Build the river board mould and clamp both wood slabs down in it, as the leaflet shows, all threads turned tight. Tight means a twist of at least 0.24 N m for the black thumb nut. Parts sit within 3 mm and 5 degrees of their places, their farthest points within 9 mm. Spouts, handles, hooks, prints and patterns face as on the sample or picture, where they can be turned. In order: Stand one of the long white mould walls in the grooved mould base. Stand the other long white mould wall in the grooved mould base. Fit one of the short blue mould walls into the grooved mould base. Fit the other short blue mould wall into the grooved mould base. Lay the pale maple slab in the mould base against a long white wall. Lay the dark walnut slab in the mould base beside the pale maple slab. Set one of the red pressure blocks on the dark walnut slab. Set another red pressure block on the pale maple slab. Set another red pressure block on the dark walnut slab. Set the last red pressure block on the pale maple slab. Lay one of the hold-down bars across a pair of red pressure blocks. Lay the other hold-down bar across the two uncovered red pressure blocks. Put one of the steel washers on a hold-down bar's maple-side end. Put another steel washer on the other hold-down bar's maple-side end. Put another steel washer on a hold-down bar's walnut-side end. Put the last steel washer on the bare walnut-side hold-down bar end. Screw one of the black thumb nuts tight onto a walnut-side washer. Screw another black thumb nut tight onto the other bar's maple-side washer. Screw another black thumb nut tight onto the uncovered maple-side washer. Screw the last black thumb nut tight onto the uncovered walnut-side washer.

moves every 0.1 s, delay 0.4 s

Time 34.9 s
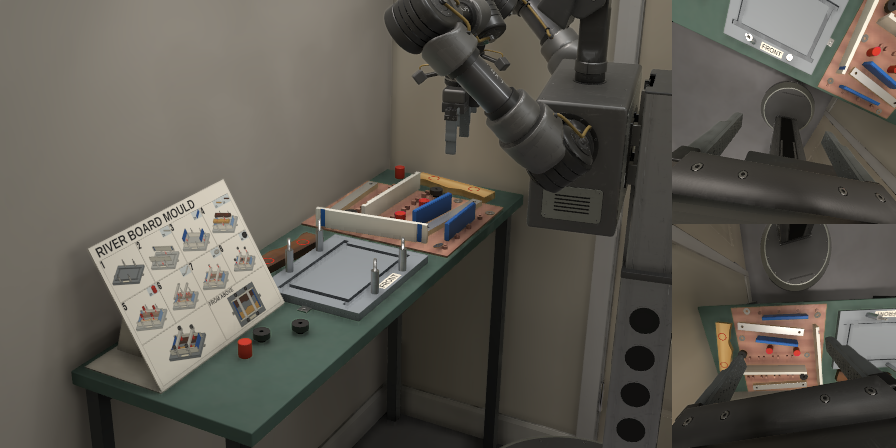C523 R579680840500600500467500406110e604604897 L565672768500600500534500594110e540593710

hold
R500498500 L500498500
R500494500e500494500 L500494500e500494500
R500487500e500487500 L500487500e500487500
R500480500e499480500 L500481500e499480500
R501475500e500476500 L500475500e500476500
R501470500e502472499 L500470500e502473498
R500470500e503473499 L500470500e502473498
R500473500e502474499 L501473499e502475499
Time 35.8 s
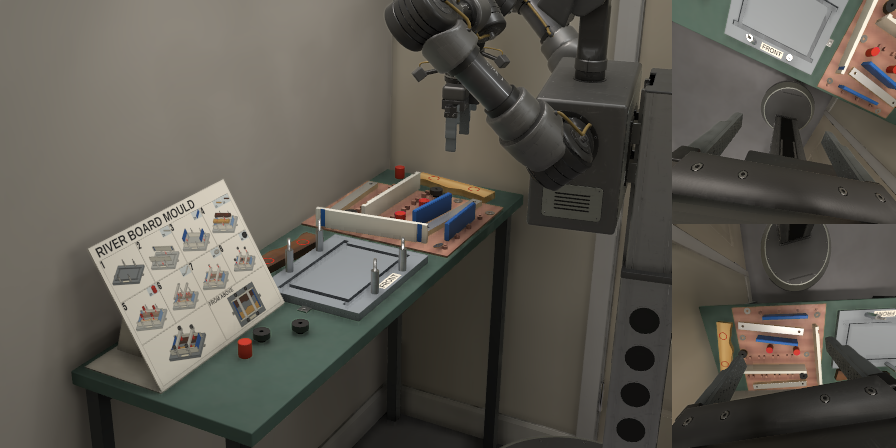C523 R579678840500600500467500406110e605602897 L565670768500600500534500594110e540591710

R500477500e499477500 L501477499e500477500
R500478500e499477500 L500477500e500476500
R500477500e499477500 L500476500e500476500
R500476500e500476500 L500475500e500476500
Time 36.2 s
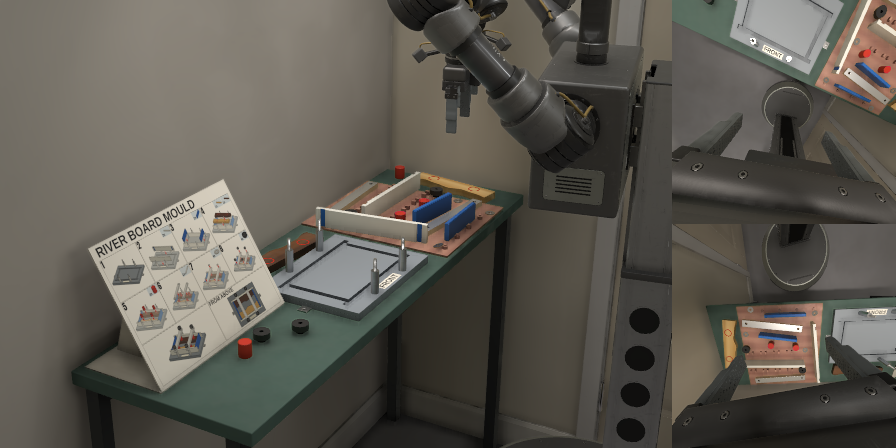C523 R579669840500600500467500406110e605592897 L565661768500600500533500594110e540581709

R500475500e500476500 L500475500e500476500
R500475499e500476500 L500476500e500476500
R500476499e500476500 L500477500e500476501
R500476500e500476500 L500477500e500476500
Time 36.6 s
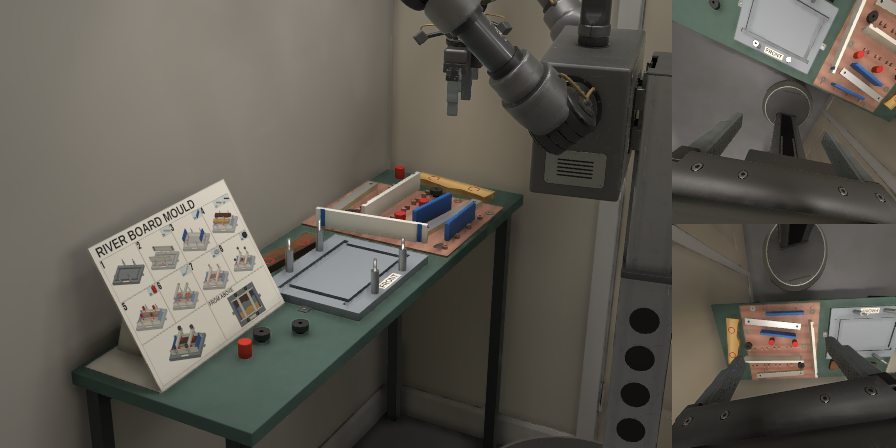C523 R579659840500600500467500406110e605583897 L565650768500600500534500594110e541572709

R500477500e500476500 L500477500e499477501
R500477500e500476500 L500477500e499477500
R501477500e500477500 L500477500e500477500
R500479500e499478501 L500479500e499477501
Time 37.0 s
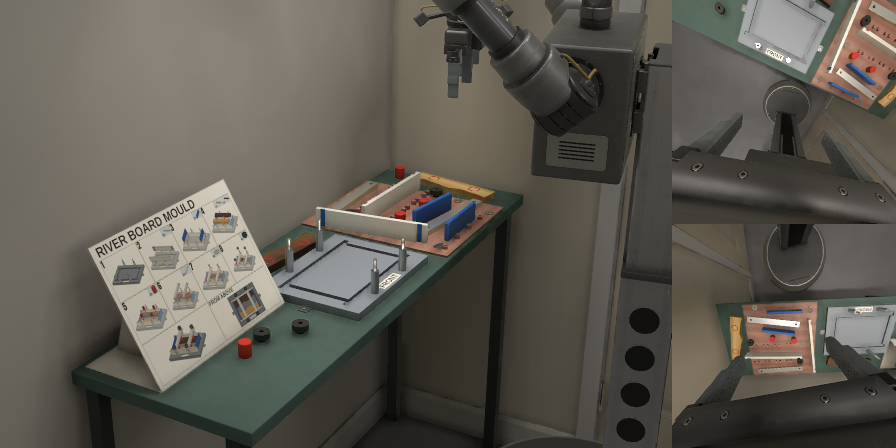C523 R579649840500600500467500406110e605574897 L565641768500600500534500594110e541563709

R500484500e497481501 L500484500e497480502
R500491500e497488501 L501491500e497487502
L500497500
hold
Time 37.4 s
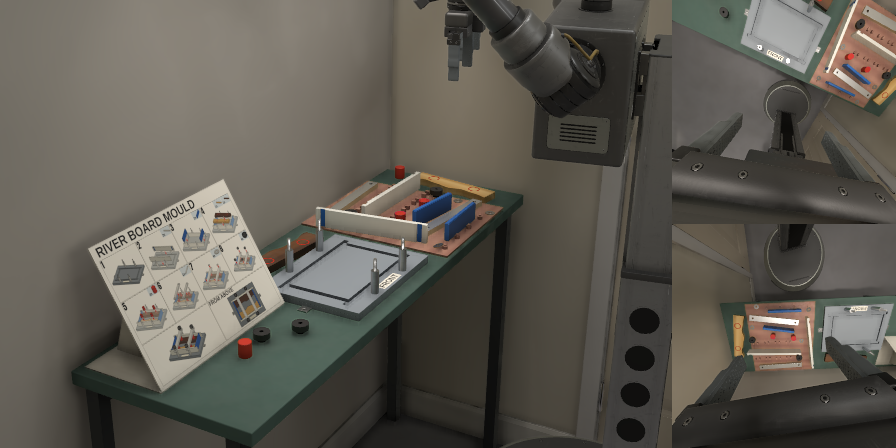C523 R579642840500600500467500406110e605565897 L565634768500600500534500594110e540554709

hold
hold
hold
B500500503
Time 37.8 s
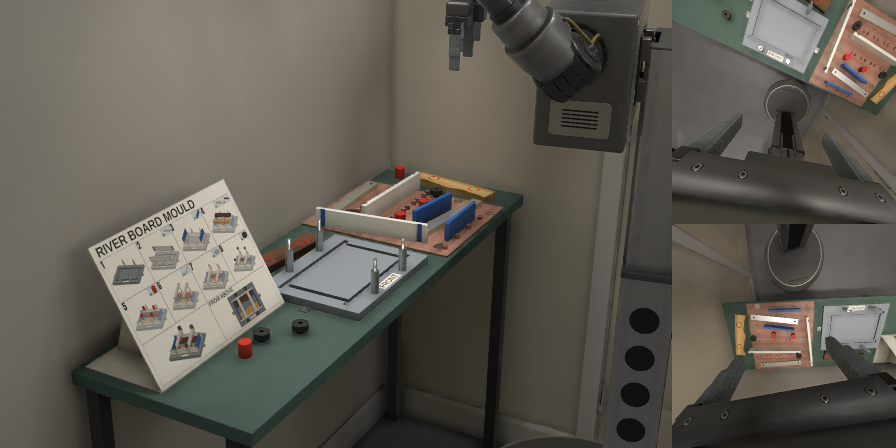C523 R579636840500600500467500406110e604560897 L566628768500600500534500594110e540549710

B500500509
B500500519
B500500530
R499500498 B500500539
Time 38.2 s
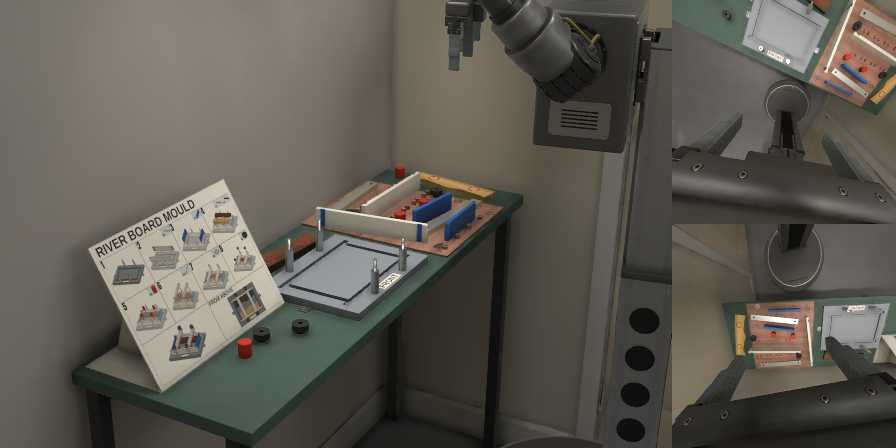C523 R579636840500600500467500406110e604560897 L565628768500600500534500594110e540549710

L500500497 B500500548
B500500556
B500500563
B500500569
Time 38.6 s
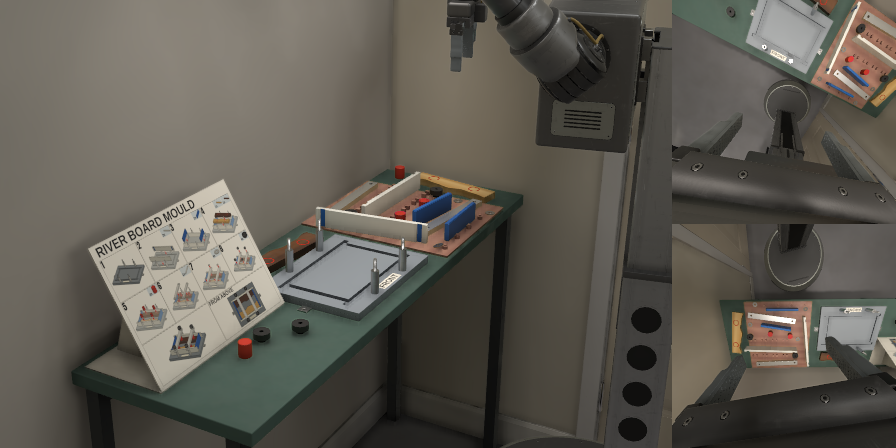C523 R576636837500600500471500404110e598560895 L566628765500600500529500596110e543549705

R500499499 B500500574
B500500579
B500500582
B500500585
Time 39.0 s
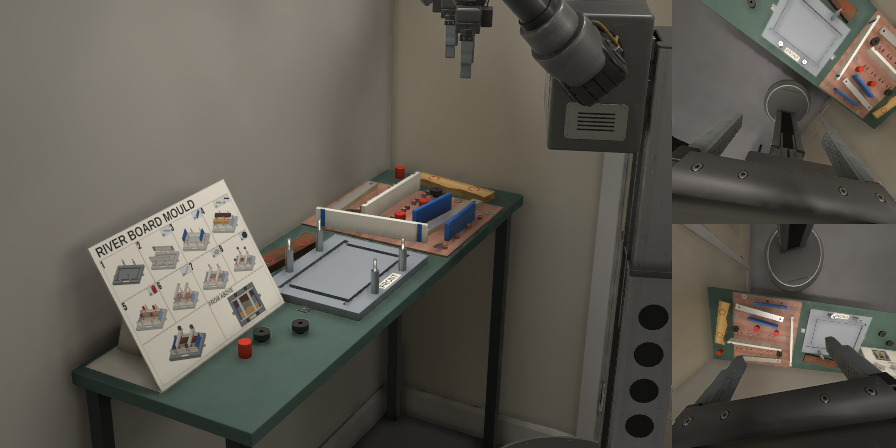C523 R566636825500600500486500401110e579560886 L567628752500600500514500599110e554549690

B500500587
B500500587
R501500500 B500500585
B500500582
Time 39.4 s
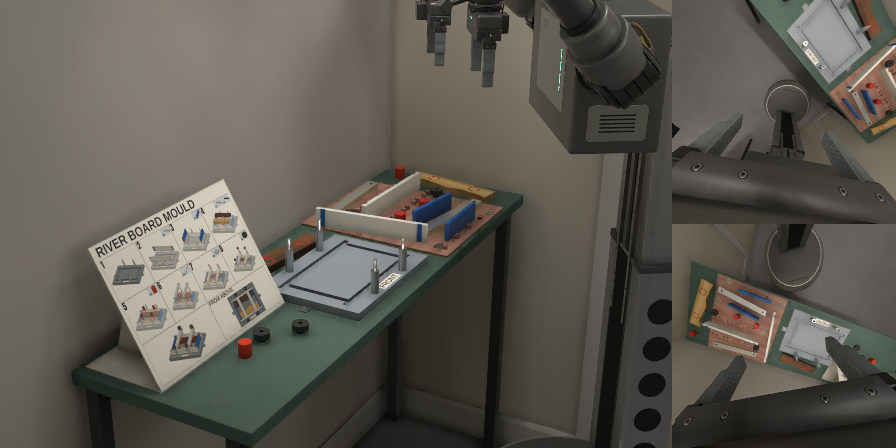C523 R555636806500600500508500400110e555560869 L573628736500600500492500600110e574549672

B500500579
B500500574
B500500568
B500500563
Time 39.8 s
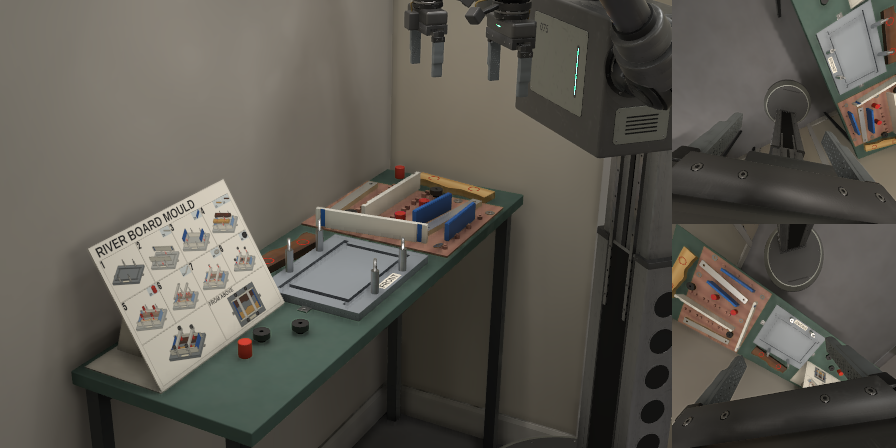C523 R549636783500600500532500405110e533560844 L583628719500600500468500595110e599549657

B500500555
B500500546
B500500537
R500500502 B500500527
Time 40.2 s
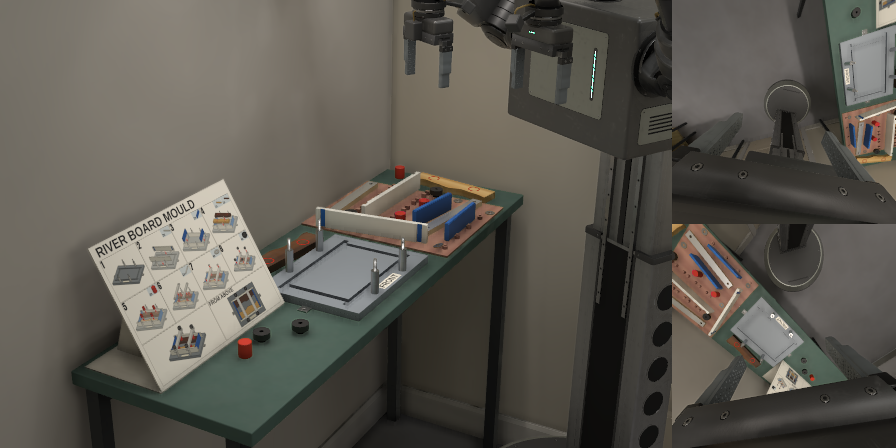C523 R548636765500600500550500413110e520560819 L594628708500600500450500587110e624549650

B500500518
R499500502 L499499501 B500500508
B506500502
L499500501 B517500499
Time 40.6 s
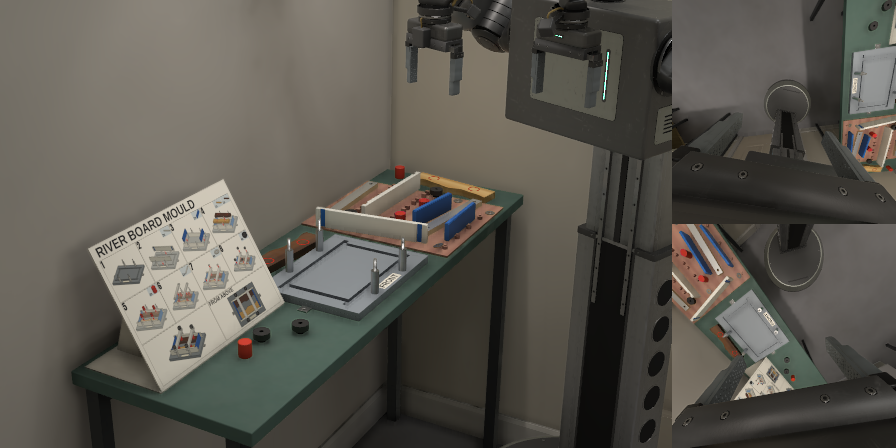C523 R550636750500600500562500422110e514560801 L604628701500600500438500578110e641549648

B532500499
B545500498
B555500498
B561500498
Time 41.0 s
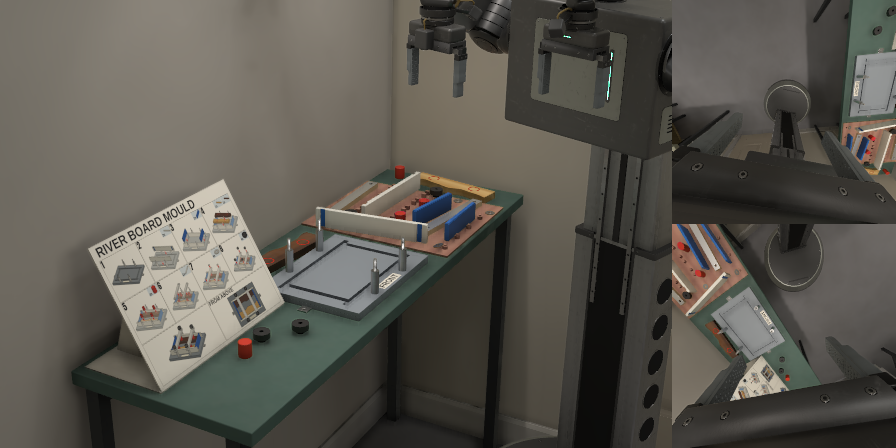C523 R551636746500600500566500425110e513560796 L607628700500600500434500575110e645549648

B566500498
B567500498
B563500498
B557500499
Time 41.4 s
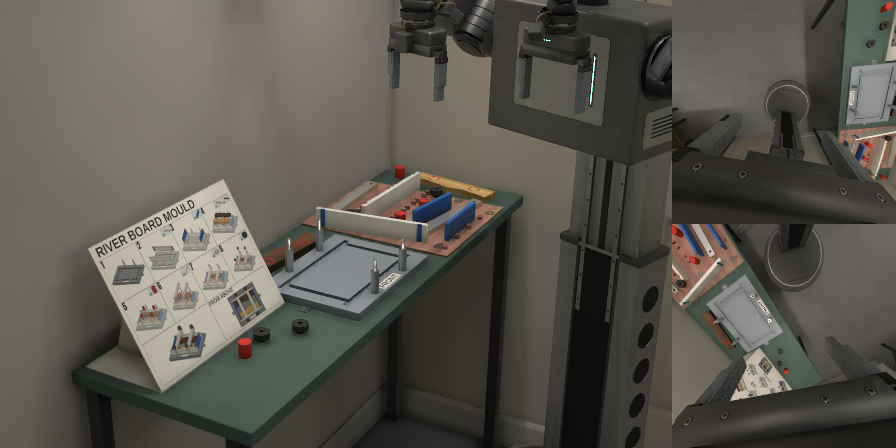C523 R538636736500600499565500424110e500560786 L594628689500600500435500576110e632549637

B548500499
B538500499
B525500499
R504498504
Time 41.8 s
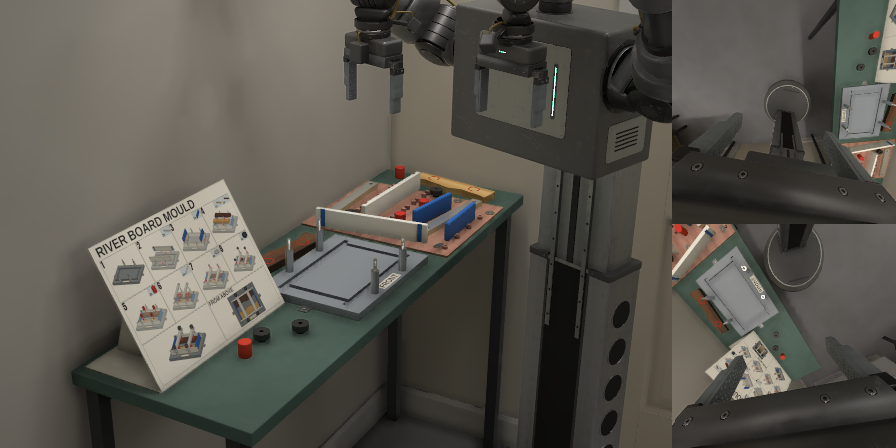C523 R519636720500600500565500424110e480560769 L575628673500600500435500576110e611549620

B501500495
B499500487
B500500476
B500500466
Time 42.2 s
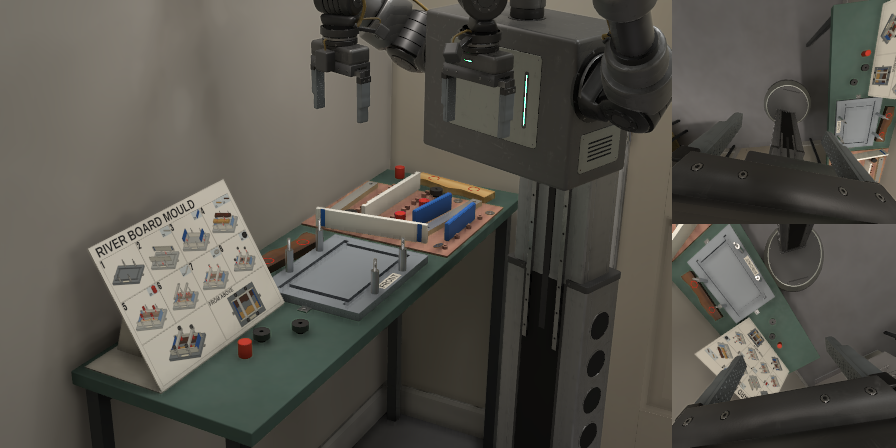C523 R503637707501600500565500424110e468560759 L559629660501600500435500576110e598549609

L495501499 B500500457
R497501500 B500500448
B500500440
B500500433
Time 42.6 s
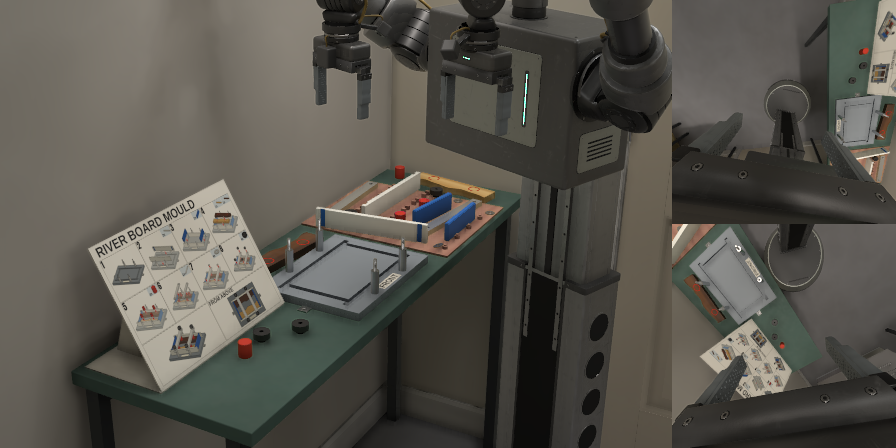C523 R505636712500600500562500422110e468560763 L558628662500600500438500578110e593549609

L502499502 B500500427
R500500501 B500500423
B500500419
B500500416
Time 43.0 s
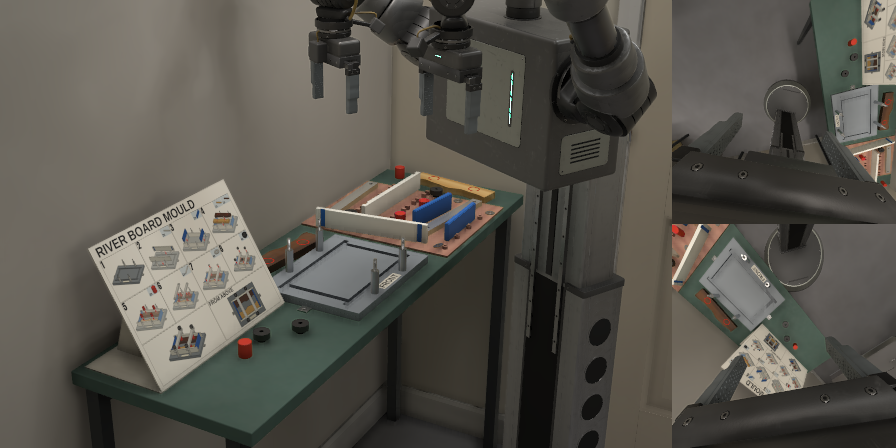C523 R501636724500600500551500414110e475560781 L547628668500600500450500586110e576549611

B500500414
L501499501 B500500415
R502499501 B500500416
B500500417
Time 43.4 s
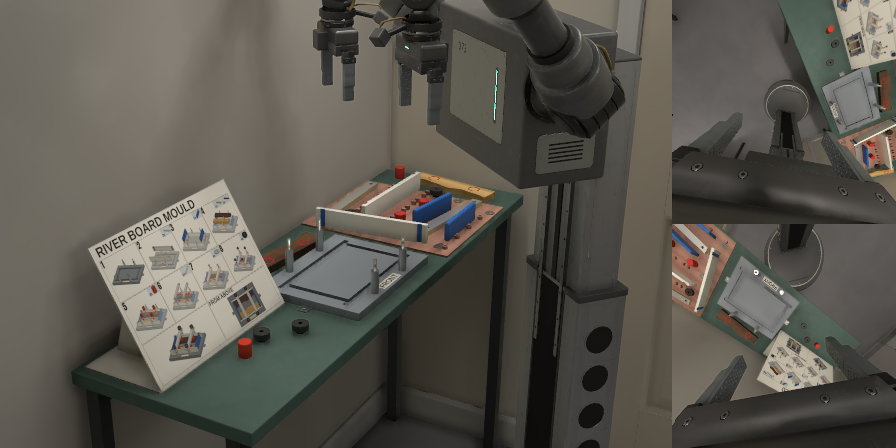C523 R503636746500600500531500405110e489560807 L536628681500600500470500595110e551549619

B500500422
R500500499 B500500426
B500500433
B500500439
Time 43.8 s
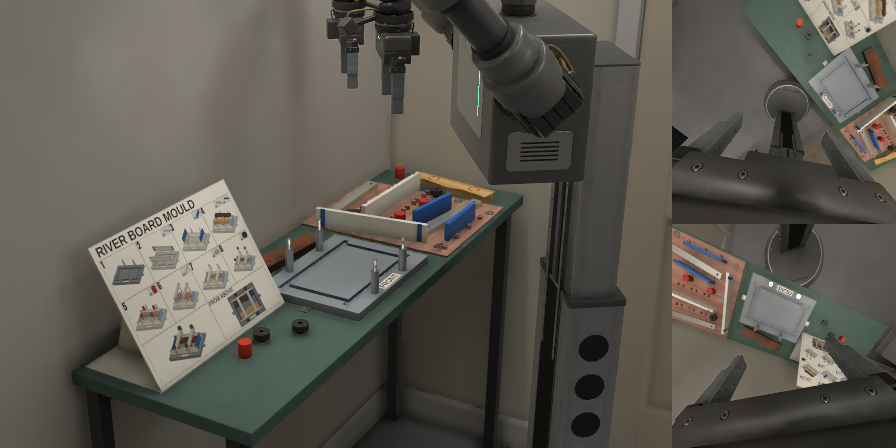C523 R510636769500600500507500400110e511560832 L526628698500600500494500600110e526549634

L501500499 B500500447
B500500456
B500500465
R499500498 B500500474
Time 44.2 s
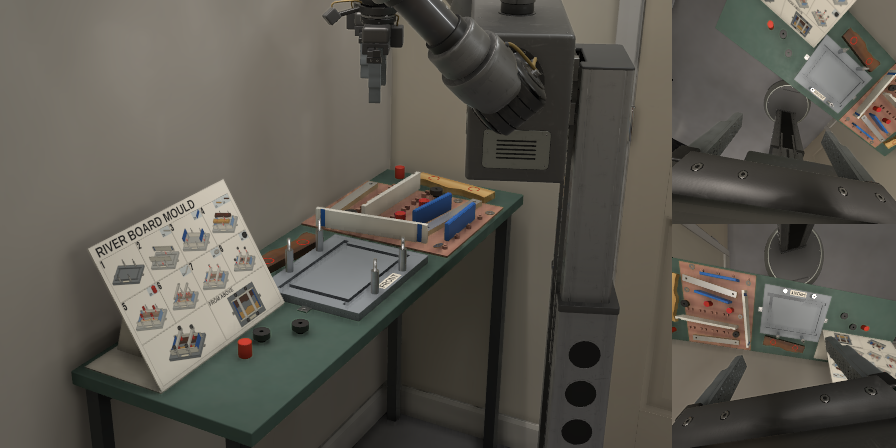C523 R520636787500600500485500401110e535560848 L521628714500600500515500599110e507549651

B500500485
R499500498 L500500498
hold
hold
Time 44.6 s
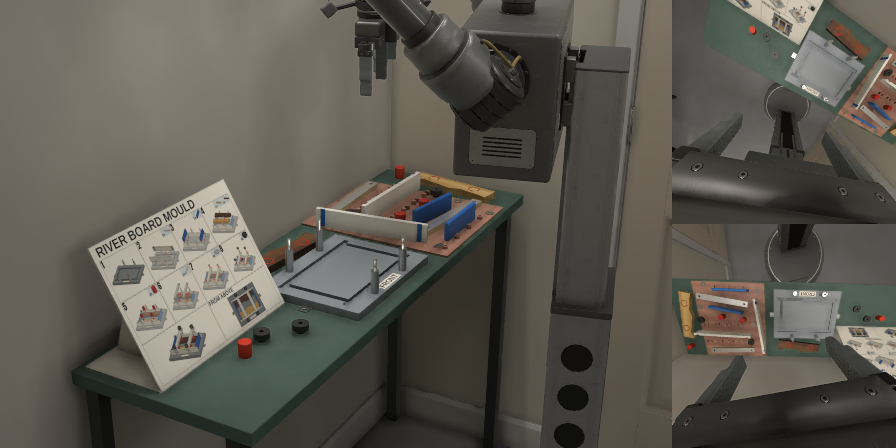C523 R529636797500600500472500404110e551560855 L520628724500600500528500596110e497549664

hold
hold
hold
R500504503500502500486
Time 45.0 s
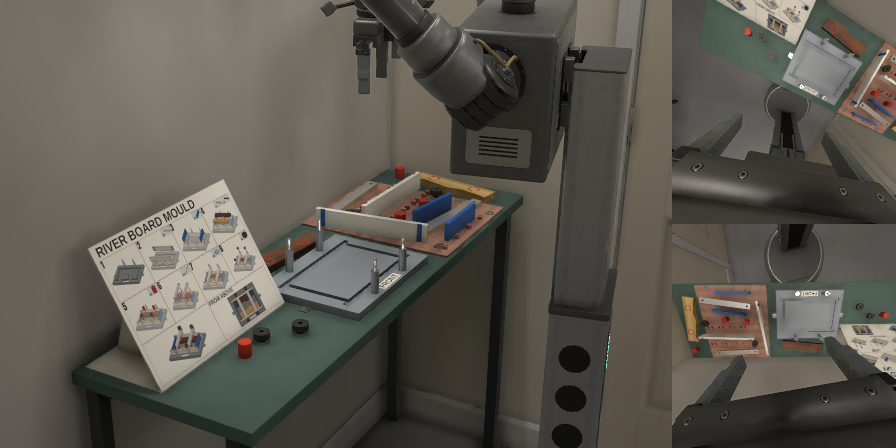C523 R531636798500600500470500405110e554560856 L520628726500600500531500595110e496549667

R500510508500507500473e505501505
R499524522500518500500e512503512
R498537537500530500472e519507520
R497547556500543500500e521523533
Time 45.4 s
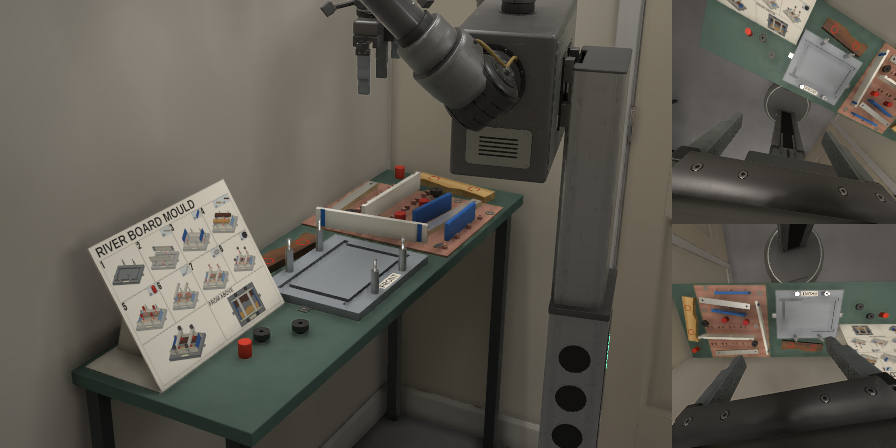C523 R530636798500600500470500405110e554560856 L519628726500600500530500595110e496549666

R496552569500553500486e526531538
R496554577500559500500e529540542
R496553577500561500486e530544540
R496553576501561500500e529549538
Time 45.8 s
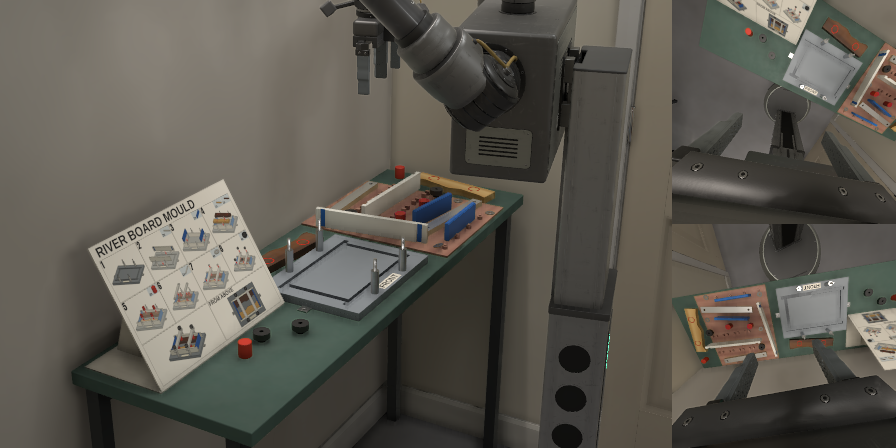C523 R530644805500600500451500413069e557561860 L519628725500600500530500595110e496549666

R496553573501559500486e527548531
R497554565501551500500e521544523
R497554556501544501500e514539516
R497554541501532501500e507537512
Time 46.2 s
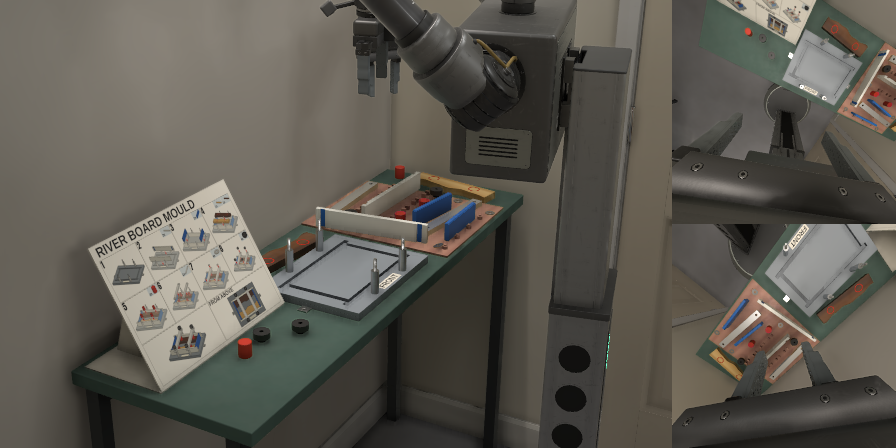C523 R528664831501600499406500467042e567575875 L519628726500600500530500595110e496549666

R498553528501523501500e500539508
R498553515501512501500e498542507
R498553506501506501500e494541504
R499553501
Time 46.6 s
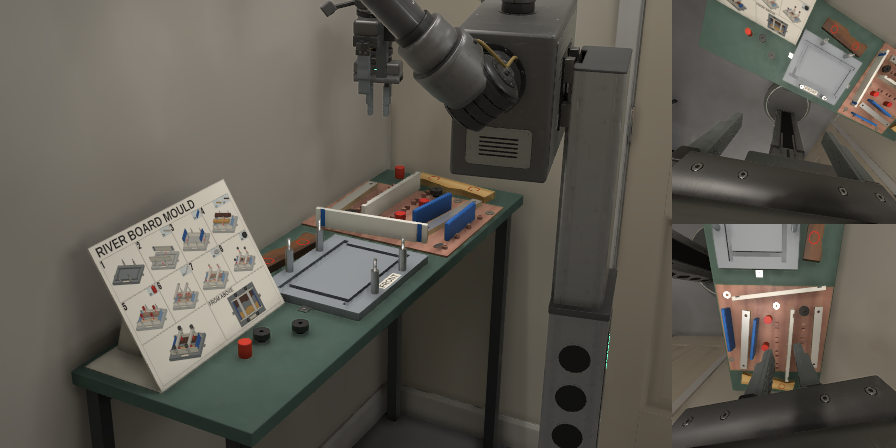C523 R527684856501600499406501534028e576592885 L520628726500600500530500595110e496549666

R499552500
R500552500e491535498 Le500500501
R500551500e492536497
R500544499
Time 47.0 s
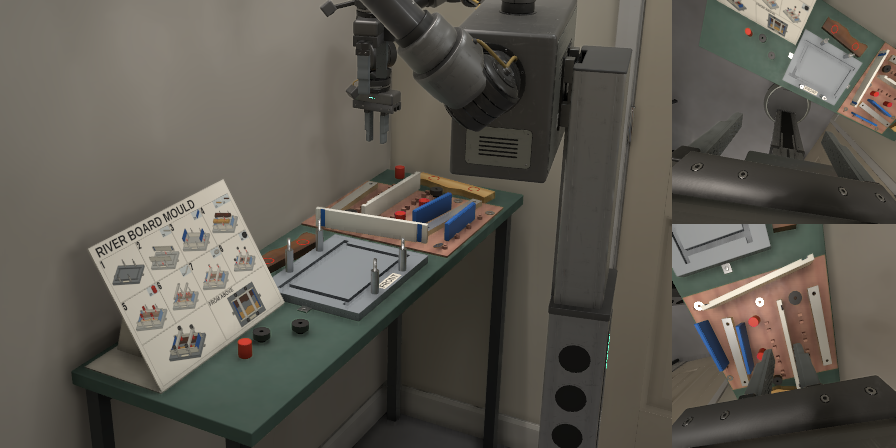C523 R527704864500600500415500553028e575607887 L520628726500600500530500595110e496549666

R500536499
R500523499
R500512499
hold
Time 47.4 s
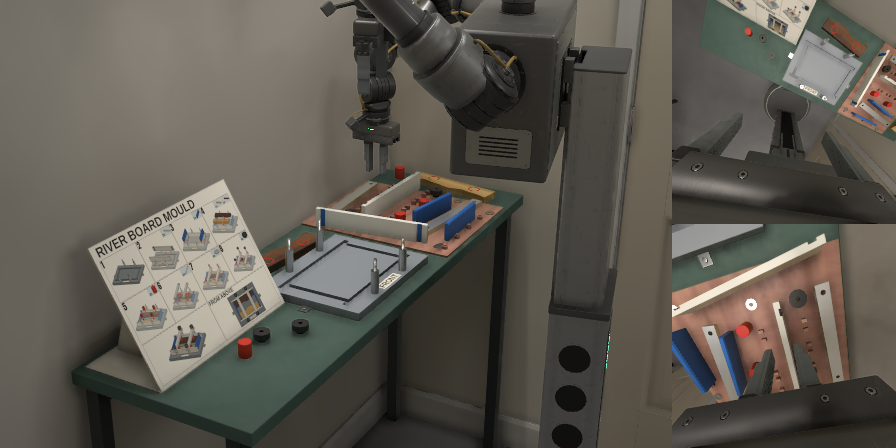C523 R527722864500600500416500554028e571620887 L519628726500600500530500595110e496549667

R500501500
hold
hold
hold
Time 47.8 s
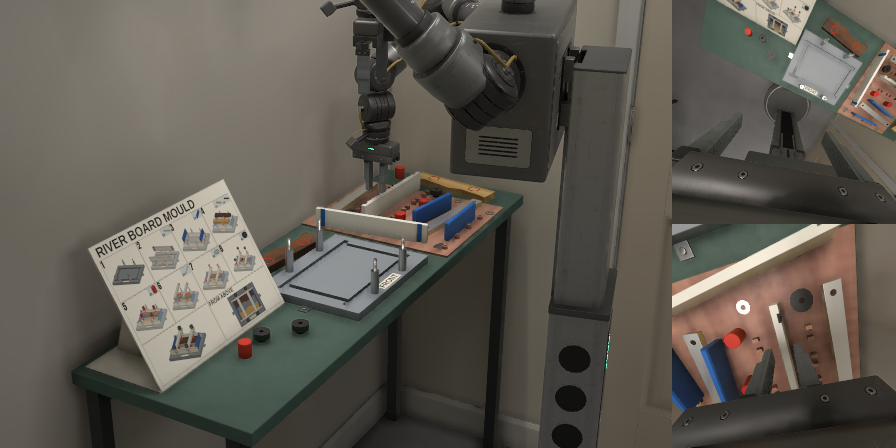C523 R527734864500600500416500553028e569626885 L519628726500600500530500595110e496549667

R502499502
R504500506
R510502515
R516506523
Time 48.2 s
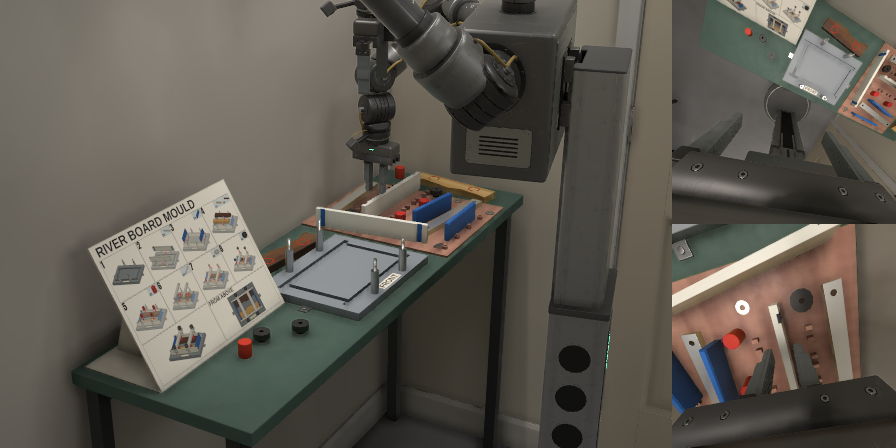C523 R527735864500600500415500553028e569626885 L520628726500600500530500595110e496549667

R521515530
R522523533
R520528530
R515525523
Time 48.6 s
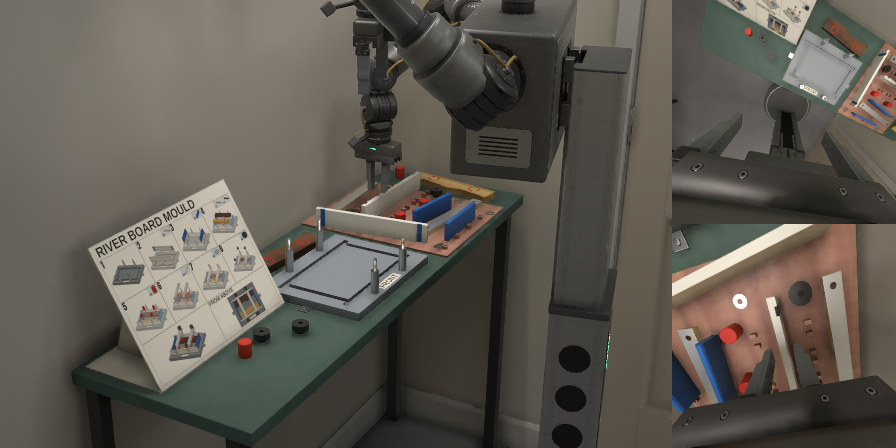C523 R529735867500600500415500553028e571626886 L519628726500600500530500595110e496549667

R509518513
R505510507e505509500
Re504506500
hold
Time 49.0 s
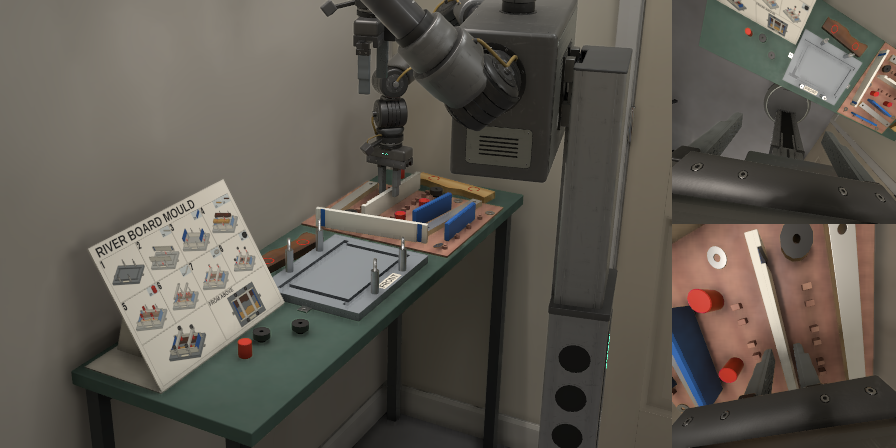C523 R536742878500600500415500553028e578629888 L520628726500600500530500595110e496549667

hold
R500500500500500500472
hold
hold
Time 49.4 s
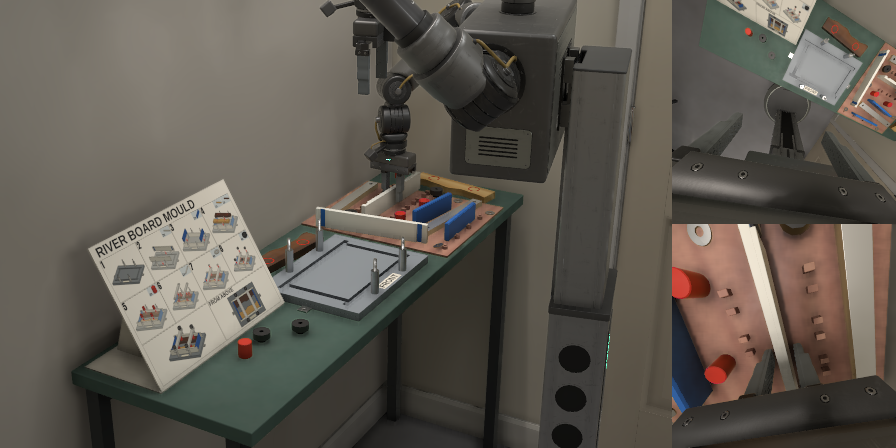C523 R538747881500600500415500553028e580633888 L519628726500600500530500595110e496549667

hold
hold
hold
R500496500
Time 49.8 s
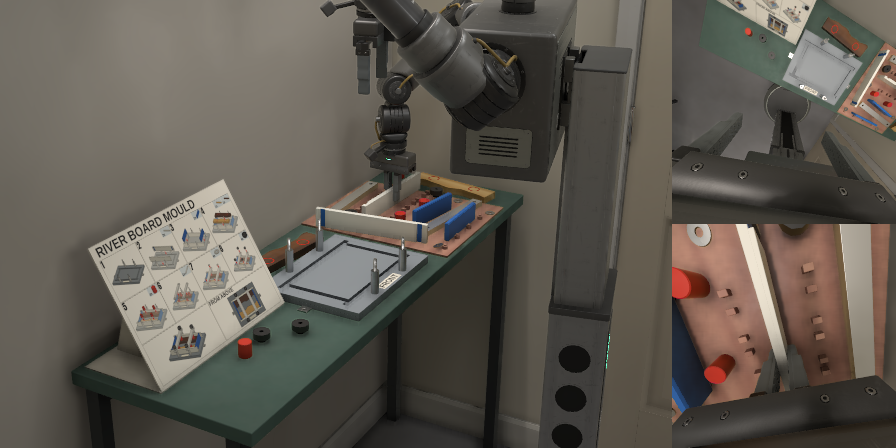C523 R538747881500600500415500553012e580633888 L519628726500600500530500595110e496549667

R500490498
R499476492
R498463483
R496455466
R494456450
R492468434500499499500
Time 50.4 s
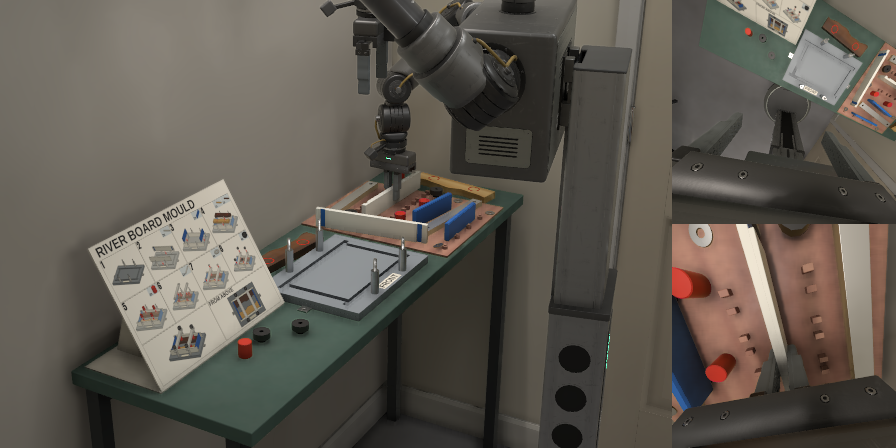C523 R538746881500600500415500553011e581632888 L519628726500600500530500595110e496549667

R491482427
R490493423e448504484
R490498423e441507478
R491499423499499500500e436509470
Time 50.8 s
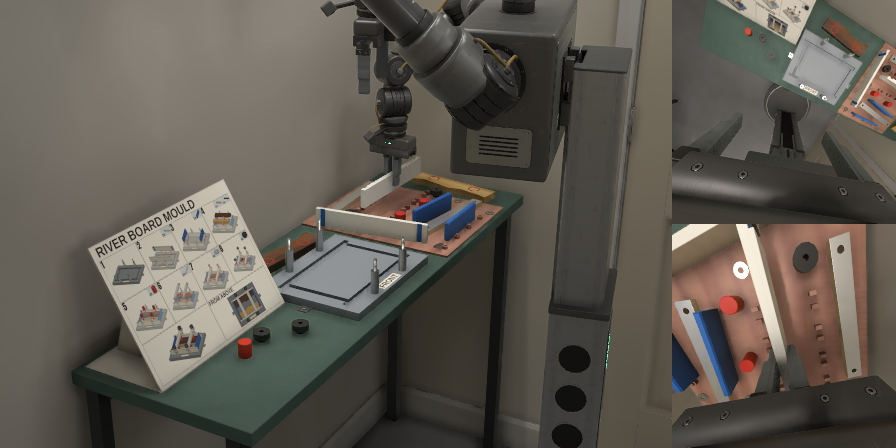C523 R537732871499600500416499554011e583625889 L520628726500600500530500595110e496549667

R492500422e434514462
R492500423500499500500e431512454
R491501423500499500500
R491503422
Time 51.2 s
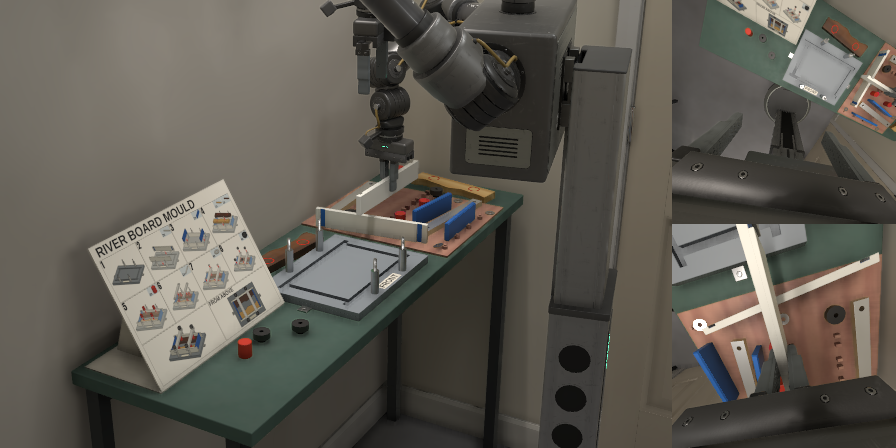C523 R534727847500600500415500553011e566626884 L519628726500600500530500595110e496549667

R491507423
R492513424499499500500
R492518425e456515422
R493521432e465511426
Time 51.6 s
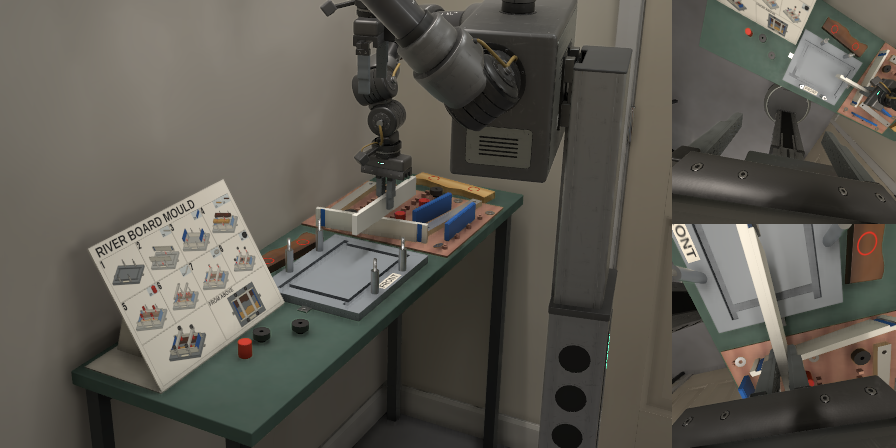C523 R530727814500600500414500552011e540631868 L520628726500600500530500595110e496549667

R493521442
R495519455
R497515468
R498509482
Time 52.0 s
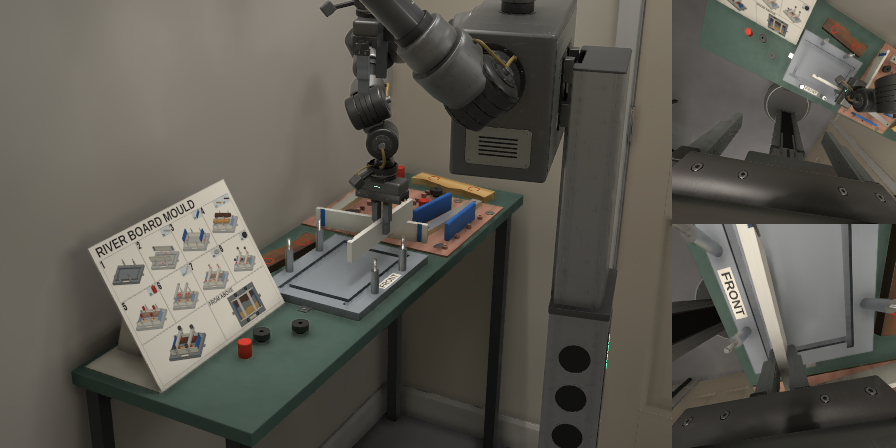C523 R527731789500600500414500551011e521639841 L519628726500600500530500595110e496549667

R499505491500499500500
hold
hold
hold
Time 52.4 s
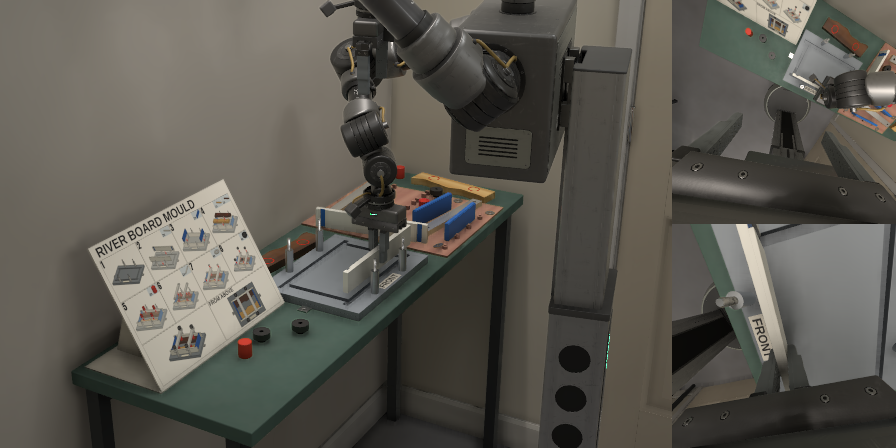C523 R525739767500600500414500551011e514644821 L519628726500600500530500595110e496549667

hold
hold
hold
R500501501
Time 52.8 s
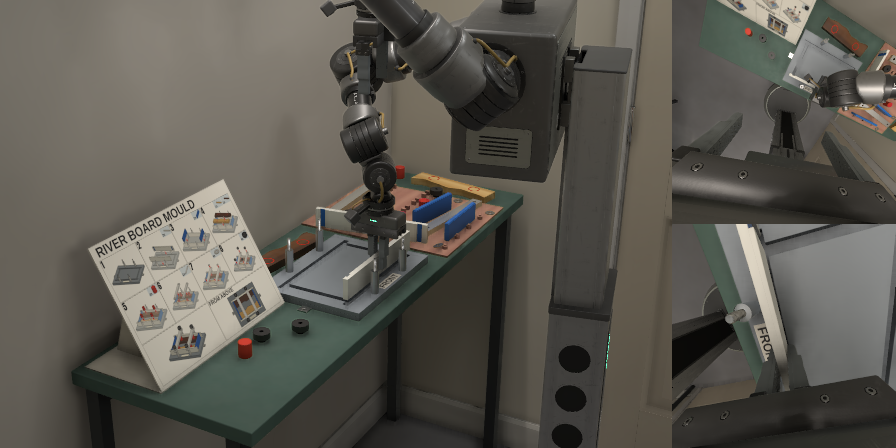C523 R525741765500600500413500550011e514645819 L519628726500600500530500595110e496549667

R500504501
R500508501
R500511500
R500512500
R500512500
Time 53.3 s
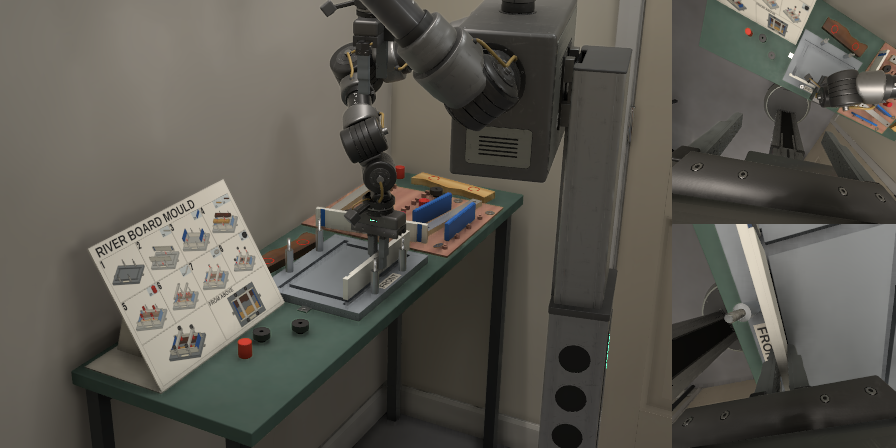C523 R525741765500600500413500550011e514645819 L519628726500600500530500595110e496549667

R500511500500500501500
R500510501
R500511501
hold
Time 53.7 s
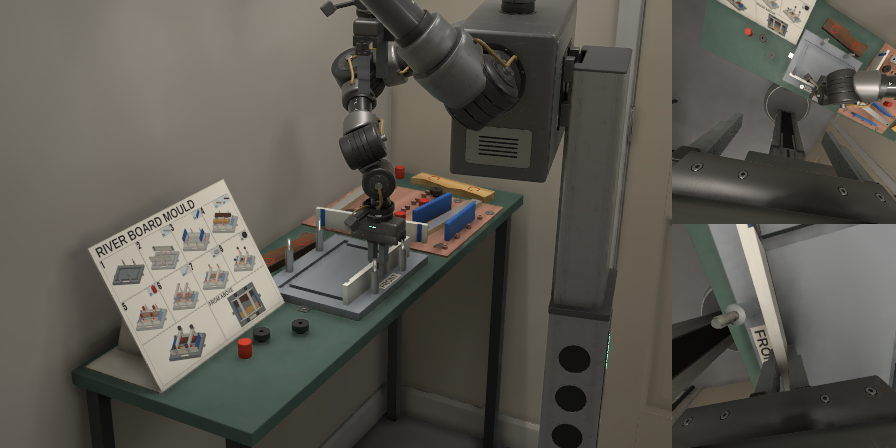C523 R525745765501600500413500550011e515648819 L520628726500600500530500595110e496549667

hold
hold
R500508501
R500505501
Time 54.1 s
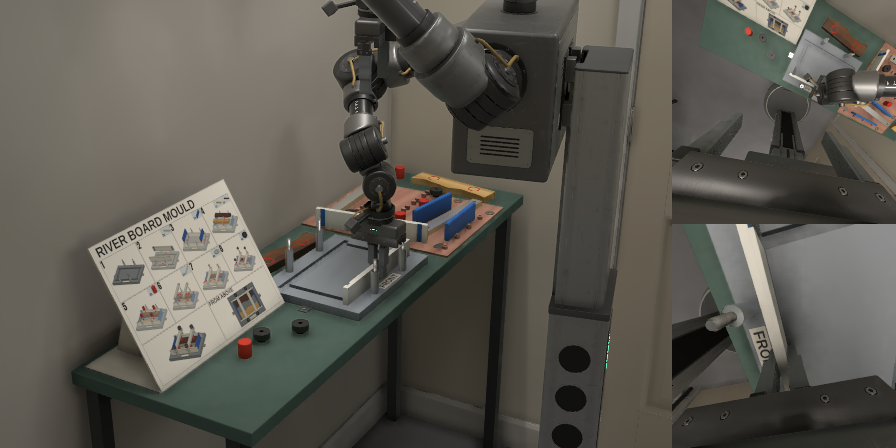C523 R525746765500600500413500550011e515649819 L520628726500600500530500595110e495549667

R500501501
R500499501
R500498501
hold
R500498500
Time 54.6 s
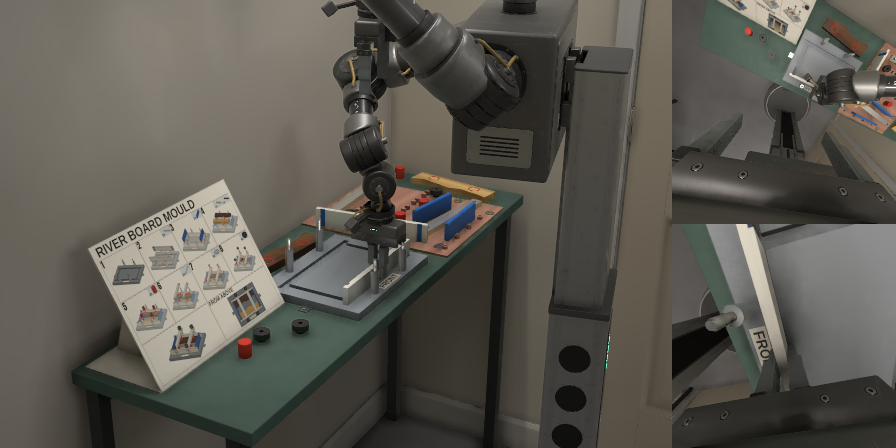C523 R525746765500600500413500550011e515649819 L520628726500600500530500595110e496549667

hold
hold
hold
R500498500
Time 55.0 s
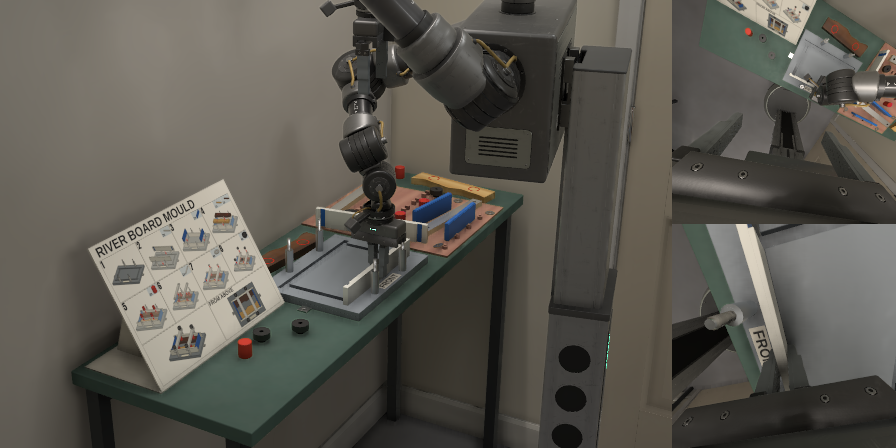C523 R525746765500600500413500550011e515649819 L519628726500600500530500595110e496549666

hold
hold
R500498500
hold
hold
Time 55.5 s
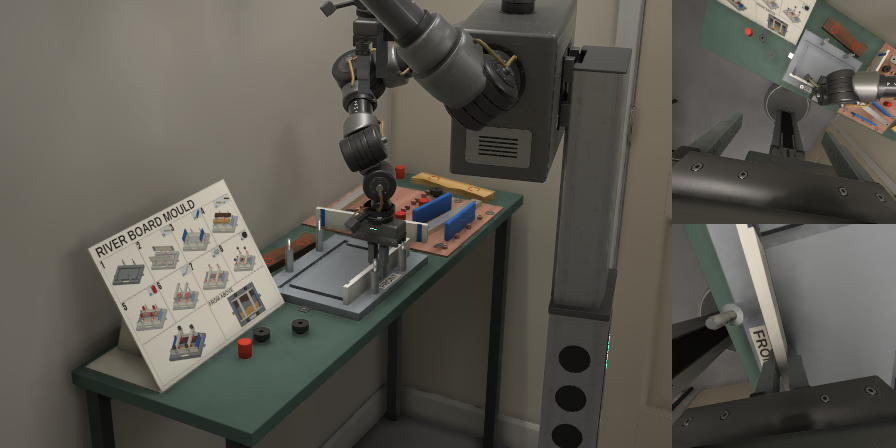C523 R525745765500600500413500550011e515649819 L519628726500600500530500595110e496549667

hold
R500495500
R500489500
R500478500
R500469500
R500463499
R500462500e489461495
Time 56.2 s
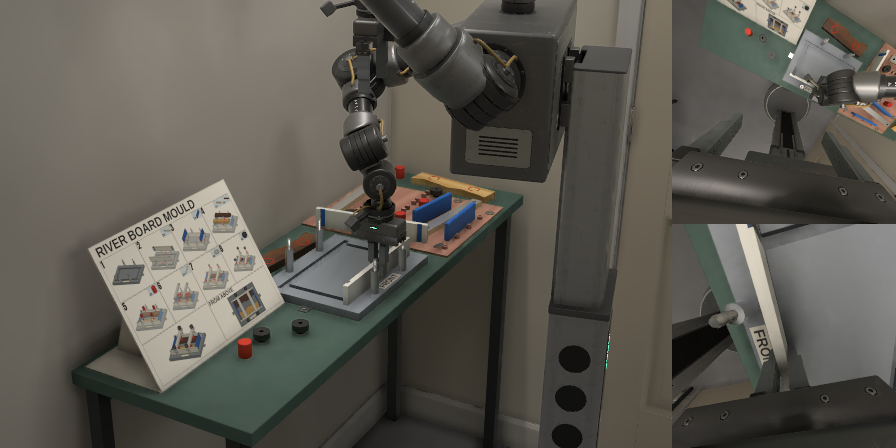C523 R525744765500600500413500550011e515648819 L519628726500600500530500595110e496549667

R500461500e489454493
R500462500e491455494
R500464499
R501469500
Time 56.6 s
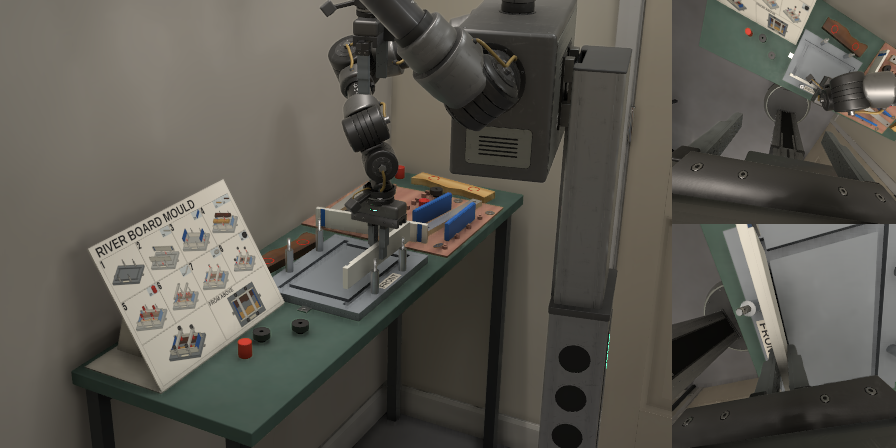C523 R525733765500600500413500550011e513641819 L519628726500600500530500595110e496549667

hold
R500497500
R500518500
R500532500
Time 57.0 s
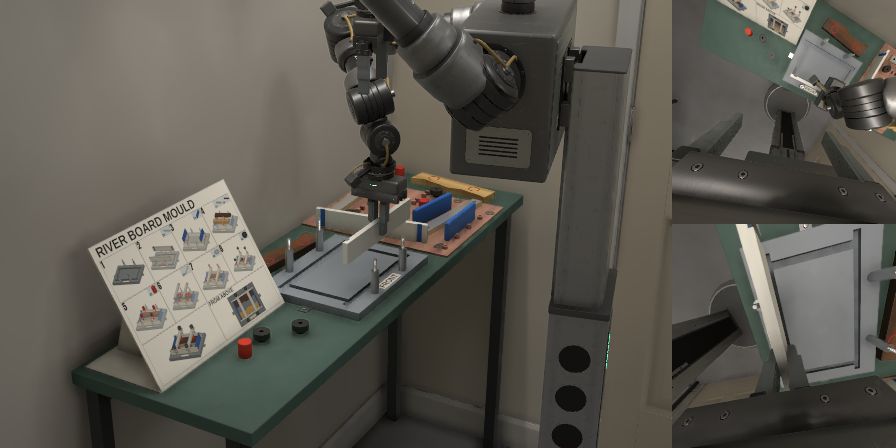C523 R524719765500600500413500550011e509625818 L519628726500600500530500595110e496549667

R500543500
R500545500
R500541500
R500532500e508531502
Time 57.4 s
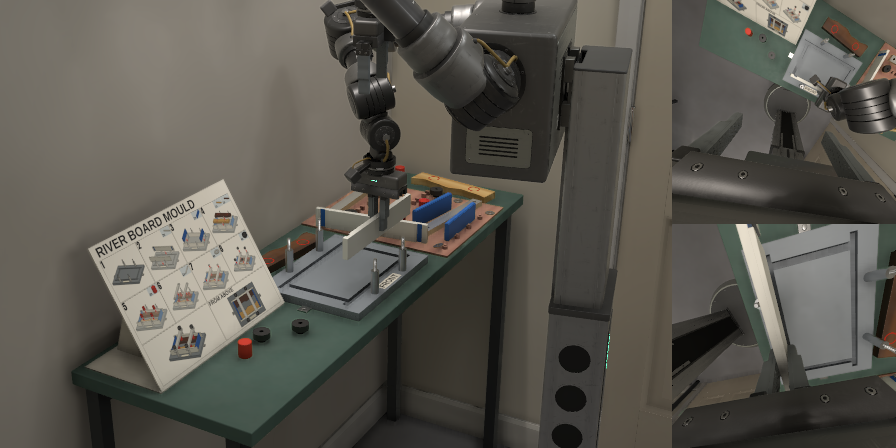C523 R525720765500600500413500550011e509623818 L520628726500600500530500595110e496549667

R500520501
R501511500
hold
hold
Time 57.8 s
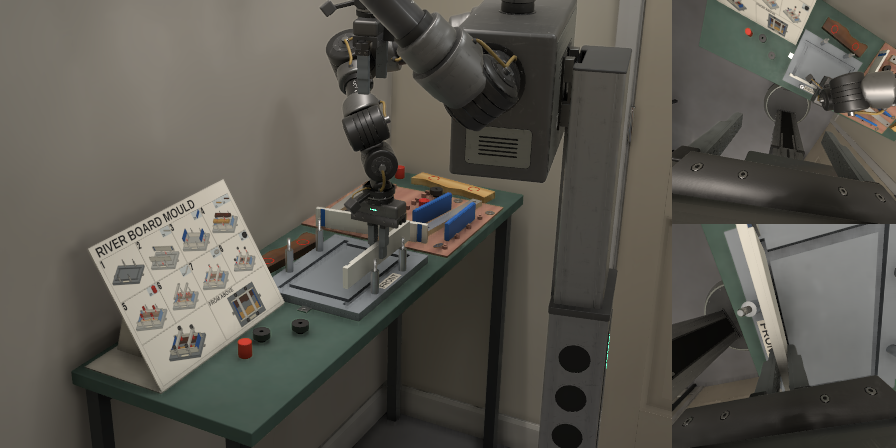C523 R524736765500600500413500550011e511637818 L519628726500600500530500595110e496549667

hold
hold
hold
R500501499
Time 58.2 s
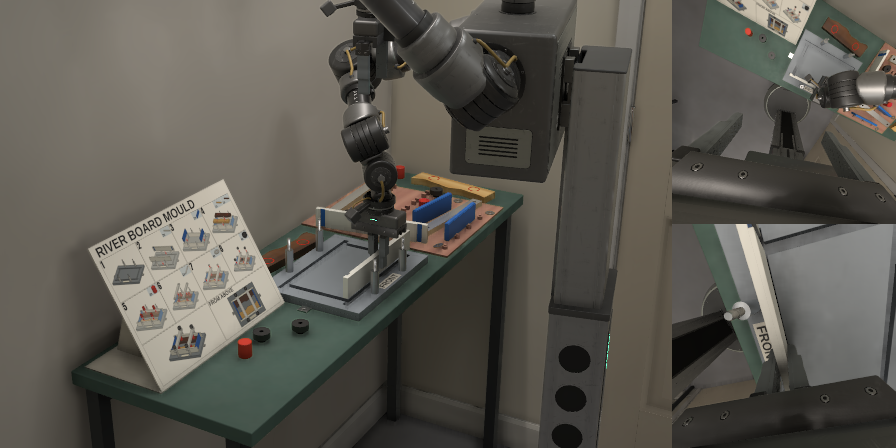C523 R525740765500600500413500550011e513643818 L519628726500600500530500595110e496549667

R499502499
R499506499
R500508500
R501511500
R500511501
R500512501
R500512500
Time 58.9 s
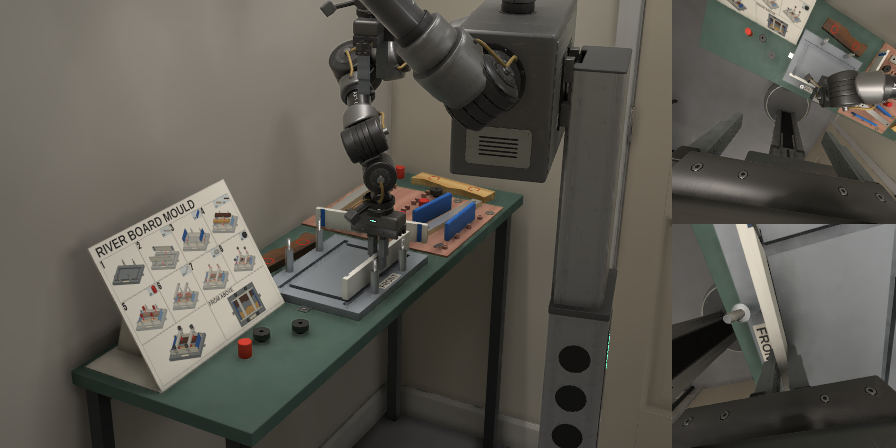C523 R524741765500600500413500550011e513644818 L519628726500600500530500595110e496549667

R500512500
R499512498
R499511499
hold
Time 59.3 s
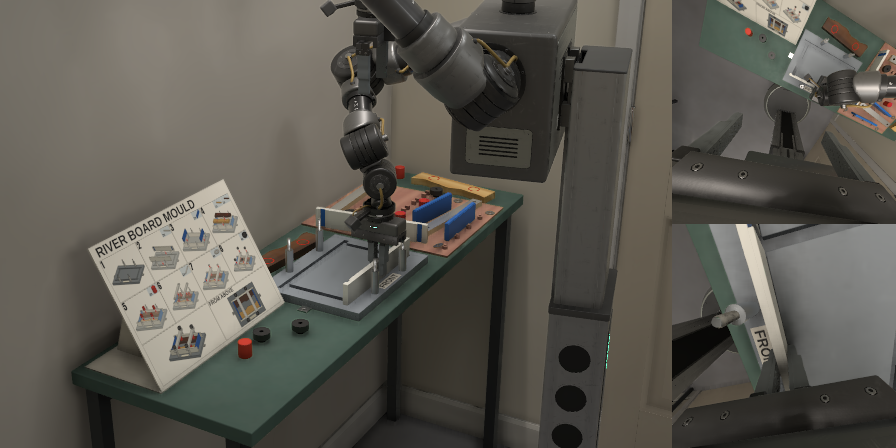C523 R525745765499600498413500550011e515647819 L520628726500600500530500595110e496549667

hold
hold
R499508499
R499505499
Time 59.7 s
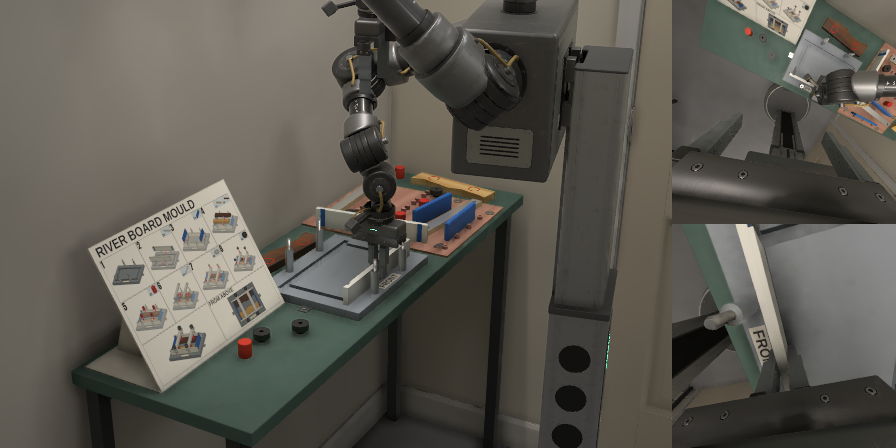C523 R525746765500600500413500550011e515648818 L520628726500600500530500595110e495549667

R499501499
R499499499
R499498499
hold
hold
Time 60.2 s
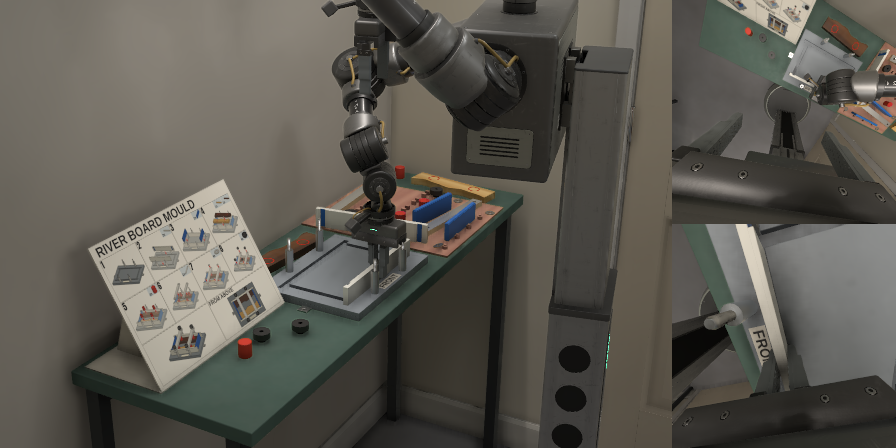C523 R525746765500600500413500550011e514648818 L520628726500600500530500595110e496549667

R499506499
R499514499
R499514500
hold
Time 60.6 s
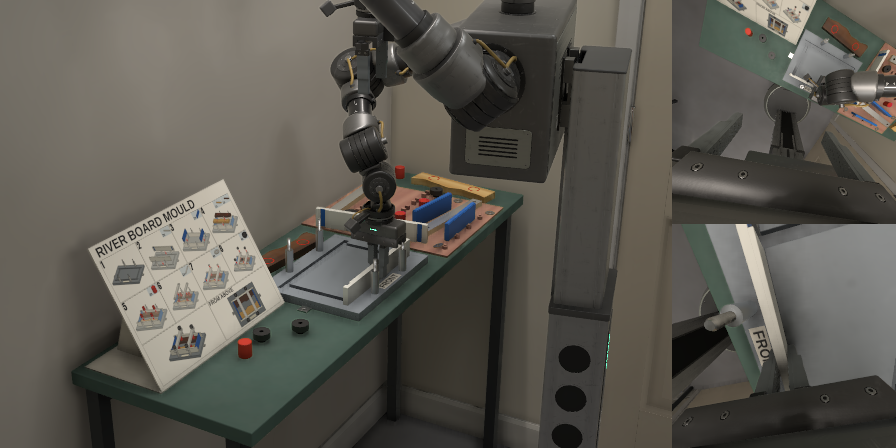C523 R525746765500600500413500550011e514648818 L519628726500600500530500595110e496549666

R500508500
R500502500500500500511
R500501500
hold
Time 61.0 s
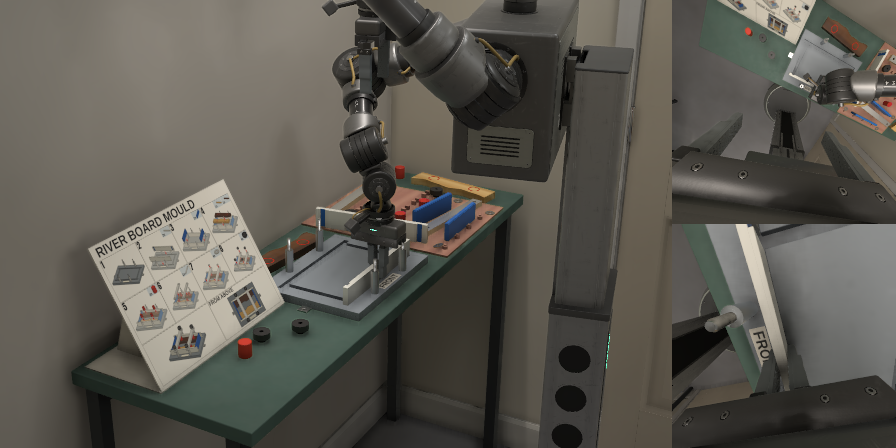C523 R525746765500600500413500550011e515648818 L520628726500600500530500595110e495549667

hold
R501499500
R500495500
R500489500
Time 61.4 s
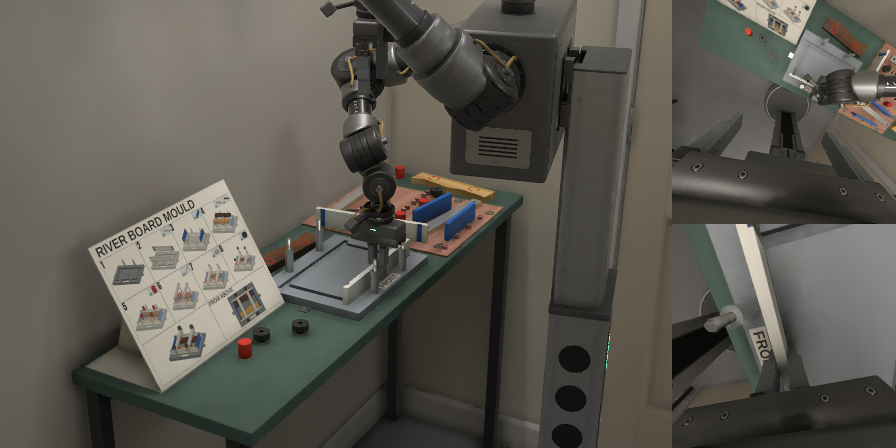C523 R525746765500600500413500550012e514648818 L519628726500600500530500595110e496549667

R499477502500501500500
R499466505500502500500
R496463515500508500500
R493468529500515500500
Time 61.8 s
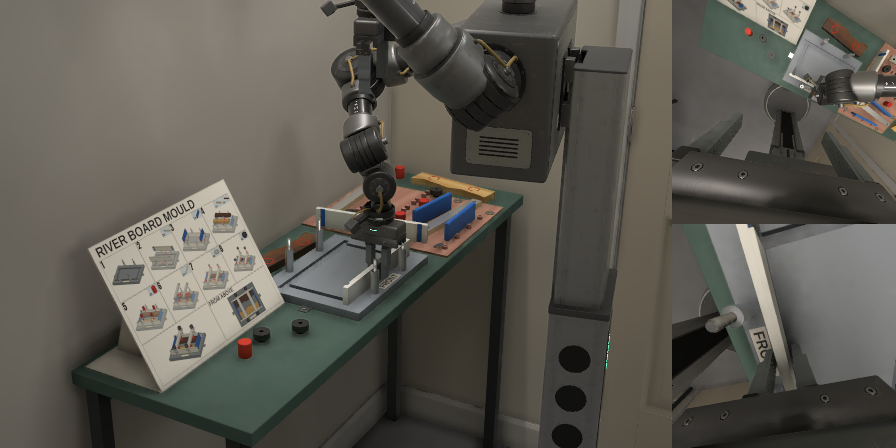C523 R525746765500600500413500550022e514648818 L520628726500600500530500595110e496549666

R488481547500525500500e511477549
R484491561500532500500
R481498571500538499500
R480500574500540499506
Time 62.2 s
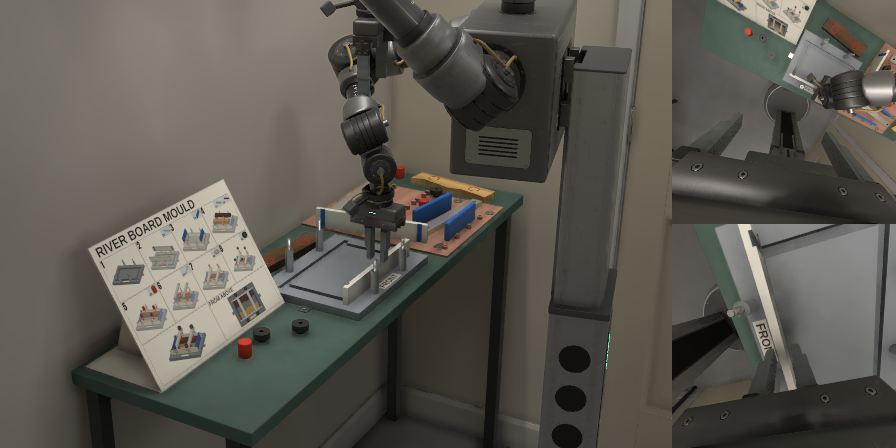C523 R524737766500600500414500552022e513640821 L519628726500600500530500595110e496549667

R480500575500540500500
R480501574500540501500
R480502574500540501500
R481504571500538500500
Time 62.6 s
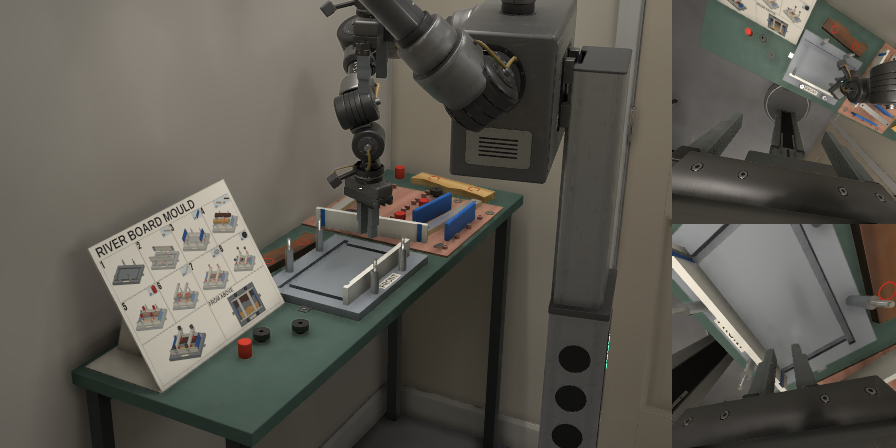C523 R518730787500600500441500581022e519633841 L519628726500600500530500595110e496549666

R482506565500534500500e528497526
R484508556500530500500e520500517
R488509544501524500500e514501511
R492508531501517500500
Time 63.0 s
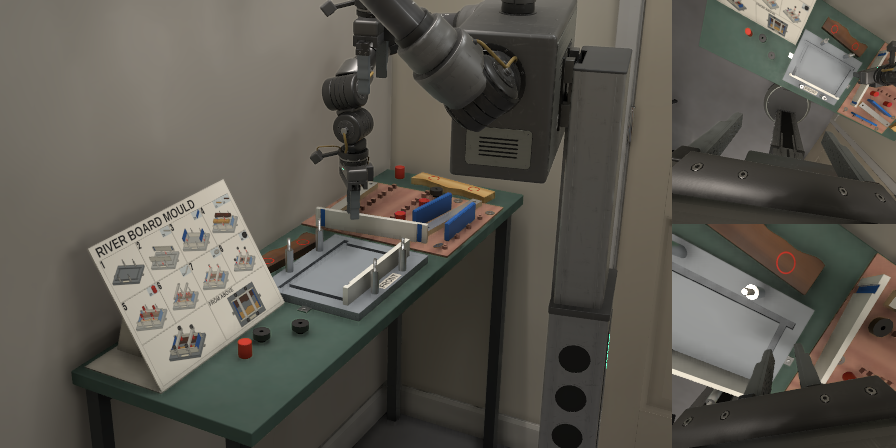C523 R511730815500600500490500599028e535630863 L520628726500600500530500595110e496549666

R495505518501510500500
R497503509
R499501503500502501500
hold
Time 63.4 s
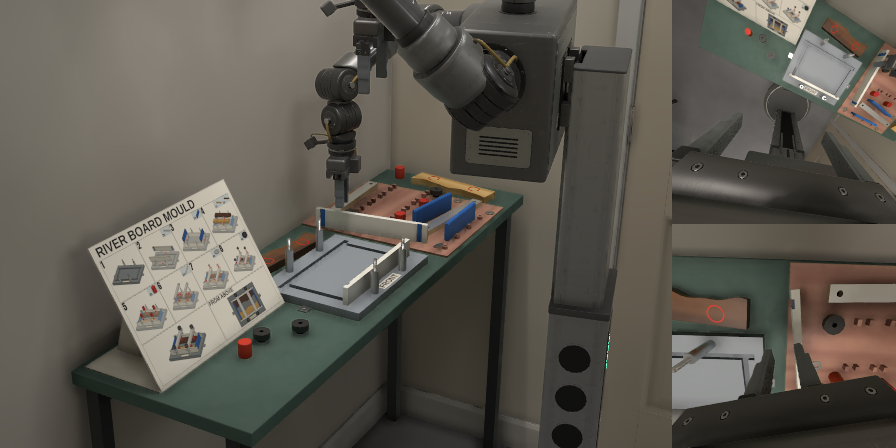C523 R505733837500600499530500595028e544630871 L520628726500600500530500595110e496549666

hold
hold
hold
R502500498
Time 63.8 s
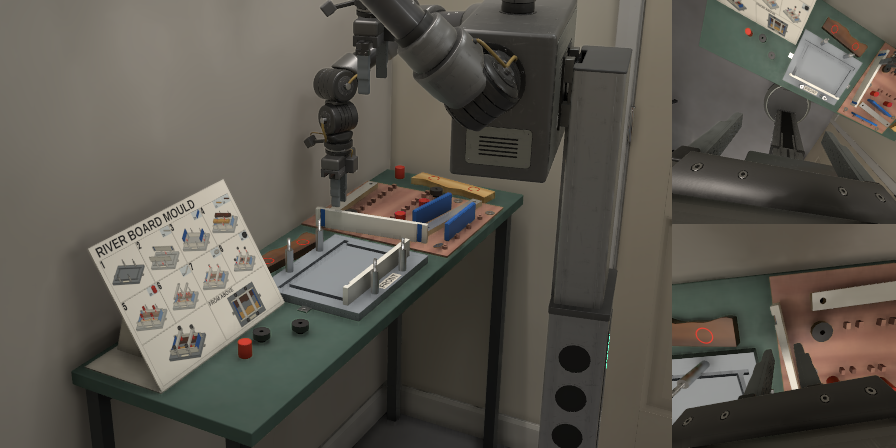C523 R503734842500600500539500592028e545631871 L519628726500600500530500595110e496549667

R507501497
R517503493
R527507489
R534515485
R536523485
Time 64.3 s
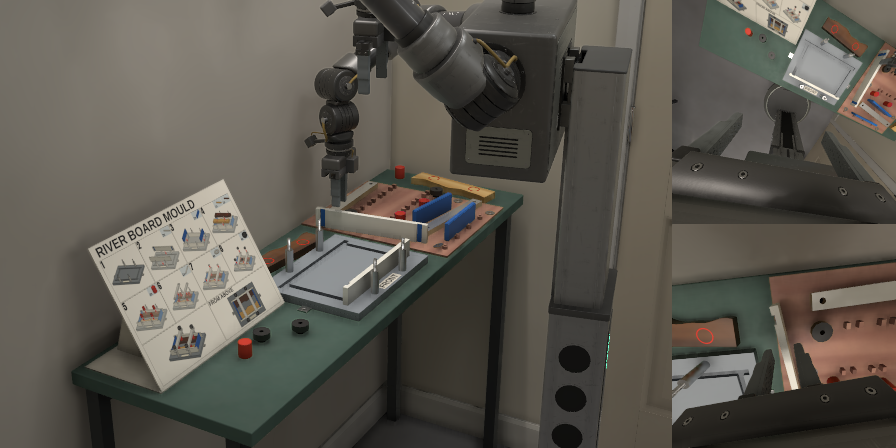C523 R504734842500600500539500592028e545631872 L519628726500600500530500595110e496549667

R532527486
R525525489
R516518493
R508511496
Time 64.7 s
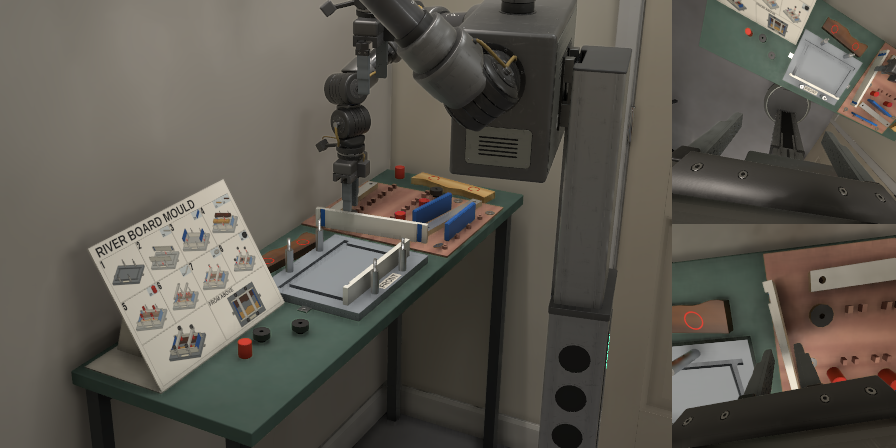C523 R512737839500600500539500592028e549633874 L519628726500600500530500595110e496549667

hold
R501501500
hold
R500500500500500500472
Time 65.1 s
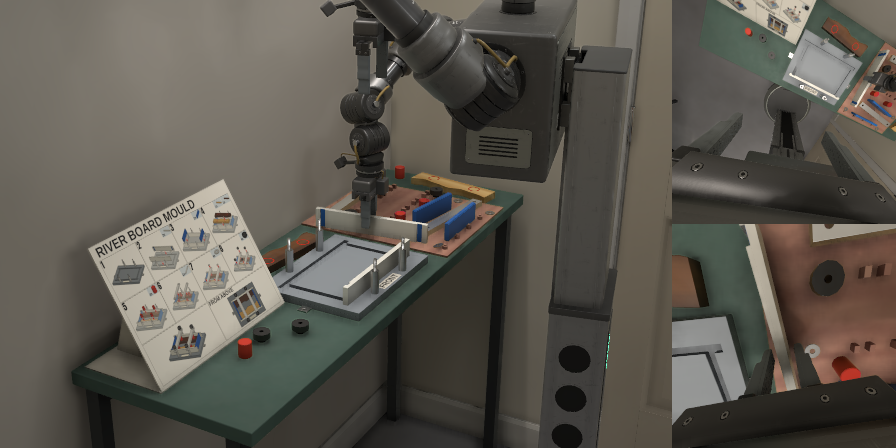C523 R522746834500600500539500592028e552640874 L519628726500600500530500595110e496549667

R500500500
hold
hold
hold
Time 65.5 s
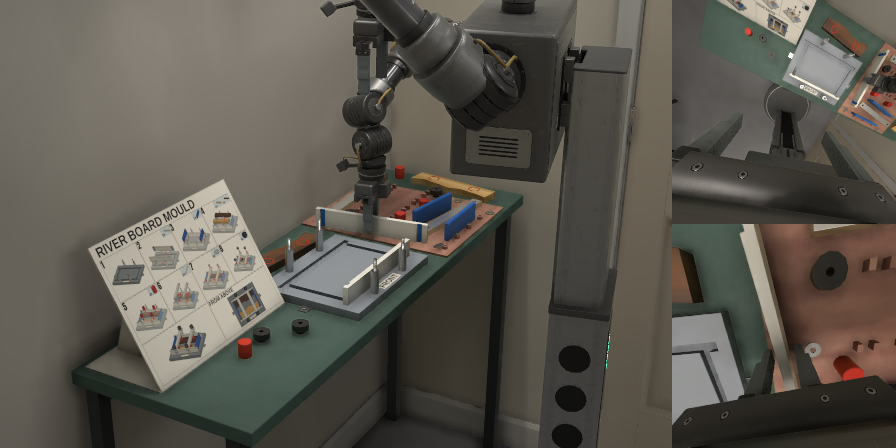C523 R523747834500600500539500592028e552641874 L519628726500600500530500595110e496549667

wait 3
R500496500
R499490498500499500500
R495475493500494500500e491482499
R490460484500487500500
R479446469500474500500
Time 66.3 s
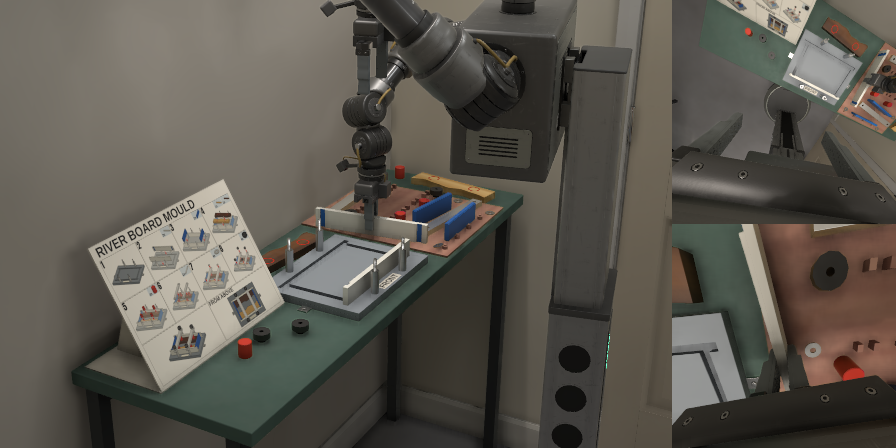C523 R523747834500600500539500592011e552641874 L519628726500600500530500595110e496549667

R470442455500463499500
R461448443500453499500
R458460438501448499500
R457477436500446500500e447480442
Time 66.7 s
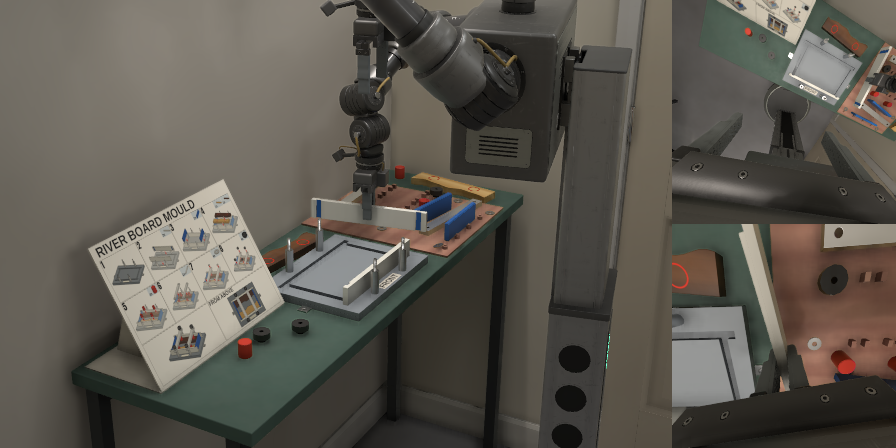C523 R521737831499600500529500596011e550636874 L520628726500600500530500595110e496549667

R458489438500448500500e453488439
R463497445499454501500e463494445
R469501453499461501500e472498452
R477510466499471501500e481505463
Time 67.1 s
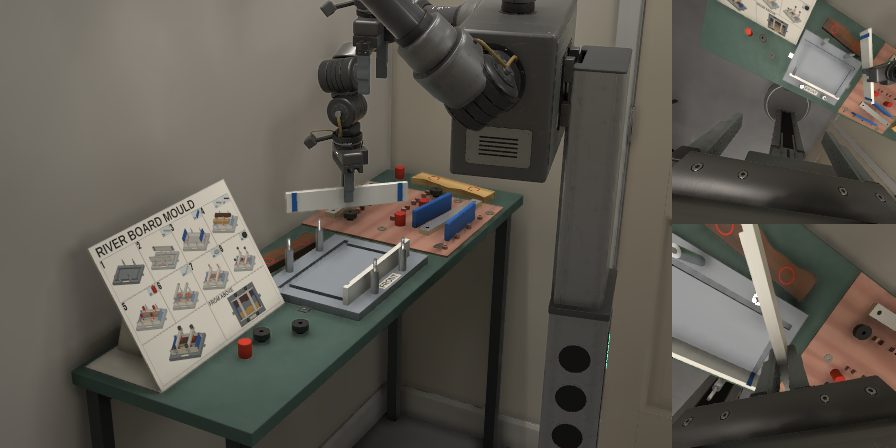C523 R506719810501600500469500595011e532624861 L519628726500600500530500595110e496549667

R484521477500480501500e488512472
R492536488500489500500e494524481
R497544495500495500500e497531485
R500544500
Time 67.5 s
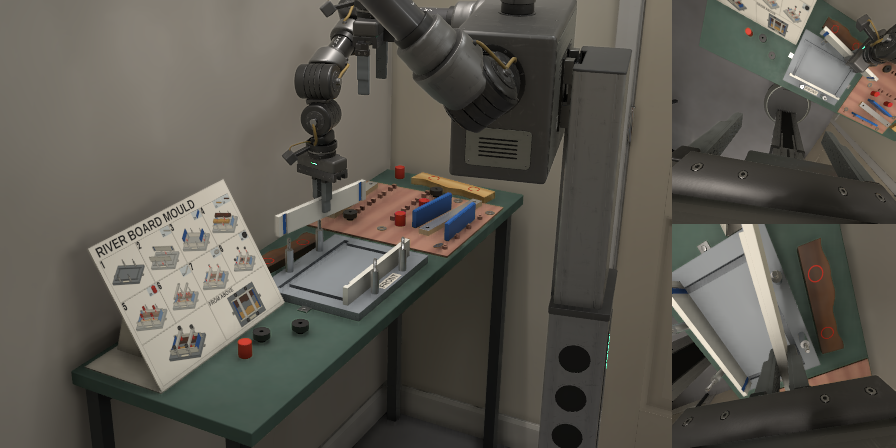C523 R493718790500600500422500562011e517620840 L519628726500600500530500595110e496549666

R500536500
R500523500500500501500
R501512500
R501504500
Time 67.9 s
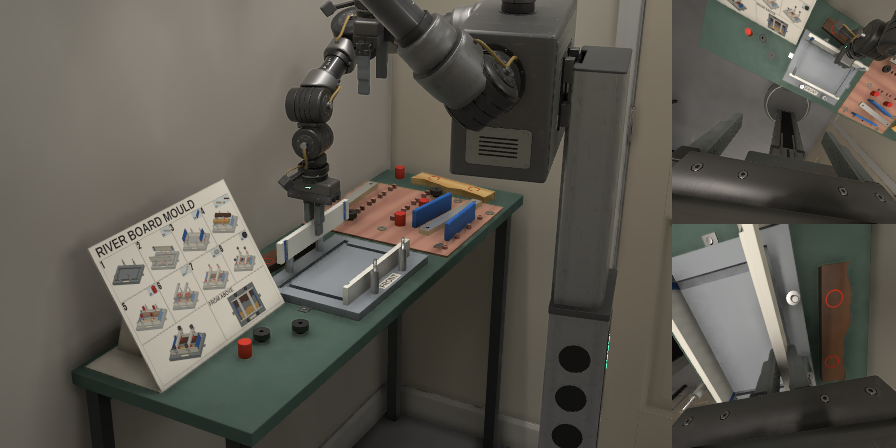C523 R490732785501600500414501551011e514628831 L519628726500600500530500595110e496549667

hold
R500500500
hold
hold
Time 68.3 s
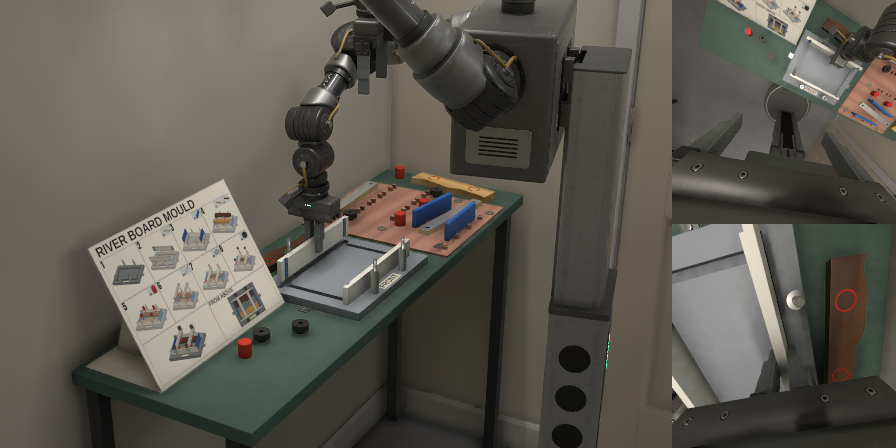C523 R490740785500600500414500550011e514635829 L519628726500600500530500595110e496549667

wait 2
R500501501500499500500
R500505501
R500509501
R500511500
R500511500
R500511499
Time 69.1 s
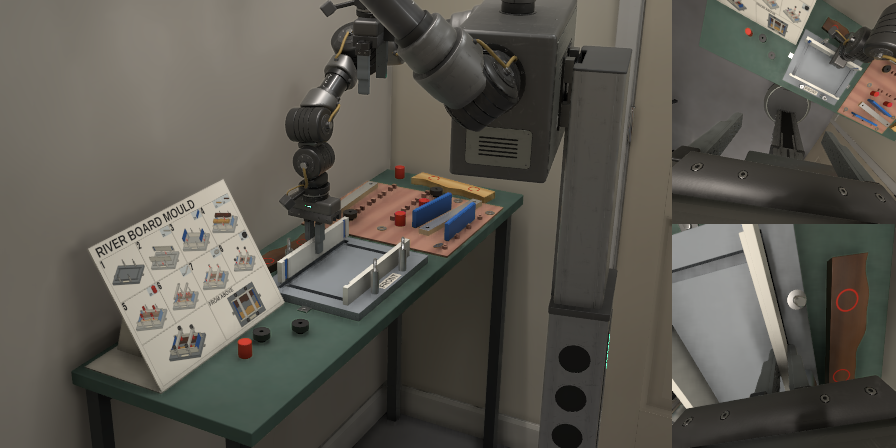C523 R490741785500600500414500550011e514636829 L519628726500600500530500595110e496549666

R500512500
R500511500
R500512501
hold
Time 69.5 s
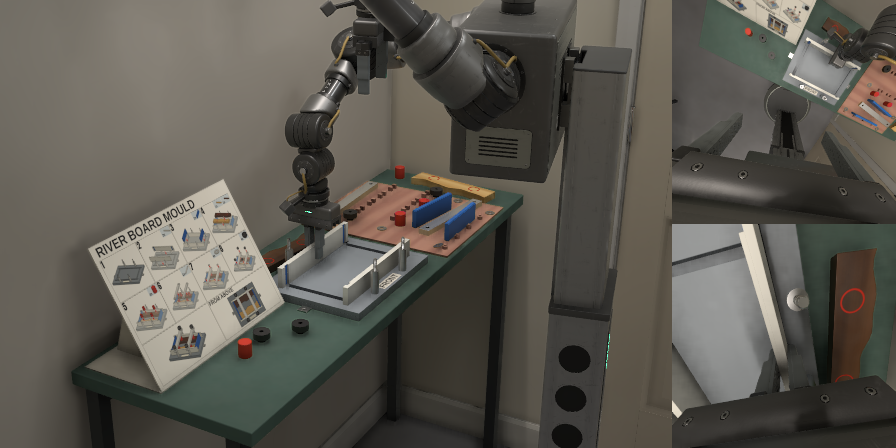C523 R490744786500600500413500550011e514638828 L519628726500600500530500595110e496549666

hold
hold
R500509501
R500505501
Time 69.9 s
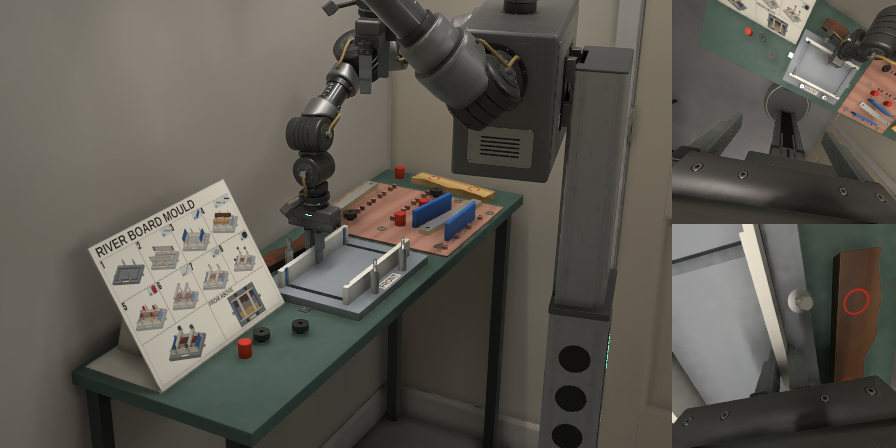C523 R490746785500600500413500550011e515640827 L520628726500600500530500595110e496549667

R500502501
R500498501
hold
hold
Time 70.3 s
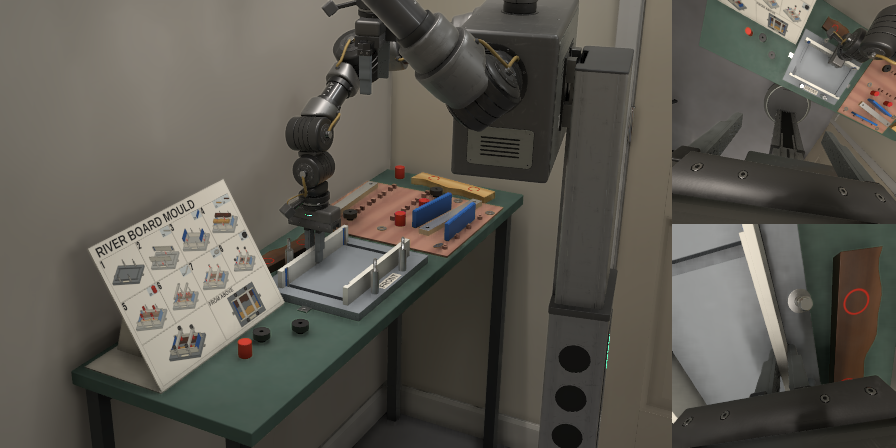C523 R490746785500600500413500550011e515640828 L520628726500600500530500595110e496549667

R500498500
hold
hold
R500506500
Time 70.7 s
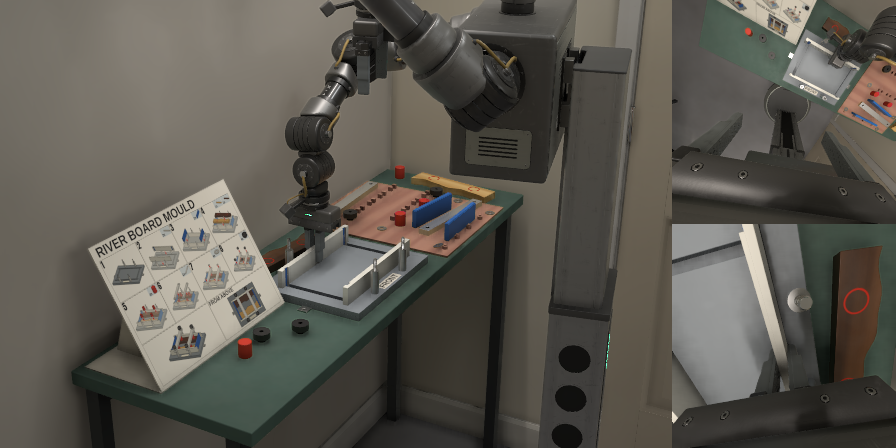C523 R490746786500600500413500550011e515639828 L519628726500600500530500595110e496549666

R500513500
R500514500
R500513501
R500507501
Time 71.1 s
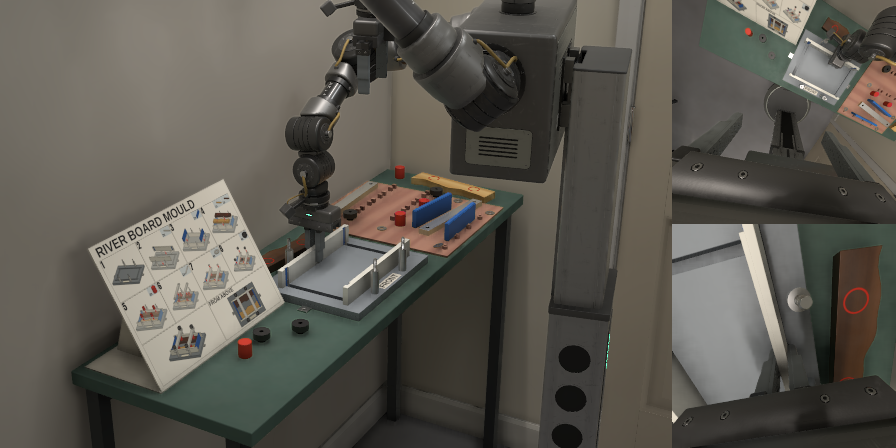C523 R490746786500600500413500550011e515639828 L519628726500600500530500595110e496549666

R500502501500500499511
R500501501
hold
R502499499
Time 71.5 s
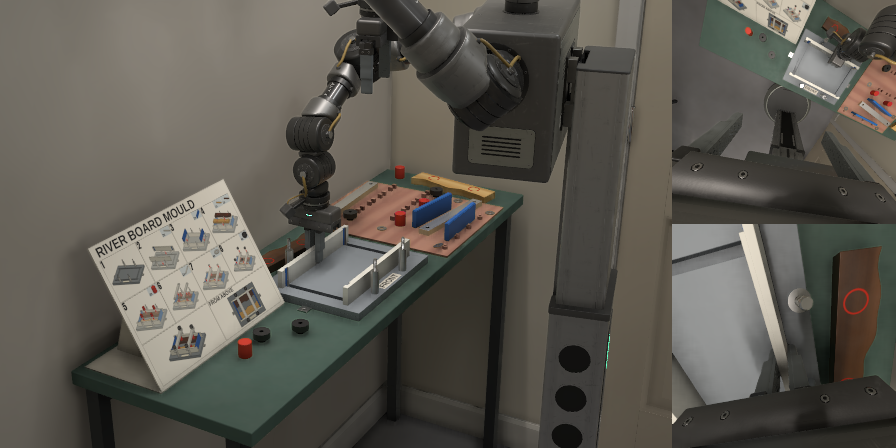C523 R490746785499600500413499550011e515640827 L521628726500600500530500595110e496549667

hold
R501495499
R500491500
R500479501
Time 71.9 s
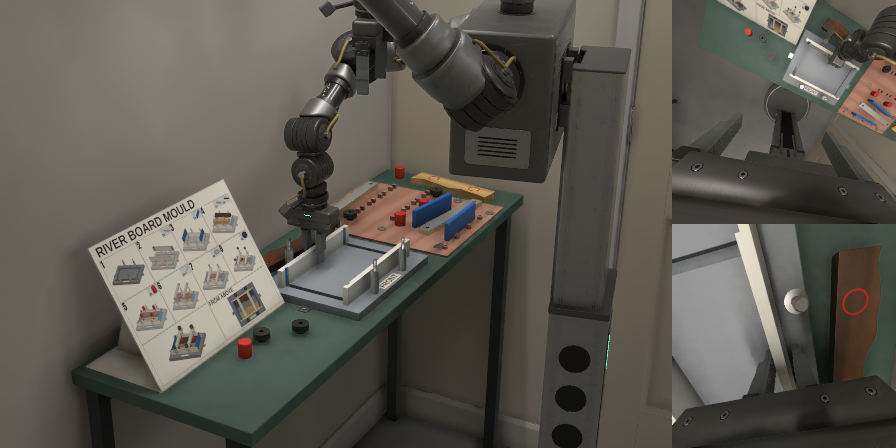C523 R489746786500600500413500550022e515640828 L519628726500600500530500595110e496549666

R502469503
R509464509
R518467517500501500500
R530479529500502500500
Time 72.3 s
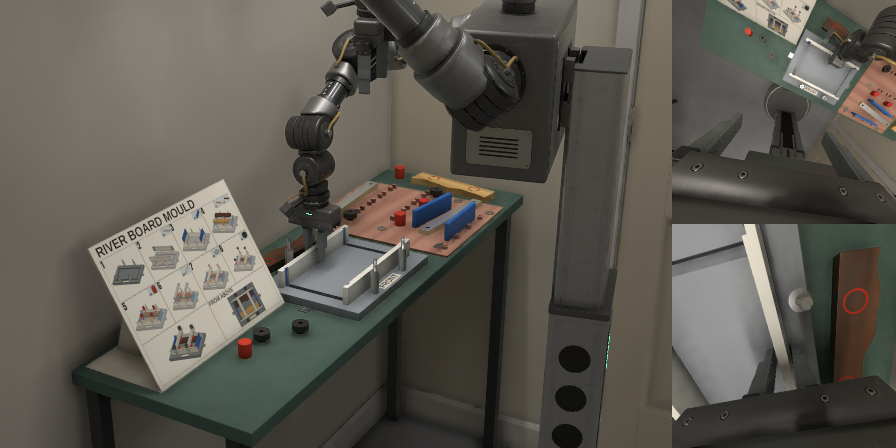C523 R490744785500600500413500550022e515639828 L520628726500600500530500595110e496549666

R539490540500503500500e522489545
R547498548500503499500e529493551
R551500551500504499500
R553500551500504499500
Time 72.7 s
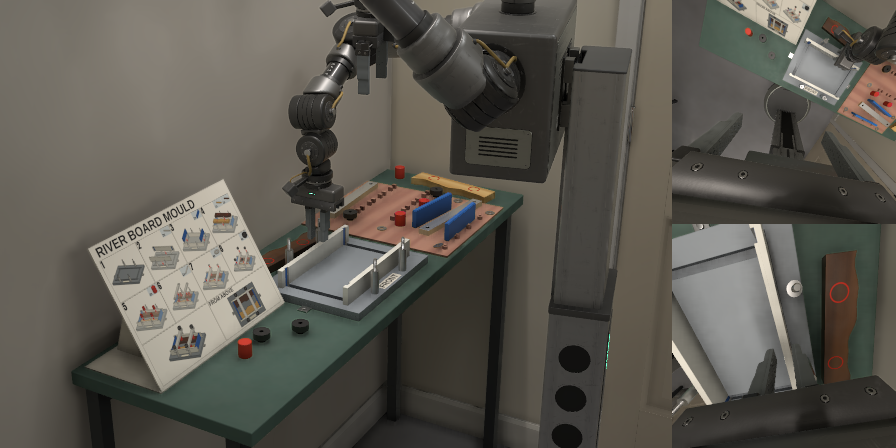C523 R492732788500600500414500550022e516630834 L519628726500600500530500595110e496549666

R552500551500504500506
R552500551500503500500
R552501551500503500500
R552501552500503499500
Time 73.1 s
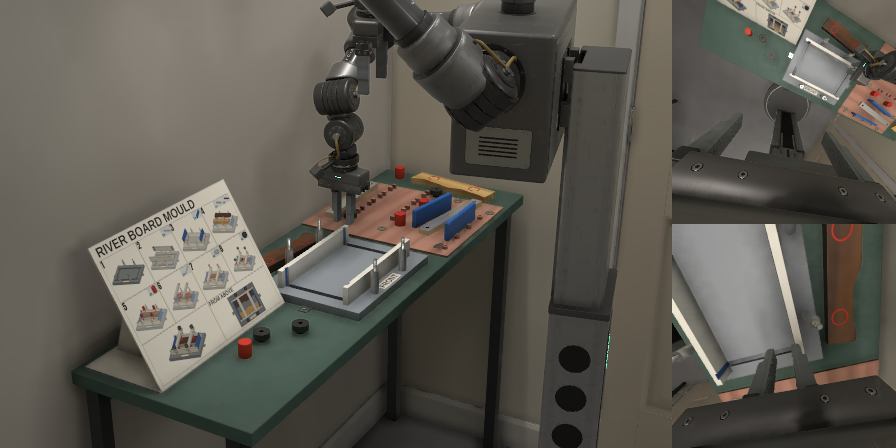C523 R509730805500600500416500554022e526627853 L519628726500600500530500595110e496549666

R552502552500504499500e575504543
R551504551500504500500e580504537
R550506549500504500500e578500529
R545508543500503500500e571500520
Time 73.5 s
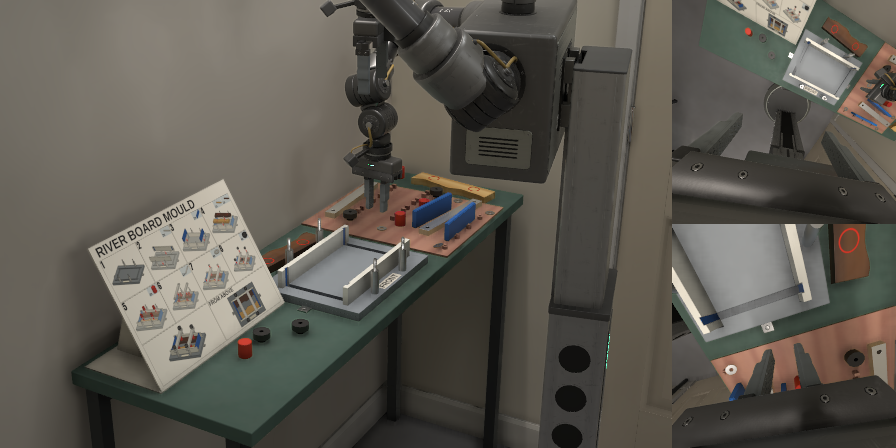C523 R526730821499600500418500557028e545627872 L519628726500600500530500595110e496549666

R537508537500502500500e564503513
R528507528501502500500e550504508
R519505520
R511503511
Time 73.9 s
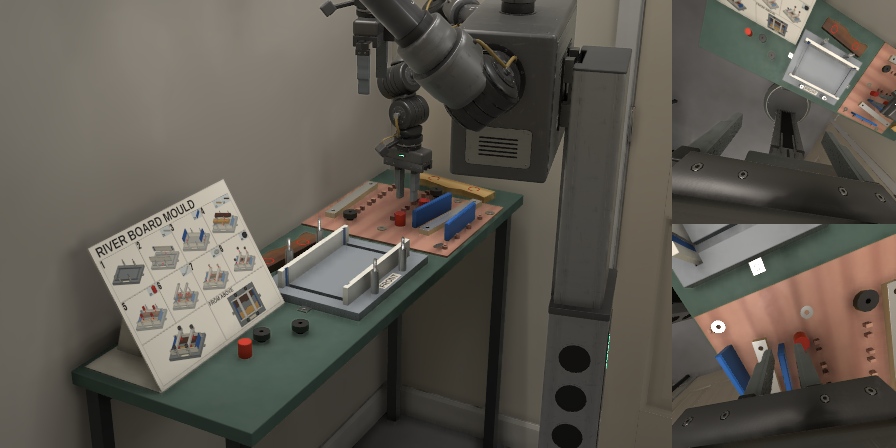C523 R547731843500600499421500561028e574627887 L520628726500600500530500595110e496549666

R506502505
R502501502
hold
hold
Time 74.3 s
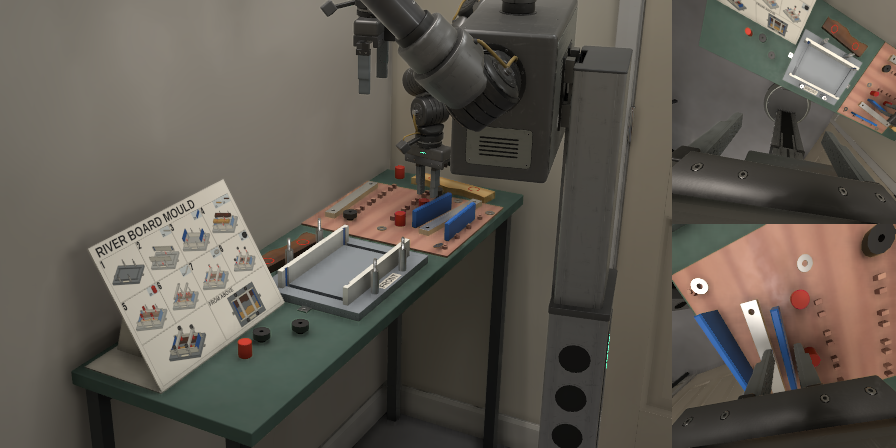C523 R558734854500600500423500563028e594628891 L520628726500600500530500595110e496549666

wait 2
R501503500
R501507500
R501516500
R500523500
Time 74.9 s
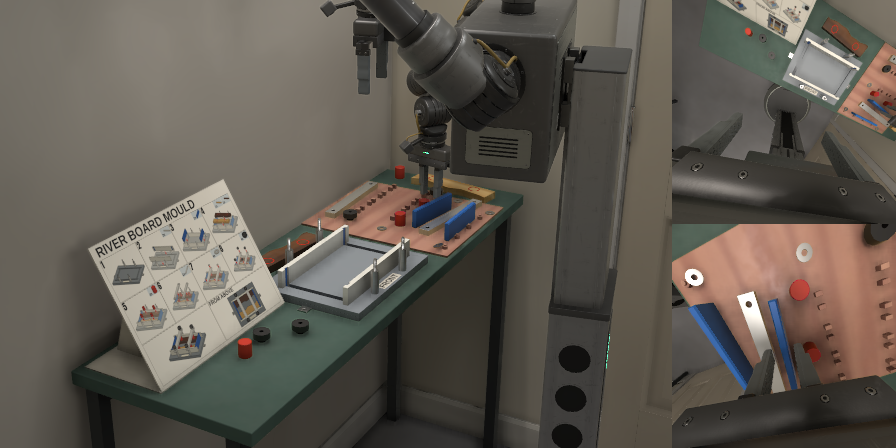C523 R561734856500600500423500564028e596628891 L520628726500600500530500595110e496549666

R500526500
R500524500
R500516500
R501509500
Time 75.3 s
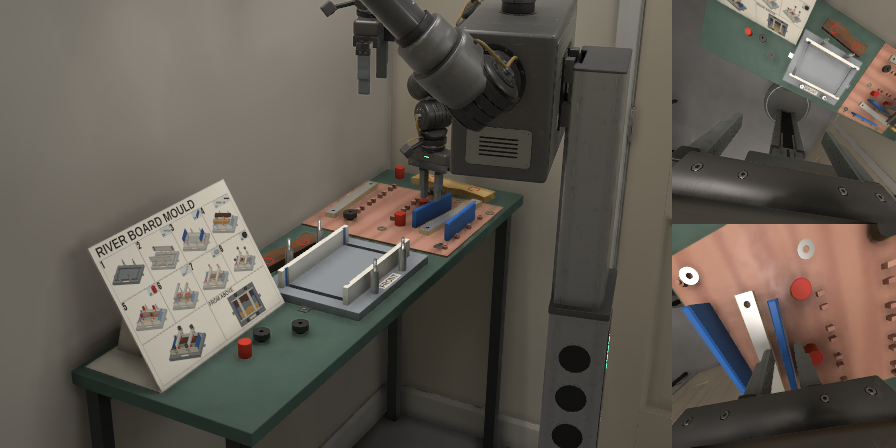C523 R561738856500600500423500564028e595629891 L520628726500600500530500595110e496549666

hold
hold
hold
R499500500500500500472
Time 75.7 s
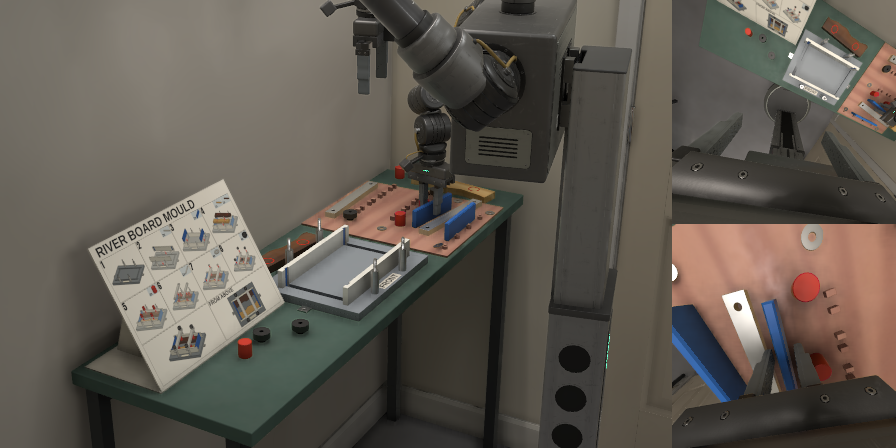C523 R561746856500600500423500564028e592634890 L519628726500600500530500595110e496549666

hold
hold
hold
hold
hold
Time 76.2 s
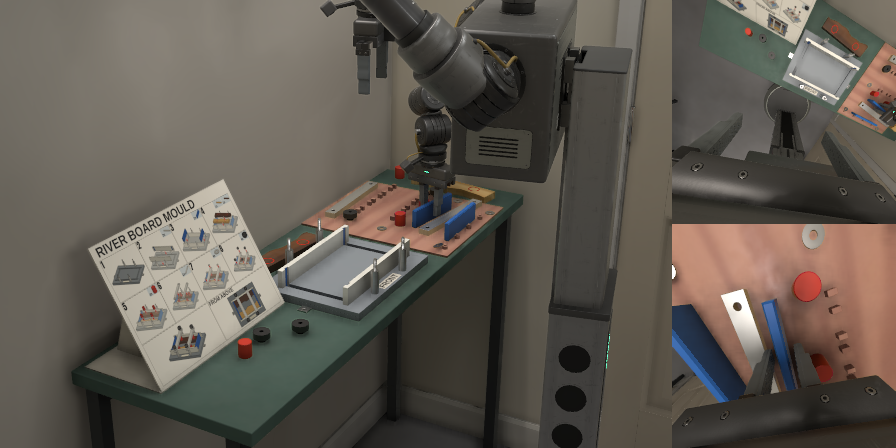C523 R561747856500600500423500564028e592634889 L520628726500600500530500595110e496549666

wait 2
R499495497500501500500
R496489493500503500500
R488476481500507500500
R479465468500512500500e468489497
R468461453500517500500
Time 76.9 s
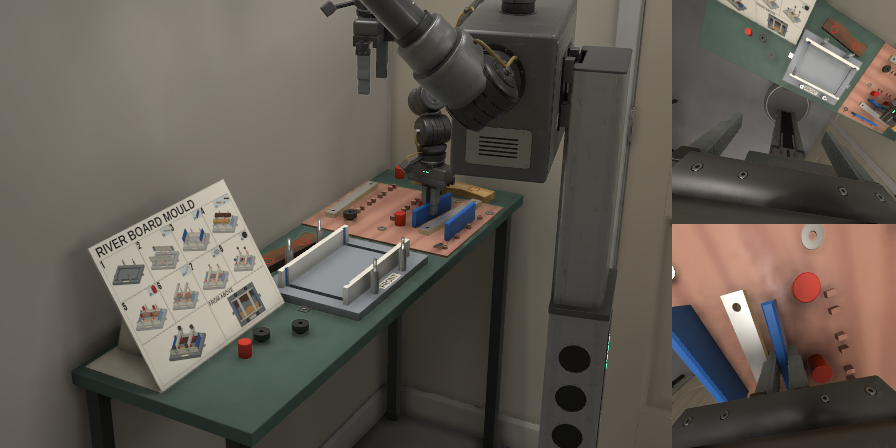C523 R561747856500600500423500564011e592634889 L520628726500600500530500595110e496549666

R461466443500521499500
R457478436500524499500
R456490435500525499500
R457498435500525500500e416508451
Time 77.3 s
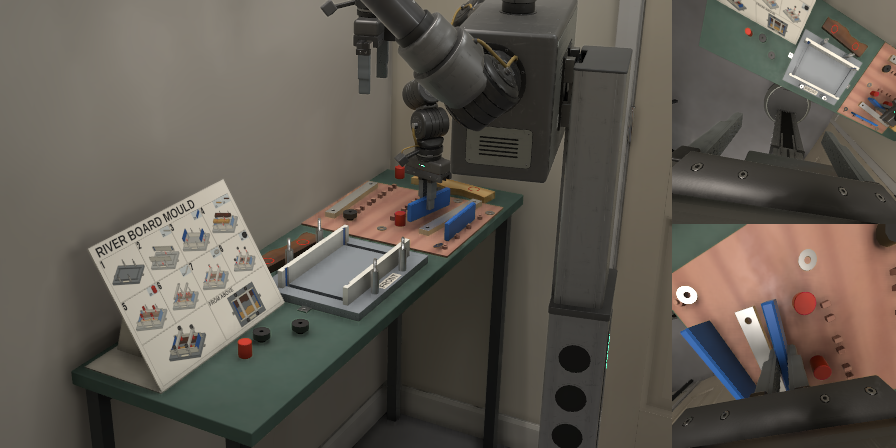C523 R557739850499600500428500570011e588632889 L520628726500600500530500595110e496549667

R457500435500525500500e423506446
R458499435500525501500e432505441
R457499435500525500500e442506440
R457499434500525500500e449505437
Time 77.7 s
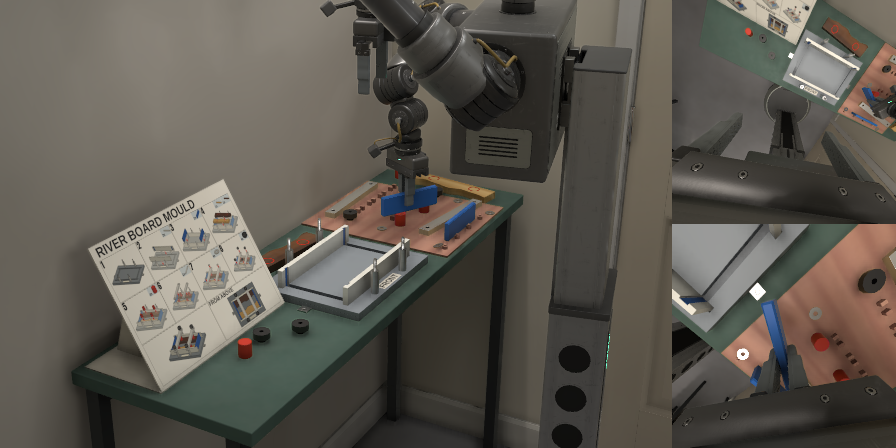C523 R542730828500600500451500587011e558632880 L519628726500600500530500595110e496549667

R456500434500525500500e456505437
R457499434500525501500e460497433
R457499435500524501500e466494433
R457499436500524501500e472495433
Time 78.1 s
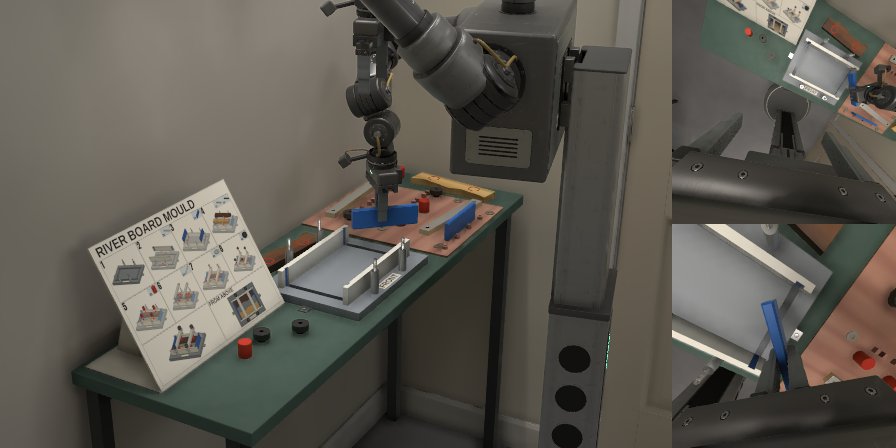C523 R526730804500600500481500598011e531635858 L519628726500600500530500595110e496549667

R458499437499524500500e480501437
R462499442499522500500
R467499450500519501500
R475500462500514501500
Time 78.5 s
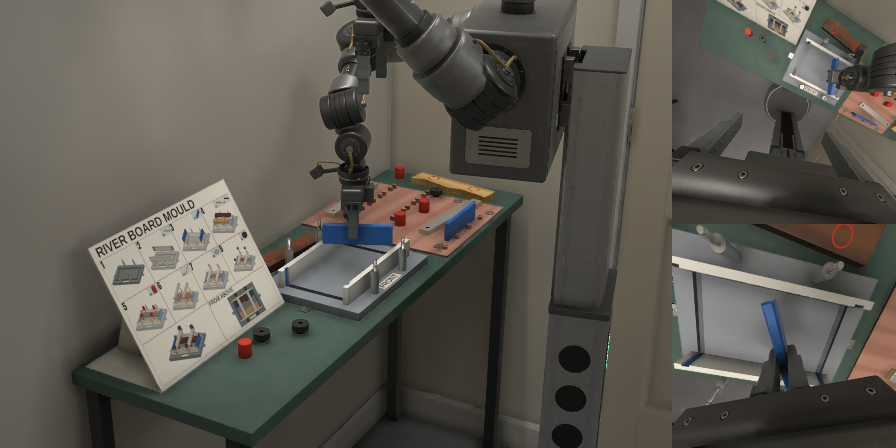C523 R509730779500600500513500599011e516635833 L519628726500600500530500595110e496549667

R482500473500511501500
R489500484
R494500492500503500500
R498500498500501500500
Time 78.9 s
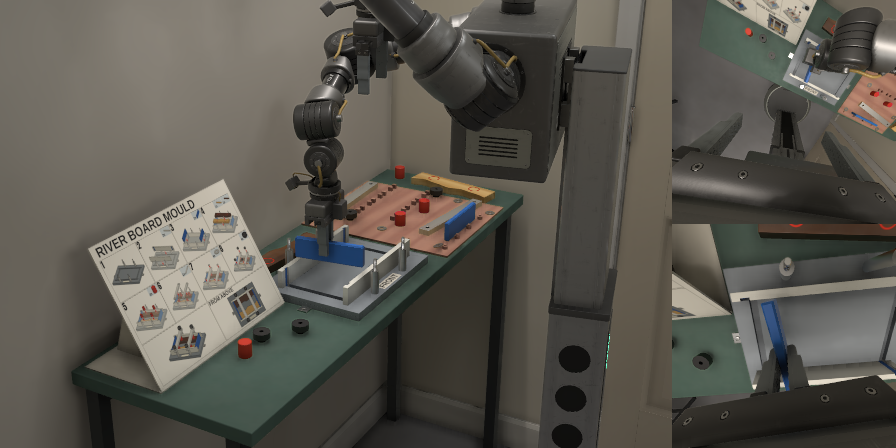C523 R495730757501600500541500591011e510636810 L519628726500600500530500595110e496549667

hold
hold
hold
hold
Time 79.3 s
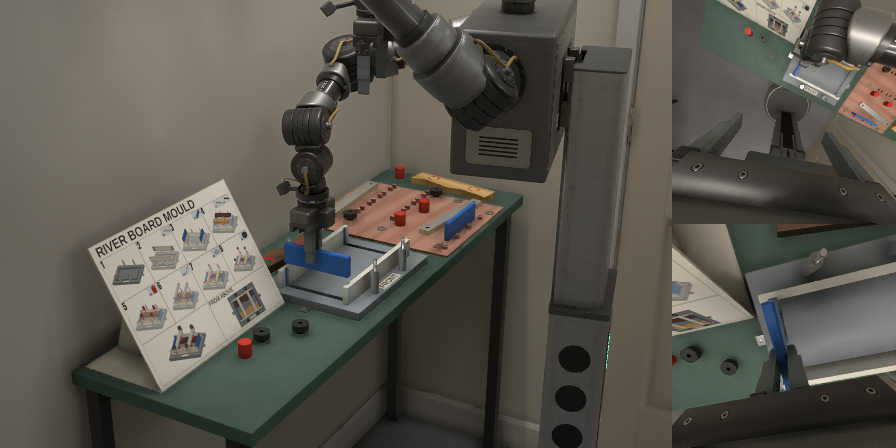C523 R489730749500600500550500587011e509636801 L519628726500600500530500595110e496549667

R500500500
R500502501
R500506501
R500509501
R500511500
R500511500
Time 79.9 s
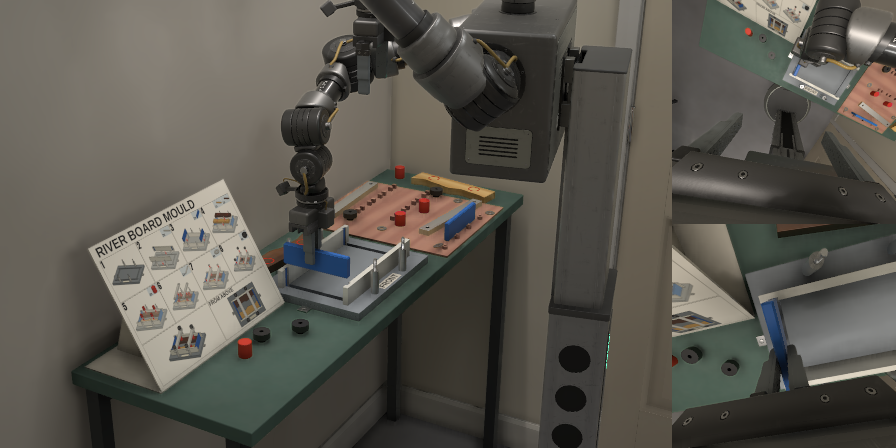C523 R489730749500600500550500587011e509636801 L519628726500600500530500595110e496549667

R501510499
R501508500
R501505500
hold
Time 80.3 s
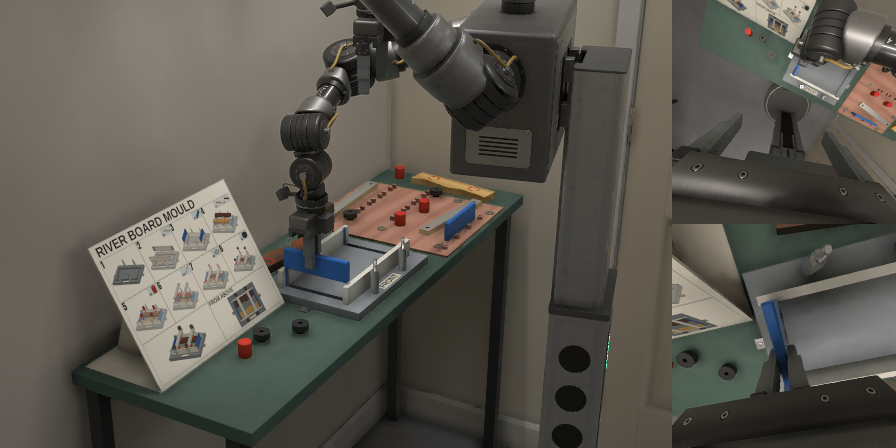C523 R489733749500600500550500587011e509638800 L519628726500600500530500595110e496549667

hold
hold
R501502500
R501505499
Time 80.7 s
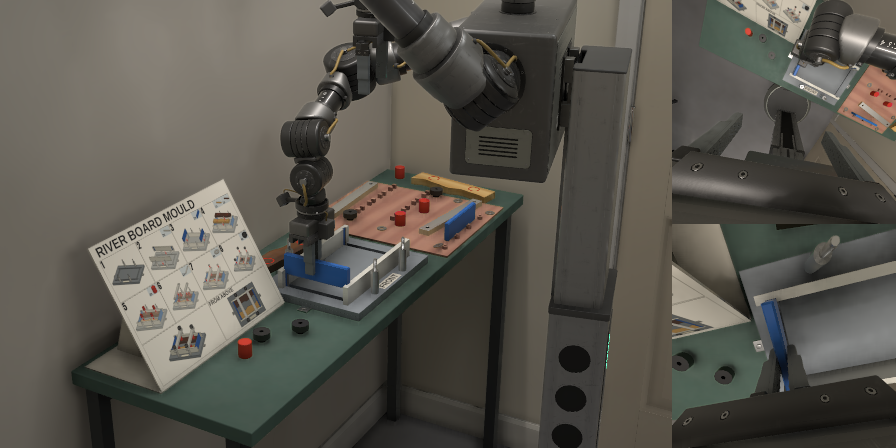C523 R489736749500600500550500587011e510641800 L519628726500600500530500595110e496549667

R501507499
R501506499
R501504500
R501502500
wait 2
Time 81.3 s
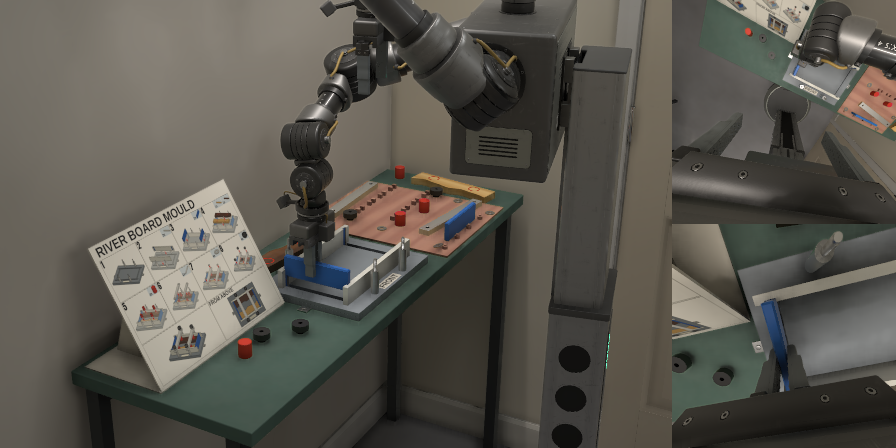C523 R489737749500600500550500587011e510642799 L519628726500600500530500595110e496549667

hold
R501505500
R501509500
R501513499
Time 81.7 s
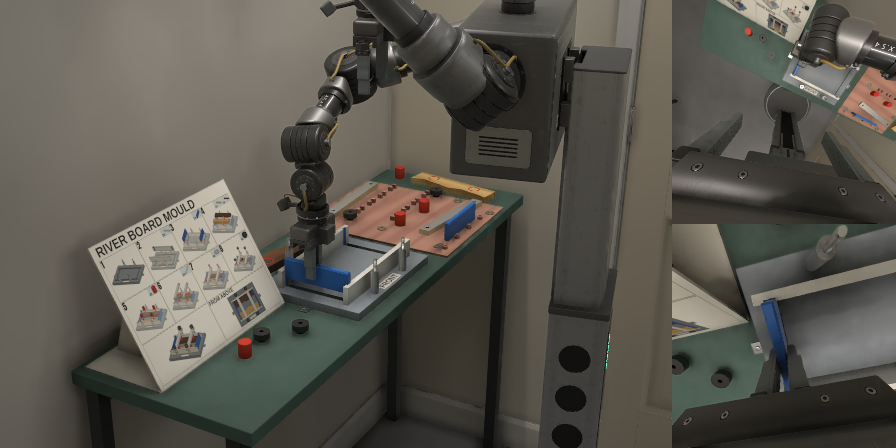C523 R490739749500600500550500587011e510642799 L519628726500600500530500595110e496549667

R501513499
R503512499
R504510498
R504510498
R504510498
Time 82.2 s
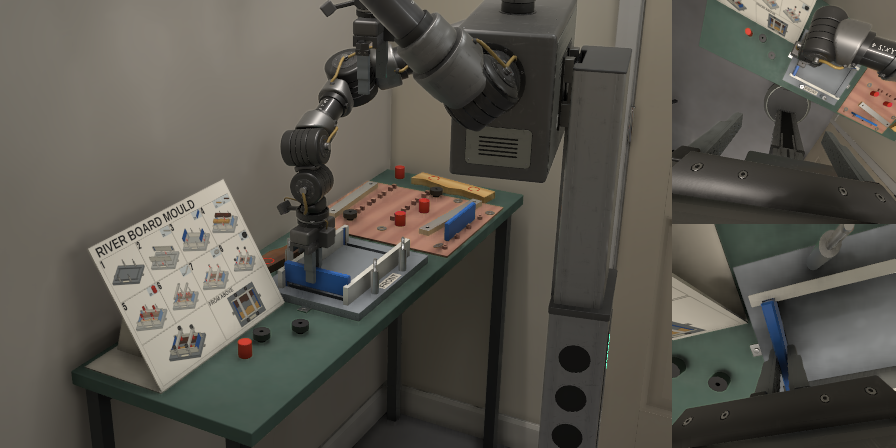C523 R490741749500600500550500587011e511644799 L519628726500600500530500595110e496549667

R504508498
hold
hold
hold
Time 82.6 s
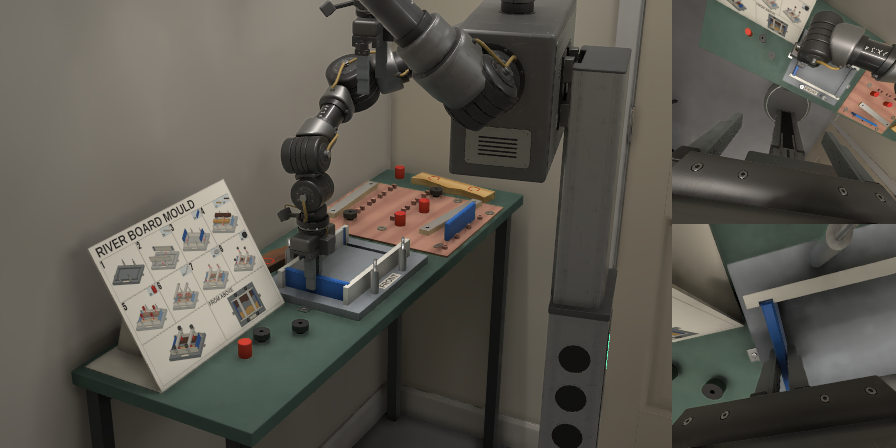C523 R490745749500600500550500587011e511647797 L519628726500600500530500595110e496549667

R502504499
R500502500500500500511
R500501500
hold
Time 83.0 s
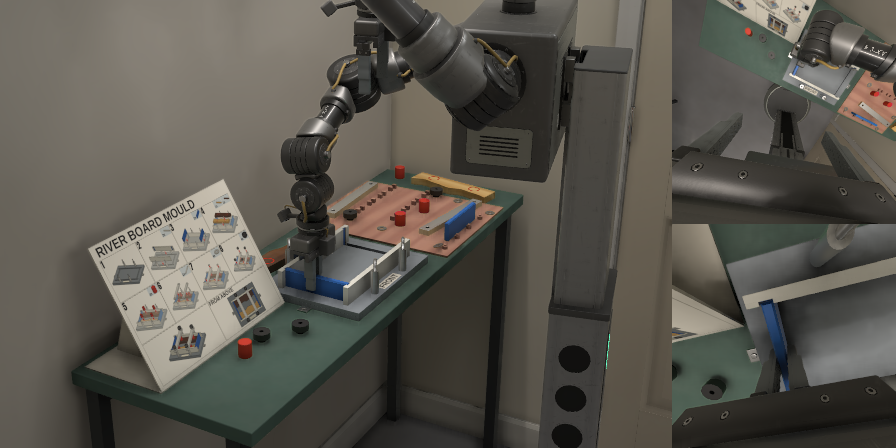C523 R490745749500600500550500586011e512647797 L520628726500600500530500595110e496549667

hold
R500499500
R500496501
R500490501
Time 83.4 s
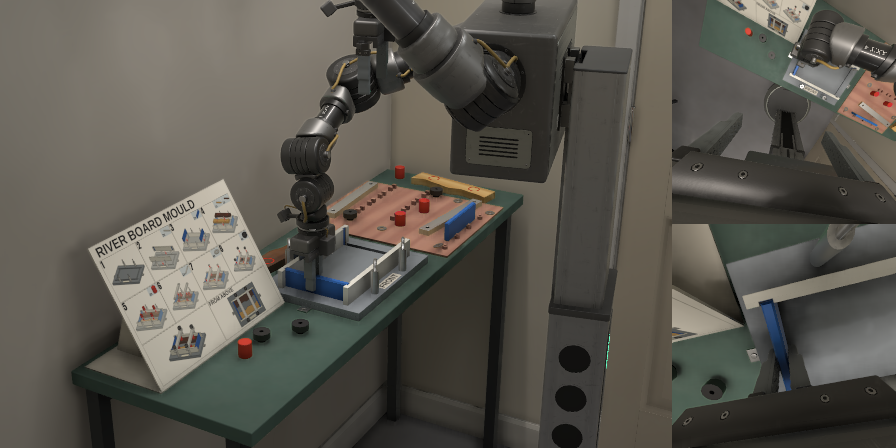C523 R490745749500600500550500587021e512647797 L520628726500600500530500595110e496549667

R501479501
R502468502500502500500
R509464509500505500500
R517468518500509500500e496477528
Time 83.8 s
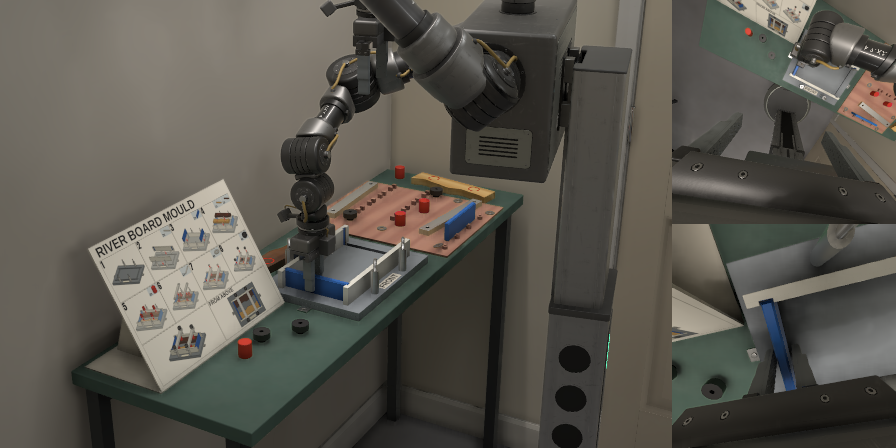C523 R490745749500600500550500587022e512647797 L519628726500600500530500595110e496549666

R529480531500514500500e499479538
R539490541500519500500e504486547
R547498549500523499500e508489551
R551500552500526499500e512493554
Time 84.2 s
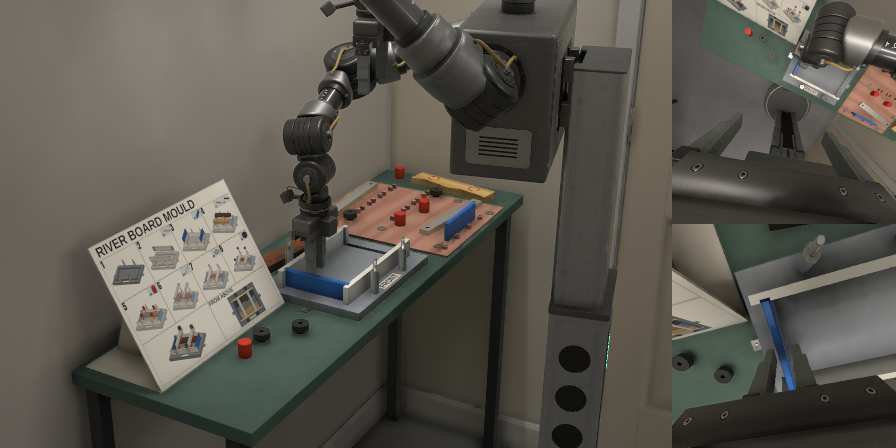C523 R492734751500600500554500584022e510641802 L519628726500600500530500595110e496549667

R552500553500526499500
R553501553500526499500
R552501553500526499500
R552501553500526499506
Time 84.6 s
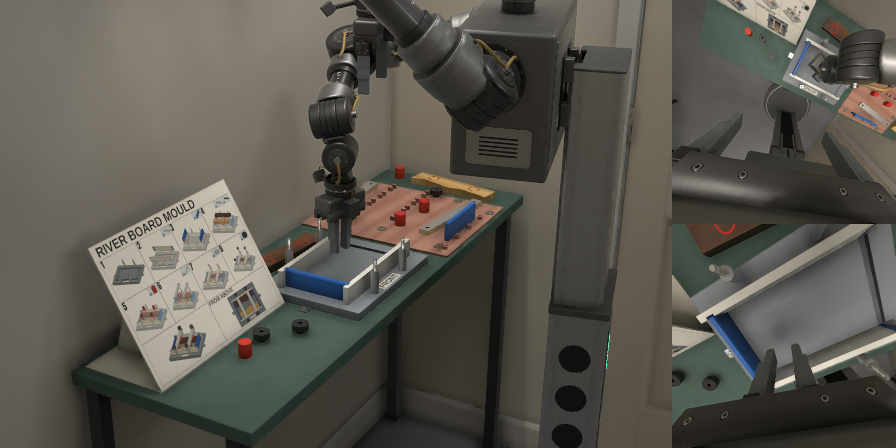C523 R506730766499600500573501569022e511635818 L519628726500600500530500595110e496549666

R552501553500526499500e534504553
R551501553500526500500e539503553
R551501553500526500500e546502554
R552501553500526499500
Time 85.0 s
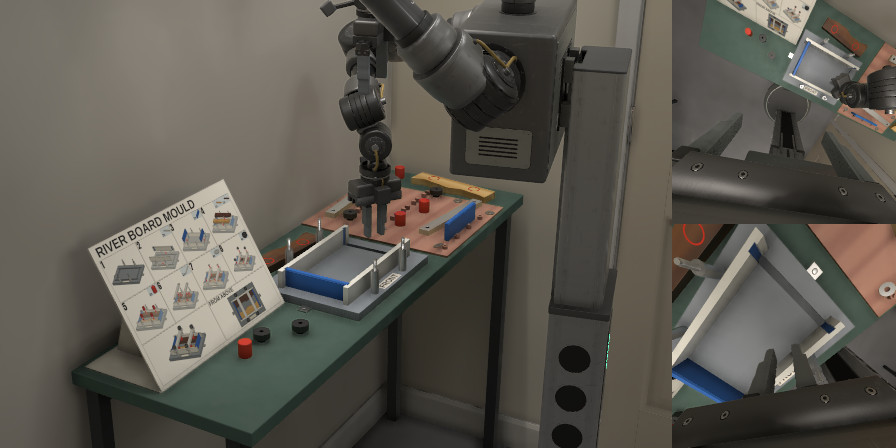C523 R525730786500600500592501540022e518635838 L519628726500600500530500595110e496549666

R552502553500526499500
R551504552500526500500
R551506551500525500500
R549507550500525500500
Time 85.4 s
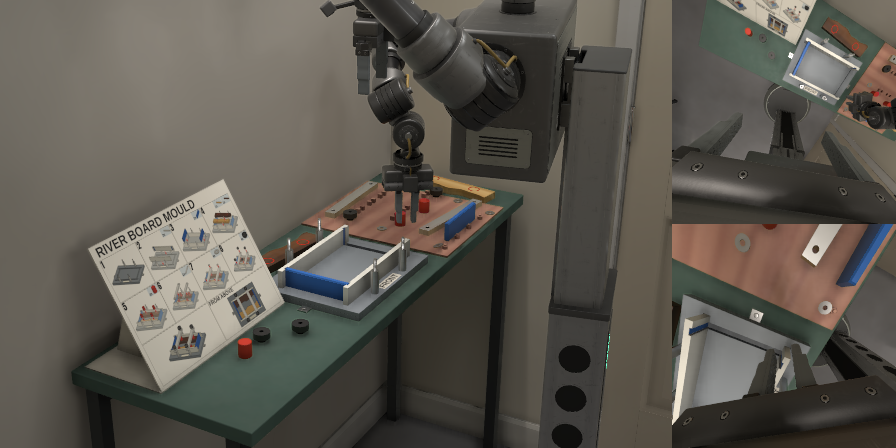C523 R544730806499600500600501507023e533637859 L519628726500600500530500595110e496549666

R544507545501522500500
R538506539501519500500
R528505529500514500500
R520504521500510500500
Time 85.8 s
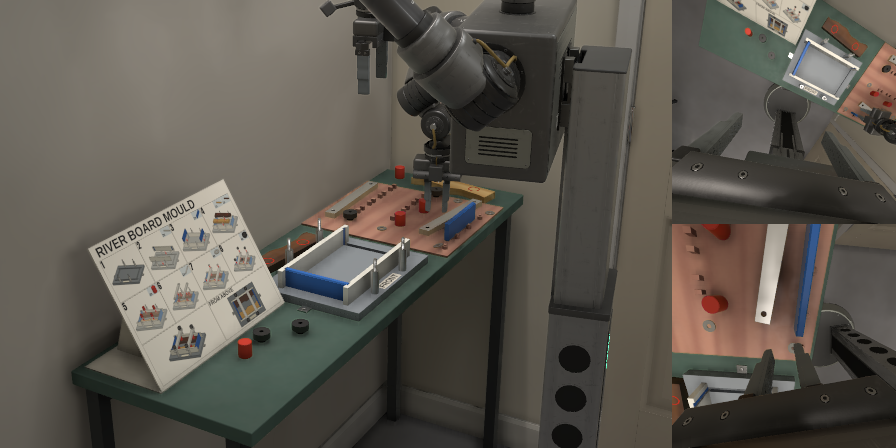C523 R564732825500600499597500474028e562638880 L519628726500600500530500595110e496549666

R511503512500506500500
R505501506
hold
hold
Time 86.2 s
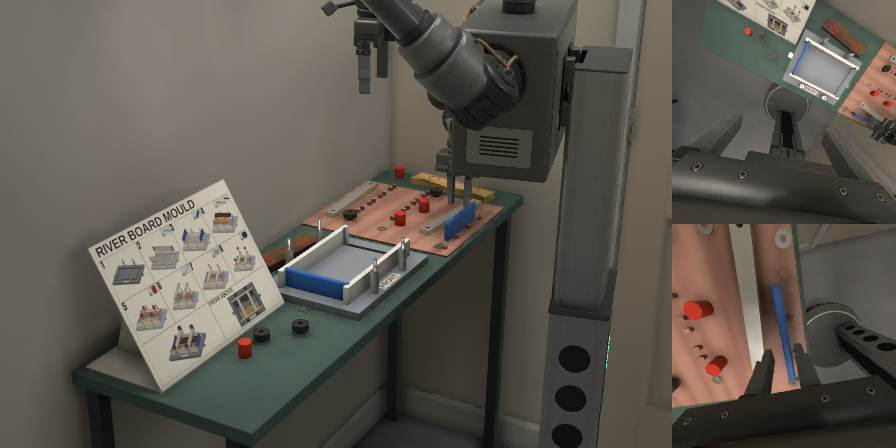C523 R576734838500600500589500454028e596634890 L520628726500600500530500595110e496549666

hold
hold
R501500500
hold
hold
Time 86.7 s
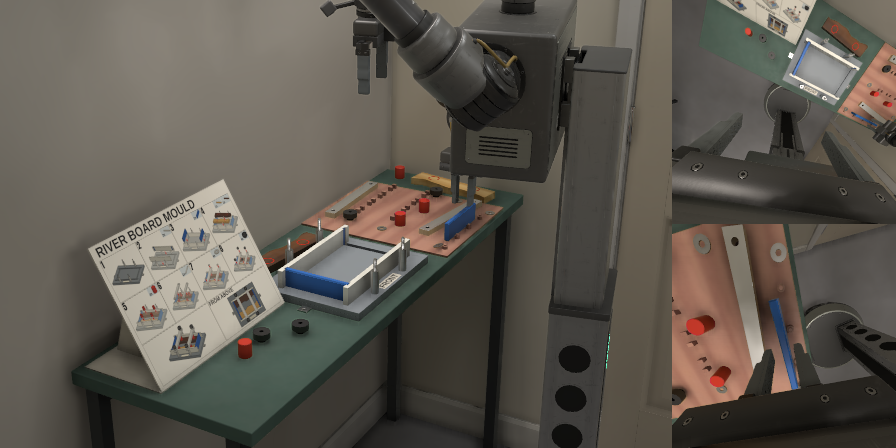C523 R579734841500600500586500449028e603632890 L519628726500600500530500595110e496549666

hold
R499503499
R499507499
R500516499
R500523500e492510498
R500526500
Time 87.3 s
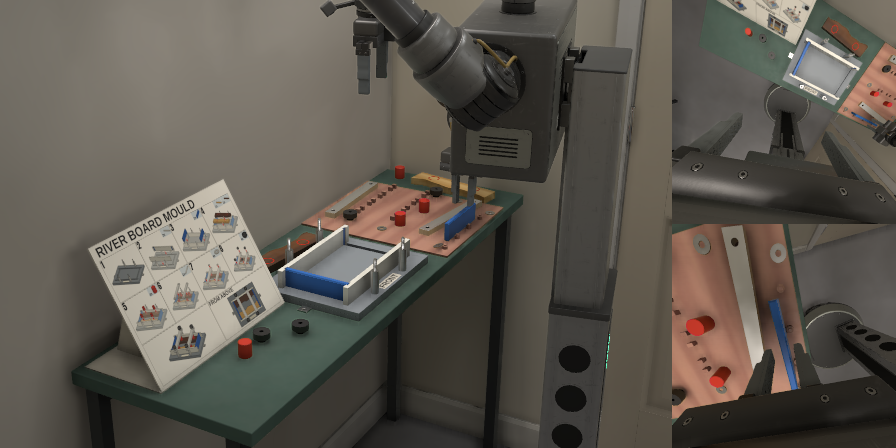C523 R579734841500600500586500449028e603632890 L520628726500600500530500595110e496549667

R500523500
R500516500
R500508500
R500503500
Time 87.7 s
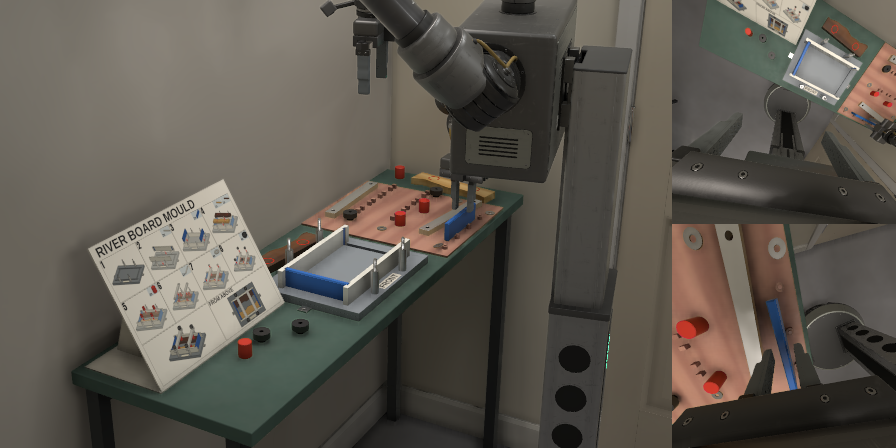C523 R579740841500600500586500449028e601635890 L520628726500600500530500595110e496549667

hold
hold
R500500500500500500472
hold
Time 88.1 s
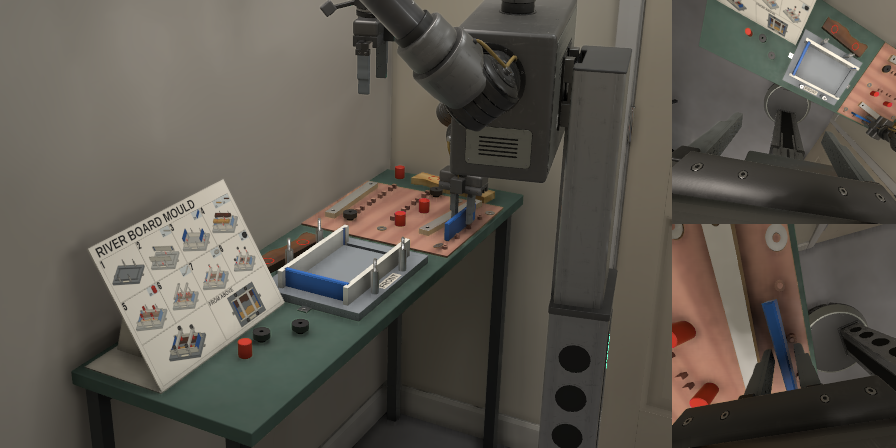C523 R579746841500600500586500450028e599638889 L519628726500600500530500595110e496549666

hold
hold
hold
hold
hold
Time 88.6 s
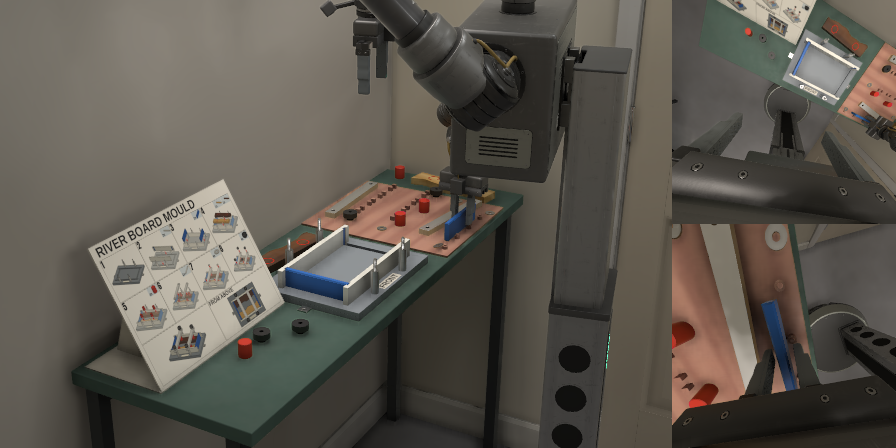C523 R579747841500600500586500449027e599638889 L519628726500600500530500595110e496549667

hold
R500496499 L499504500500497500486
R499490499 L497510502500491500473
R494477496500496500500 L493525505500479500500
R486467492500490500500 L488537509500466500460
R473462483500480500500 L484548512500454500500
R460466475500470499500e432494492 L481552514500446500476e476530528
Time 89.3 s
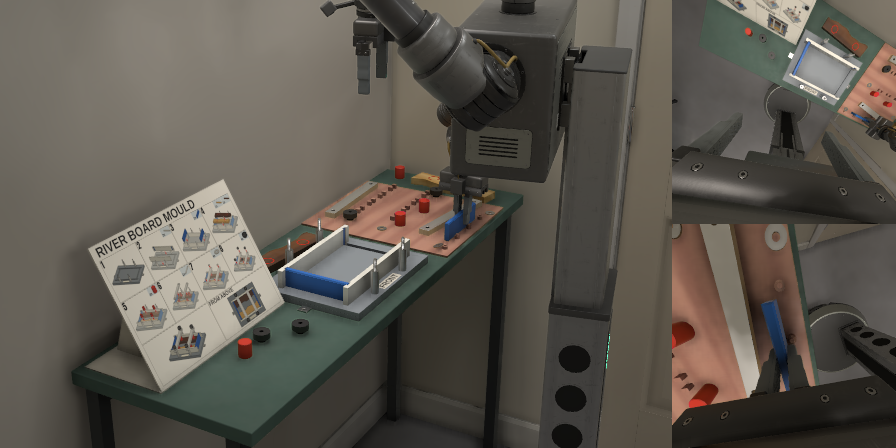C523 R579747841500600500586500449011e599638889 L519628726500600500530500596110e496549667

R448477467501461499500e409498482 L480555515500443500500e477533529
R441488462501454499500e401501471 L479555515500442500486e478536528
R438496459501452500500e407503463 L480555514501442501500e478540526
R438499459500452500500e420501459 L481554514501443501486e481542523
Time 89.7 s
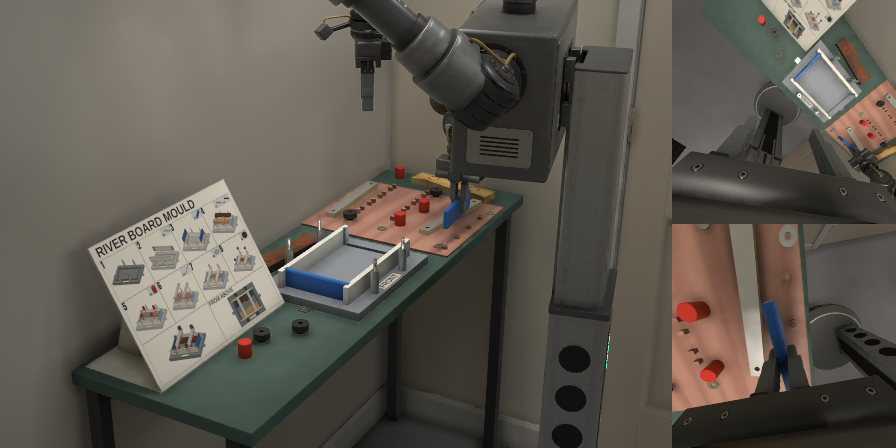C523 R576738839499600500590500456011e595634890 L517638728500600500500500600073e489556673

R439499459500453500500e431498458 L482553515501443501500
R441499461499454500500e443496458 L482553515500443501487
R447499465499458501500 L481553515500443501500
R454499470499464501500 L480555515500442501485
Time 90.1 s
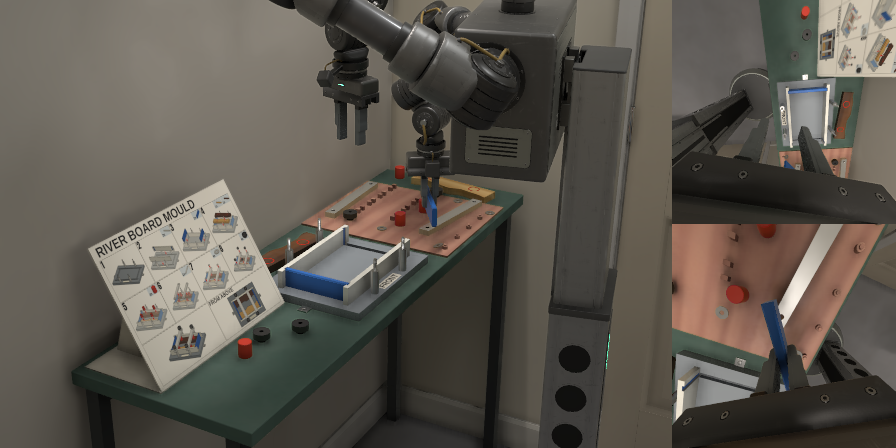C523 R554730825500600500599500514011e561635880 L508661735501600499427501568042e480570684

R466499477500473501500 L480554516501443501500
R476499484500481500500 L481553515501444501500
R486500491500488500500 L483553514501449501500
R493500496500494500500 L486554512500456500500
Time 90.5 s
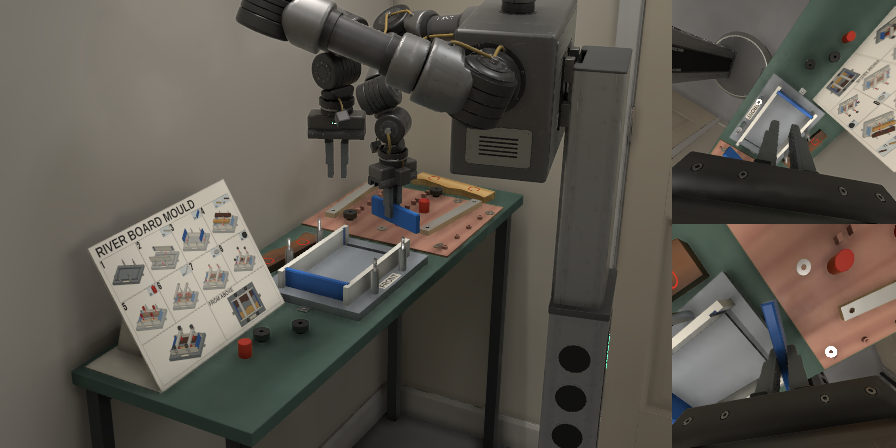C523 R532730811501600500574500567011e538634865 L502681740500600499400500501015e474586692

L490554509500468500500e499544509
L493554506501478500500
L496553503501489501500
L499551501
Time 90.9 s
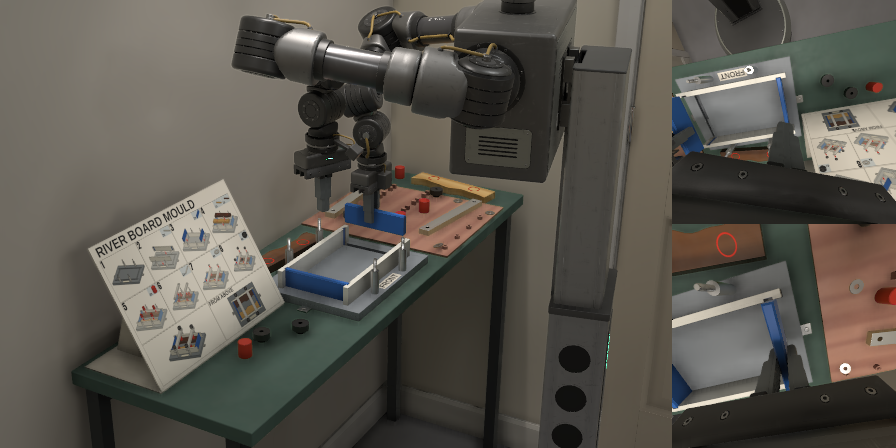C523 R521730804500600500552500585011e530633857 L494701745500600500424500435000e471605697

L500544500
L499536500
L499523500
L500513500
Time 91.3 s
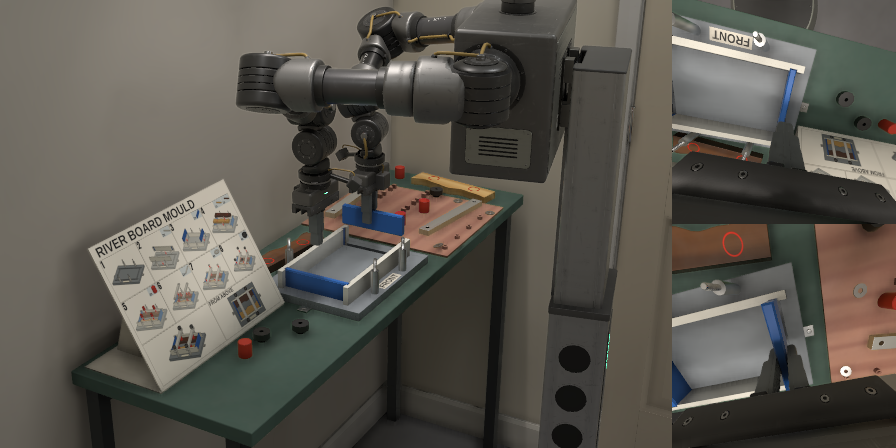C523 R521730804500600500550500586011e530633857 L492722748501600500449500414000e471622700

hold
hold
hold
hold
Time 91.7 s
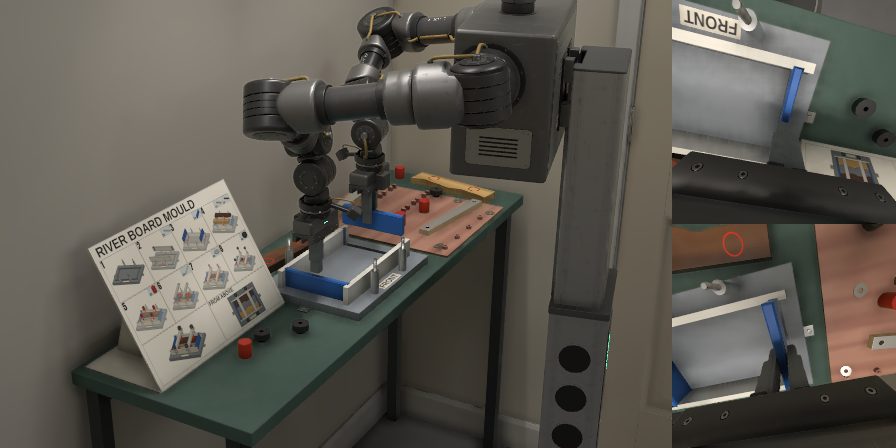C523 R521730804500600500551500586011e530633857 L491736748500600500450500414000e473633701

hold
R500500499 L500502500
R500502499500499500500 L500505500
R500506500
R500510500 L500504499
R500512501
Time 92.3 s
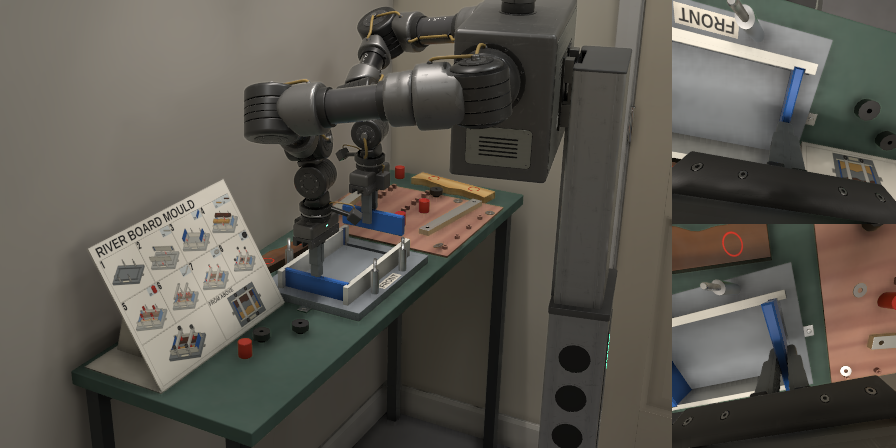C523 R521730804500600500551500586011e530633857 L491737748500600500449500414000e473634701

R499511500
R499509500
R500508500
R500505500
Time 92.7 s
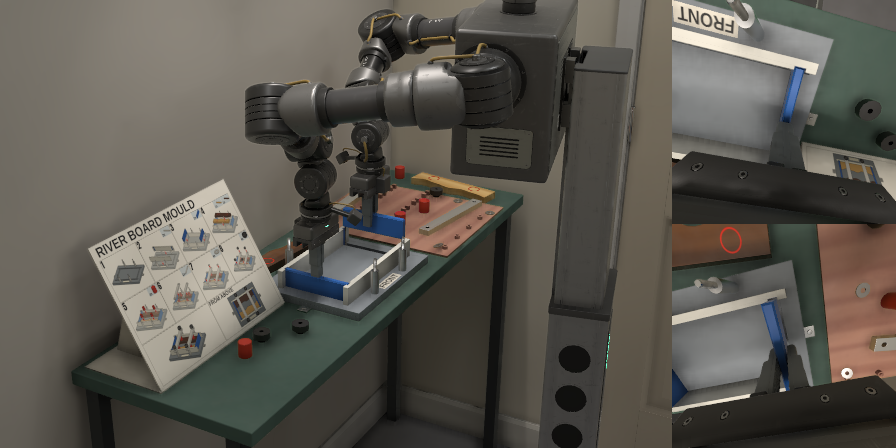C523 R521733803500600500550500587011e530635857 L491738748500600500449500414000e473634701

hold
hold
hold
R500502500 L500505499
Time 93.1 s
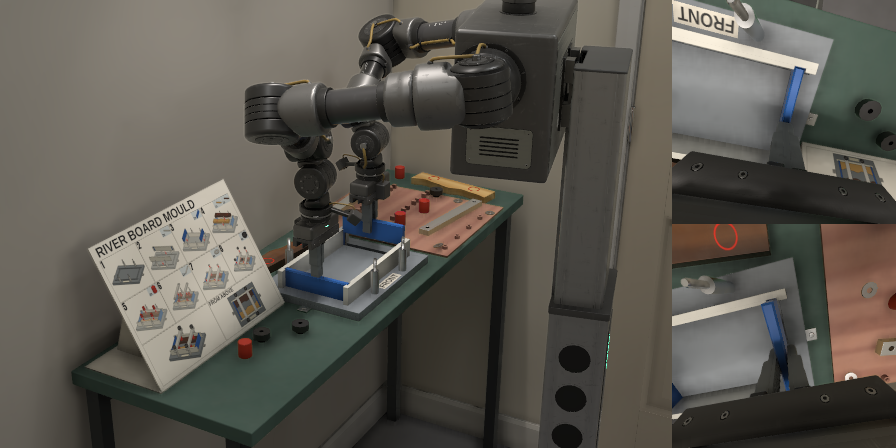C523 R521736804500600500550500587011e531638856 L491738748500600500449500414000e473634701

R500505500 L500506499
R500507500
R500507500
R500505500
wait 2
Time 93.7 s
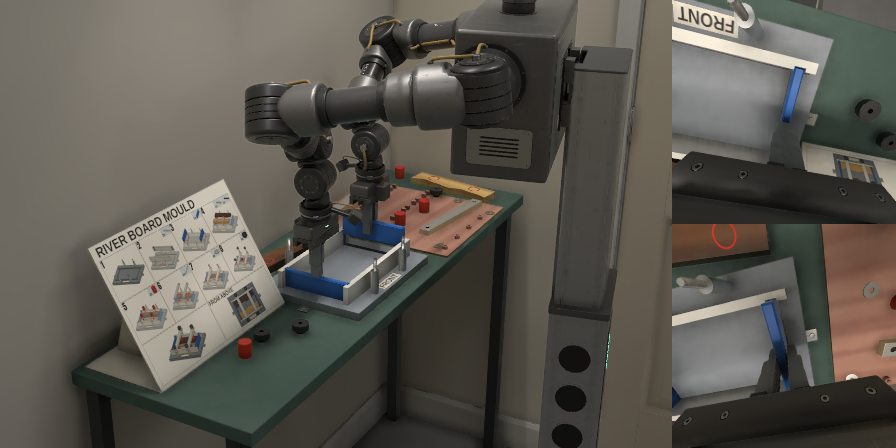C523 R521737804500600500550500587011e531639856 L491738748500600500449500414000e473634701

hold
R499505500
R499510500
R499514500
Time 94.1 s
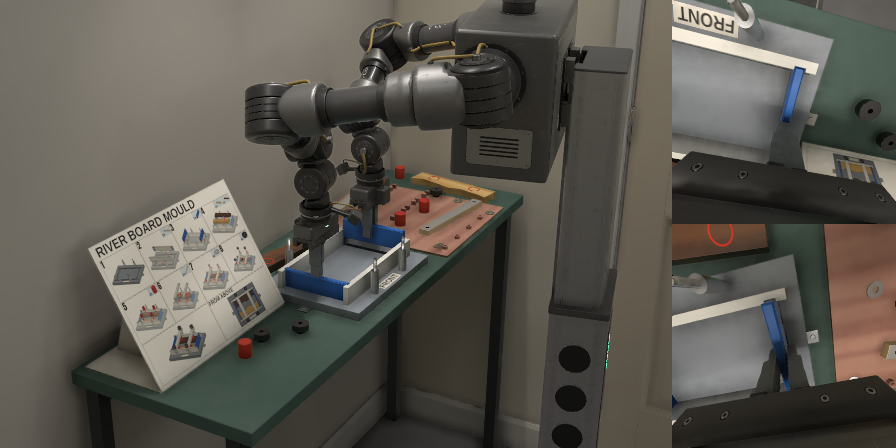C523 R521739804500600500550500587011e531640856 L491738748500600500449500414000e473634701

R500514500
R500512500
R500510500
R499509500
R499509500
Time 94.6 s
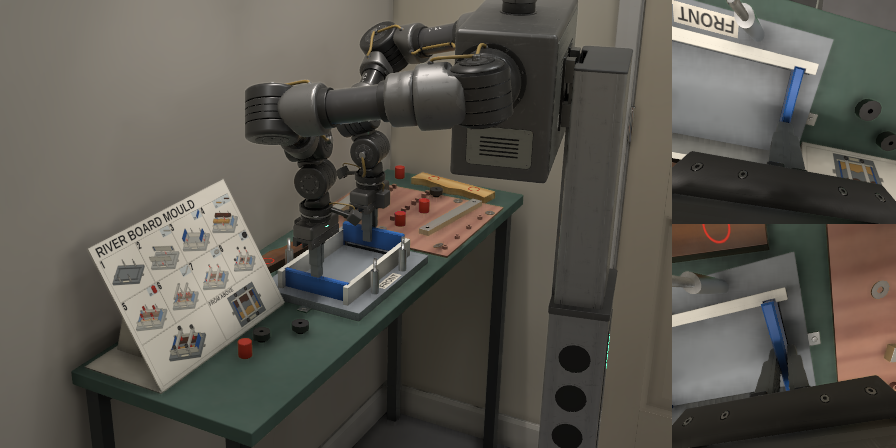C523 R521742804500600500550500587011e532642856 L491738748500600500449500414000e473634701

R499508500
hold
hold
R500505500
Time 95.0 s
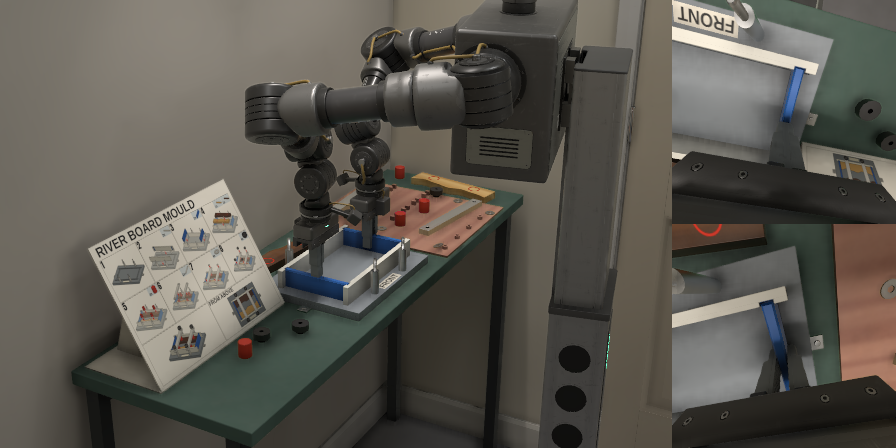C523 R521745804500600500550500587011e532645855 L491738748500600500449500414000e473634701

R500502500500500500511
R500501500 L500502500
L500498499500499500510
R500496499e497494499 L498493497500499500509
R500489499500500500505 L496489493500500500514
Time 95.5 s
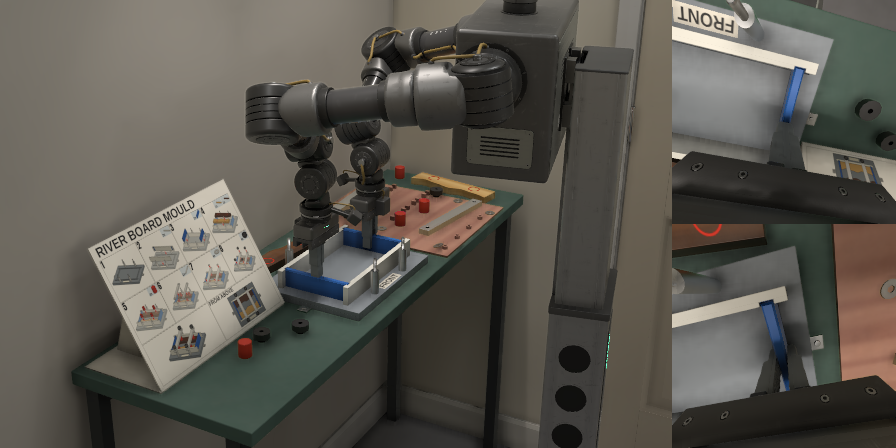C523 R521745804500600500550500587011e532645855 L491738748500600500449500414000e473634701

R501476501 L490487481
R503466504500500500507 L483489468500500500514e490485469
R507463513 L473493453
R514468525500501500507 L467498443500500500507
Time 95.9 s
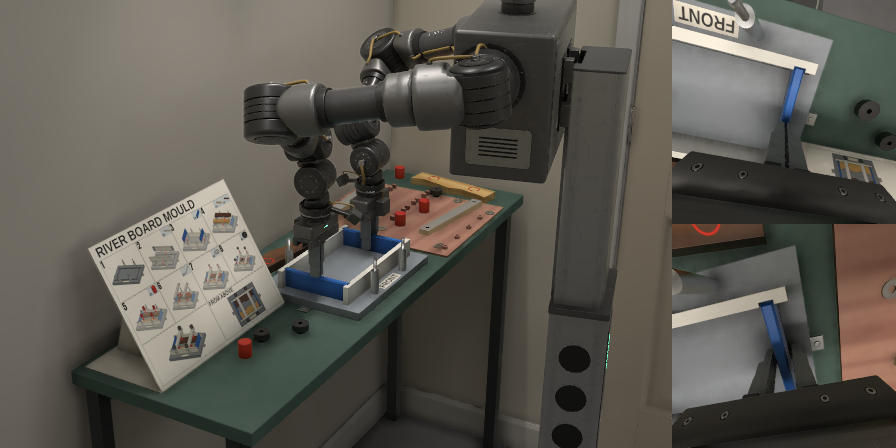C523 R521745804500600500550500587022e532645855 L491737748500600500450500413009e473634700

R522480541500502500500 L463500436
R530490554500503500507 L462500434500500500507
R536498563500503500500 L463500435
R538500566500503500507e571489547 L464503438500500500508e506499439
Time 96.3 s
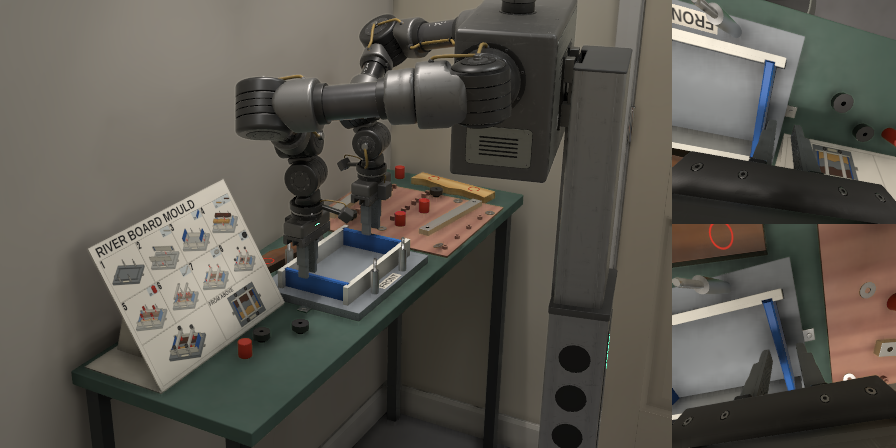C523 R522735805500600500550500587034e532636858 L485733738500600500450500413022e470629690

R538501566500503500500 L468507443e508503449
R537500567500503500507 L471511449e509506458
R537500567500503500500 L478513461
R537501568500503500507 L484513472
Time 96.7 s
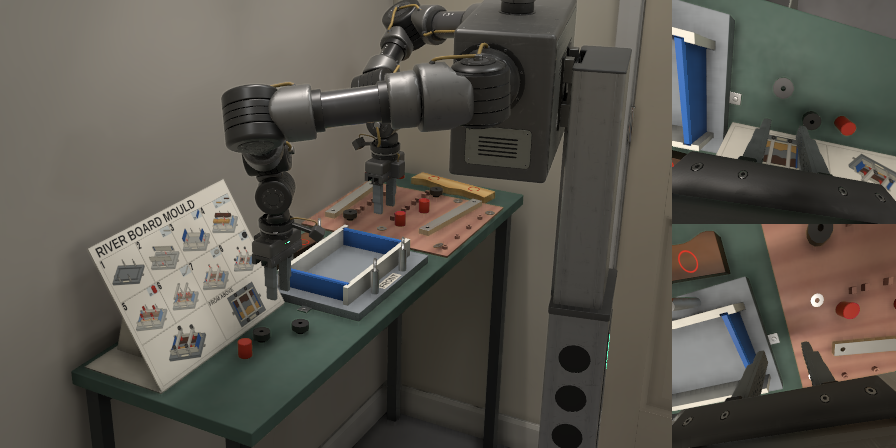C523 R532729823500600500553500585048e549631875 L471733714500600500450500413036e468626665

R538502568500504500500 L491510485
R538503568501504500507 L496506492
R537505567501503500500 L498502497
R537509567501503500509
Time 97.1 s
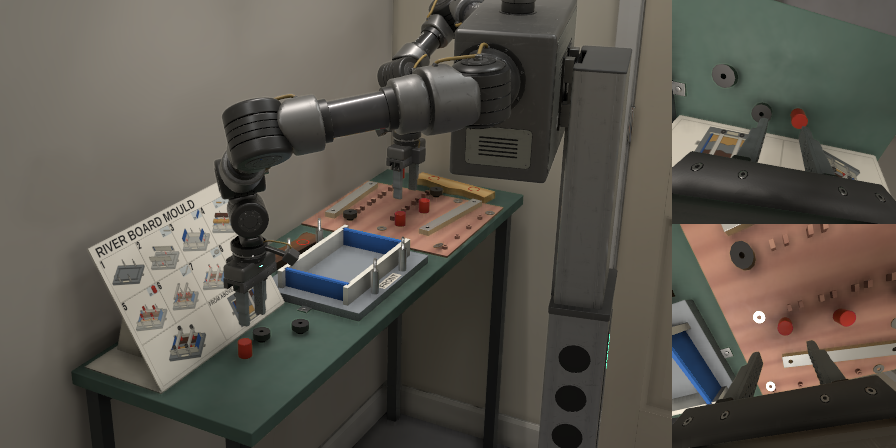C523 R544729845500600500555501583062e579626888 L461735696500600500450501414044e471627648

R537514566500503500500
R536519564500503500500
R532521558500502500500 L500500501
R528522551501502500500
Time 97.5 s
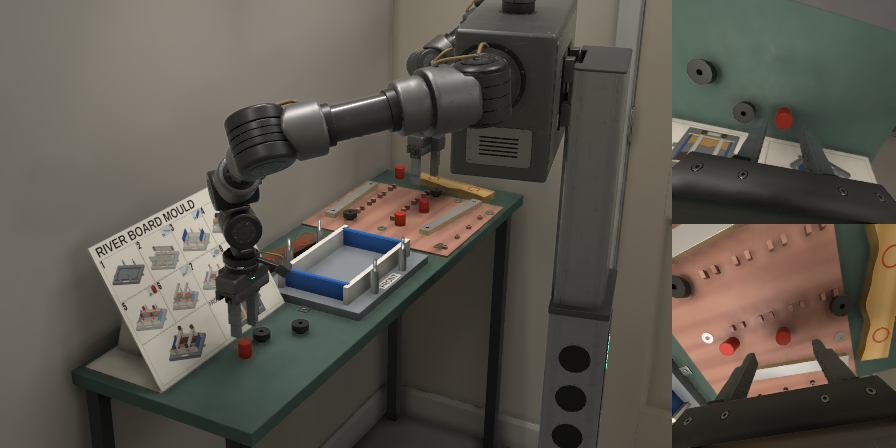C523 R560730874500600500560500580076e606624891 L458739690500600500450500414044e472629646

R521518538
R515515528501501500500
R508509516
R504505508
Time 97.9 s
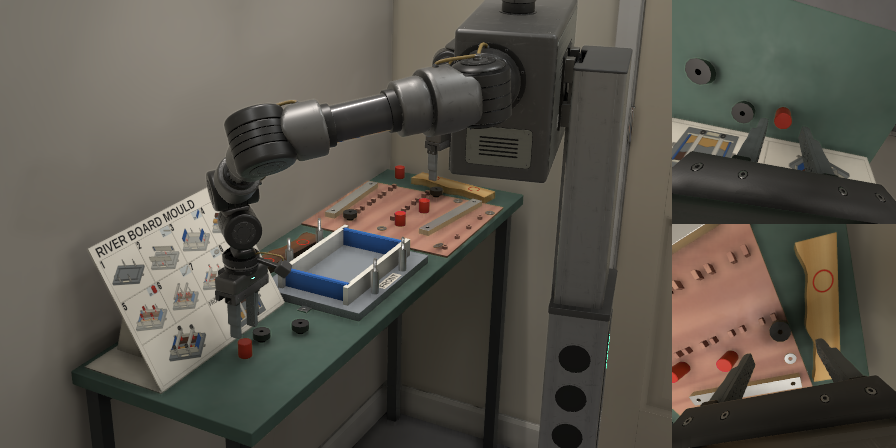C523 R573737898500600499563501578085e617624890 L458739690500600500450500413044e472629646

hold
hold
R500500500
R500500500500501500500
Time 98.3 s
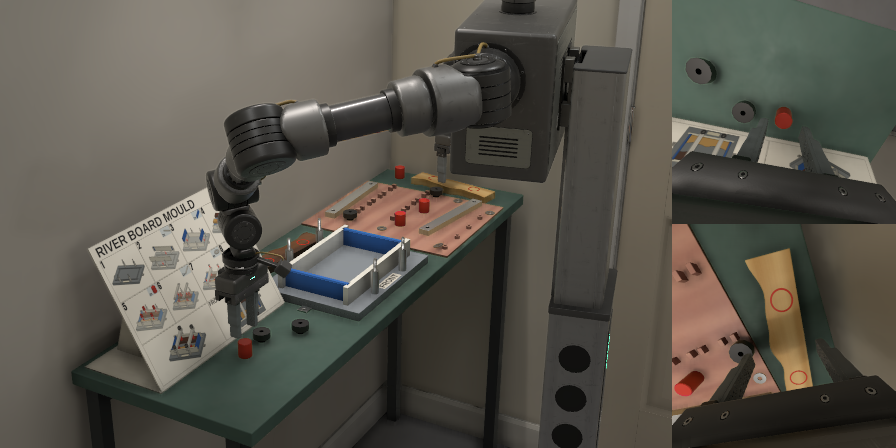C523 R580743909500600500564501577085e615625890 L458739690500600500450500413044e472629646

hold
hold
R501504500500500500485
R502510499500501500500
R502518499
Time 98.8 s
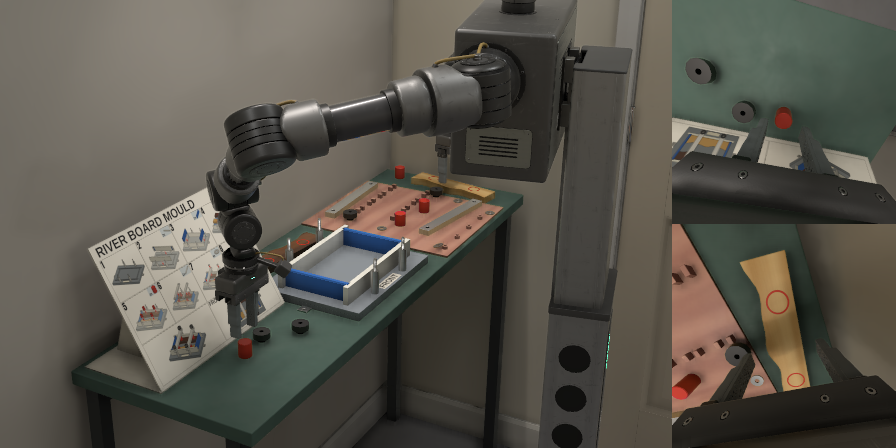C523 R580743910500600500564500577085e615626890 L458739690500600500450500413044e472629646

R500523499
R499520500
R499513500
hold
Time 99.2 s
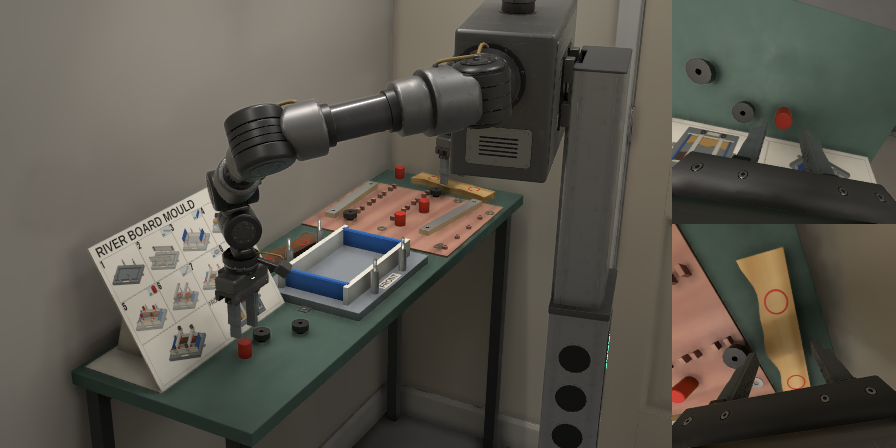C523 R581745910500600500565500576070e614626890 L458739690500600500450500413044e472629646

hold
hold
R500500500500500500460
R500500500500500500460
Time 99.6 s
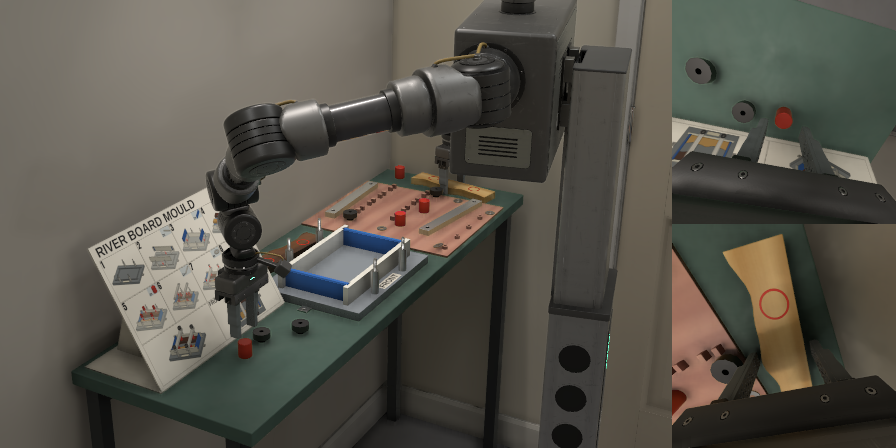C523 R580752910500600500565500576070e610630890 L457739690500600500450500413044e472629646

R500500500500500500460
R500500500500500500460
R500500500500500500490
R500500500500500500490
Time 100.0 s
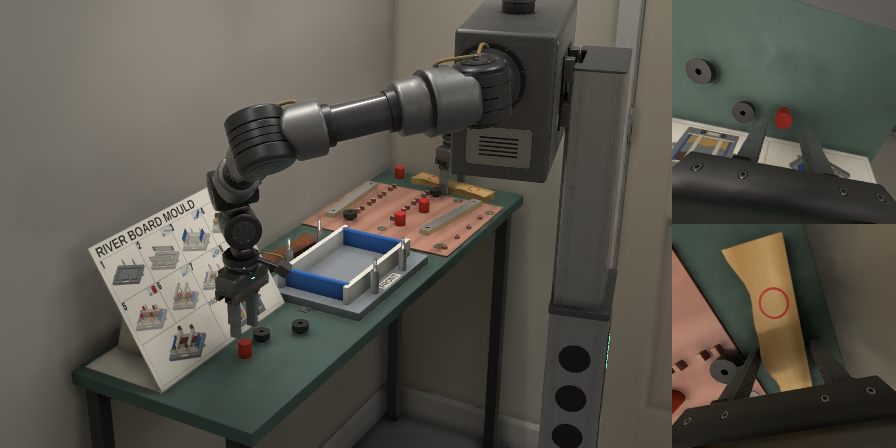C523 R581752910500600500565500576070e610630890 L458739690500600500450500413044e472629646

R500500500500500500490
hold
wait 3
R500496499
R499490498
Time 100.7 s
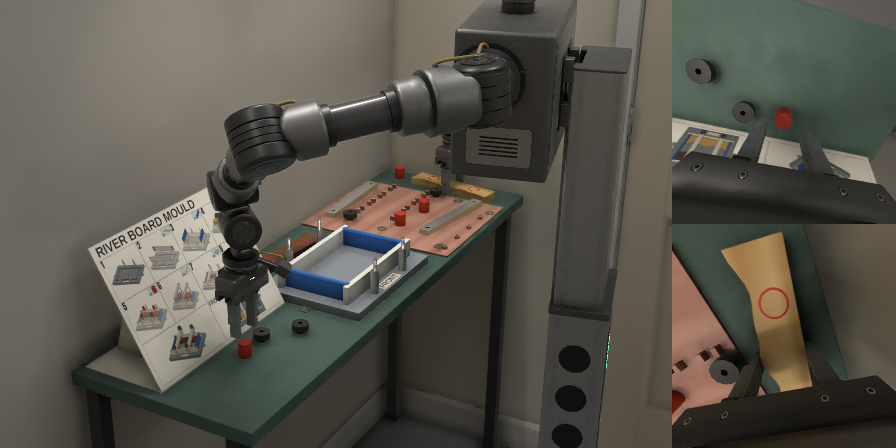C523 R581752910500600500565500576054e610630890 L458739690500600500450500413044e472629646

R497477494500501500500
R494465486500504500500
R487458472500508500500
R480461458500512500500
R473473445500516500500
R469485438500518499500
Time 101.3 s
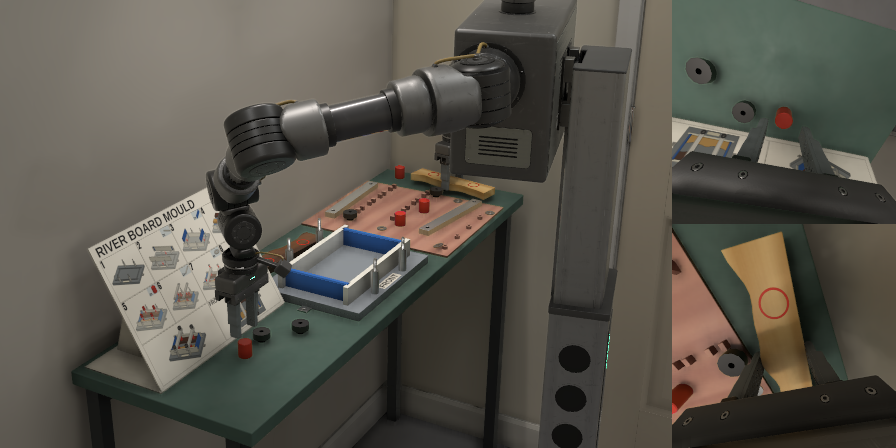C523 R580747909500600500566500576054e612628890 L458739690500600500450500413044e472629646

R467495434499519499500
R466499433499519500500e460507504
R467500432499519500500e451510502
R467499432500519500500
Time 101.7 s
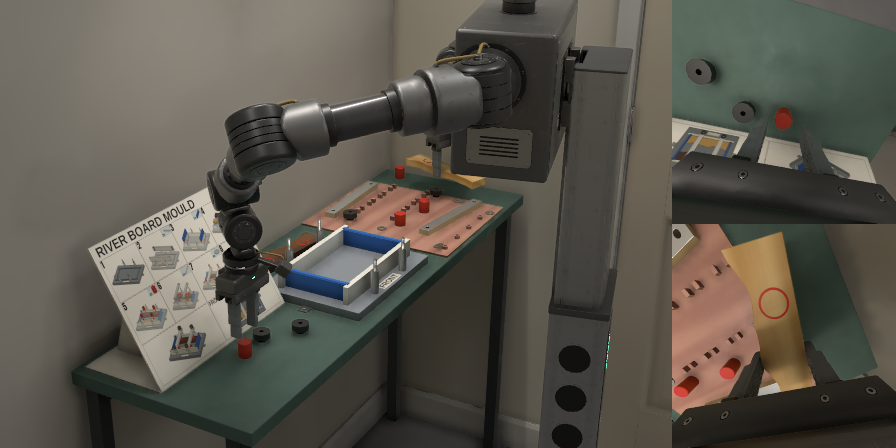C523 R572734893500600500577500563054e618623890 L458739690500600500450500413044e472629646

R468499432500520500500
R467499432500520500500
R467500433499520500500
R467500433499520500500e422517475
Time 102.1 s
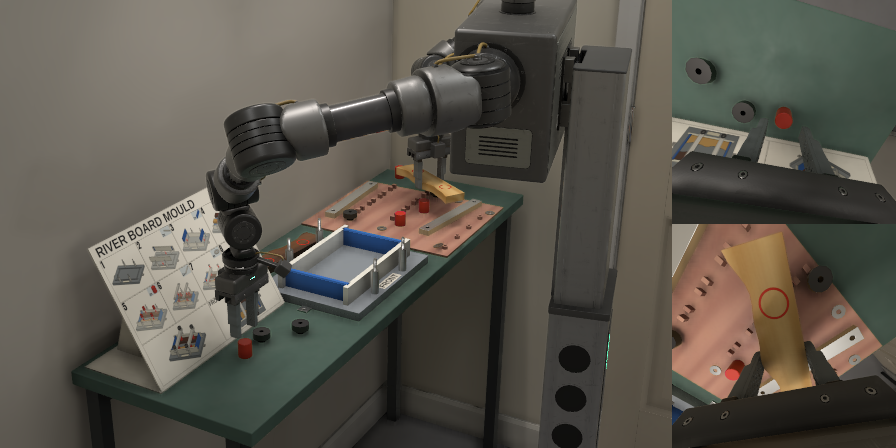C523 R560734868500600500590500543054e605626891 L458739690500600500450500413044e472629646

R467499433499520500500e421515468
R467499432500519500500e419513460
R467499432500519500500
R467499433500520500500
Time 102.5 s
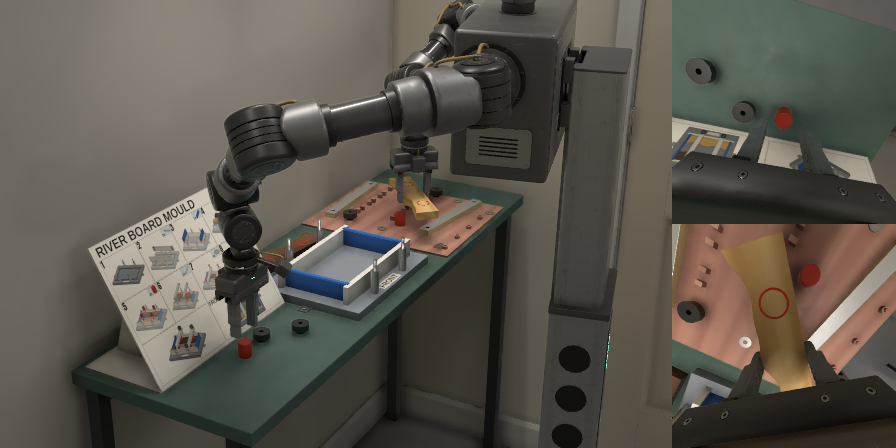C523 R549734845500600500598500522054e580633888 L458739690500600500450500413044e472629646

R468499433500520500500e434507441
R468499433500520500500e437499436
R468499435500519500500e445496435
R469499437499518500500e456497437
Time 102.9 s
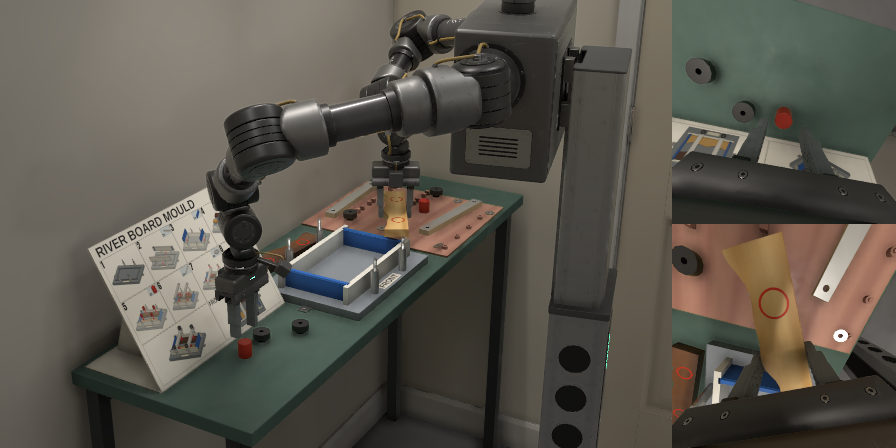C523 R535734817500600500600500494054e550639874 L458739690500600500450500413044e472629646

R472499443499516500500e464493441
R477499451500514500500e472493449
R483499463500511500500e482497461
R487499473500508501500e490502473
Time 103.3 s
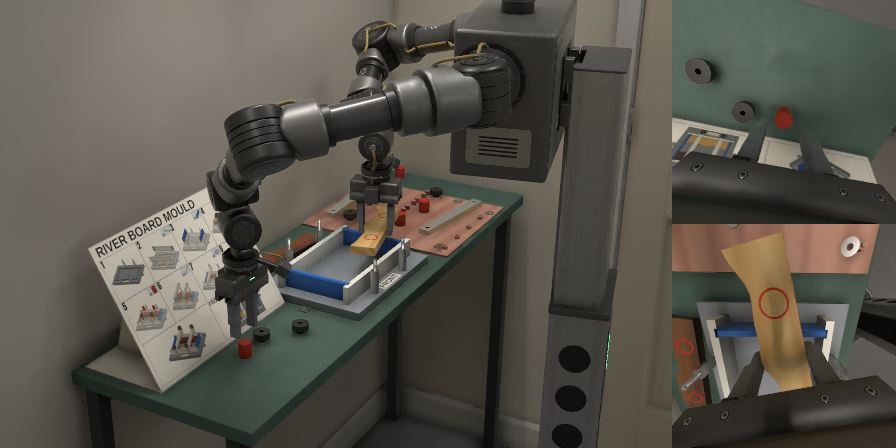C523 R523734792500600500595500469054e527640850 L458739690500600500450500413044e472629646

R493499485499505501500e495500485
R496499493e498500494
hold
R500499500500500500500
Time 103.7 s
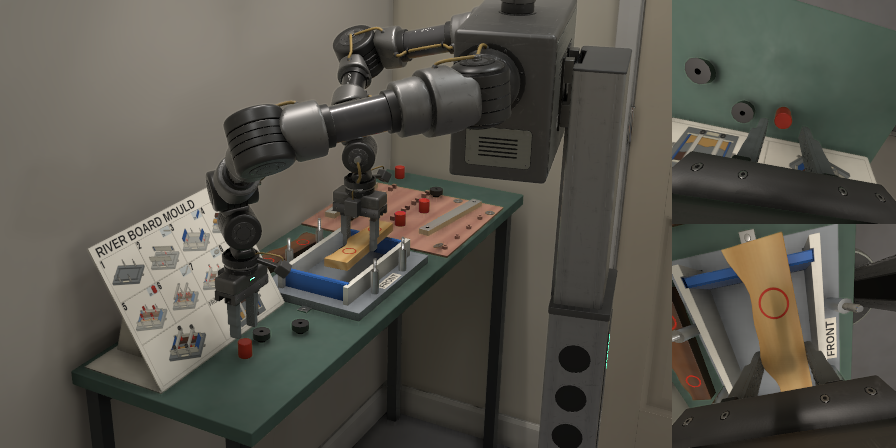C523 R514734775501600500588500453054e515638830 L457739690500600500450500413044e472629646

hold
hold
hold
hold
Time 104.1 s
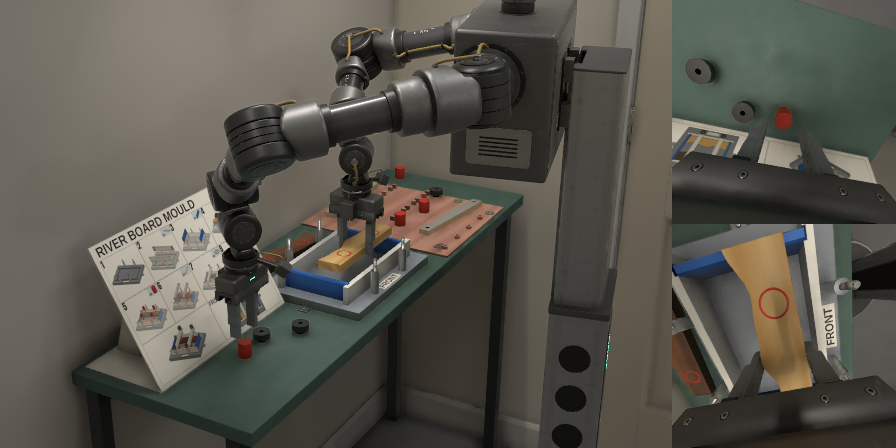C523 R513734772500600499587500450054e514638827 L458739690500600500450500413044e472629646

R500500500500501500500
R500504500
R500509500
R500513500
R500515500
R500516499
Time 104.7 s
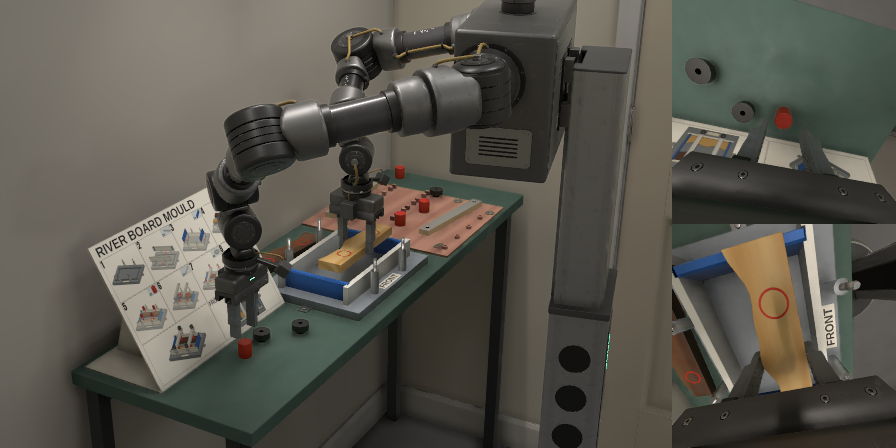C523 R513734772500600500586500449054e514638827 L458739690500600500450500413044e472629646

R500516500
R501516500
R501516500
R500513500
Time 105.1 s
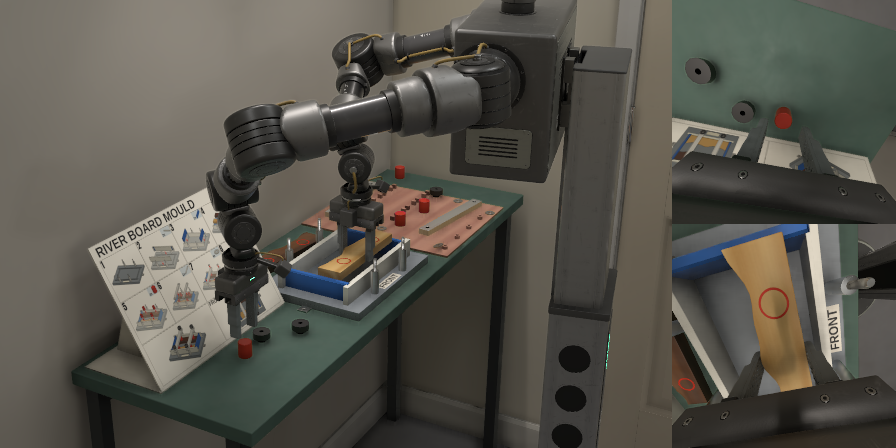C523 R513739772500600500586500449054e515642826 L458739690500600500450500413044e472629646

R500510500
R500505500
hold
hold
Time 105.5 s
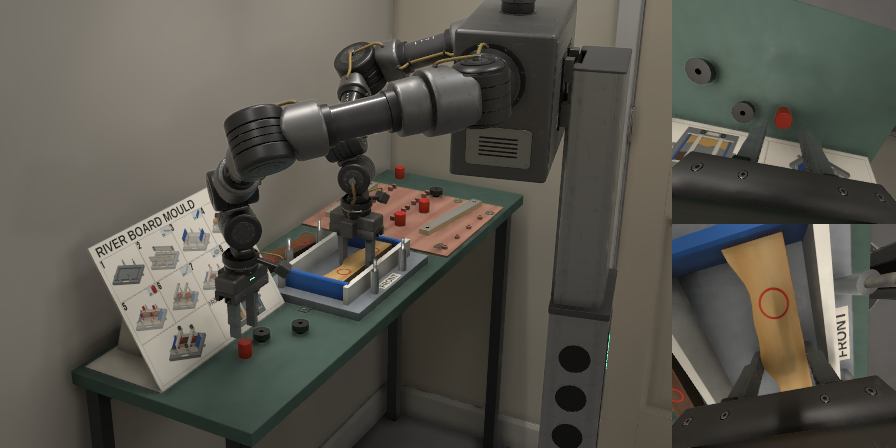C523 R513745772500600500586500449054e516647826 L458739690500600500450500413044e472629646

R501500500500500500510
R500500500500500500506
hold
R500500500
R501498500
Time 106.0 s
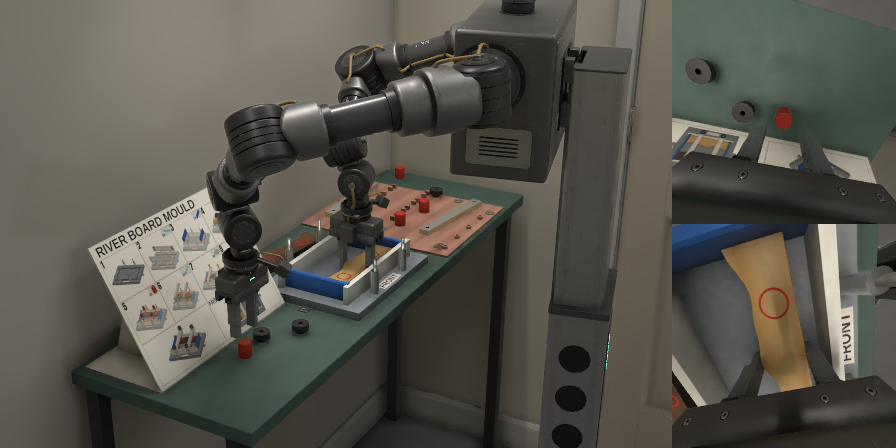C523 R513747772500600500586500449054e517649825 L458739690500600500450500413044e472629646

R501495500
R500488500
R500478500
R500473500e494479502
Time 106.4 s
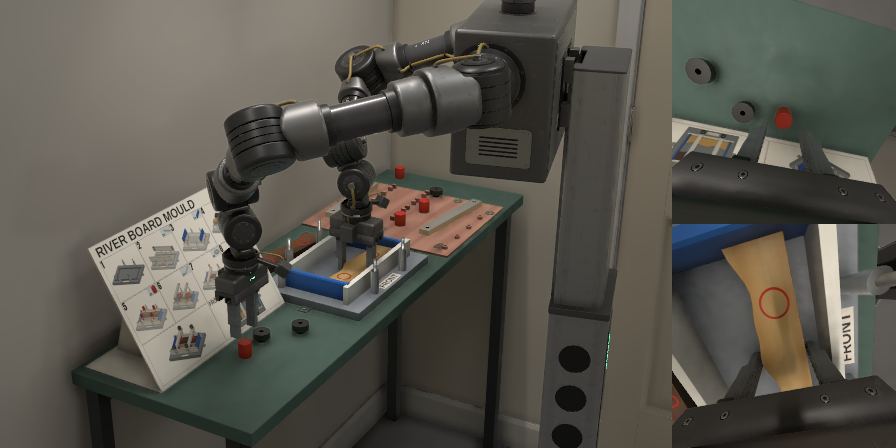C523 R513747772500600500586500449060e517649825 L458739690500600500450500413044e472629646

R500475500e494479501
R502484499500500500524
R507492496
R510497494500500499534
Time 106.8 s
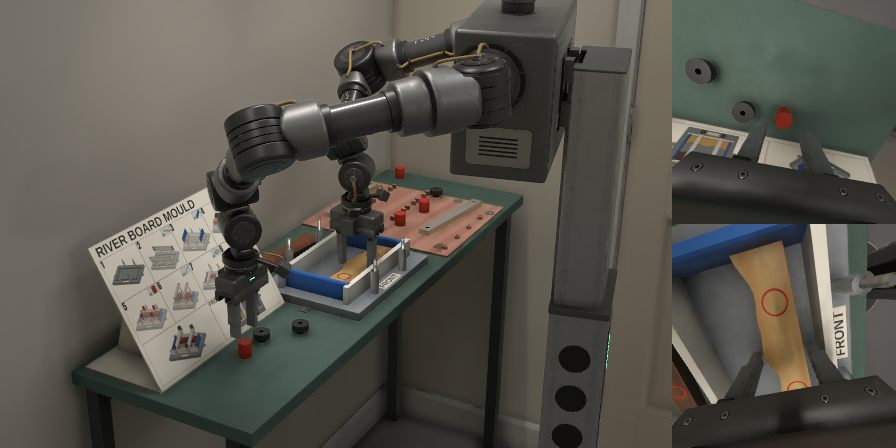C523 R513742772500600500586500449060e516646826 L458739690500600500450500413044e472629646

R511499494
R508500495500500500518
hold
R502502499
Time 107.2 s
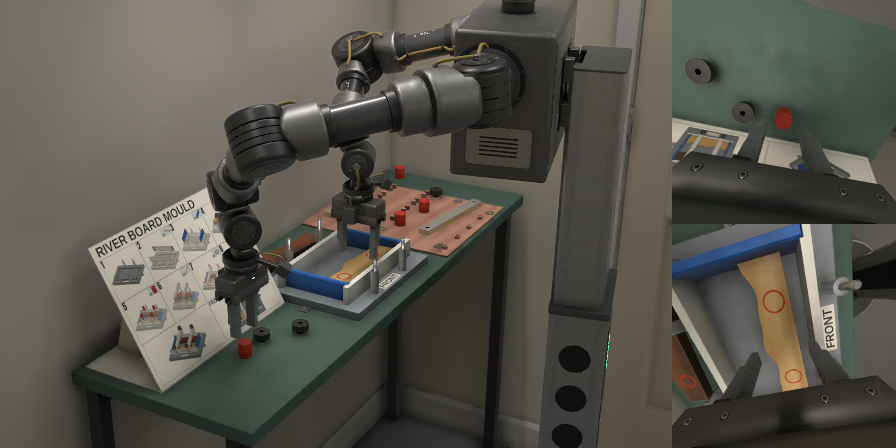C523 R514736771500600500586500449073e515640826 L458739690500600500450500413044e472629646

R500506501
R500514501
R500523501
R501526500
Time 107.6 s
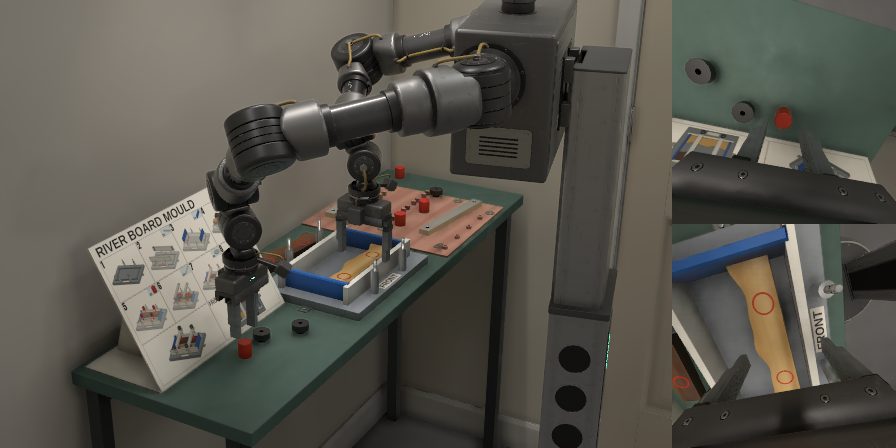C523 R517736769500600500586500449098e514641824 L458739690500600500450500413044e472629646

R502520499
R504512498
R505505497
R505501496
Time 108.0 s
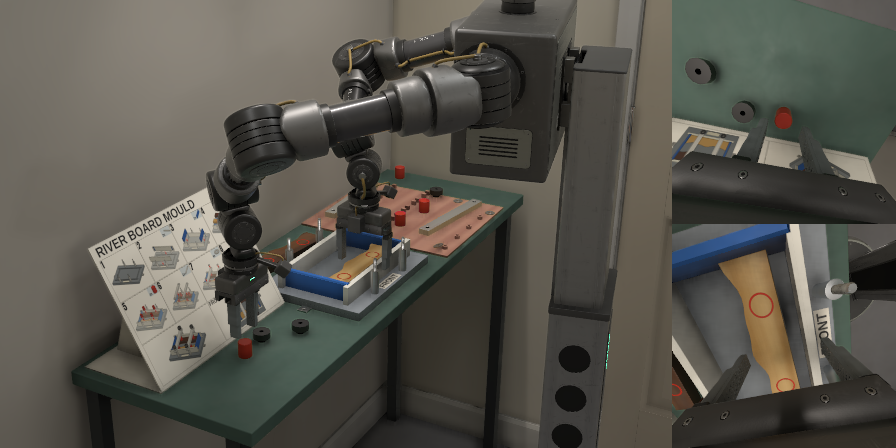C523 R517742770500600500586500449098e515645824 L458739690500600500450500413044e472629646

hold
R501499499
hold
R500500500500500500471
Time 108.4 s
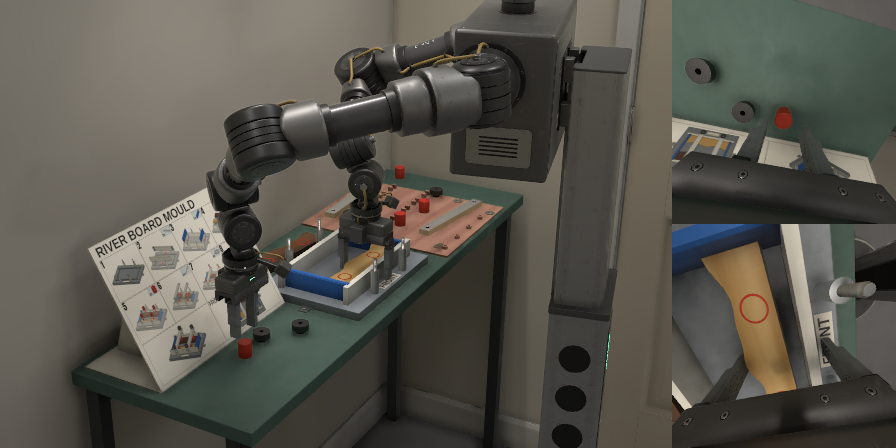C523 R518746769500600500586500449098e517649823 L458739690500600500450500413044e472629646

hold
hold
R501500500
hold
hold
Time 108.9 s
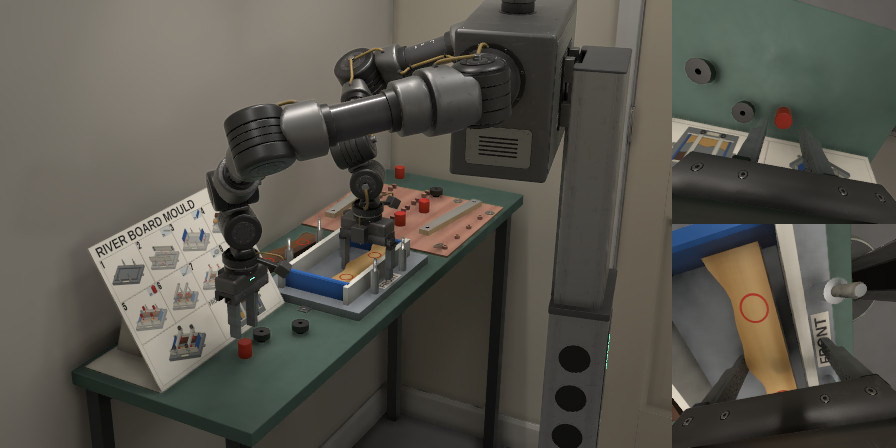C523 R519746768500600500586500449097e517650823 L458739690500600500450500413044e472629646

hold
hold
R500500500500500500507
hold
hold
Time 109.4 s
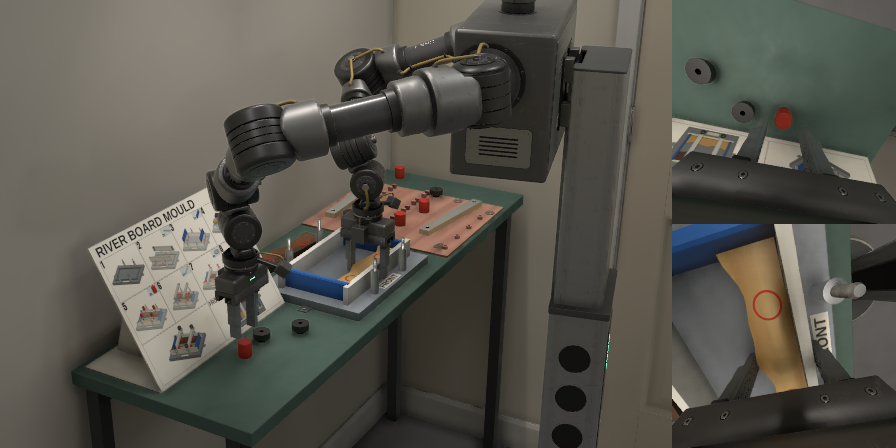C523 R519746768500600500586500449069e517650823 L458739690500600500450500413044e472629646

hold
R500498500
R500494500
R499485501
R499473501
R494465505e492470505
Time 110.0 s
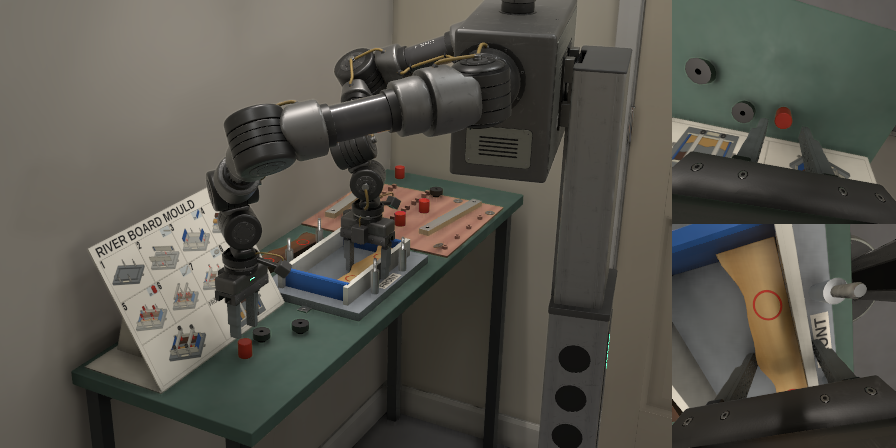C523 R519746768500600500586500449076e517650823 L458739690500600500450500413044e472629646

R486463510500501500500
R474470519500502500504
R462482528500503499500
R451493535500503499500
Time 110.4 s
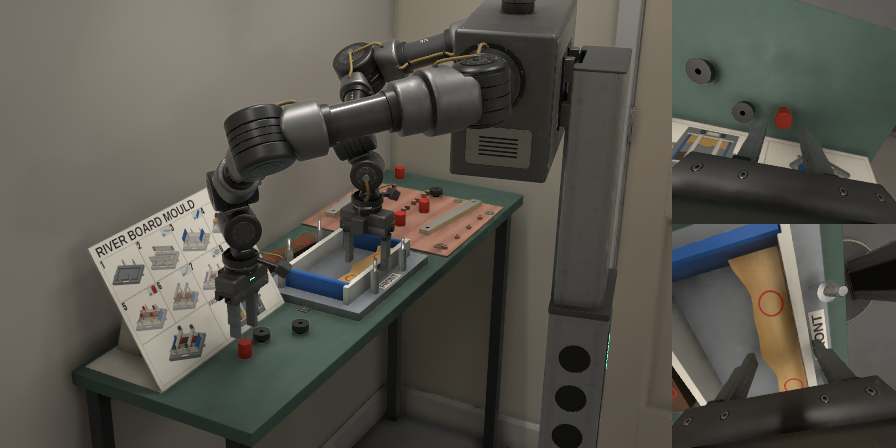C523 R518739769500600500586500449076e516646824 L458739690500600500450500413044e472629646

R443498540500504500500
R441501542
R443502541500503500500e501492506
R447508537500503500505e499497499
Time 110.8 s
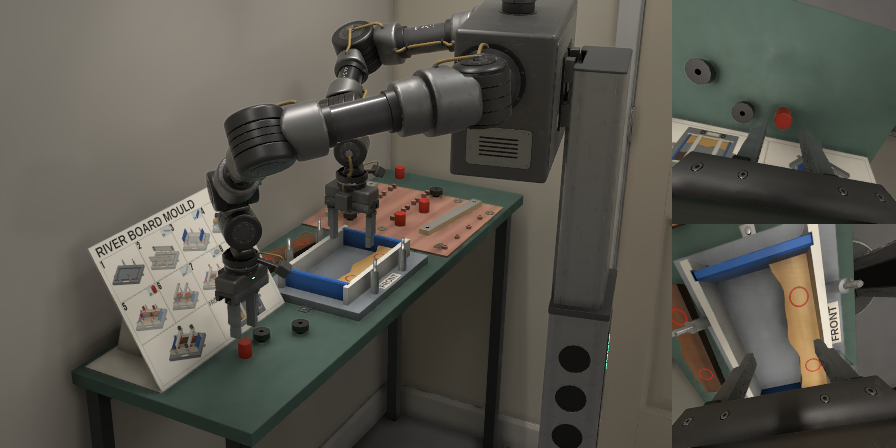C523 R510730774500600500585500447080e514635829 L458739690500600500450500413044e472629646

R452517533500503501500e497505491
R463526527501503501500
R472530520
R483527512
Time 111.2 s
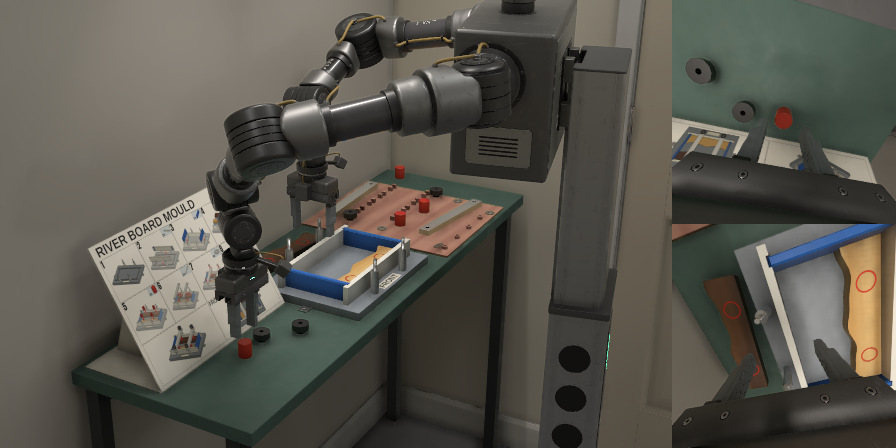C523 R486730791501600500583499444085e516632835 L458739690500600500450500413044e472629646

R491519506
R497510502
hold
hold
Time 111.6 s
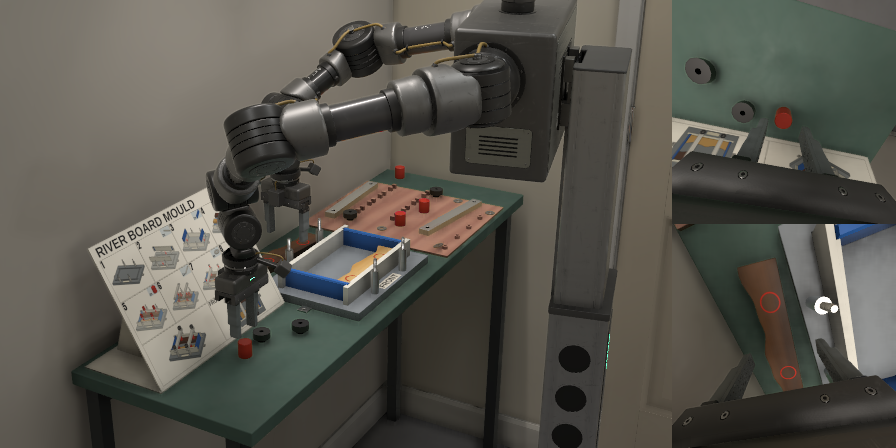C523 R473739801501600500581499441085e515636831 L457739690500600500450500413044e472629646

hold
hold
R500500500
hold
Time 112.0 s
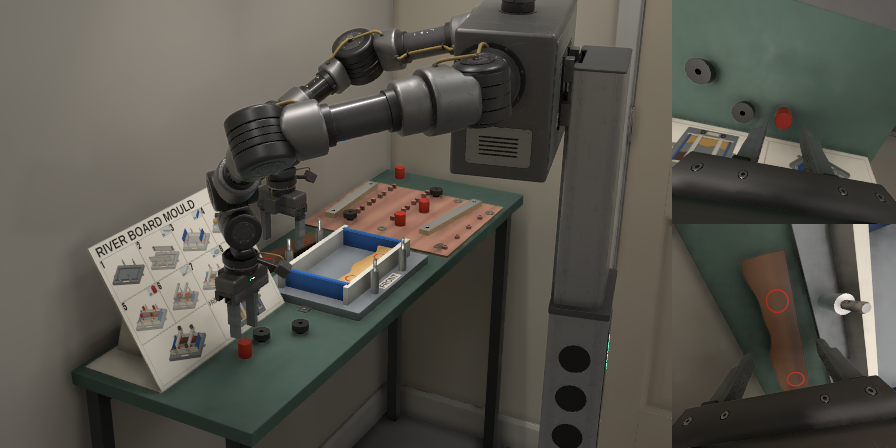C523 R471743802500600500581500441085e515639828 L458739690500600500450500413044e472629646

hold
R501505499500501500481
R501510499
R501519499
R500523500
R500520500
R500513500
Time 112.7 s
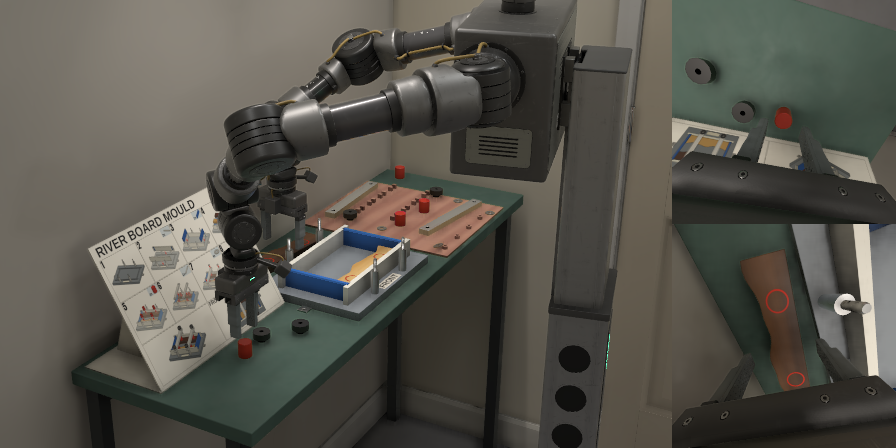C523 R471743802500600500580500441085e515640828 L458739690500600500450500413044e472629646

R500505500
hold
hold
R500500500500500500460
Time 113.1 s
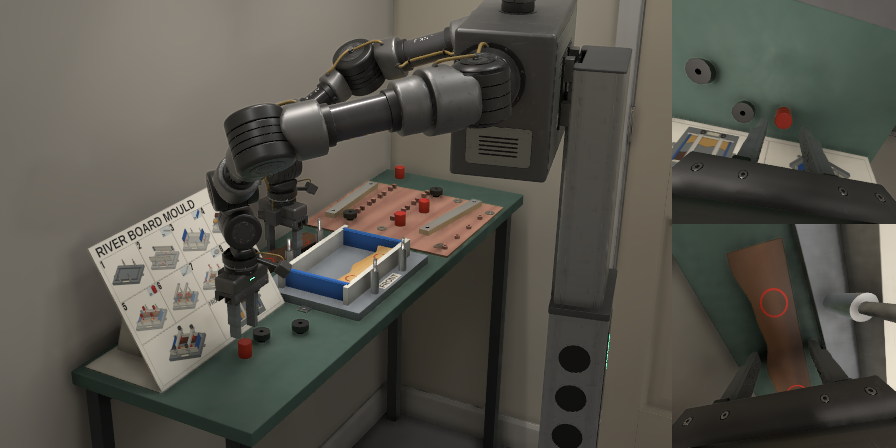C523 R471750802500600500580500440066e516645824 L458739690500600500450500413044e472629646

R500500500500500500460
R500500500500500500460
R500499500500500500460
R500499500500500500490
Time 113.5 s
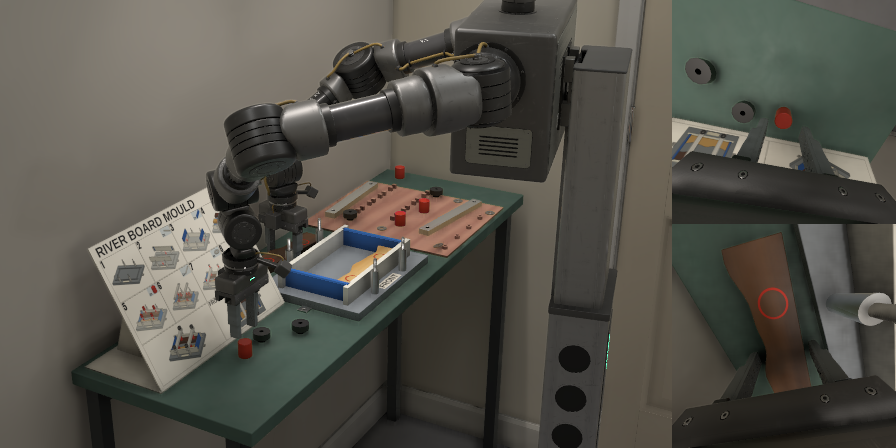C523 R471752802500600500580500440066e516646824 L458739690500600500450500413044e472629646

R500499500500500500490
R500499500500500500490
R500500500500500500490
R500500500500500500490
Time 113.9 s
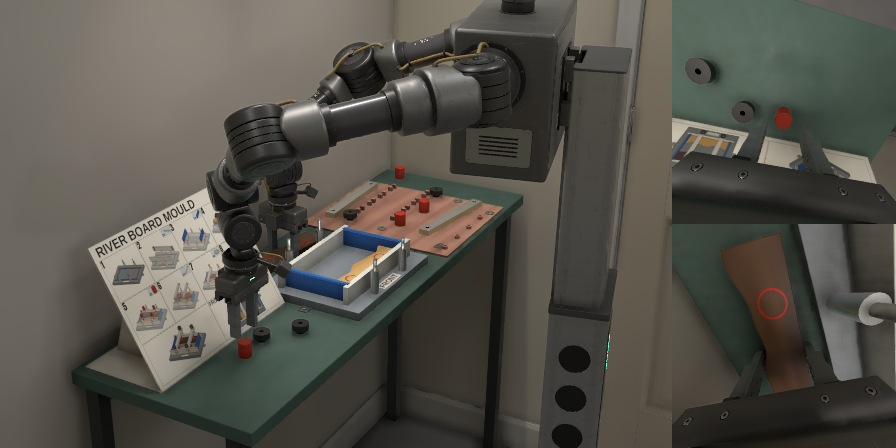C523 R471752802500600500580500440052e516646824 L458739690500600500450500413044e472629646

R501499500500500500490
hold
hold
hold
hold
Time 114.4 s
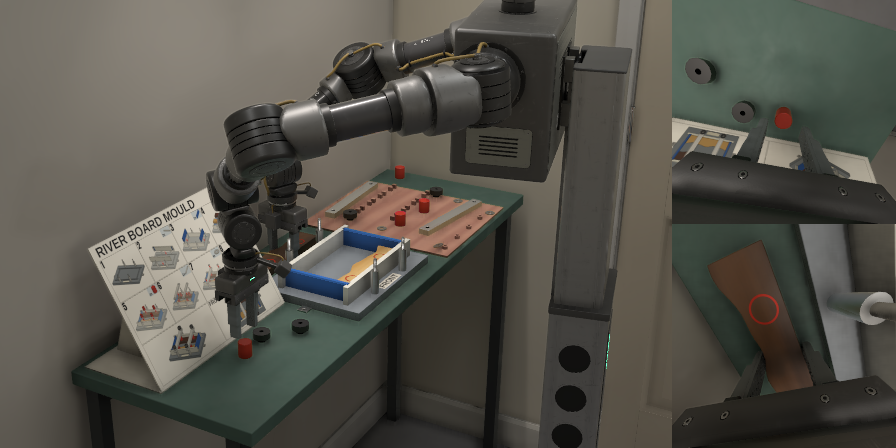C523 R471752802500600500580500440050e516646824 L458739690500600500450500413044e472629646

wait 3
R500495500
R500490500
R501477500
R502464499
R502449499500499500500e497462520
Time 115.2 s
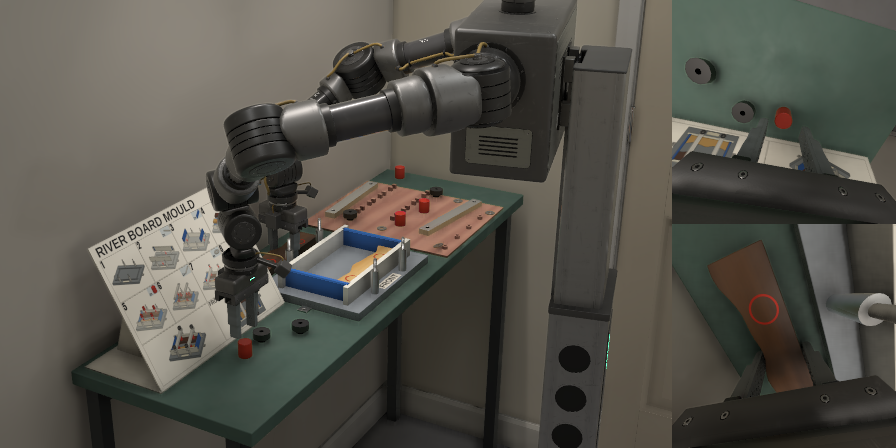C523 R471752802500600500580500440050e516646824 L458739690500600500450500413044e472629646

R503442497499498500500e498456520
R505439496500497500500
R507439496500496499500
R508444494500495499500
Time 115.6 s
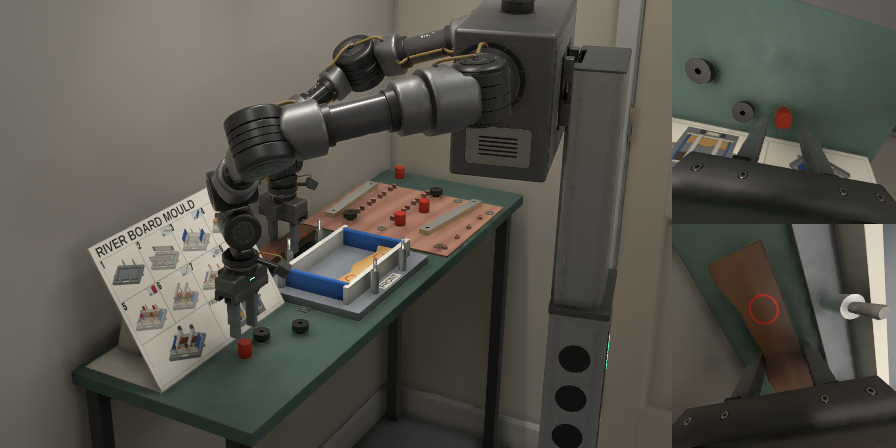C523 R472745802500600500580500440050e515641828 L457739690500600500450500413044e472629646

R509452494500493499500
R511466492500489500500
R513479491500485500500
R515490489500480500500
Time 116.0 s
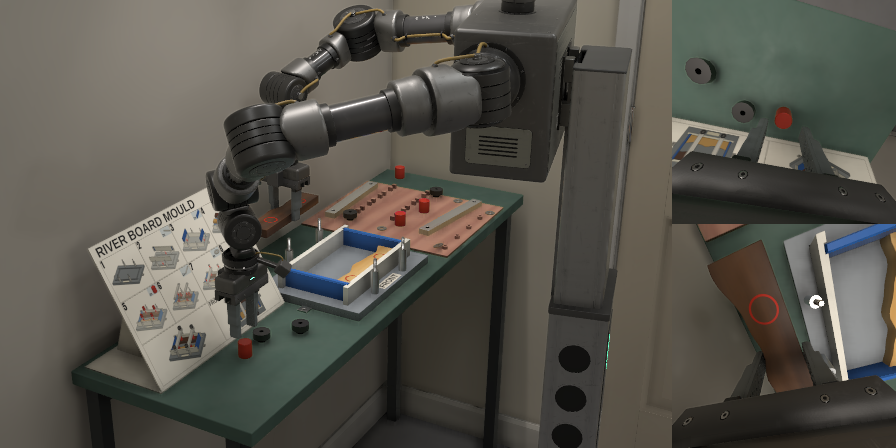C523 R473723801499600500582501443050e515625835 L458739690500600500450500413044e472629646

R515496488500475499500
R516499487500468499500e499491498
R517499486500462500500e499491497
R518499486500455500500e499489497
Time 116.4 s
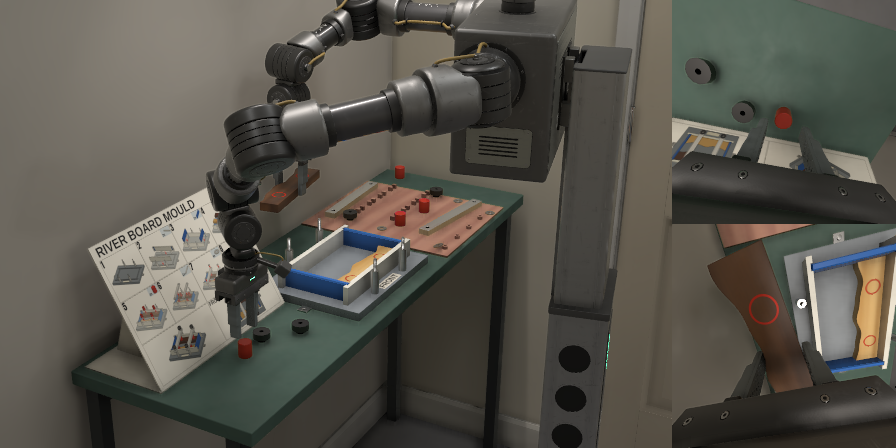C523 R477709798500600500589501454050e516616838 L458739690500600500450500413044e472629646

R518499486500450500500e498489495
R517501487500446500500e497489492
R516502487500444500500e497490492
R515504488500444500500e497493492
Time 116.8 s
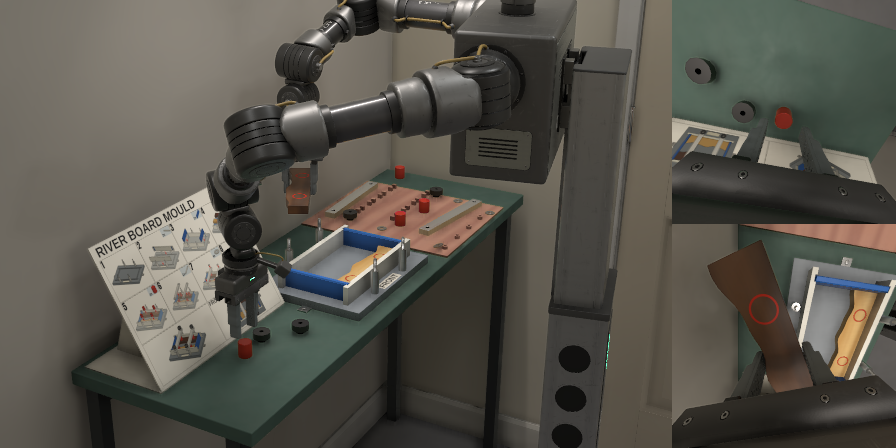C523 R483708793500600500600500491050e516613837 L458739690500600500450500413044e472629646

R515506489500444499500e497495492
R514509490500443499500e496496489
R514513490500443500500e496499490
R513516490499443500500e495501487
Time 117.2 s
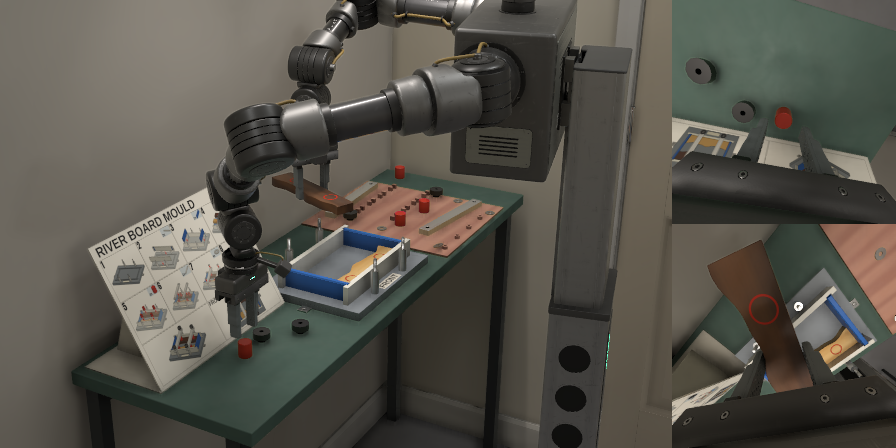C523 R489709788500600500582500557050e515609834 L458739690500600500450500413044e472629646

R512520491499444500500e495505487
R511524492500445500500e495512488
R510528492500448500500e496523492
R508528493500454500500e497528495
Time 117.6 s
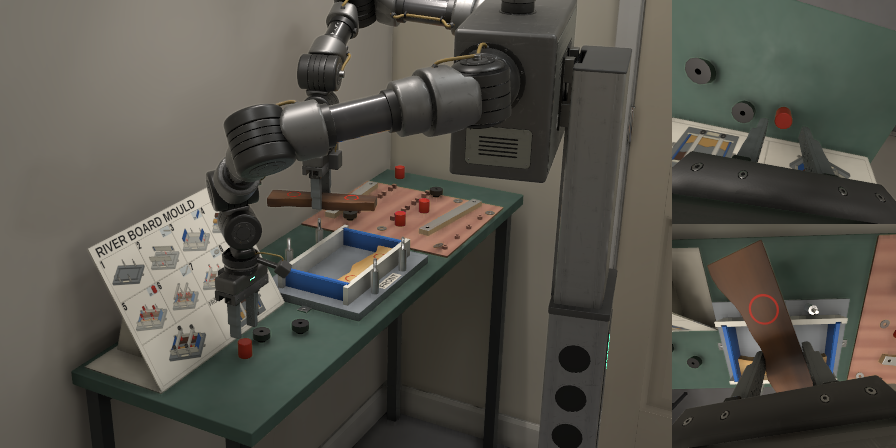C523 R494712784500600500523500597050e513608831 L458739690500600500450500413044e472629646

R507527495500460500500e500531499 Le500500500
R506524496500468500500e500526499
R505520497500476500500
R503514497500483500500
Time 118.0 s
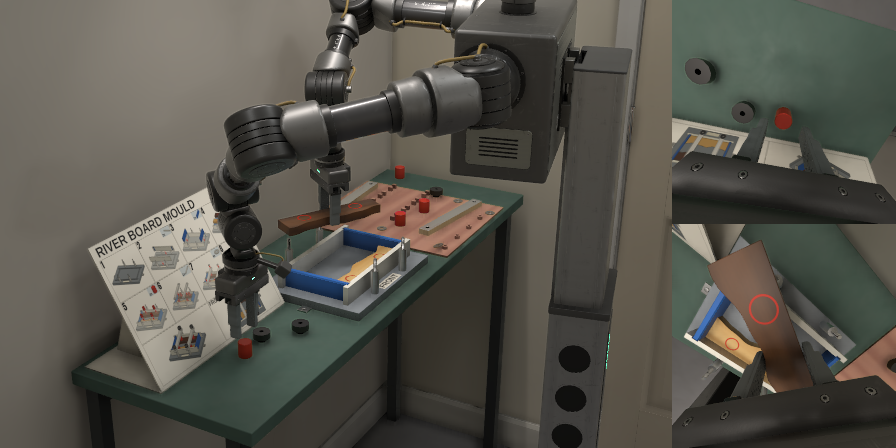C523 R498720781500600500461500592050e512612826 L458739690500600500450500413044e472629646

R502510498500489500500e501512500
R501505499500494500500e503513505
R501503500499497500500
hold
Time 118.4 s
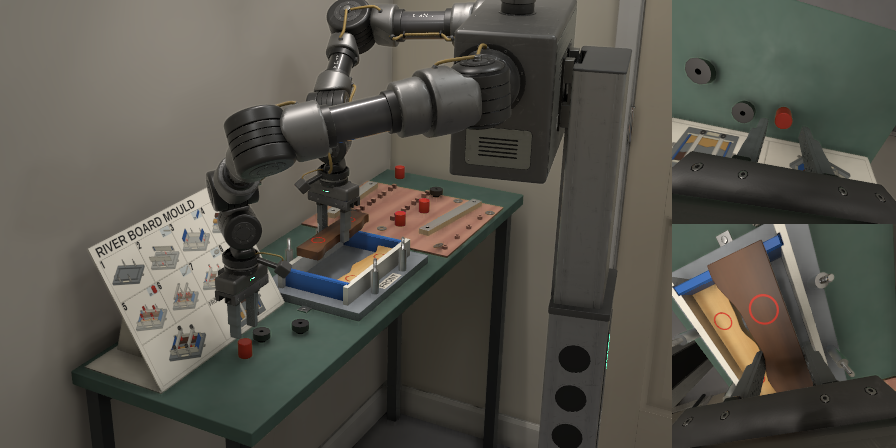C523 R501730779500600500420500560050e511622825 L458739690500600500450500413044e472629646

hold
hold
hold
hold
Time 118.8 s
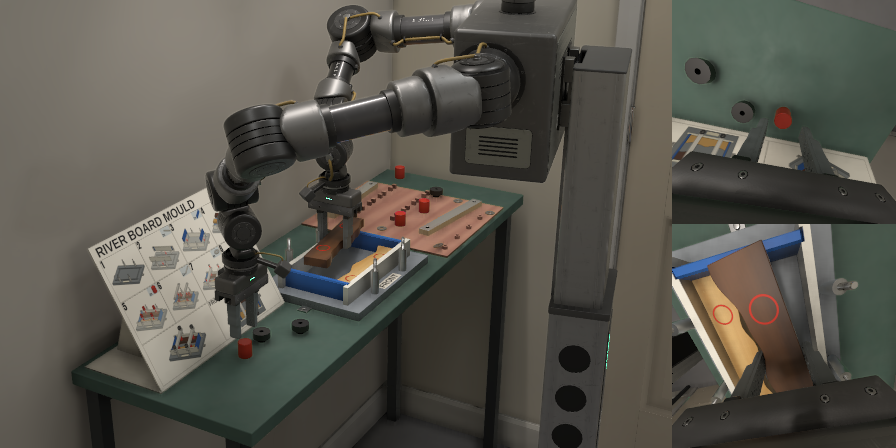C523 R501733779500600500414500551050e512626826 L457739690500600500450500413044e472629646

hold
R501499501
R501500501
R501504500
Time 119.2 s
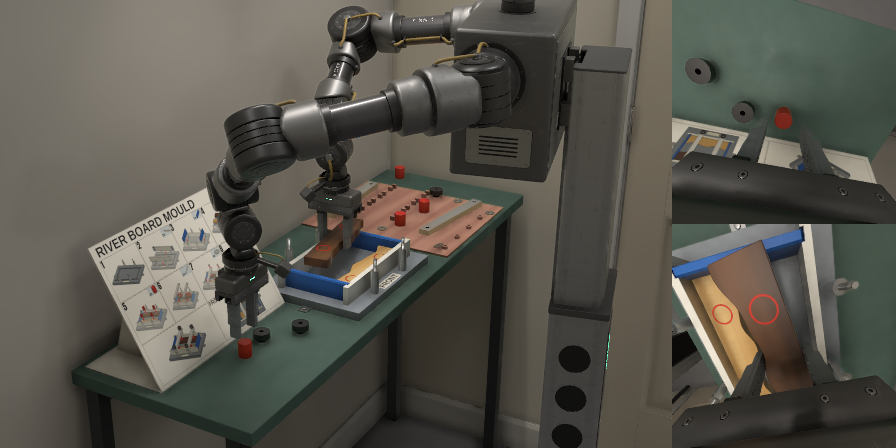C523 R501734779500600499414501551050e512627826 L458739690500600500450500413044e472629646

R501508500
R501513500
R501515500
R501516500
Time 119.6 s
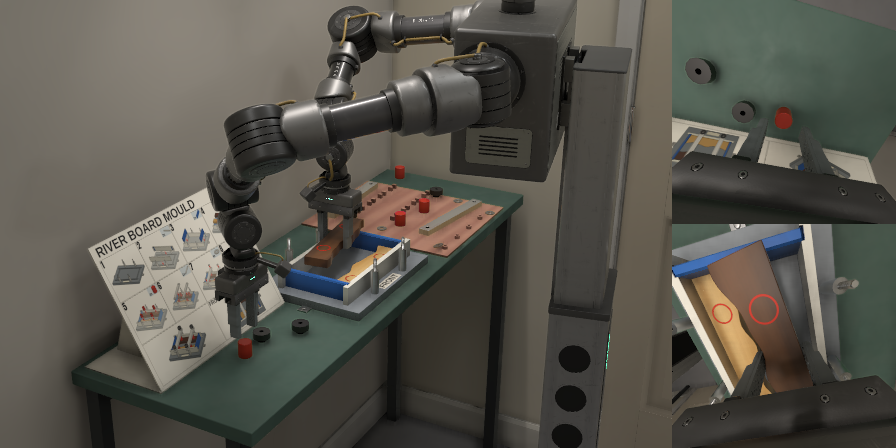C523 R501734779500600499414501551050e512627826 L458739690500600500450500413044e472629646

R500516500500500501500
R500517500
R500517500
R501516500
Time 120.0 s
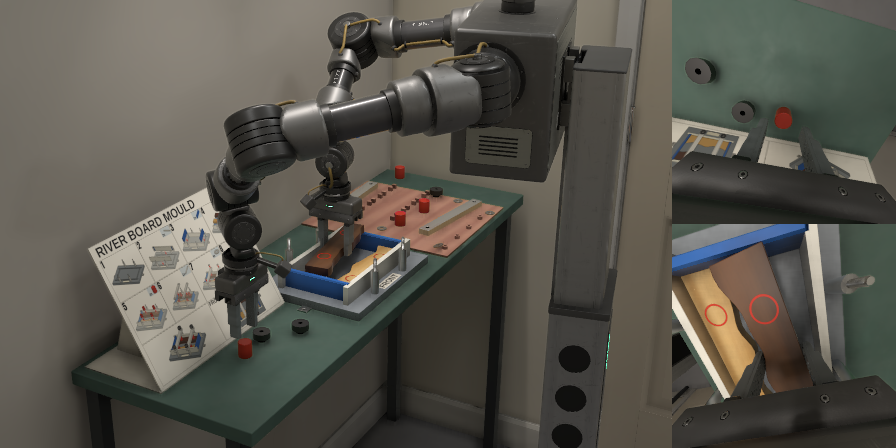C523 R502739779501600500414501551050e512630826 L458739690500600500450500413044e472629646

R502517501
R502515503
hold
hold
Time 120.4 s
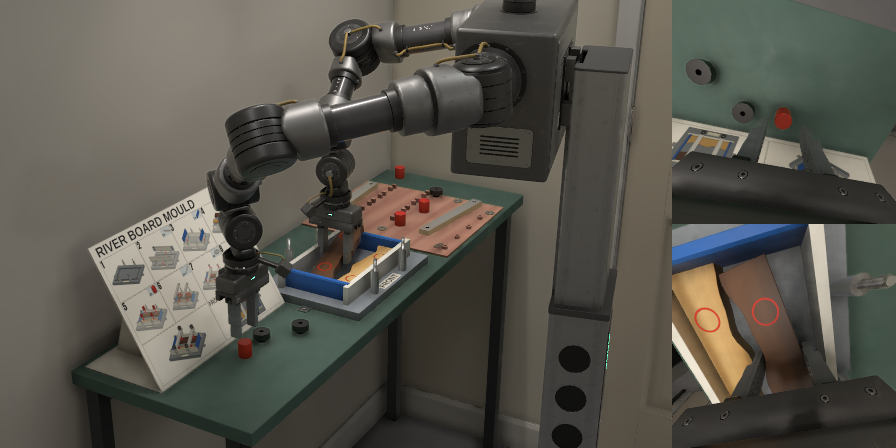C523 R501743778499600500414499551049e513634825 L458739690500600500450500413044e472629646

R502508503
R502501503
R502487503
R502474502
R501469500
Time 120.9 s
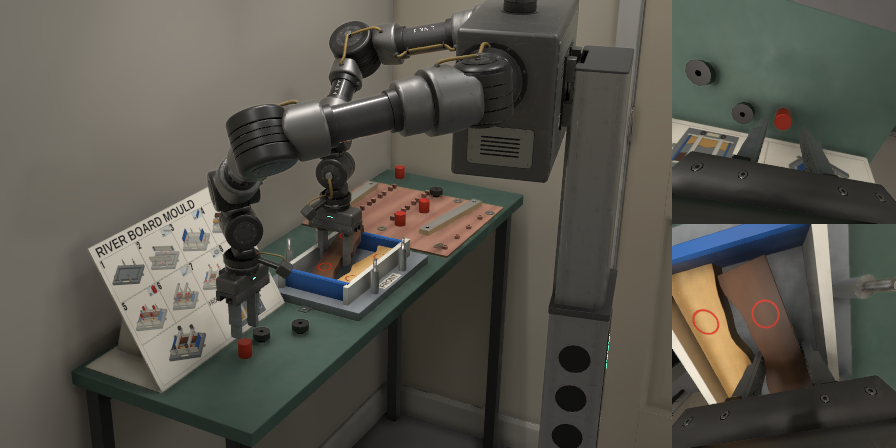C523 R501744778499600500414499550048e513635824 L458739690500600500450500413044e472629646

R502476499
R501487500
hold
R499499501
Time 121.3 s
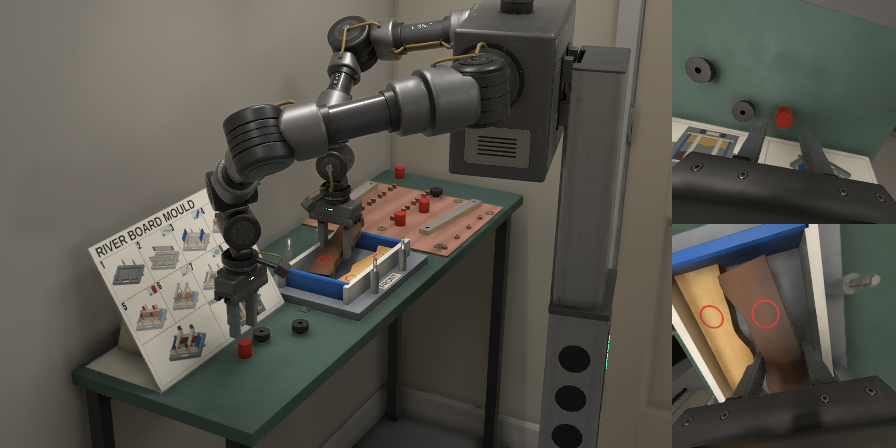C523 R501738779500600499414500551048e513632826 L457739690500600500450500413044e472629646

hold
hold
hold
hold
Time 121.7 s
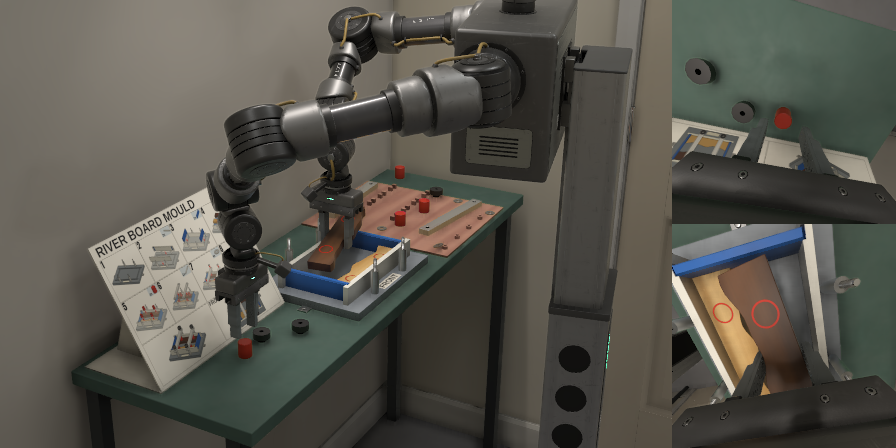C523 R502734779500600500414500551048e512627827 L458739690500600500450500413044e472629646

hold
R500501500
hold
hold
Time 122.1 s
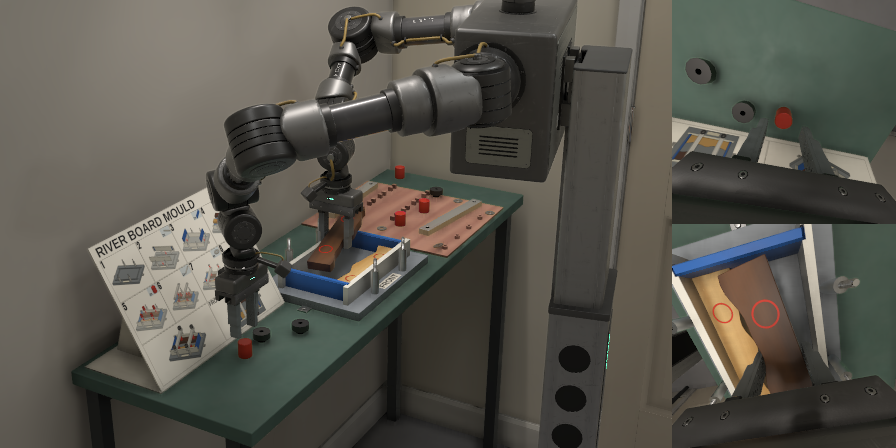C523 R502734779500600500414500551048e512627827 L458739690500600500450500413044e472629646

hold
R499497499499500501500
R498496499497500502500
R498495499496500502500
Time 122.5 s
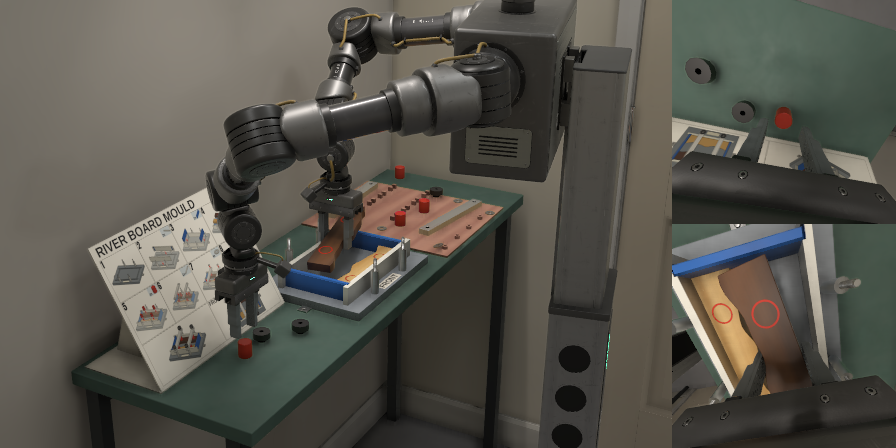C523 R502734779500600500414500551048e512628827 L458739690500600500450500413044e472629646

R499497499496500502500
R500498499497500502500
hold
hold
hold
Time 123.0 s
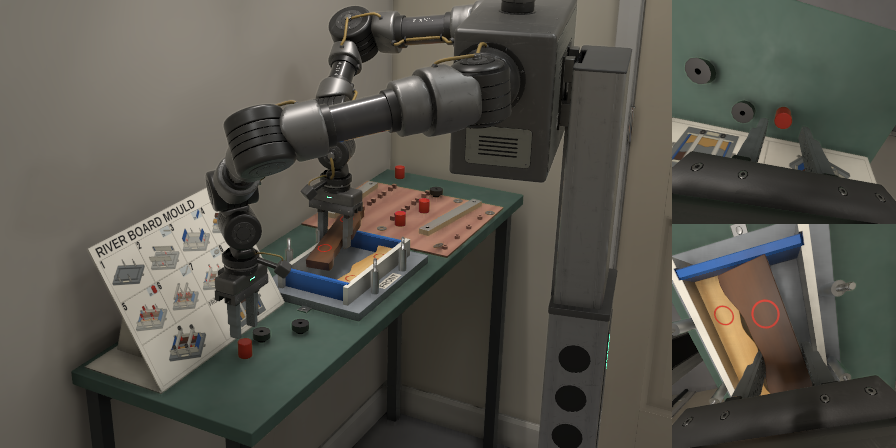C523 R501733778498600497414500551048e513627829 L457739690500600500450500413044e472629646

hold
hold
R500501500500499500500
R500504500
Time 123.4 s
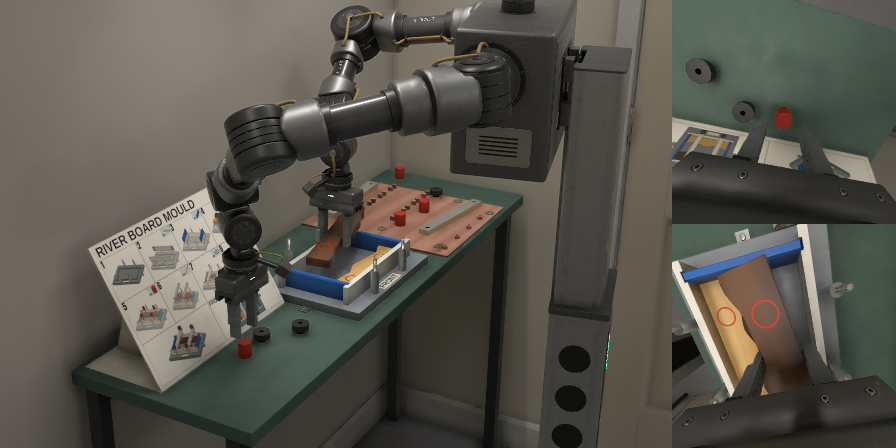C523 R501733778496600494414500550048e514627831 L458739690500600500450500413044e472629646

R501509500
R501513500
R500515500
R500516500
R500516500
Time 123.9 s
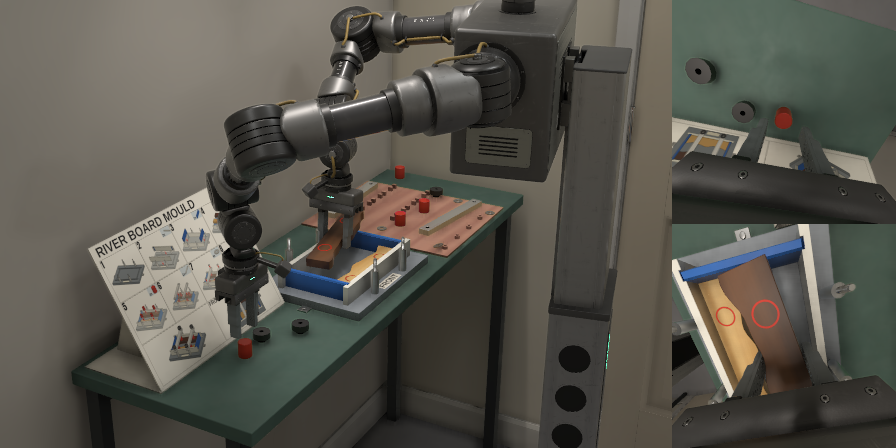C523 R501734778496600494413500550048e514628831 L458739690500600500450500413044e472629646

R501516500
R500515500
R500513500
R500511500
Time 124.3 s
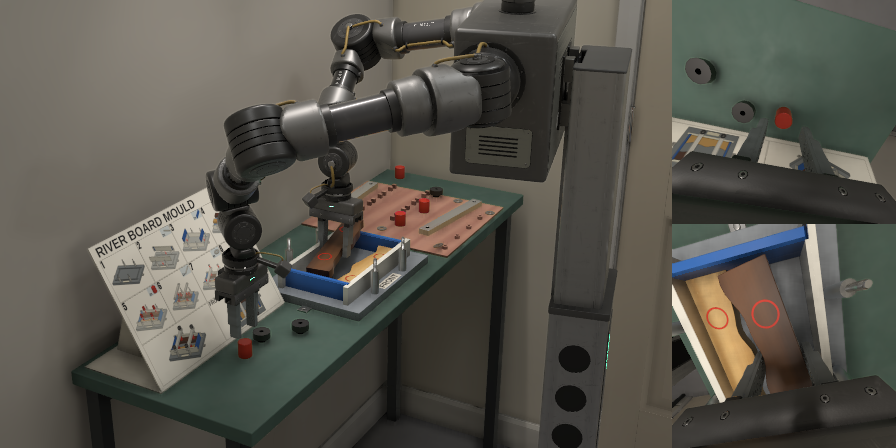C523 R501739778496600494413500550048e514632830 L458739690500600500450500413044e472629646

R501511501
hold
hold
R501505501
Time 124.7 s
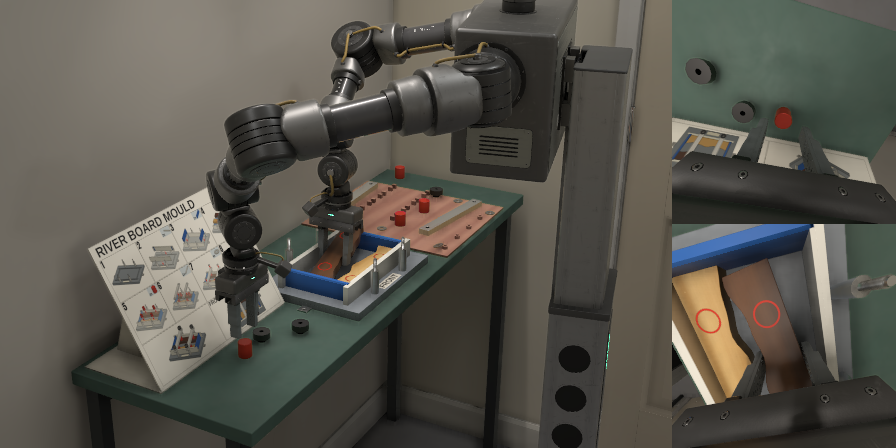C523 R501743778496600495413499550048e514636829 L458739690500600500450500413044e472629646

R501498501
R501485501
R501471501e498476507
R501468500e497474504
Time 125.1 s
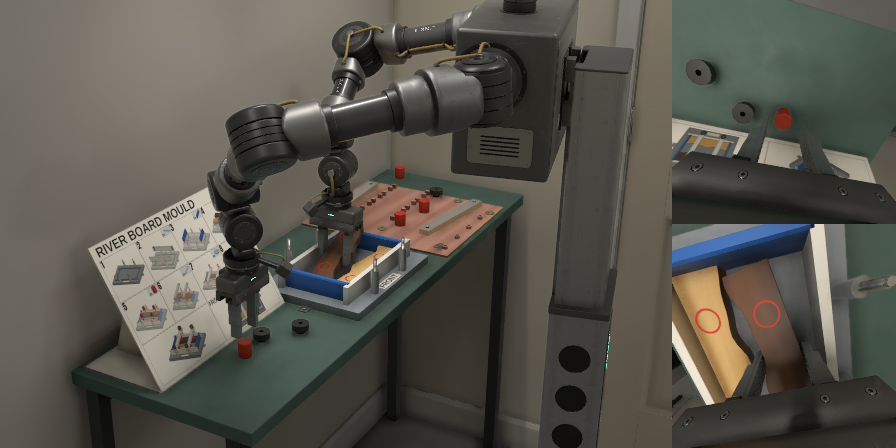C523 R501743778496600495413499549048e514636829 L458739690500600500450500413044e472629646

R501475499e497478501
R500487499e499490501
Re500497501
hold
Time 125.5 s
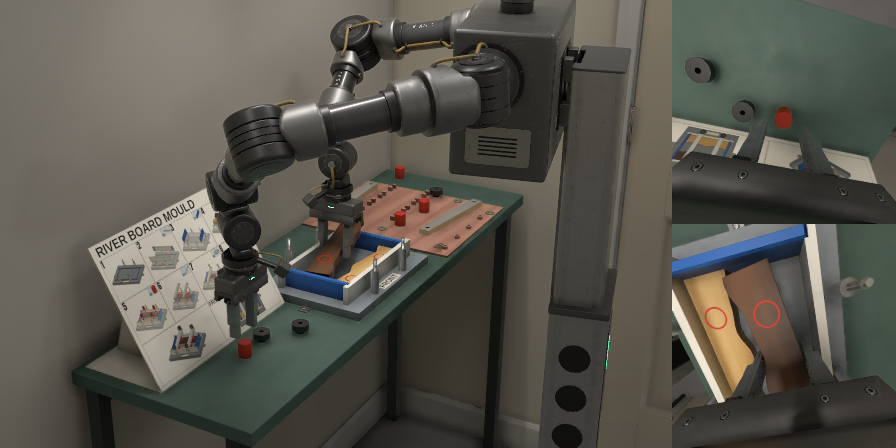C523 R501737778496600494413500550048e514633830 L457739690500600500450500413044e472629646

hold
hold
R501499500
hold
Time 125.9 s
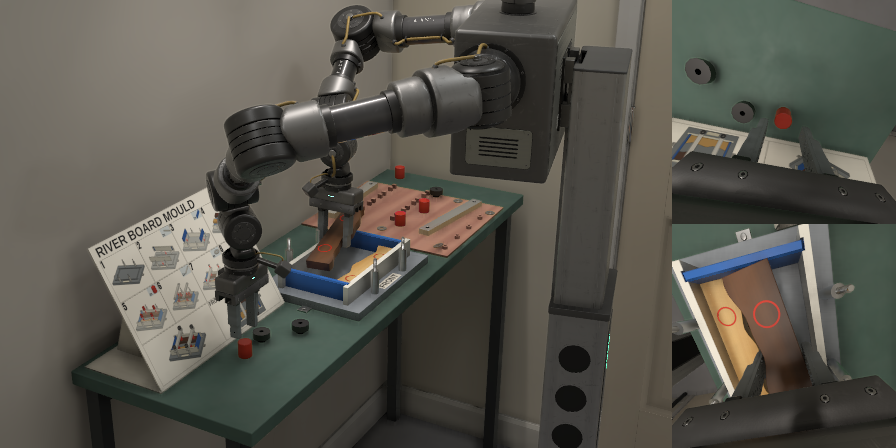C523 R501733778496600494413500550048e514627831 L458739690500600500450500413044e472629646

hold
hold
R501500501
R502500502
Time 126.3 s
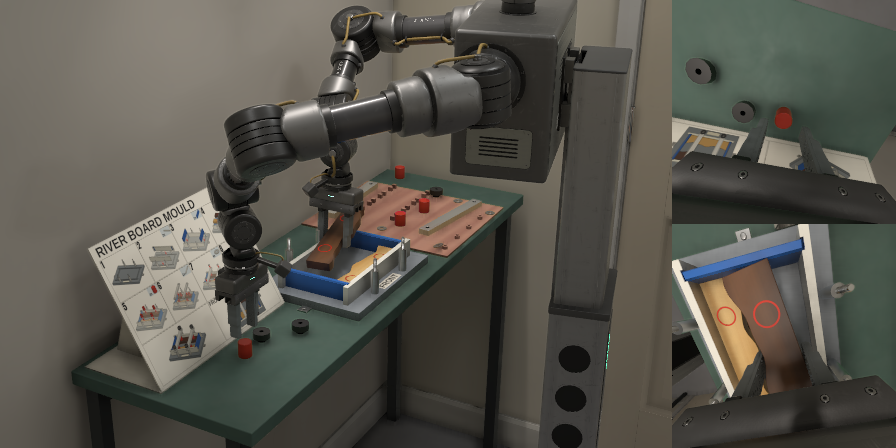C523 R501733778496600494413500550048e514627831 L458739690500600500450500413044e472629646

R503500503
R503502504500501500500
R502508503
R501514502
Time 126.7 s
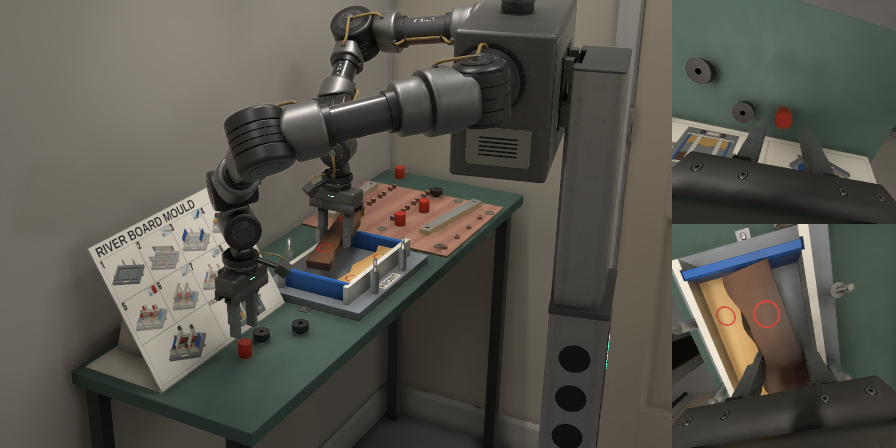C523 R501733778496600494413500550048e514627831 L457739690500600500450500413044e472629646

R500517500
R500518499
R500519500
R501518500
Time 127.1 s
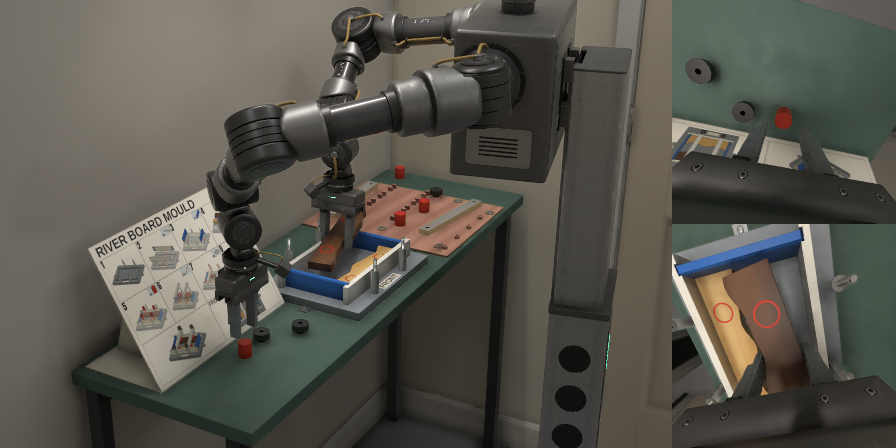C523 R502735780496600494414500551048e514628832 L458739690500600500450500413044e472629646

R501516500
R500512500
hold
R501510501
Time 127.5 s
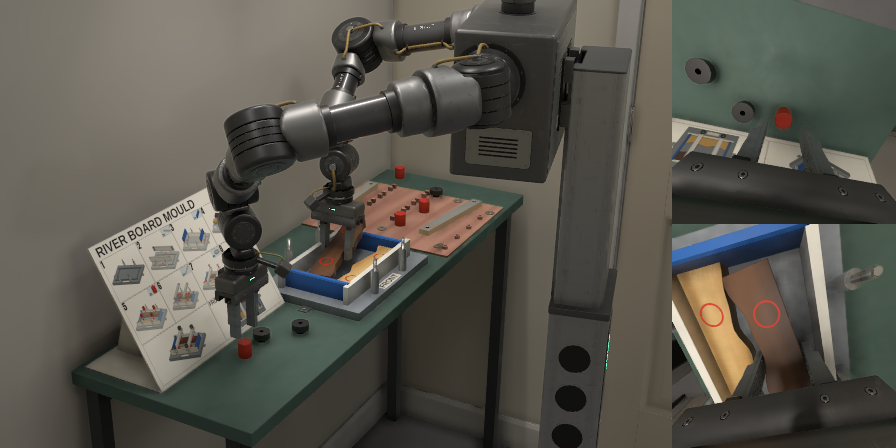C523 R502742779496600494414500550048e515634831 L458739690500600500450500413044e472629646

hold
hold
hold
hold
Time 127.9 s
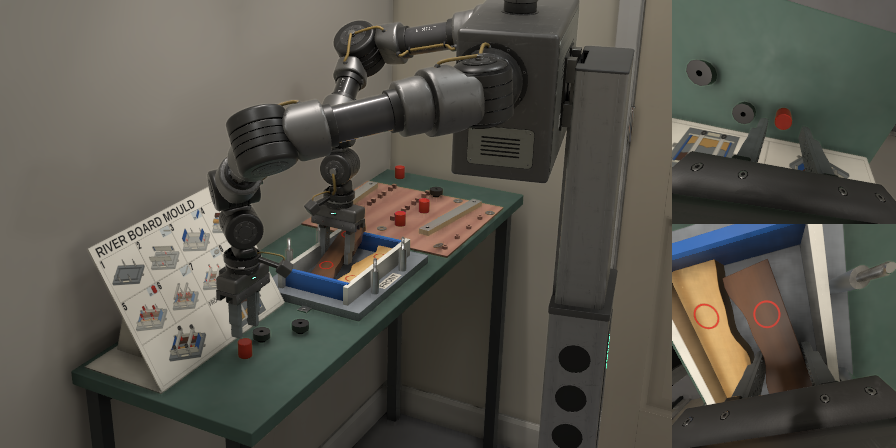C523 R502743779496600495414499550048e515636830 L458739690500600500450500413044e472629646

R501505501
R501498501
R501484501e498485502
R501471500e497475504
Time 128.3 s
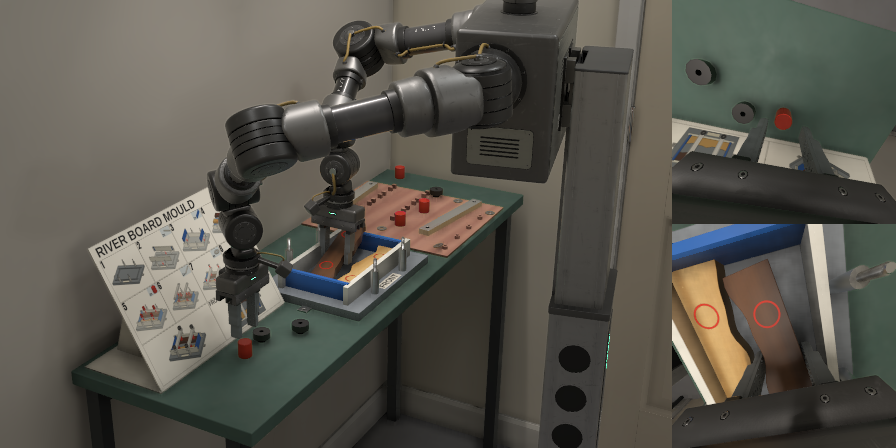C523 R502743779496600494414499550048e515636831 L458739690500600500450500413044e472629646

R501468500e497473503
R501476499
R500487500
hold
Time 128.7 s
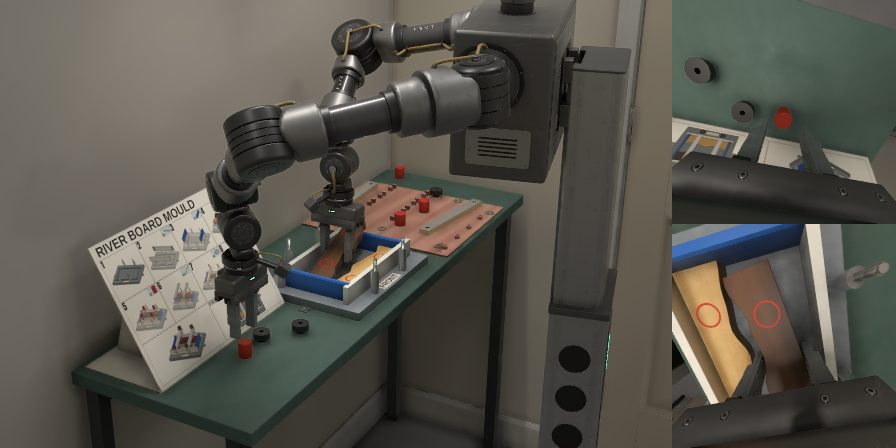C523 R502741780496600494414500550048e515635831 L457739690500600500450500413044e472629646

hold
hold
hold
hold
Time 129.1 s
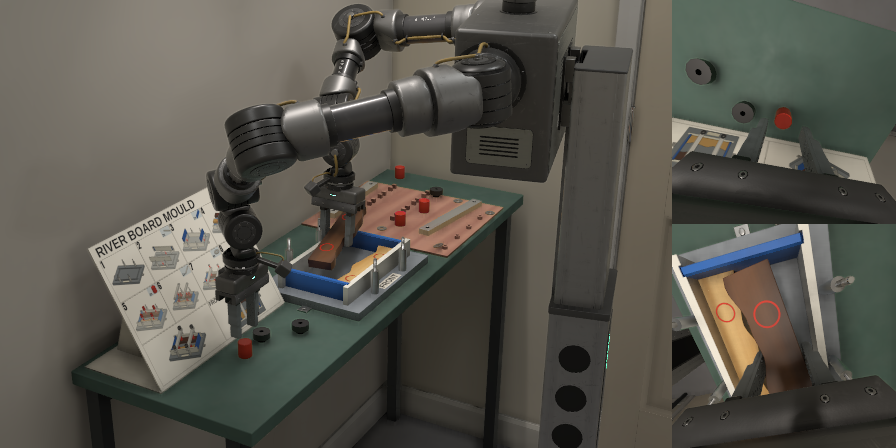C523 R502733779496600494414500550048e514627832 L458739690500600500450500413044e472629646

hold
R500500499
R499500498
R498501496
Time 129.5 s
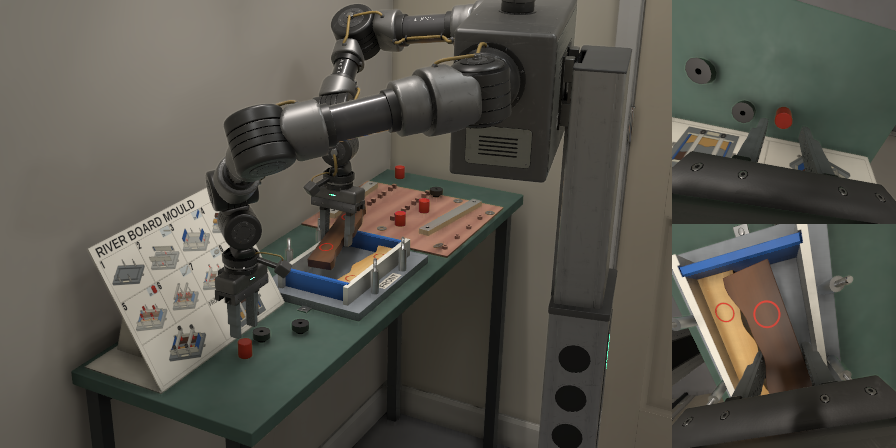C523 R502733780496600494414500550048e514627832 L458739690500600500450500413044e472629646

R498503496500499500500
R499509497
R500514499
R500518500
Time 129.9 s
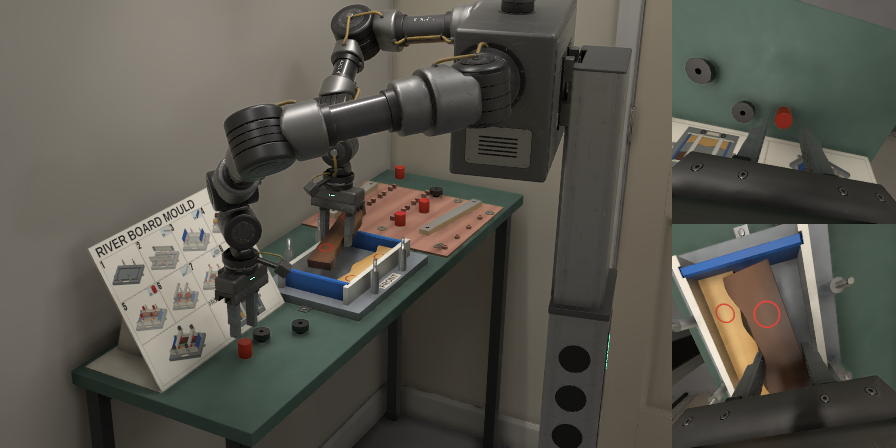C523 R502733779496600494414500550048e514627832 L457739690500600500450500413044e472629646

R501518501
R501518500
R501518500
R500516500
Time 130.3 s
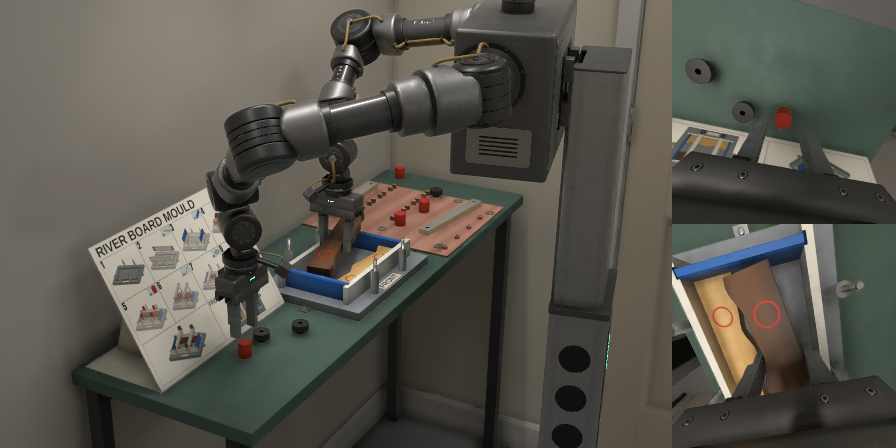C523 R501736778496600494413500550048e514629830 L458739690500600500450500413044e472629646

R500512500
R501510501
hold
hold
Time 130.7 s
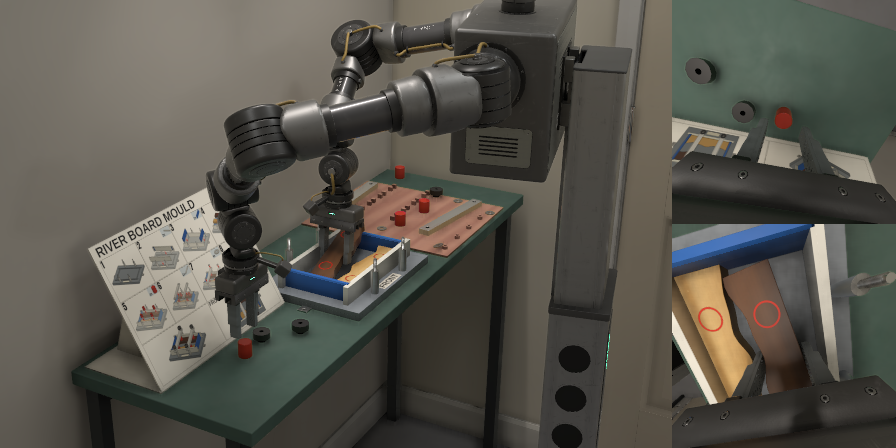C523 R501743778496600494413500550048e514635829 L458739690500600500450500413044e472629646

R501505501
R501498501
R501484501
R501471501
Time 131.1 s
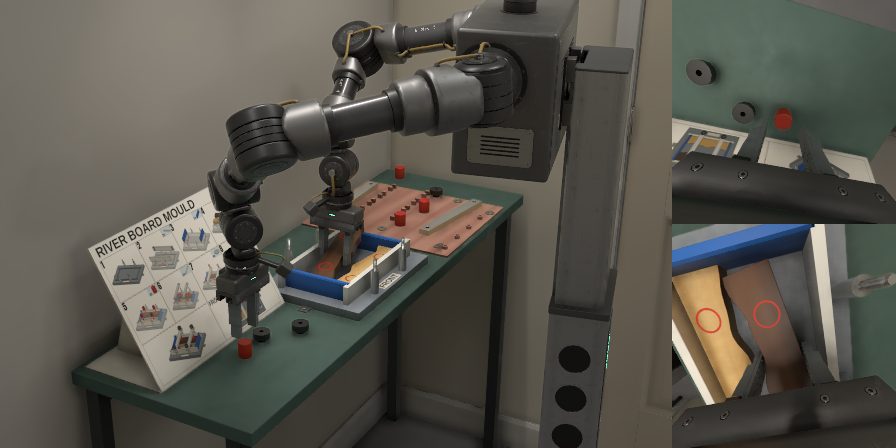C523 R501744778496600495413499550048e514636829 L458739690500600500450500413044e472629646

R501468500
R501476499
R500487499
hold
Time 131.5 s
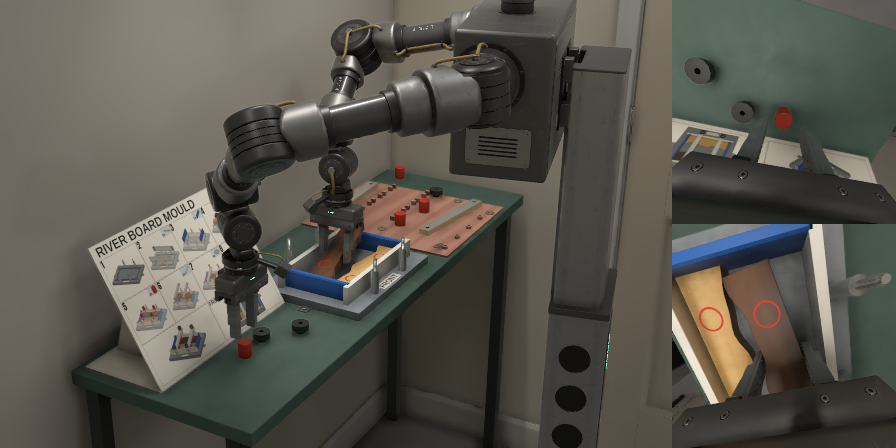C523 R501742778496600494413500550048e514635830 L457739690500600500450500413044e472629646

hold
hold
hold
hold
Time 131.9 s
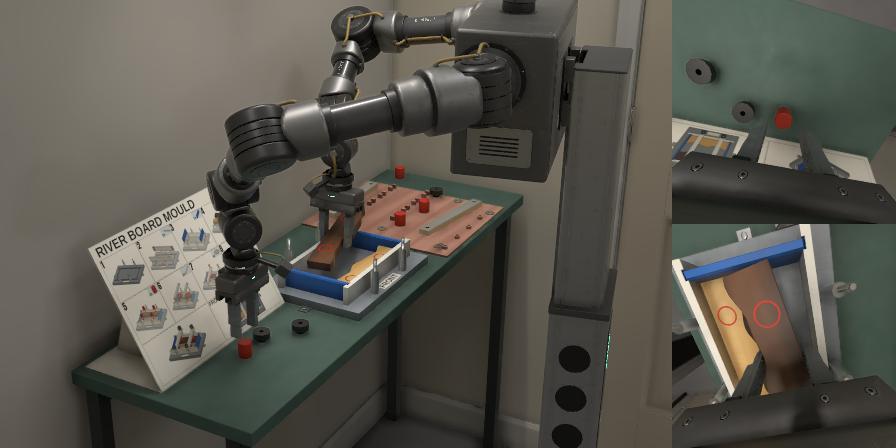C523 R501733778496600494413500550048e514628831 L458739690500600500450500413044e472629646

hold
R500500500499501500500
hold
R499501499496504502500
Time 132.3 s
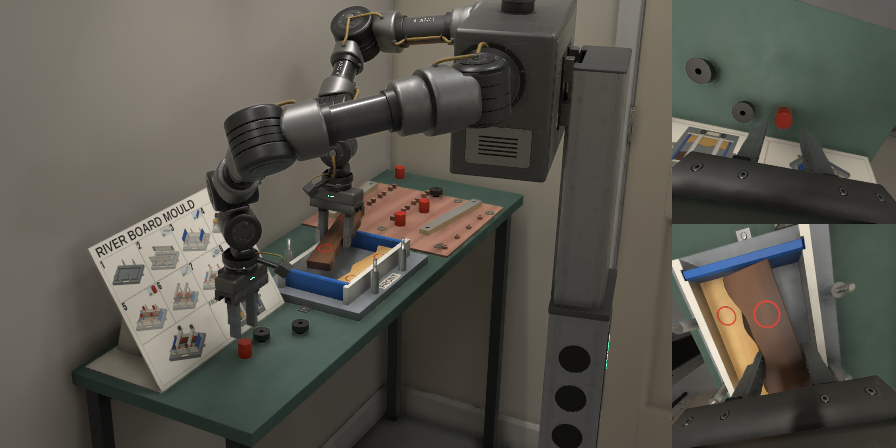C523 R501733778496600494413500550048e514628831 L458739690500600500450500413044e472629646

R498502497494506503500
R498504496492508504500
R497505496492508505500
R498506497493507504500
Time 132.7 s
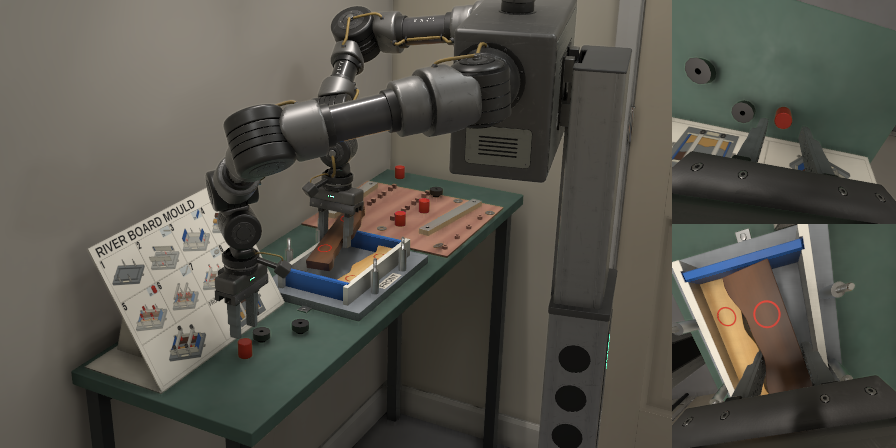C523 R501733778496600493414500551048e514628832 L457739690500600500450500413044e472629646

R498506498495505503500
R500504498497503502500
R500502499
hold
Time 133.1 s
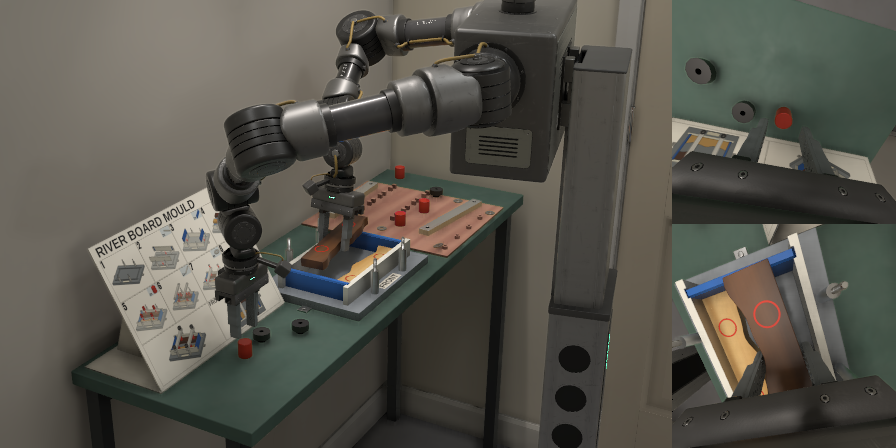C523 R500734777491598485418501558048e517631837 L458739690500600500450500413044e472629646

hold
hold
hold
hold
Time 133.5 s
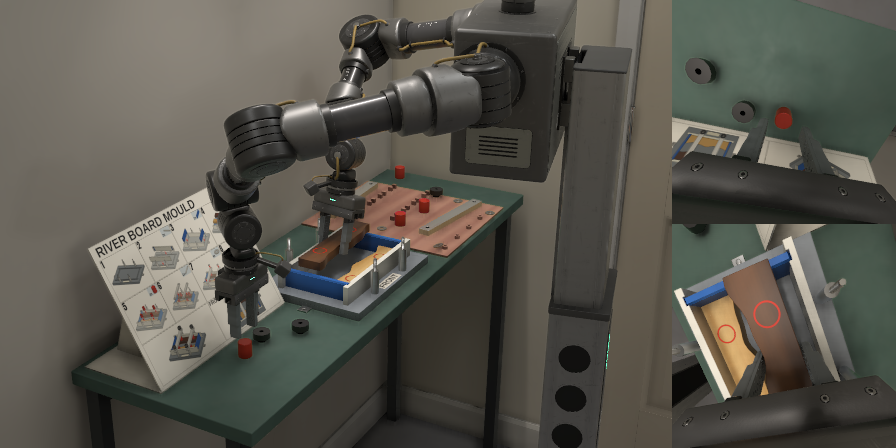C523 R500736776487597481421501562048e519634840 L458739690500600500450500413044e472629646

R500503500
R500507500
R500511500
R500512500e499507495
R500513500
R501513500
R501513500
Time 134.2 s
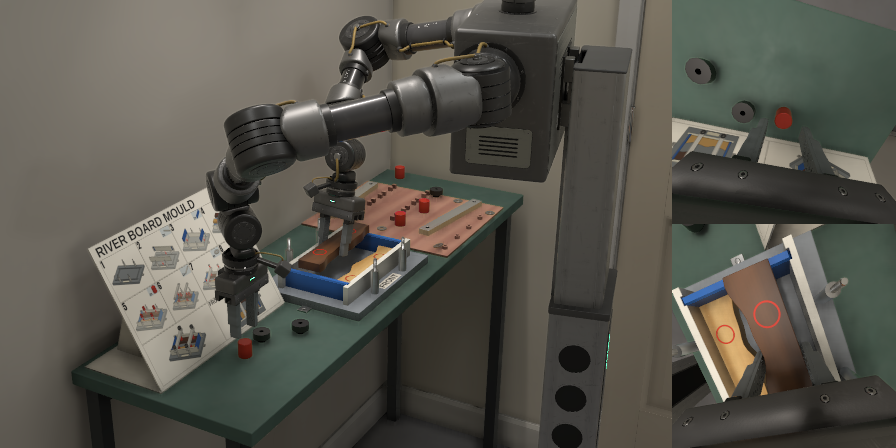C523 R500738776487597481421501562048e519635840 L458739690500600500450500413044e472629646

R500512500
R500510500
R500508501
hold
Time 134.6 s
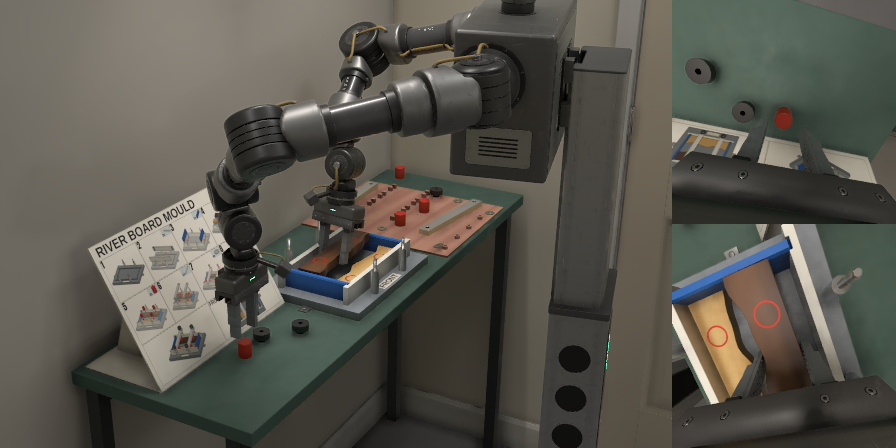C523 R500743776487597481421501562048e519639839 L458739690500600500450500413044e472629646

hold
hold
hold
R500501500500500500510
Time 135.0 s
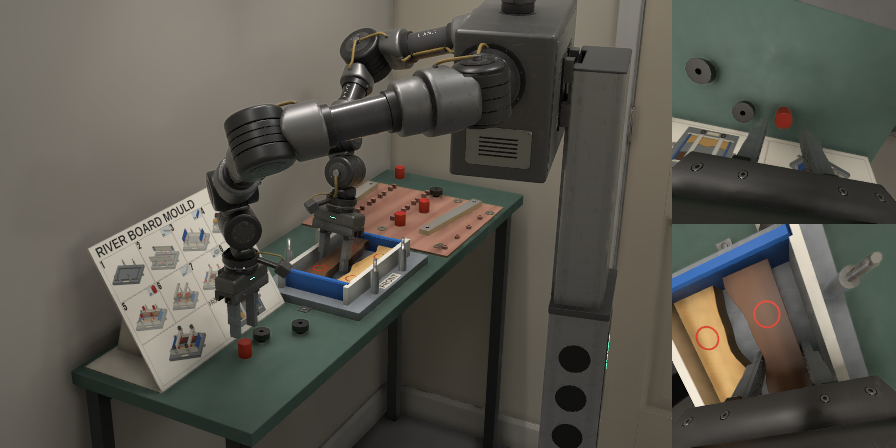C523 R500746776487597481421501562048e520642838 L458739690500600500450500413044e472629646

R500502500500500500508
hold
hold
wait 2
R499499500
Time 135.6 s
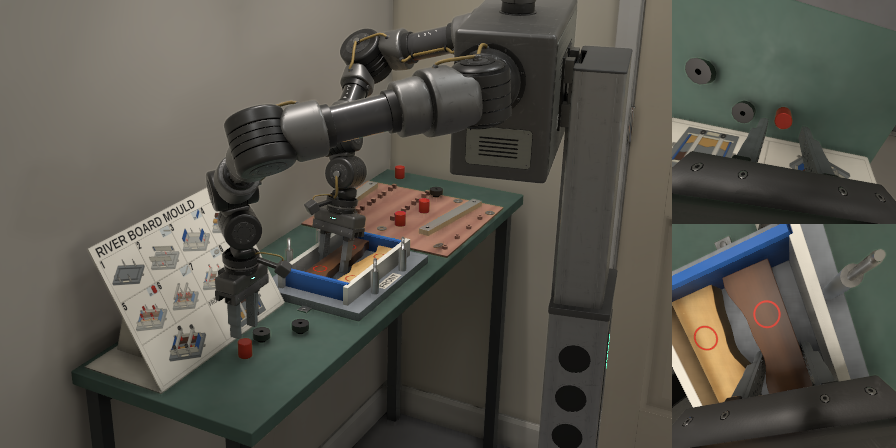C523 R500747776486597481421500562049e520642838 L458739690500600500450500413044e472629646

R499495500
R499485500
R500473500
R501470501501499499512
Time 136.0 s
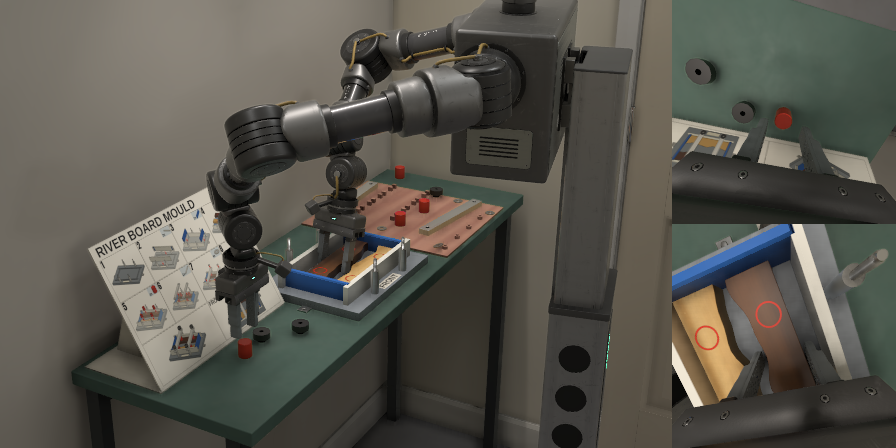C523 R500747776486597481421501562056e520642838 L458739690500600500450500413044e472629646

R501476502503497497500
R498487505507495494540
R494495512513491492500
R492499514515490492500
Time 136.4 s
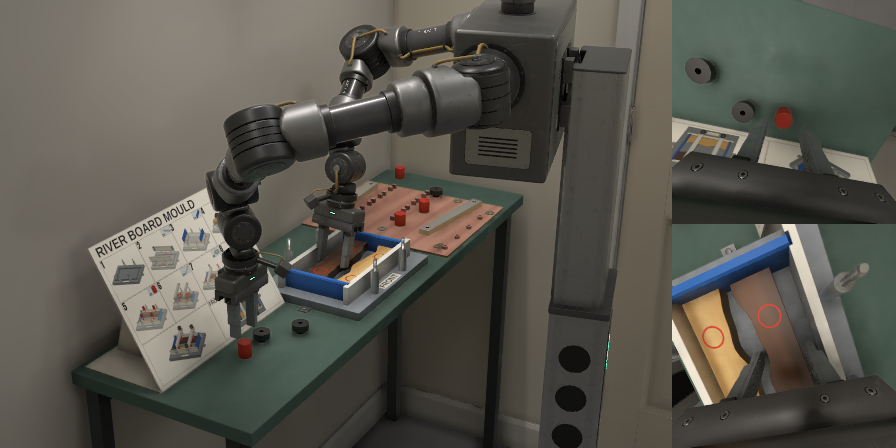C523 R500742776486597481421501562056e519639839 L457739690500600500450500413044e472629646

R495500510512492493500
R498499505507496496504
hold
R500502501
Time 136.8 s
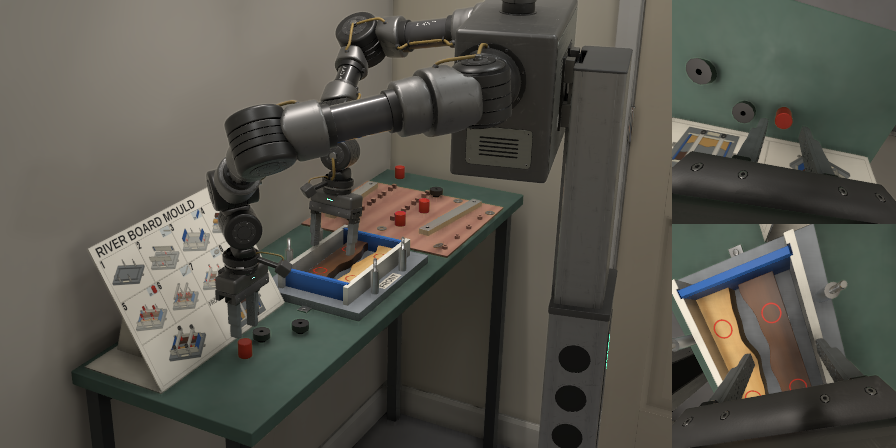C523 R499736778493599489418501557093e516631835 L458739690500600500450500413044e472629646

R500507501
R500514500
R500523499
R500526499
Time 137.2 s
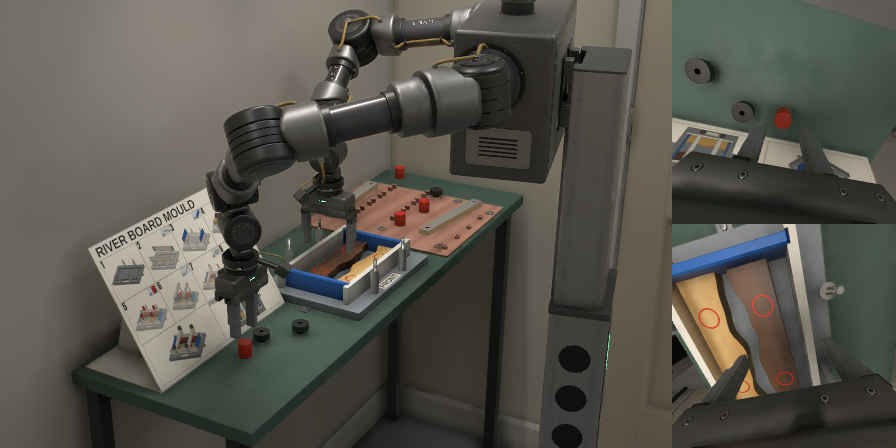C523 R498736781500600500414500550100e513629827 L458739690500600500450500413044e472629646

R499522501
R496512504e502511499
R493505504e503508503
R493501504500500500466e503506504
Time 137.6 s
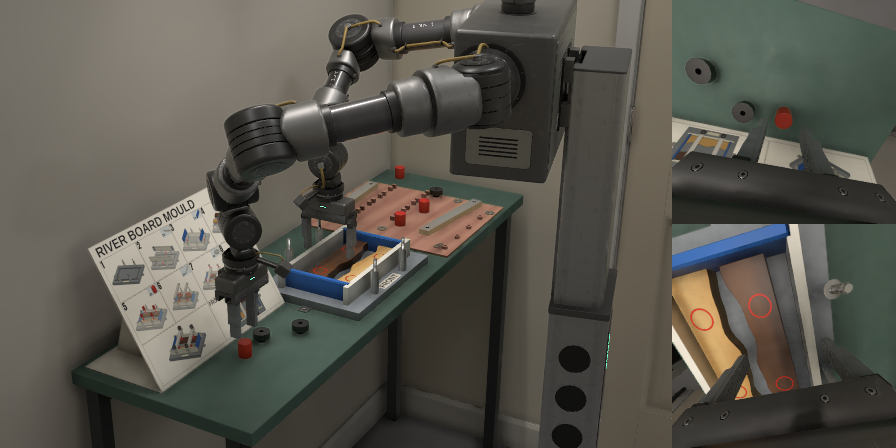C523 R497740781500600500414500551100e513632826 L458739690500600500450500413044e472629646

hold
hold
hold
hold
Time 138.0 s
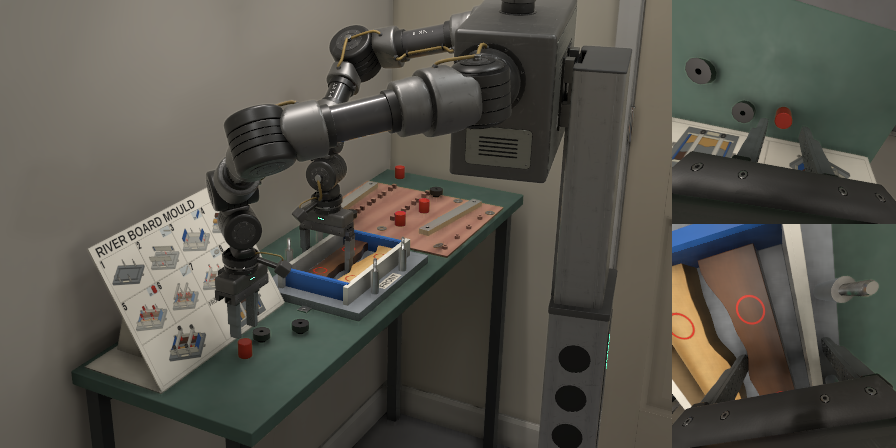C523 R496746782500600500414500550100e514638826 L458739690500600500450500413044e472629646

hold
hold
hold
R500500500500500500507
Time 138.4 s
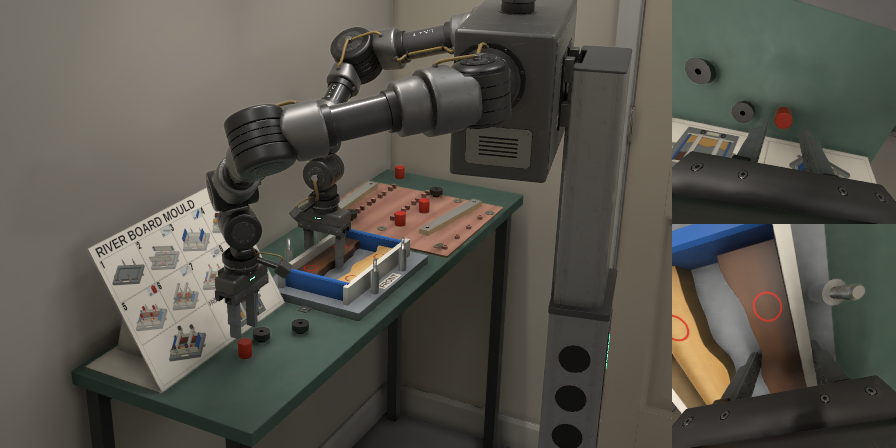C523 R495746782500600500414500550066e514639826 L458739690500600500450500413044e472629646

hold
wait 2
R501498500 L501502500
R501494500 L501505501
R501483501 L501512501
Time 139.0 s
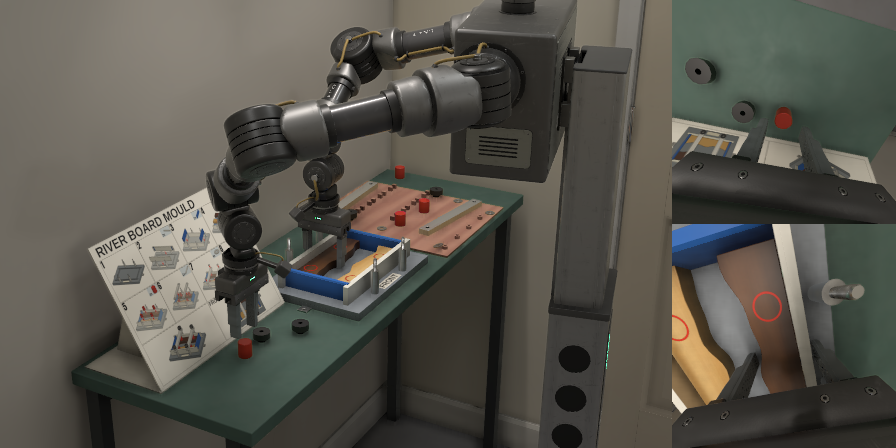C523 R495746782500600500414500550073e514639826 L458739690500600500450500413044e472629646

R501469502500501500500 L501520501
R505456509500506500492 L501526500
R513448518500513500500 L500526500e503523505
R523452533500522500488 L500521500e504521502
R533462547500531500500 L501513501
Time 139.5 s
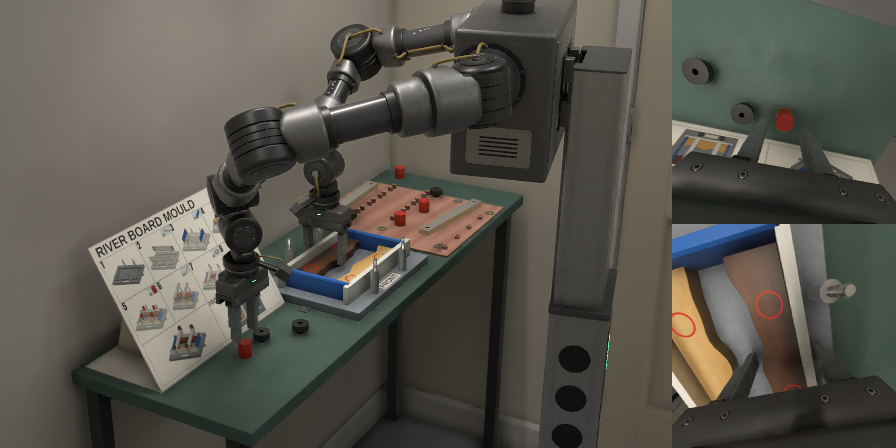C523 R495743782500600500414500551073e514637827 L458742690500600500450500413044e472630647

R540478558500538499495 L501506500500500501460
R544490563500542499500 L500501501500500501460
R545498564500543499496e549499559 L500500501500500500460
R545501564500544499500e556497559 L500500500500500500462
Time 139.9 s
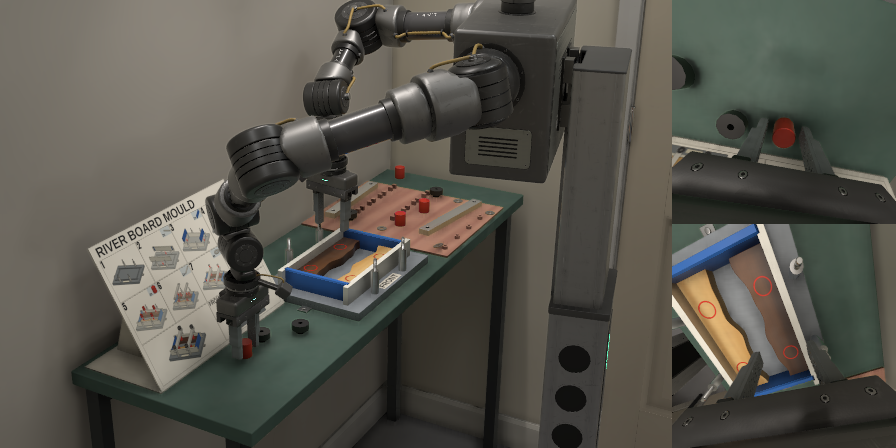C523 R501725790499600500425500566061e516625837 L458751690500600500450500413044e473638648

R544503563500543500496
R544508562500543500500
R542517558500540499496
R537527553500536499500
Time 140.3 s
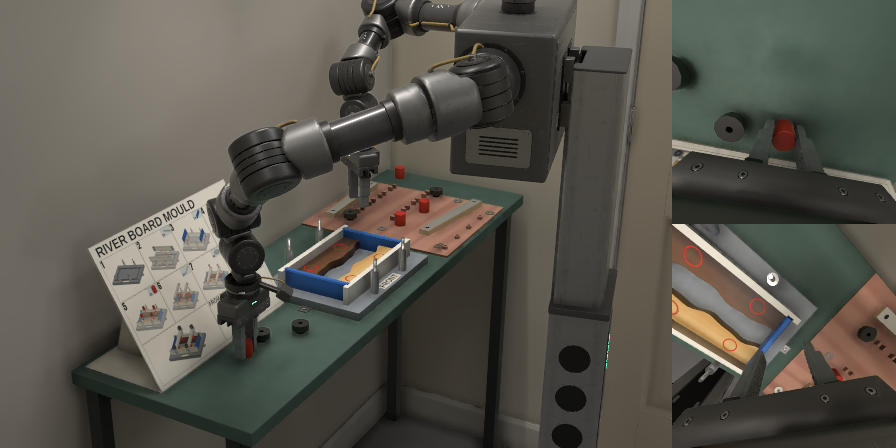C523 R517721814500600500470500595052e532621861 L458752691500600500450500413027e473639648

R530533543501529500500
R523533533501522500500
R515526522501515500500
R507516512500508500500e510505503
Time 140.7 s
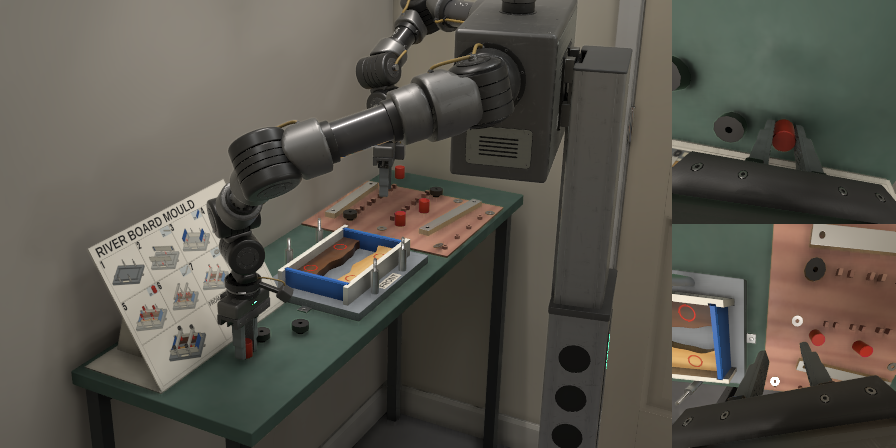C523 R533725836500600499524501597044e556623880 L458752690500600500450500413027e473639648

R503508505
L500500500
hold
hold
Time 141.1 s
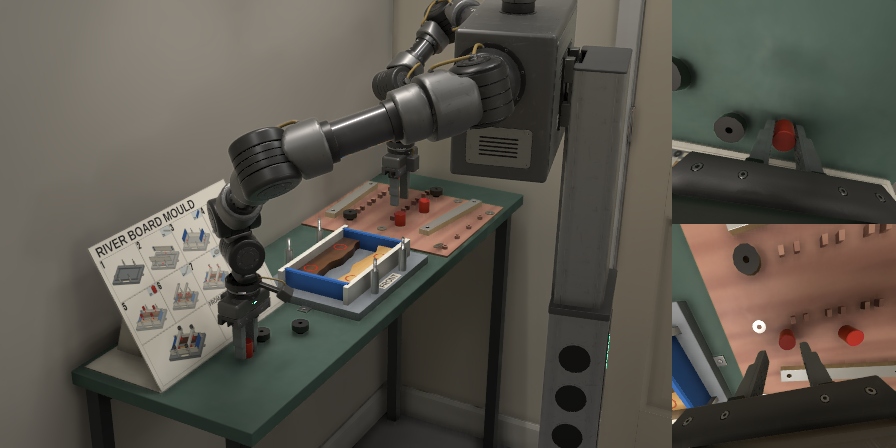C523 R541736848500600500549500587044e572629886 L458752690500600500450500413027e473639648

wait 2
R500503499
R500507498
R500516498
R500523499
R501527500
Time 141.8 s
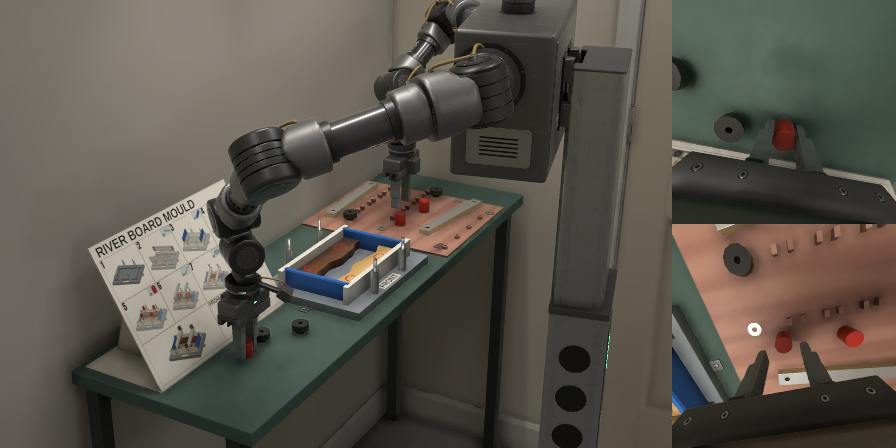C523 R541737849500600500550500587044e573630886 L458752690500600500450500413027e473639648

R500524500
R500517500
R500510500
hold
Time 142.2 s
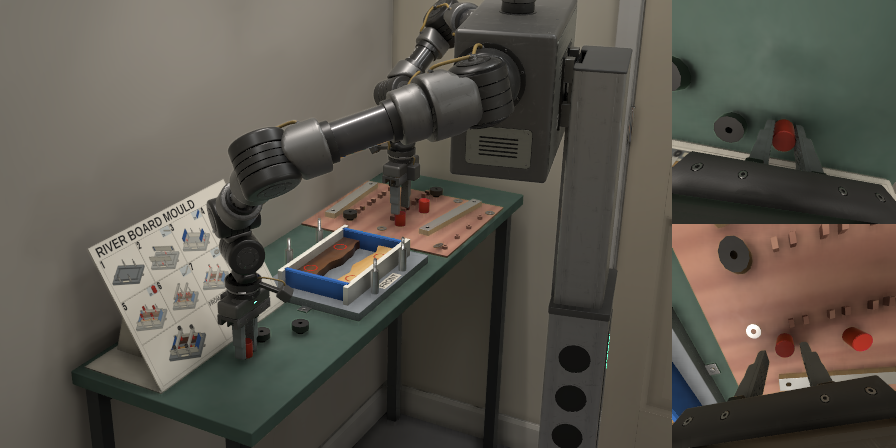C523 R541742848500600500550500587044e571633885 L458752690500600500450500413027e473639648

hold
hold
R500500500500500500460
R500500500500500500460
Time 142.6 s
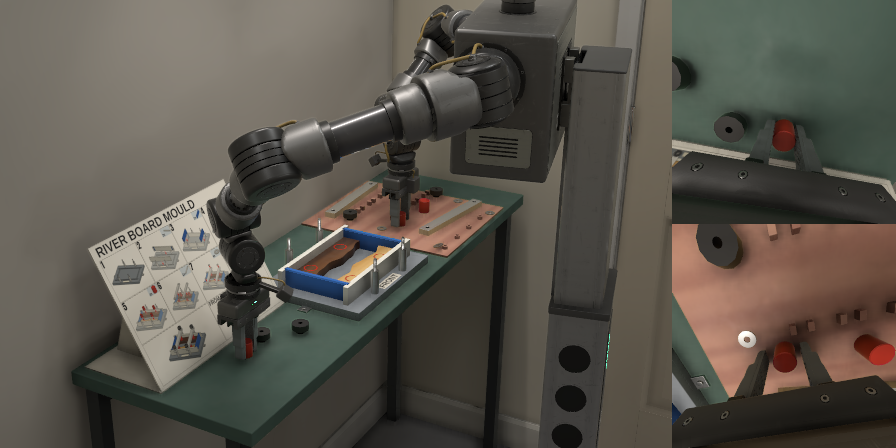C523 R541750848500600500550500587044e570638884 L458752690500600500450500413027e473639648

R500500500500500500460
R500499500500500500470
hold
hold
hold
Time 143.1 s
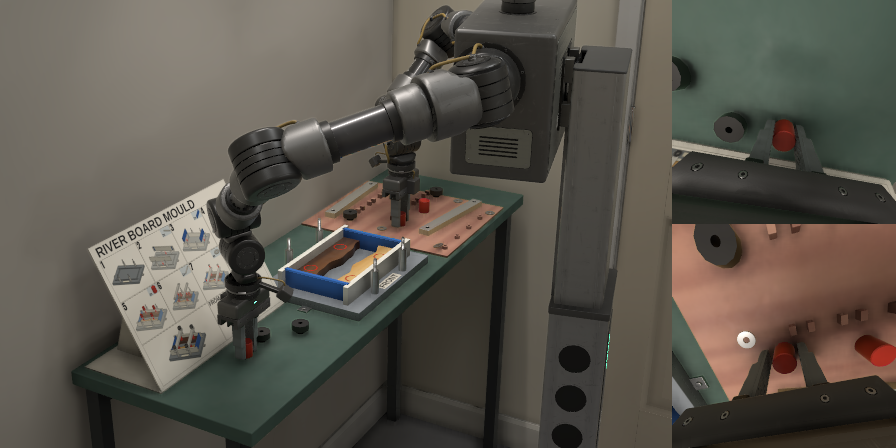C523 R541750848500600500550500587030e570638884 L458752690500600500450500413027e473639648

hold
R499496498
R496490493
R488476482
R480465469e469484490
R469461455e452483481
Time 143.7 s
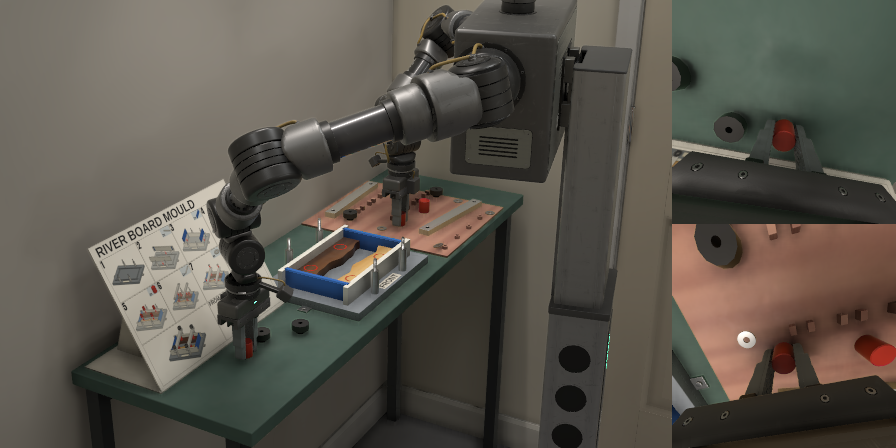C523 R541750848500600500550500587027e570638884 L458752690500600500450500413027e473639648

R463466444e439486470
R459478438e433495458
R458490436e434501451
R457497436
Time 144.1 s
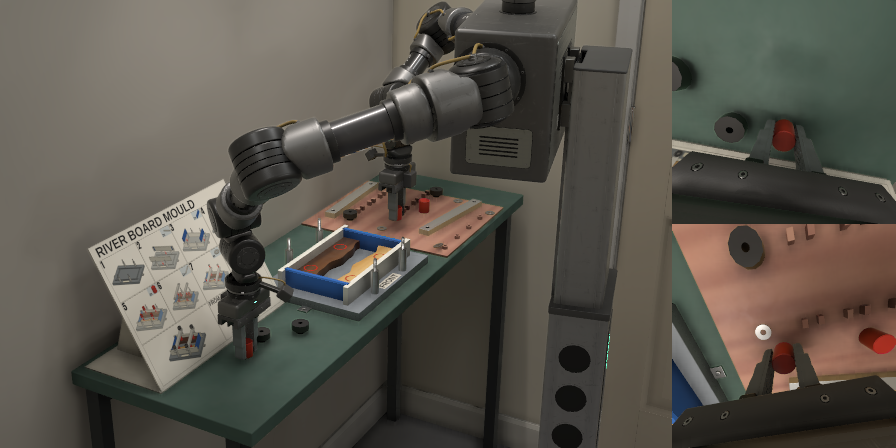C523 R538742843500600500550500587027e565635883 L458752691500600500450500413027e473640648

R457499436
R457500436
R458501435
R459501436e462503436
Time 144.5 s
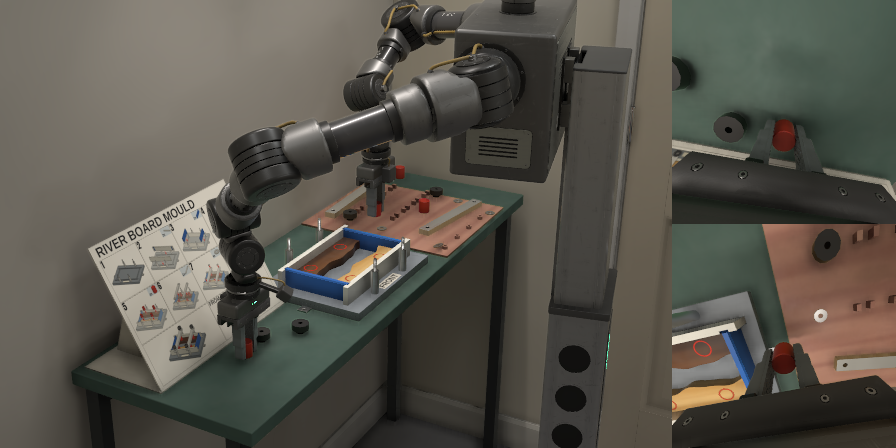C523 R523733821500600500550500587027e542631869 L458752690500600500450500413027e473639648

R459501438
R462502444
R468502451
R476502463
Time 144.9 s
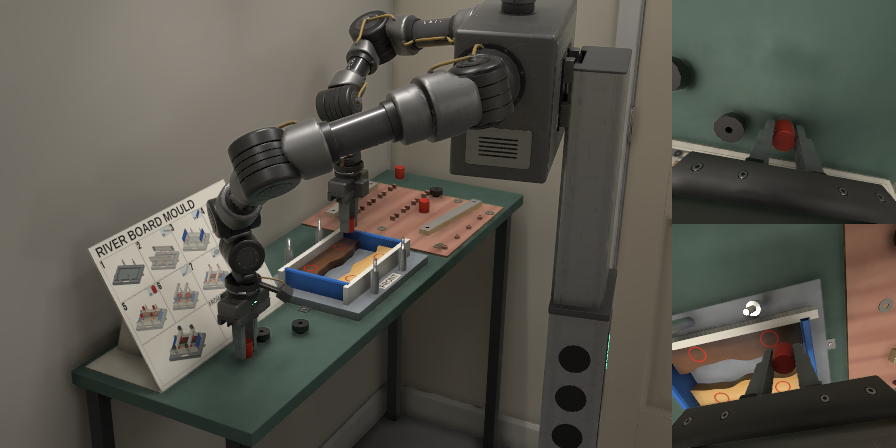C523 R507733797501600500550500587027e523634847 L458752690500600500450500413027e473640648

R482501474
R489502485
R495501493
hold
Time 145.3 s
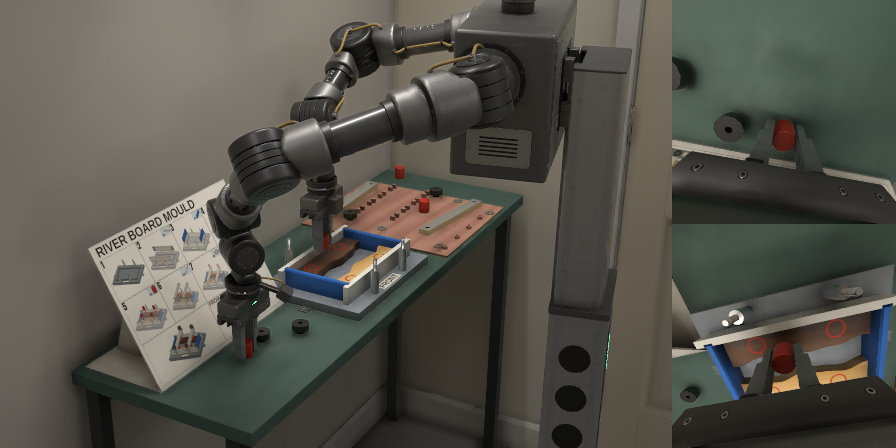C523 R493734775501600500550500587027e513636824 L458752690500600500450500413027e473639648

R500500500
hold
hold
hold
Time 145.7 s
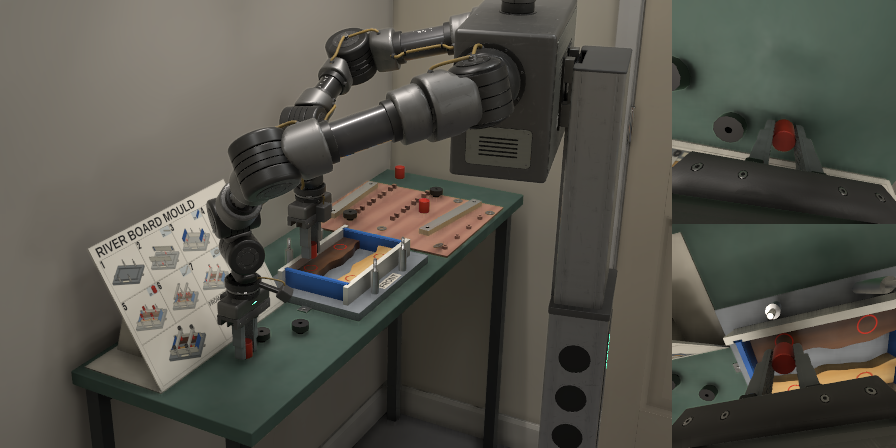C523 R488734768500600500550500587027e511636816 L458752690500600500450500413027e473639648

hold
R500500501
R500503501
R500507501
R500512500
R500515500
R500515500
R500512500
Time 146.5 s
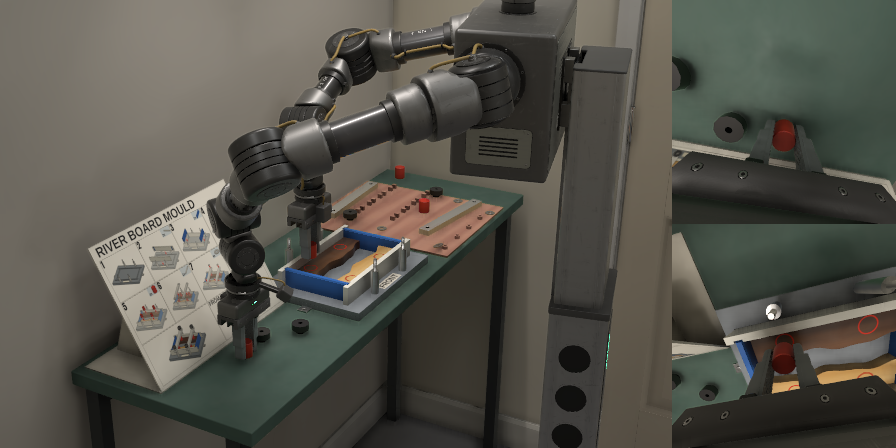C523 R488735768500600500550500587027e511637816 L458752690500600500450500413027e473639648

R501507500
hold
hold
hold
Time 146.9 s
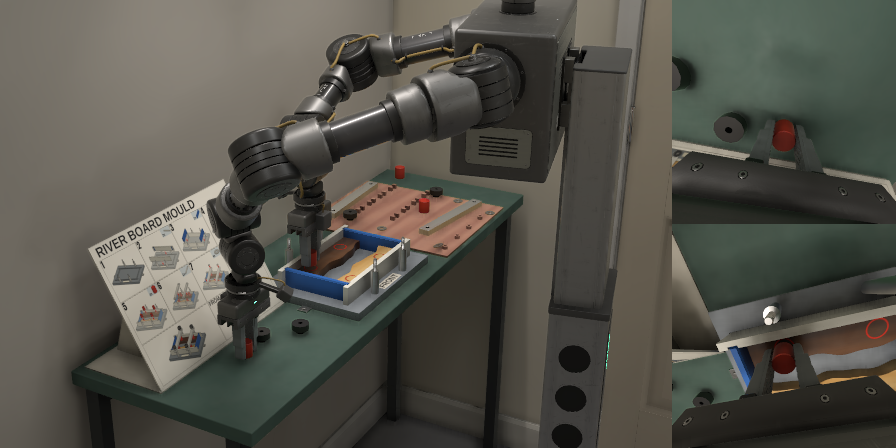C523 R488740768500600500550500587027e511640815 L458752690500600500450500413027e473639648

R500500500500500500513
hold
hold
hold
hold
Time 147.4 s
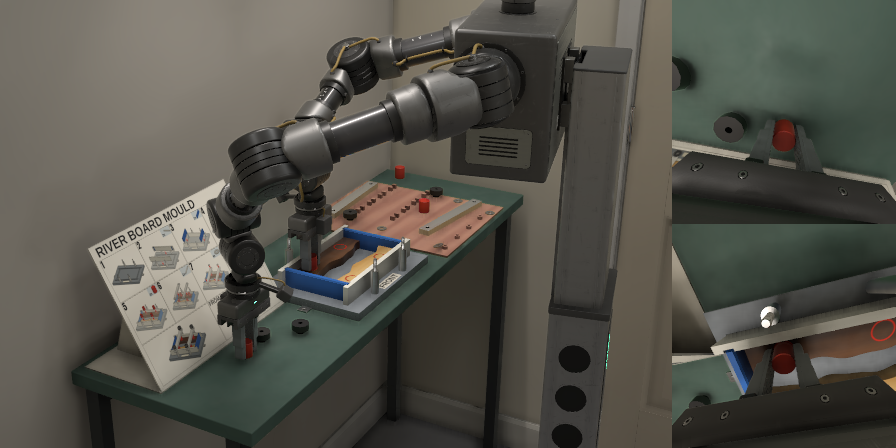C523 R488742768500600500550500587027e512641815 L458752690500600500450500413027e473639648

hold
R500498500 L500498500
R500494500 L500495500
R500484501500501500500 L502485503
R501470502500502500500 L506472508
R503460509500506500500 L514459518
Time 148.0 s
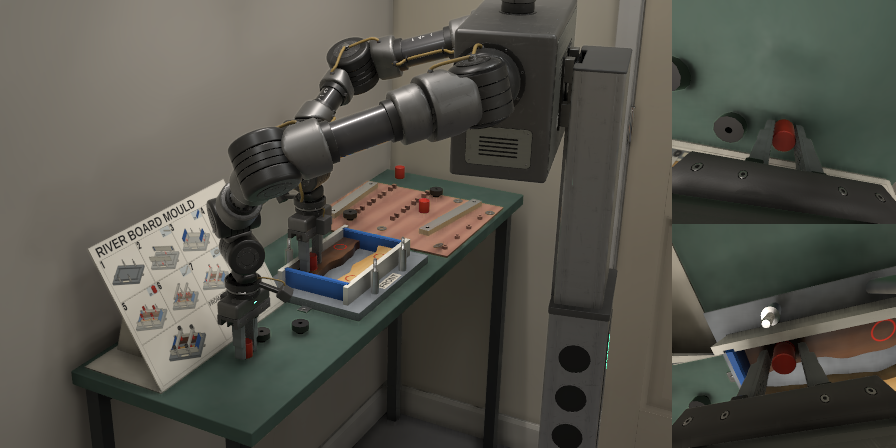C523 R488742768500600500550500587040e512641815 L458752690500600500450500413027e473639648

R507457520500513500500 L525454530
R513465536500523499500e509477543 L535459542
R519478552499533498500e516481554 L542471552
R522490564498541498500e524484563 L545484557
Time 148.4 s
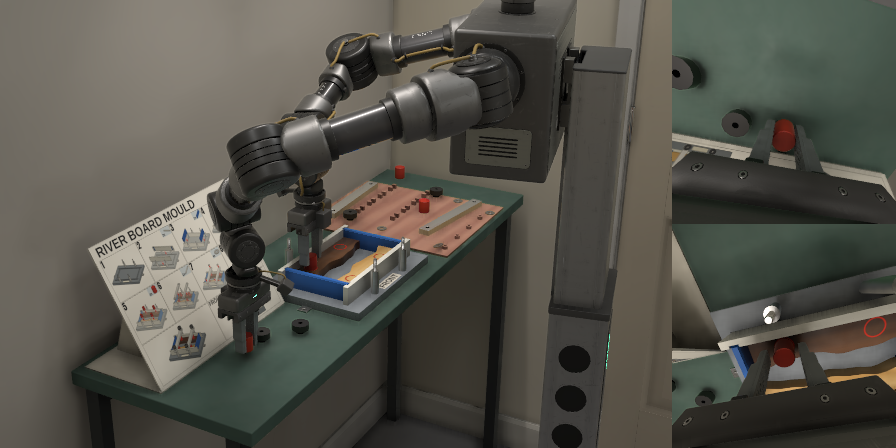C523 R488738768500600500551500586040e511638816 L458749691500600500450500413027e473636647

R525498570498545498500e534493569 L547494559
R525500571498546499500e541500568 L547498558
R526500571498547499500e547502565 L548500558
R525500571498547499500 L547501556
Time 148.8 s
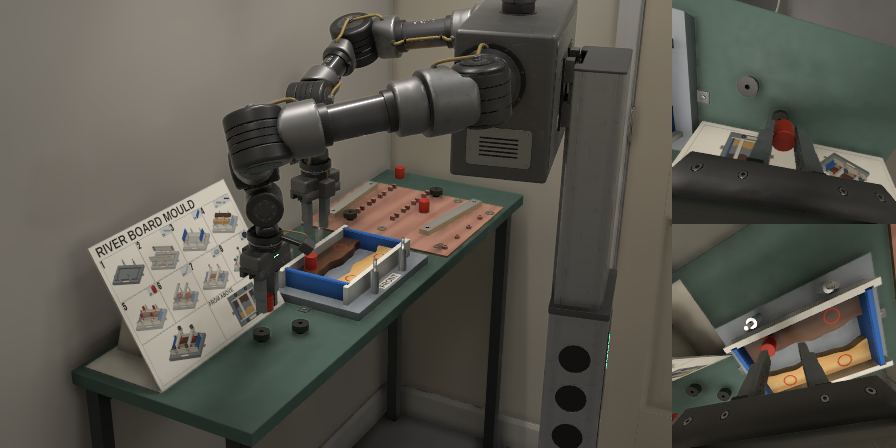C523 R491724776500600500567500574040e514629830 L468733702499600501450500413027e470629654

R525500571498547500500 L546503556
R525500572498548500500 L542505552e515511564
R525500572498548501500 L538508547
R524500572498547501500 L530508537
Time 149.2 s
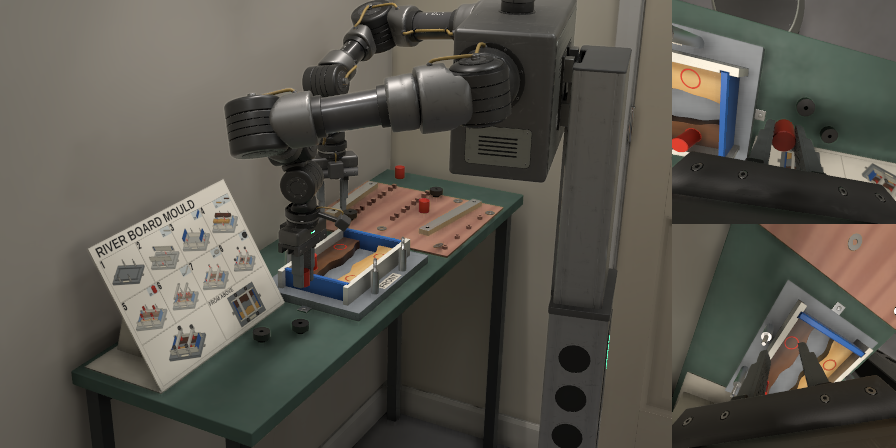C523 R501722806500600496598500518040e528628856 L487730727500600500450500413027e469632677

R524500571498546501500 L523508527
R523499571499547501500 L514506516
R523500571499547502500 L507504508
R524502573500547502504 L503502503
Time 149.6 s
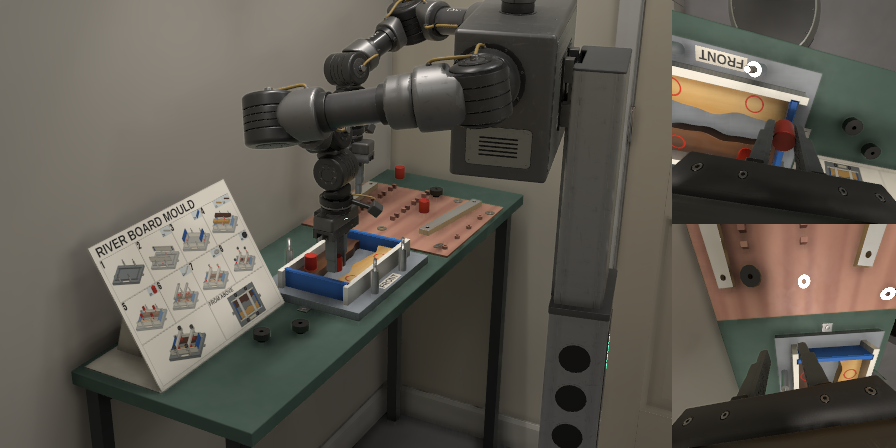C523 R510722833497600494590500457040e551628876 L503732747500600500450500413027e474637701

R524504573500547502500
R525507574500547502500e541496508
R525510574500548502500
R525514573501547502500
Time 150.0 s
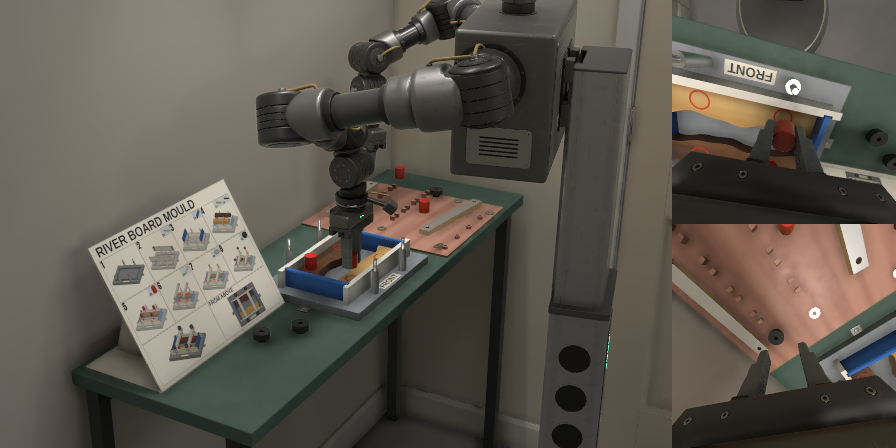C523 R519722860492600495549500413040e574628887 L510734755500600500450500413027e478640710

R524517572501547502500
R525520572502546502500
R525521572502546502500
R523520567502542502500
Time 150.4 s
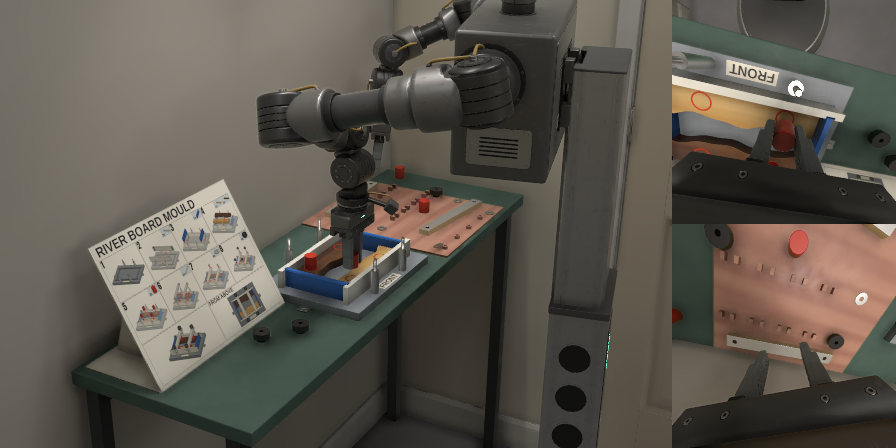C523 R527724884488599500498500400044e590627890 L510735755500600500450500413027e478640711

R520518560502538501500
R517515548502531501500e480512496
R512511535502524500500e480511495
R507506522501515500500
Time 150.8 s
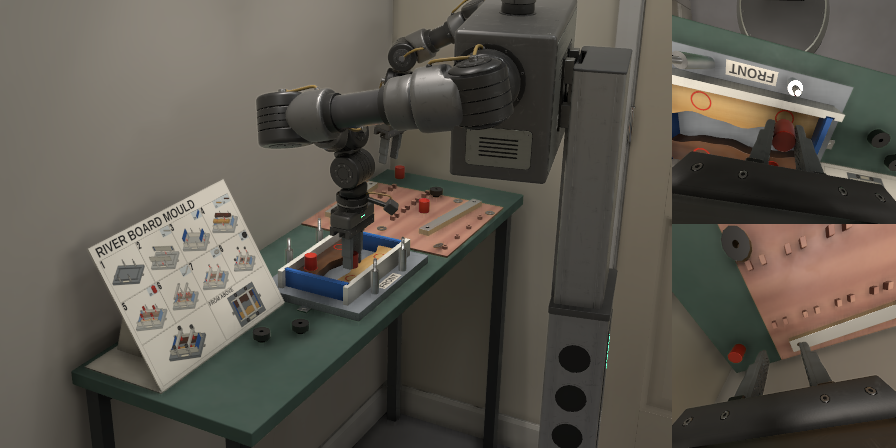C523 R538732915489599510435500424044e595630890 L510735755500600500450500413027e478640711

R503504512501508500500
hold
R500501501500501500500
L500500500
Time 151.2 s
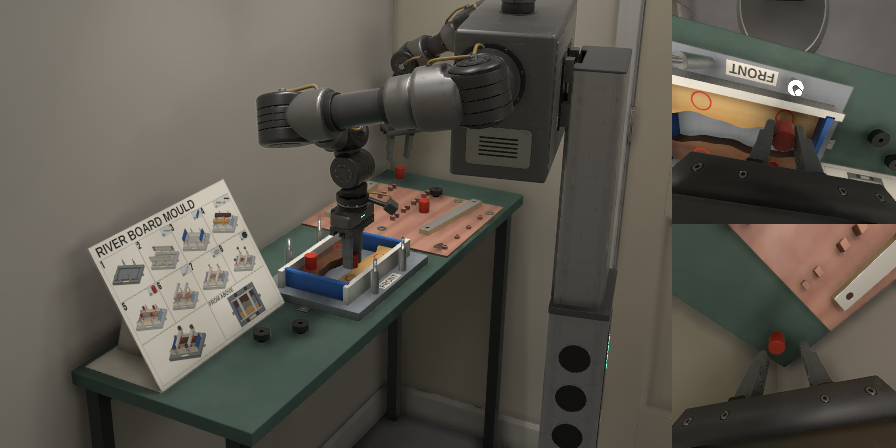C523 R545738934493599515409500459044e589635889 L510735755500600500450500413027e478640711

R500500499500500500500
R499499499
hold
hold
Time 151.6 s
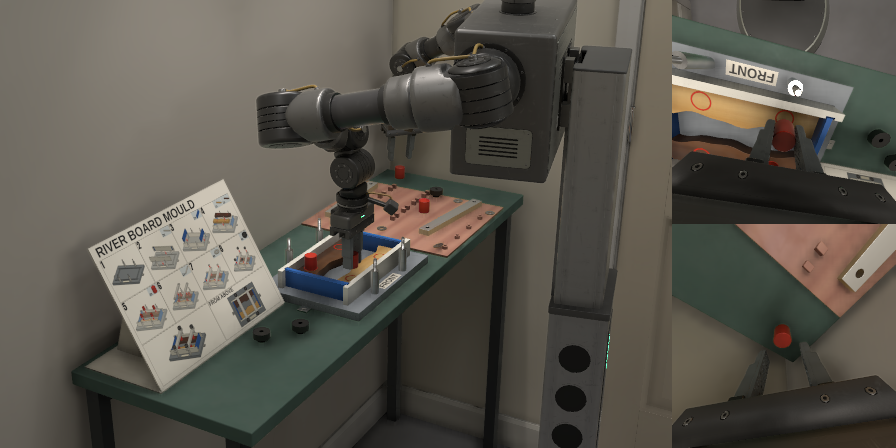C523 R546739938494598516406500466044e586637888 L510735755500600500450500413027e478640711

R500500500
hold
hold
L500500499
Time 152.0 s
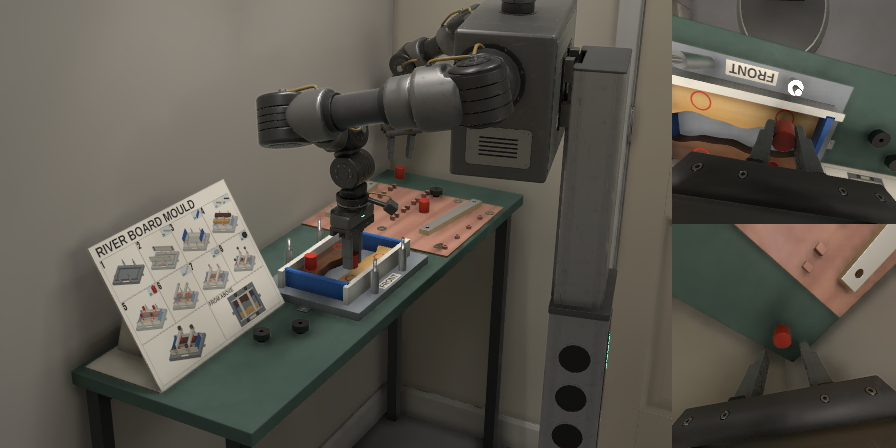C523 R546739938494598516406500466044e586637888 L510735755500600500450500413027e478640711

L500503499
L500507499
L500512499
L500515499
L501515500
L501512500
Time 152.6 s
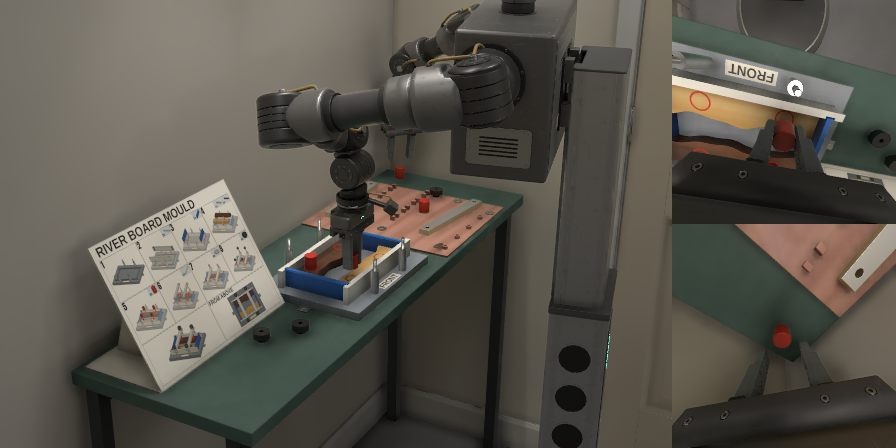C523 R546739938494599516406500466044e586637888 L510735755500600500450500413027e478640710

L500506500
hold
hold
hold
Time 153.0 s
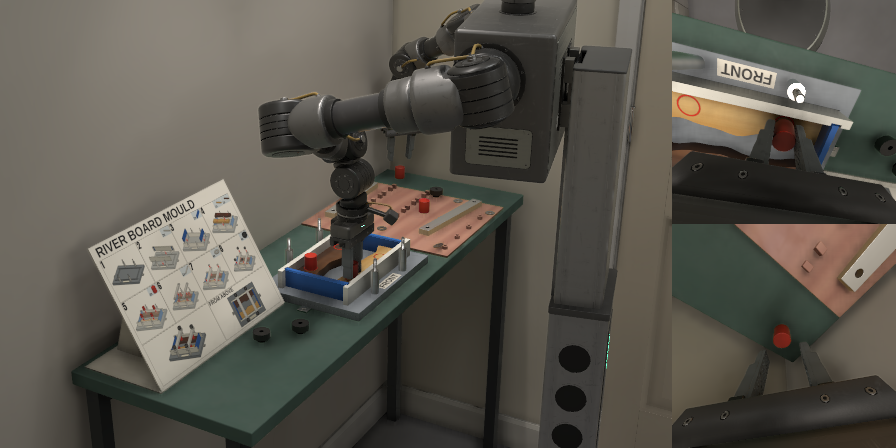C523 R546739938494599516406500466044e586637888 L510741755500600500450500413027e479644710

L500501500500500500513
hold
hold
hold
R500501499 L500497499
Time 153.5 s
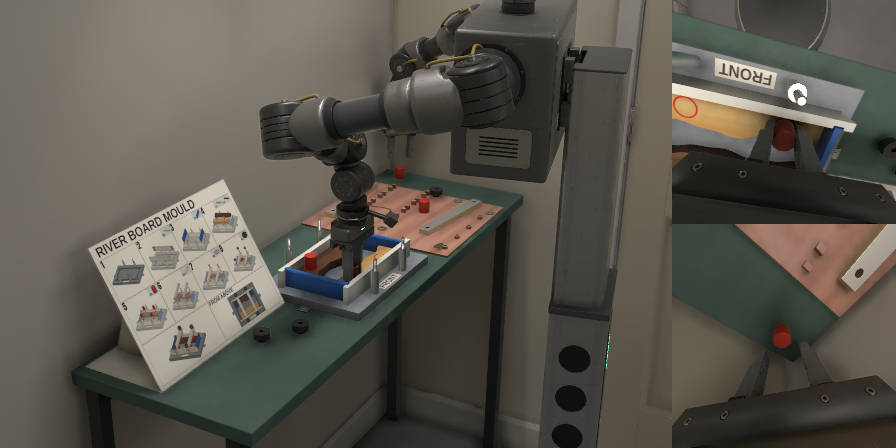C523 R546739938494598516406500466044e586637888 L510742755500600500450500413027e480645710

R501504499 L500493499
R502511499 L500484499
R502520500 L499474499500498500500
R501526500 L495468496500492500500e491471498
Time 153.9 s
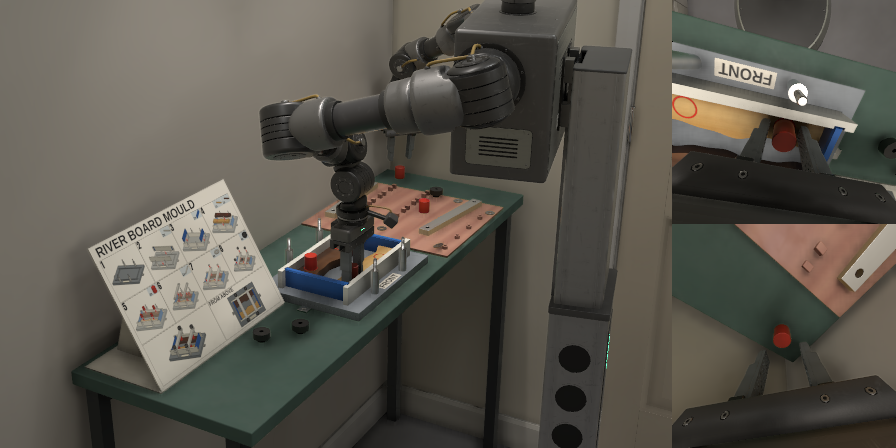C523 R546739938494599516406500466044e586637888 L510742755500600500450500413040e480645710

R500527500 L489470489500482499500e488466491
R499521500 L482479481500469499504e486475479
R500513500 L476490472500458499500e486489467
R500505499501500500460 L472497468500451500500e487501459
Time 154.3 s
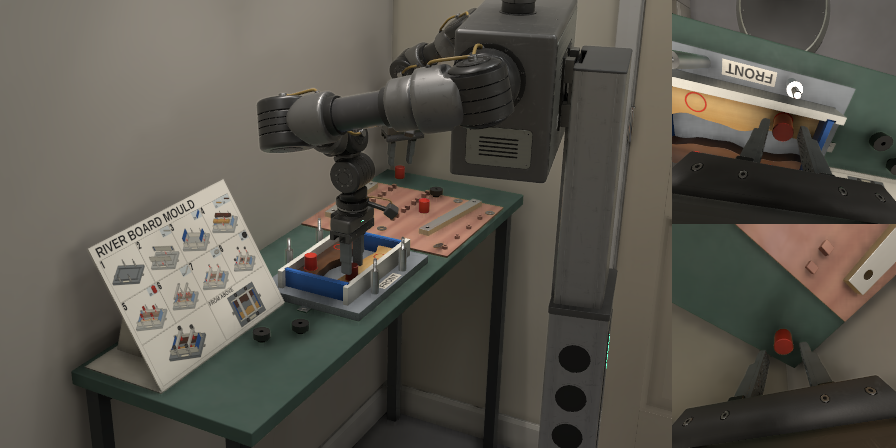C523 R546742937494599516406500466044e585640887 L510737754500600500450500413040e478642710

R500501499501500500460 L469500466500447500500e489503457
R500500499500500500460 L470500466500446500500
R501500501500500500461 L470500467500446500500
L470500467499446500505
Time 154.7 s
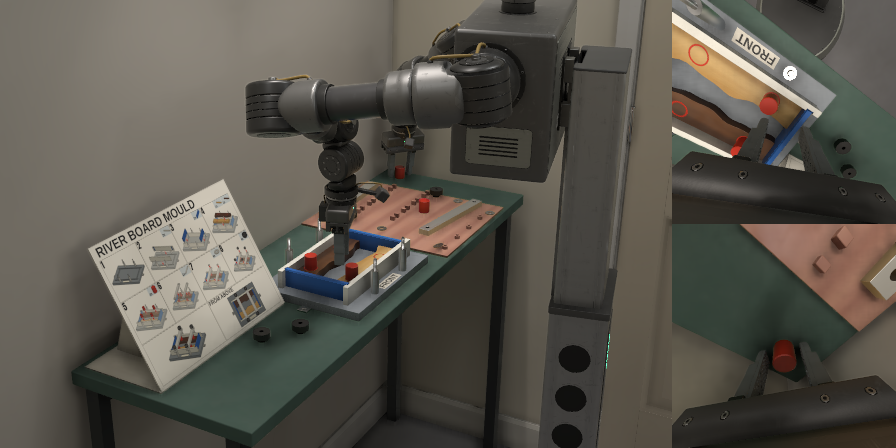C523 R546751938494599516406500466044e580647884 L503728747500600500491500400044e474633703

L469500467499446500500
R500500500 L469502466500446500500
L469504467500447500500
L470509467500446500500e503506462
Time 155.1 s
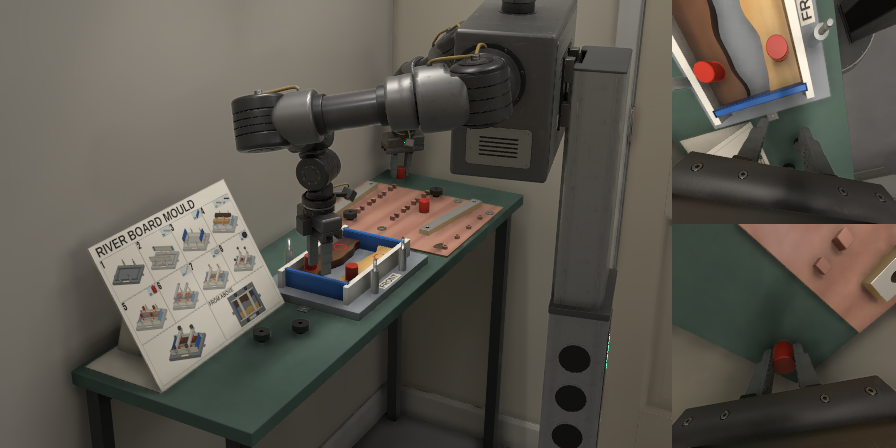C523 R546751937494598517406500466027e580647884 L492728735500600500557500418044e470634686

L470514467500446500500e504506465
L470519468500448500503
L471523469500451500500
L476523474500458500500
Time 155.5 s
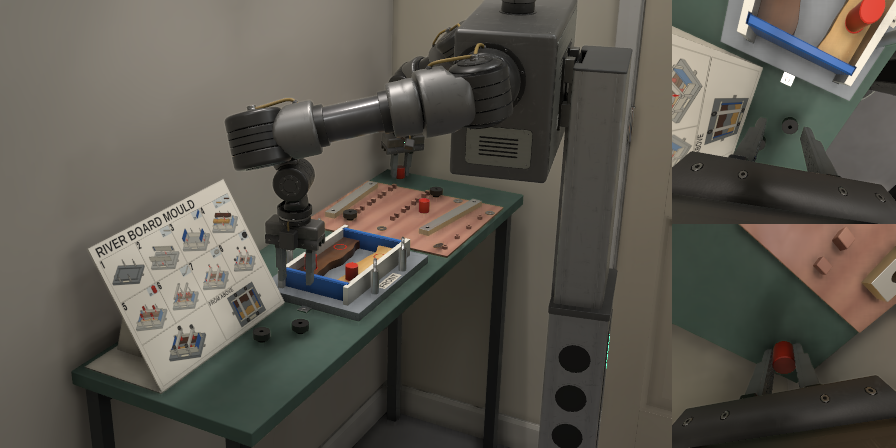C523 R546751937494598517406500466026e580647884 L480729722500600500597500474049e469636670

L481520479500466501500
L487514486500477501500
L493508492500487501500
L497504496500494500500
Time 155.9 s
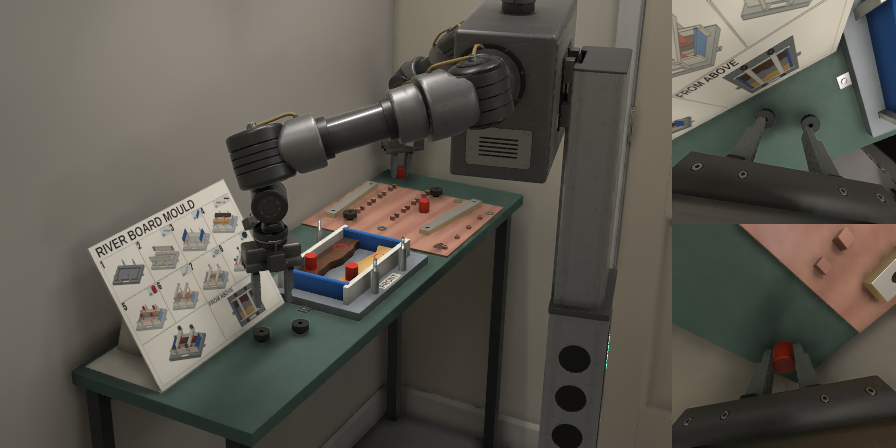C523 R546751937494598517406500466026e580647884 L470735712501600500595499532052e471639657

hold
L500500500500500500500
hold
hold
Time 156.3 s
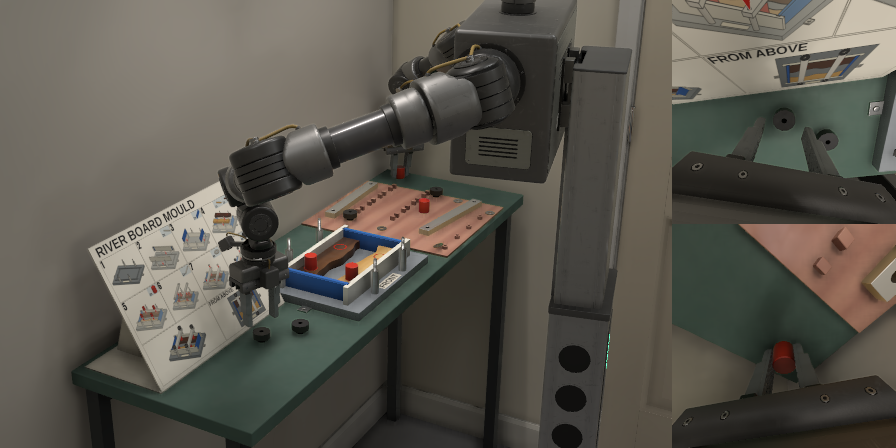C523 R546751937494598517406500466026e580647884 L464741705500600500577500564052e473644652

hold
R499497497500498500500
R498492493500495500500
R494478481500486500500
R489465468499475500500
R484453451499463500500
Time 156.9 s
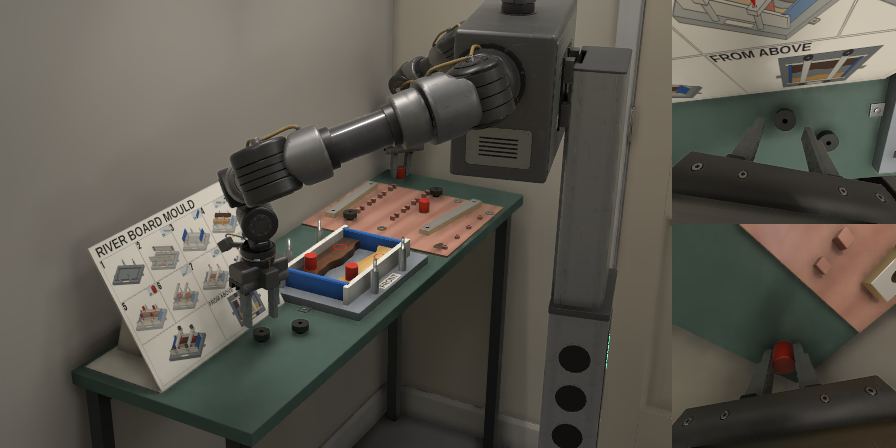C523 R546751937494598517406500466026e580647884 L464742705500600500577500564052e473644652

R481450438499454500500
R478457430500447500500e525470507
R477469427499444500500e513481503
R477484426499443499500e498489501
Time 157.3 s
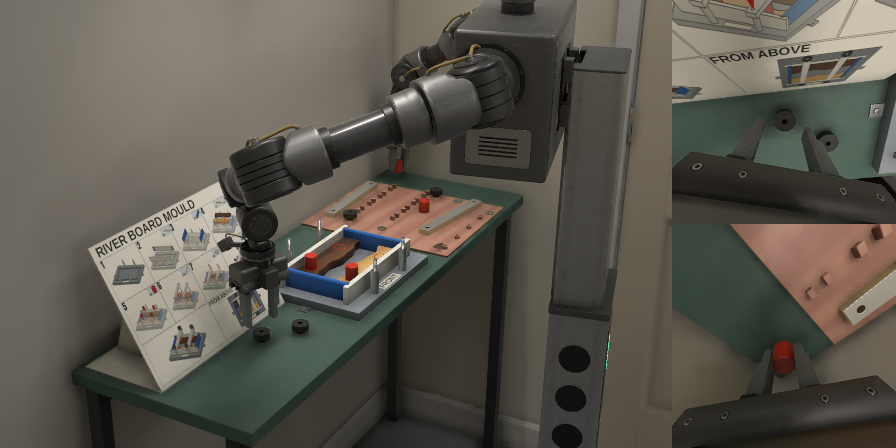C523 R543742930491598515416500446026e588639888 L464742705500600500577500564052e473644652

R477493426499444500500
R478500426499444500500
R479500426499444500500 L500500500
R479500425500444499500
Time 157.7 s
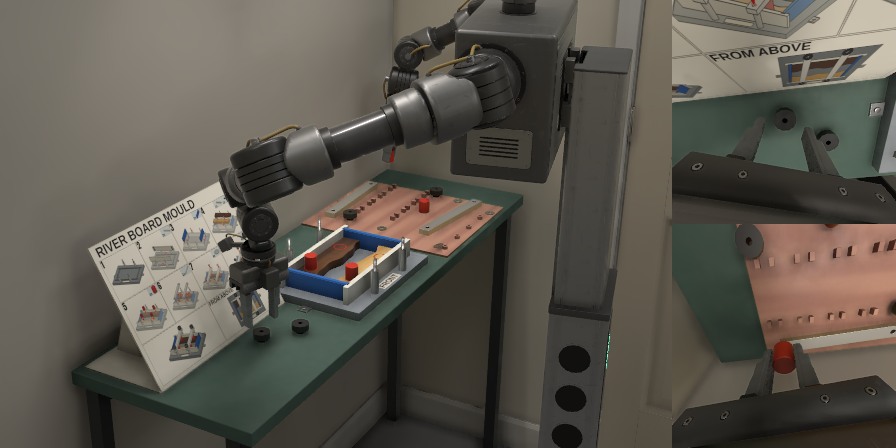C523 R536728907484598508459501409026e599628891 L465741705500600500577500564052e473644652

R479500426500444500500e457503493
R480500427500444500500
R480501427499444500500
R481502428500444499500 L500500500
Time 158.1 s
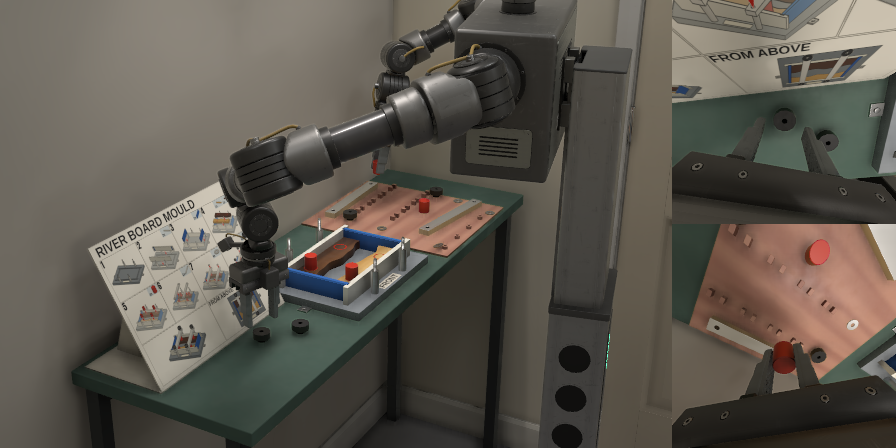C523 R527727877484598493539500408026e593628890 L464742705500600500577500564052e473644652

R481504428500444499500e432504472
R481505429500444500500
R480507429500445500500
R481509430500445500500
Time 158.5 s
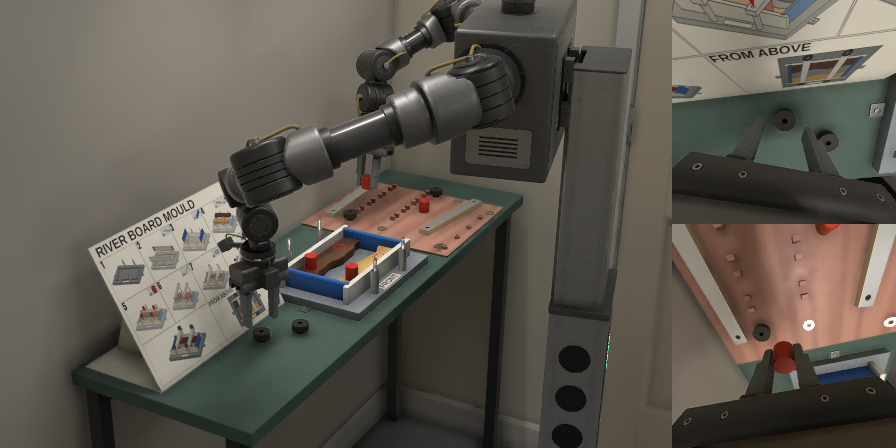C523 R520727849492598484590500457026e575629887 L464742705500600500577500564052e473644652

R482510434500448500500
R484510441500453500500
R486509450500460500500e455502448
R489507462500469500500
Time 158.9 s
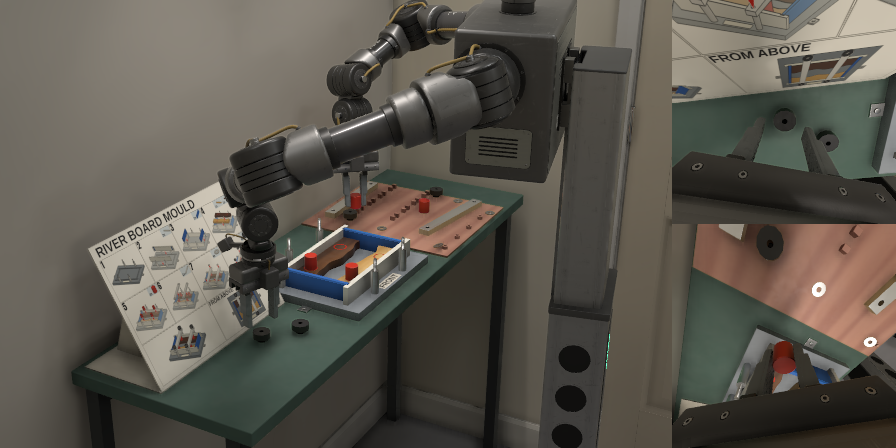C523 R512729823505599484596500528026e550631875 L464742705500600500577500564052e473644652

R492505474500478500500
R496503485499487500500
R498502493499494501500
hold
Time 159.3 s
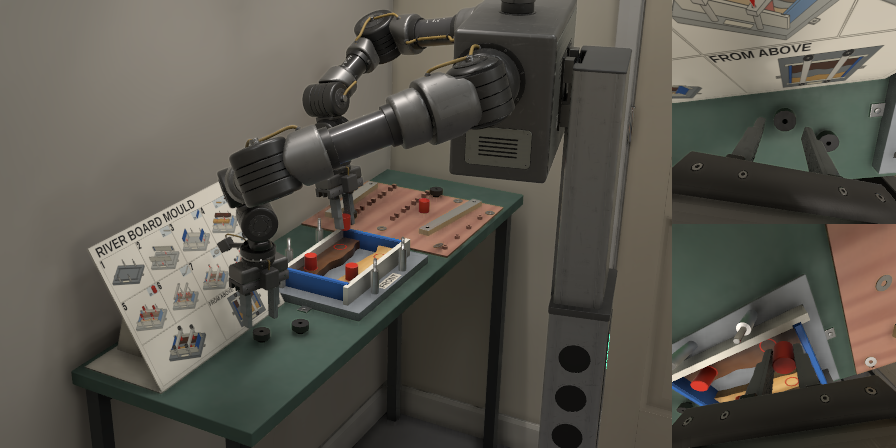C523 R507733803513598489568499573026e528634854 L464742705500600500577500564052e473644652

hold
R500500500500500500500
hold
hold
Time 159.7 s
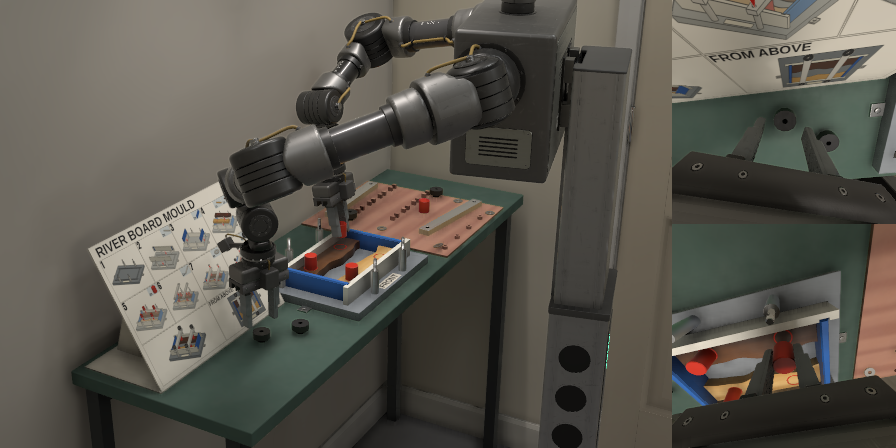C523 R505734796515598491550500586026e522634846 L464742705500600500577500564052e473644652

hold
hold
hold
hold
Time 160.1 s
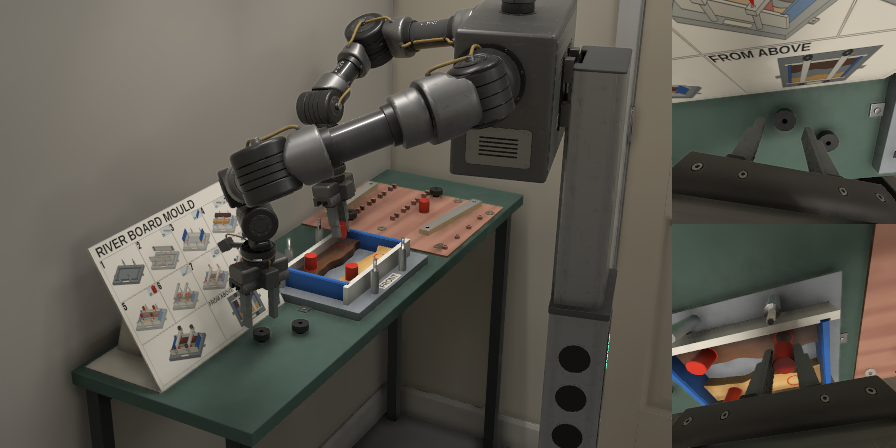C523 R505734795515598491550500586026e522634846 L464742705500600500577500564052e473644652

R500503500
R500507500
R501512500
R500515500
R500515500
R500512500
hold
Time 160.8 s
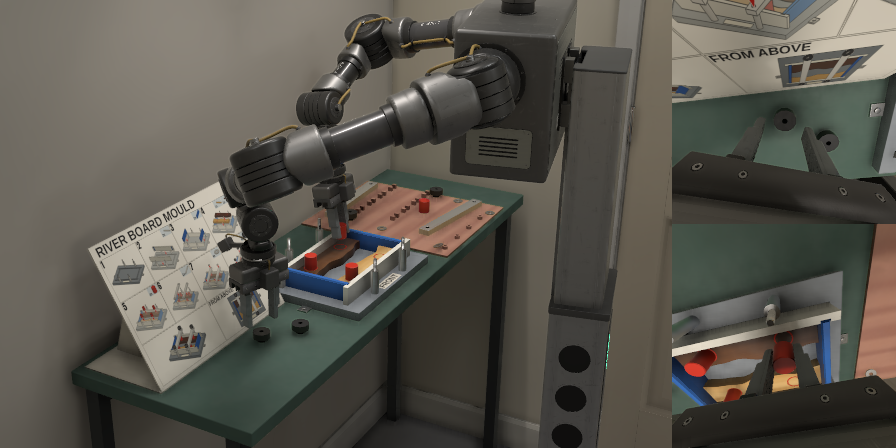C523 R505736795515598491550500586026e522635845 L464742705500600500577500564052e473644652

R501502500
hold
hold
hold
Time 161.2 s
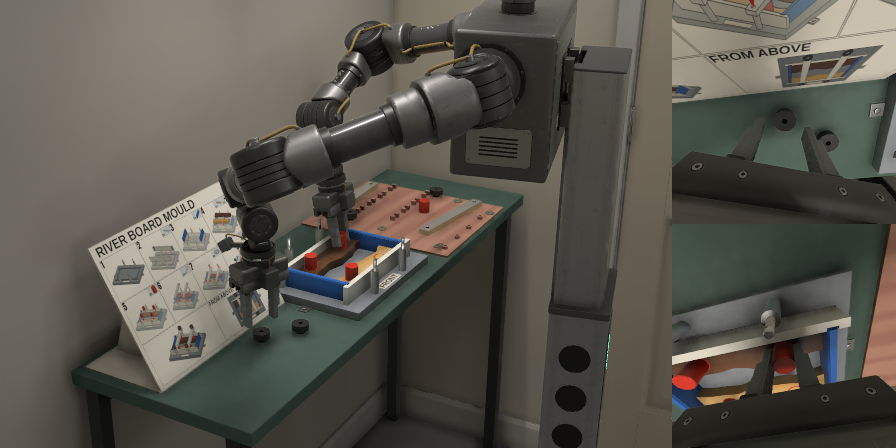C523 R505741795515598491550500586026e522639844 L464742705500600500577500564052e473644652

R500501501500500500513
hold
hold
hold
R500499500
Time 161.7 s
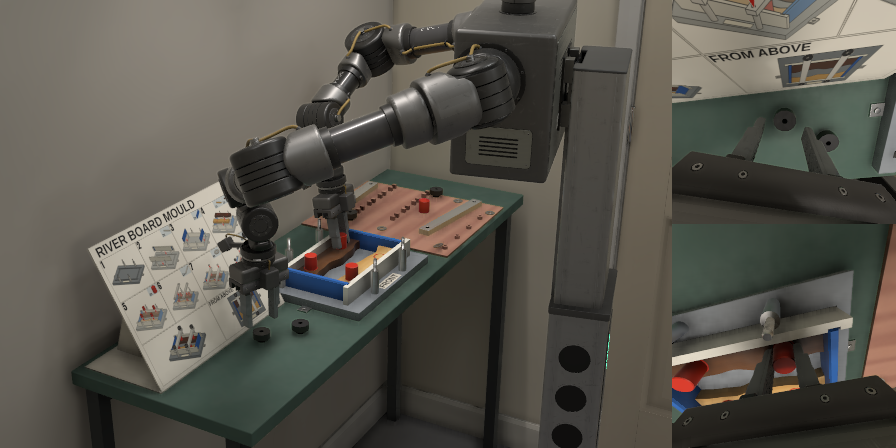C523 R505741795515598491550500586026e522639844 L464742705500600500577500564052e473644652

R500495499
R500489500
R501478501
R503470504
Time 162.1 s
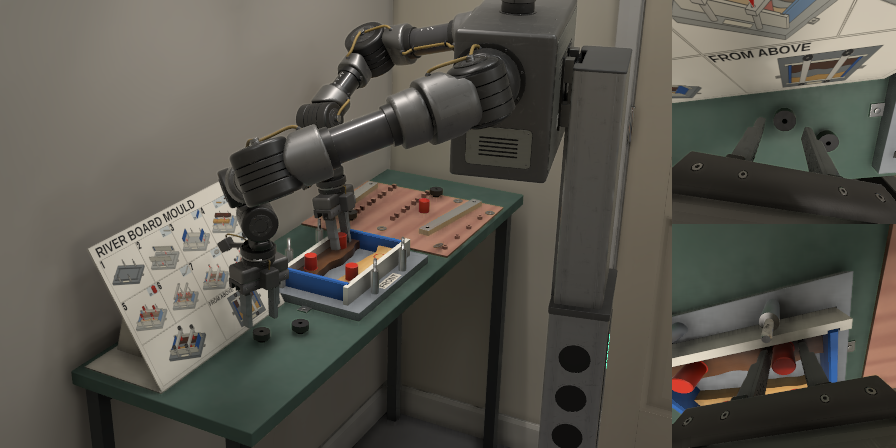C523 R505742796515598491550500586039e523639844 L464742705500600500577500564052e473644652

R508472511501500500500
R516481522501500501500
R527491537501500502500e524487536
R535496550501500503500
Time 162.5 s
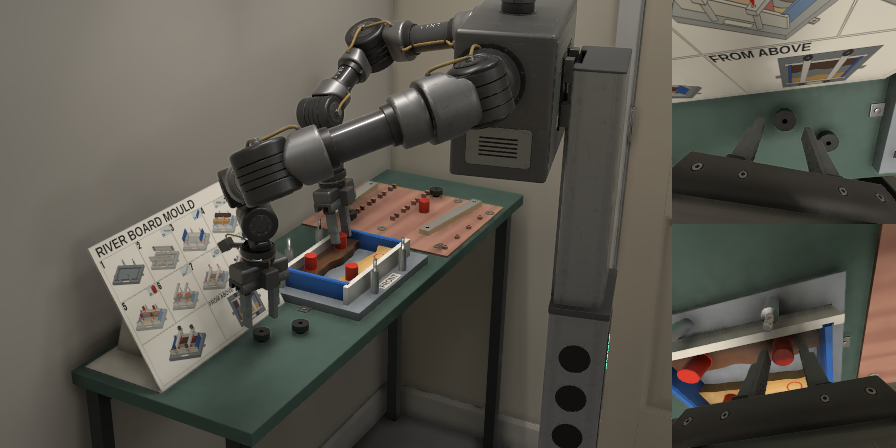C523 R505736796515599491550500586039e523637845 L464742705500600500577500564052e473644652

R542499558502500503500
R544500561502500503500
R544500561502500503500
R545500562502500503500
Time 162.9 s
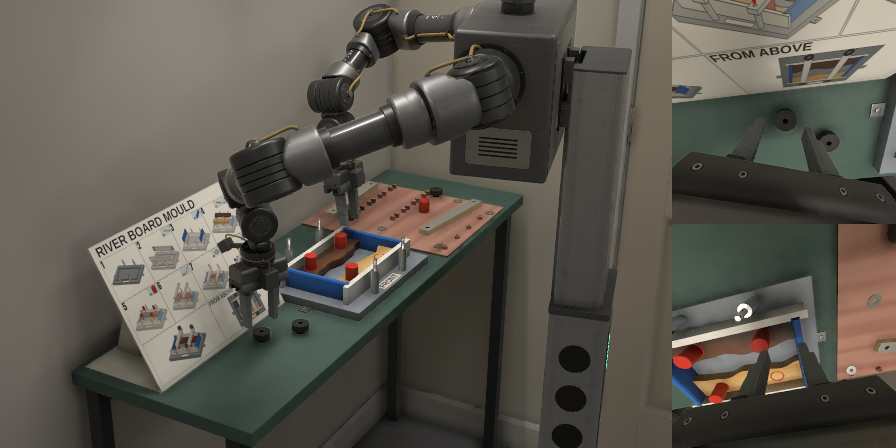C523 R512730805513599492550500586039e527631854 L464742705500600500577500564052e473644652

R545501562503500503500e567491540
R545502562503500504505
R544505560502500504500
R543508559502500503500
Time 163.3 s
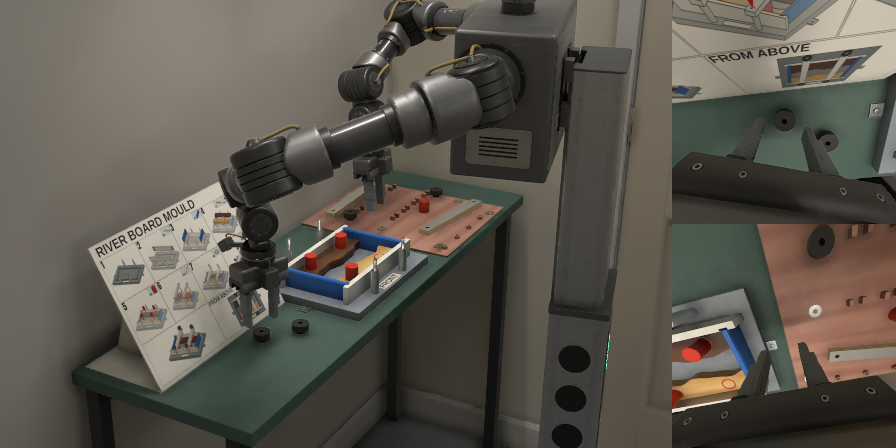C523 R528730828508600495550500586039e546628873 L464742705500600500577500564052e473644652

R539512553502500503500
R533514546
R525513535502500502500
R518511525
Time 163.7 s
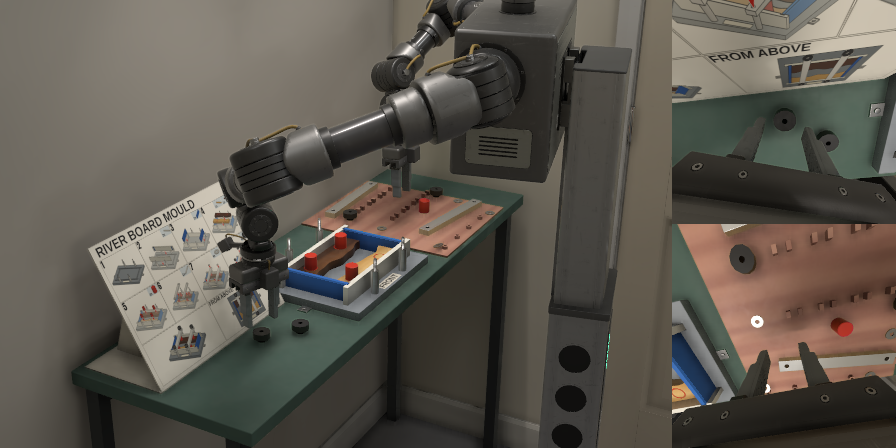C523 R542730848504600497550500586040e573625887 L464742705500600500577500564052e473644652

R510507515
R505504508
hold
hold
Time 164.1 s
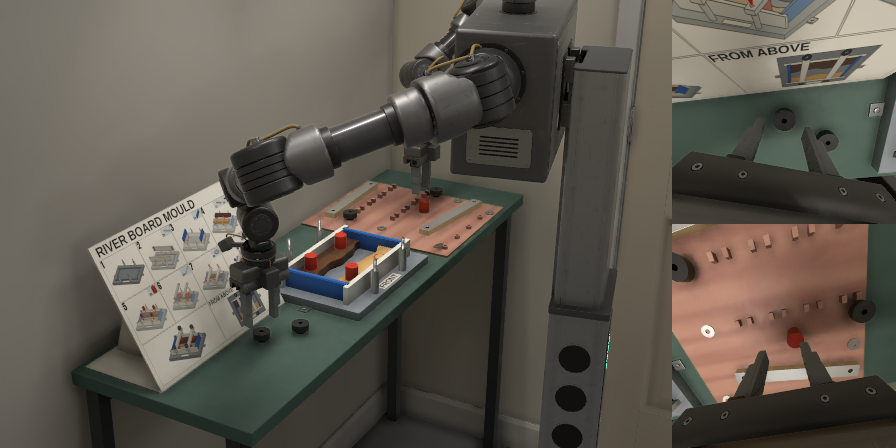C523 R556736867501600499550500586044e595626891 L465742705500600500577500564052e473644652

hold
hold
hold
R500503499
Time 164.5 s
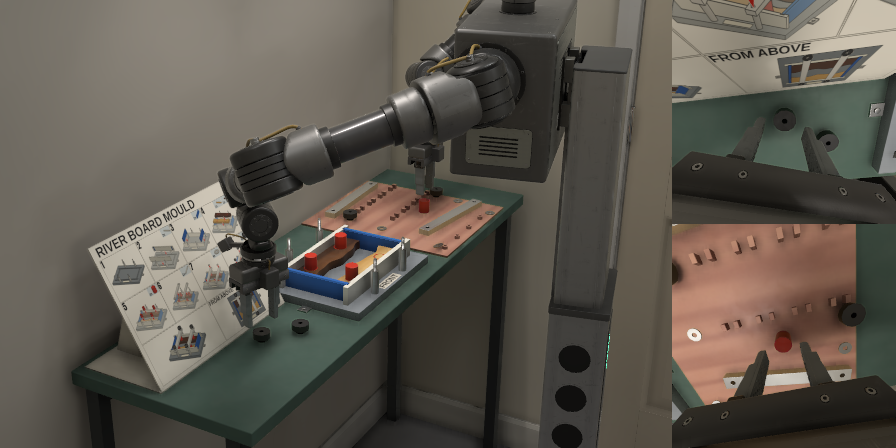C523 R558737870501600500550500586044e599626891 L464742705500600500577500564052e473644652

R500508498
R500517498
R500524499
R501527500
R500525500
R500517500500500501500
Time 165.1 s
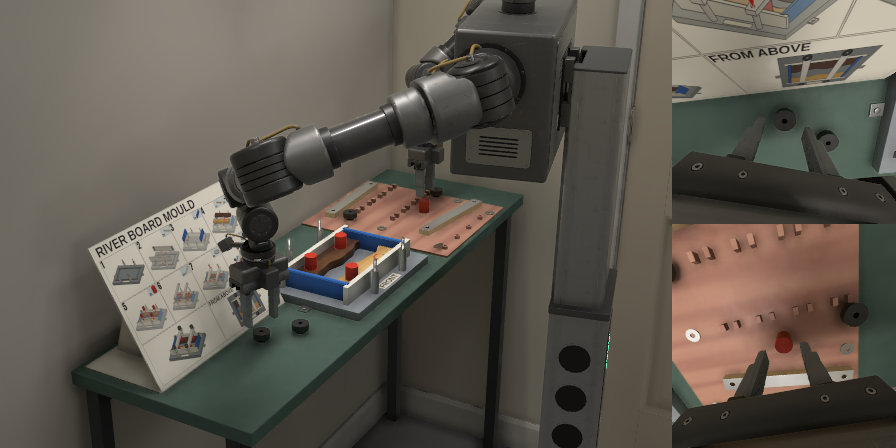C523 R558739870500600500550500586044e598627891 L464742705500600500577500564052e473644652

R500509500
R500503500
hold
hold
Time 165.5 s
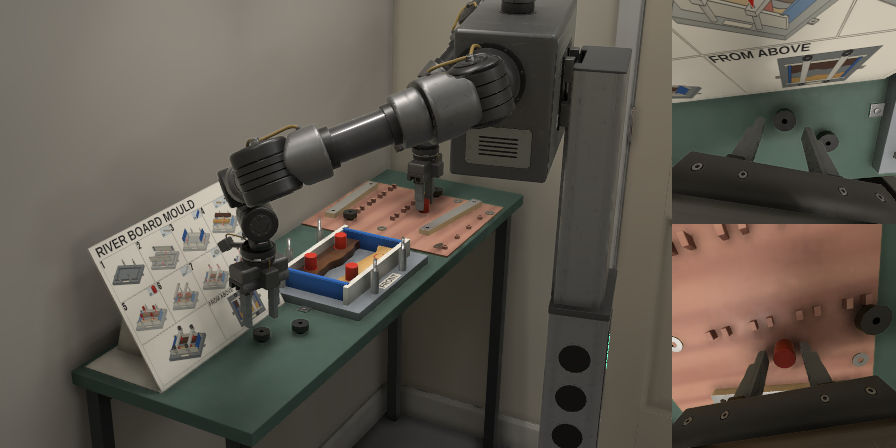C523 R558748870501600500550500586044e594631890 L464742705500600500577500564052e473644652

R500500500500500500460
R501500500500500500460
R501500500500500500460
R501500500500500500460
R500500500500500500472
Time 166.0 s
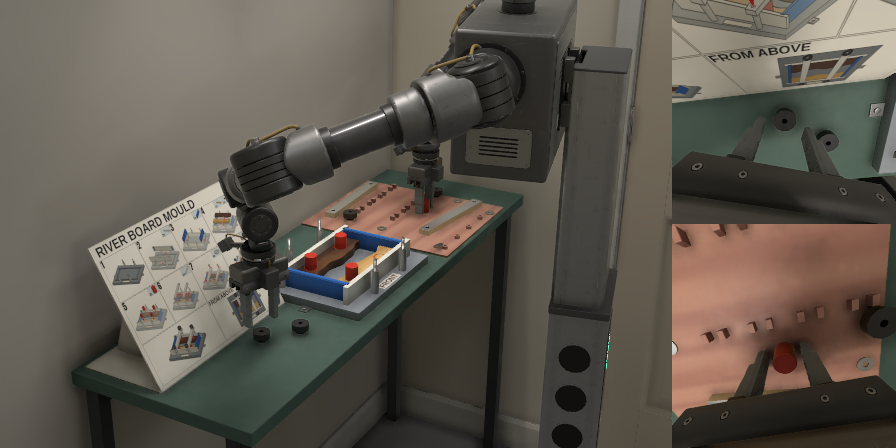C523 R558750870500600500550500586044e593633890 L464742705500600500577500564052e473644652

hold
hold
hold
R499496497
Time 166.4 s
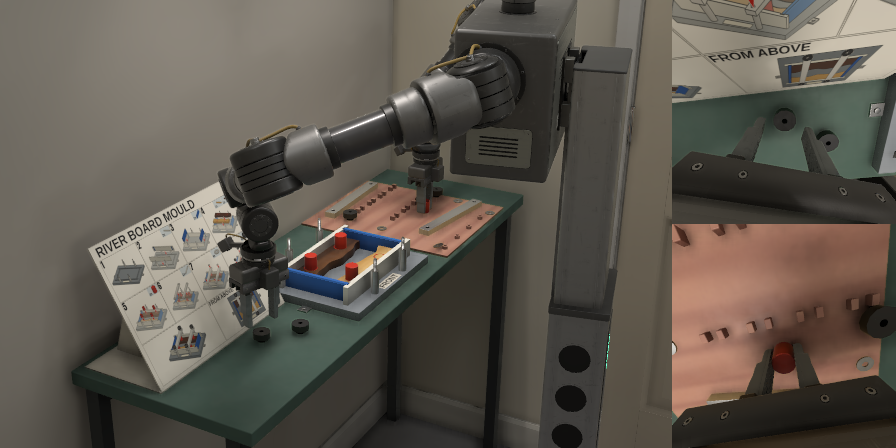C523 R558750870500600500550500586026e593633890 L464742705500600500577500564052e473644652

R497490493
R493477481
R489466468
R483458452
R478458440
R475468432
R474482430e423504479
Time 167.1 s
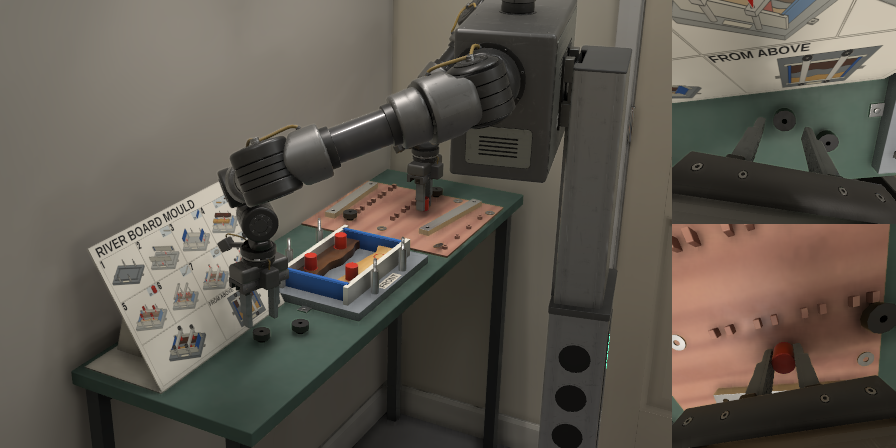C523 R557746867500600500550500586026e593632890 L464742705500600500577500564052e473644652

R475493429e415509468
R475498430e414511458
R475500429
R475501429
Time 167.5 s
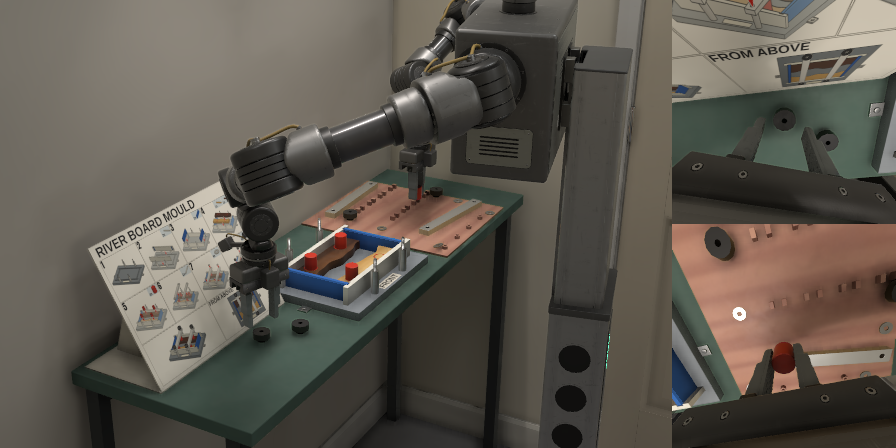C523 R550732847499600500550500586026e581629888 L465742705500600500577500564052e473644652

R475502430
R476505432
R479507440
R482508448e465509447
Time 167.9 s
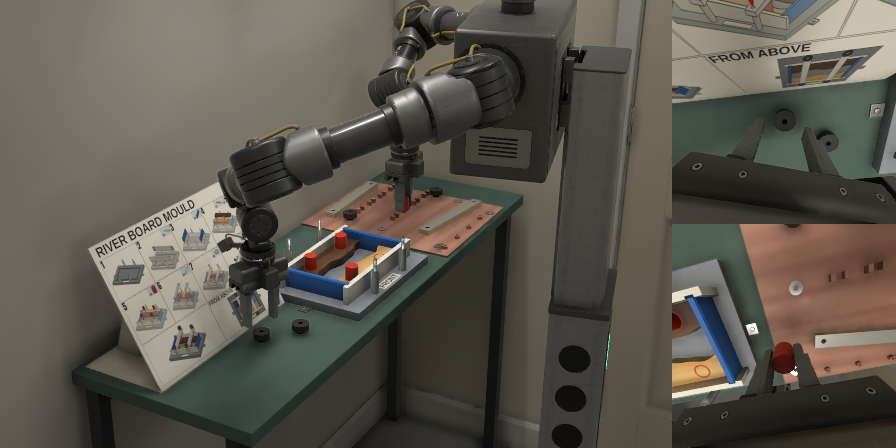C523 R540730821500600500550500587026e549633874 L464742705500600500577500564052e473644652

R486507461
R490506472
R495504484
R497503492
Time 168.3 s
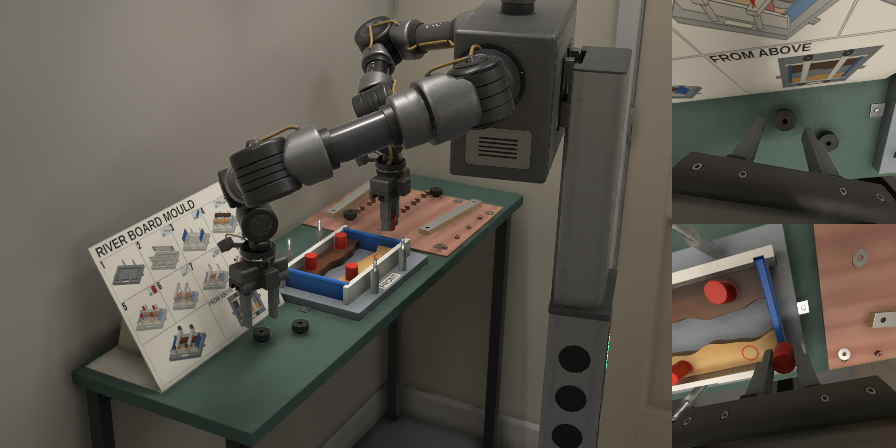C523 R531732795500600500550500586026e527639851 L464742705500600500577500564052e473644652

R499501498
hold
hold
hold
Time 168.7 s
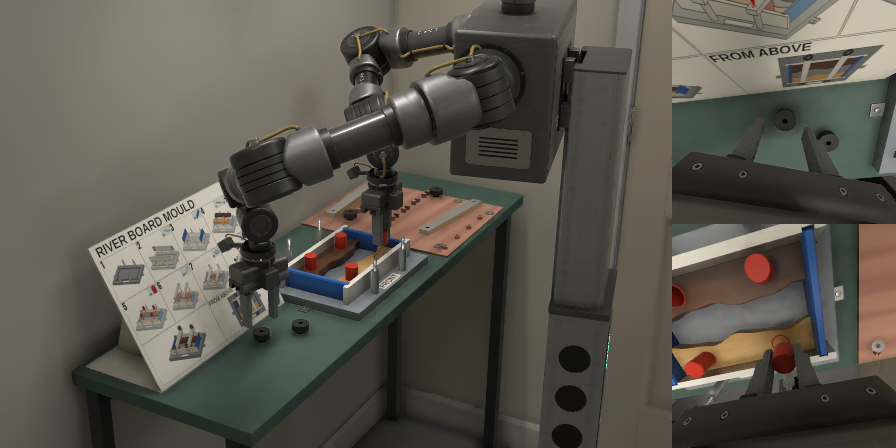C523 R527734783500600500550500586026e520641838 L464742705500600500577500564052e473644652

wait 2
R500501500
R500504500
R501508500
R501512500
R500515500
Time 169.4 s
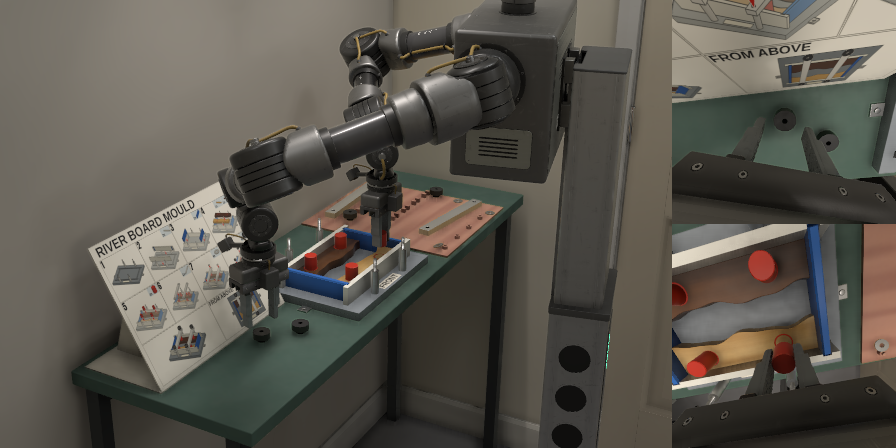C523 R527734783500600500550500586026e519641838 L464742705500600500577500564052e473644652

R500515500
R500511500
R500506500
hold
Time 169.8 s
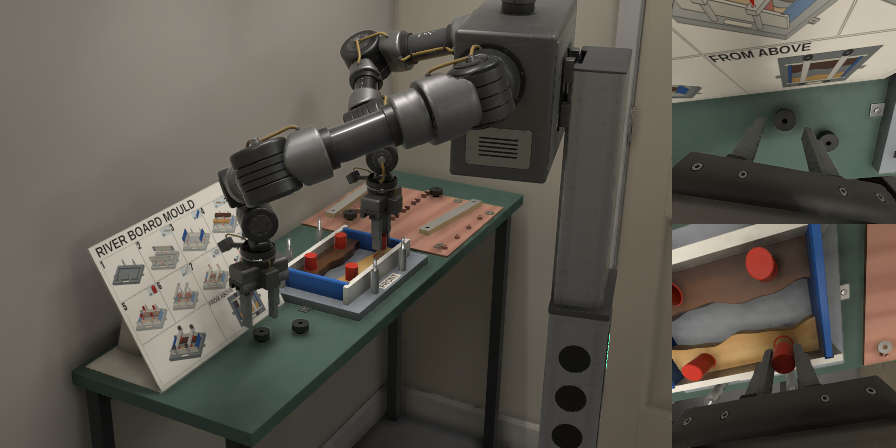C523 R527736783500600500550500586026e520643838 L464742705500600500577500564052e473644652

hold
hold
R501500500500500500513
hold
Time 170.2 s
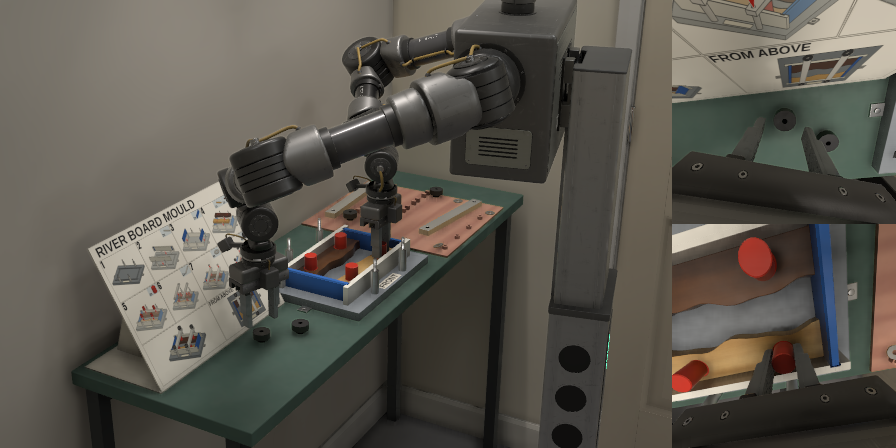C523 R527741783500600500550500586026e521647838 L464742705500600500577500564052e473644652

hold
R500500500
R500498500
R500494500
R500484501
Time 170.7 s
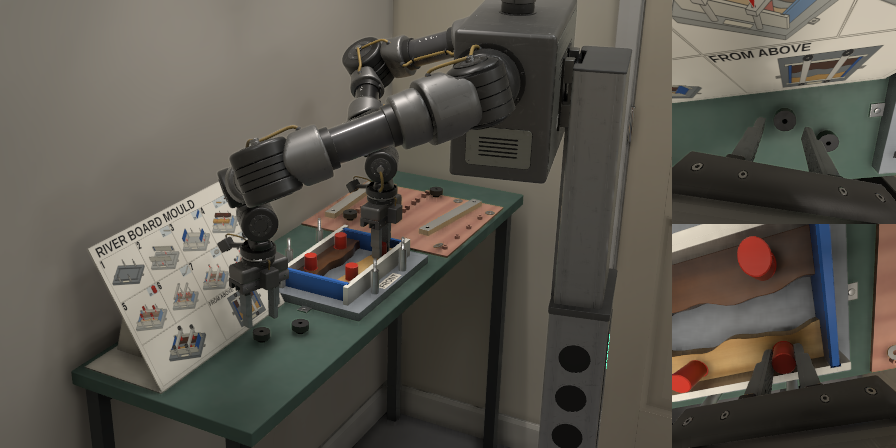C523 R527742783500600500550500586035e521647838 L464742705500600500577500564052e473644652

R501472502500499500500
R505467508500495500500
R511471517500489500500
R520482532500480500500
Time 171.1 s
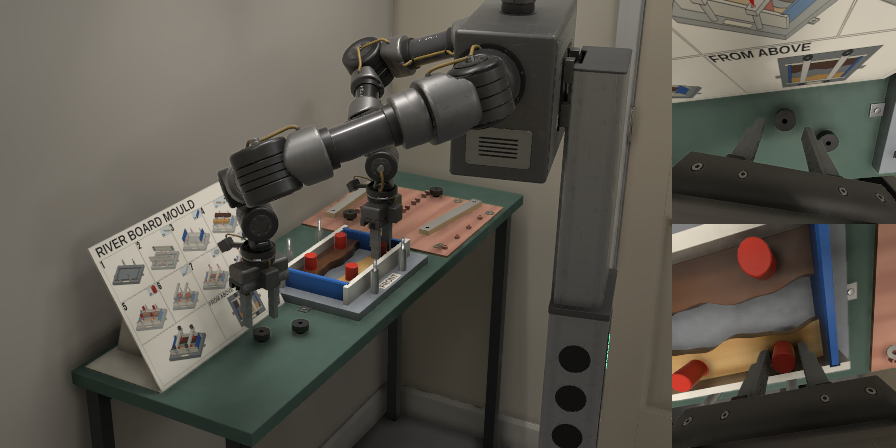C523 R527741783500600500550500586039e521646838 L464742705500600500577500564052e473644652

R528491547500472500500e526487545
R536498558500465499500e540493557
R539500563500462500500
R541501564500461500500
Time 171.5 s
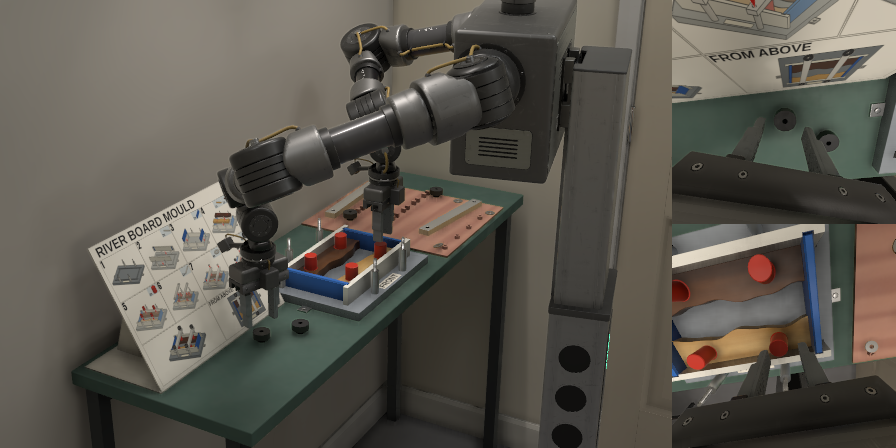C523 R528731784500600500547500588039e520638841 L464742705500600500577500564052e473644652

R542500566500460500500
R541503564500460500505
R540507564500460500500
R537515560501462500500e595494536
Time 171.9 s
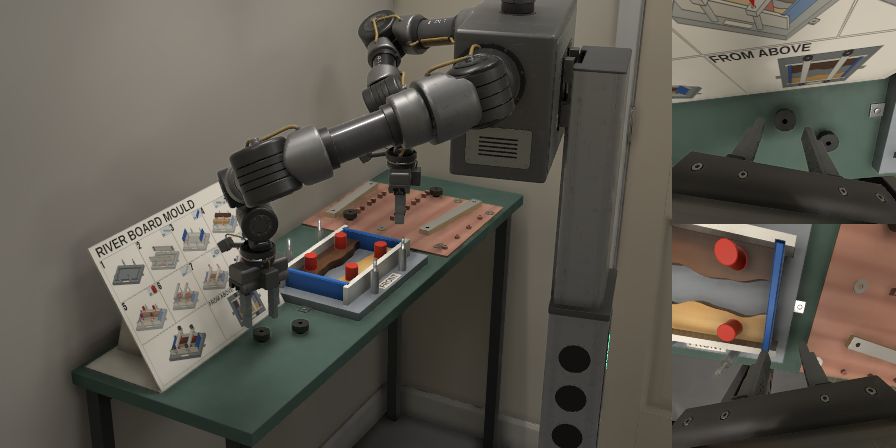C523 R540728805500600500506500600039e534635860 L464742705500600500577500564052e473644652

R533524553501466500500e581495523
R527529543501473500500
R520529533500479500500
R513523522500486500500
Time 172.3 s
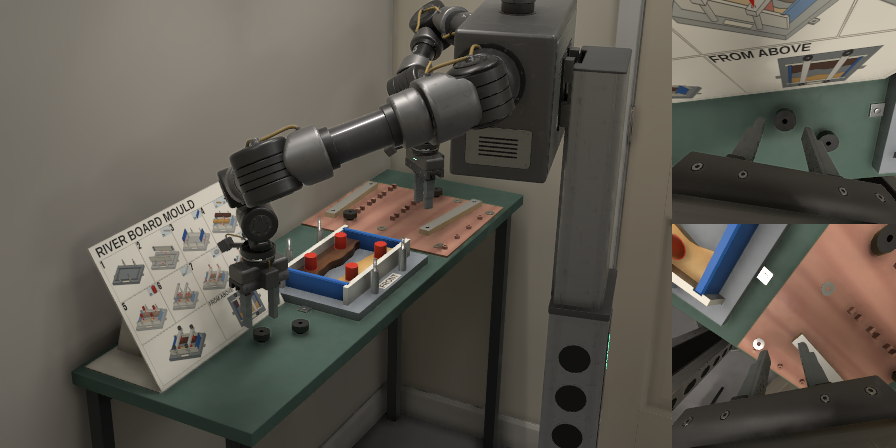C523 R554729826500600499462501592039e568634884 L464742705500600500577500564052e473644652

R507515512500492500500
R503507505
hold
hold
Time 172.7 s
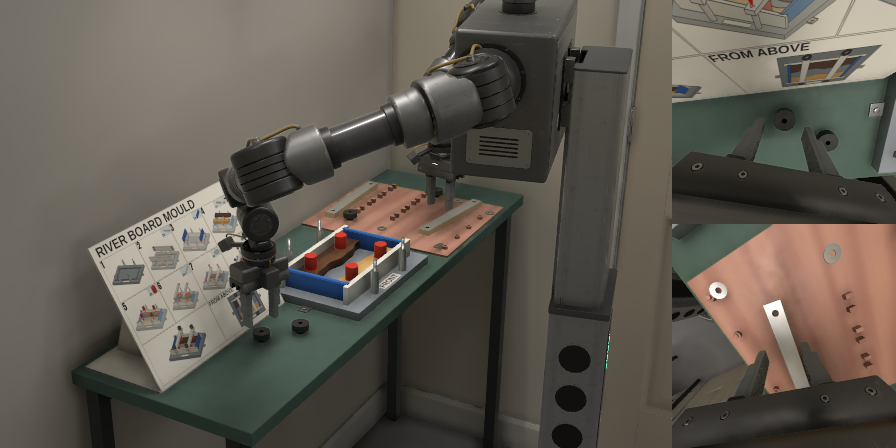C523 R566739846500600500427500568044e593633890 L465742705500600500577500564052e473644652

hold
hold
hold
R501504499
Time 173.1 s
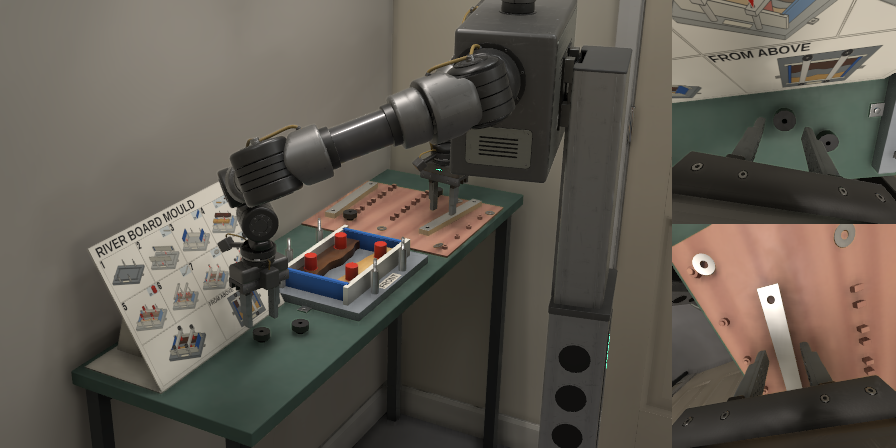C523 R568743850500600500422500563044e596634890 L464742705500600500577500564052e473644652

R501509498
R501516498
R500519499
R500517500
R500511500
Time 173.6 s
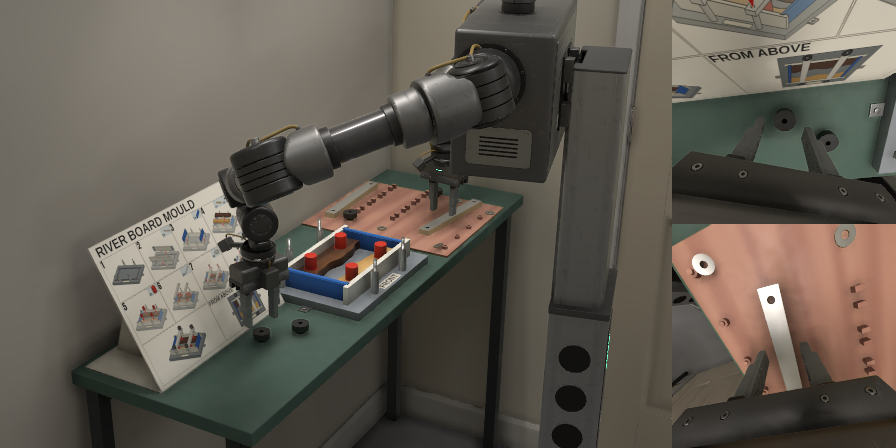C523 R568743850500600500422500563044e596634890 L464742705500600500577500564052e473644652

hold
hold
hold
R500500500500500500460
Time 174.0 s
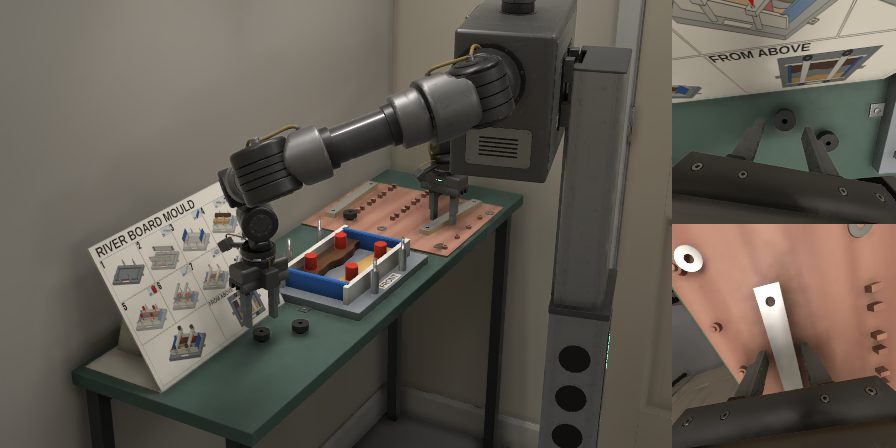C523 R568750849500600500422500563044e594638889 L464742705500600500577500564052e473644652

R500500500500500500460
R500500500500500500460
R500500500500500500460
R500500500500500500471
hold
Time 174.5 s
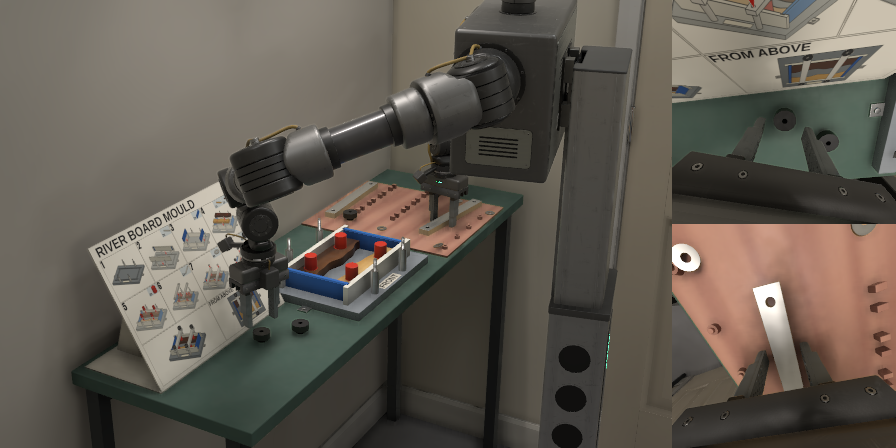C523 R568751849500600500422500563044e594639889 L464742705500600500577500564052e473644652

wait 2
R498496498500501500500
R494490495500504500500
R483476485500510500500
R473463476500518500500
R460450464500526500500e444486492
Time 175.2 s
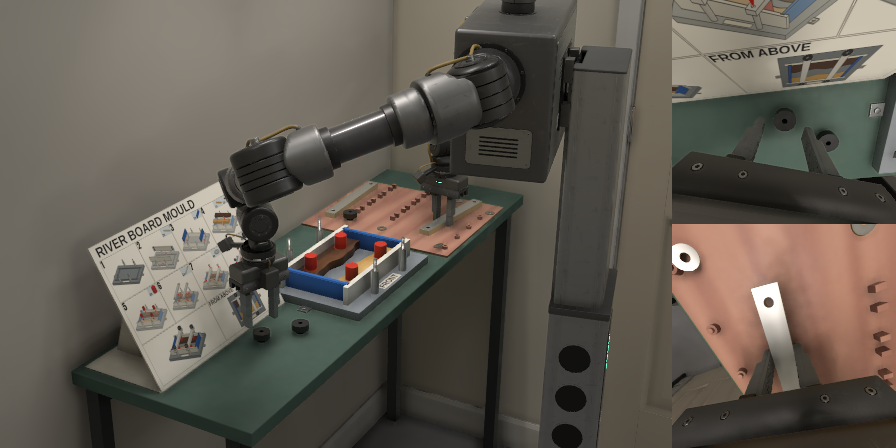C523 R568751849500600500422500563027e594639889 L464742705500600500577500564052e473644652

R452446457500531500500e425482484
R445452452501535499500e410482474
R443463450501537499500e410484465
R442479448501538499500e414489456
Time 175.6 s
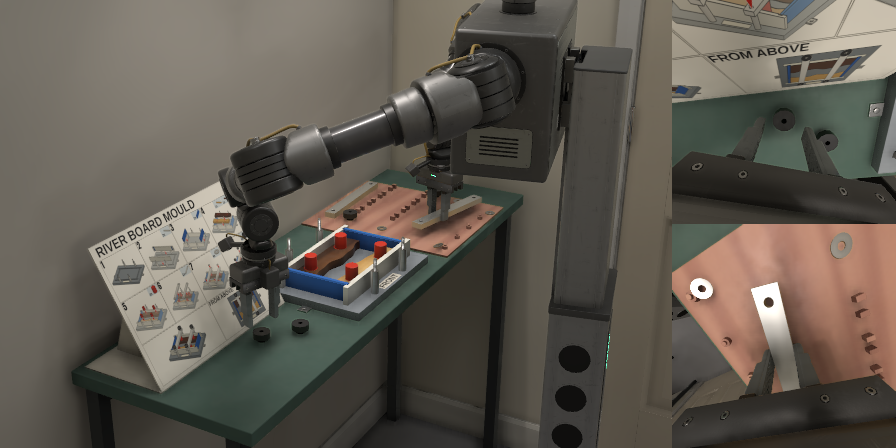C523 R563744844500600500430500571027e589637889 L465741705500600500577500564052e473644652

R442490448500538500500e425494451
R443497448500538500500e435499449
R445498450500537501500e446501450
R450499454500534501500e456502453
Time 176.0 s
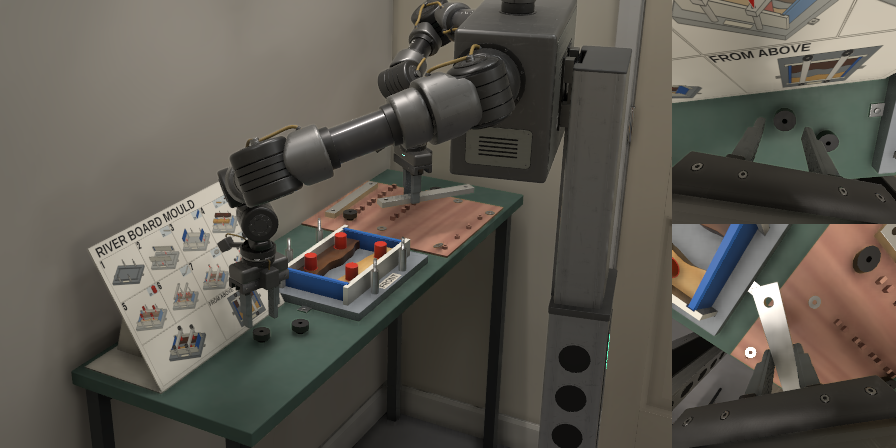C523 R547728830500600500461500592027e560631881 L464742705500600500577500564052e473644652

R456499460500530500500e462492456
R466499470500523500500e471490463
R475498478500517500500e480492473
R486499487500510500500
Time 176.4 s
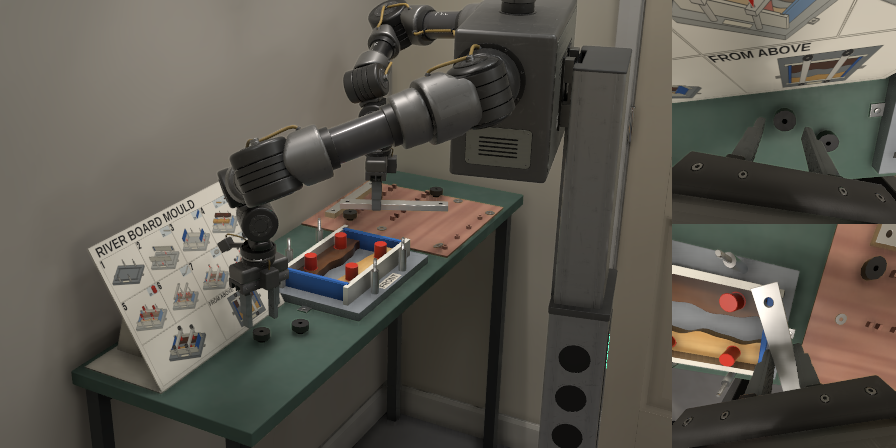C523 R523724809500600500515500599027e534630862 L464742705500600500577500564052e473644652

R493499493
R498499498500502500500
hold
hold
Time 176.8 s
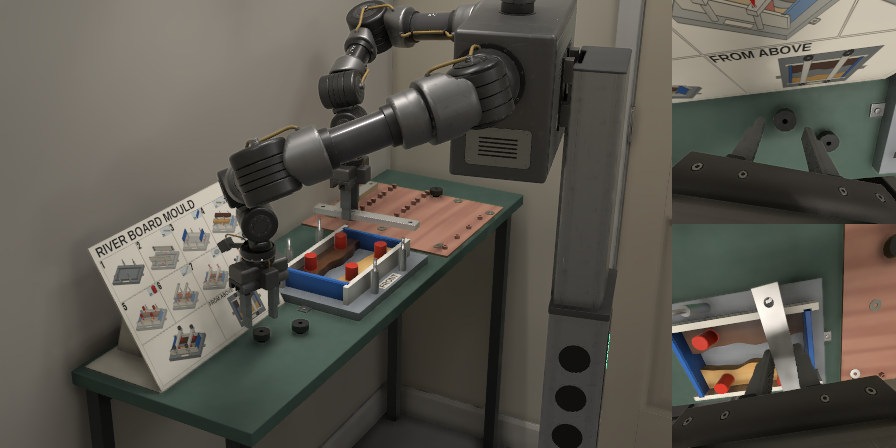C523 R509724796500600500546499589027e522627848 L464742705500600500577500564052e473644652

hold
hold
hold
hold
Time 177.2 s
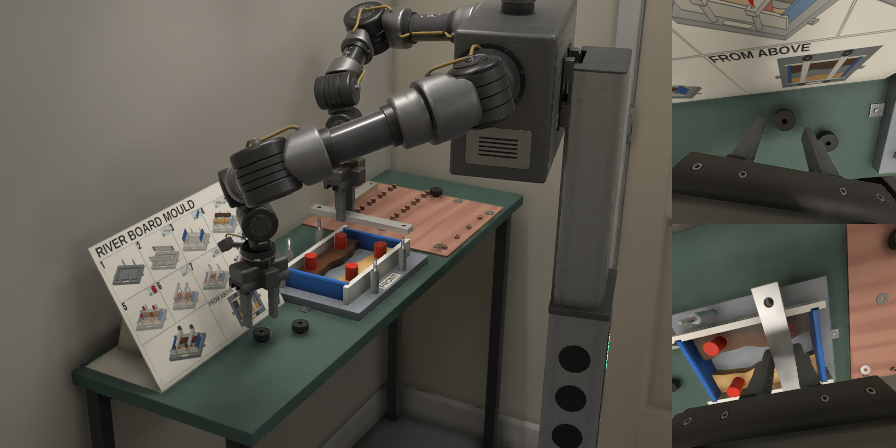C523 R507724794500600500550500586027e521628846 L464742705500600500577500564052e473644652

R501499501
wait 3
R500501500
R500504500
R501509500
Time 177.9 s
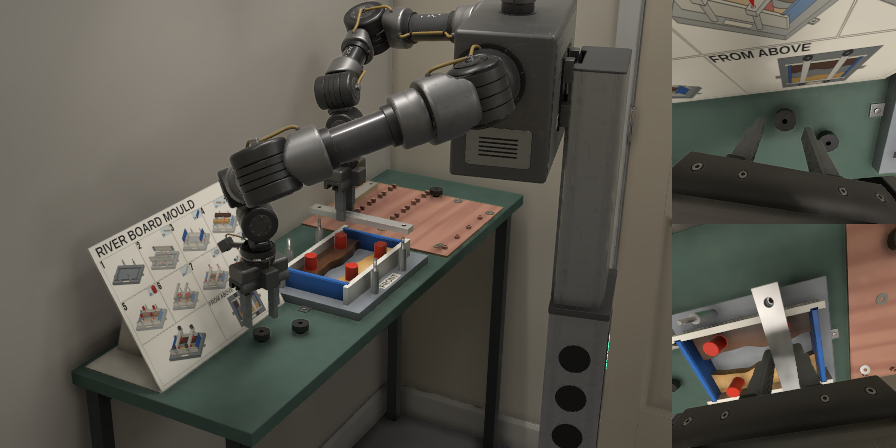C523 R507724794500600500550500586027e521628846 L464742705500600500577500564052e473644652

R501511500
R501511500499500500500
R500509500
R500506500
hold
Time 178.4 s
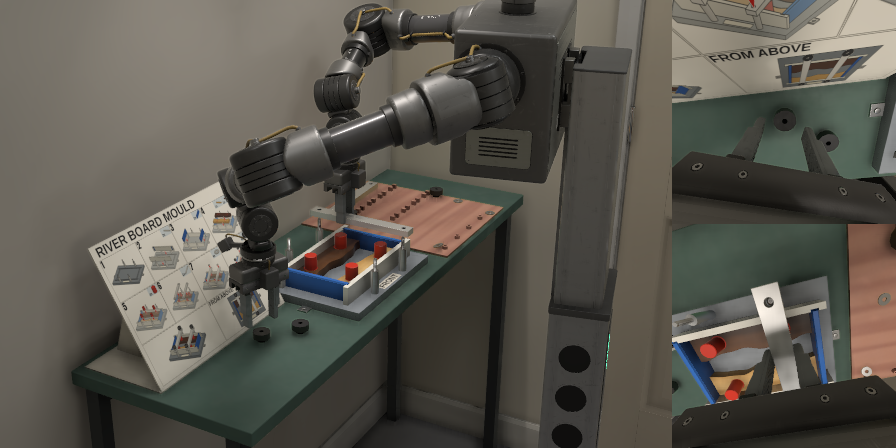C523 R507726794500600501550499586027e521629846 L464742705500600500577500564052e473644652

hold
hold
hold
R500505500
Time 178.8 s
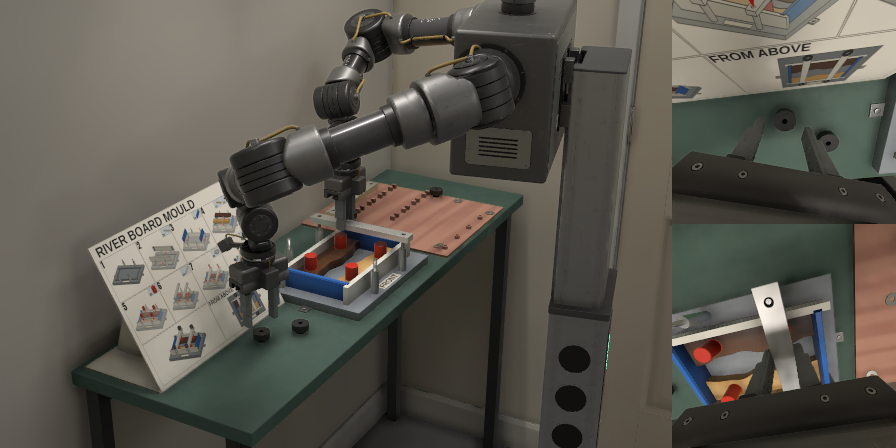C523 R507729794500600500551500586027e522632846 L464742705500600500577500564052e473644652

R500510500
R501513500
R500511500
R501507500
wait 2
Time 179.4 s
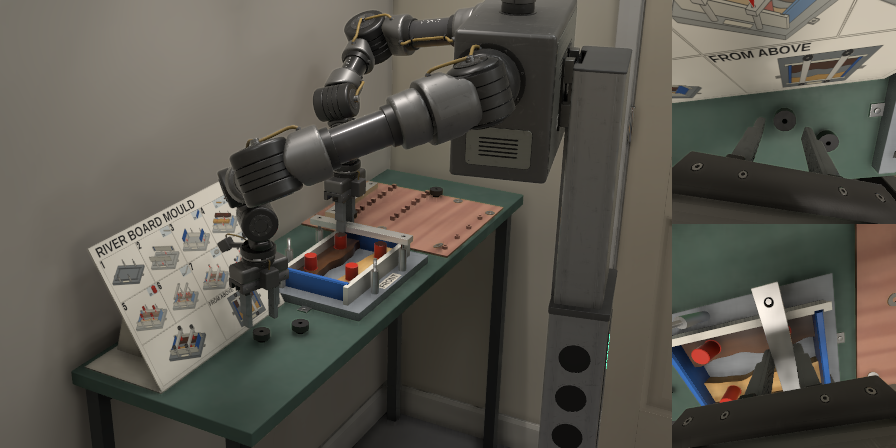C523 R507731794500600500550500586027e522633846 L464742705500600500577500564052e473644652

R500500500500500500511
hold
hold
hold
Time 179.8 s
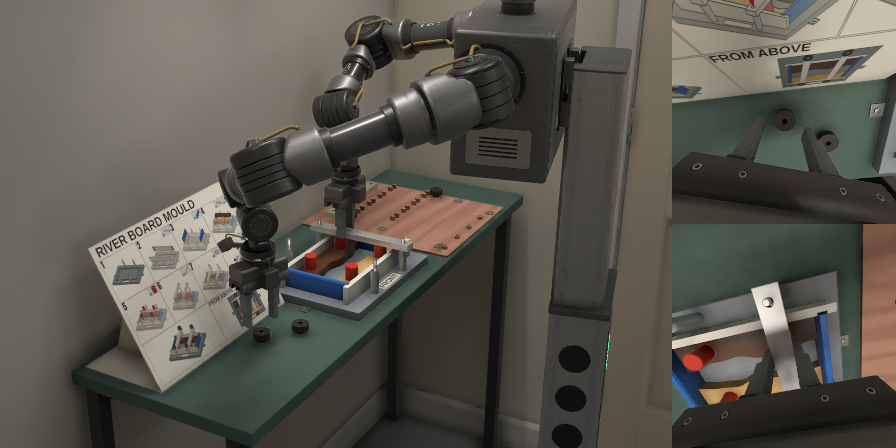C523 R507734794500600500551500586027e522636845 L464742705500600500577500564052e473644652

R500499500
R500495500
R501490501
R501480507501496500500
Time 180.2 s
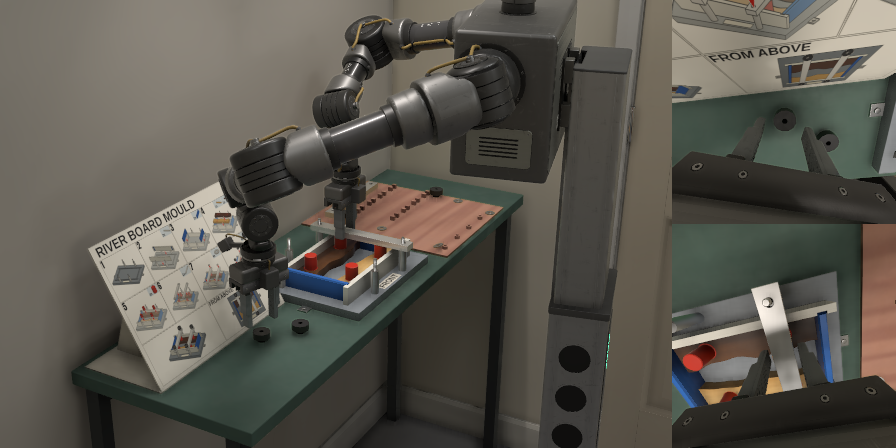C523 R507734794500600500551500586038e522636845 L464742705500600500577500564052e473644652

R501473515501492499500
R501475532502483499500
R503484547502475499500e519476531
R503493562503467499500e525479535
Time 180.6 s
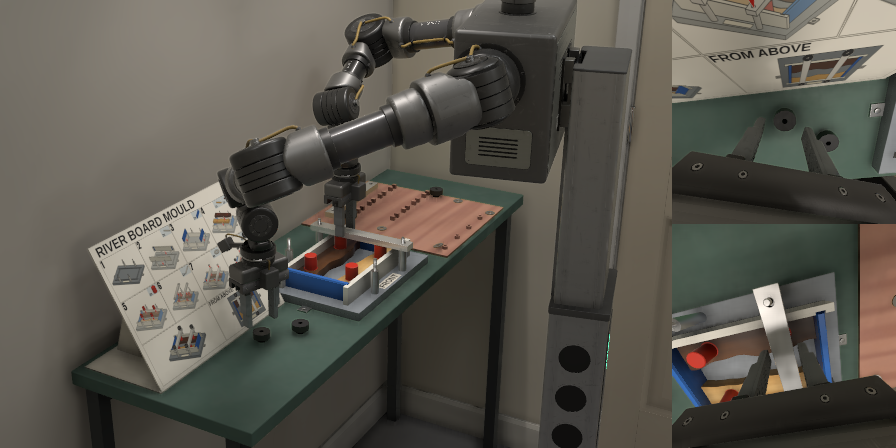C523 R507732795500600500550500586038e522635846 L464742705500600500577500564052e473644652

R503498570504462499500
R503500575505459500500
R503500576505458500500
R502500576505458501500
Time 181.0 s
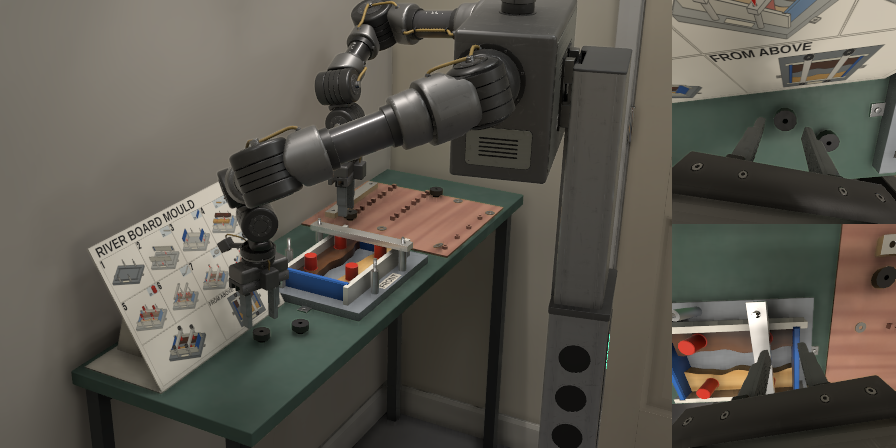C523 R508724807500600502528498596038e526626853 L464742705500600500577500564052e473644652

R502502575504458501500
R502509574504459502500e548503533
R502517571504460503500e545510527
R502527563503464503500e541522521
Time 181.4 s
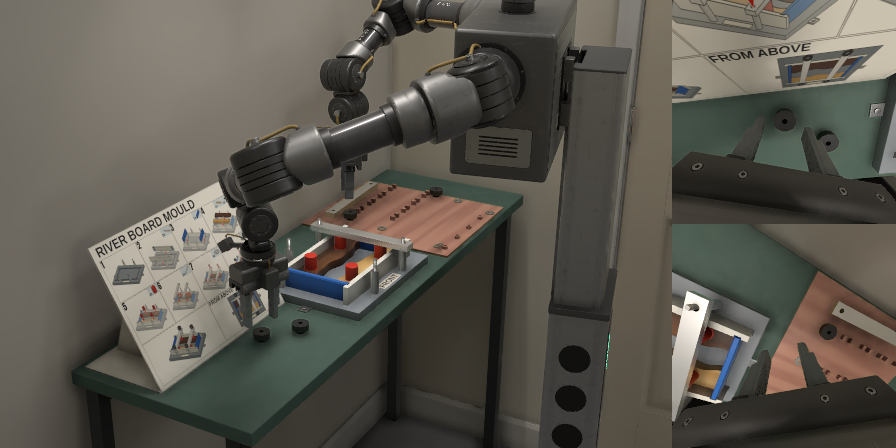C523 R508724835498600508477492597038e538620867 L464742705500600500577500564052e474644652

R501534555503468503500
R501536541502476502500
R500532529502483502500
R500521516501490501500
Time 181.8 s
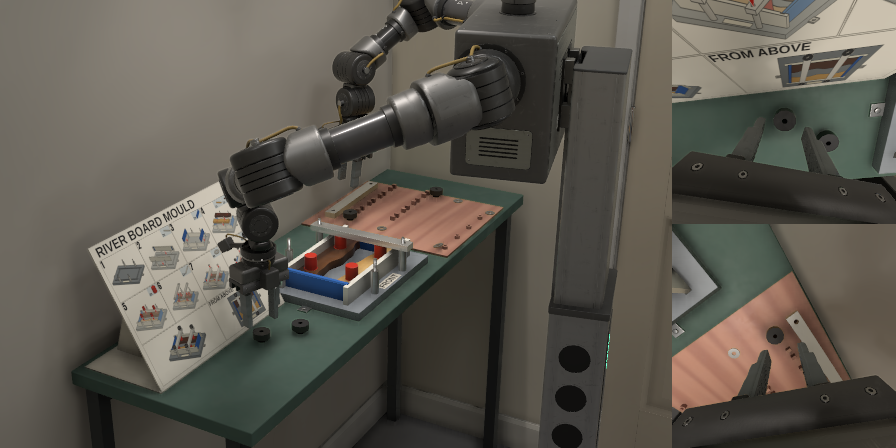C523 R509728862490599510432486572038e555621879 L464742705500600500577500564052e473644652

R499512508500494501500
hold
hold
hold
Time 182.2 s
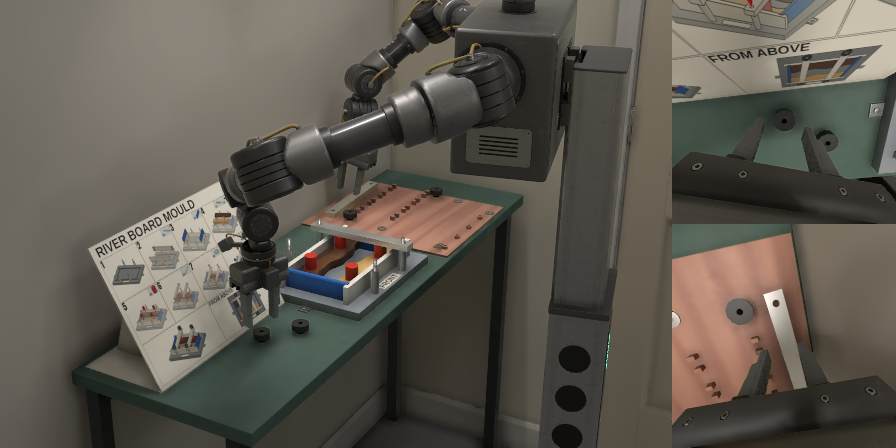C523 R509739877486599509415484551038e563628883 L465742705500600500577500564052e474644652

hold
hold
hold
hold
R500500499
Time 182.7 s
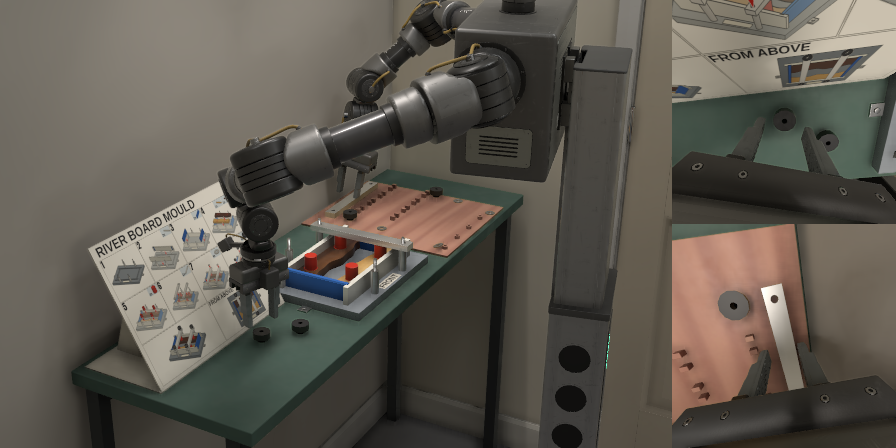C523 R509742879485599508413483546038e563630882 L464742705500600500577500564052e474644652

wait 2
R498503501
R497507502
R496513502
R497516501
R498516501
R500513500500500500497
R501507500500501499500
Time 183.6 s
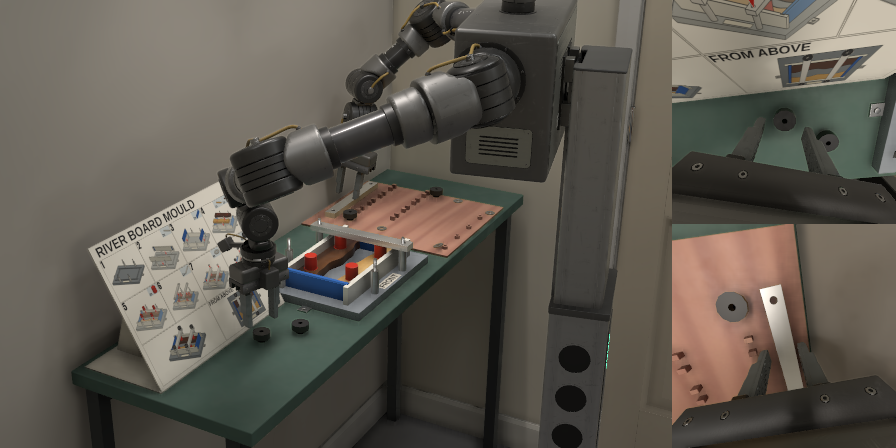C523 R509743879485599508413483546038e562631882 L464742705500600500577500564052e474644652

R502503499499501498493
R503501498497500495500
R505502497496500492500
R505502497495500491500
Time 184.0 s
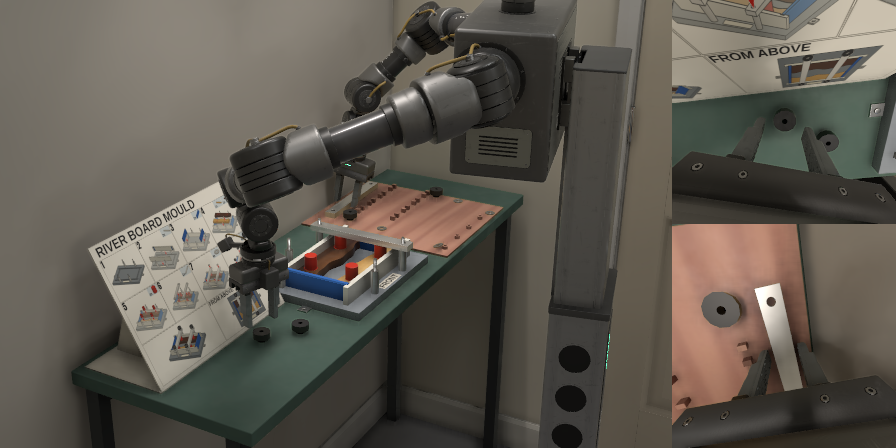C523 R508749879485599508413483546038e560635880 L464742705500600500577500564052e474644652

R506502497495500491500
R505501498497500493500
R503500499498500496500
R501500499
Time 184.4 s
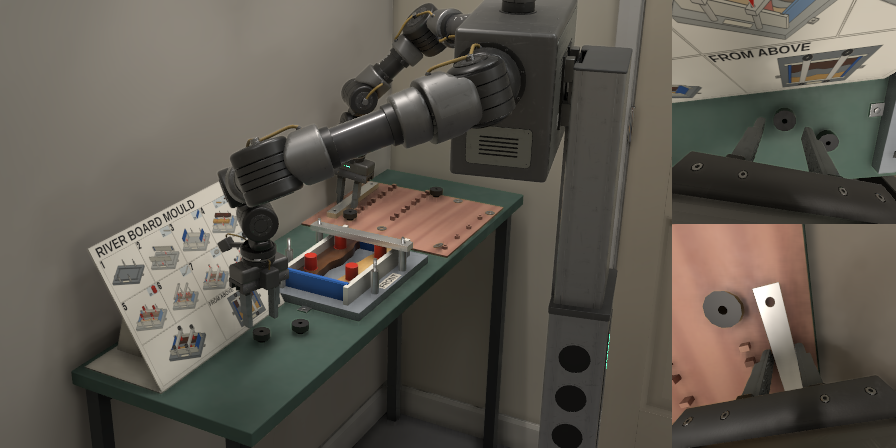C523 R509750879490599505412489547031e558636879 L464742705500600500577500564052e474644652

hold
hold
R500500500500500500469
hold
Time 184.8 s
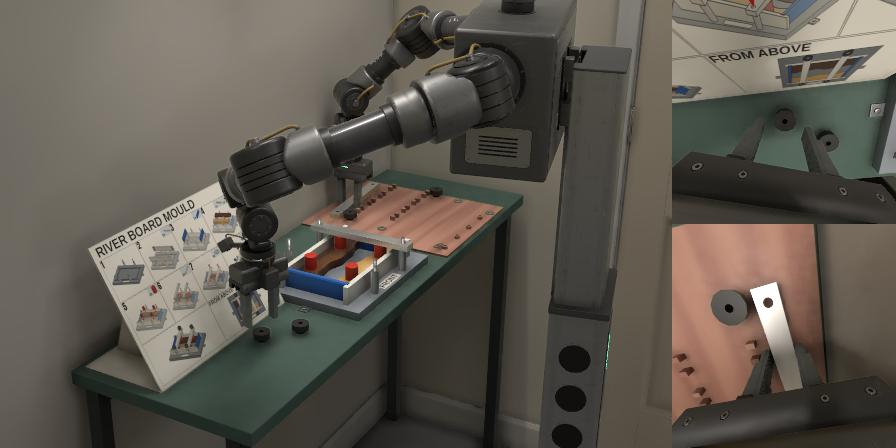C523 R510751878500600500412499547031e554636876 L464742705500600500577500564052e474644652

hold
hold
hold
hold
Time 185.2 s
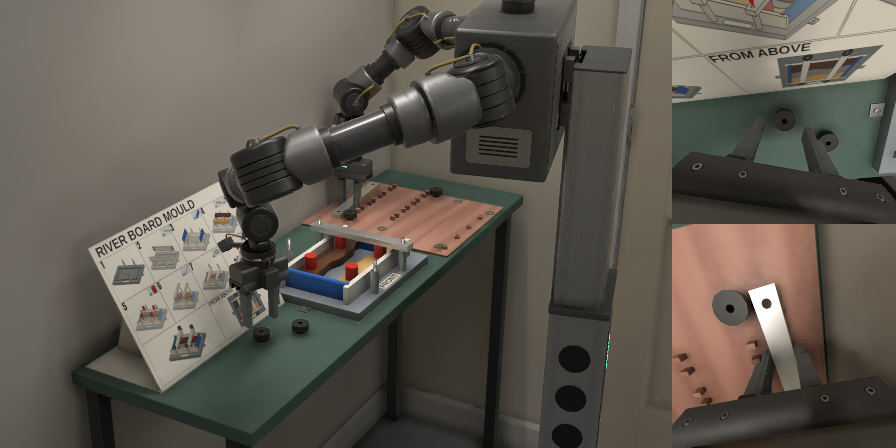C523 R510751878500600500412500547028e554637876 L464742705500600500577500564052e474644652

R500496500
R500491499
R499477493501503500500
R498464484501506500500
R494450468500513500500
R492445453500519499500
R488451438500525499500e487476495
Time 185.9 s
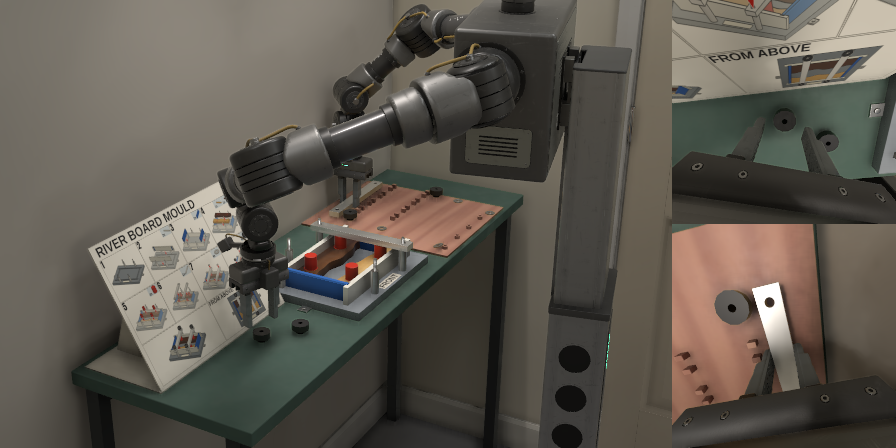C523 R510749878500600500412500548027e554636877 L464742705500600500577500564052e474644652

R487463430500528499500e476485487
R486479425500530500500e468495480
R486489424500531500500e462504473
R487497425500530500500e459511467
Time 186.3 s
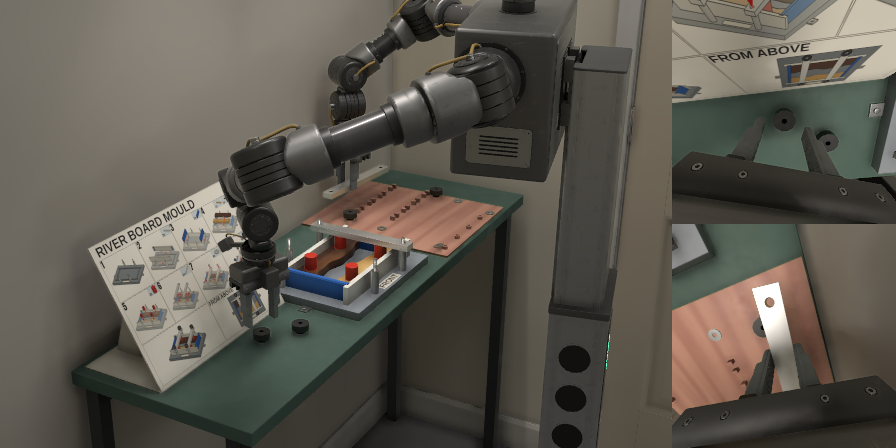C523 R508731865500600500422500563027e556626879 L465742705500600500577500564052e474644652

R487499425499530500500e458513462
R488500425499531500500e458512458
R487500425500531500500
R487499425500531499500
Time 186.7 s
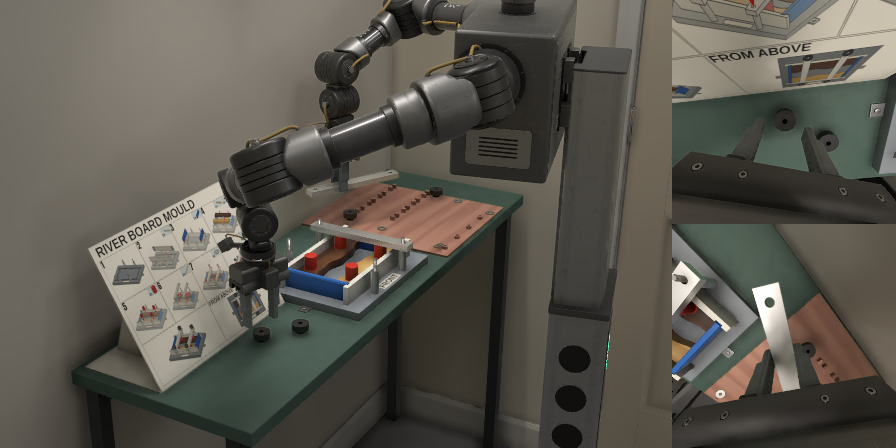C523 R504724841500600501448499585027e545624873 L464742705500600500577500564052e473644652

R487500425500530499500e460505442
R487499427500530500500e464499441
R488499429500529500500e467496437
R490499436500526500500e474495442
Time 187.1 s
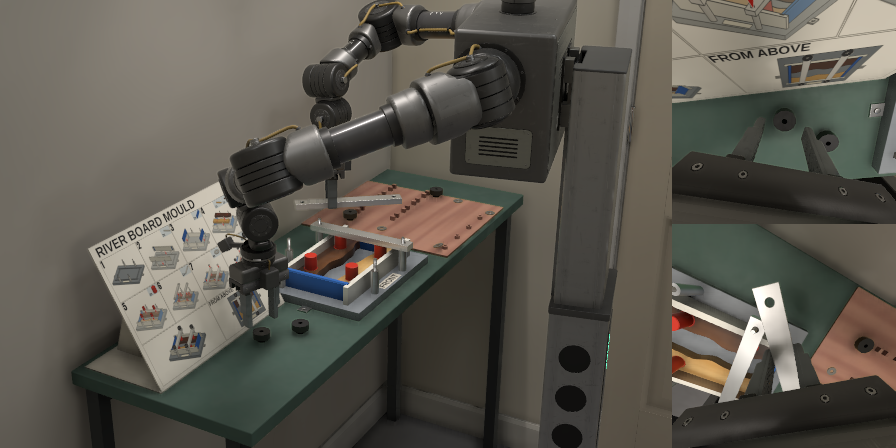C523 R499724813500600500485500599027e530628858 L464742705500600500577500564052e473644652

R490499444500523500500
R493499459500518500500
R495499471500513500500
R497499484500507500500
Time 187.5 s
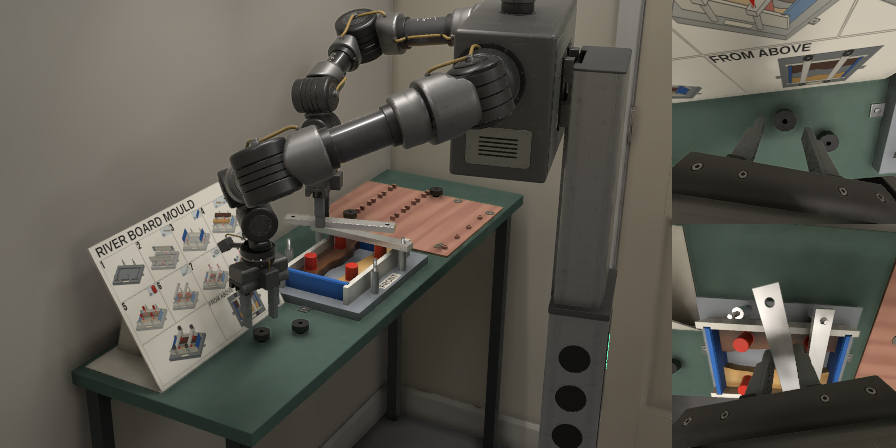C523 R494724786500600500523500597027e516629836 L464742705500600500577500564052e473644652

R499499492499504500500
R500499497
hold
hold
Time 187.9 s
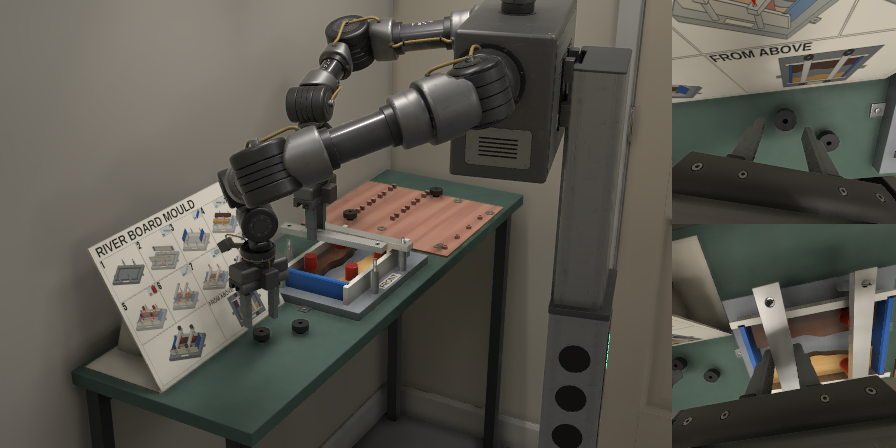C523 R491724767500600501548499588027e510630819 L464742705500600500577500564052e473644652

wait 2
R501500500
R501502500
R501505501
R500508501
R500509501
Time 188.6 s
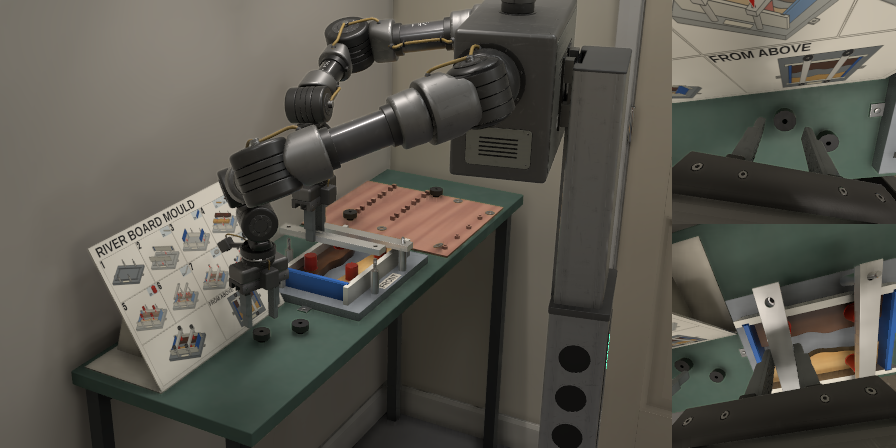C523 R490724766500600500550500586027e510630818 L464742705500600500577500564052e473644652

R500510500
R500508500
R501507499
hold
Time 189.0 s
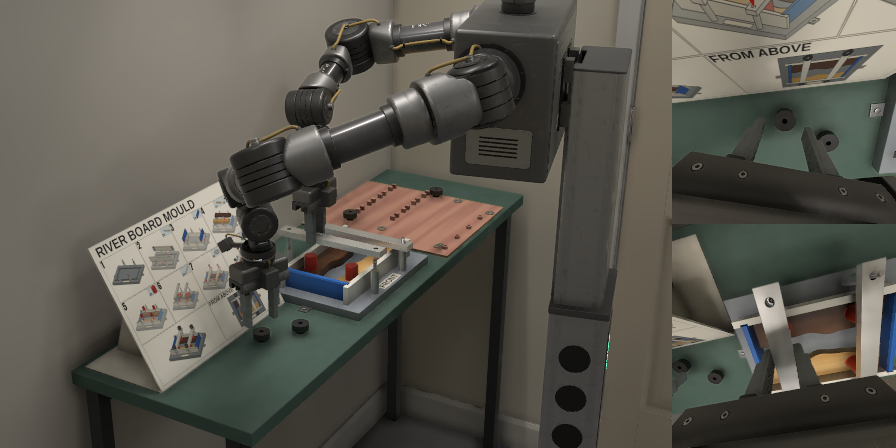C523 R491725766500600500550500587027e510632818 L464742705500600500577500564052e473644652

hold
hold
R500505500
R500510500
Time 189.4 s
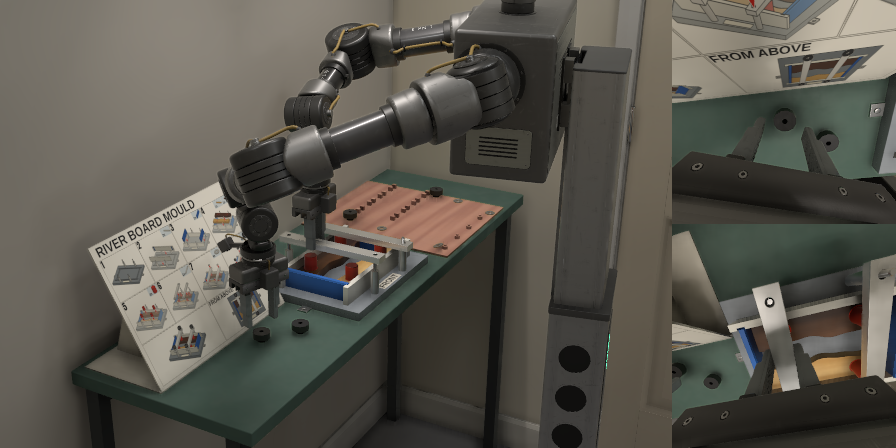C523 R490729766500600500550500587027e510634817 L464742705500600500577500564052e473644652

R500513501
R500511501
hold
R501502499
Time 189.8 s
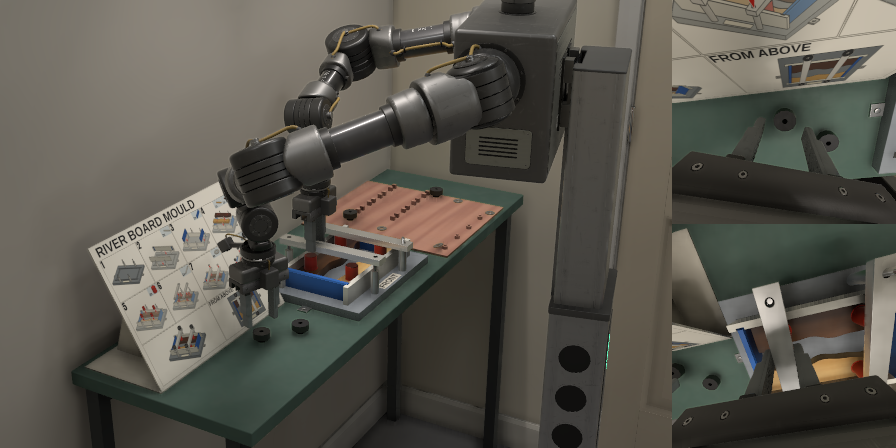C523 R490731766500600500550500587027e511635817 L464742705500600500577500564052e473644652

R501500499
hold
hold
R500500500500500500511
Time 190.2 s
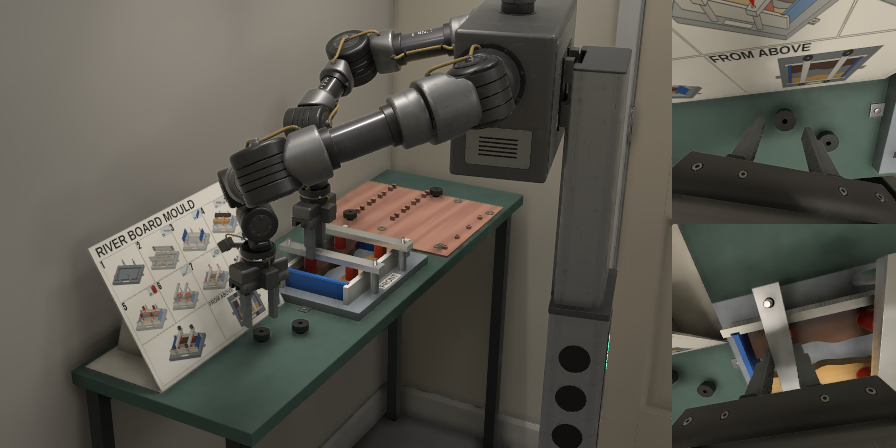C523 R490734766500600500550500587027e511638816 L464742705500600500577500564052e473644652

hold
hold
hold
hold
R501495500
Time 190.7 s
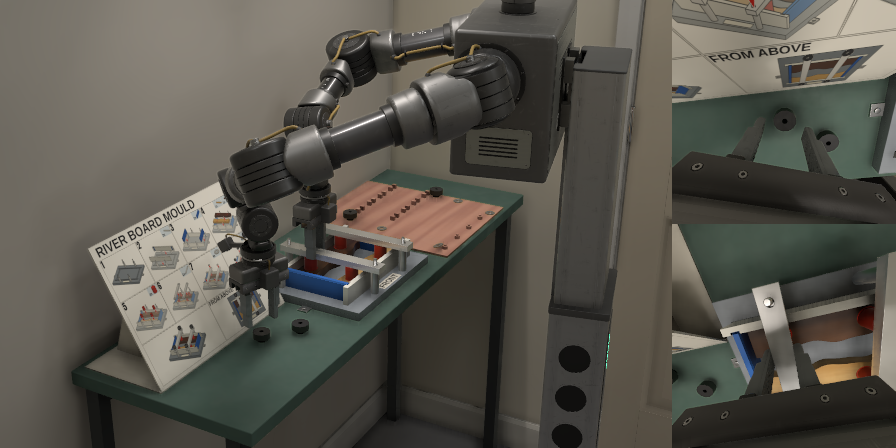C523 R490734766500600500550500587027e511638816 L464742705500600500577500564052e473644652

R502489501
R506479506
R513473513
R526477525
R538486535e510483540
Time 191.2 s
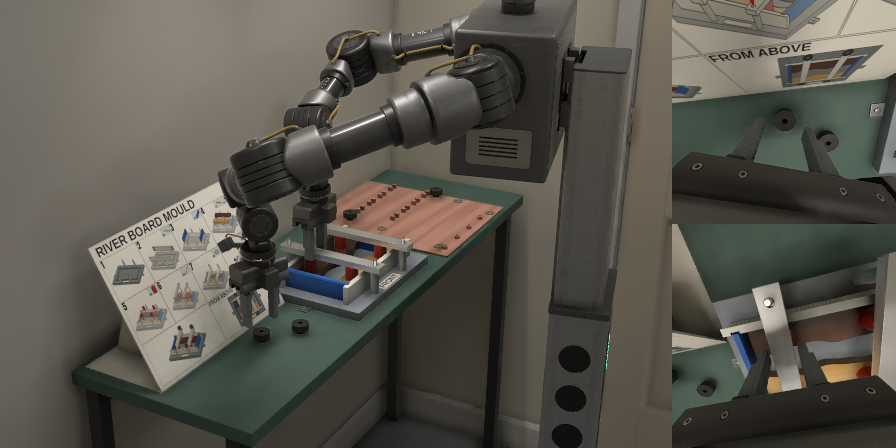C523 R491734766500600500550500587038e511637816 L464742705500600500577500564052e473644652

R549496545e515483548
R555499551e520486551
R559501553
R559502553
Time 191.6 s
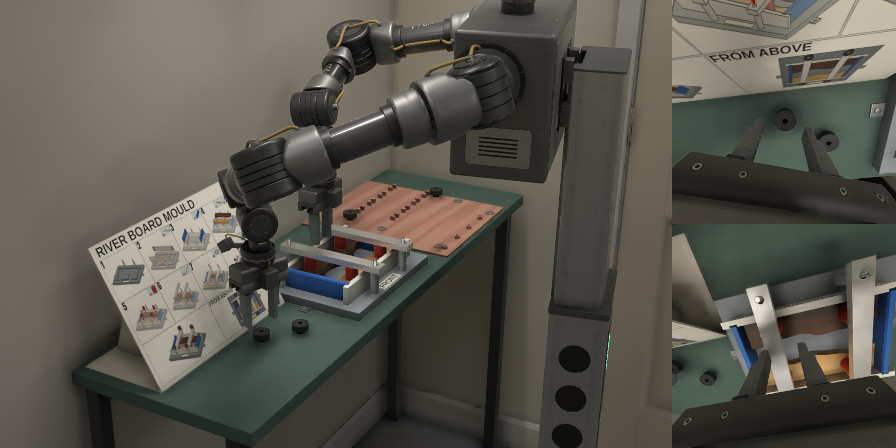C523 R493726769500600500550500586038e512632823 L464742705500600500577500564052e473644652

R558504553
R558507553
R557510552
R558512553
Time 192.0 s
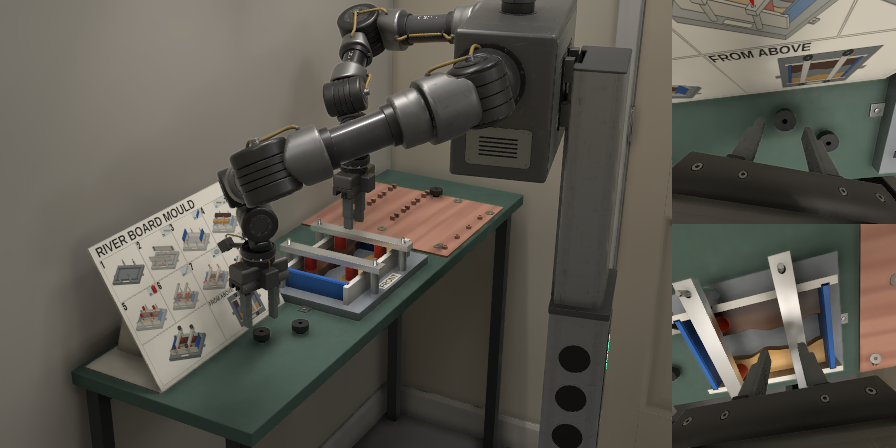C523 R514724788499600500550500587038e519628842 L464742705500600500577500564052e474644652

R558515553
R559517553
R558518553
R559519553
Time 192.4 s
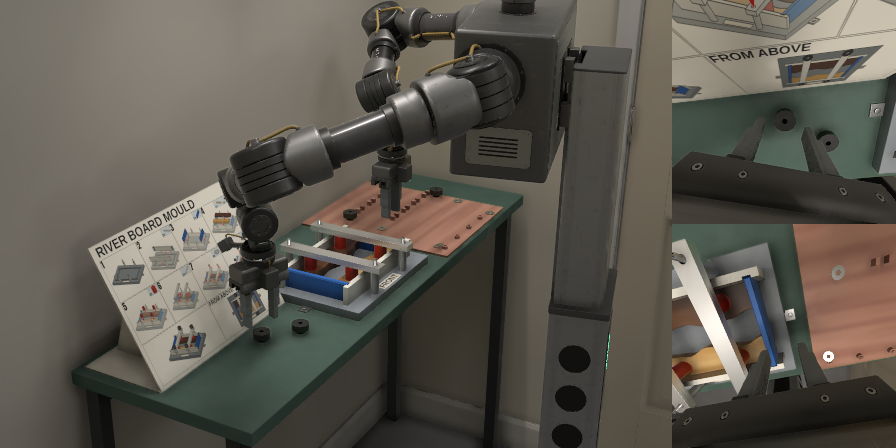C523 R536727808500600500550501587038e535631863 L464742705500600500577500564052e474644652

R558519553
R558519553
R556517553
R555515551
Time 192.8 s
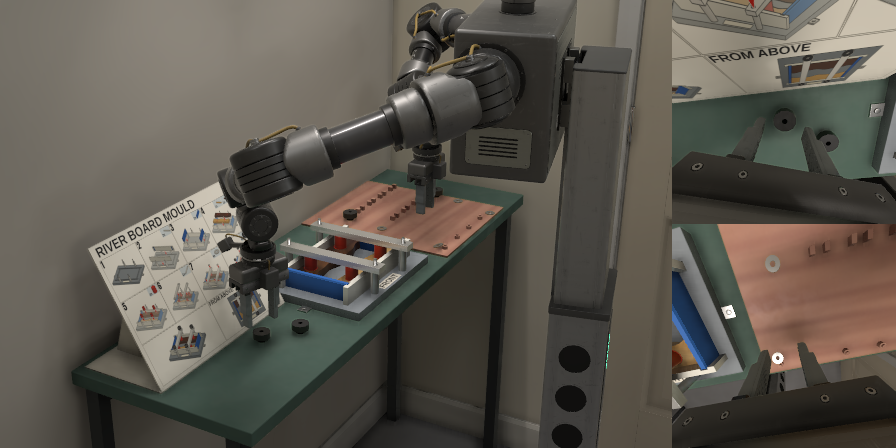C523 R558733828500600500550500587038e566636883 L464742705500600500577500564052e474644652

R550512547
R544509541
R533506531
R524505522
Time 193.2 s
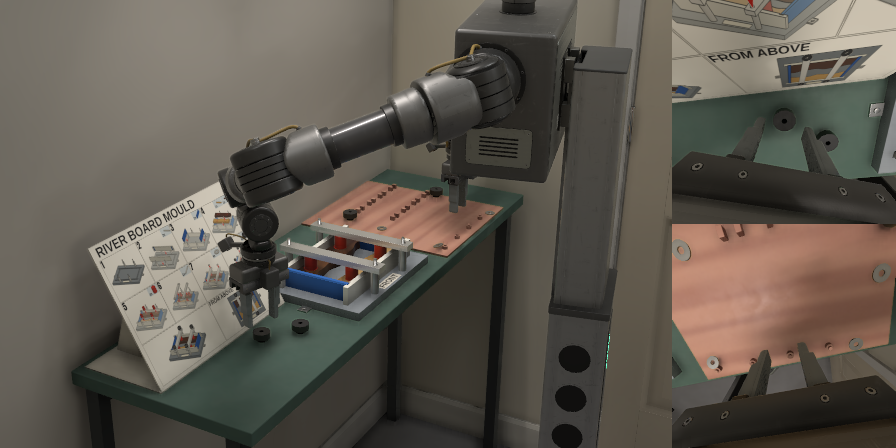C523 R579740847500600500550500586038e606632890 L465742705500600500577500564052e474644652

R514503513
R507501507
R503500502
hold
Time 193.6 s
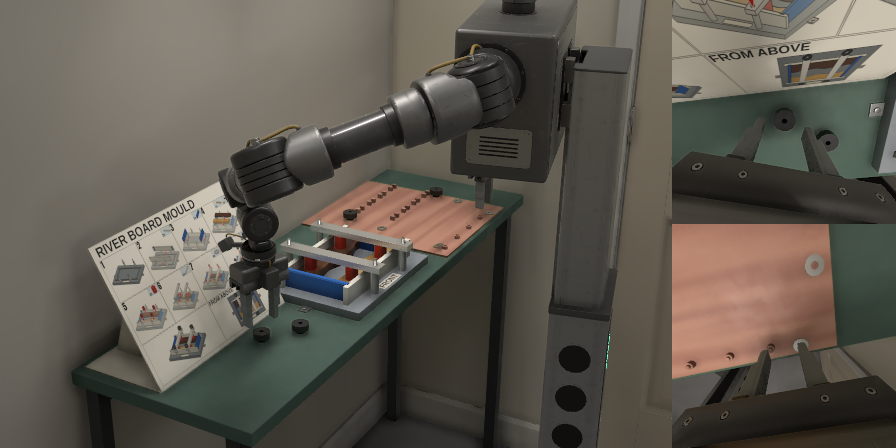C523 R596744863500600500550500586038e627624888 L465742705500600500577500564052e474644652

hold
hold
hold
R500504498
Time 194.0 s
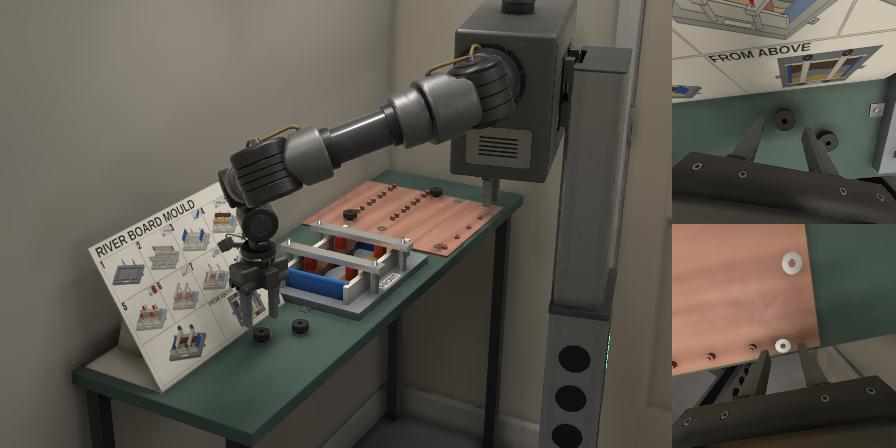C523 R600745867500600500550500587038e630622887 L464742705500600500577500564052e474644652

R500508497
R500514498
R499517500
R499515500
R500510499
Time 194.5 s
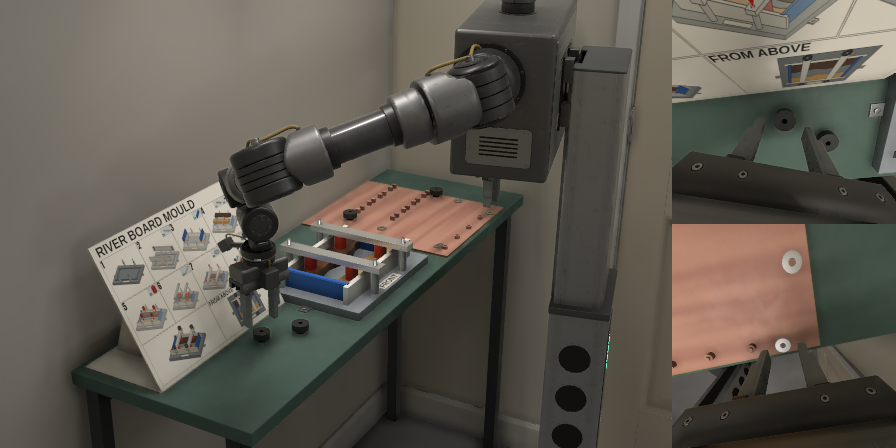C523 R600745867500600500550500587038e629623887 L464742705500600500577500564052e474644652

hold
R501503500500500500462
hold
hold
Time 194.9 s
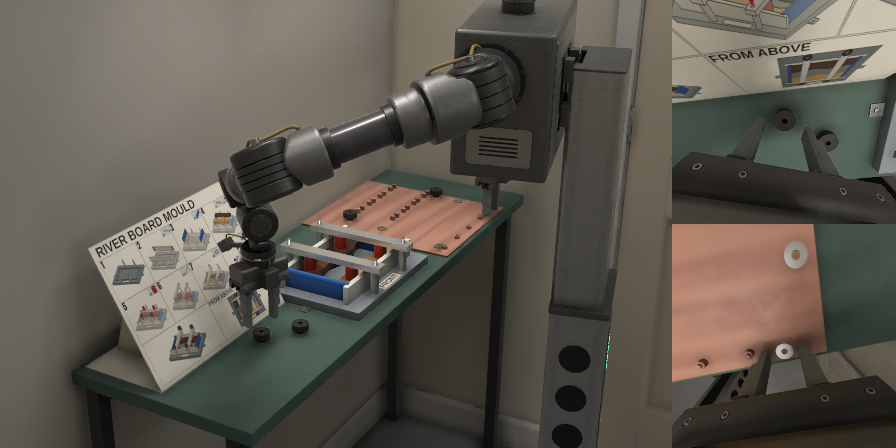C523 R600751866500600500550500587038e624626888 L464742705500600500577500564052e474644652

hold
hold
hold
hold
hold
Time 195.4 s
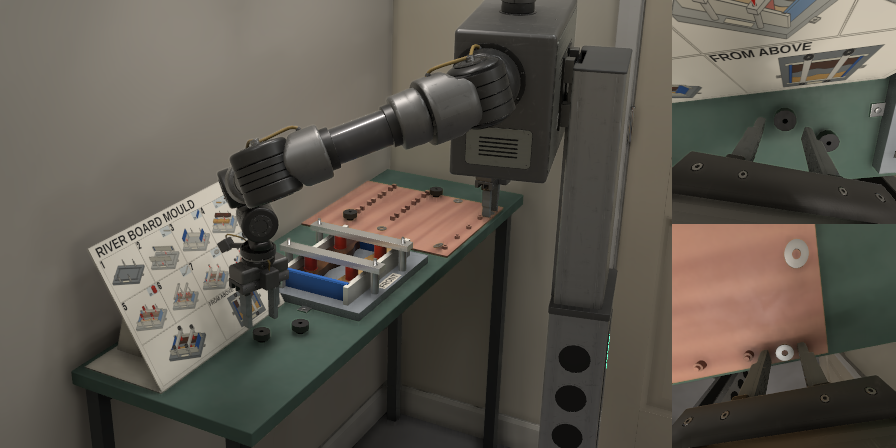C523 R600751866500600500550500587038e624627888 L464742705500600500577500564052e474644652

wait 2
R500498500
R499493500
R493482497
R485474492
R468475483
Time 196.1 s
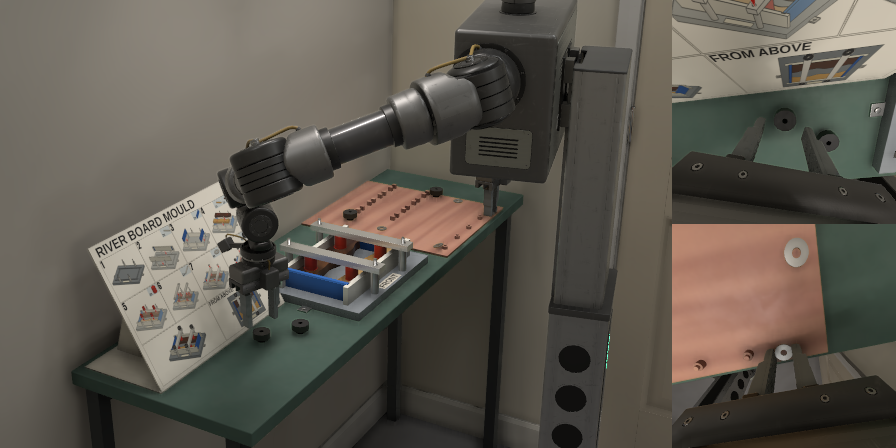C523 R600751866500600500550500587023e624627888 L464742705500600500577500564052e474644652

R454484475
R440492466
R433495460
R432491455
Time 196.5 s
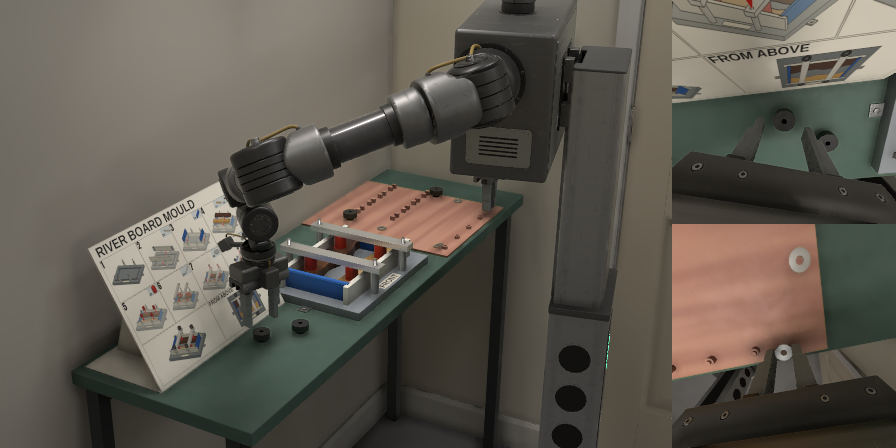C523 R598746865500600500550500587023e627624888 L464742705500600500577500564052e473644652

R436484451e410521494
R443476447e406511487
R450471444
R457470439
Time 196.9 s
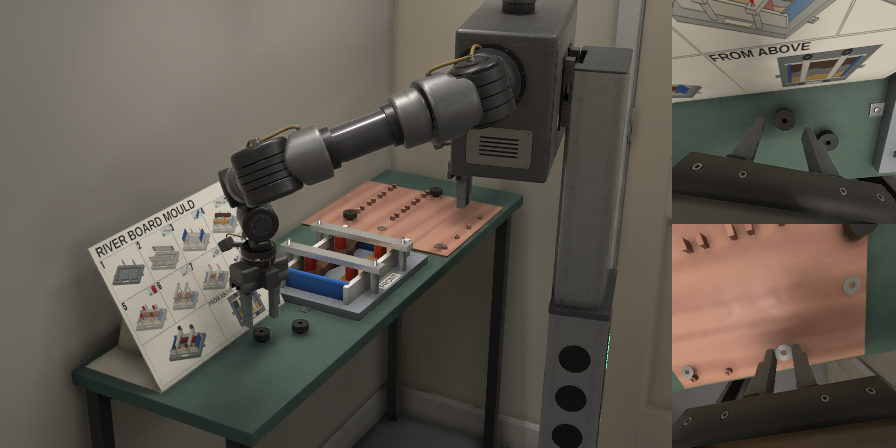C523 R578741854500600500550500587022e610631890 L464742705500600500577500564052e474644652

R463472436e397491456
R471478432e396485441
R477484429e399480427
R484492426e414491418
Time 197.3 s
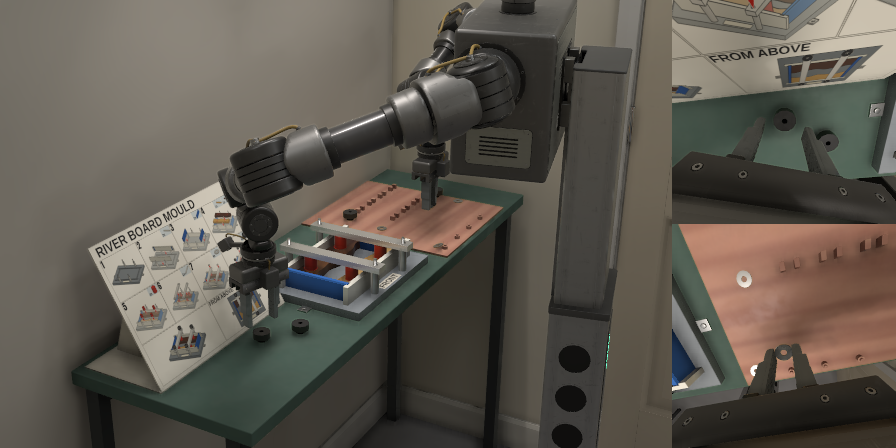C523 R556733835500600500550500587023e576637886 L464742705500600500577500564052e474644652

R488496426e427492410
R493499432e444493414
R495500441e460494424
R498500454
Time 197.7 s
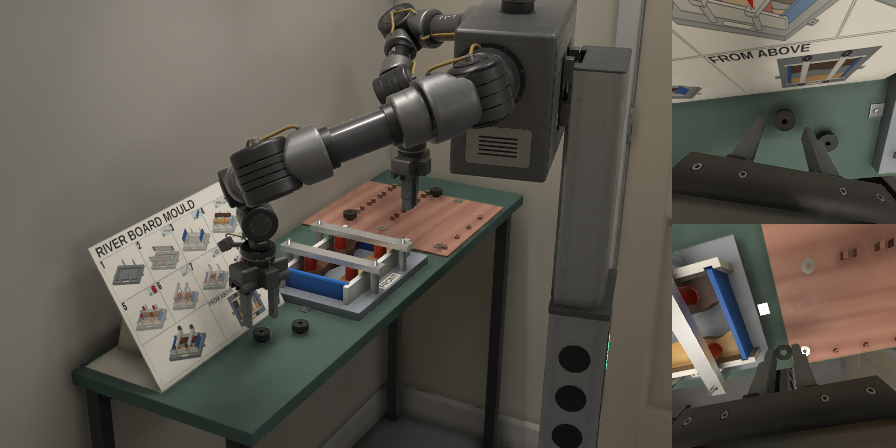C523 R545725813500600500550500587022e538633866 L464742705500600500577500564052e474644652

R499500467
R499500481
R499500491
R500500497
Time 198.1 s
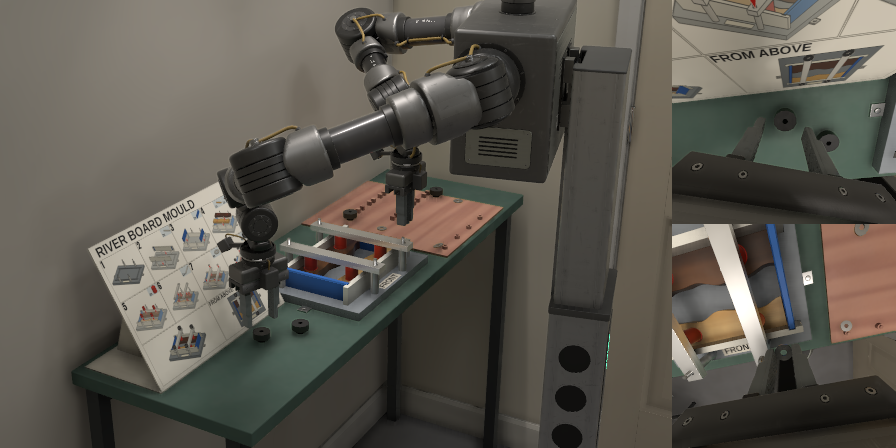C523 R540724784500600500550500587022e515630834 L464742705500600500577500564052e474644652

hold
hold
hold
hold
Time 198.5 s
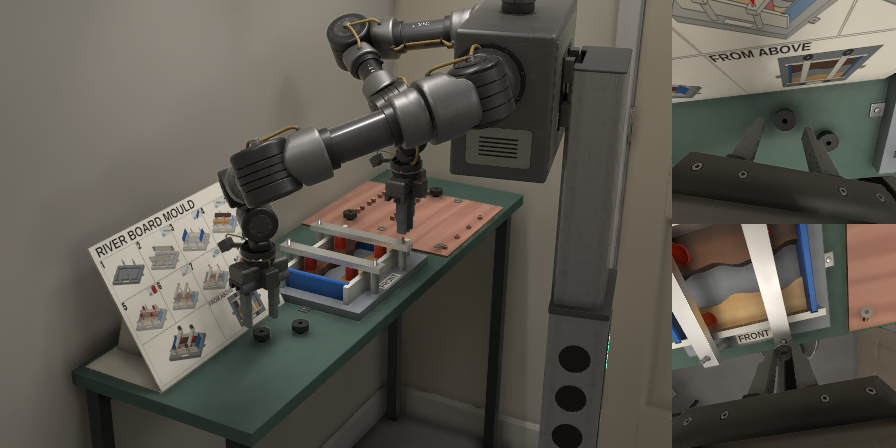C523 R539724775500600500550500587022e511630823 L464742705500600500577500564052e474644652

R499502501
R499504502
R498508502
R499511502
R499513501
R500513500
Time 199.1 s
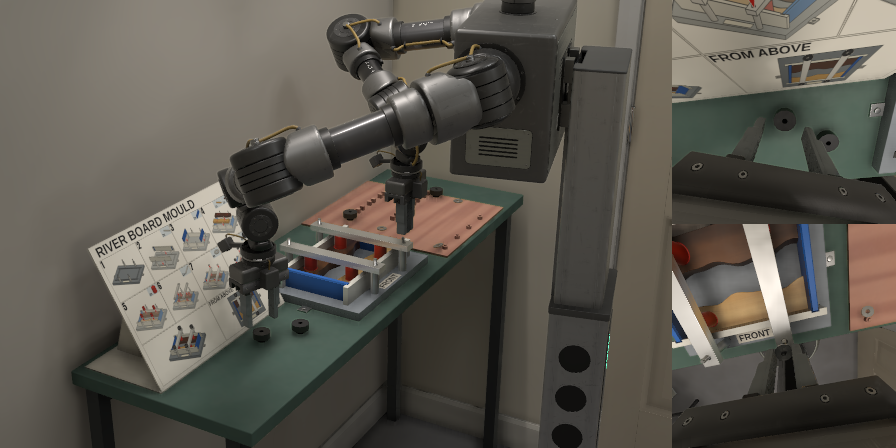C523 R539724775500600500550500587022e511630823 L464742705500600500577500564052e474644652

R500511500
R500509500
R500506500
hold
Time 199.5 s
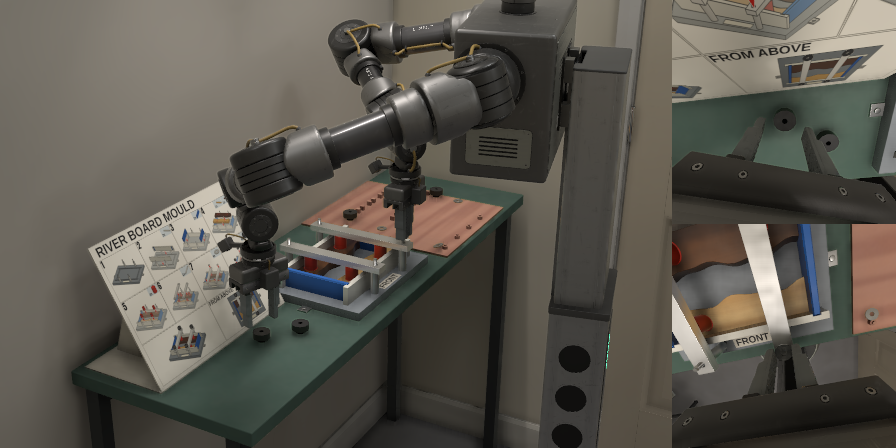C523 R539728776500600500550500587022e512634825 L464742705500600500577500564052e474644652

hold
R500501500500500500511
hold
hold
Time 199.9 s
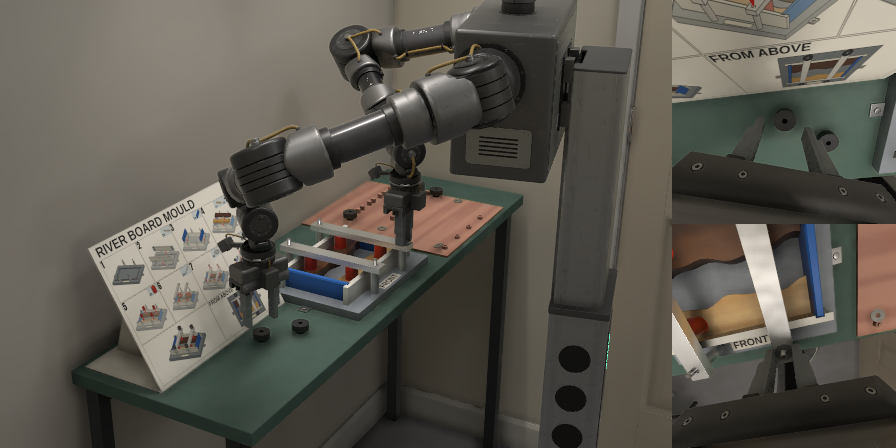C523 R539731776500600500550500587023e513637825 L464742705500600500577500564052e474644652

hold
hold
R501495500
R501489501
R504479506499498499500
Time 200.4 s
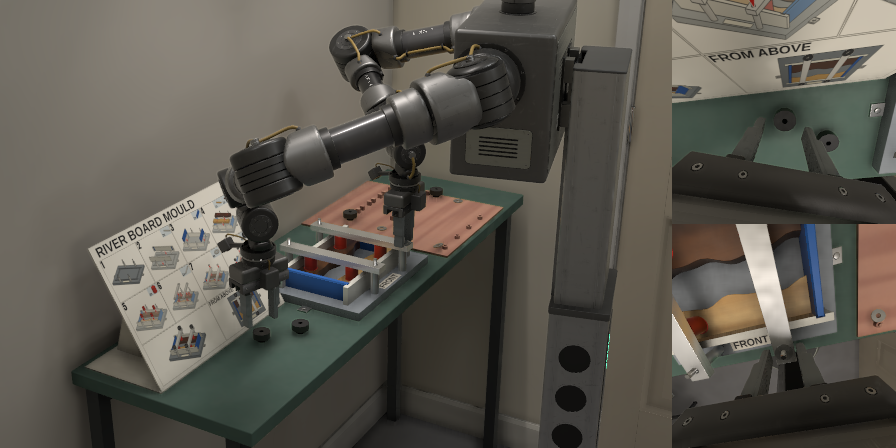C523 R539731776500600500550500587034e513637825 L464742705500600500577500564052e474644652

R509473514498495497500
R518477529497491493500
R526489543496487490500
R533508555495484486500e543505578
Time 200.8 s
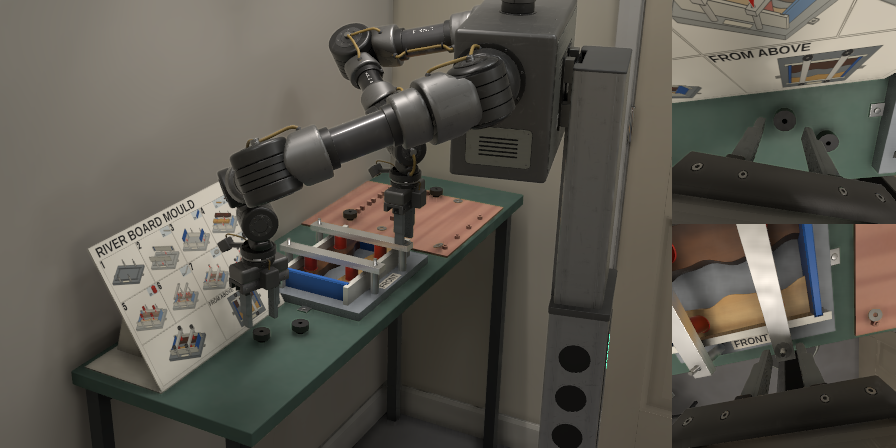C523 R539730776500600500550500587034e513636825 L464742705500600500577500564052e474644652

R537524559494482485500
R536538557495482485500
R532543550496484487500
R524541538498487490500e539531528
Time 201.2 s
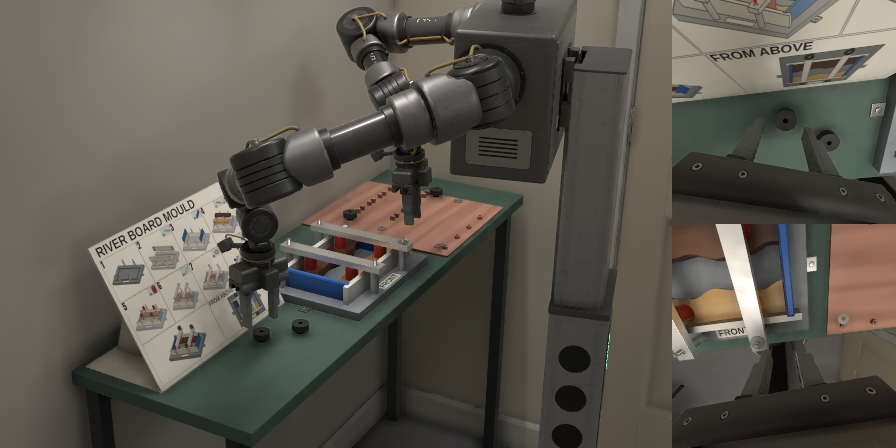C523 R546722787509599497539499592034e517630839 L464742705500600500577500564052e474644652

R517534528499491493500e529527516
R510522516500494496500e517520507
R505511509e507508503
R502504503
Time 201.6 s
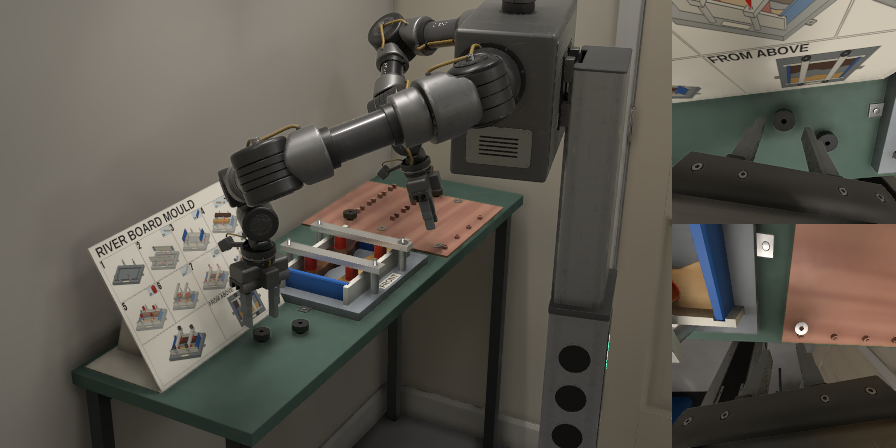C523 R559736808529596494518500598034e537638863 L465742705500600500577500564052e474644652

hold
hold
hold
hold
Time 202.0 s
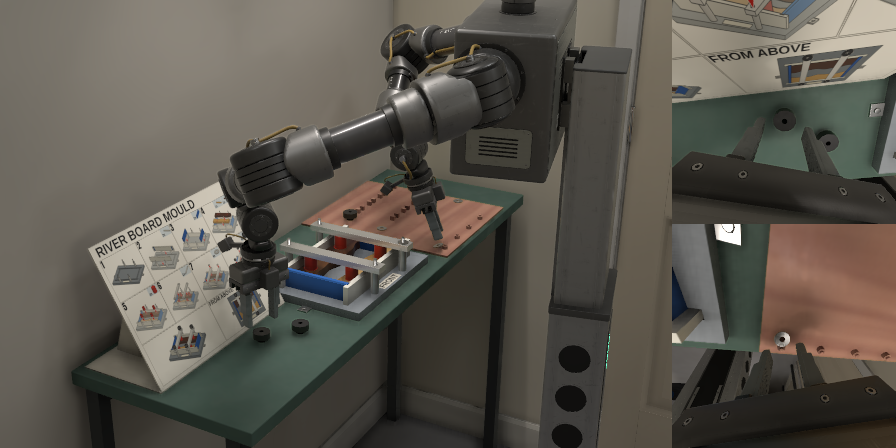C523 R562743814534594496511500599034e545646867 L464742705500600500577500564052e474644652

R500504500500496500500
R500508499500493500500
R501514499500491499500
R500517499500491500500
R500515499500494500500
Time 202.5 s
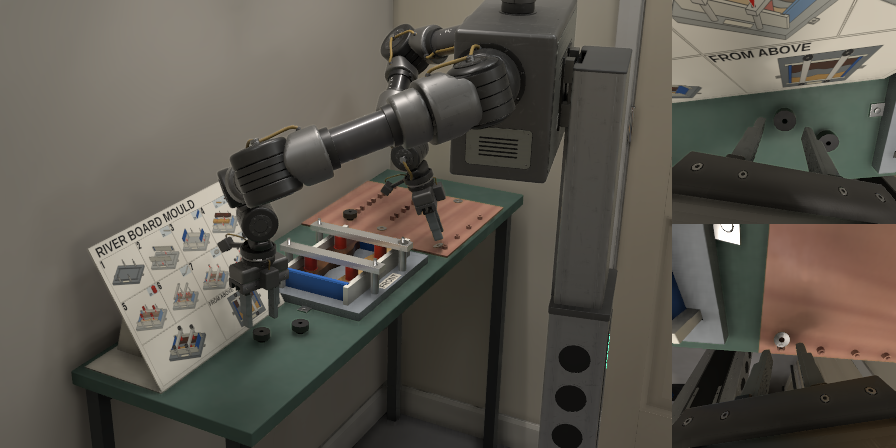C523 R563744814534594496511500599034e545646867 L464742705500600500577500564052e474644652

R500510499
R500504500
hold
hold
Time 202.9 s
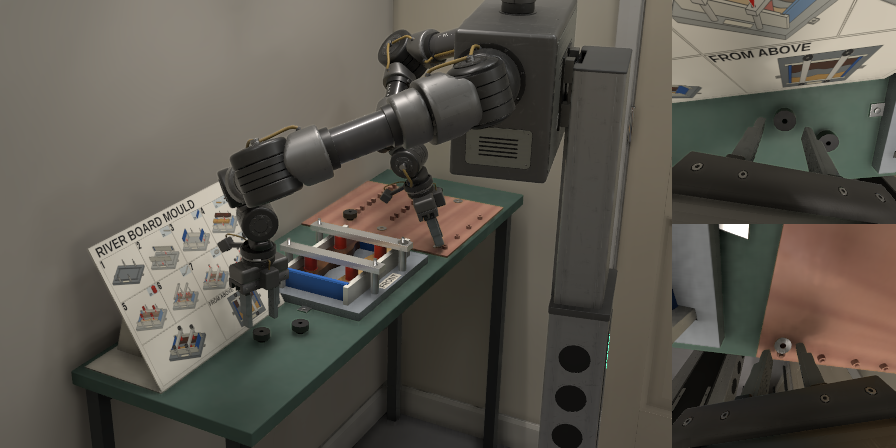C523 R563748814535594500501500600034e543649864 L464742705500600500577500564052e474644652

R500502500500500500467
hold
hold
hold
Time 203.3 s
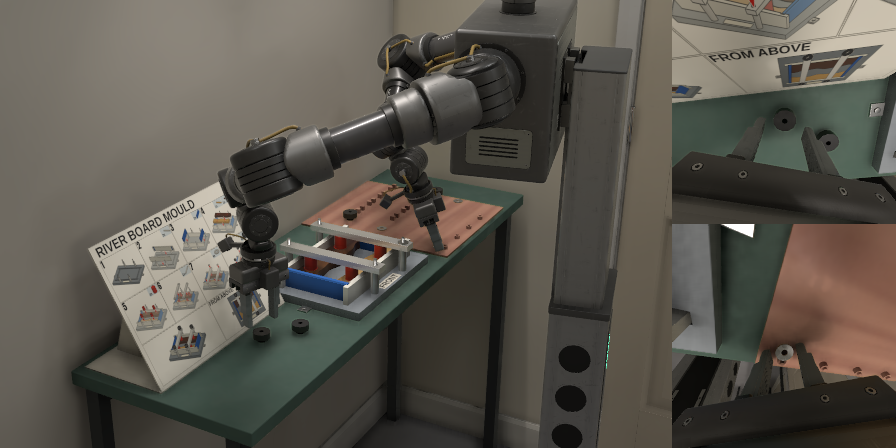C523 R563750813534594500499500600034e543651863 L464742705500600500577500564052e474644652

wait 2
R499499498
R497494495500500501500
R491481484500500503500
R483467472500500505500
R474453457500500506500
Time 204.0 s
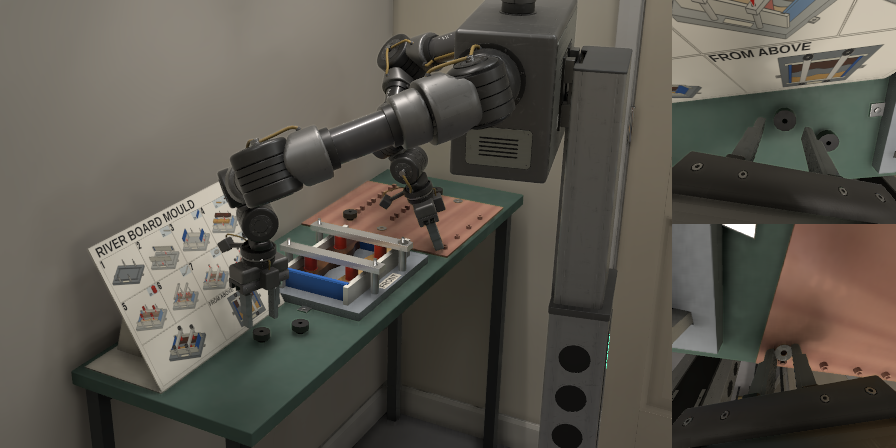C523 R563750813534594500499500600022e543651863 L464742705500600500577500564052e474644652

R468447446500500507500e450467455
R465449439500500508500e447465443
R463458437500501509500e448457432
R463472436500501510500e456464429
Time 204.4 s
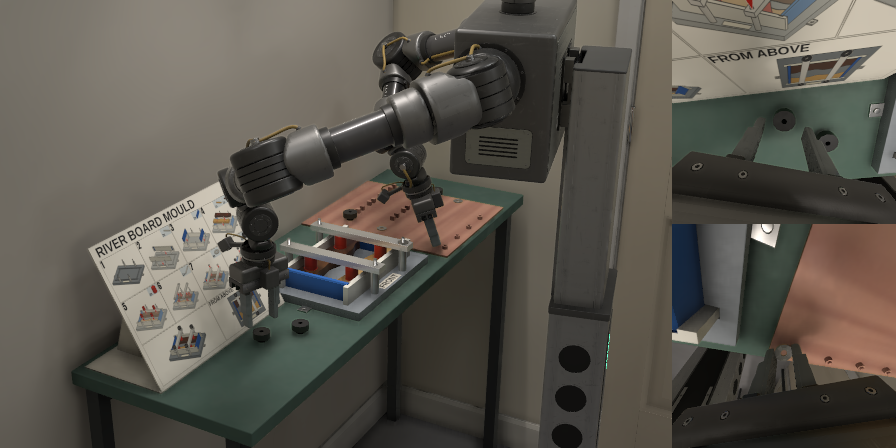C523 R560744808531595500499500600022e538648860 L464742705500600500577500564052e473644652

R463485437500501510500e467476430
R464496438500500509500e478493435
R464500440499500509500e485498440
R468502448499500509500e490499448
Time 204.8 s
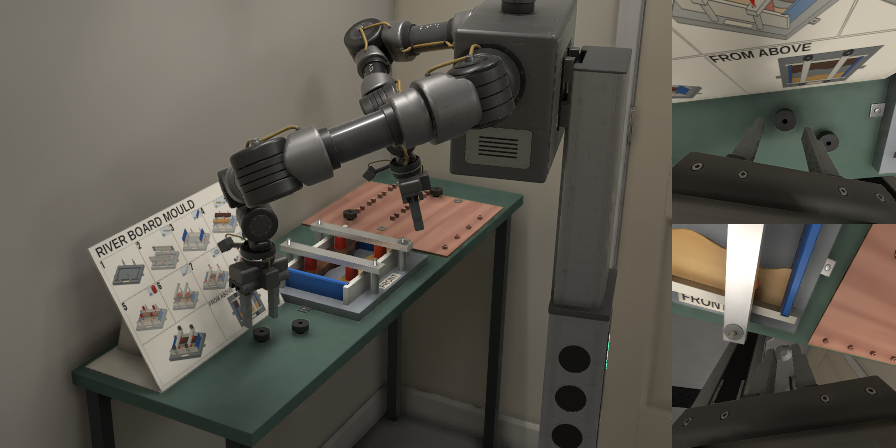C523 R547726787521598500499500600022e520635841 L464742705500600500577500564052e474644652

R473503455499501508500
R480503466500501506500
R486502476500500504500
R492502486
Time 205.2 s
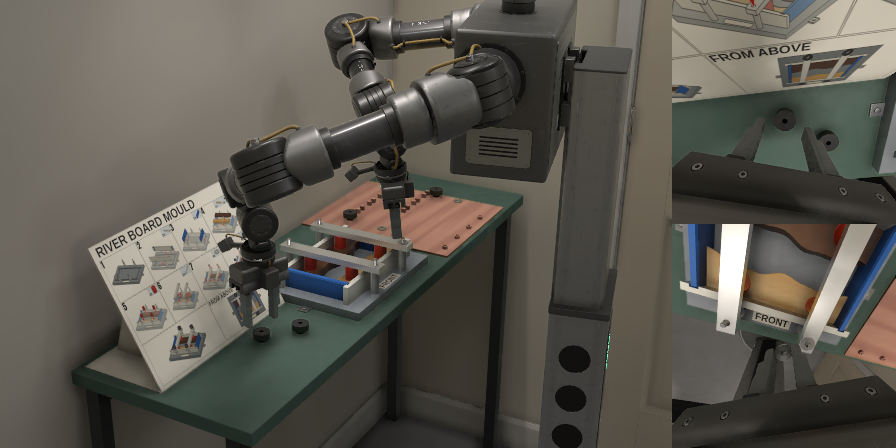C523 R535722766511599501500499600022e509629816 L464742705500600500577500564052e474644652

R495501494
R498501498
hold
hold
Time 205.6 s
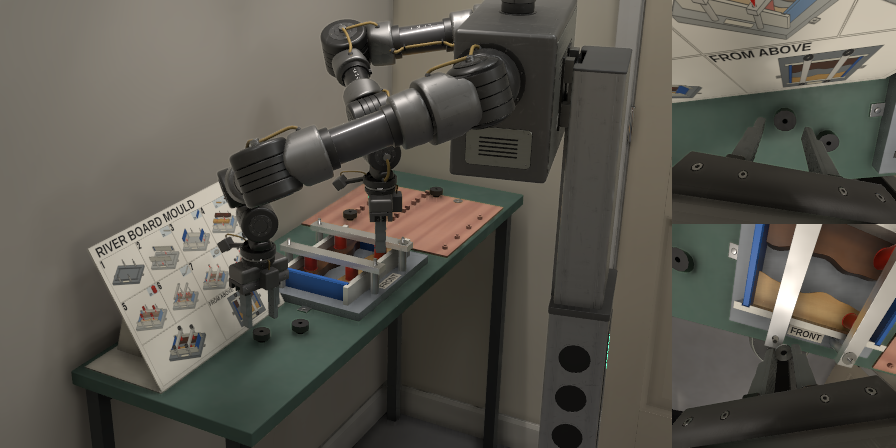C523 R525723749501600501500499600022e508629801 L464742705500600500577500564052e474644652

hold
hold
hold
hold
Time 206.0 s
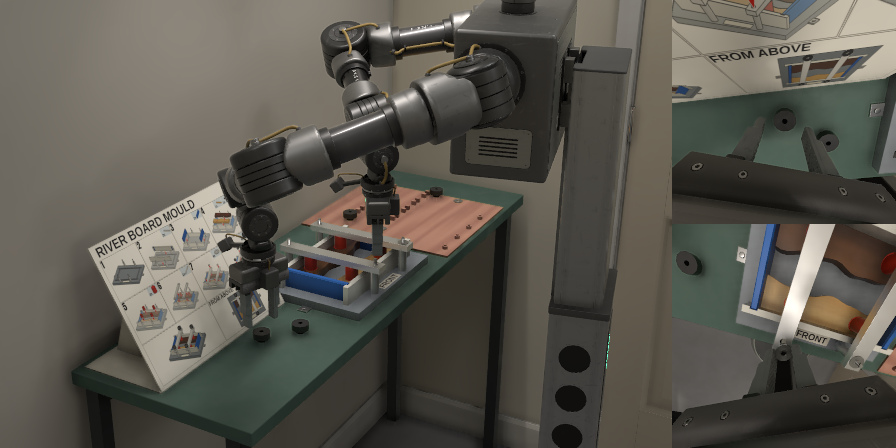C523 R523724748500600500500500600022e508629800 L464742705500600500577500564052e474644652

R500500501
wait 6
R499501500
R498503500
R498508500
R499511500
R499513500
R500513500
R501512500
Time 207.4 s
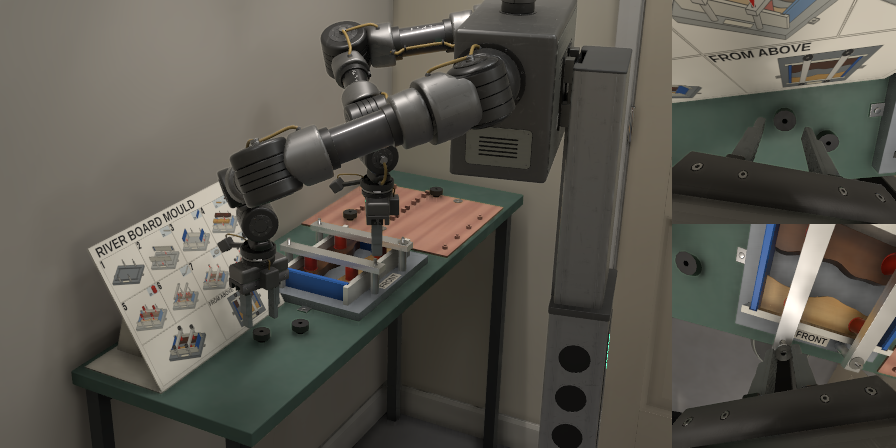C523 R523724748501600500500500600022e508630800 L464742705500600500577500564052e474644652

R500510500500500501500
hold
hold
hold
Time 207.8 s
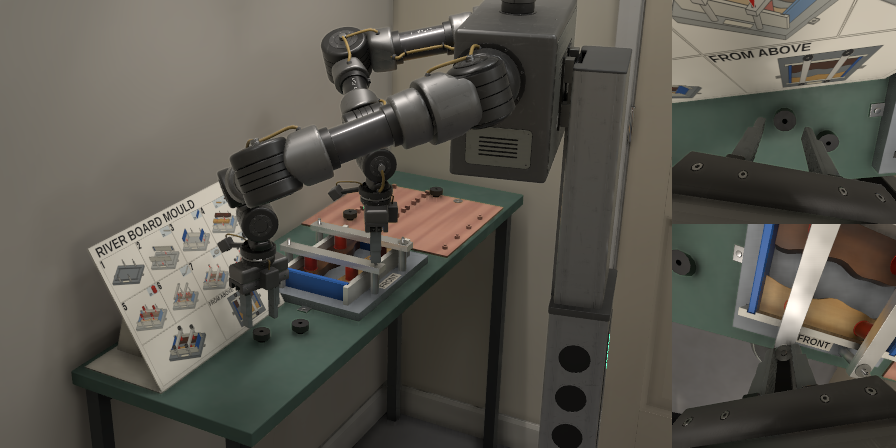C523 R522729748501600500500500600022e508633800 L464742705500600500577500564052e474644652

R501501501500500500511
hold
hold
R500501500
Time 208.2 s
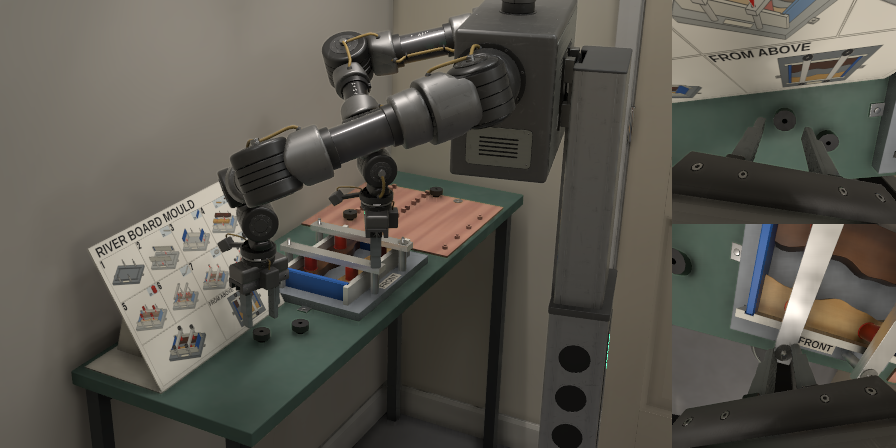C523 R522731748500600500500500600022e508635800 L464742705500600500577500564052e474644652

R500499500
R500494500
R501487503
R504480509
R509481521
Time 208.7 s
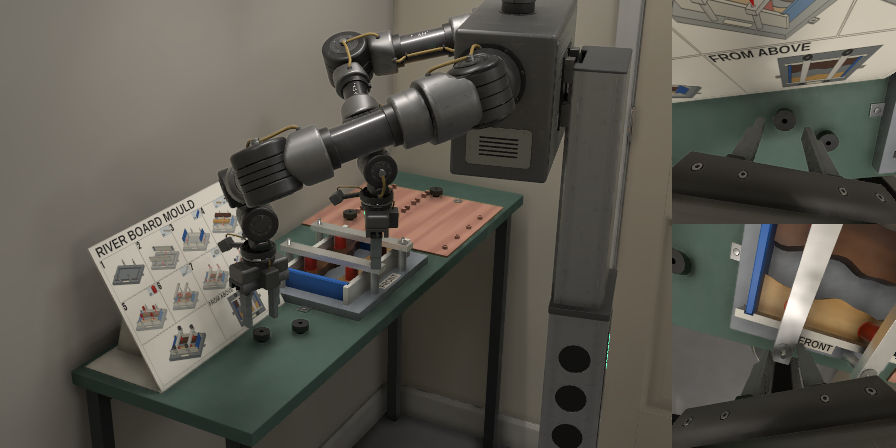C523 R523731748500600500500500600033e508635800 L464742705500600500577500564052e474644652

R515487535
R521495549
R525499560
R528500567e514498561
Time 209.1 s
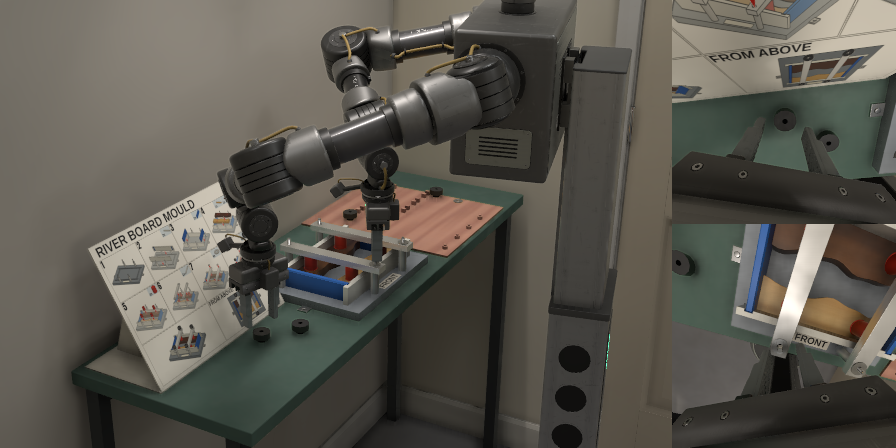C523 R523726750500600500500500600033e508632801 L464742705500600500577500564052e474644652

R529500568e520499564
R529500568e526499570
R529500567e535502572
R530500569e546501577
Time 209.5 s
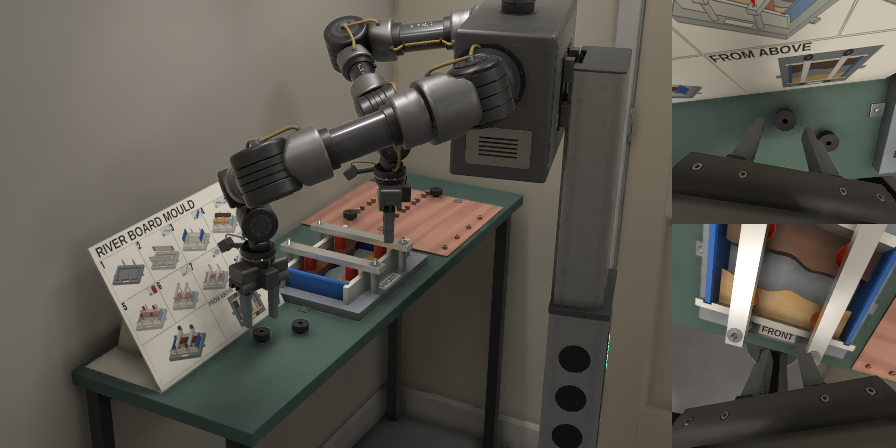C523 R531724768499600500500500600033e510630816 L464742705500600500577500564052e474644652

R529500569e558499579
R529501568e570496579
R529501568
R530500568
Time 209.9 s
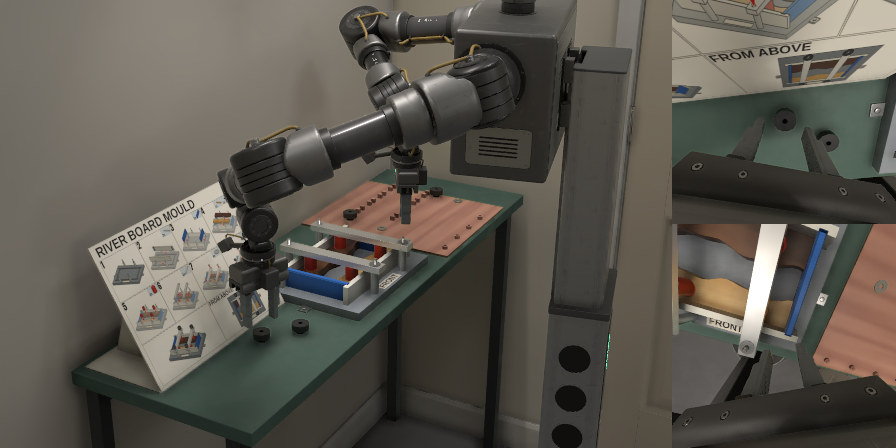C523 R542724794499600500500500600033e519630842 L464742705500600500577500564052e474644652

R529501568e613496560
R529505568
R530509569
R530514569
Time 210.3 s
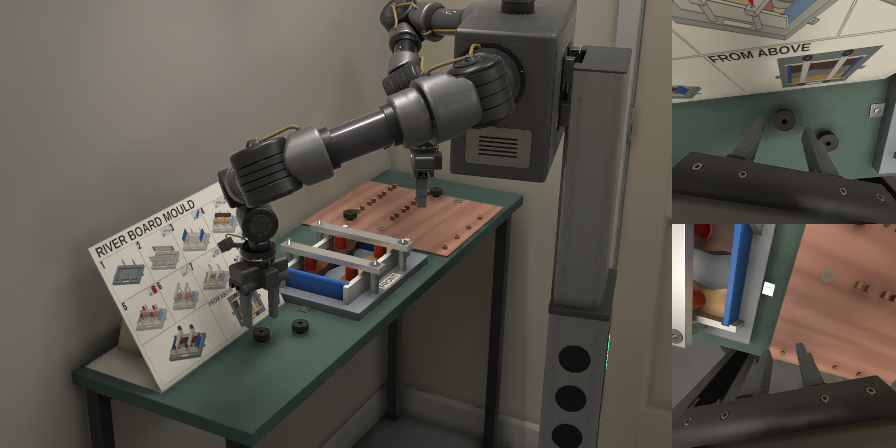C523 R553724819500600500500500600033e544629871 L464742705500600500577500564052e474644652

R529520568500500500500
R528525567
R527528566
R526528561
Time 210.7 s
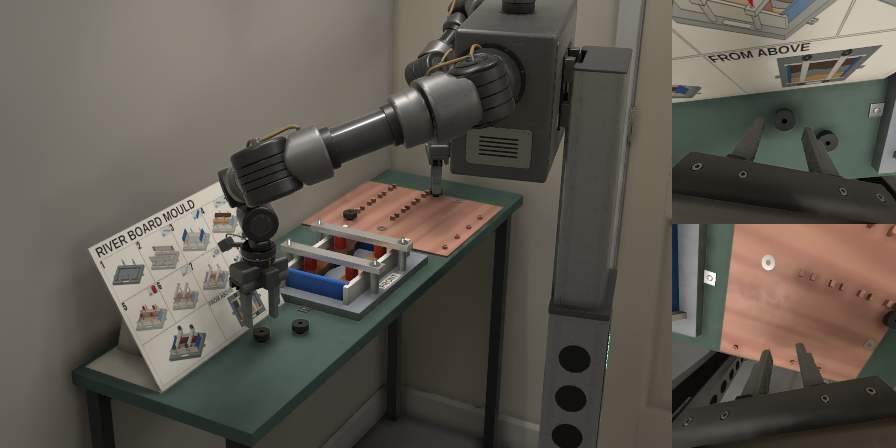C523 R564726845500600500500500600033e587627890 L465742705500600500577500564052e474644652

R523526554
R519521543
R514516533
R508511521
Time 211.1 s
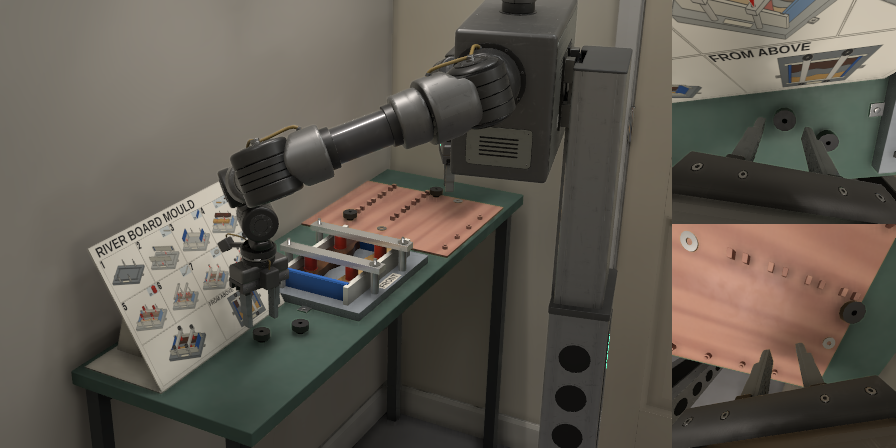C523 R574736870500600499500501600033e614625890 L464742705500600500577500564052e474644652

R504506511
R502503505
hold
hold
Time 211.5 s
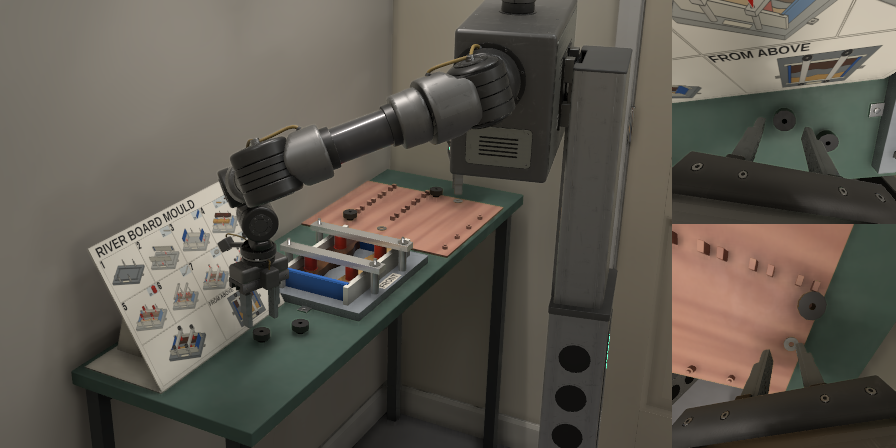C523 R581743886500600499500501600033e619625890 L464742705500600500577500564052e474644652

hold
hold
hold
hold
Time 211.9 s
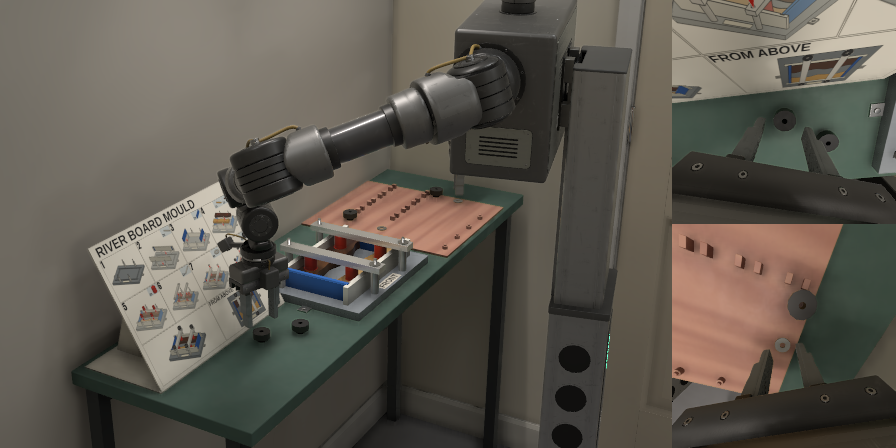C523 R582745888500600500500500600033e619625890 L464742705500600500577500564052e474644652

hold
R499499499
hold
hold
R500500499
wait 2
R501504499
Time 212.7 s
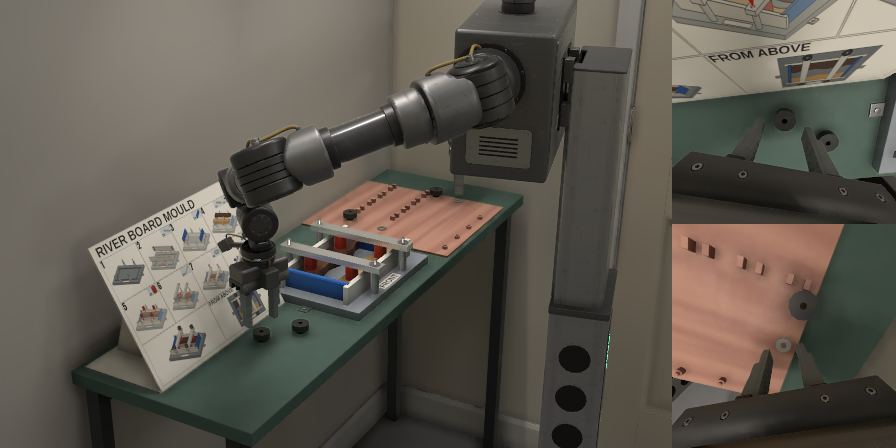C523 R582744888500600500500500600033e619625890 L464742705500600500577500564052e474644652

R502508499
R502514499
R501517500
R500516500
R500510500
hold
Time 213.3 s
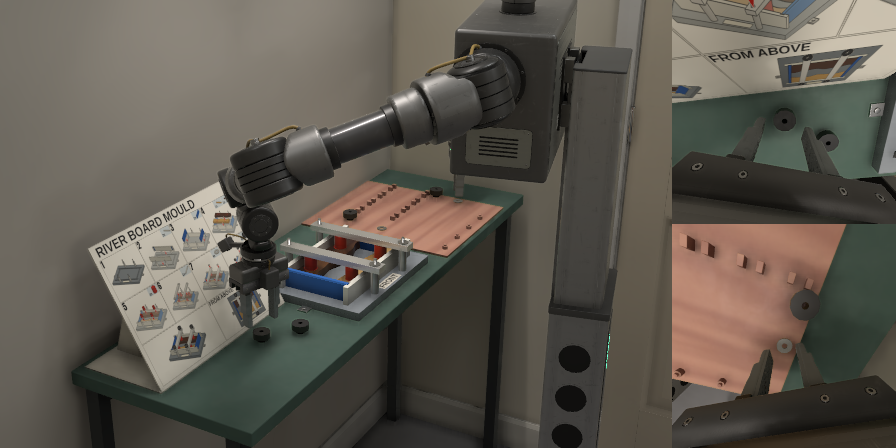C523 R582746887500600500500500600033e618626890 L464742705500600500577500564052e474644652

R500503500500500500467
hold
hold
hold
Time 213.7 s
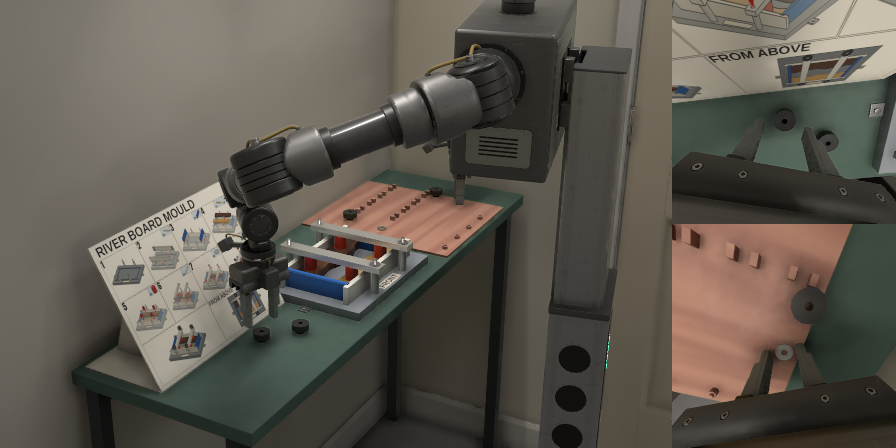C523 R582751887500600500500500600033e615628890 L464742705500600500577500564052e474644652

hold
hold
hold
hold
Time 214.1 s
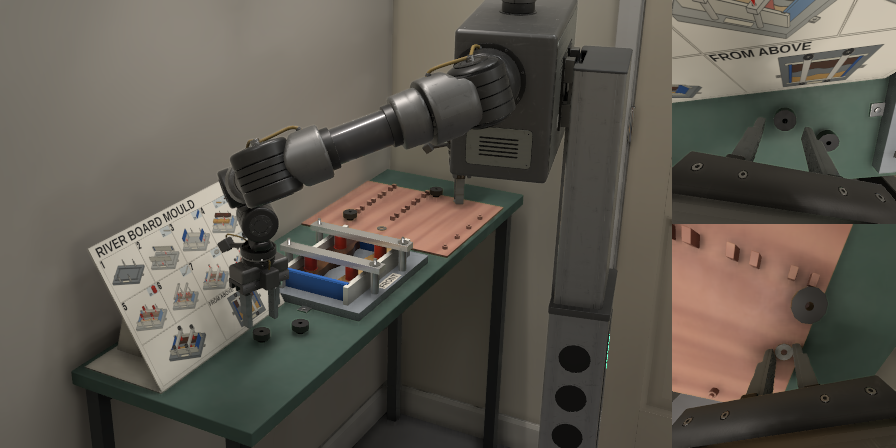C523 R582751887500600500500500600023e615628890 L464742705500600500577500564052e474644652

R498499498
R494494495
R485480486
R474464476
R462450463
R453445455
R447450450
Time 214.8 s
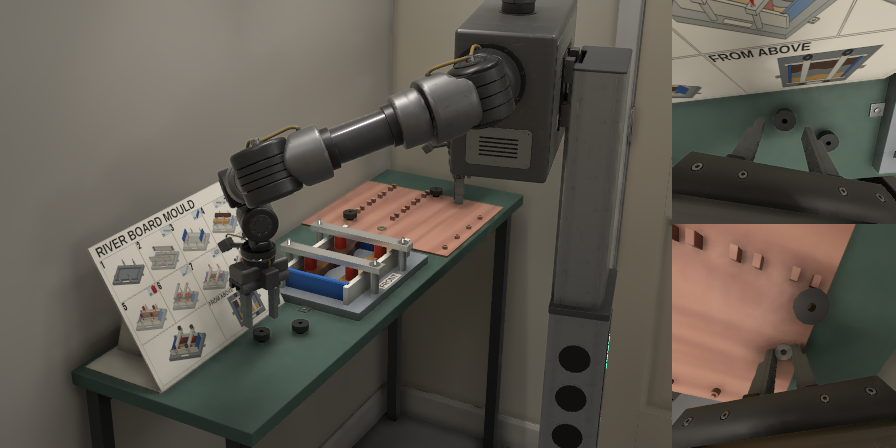C523 R582751887500600500500500600022e615628890 L464742705500600500577500564052e474644652

R445461449
R445477448
R444489448e419505493
R445497447e415507485
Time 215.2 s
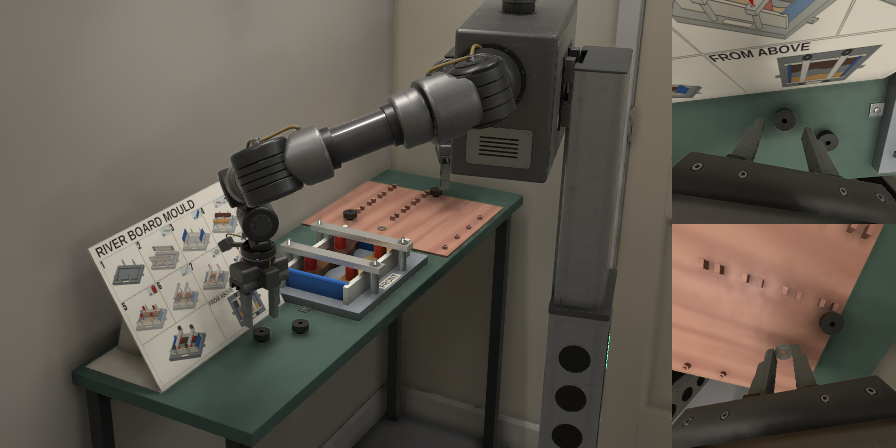C523 R569735874499600500500500600022e613625890 L465742705500600500577500564052e474644652

R445499447e416506478
R445500447
R445500448
R446499448
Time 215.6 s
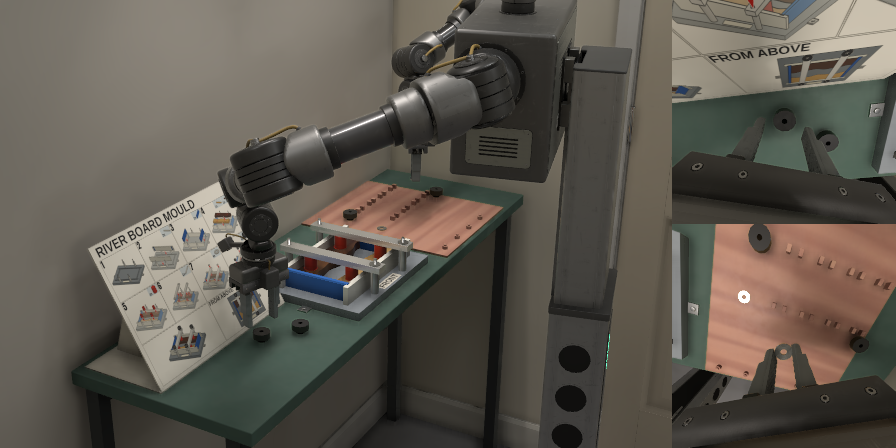C523 R549724855500600500500500600022e589626890 L464742705500600500577500564052e474644652

R446499448
R447499448e440502454
R448500449e442493450
R453500455e451490452
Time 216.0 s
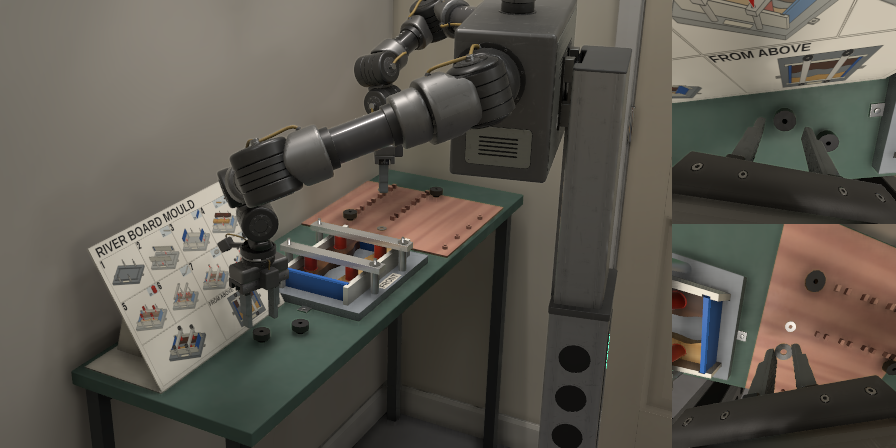C523 R528724836500600500500500600022e559629881 L464742705500600500577500564052e474644652

R459500462
R469499471
R479500479
R488500489
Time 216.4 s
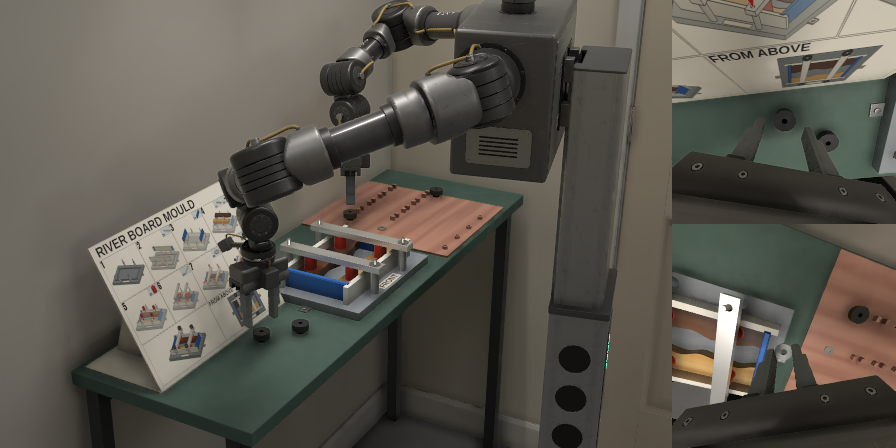C523 R508724816500600500500500600022e535630864 L464742705500600500577500564052e474644652

R494500494
hold
hold
R500500500
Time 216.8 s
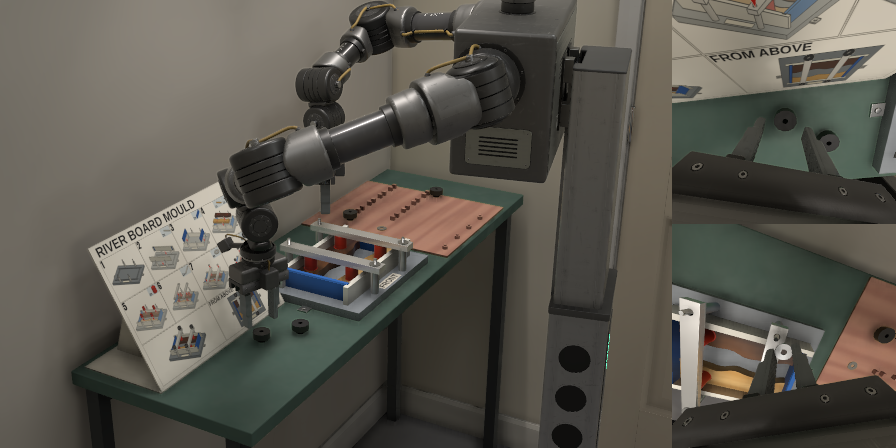C523 R495724804500600500500500600022e524628850 L464742705500600500577500564052e474644652

hold
hold
R499501500
R498504500
R498508501
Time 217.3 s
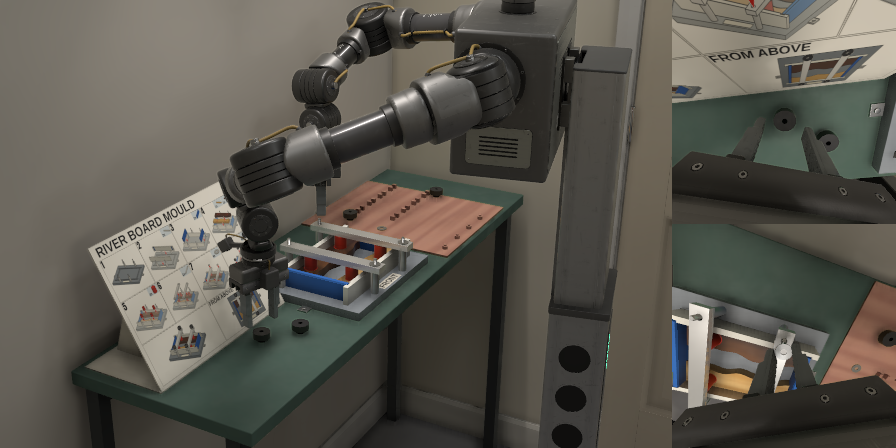C523 R493724803500600500500500600022e523628848 L464742705500600500577500564052e474644652

R498511501
R499513501
R500513500
R501512500
R500509500
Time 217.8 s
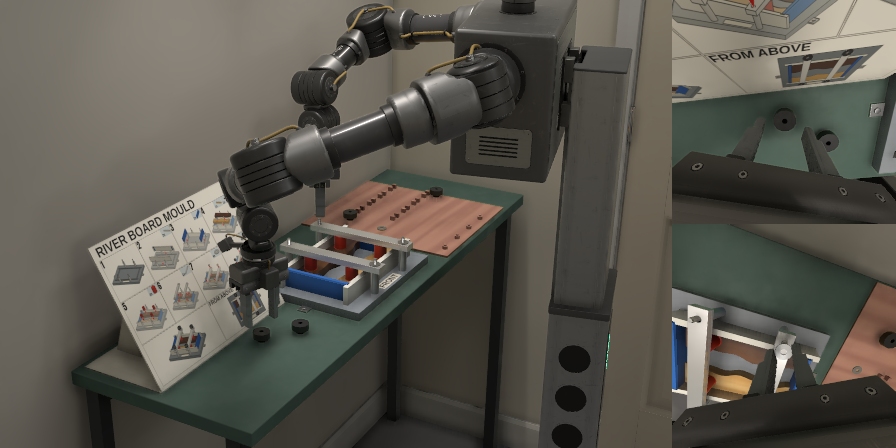C523 R493725803500600500500500600022e523629848 L464742705500600500577500564052e474644652

hold
R500502500
hold
hold
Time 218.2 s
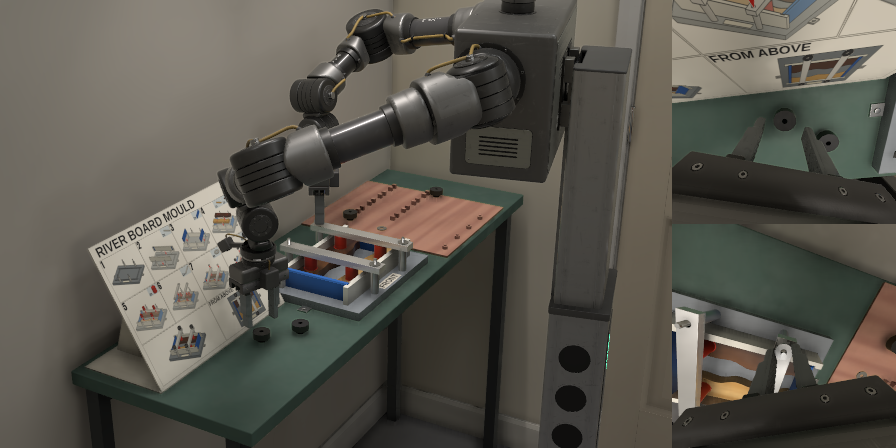C523 R492730803500600500500500600022e523633847 L464742705500600500577500564052e474644652

R500501500500500500511
hold
hold
hold
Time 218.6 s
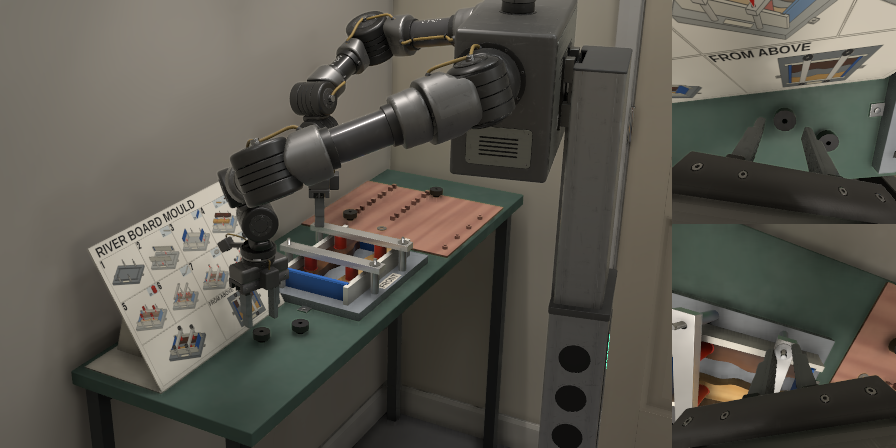C523 R492731803500600500500500600022e523633847 L464742705500600500577500564052e474644652

R501498500 L500503501
R501494500 L500508501
R503487503 L500516501
R506480507 L500524501
R515480516 L500525500
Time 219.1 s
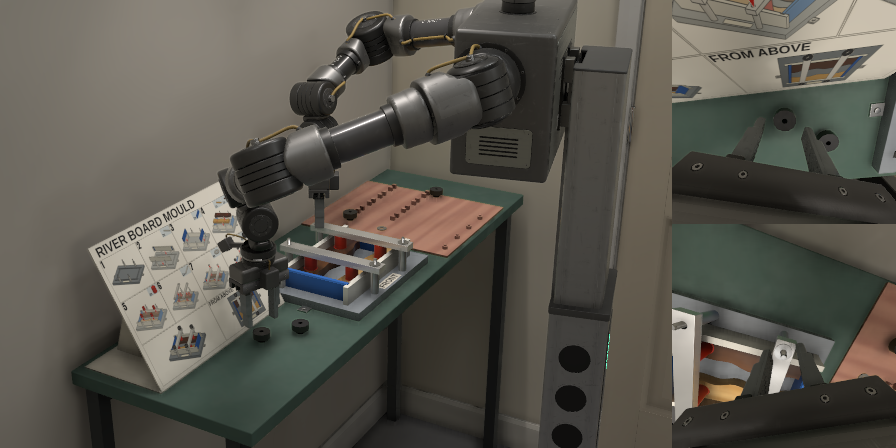C523 R492731803500600500500500600033e523633847 L464742705500600500577500564052e474644652

R526487527 L500519500
R537496539 L500510500500500500460
R545500548e541495546 L500504501500500500460
R548507551e547499546 L501500501500500500460
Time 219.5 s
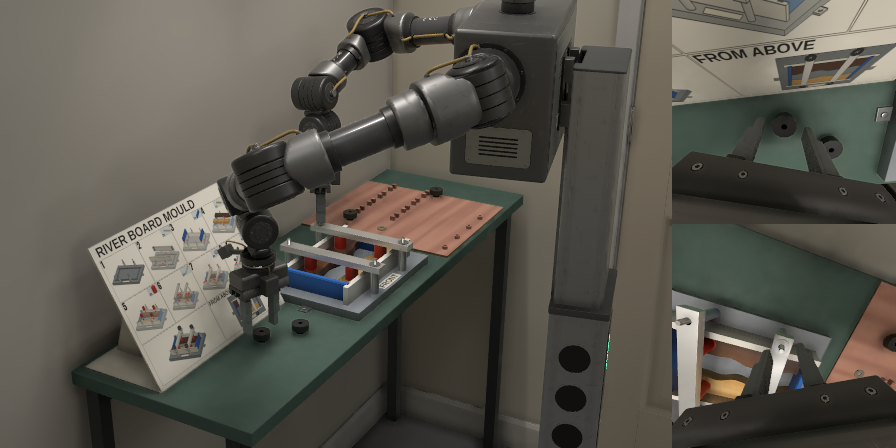C523 R493727804500600500500500600033e524631849 L464747705500600500577500564052e474647654

R550516552e552504544 L501500500500500500460e498496501
R546529547e551514536 L500500499500500500490e498497501
R540538542e546520527 L499500500500500500490
R533541535e539522519 L500500500500500500490
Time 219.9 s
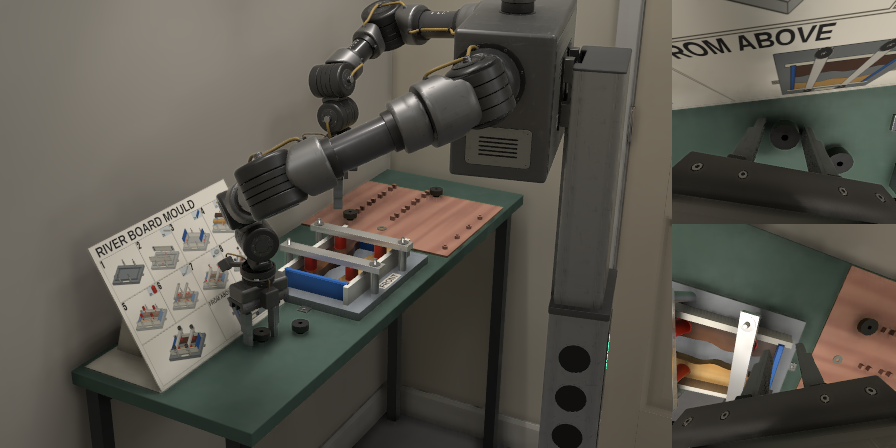C523 R503724814500600500500500600033e534628862 L464752705500600500577500564050e475651655

R524536526e529519512
R516526517e517512506
R509516508e508508502
R503507503
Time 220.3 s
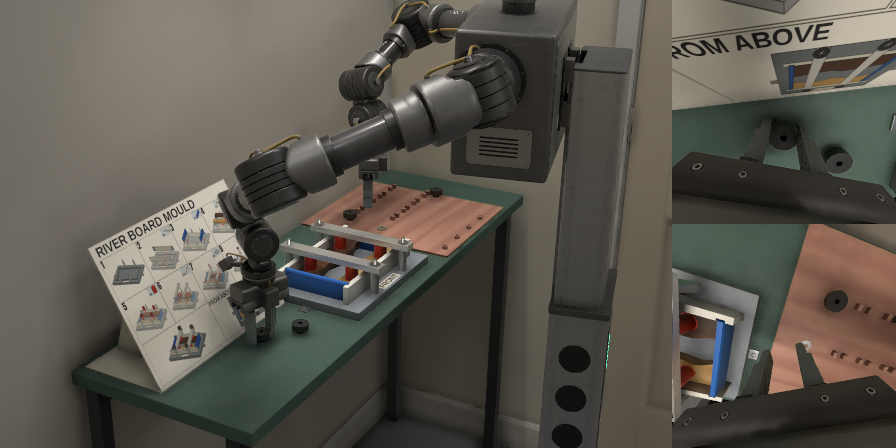C523 R522733834500600500500500600033e553632877 L464752705500600500577500564035e475650655

hold
hold
hold
hold
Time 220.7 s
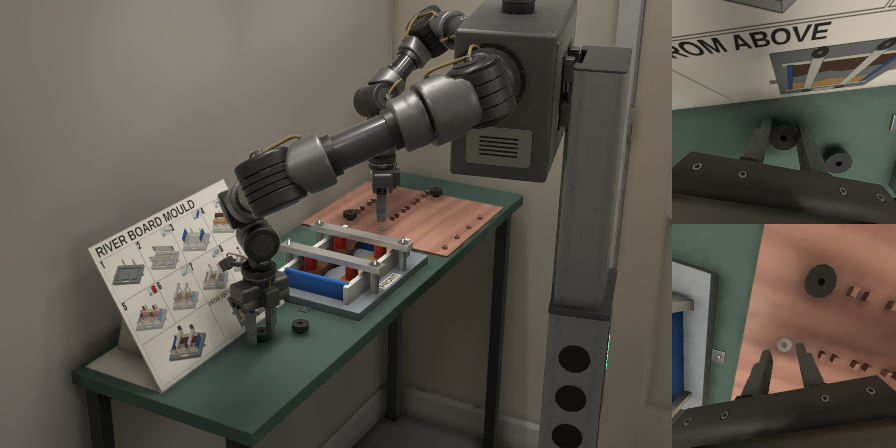C523 R530744842500600500500500600033e561637880 L464752706500600500577500564035e475650655

hold
R501504499
R502508499
R502514499
R501517499
R500515499
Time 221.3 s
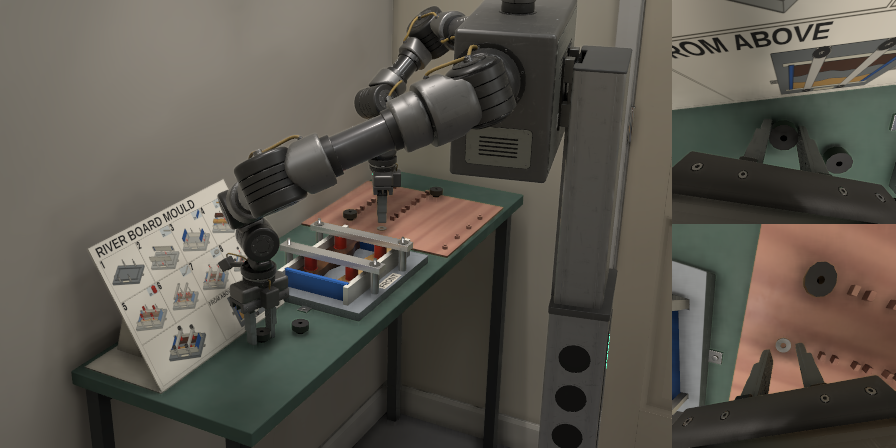C523 R530745842500600500500500600033e561638880 L464752705500600500577500564035e475650655

R500510500
hold
R500502500
hold
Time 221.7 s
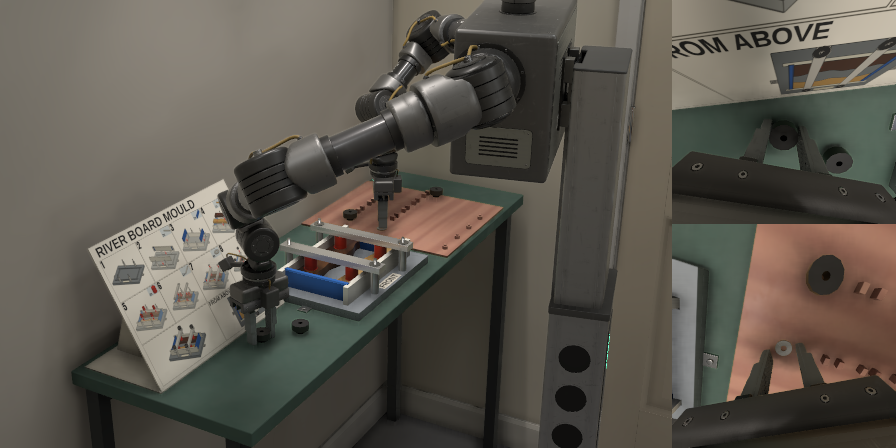C523 R530749842500600500500500600033e561641879 L464752705500600500577500564035e475650655

R500502500500500500467
hold
hold
hold
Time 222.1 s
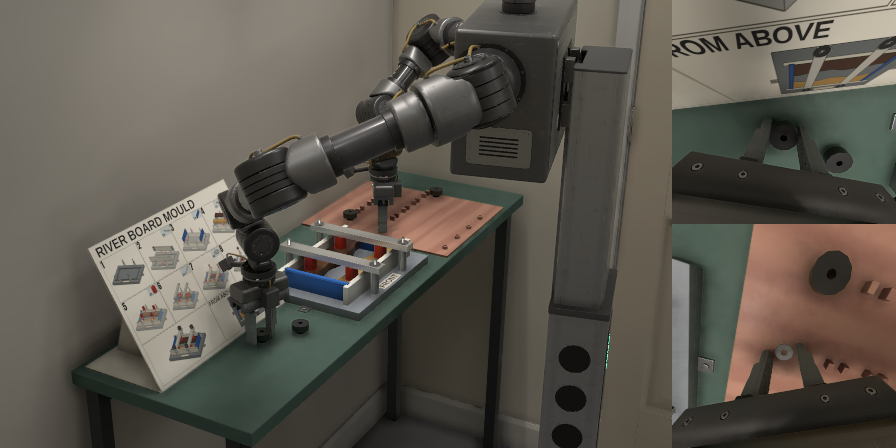C523 R530751842500600500500500600033e561642879 L464752705500600500577500564035e475650655

hold
hold
hold
hold
R498499498
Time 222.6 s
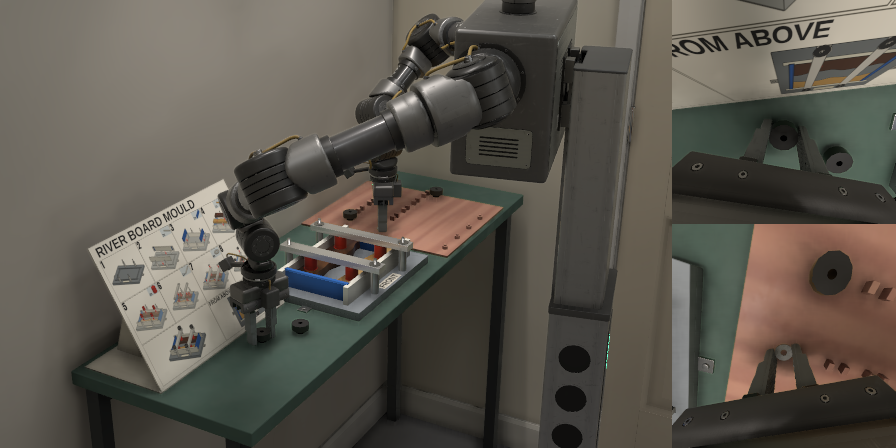C523 R530751842500600500500500600022e561642878 L464752705500600500577500564035e475650655

R495493494
R485477482
R476460469
R464447454
R457443445e444471468
R452451440e438471457
R451464438
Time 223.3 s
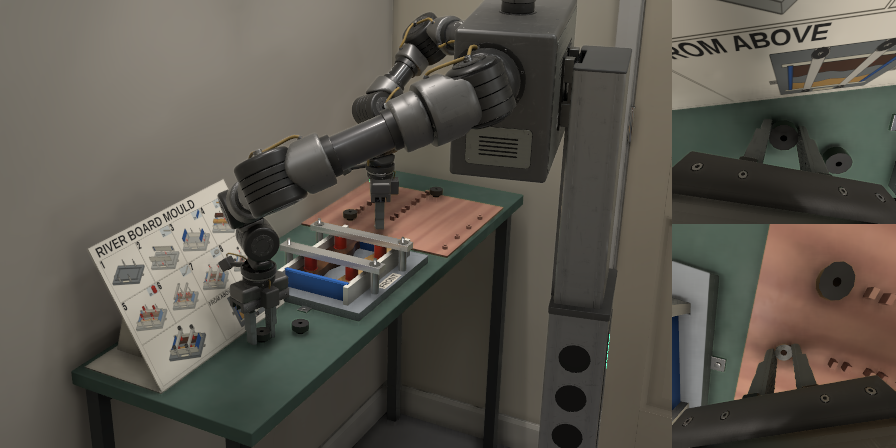C523 R527746838500600500500500600022e559641878 L464752706500600500577500564035e475650655

R451481438
R452492438
R451497438
R453499440
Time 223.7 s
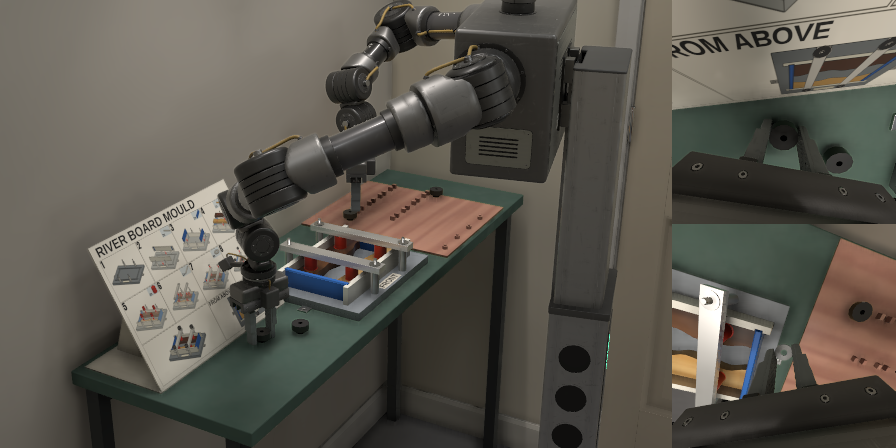C523 R511727818500600500500500600022e540631867 L464752705500600500577500564035e475650655

R457500444
R462500451
R471500463
R478500473
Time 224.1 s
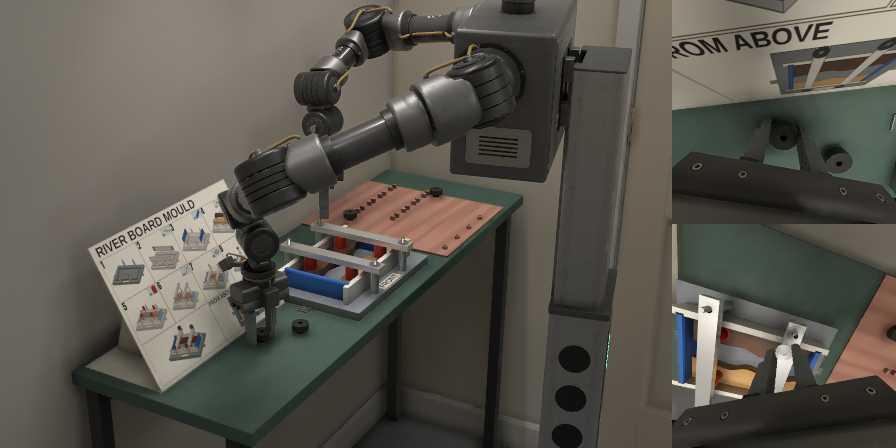C523 R495724798500600500500500600022e521629846 L464752705500600500577500564035e475650655

R488500485
R494500493
hold
R499500500
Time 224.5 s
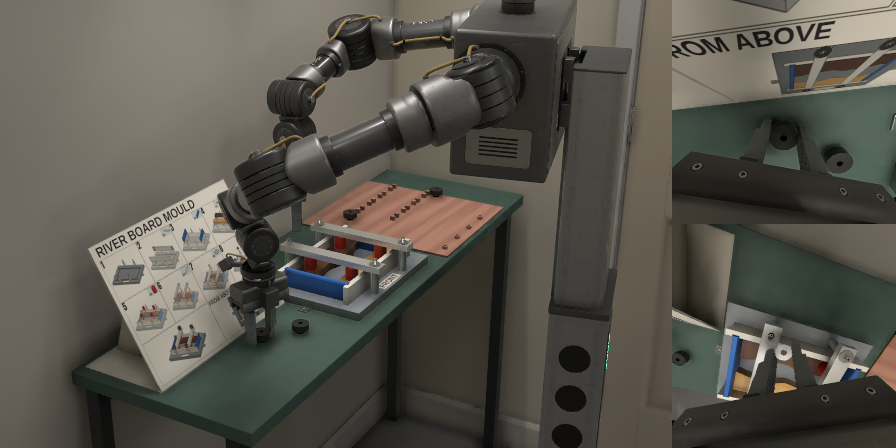C523 R479724778500600500500500600022e512630824 L464752705500600500577500564035e475650655

hold
hold
hold
R499502500
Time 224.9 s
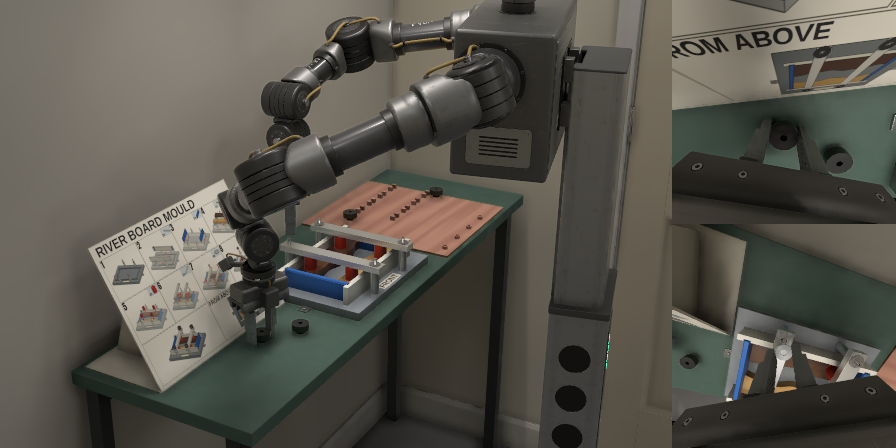C523 R477724775500600500500500600022e510630819 L464752705500600500577500564035e475650655

R498504501
R498508501
R499511500
R500513500
R500513500
R500512500
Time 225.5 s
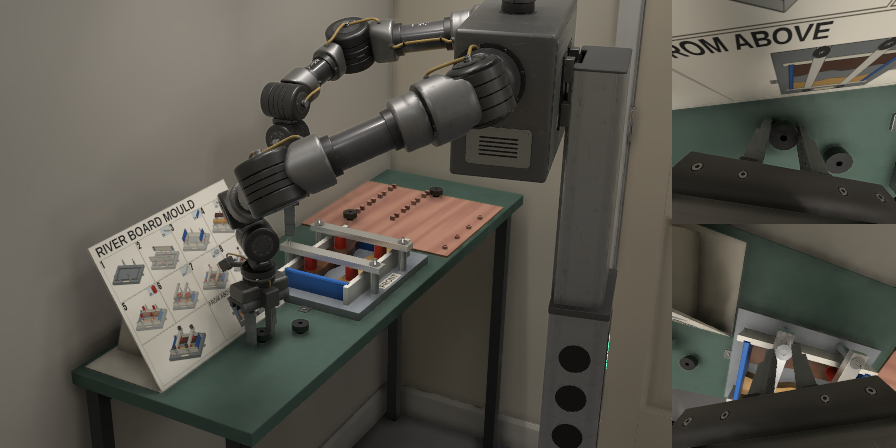C523 R476724775500600500500500600022e510631818 L464752705500600500577500564035e475650655

R500510500
hold
hold
hold
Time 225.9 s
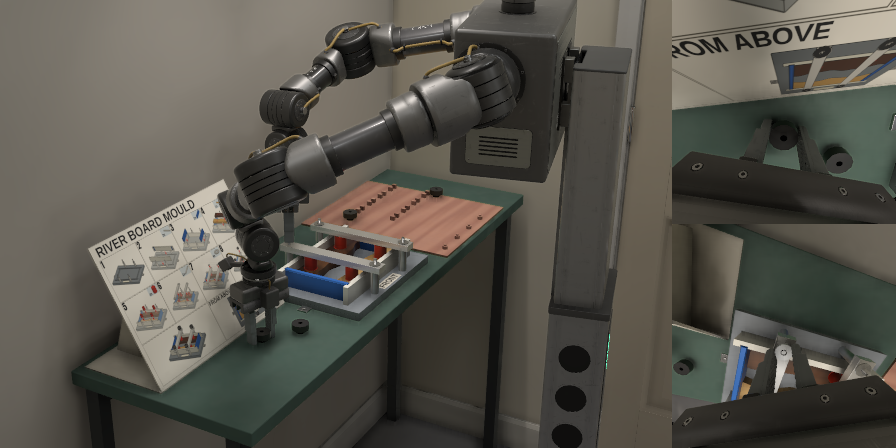C523 R476729775500600500500500600022e510634817 L464752705500600500577500564035e475650655

R500501500500500500511
hold
hold
hold
hold
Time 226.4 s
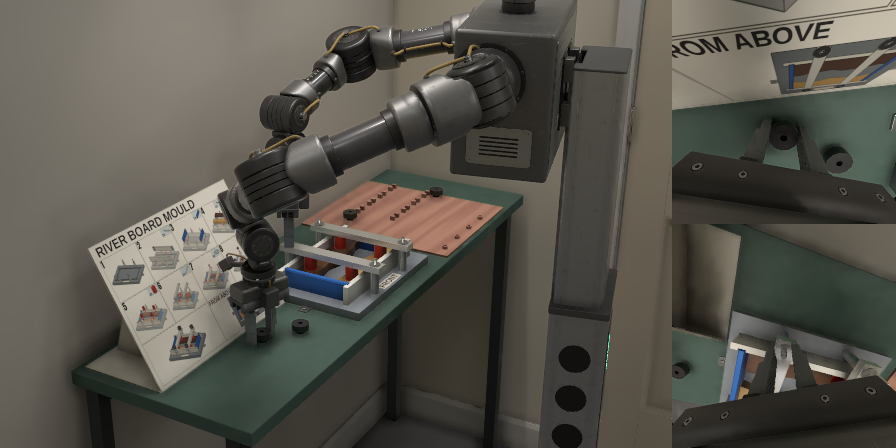C523 R476731775500600500500500600022e511635817 L464752705500600500577500564035e475650655

hold
R500498500 L500498502
R500494501 L500494505
R502487503 L502483516500499500500
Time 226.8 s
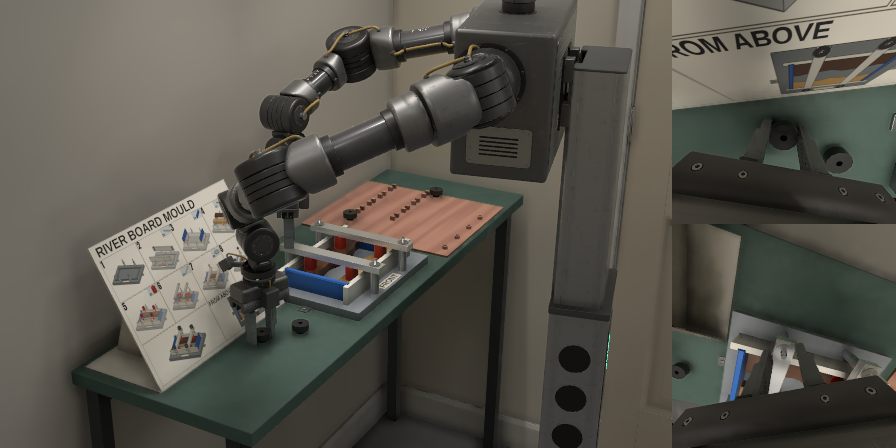C523 R476731775500600500500500600033e511635817 L464752705500600500577500564035e475650655

R506480508 L504467530500498500500
R514480518500500500504e504484526 L507452549500496500500
R524487532e510488539 L509441565500495500500e485465552
R533495545e517493551 L511442575500495500500e486453569
R540500554 L511448579499495500500e493451576
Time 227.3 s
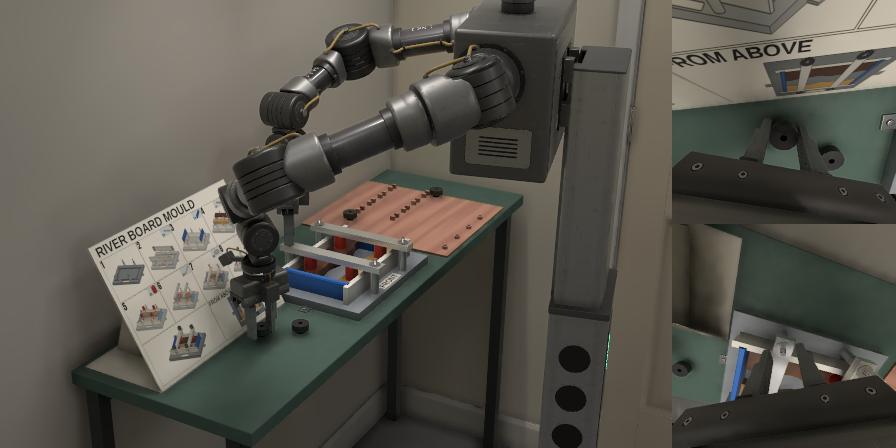C523 R476728775500600500500500600033e511634818 L465749709500600500576500565035e474649656

R543501558 L512463578499495500500e503461579
R545500559 L512477577500495500500e511477579
R545499558500500500505 L510490572500495500500e519492572
R546500559 L509497566501495500500e522501564
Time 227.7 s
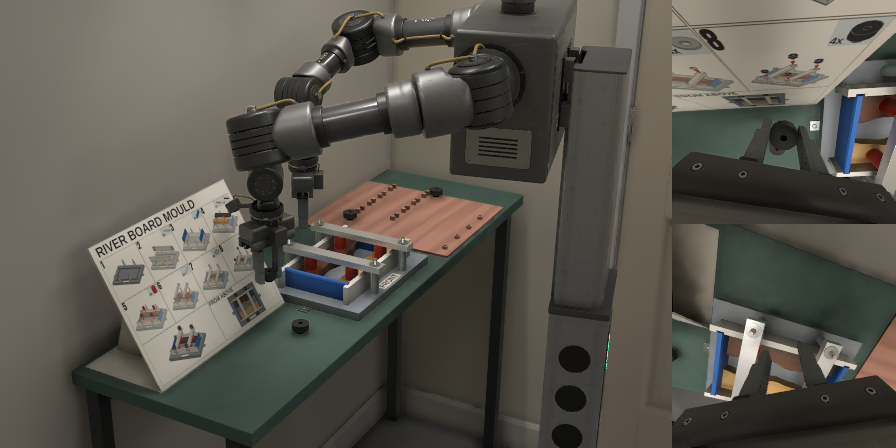C523 R484724785500600500500500600037e514629831 L467730729500600501573500569035e469637674

R544499559 L507498554501496500500e522501551
R546502560 L507502541501497501500
R545499559 L504500526
R546500559 L502500514500499500500
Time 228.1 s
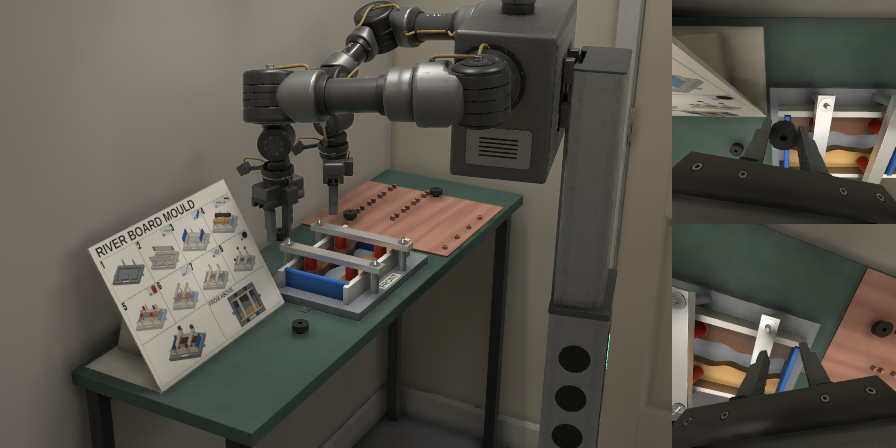C523 R502724810499600500500500600042e527629854 L472720761500600499567500574035e473627703

R545500558500500499505 L500499505
R544501558 L500500501
R545504559
R545507559
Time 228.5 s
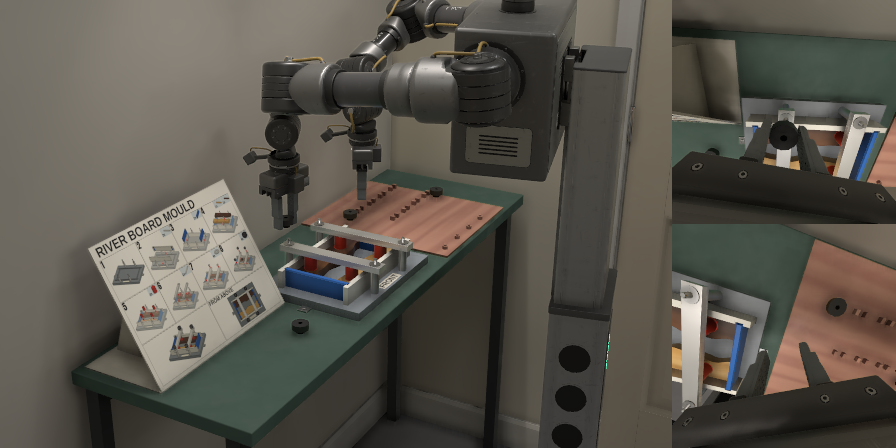C523 R519724832499600500500500600042e547627874 L474720775500600500565500576035e480628719

R545511560
R545515560e562497510
R544519558500500500505e554499505
R543521557e546499502
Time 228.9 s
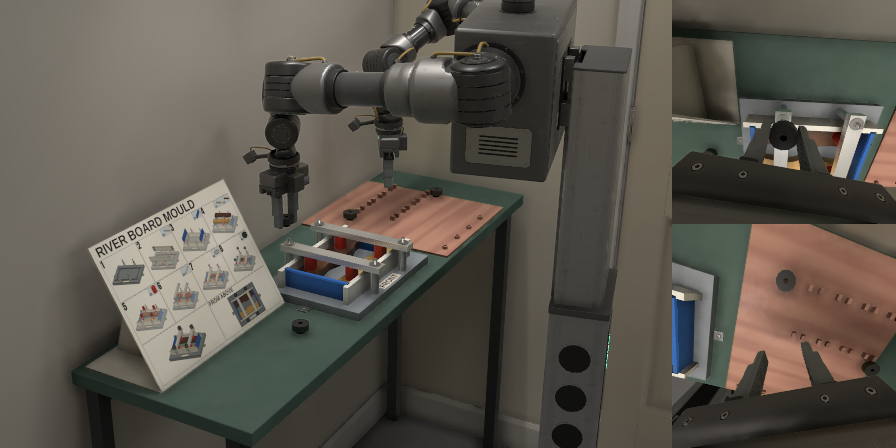C523 R536725854500600500500500600047e573625887 L474720776500600500565500576035e481628721

R541522554
R536521548501500500500
R529517538
R521513528
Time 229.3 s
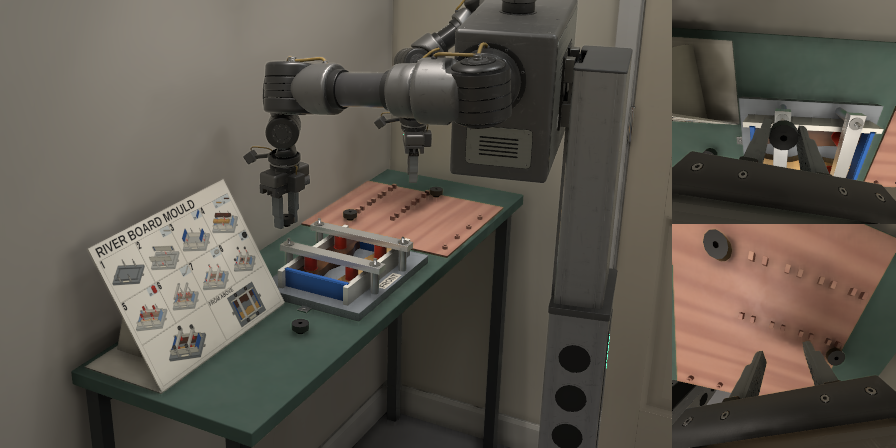C523 R550730874500600499500501600052e597624891 L474720776500600500565500576035e481628721

R513508518
R507504510
R503501504
R501500501
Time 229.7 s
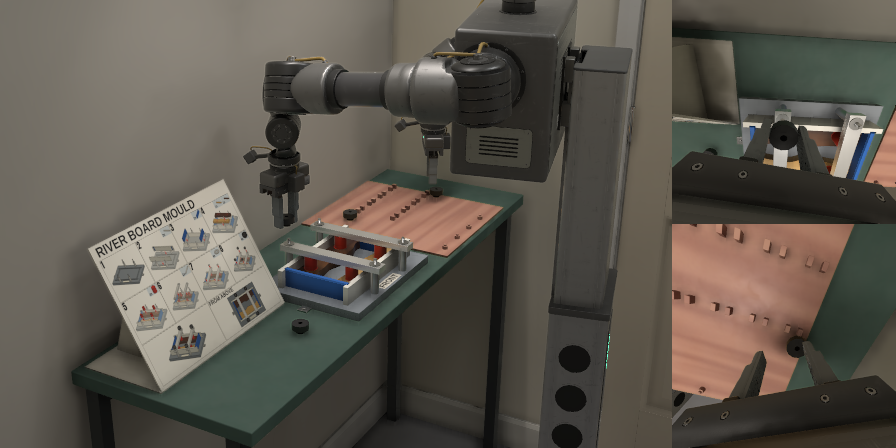C523 R565738893500600500500500600052e608625891 L474720776500600500565500576035e481628721

hold
hold
hold
hold
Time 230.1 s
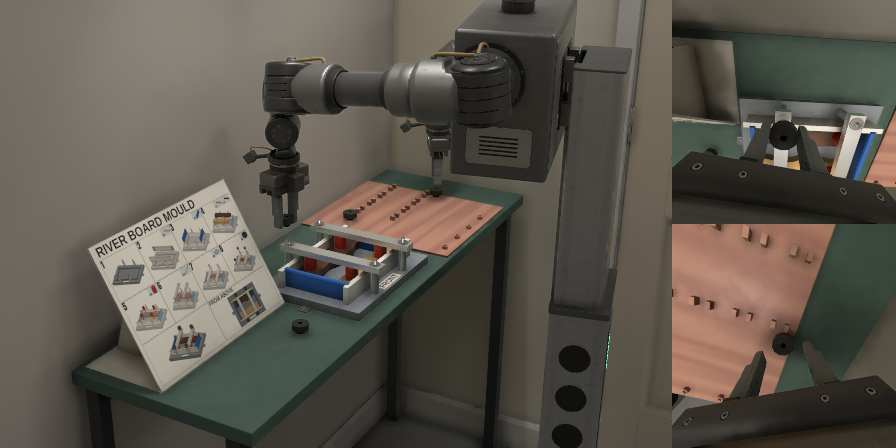C523 R568740897500600500500500600052e610625891 L474720776500600500565500576035e481628721

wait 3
L501504499
L502508498
L504512497
L504513496
L503515497
L501515498
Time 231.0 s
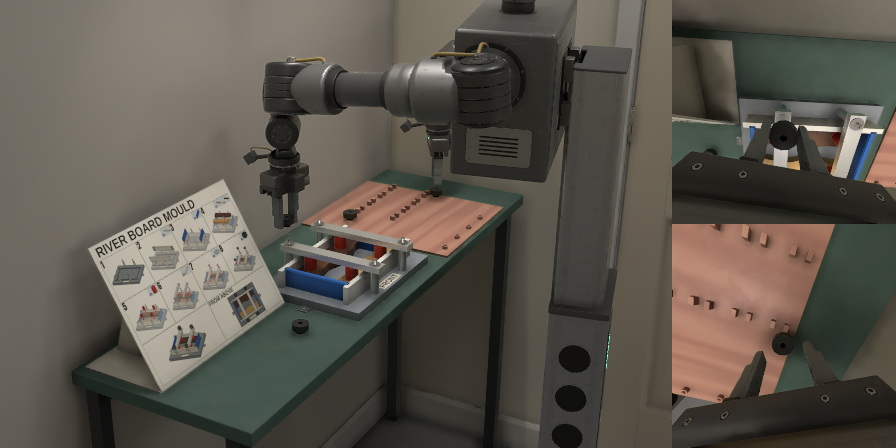C523 R568740897500600500500500600052e610625891 L474720776500600500565500576035e481628721

L500513500
L500510500
L501506500
hold
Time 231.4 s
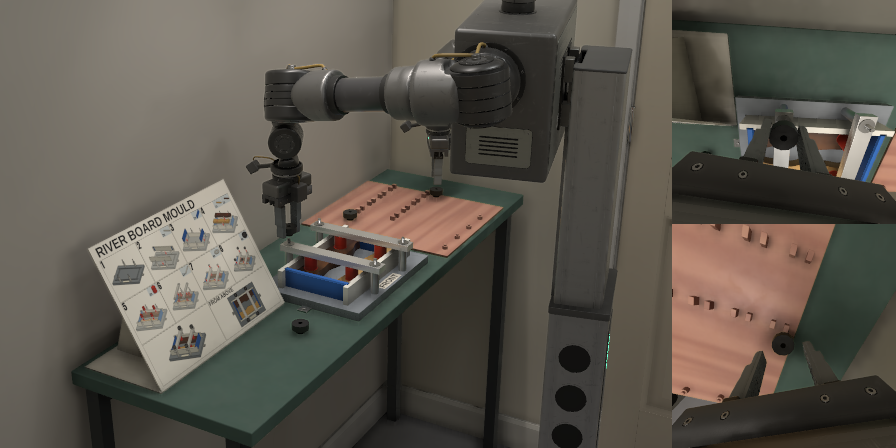C523 R568740897500600500500500600052e610625891 L476725775500600500565500576035e481632720

L501500499
hold
hold
R501505498
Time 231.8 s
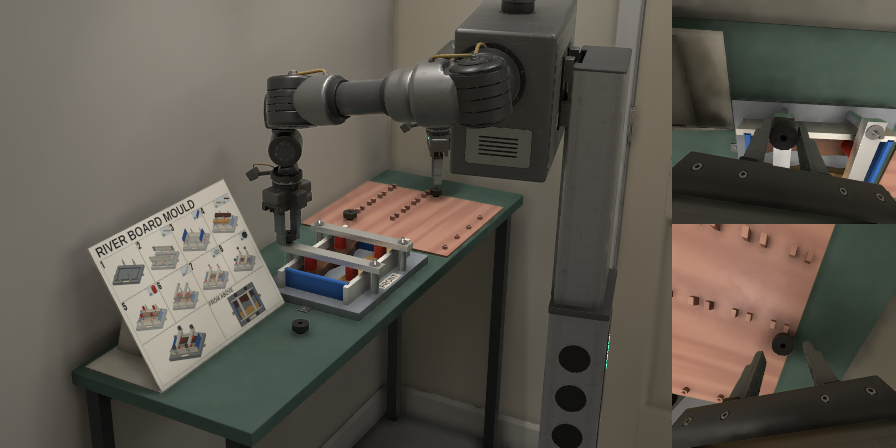C523 R568740897500600500500500600052e610625891 L475729775500600500564500576035e482634721

R502512497
R502521498
R502526499
R500522500
R500514499
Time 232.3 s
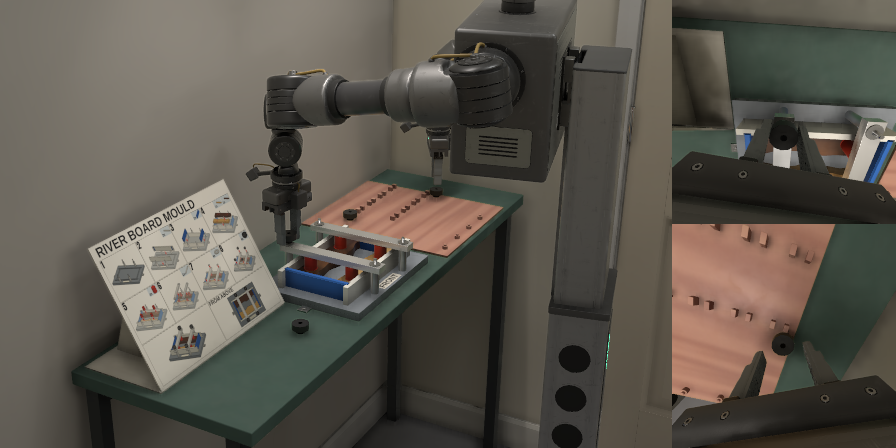C523 R568740897500600500500500600052e610626891 L475729775500600500565500576035e482634721

R500506499
R501502499
hold
R500499500500500500460
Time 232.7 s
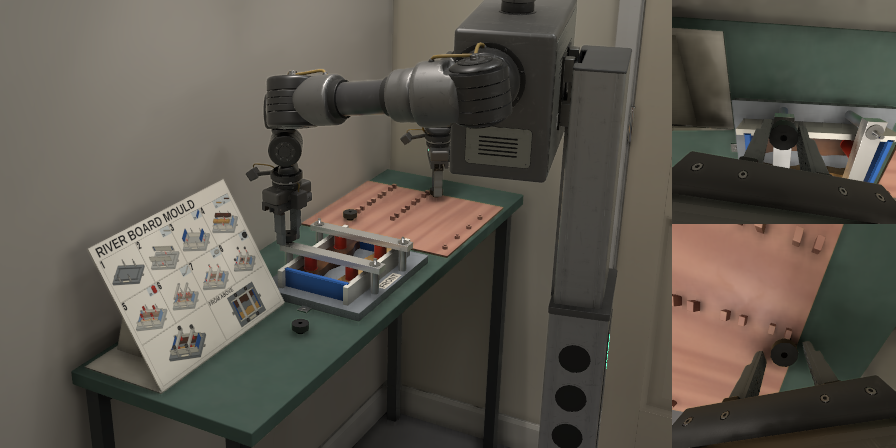C523 R569749897500600500500500600052e605630891 L475729775500600500565500576035e482634721

R500499500500500500460
R500499500500500500460
R500499500500500500465
hold
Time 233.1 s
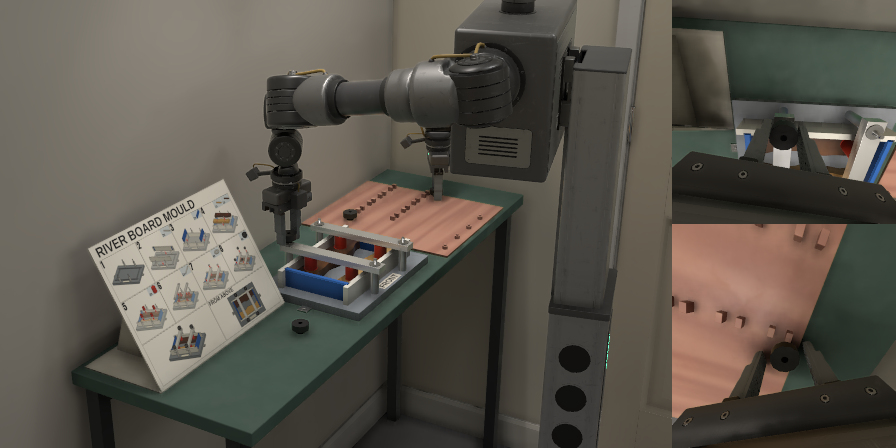C523 R569751897500600500500500600052e604630891 L475729775500600500565500576035e482634721

hold
R500496499
R500490499
R500476498
R500462495500497500500
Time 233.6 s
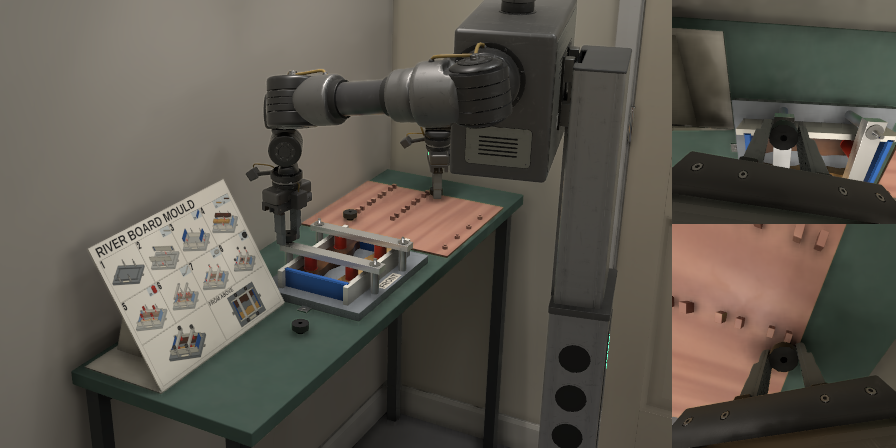C523 R568751897500600500500500600034e604630891 L475729775500600500565500576035e482634721

R496448484500489500500
R492443470500480500500
R487447452500469500500
R484456439500460500500
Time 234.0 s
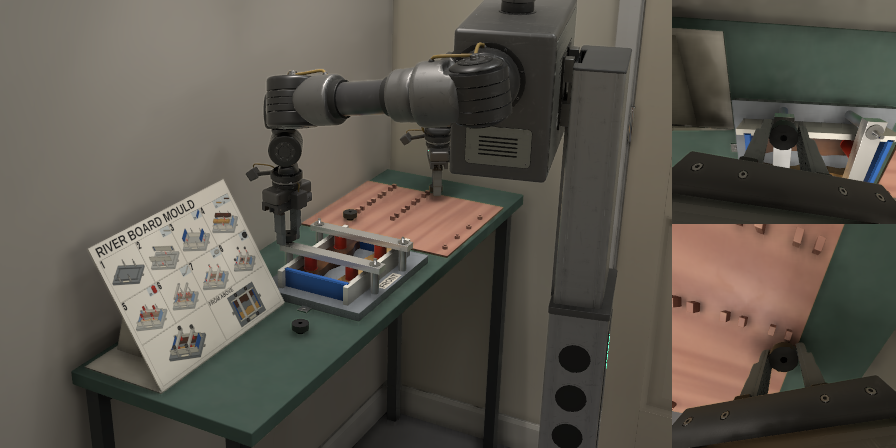C523 R568748897500600500500500600034e606629891 L475729775500600500565500576035e482634721

R482472429500453499500e474496504
R481485425500450499500e455499504
R480495423499449499500e438503502
R480498423499449499500e425507497
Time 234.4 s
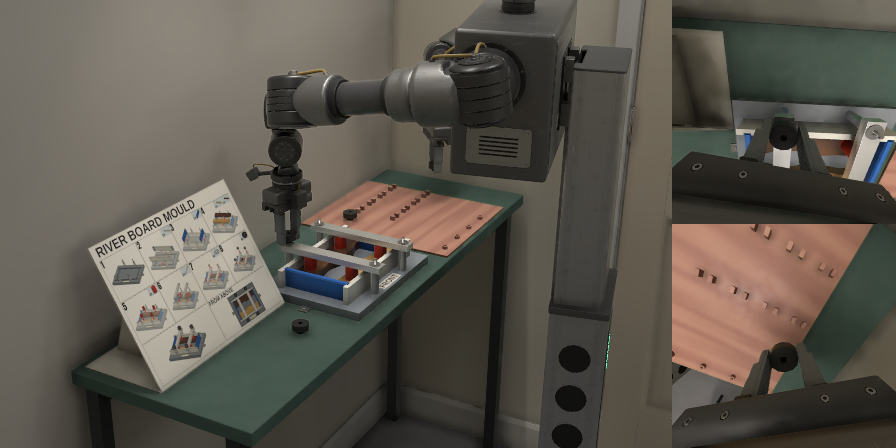C523 R566727887500600500478500598034e616622890 L475729775500600500565500576035e482634721

R481500422499449500500e414509490
R481500424499450500500
R481500424499450500500
R480499424500450500500e394514451
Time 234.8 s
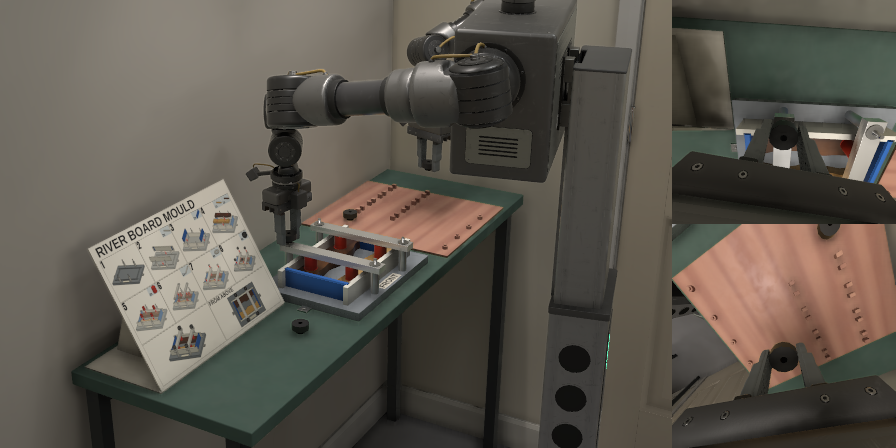C523 R559720861500600501426499567034e602621891 L475729775500600500565500576035e482634721

R481499423500450500500e392507435
R481499424500450500500e400502423
R481500424500451500500e410495413
R482500427500452500500e428494411
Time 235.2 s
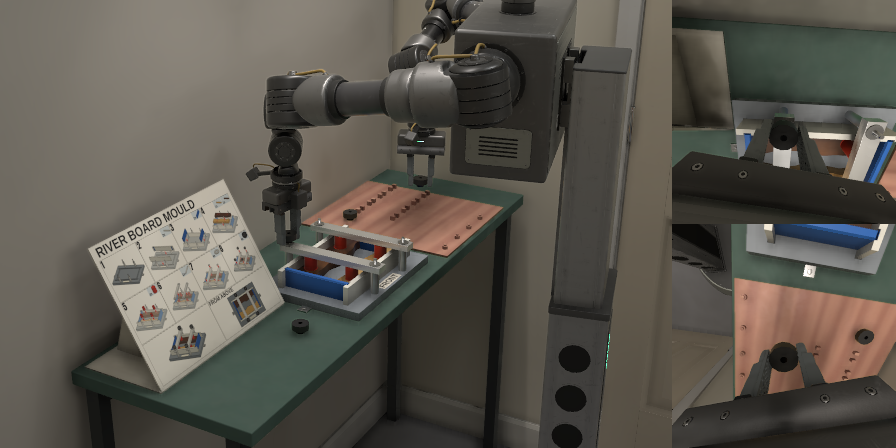C523 R551720832500600500400500507034e568626885 L475729775500600500565500576035e482634721

R483500434500456500500e447495419
R485499442500462500500
R489499455499471500500
R493499468499479500500
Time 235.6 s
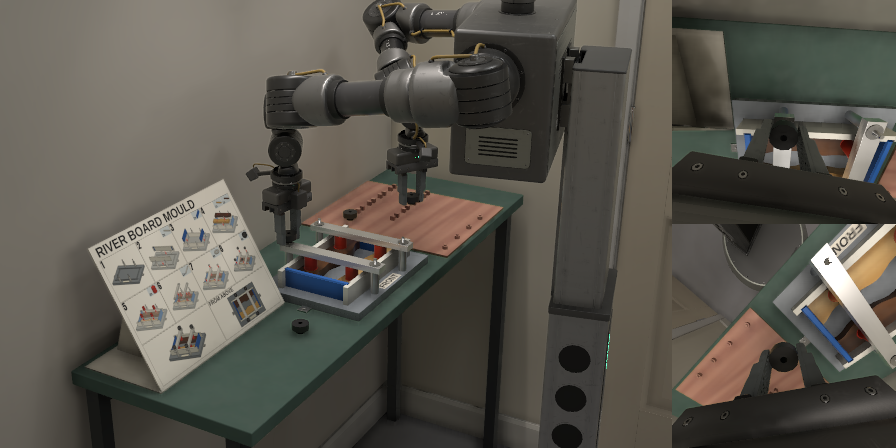C523 R544720804500600500417500445034e530627858 L475729775500600500565500576035e482634721

R496500481500487500500
R498500491500494500500
R499500496500498500500
hold
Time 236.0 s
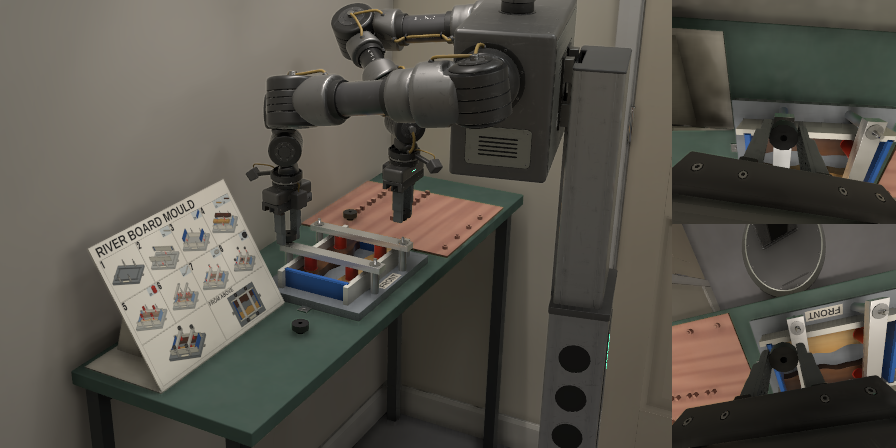C523 R538720781500600500454500411034e514626831 L475729775500600500565500576035e482634721

hold
hold
hold
R502503500
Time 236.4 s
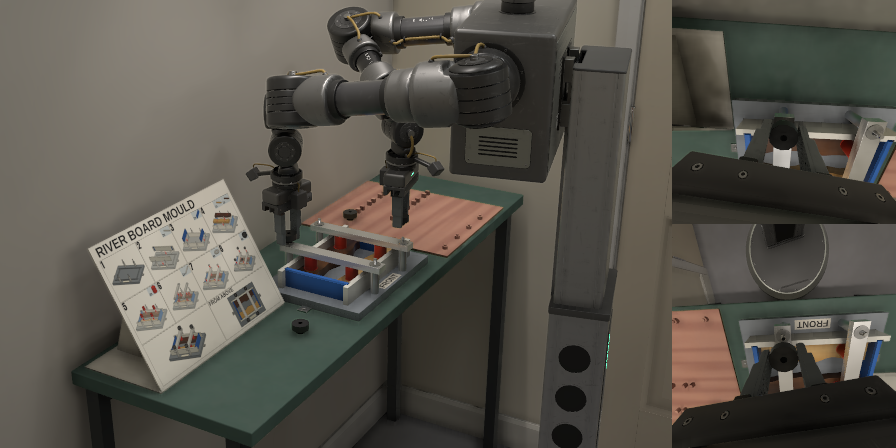C523 R537720776500600500465500406034e512627826 L475729775500600500565500576035e482634721

R503508499
R505512498
R505514497
R505514498
R502514499
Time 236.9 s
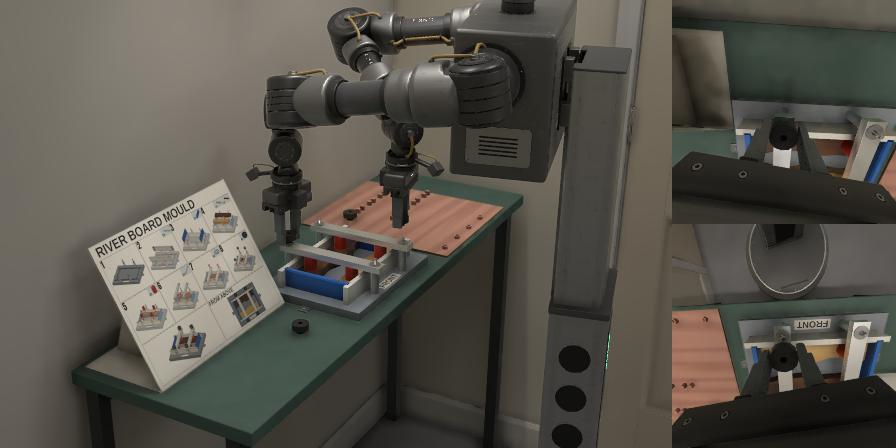C523 R537720776500600500465500406034e512627826 L475729775500600500565500576035e482634721

R501513500
R500510500
R501506499
hold
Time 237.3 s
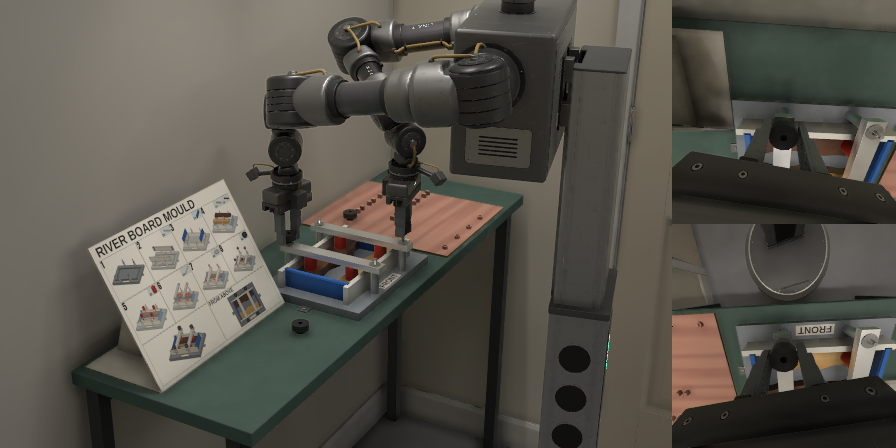C523 R539726776500600500465500406034e512633825 L475729775500600500565500576035e482634721

hold
hold
R501500499500519500500 L501500499500519500500
R501500499500538500500 L501500499500538500500e500489504
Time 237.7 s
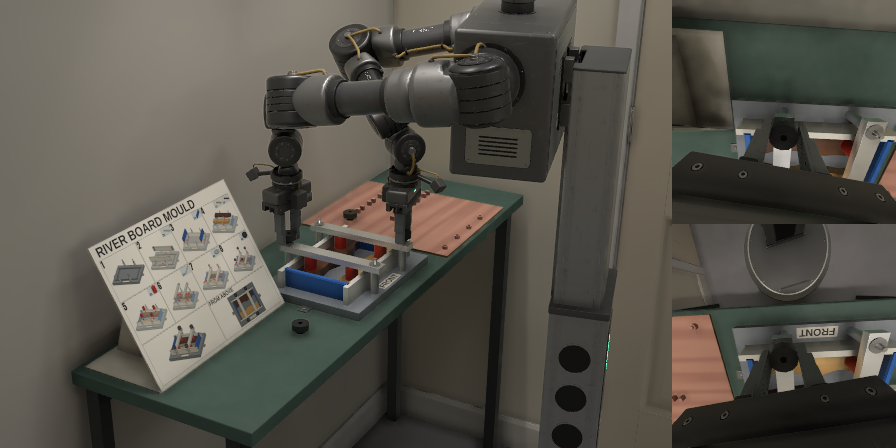C523 R538729776500600500465500406034e513636825 L475729775500600500565500576035e482634721

R501500499500556500500e500501501 L501500499500555500500
R501500499500562500500 L501500499500561500500
R501500499500566500500 L501500499500565500500
R500500499500566500500e500500501 L500500499500566500500
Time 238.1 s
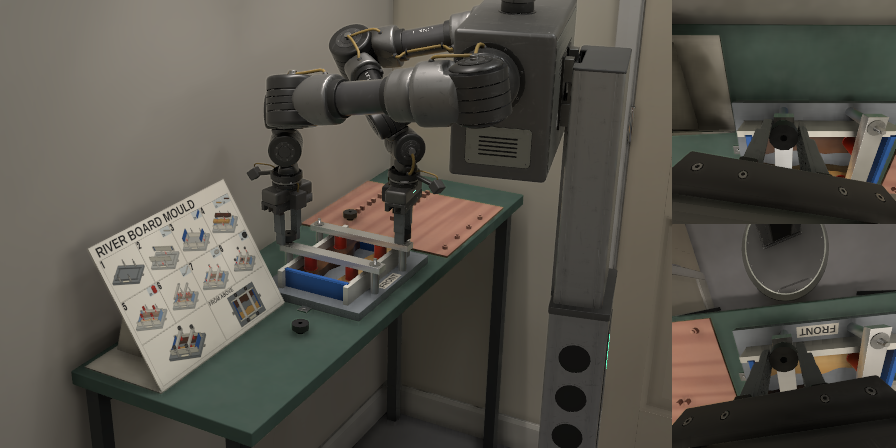C523 R538729776500600500453500411034e513637825 L475729775500600500574500567035e482634721

R500500499500566500500 L500500498500565500500e501489504
R500500499500566500500 L499500498500565500500e500496501
R500500499500566500500 L499500498500565500500e499501500
R500500500500566500500 L499500498500565500500e499502500
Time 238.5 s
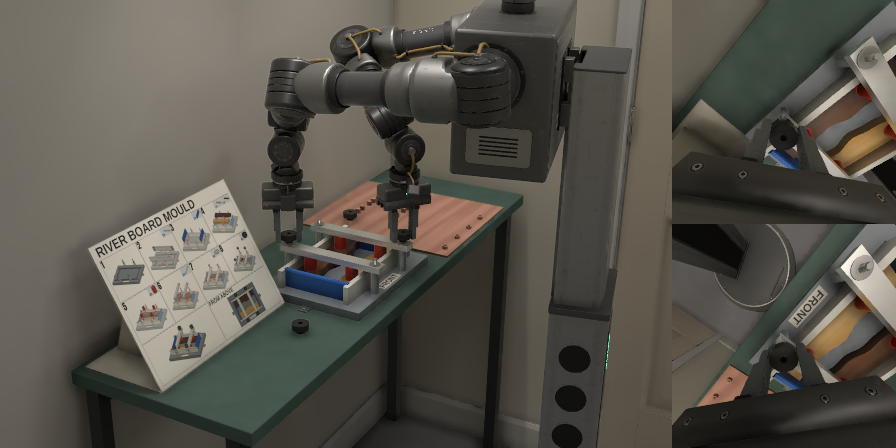C523 R539729776500600500404500471034e514637826 L476729775500600500600500496035e482628723

R500500500500566500500 L498500499500565500500e500501499
R500500500500566500500e498494497 L498500499500565500500e500499500
R500500500500566500500e496489493 L498500499500565500500e500498500
R500500500500566500500 L498500499500566500500e500498499
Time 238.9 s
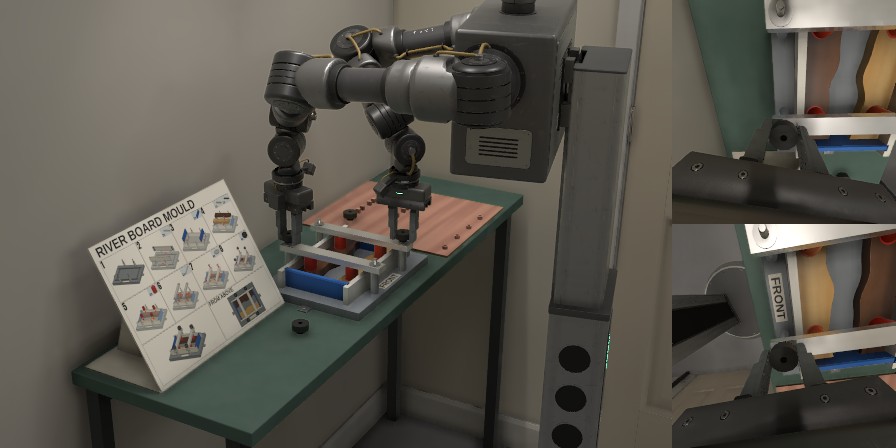C523 R539729776500600500415500553034e514637826 L476730775500600500563500422035e483626724

R500500500500566500500 L497500500500566500500e500501499
R500500501500566500500 L497500500500565500500e500500500
R500500501500566500500 L497500501500565500500e500502500
R500500501500565500500 L498500501500564500500e500501500
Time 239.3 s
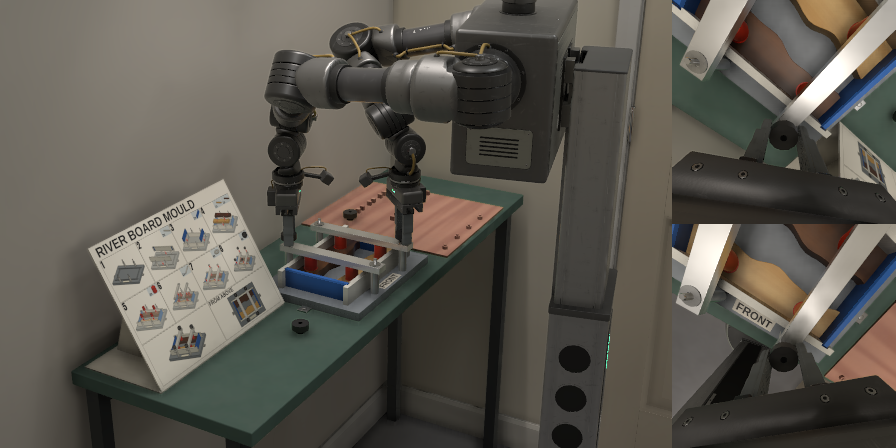C523 R539729776500600500473500596034e513636825 L476730775500600500495500400035e483626724

R500500501500566500500 L498500501500565500500e500501500
R500500501500566500500 L498500502500565500500e501499501
R501500501500566500500 L498500502500565500500e501499502
R501500501500566500500 L499500502500565500500e501500501
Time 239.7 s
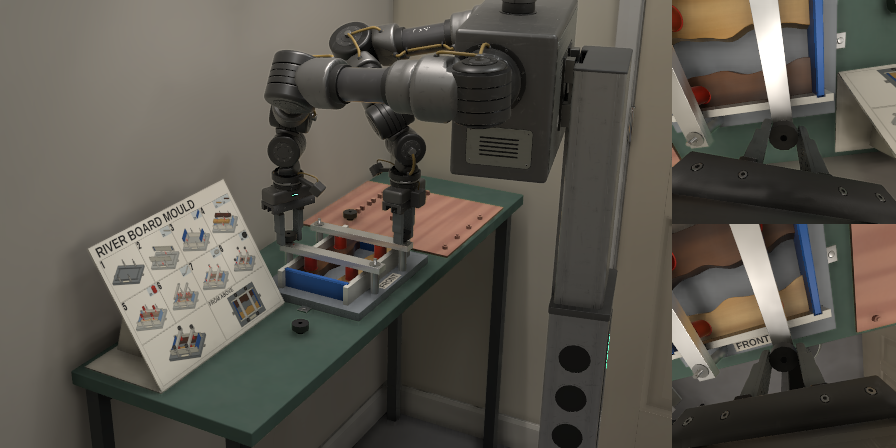C523 R539729776500600500563500578034e513635825 L476730775500600500416500446035e483626724

R501500501500565500500 L499500502500565500500e500503500
R501500501500564500500 L500500502500564500500
R501500501500559500500 L500500502500558500500e502495503
R501500501500550500500 L500500502500549500500
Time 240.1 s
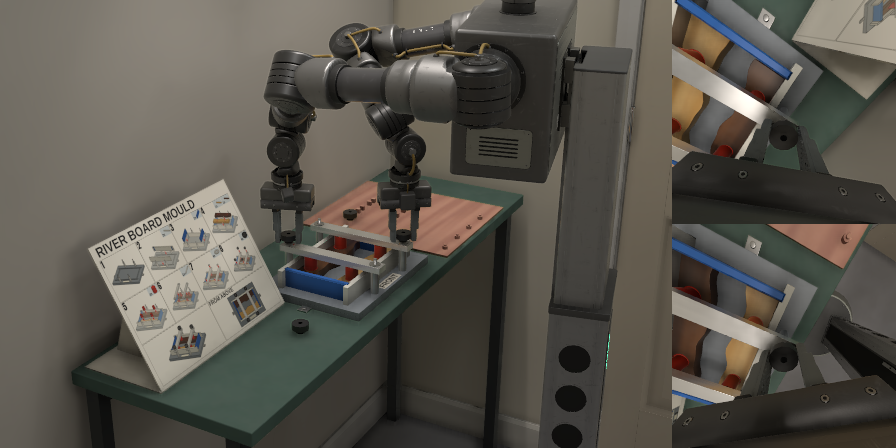C523 R539729775500600500600500503034e513636825 L476730775500600500404500527035e483626724

R501500500500531500500 L501500501500530500500
L501500501500514500500
R502500500500503500500
hold
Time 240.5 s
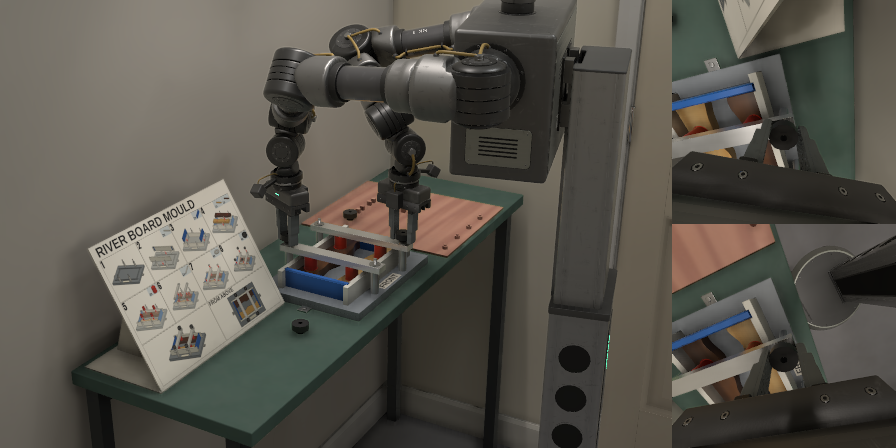C523 R538730776500600500572500431034e513637826 L475730775500600500451500587035e483625725

hold
hold
R502500500500500500510 L501500501500500500510
R502500500500500500509 L501500501500500500509
hold
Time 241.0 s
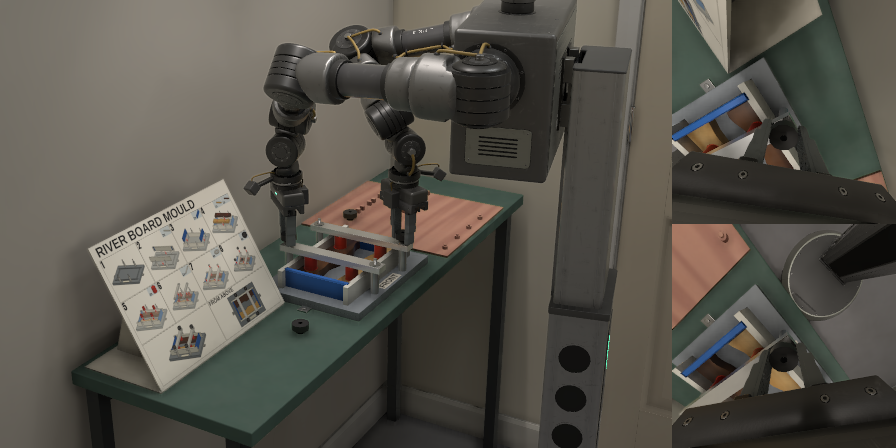C523 R538730776500600500557500418034e513637826 L475730775500600500469500595035e483623725

R500500500500499500500
R500500500500489500500 L500500500500489500500
R499500500500470500500 L499500500500471500500
R500499500500451500500e499497499 L499500500500453500500
R500499500500438500500 L500500500500441500500
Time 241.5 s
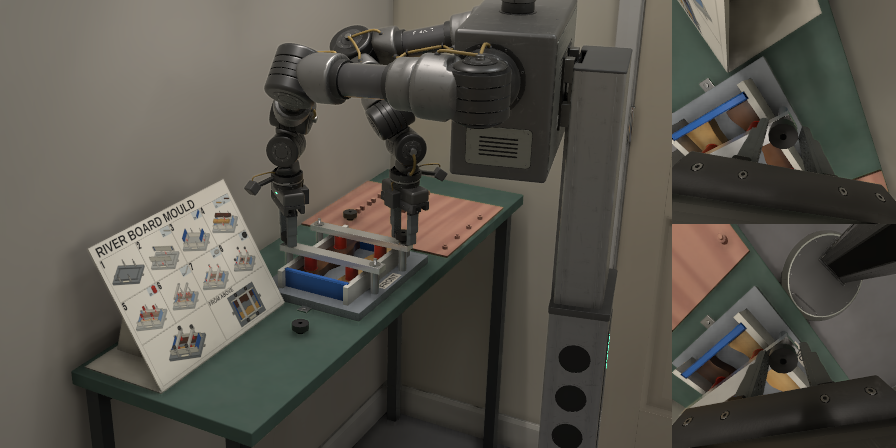C523 R539730776500600500557500418043e514637825 L476730775500600500469500595044e483623725

R500500500500434500500 L500500499500436500500
R500500500500431500500e499497499 L500500499500434500500
R500500500500431500500 L500500500500434500500
R500500500500430500500 L500500500500434500500
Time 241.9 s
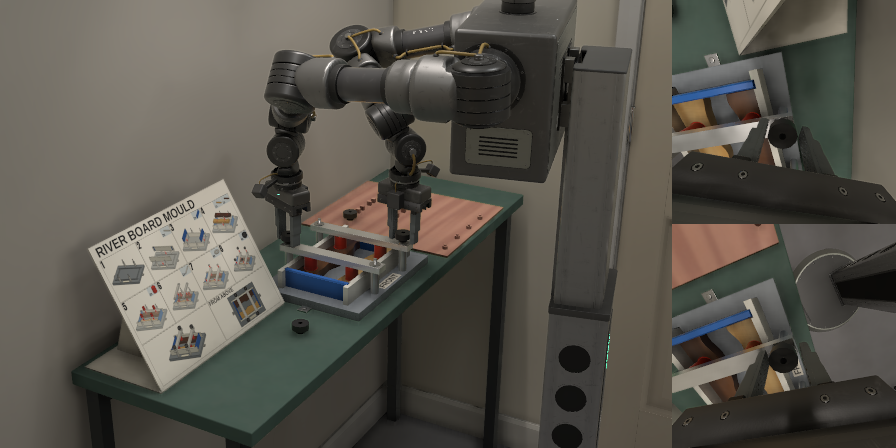C523 R539729776500600500586500449043e514637826 L475730775500600500434500575044e483626724

R500500500500431500500 L500500500500434500500
R500500500500431500500e499497498 L500500500500434500500
R500500500500431500500 L500500500500434500500e501511497
R500500500500431500500 L500500499500433500500e501508499
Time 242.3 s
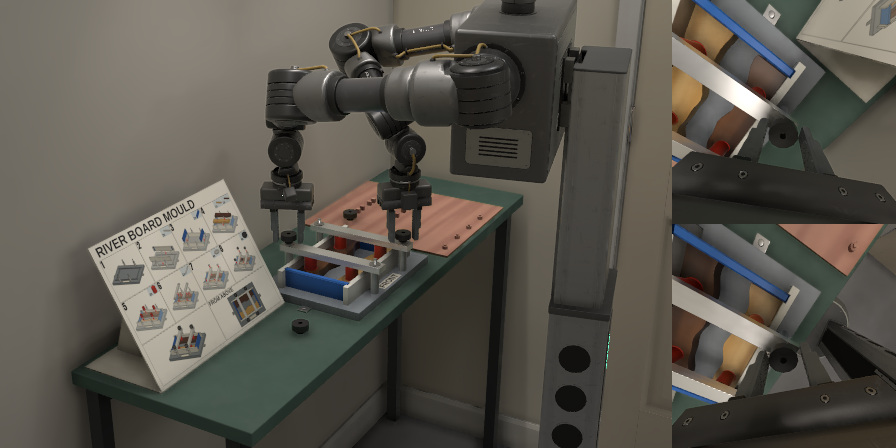C523 R539729776500600500594500534043e513636825 L476730775500600500400500500044e482632721

R500500500500431500500 L500500499500434500500e500502500
R500500500500431500500 L501500500500434500500e500500500
R500500500500431500500 L501500500500434500500e500501501
R500499500500431500500 L501500500500434500500e500499501
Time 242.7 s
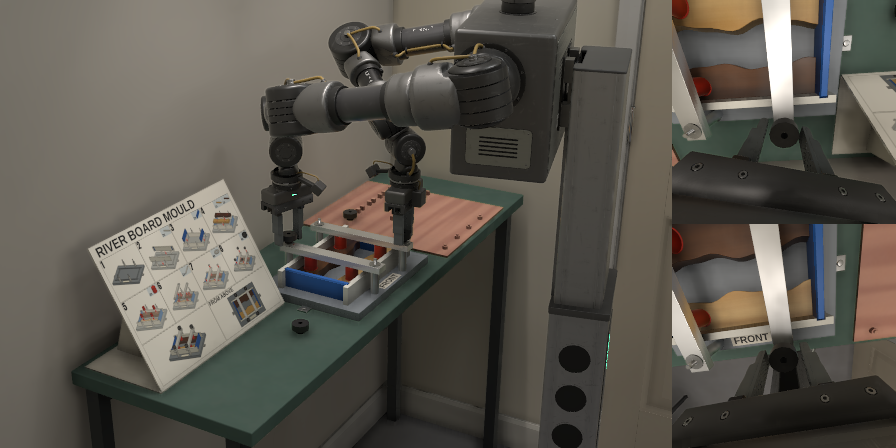C523 R539730776500600500532500595043e513635825 L475730775500600500434500425044e482638720

R500499499500430500500 L500500500500433500500e500499501
R500500499500431500500 L500500500500433500500e500500501
R500500500500431500500 L500499500500433500500e501502500
R500500501500431500500 L500500500500433500500e501501500
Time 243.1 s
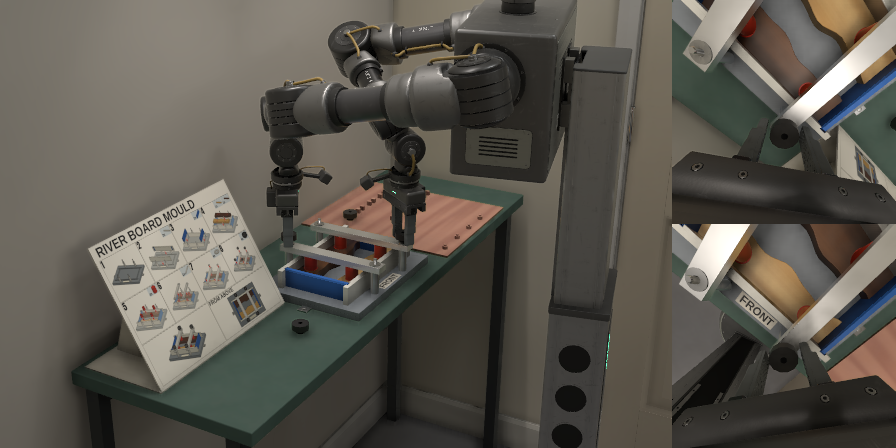C523 R539730776500600500447500585043e512635824 L476730775500600500514500401044e482639719

R500500501500431500500 L500500500500434500500e500499500
R501500500500431500500 L500500500500434500500e500500500
R500500500500431500500 L500499500500434500500e500499500
R500500499500431499500 L500500499500433500500e500500500
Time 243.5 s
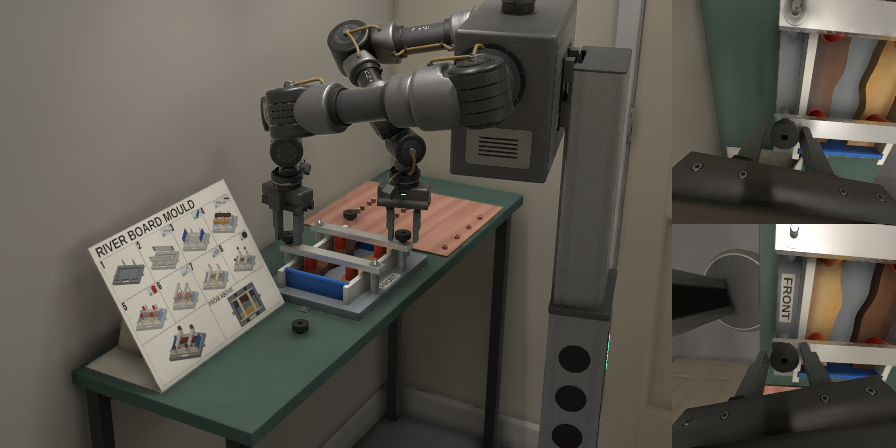C523 R539729776500600500401500512043e512634823 L476730775500600500584500446044e482639719

R500500500500435499500 L500500499500437500500e500500500
R500500500500442500500 L500500500500444500500
R500500500500457500460 L500500500500459500460
R501500500500477500460 L501500500500478500460
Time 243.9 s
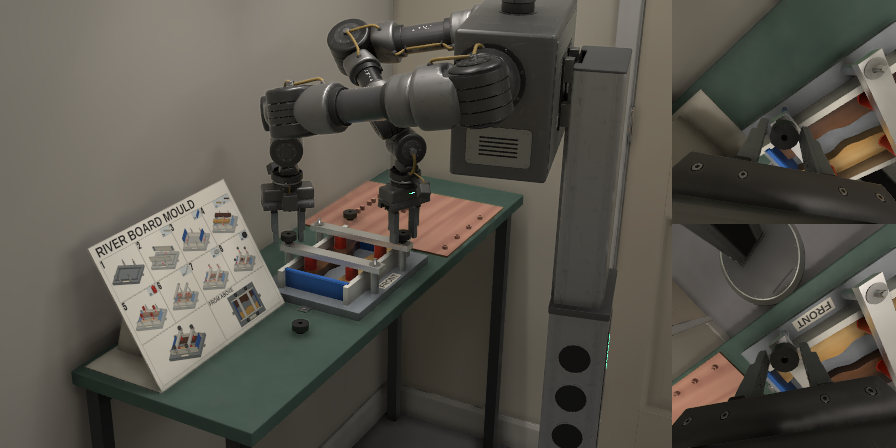C523 R539729776500600500428500430043e512633823 L475730775500600500596500528044e482639719

R500500500500492500460 L501500500500493500460
R500500500500499500464 L500500500500499500490
L500500500500500500490
L500500500500500500490
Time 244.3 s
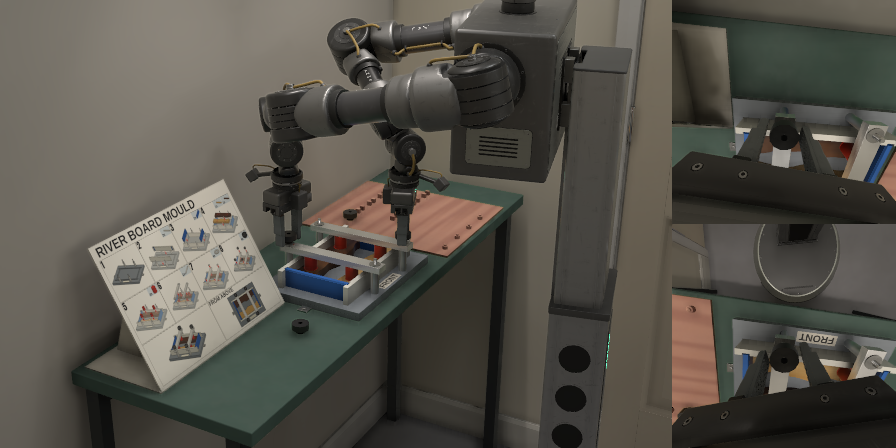C523 R539730776500600500488500401043e512633823 L475730775500600500559500581037e483640719

R500500500500511500500 L500500500500511500500
R500500500500530500500 L500500500500530500500
R500500500500549500500 L500500500500549500500e498487502
R500500500500561500500 L500500500500561500500
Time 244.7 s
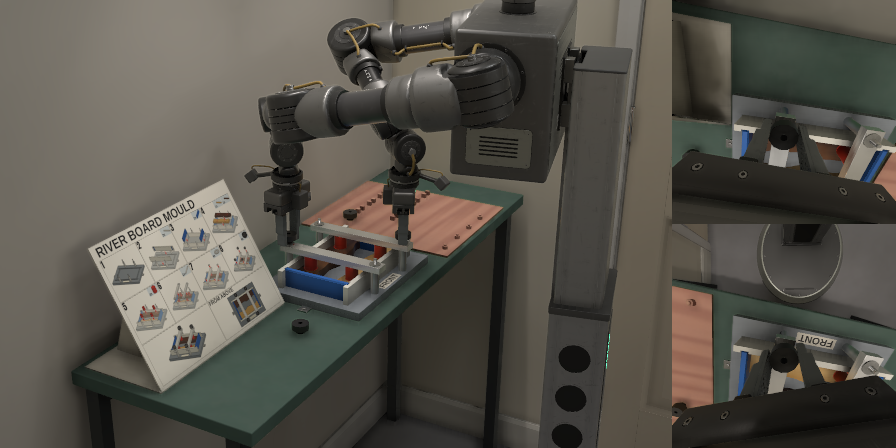C523 R539730776500600500491500400034e512633823 L475730775500600500556500583035e483641719

R500500500500567500500e500500500 L500500499500567500500
R500500500500569500500 L500500499500569500500
R500500500500569500500 L500500499500569500500e499480506
R500500500500569500500 L499500499500569500500
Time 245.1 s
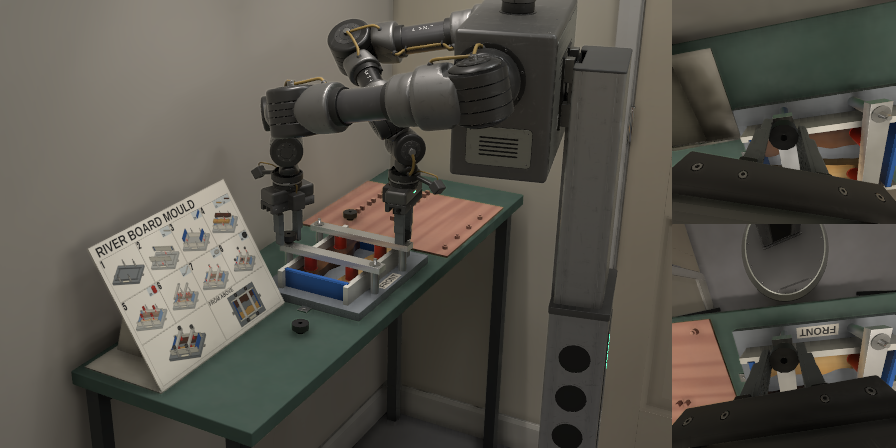C523 R539730776500600500451500413034e512633824 L476730775500600500585500553035e483639720

R500500500500570500500 L499500499500570500500
R500500500500569500500e500500500 L499500499500569500500
R500500500500569500500 L499500499500569500500e501490505
R501500500500569500500 L499500499500569500500e501494503
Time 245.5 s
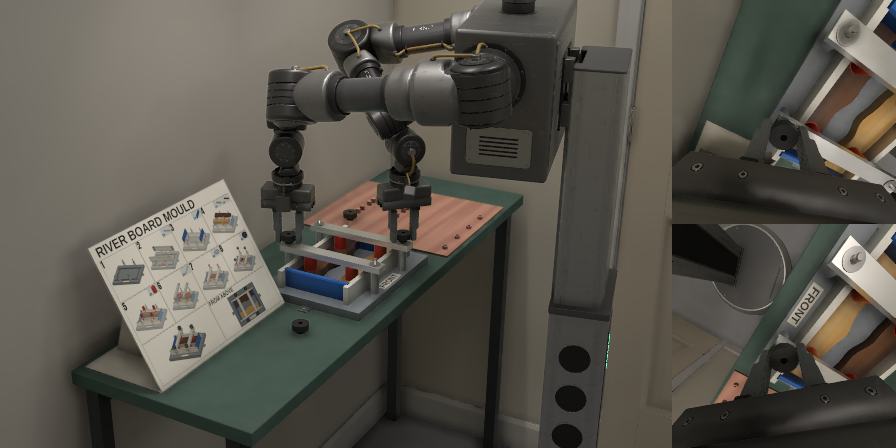C523 R539730776500600500402500482034e512634824 L476730775500600500595500468035e482632722

R501500500500569500500 L498500500500569500500e501499501
R501500500500569500500 L498500500500569500500e500502501
R501500500500570500500 L498500500500569501500e500501500
R501500500500570500500 L498500500500569501500e500501500
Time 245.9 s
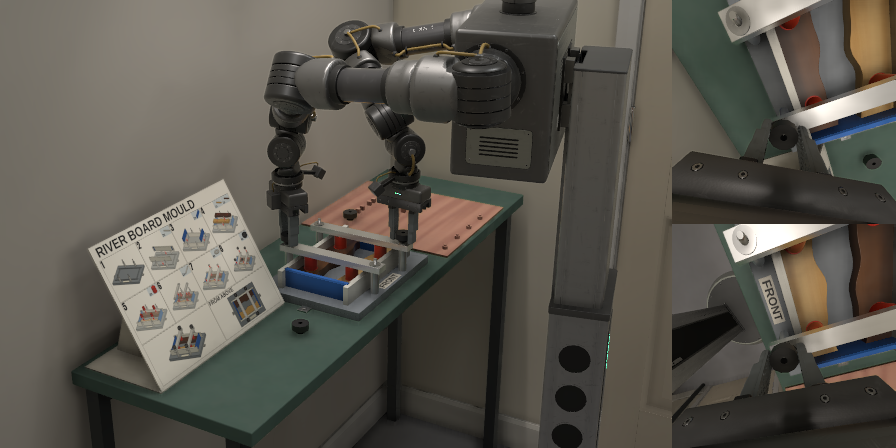C523 R539730776500600500418500557034e512634824 L476730775500600500544500410035e483626724

R501500500500569500500 L498500500500569501500e500501500
R501500500500569500500 L498500501500569501500e501500500
R501500500500569500500 L499500501500569501500e501499501
R501500500500569500500 L499500501500569501500e501499501
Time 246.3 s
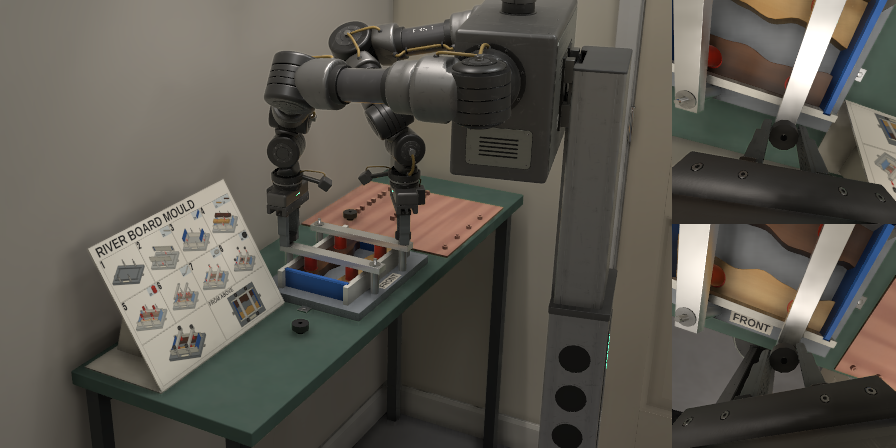C523 R539730776500600500493500600034e513635825 L476730775501600500458500409035e483626724

R501500500500569500500 L499500501500569500500e501500500
R500500500500569500500 L499500501501569500500e499501499
R500500500500569500500 L500500501501569500500e499501499
R500500500500569500500 L500500501501569500500
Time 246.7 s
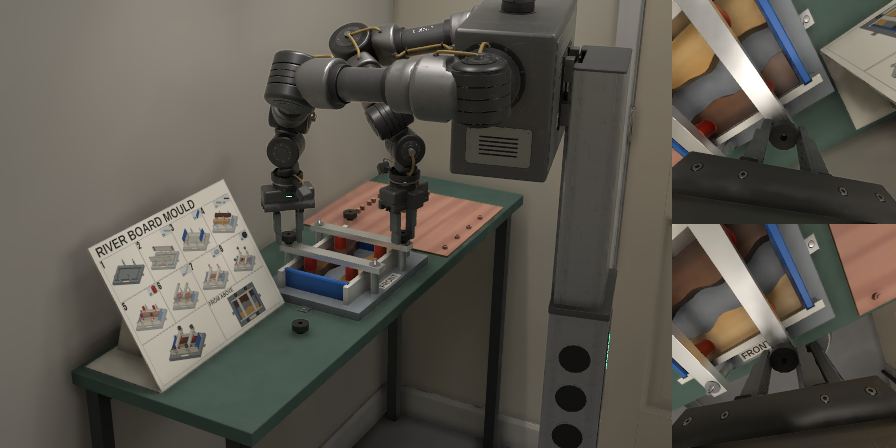C523 R539730776500600500580500560034e513636825 L476730775500600500401500487035e483626724

R500500500500566500500 L500500501501565500500e501492504
R500500500500558500500 L500500501500558500500
R500500500500543500500 L500500501500543500500
R500500500500523500500 L500500501500524500500
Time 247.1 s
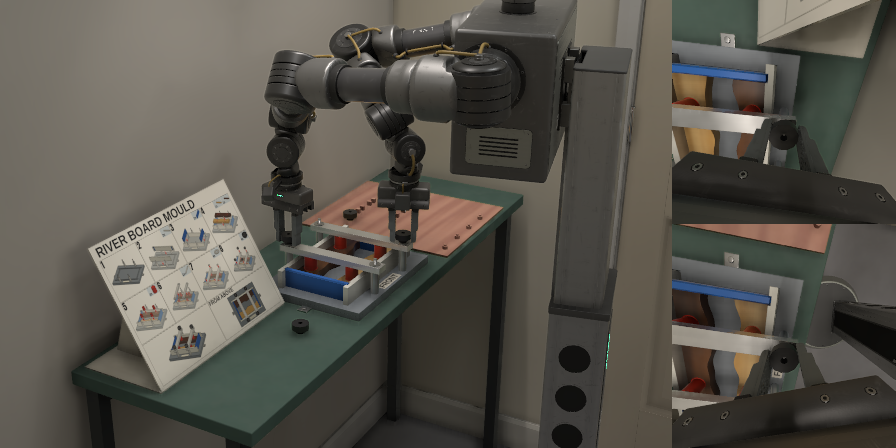C523 R539730776500600500597500475034e513636825 L476730775500600500428500569035e483626724

R500500500500508500500
hold
hold
R500500500500500500510 L500500500500499500510
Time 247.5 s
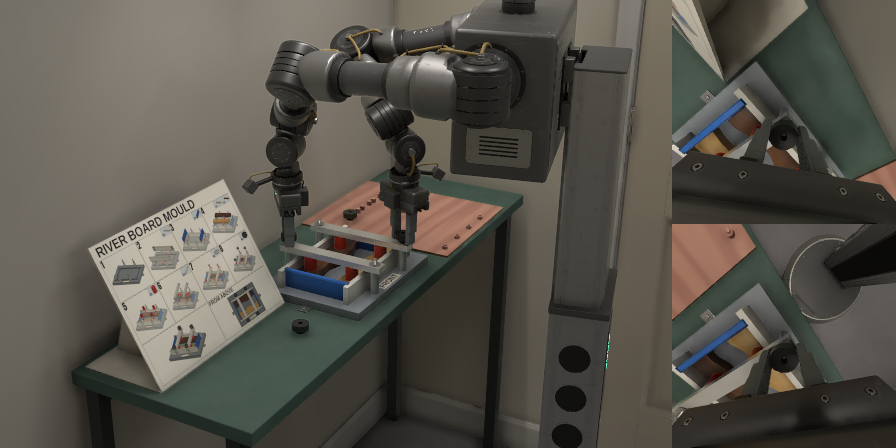C523 R539730776500600500560500420034e514638826 L475730775500600500487500599035e484622726

R500500500500500500509 L500500500500499500509
hold
hold
R500500500500496500500 L501500500500497500500
R500499500500480500500 L501499500500481500500
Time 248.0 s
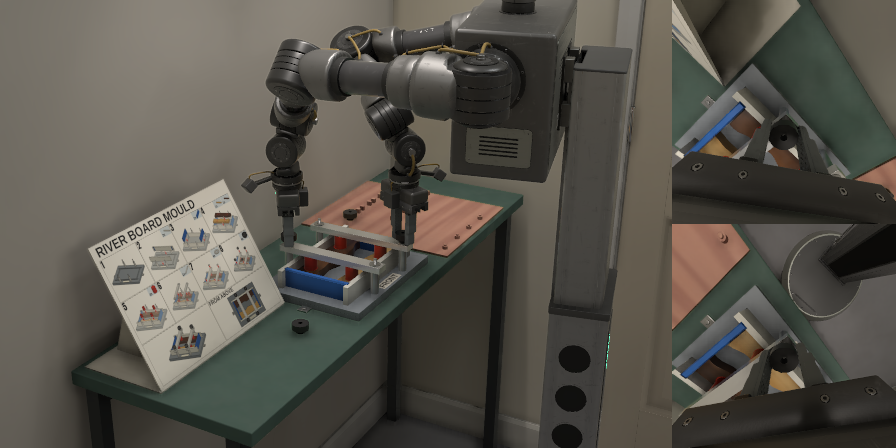C523 R539730776500600500557500418035e514638826 L475730775500600500490500600035e484622727

R500499500500461500500e499497498 L500499500500461500500
R500500500500444500500 L499500499500444500500
R500500500500436500500 L500501499500436500500
R500500500500432500500e499497498 L500500500500432500500
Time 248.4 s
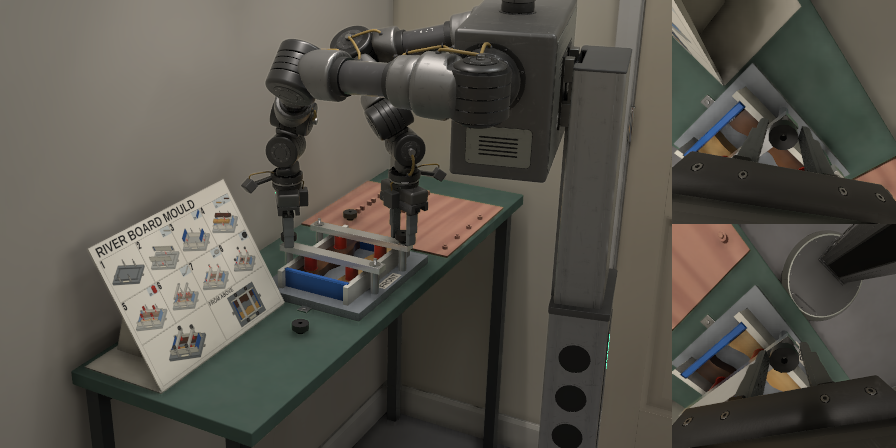C523 R539730776500600500557500418043e514638826 L475730775500600500490500599044e484622727

R501500500500431500500 L500500500500431501500
R501500500500430500500 L500500500500431501500
R500500499500431500500 L500500500500432500500
R500500500500431500500e499497498 L500500500500432500500
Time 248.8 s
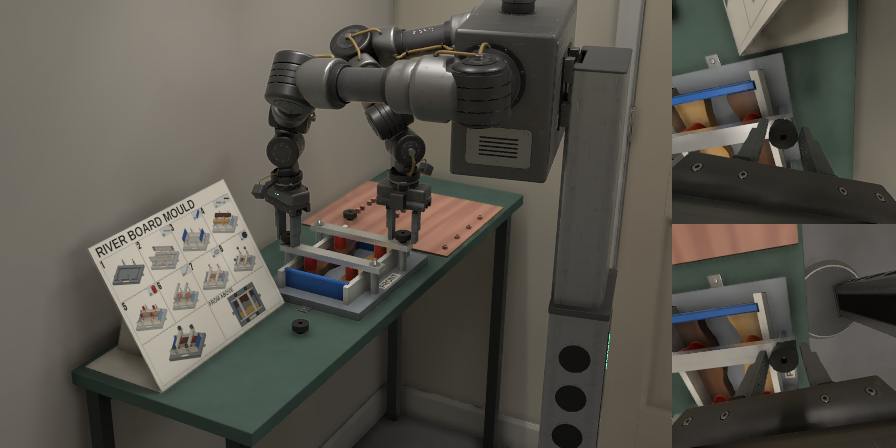C523 R539730776500600500595500467043e514637826 L476730775500600500433500575044e483627724

R500500500500431500500 L500500500500431500500
R500499500500431500500 L501500500500431500500
R500500500500431500500 L501500499500431500500e500509497
R500500500500430500500 L500500499500431500500e500503499
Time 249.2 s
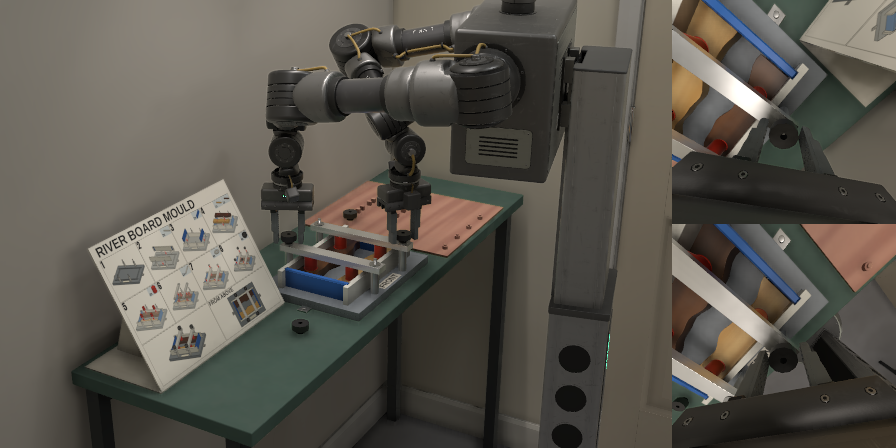C523 R539730776500600500590500543043e513636825 L476730775500600500400500507044e482634721

R500500500500431500500 L499500500500432500500e500499500
R500500500500431500500 L500500500500431500500e500501500
R500500500500431500500 L501500500500431500500e500500501
R500500500500431500500 L500500500500431500500e500499501
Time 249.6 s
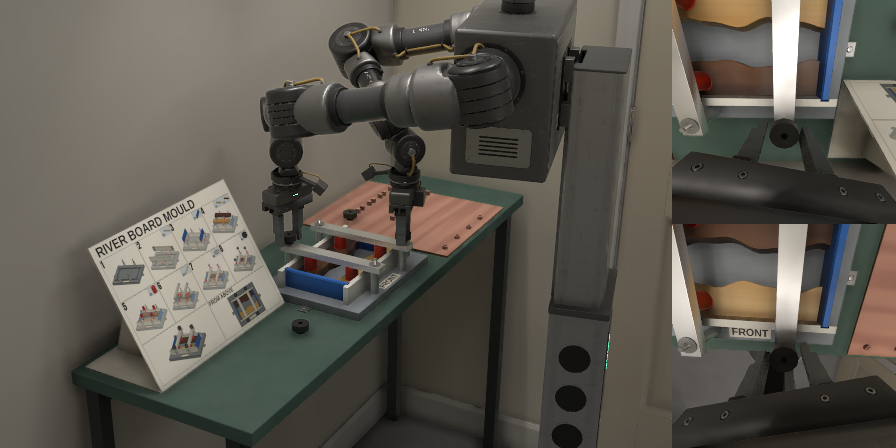C523 R539730776500600500512500599043e513635825 L476730775500600500441500419044e483639719

R500499499500431500500 L500499500500431500500e500499501
R501500499500431500500 L500500500500431500500e500500501
R500500500500431500500 L501500500500431500500e500499501
R500500500500430500500 L500500500500431500500e500499501
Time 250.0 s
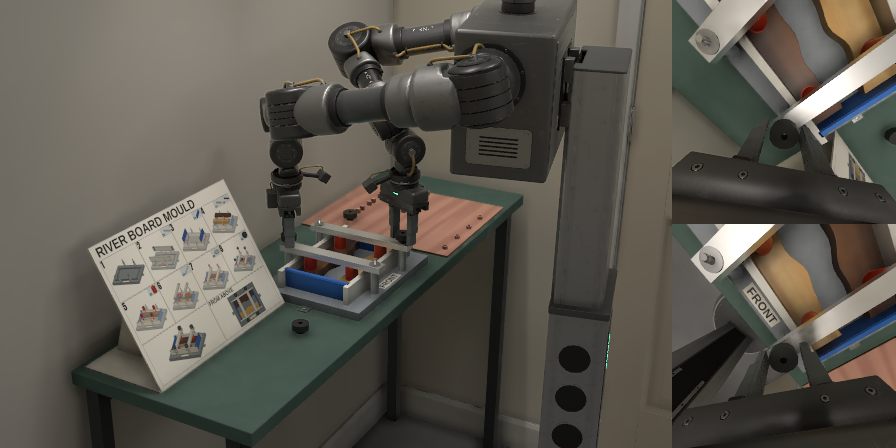C523 R539730776500600500430500572043e513635824 L476730775500600500525500403044e482639719

R500500500500431500500 L500500500500432500500e500500500
R500500500500431499500 L500500500500432500500e500501500
R500500500500432499500 L500499500500432500500e500500500
R500499500500438500500 L500499500500438500500e501502500
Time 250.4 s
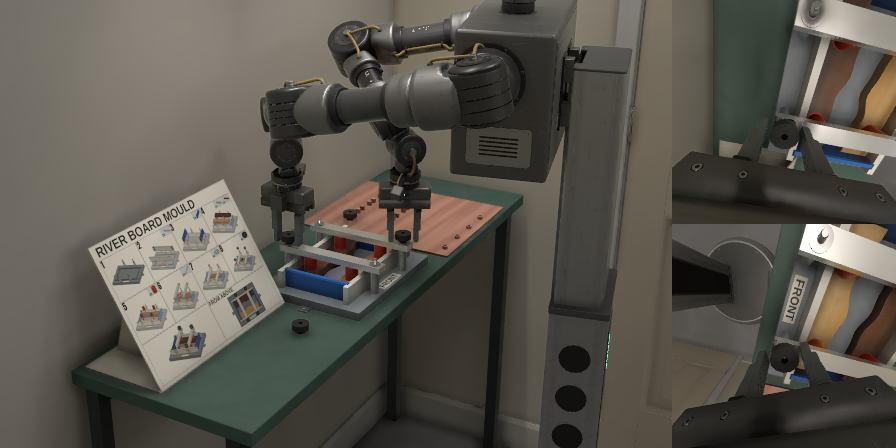C523 R539730776500600500400500491043e512634824 L475730775500600500591500459044e482639719

R501500500500448500460 L500500500500448500460
R500500500500467500460 L501500500500467500460
R500500500500486500461 L500500500500485500460
R500500500500497500500 L500500500500497500460
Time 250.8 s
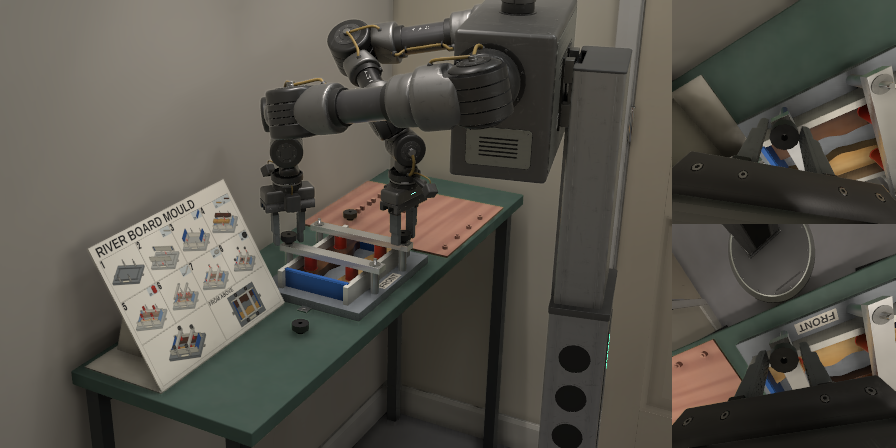C523 R539730776500600500444500417043e512634824 L475730775500600500590500544044e482639719

hold
hold
R500500500500504500500 L500500500500504500500
R500500500500520500500 L500500500500520500500
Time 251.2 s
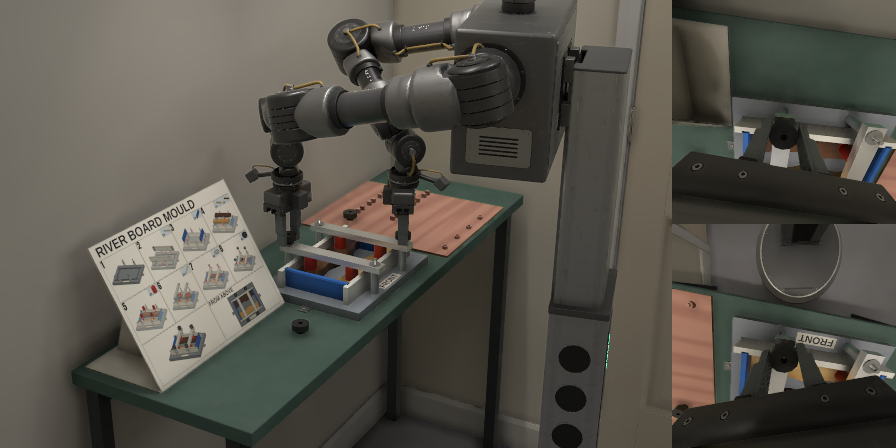C523 R539730776500600500490500401034e512633823 L476730775500600500559500581035e483641719

R500500500500540500500e500499500 L500500500500540500500e497487502
R500500500500556500500 L500500500500556500500
R500500500500564500500 L500500500500564500500
R500500500500568500500 L500500500500568500500
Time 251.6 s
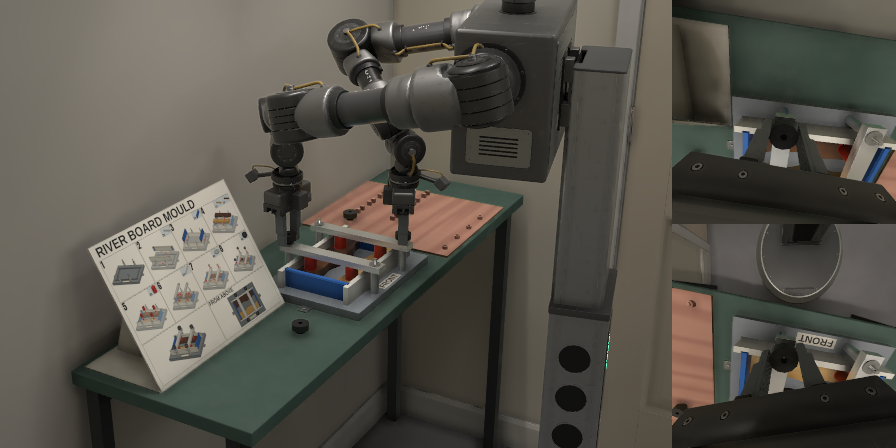C523 R539730776500600500489500401034e512633823 L476730775500600500559500580034e483641719

R500500500500569500500e501502500 L500500500500569500500
R500500500500569500500 L500500499500569500500
R500500500500570500500 L499500499500570500500e501479508
R500500500500569500500 L499500499500569500500
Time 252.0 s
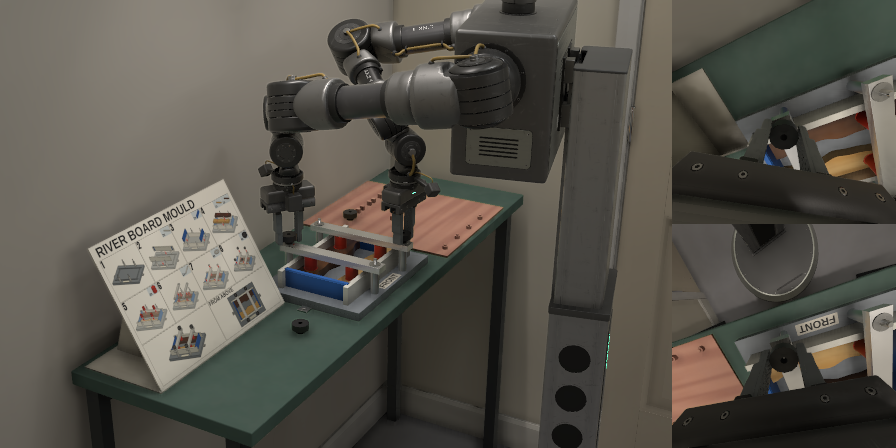C523 R539730776500600500442500419034e512634824 L476730775500600500591500541034e482636720

R500500501500569500500e500500501 L499500499500569500500e502487507
R500500501500569500500 L499500500499568500500e502497503
R501500500500569500500 L499500500500569500500e500502501
R501500500500569500500 L499500500500569501500e500500499
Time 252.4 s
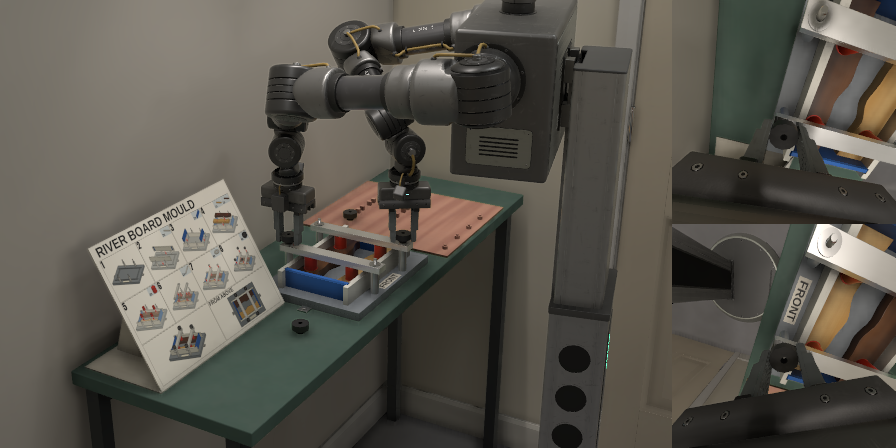C523 R539730776500600500400500506034e512634824 L476730775500600500583500444034e482630722

R501500500500569500500 L499500500500569501500e500499501
R501500500500569500500 L499500500500569501500e500499502
R501500500500570500500 L499500500500569501500e500500502
R501500500500569500500 L499500501500568501500e501499501
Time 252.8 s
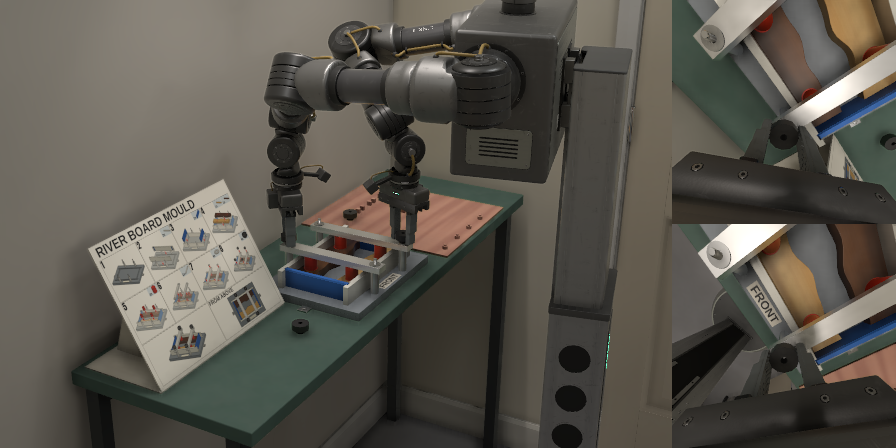C523 R539730776500600500442500582034e513635824 L476730775500600500509500400034e483627724

R501500500500569500500 L499500501500569501500e501500501
R501500500500569500500 L499500501500569501500e501499501
R501500500500570500500 L499500501500570500500e501501500
R501500500500569500500 L499500501500569500500e501500500
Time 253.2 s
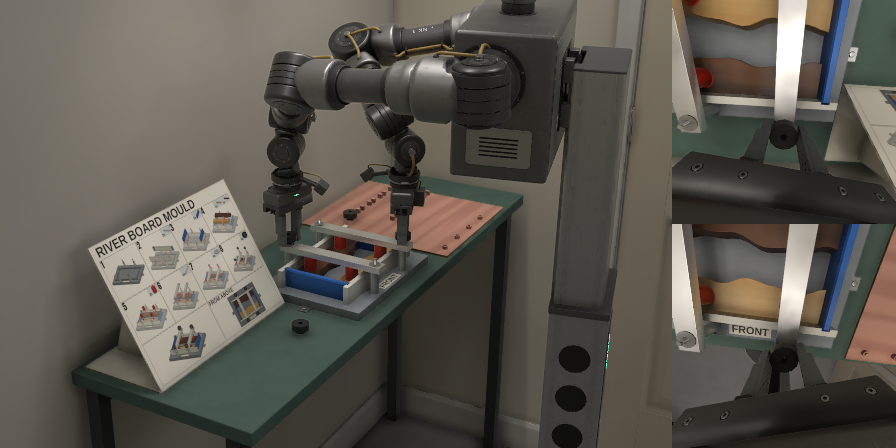C523 R538730776500600500527500596034e513635825 L476730775500600500428500431034e483626724

R500500500500569500500 L499500501501569500500e499501500
R500500500500569500500 L500500501501569500500e499499500
R500500500500568500500 L500500501501568500500
R500500500500562500500 L500500501500562500500
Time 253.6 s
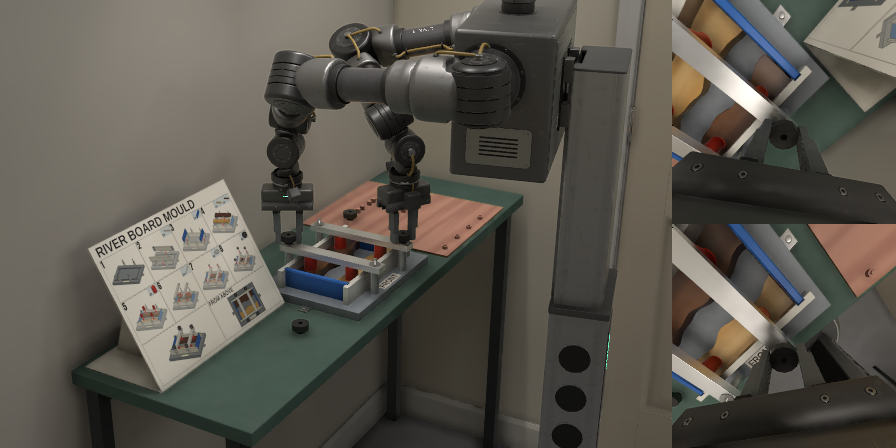C523 R539730776500600500587500549034e513636825 L476730775500600500400500501034e483626724

R500500500500553500500 L500500501500552500500
R500500500500532500500 L500500500500532500500
R500500500500515500500 L500500500500515500500
hold
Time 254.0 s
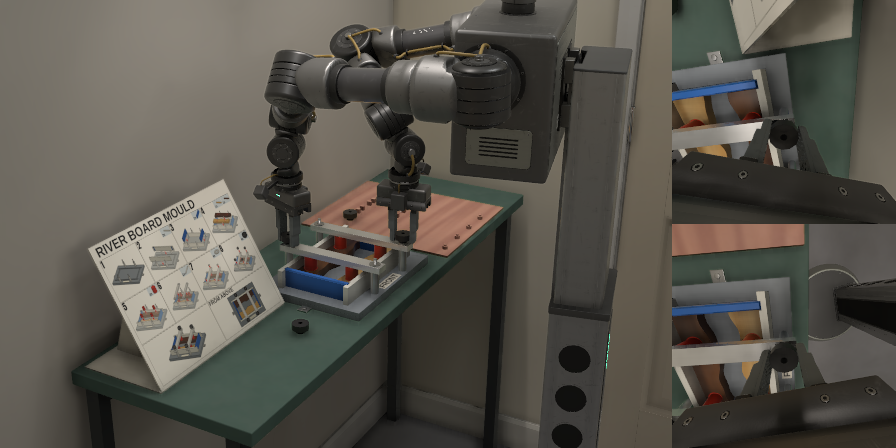C523 R539730776500600500589500454034e514637826 L476730775500600500447500585034e483625725

hold
hold
R500500500500500500510 L500500500500500500510
R500500500500500500509 L500500500500500500509
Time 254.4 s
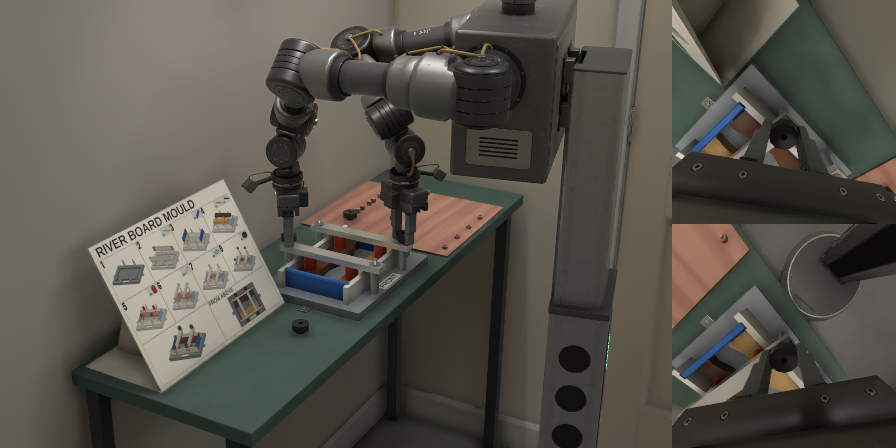C523 R539730776500600500557500418034e514638826 L476730775500600500493500600034e484622727

hold
hold
R500500500500489500500 L500500500500490500500
R500500500500470500500 L500500500500471500500
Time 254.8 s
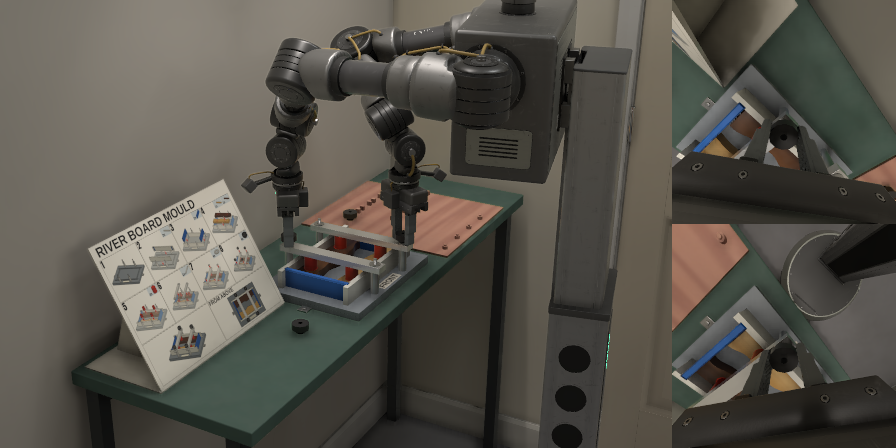C523 R539730776500600500556500417034e514638826 L476730775500600500493500600035e484622727

R500500500500451500500e499496497 L500500500500451500500
R500500500500439500500 L500500500500439500500
R500500500500434500500 L500500500500434500500
R500500499500432500500 L500500500500432500500
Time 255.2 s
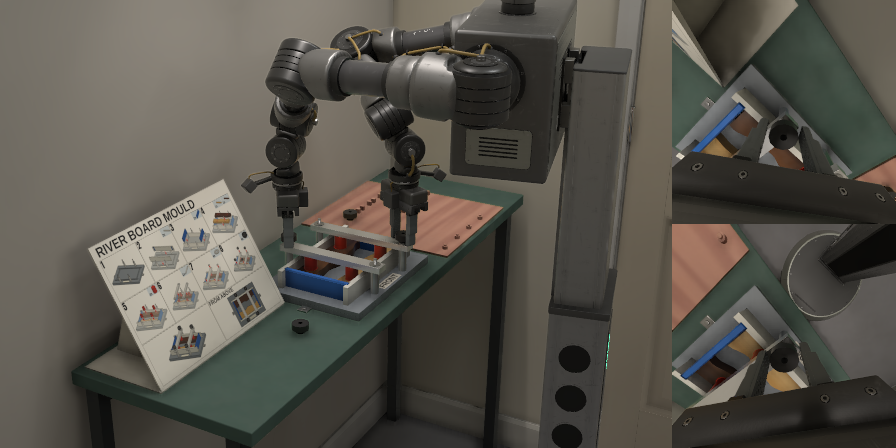C523 R539730776500600500559500419043e514638826 L475730775500600500490500600043e484622727

R500500500500432500500 L500500500500431501500
R500500500500431500500e498496498 L501500500500431501500
R501500500500430500500 L500500500500431500500
R500499500500430500500 L500500499500431500500
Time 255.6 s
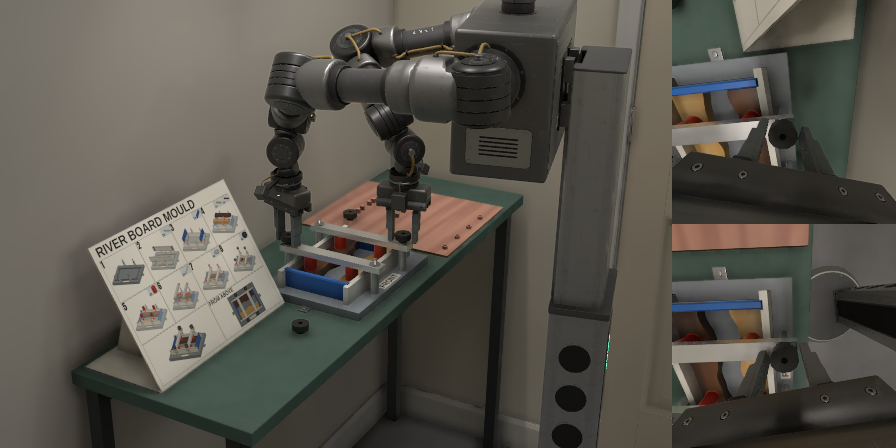C523 R539730776500600500597500478043e514637826 L475730775500600500427500569043e483627724

R500500500500430500500 L500500499500431500500
R500500500500431500500 L500500500500431500500
R500500500500431500500e499497498 L500500500500431500500e500506498
R500500500500431500500 L501500500500431500500e500501500
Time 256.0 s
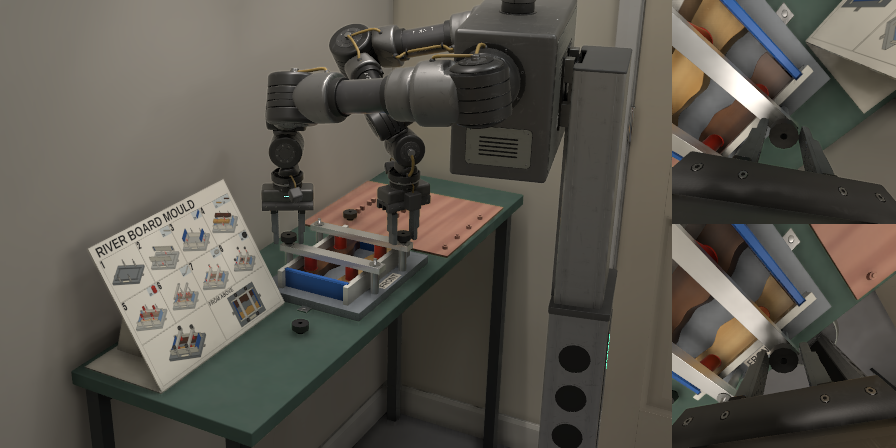C523 R539730776500600500579500561043e513636825 L475730775500600500401500487043e482634721

R500500500500431500500 L500499500500432500500e499496501
R501500499499431500500 L500500500500432500500e500499501
R500499499499430500500 L500500500500431500500e500500501
R500500500500431500500 L501500500500431500500e500500501
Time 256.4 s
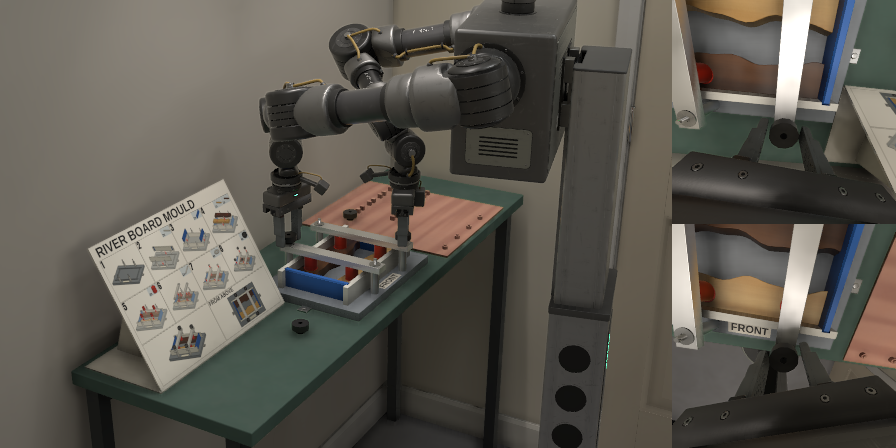C523 R539730776500600500501500600043e513636825 L476730775500600500448500414043e483640719

R500500500500430500500 L501500500500430500500e500500500
R500500500500431500500 L500500500500430500500
R500499500500431500500 L500500500500431500500e501502500
R500500500500431500500 L500500500500432500500e500498501
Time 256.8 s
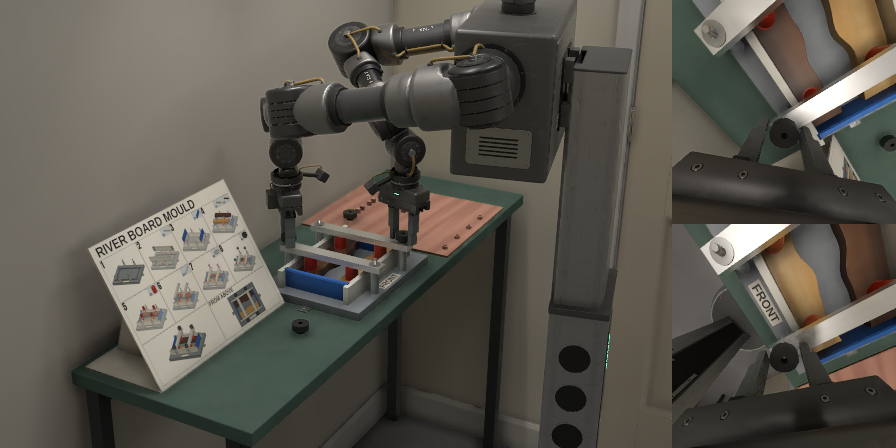C523 R539730776500600500423500564043e513635824 L475730775500600500533500406043e482639719

R500500500500431500500 L500499500500432500500e500498501
R500500500500432500500 L500500500500432500500e500500500
R500500500500435500500 L500500500500435500500e501501500
R500500500500441500500 L500500499500441500500e500501500
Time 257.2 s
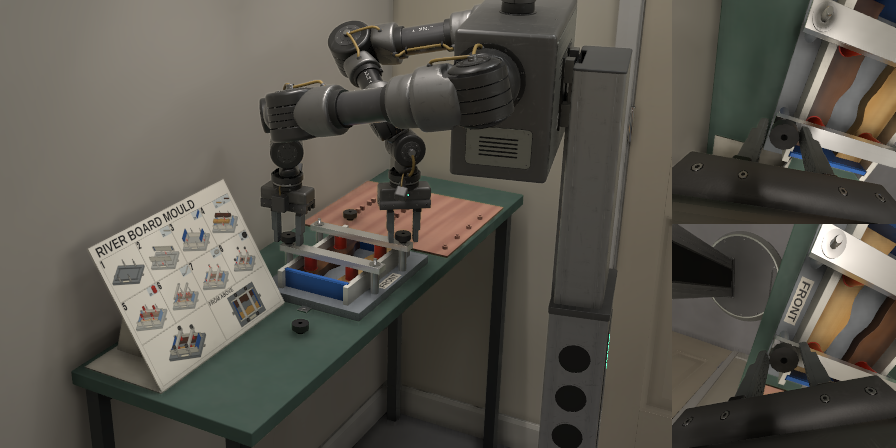C523 R539730776500600500402500480043e512634824 L476730775500600500595500467043e483640719

R500500500500458500460 L500499500500457500460
R500500500500477500460 L500500500500477500460
R501500500500492500461 L500500500500493500460
L500500500500499500465
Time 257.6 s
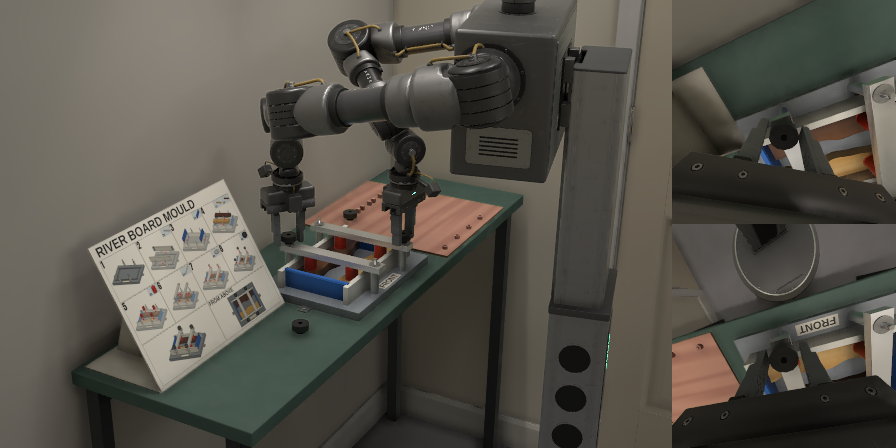C523 R539730776500600500453500412043e512634824 L476730775500600500586500551043e483639720

hold
hold
R501500500500509500500 L500500500500509500500
R500500500500525500500 L500500500500525500500
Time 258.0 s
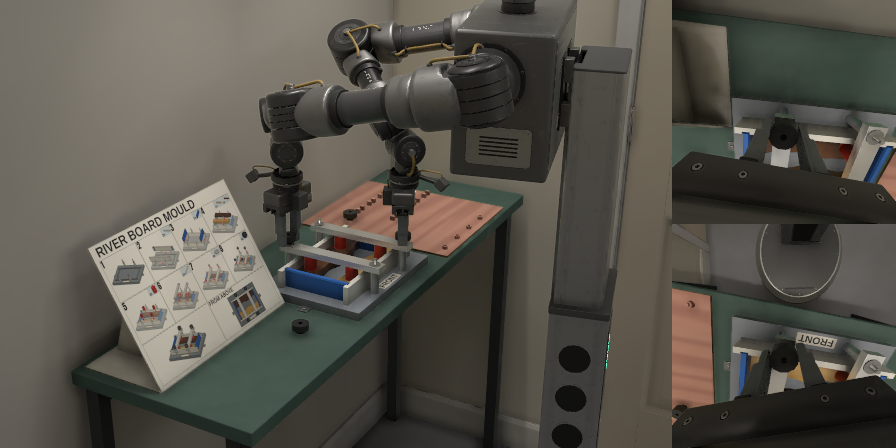C523 R539730776500600500489500401035e512633824 L475730775500600500560500580035e483640719

R500500500500541500500e499498499 L500500500500542500500
R500500500500551500500 L500500500500552500500
R500500500500556500500 L500500499500557500500e498485503
R500500500500558500500 L500500499500559500500
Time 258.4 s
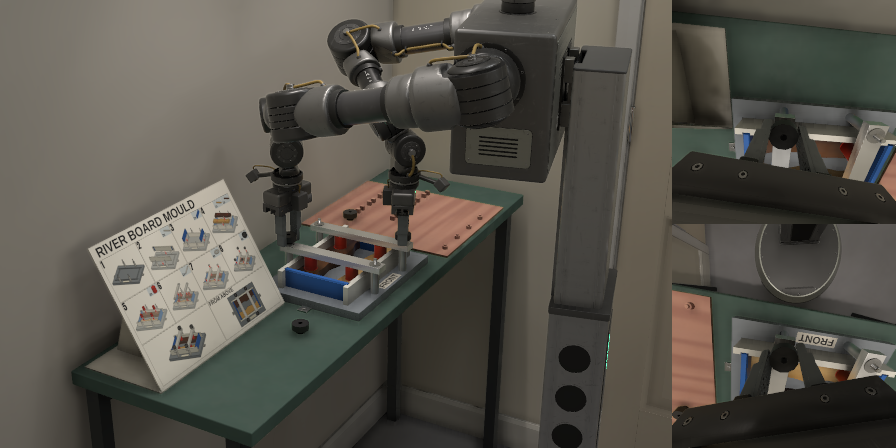C523 R539730776500600500484500401035e512634824 L476730775500600500565500576034e483640720

R500500500500559500500 L500500499500561500500
R500500501500559500500 L500500499500562500500
R500500501500560500500 L499500500500562500500e501482508
R500500501500560500500 L499500500500561500500
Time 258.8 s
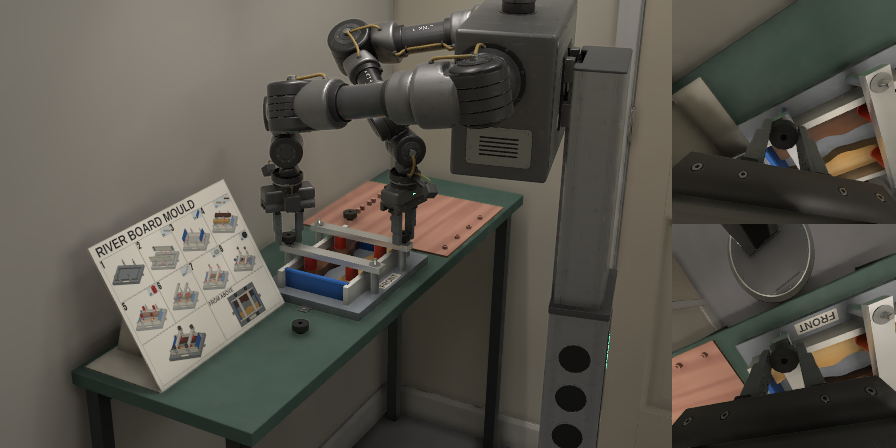C523 R539730776500600500429500430034e512633823 L476730775500600500597500523034e482637720

R500500500500558500500e500501500 L500500501500558501500
R500500500500552500500 L500500500500553501500
R500500499500544500500 L500500500500544501500e501495503
R500500500500535500500 L499500500500536500500
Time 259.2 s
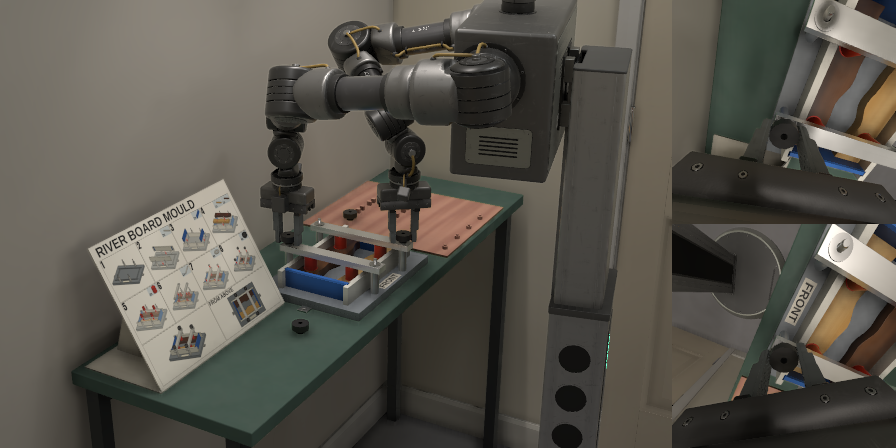C523 R539730776500600500400500495035e512635824 L476730775501600500586500450036e482631722

R500500500500523500500 L500500500500524500500
R500500500500512500500 L500500500500513500500e500500500
hold
hold
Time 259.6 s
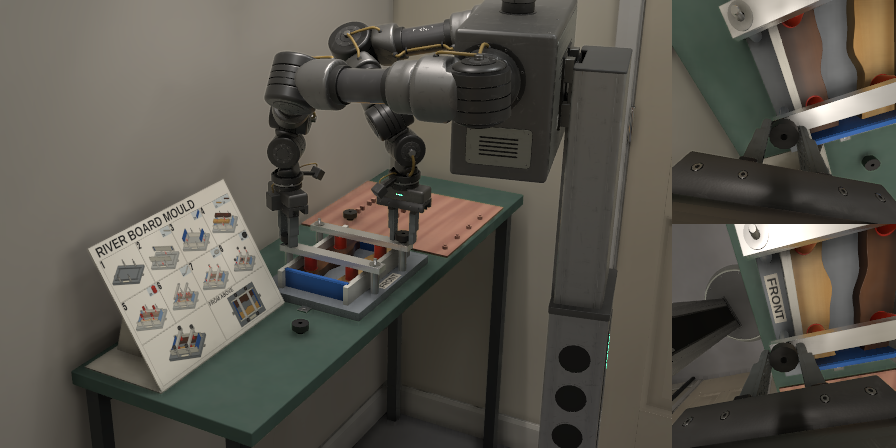C523 R539730776500600500416500554035e513635824 L476730775500600500541500409035e483626724

hold
L500500500500510500500
L500500500500520500500e500499500
L500500500500527500500
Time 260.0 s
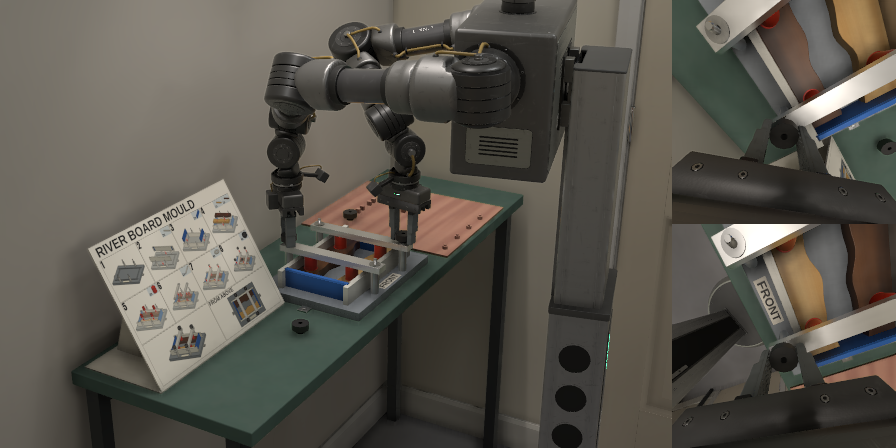C523 R539730776500600500423500564034e513635824 L475730775500600500526500403034e483627724

L501500500500529500500e500500500
L500500500500525500500
L500500500500519500500e499505498
L500500500500512500500
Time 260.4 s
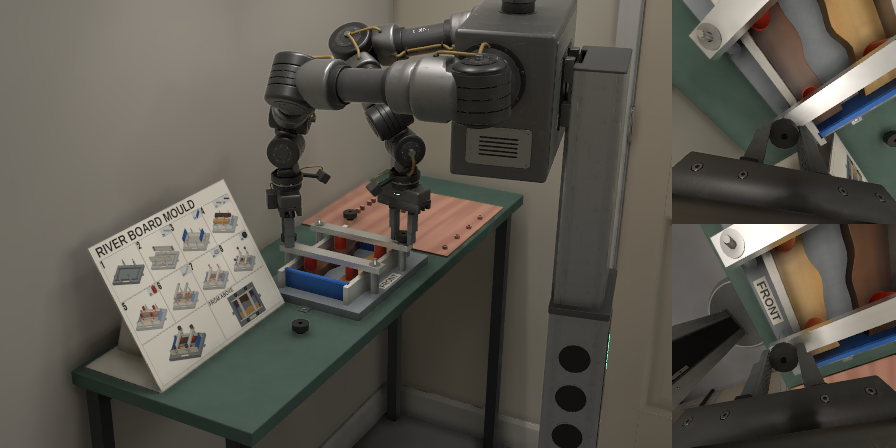C523 R539730776500600500424500565034e513635825 L475730775500600500514500401035e483626724

hold
hold
hold
L500500500500510500500
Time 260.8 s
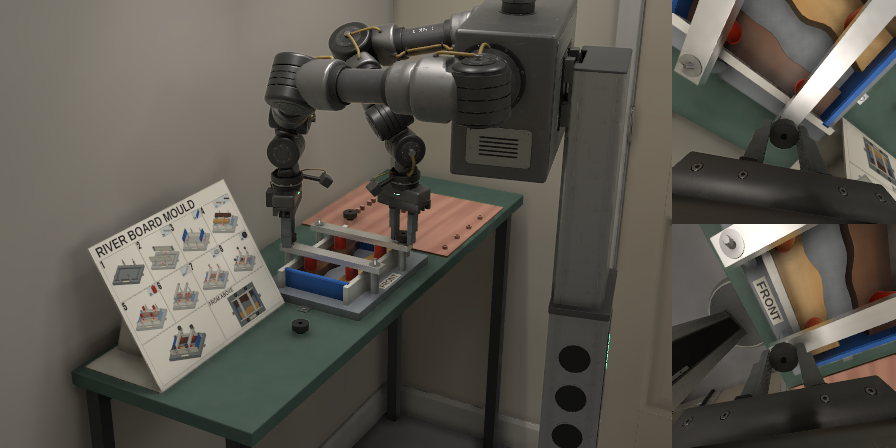C523 R539730776500600500424500565034e513635825 L475730775500600500486500401035e483627724

L500500500500519500500
L500500500500526500500e500500501
L500500500500526500500
L500500500500524500500
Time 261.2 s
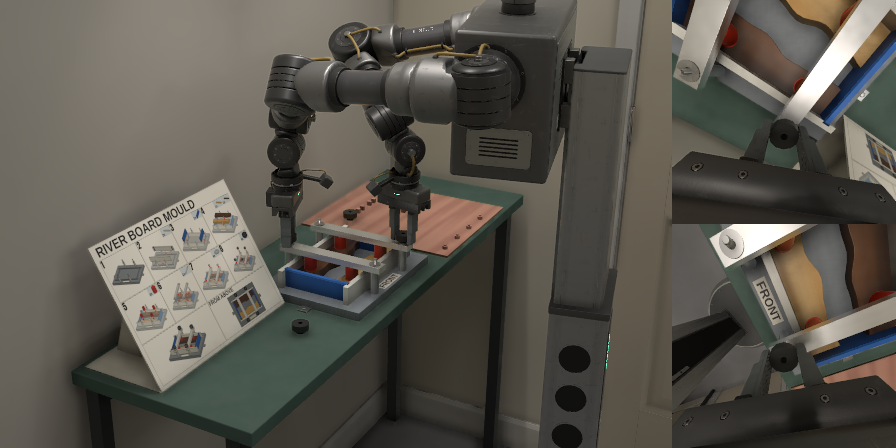C523 R539730776500600500424500565034e513635825 L476730775500600500483500402034e483627724

L500500500500519500500
L501500499500512500500
hold
hold
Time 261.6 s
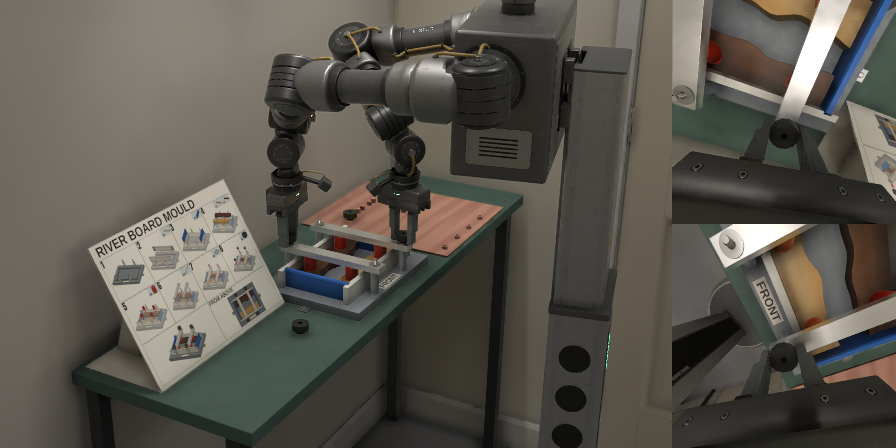C523 R539730776500600500424500565034e513635824 L475730775500600500456500410035e483627724

R500500500500501500511 L500499500500502500511
hold
hold
hold
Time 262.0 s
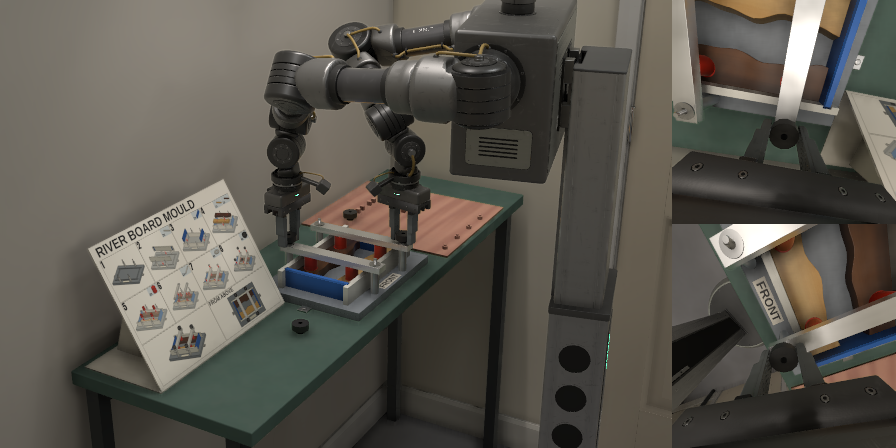C523 R539730776500600500424500565034e513635824 L476731775500600500446500416035e483626724

hold
R500495500 L500496500
R500490500 L500490499
R500483501 L500479498
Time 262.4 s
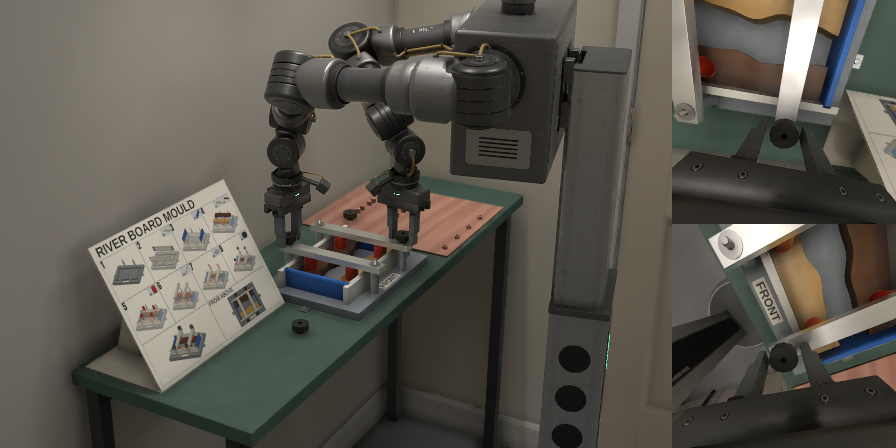C523 R539730776500600500425500566045e513635825 L476730775500600500445500417046e483626724

R499480503 L501472495500498500500
R496483511 L502475486500494500500
R492491523e508484528 L504484474500488500500
R487498539 L505494456500481499500
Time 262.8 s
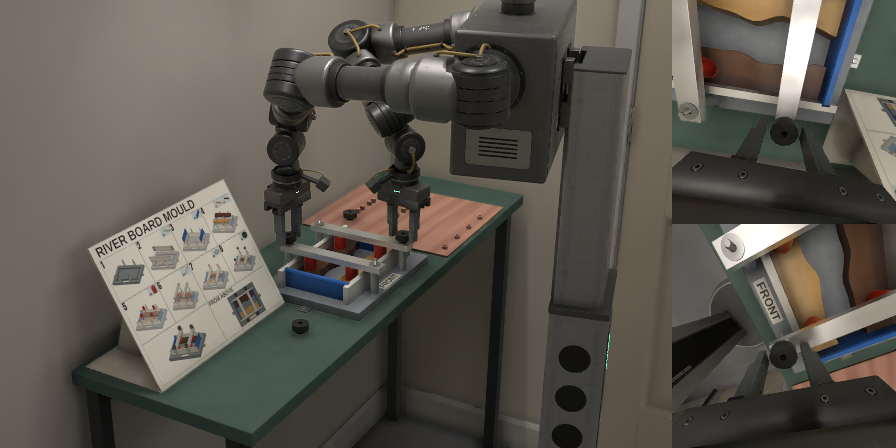C523 R539728776500600500425500566045e512634825 L475728775500600500444500417046e483625724

R481500553500500500504 L507498443500474499506
R478500563 L508502431499470499500
R477500567 L510503428499468500500
R477499569 L511512426500468500500
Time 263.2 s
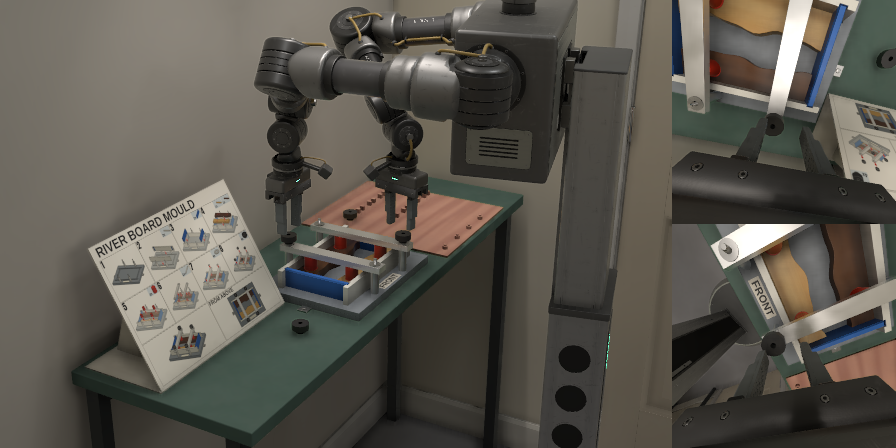C523 R537723779500600500425500566045e513628829 L476720770499600500450500413046e479618718

R477500569500499500500 L511523429500469500500e491520437
R477501569 L509536435500472499500e496526443
R476503568e540489534 L507542445500476499500
R476510568 L505542457499481499500
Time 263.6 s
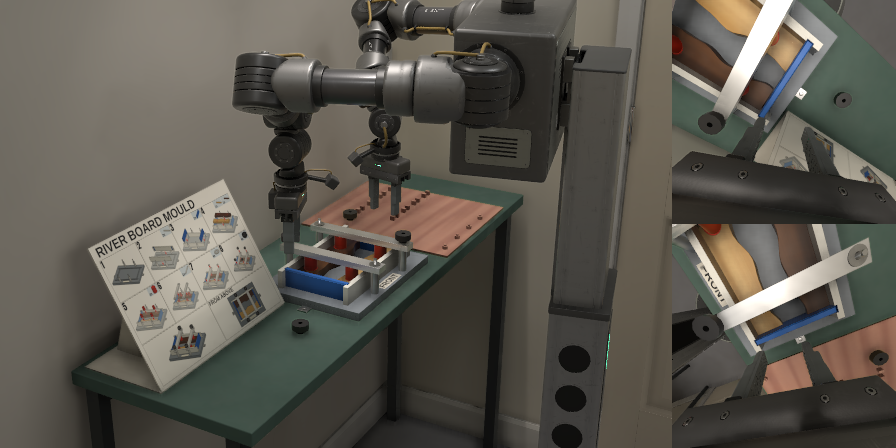C523 R528723805500600500425500566049e526623854 L479721743499600500489500401052e470619696

R477517565500499501503 L504534470499487500500
R480527560 L502522483500492500500
R483532552 L502511491
R487532538 L501504497500499500500
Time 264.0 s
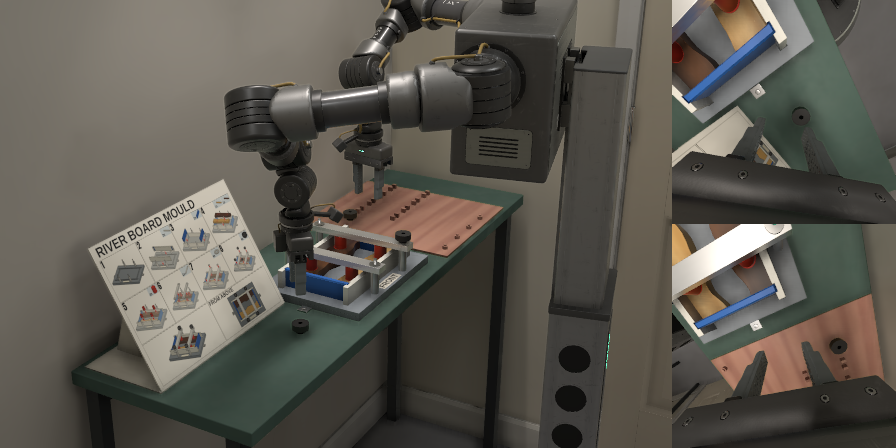C523 R520723830501600500424501565049e544620872 L483734720500600500524500403052e468628673

R490528527e502523499
R494518514e504520500
R498510507e505516501
R499503502 L500499500
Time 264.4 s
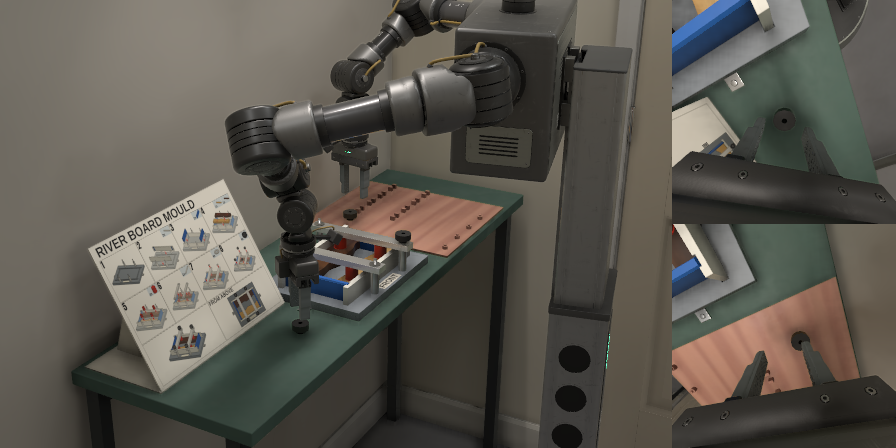C523 R512733852500600499424501565052e552623877 L484741714500600500534500406052e469635666

hold
hold
hold
hold
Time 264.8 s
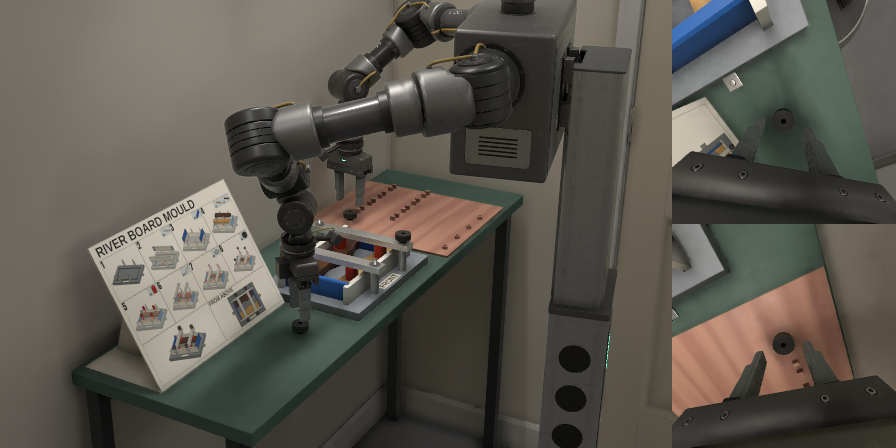C523 R510740857500600499424500565052e553630877 L484742714500600500534500406052e469636666

hold
R501505500 L500505501
R502512499 L500511501
R502521499 L501521501
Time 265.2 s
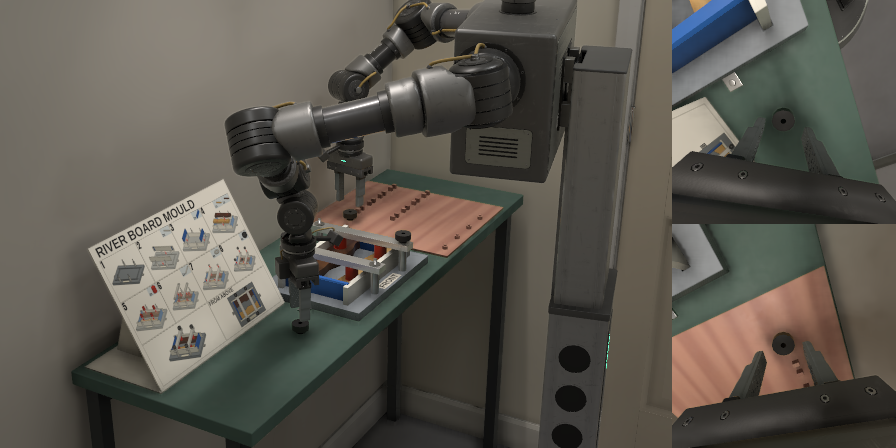C523 R510740858500600500424500565052e553631877 L484742713500600500534500406052e469636666

R501526500 L500526500
R500523500 L500523500
R500516500 L500515500
hold
L500502500
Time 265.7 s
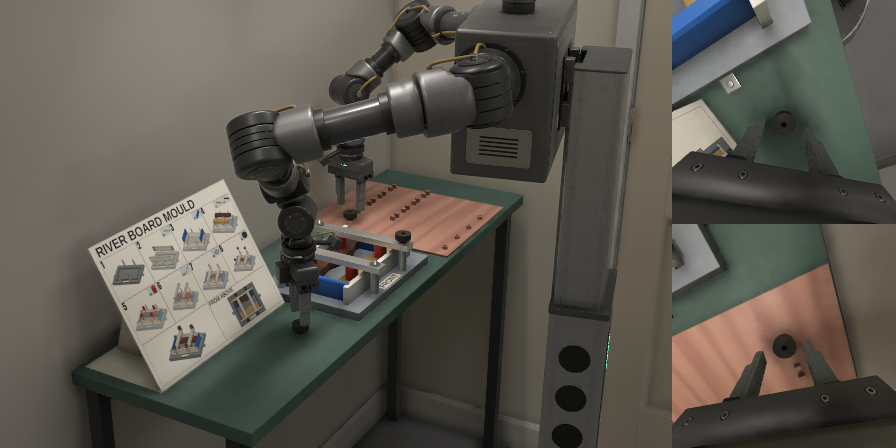C523 R511743857500600500424500565052e553633876 L484744714500600500534500406052e470639667

hold
R500500500500500500460 L500500500500500500460
R500500500500500500460 L500500500500500500460
R500500500500500500460 L500500500500500500460
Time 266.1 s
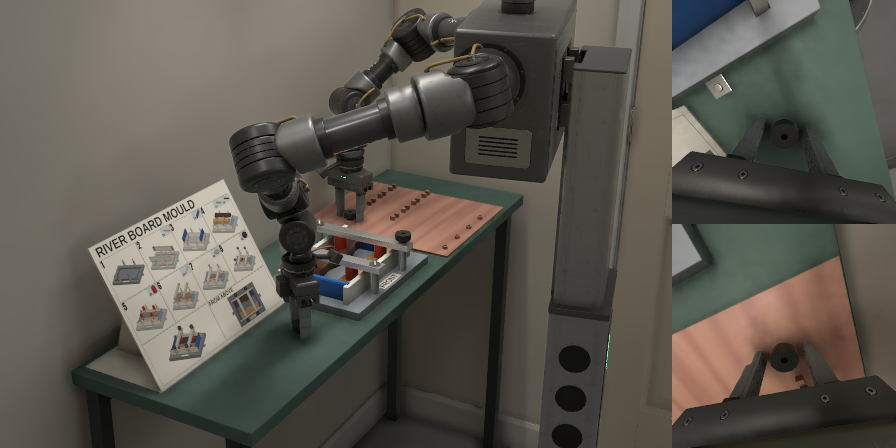C523 R511751857500600500424500565052e551638874 L484752714500600500534500406052e471643668

L500500500500500500460
L500499500500500500465
hold
R500500500500500500460
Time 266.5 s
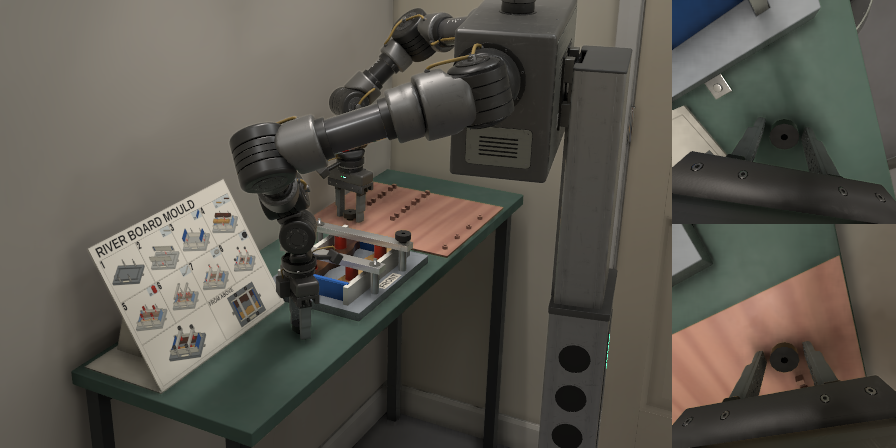C523 R511750857500600500424500565052e551638874 L484752714500600500534500406052e471644668

R500500500500500500490
R500500500500500500490
R500500500500500500490
hold
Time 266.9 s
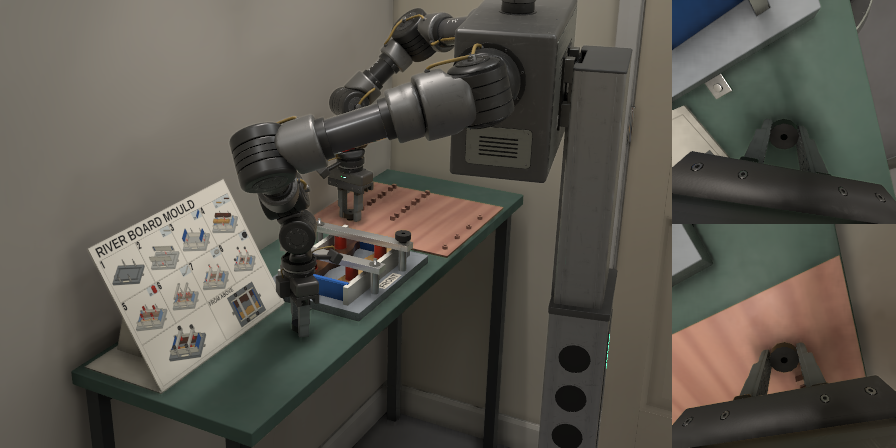C523 R511750857500600500424500565034e551638874 L484752714500600500534500406034e471643668

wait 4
L503497502500498500500
L506491505500494500500
L516477514500484500500
L526464524500473500500
L536453534500463500500
L541450539499458500500
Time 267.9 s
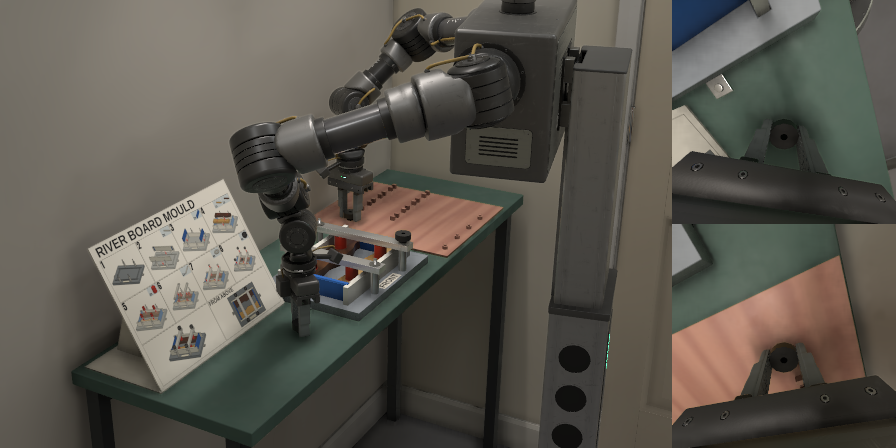C523 R511750857500600500424500565034e551638874 L484751714500600500535500406034e471643668

L545451543500454500500
L546456544500452500500e504474566
L546463543500452500500e510462575
L543475539499454499500e516461574
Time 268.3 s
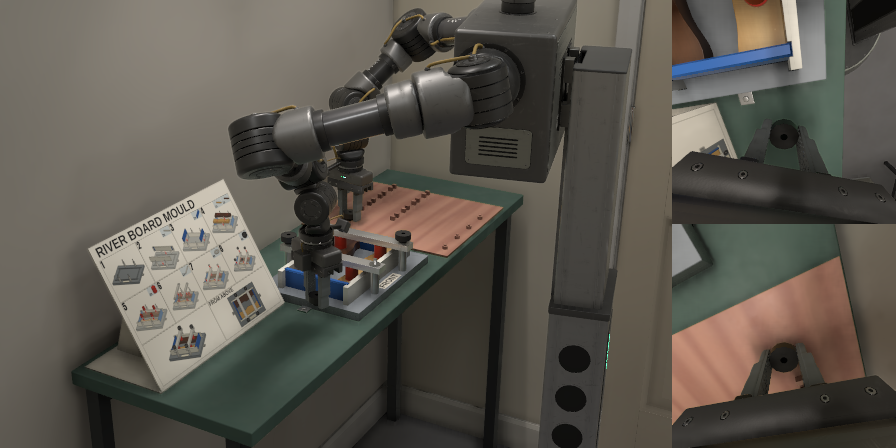C523 R510750857500600500424500565034e551638874 L492740722500600500561500420034e470640674

L538486535499459499500e519478560
L530495527500468499500e517493542
L520498518501478499500e513503525
L511500509501488500500
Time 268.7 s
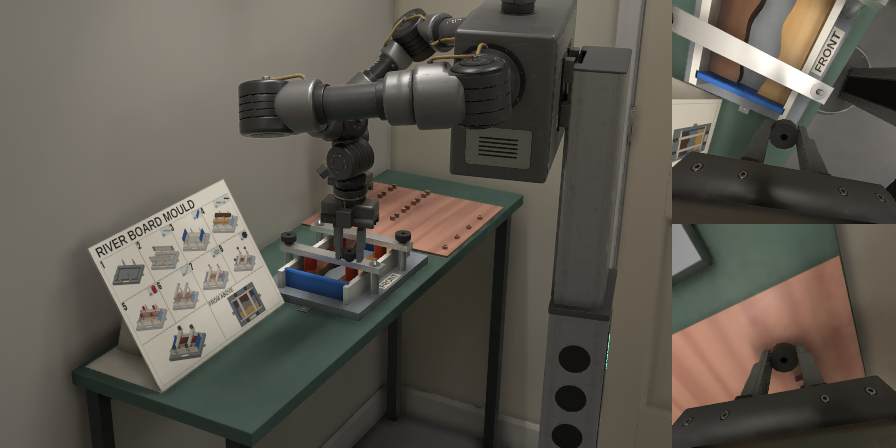C523 R511750857500600500424500565034e551638874 L511722740499600501597501476034e471631697

L505500504500494500500
L502500502500498500500
hold
L500500500
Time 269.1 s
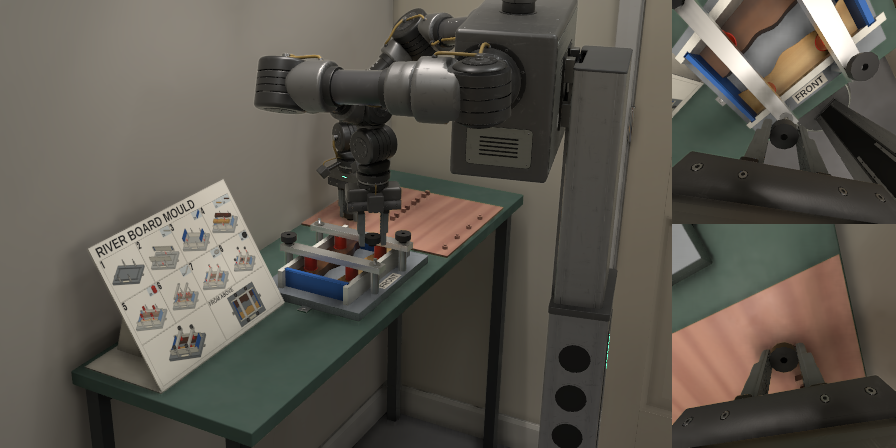C523 R511750858500600500424500565034e551638874 L521720749500600500599500514034e478625715

hold
hold
hold
hold
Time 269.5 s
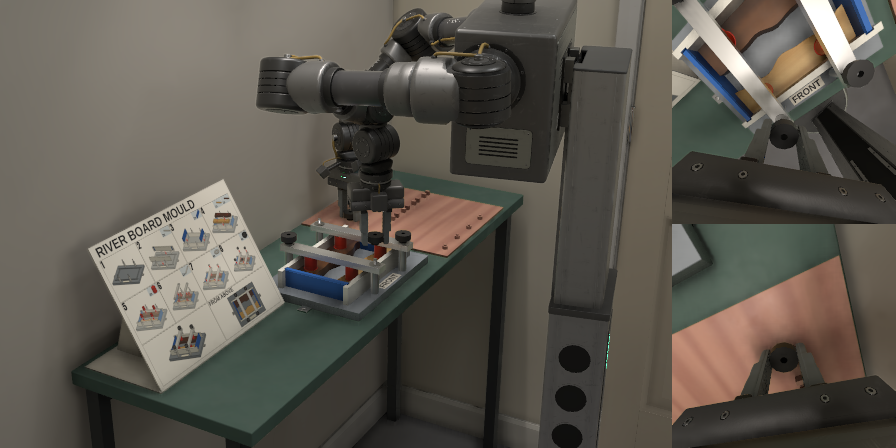C523 R511750857500600500424500565034e551638874 L522720750500600500599500517034e478626717

L500502499
L500504497
L501508495
L501510493
L501512494
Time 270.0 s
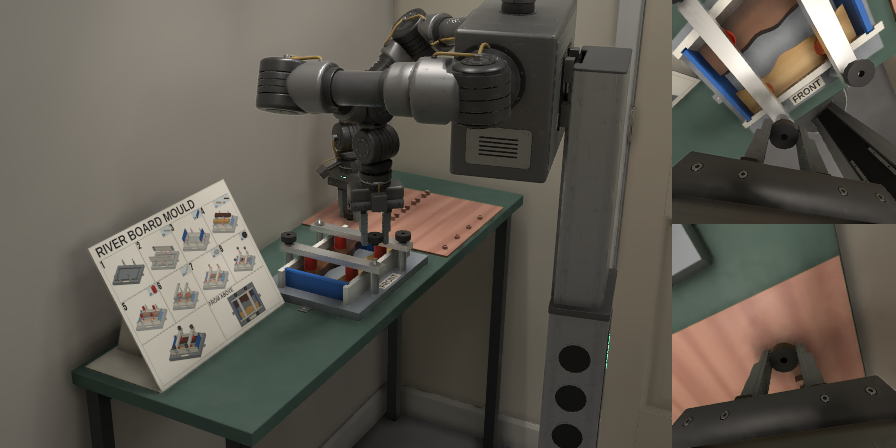C523 R511750857500600500424500565034e551638874 L522720750500600500599500517034e478626717

L500513495
L500513498
L500512500
L500511500
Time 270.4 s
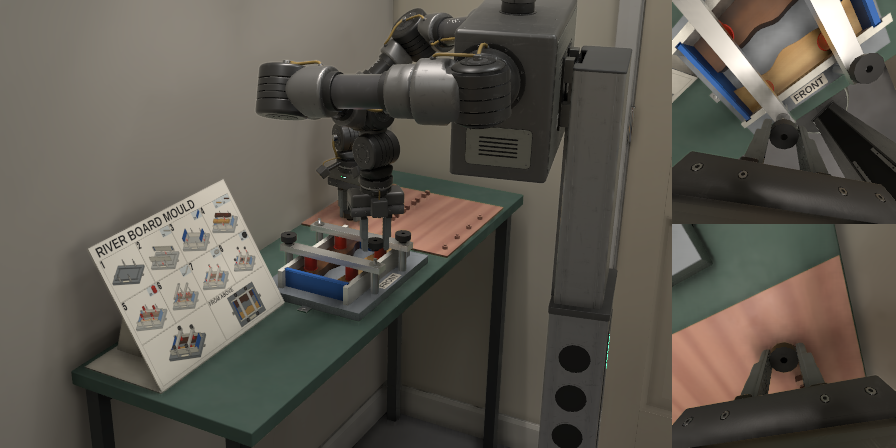C523 R511750857500600500424500565034e551638874 L522723748500600500599500517034e478628716

L500509500
R500500500
hold
hold
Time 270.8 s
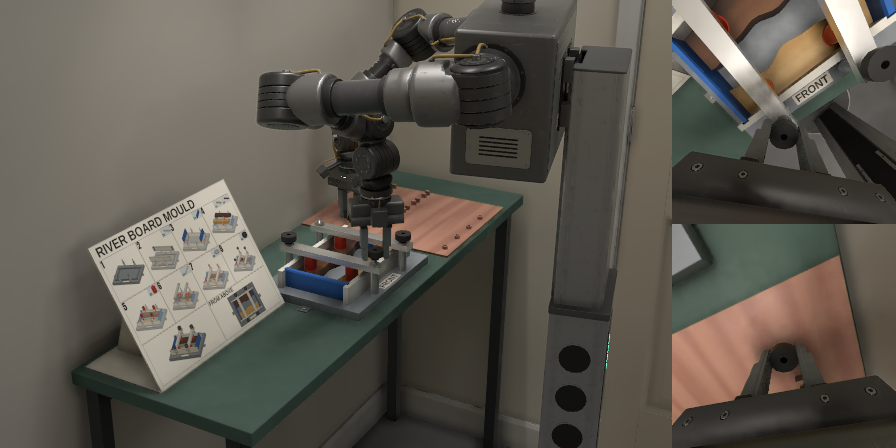C523 R511750857500600500424500565034e551638874 L522727747500600500599500517034e478632715

L500506500
L500503500
L499502499
hold
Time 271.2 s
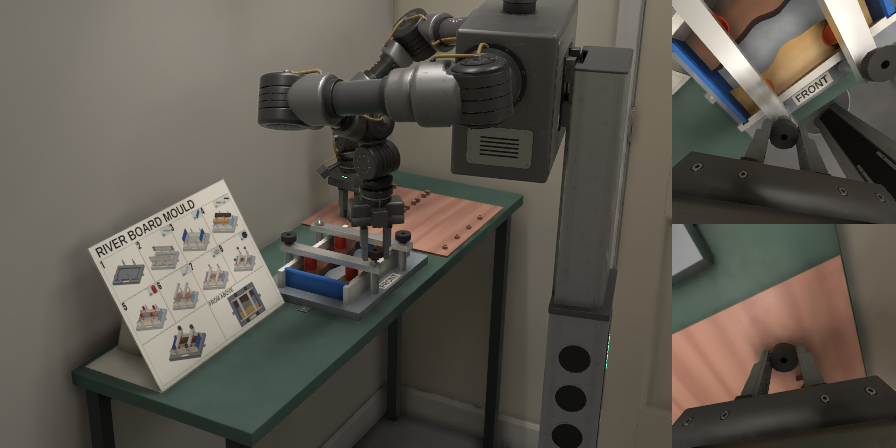C523 R511750857500600500424500565034e551638874 L522727747500600501599500517034e478633714

L499502498
hold
L500502498
L501502498
L502502499
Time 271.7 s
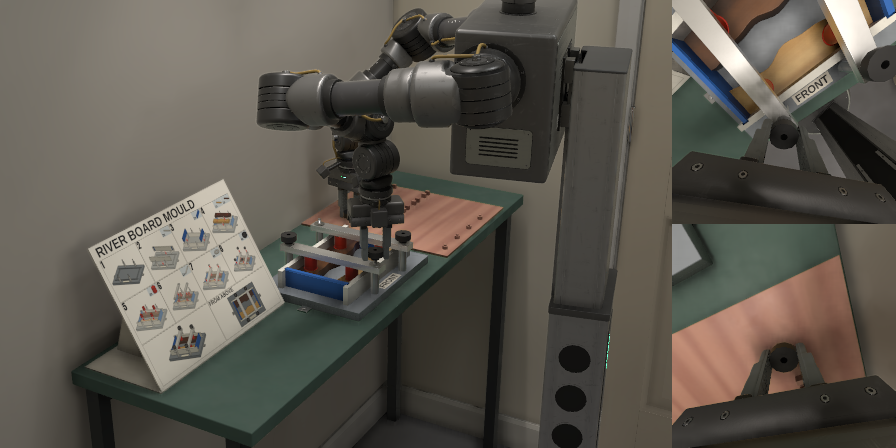C523 R511750857500600500424500565034e551638874 L522727747500600500599500517034e478633714

hold
L502502500
L501502501
hold
L500502502
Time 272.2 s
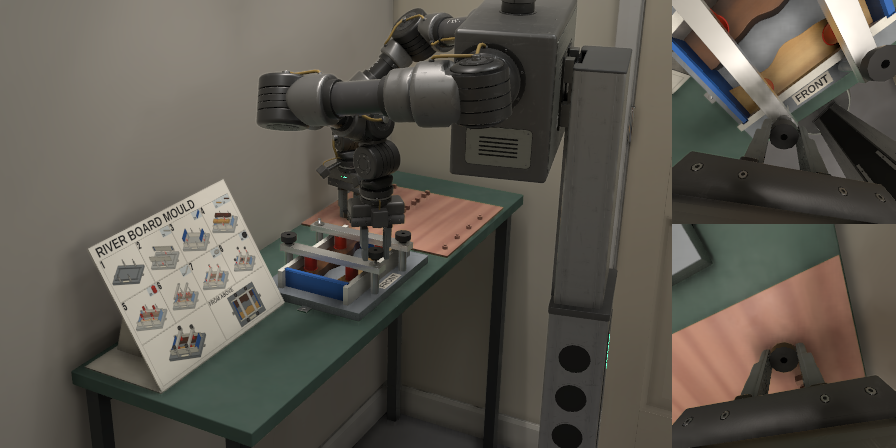C523 R511750857500600500424500565034e551638875 L522727747500600500599500517034e478633714

L499502502
L498502502
L498502500
L498501499
L499500498
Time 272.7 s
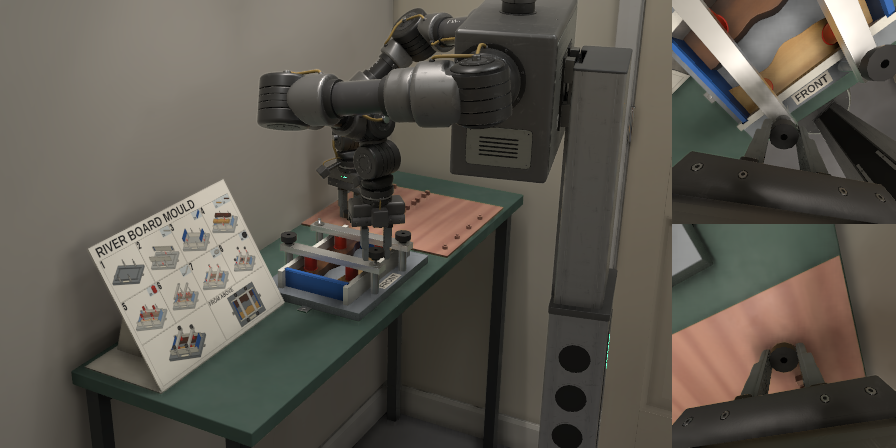C523 R511750857500600500424500565034e551638874 L523727747500600500599500517034e479633715

L499500498
L500503498
L500506498
hold
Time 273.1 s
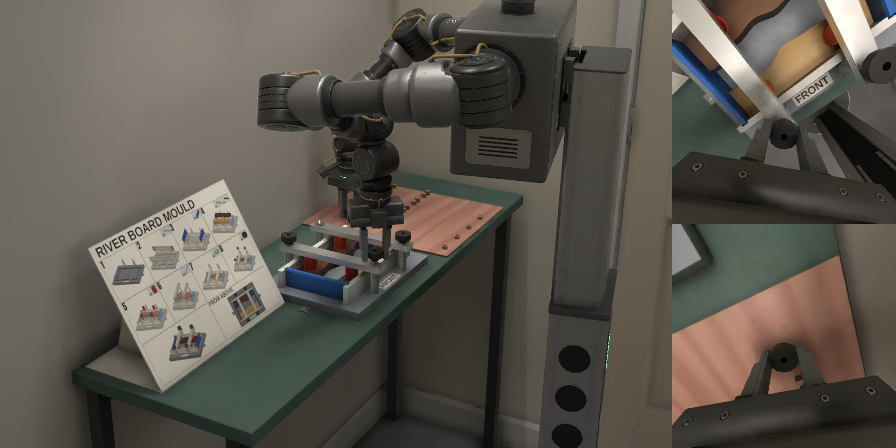C523 R511750857500600500424500565034e551638875 L522728748500600500599500517034e478633715

hold
L500500498
hold
hold
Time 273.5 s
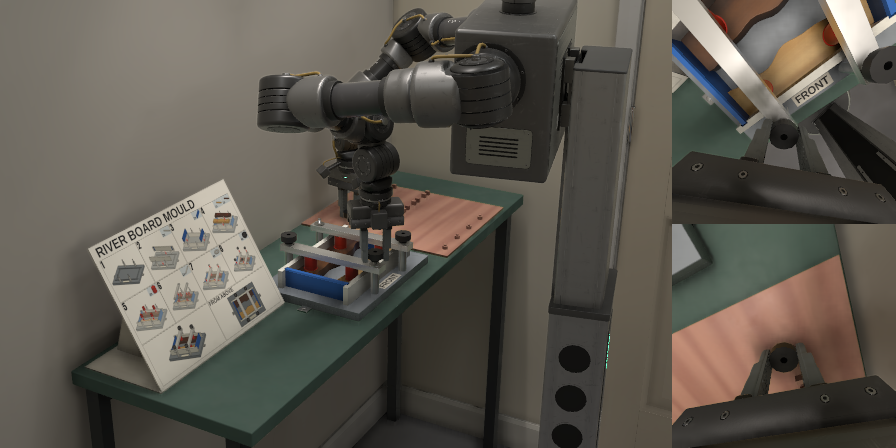C523 R511750858500600500424500565034e551638875 L522729748500600500599500517034e478634714

R499496496500498500500
R497490491500494500500
R492475478500486500500
R487460463501476500500
R480446446500465500500
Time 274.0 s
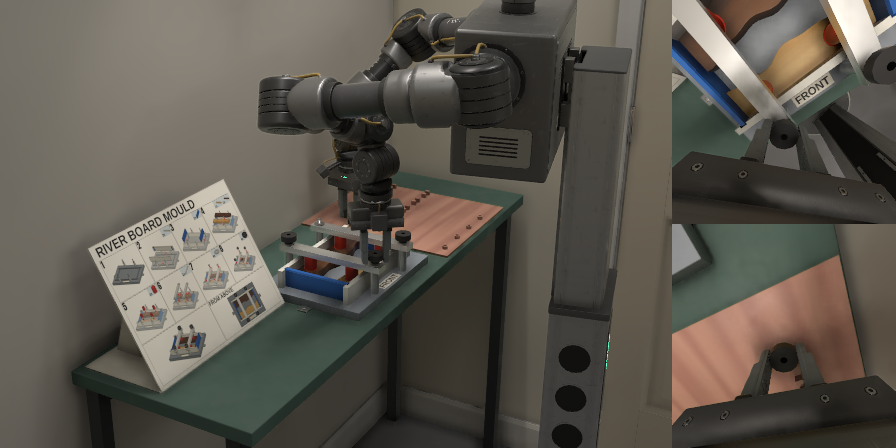C523 R511750858500600500424500565034e551638875 L522729748500600500599500517034e479634714

R476441434500457499500e461460475
R473446428500453499500e453462464
R474457428501452499500e451468456
R477474433500456500500e456480455
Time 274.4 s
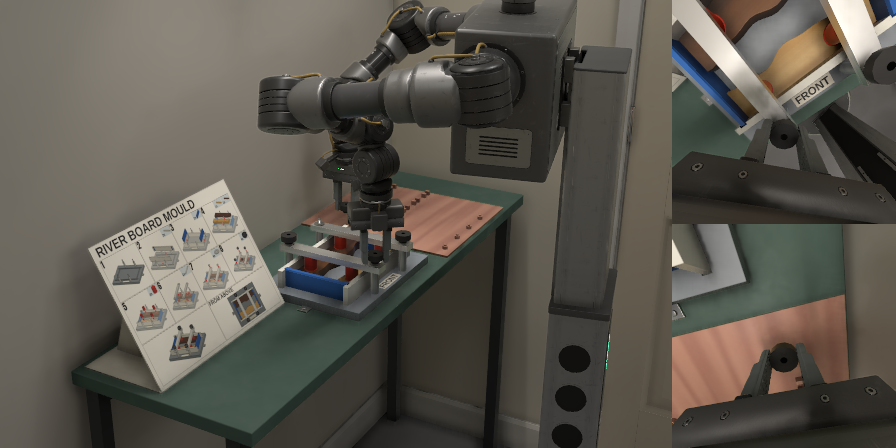C523 R507740848499600500412499547034e548633874 L522729748500600500599500517034e479634714

R479486441500461500500
R484497454499470500500
R488500467500479500500
R493500480500488500500
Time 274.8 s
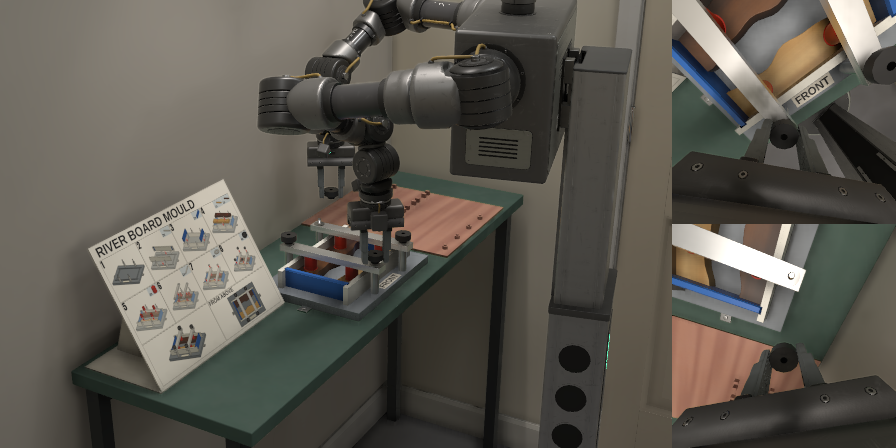C523 R498722822500600500401500489034e533619862 L522729748500600500599500517034e479635714

R496499489500494500500
hold
hold
hold
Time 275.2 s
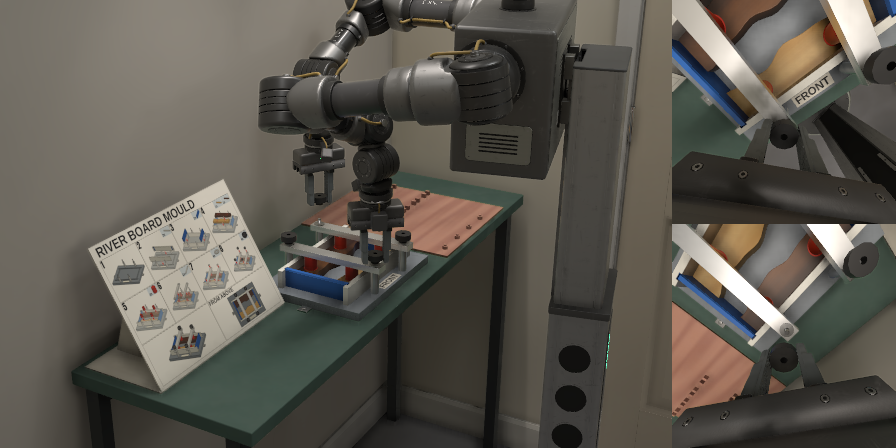C523 R492720806500600500412500453034e522616848 L522729748500600500599500517034e479634714

R501500500500500500500
hold
hold
hold
R500502498
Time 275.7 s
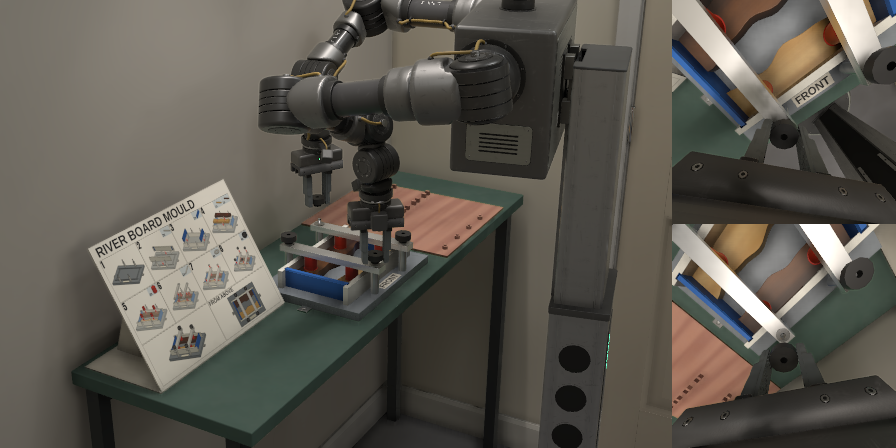C523 R491720805500600500413500451034e520616846 L522729748500600500599500517034e479634714

R501505497
R502508495
R503510494
R502511495
R501512496
R501512498
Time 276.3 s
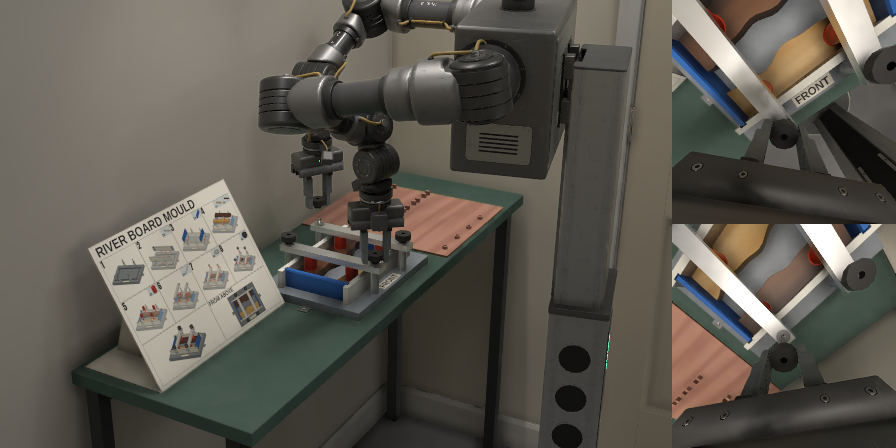C523 R491721804500600500413500451034e520617845 L522729748500600500599500517034e479634714

R500512499
R500510500
R500508499
hold
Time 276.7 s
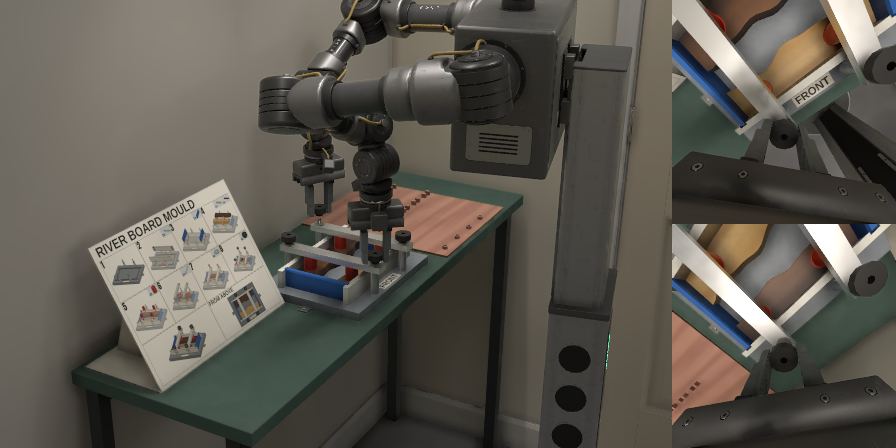C523 R492725803500600500413500451034e519620844 L522729748500600500599500517034e479634714

hold
hold
R501500499500519500500 L500500498500519500500
R500500499500539500500 L500500498500539500500
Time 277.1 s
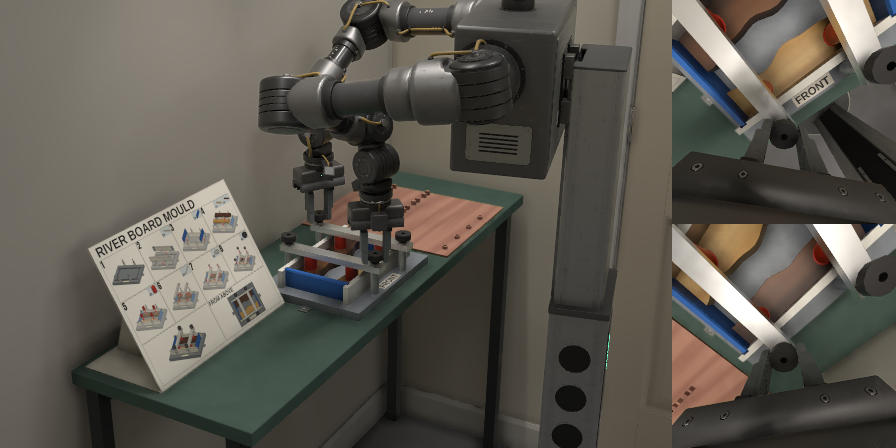C523 R492729803500600500413500451034e519623843 L522729748500600500599500517034e479634714

R500500499500557500500 L499500498499556500500
R500500499500563500500 L499500498500562501500e501489506
R500500499500566500500 L499500498500566501500
R500500499500567500500 L498500498500567501500
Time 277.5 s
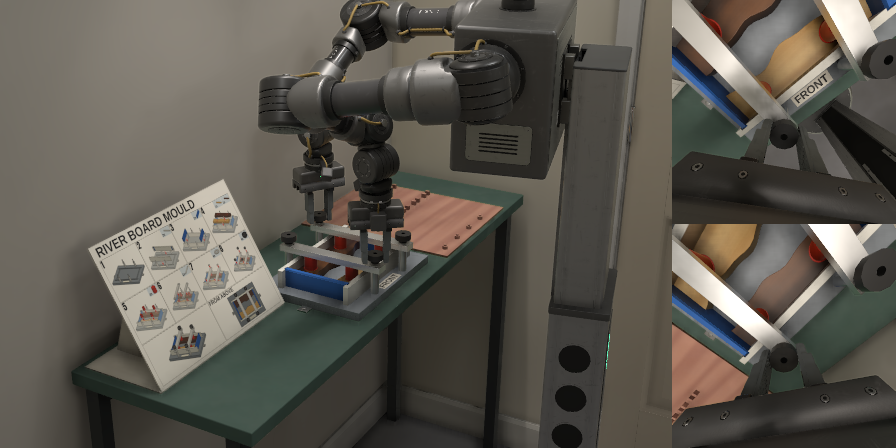C523 R492729803500600500411500455034e519623843 L522729748500600501599500512034e479634714

R500500499500567500500 L498500498500568501500e502489507
R500500500500567500500 L498500499500567501500
R500500500500568500500 L498500499500568501500
R500500500500568500500e504508503 L498500499500567501500
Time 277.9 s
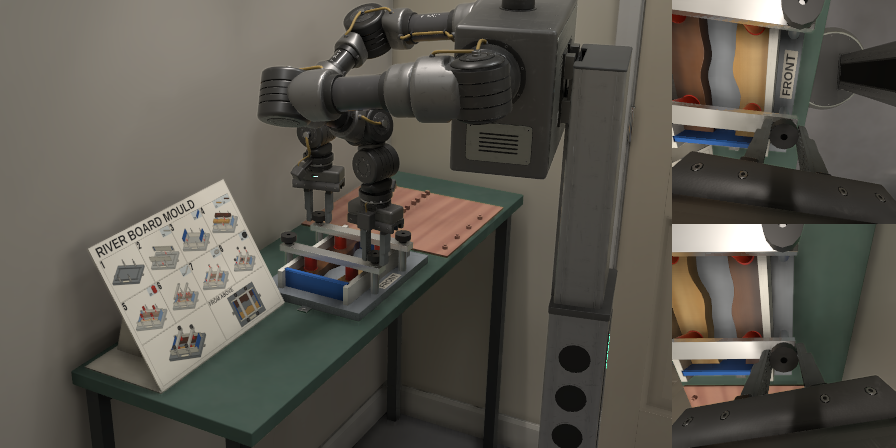C523 R492729803500600500408500540034e521629846 L522730748500600500573500432034e479631716

R500500500500567500500e501501501 L498500500500567501500e500499501
R500500500500567500500 L498500500500568501500
R501500500500567500500e500498501 L498500500500567500500
R501500500500567500500 L498500501500567500500e500502499
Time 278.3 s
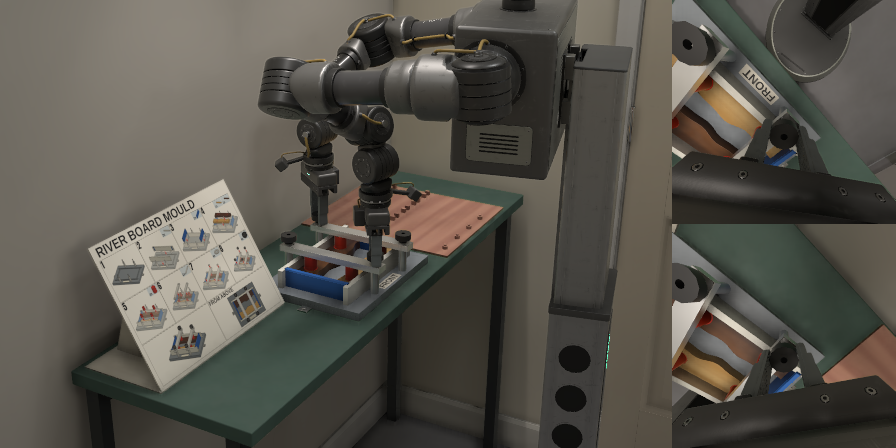C523 R492729803500600500472500596034e524634847 L522730748500600500497500400034e480627718

R501500500500567500500e499496500 L498500501501566500500
R501500500500567500500 L499500501501566500500
R501500500500567500500e499497499 L499500501501566500500e500501500
R501500500500566500500e499499499 L499500501500566500500
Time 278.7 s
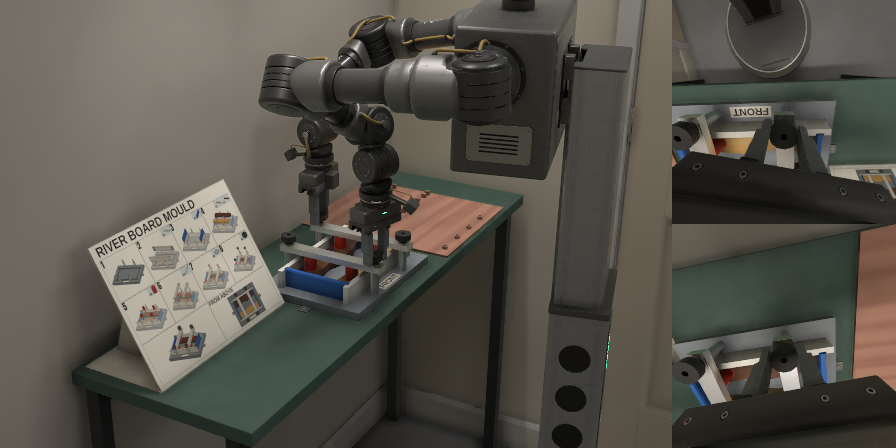C523 R492729803500600500545500589034e524636848 L522730748500600500429500430034e480626719

R502500500500567500500e499498499 L500500501501567500500
R502500500500567500500e500500500 L500500501500567500500e499503498
R502500500500567500500 L500500501500567500500
R502500499500567500500e499499499 L501500501500567500500
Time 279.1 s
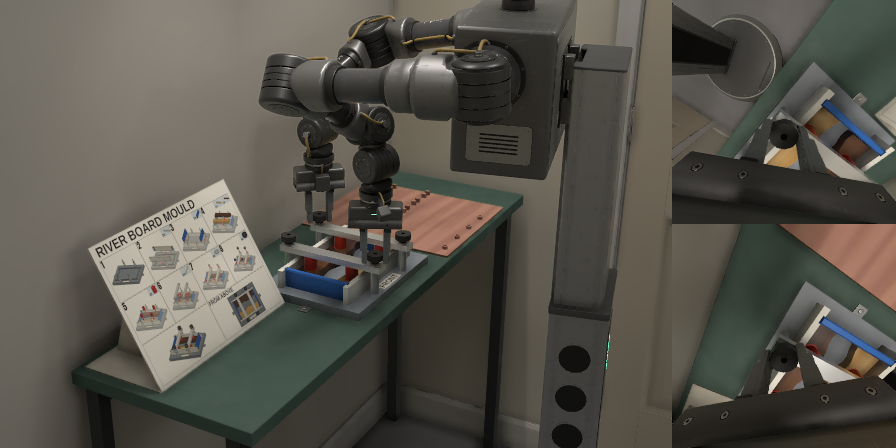C523 R492729803500600500597500523034e524636848 L522730748500600500400500507034e480626720

R502500499500567500500 L501500500500567500500e500503499
R502500499500566500500e498497498 L501500500500566500500
R502500499500560500500e500500500 L501500500500559500500
R502500499500550500500 L501500499500550500500
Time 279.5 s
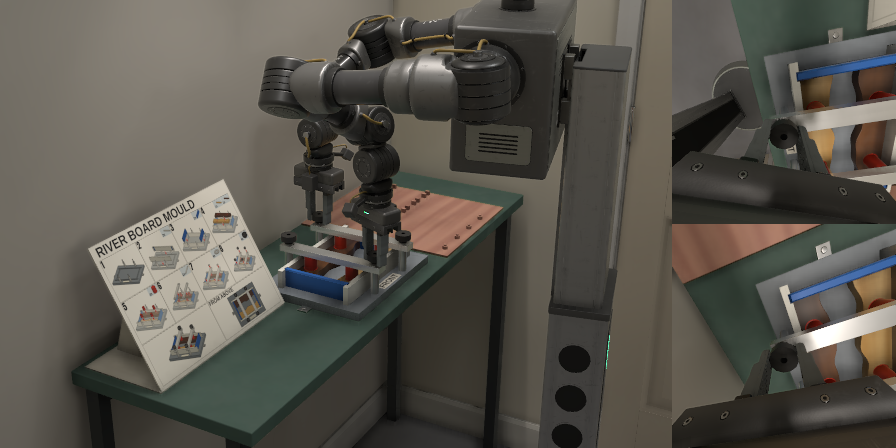C523 R492729803500600500574500433034e524635848 L522730748500600500449500586034e480627719

R502500499500531500500 L501500499500531500500
R502500499500514500500
hold
hold
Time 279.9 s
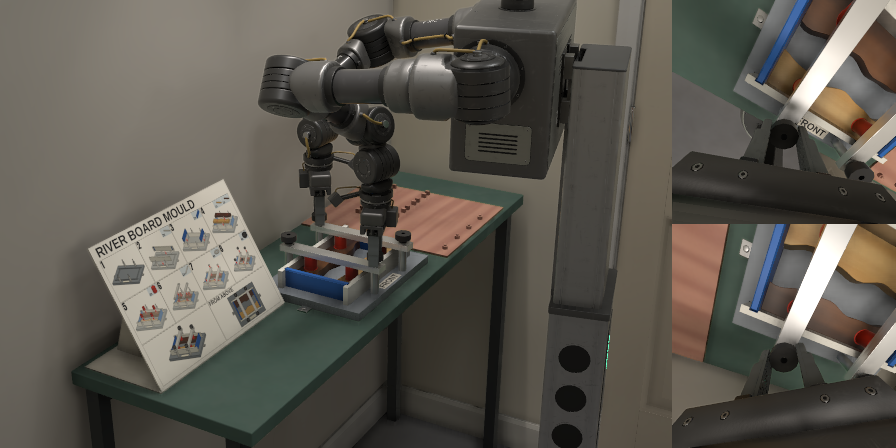C523 R492729803500600500510500400034e524635848 L522730748500600500520500598034e480627719

R502500499500499500510 L501500499500500500510
hold
hold
hold
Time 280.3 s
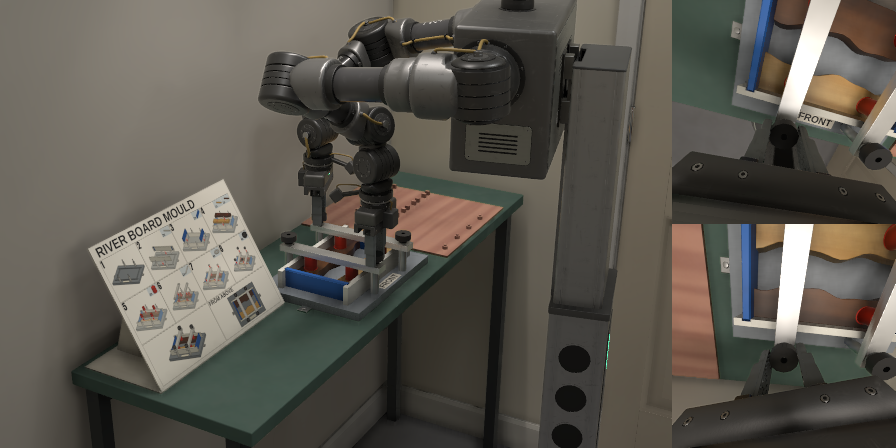C523 R492729803500600500481500402034e524636848 L522730748500600500545500589034e480625720

R500500500500497500500 L500500500500496500500
R499500500500481500500 L500500501500480500500
R499500500500461500500e496490498 L500500501500461500500
R500500499500444500500 L500500500500444500500
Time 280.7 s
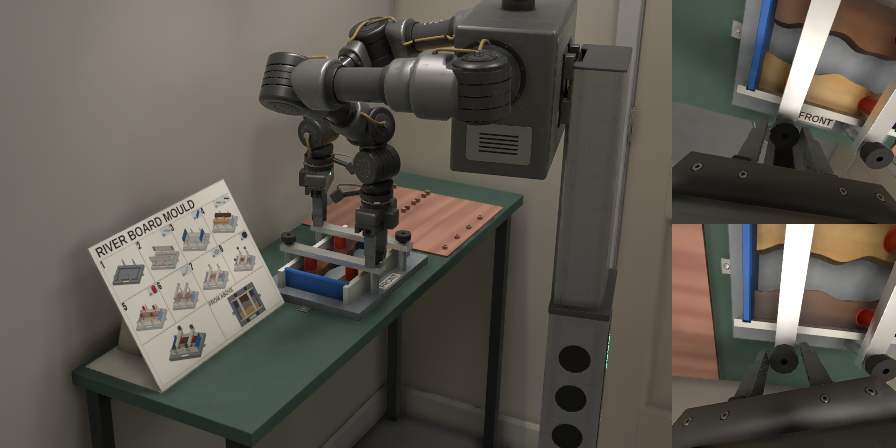C523 R493729803500600500482500402044e524636848 L523730747500600500546500589044e480626720

R500499500500436500500 L500500499500436500500
R500500500500433500500e495485497 L500500499500432500500
R499500500500433500500 L500500500500432500500
R500500500500432500500 L499500500500431500500
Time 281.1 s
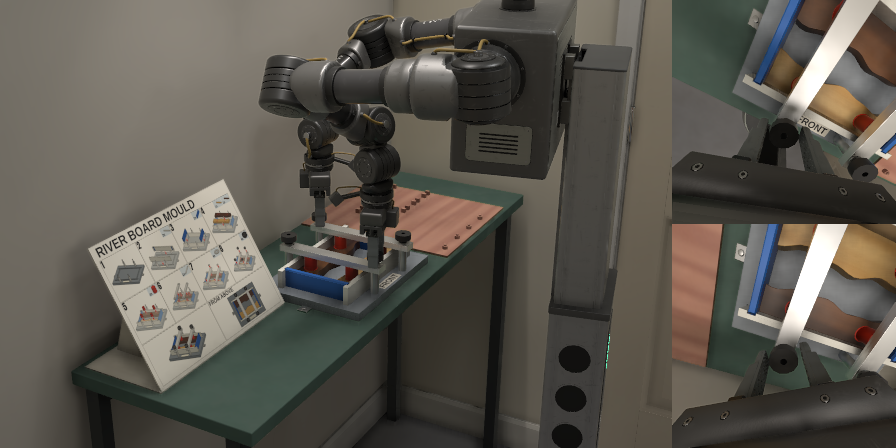C523 R492730803500600500513500401044e524635847 L523730748500600500516500599044e480627719

R500499500500432500500 L500500500500431500500
R500499500500432500500e494483494 L500500500500430500500
R501500499500433500500 L500500500500432500500
R500500500500432500500 L500500500500432501500e499499500
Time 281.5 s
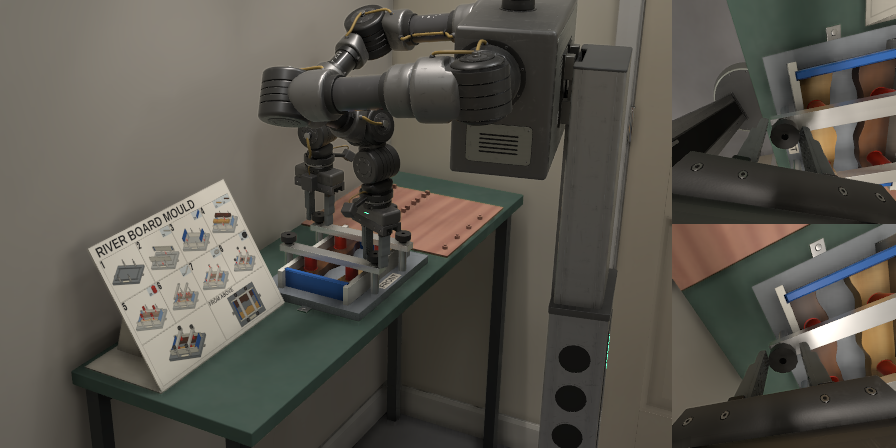C523 R492730803500600500583500445044e522630846 L523730748500600500435500576044e479631717

R500500500500432500500e497493496 L500500500500431501500e501497503
R499499501500432500500 L500500501500431501500
R501500501500433500500e500501500 L500500500500431500500e500506497
R500500500500432500500 L500500500500431500500e500496502
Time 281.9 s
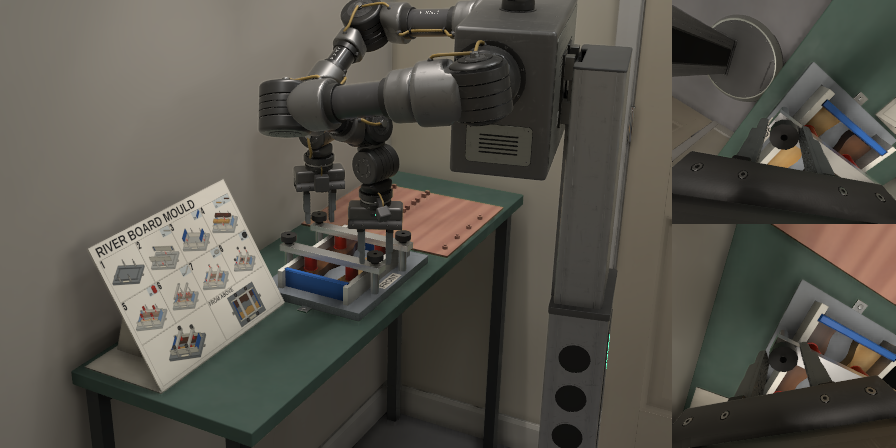C523 R492730803500600500596500529044e520624844 L522730748500600500400500497044e479636714

R500500499500432500500e501503501 L500500499500431500500
R500500500500432500500 L500500500500432500500
R501500500500432500500e502503502 L500500500500431500500e499500499
R500500500500432500500e501501501 L500500500500431500500e500495503
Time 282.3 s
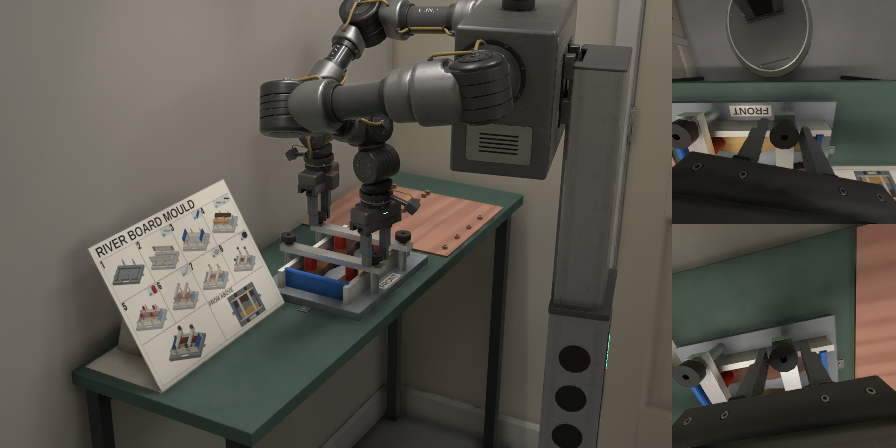C523 R492729803500600500539500592044e519621842 L522730748500600500439500420044e479636714

R500499500500432500500e502502503 L499499500500431500500
R500500501500432500500e500498500 L500500500500431500500
R500500500500432500500e500499500 L500500500500431500500e500500500
R500500499500432500500e500501501 L500500499500431500500e501498502
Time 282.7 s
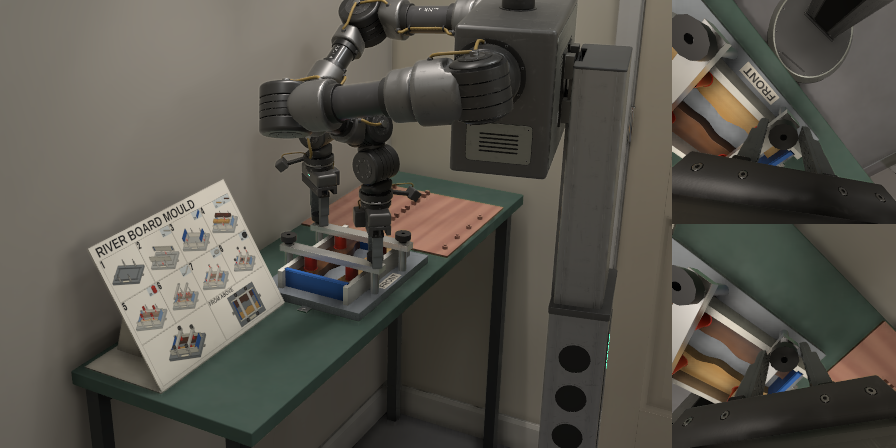C523 R492730803500600500454500589044e518621842 L522730748500600500523500403044e479636714

R500500500500433500500 L500499500500433500500
R501500501500439500500 L500500500500439500500
R500500500500449500460 L500500500500449500460e500506497
R499499499500468500460 L500500499500468500460
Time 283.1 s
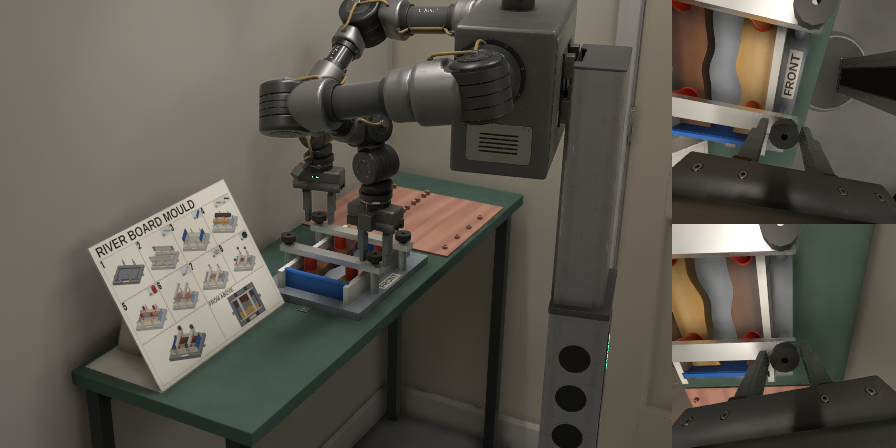C523 R492730803500600500402500522044e519621842 L522730748500600500590500457044e479636714

R500500499500485500460 L500500500500485500460
R500500500500497500463 L499500500500496500490
R500500500500504500500 L499500500500503500490
R500500500500521500500 L499500500500520500490
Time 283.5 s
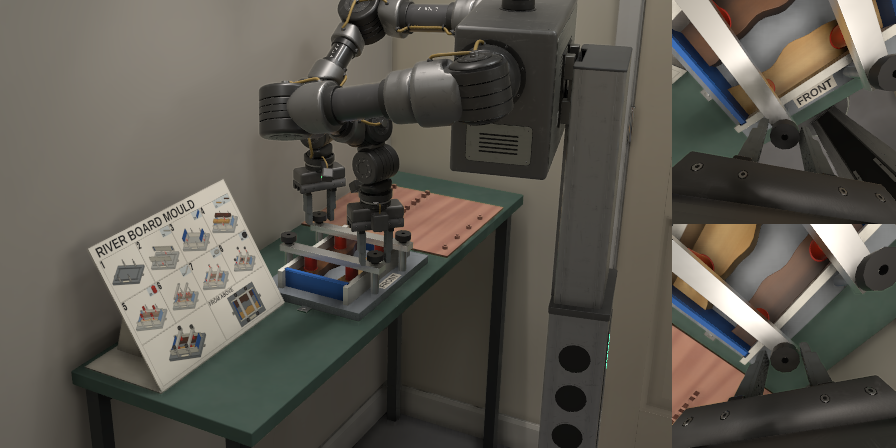C523 R492730803500600500413500450043e518619841 L522730748500600500596500529037e479637713

R500500500500540500500 L499500500500540500500
R500500500500556500500 L499500500500558500500
R501500500500565500500 L499500500500566500500e500487506
R501500500500568500500 L499500500500570500500
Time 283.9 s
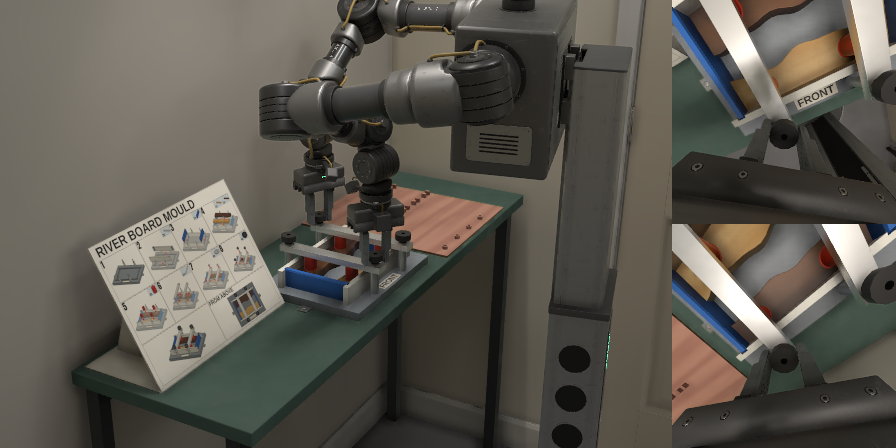C523 R492730803500600500415500447035e518619841 L522730748500600500594500534035e479637713

R501500500500569500500 L499500500500570500500
R501500500500569500500 L499500500500570500500
R501500500500570500500 L499500500500571500500e501487507
R501500500500569500500 L499500500500571500500
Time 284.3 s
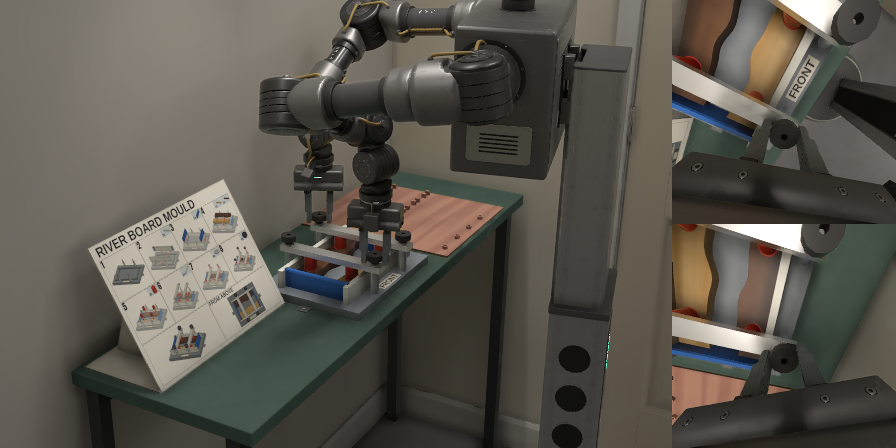C523 R492730803500600500401500516035e519623843 L522730748500600500593500464035e479635714

R501500500500569500500 L500500500500571500500
R502500500500569500500 L500500500500570500500
R502500500500570500500 L500500499500571500500e500497501
R502500499500570500500e502503502 L500500499500571500500
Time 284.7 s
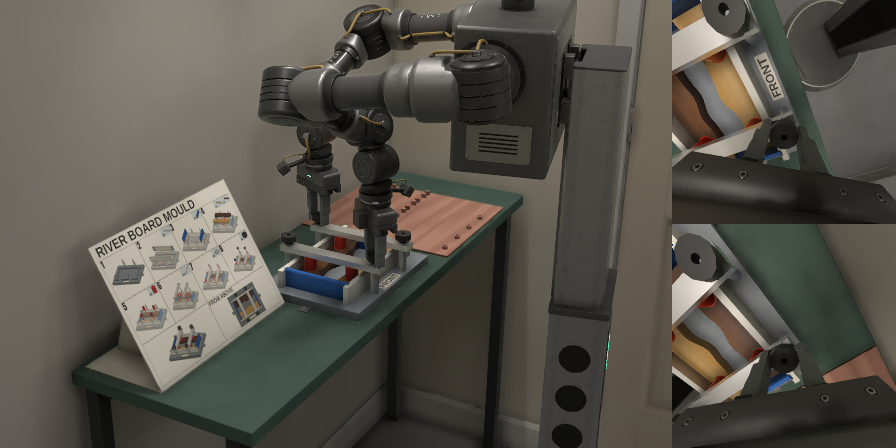C523 R492730803500600500450500587035e521629846 L522730748500600500530500405035e479631717

R502500499500569500500 L500500499500570500500
R502500499500569500500e499497500 L500500499500570500500e500498500
R501500499500569500500 L499500499500570500500e498503496
R501500499500569500500e500500500 L499500499500569500500
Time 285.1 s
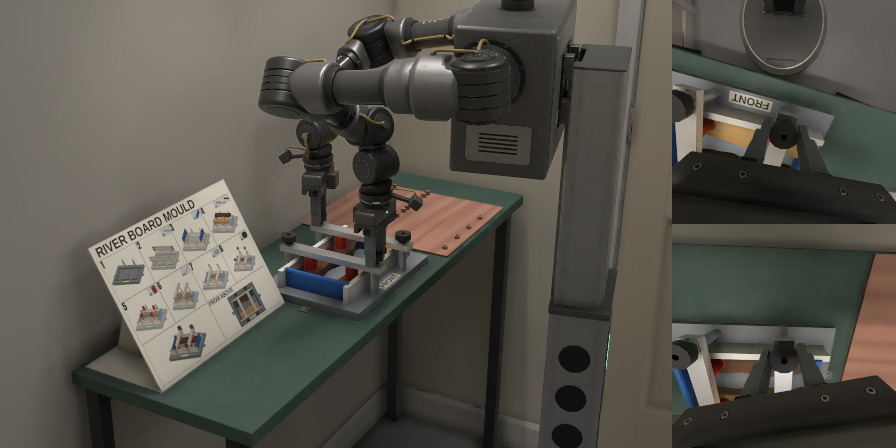C523 R492730803500600500537500593035e524635847 L522730748500600500444500417035e480627719

R501500499500569500500e500500500 L499500499500569500500e500499500
R501500499500569500500e499497499 L499500499500569500500e498503497
R501500499500568500500e499499499 L499500499500569500500
R501500499500569500500 L499500499500570500500
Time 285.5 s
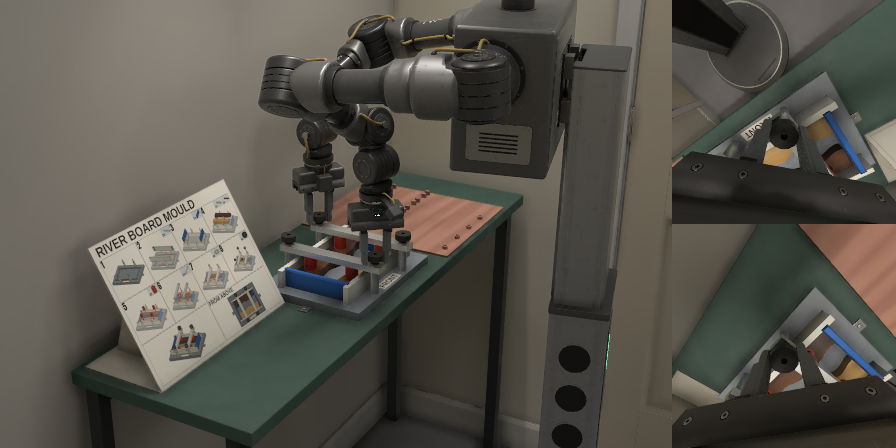C523 R492730803500600500596500530035e524635847 L522730748500600500400500492035e480627719

R501500499500570500500e499500499 L499500499500570500500e499501498
R500500499500570500500 L499500499500569500500
R500500499500568500500e498496499 L499500499500567500500
R500500499500562500500 L499500499500562500500
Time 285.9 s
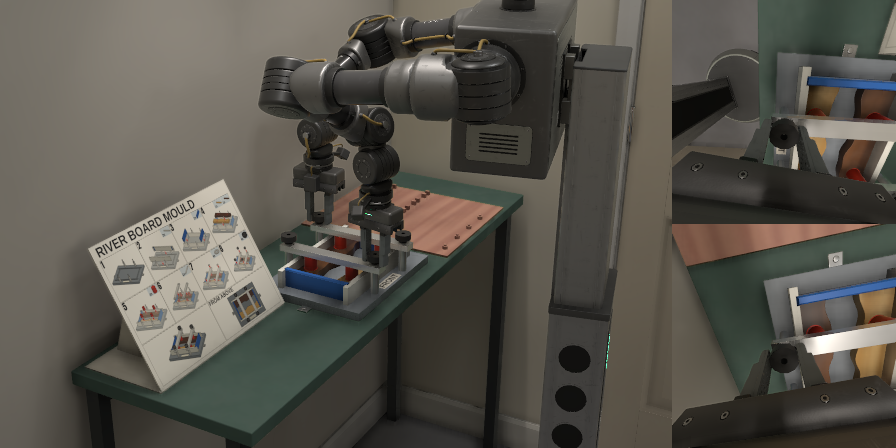C523 R492730803500600500589500454035e524635848 L522730748500600500423500564035e480627719

R500500499500552500500e499501498 L499500500500553500500
R500500499500532500500 L499500500500533500500
R500500500500514500500 L499500500500515500500
hold
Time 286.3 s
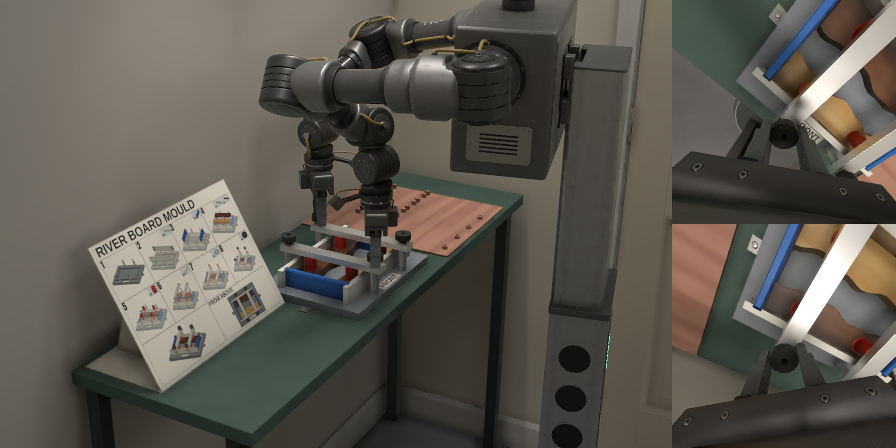C523 R492730803500600500509500400035e524636848 L522730748500600500512500599035e480626719

hold
hold
R500500500500500500510 L499500500500499500510
R500500500500500500509 L499500500500499500509
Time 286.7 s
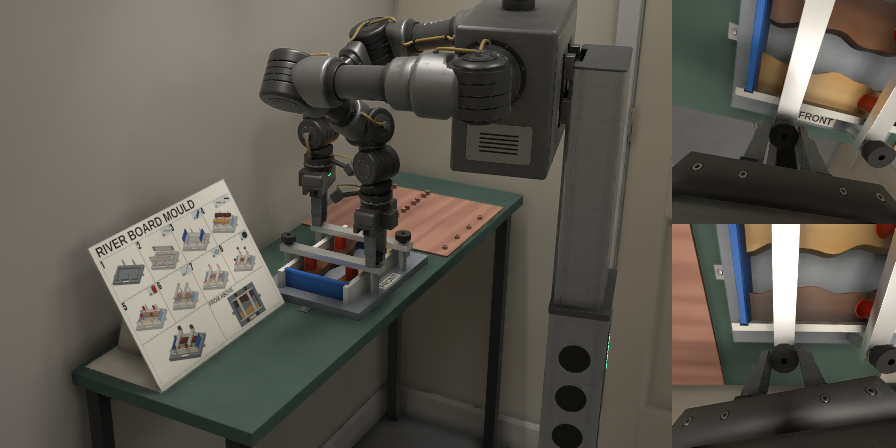C523 R492730803500600500472500404035e524637848 L522730748500600500549500587035e481624721

hold
hold
R500499499500489500500 L500499500500489500500
R500499499500470500500 L500499500500470500500
R500499500500451500500 L501500500500451500500
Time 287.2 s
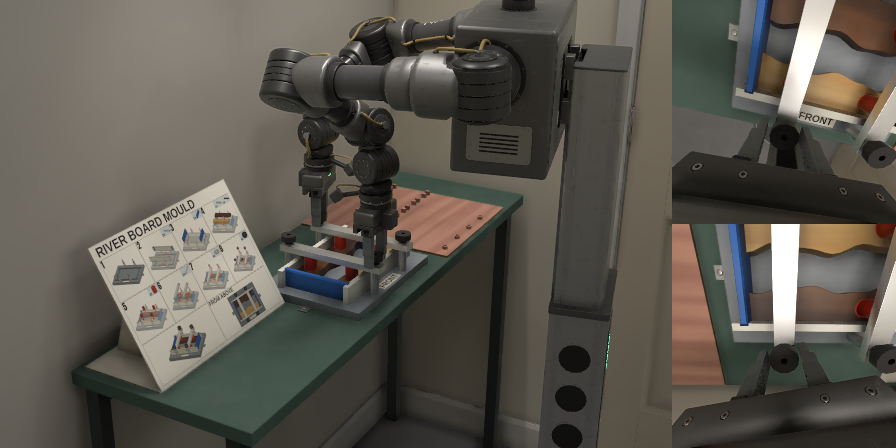C523 R492730803500600500472500404045e524637848 L522730748500600500549500587044e481624721

R500500500500439500500e495487497 L501501499500439500500
R500500500500434500500 L500500499500434500500
R500500500500432500500 L500500500500431500500
R500500500500432500500e493484494 L500500500500431500500
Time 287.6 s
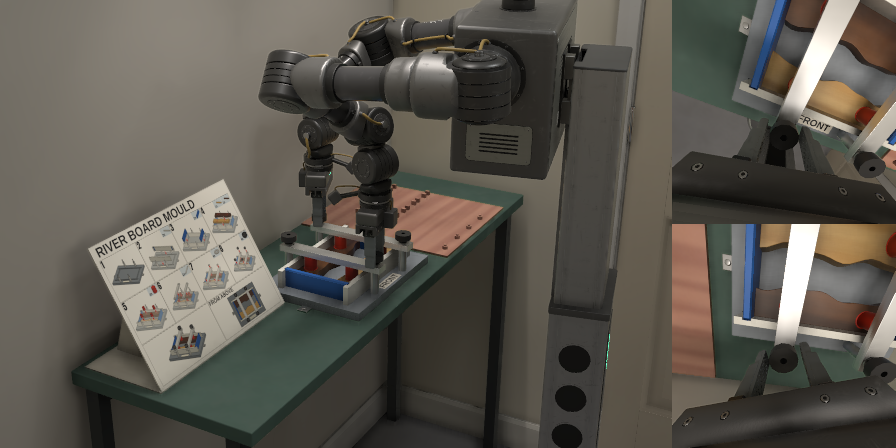C523 R492730803500600500495500400044e524636848 L522730748500600500528500596044e480625720

R500499500500431500500 L500500500500431500500
R500499500500431500500 L500500500500431500500
R500499500500431500500 L500500500500430500500
R500500500500431500500e494484492 L501500500500431500500e500509496
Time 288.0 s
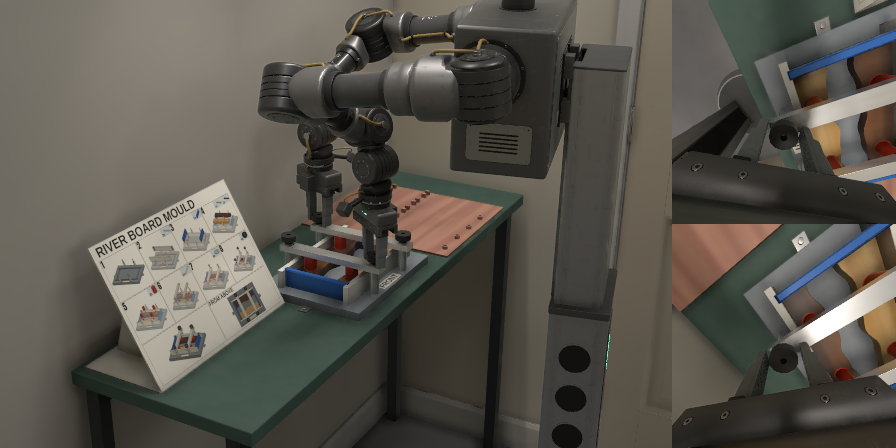C523 R492730803500600500563500422044e522631847 L522730748500600500455500590044e479629717

R500500500500431500500 L500500500500431500500
R501500500500431500500e497492496 L500500500500431500500e501501501
R500500500500432500500e500498500 L500500499500431500500e501497503
R500500500500431500500e500501500 L500500500500430500500
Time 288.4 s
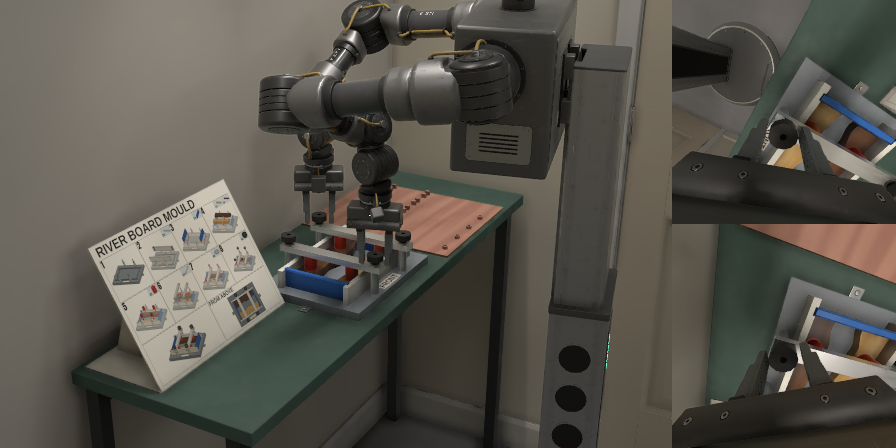C523 R492730803500600500600500500044e520626844 L522730748500600500402500521044e479634714

R500500500500431500500e501501501 L500500500499430500500
R500500500500431500500 L500500500499430500500e500497502
R500500500500431500500e502502503 L500500499500431500500
R500499500500431500500 L500499500500431500500
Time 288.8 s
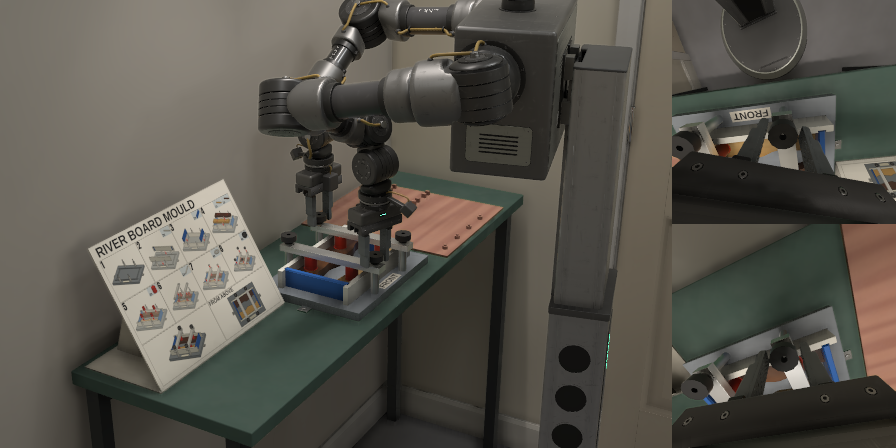C523 R492730803500600500554500584044e519622842 L522730747500600500429500429044e479635714

R501500500499431500500e502502503 L501500500500431500500e500504498
R500500500500431500500e500498500 L501500500500431500500e501496503
R500500500500431500500e502502503 L500500500500431500500
R500500500500431500500e500502500 L500500500500431500500
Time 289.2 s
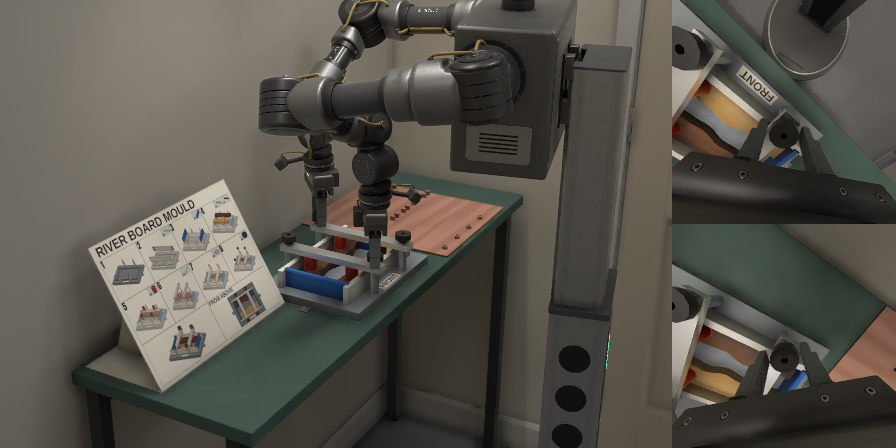C523 R492730803500600500468500595044e518621842 L522730748500600500512500401044e479635714

R500500500500431500500e500500501 L500500500500430500500e500499501
R500500499500434500500 L500500500500434500500e501496503
R500500500500442500500 L500500500500442500500
R500499500500457500460 L500500500500457500460
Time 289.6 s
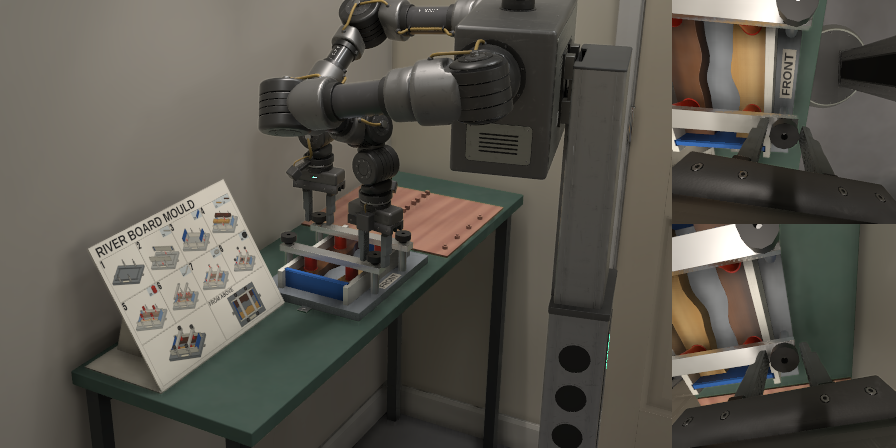C523 R492730803500600500406500535044e519622842 L522730748500600500584500446044e479635714

R500499500500477500460 L500500499500477500460
R500500499500492500461 L500500500500492500460
L500499500500499500461
hold
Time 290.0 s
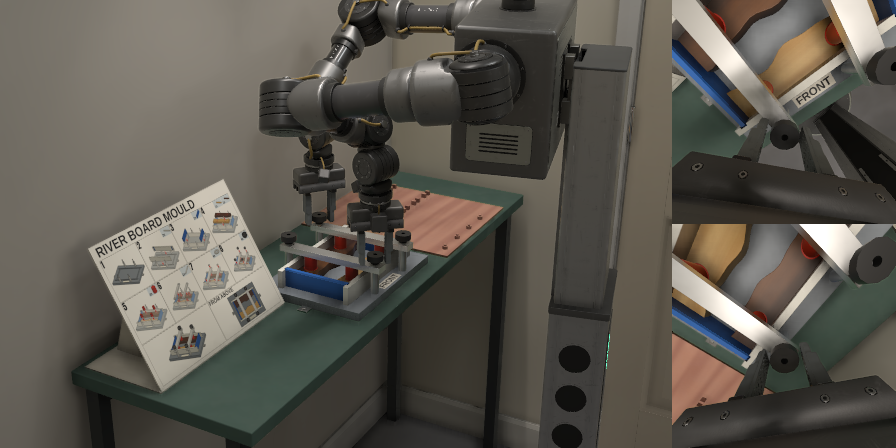C523 R492730803500600500410500457044e518620842 L522730748500600500597500524044e479635714

hold
R501500500500511500500 L499499500500511500500
R501500500500530500500 L499499500500530500500e500492504
R501500500500549500500 L499499500500550500500
R501500500500562500500 L499499500500563500500
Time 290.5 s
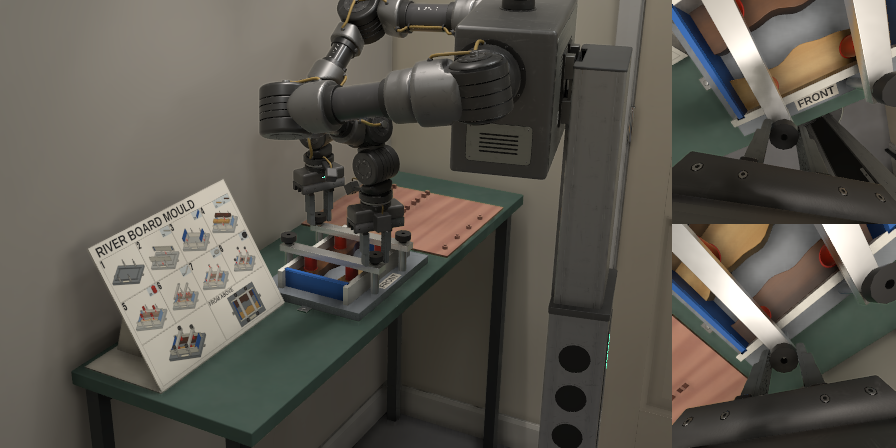C523 R492730803500600500416500445034e518619841 L522730748500600500593500537034e479637713

R501500500500567500500 L499499500500567500500e501488506
R501500500500570500500 L499499500500570500500
R501500500500570500500 L499499500500570500500
R501500500500570500500 L499499500500571500500e501487507
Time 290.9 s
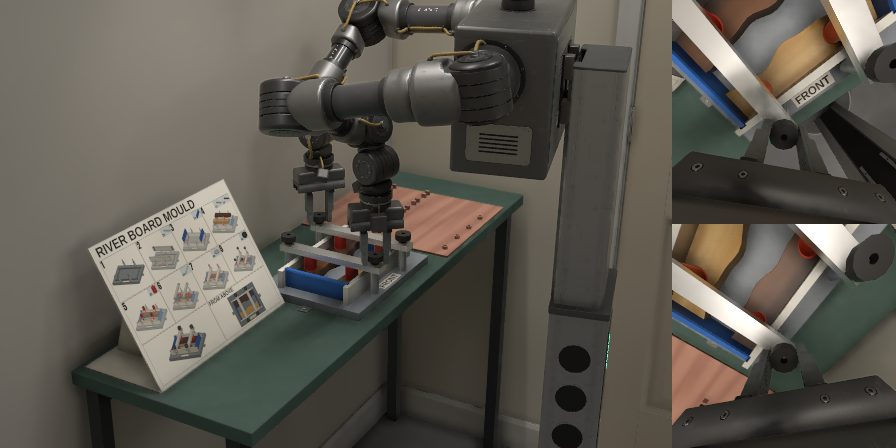C523 R492730803500600500406500466034e518621842 L522730748500600500599500516034e479635714

R501500500500569500500 L499499500500570500500
R501500500500570500500 L499499500500570500500
R501500499500570500500 L499499500500570500500e501496502
R501500499500570500500 L499499499500570500500
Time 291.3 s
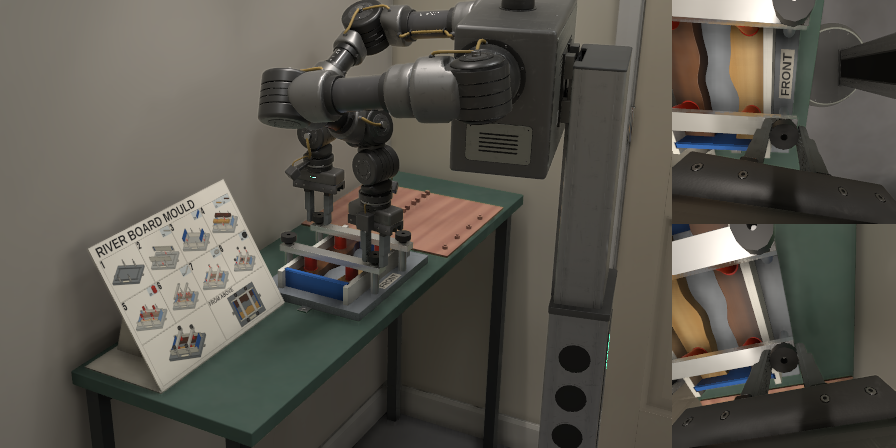C523 R492730803500600500418500558034e521627845 L522730748500600500569500428034e479631716

R501500499500569500500e504511502 L499499499500570500500
R501500499500570500500e501503501 L499499499500571500500e501501500
R501500499500569500500 L499499499500570500500
R501500499500570500500e500498501 L499499499500570500500
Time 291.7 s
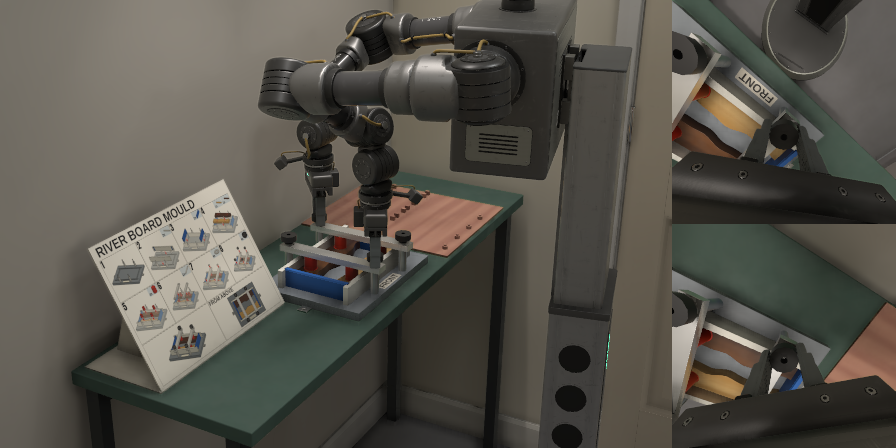C523 R492730803500600500494500600034e523633847 L522730748500600500487500401034e480628719

R501500499500570500500 L499499499500569500500e500499500
R501500499500570500500e499496499 L499499499500569500500e498504496
R501500499500569500500 L499499499500569500500
R501500499500569500500e499499499 L499499499500570500500
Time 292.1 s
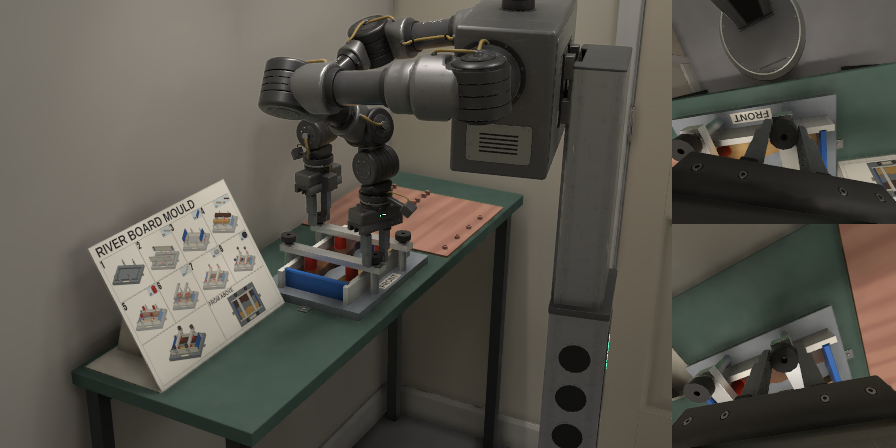C523 R492730803500600500574500568034e524636847 L522730748500600500414500449034e480628719

R501500499500569500500e500501500 L499499499500570500500e499499499
R501500499500569500500e498496499 L499499499500569500500
R501500499500569500500e500500500 L499499499500569500500
R501500499500569500500 L499499499500570500500e499501498
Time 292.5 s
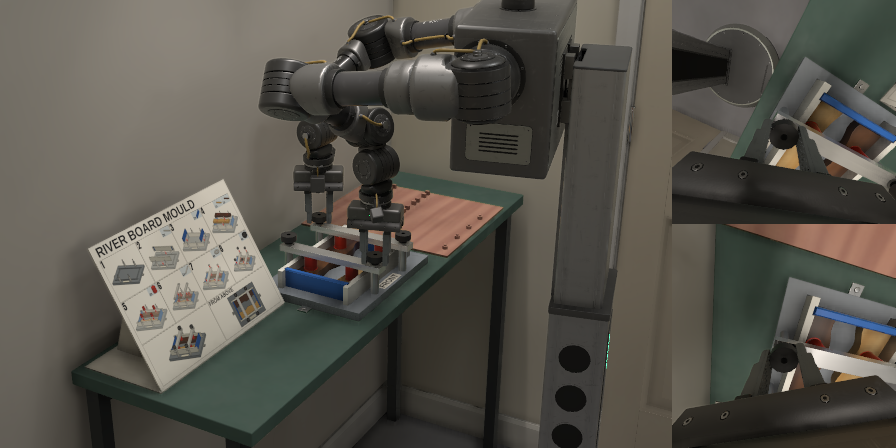C523 R492730803500600500599500485034e524636847 L522730748500600500406500534034e480628719

R501500499500565500500 L499499499500566500500
R500500499500558500500e502505501 L499499499500558500500
R500500499500543500500e499498499 L499499499500543500500
R500500499500524500500 L499499500500523500500
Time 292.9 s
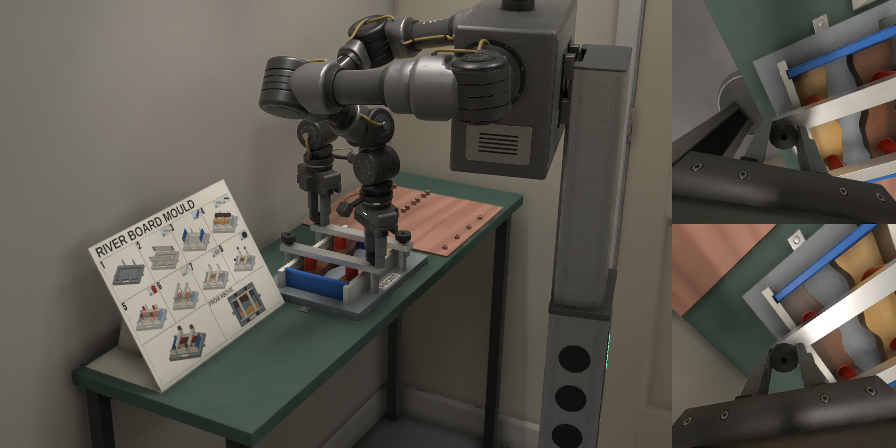C523 R492730803500600500550500413034e524635848 L522731748500600500468500595034e480627720

L499499500500508500500
hold
hold
R501500500500500500510 L499499500500500500510
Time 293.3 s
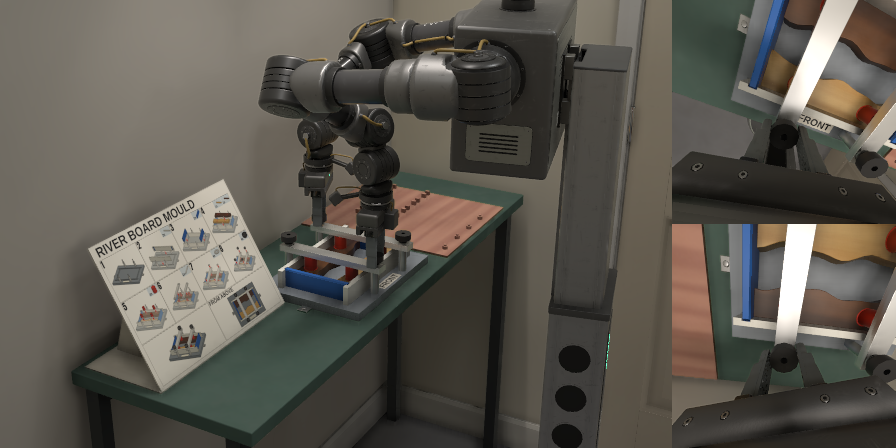C523 R492730803500600500478500403034e524637848 L522731748500600500542500591034e480627719

L499499500500500500509
hold
hold
R500500500500497500500 L501500500500497500500
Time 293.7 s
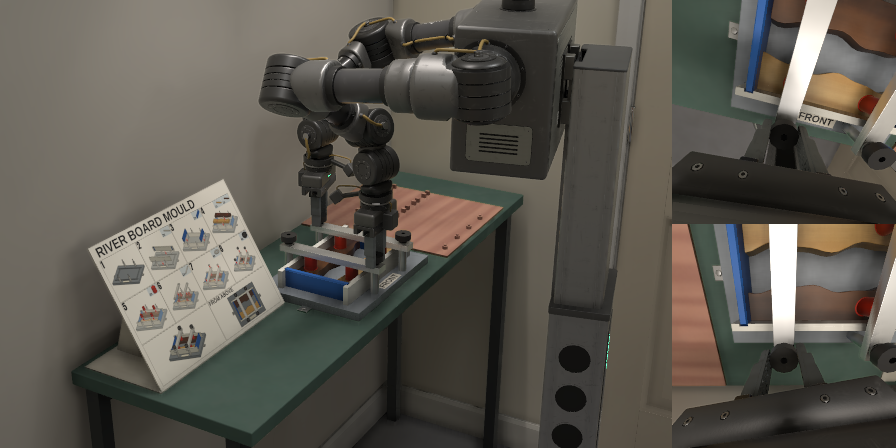C523 R492730803500600500470500404034e524637848 L522731748500600500548500588034e480626720

R500500500500483500500 L500500499500482500500
R500500499500465500500 L500500499500465500500
R500499499500451500500e495488497 L500500500500450500500
R500499499500443500500 L501500500500443500500
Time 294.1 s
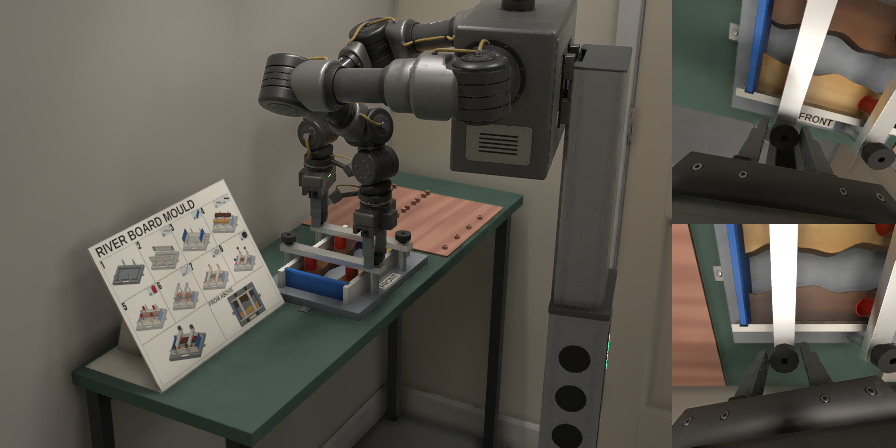C523 R492730803500600500471500404044e524637848 L522730748500600500548500588043e480626720

R499499500500440500500 L501500500500439500500
R500500501500439500500e495486497 L500500500500438500500
R500500501500440500500 L500500500500438500500
R500500500500440500500 L500500500500439500500
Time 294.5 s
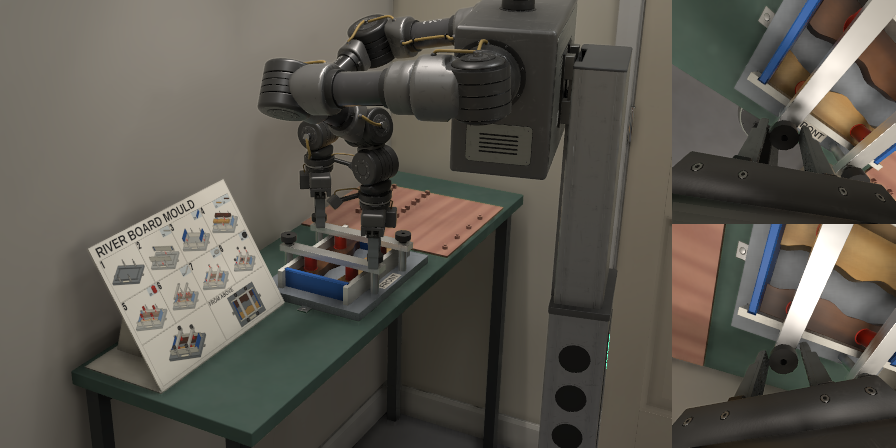C523 R492730803500600500516500401044e524635847 L522730748500600500504500600043e480628718

R500500499500439500500 L500500500500438501500
R500499499500440500500e494486493 L500500500500439500500
R500499500500439500500 L500500500500438500500
R500499501500440500500 L500500499500438500500e500499500
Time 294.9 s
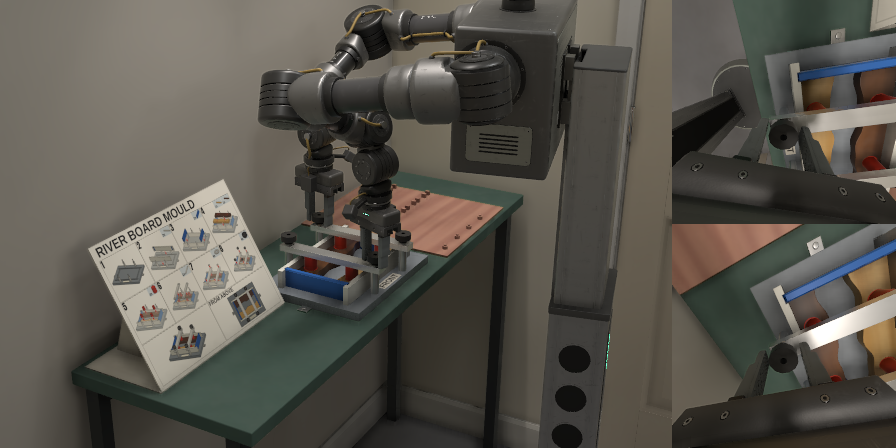C523 R492730803500600500581500441044e522630846 L522730748500600500431500572043e479632716

R500500500500439500500 L501501499500438500500e501496504
R500500500500440500500e497494496 L500499500500439500500
R500500500500440500500 L500499500500439500500
R501500500500441500500e501502502 L500500500500440500500e501502500
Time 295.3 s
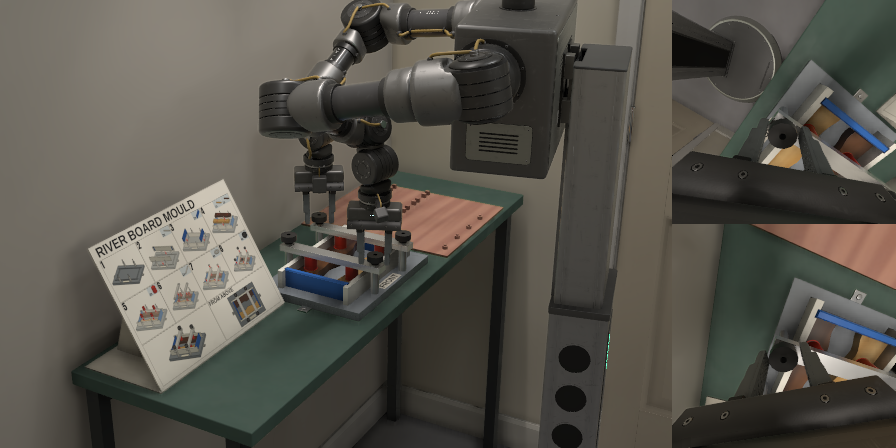C523 R492730803500600500599500515044e520625844 L522730748500600500400500501043e479636713

R500500500500446500500 L500500500500445500500e501495504
R500500500500455500460e501502501 L500500500500454500460
R500500501500472500460 L501500500500471500460
R500499500500488500460 L500500500500487500460
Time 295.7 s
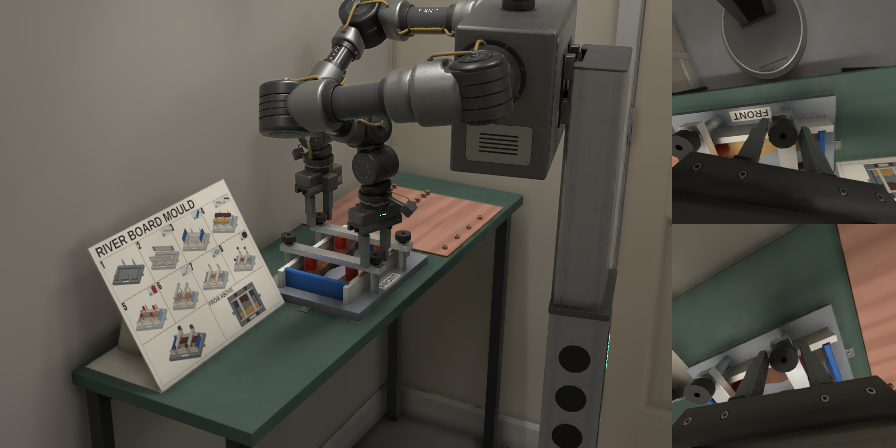C523 R492730803500600500560500580044e518622842 L522730748500600500429500429043e479636713

R501500499500497500465 L500500499500497500490
R501500500500503500500 L500500499500503500490
R501500499500519500500 L500500499500520500490
R501500499500538500500 L500500499500539500500
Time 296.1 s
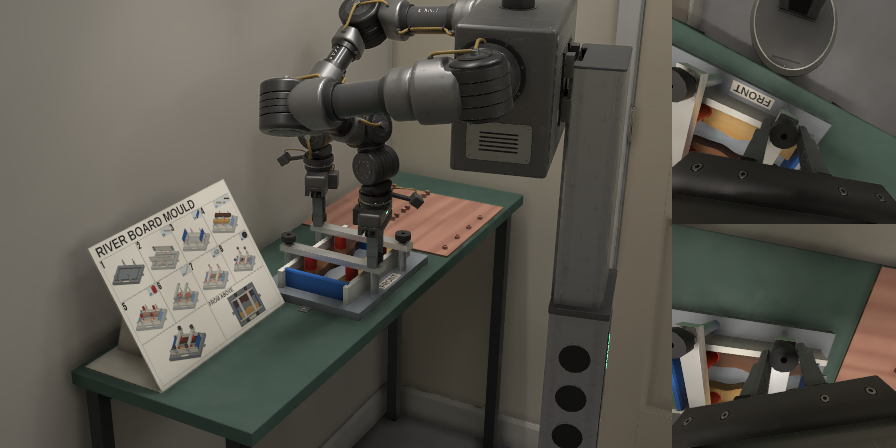C523 R492730803500600500514500599035e519622842 L522730748500600500472500404035e479635714

R501500499500555500500 L500500499500556500500
R500500500500562500500 L500500499500564500500e501487508
R499500500500566500500e505514506 L500500499500568500500
R499500501500568500500 L499500499500570501500
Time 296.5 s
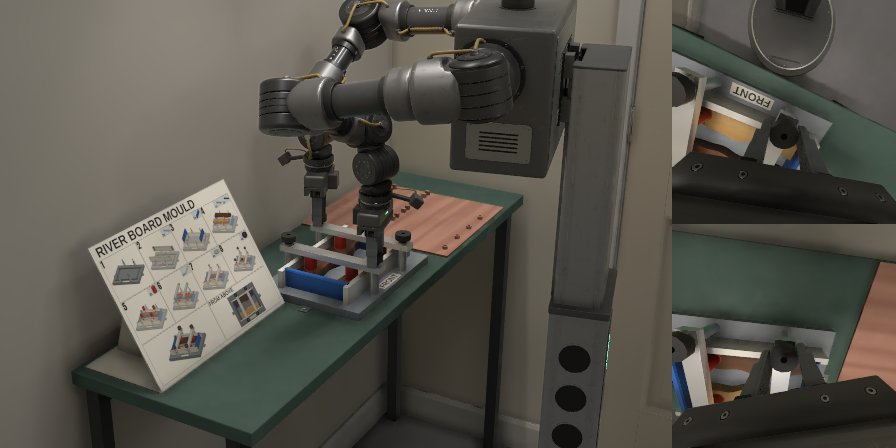C523 R492730803500600500525500597034e519622843 L522730748500600500462500408035e479635714

R500500501500569500500 L499500499500570501500
R500500500500570500500 L499500499500571500500
R501501500500569500500e505514503 L499500499500571500490
R501501500500568500500 L499500500500570500490e502499502
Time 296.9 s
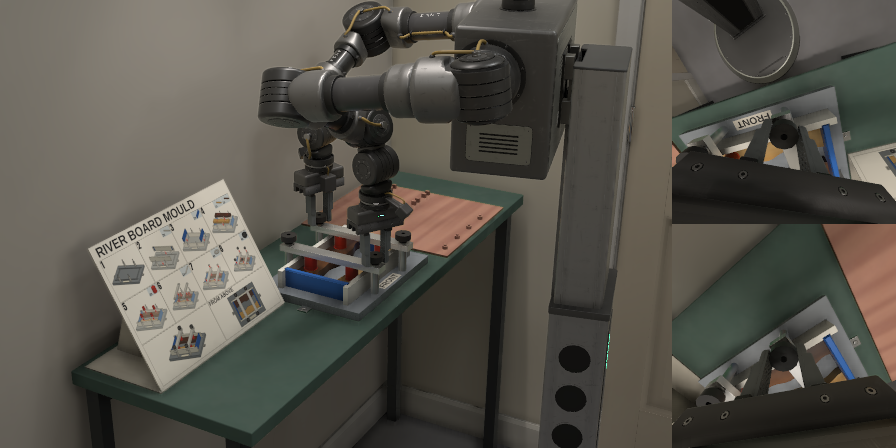C523 R492730803500600500585500553034e521628845 L522730748500600500408500462034e479631716

R501501500500563500500 L499500500500565501490
R501501500500555499500 L500500500500557501500
R501501500500546499500e500502499 L500500500500545500500
R501501499500535500500 L500500500500536500500
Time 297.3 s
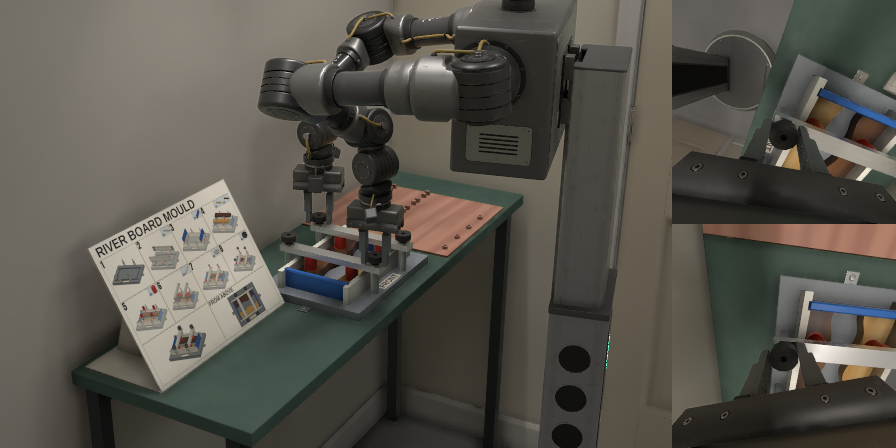C523 R492730803500600500596500471035e523633847 L522730748500600500411500546036e480628718

R500501499500520500500e498495499 L500500500500522500500
hold
hold
hold
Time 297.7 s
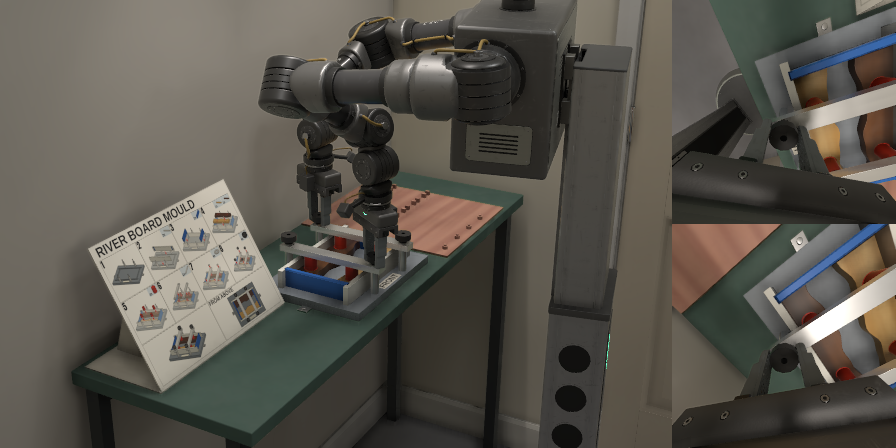C523 R492730803500600500557500418034e524636848 L522731748500600500459500591035e480627719

L501500500500510500500e499503498
L501500500500519500500e498510494
L500500500500525500500
L500500500500526500500
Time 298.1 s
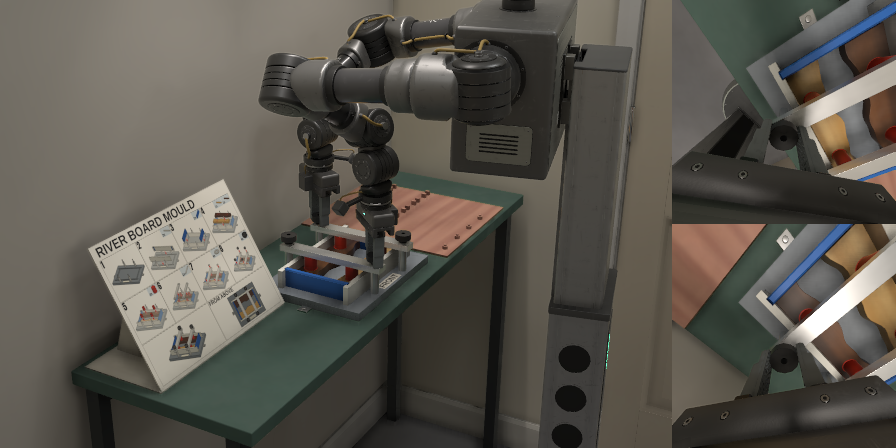C523 R492730803500600500549500413034e524635847 L522731748500600500471500596034e480626720

L500500500500523500500
L501500500500518500500
L500500499500511500500
hold
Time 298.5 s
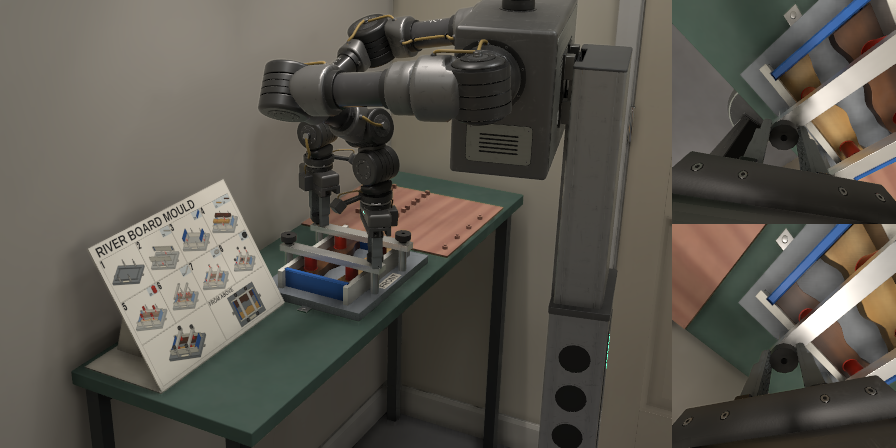C523 R492730803500600500549500413034e524635847 L522731748500600500490500600035e480628718

hold
hold
L500500499500510500500
L500500499500517500500
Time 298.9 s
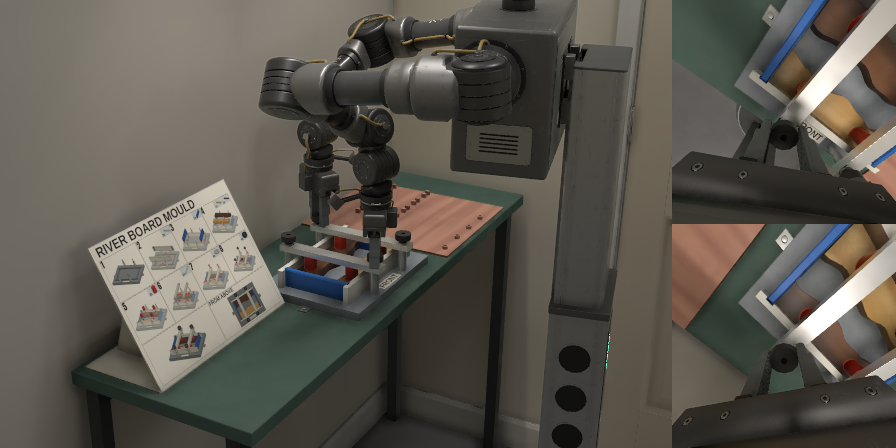C523 R492730803500600500549500413034e524635847 L522731748500600500509500600035e480628719

L500500499500522500500
L500500499500522500500
L500500499500519500500
L500499499500516500500
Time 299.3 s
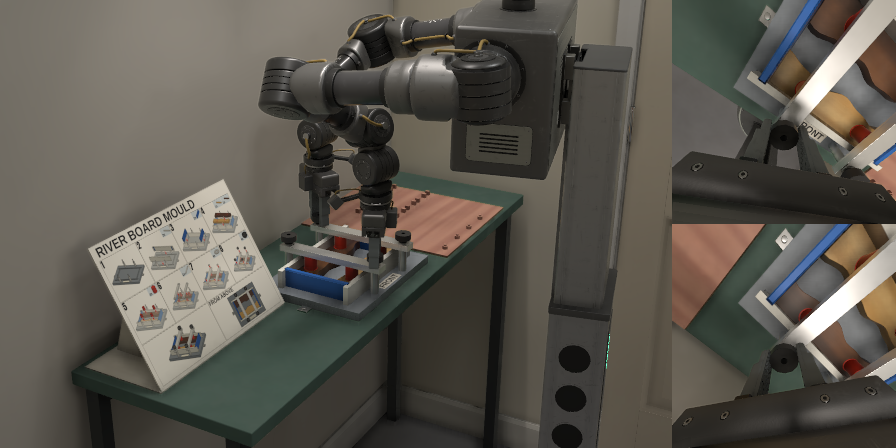C523 R492730803500600500549500413034e524635847 L522731748500600500515500599035e480627719

L500499499500511500500
hold
hold
hold
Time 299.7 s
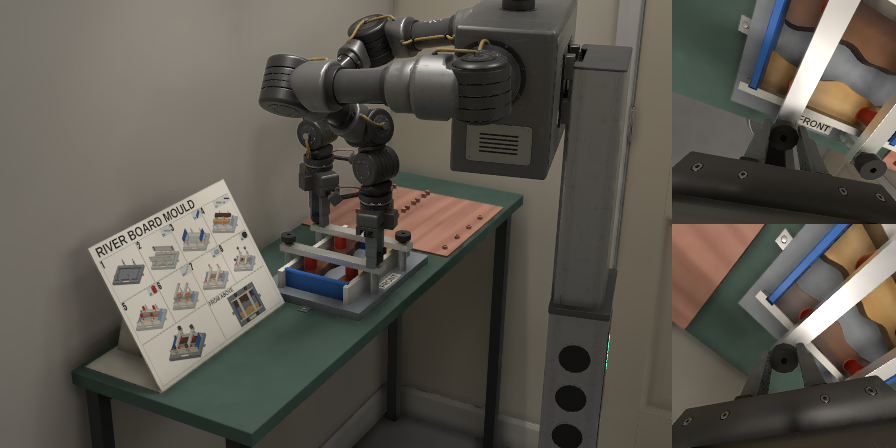C523 R492730803500600500548500412034e524635847 L522731748500600500535500594034e480627719

R500500499500502500511 L500499499500503500511
hold
hold
hold
R500498500 L501498500
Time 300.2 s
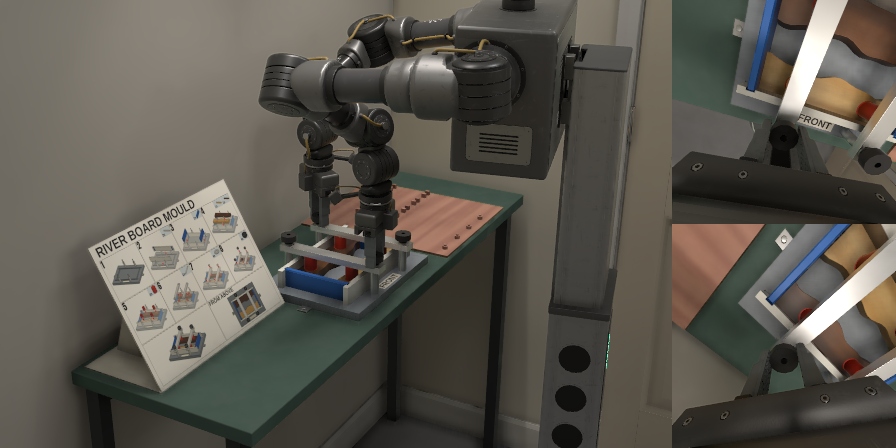C523 R492730803500600500548500412034e524635847 L522731748500600500542500591035e480626720

R500495500 L501495500
R500486501500500500505 L500485500500499500505
R501473502e498475505 L498471498500498500500
R505459508500500500507e502461513 L491457494500492500507
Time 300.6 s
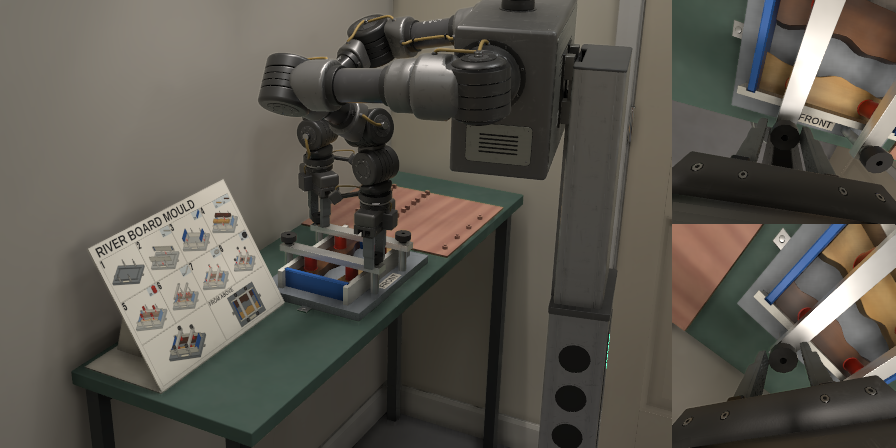C523 R492730803500600500547500412045e524635847 L522730748500600500544500590046e480626720

R511450518e507451520 L481449486500483500500
R518452529500500500507 L470452478500473500507
R522461536e526460533 L463463473500467500500
R521475536500500500506 L463477473499467499506
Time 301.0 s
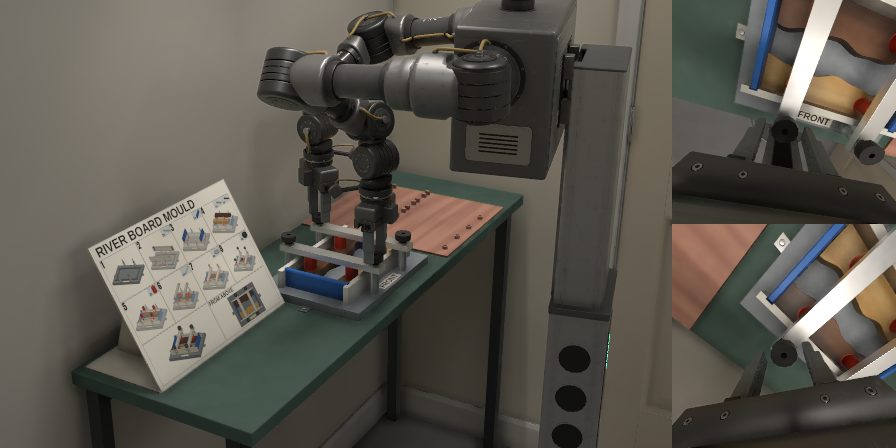C523 R492726803500600500547500412050e523632848 L522725748500600500543500590051e480621719

R518488532 L468490477499471499500
R513496523 L477497483500479500500
R508499514 L486500490500487501500
R503500506 L494500495
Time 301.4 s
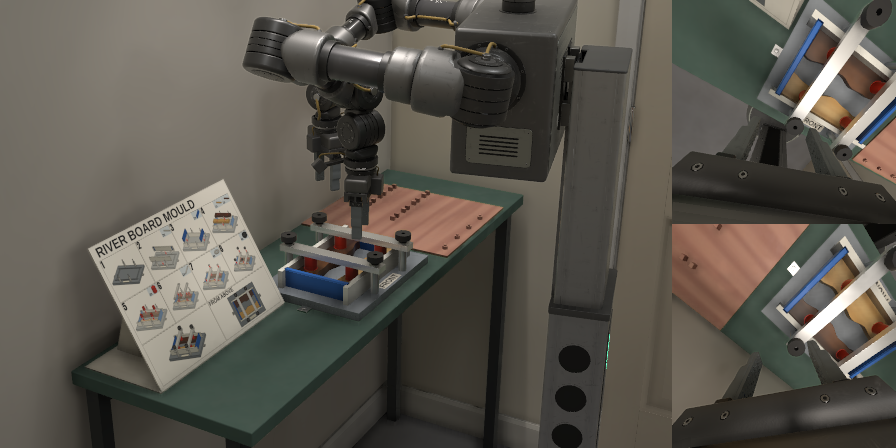C523 R498708812499600500547500412064e529615858 L512708741500600501515499599065e474606707

R502500502 L498500498500498500500
hold
R500500500
hold
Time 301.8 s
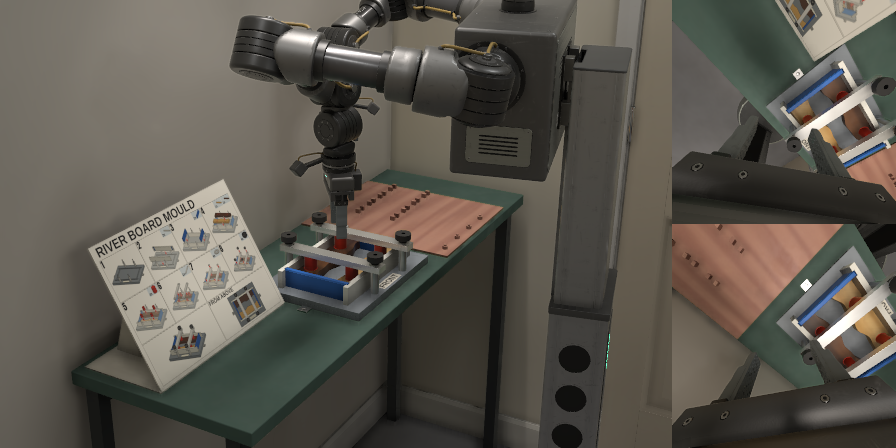C523 R503705822499600500547500412070e537612866 L503705734500600500485500599071e470603694

hold
hold
hold
hold
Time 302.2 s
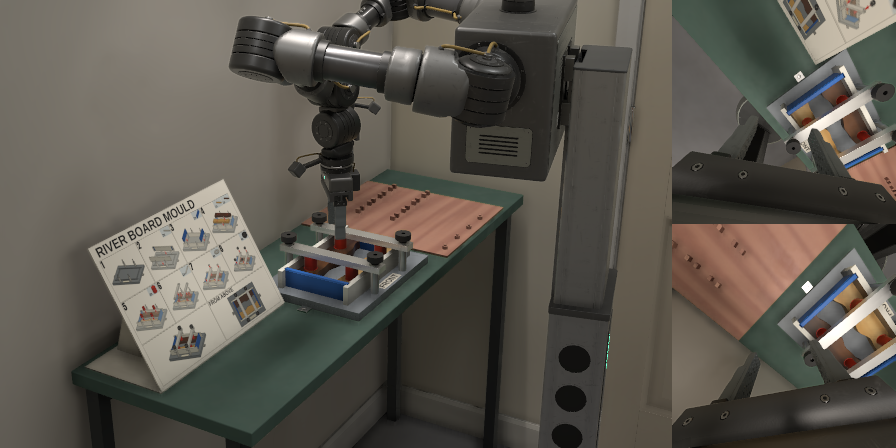C523 R504705822500600500547500412070e537612866 L502705733500600500483500599071e470603693

hold
hold
hold
L500500500
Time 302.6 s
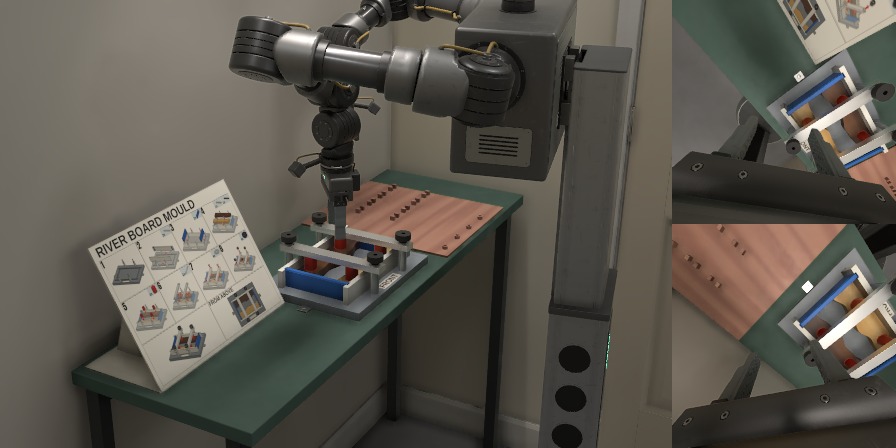C523 R503705822500600500547500412070e537612866 L502705733500600500483500599071e470603693

hold
hold
hold
hold
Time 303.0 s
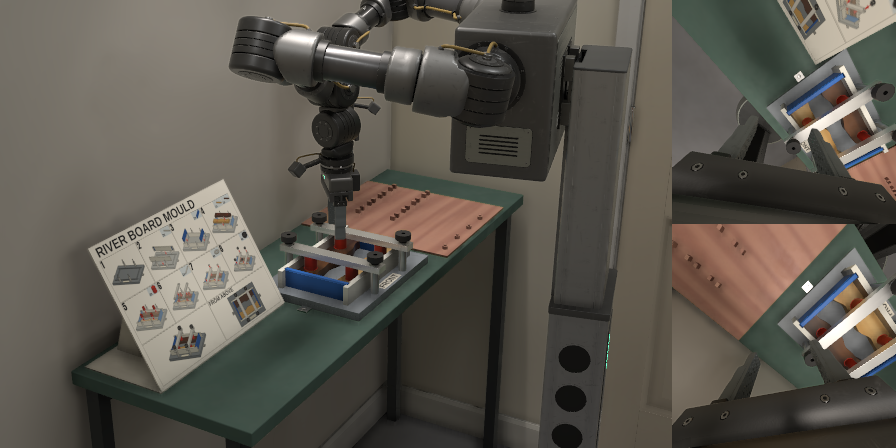C523 R503705822500600500547500412070e537612866 L502705733500600500483500599071e470603693

done
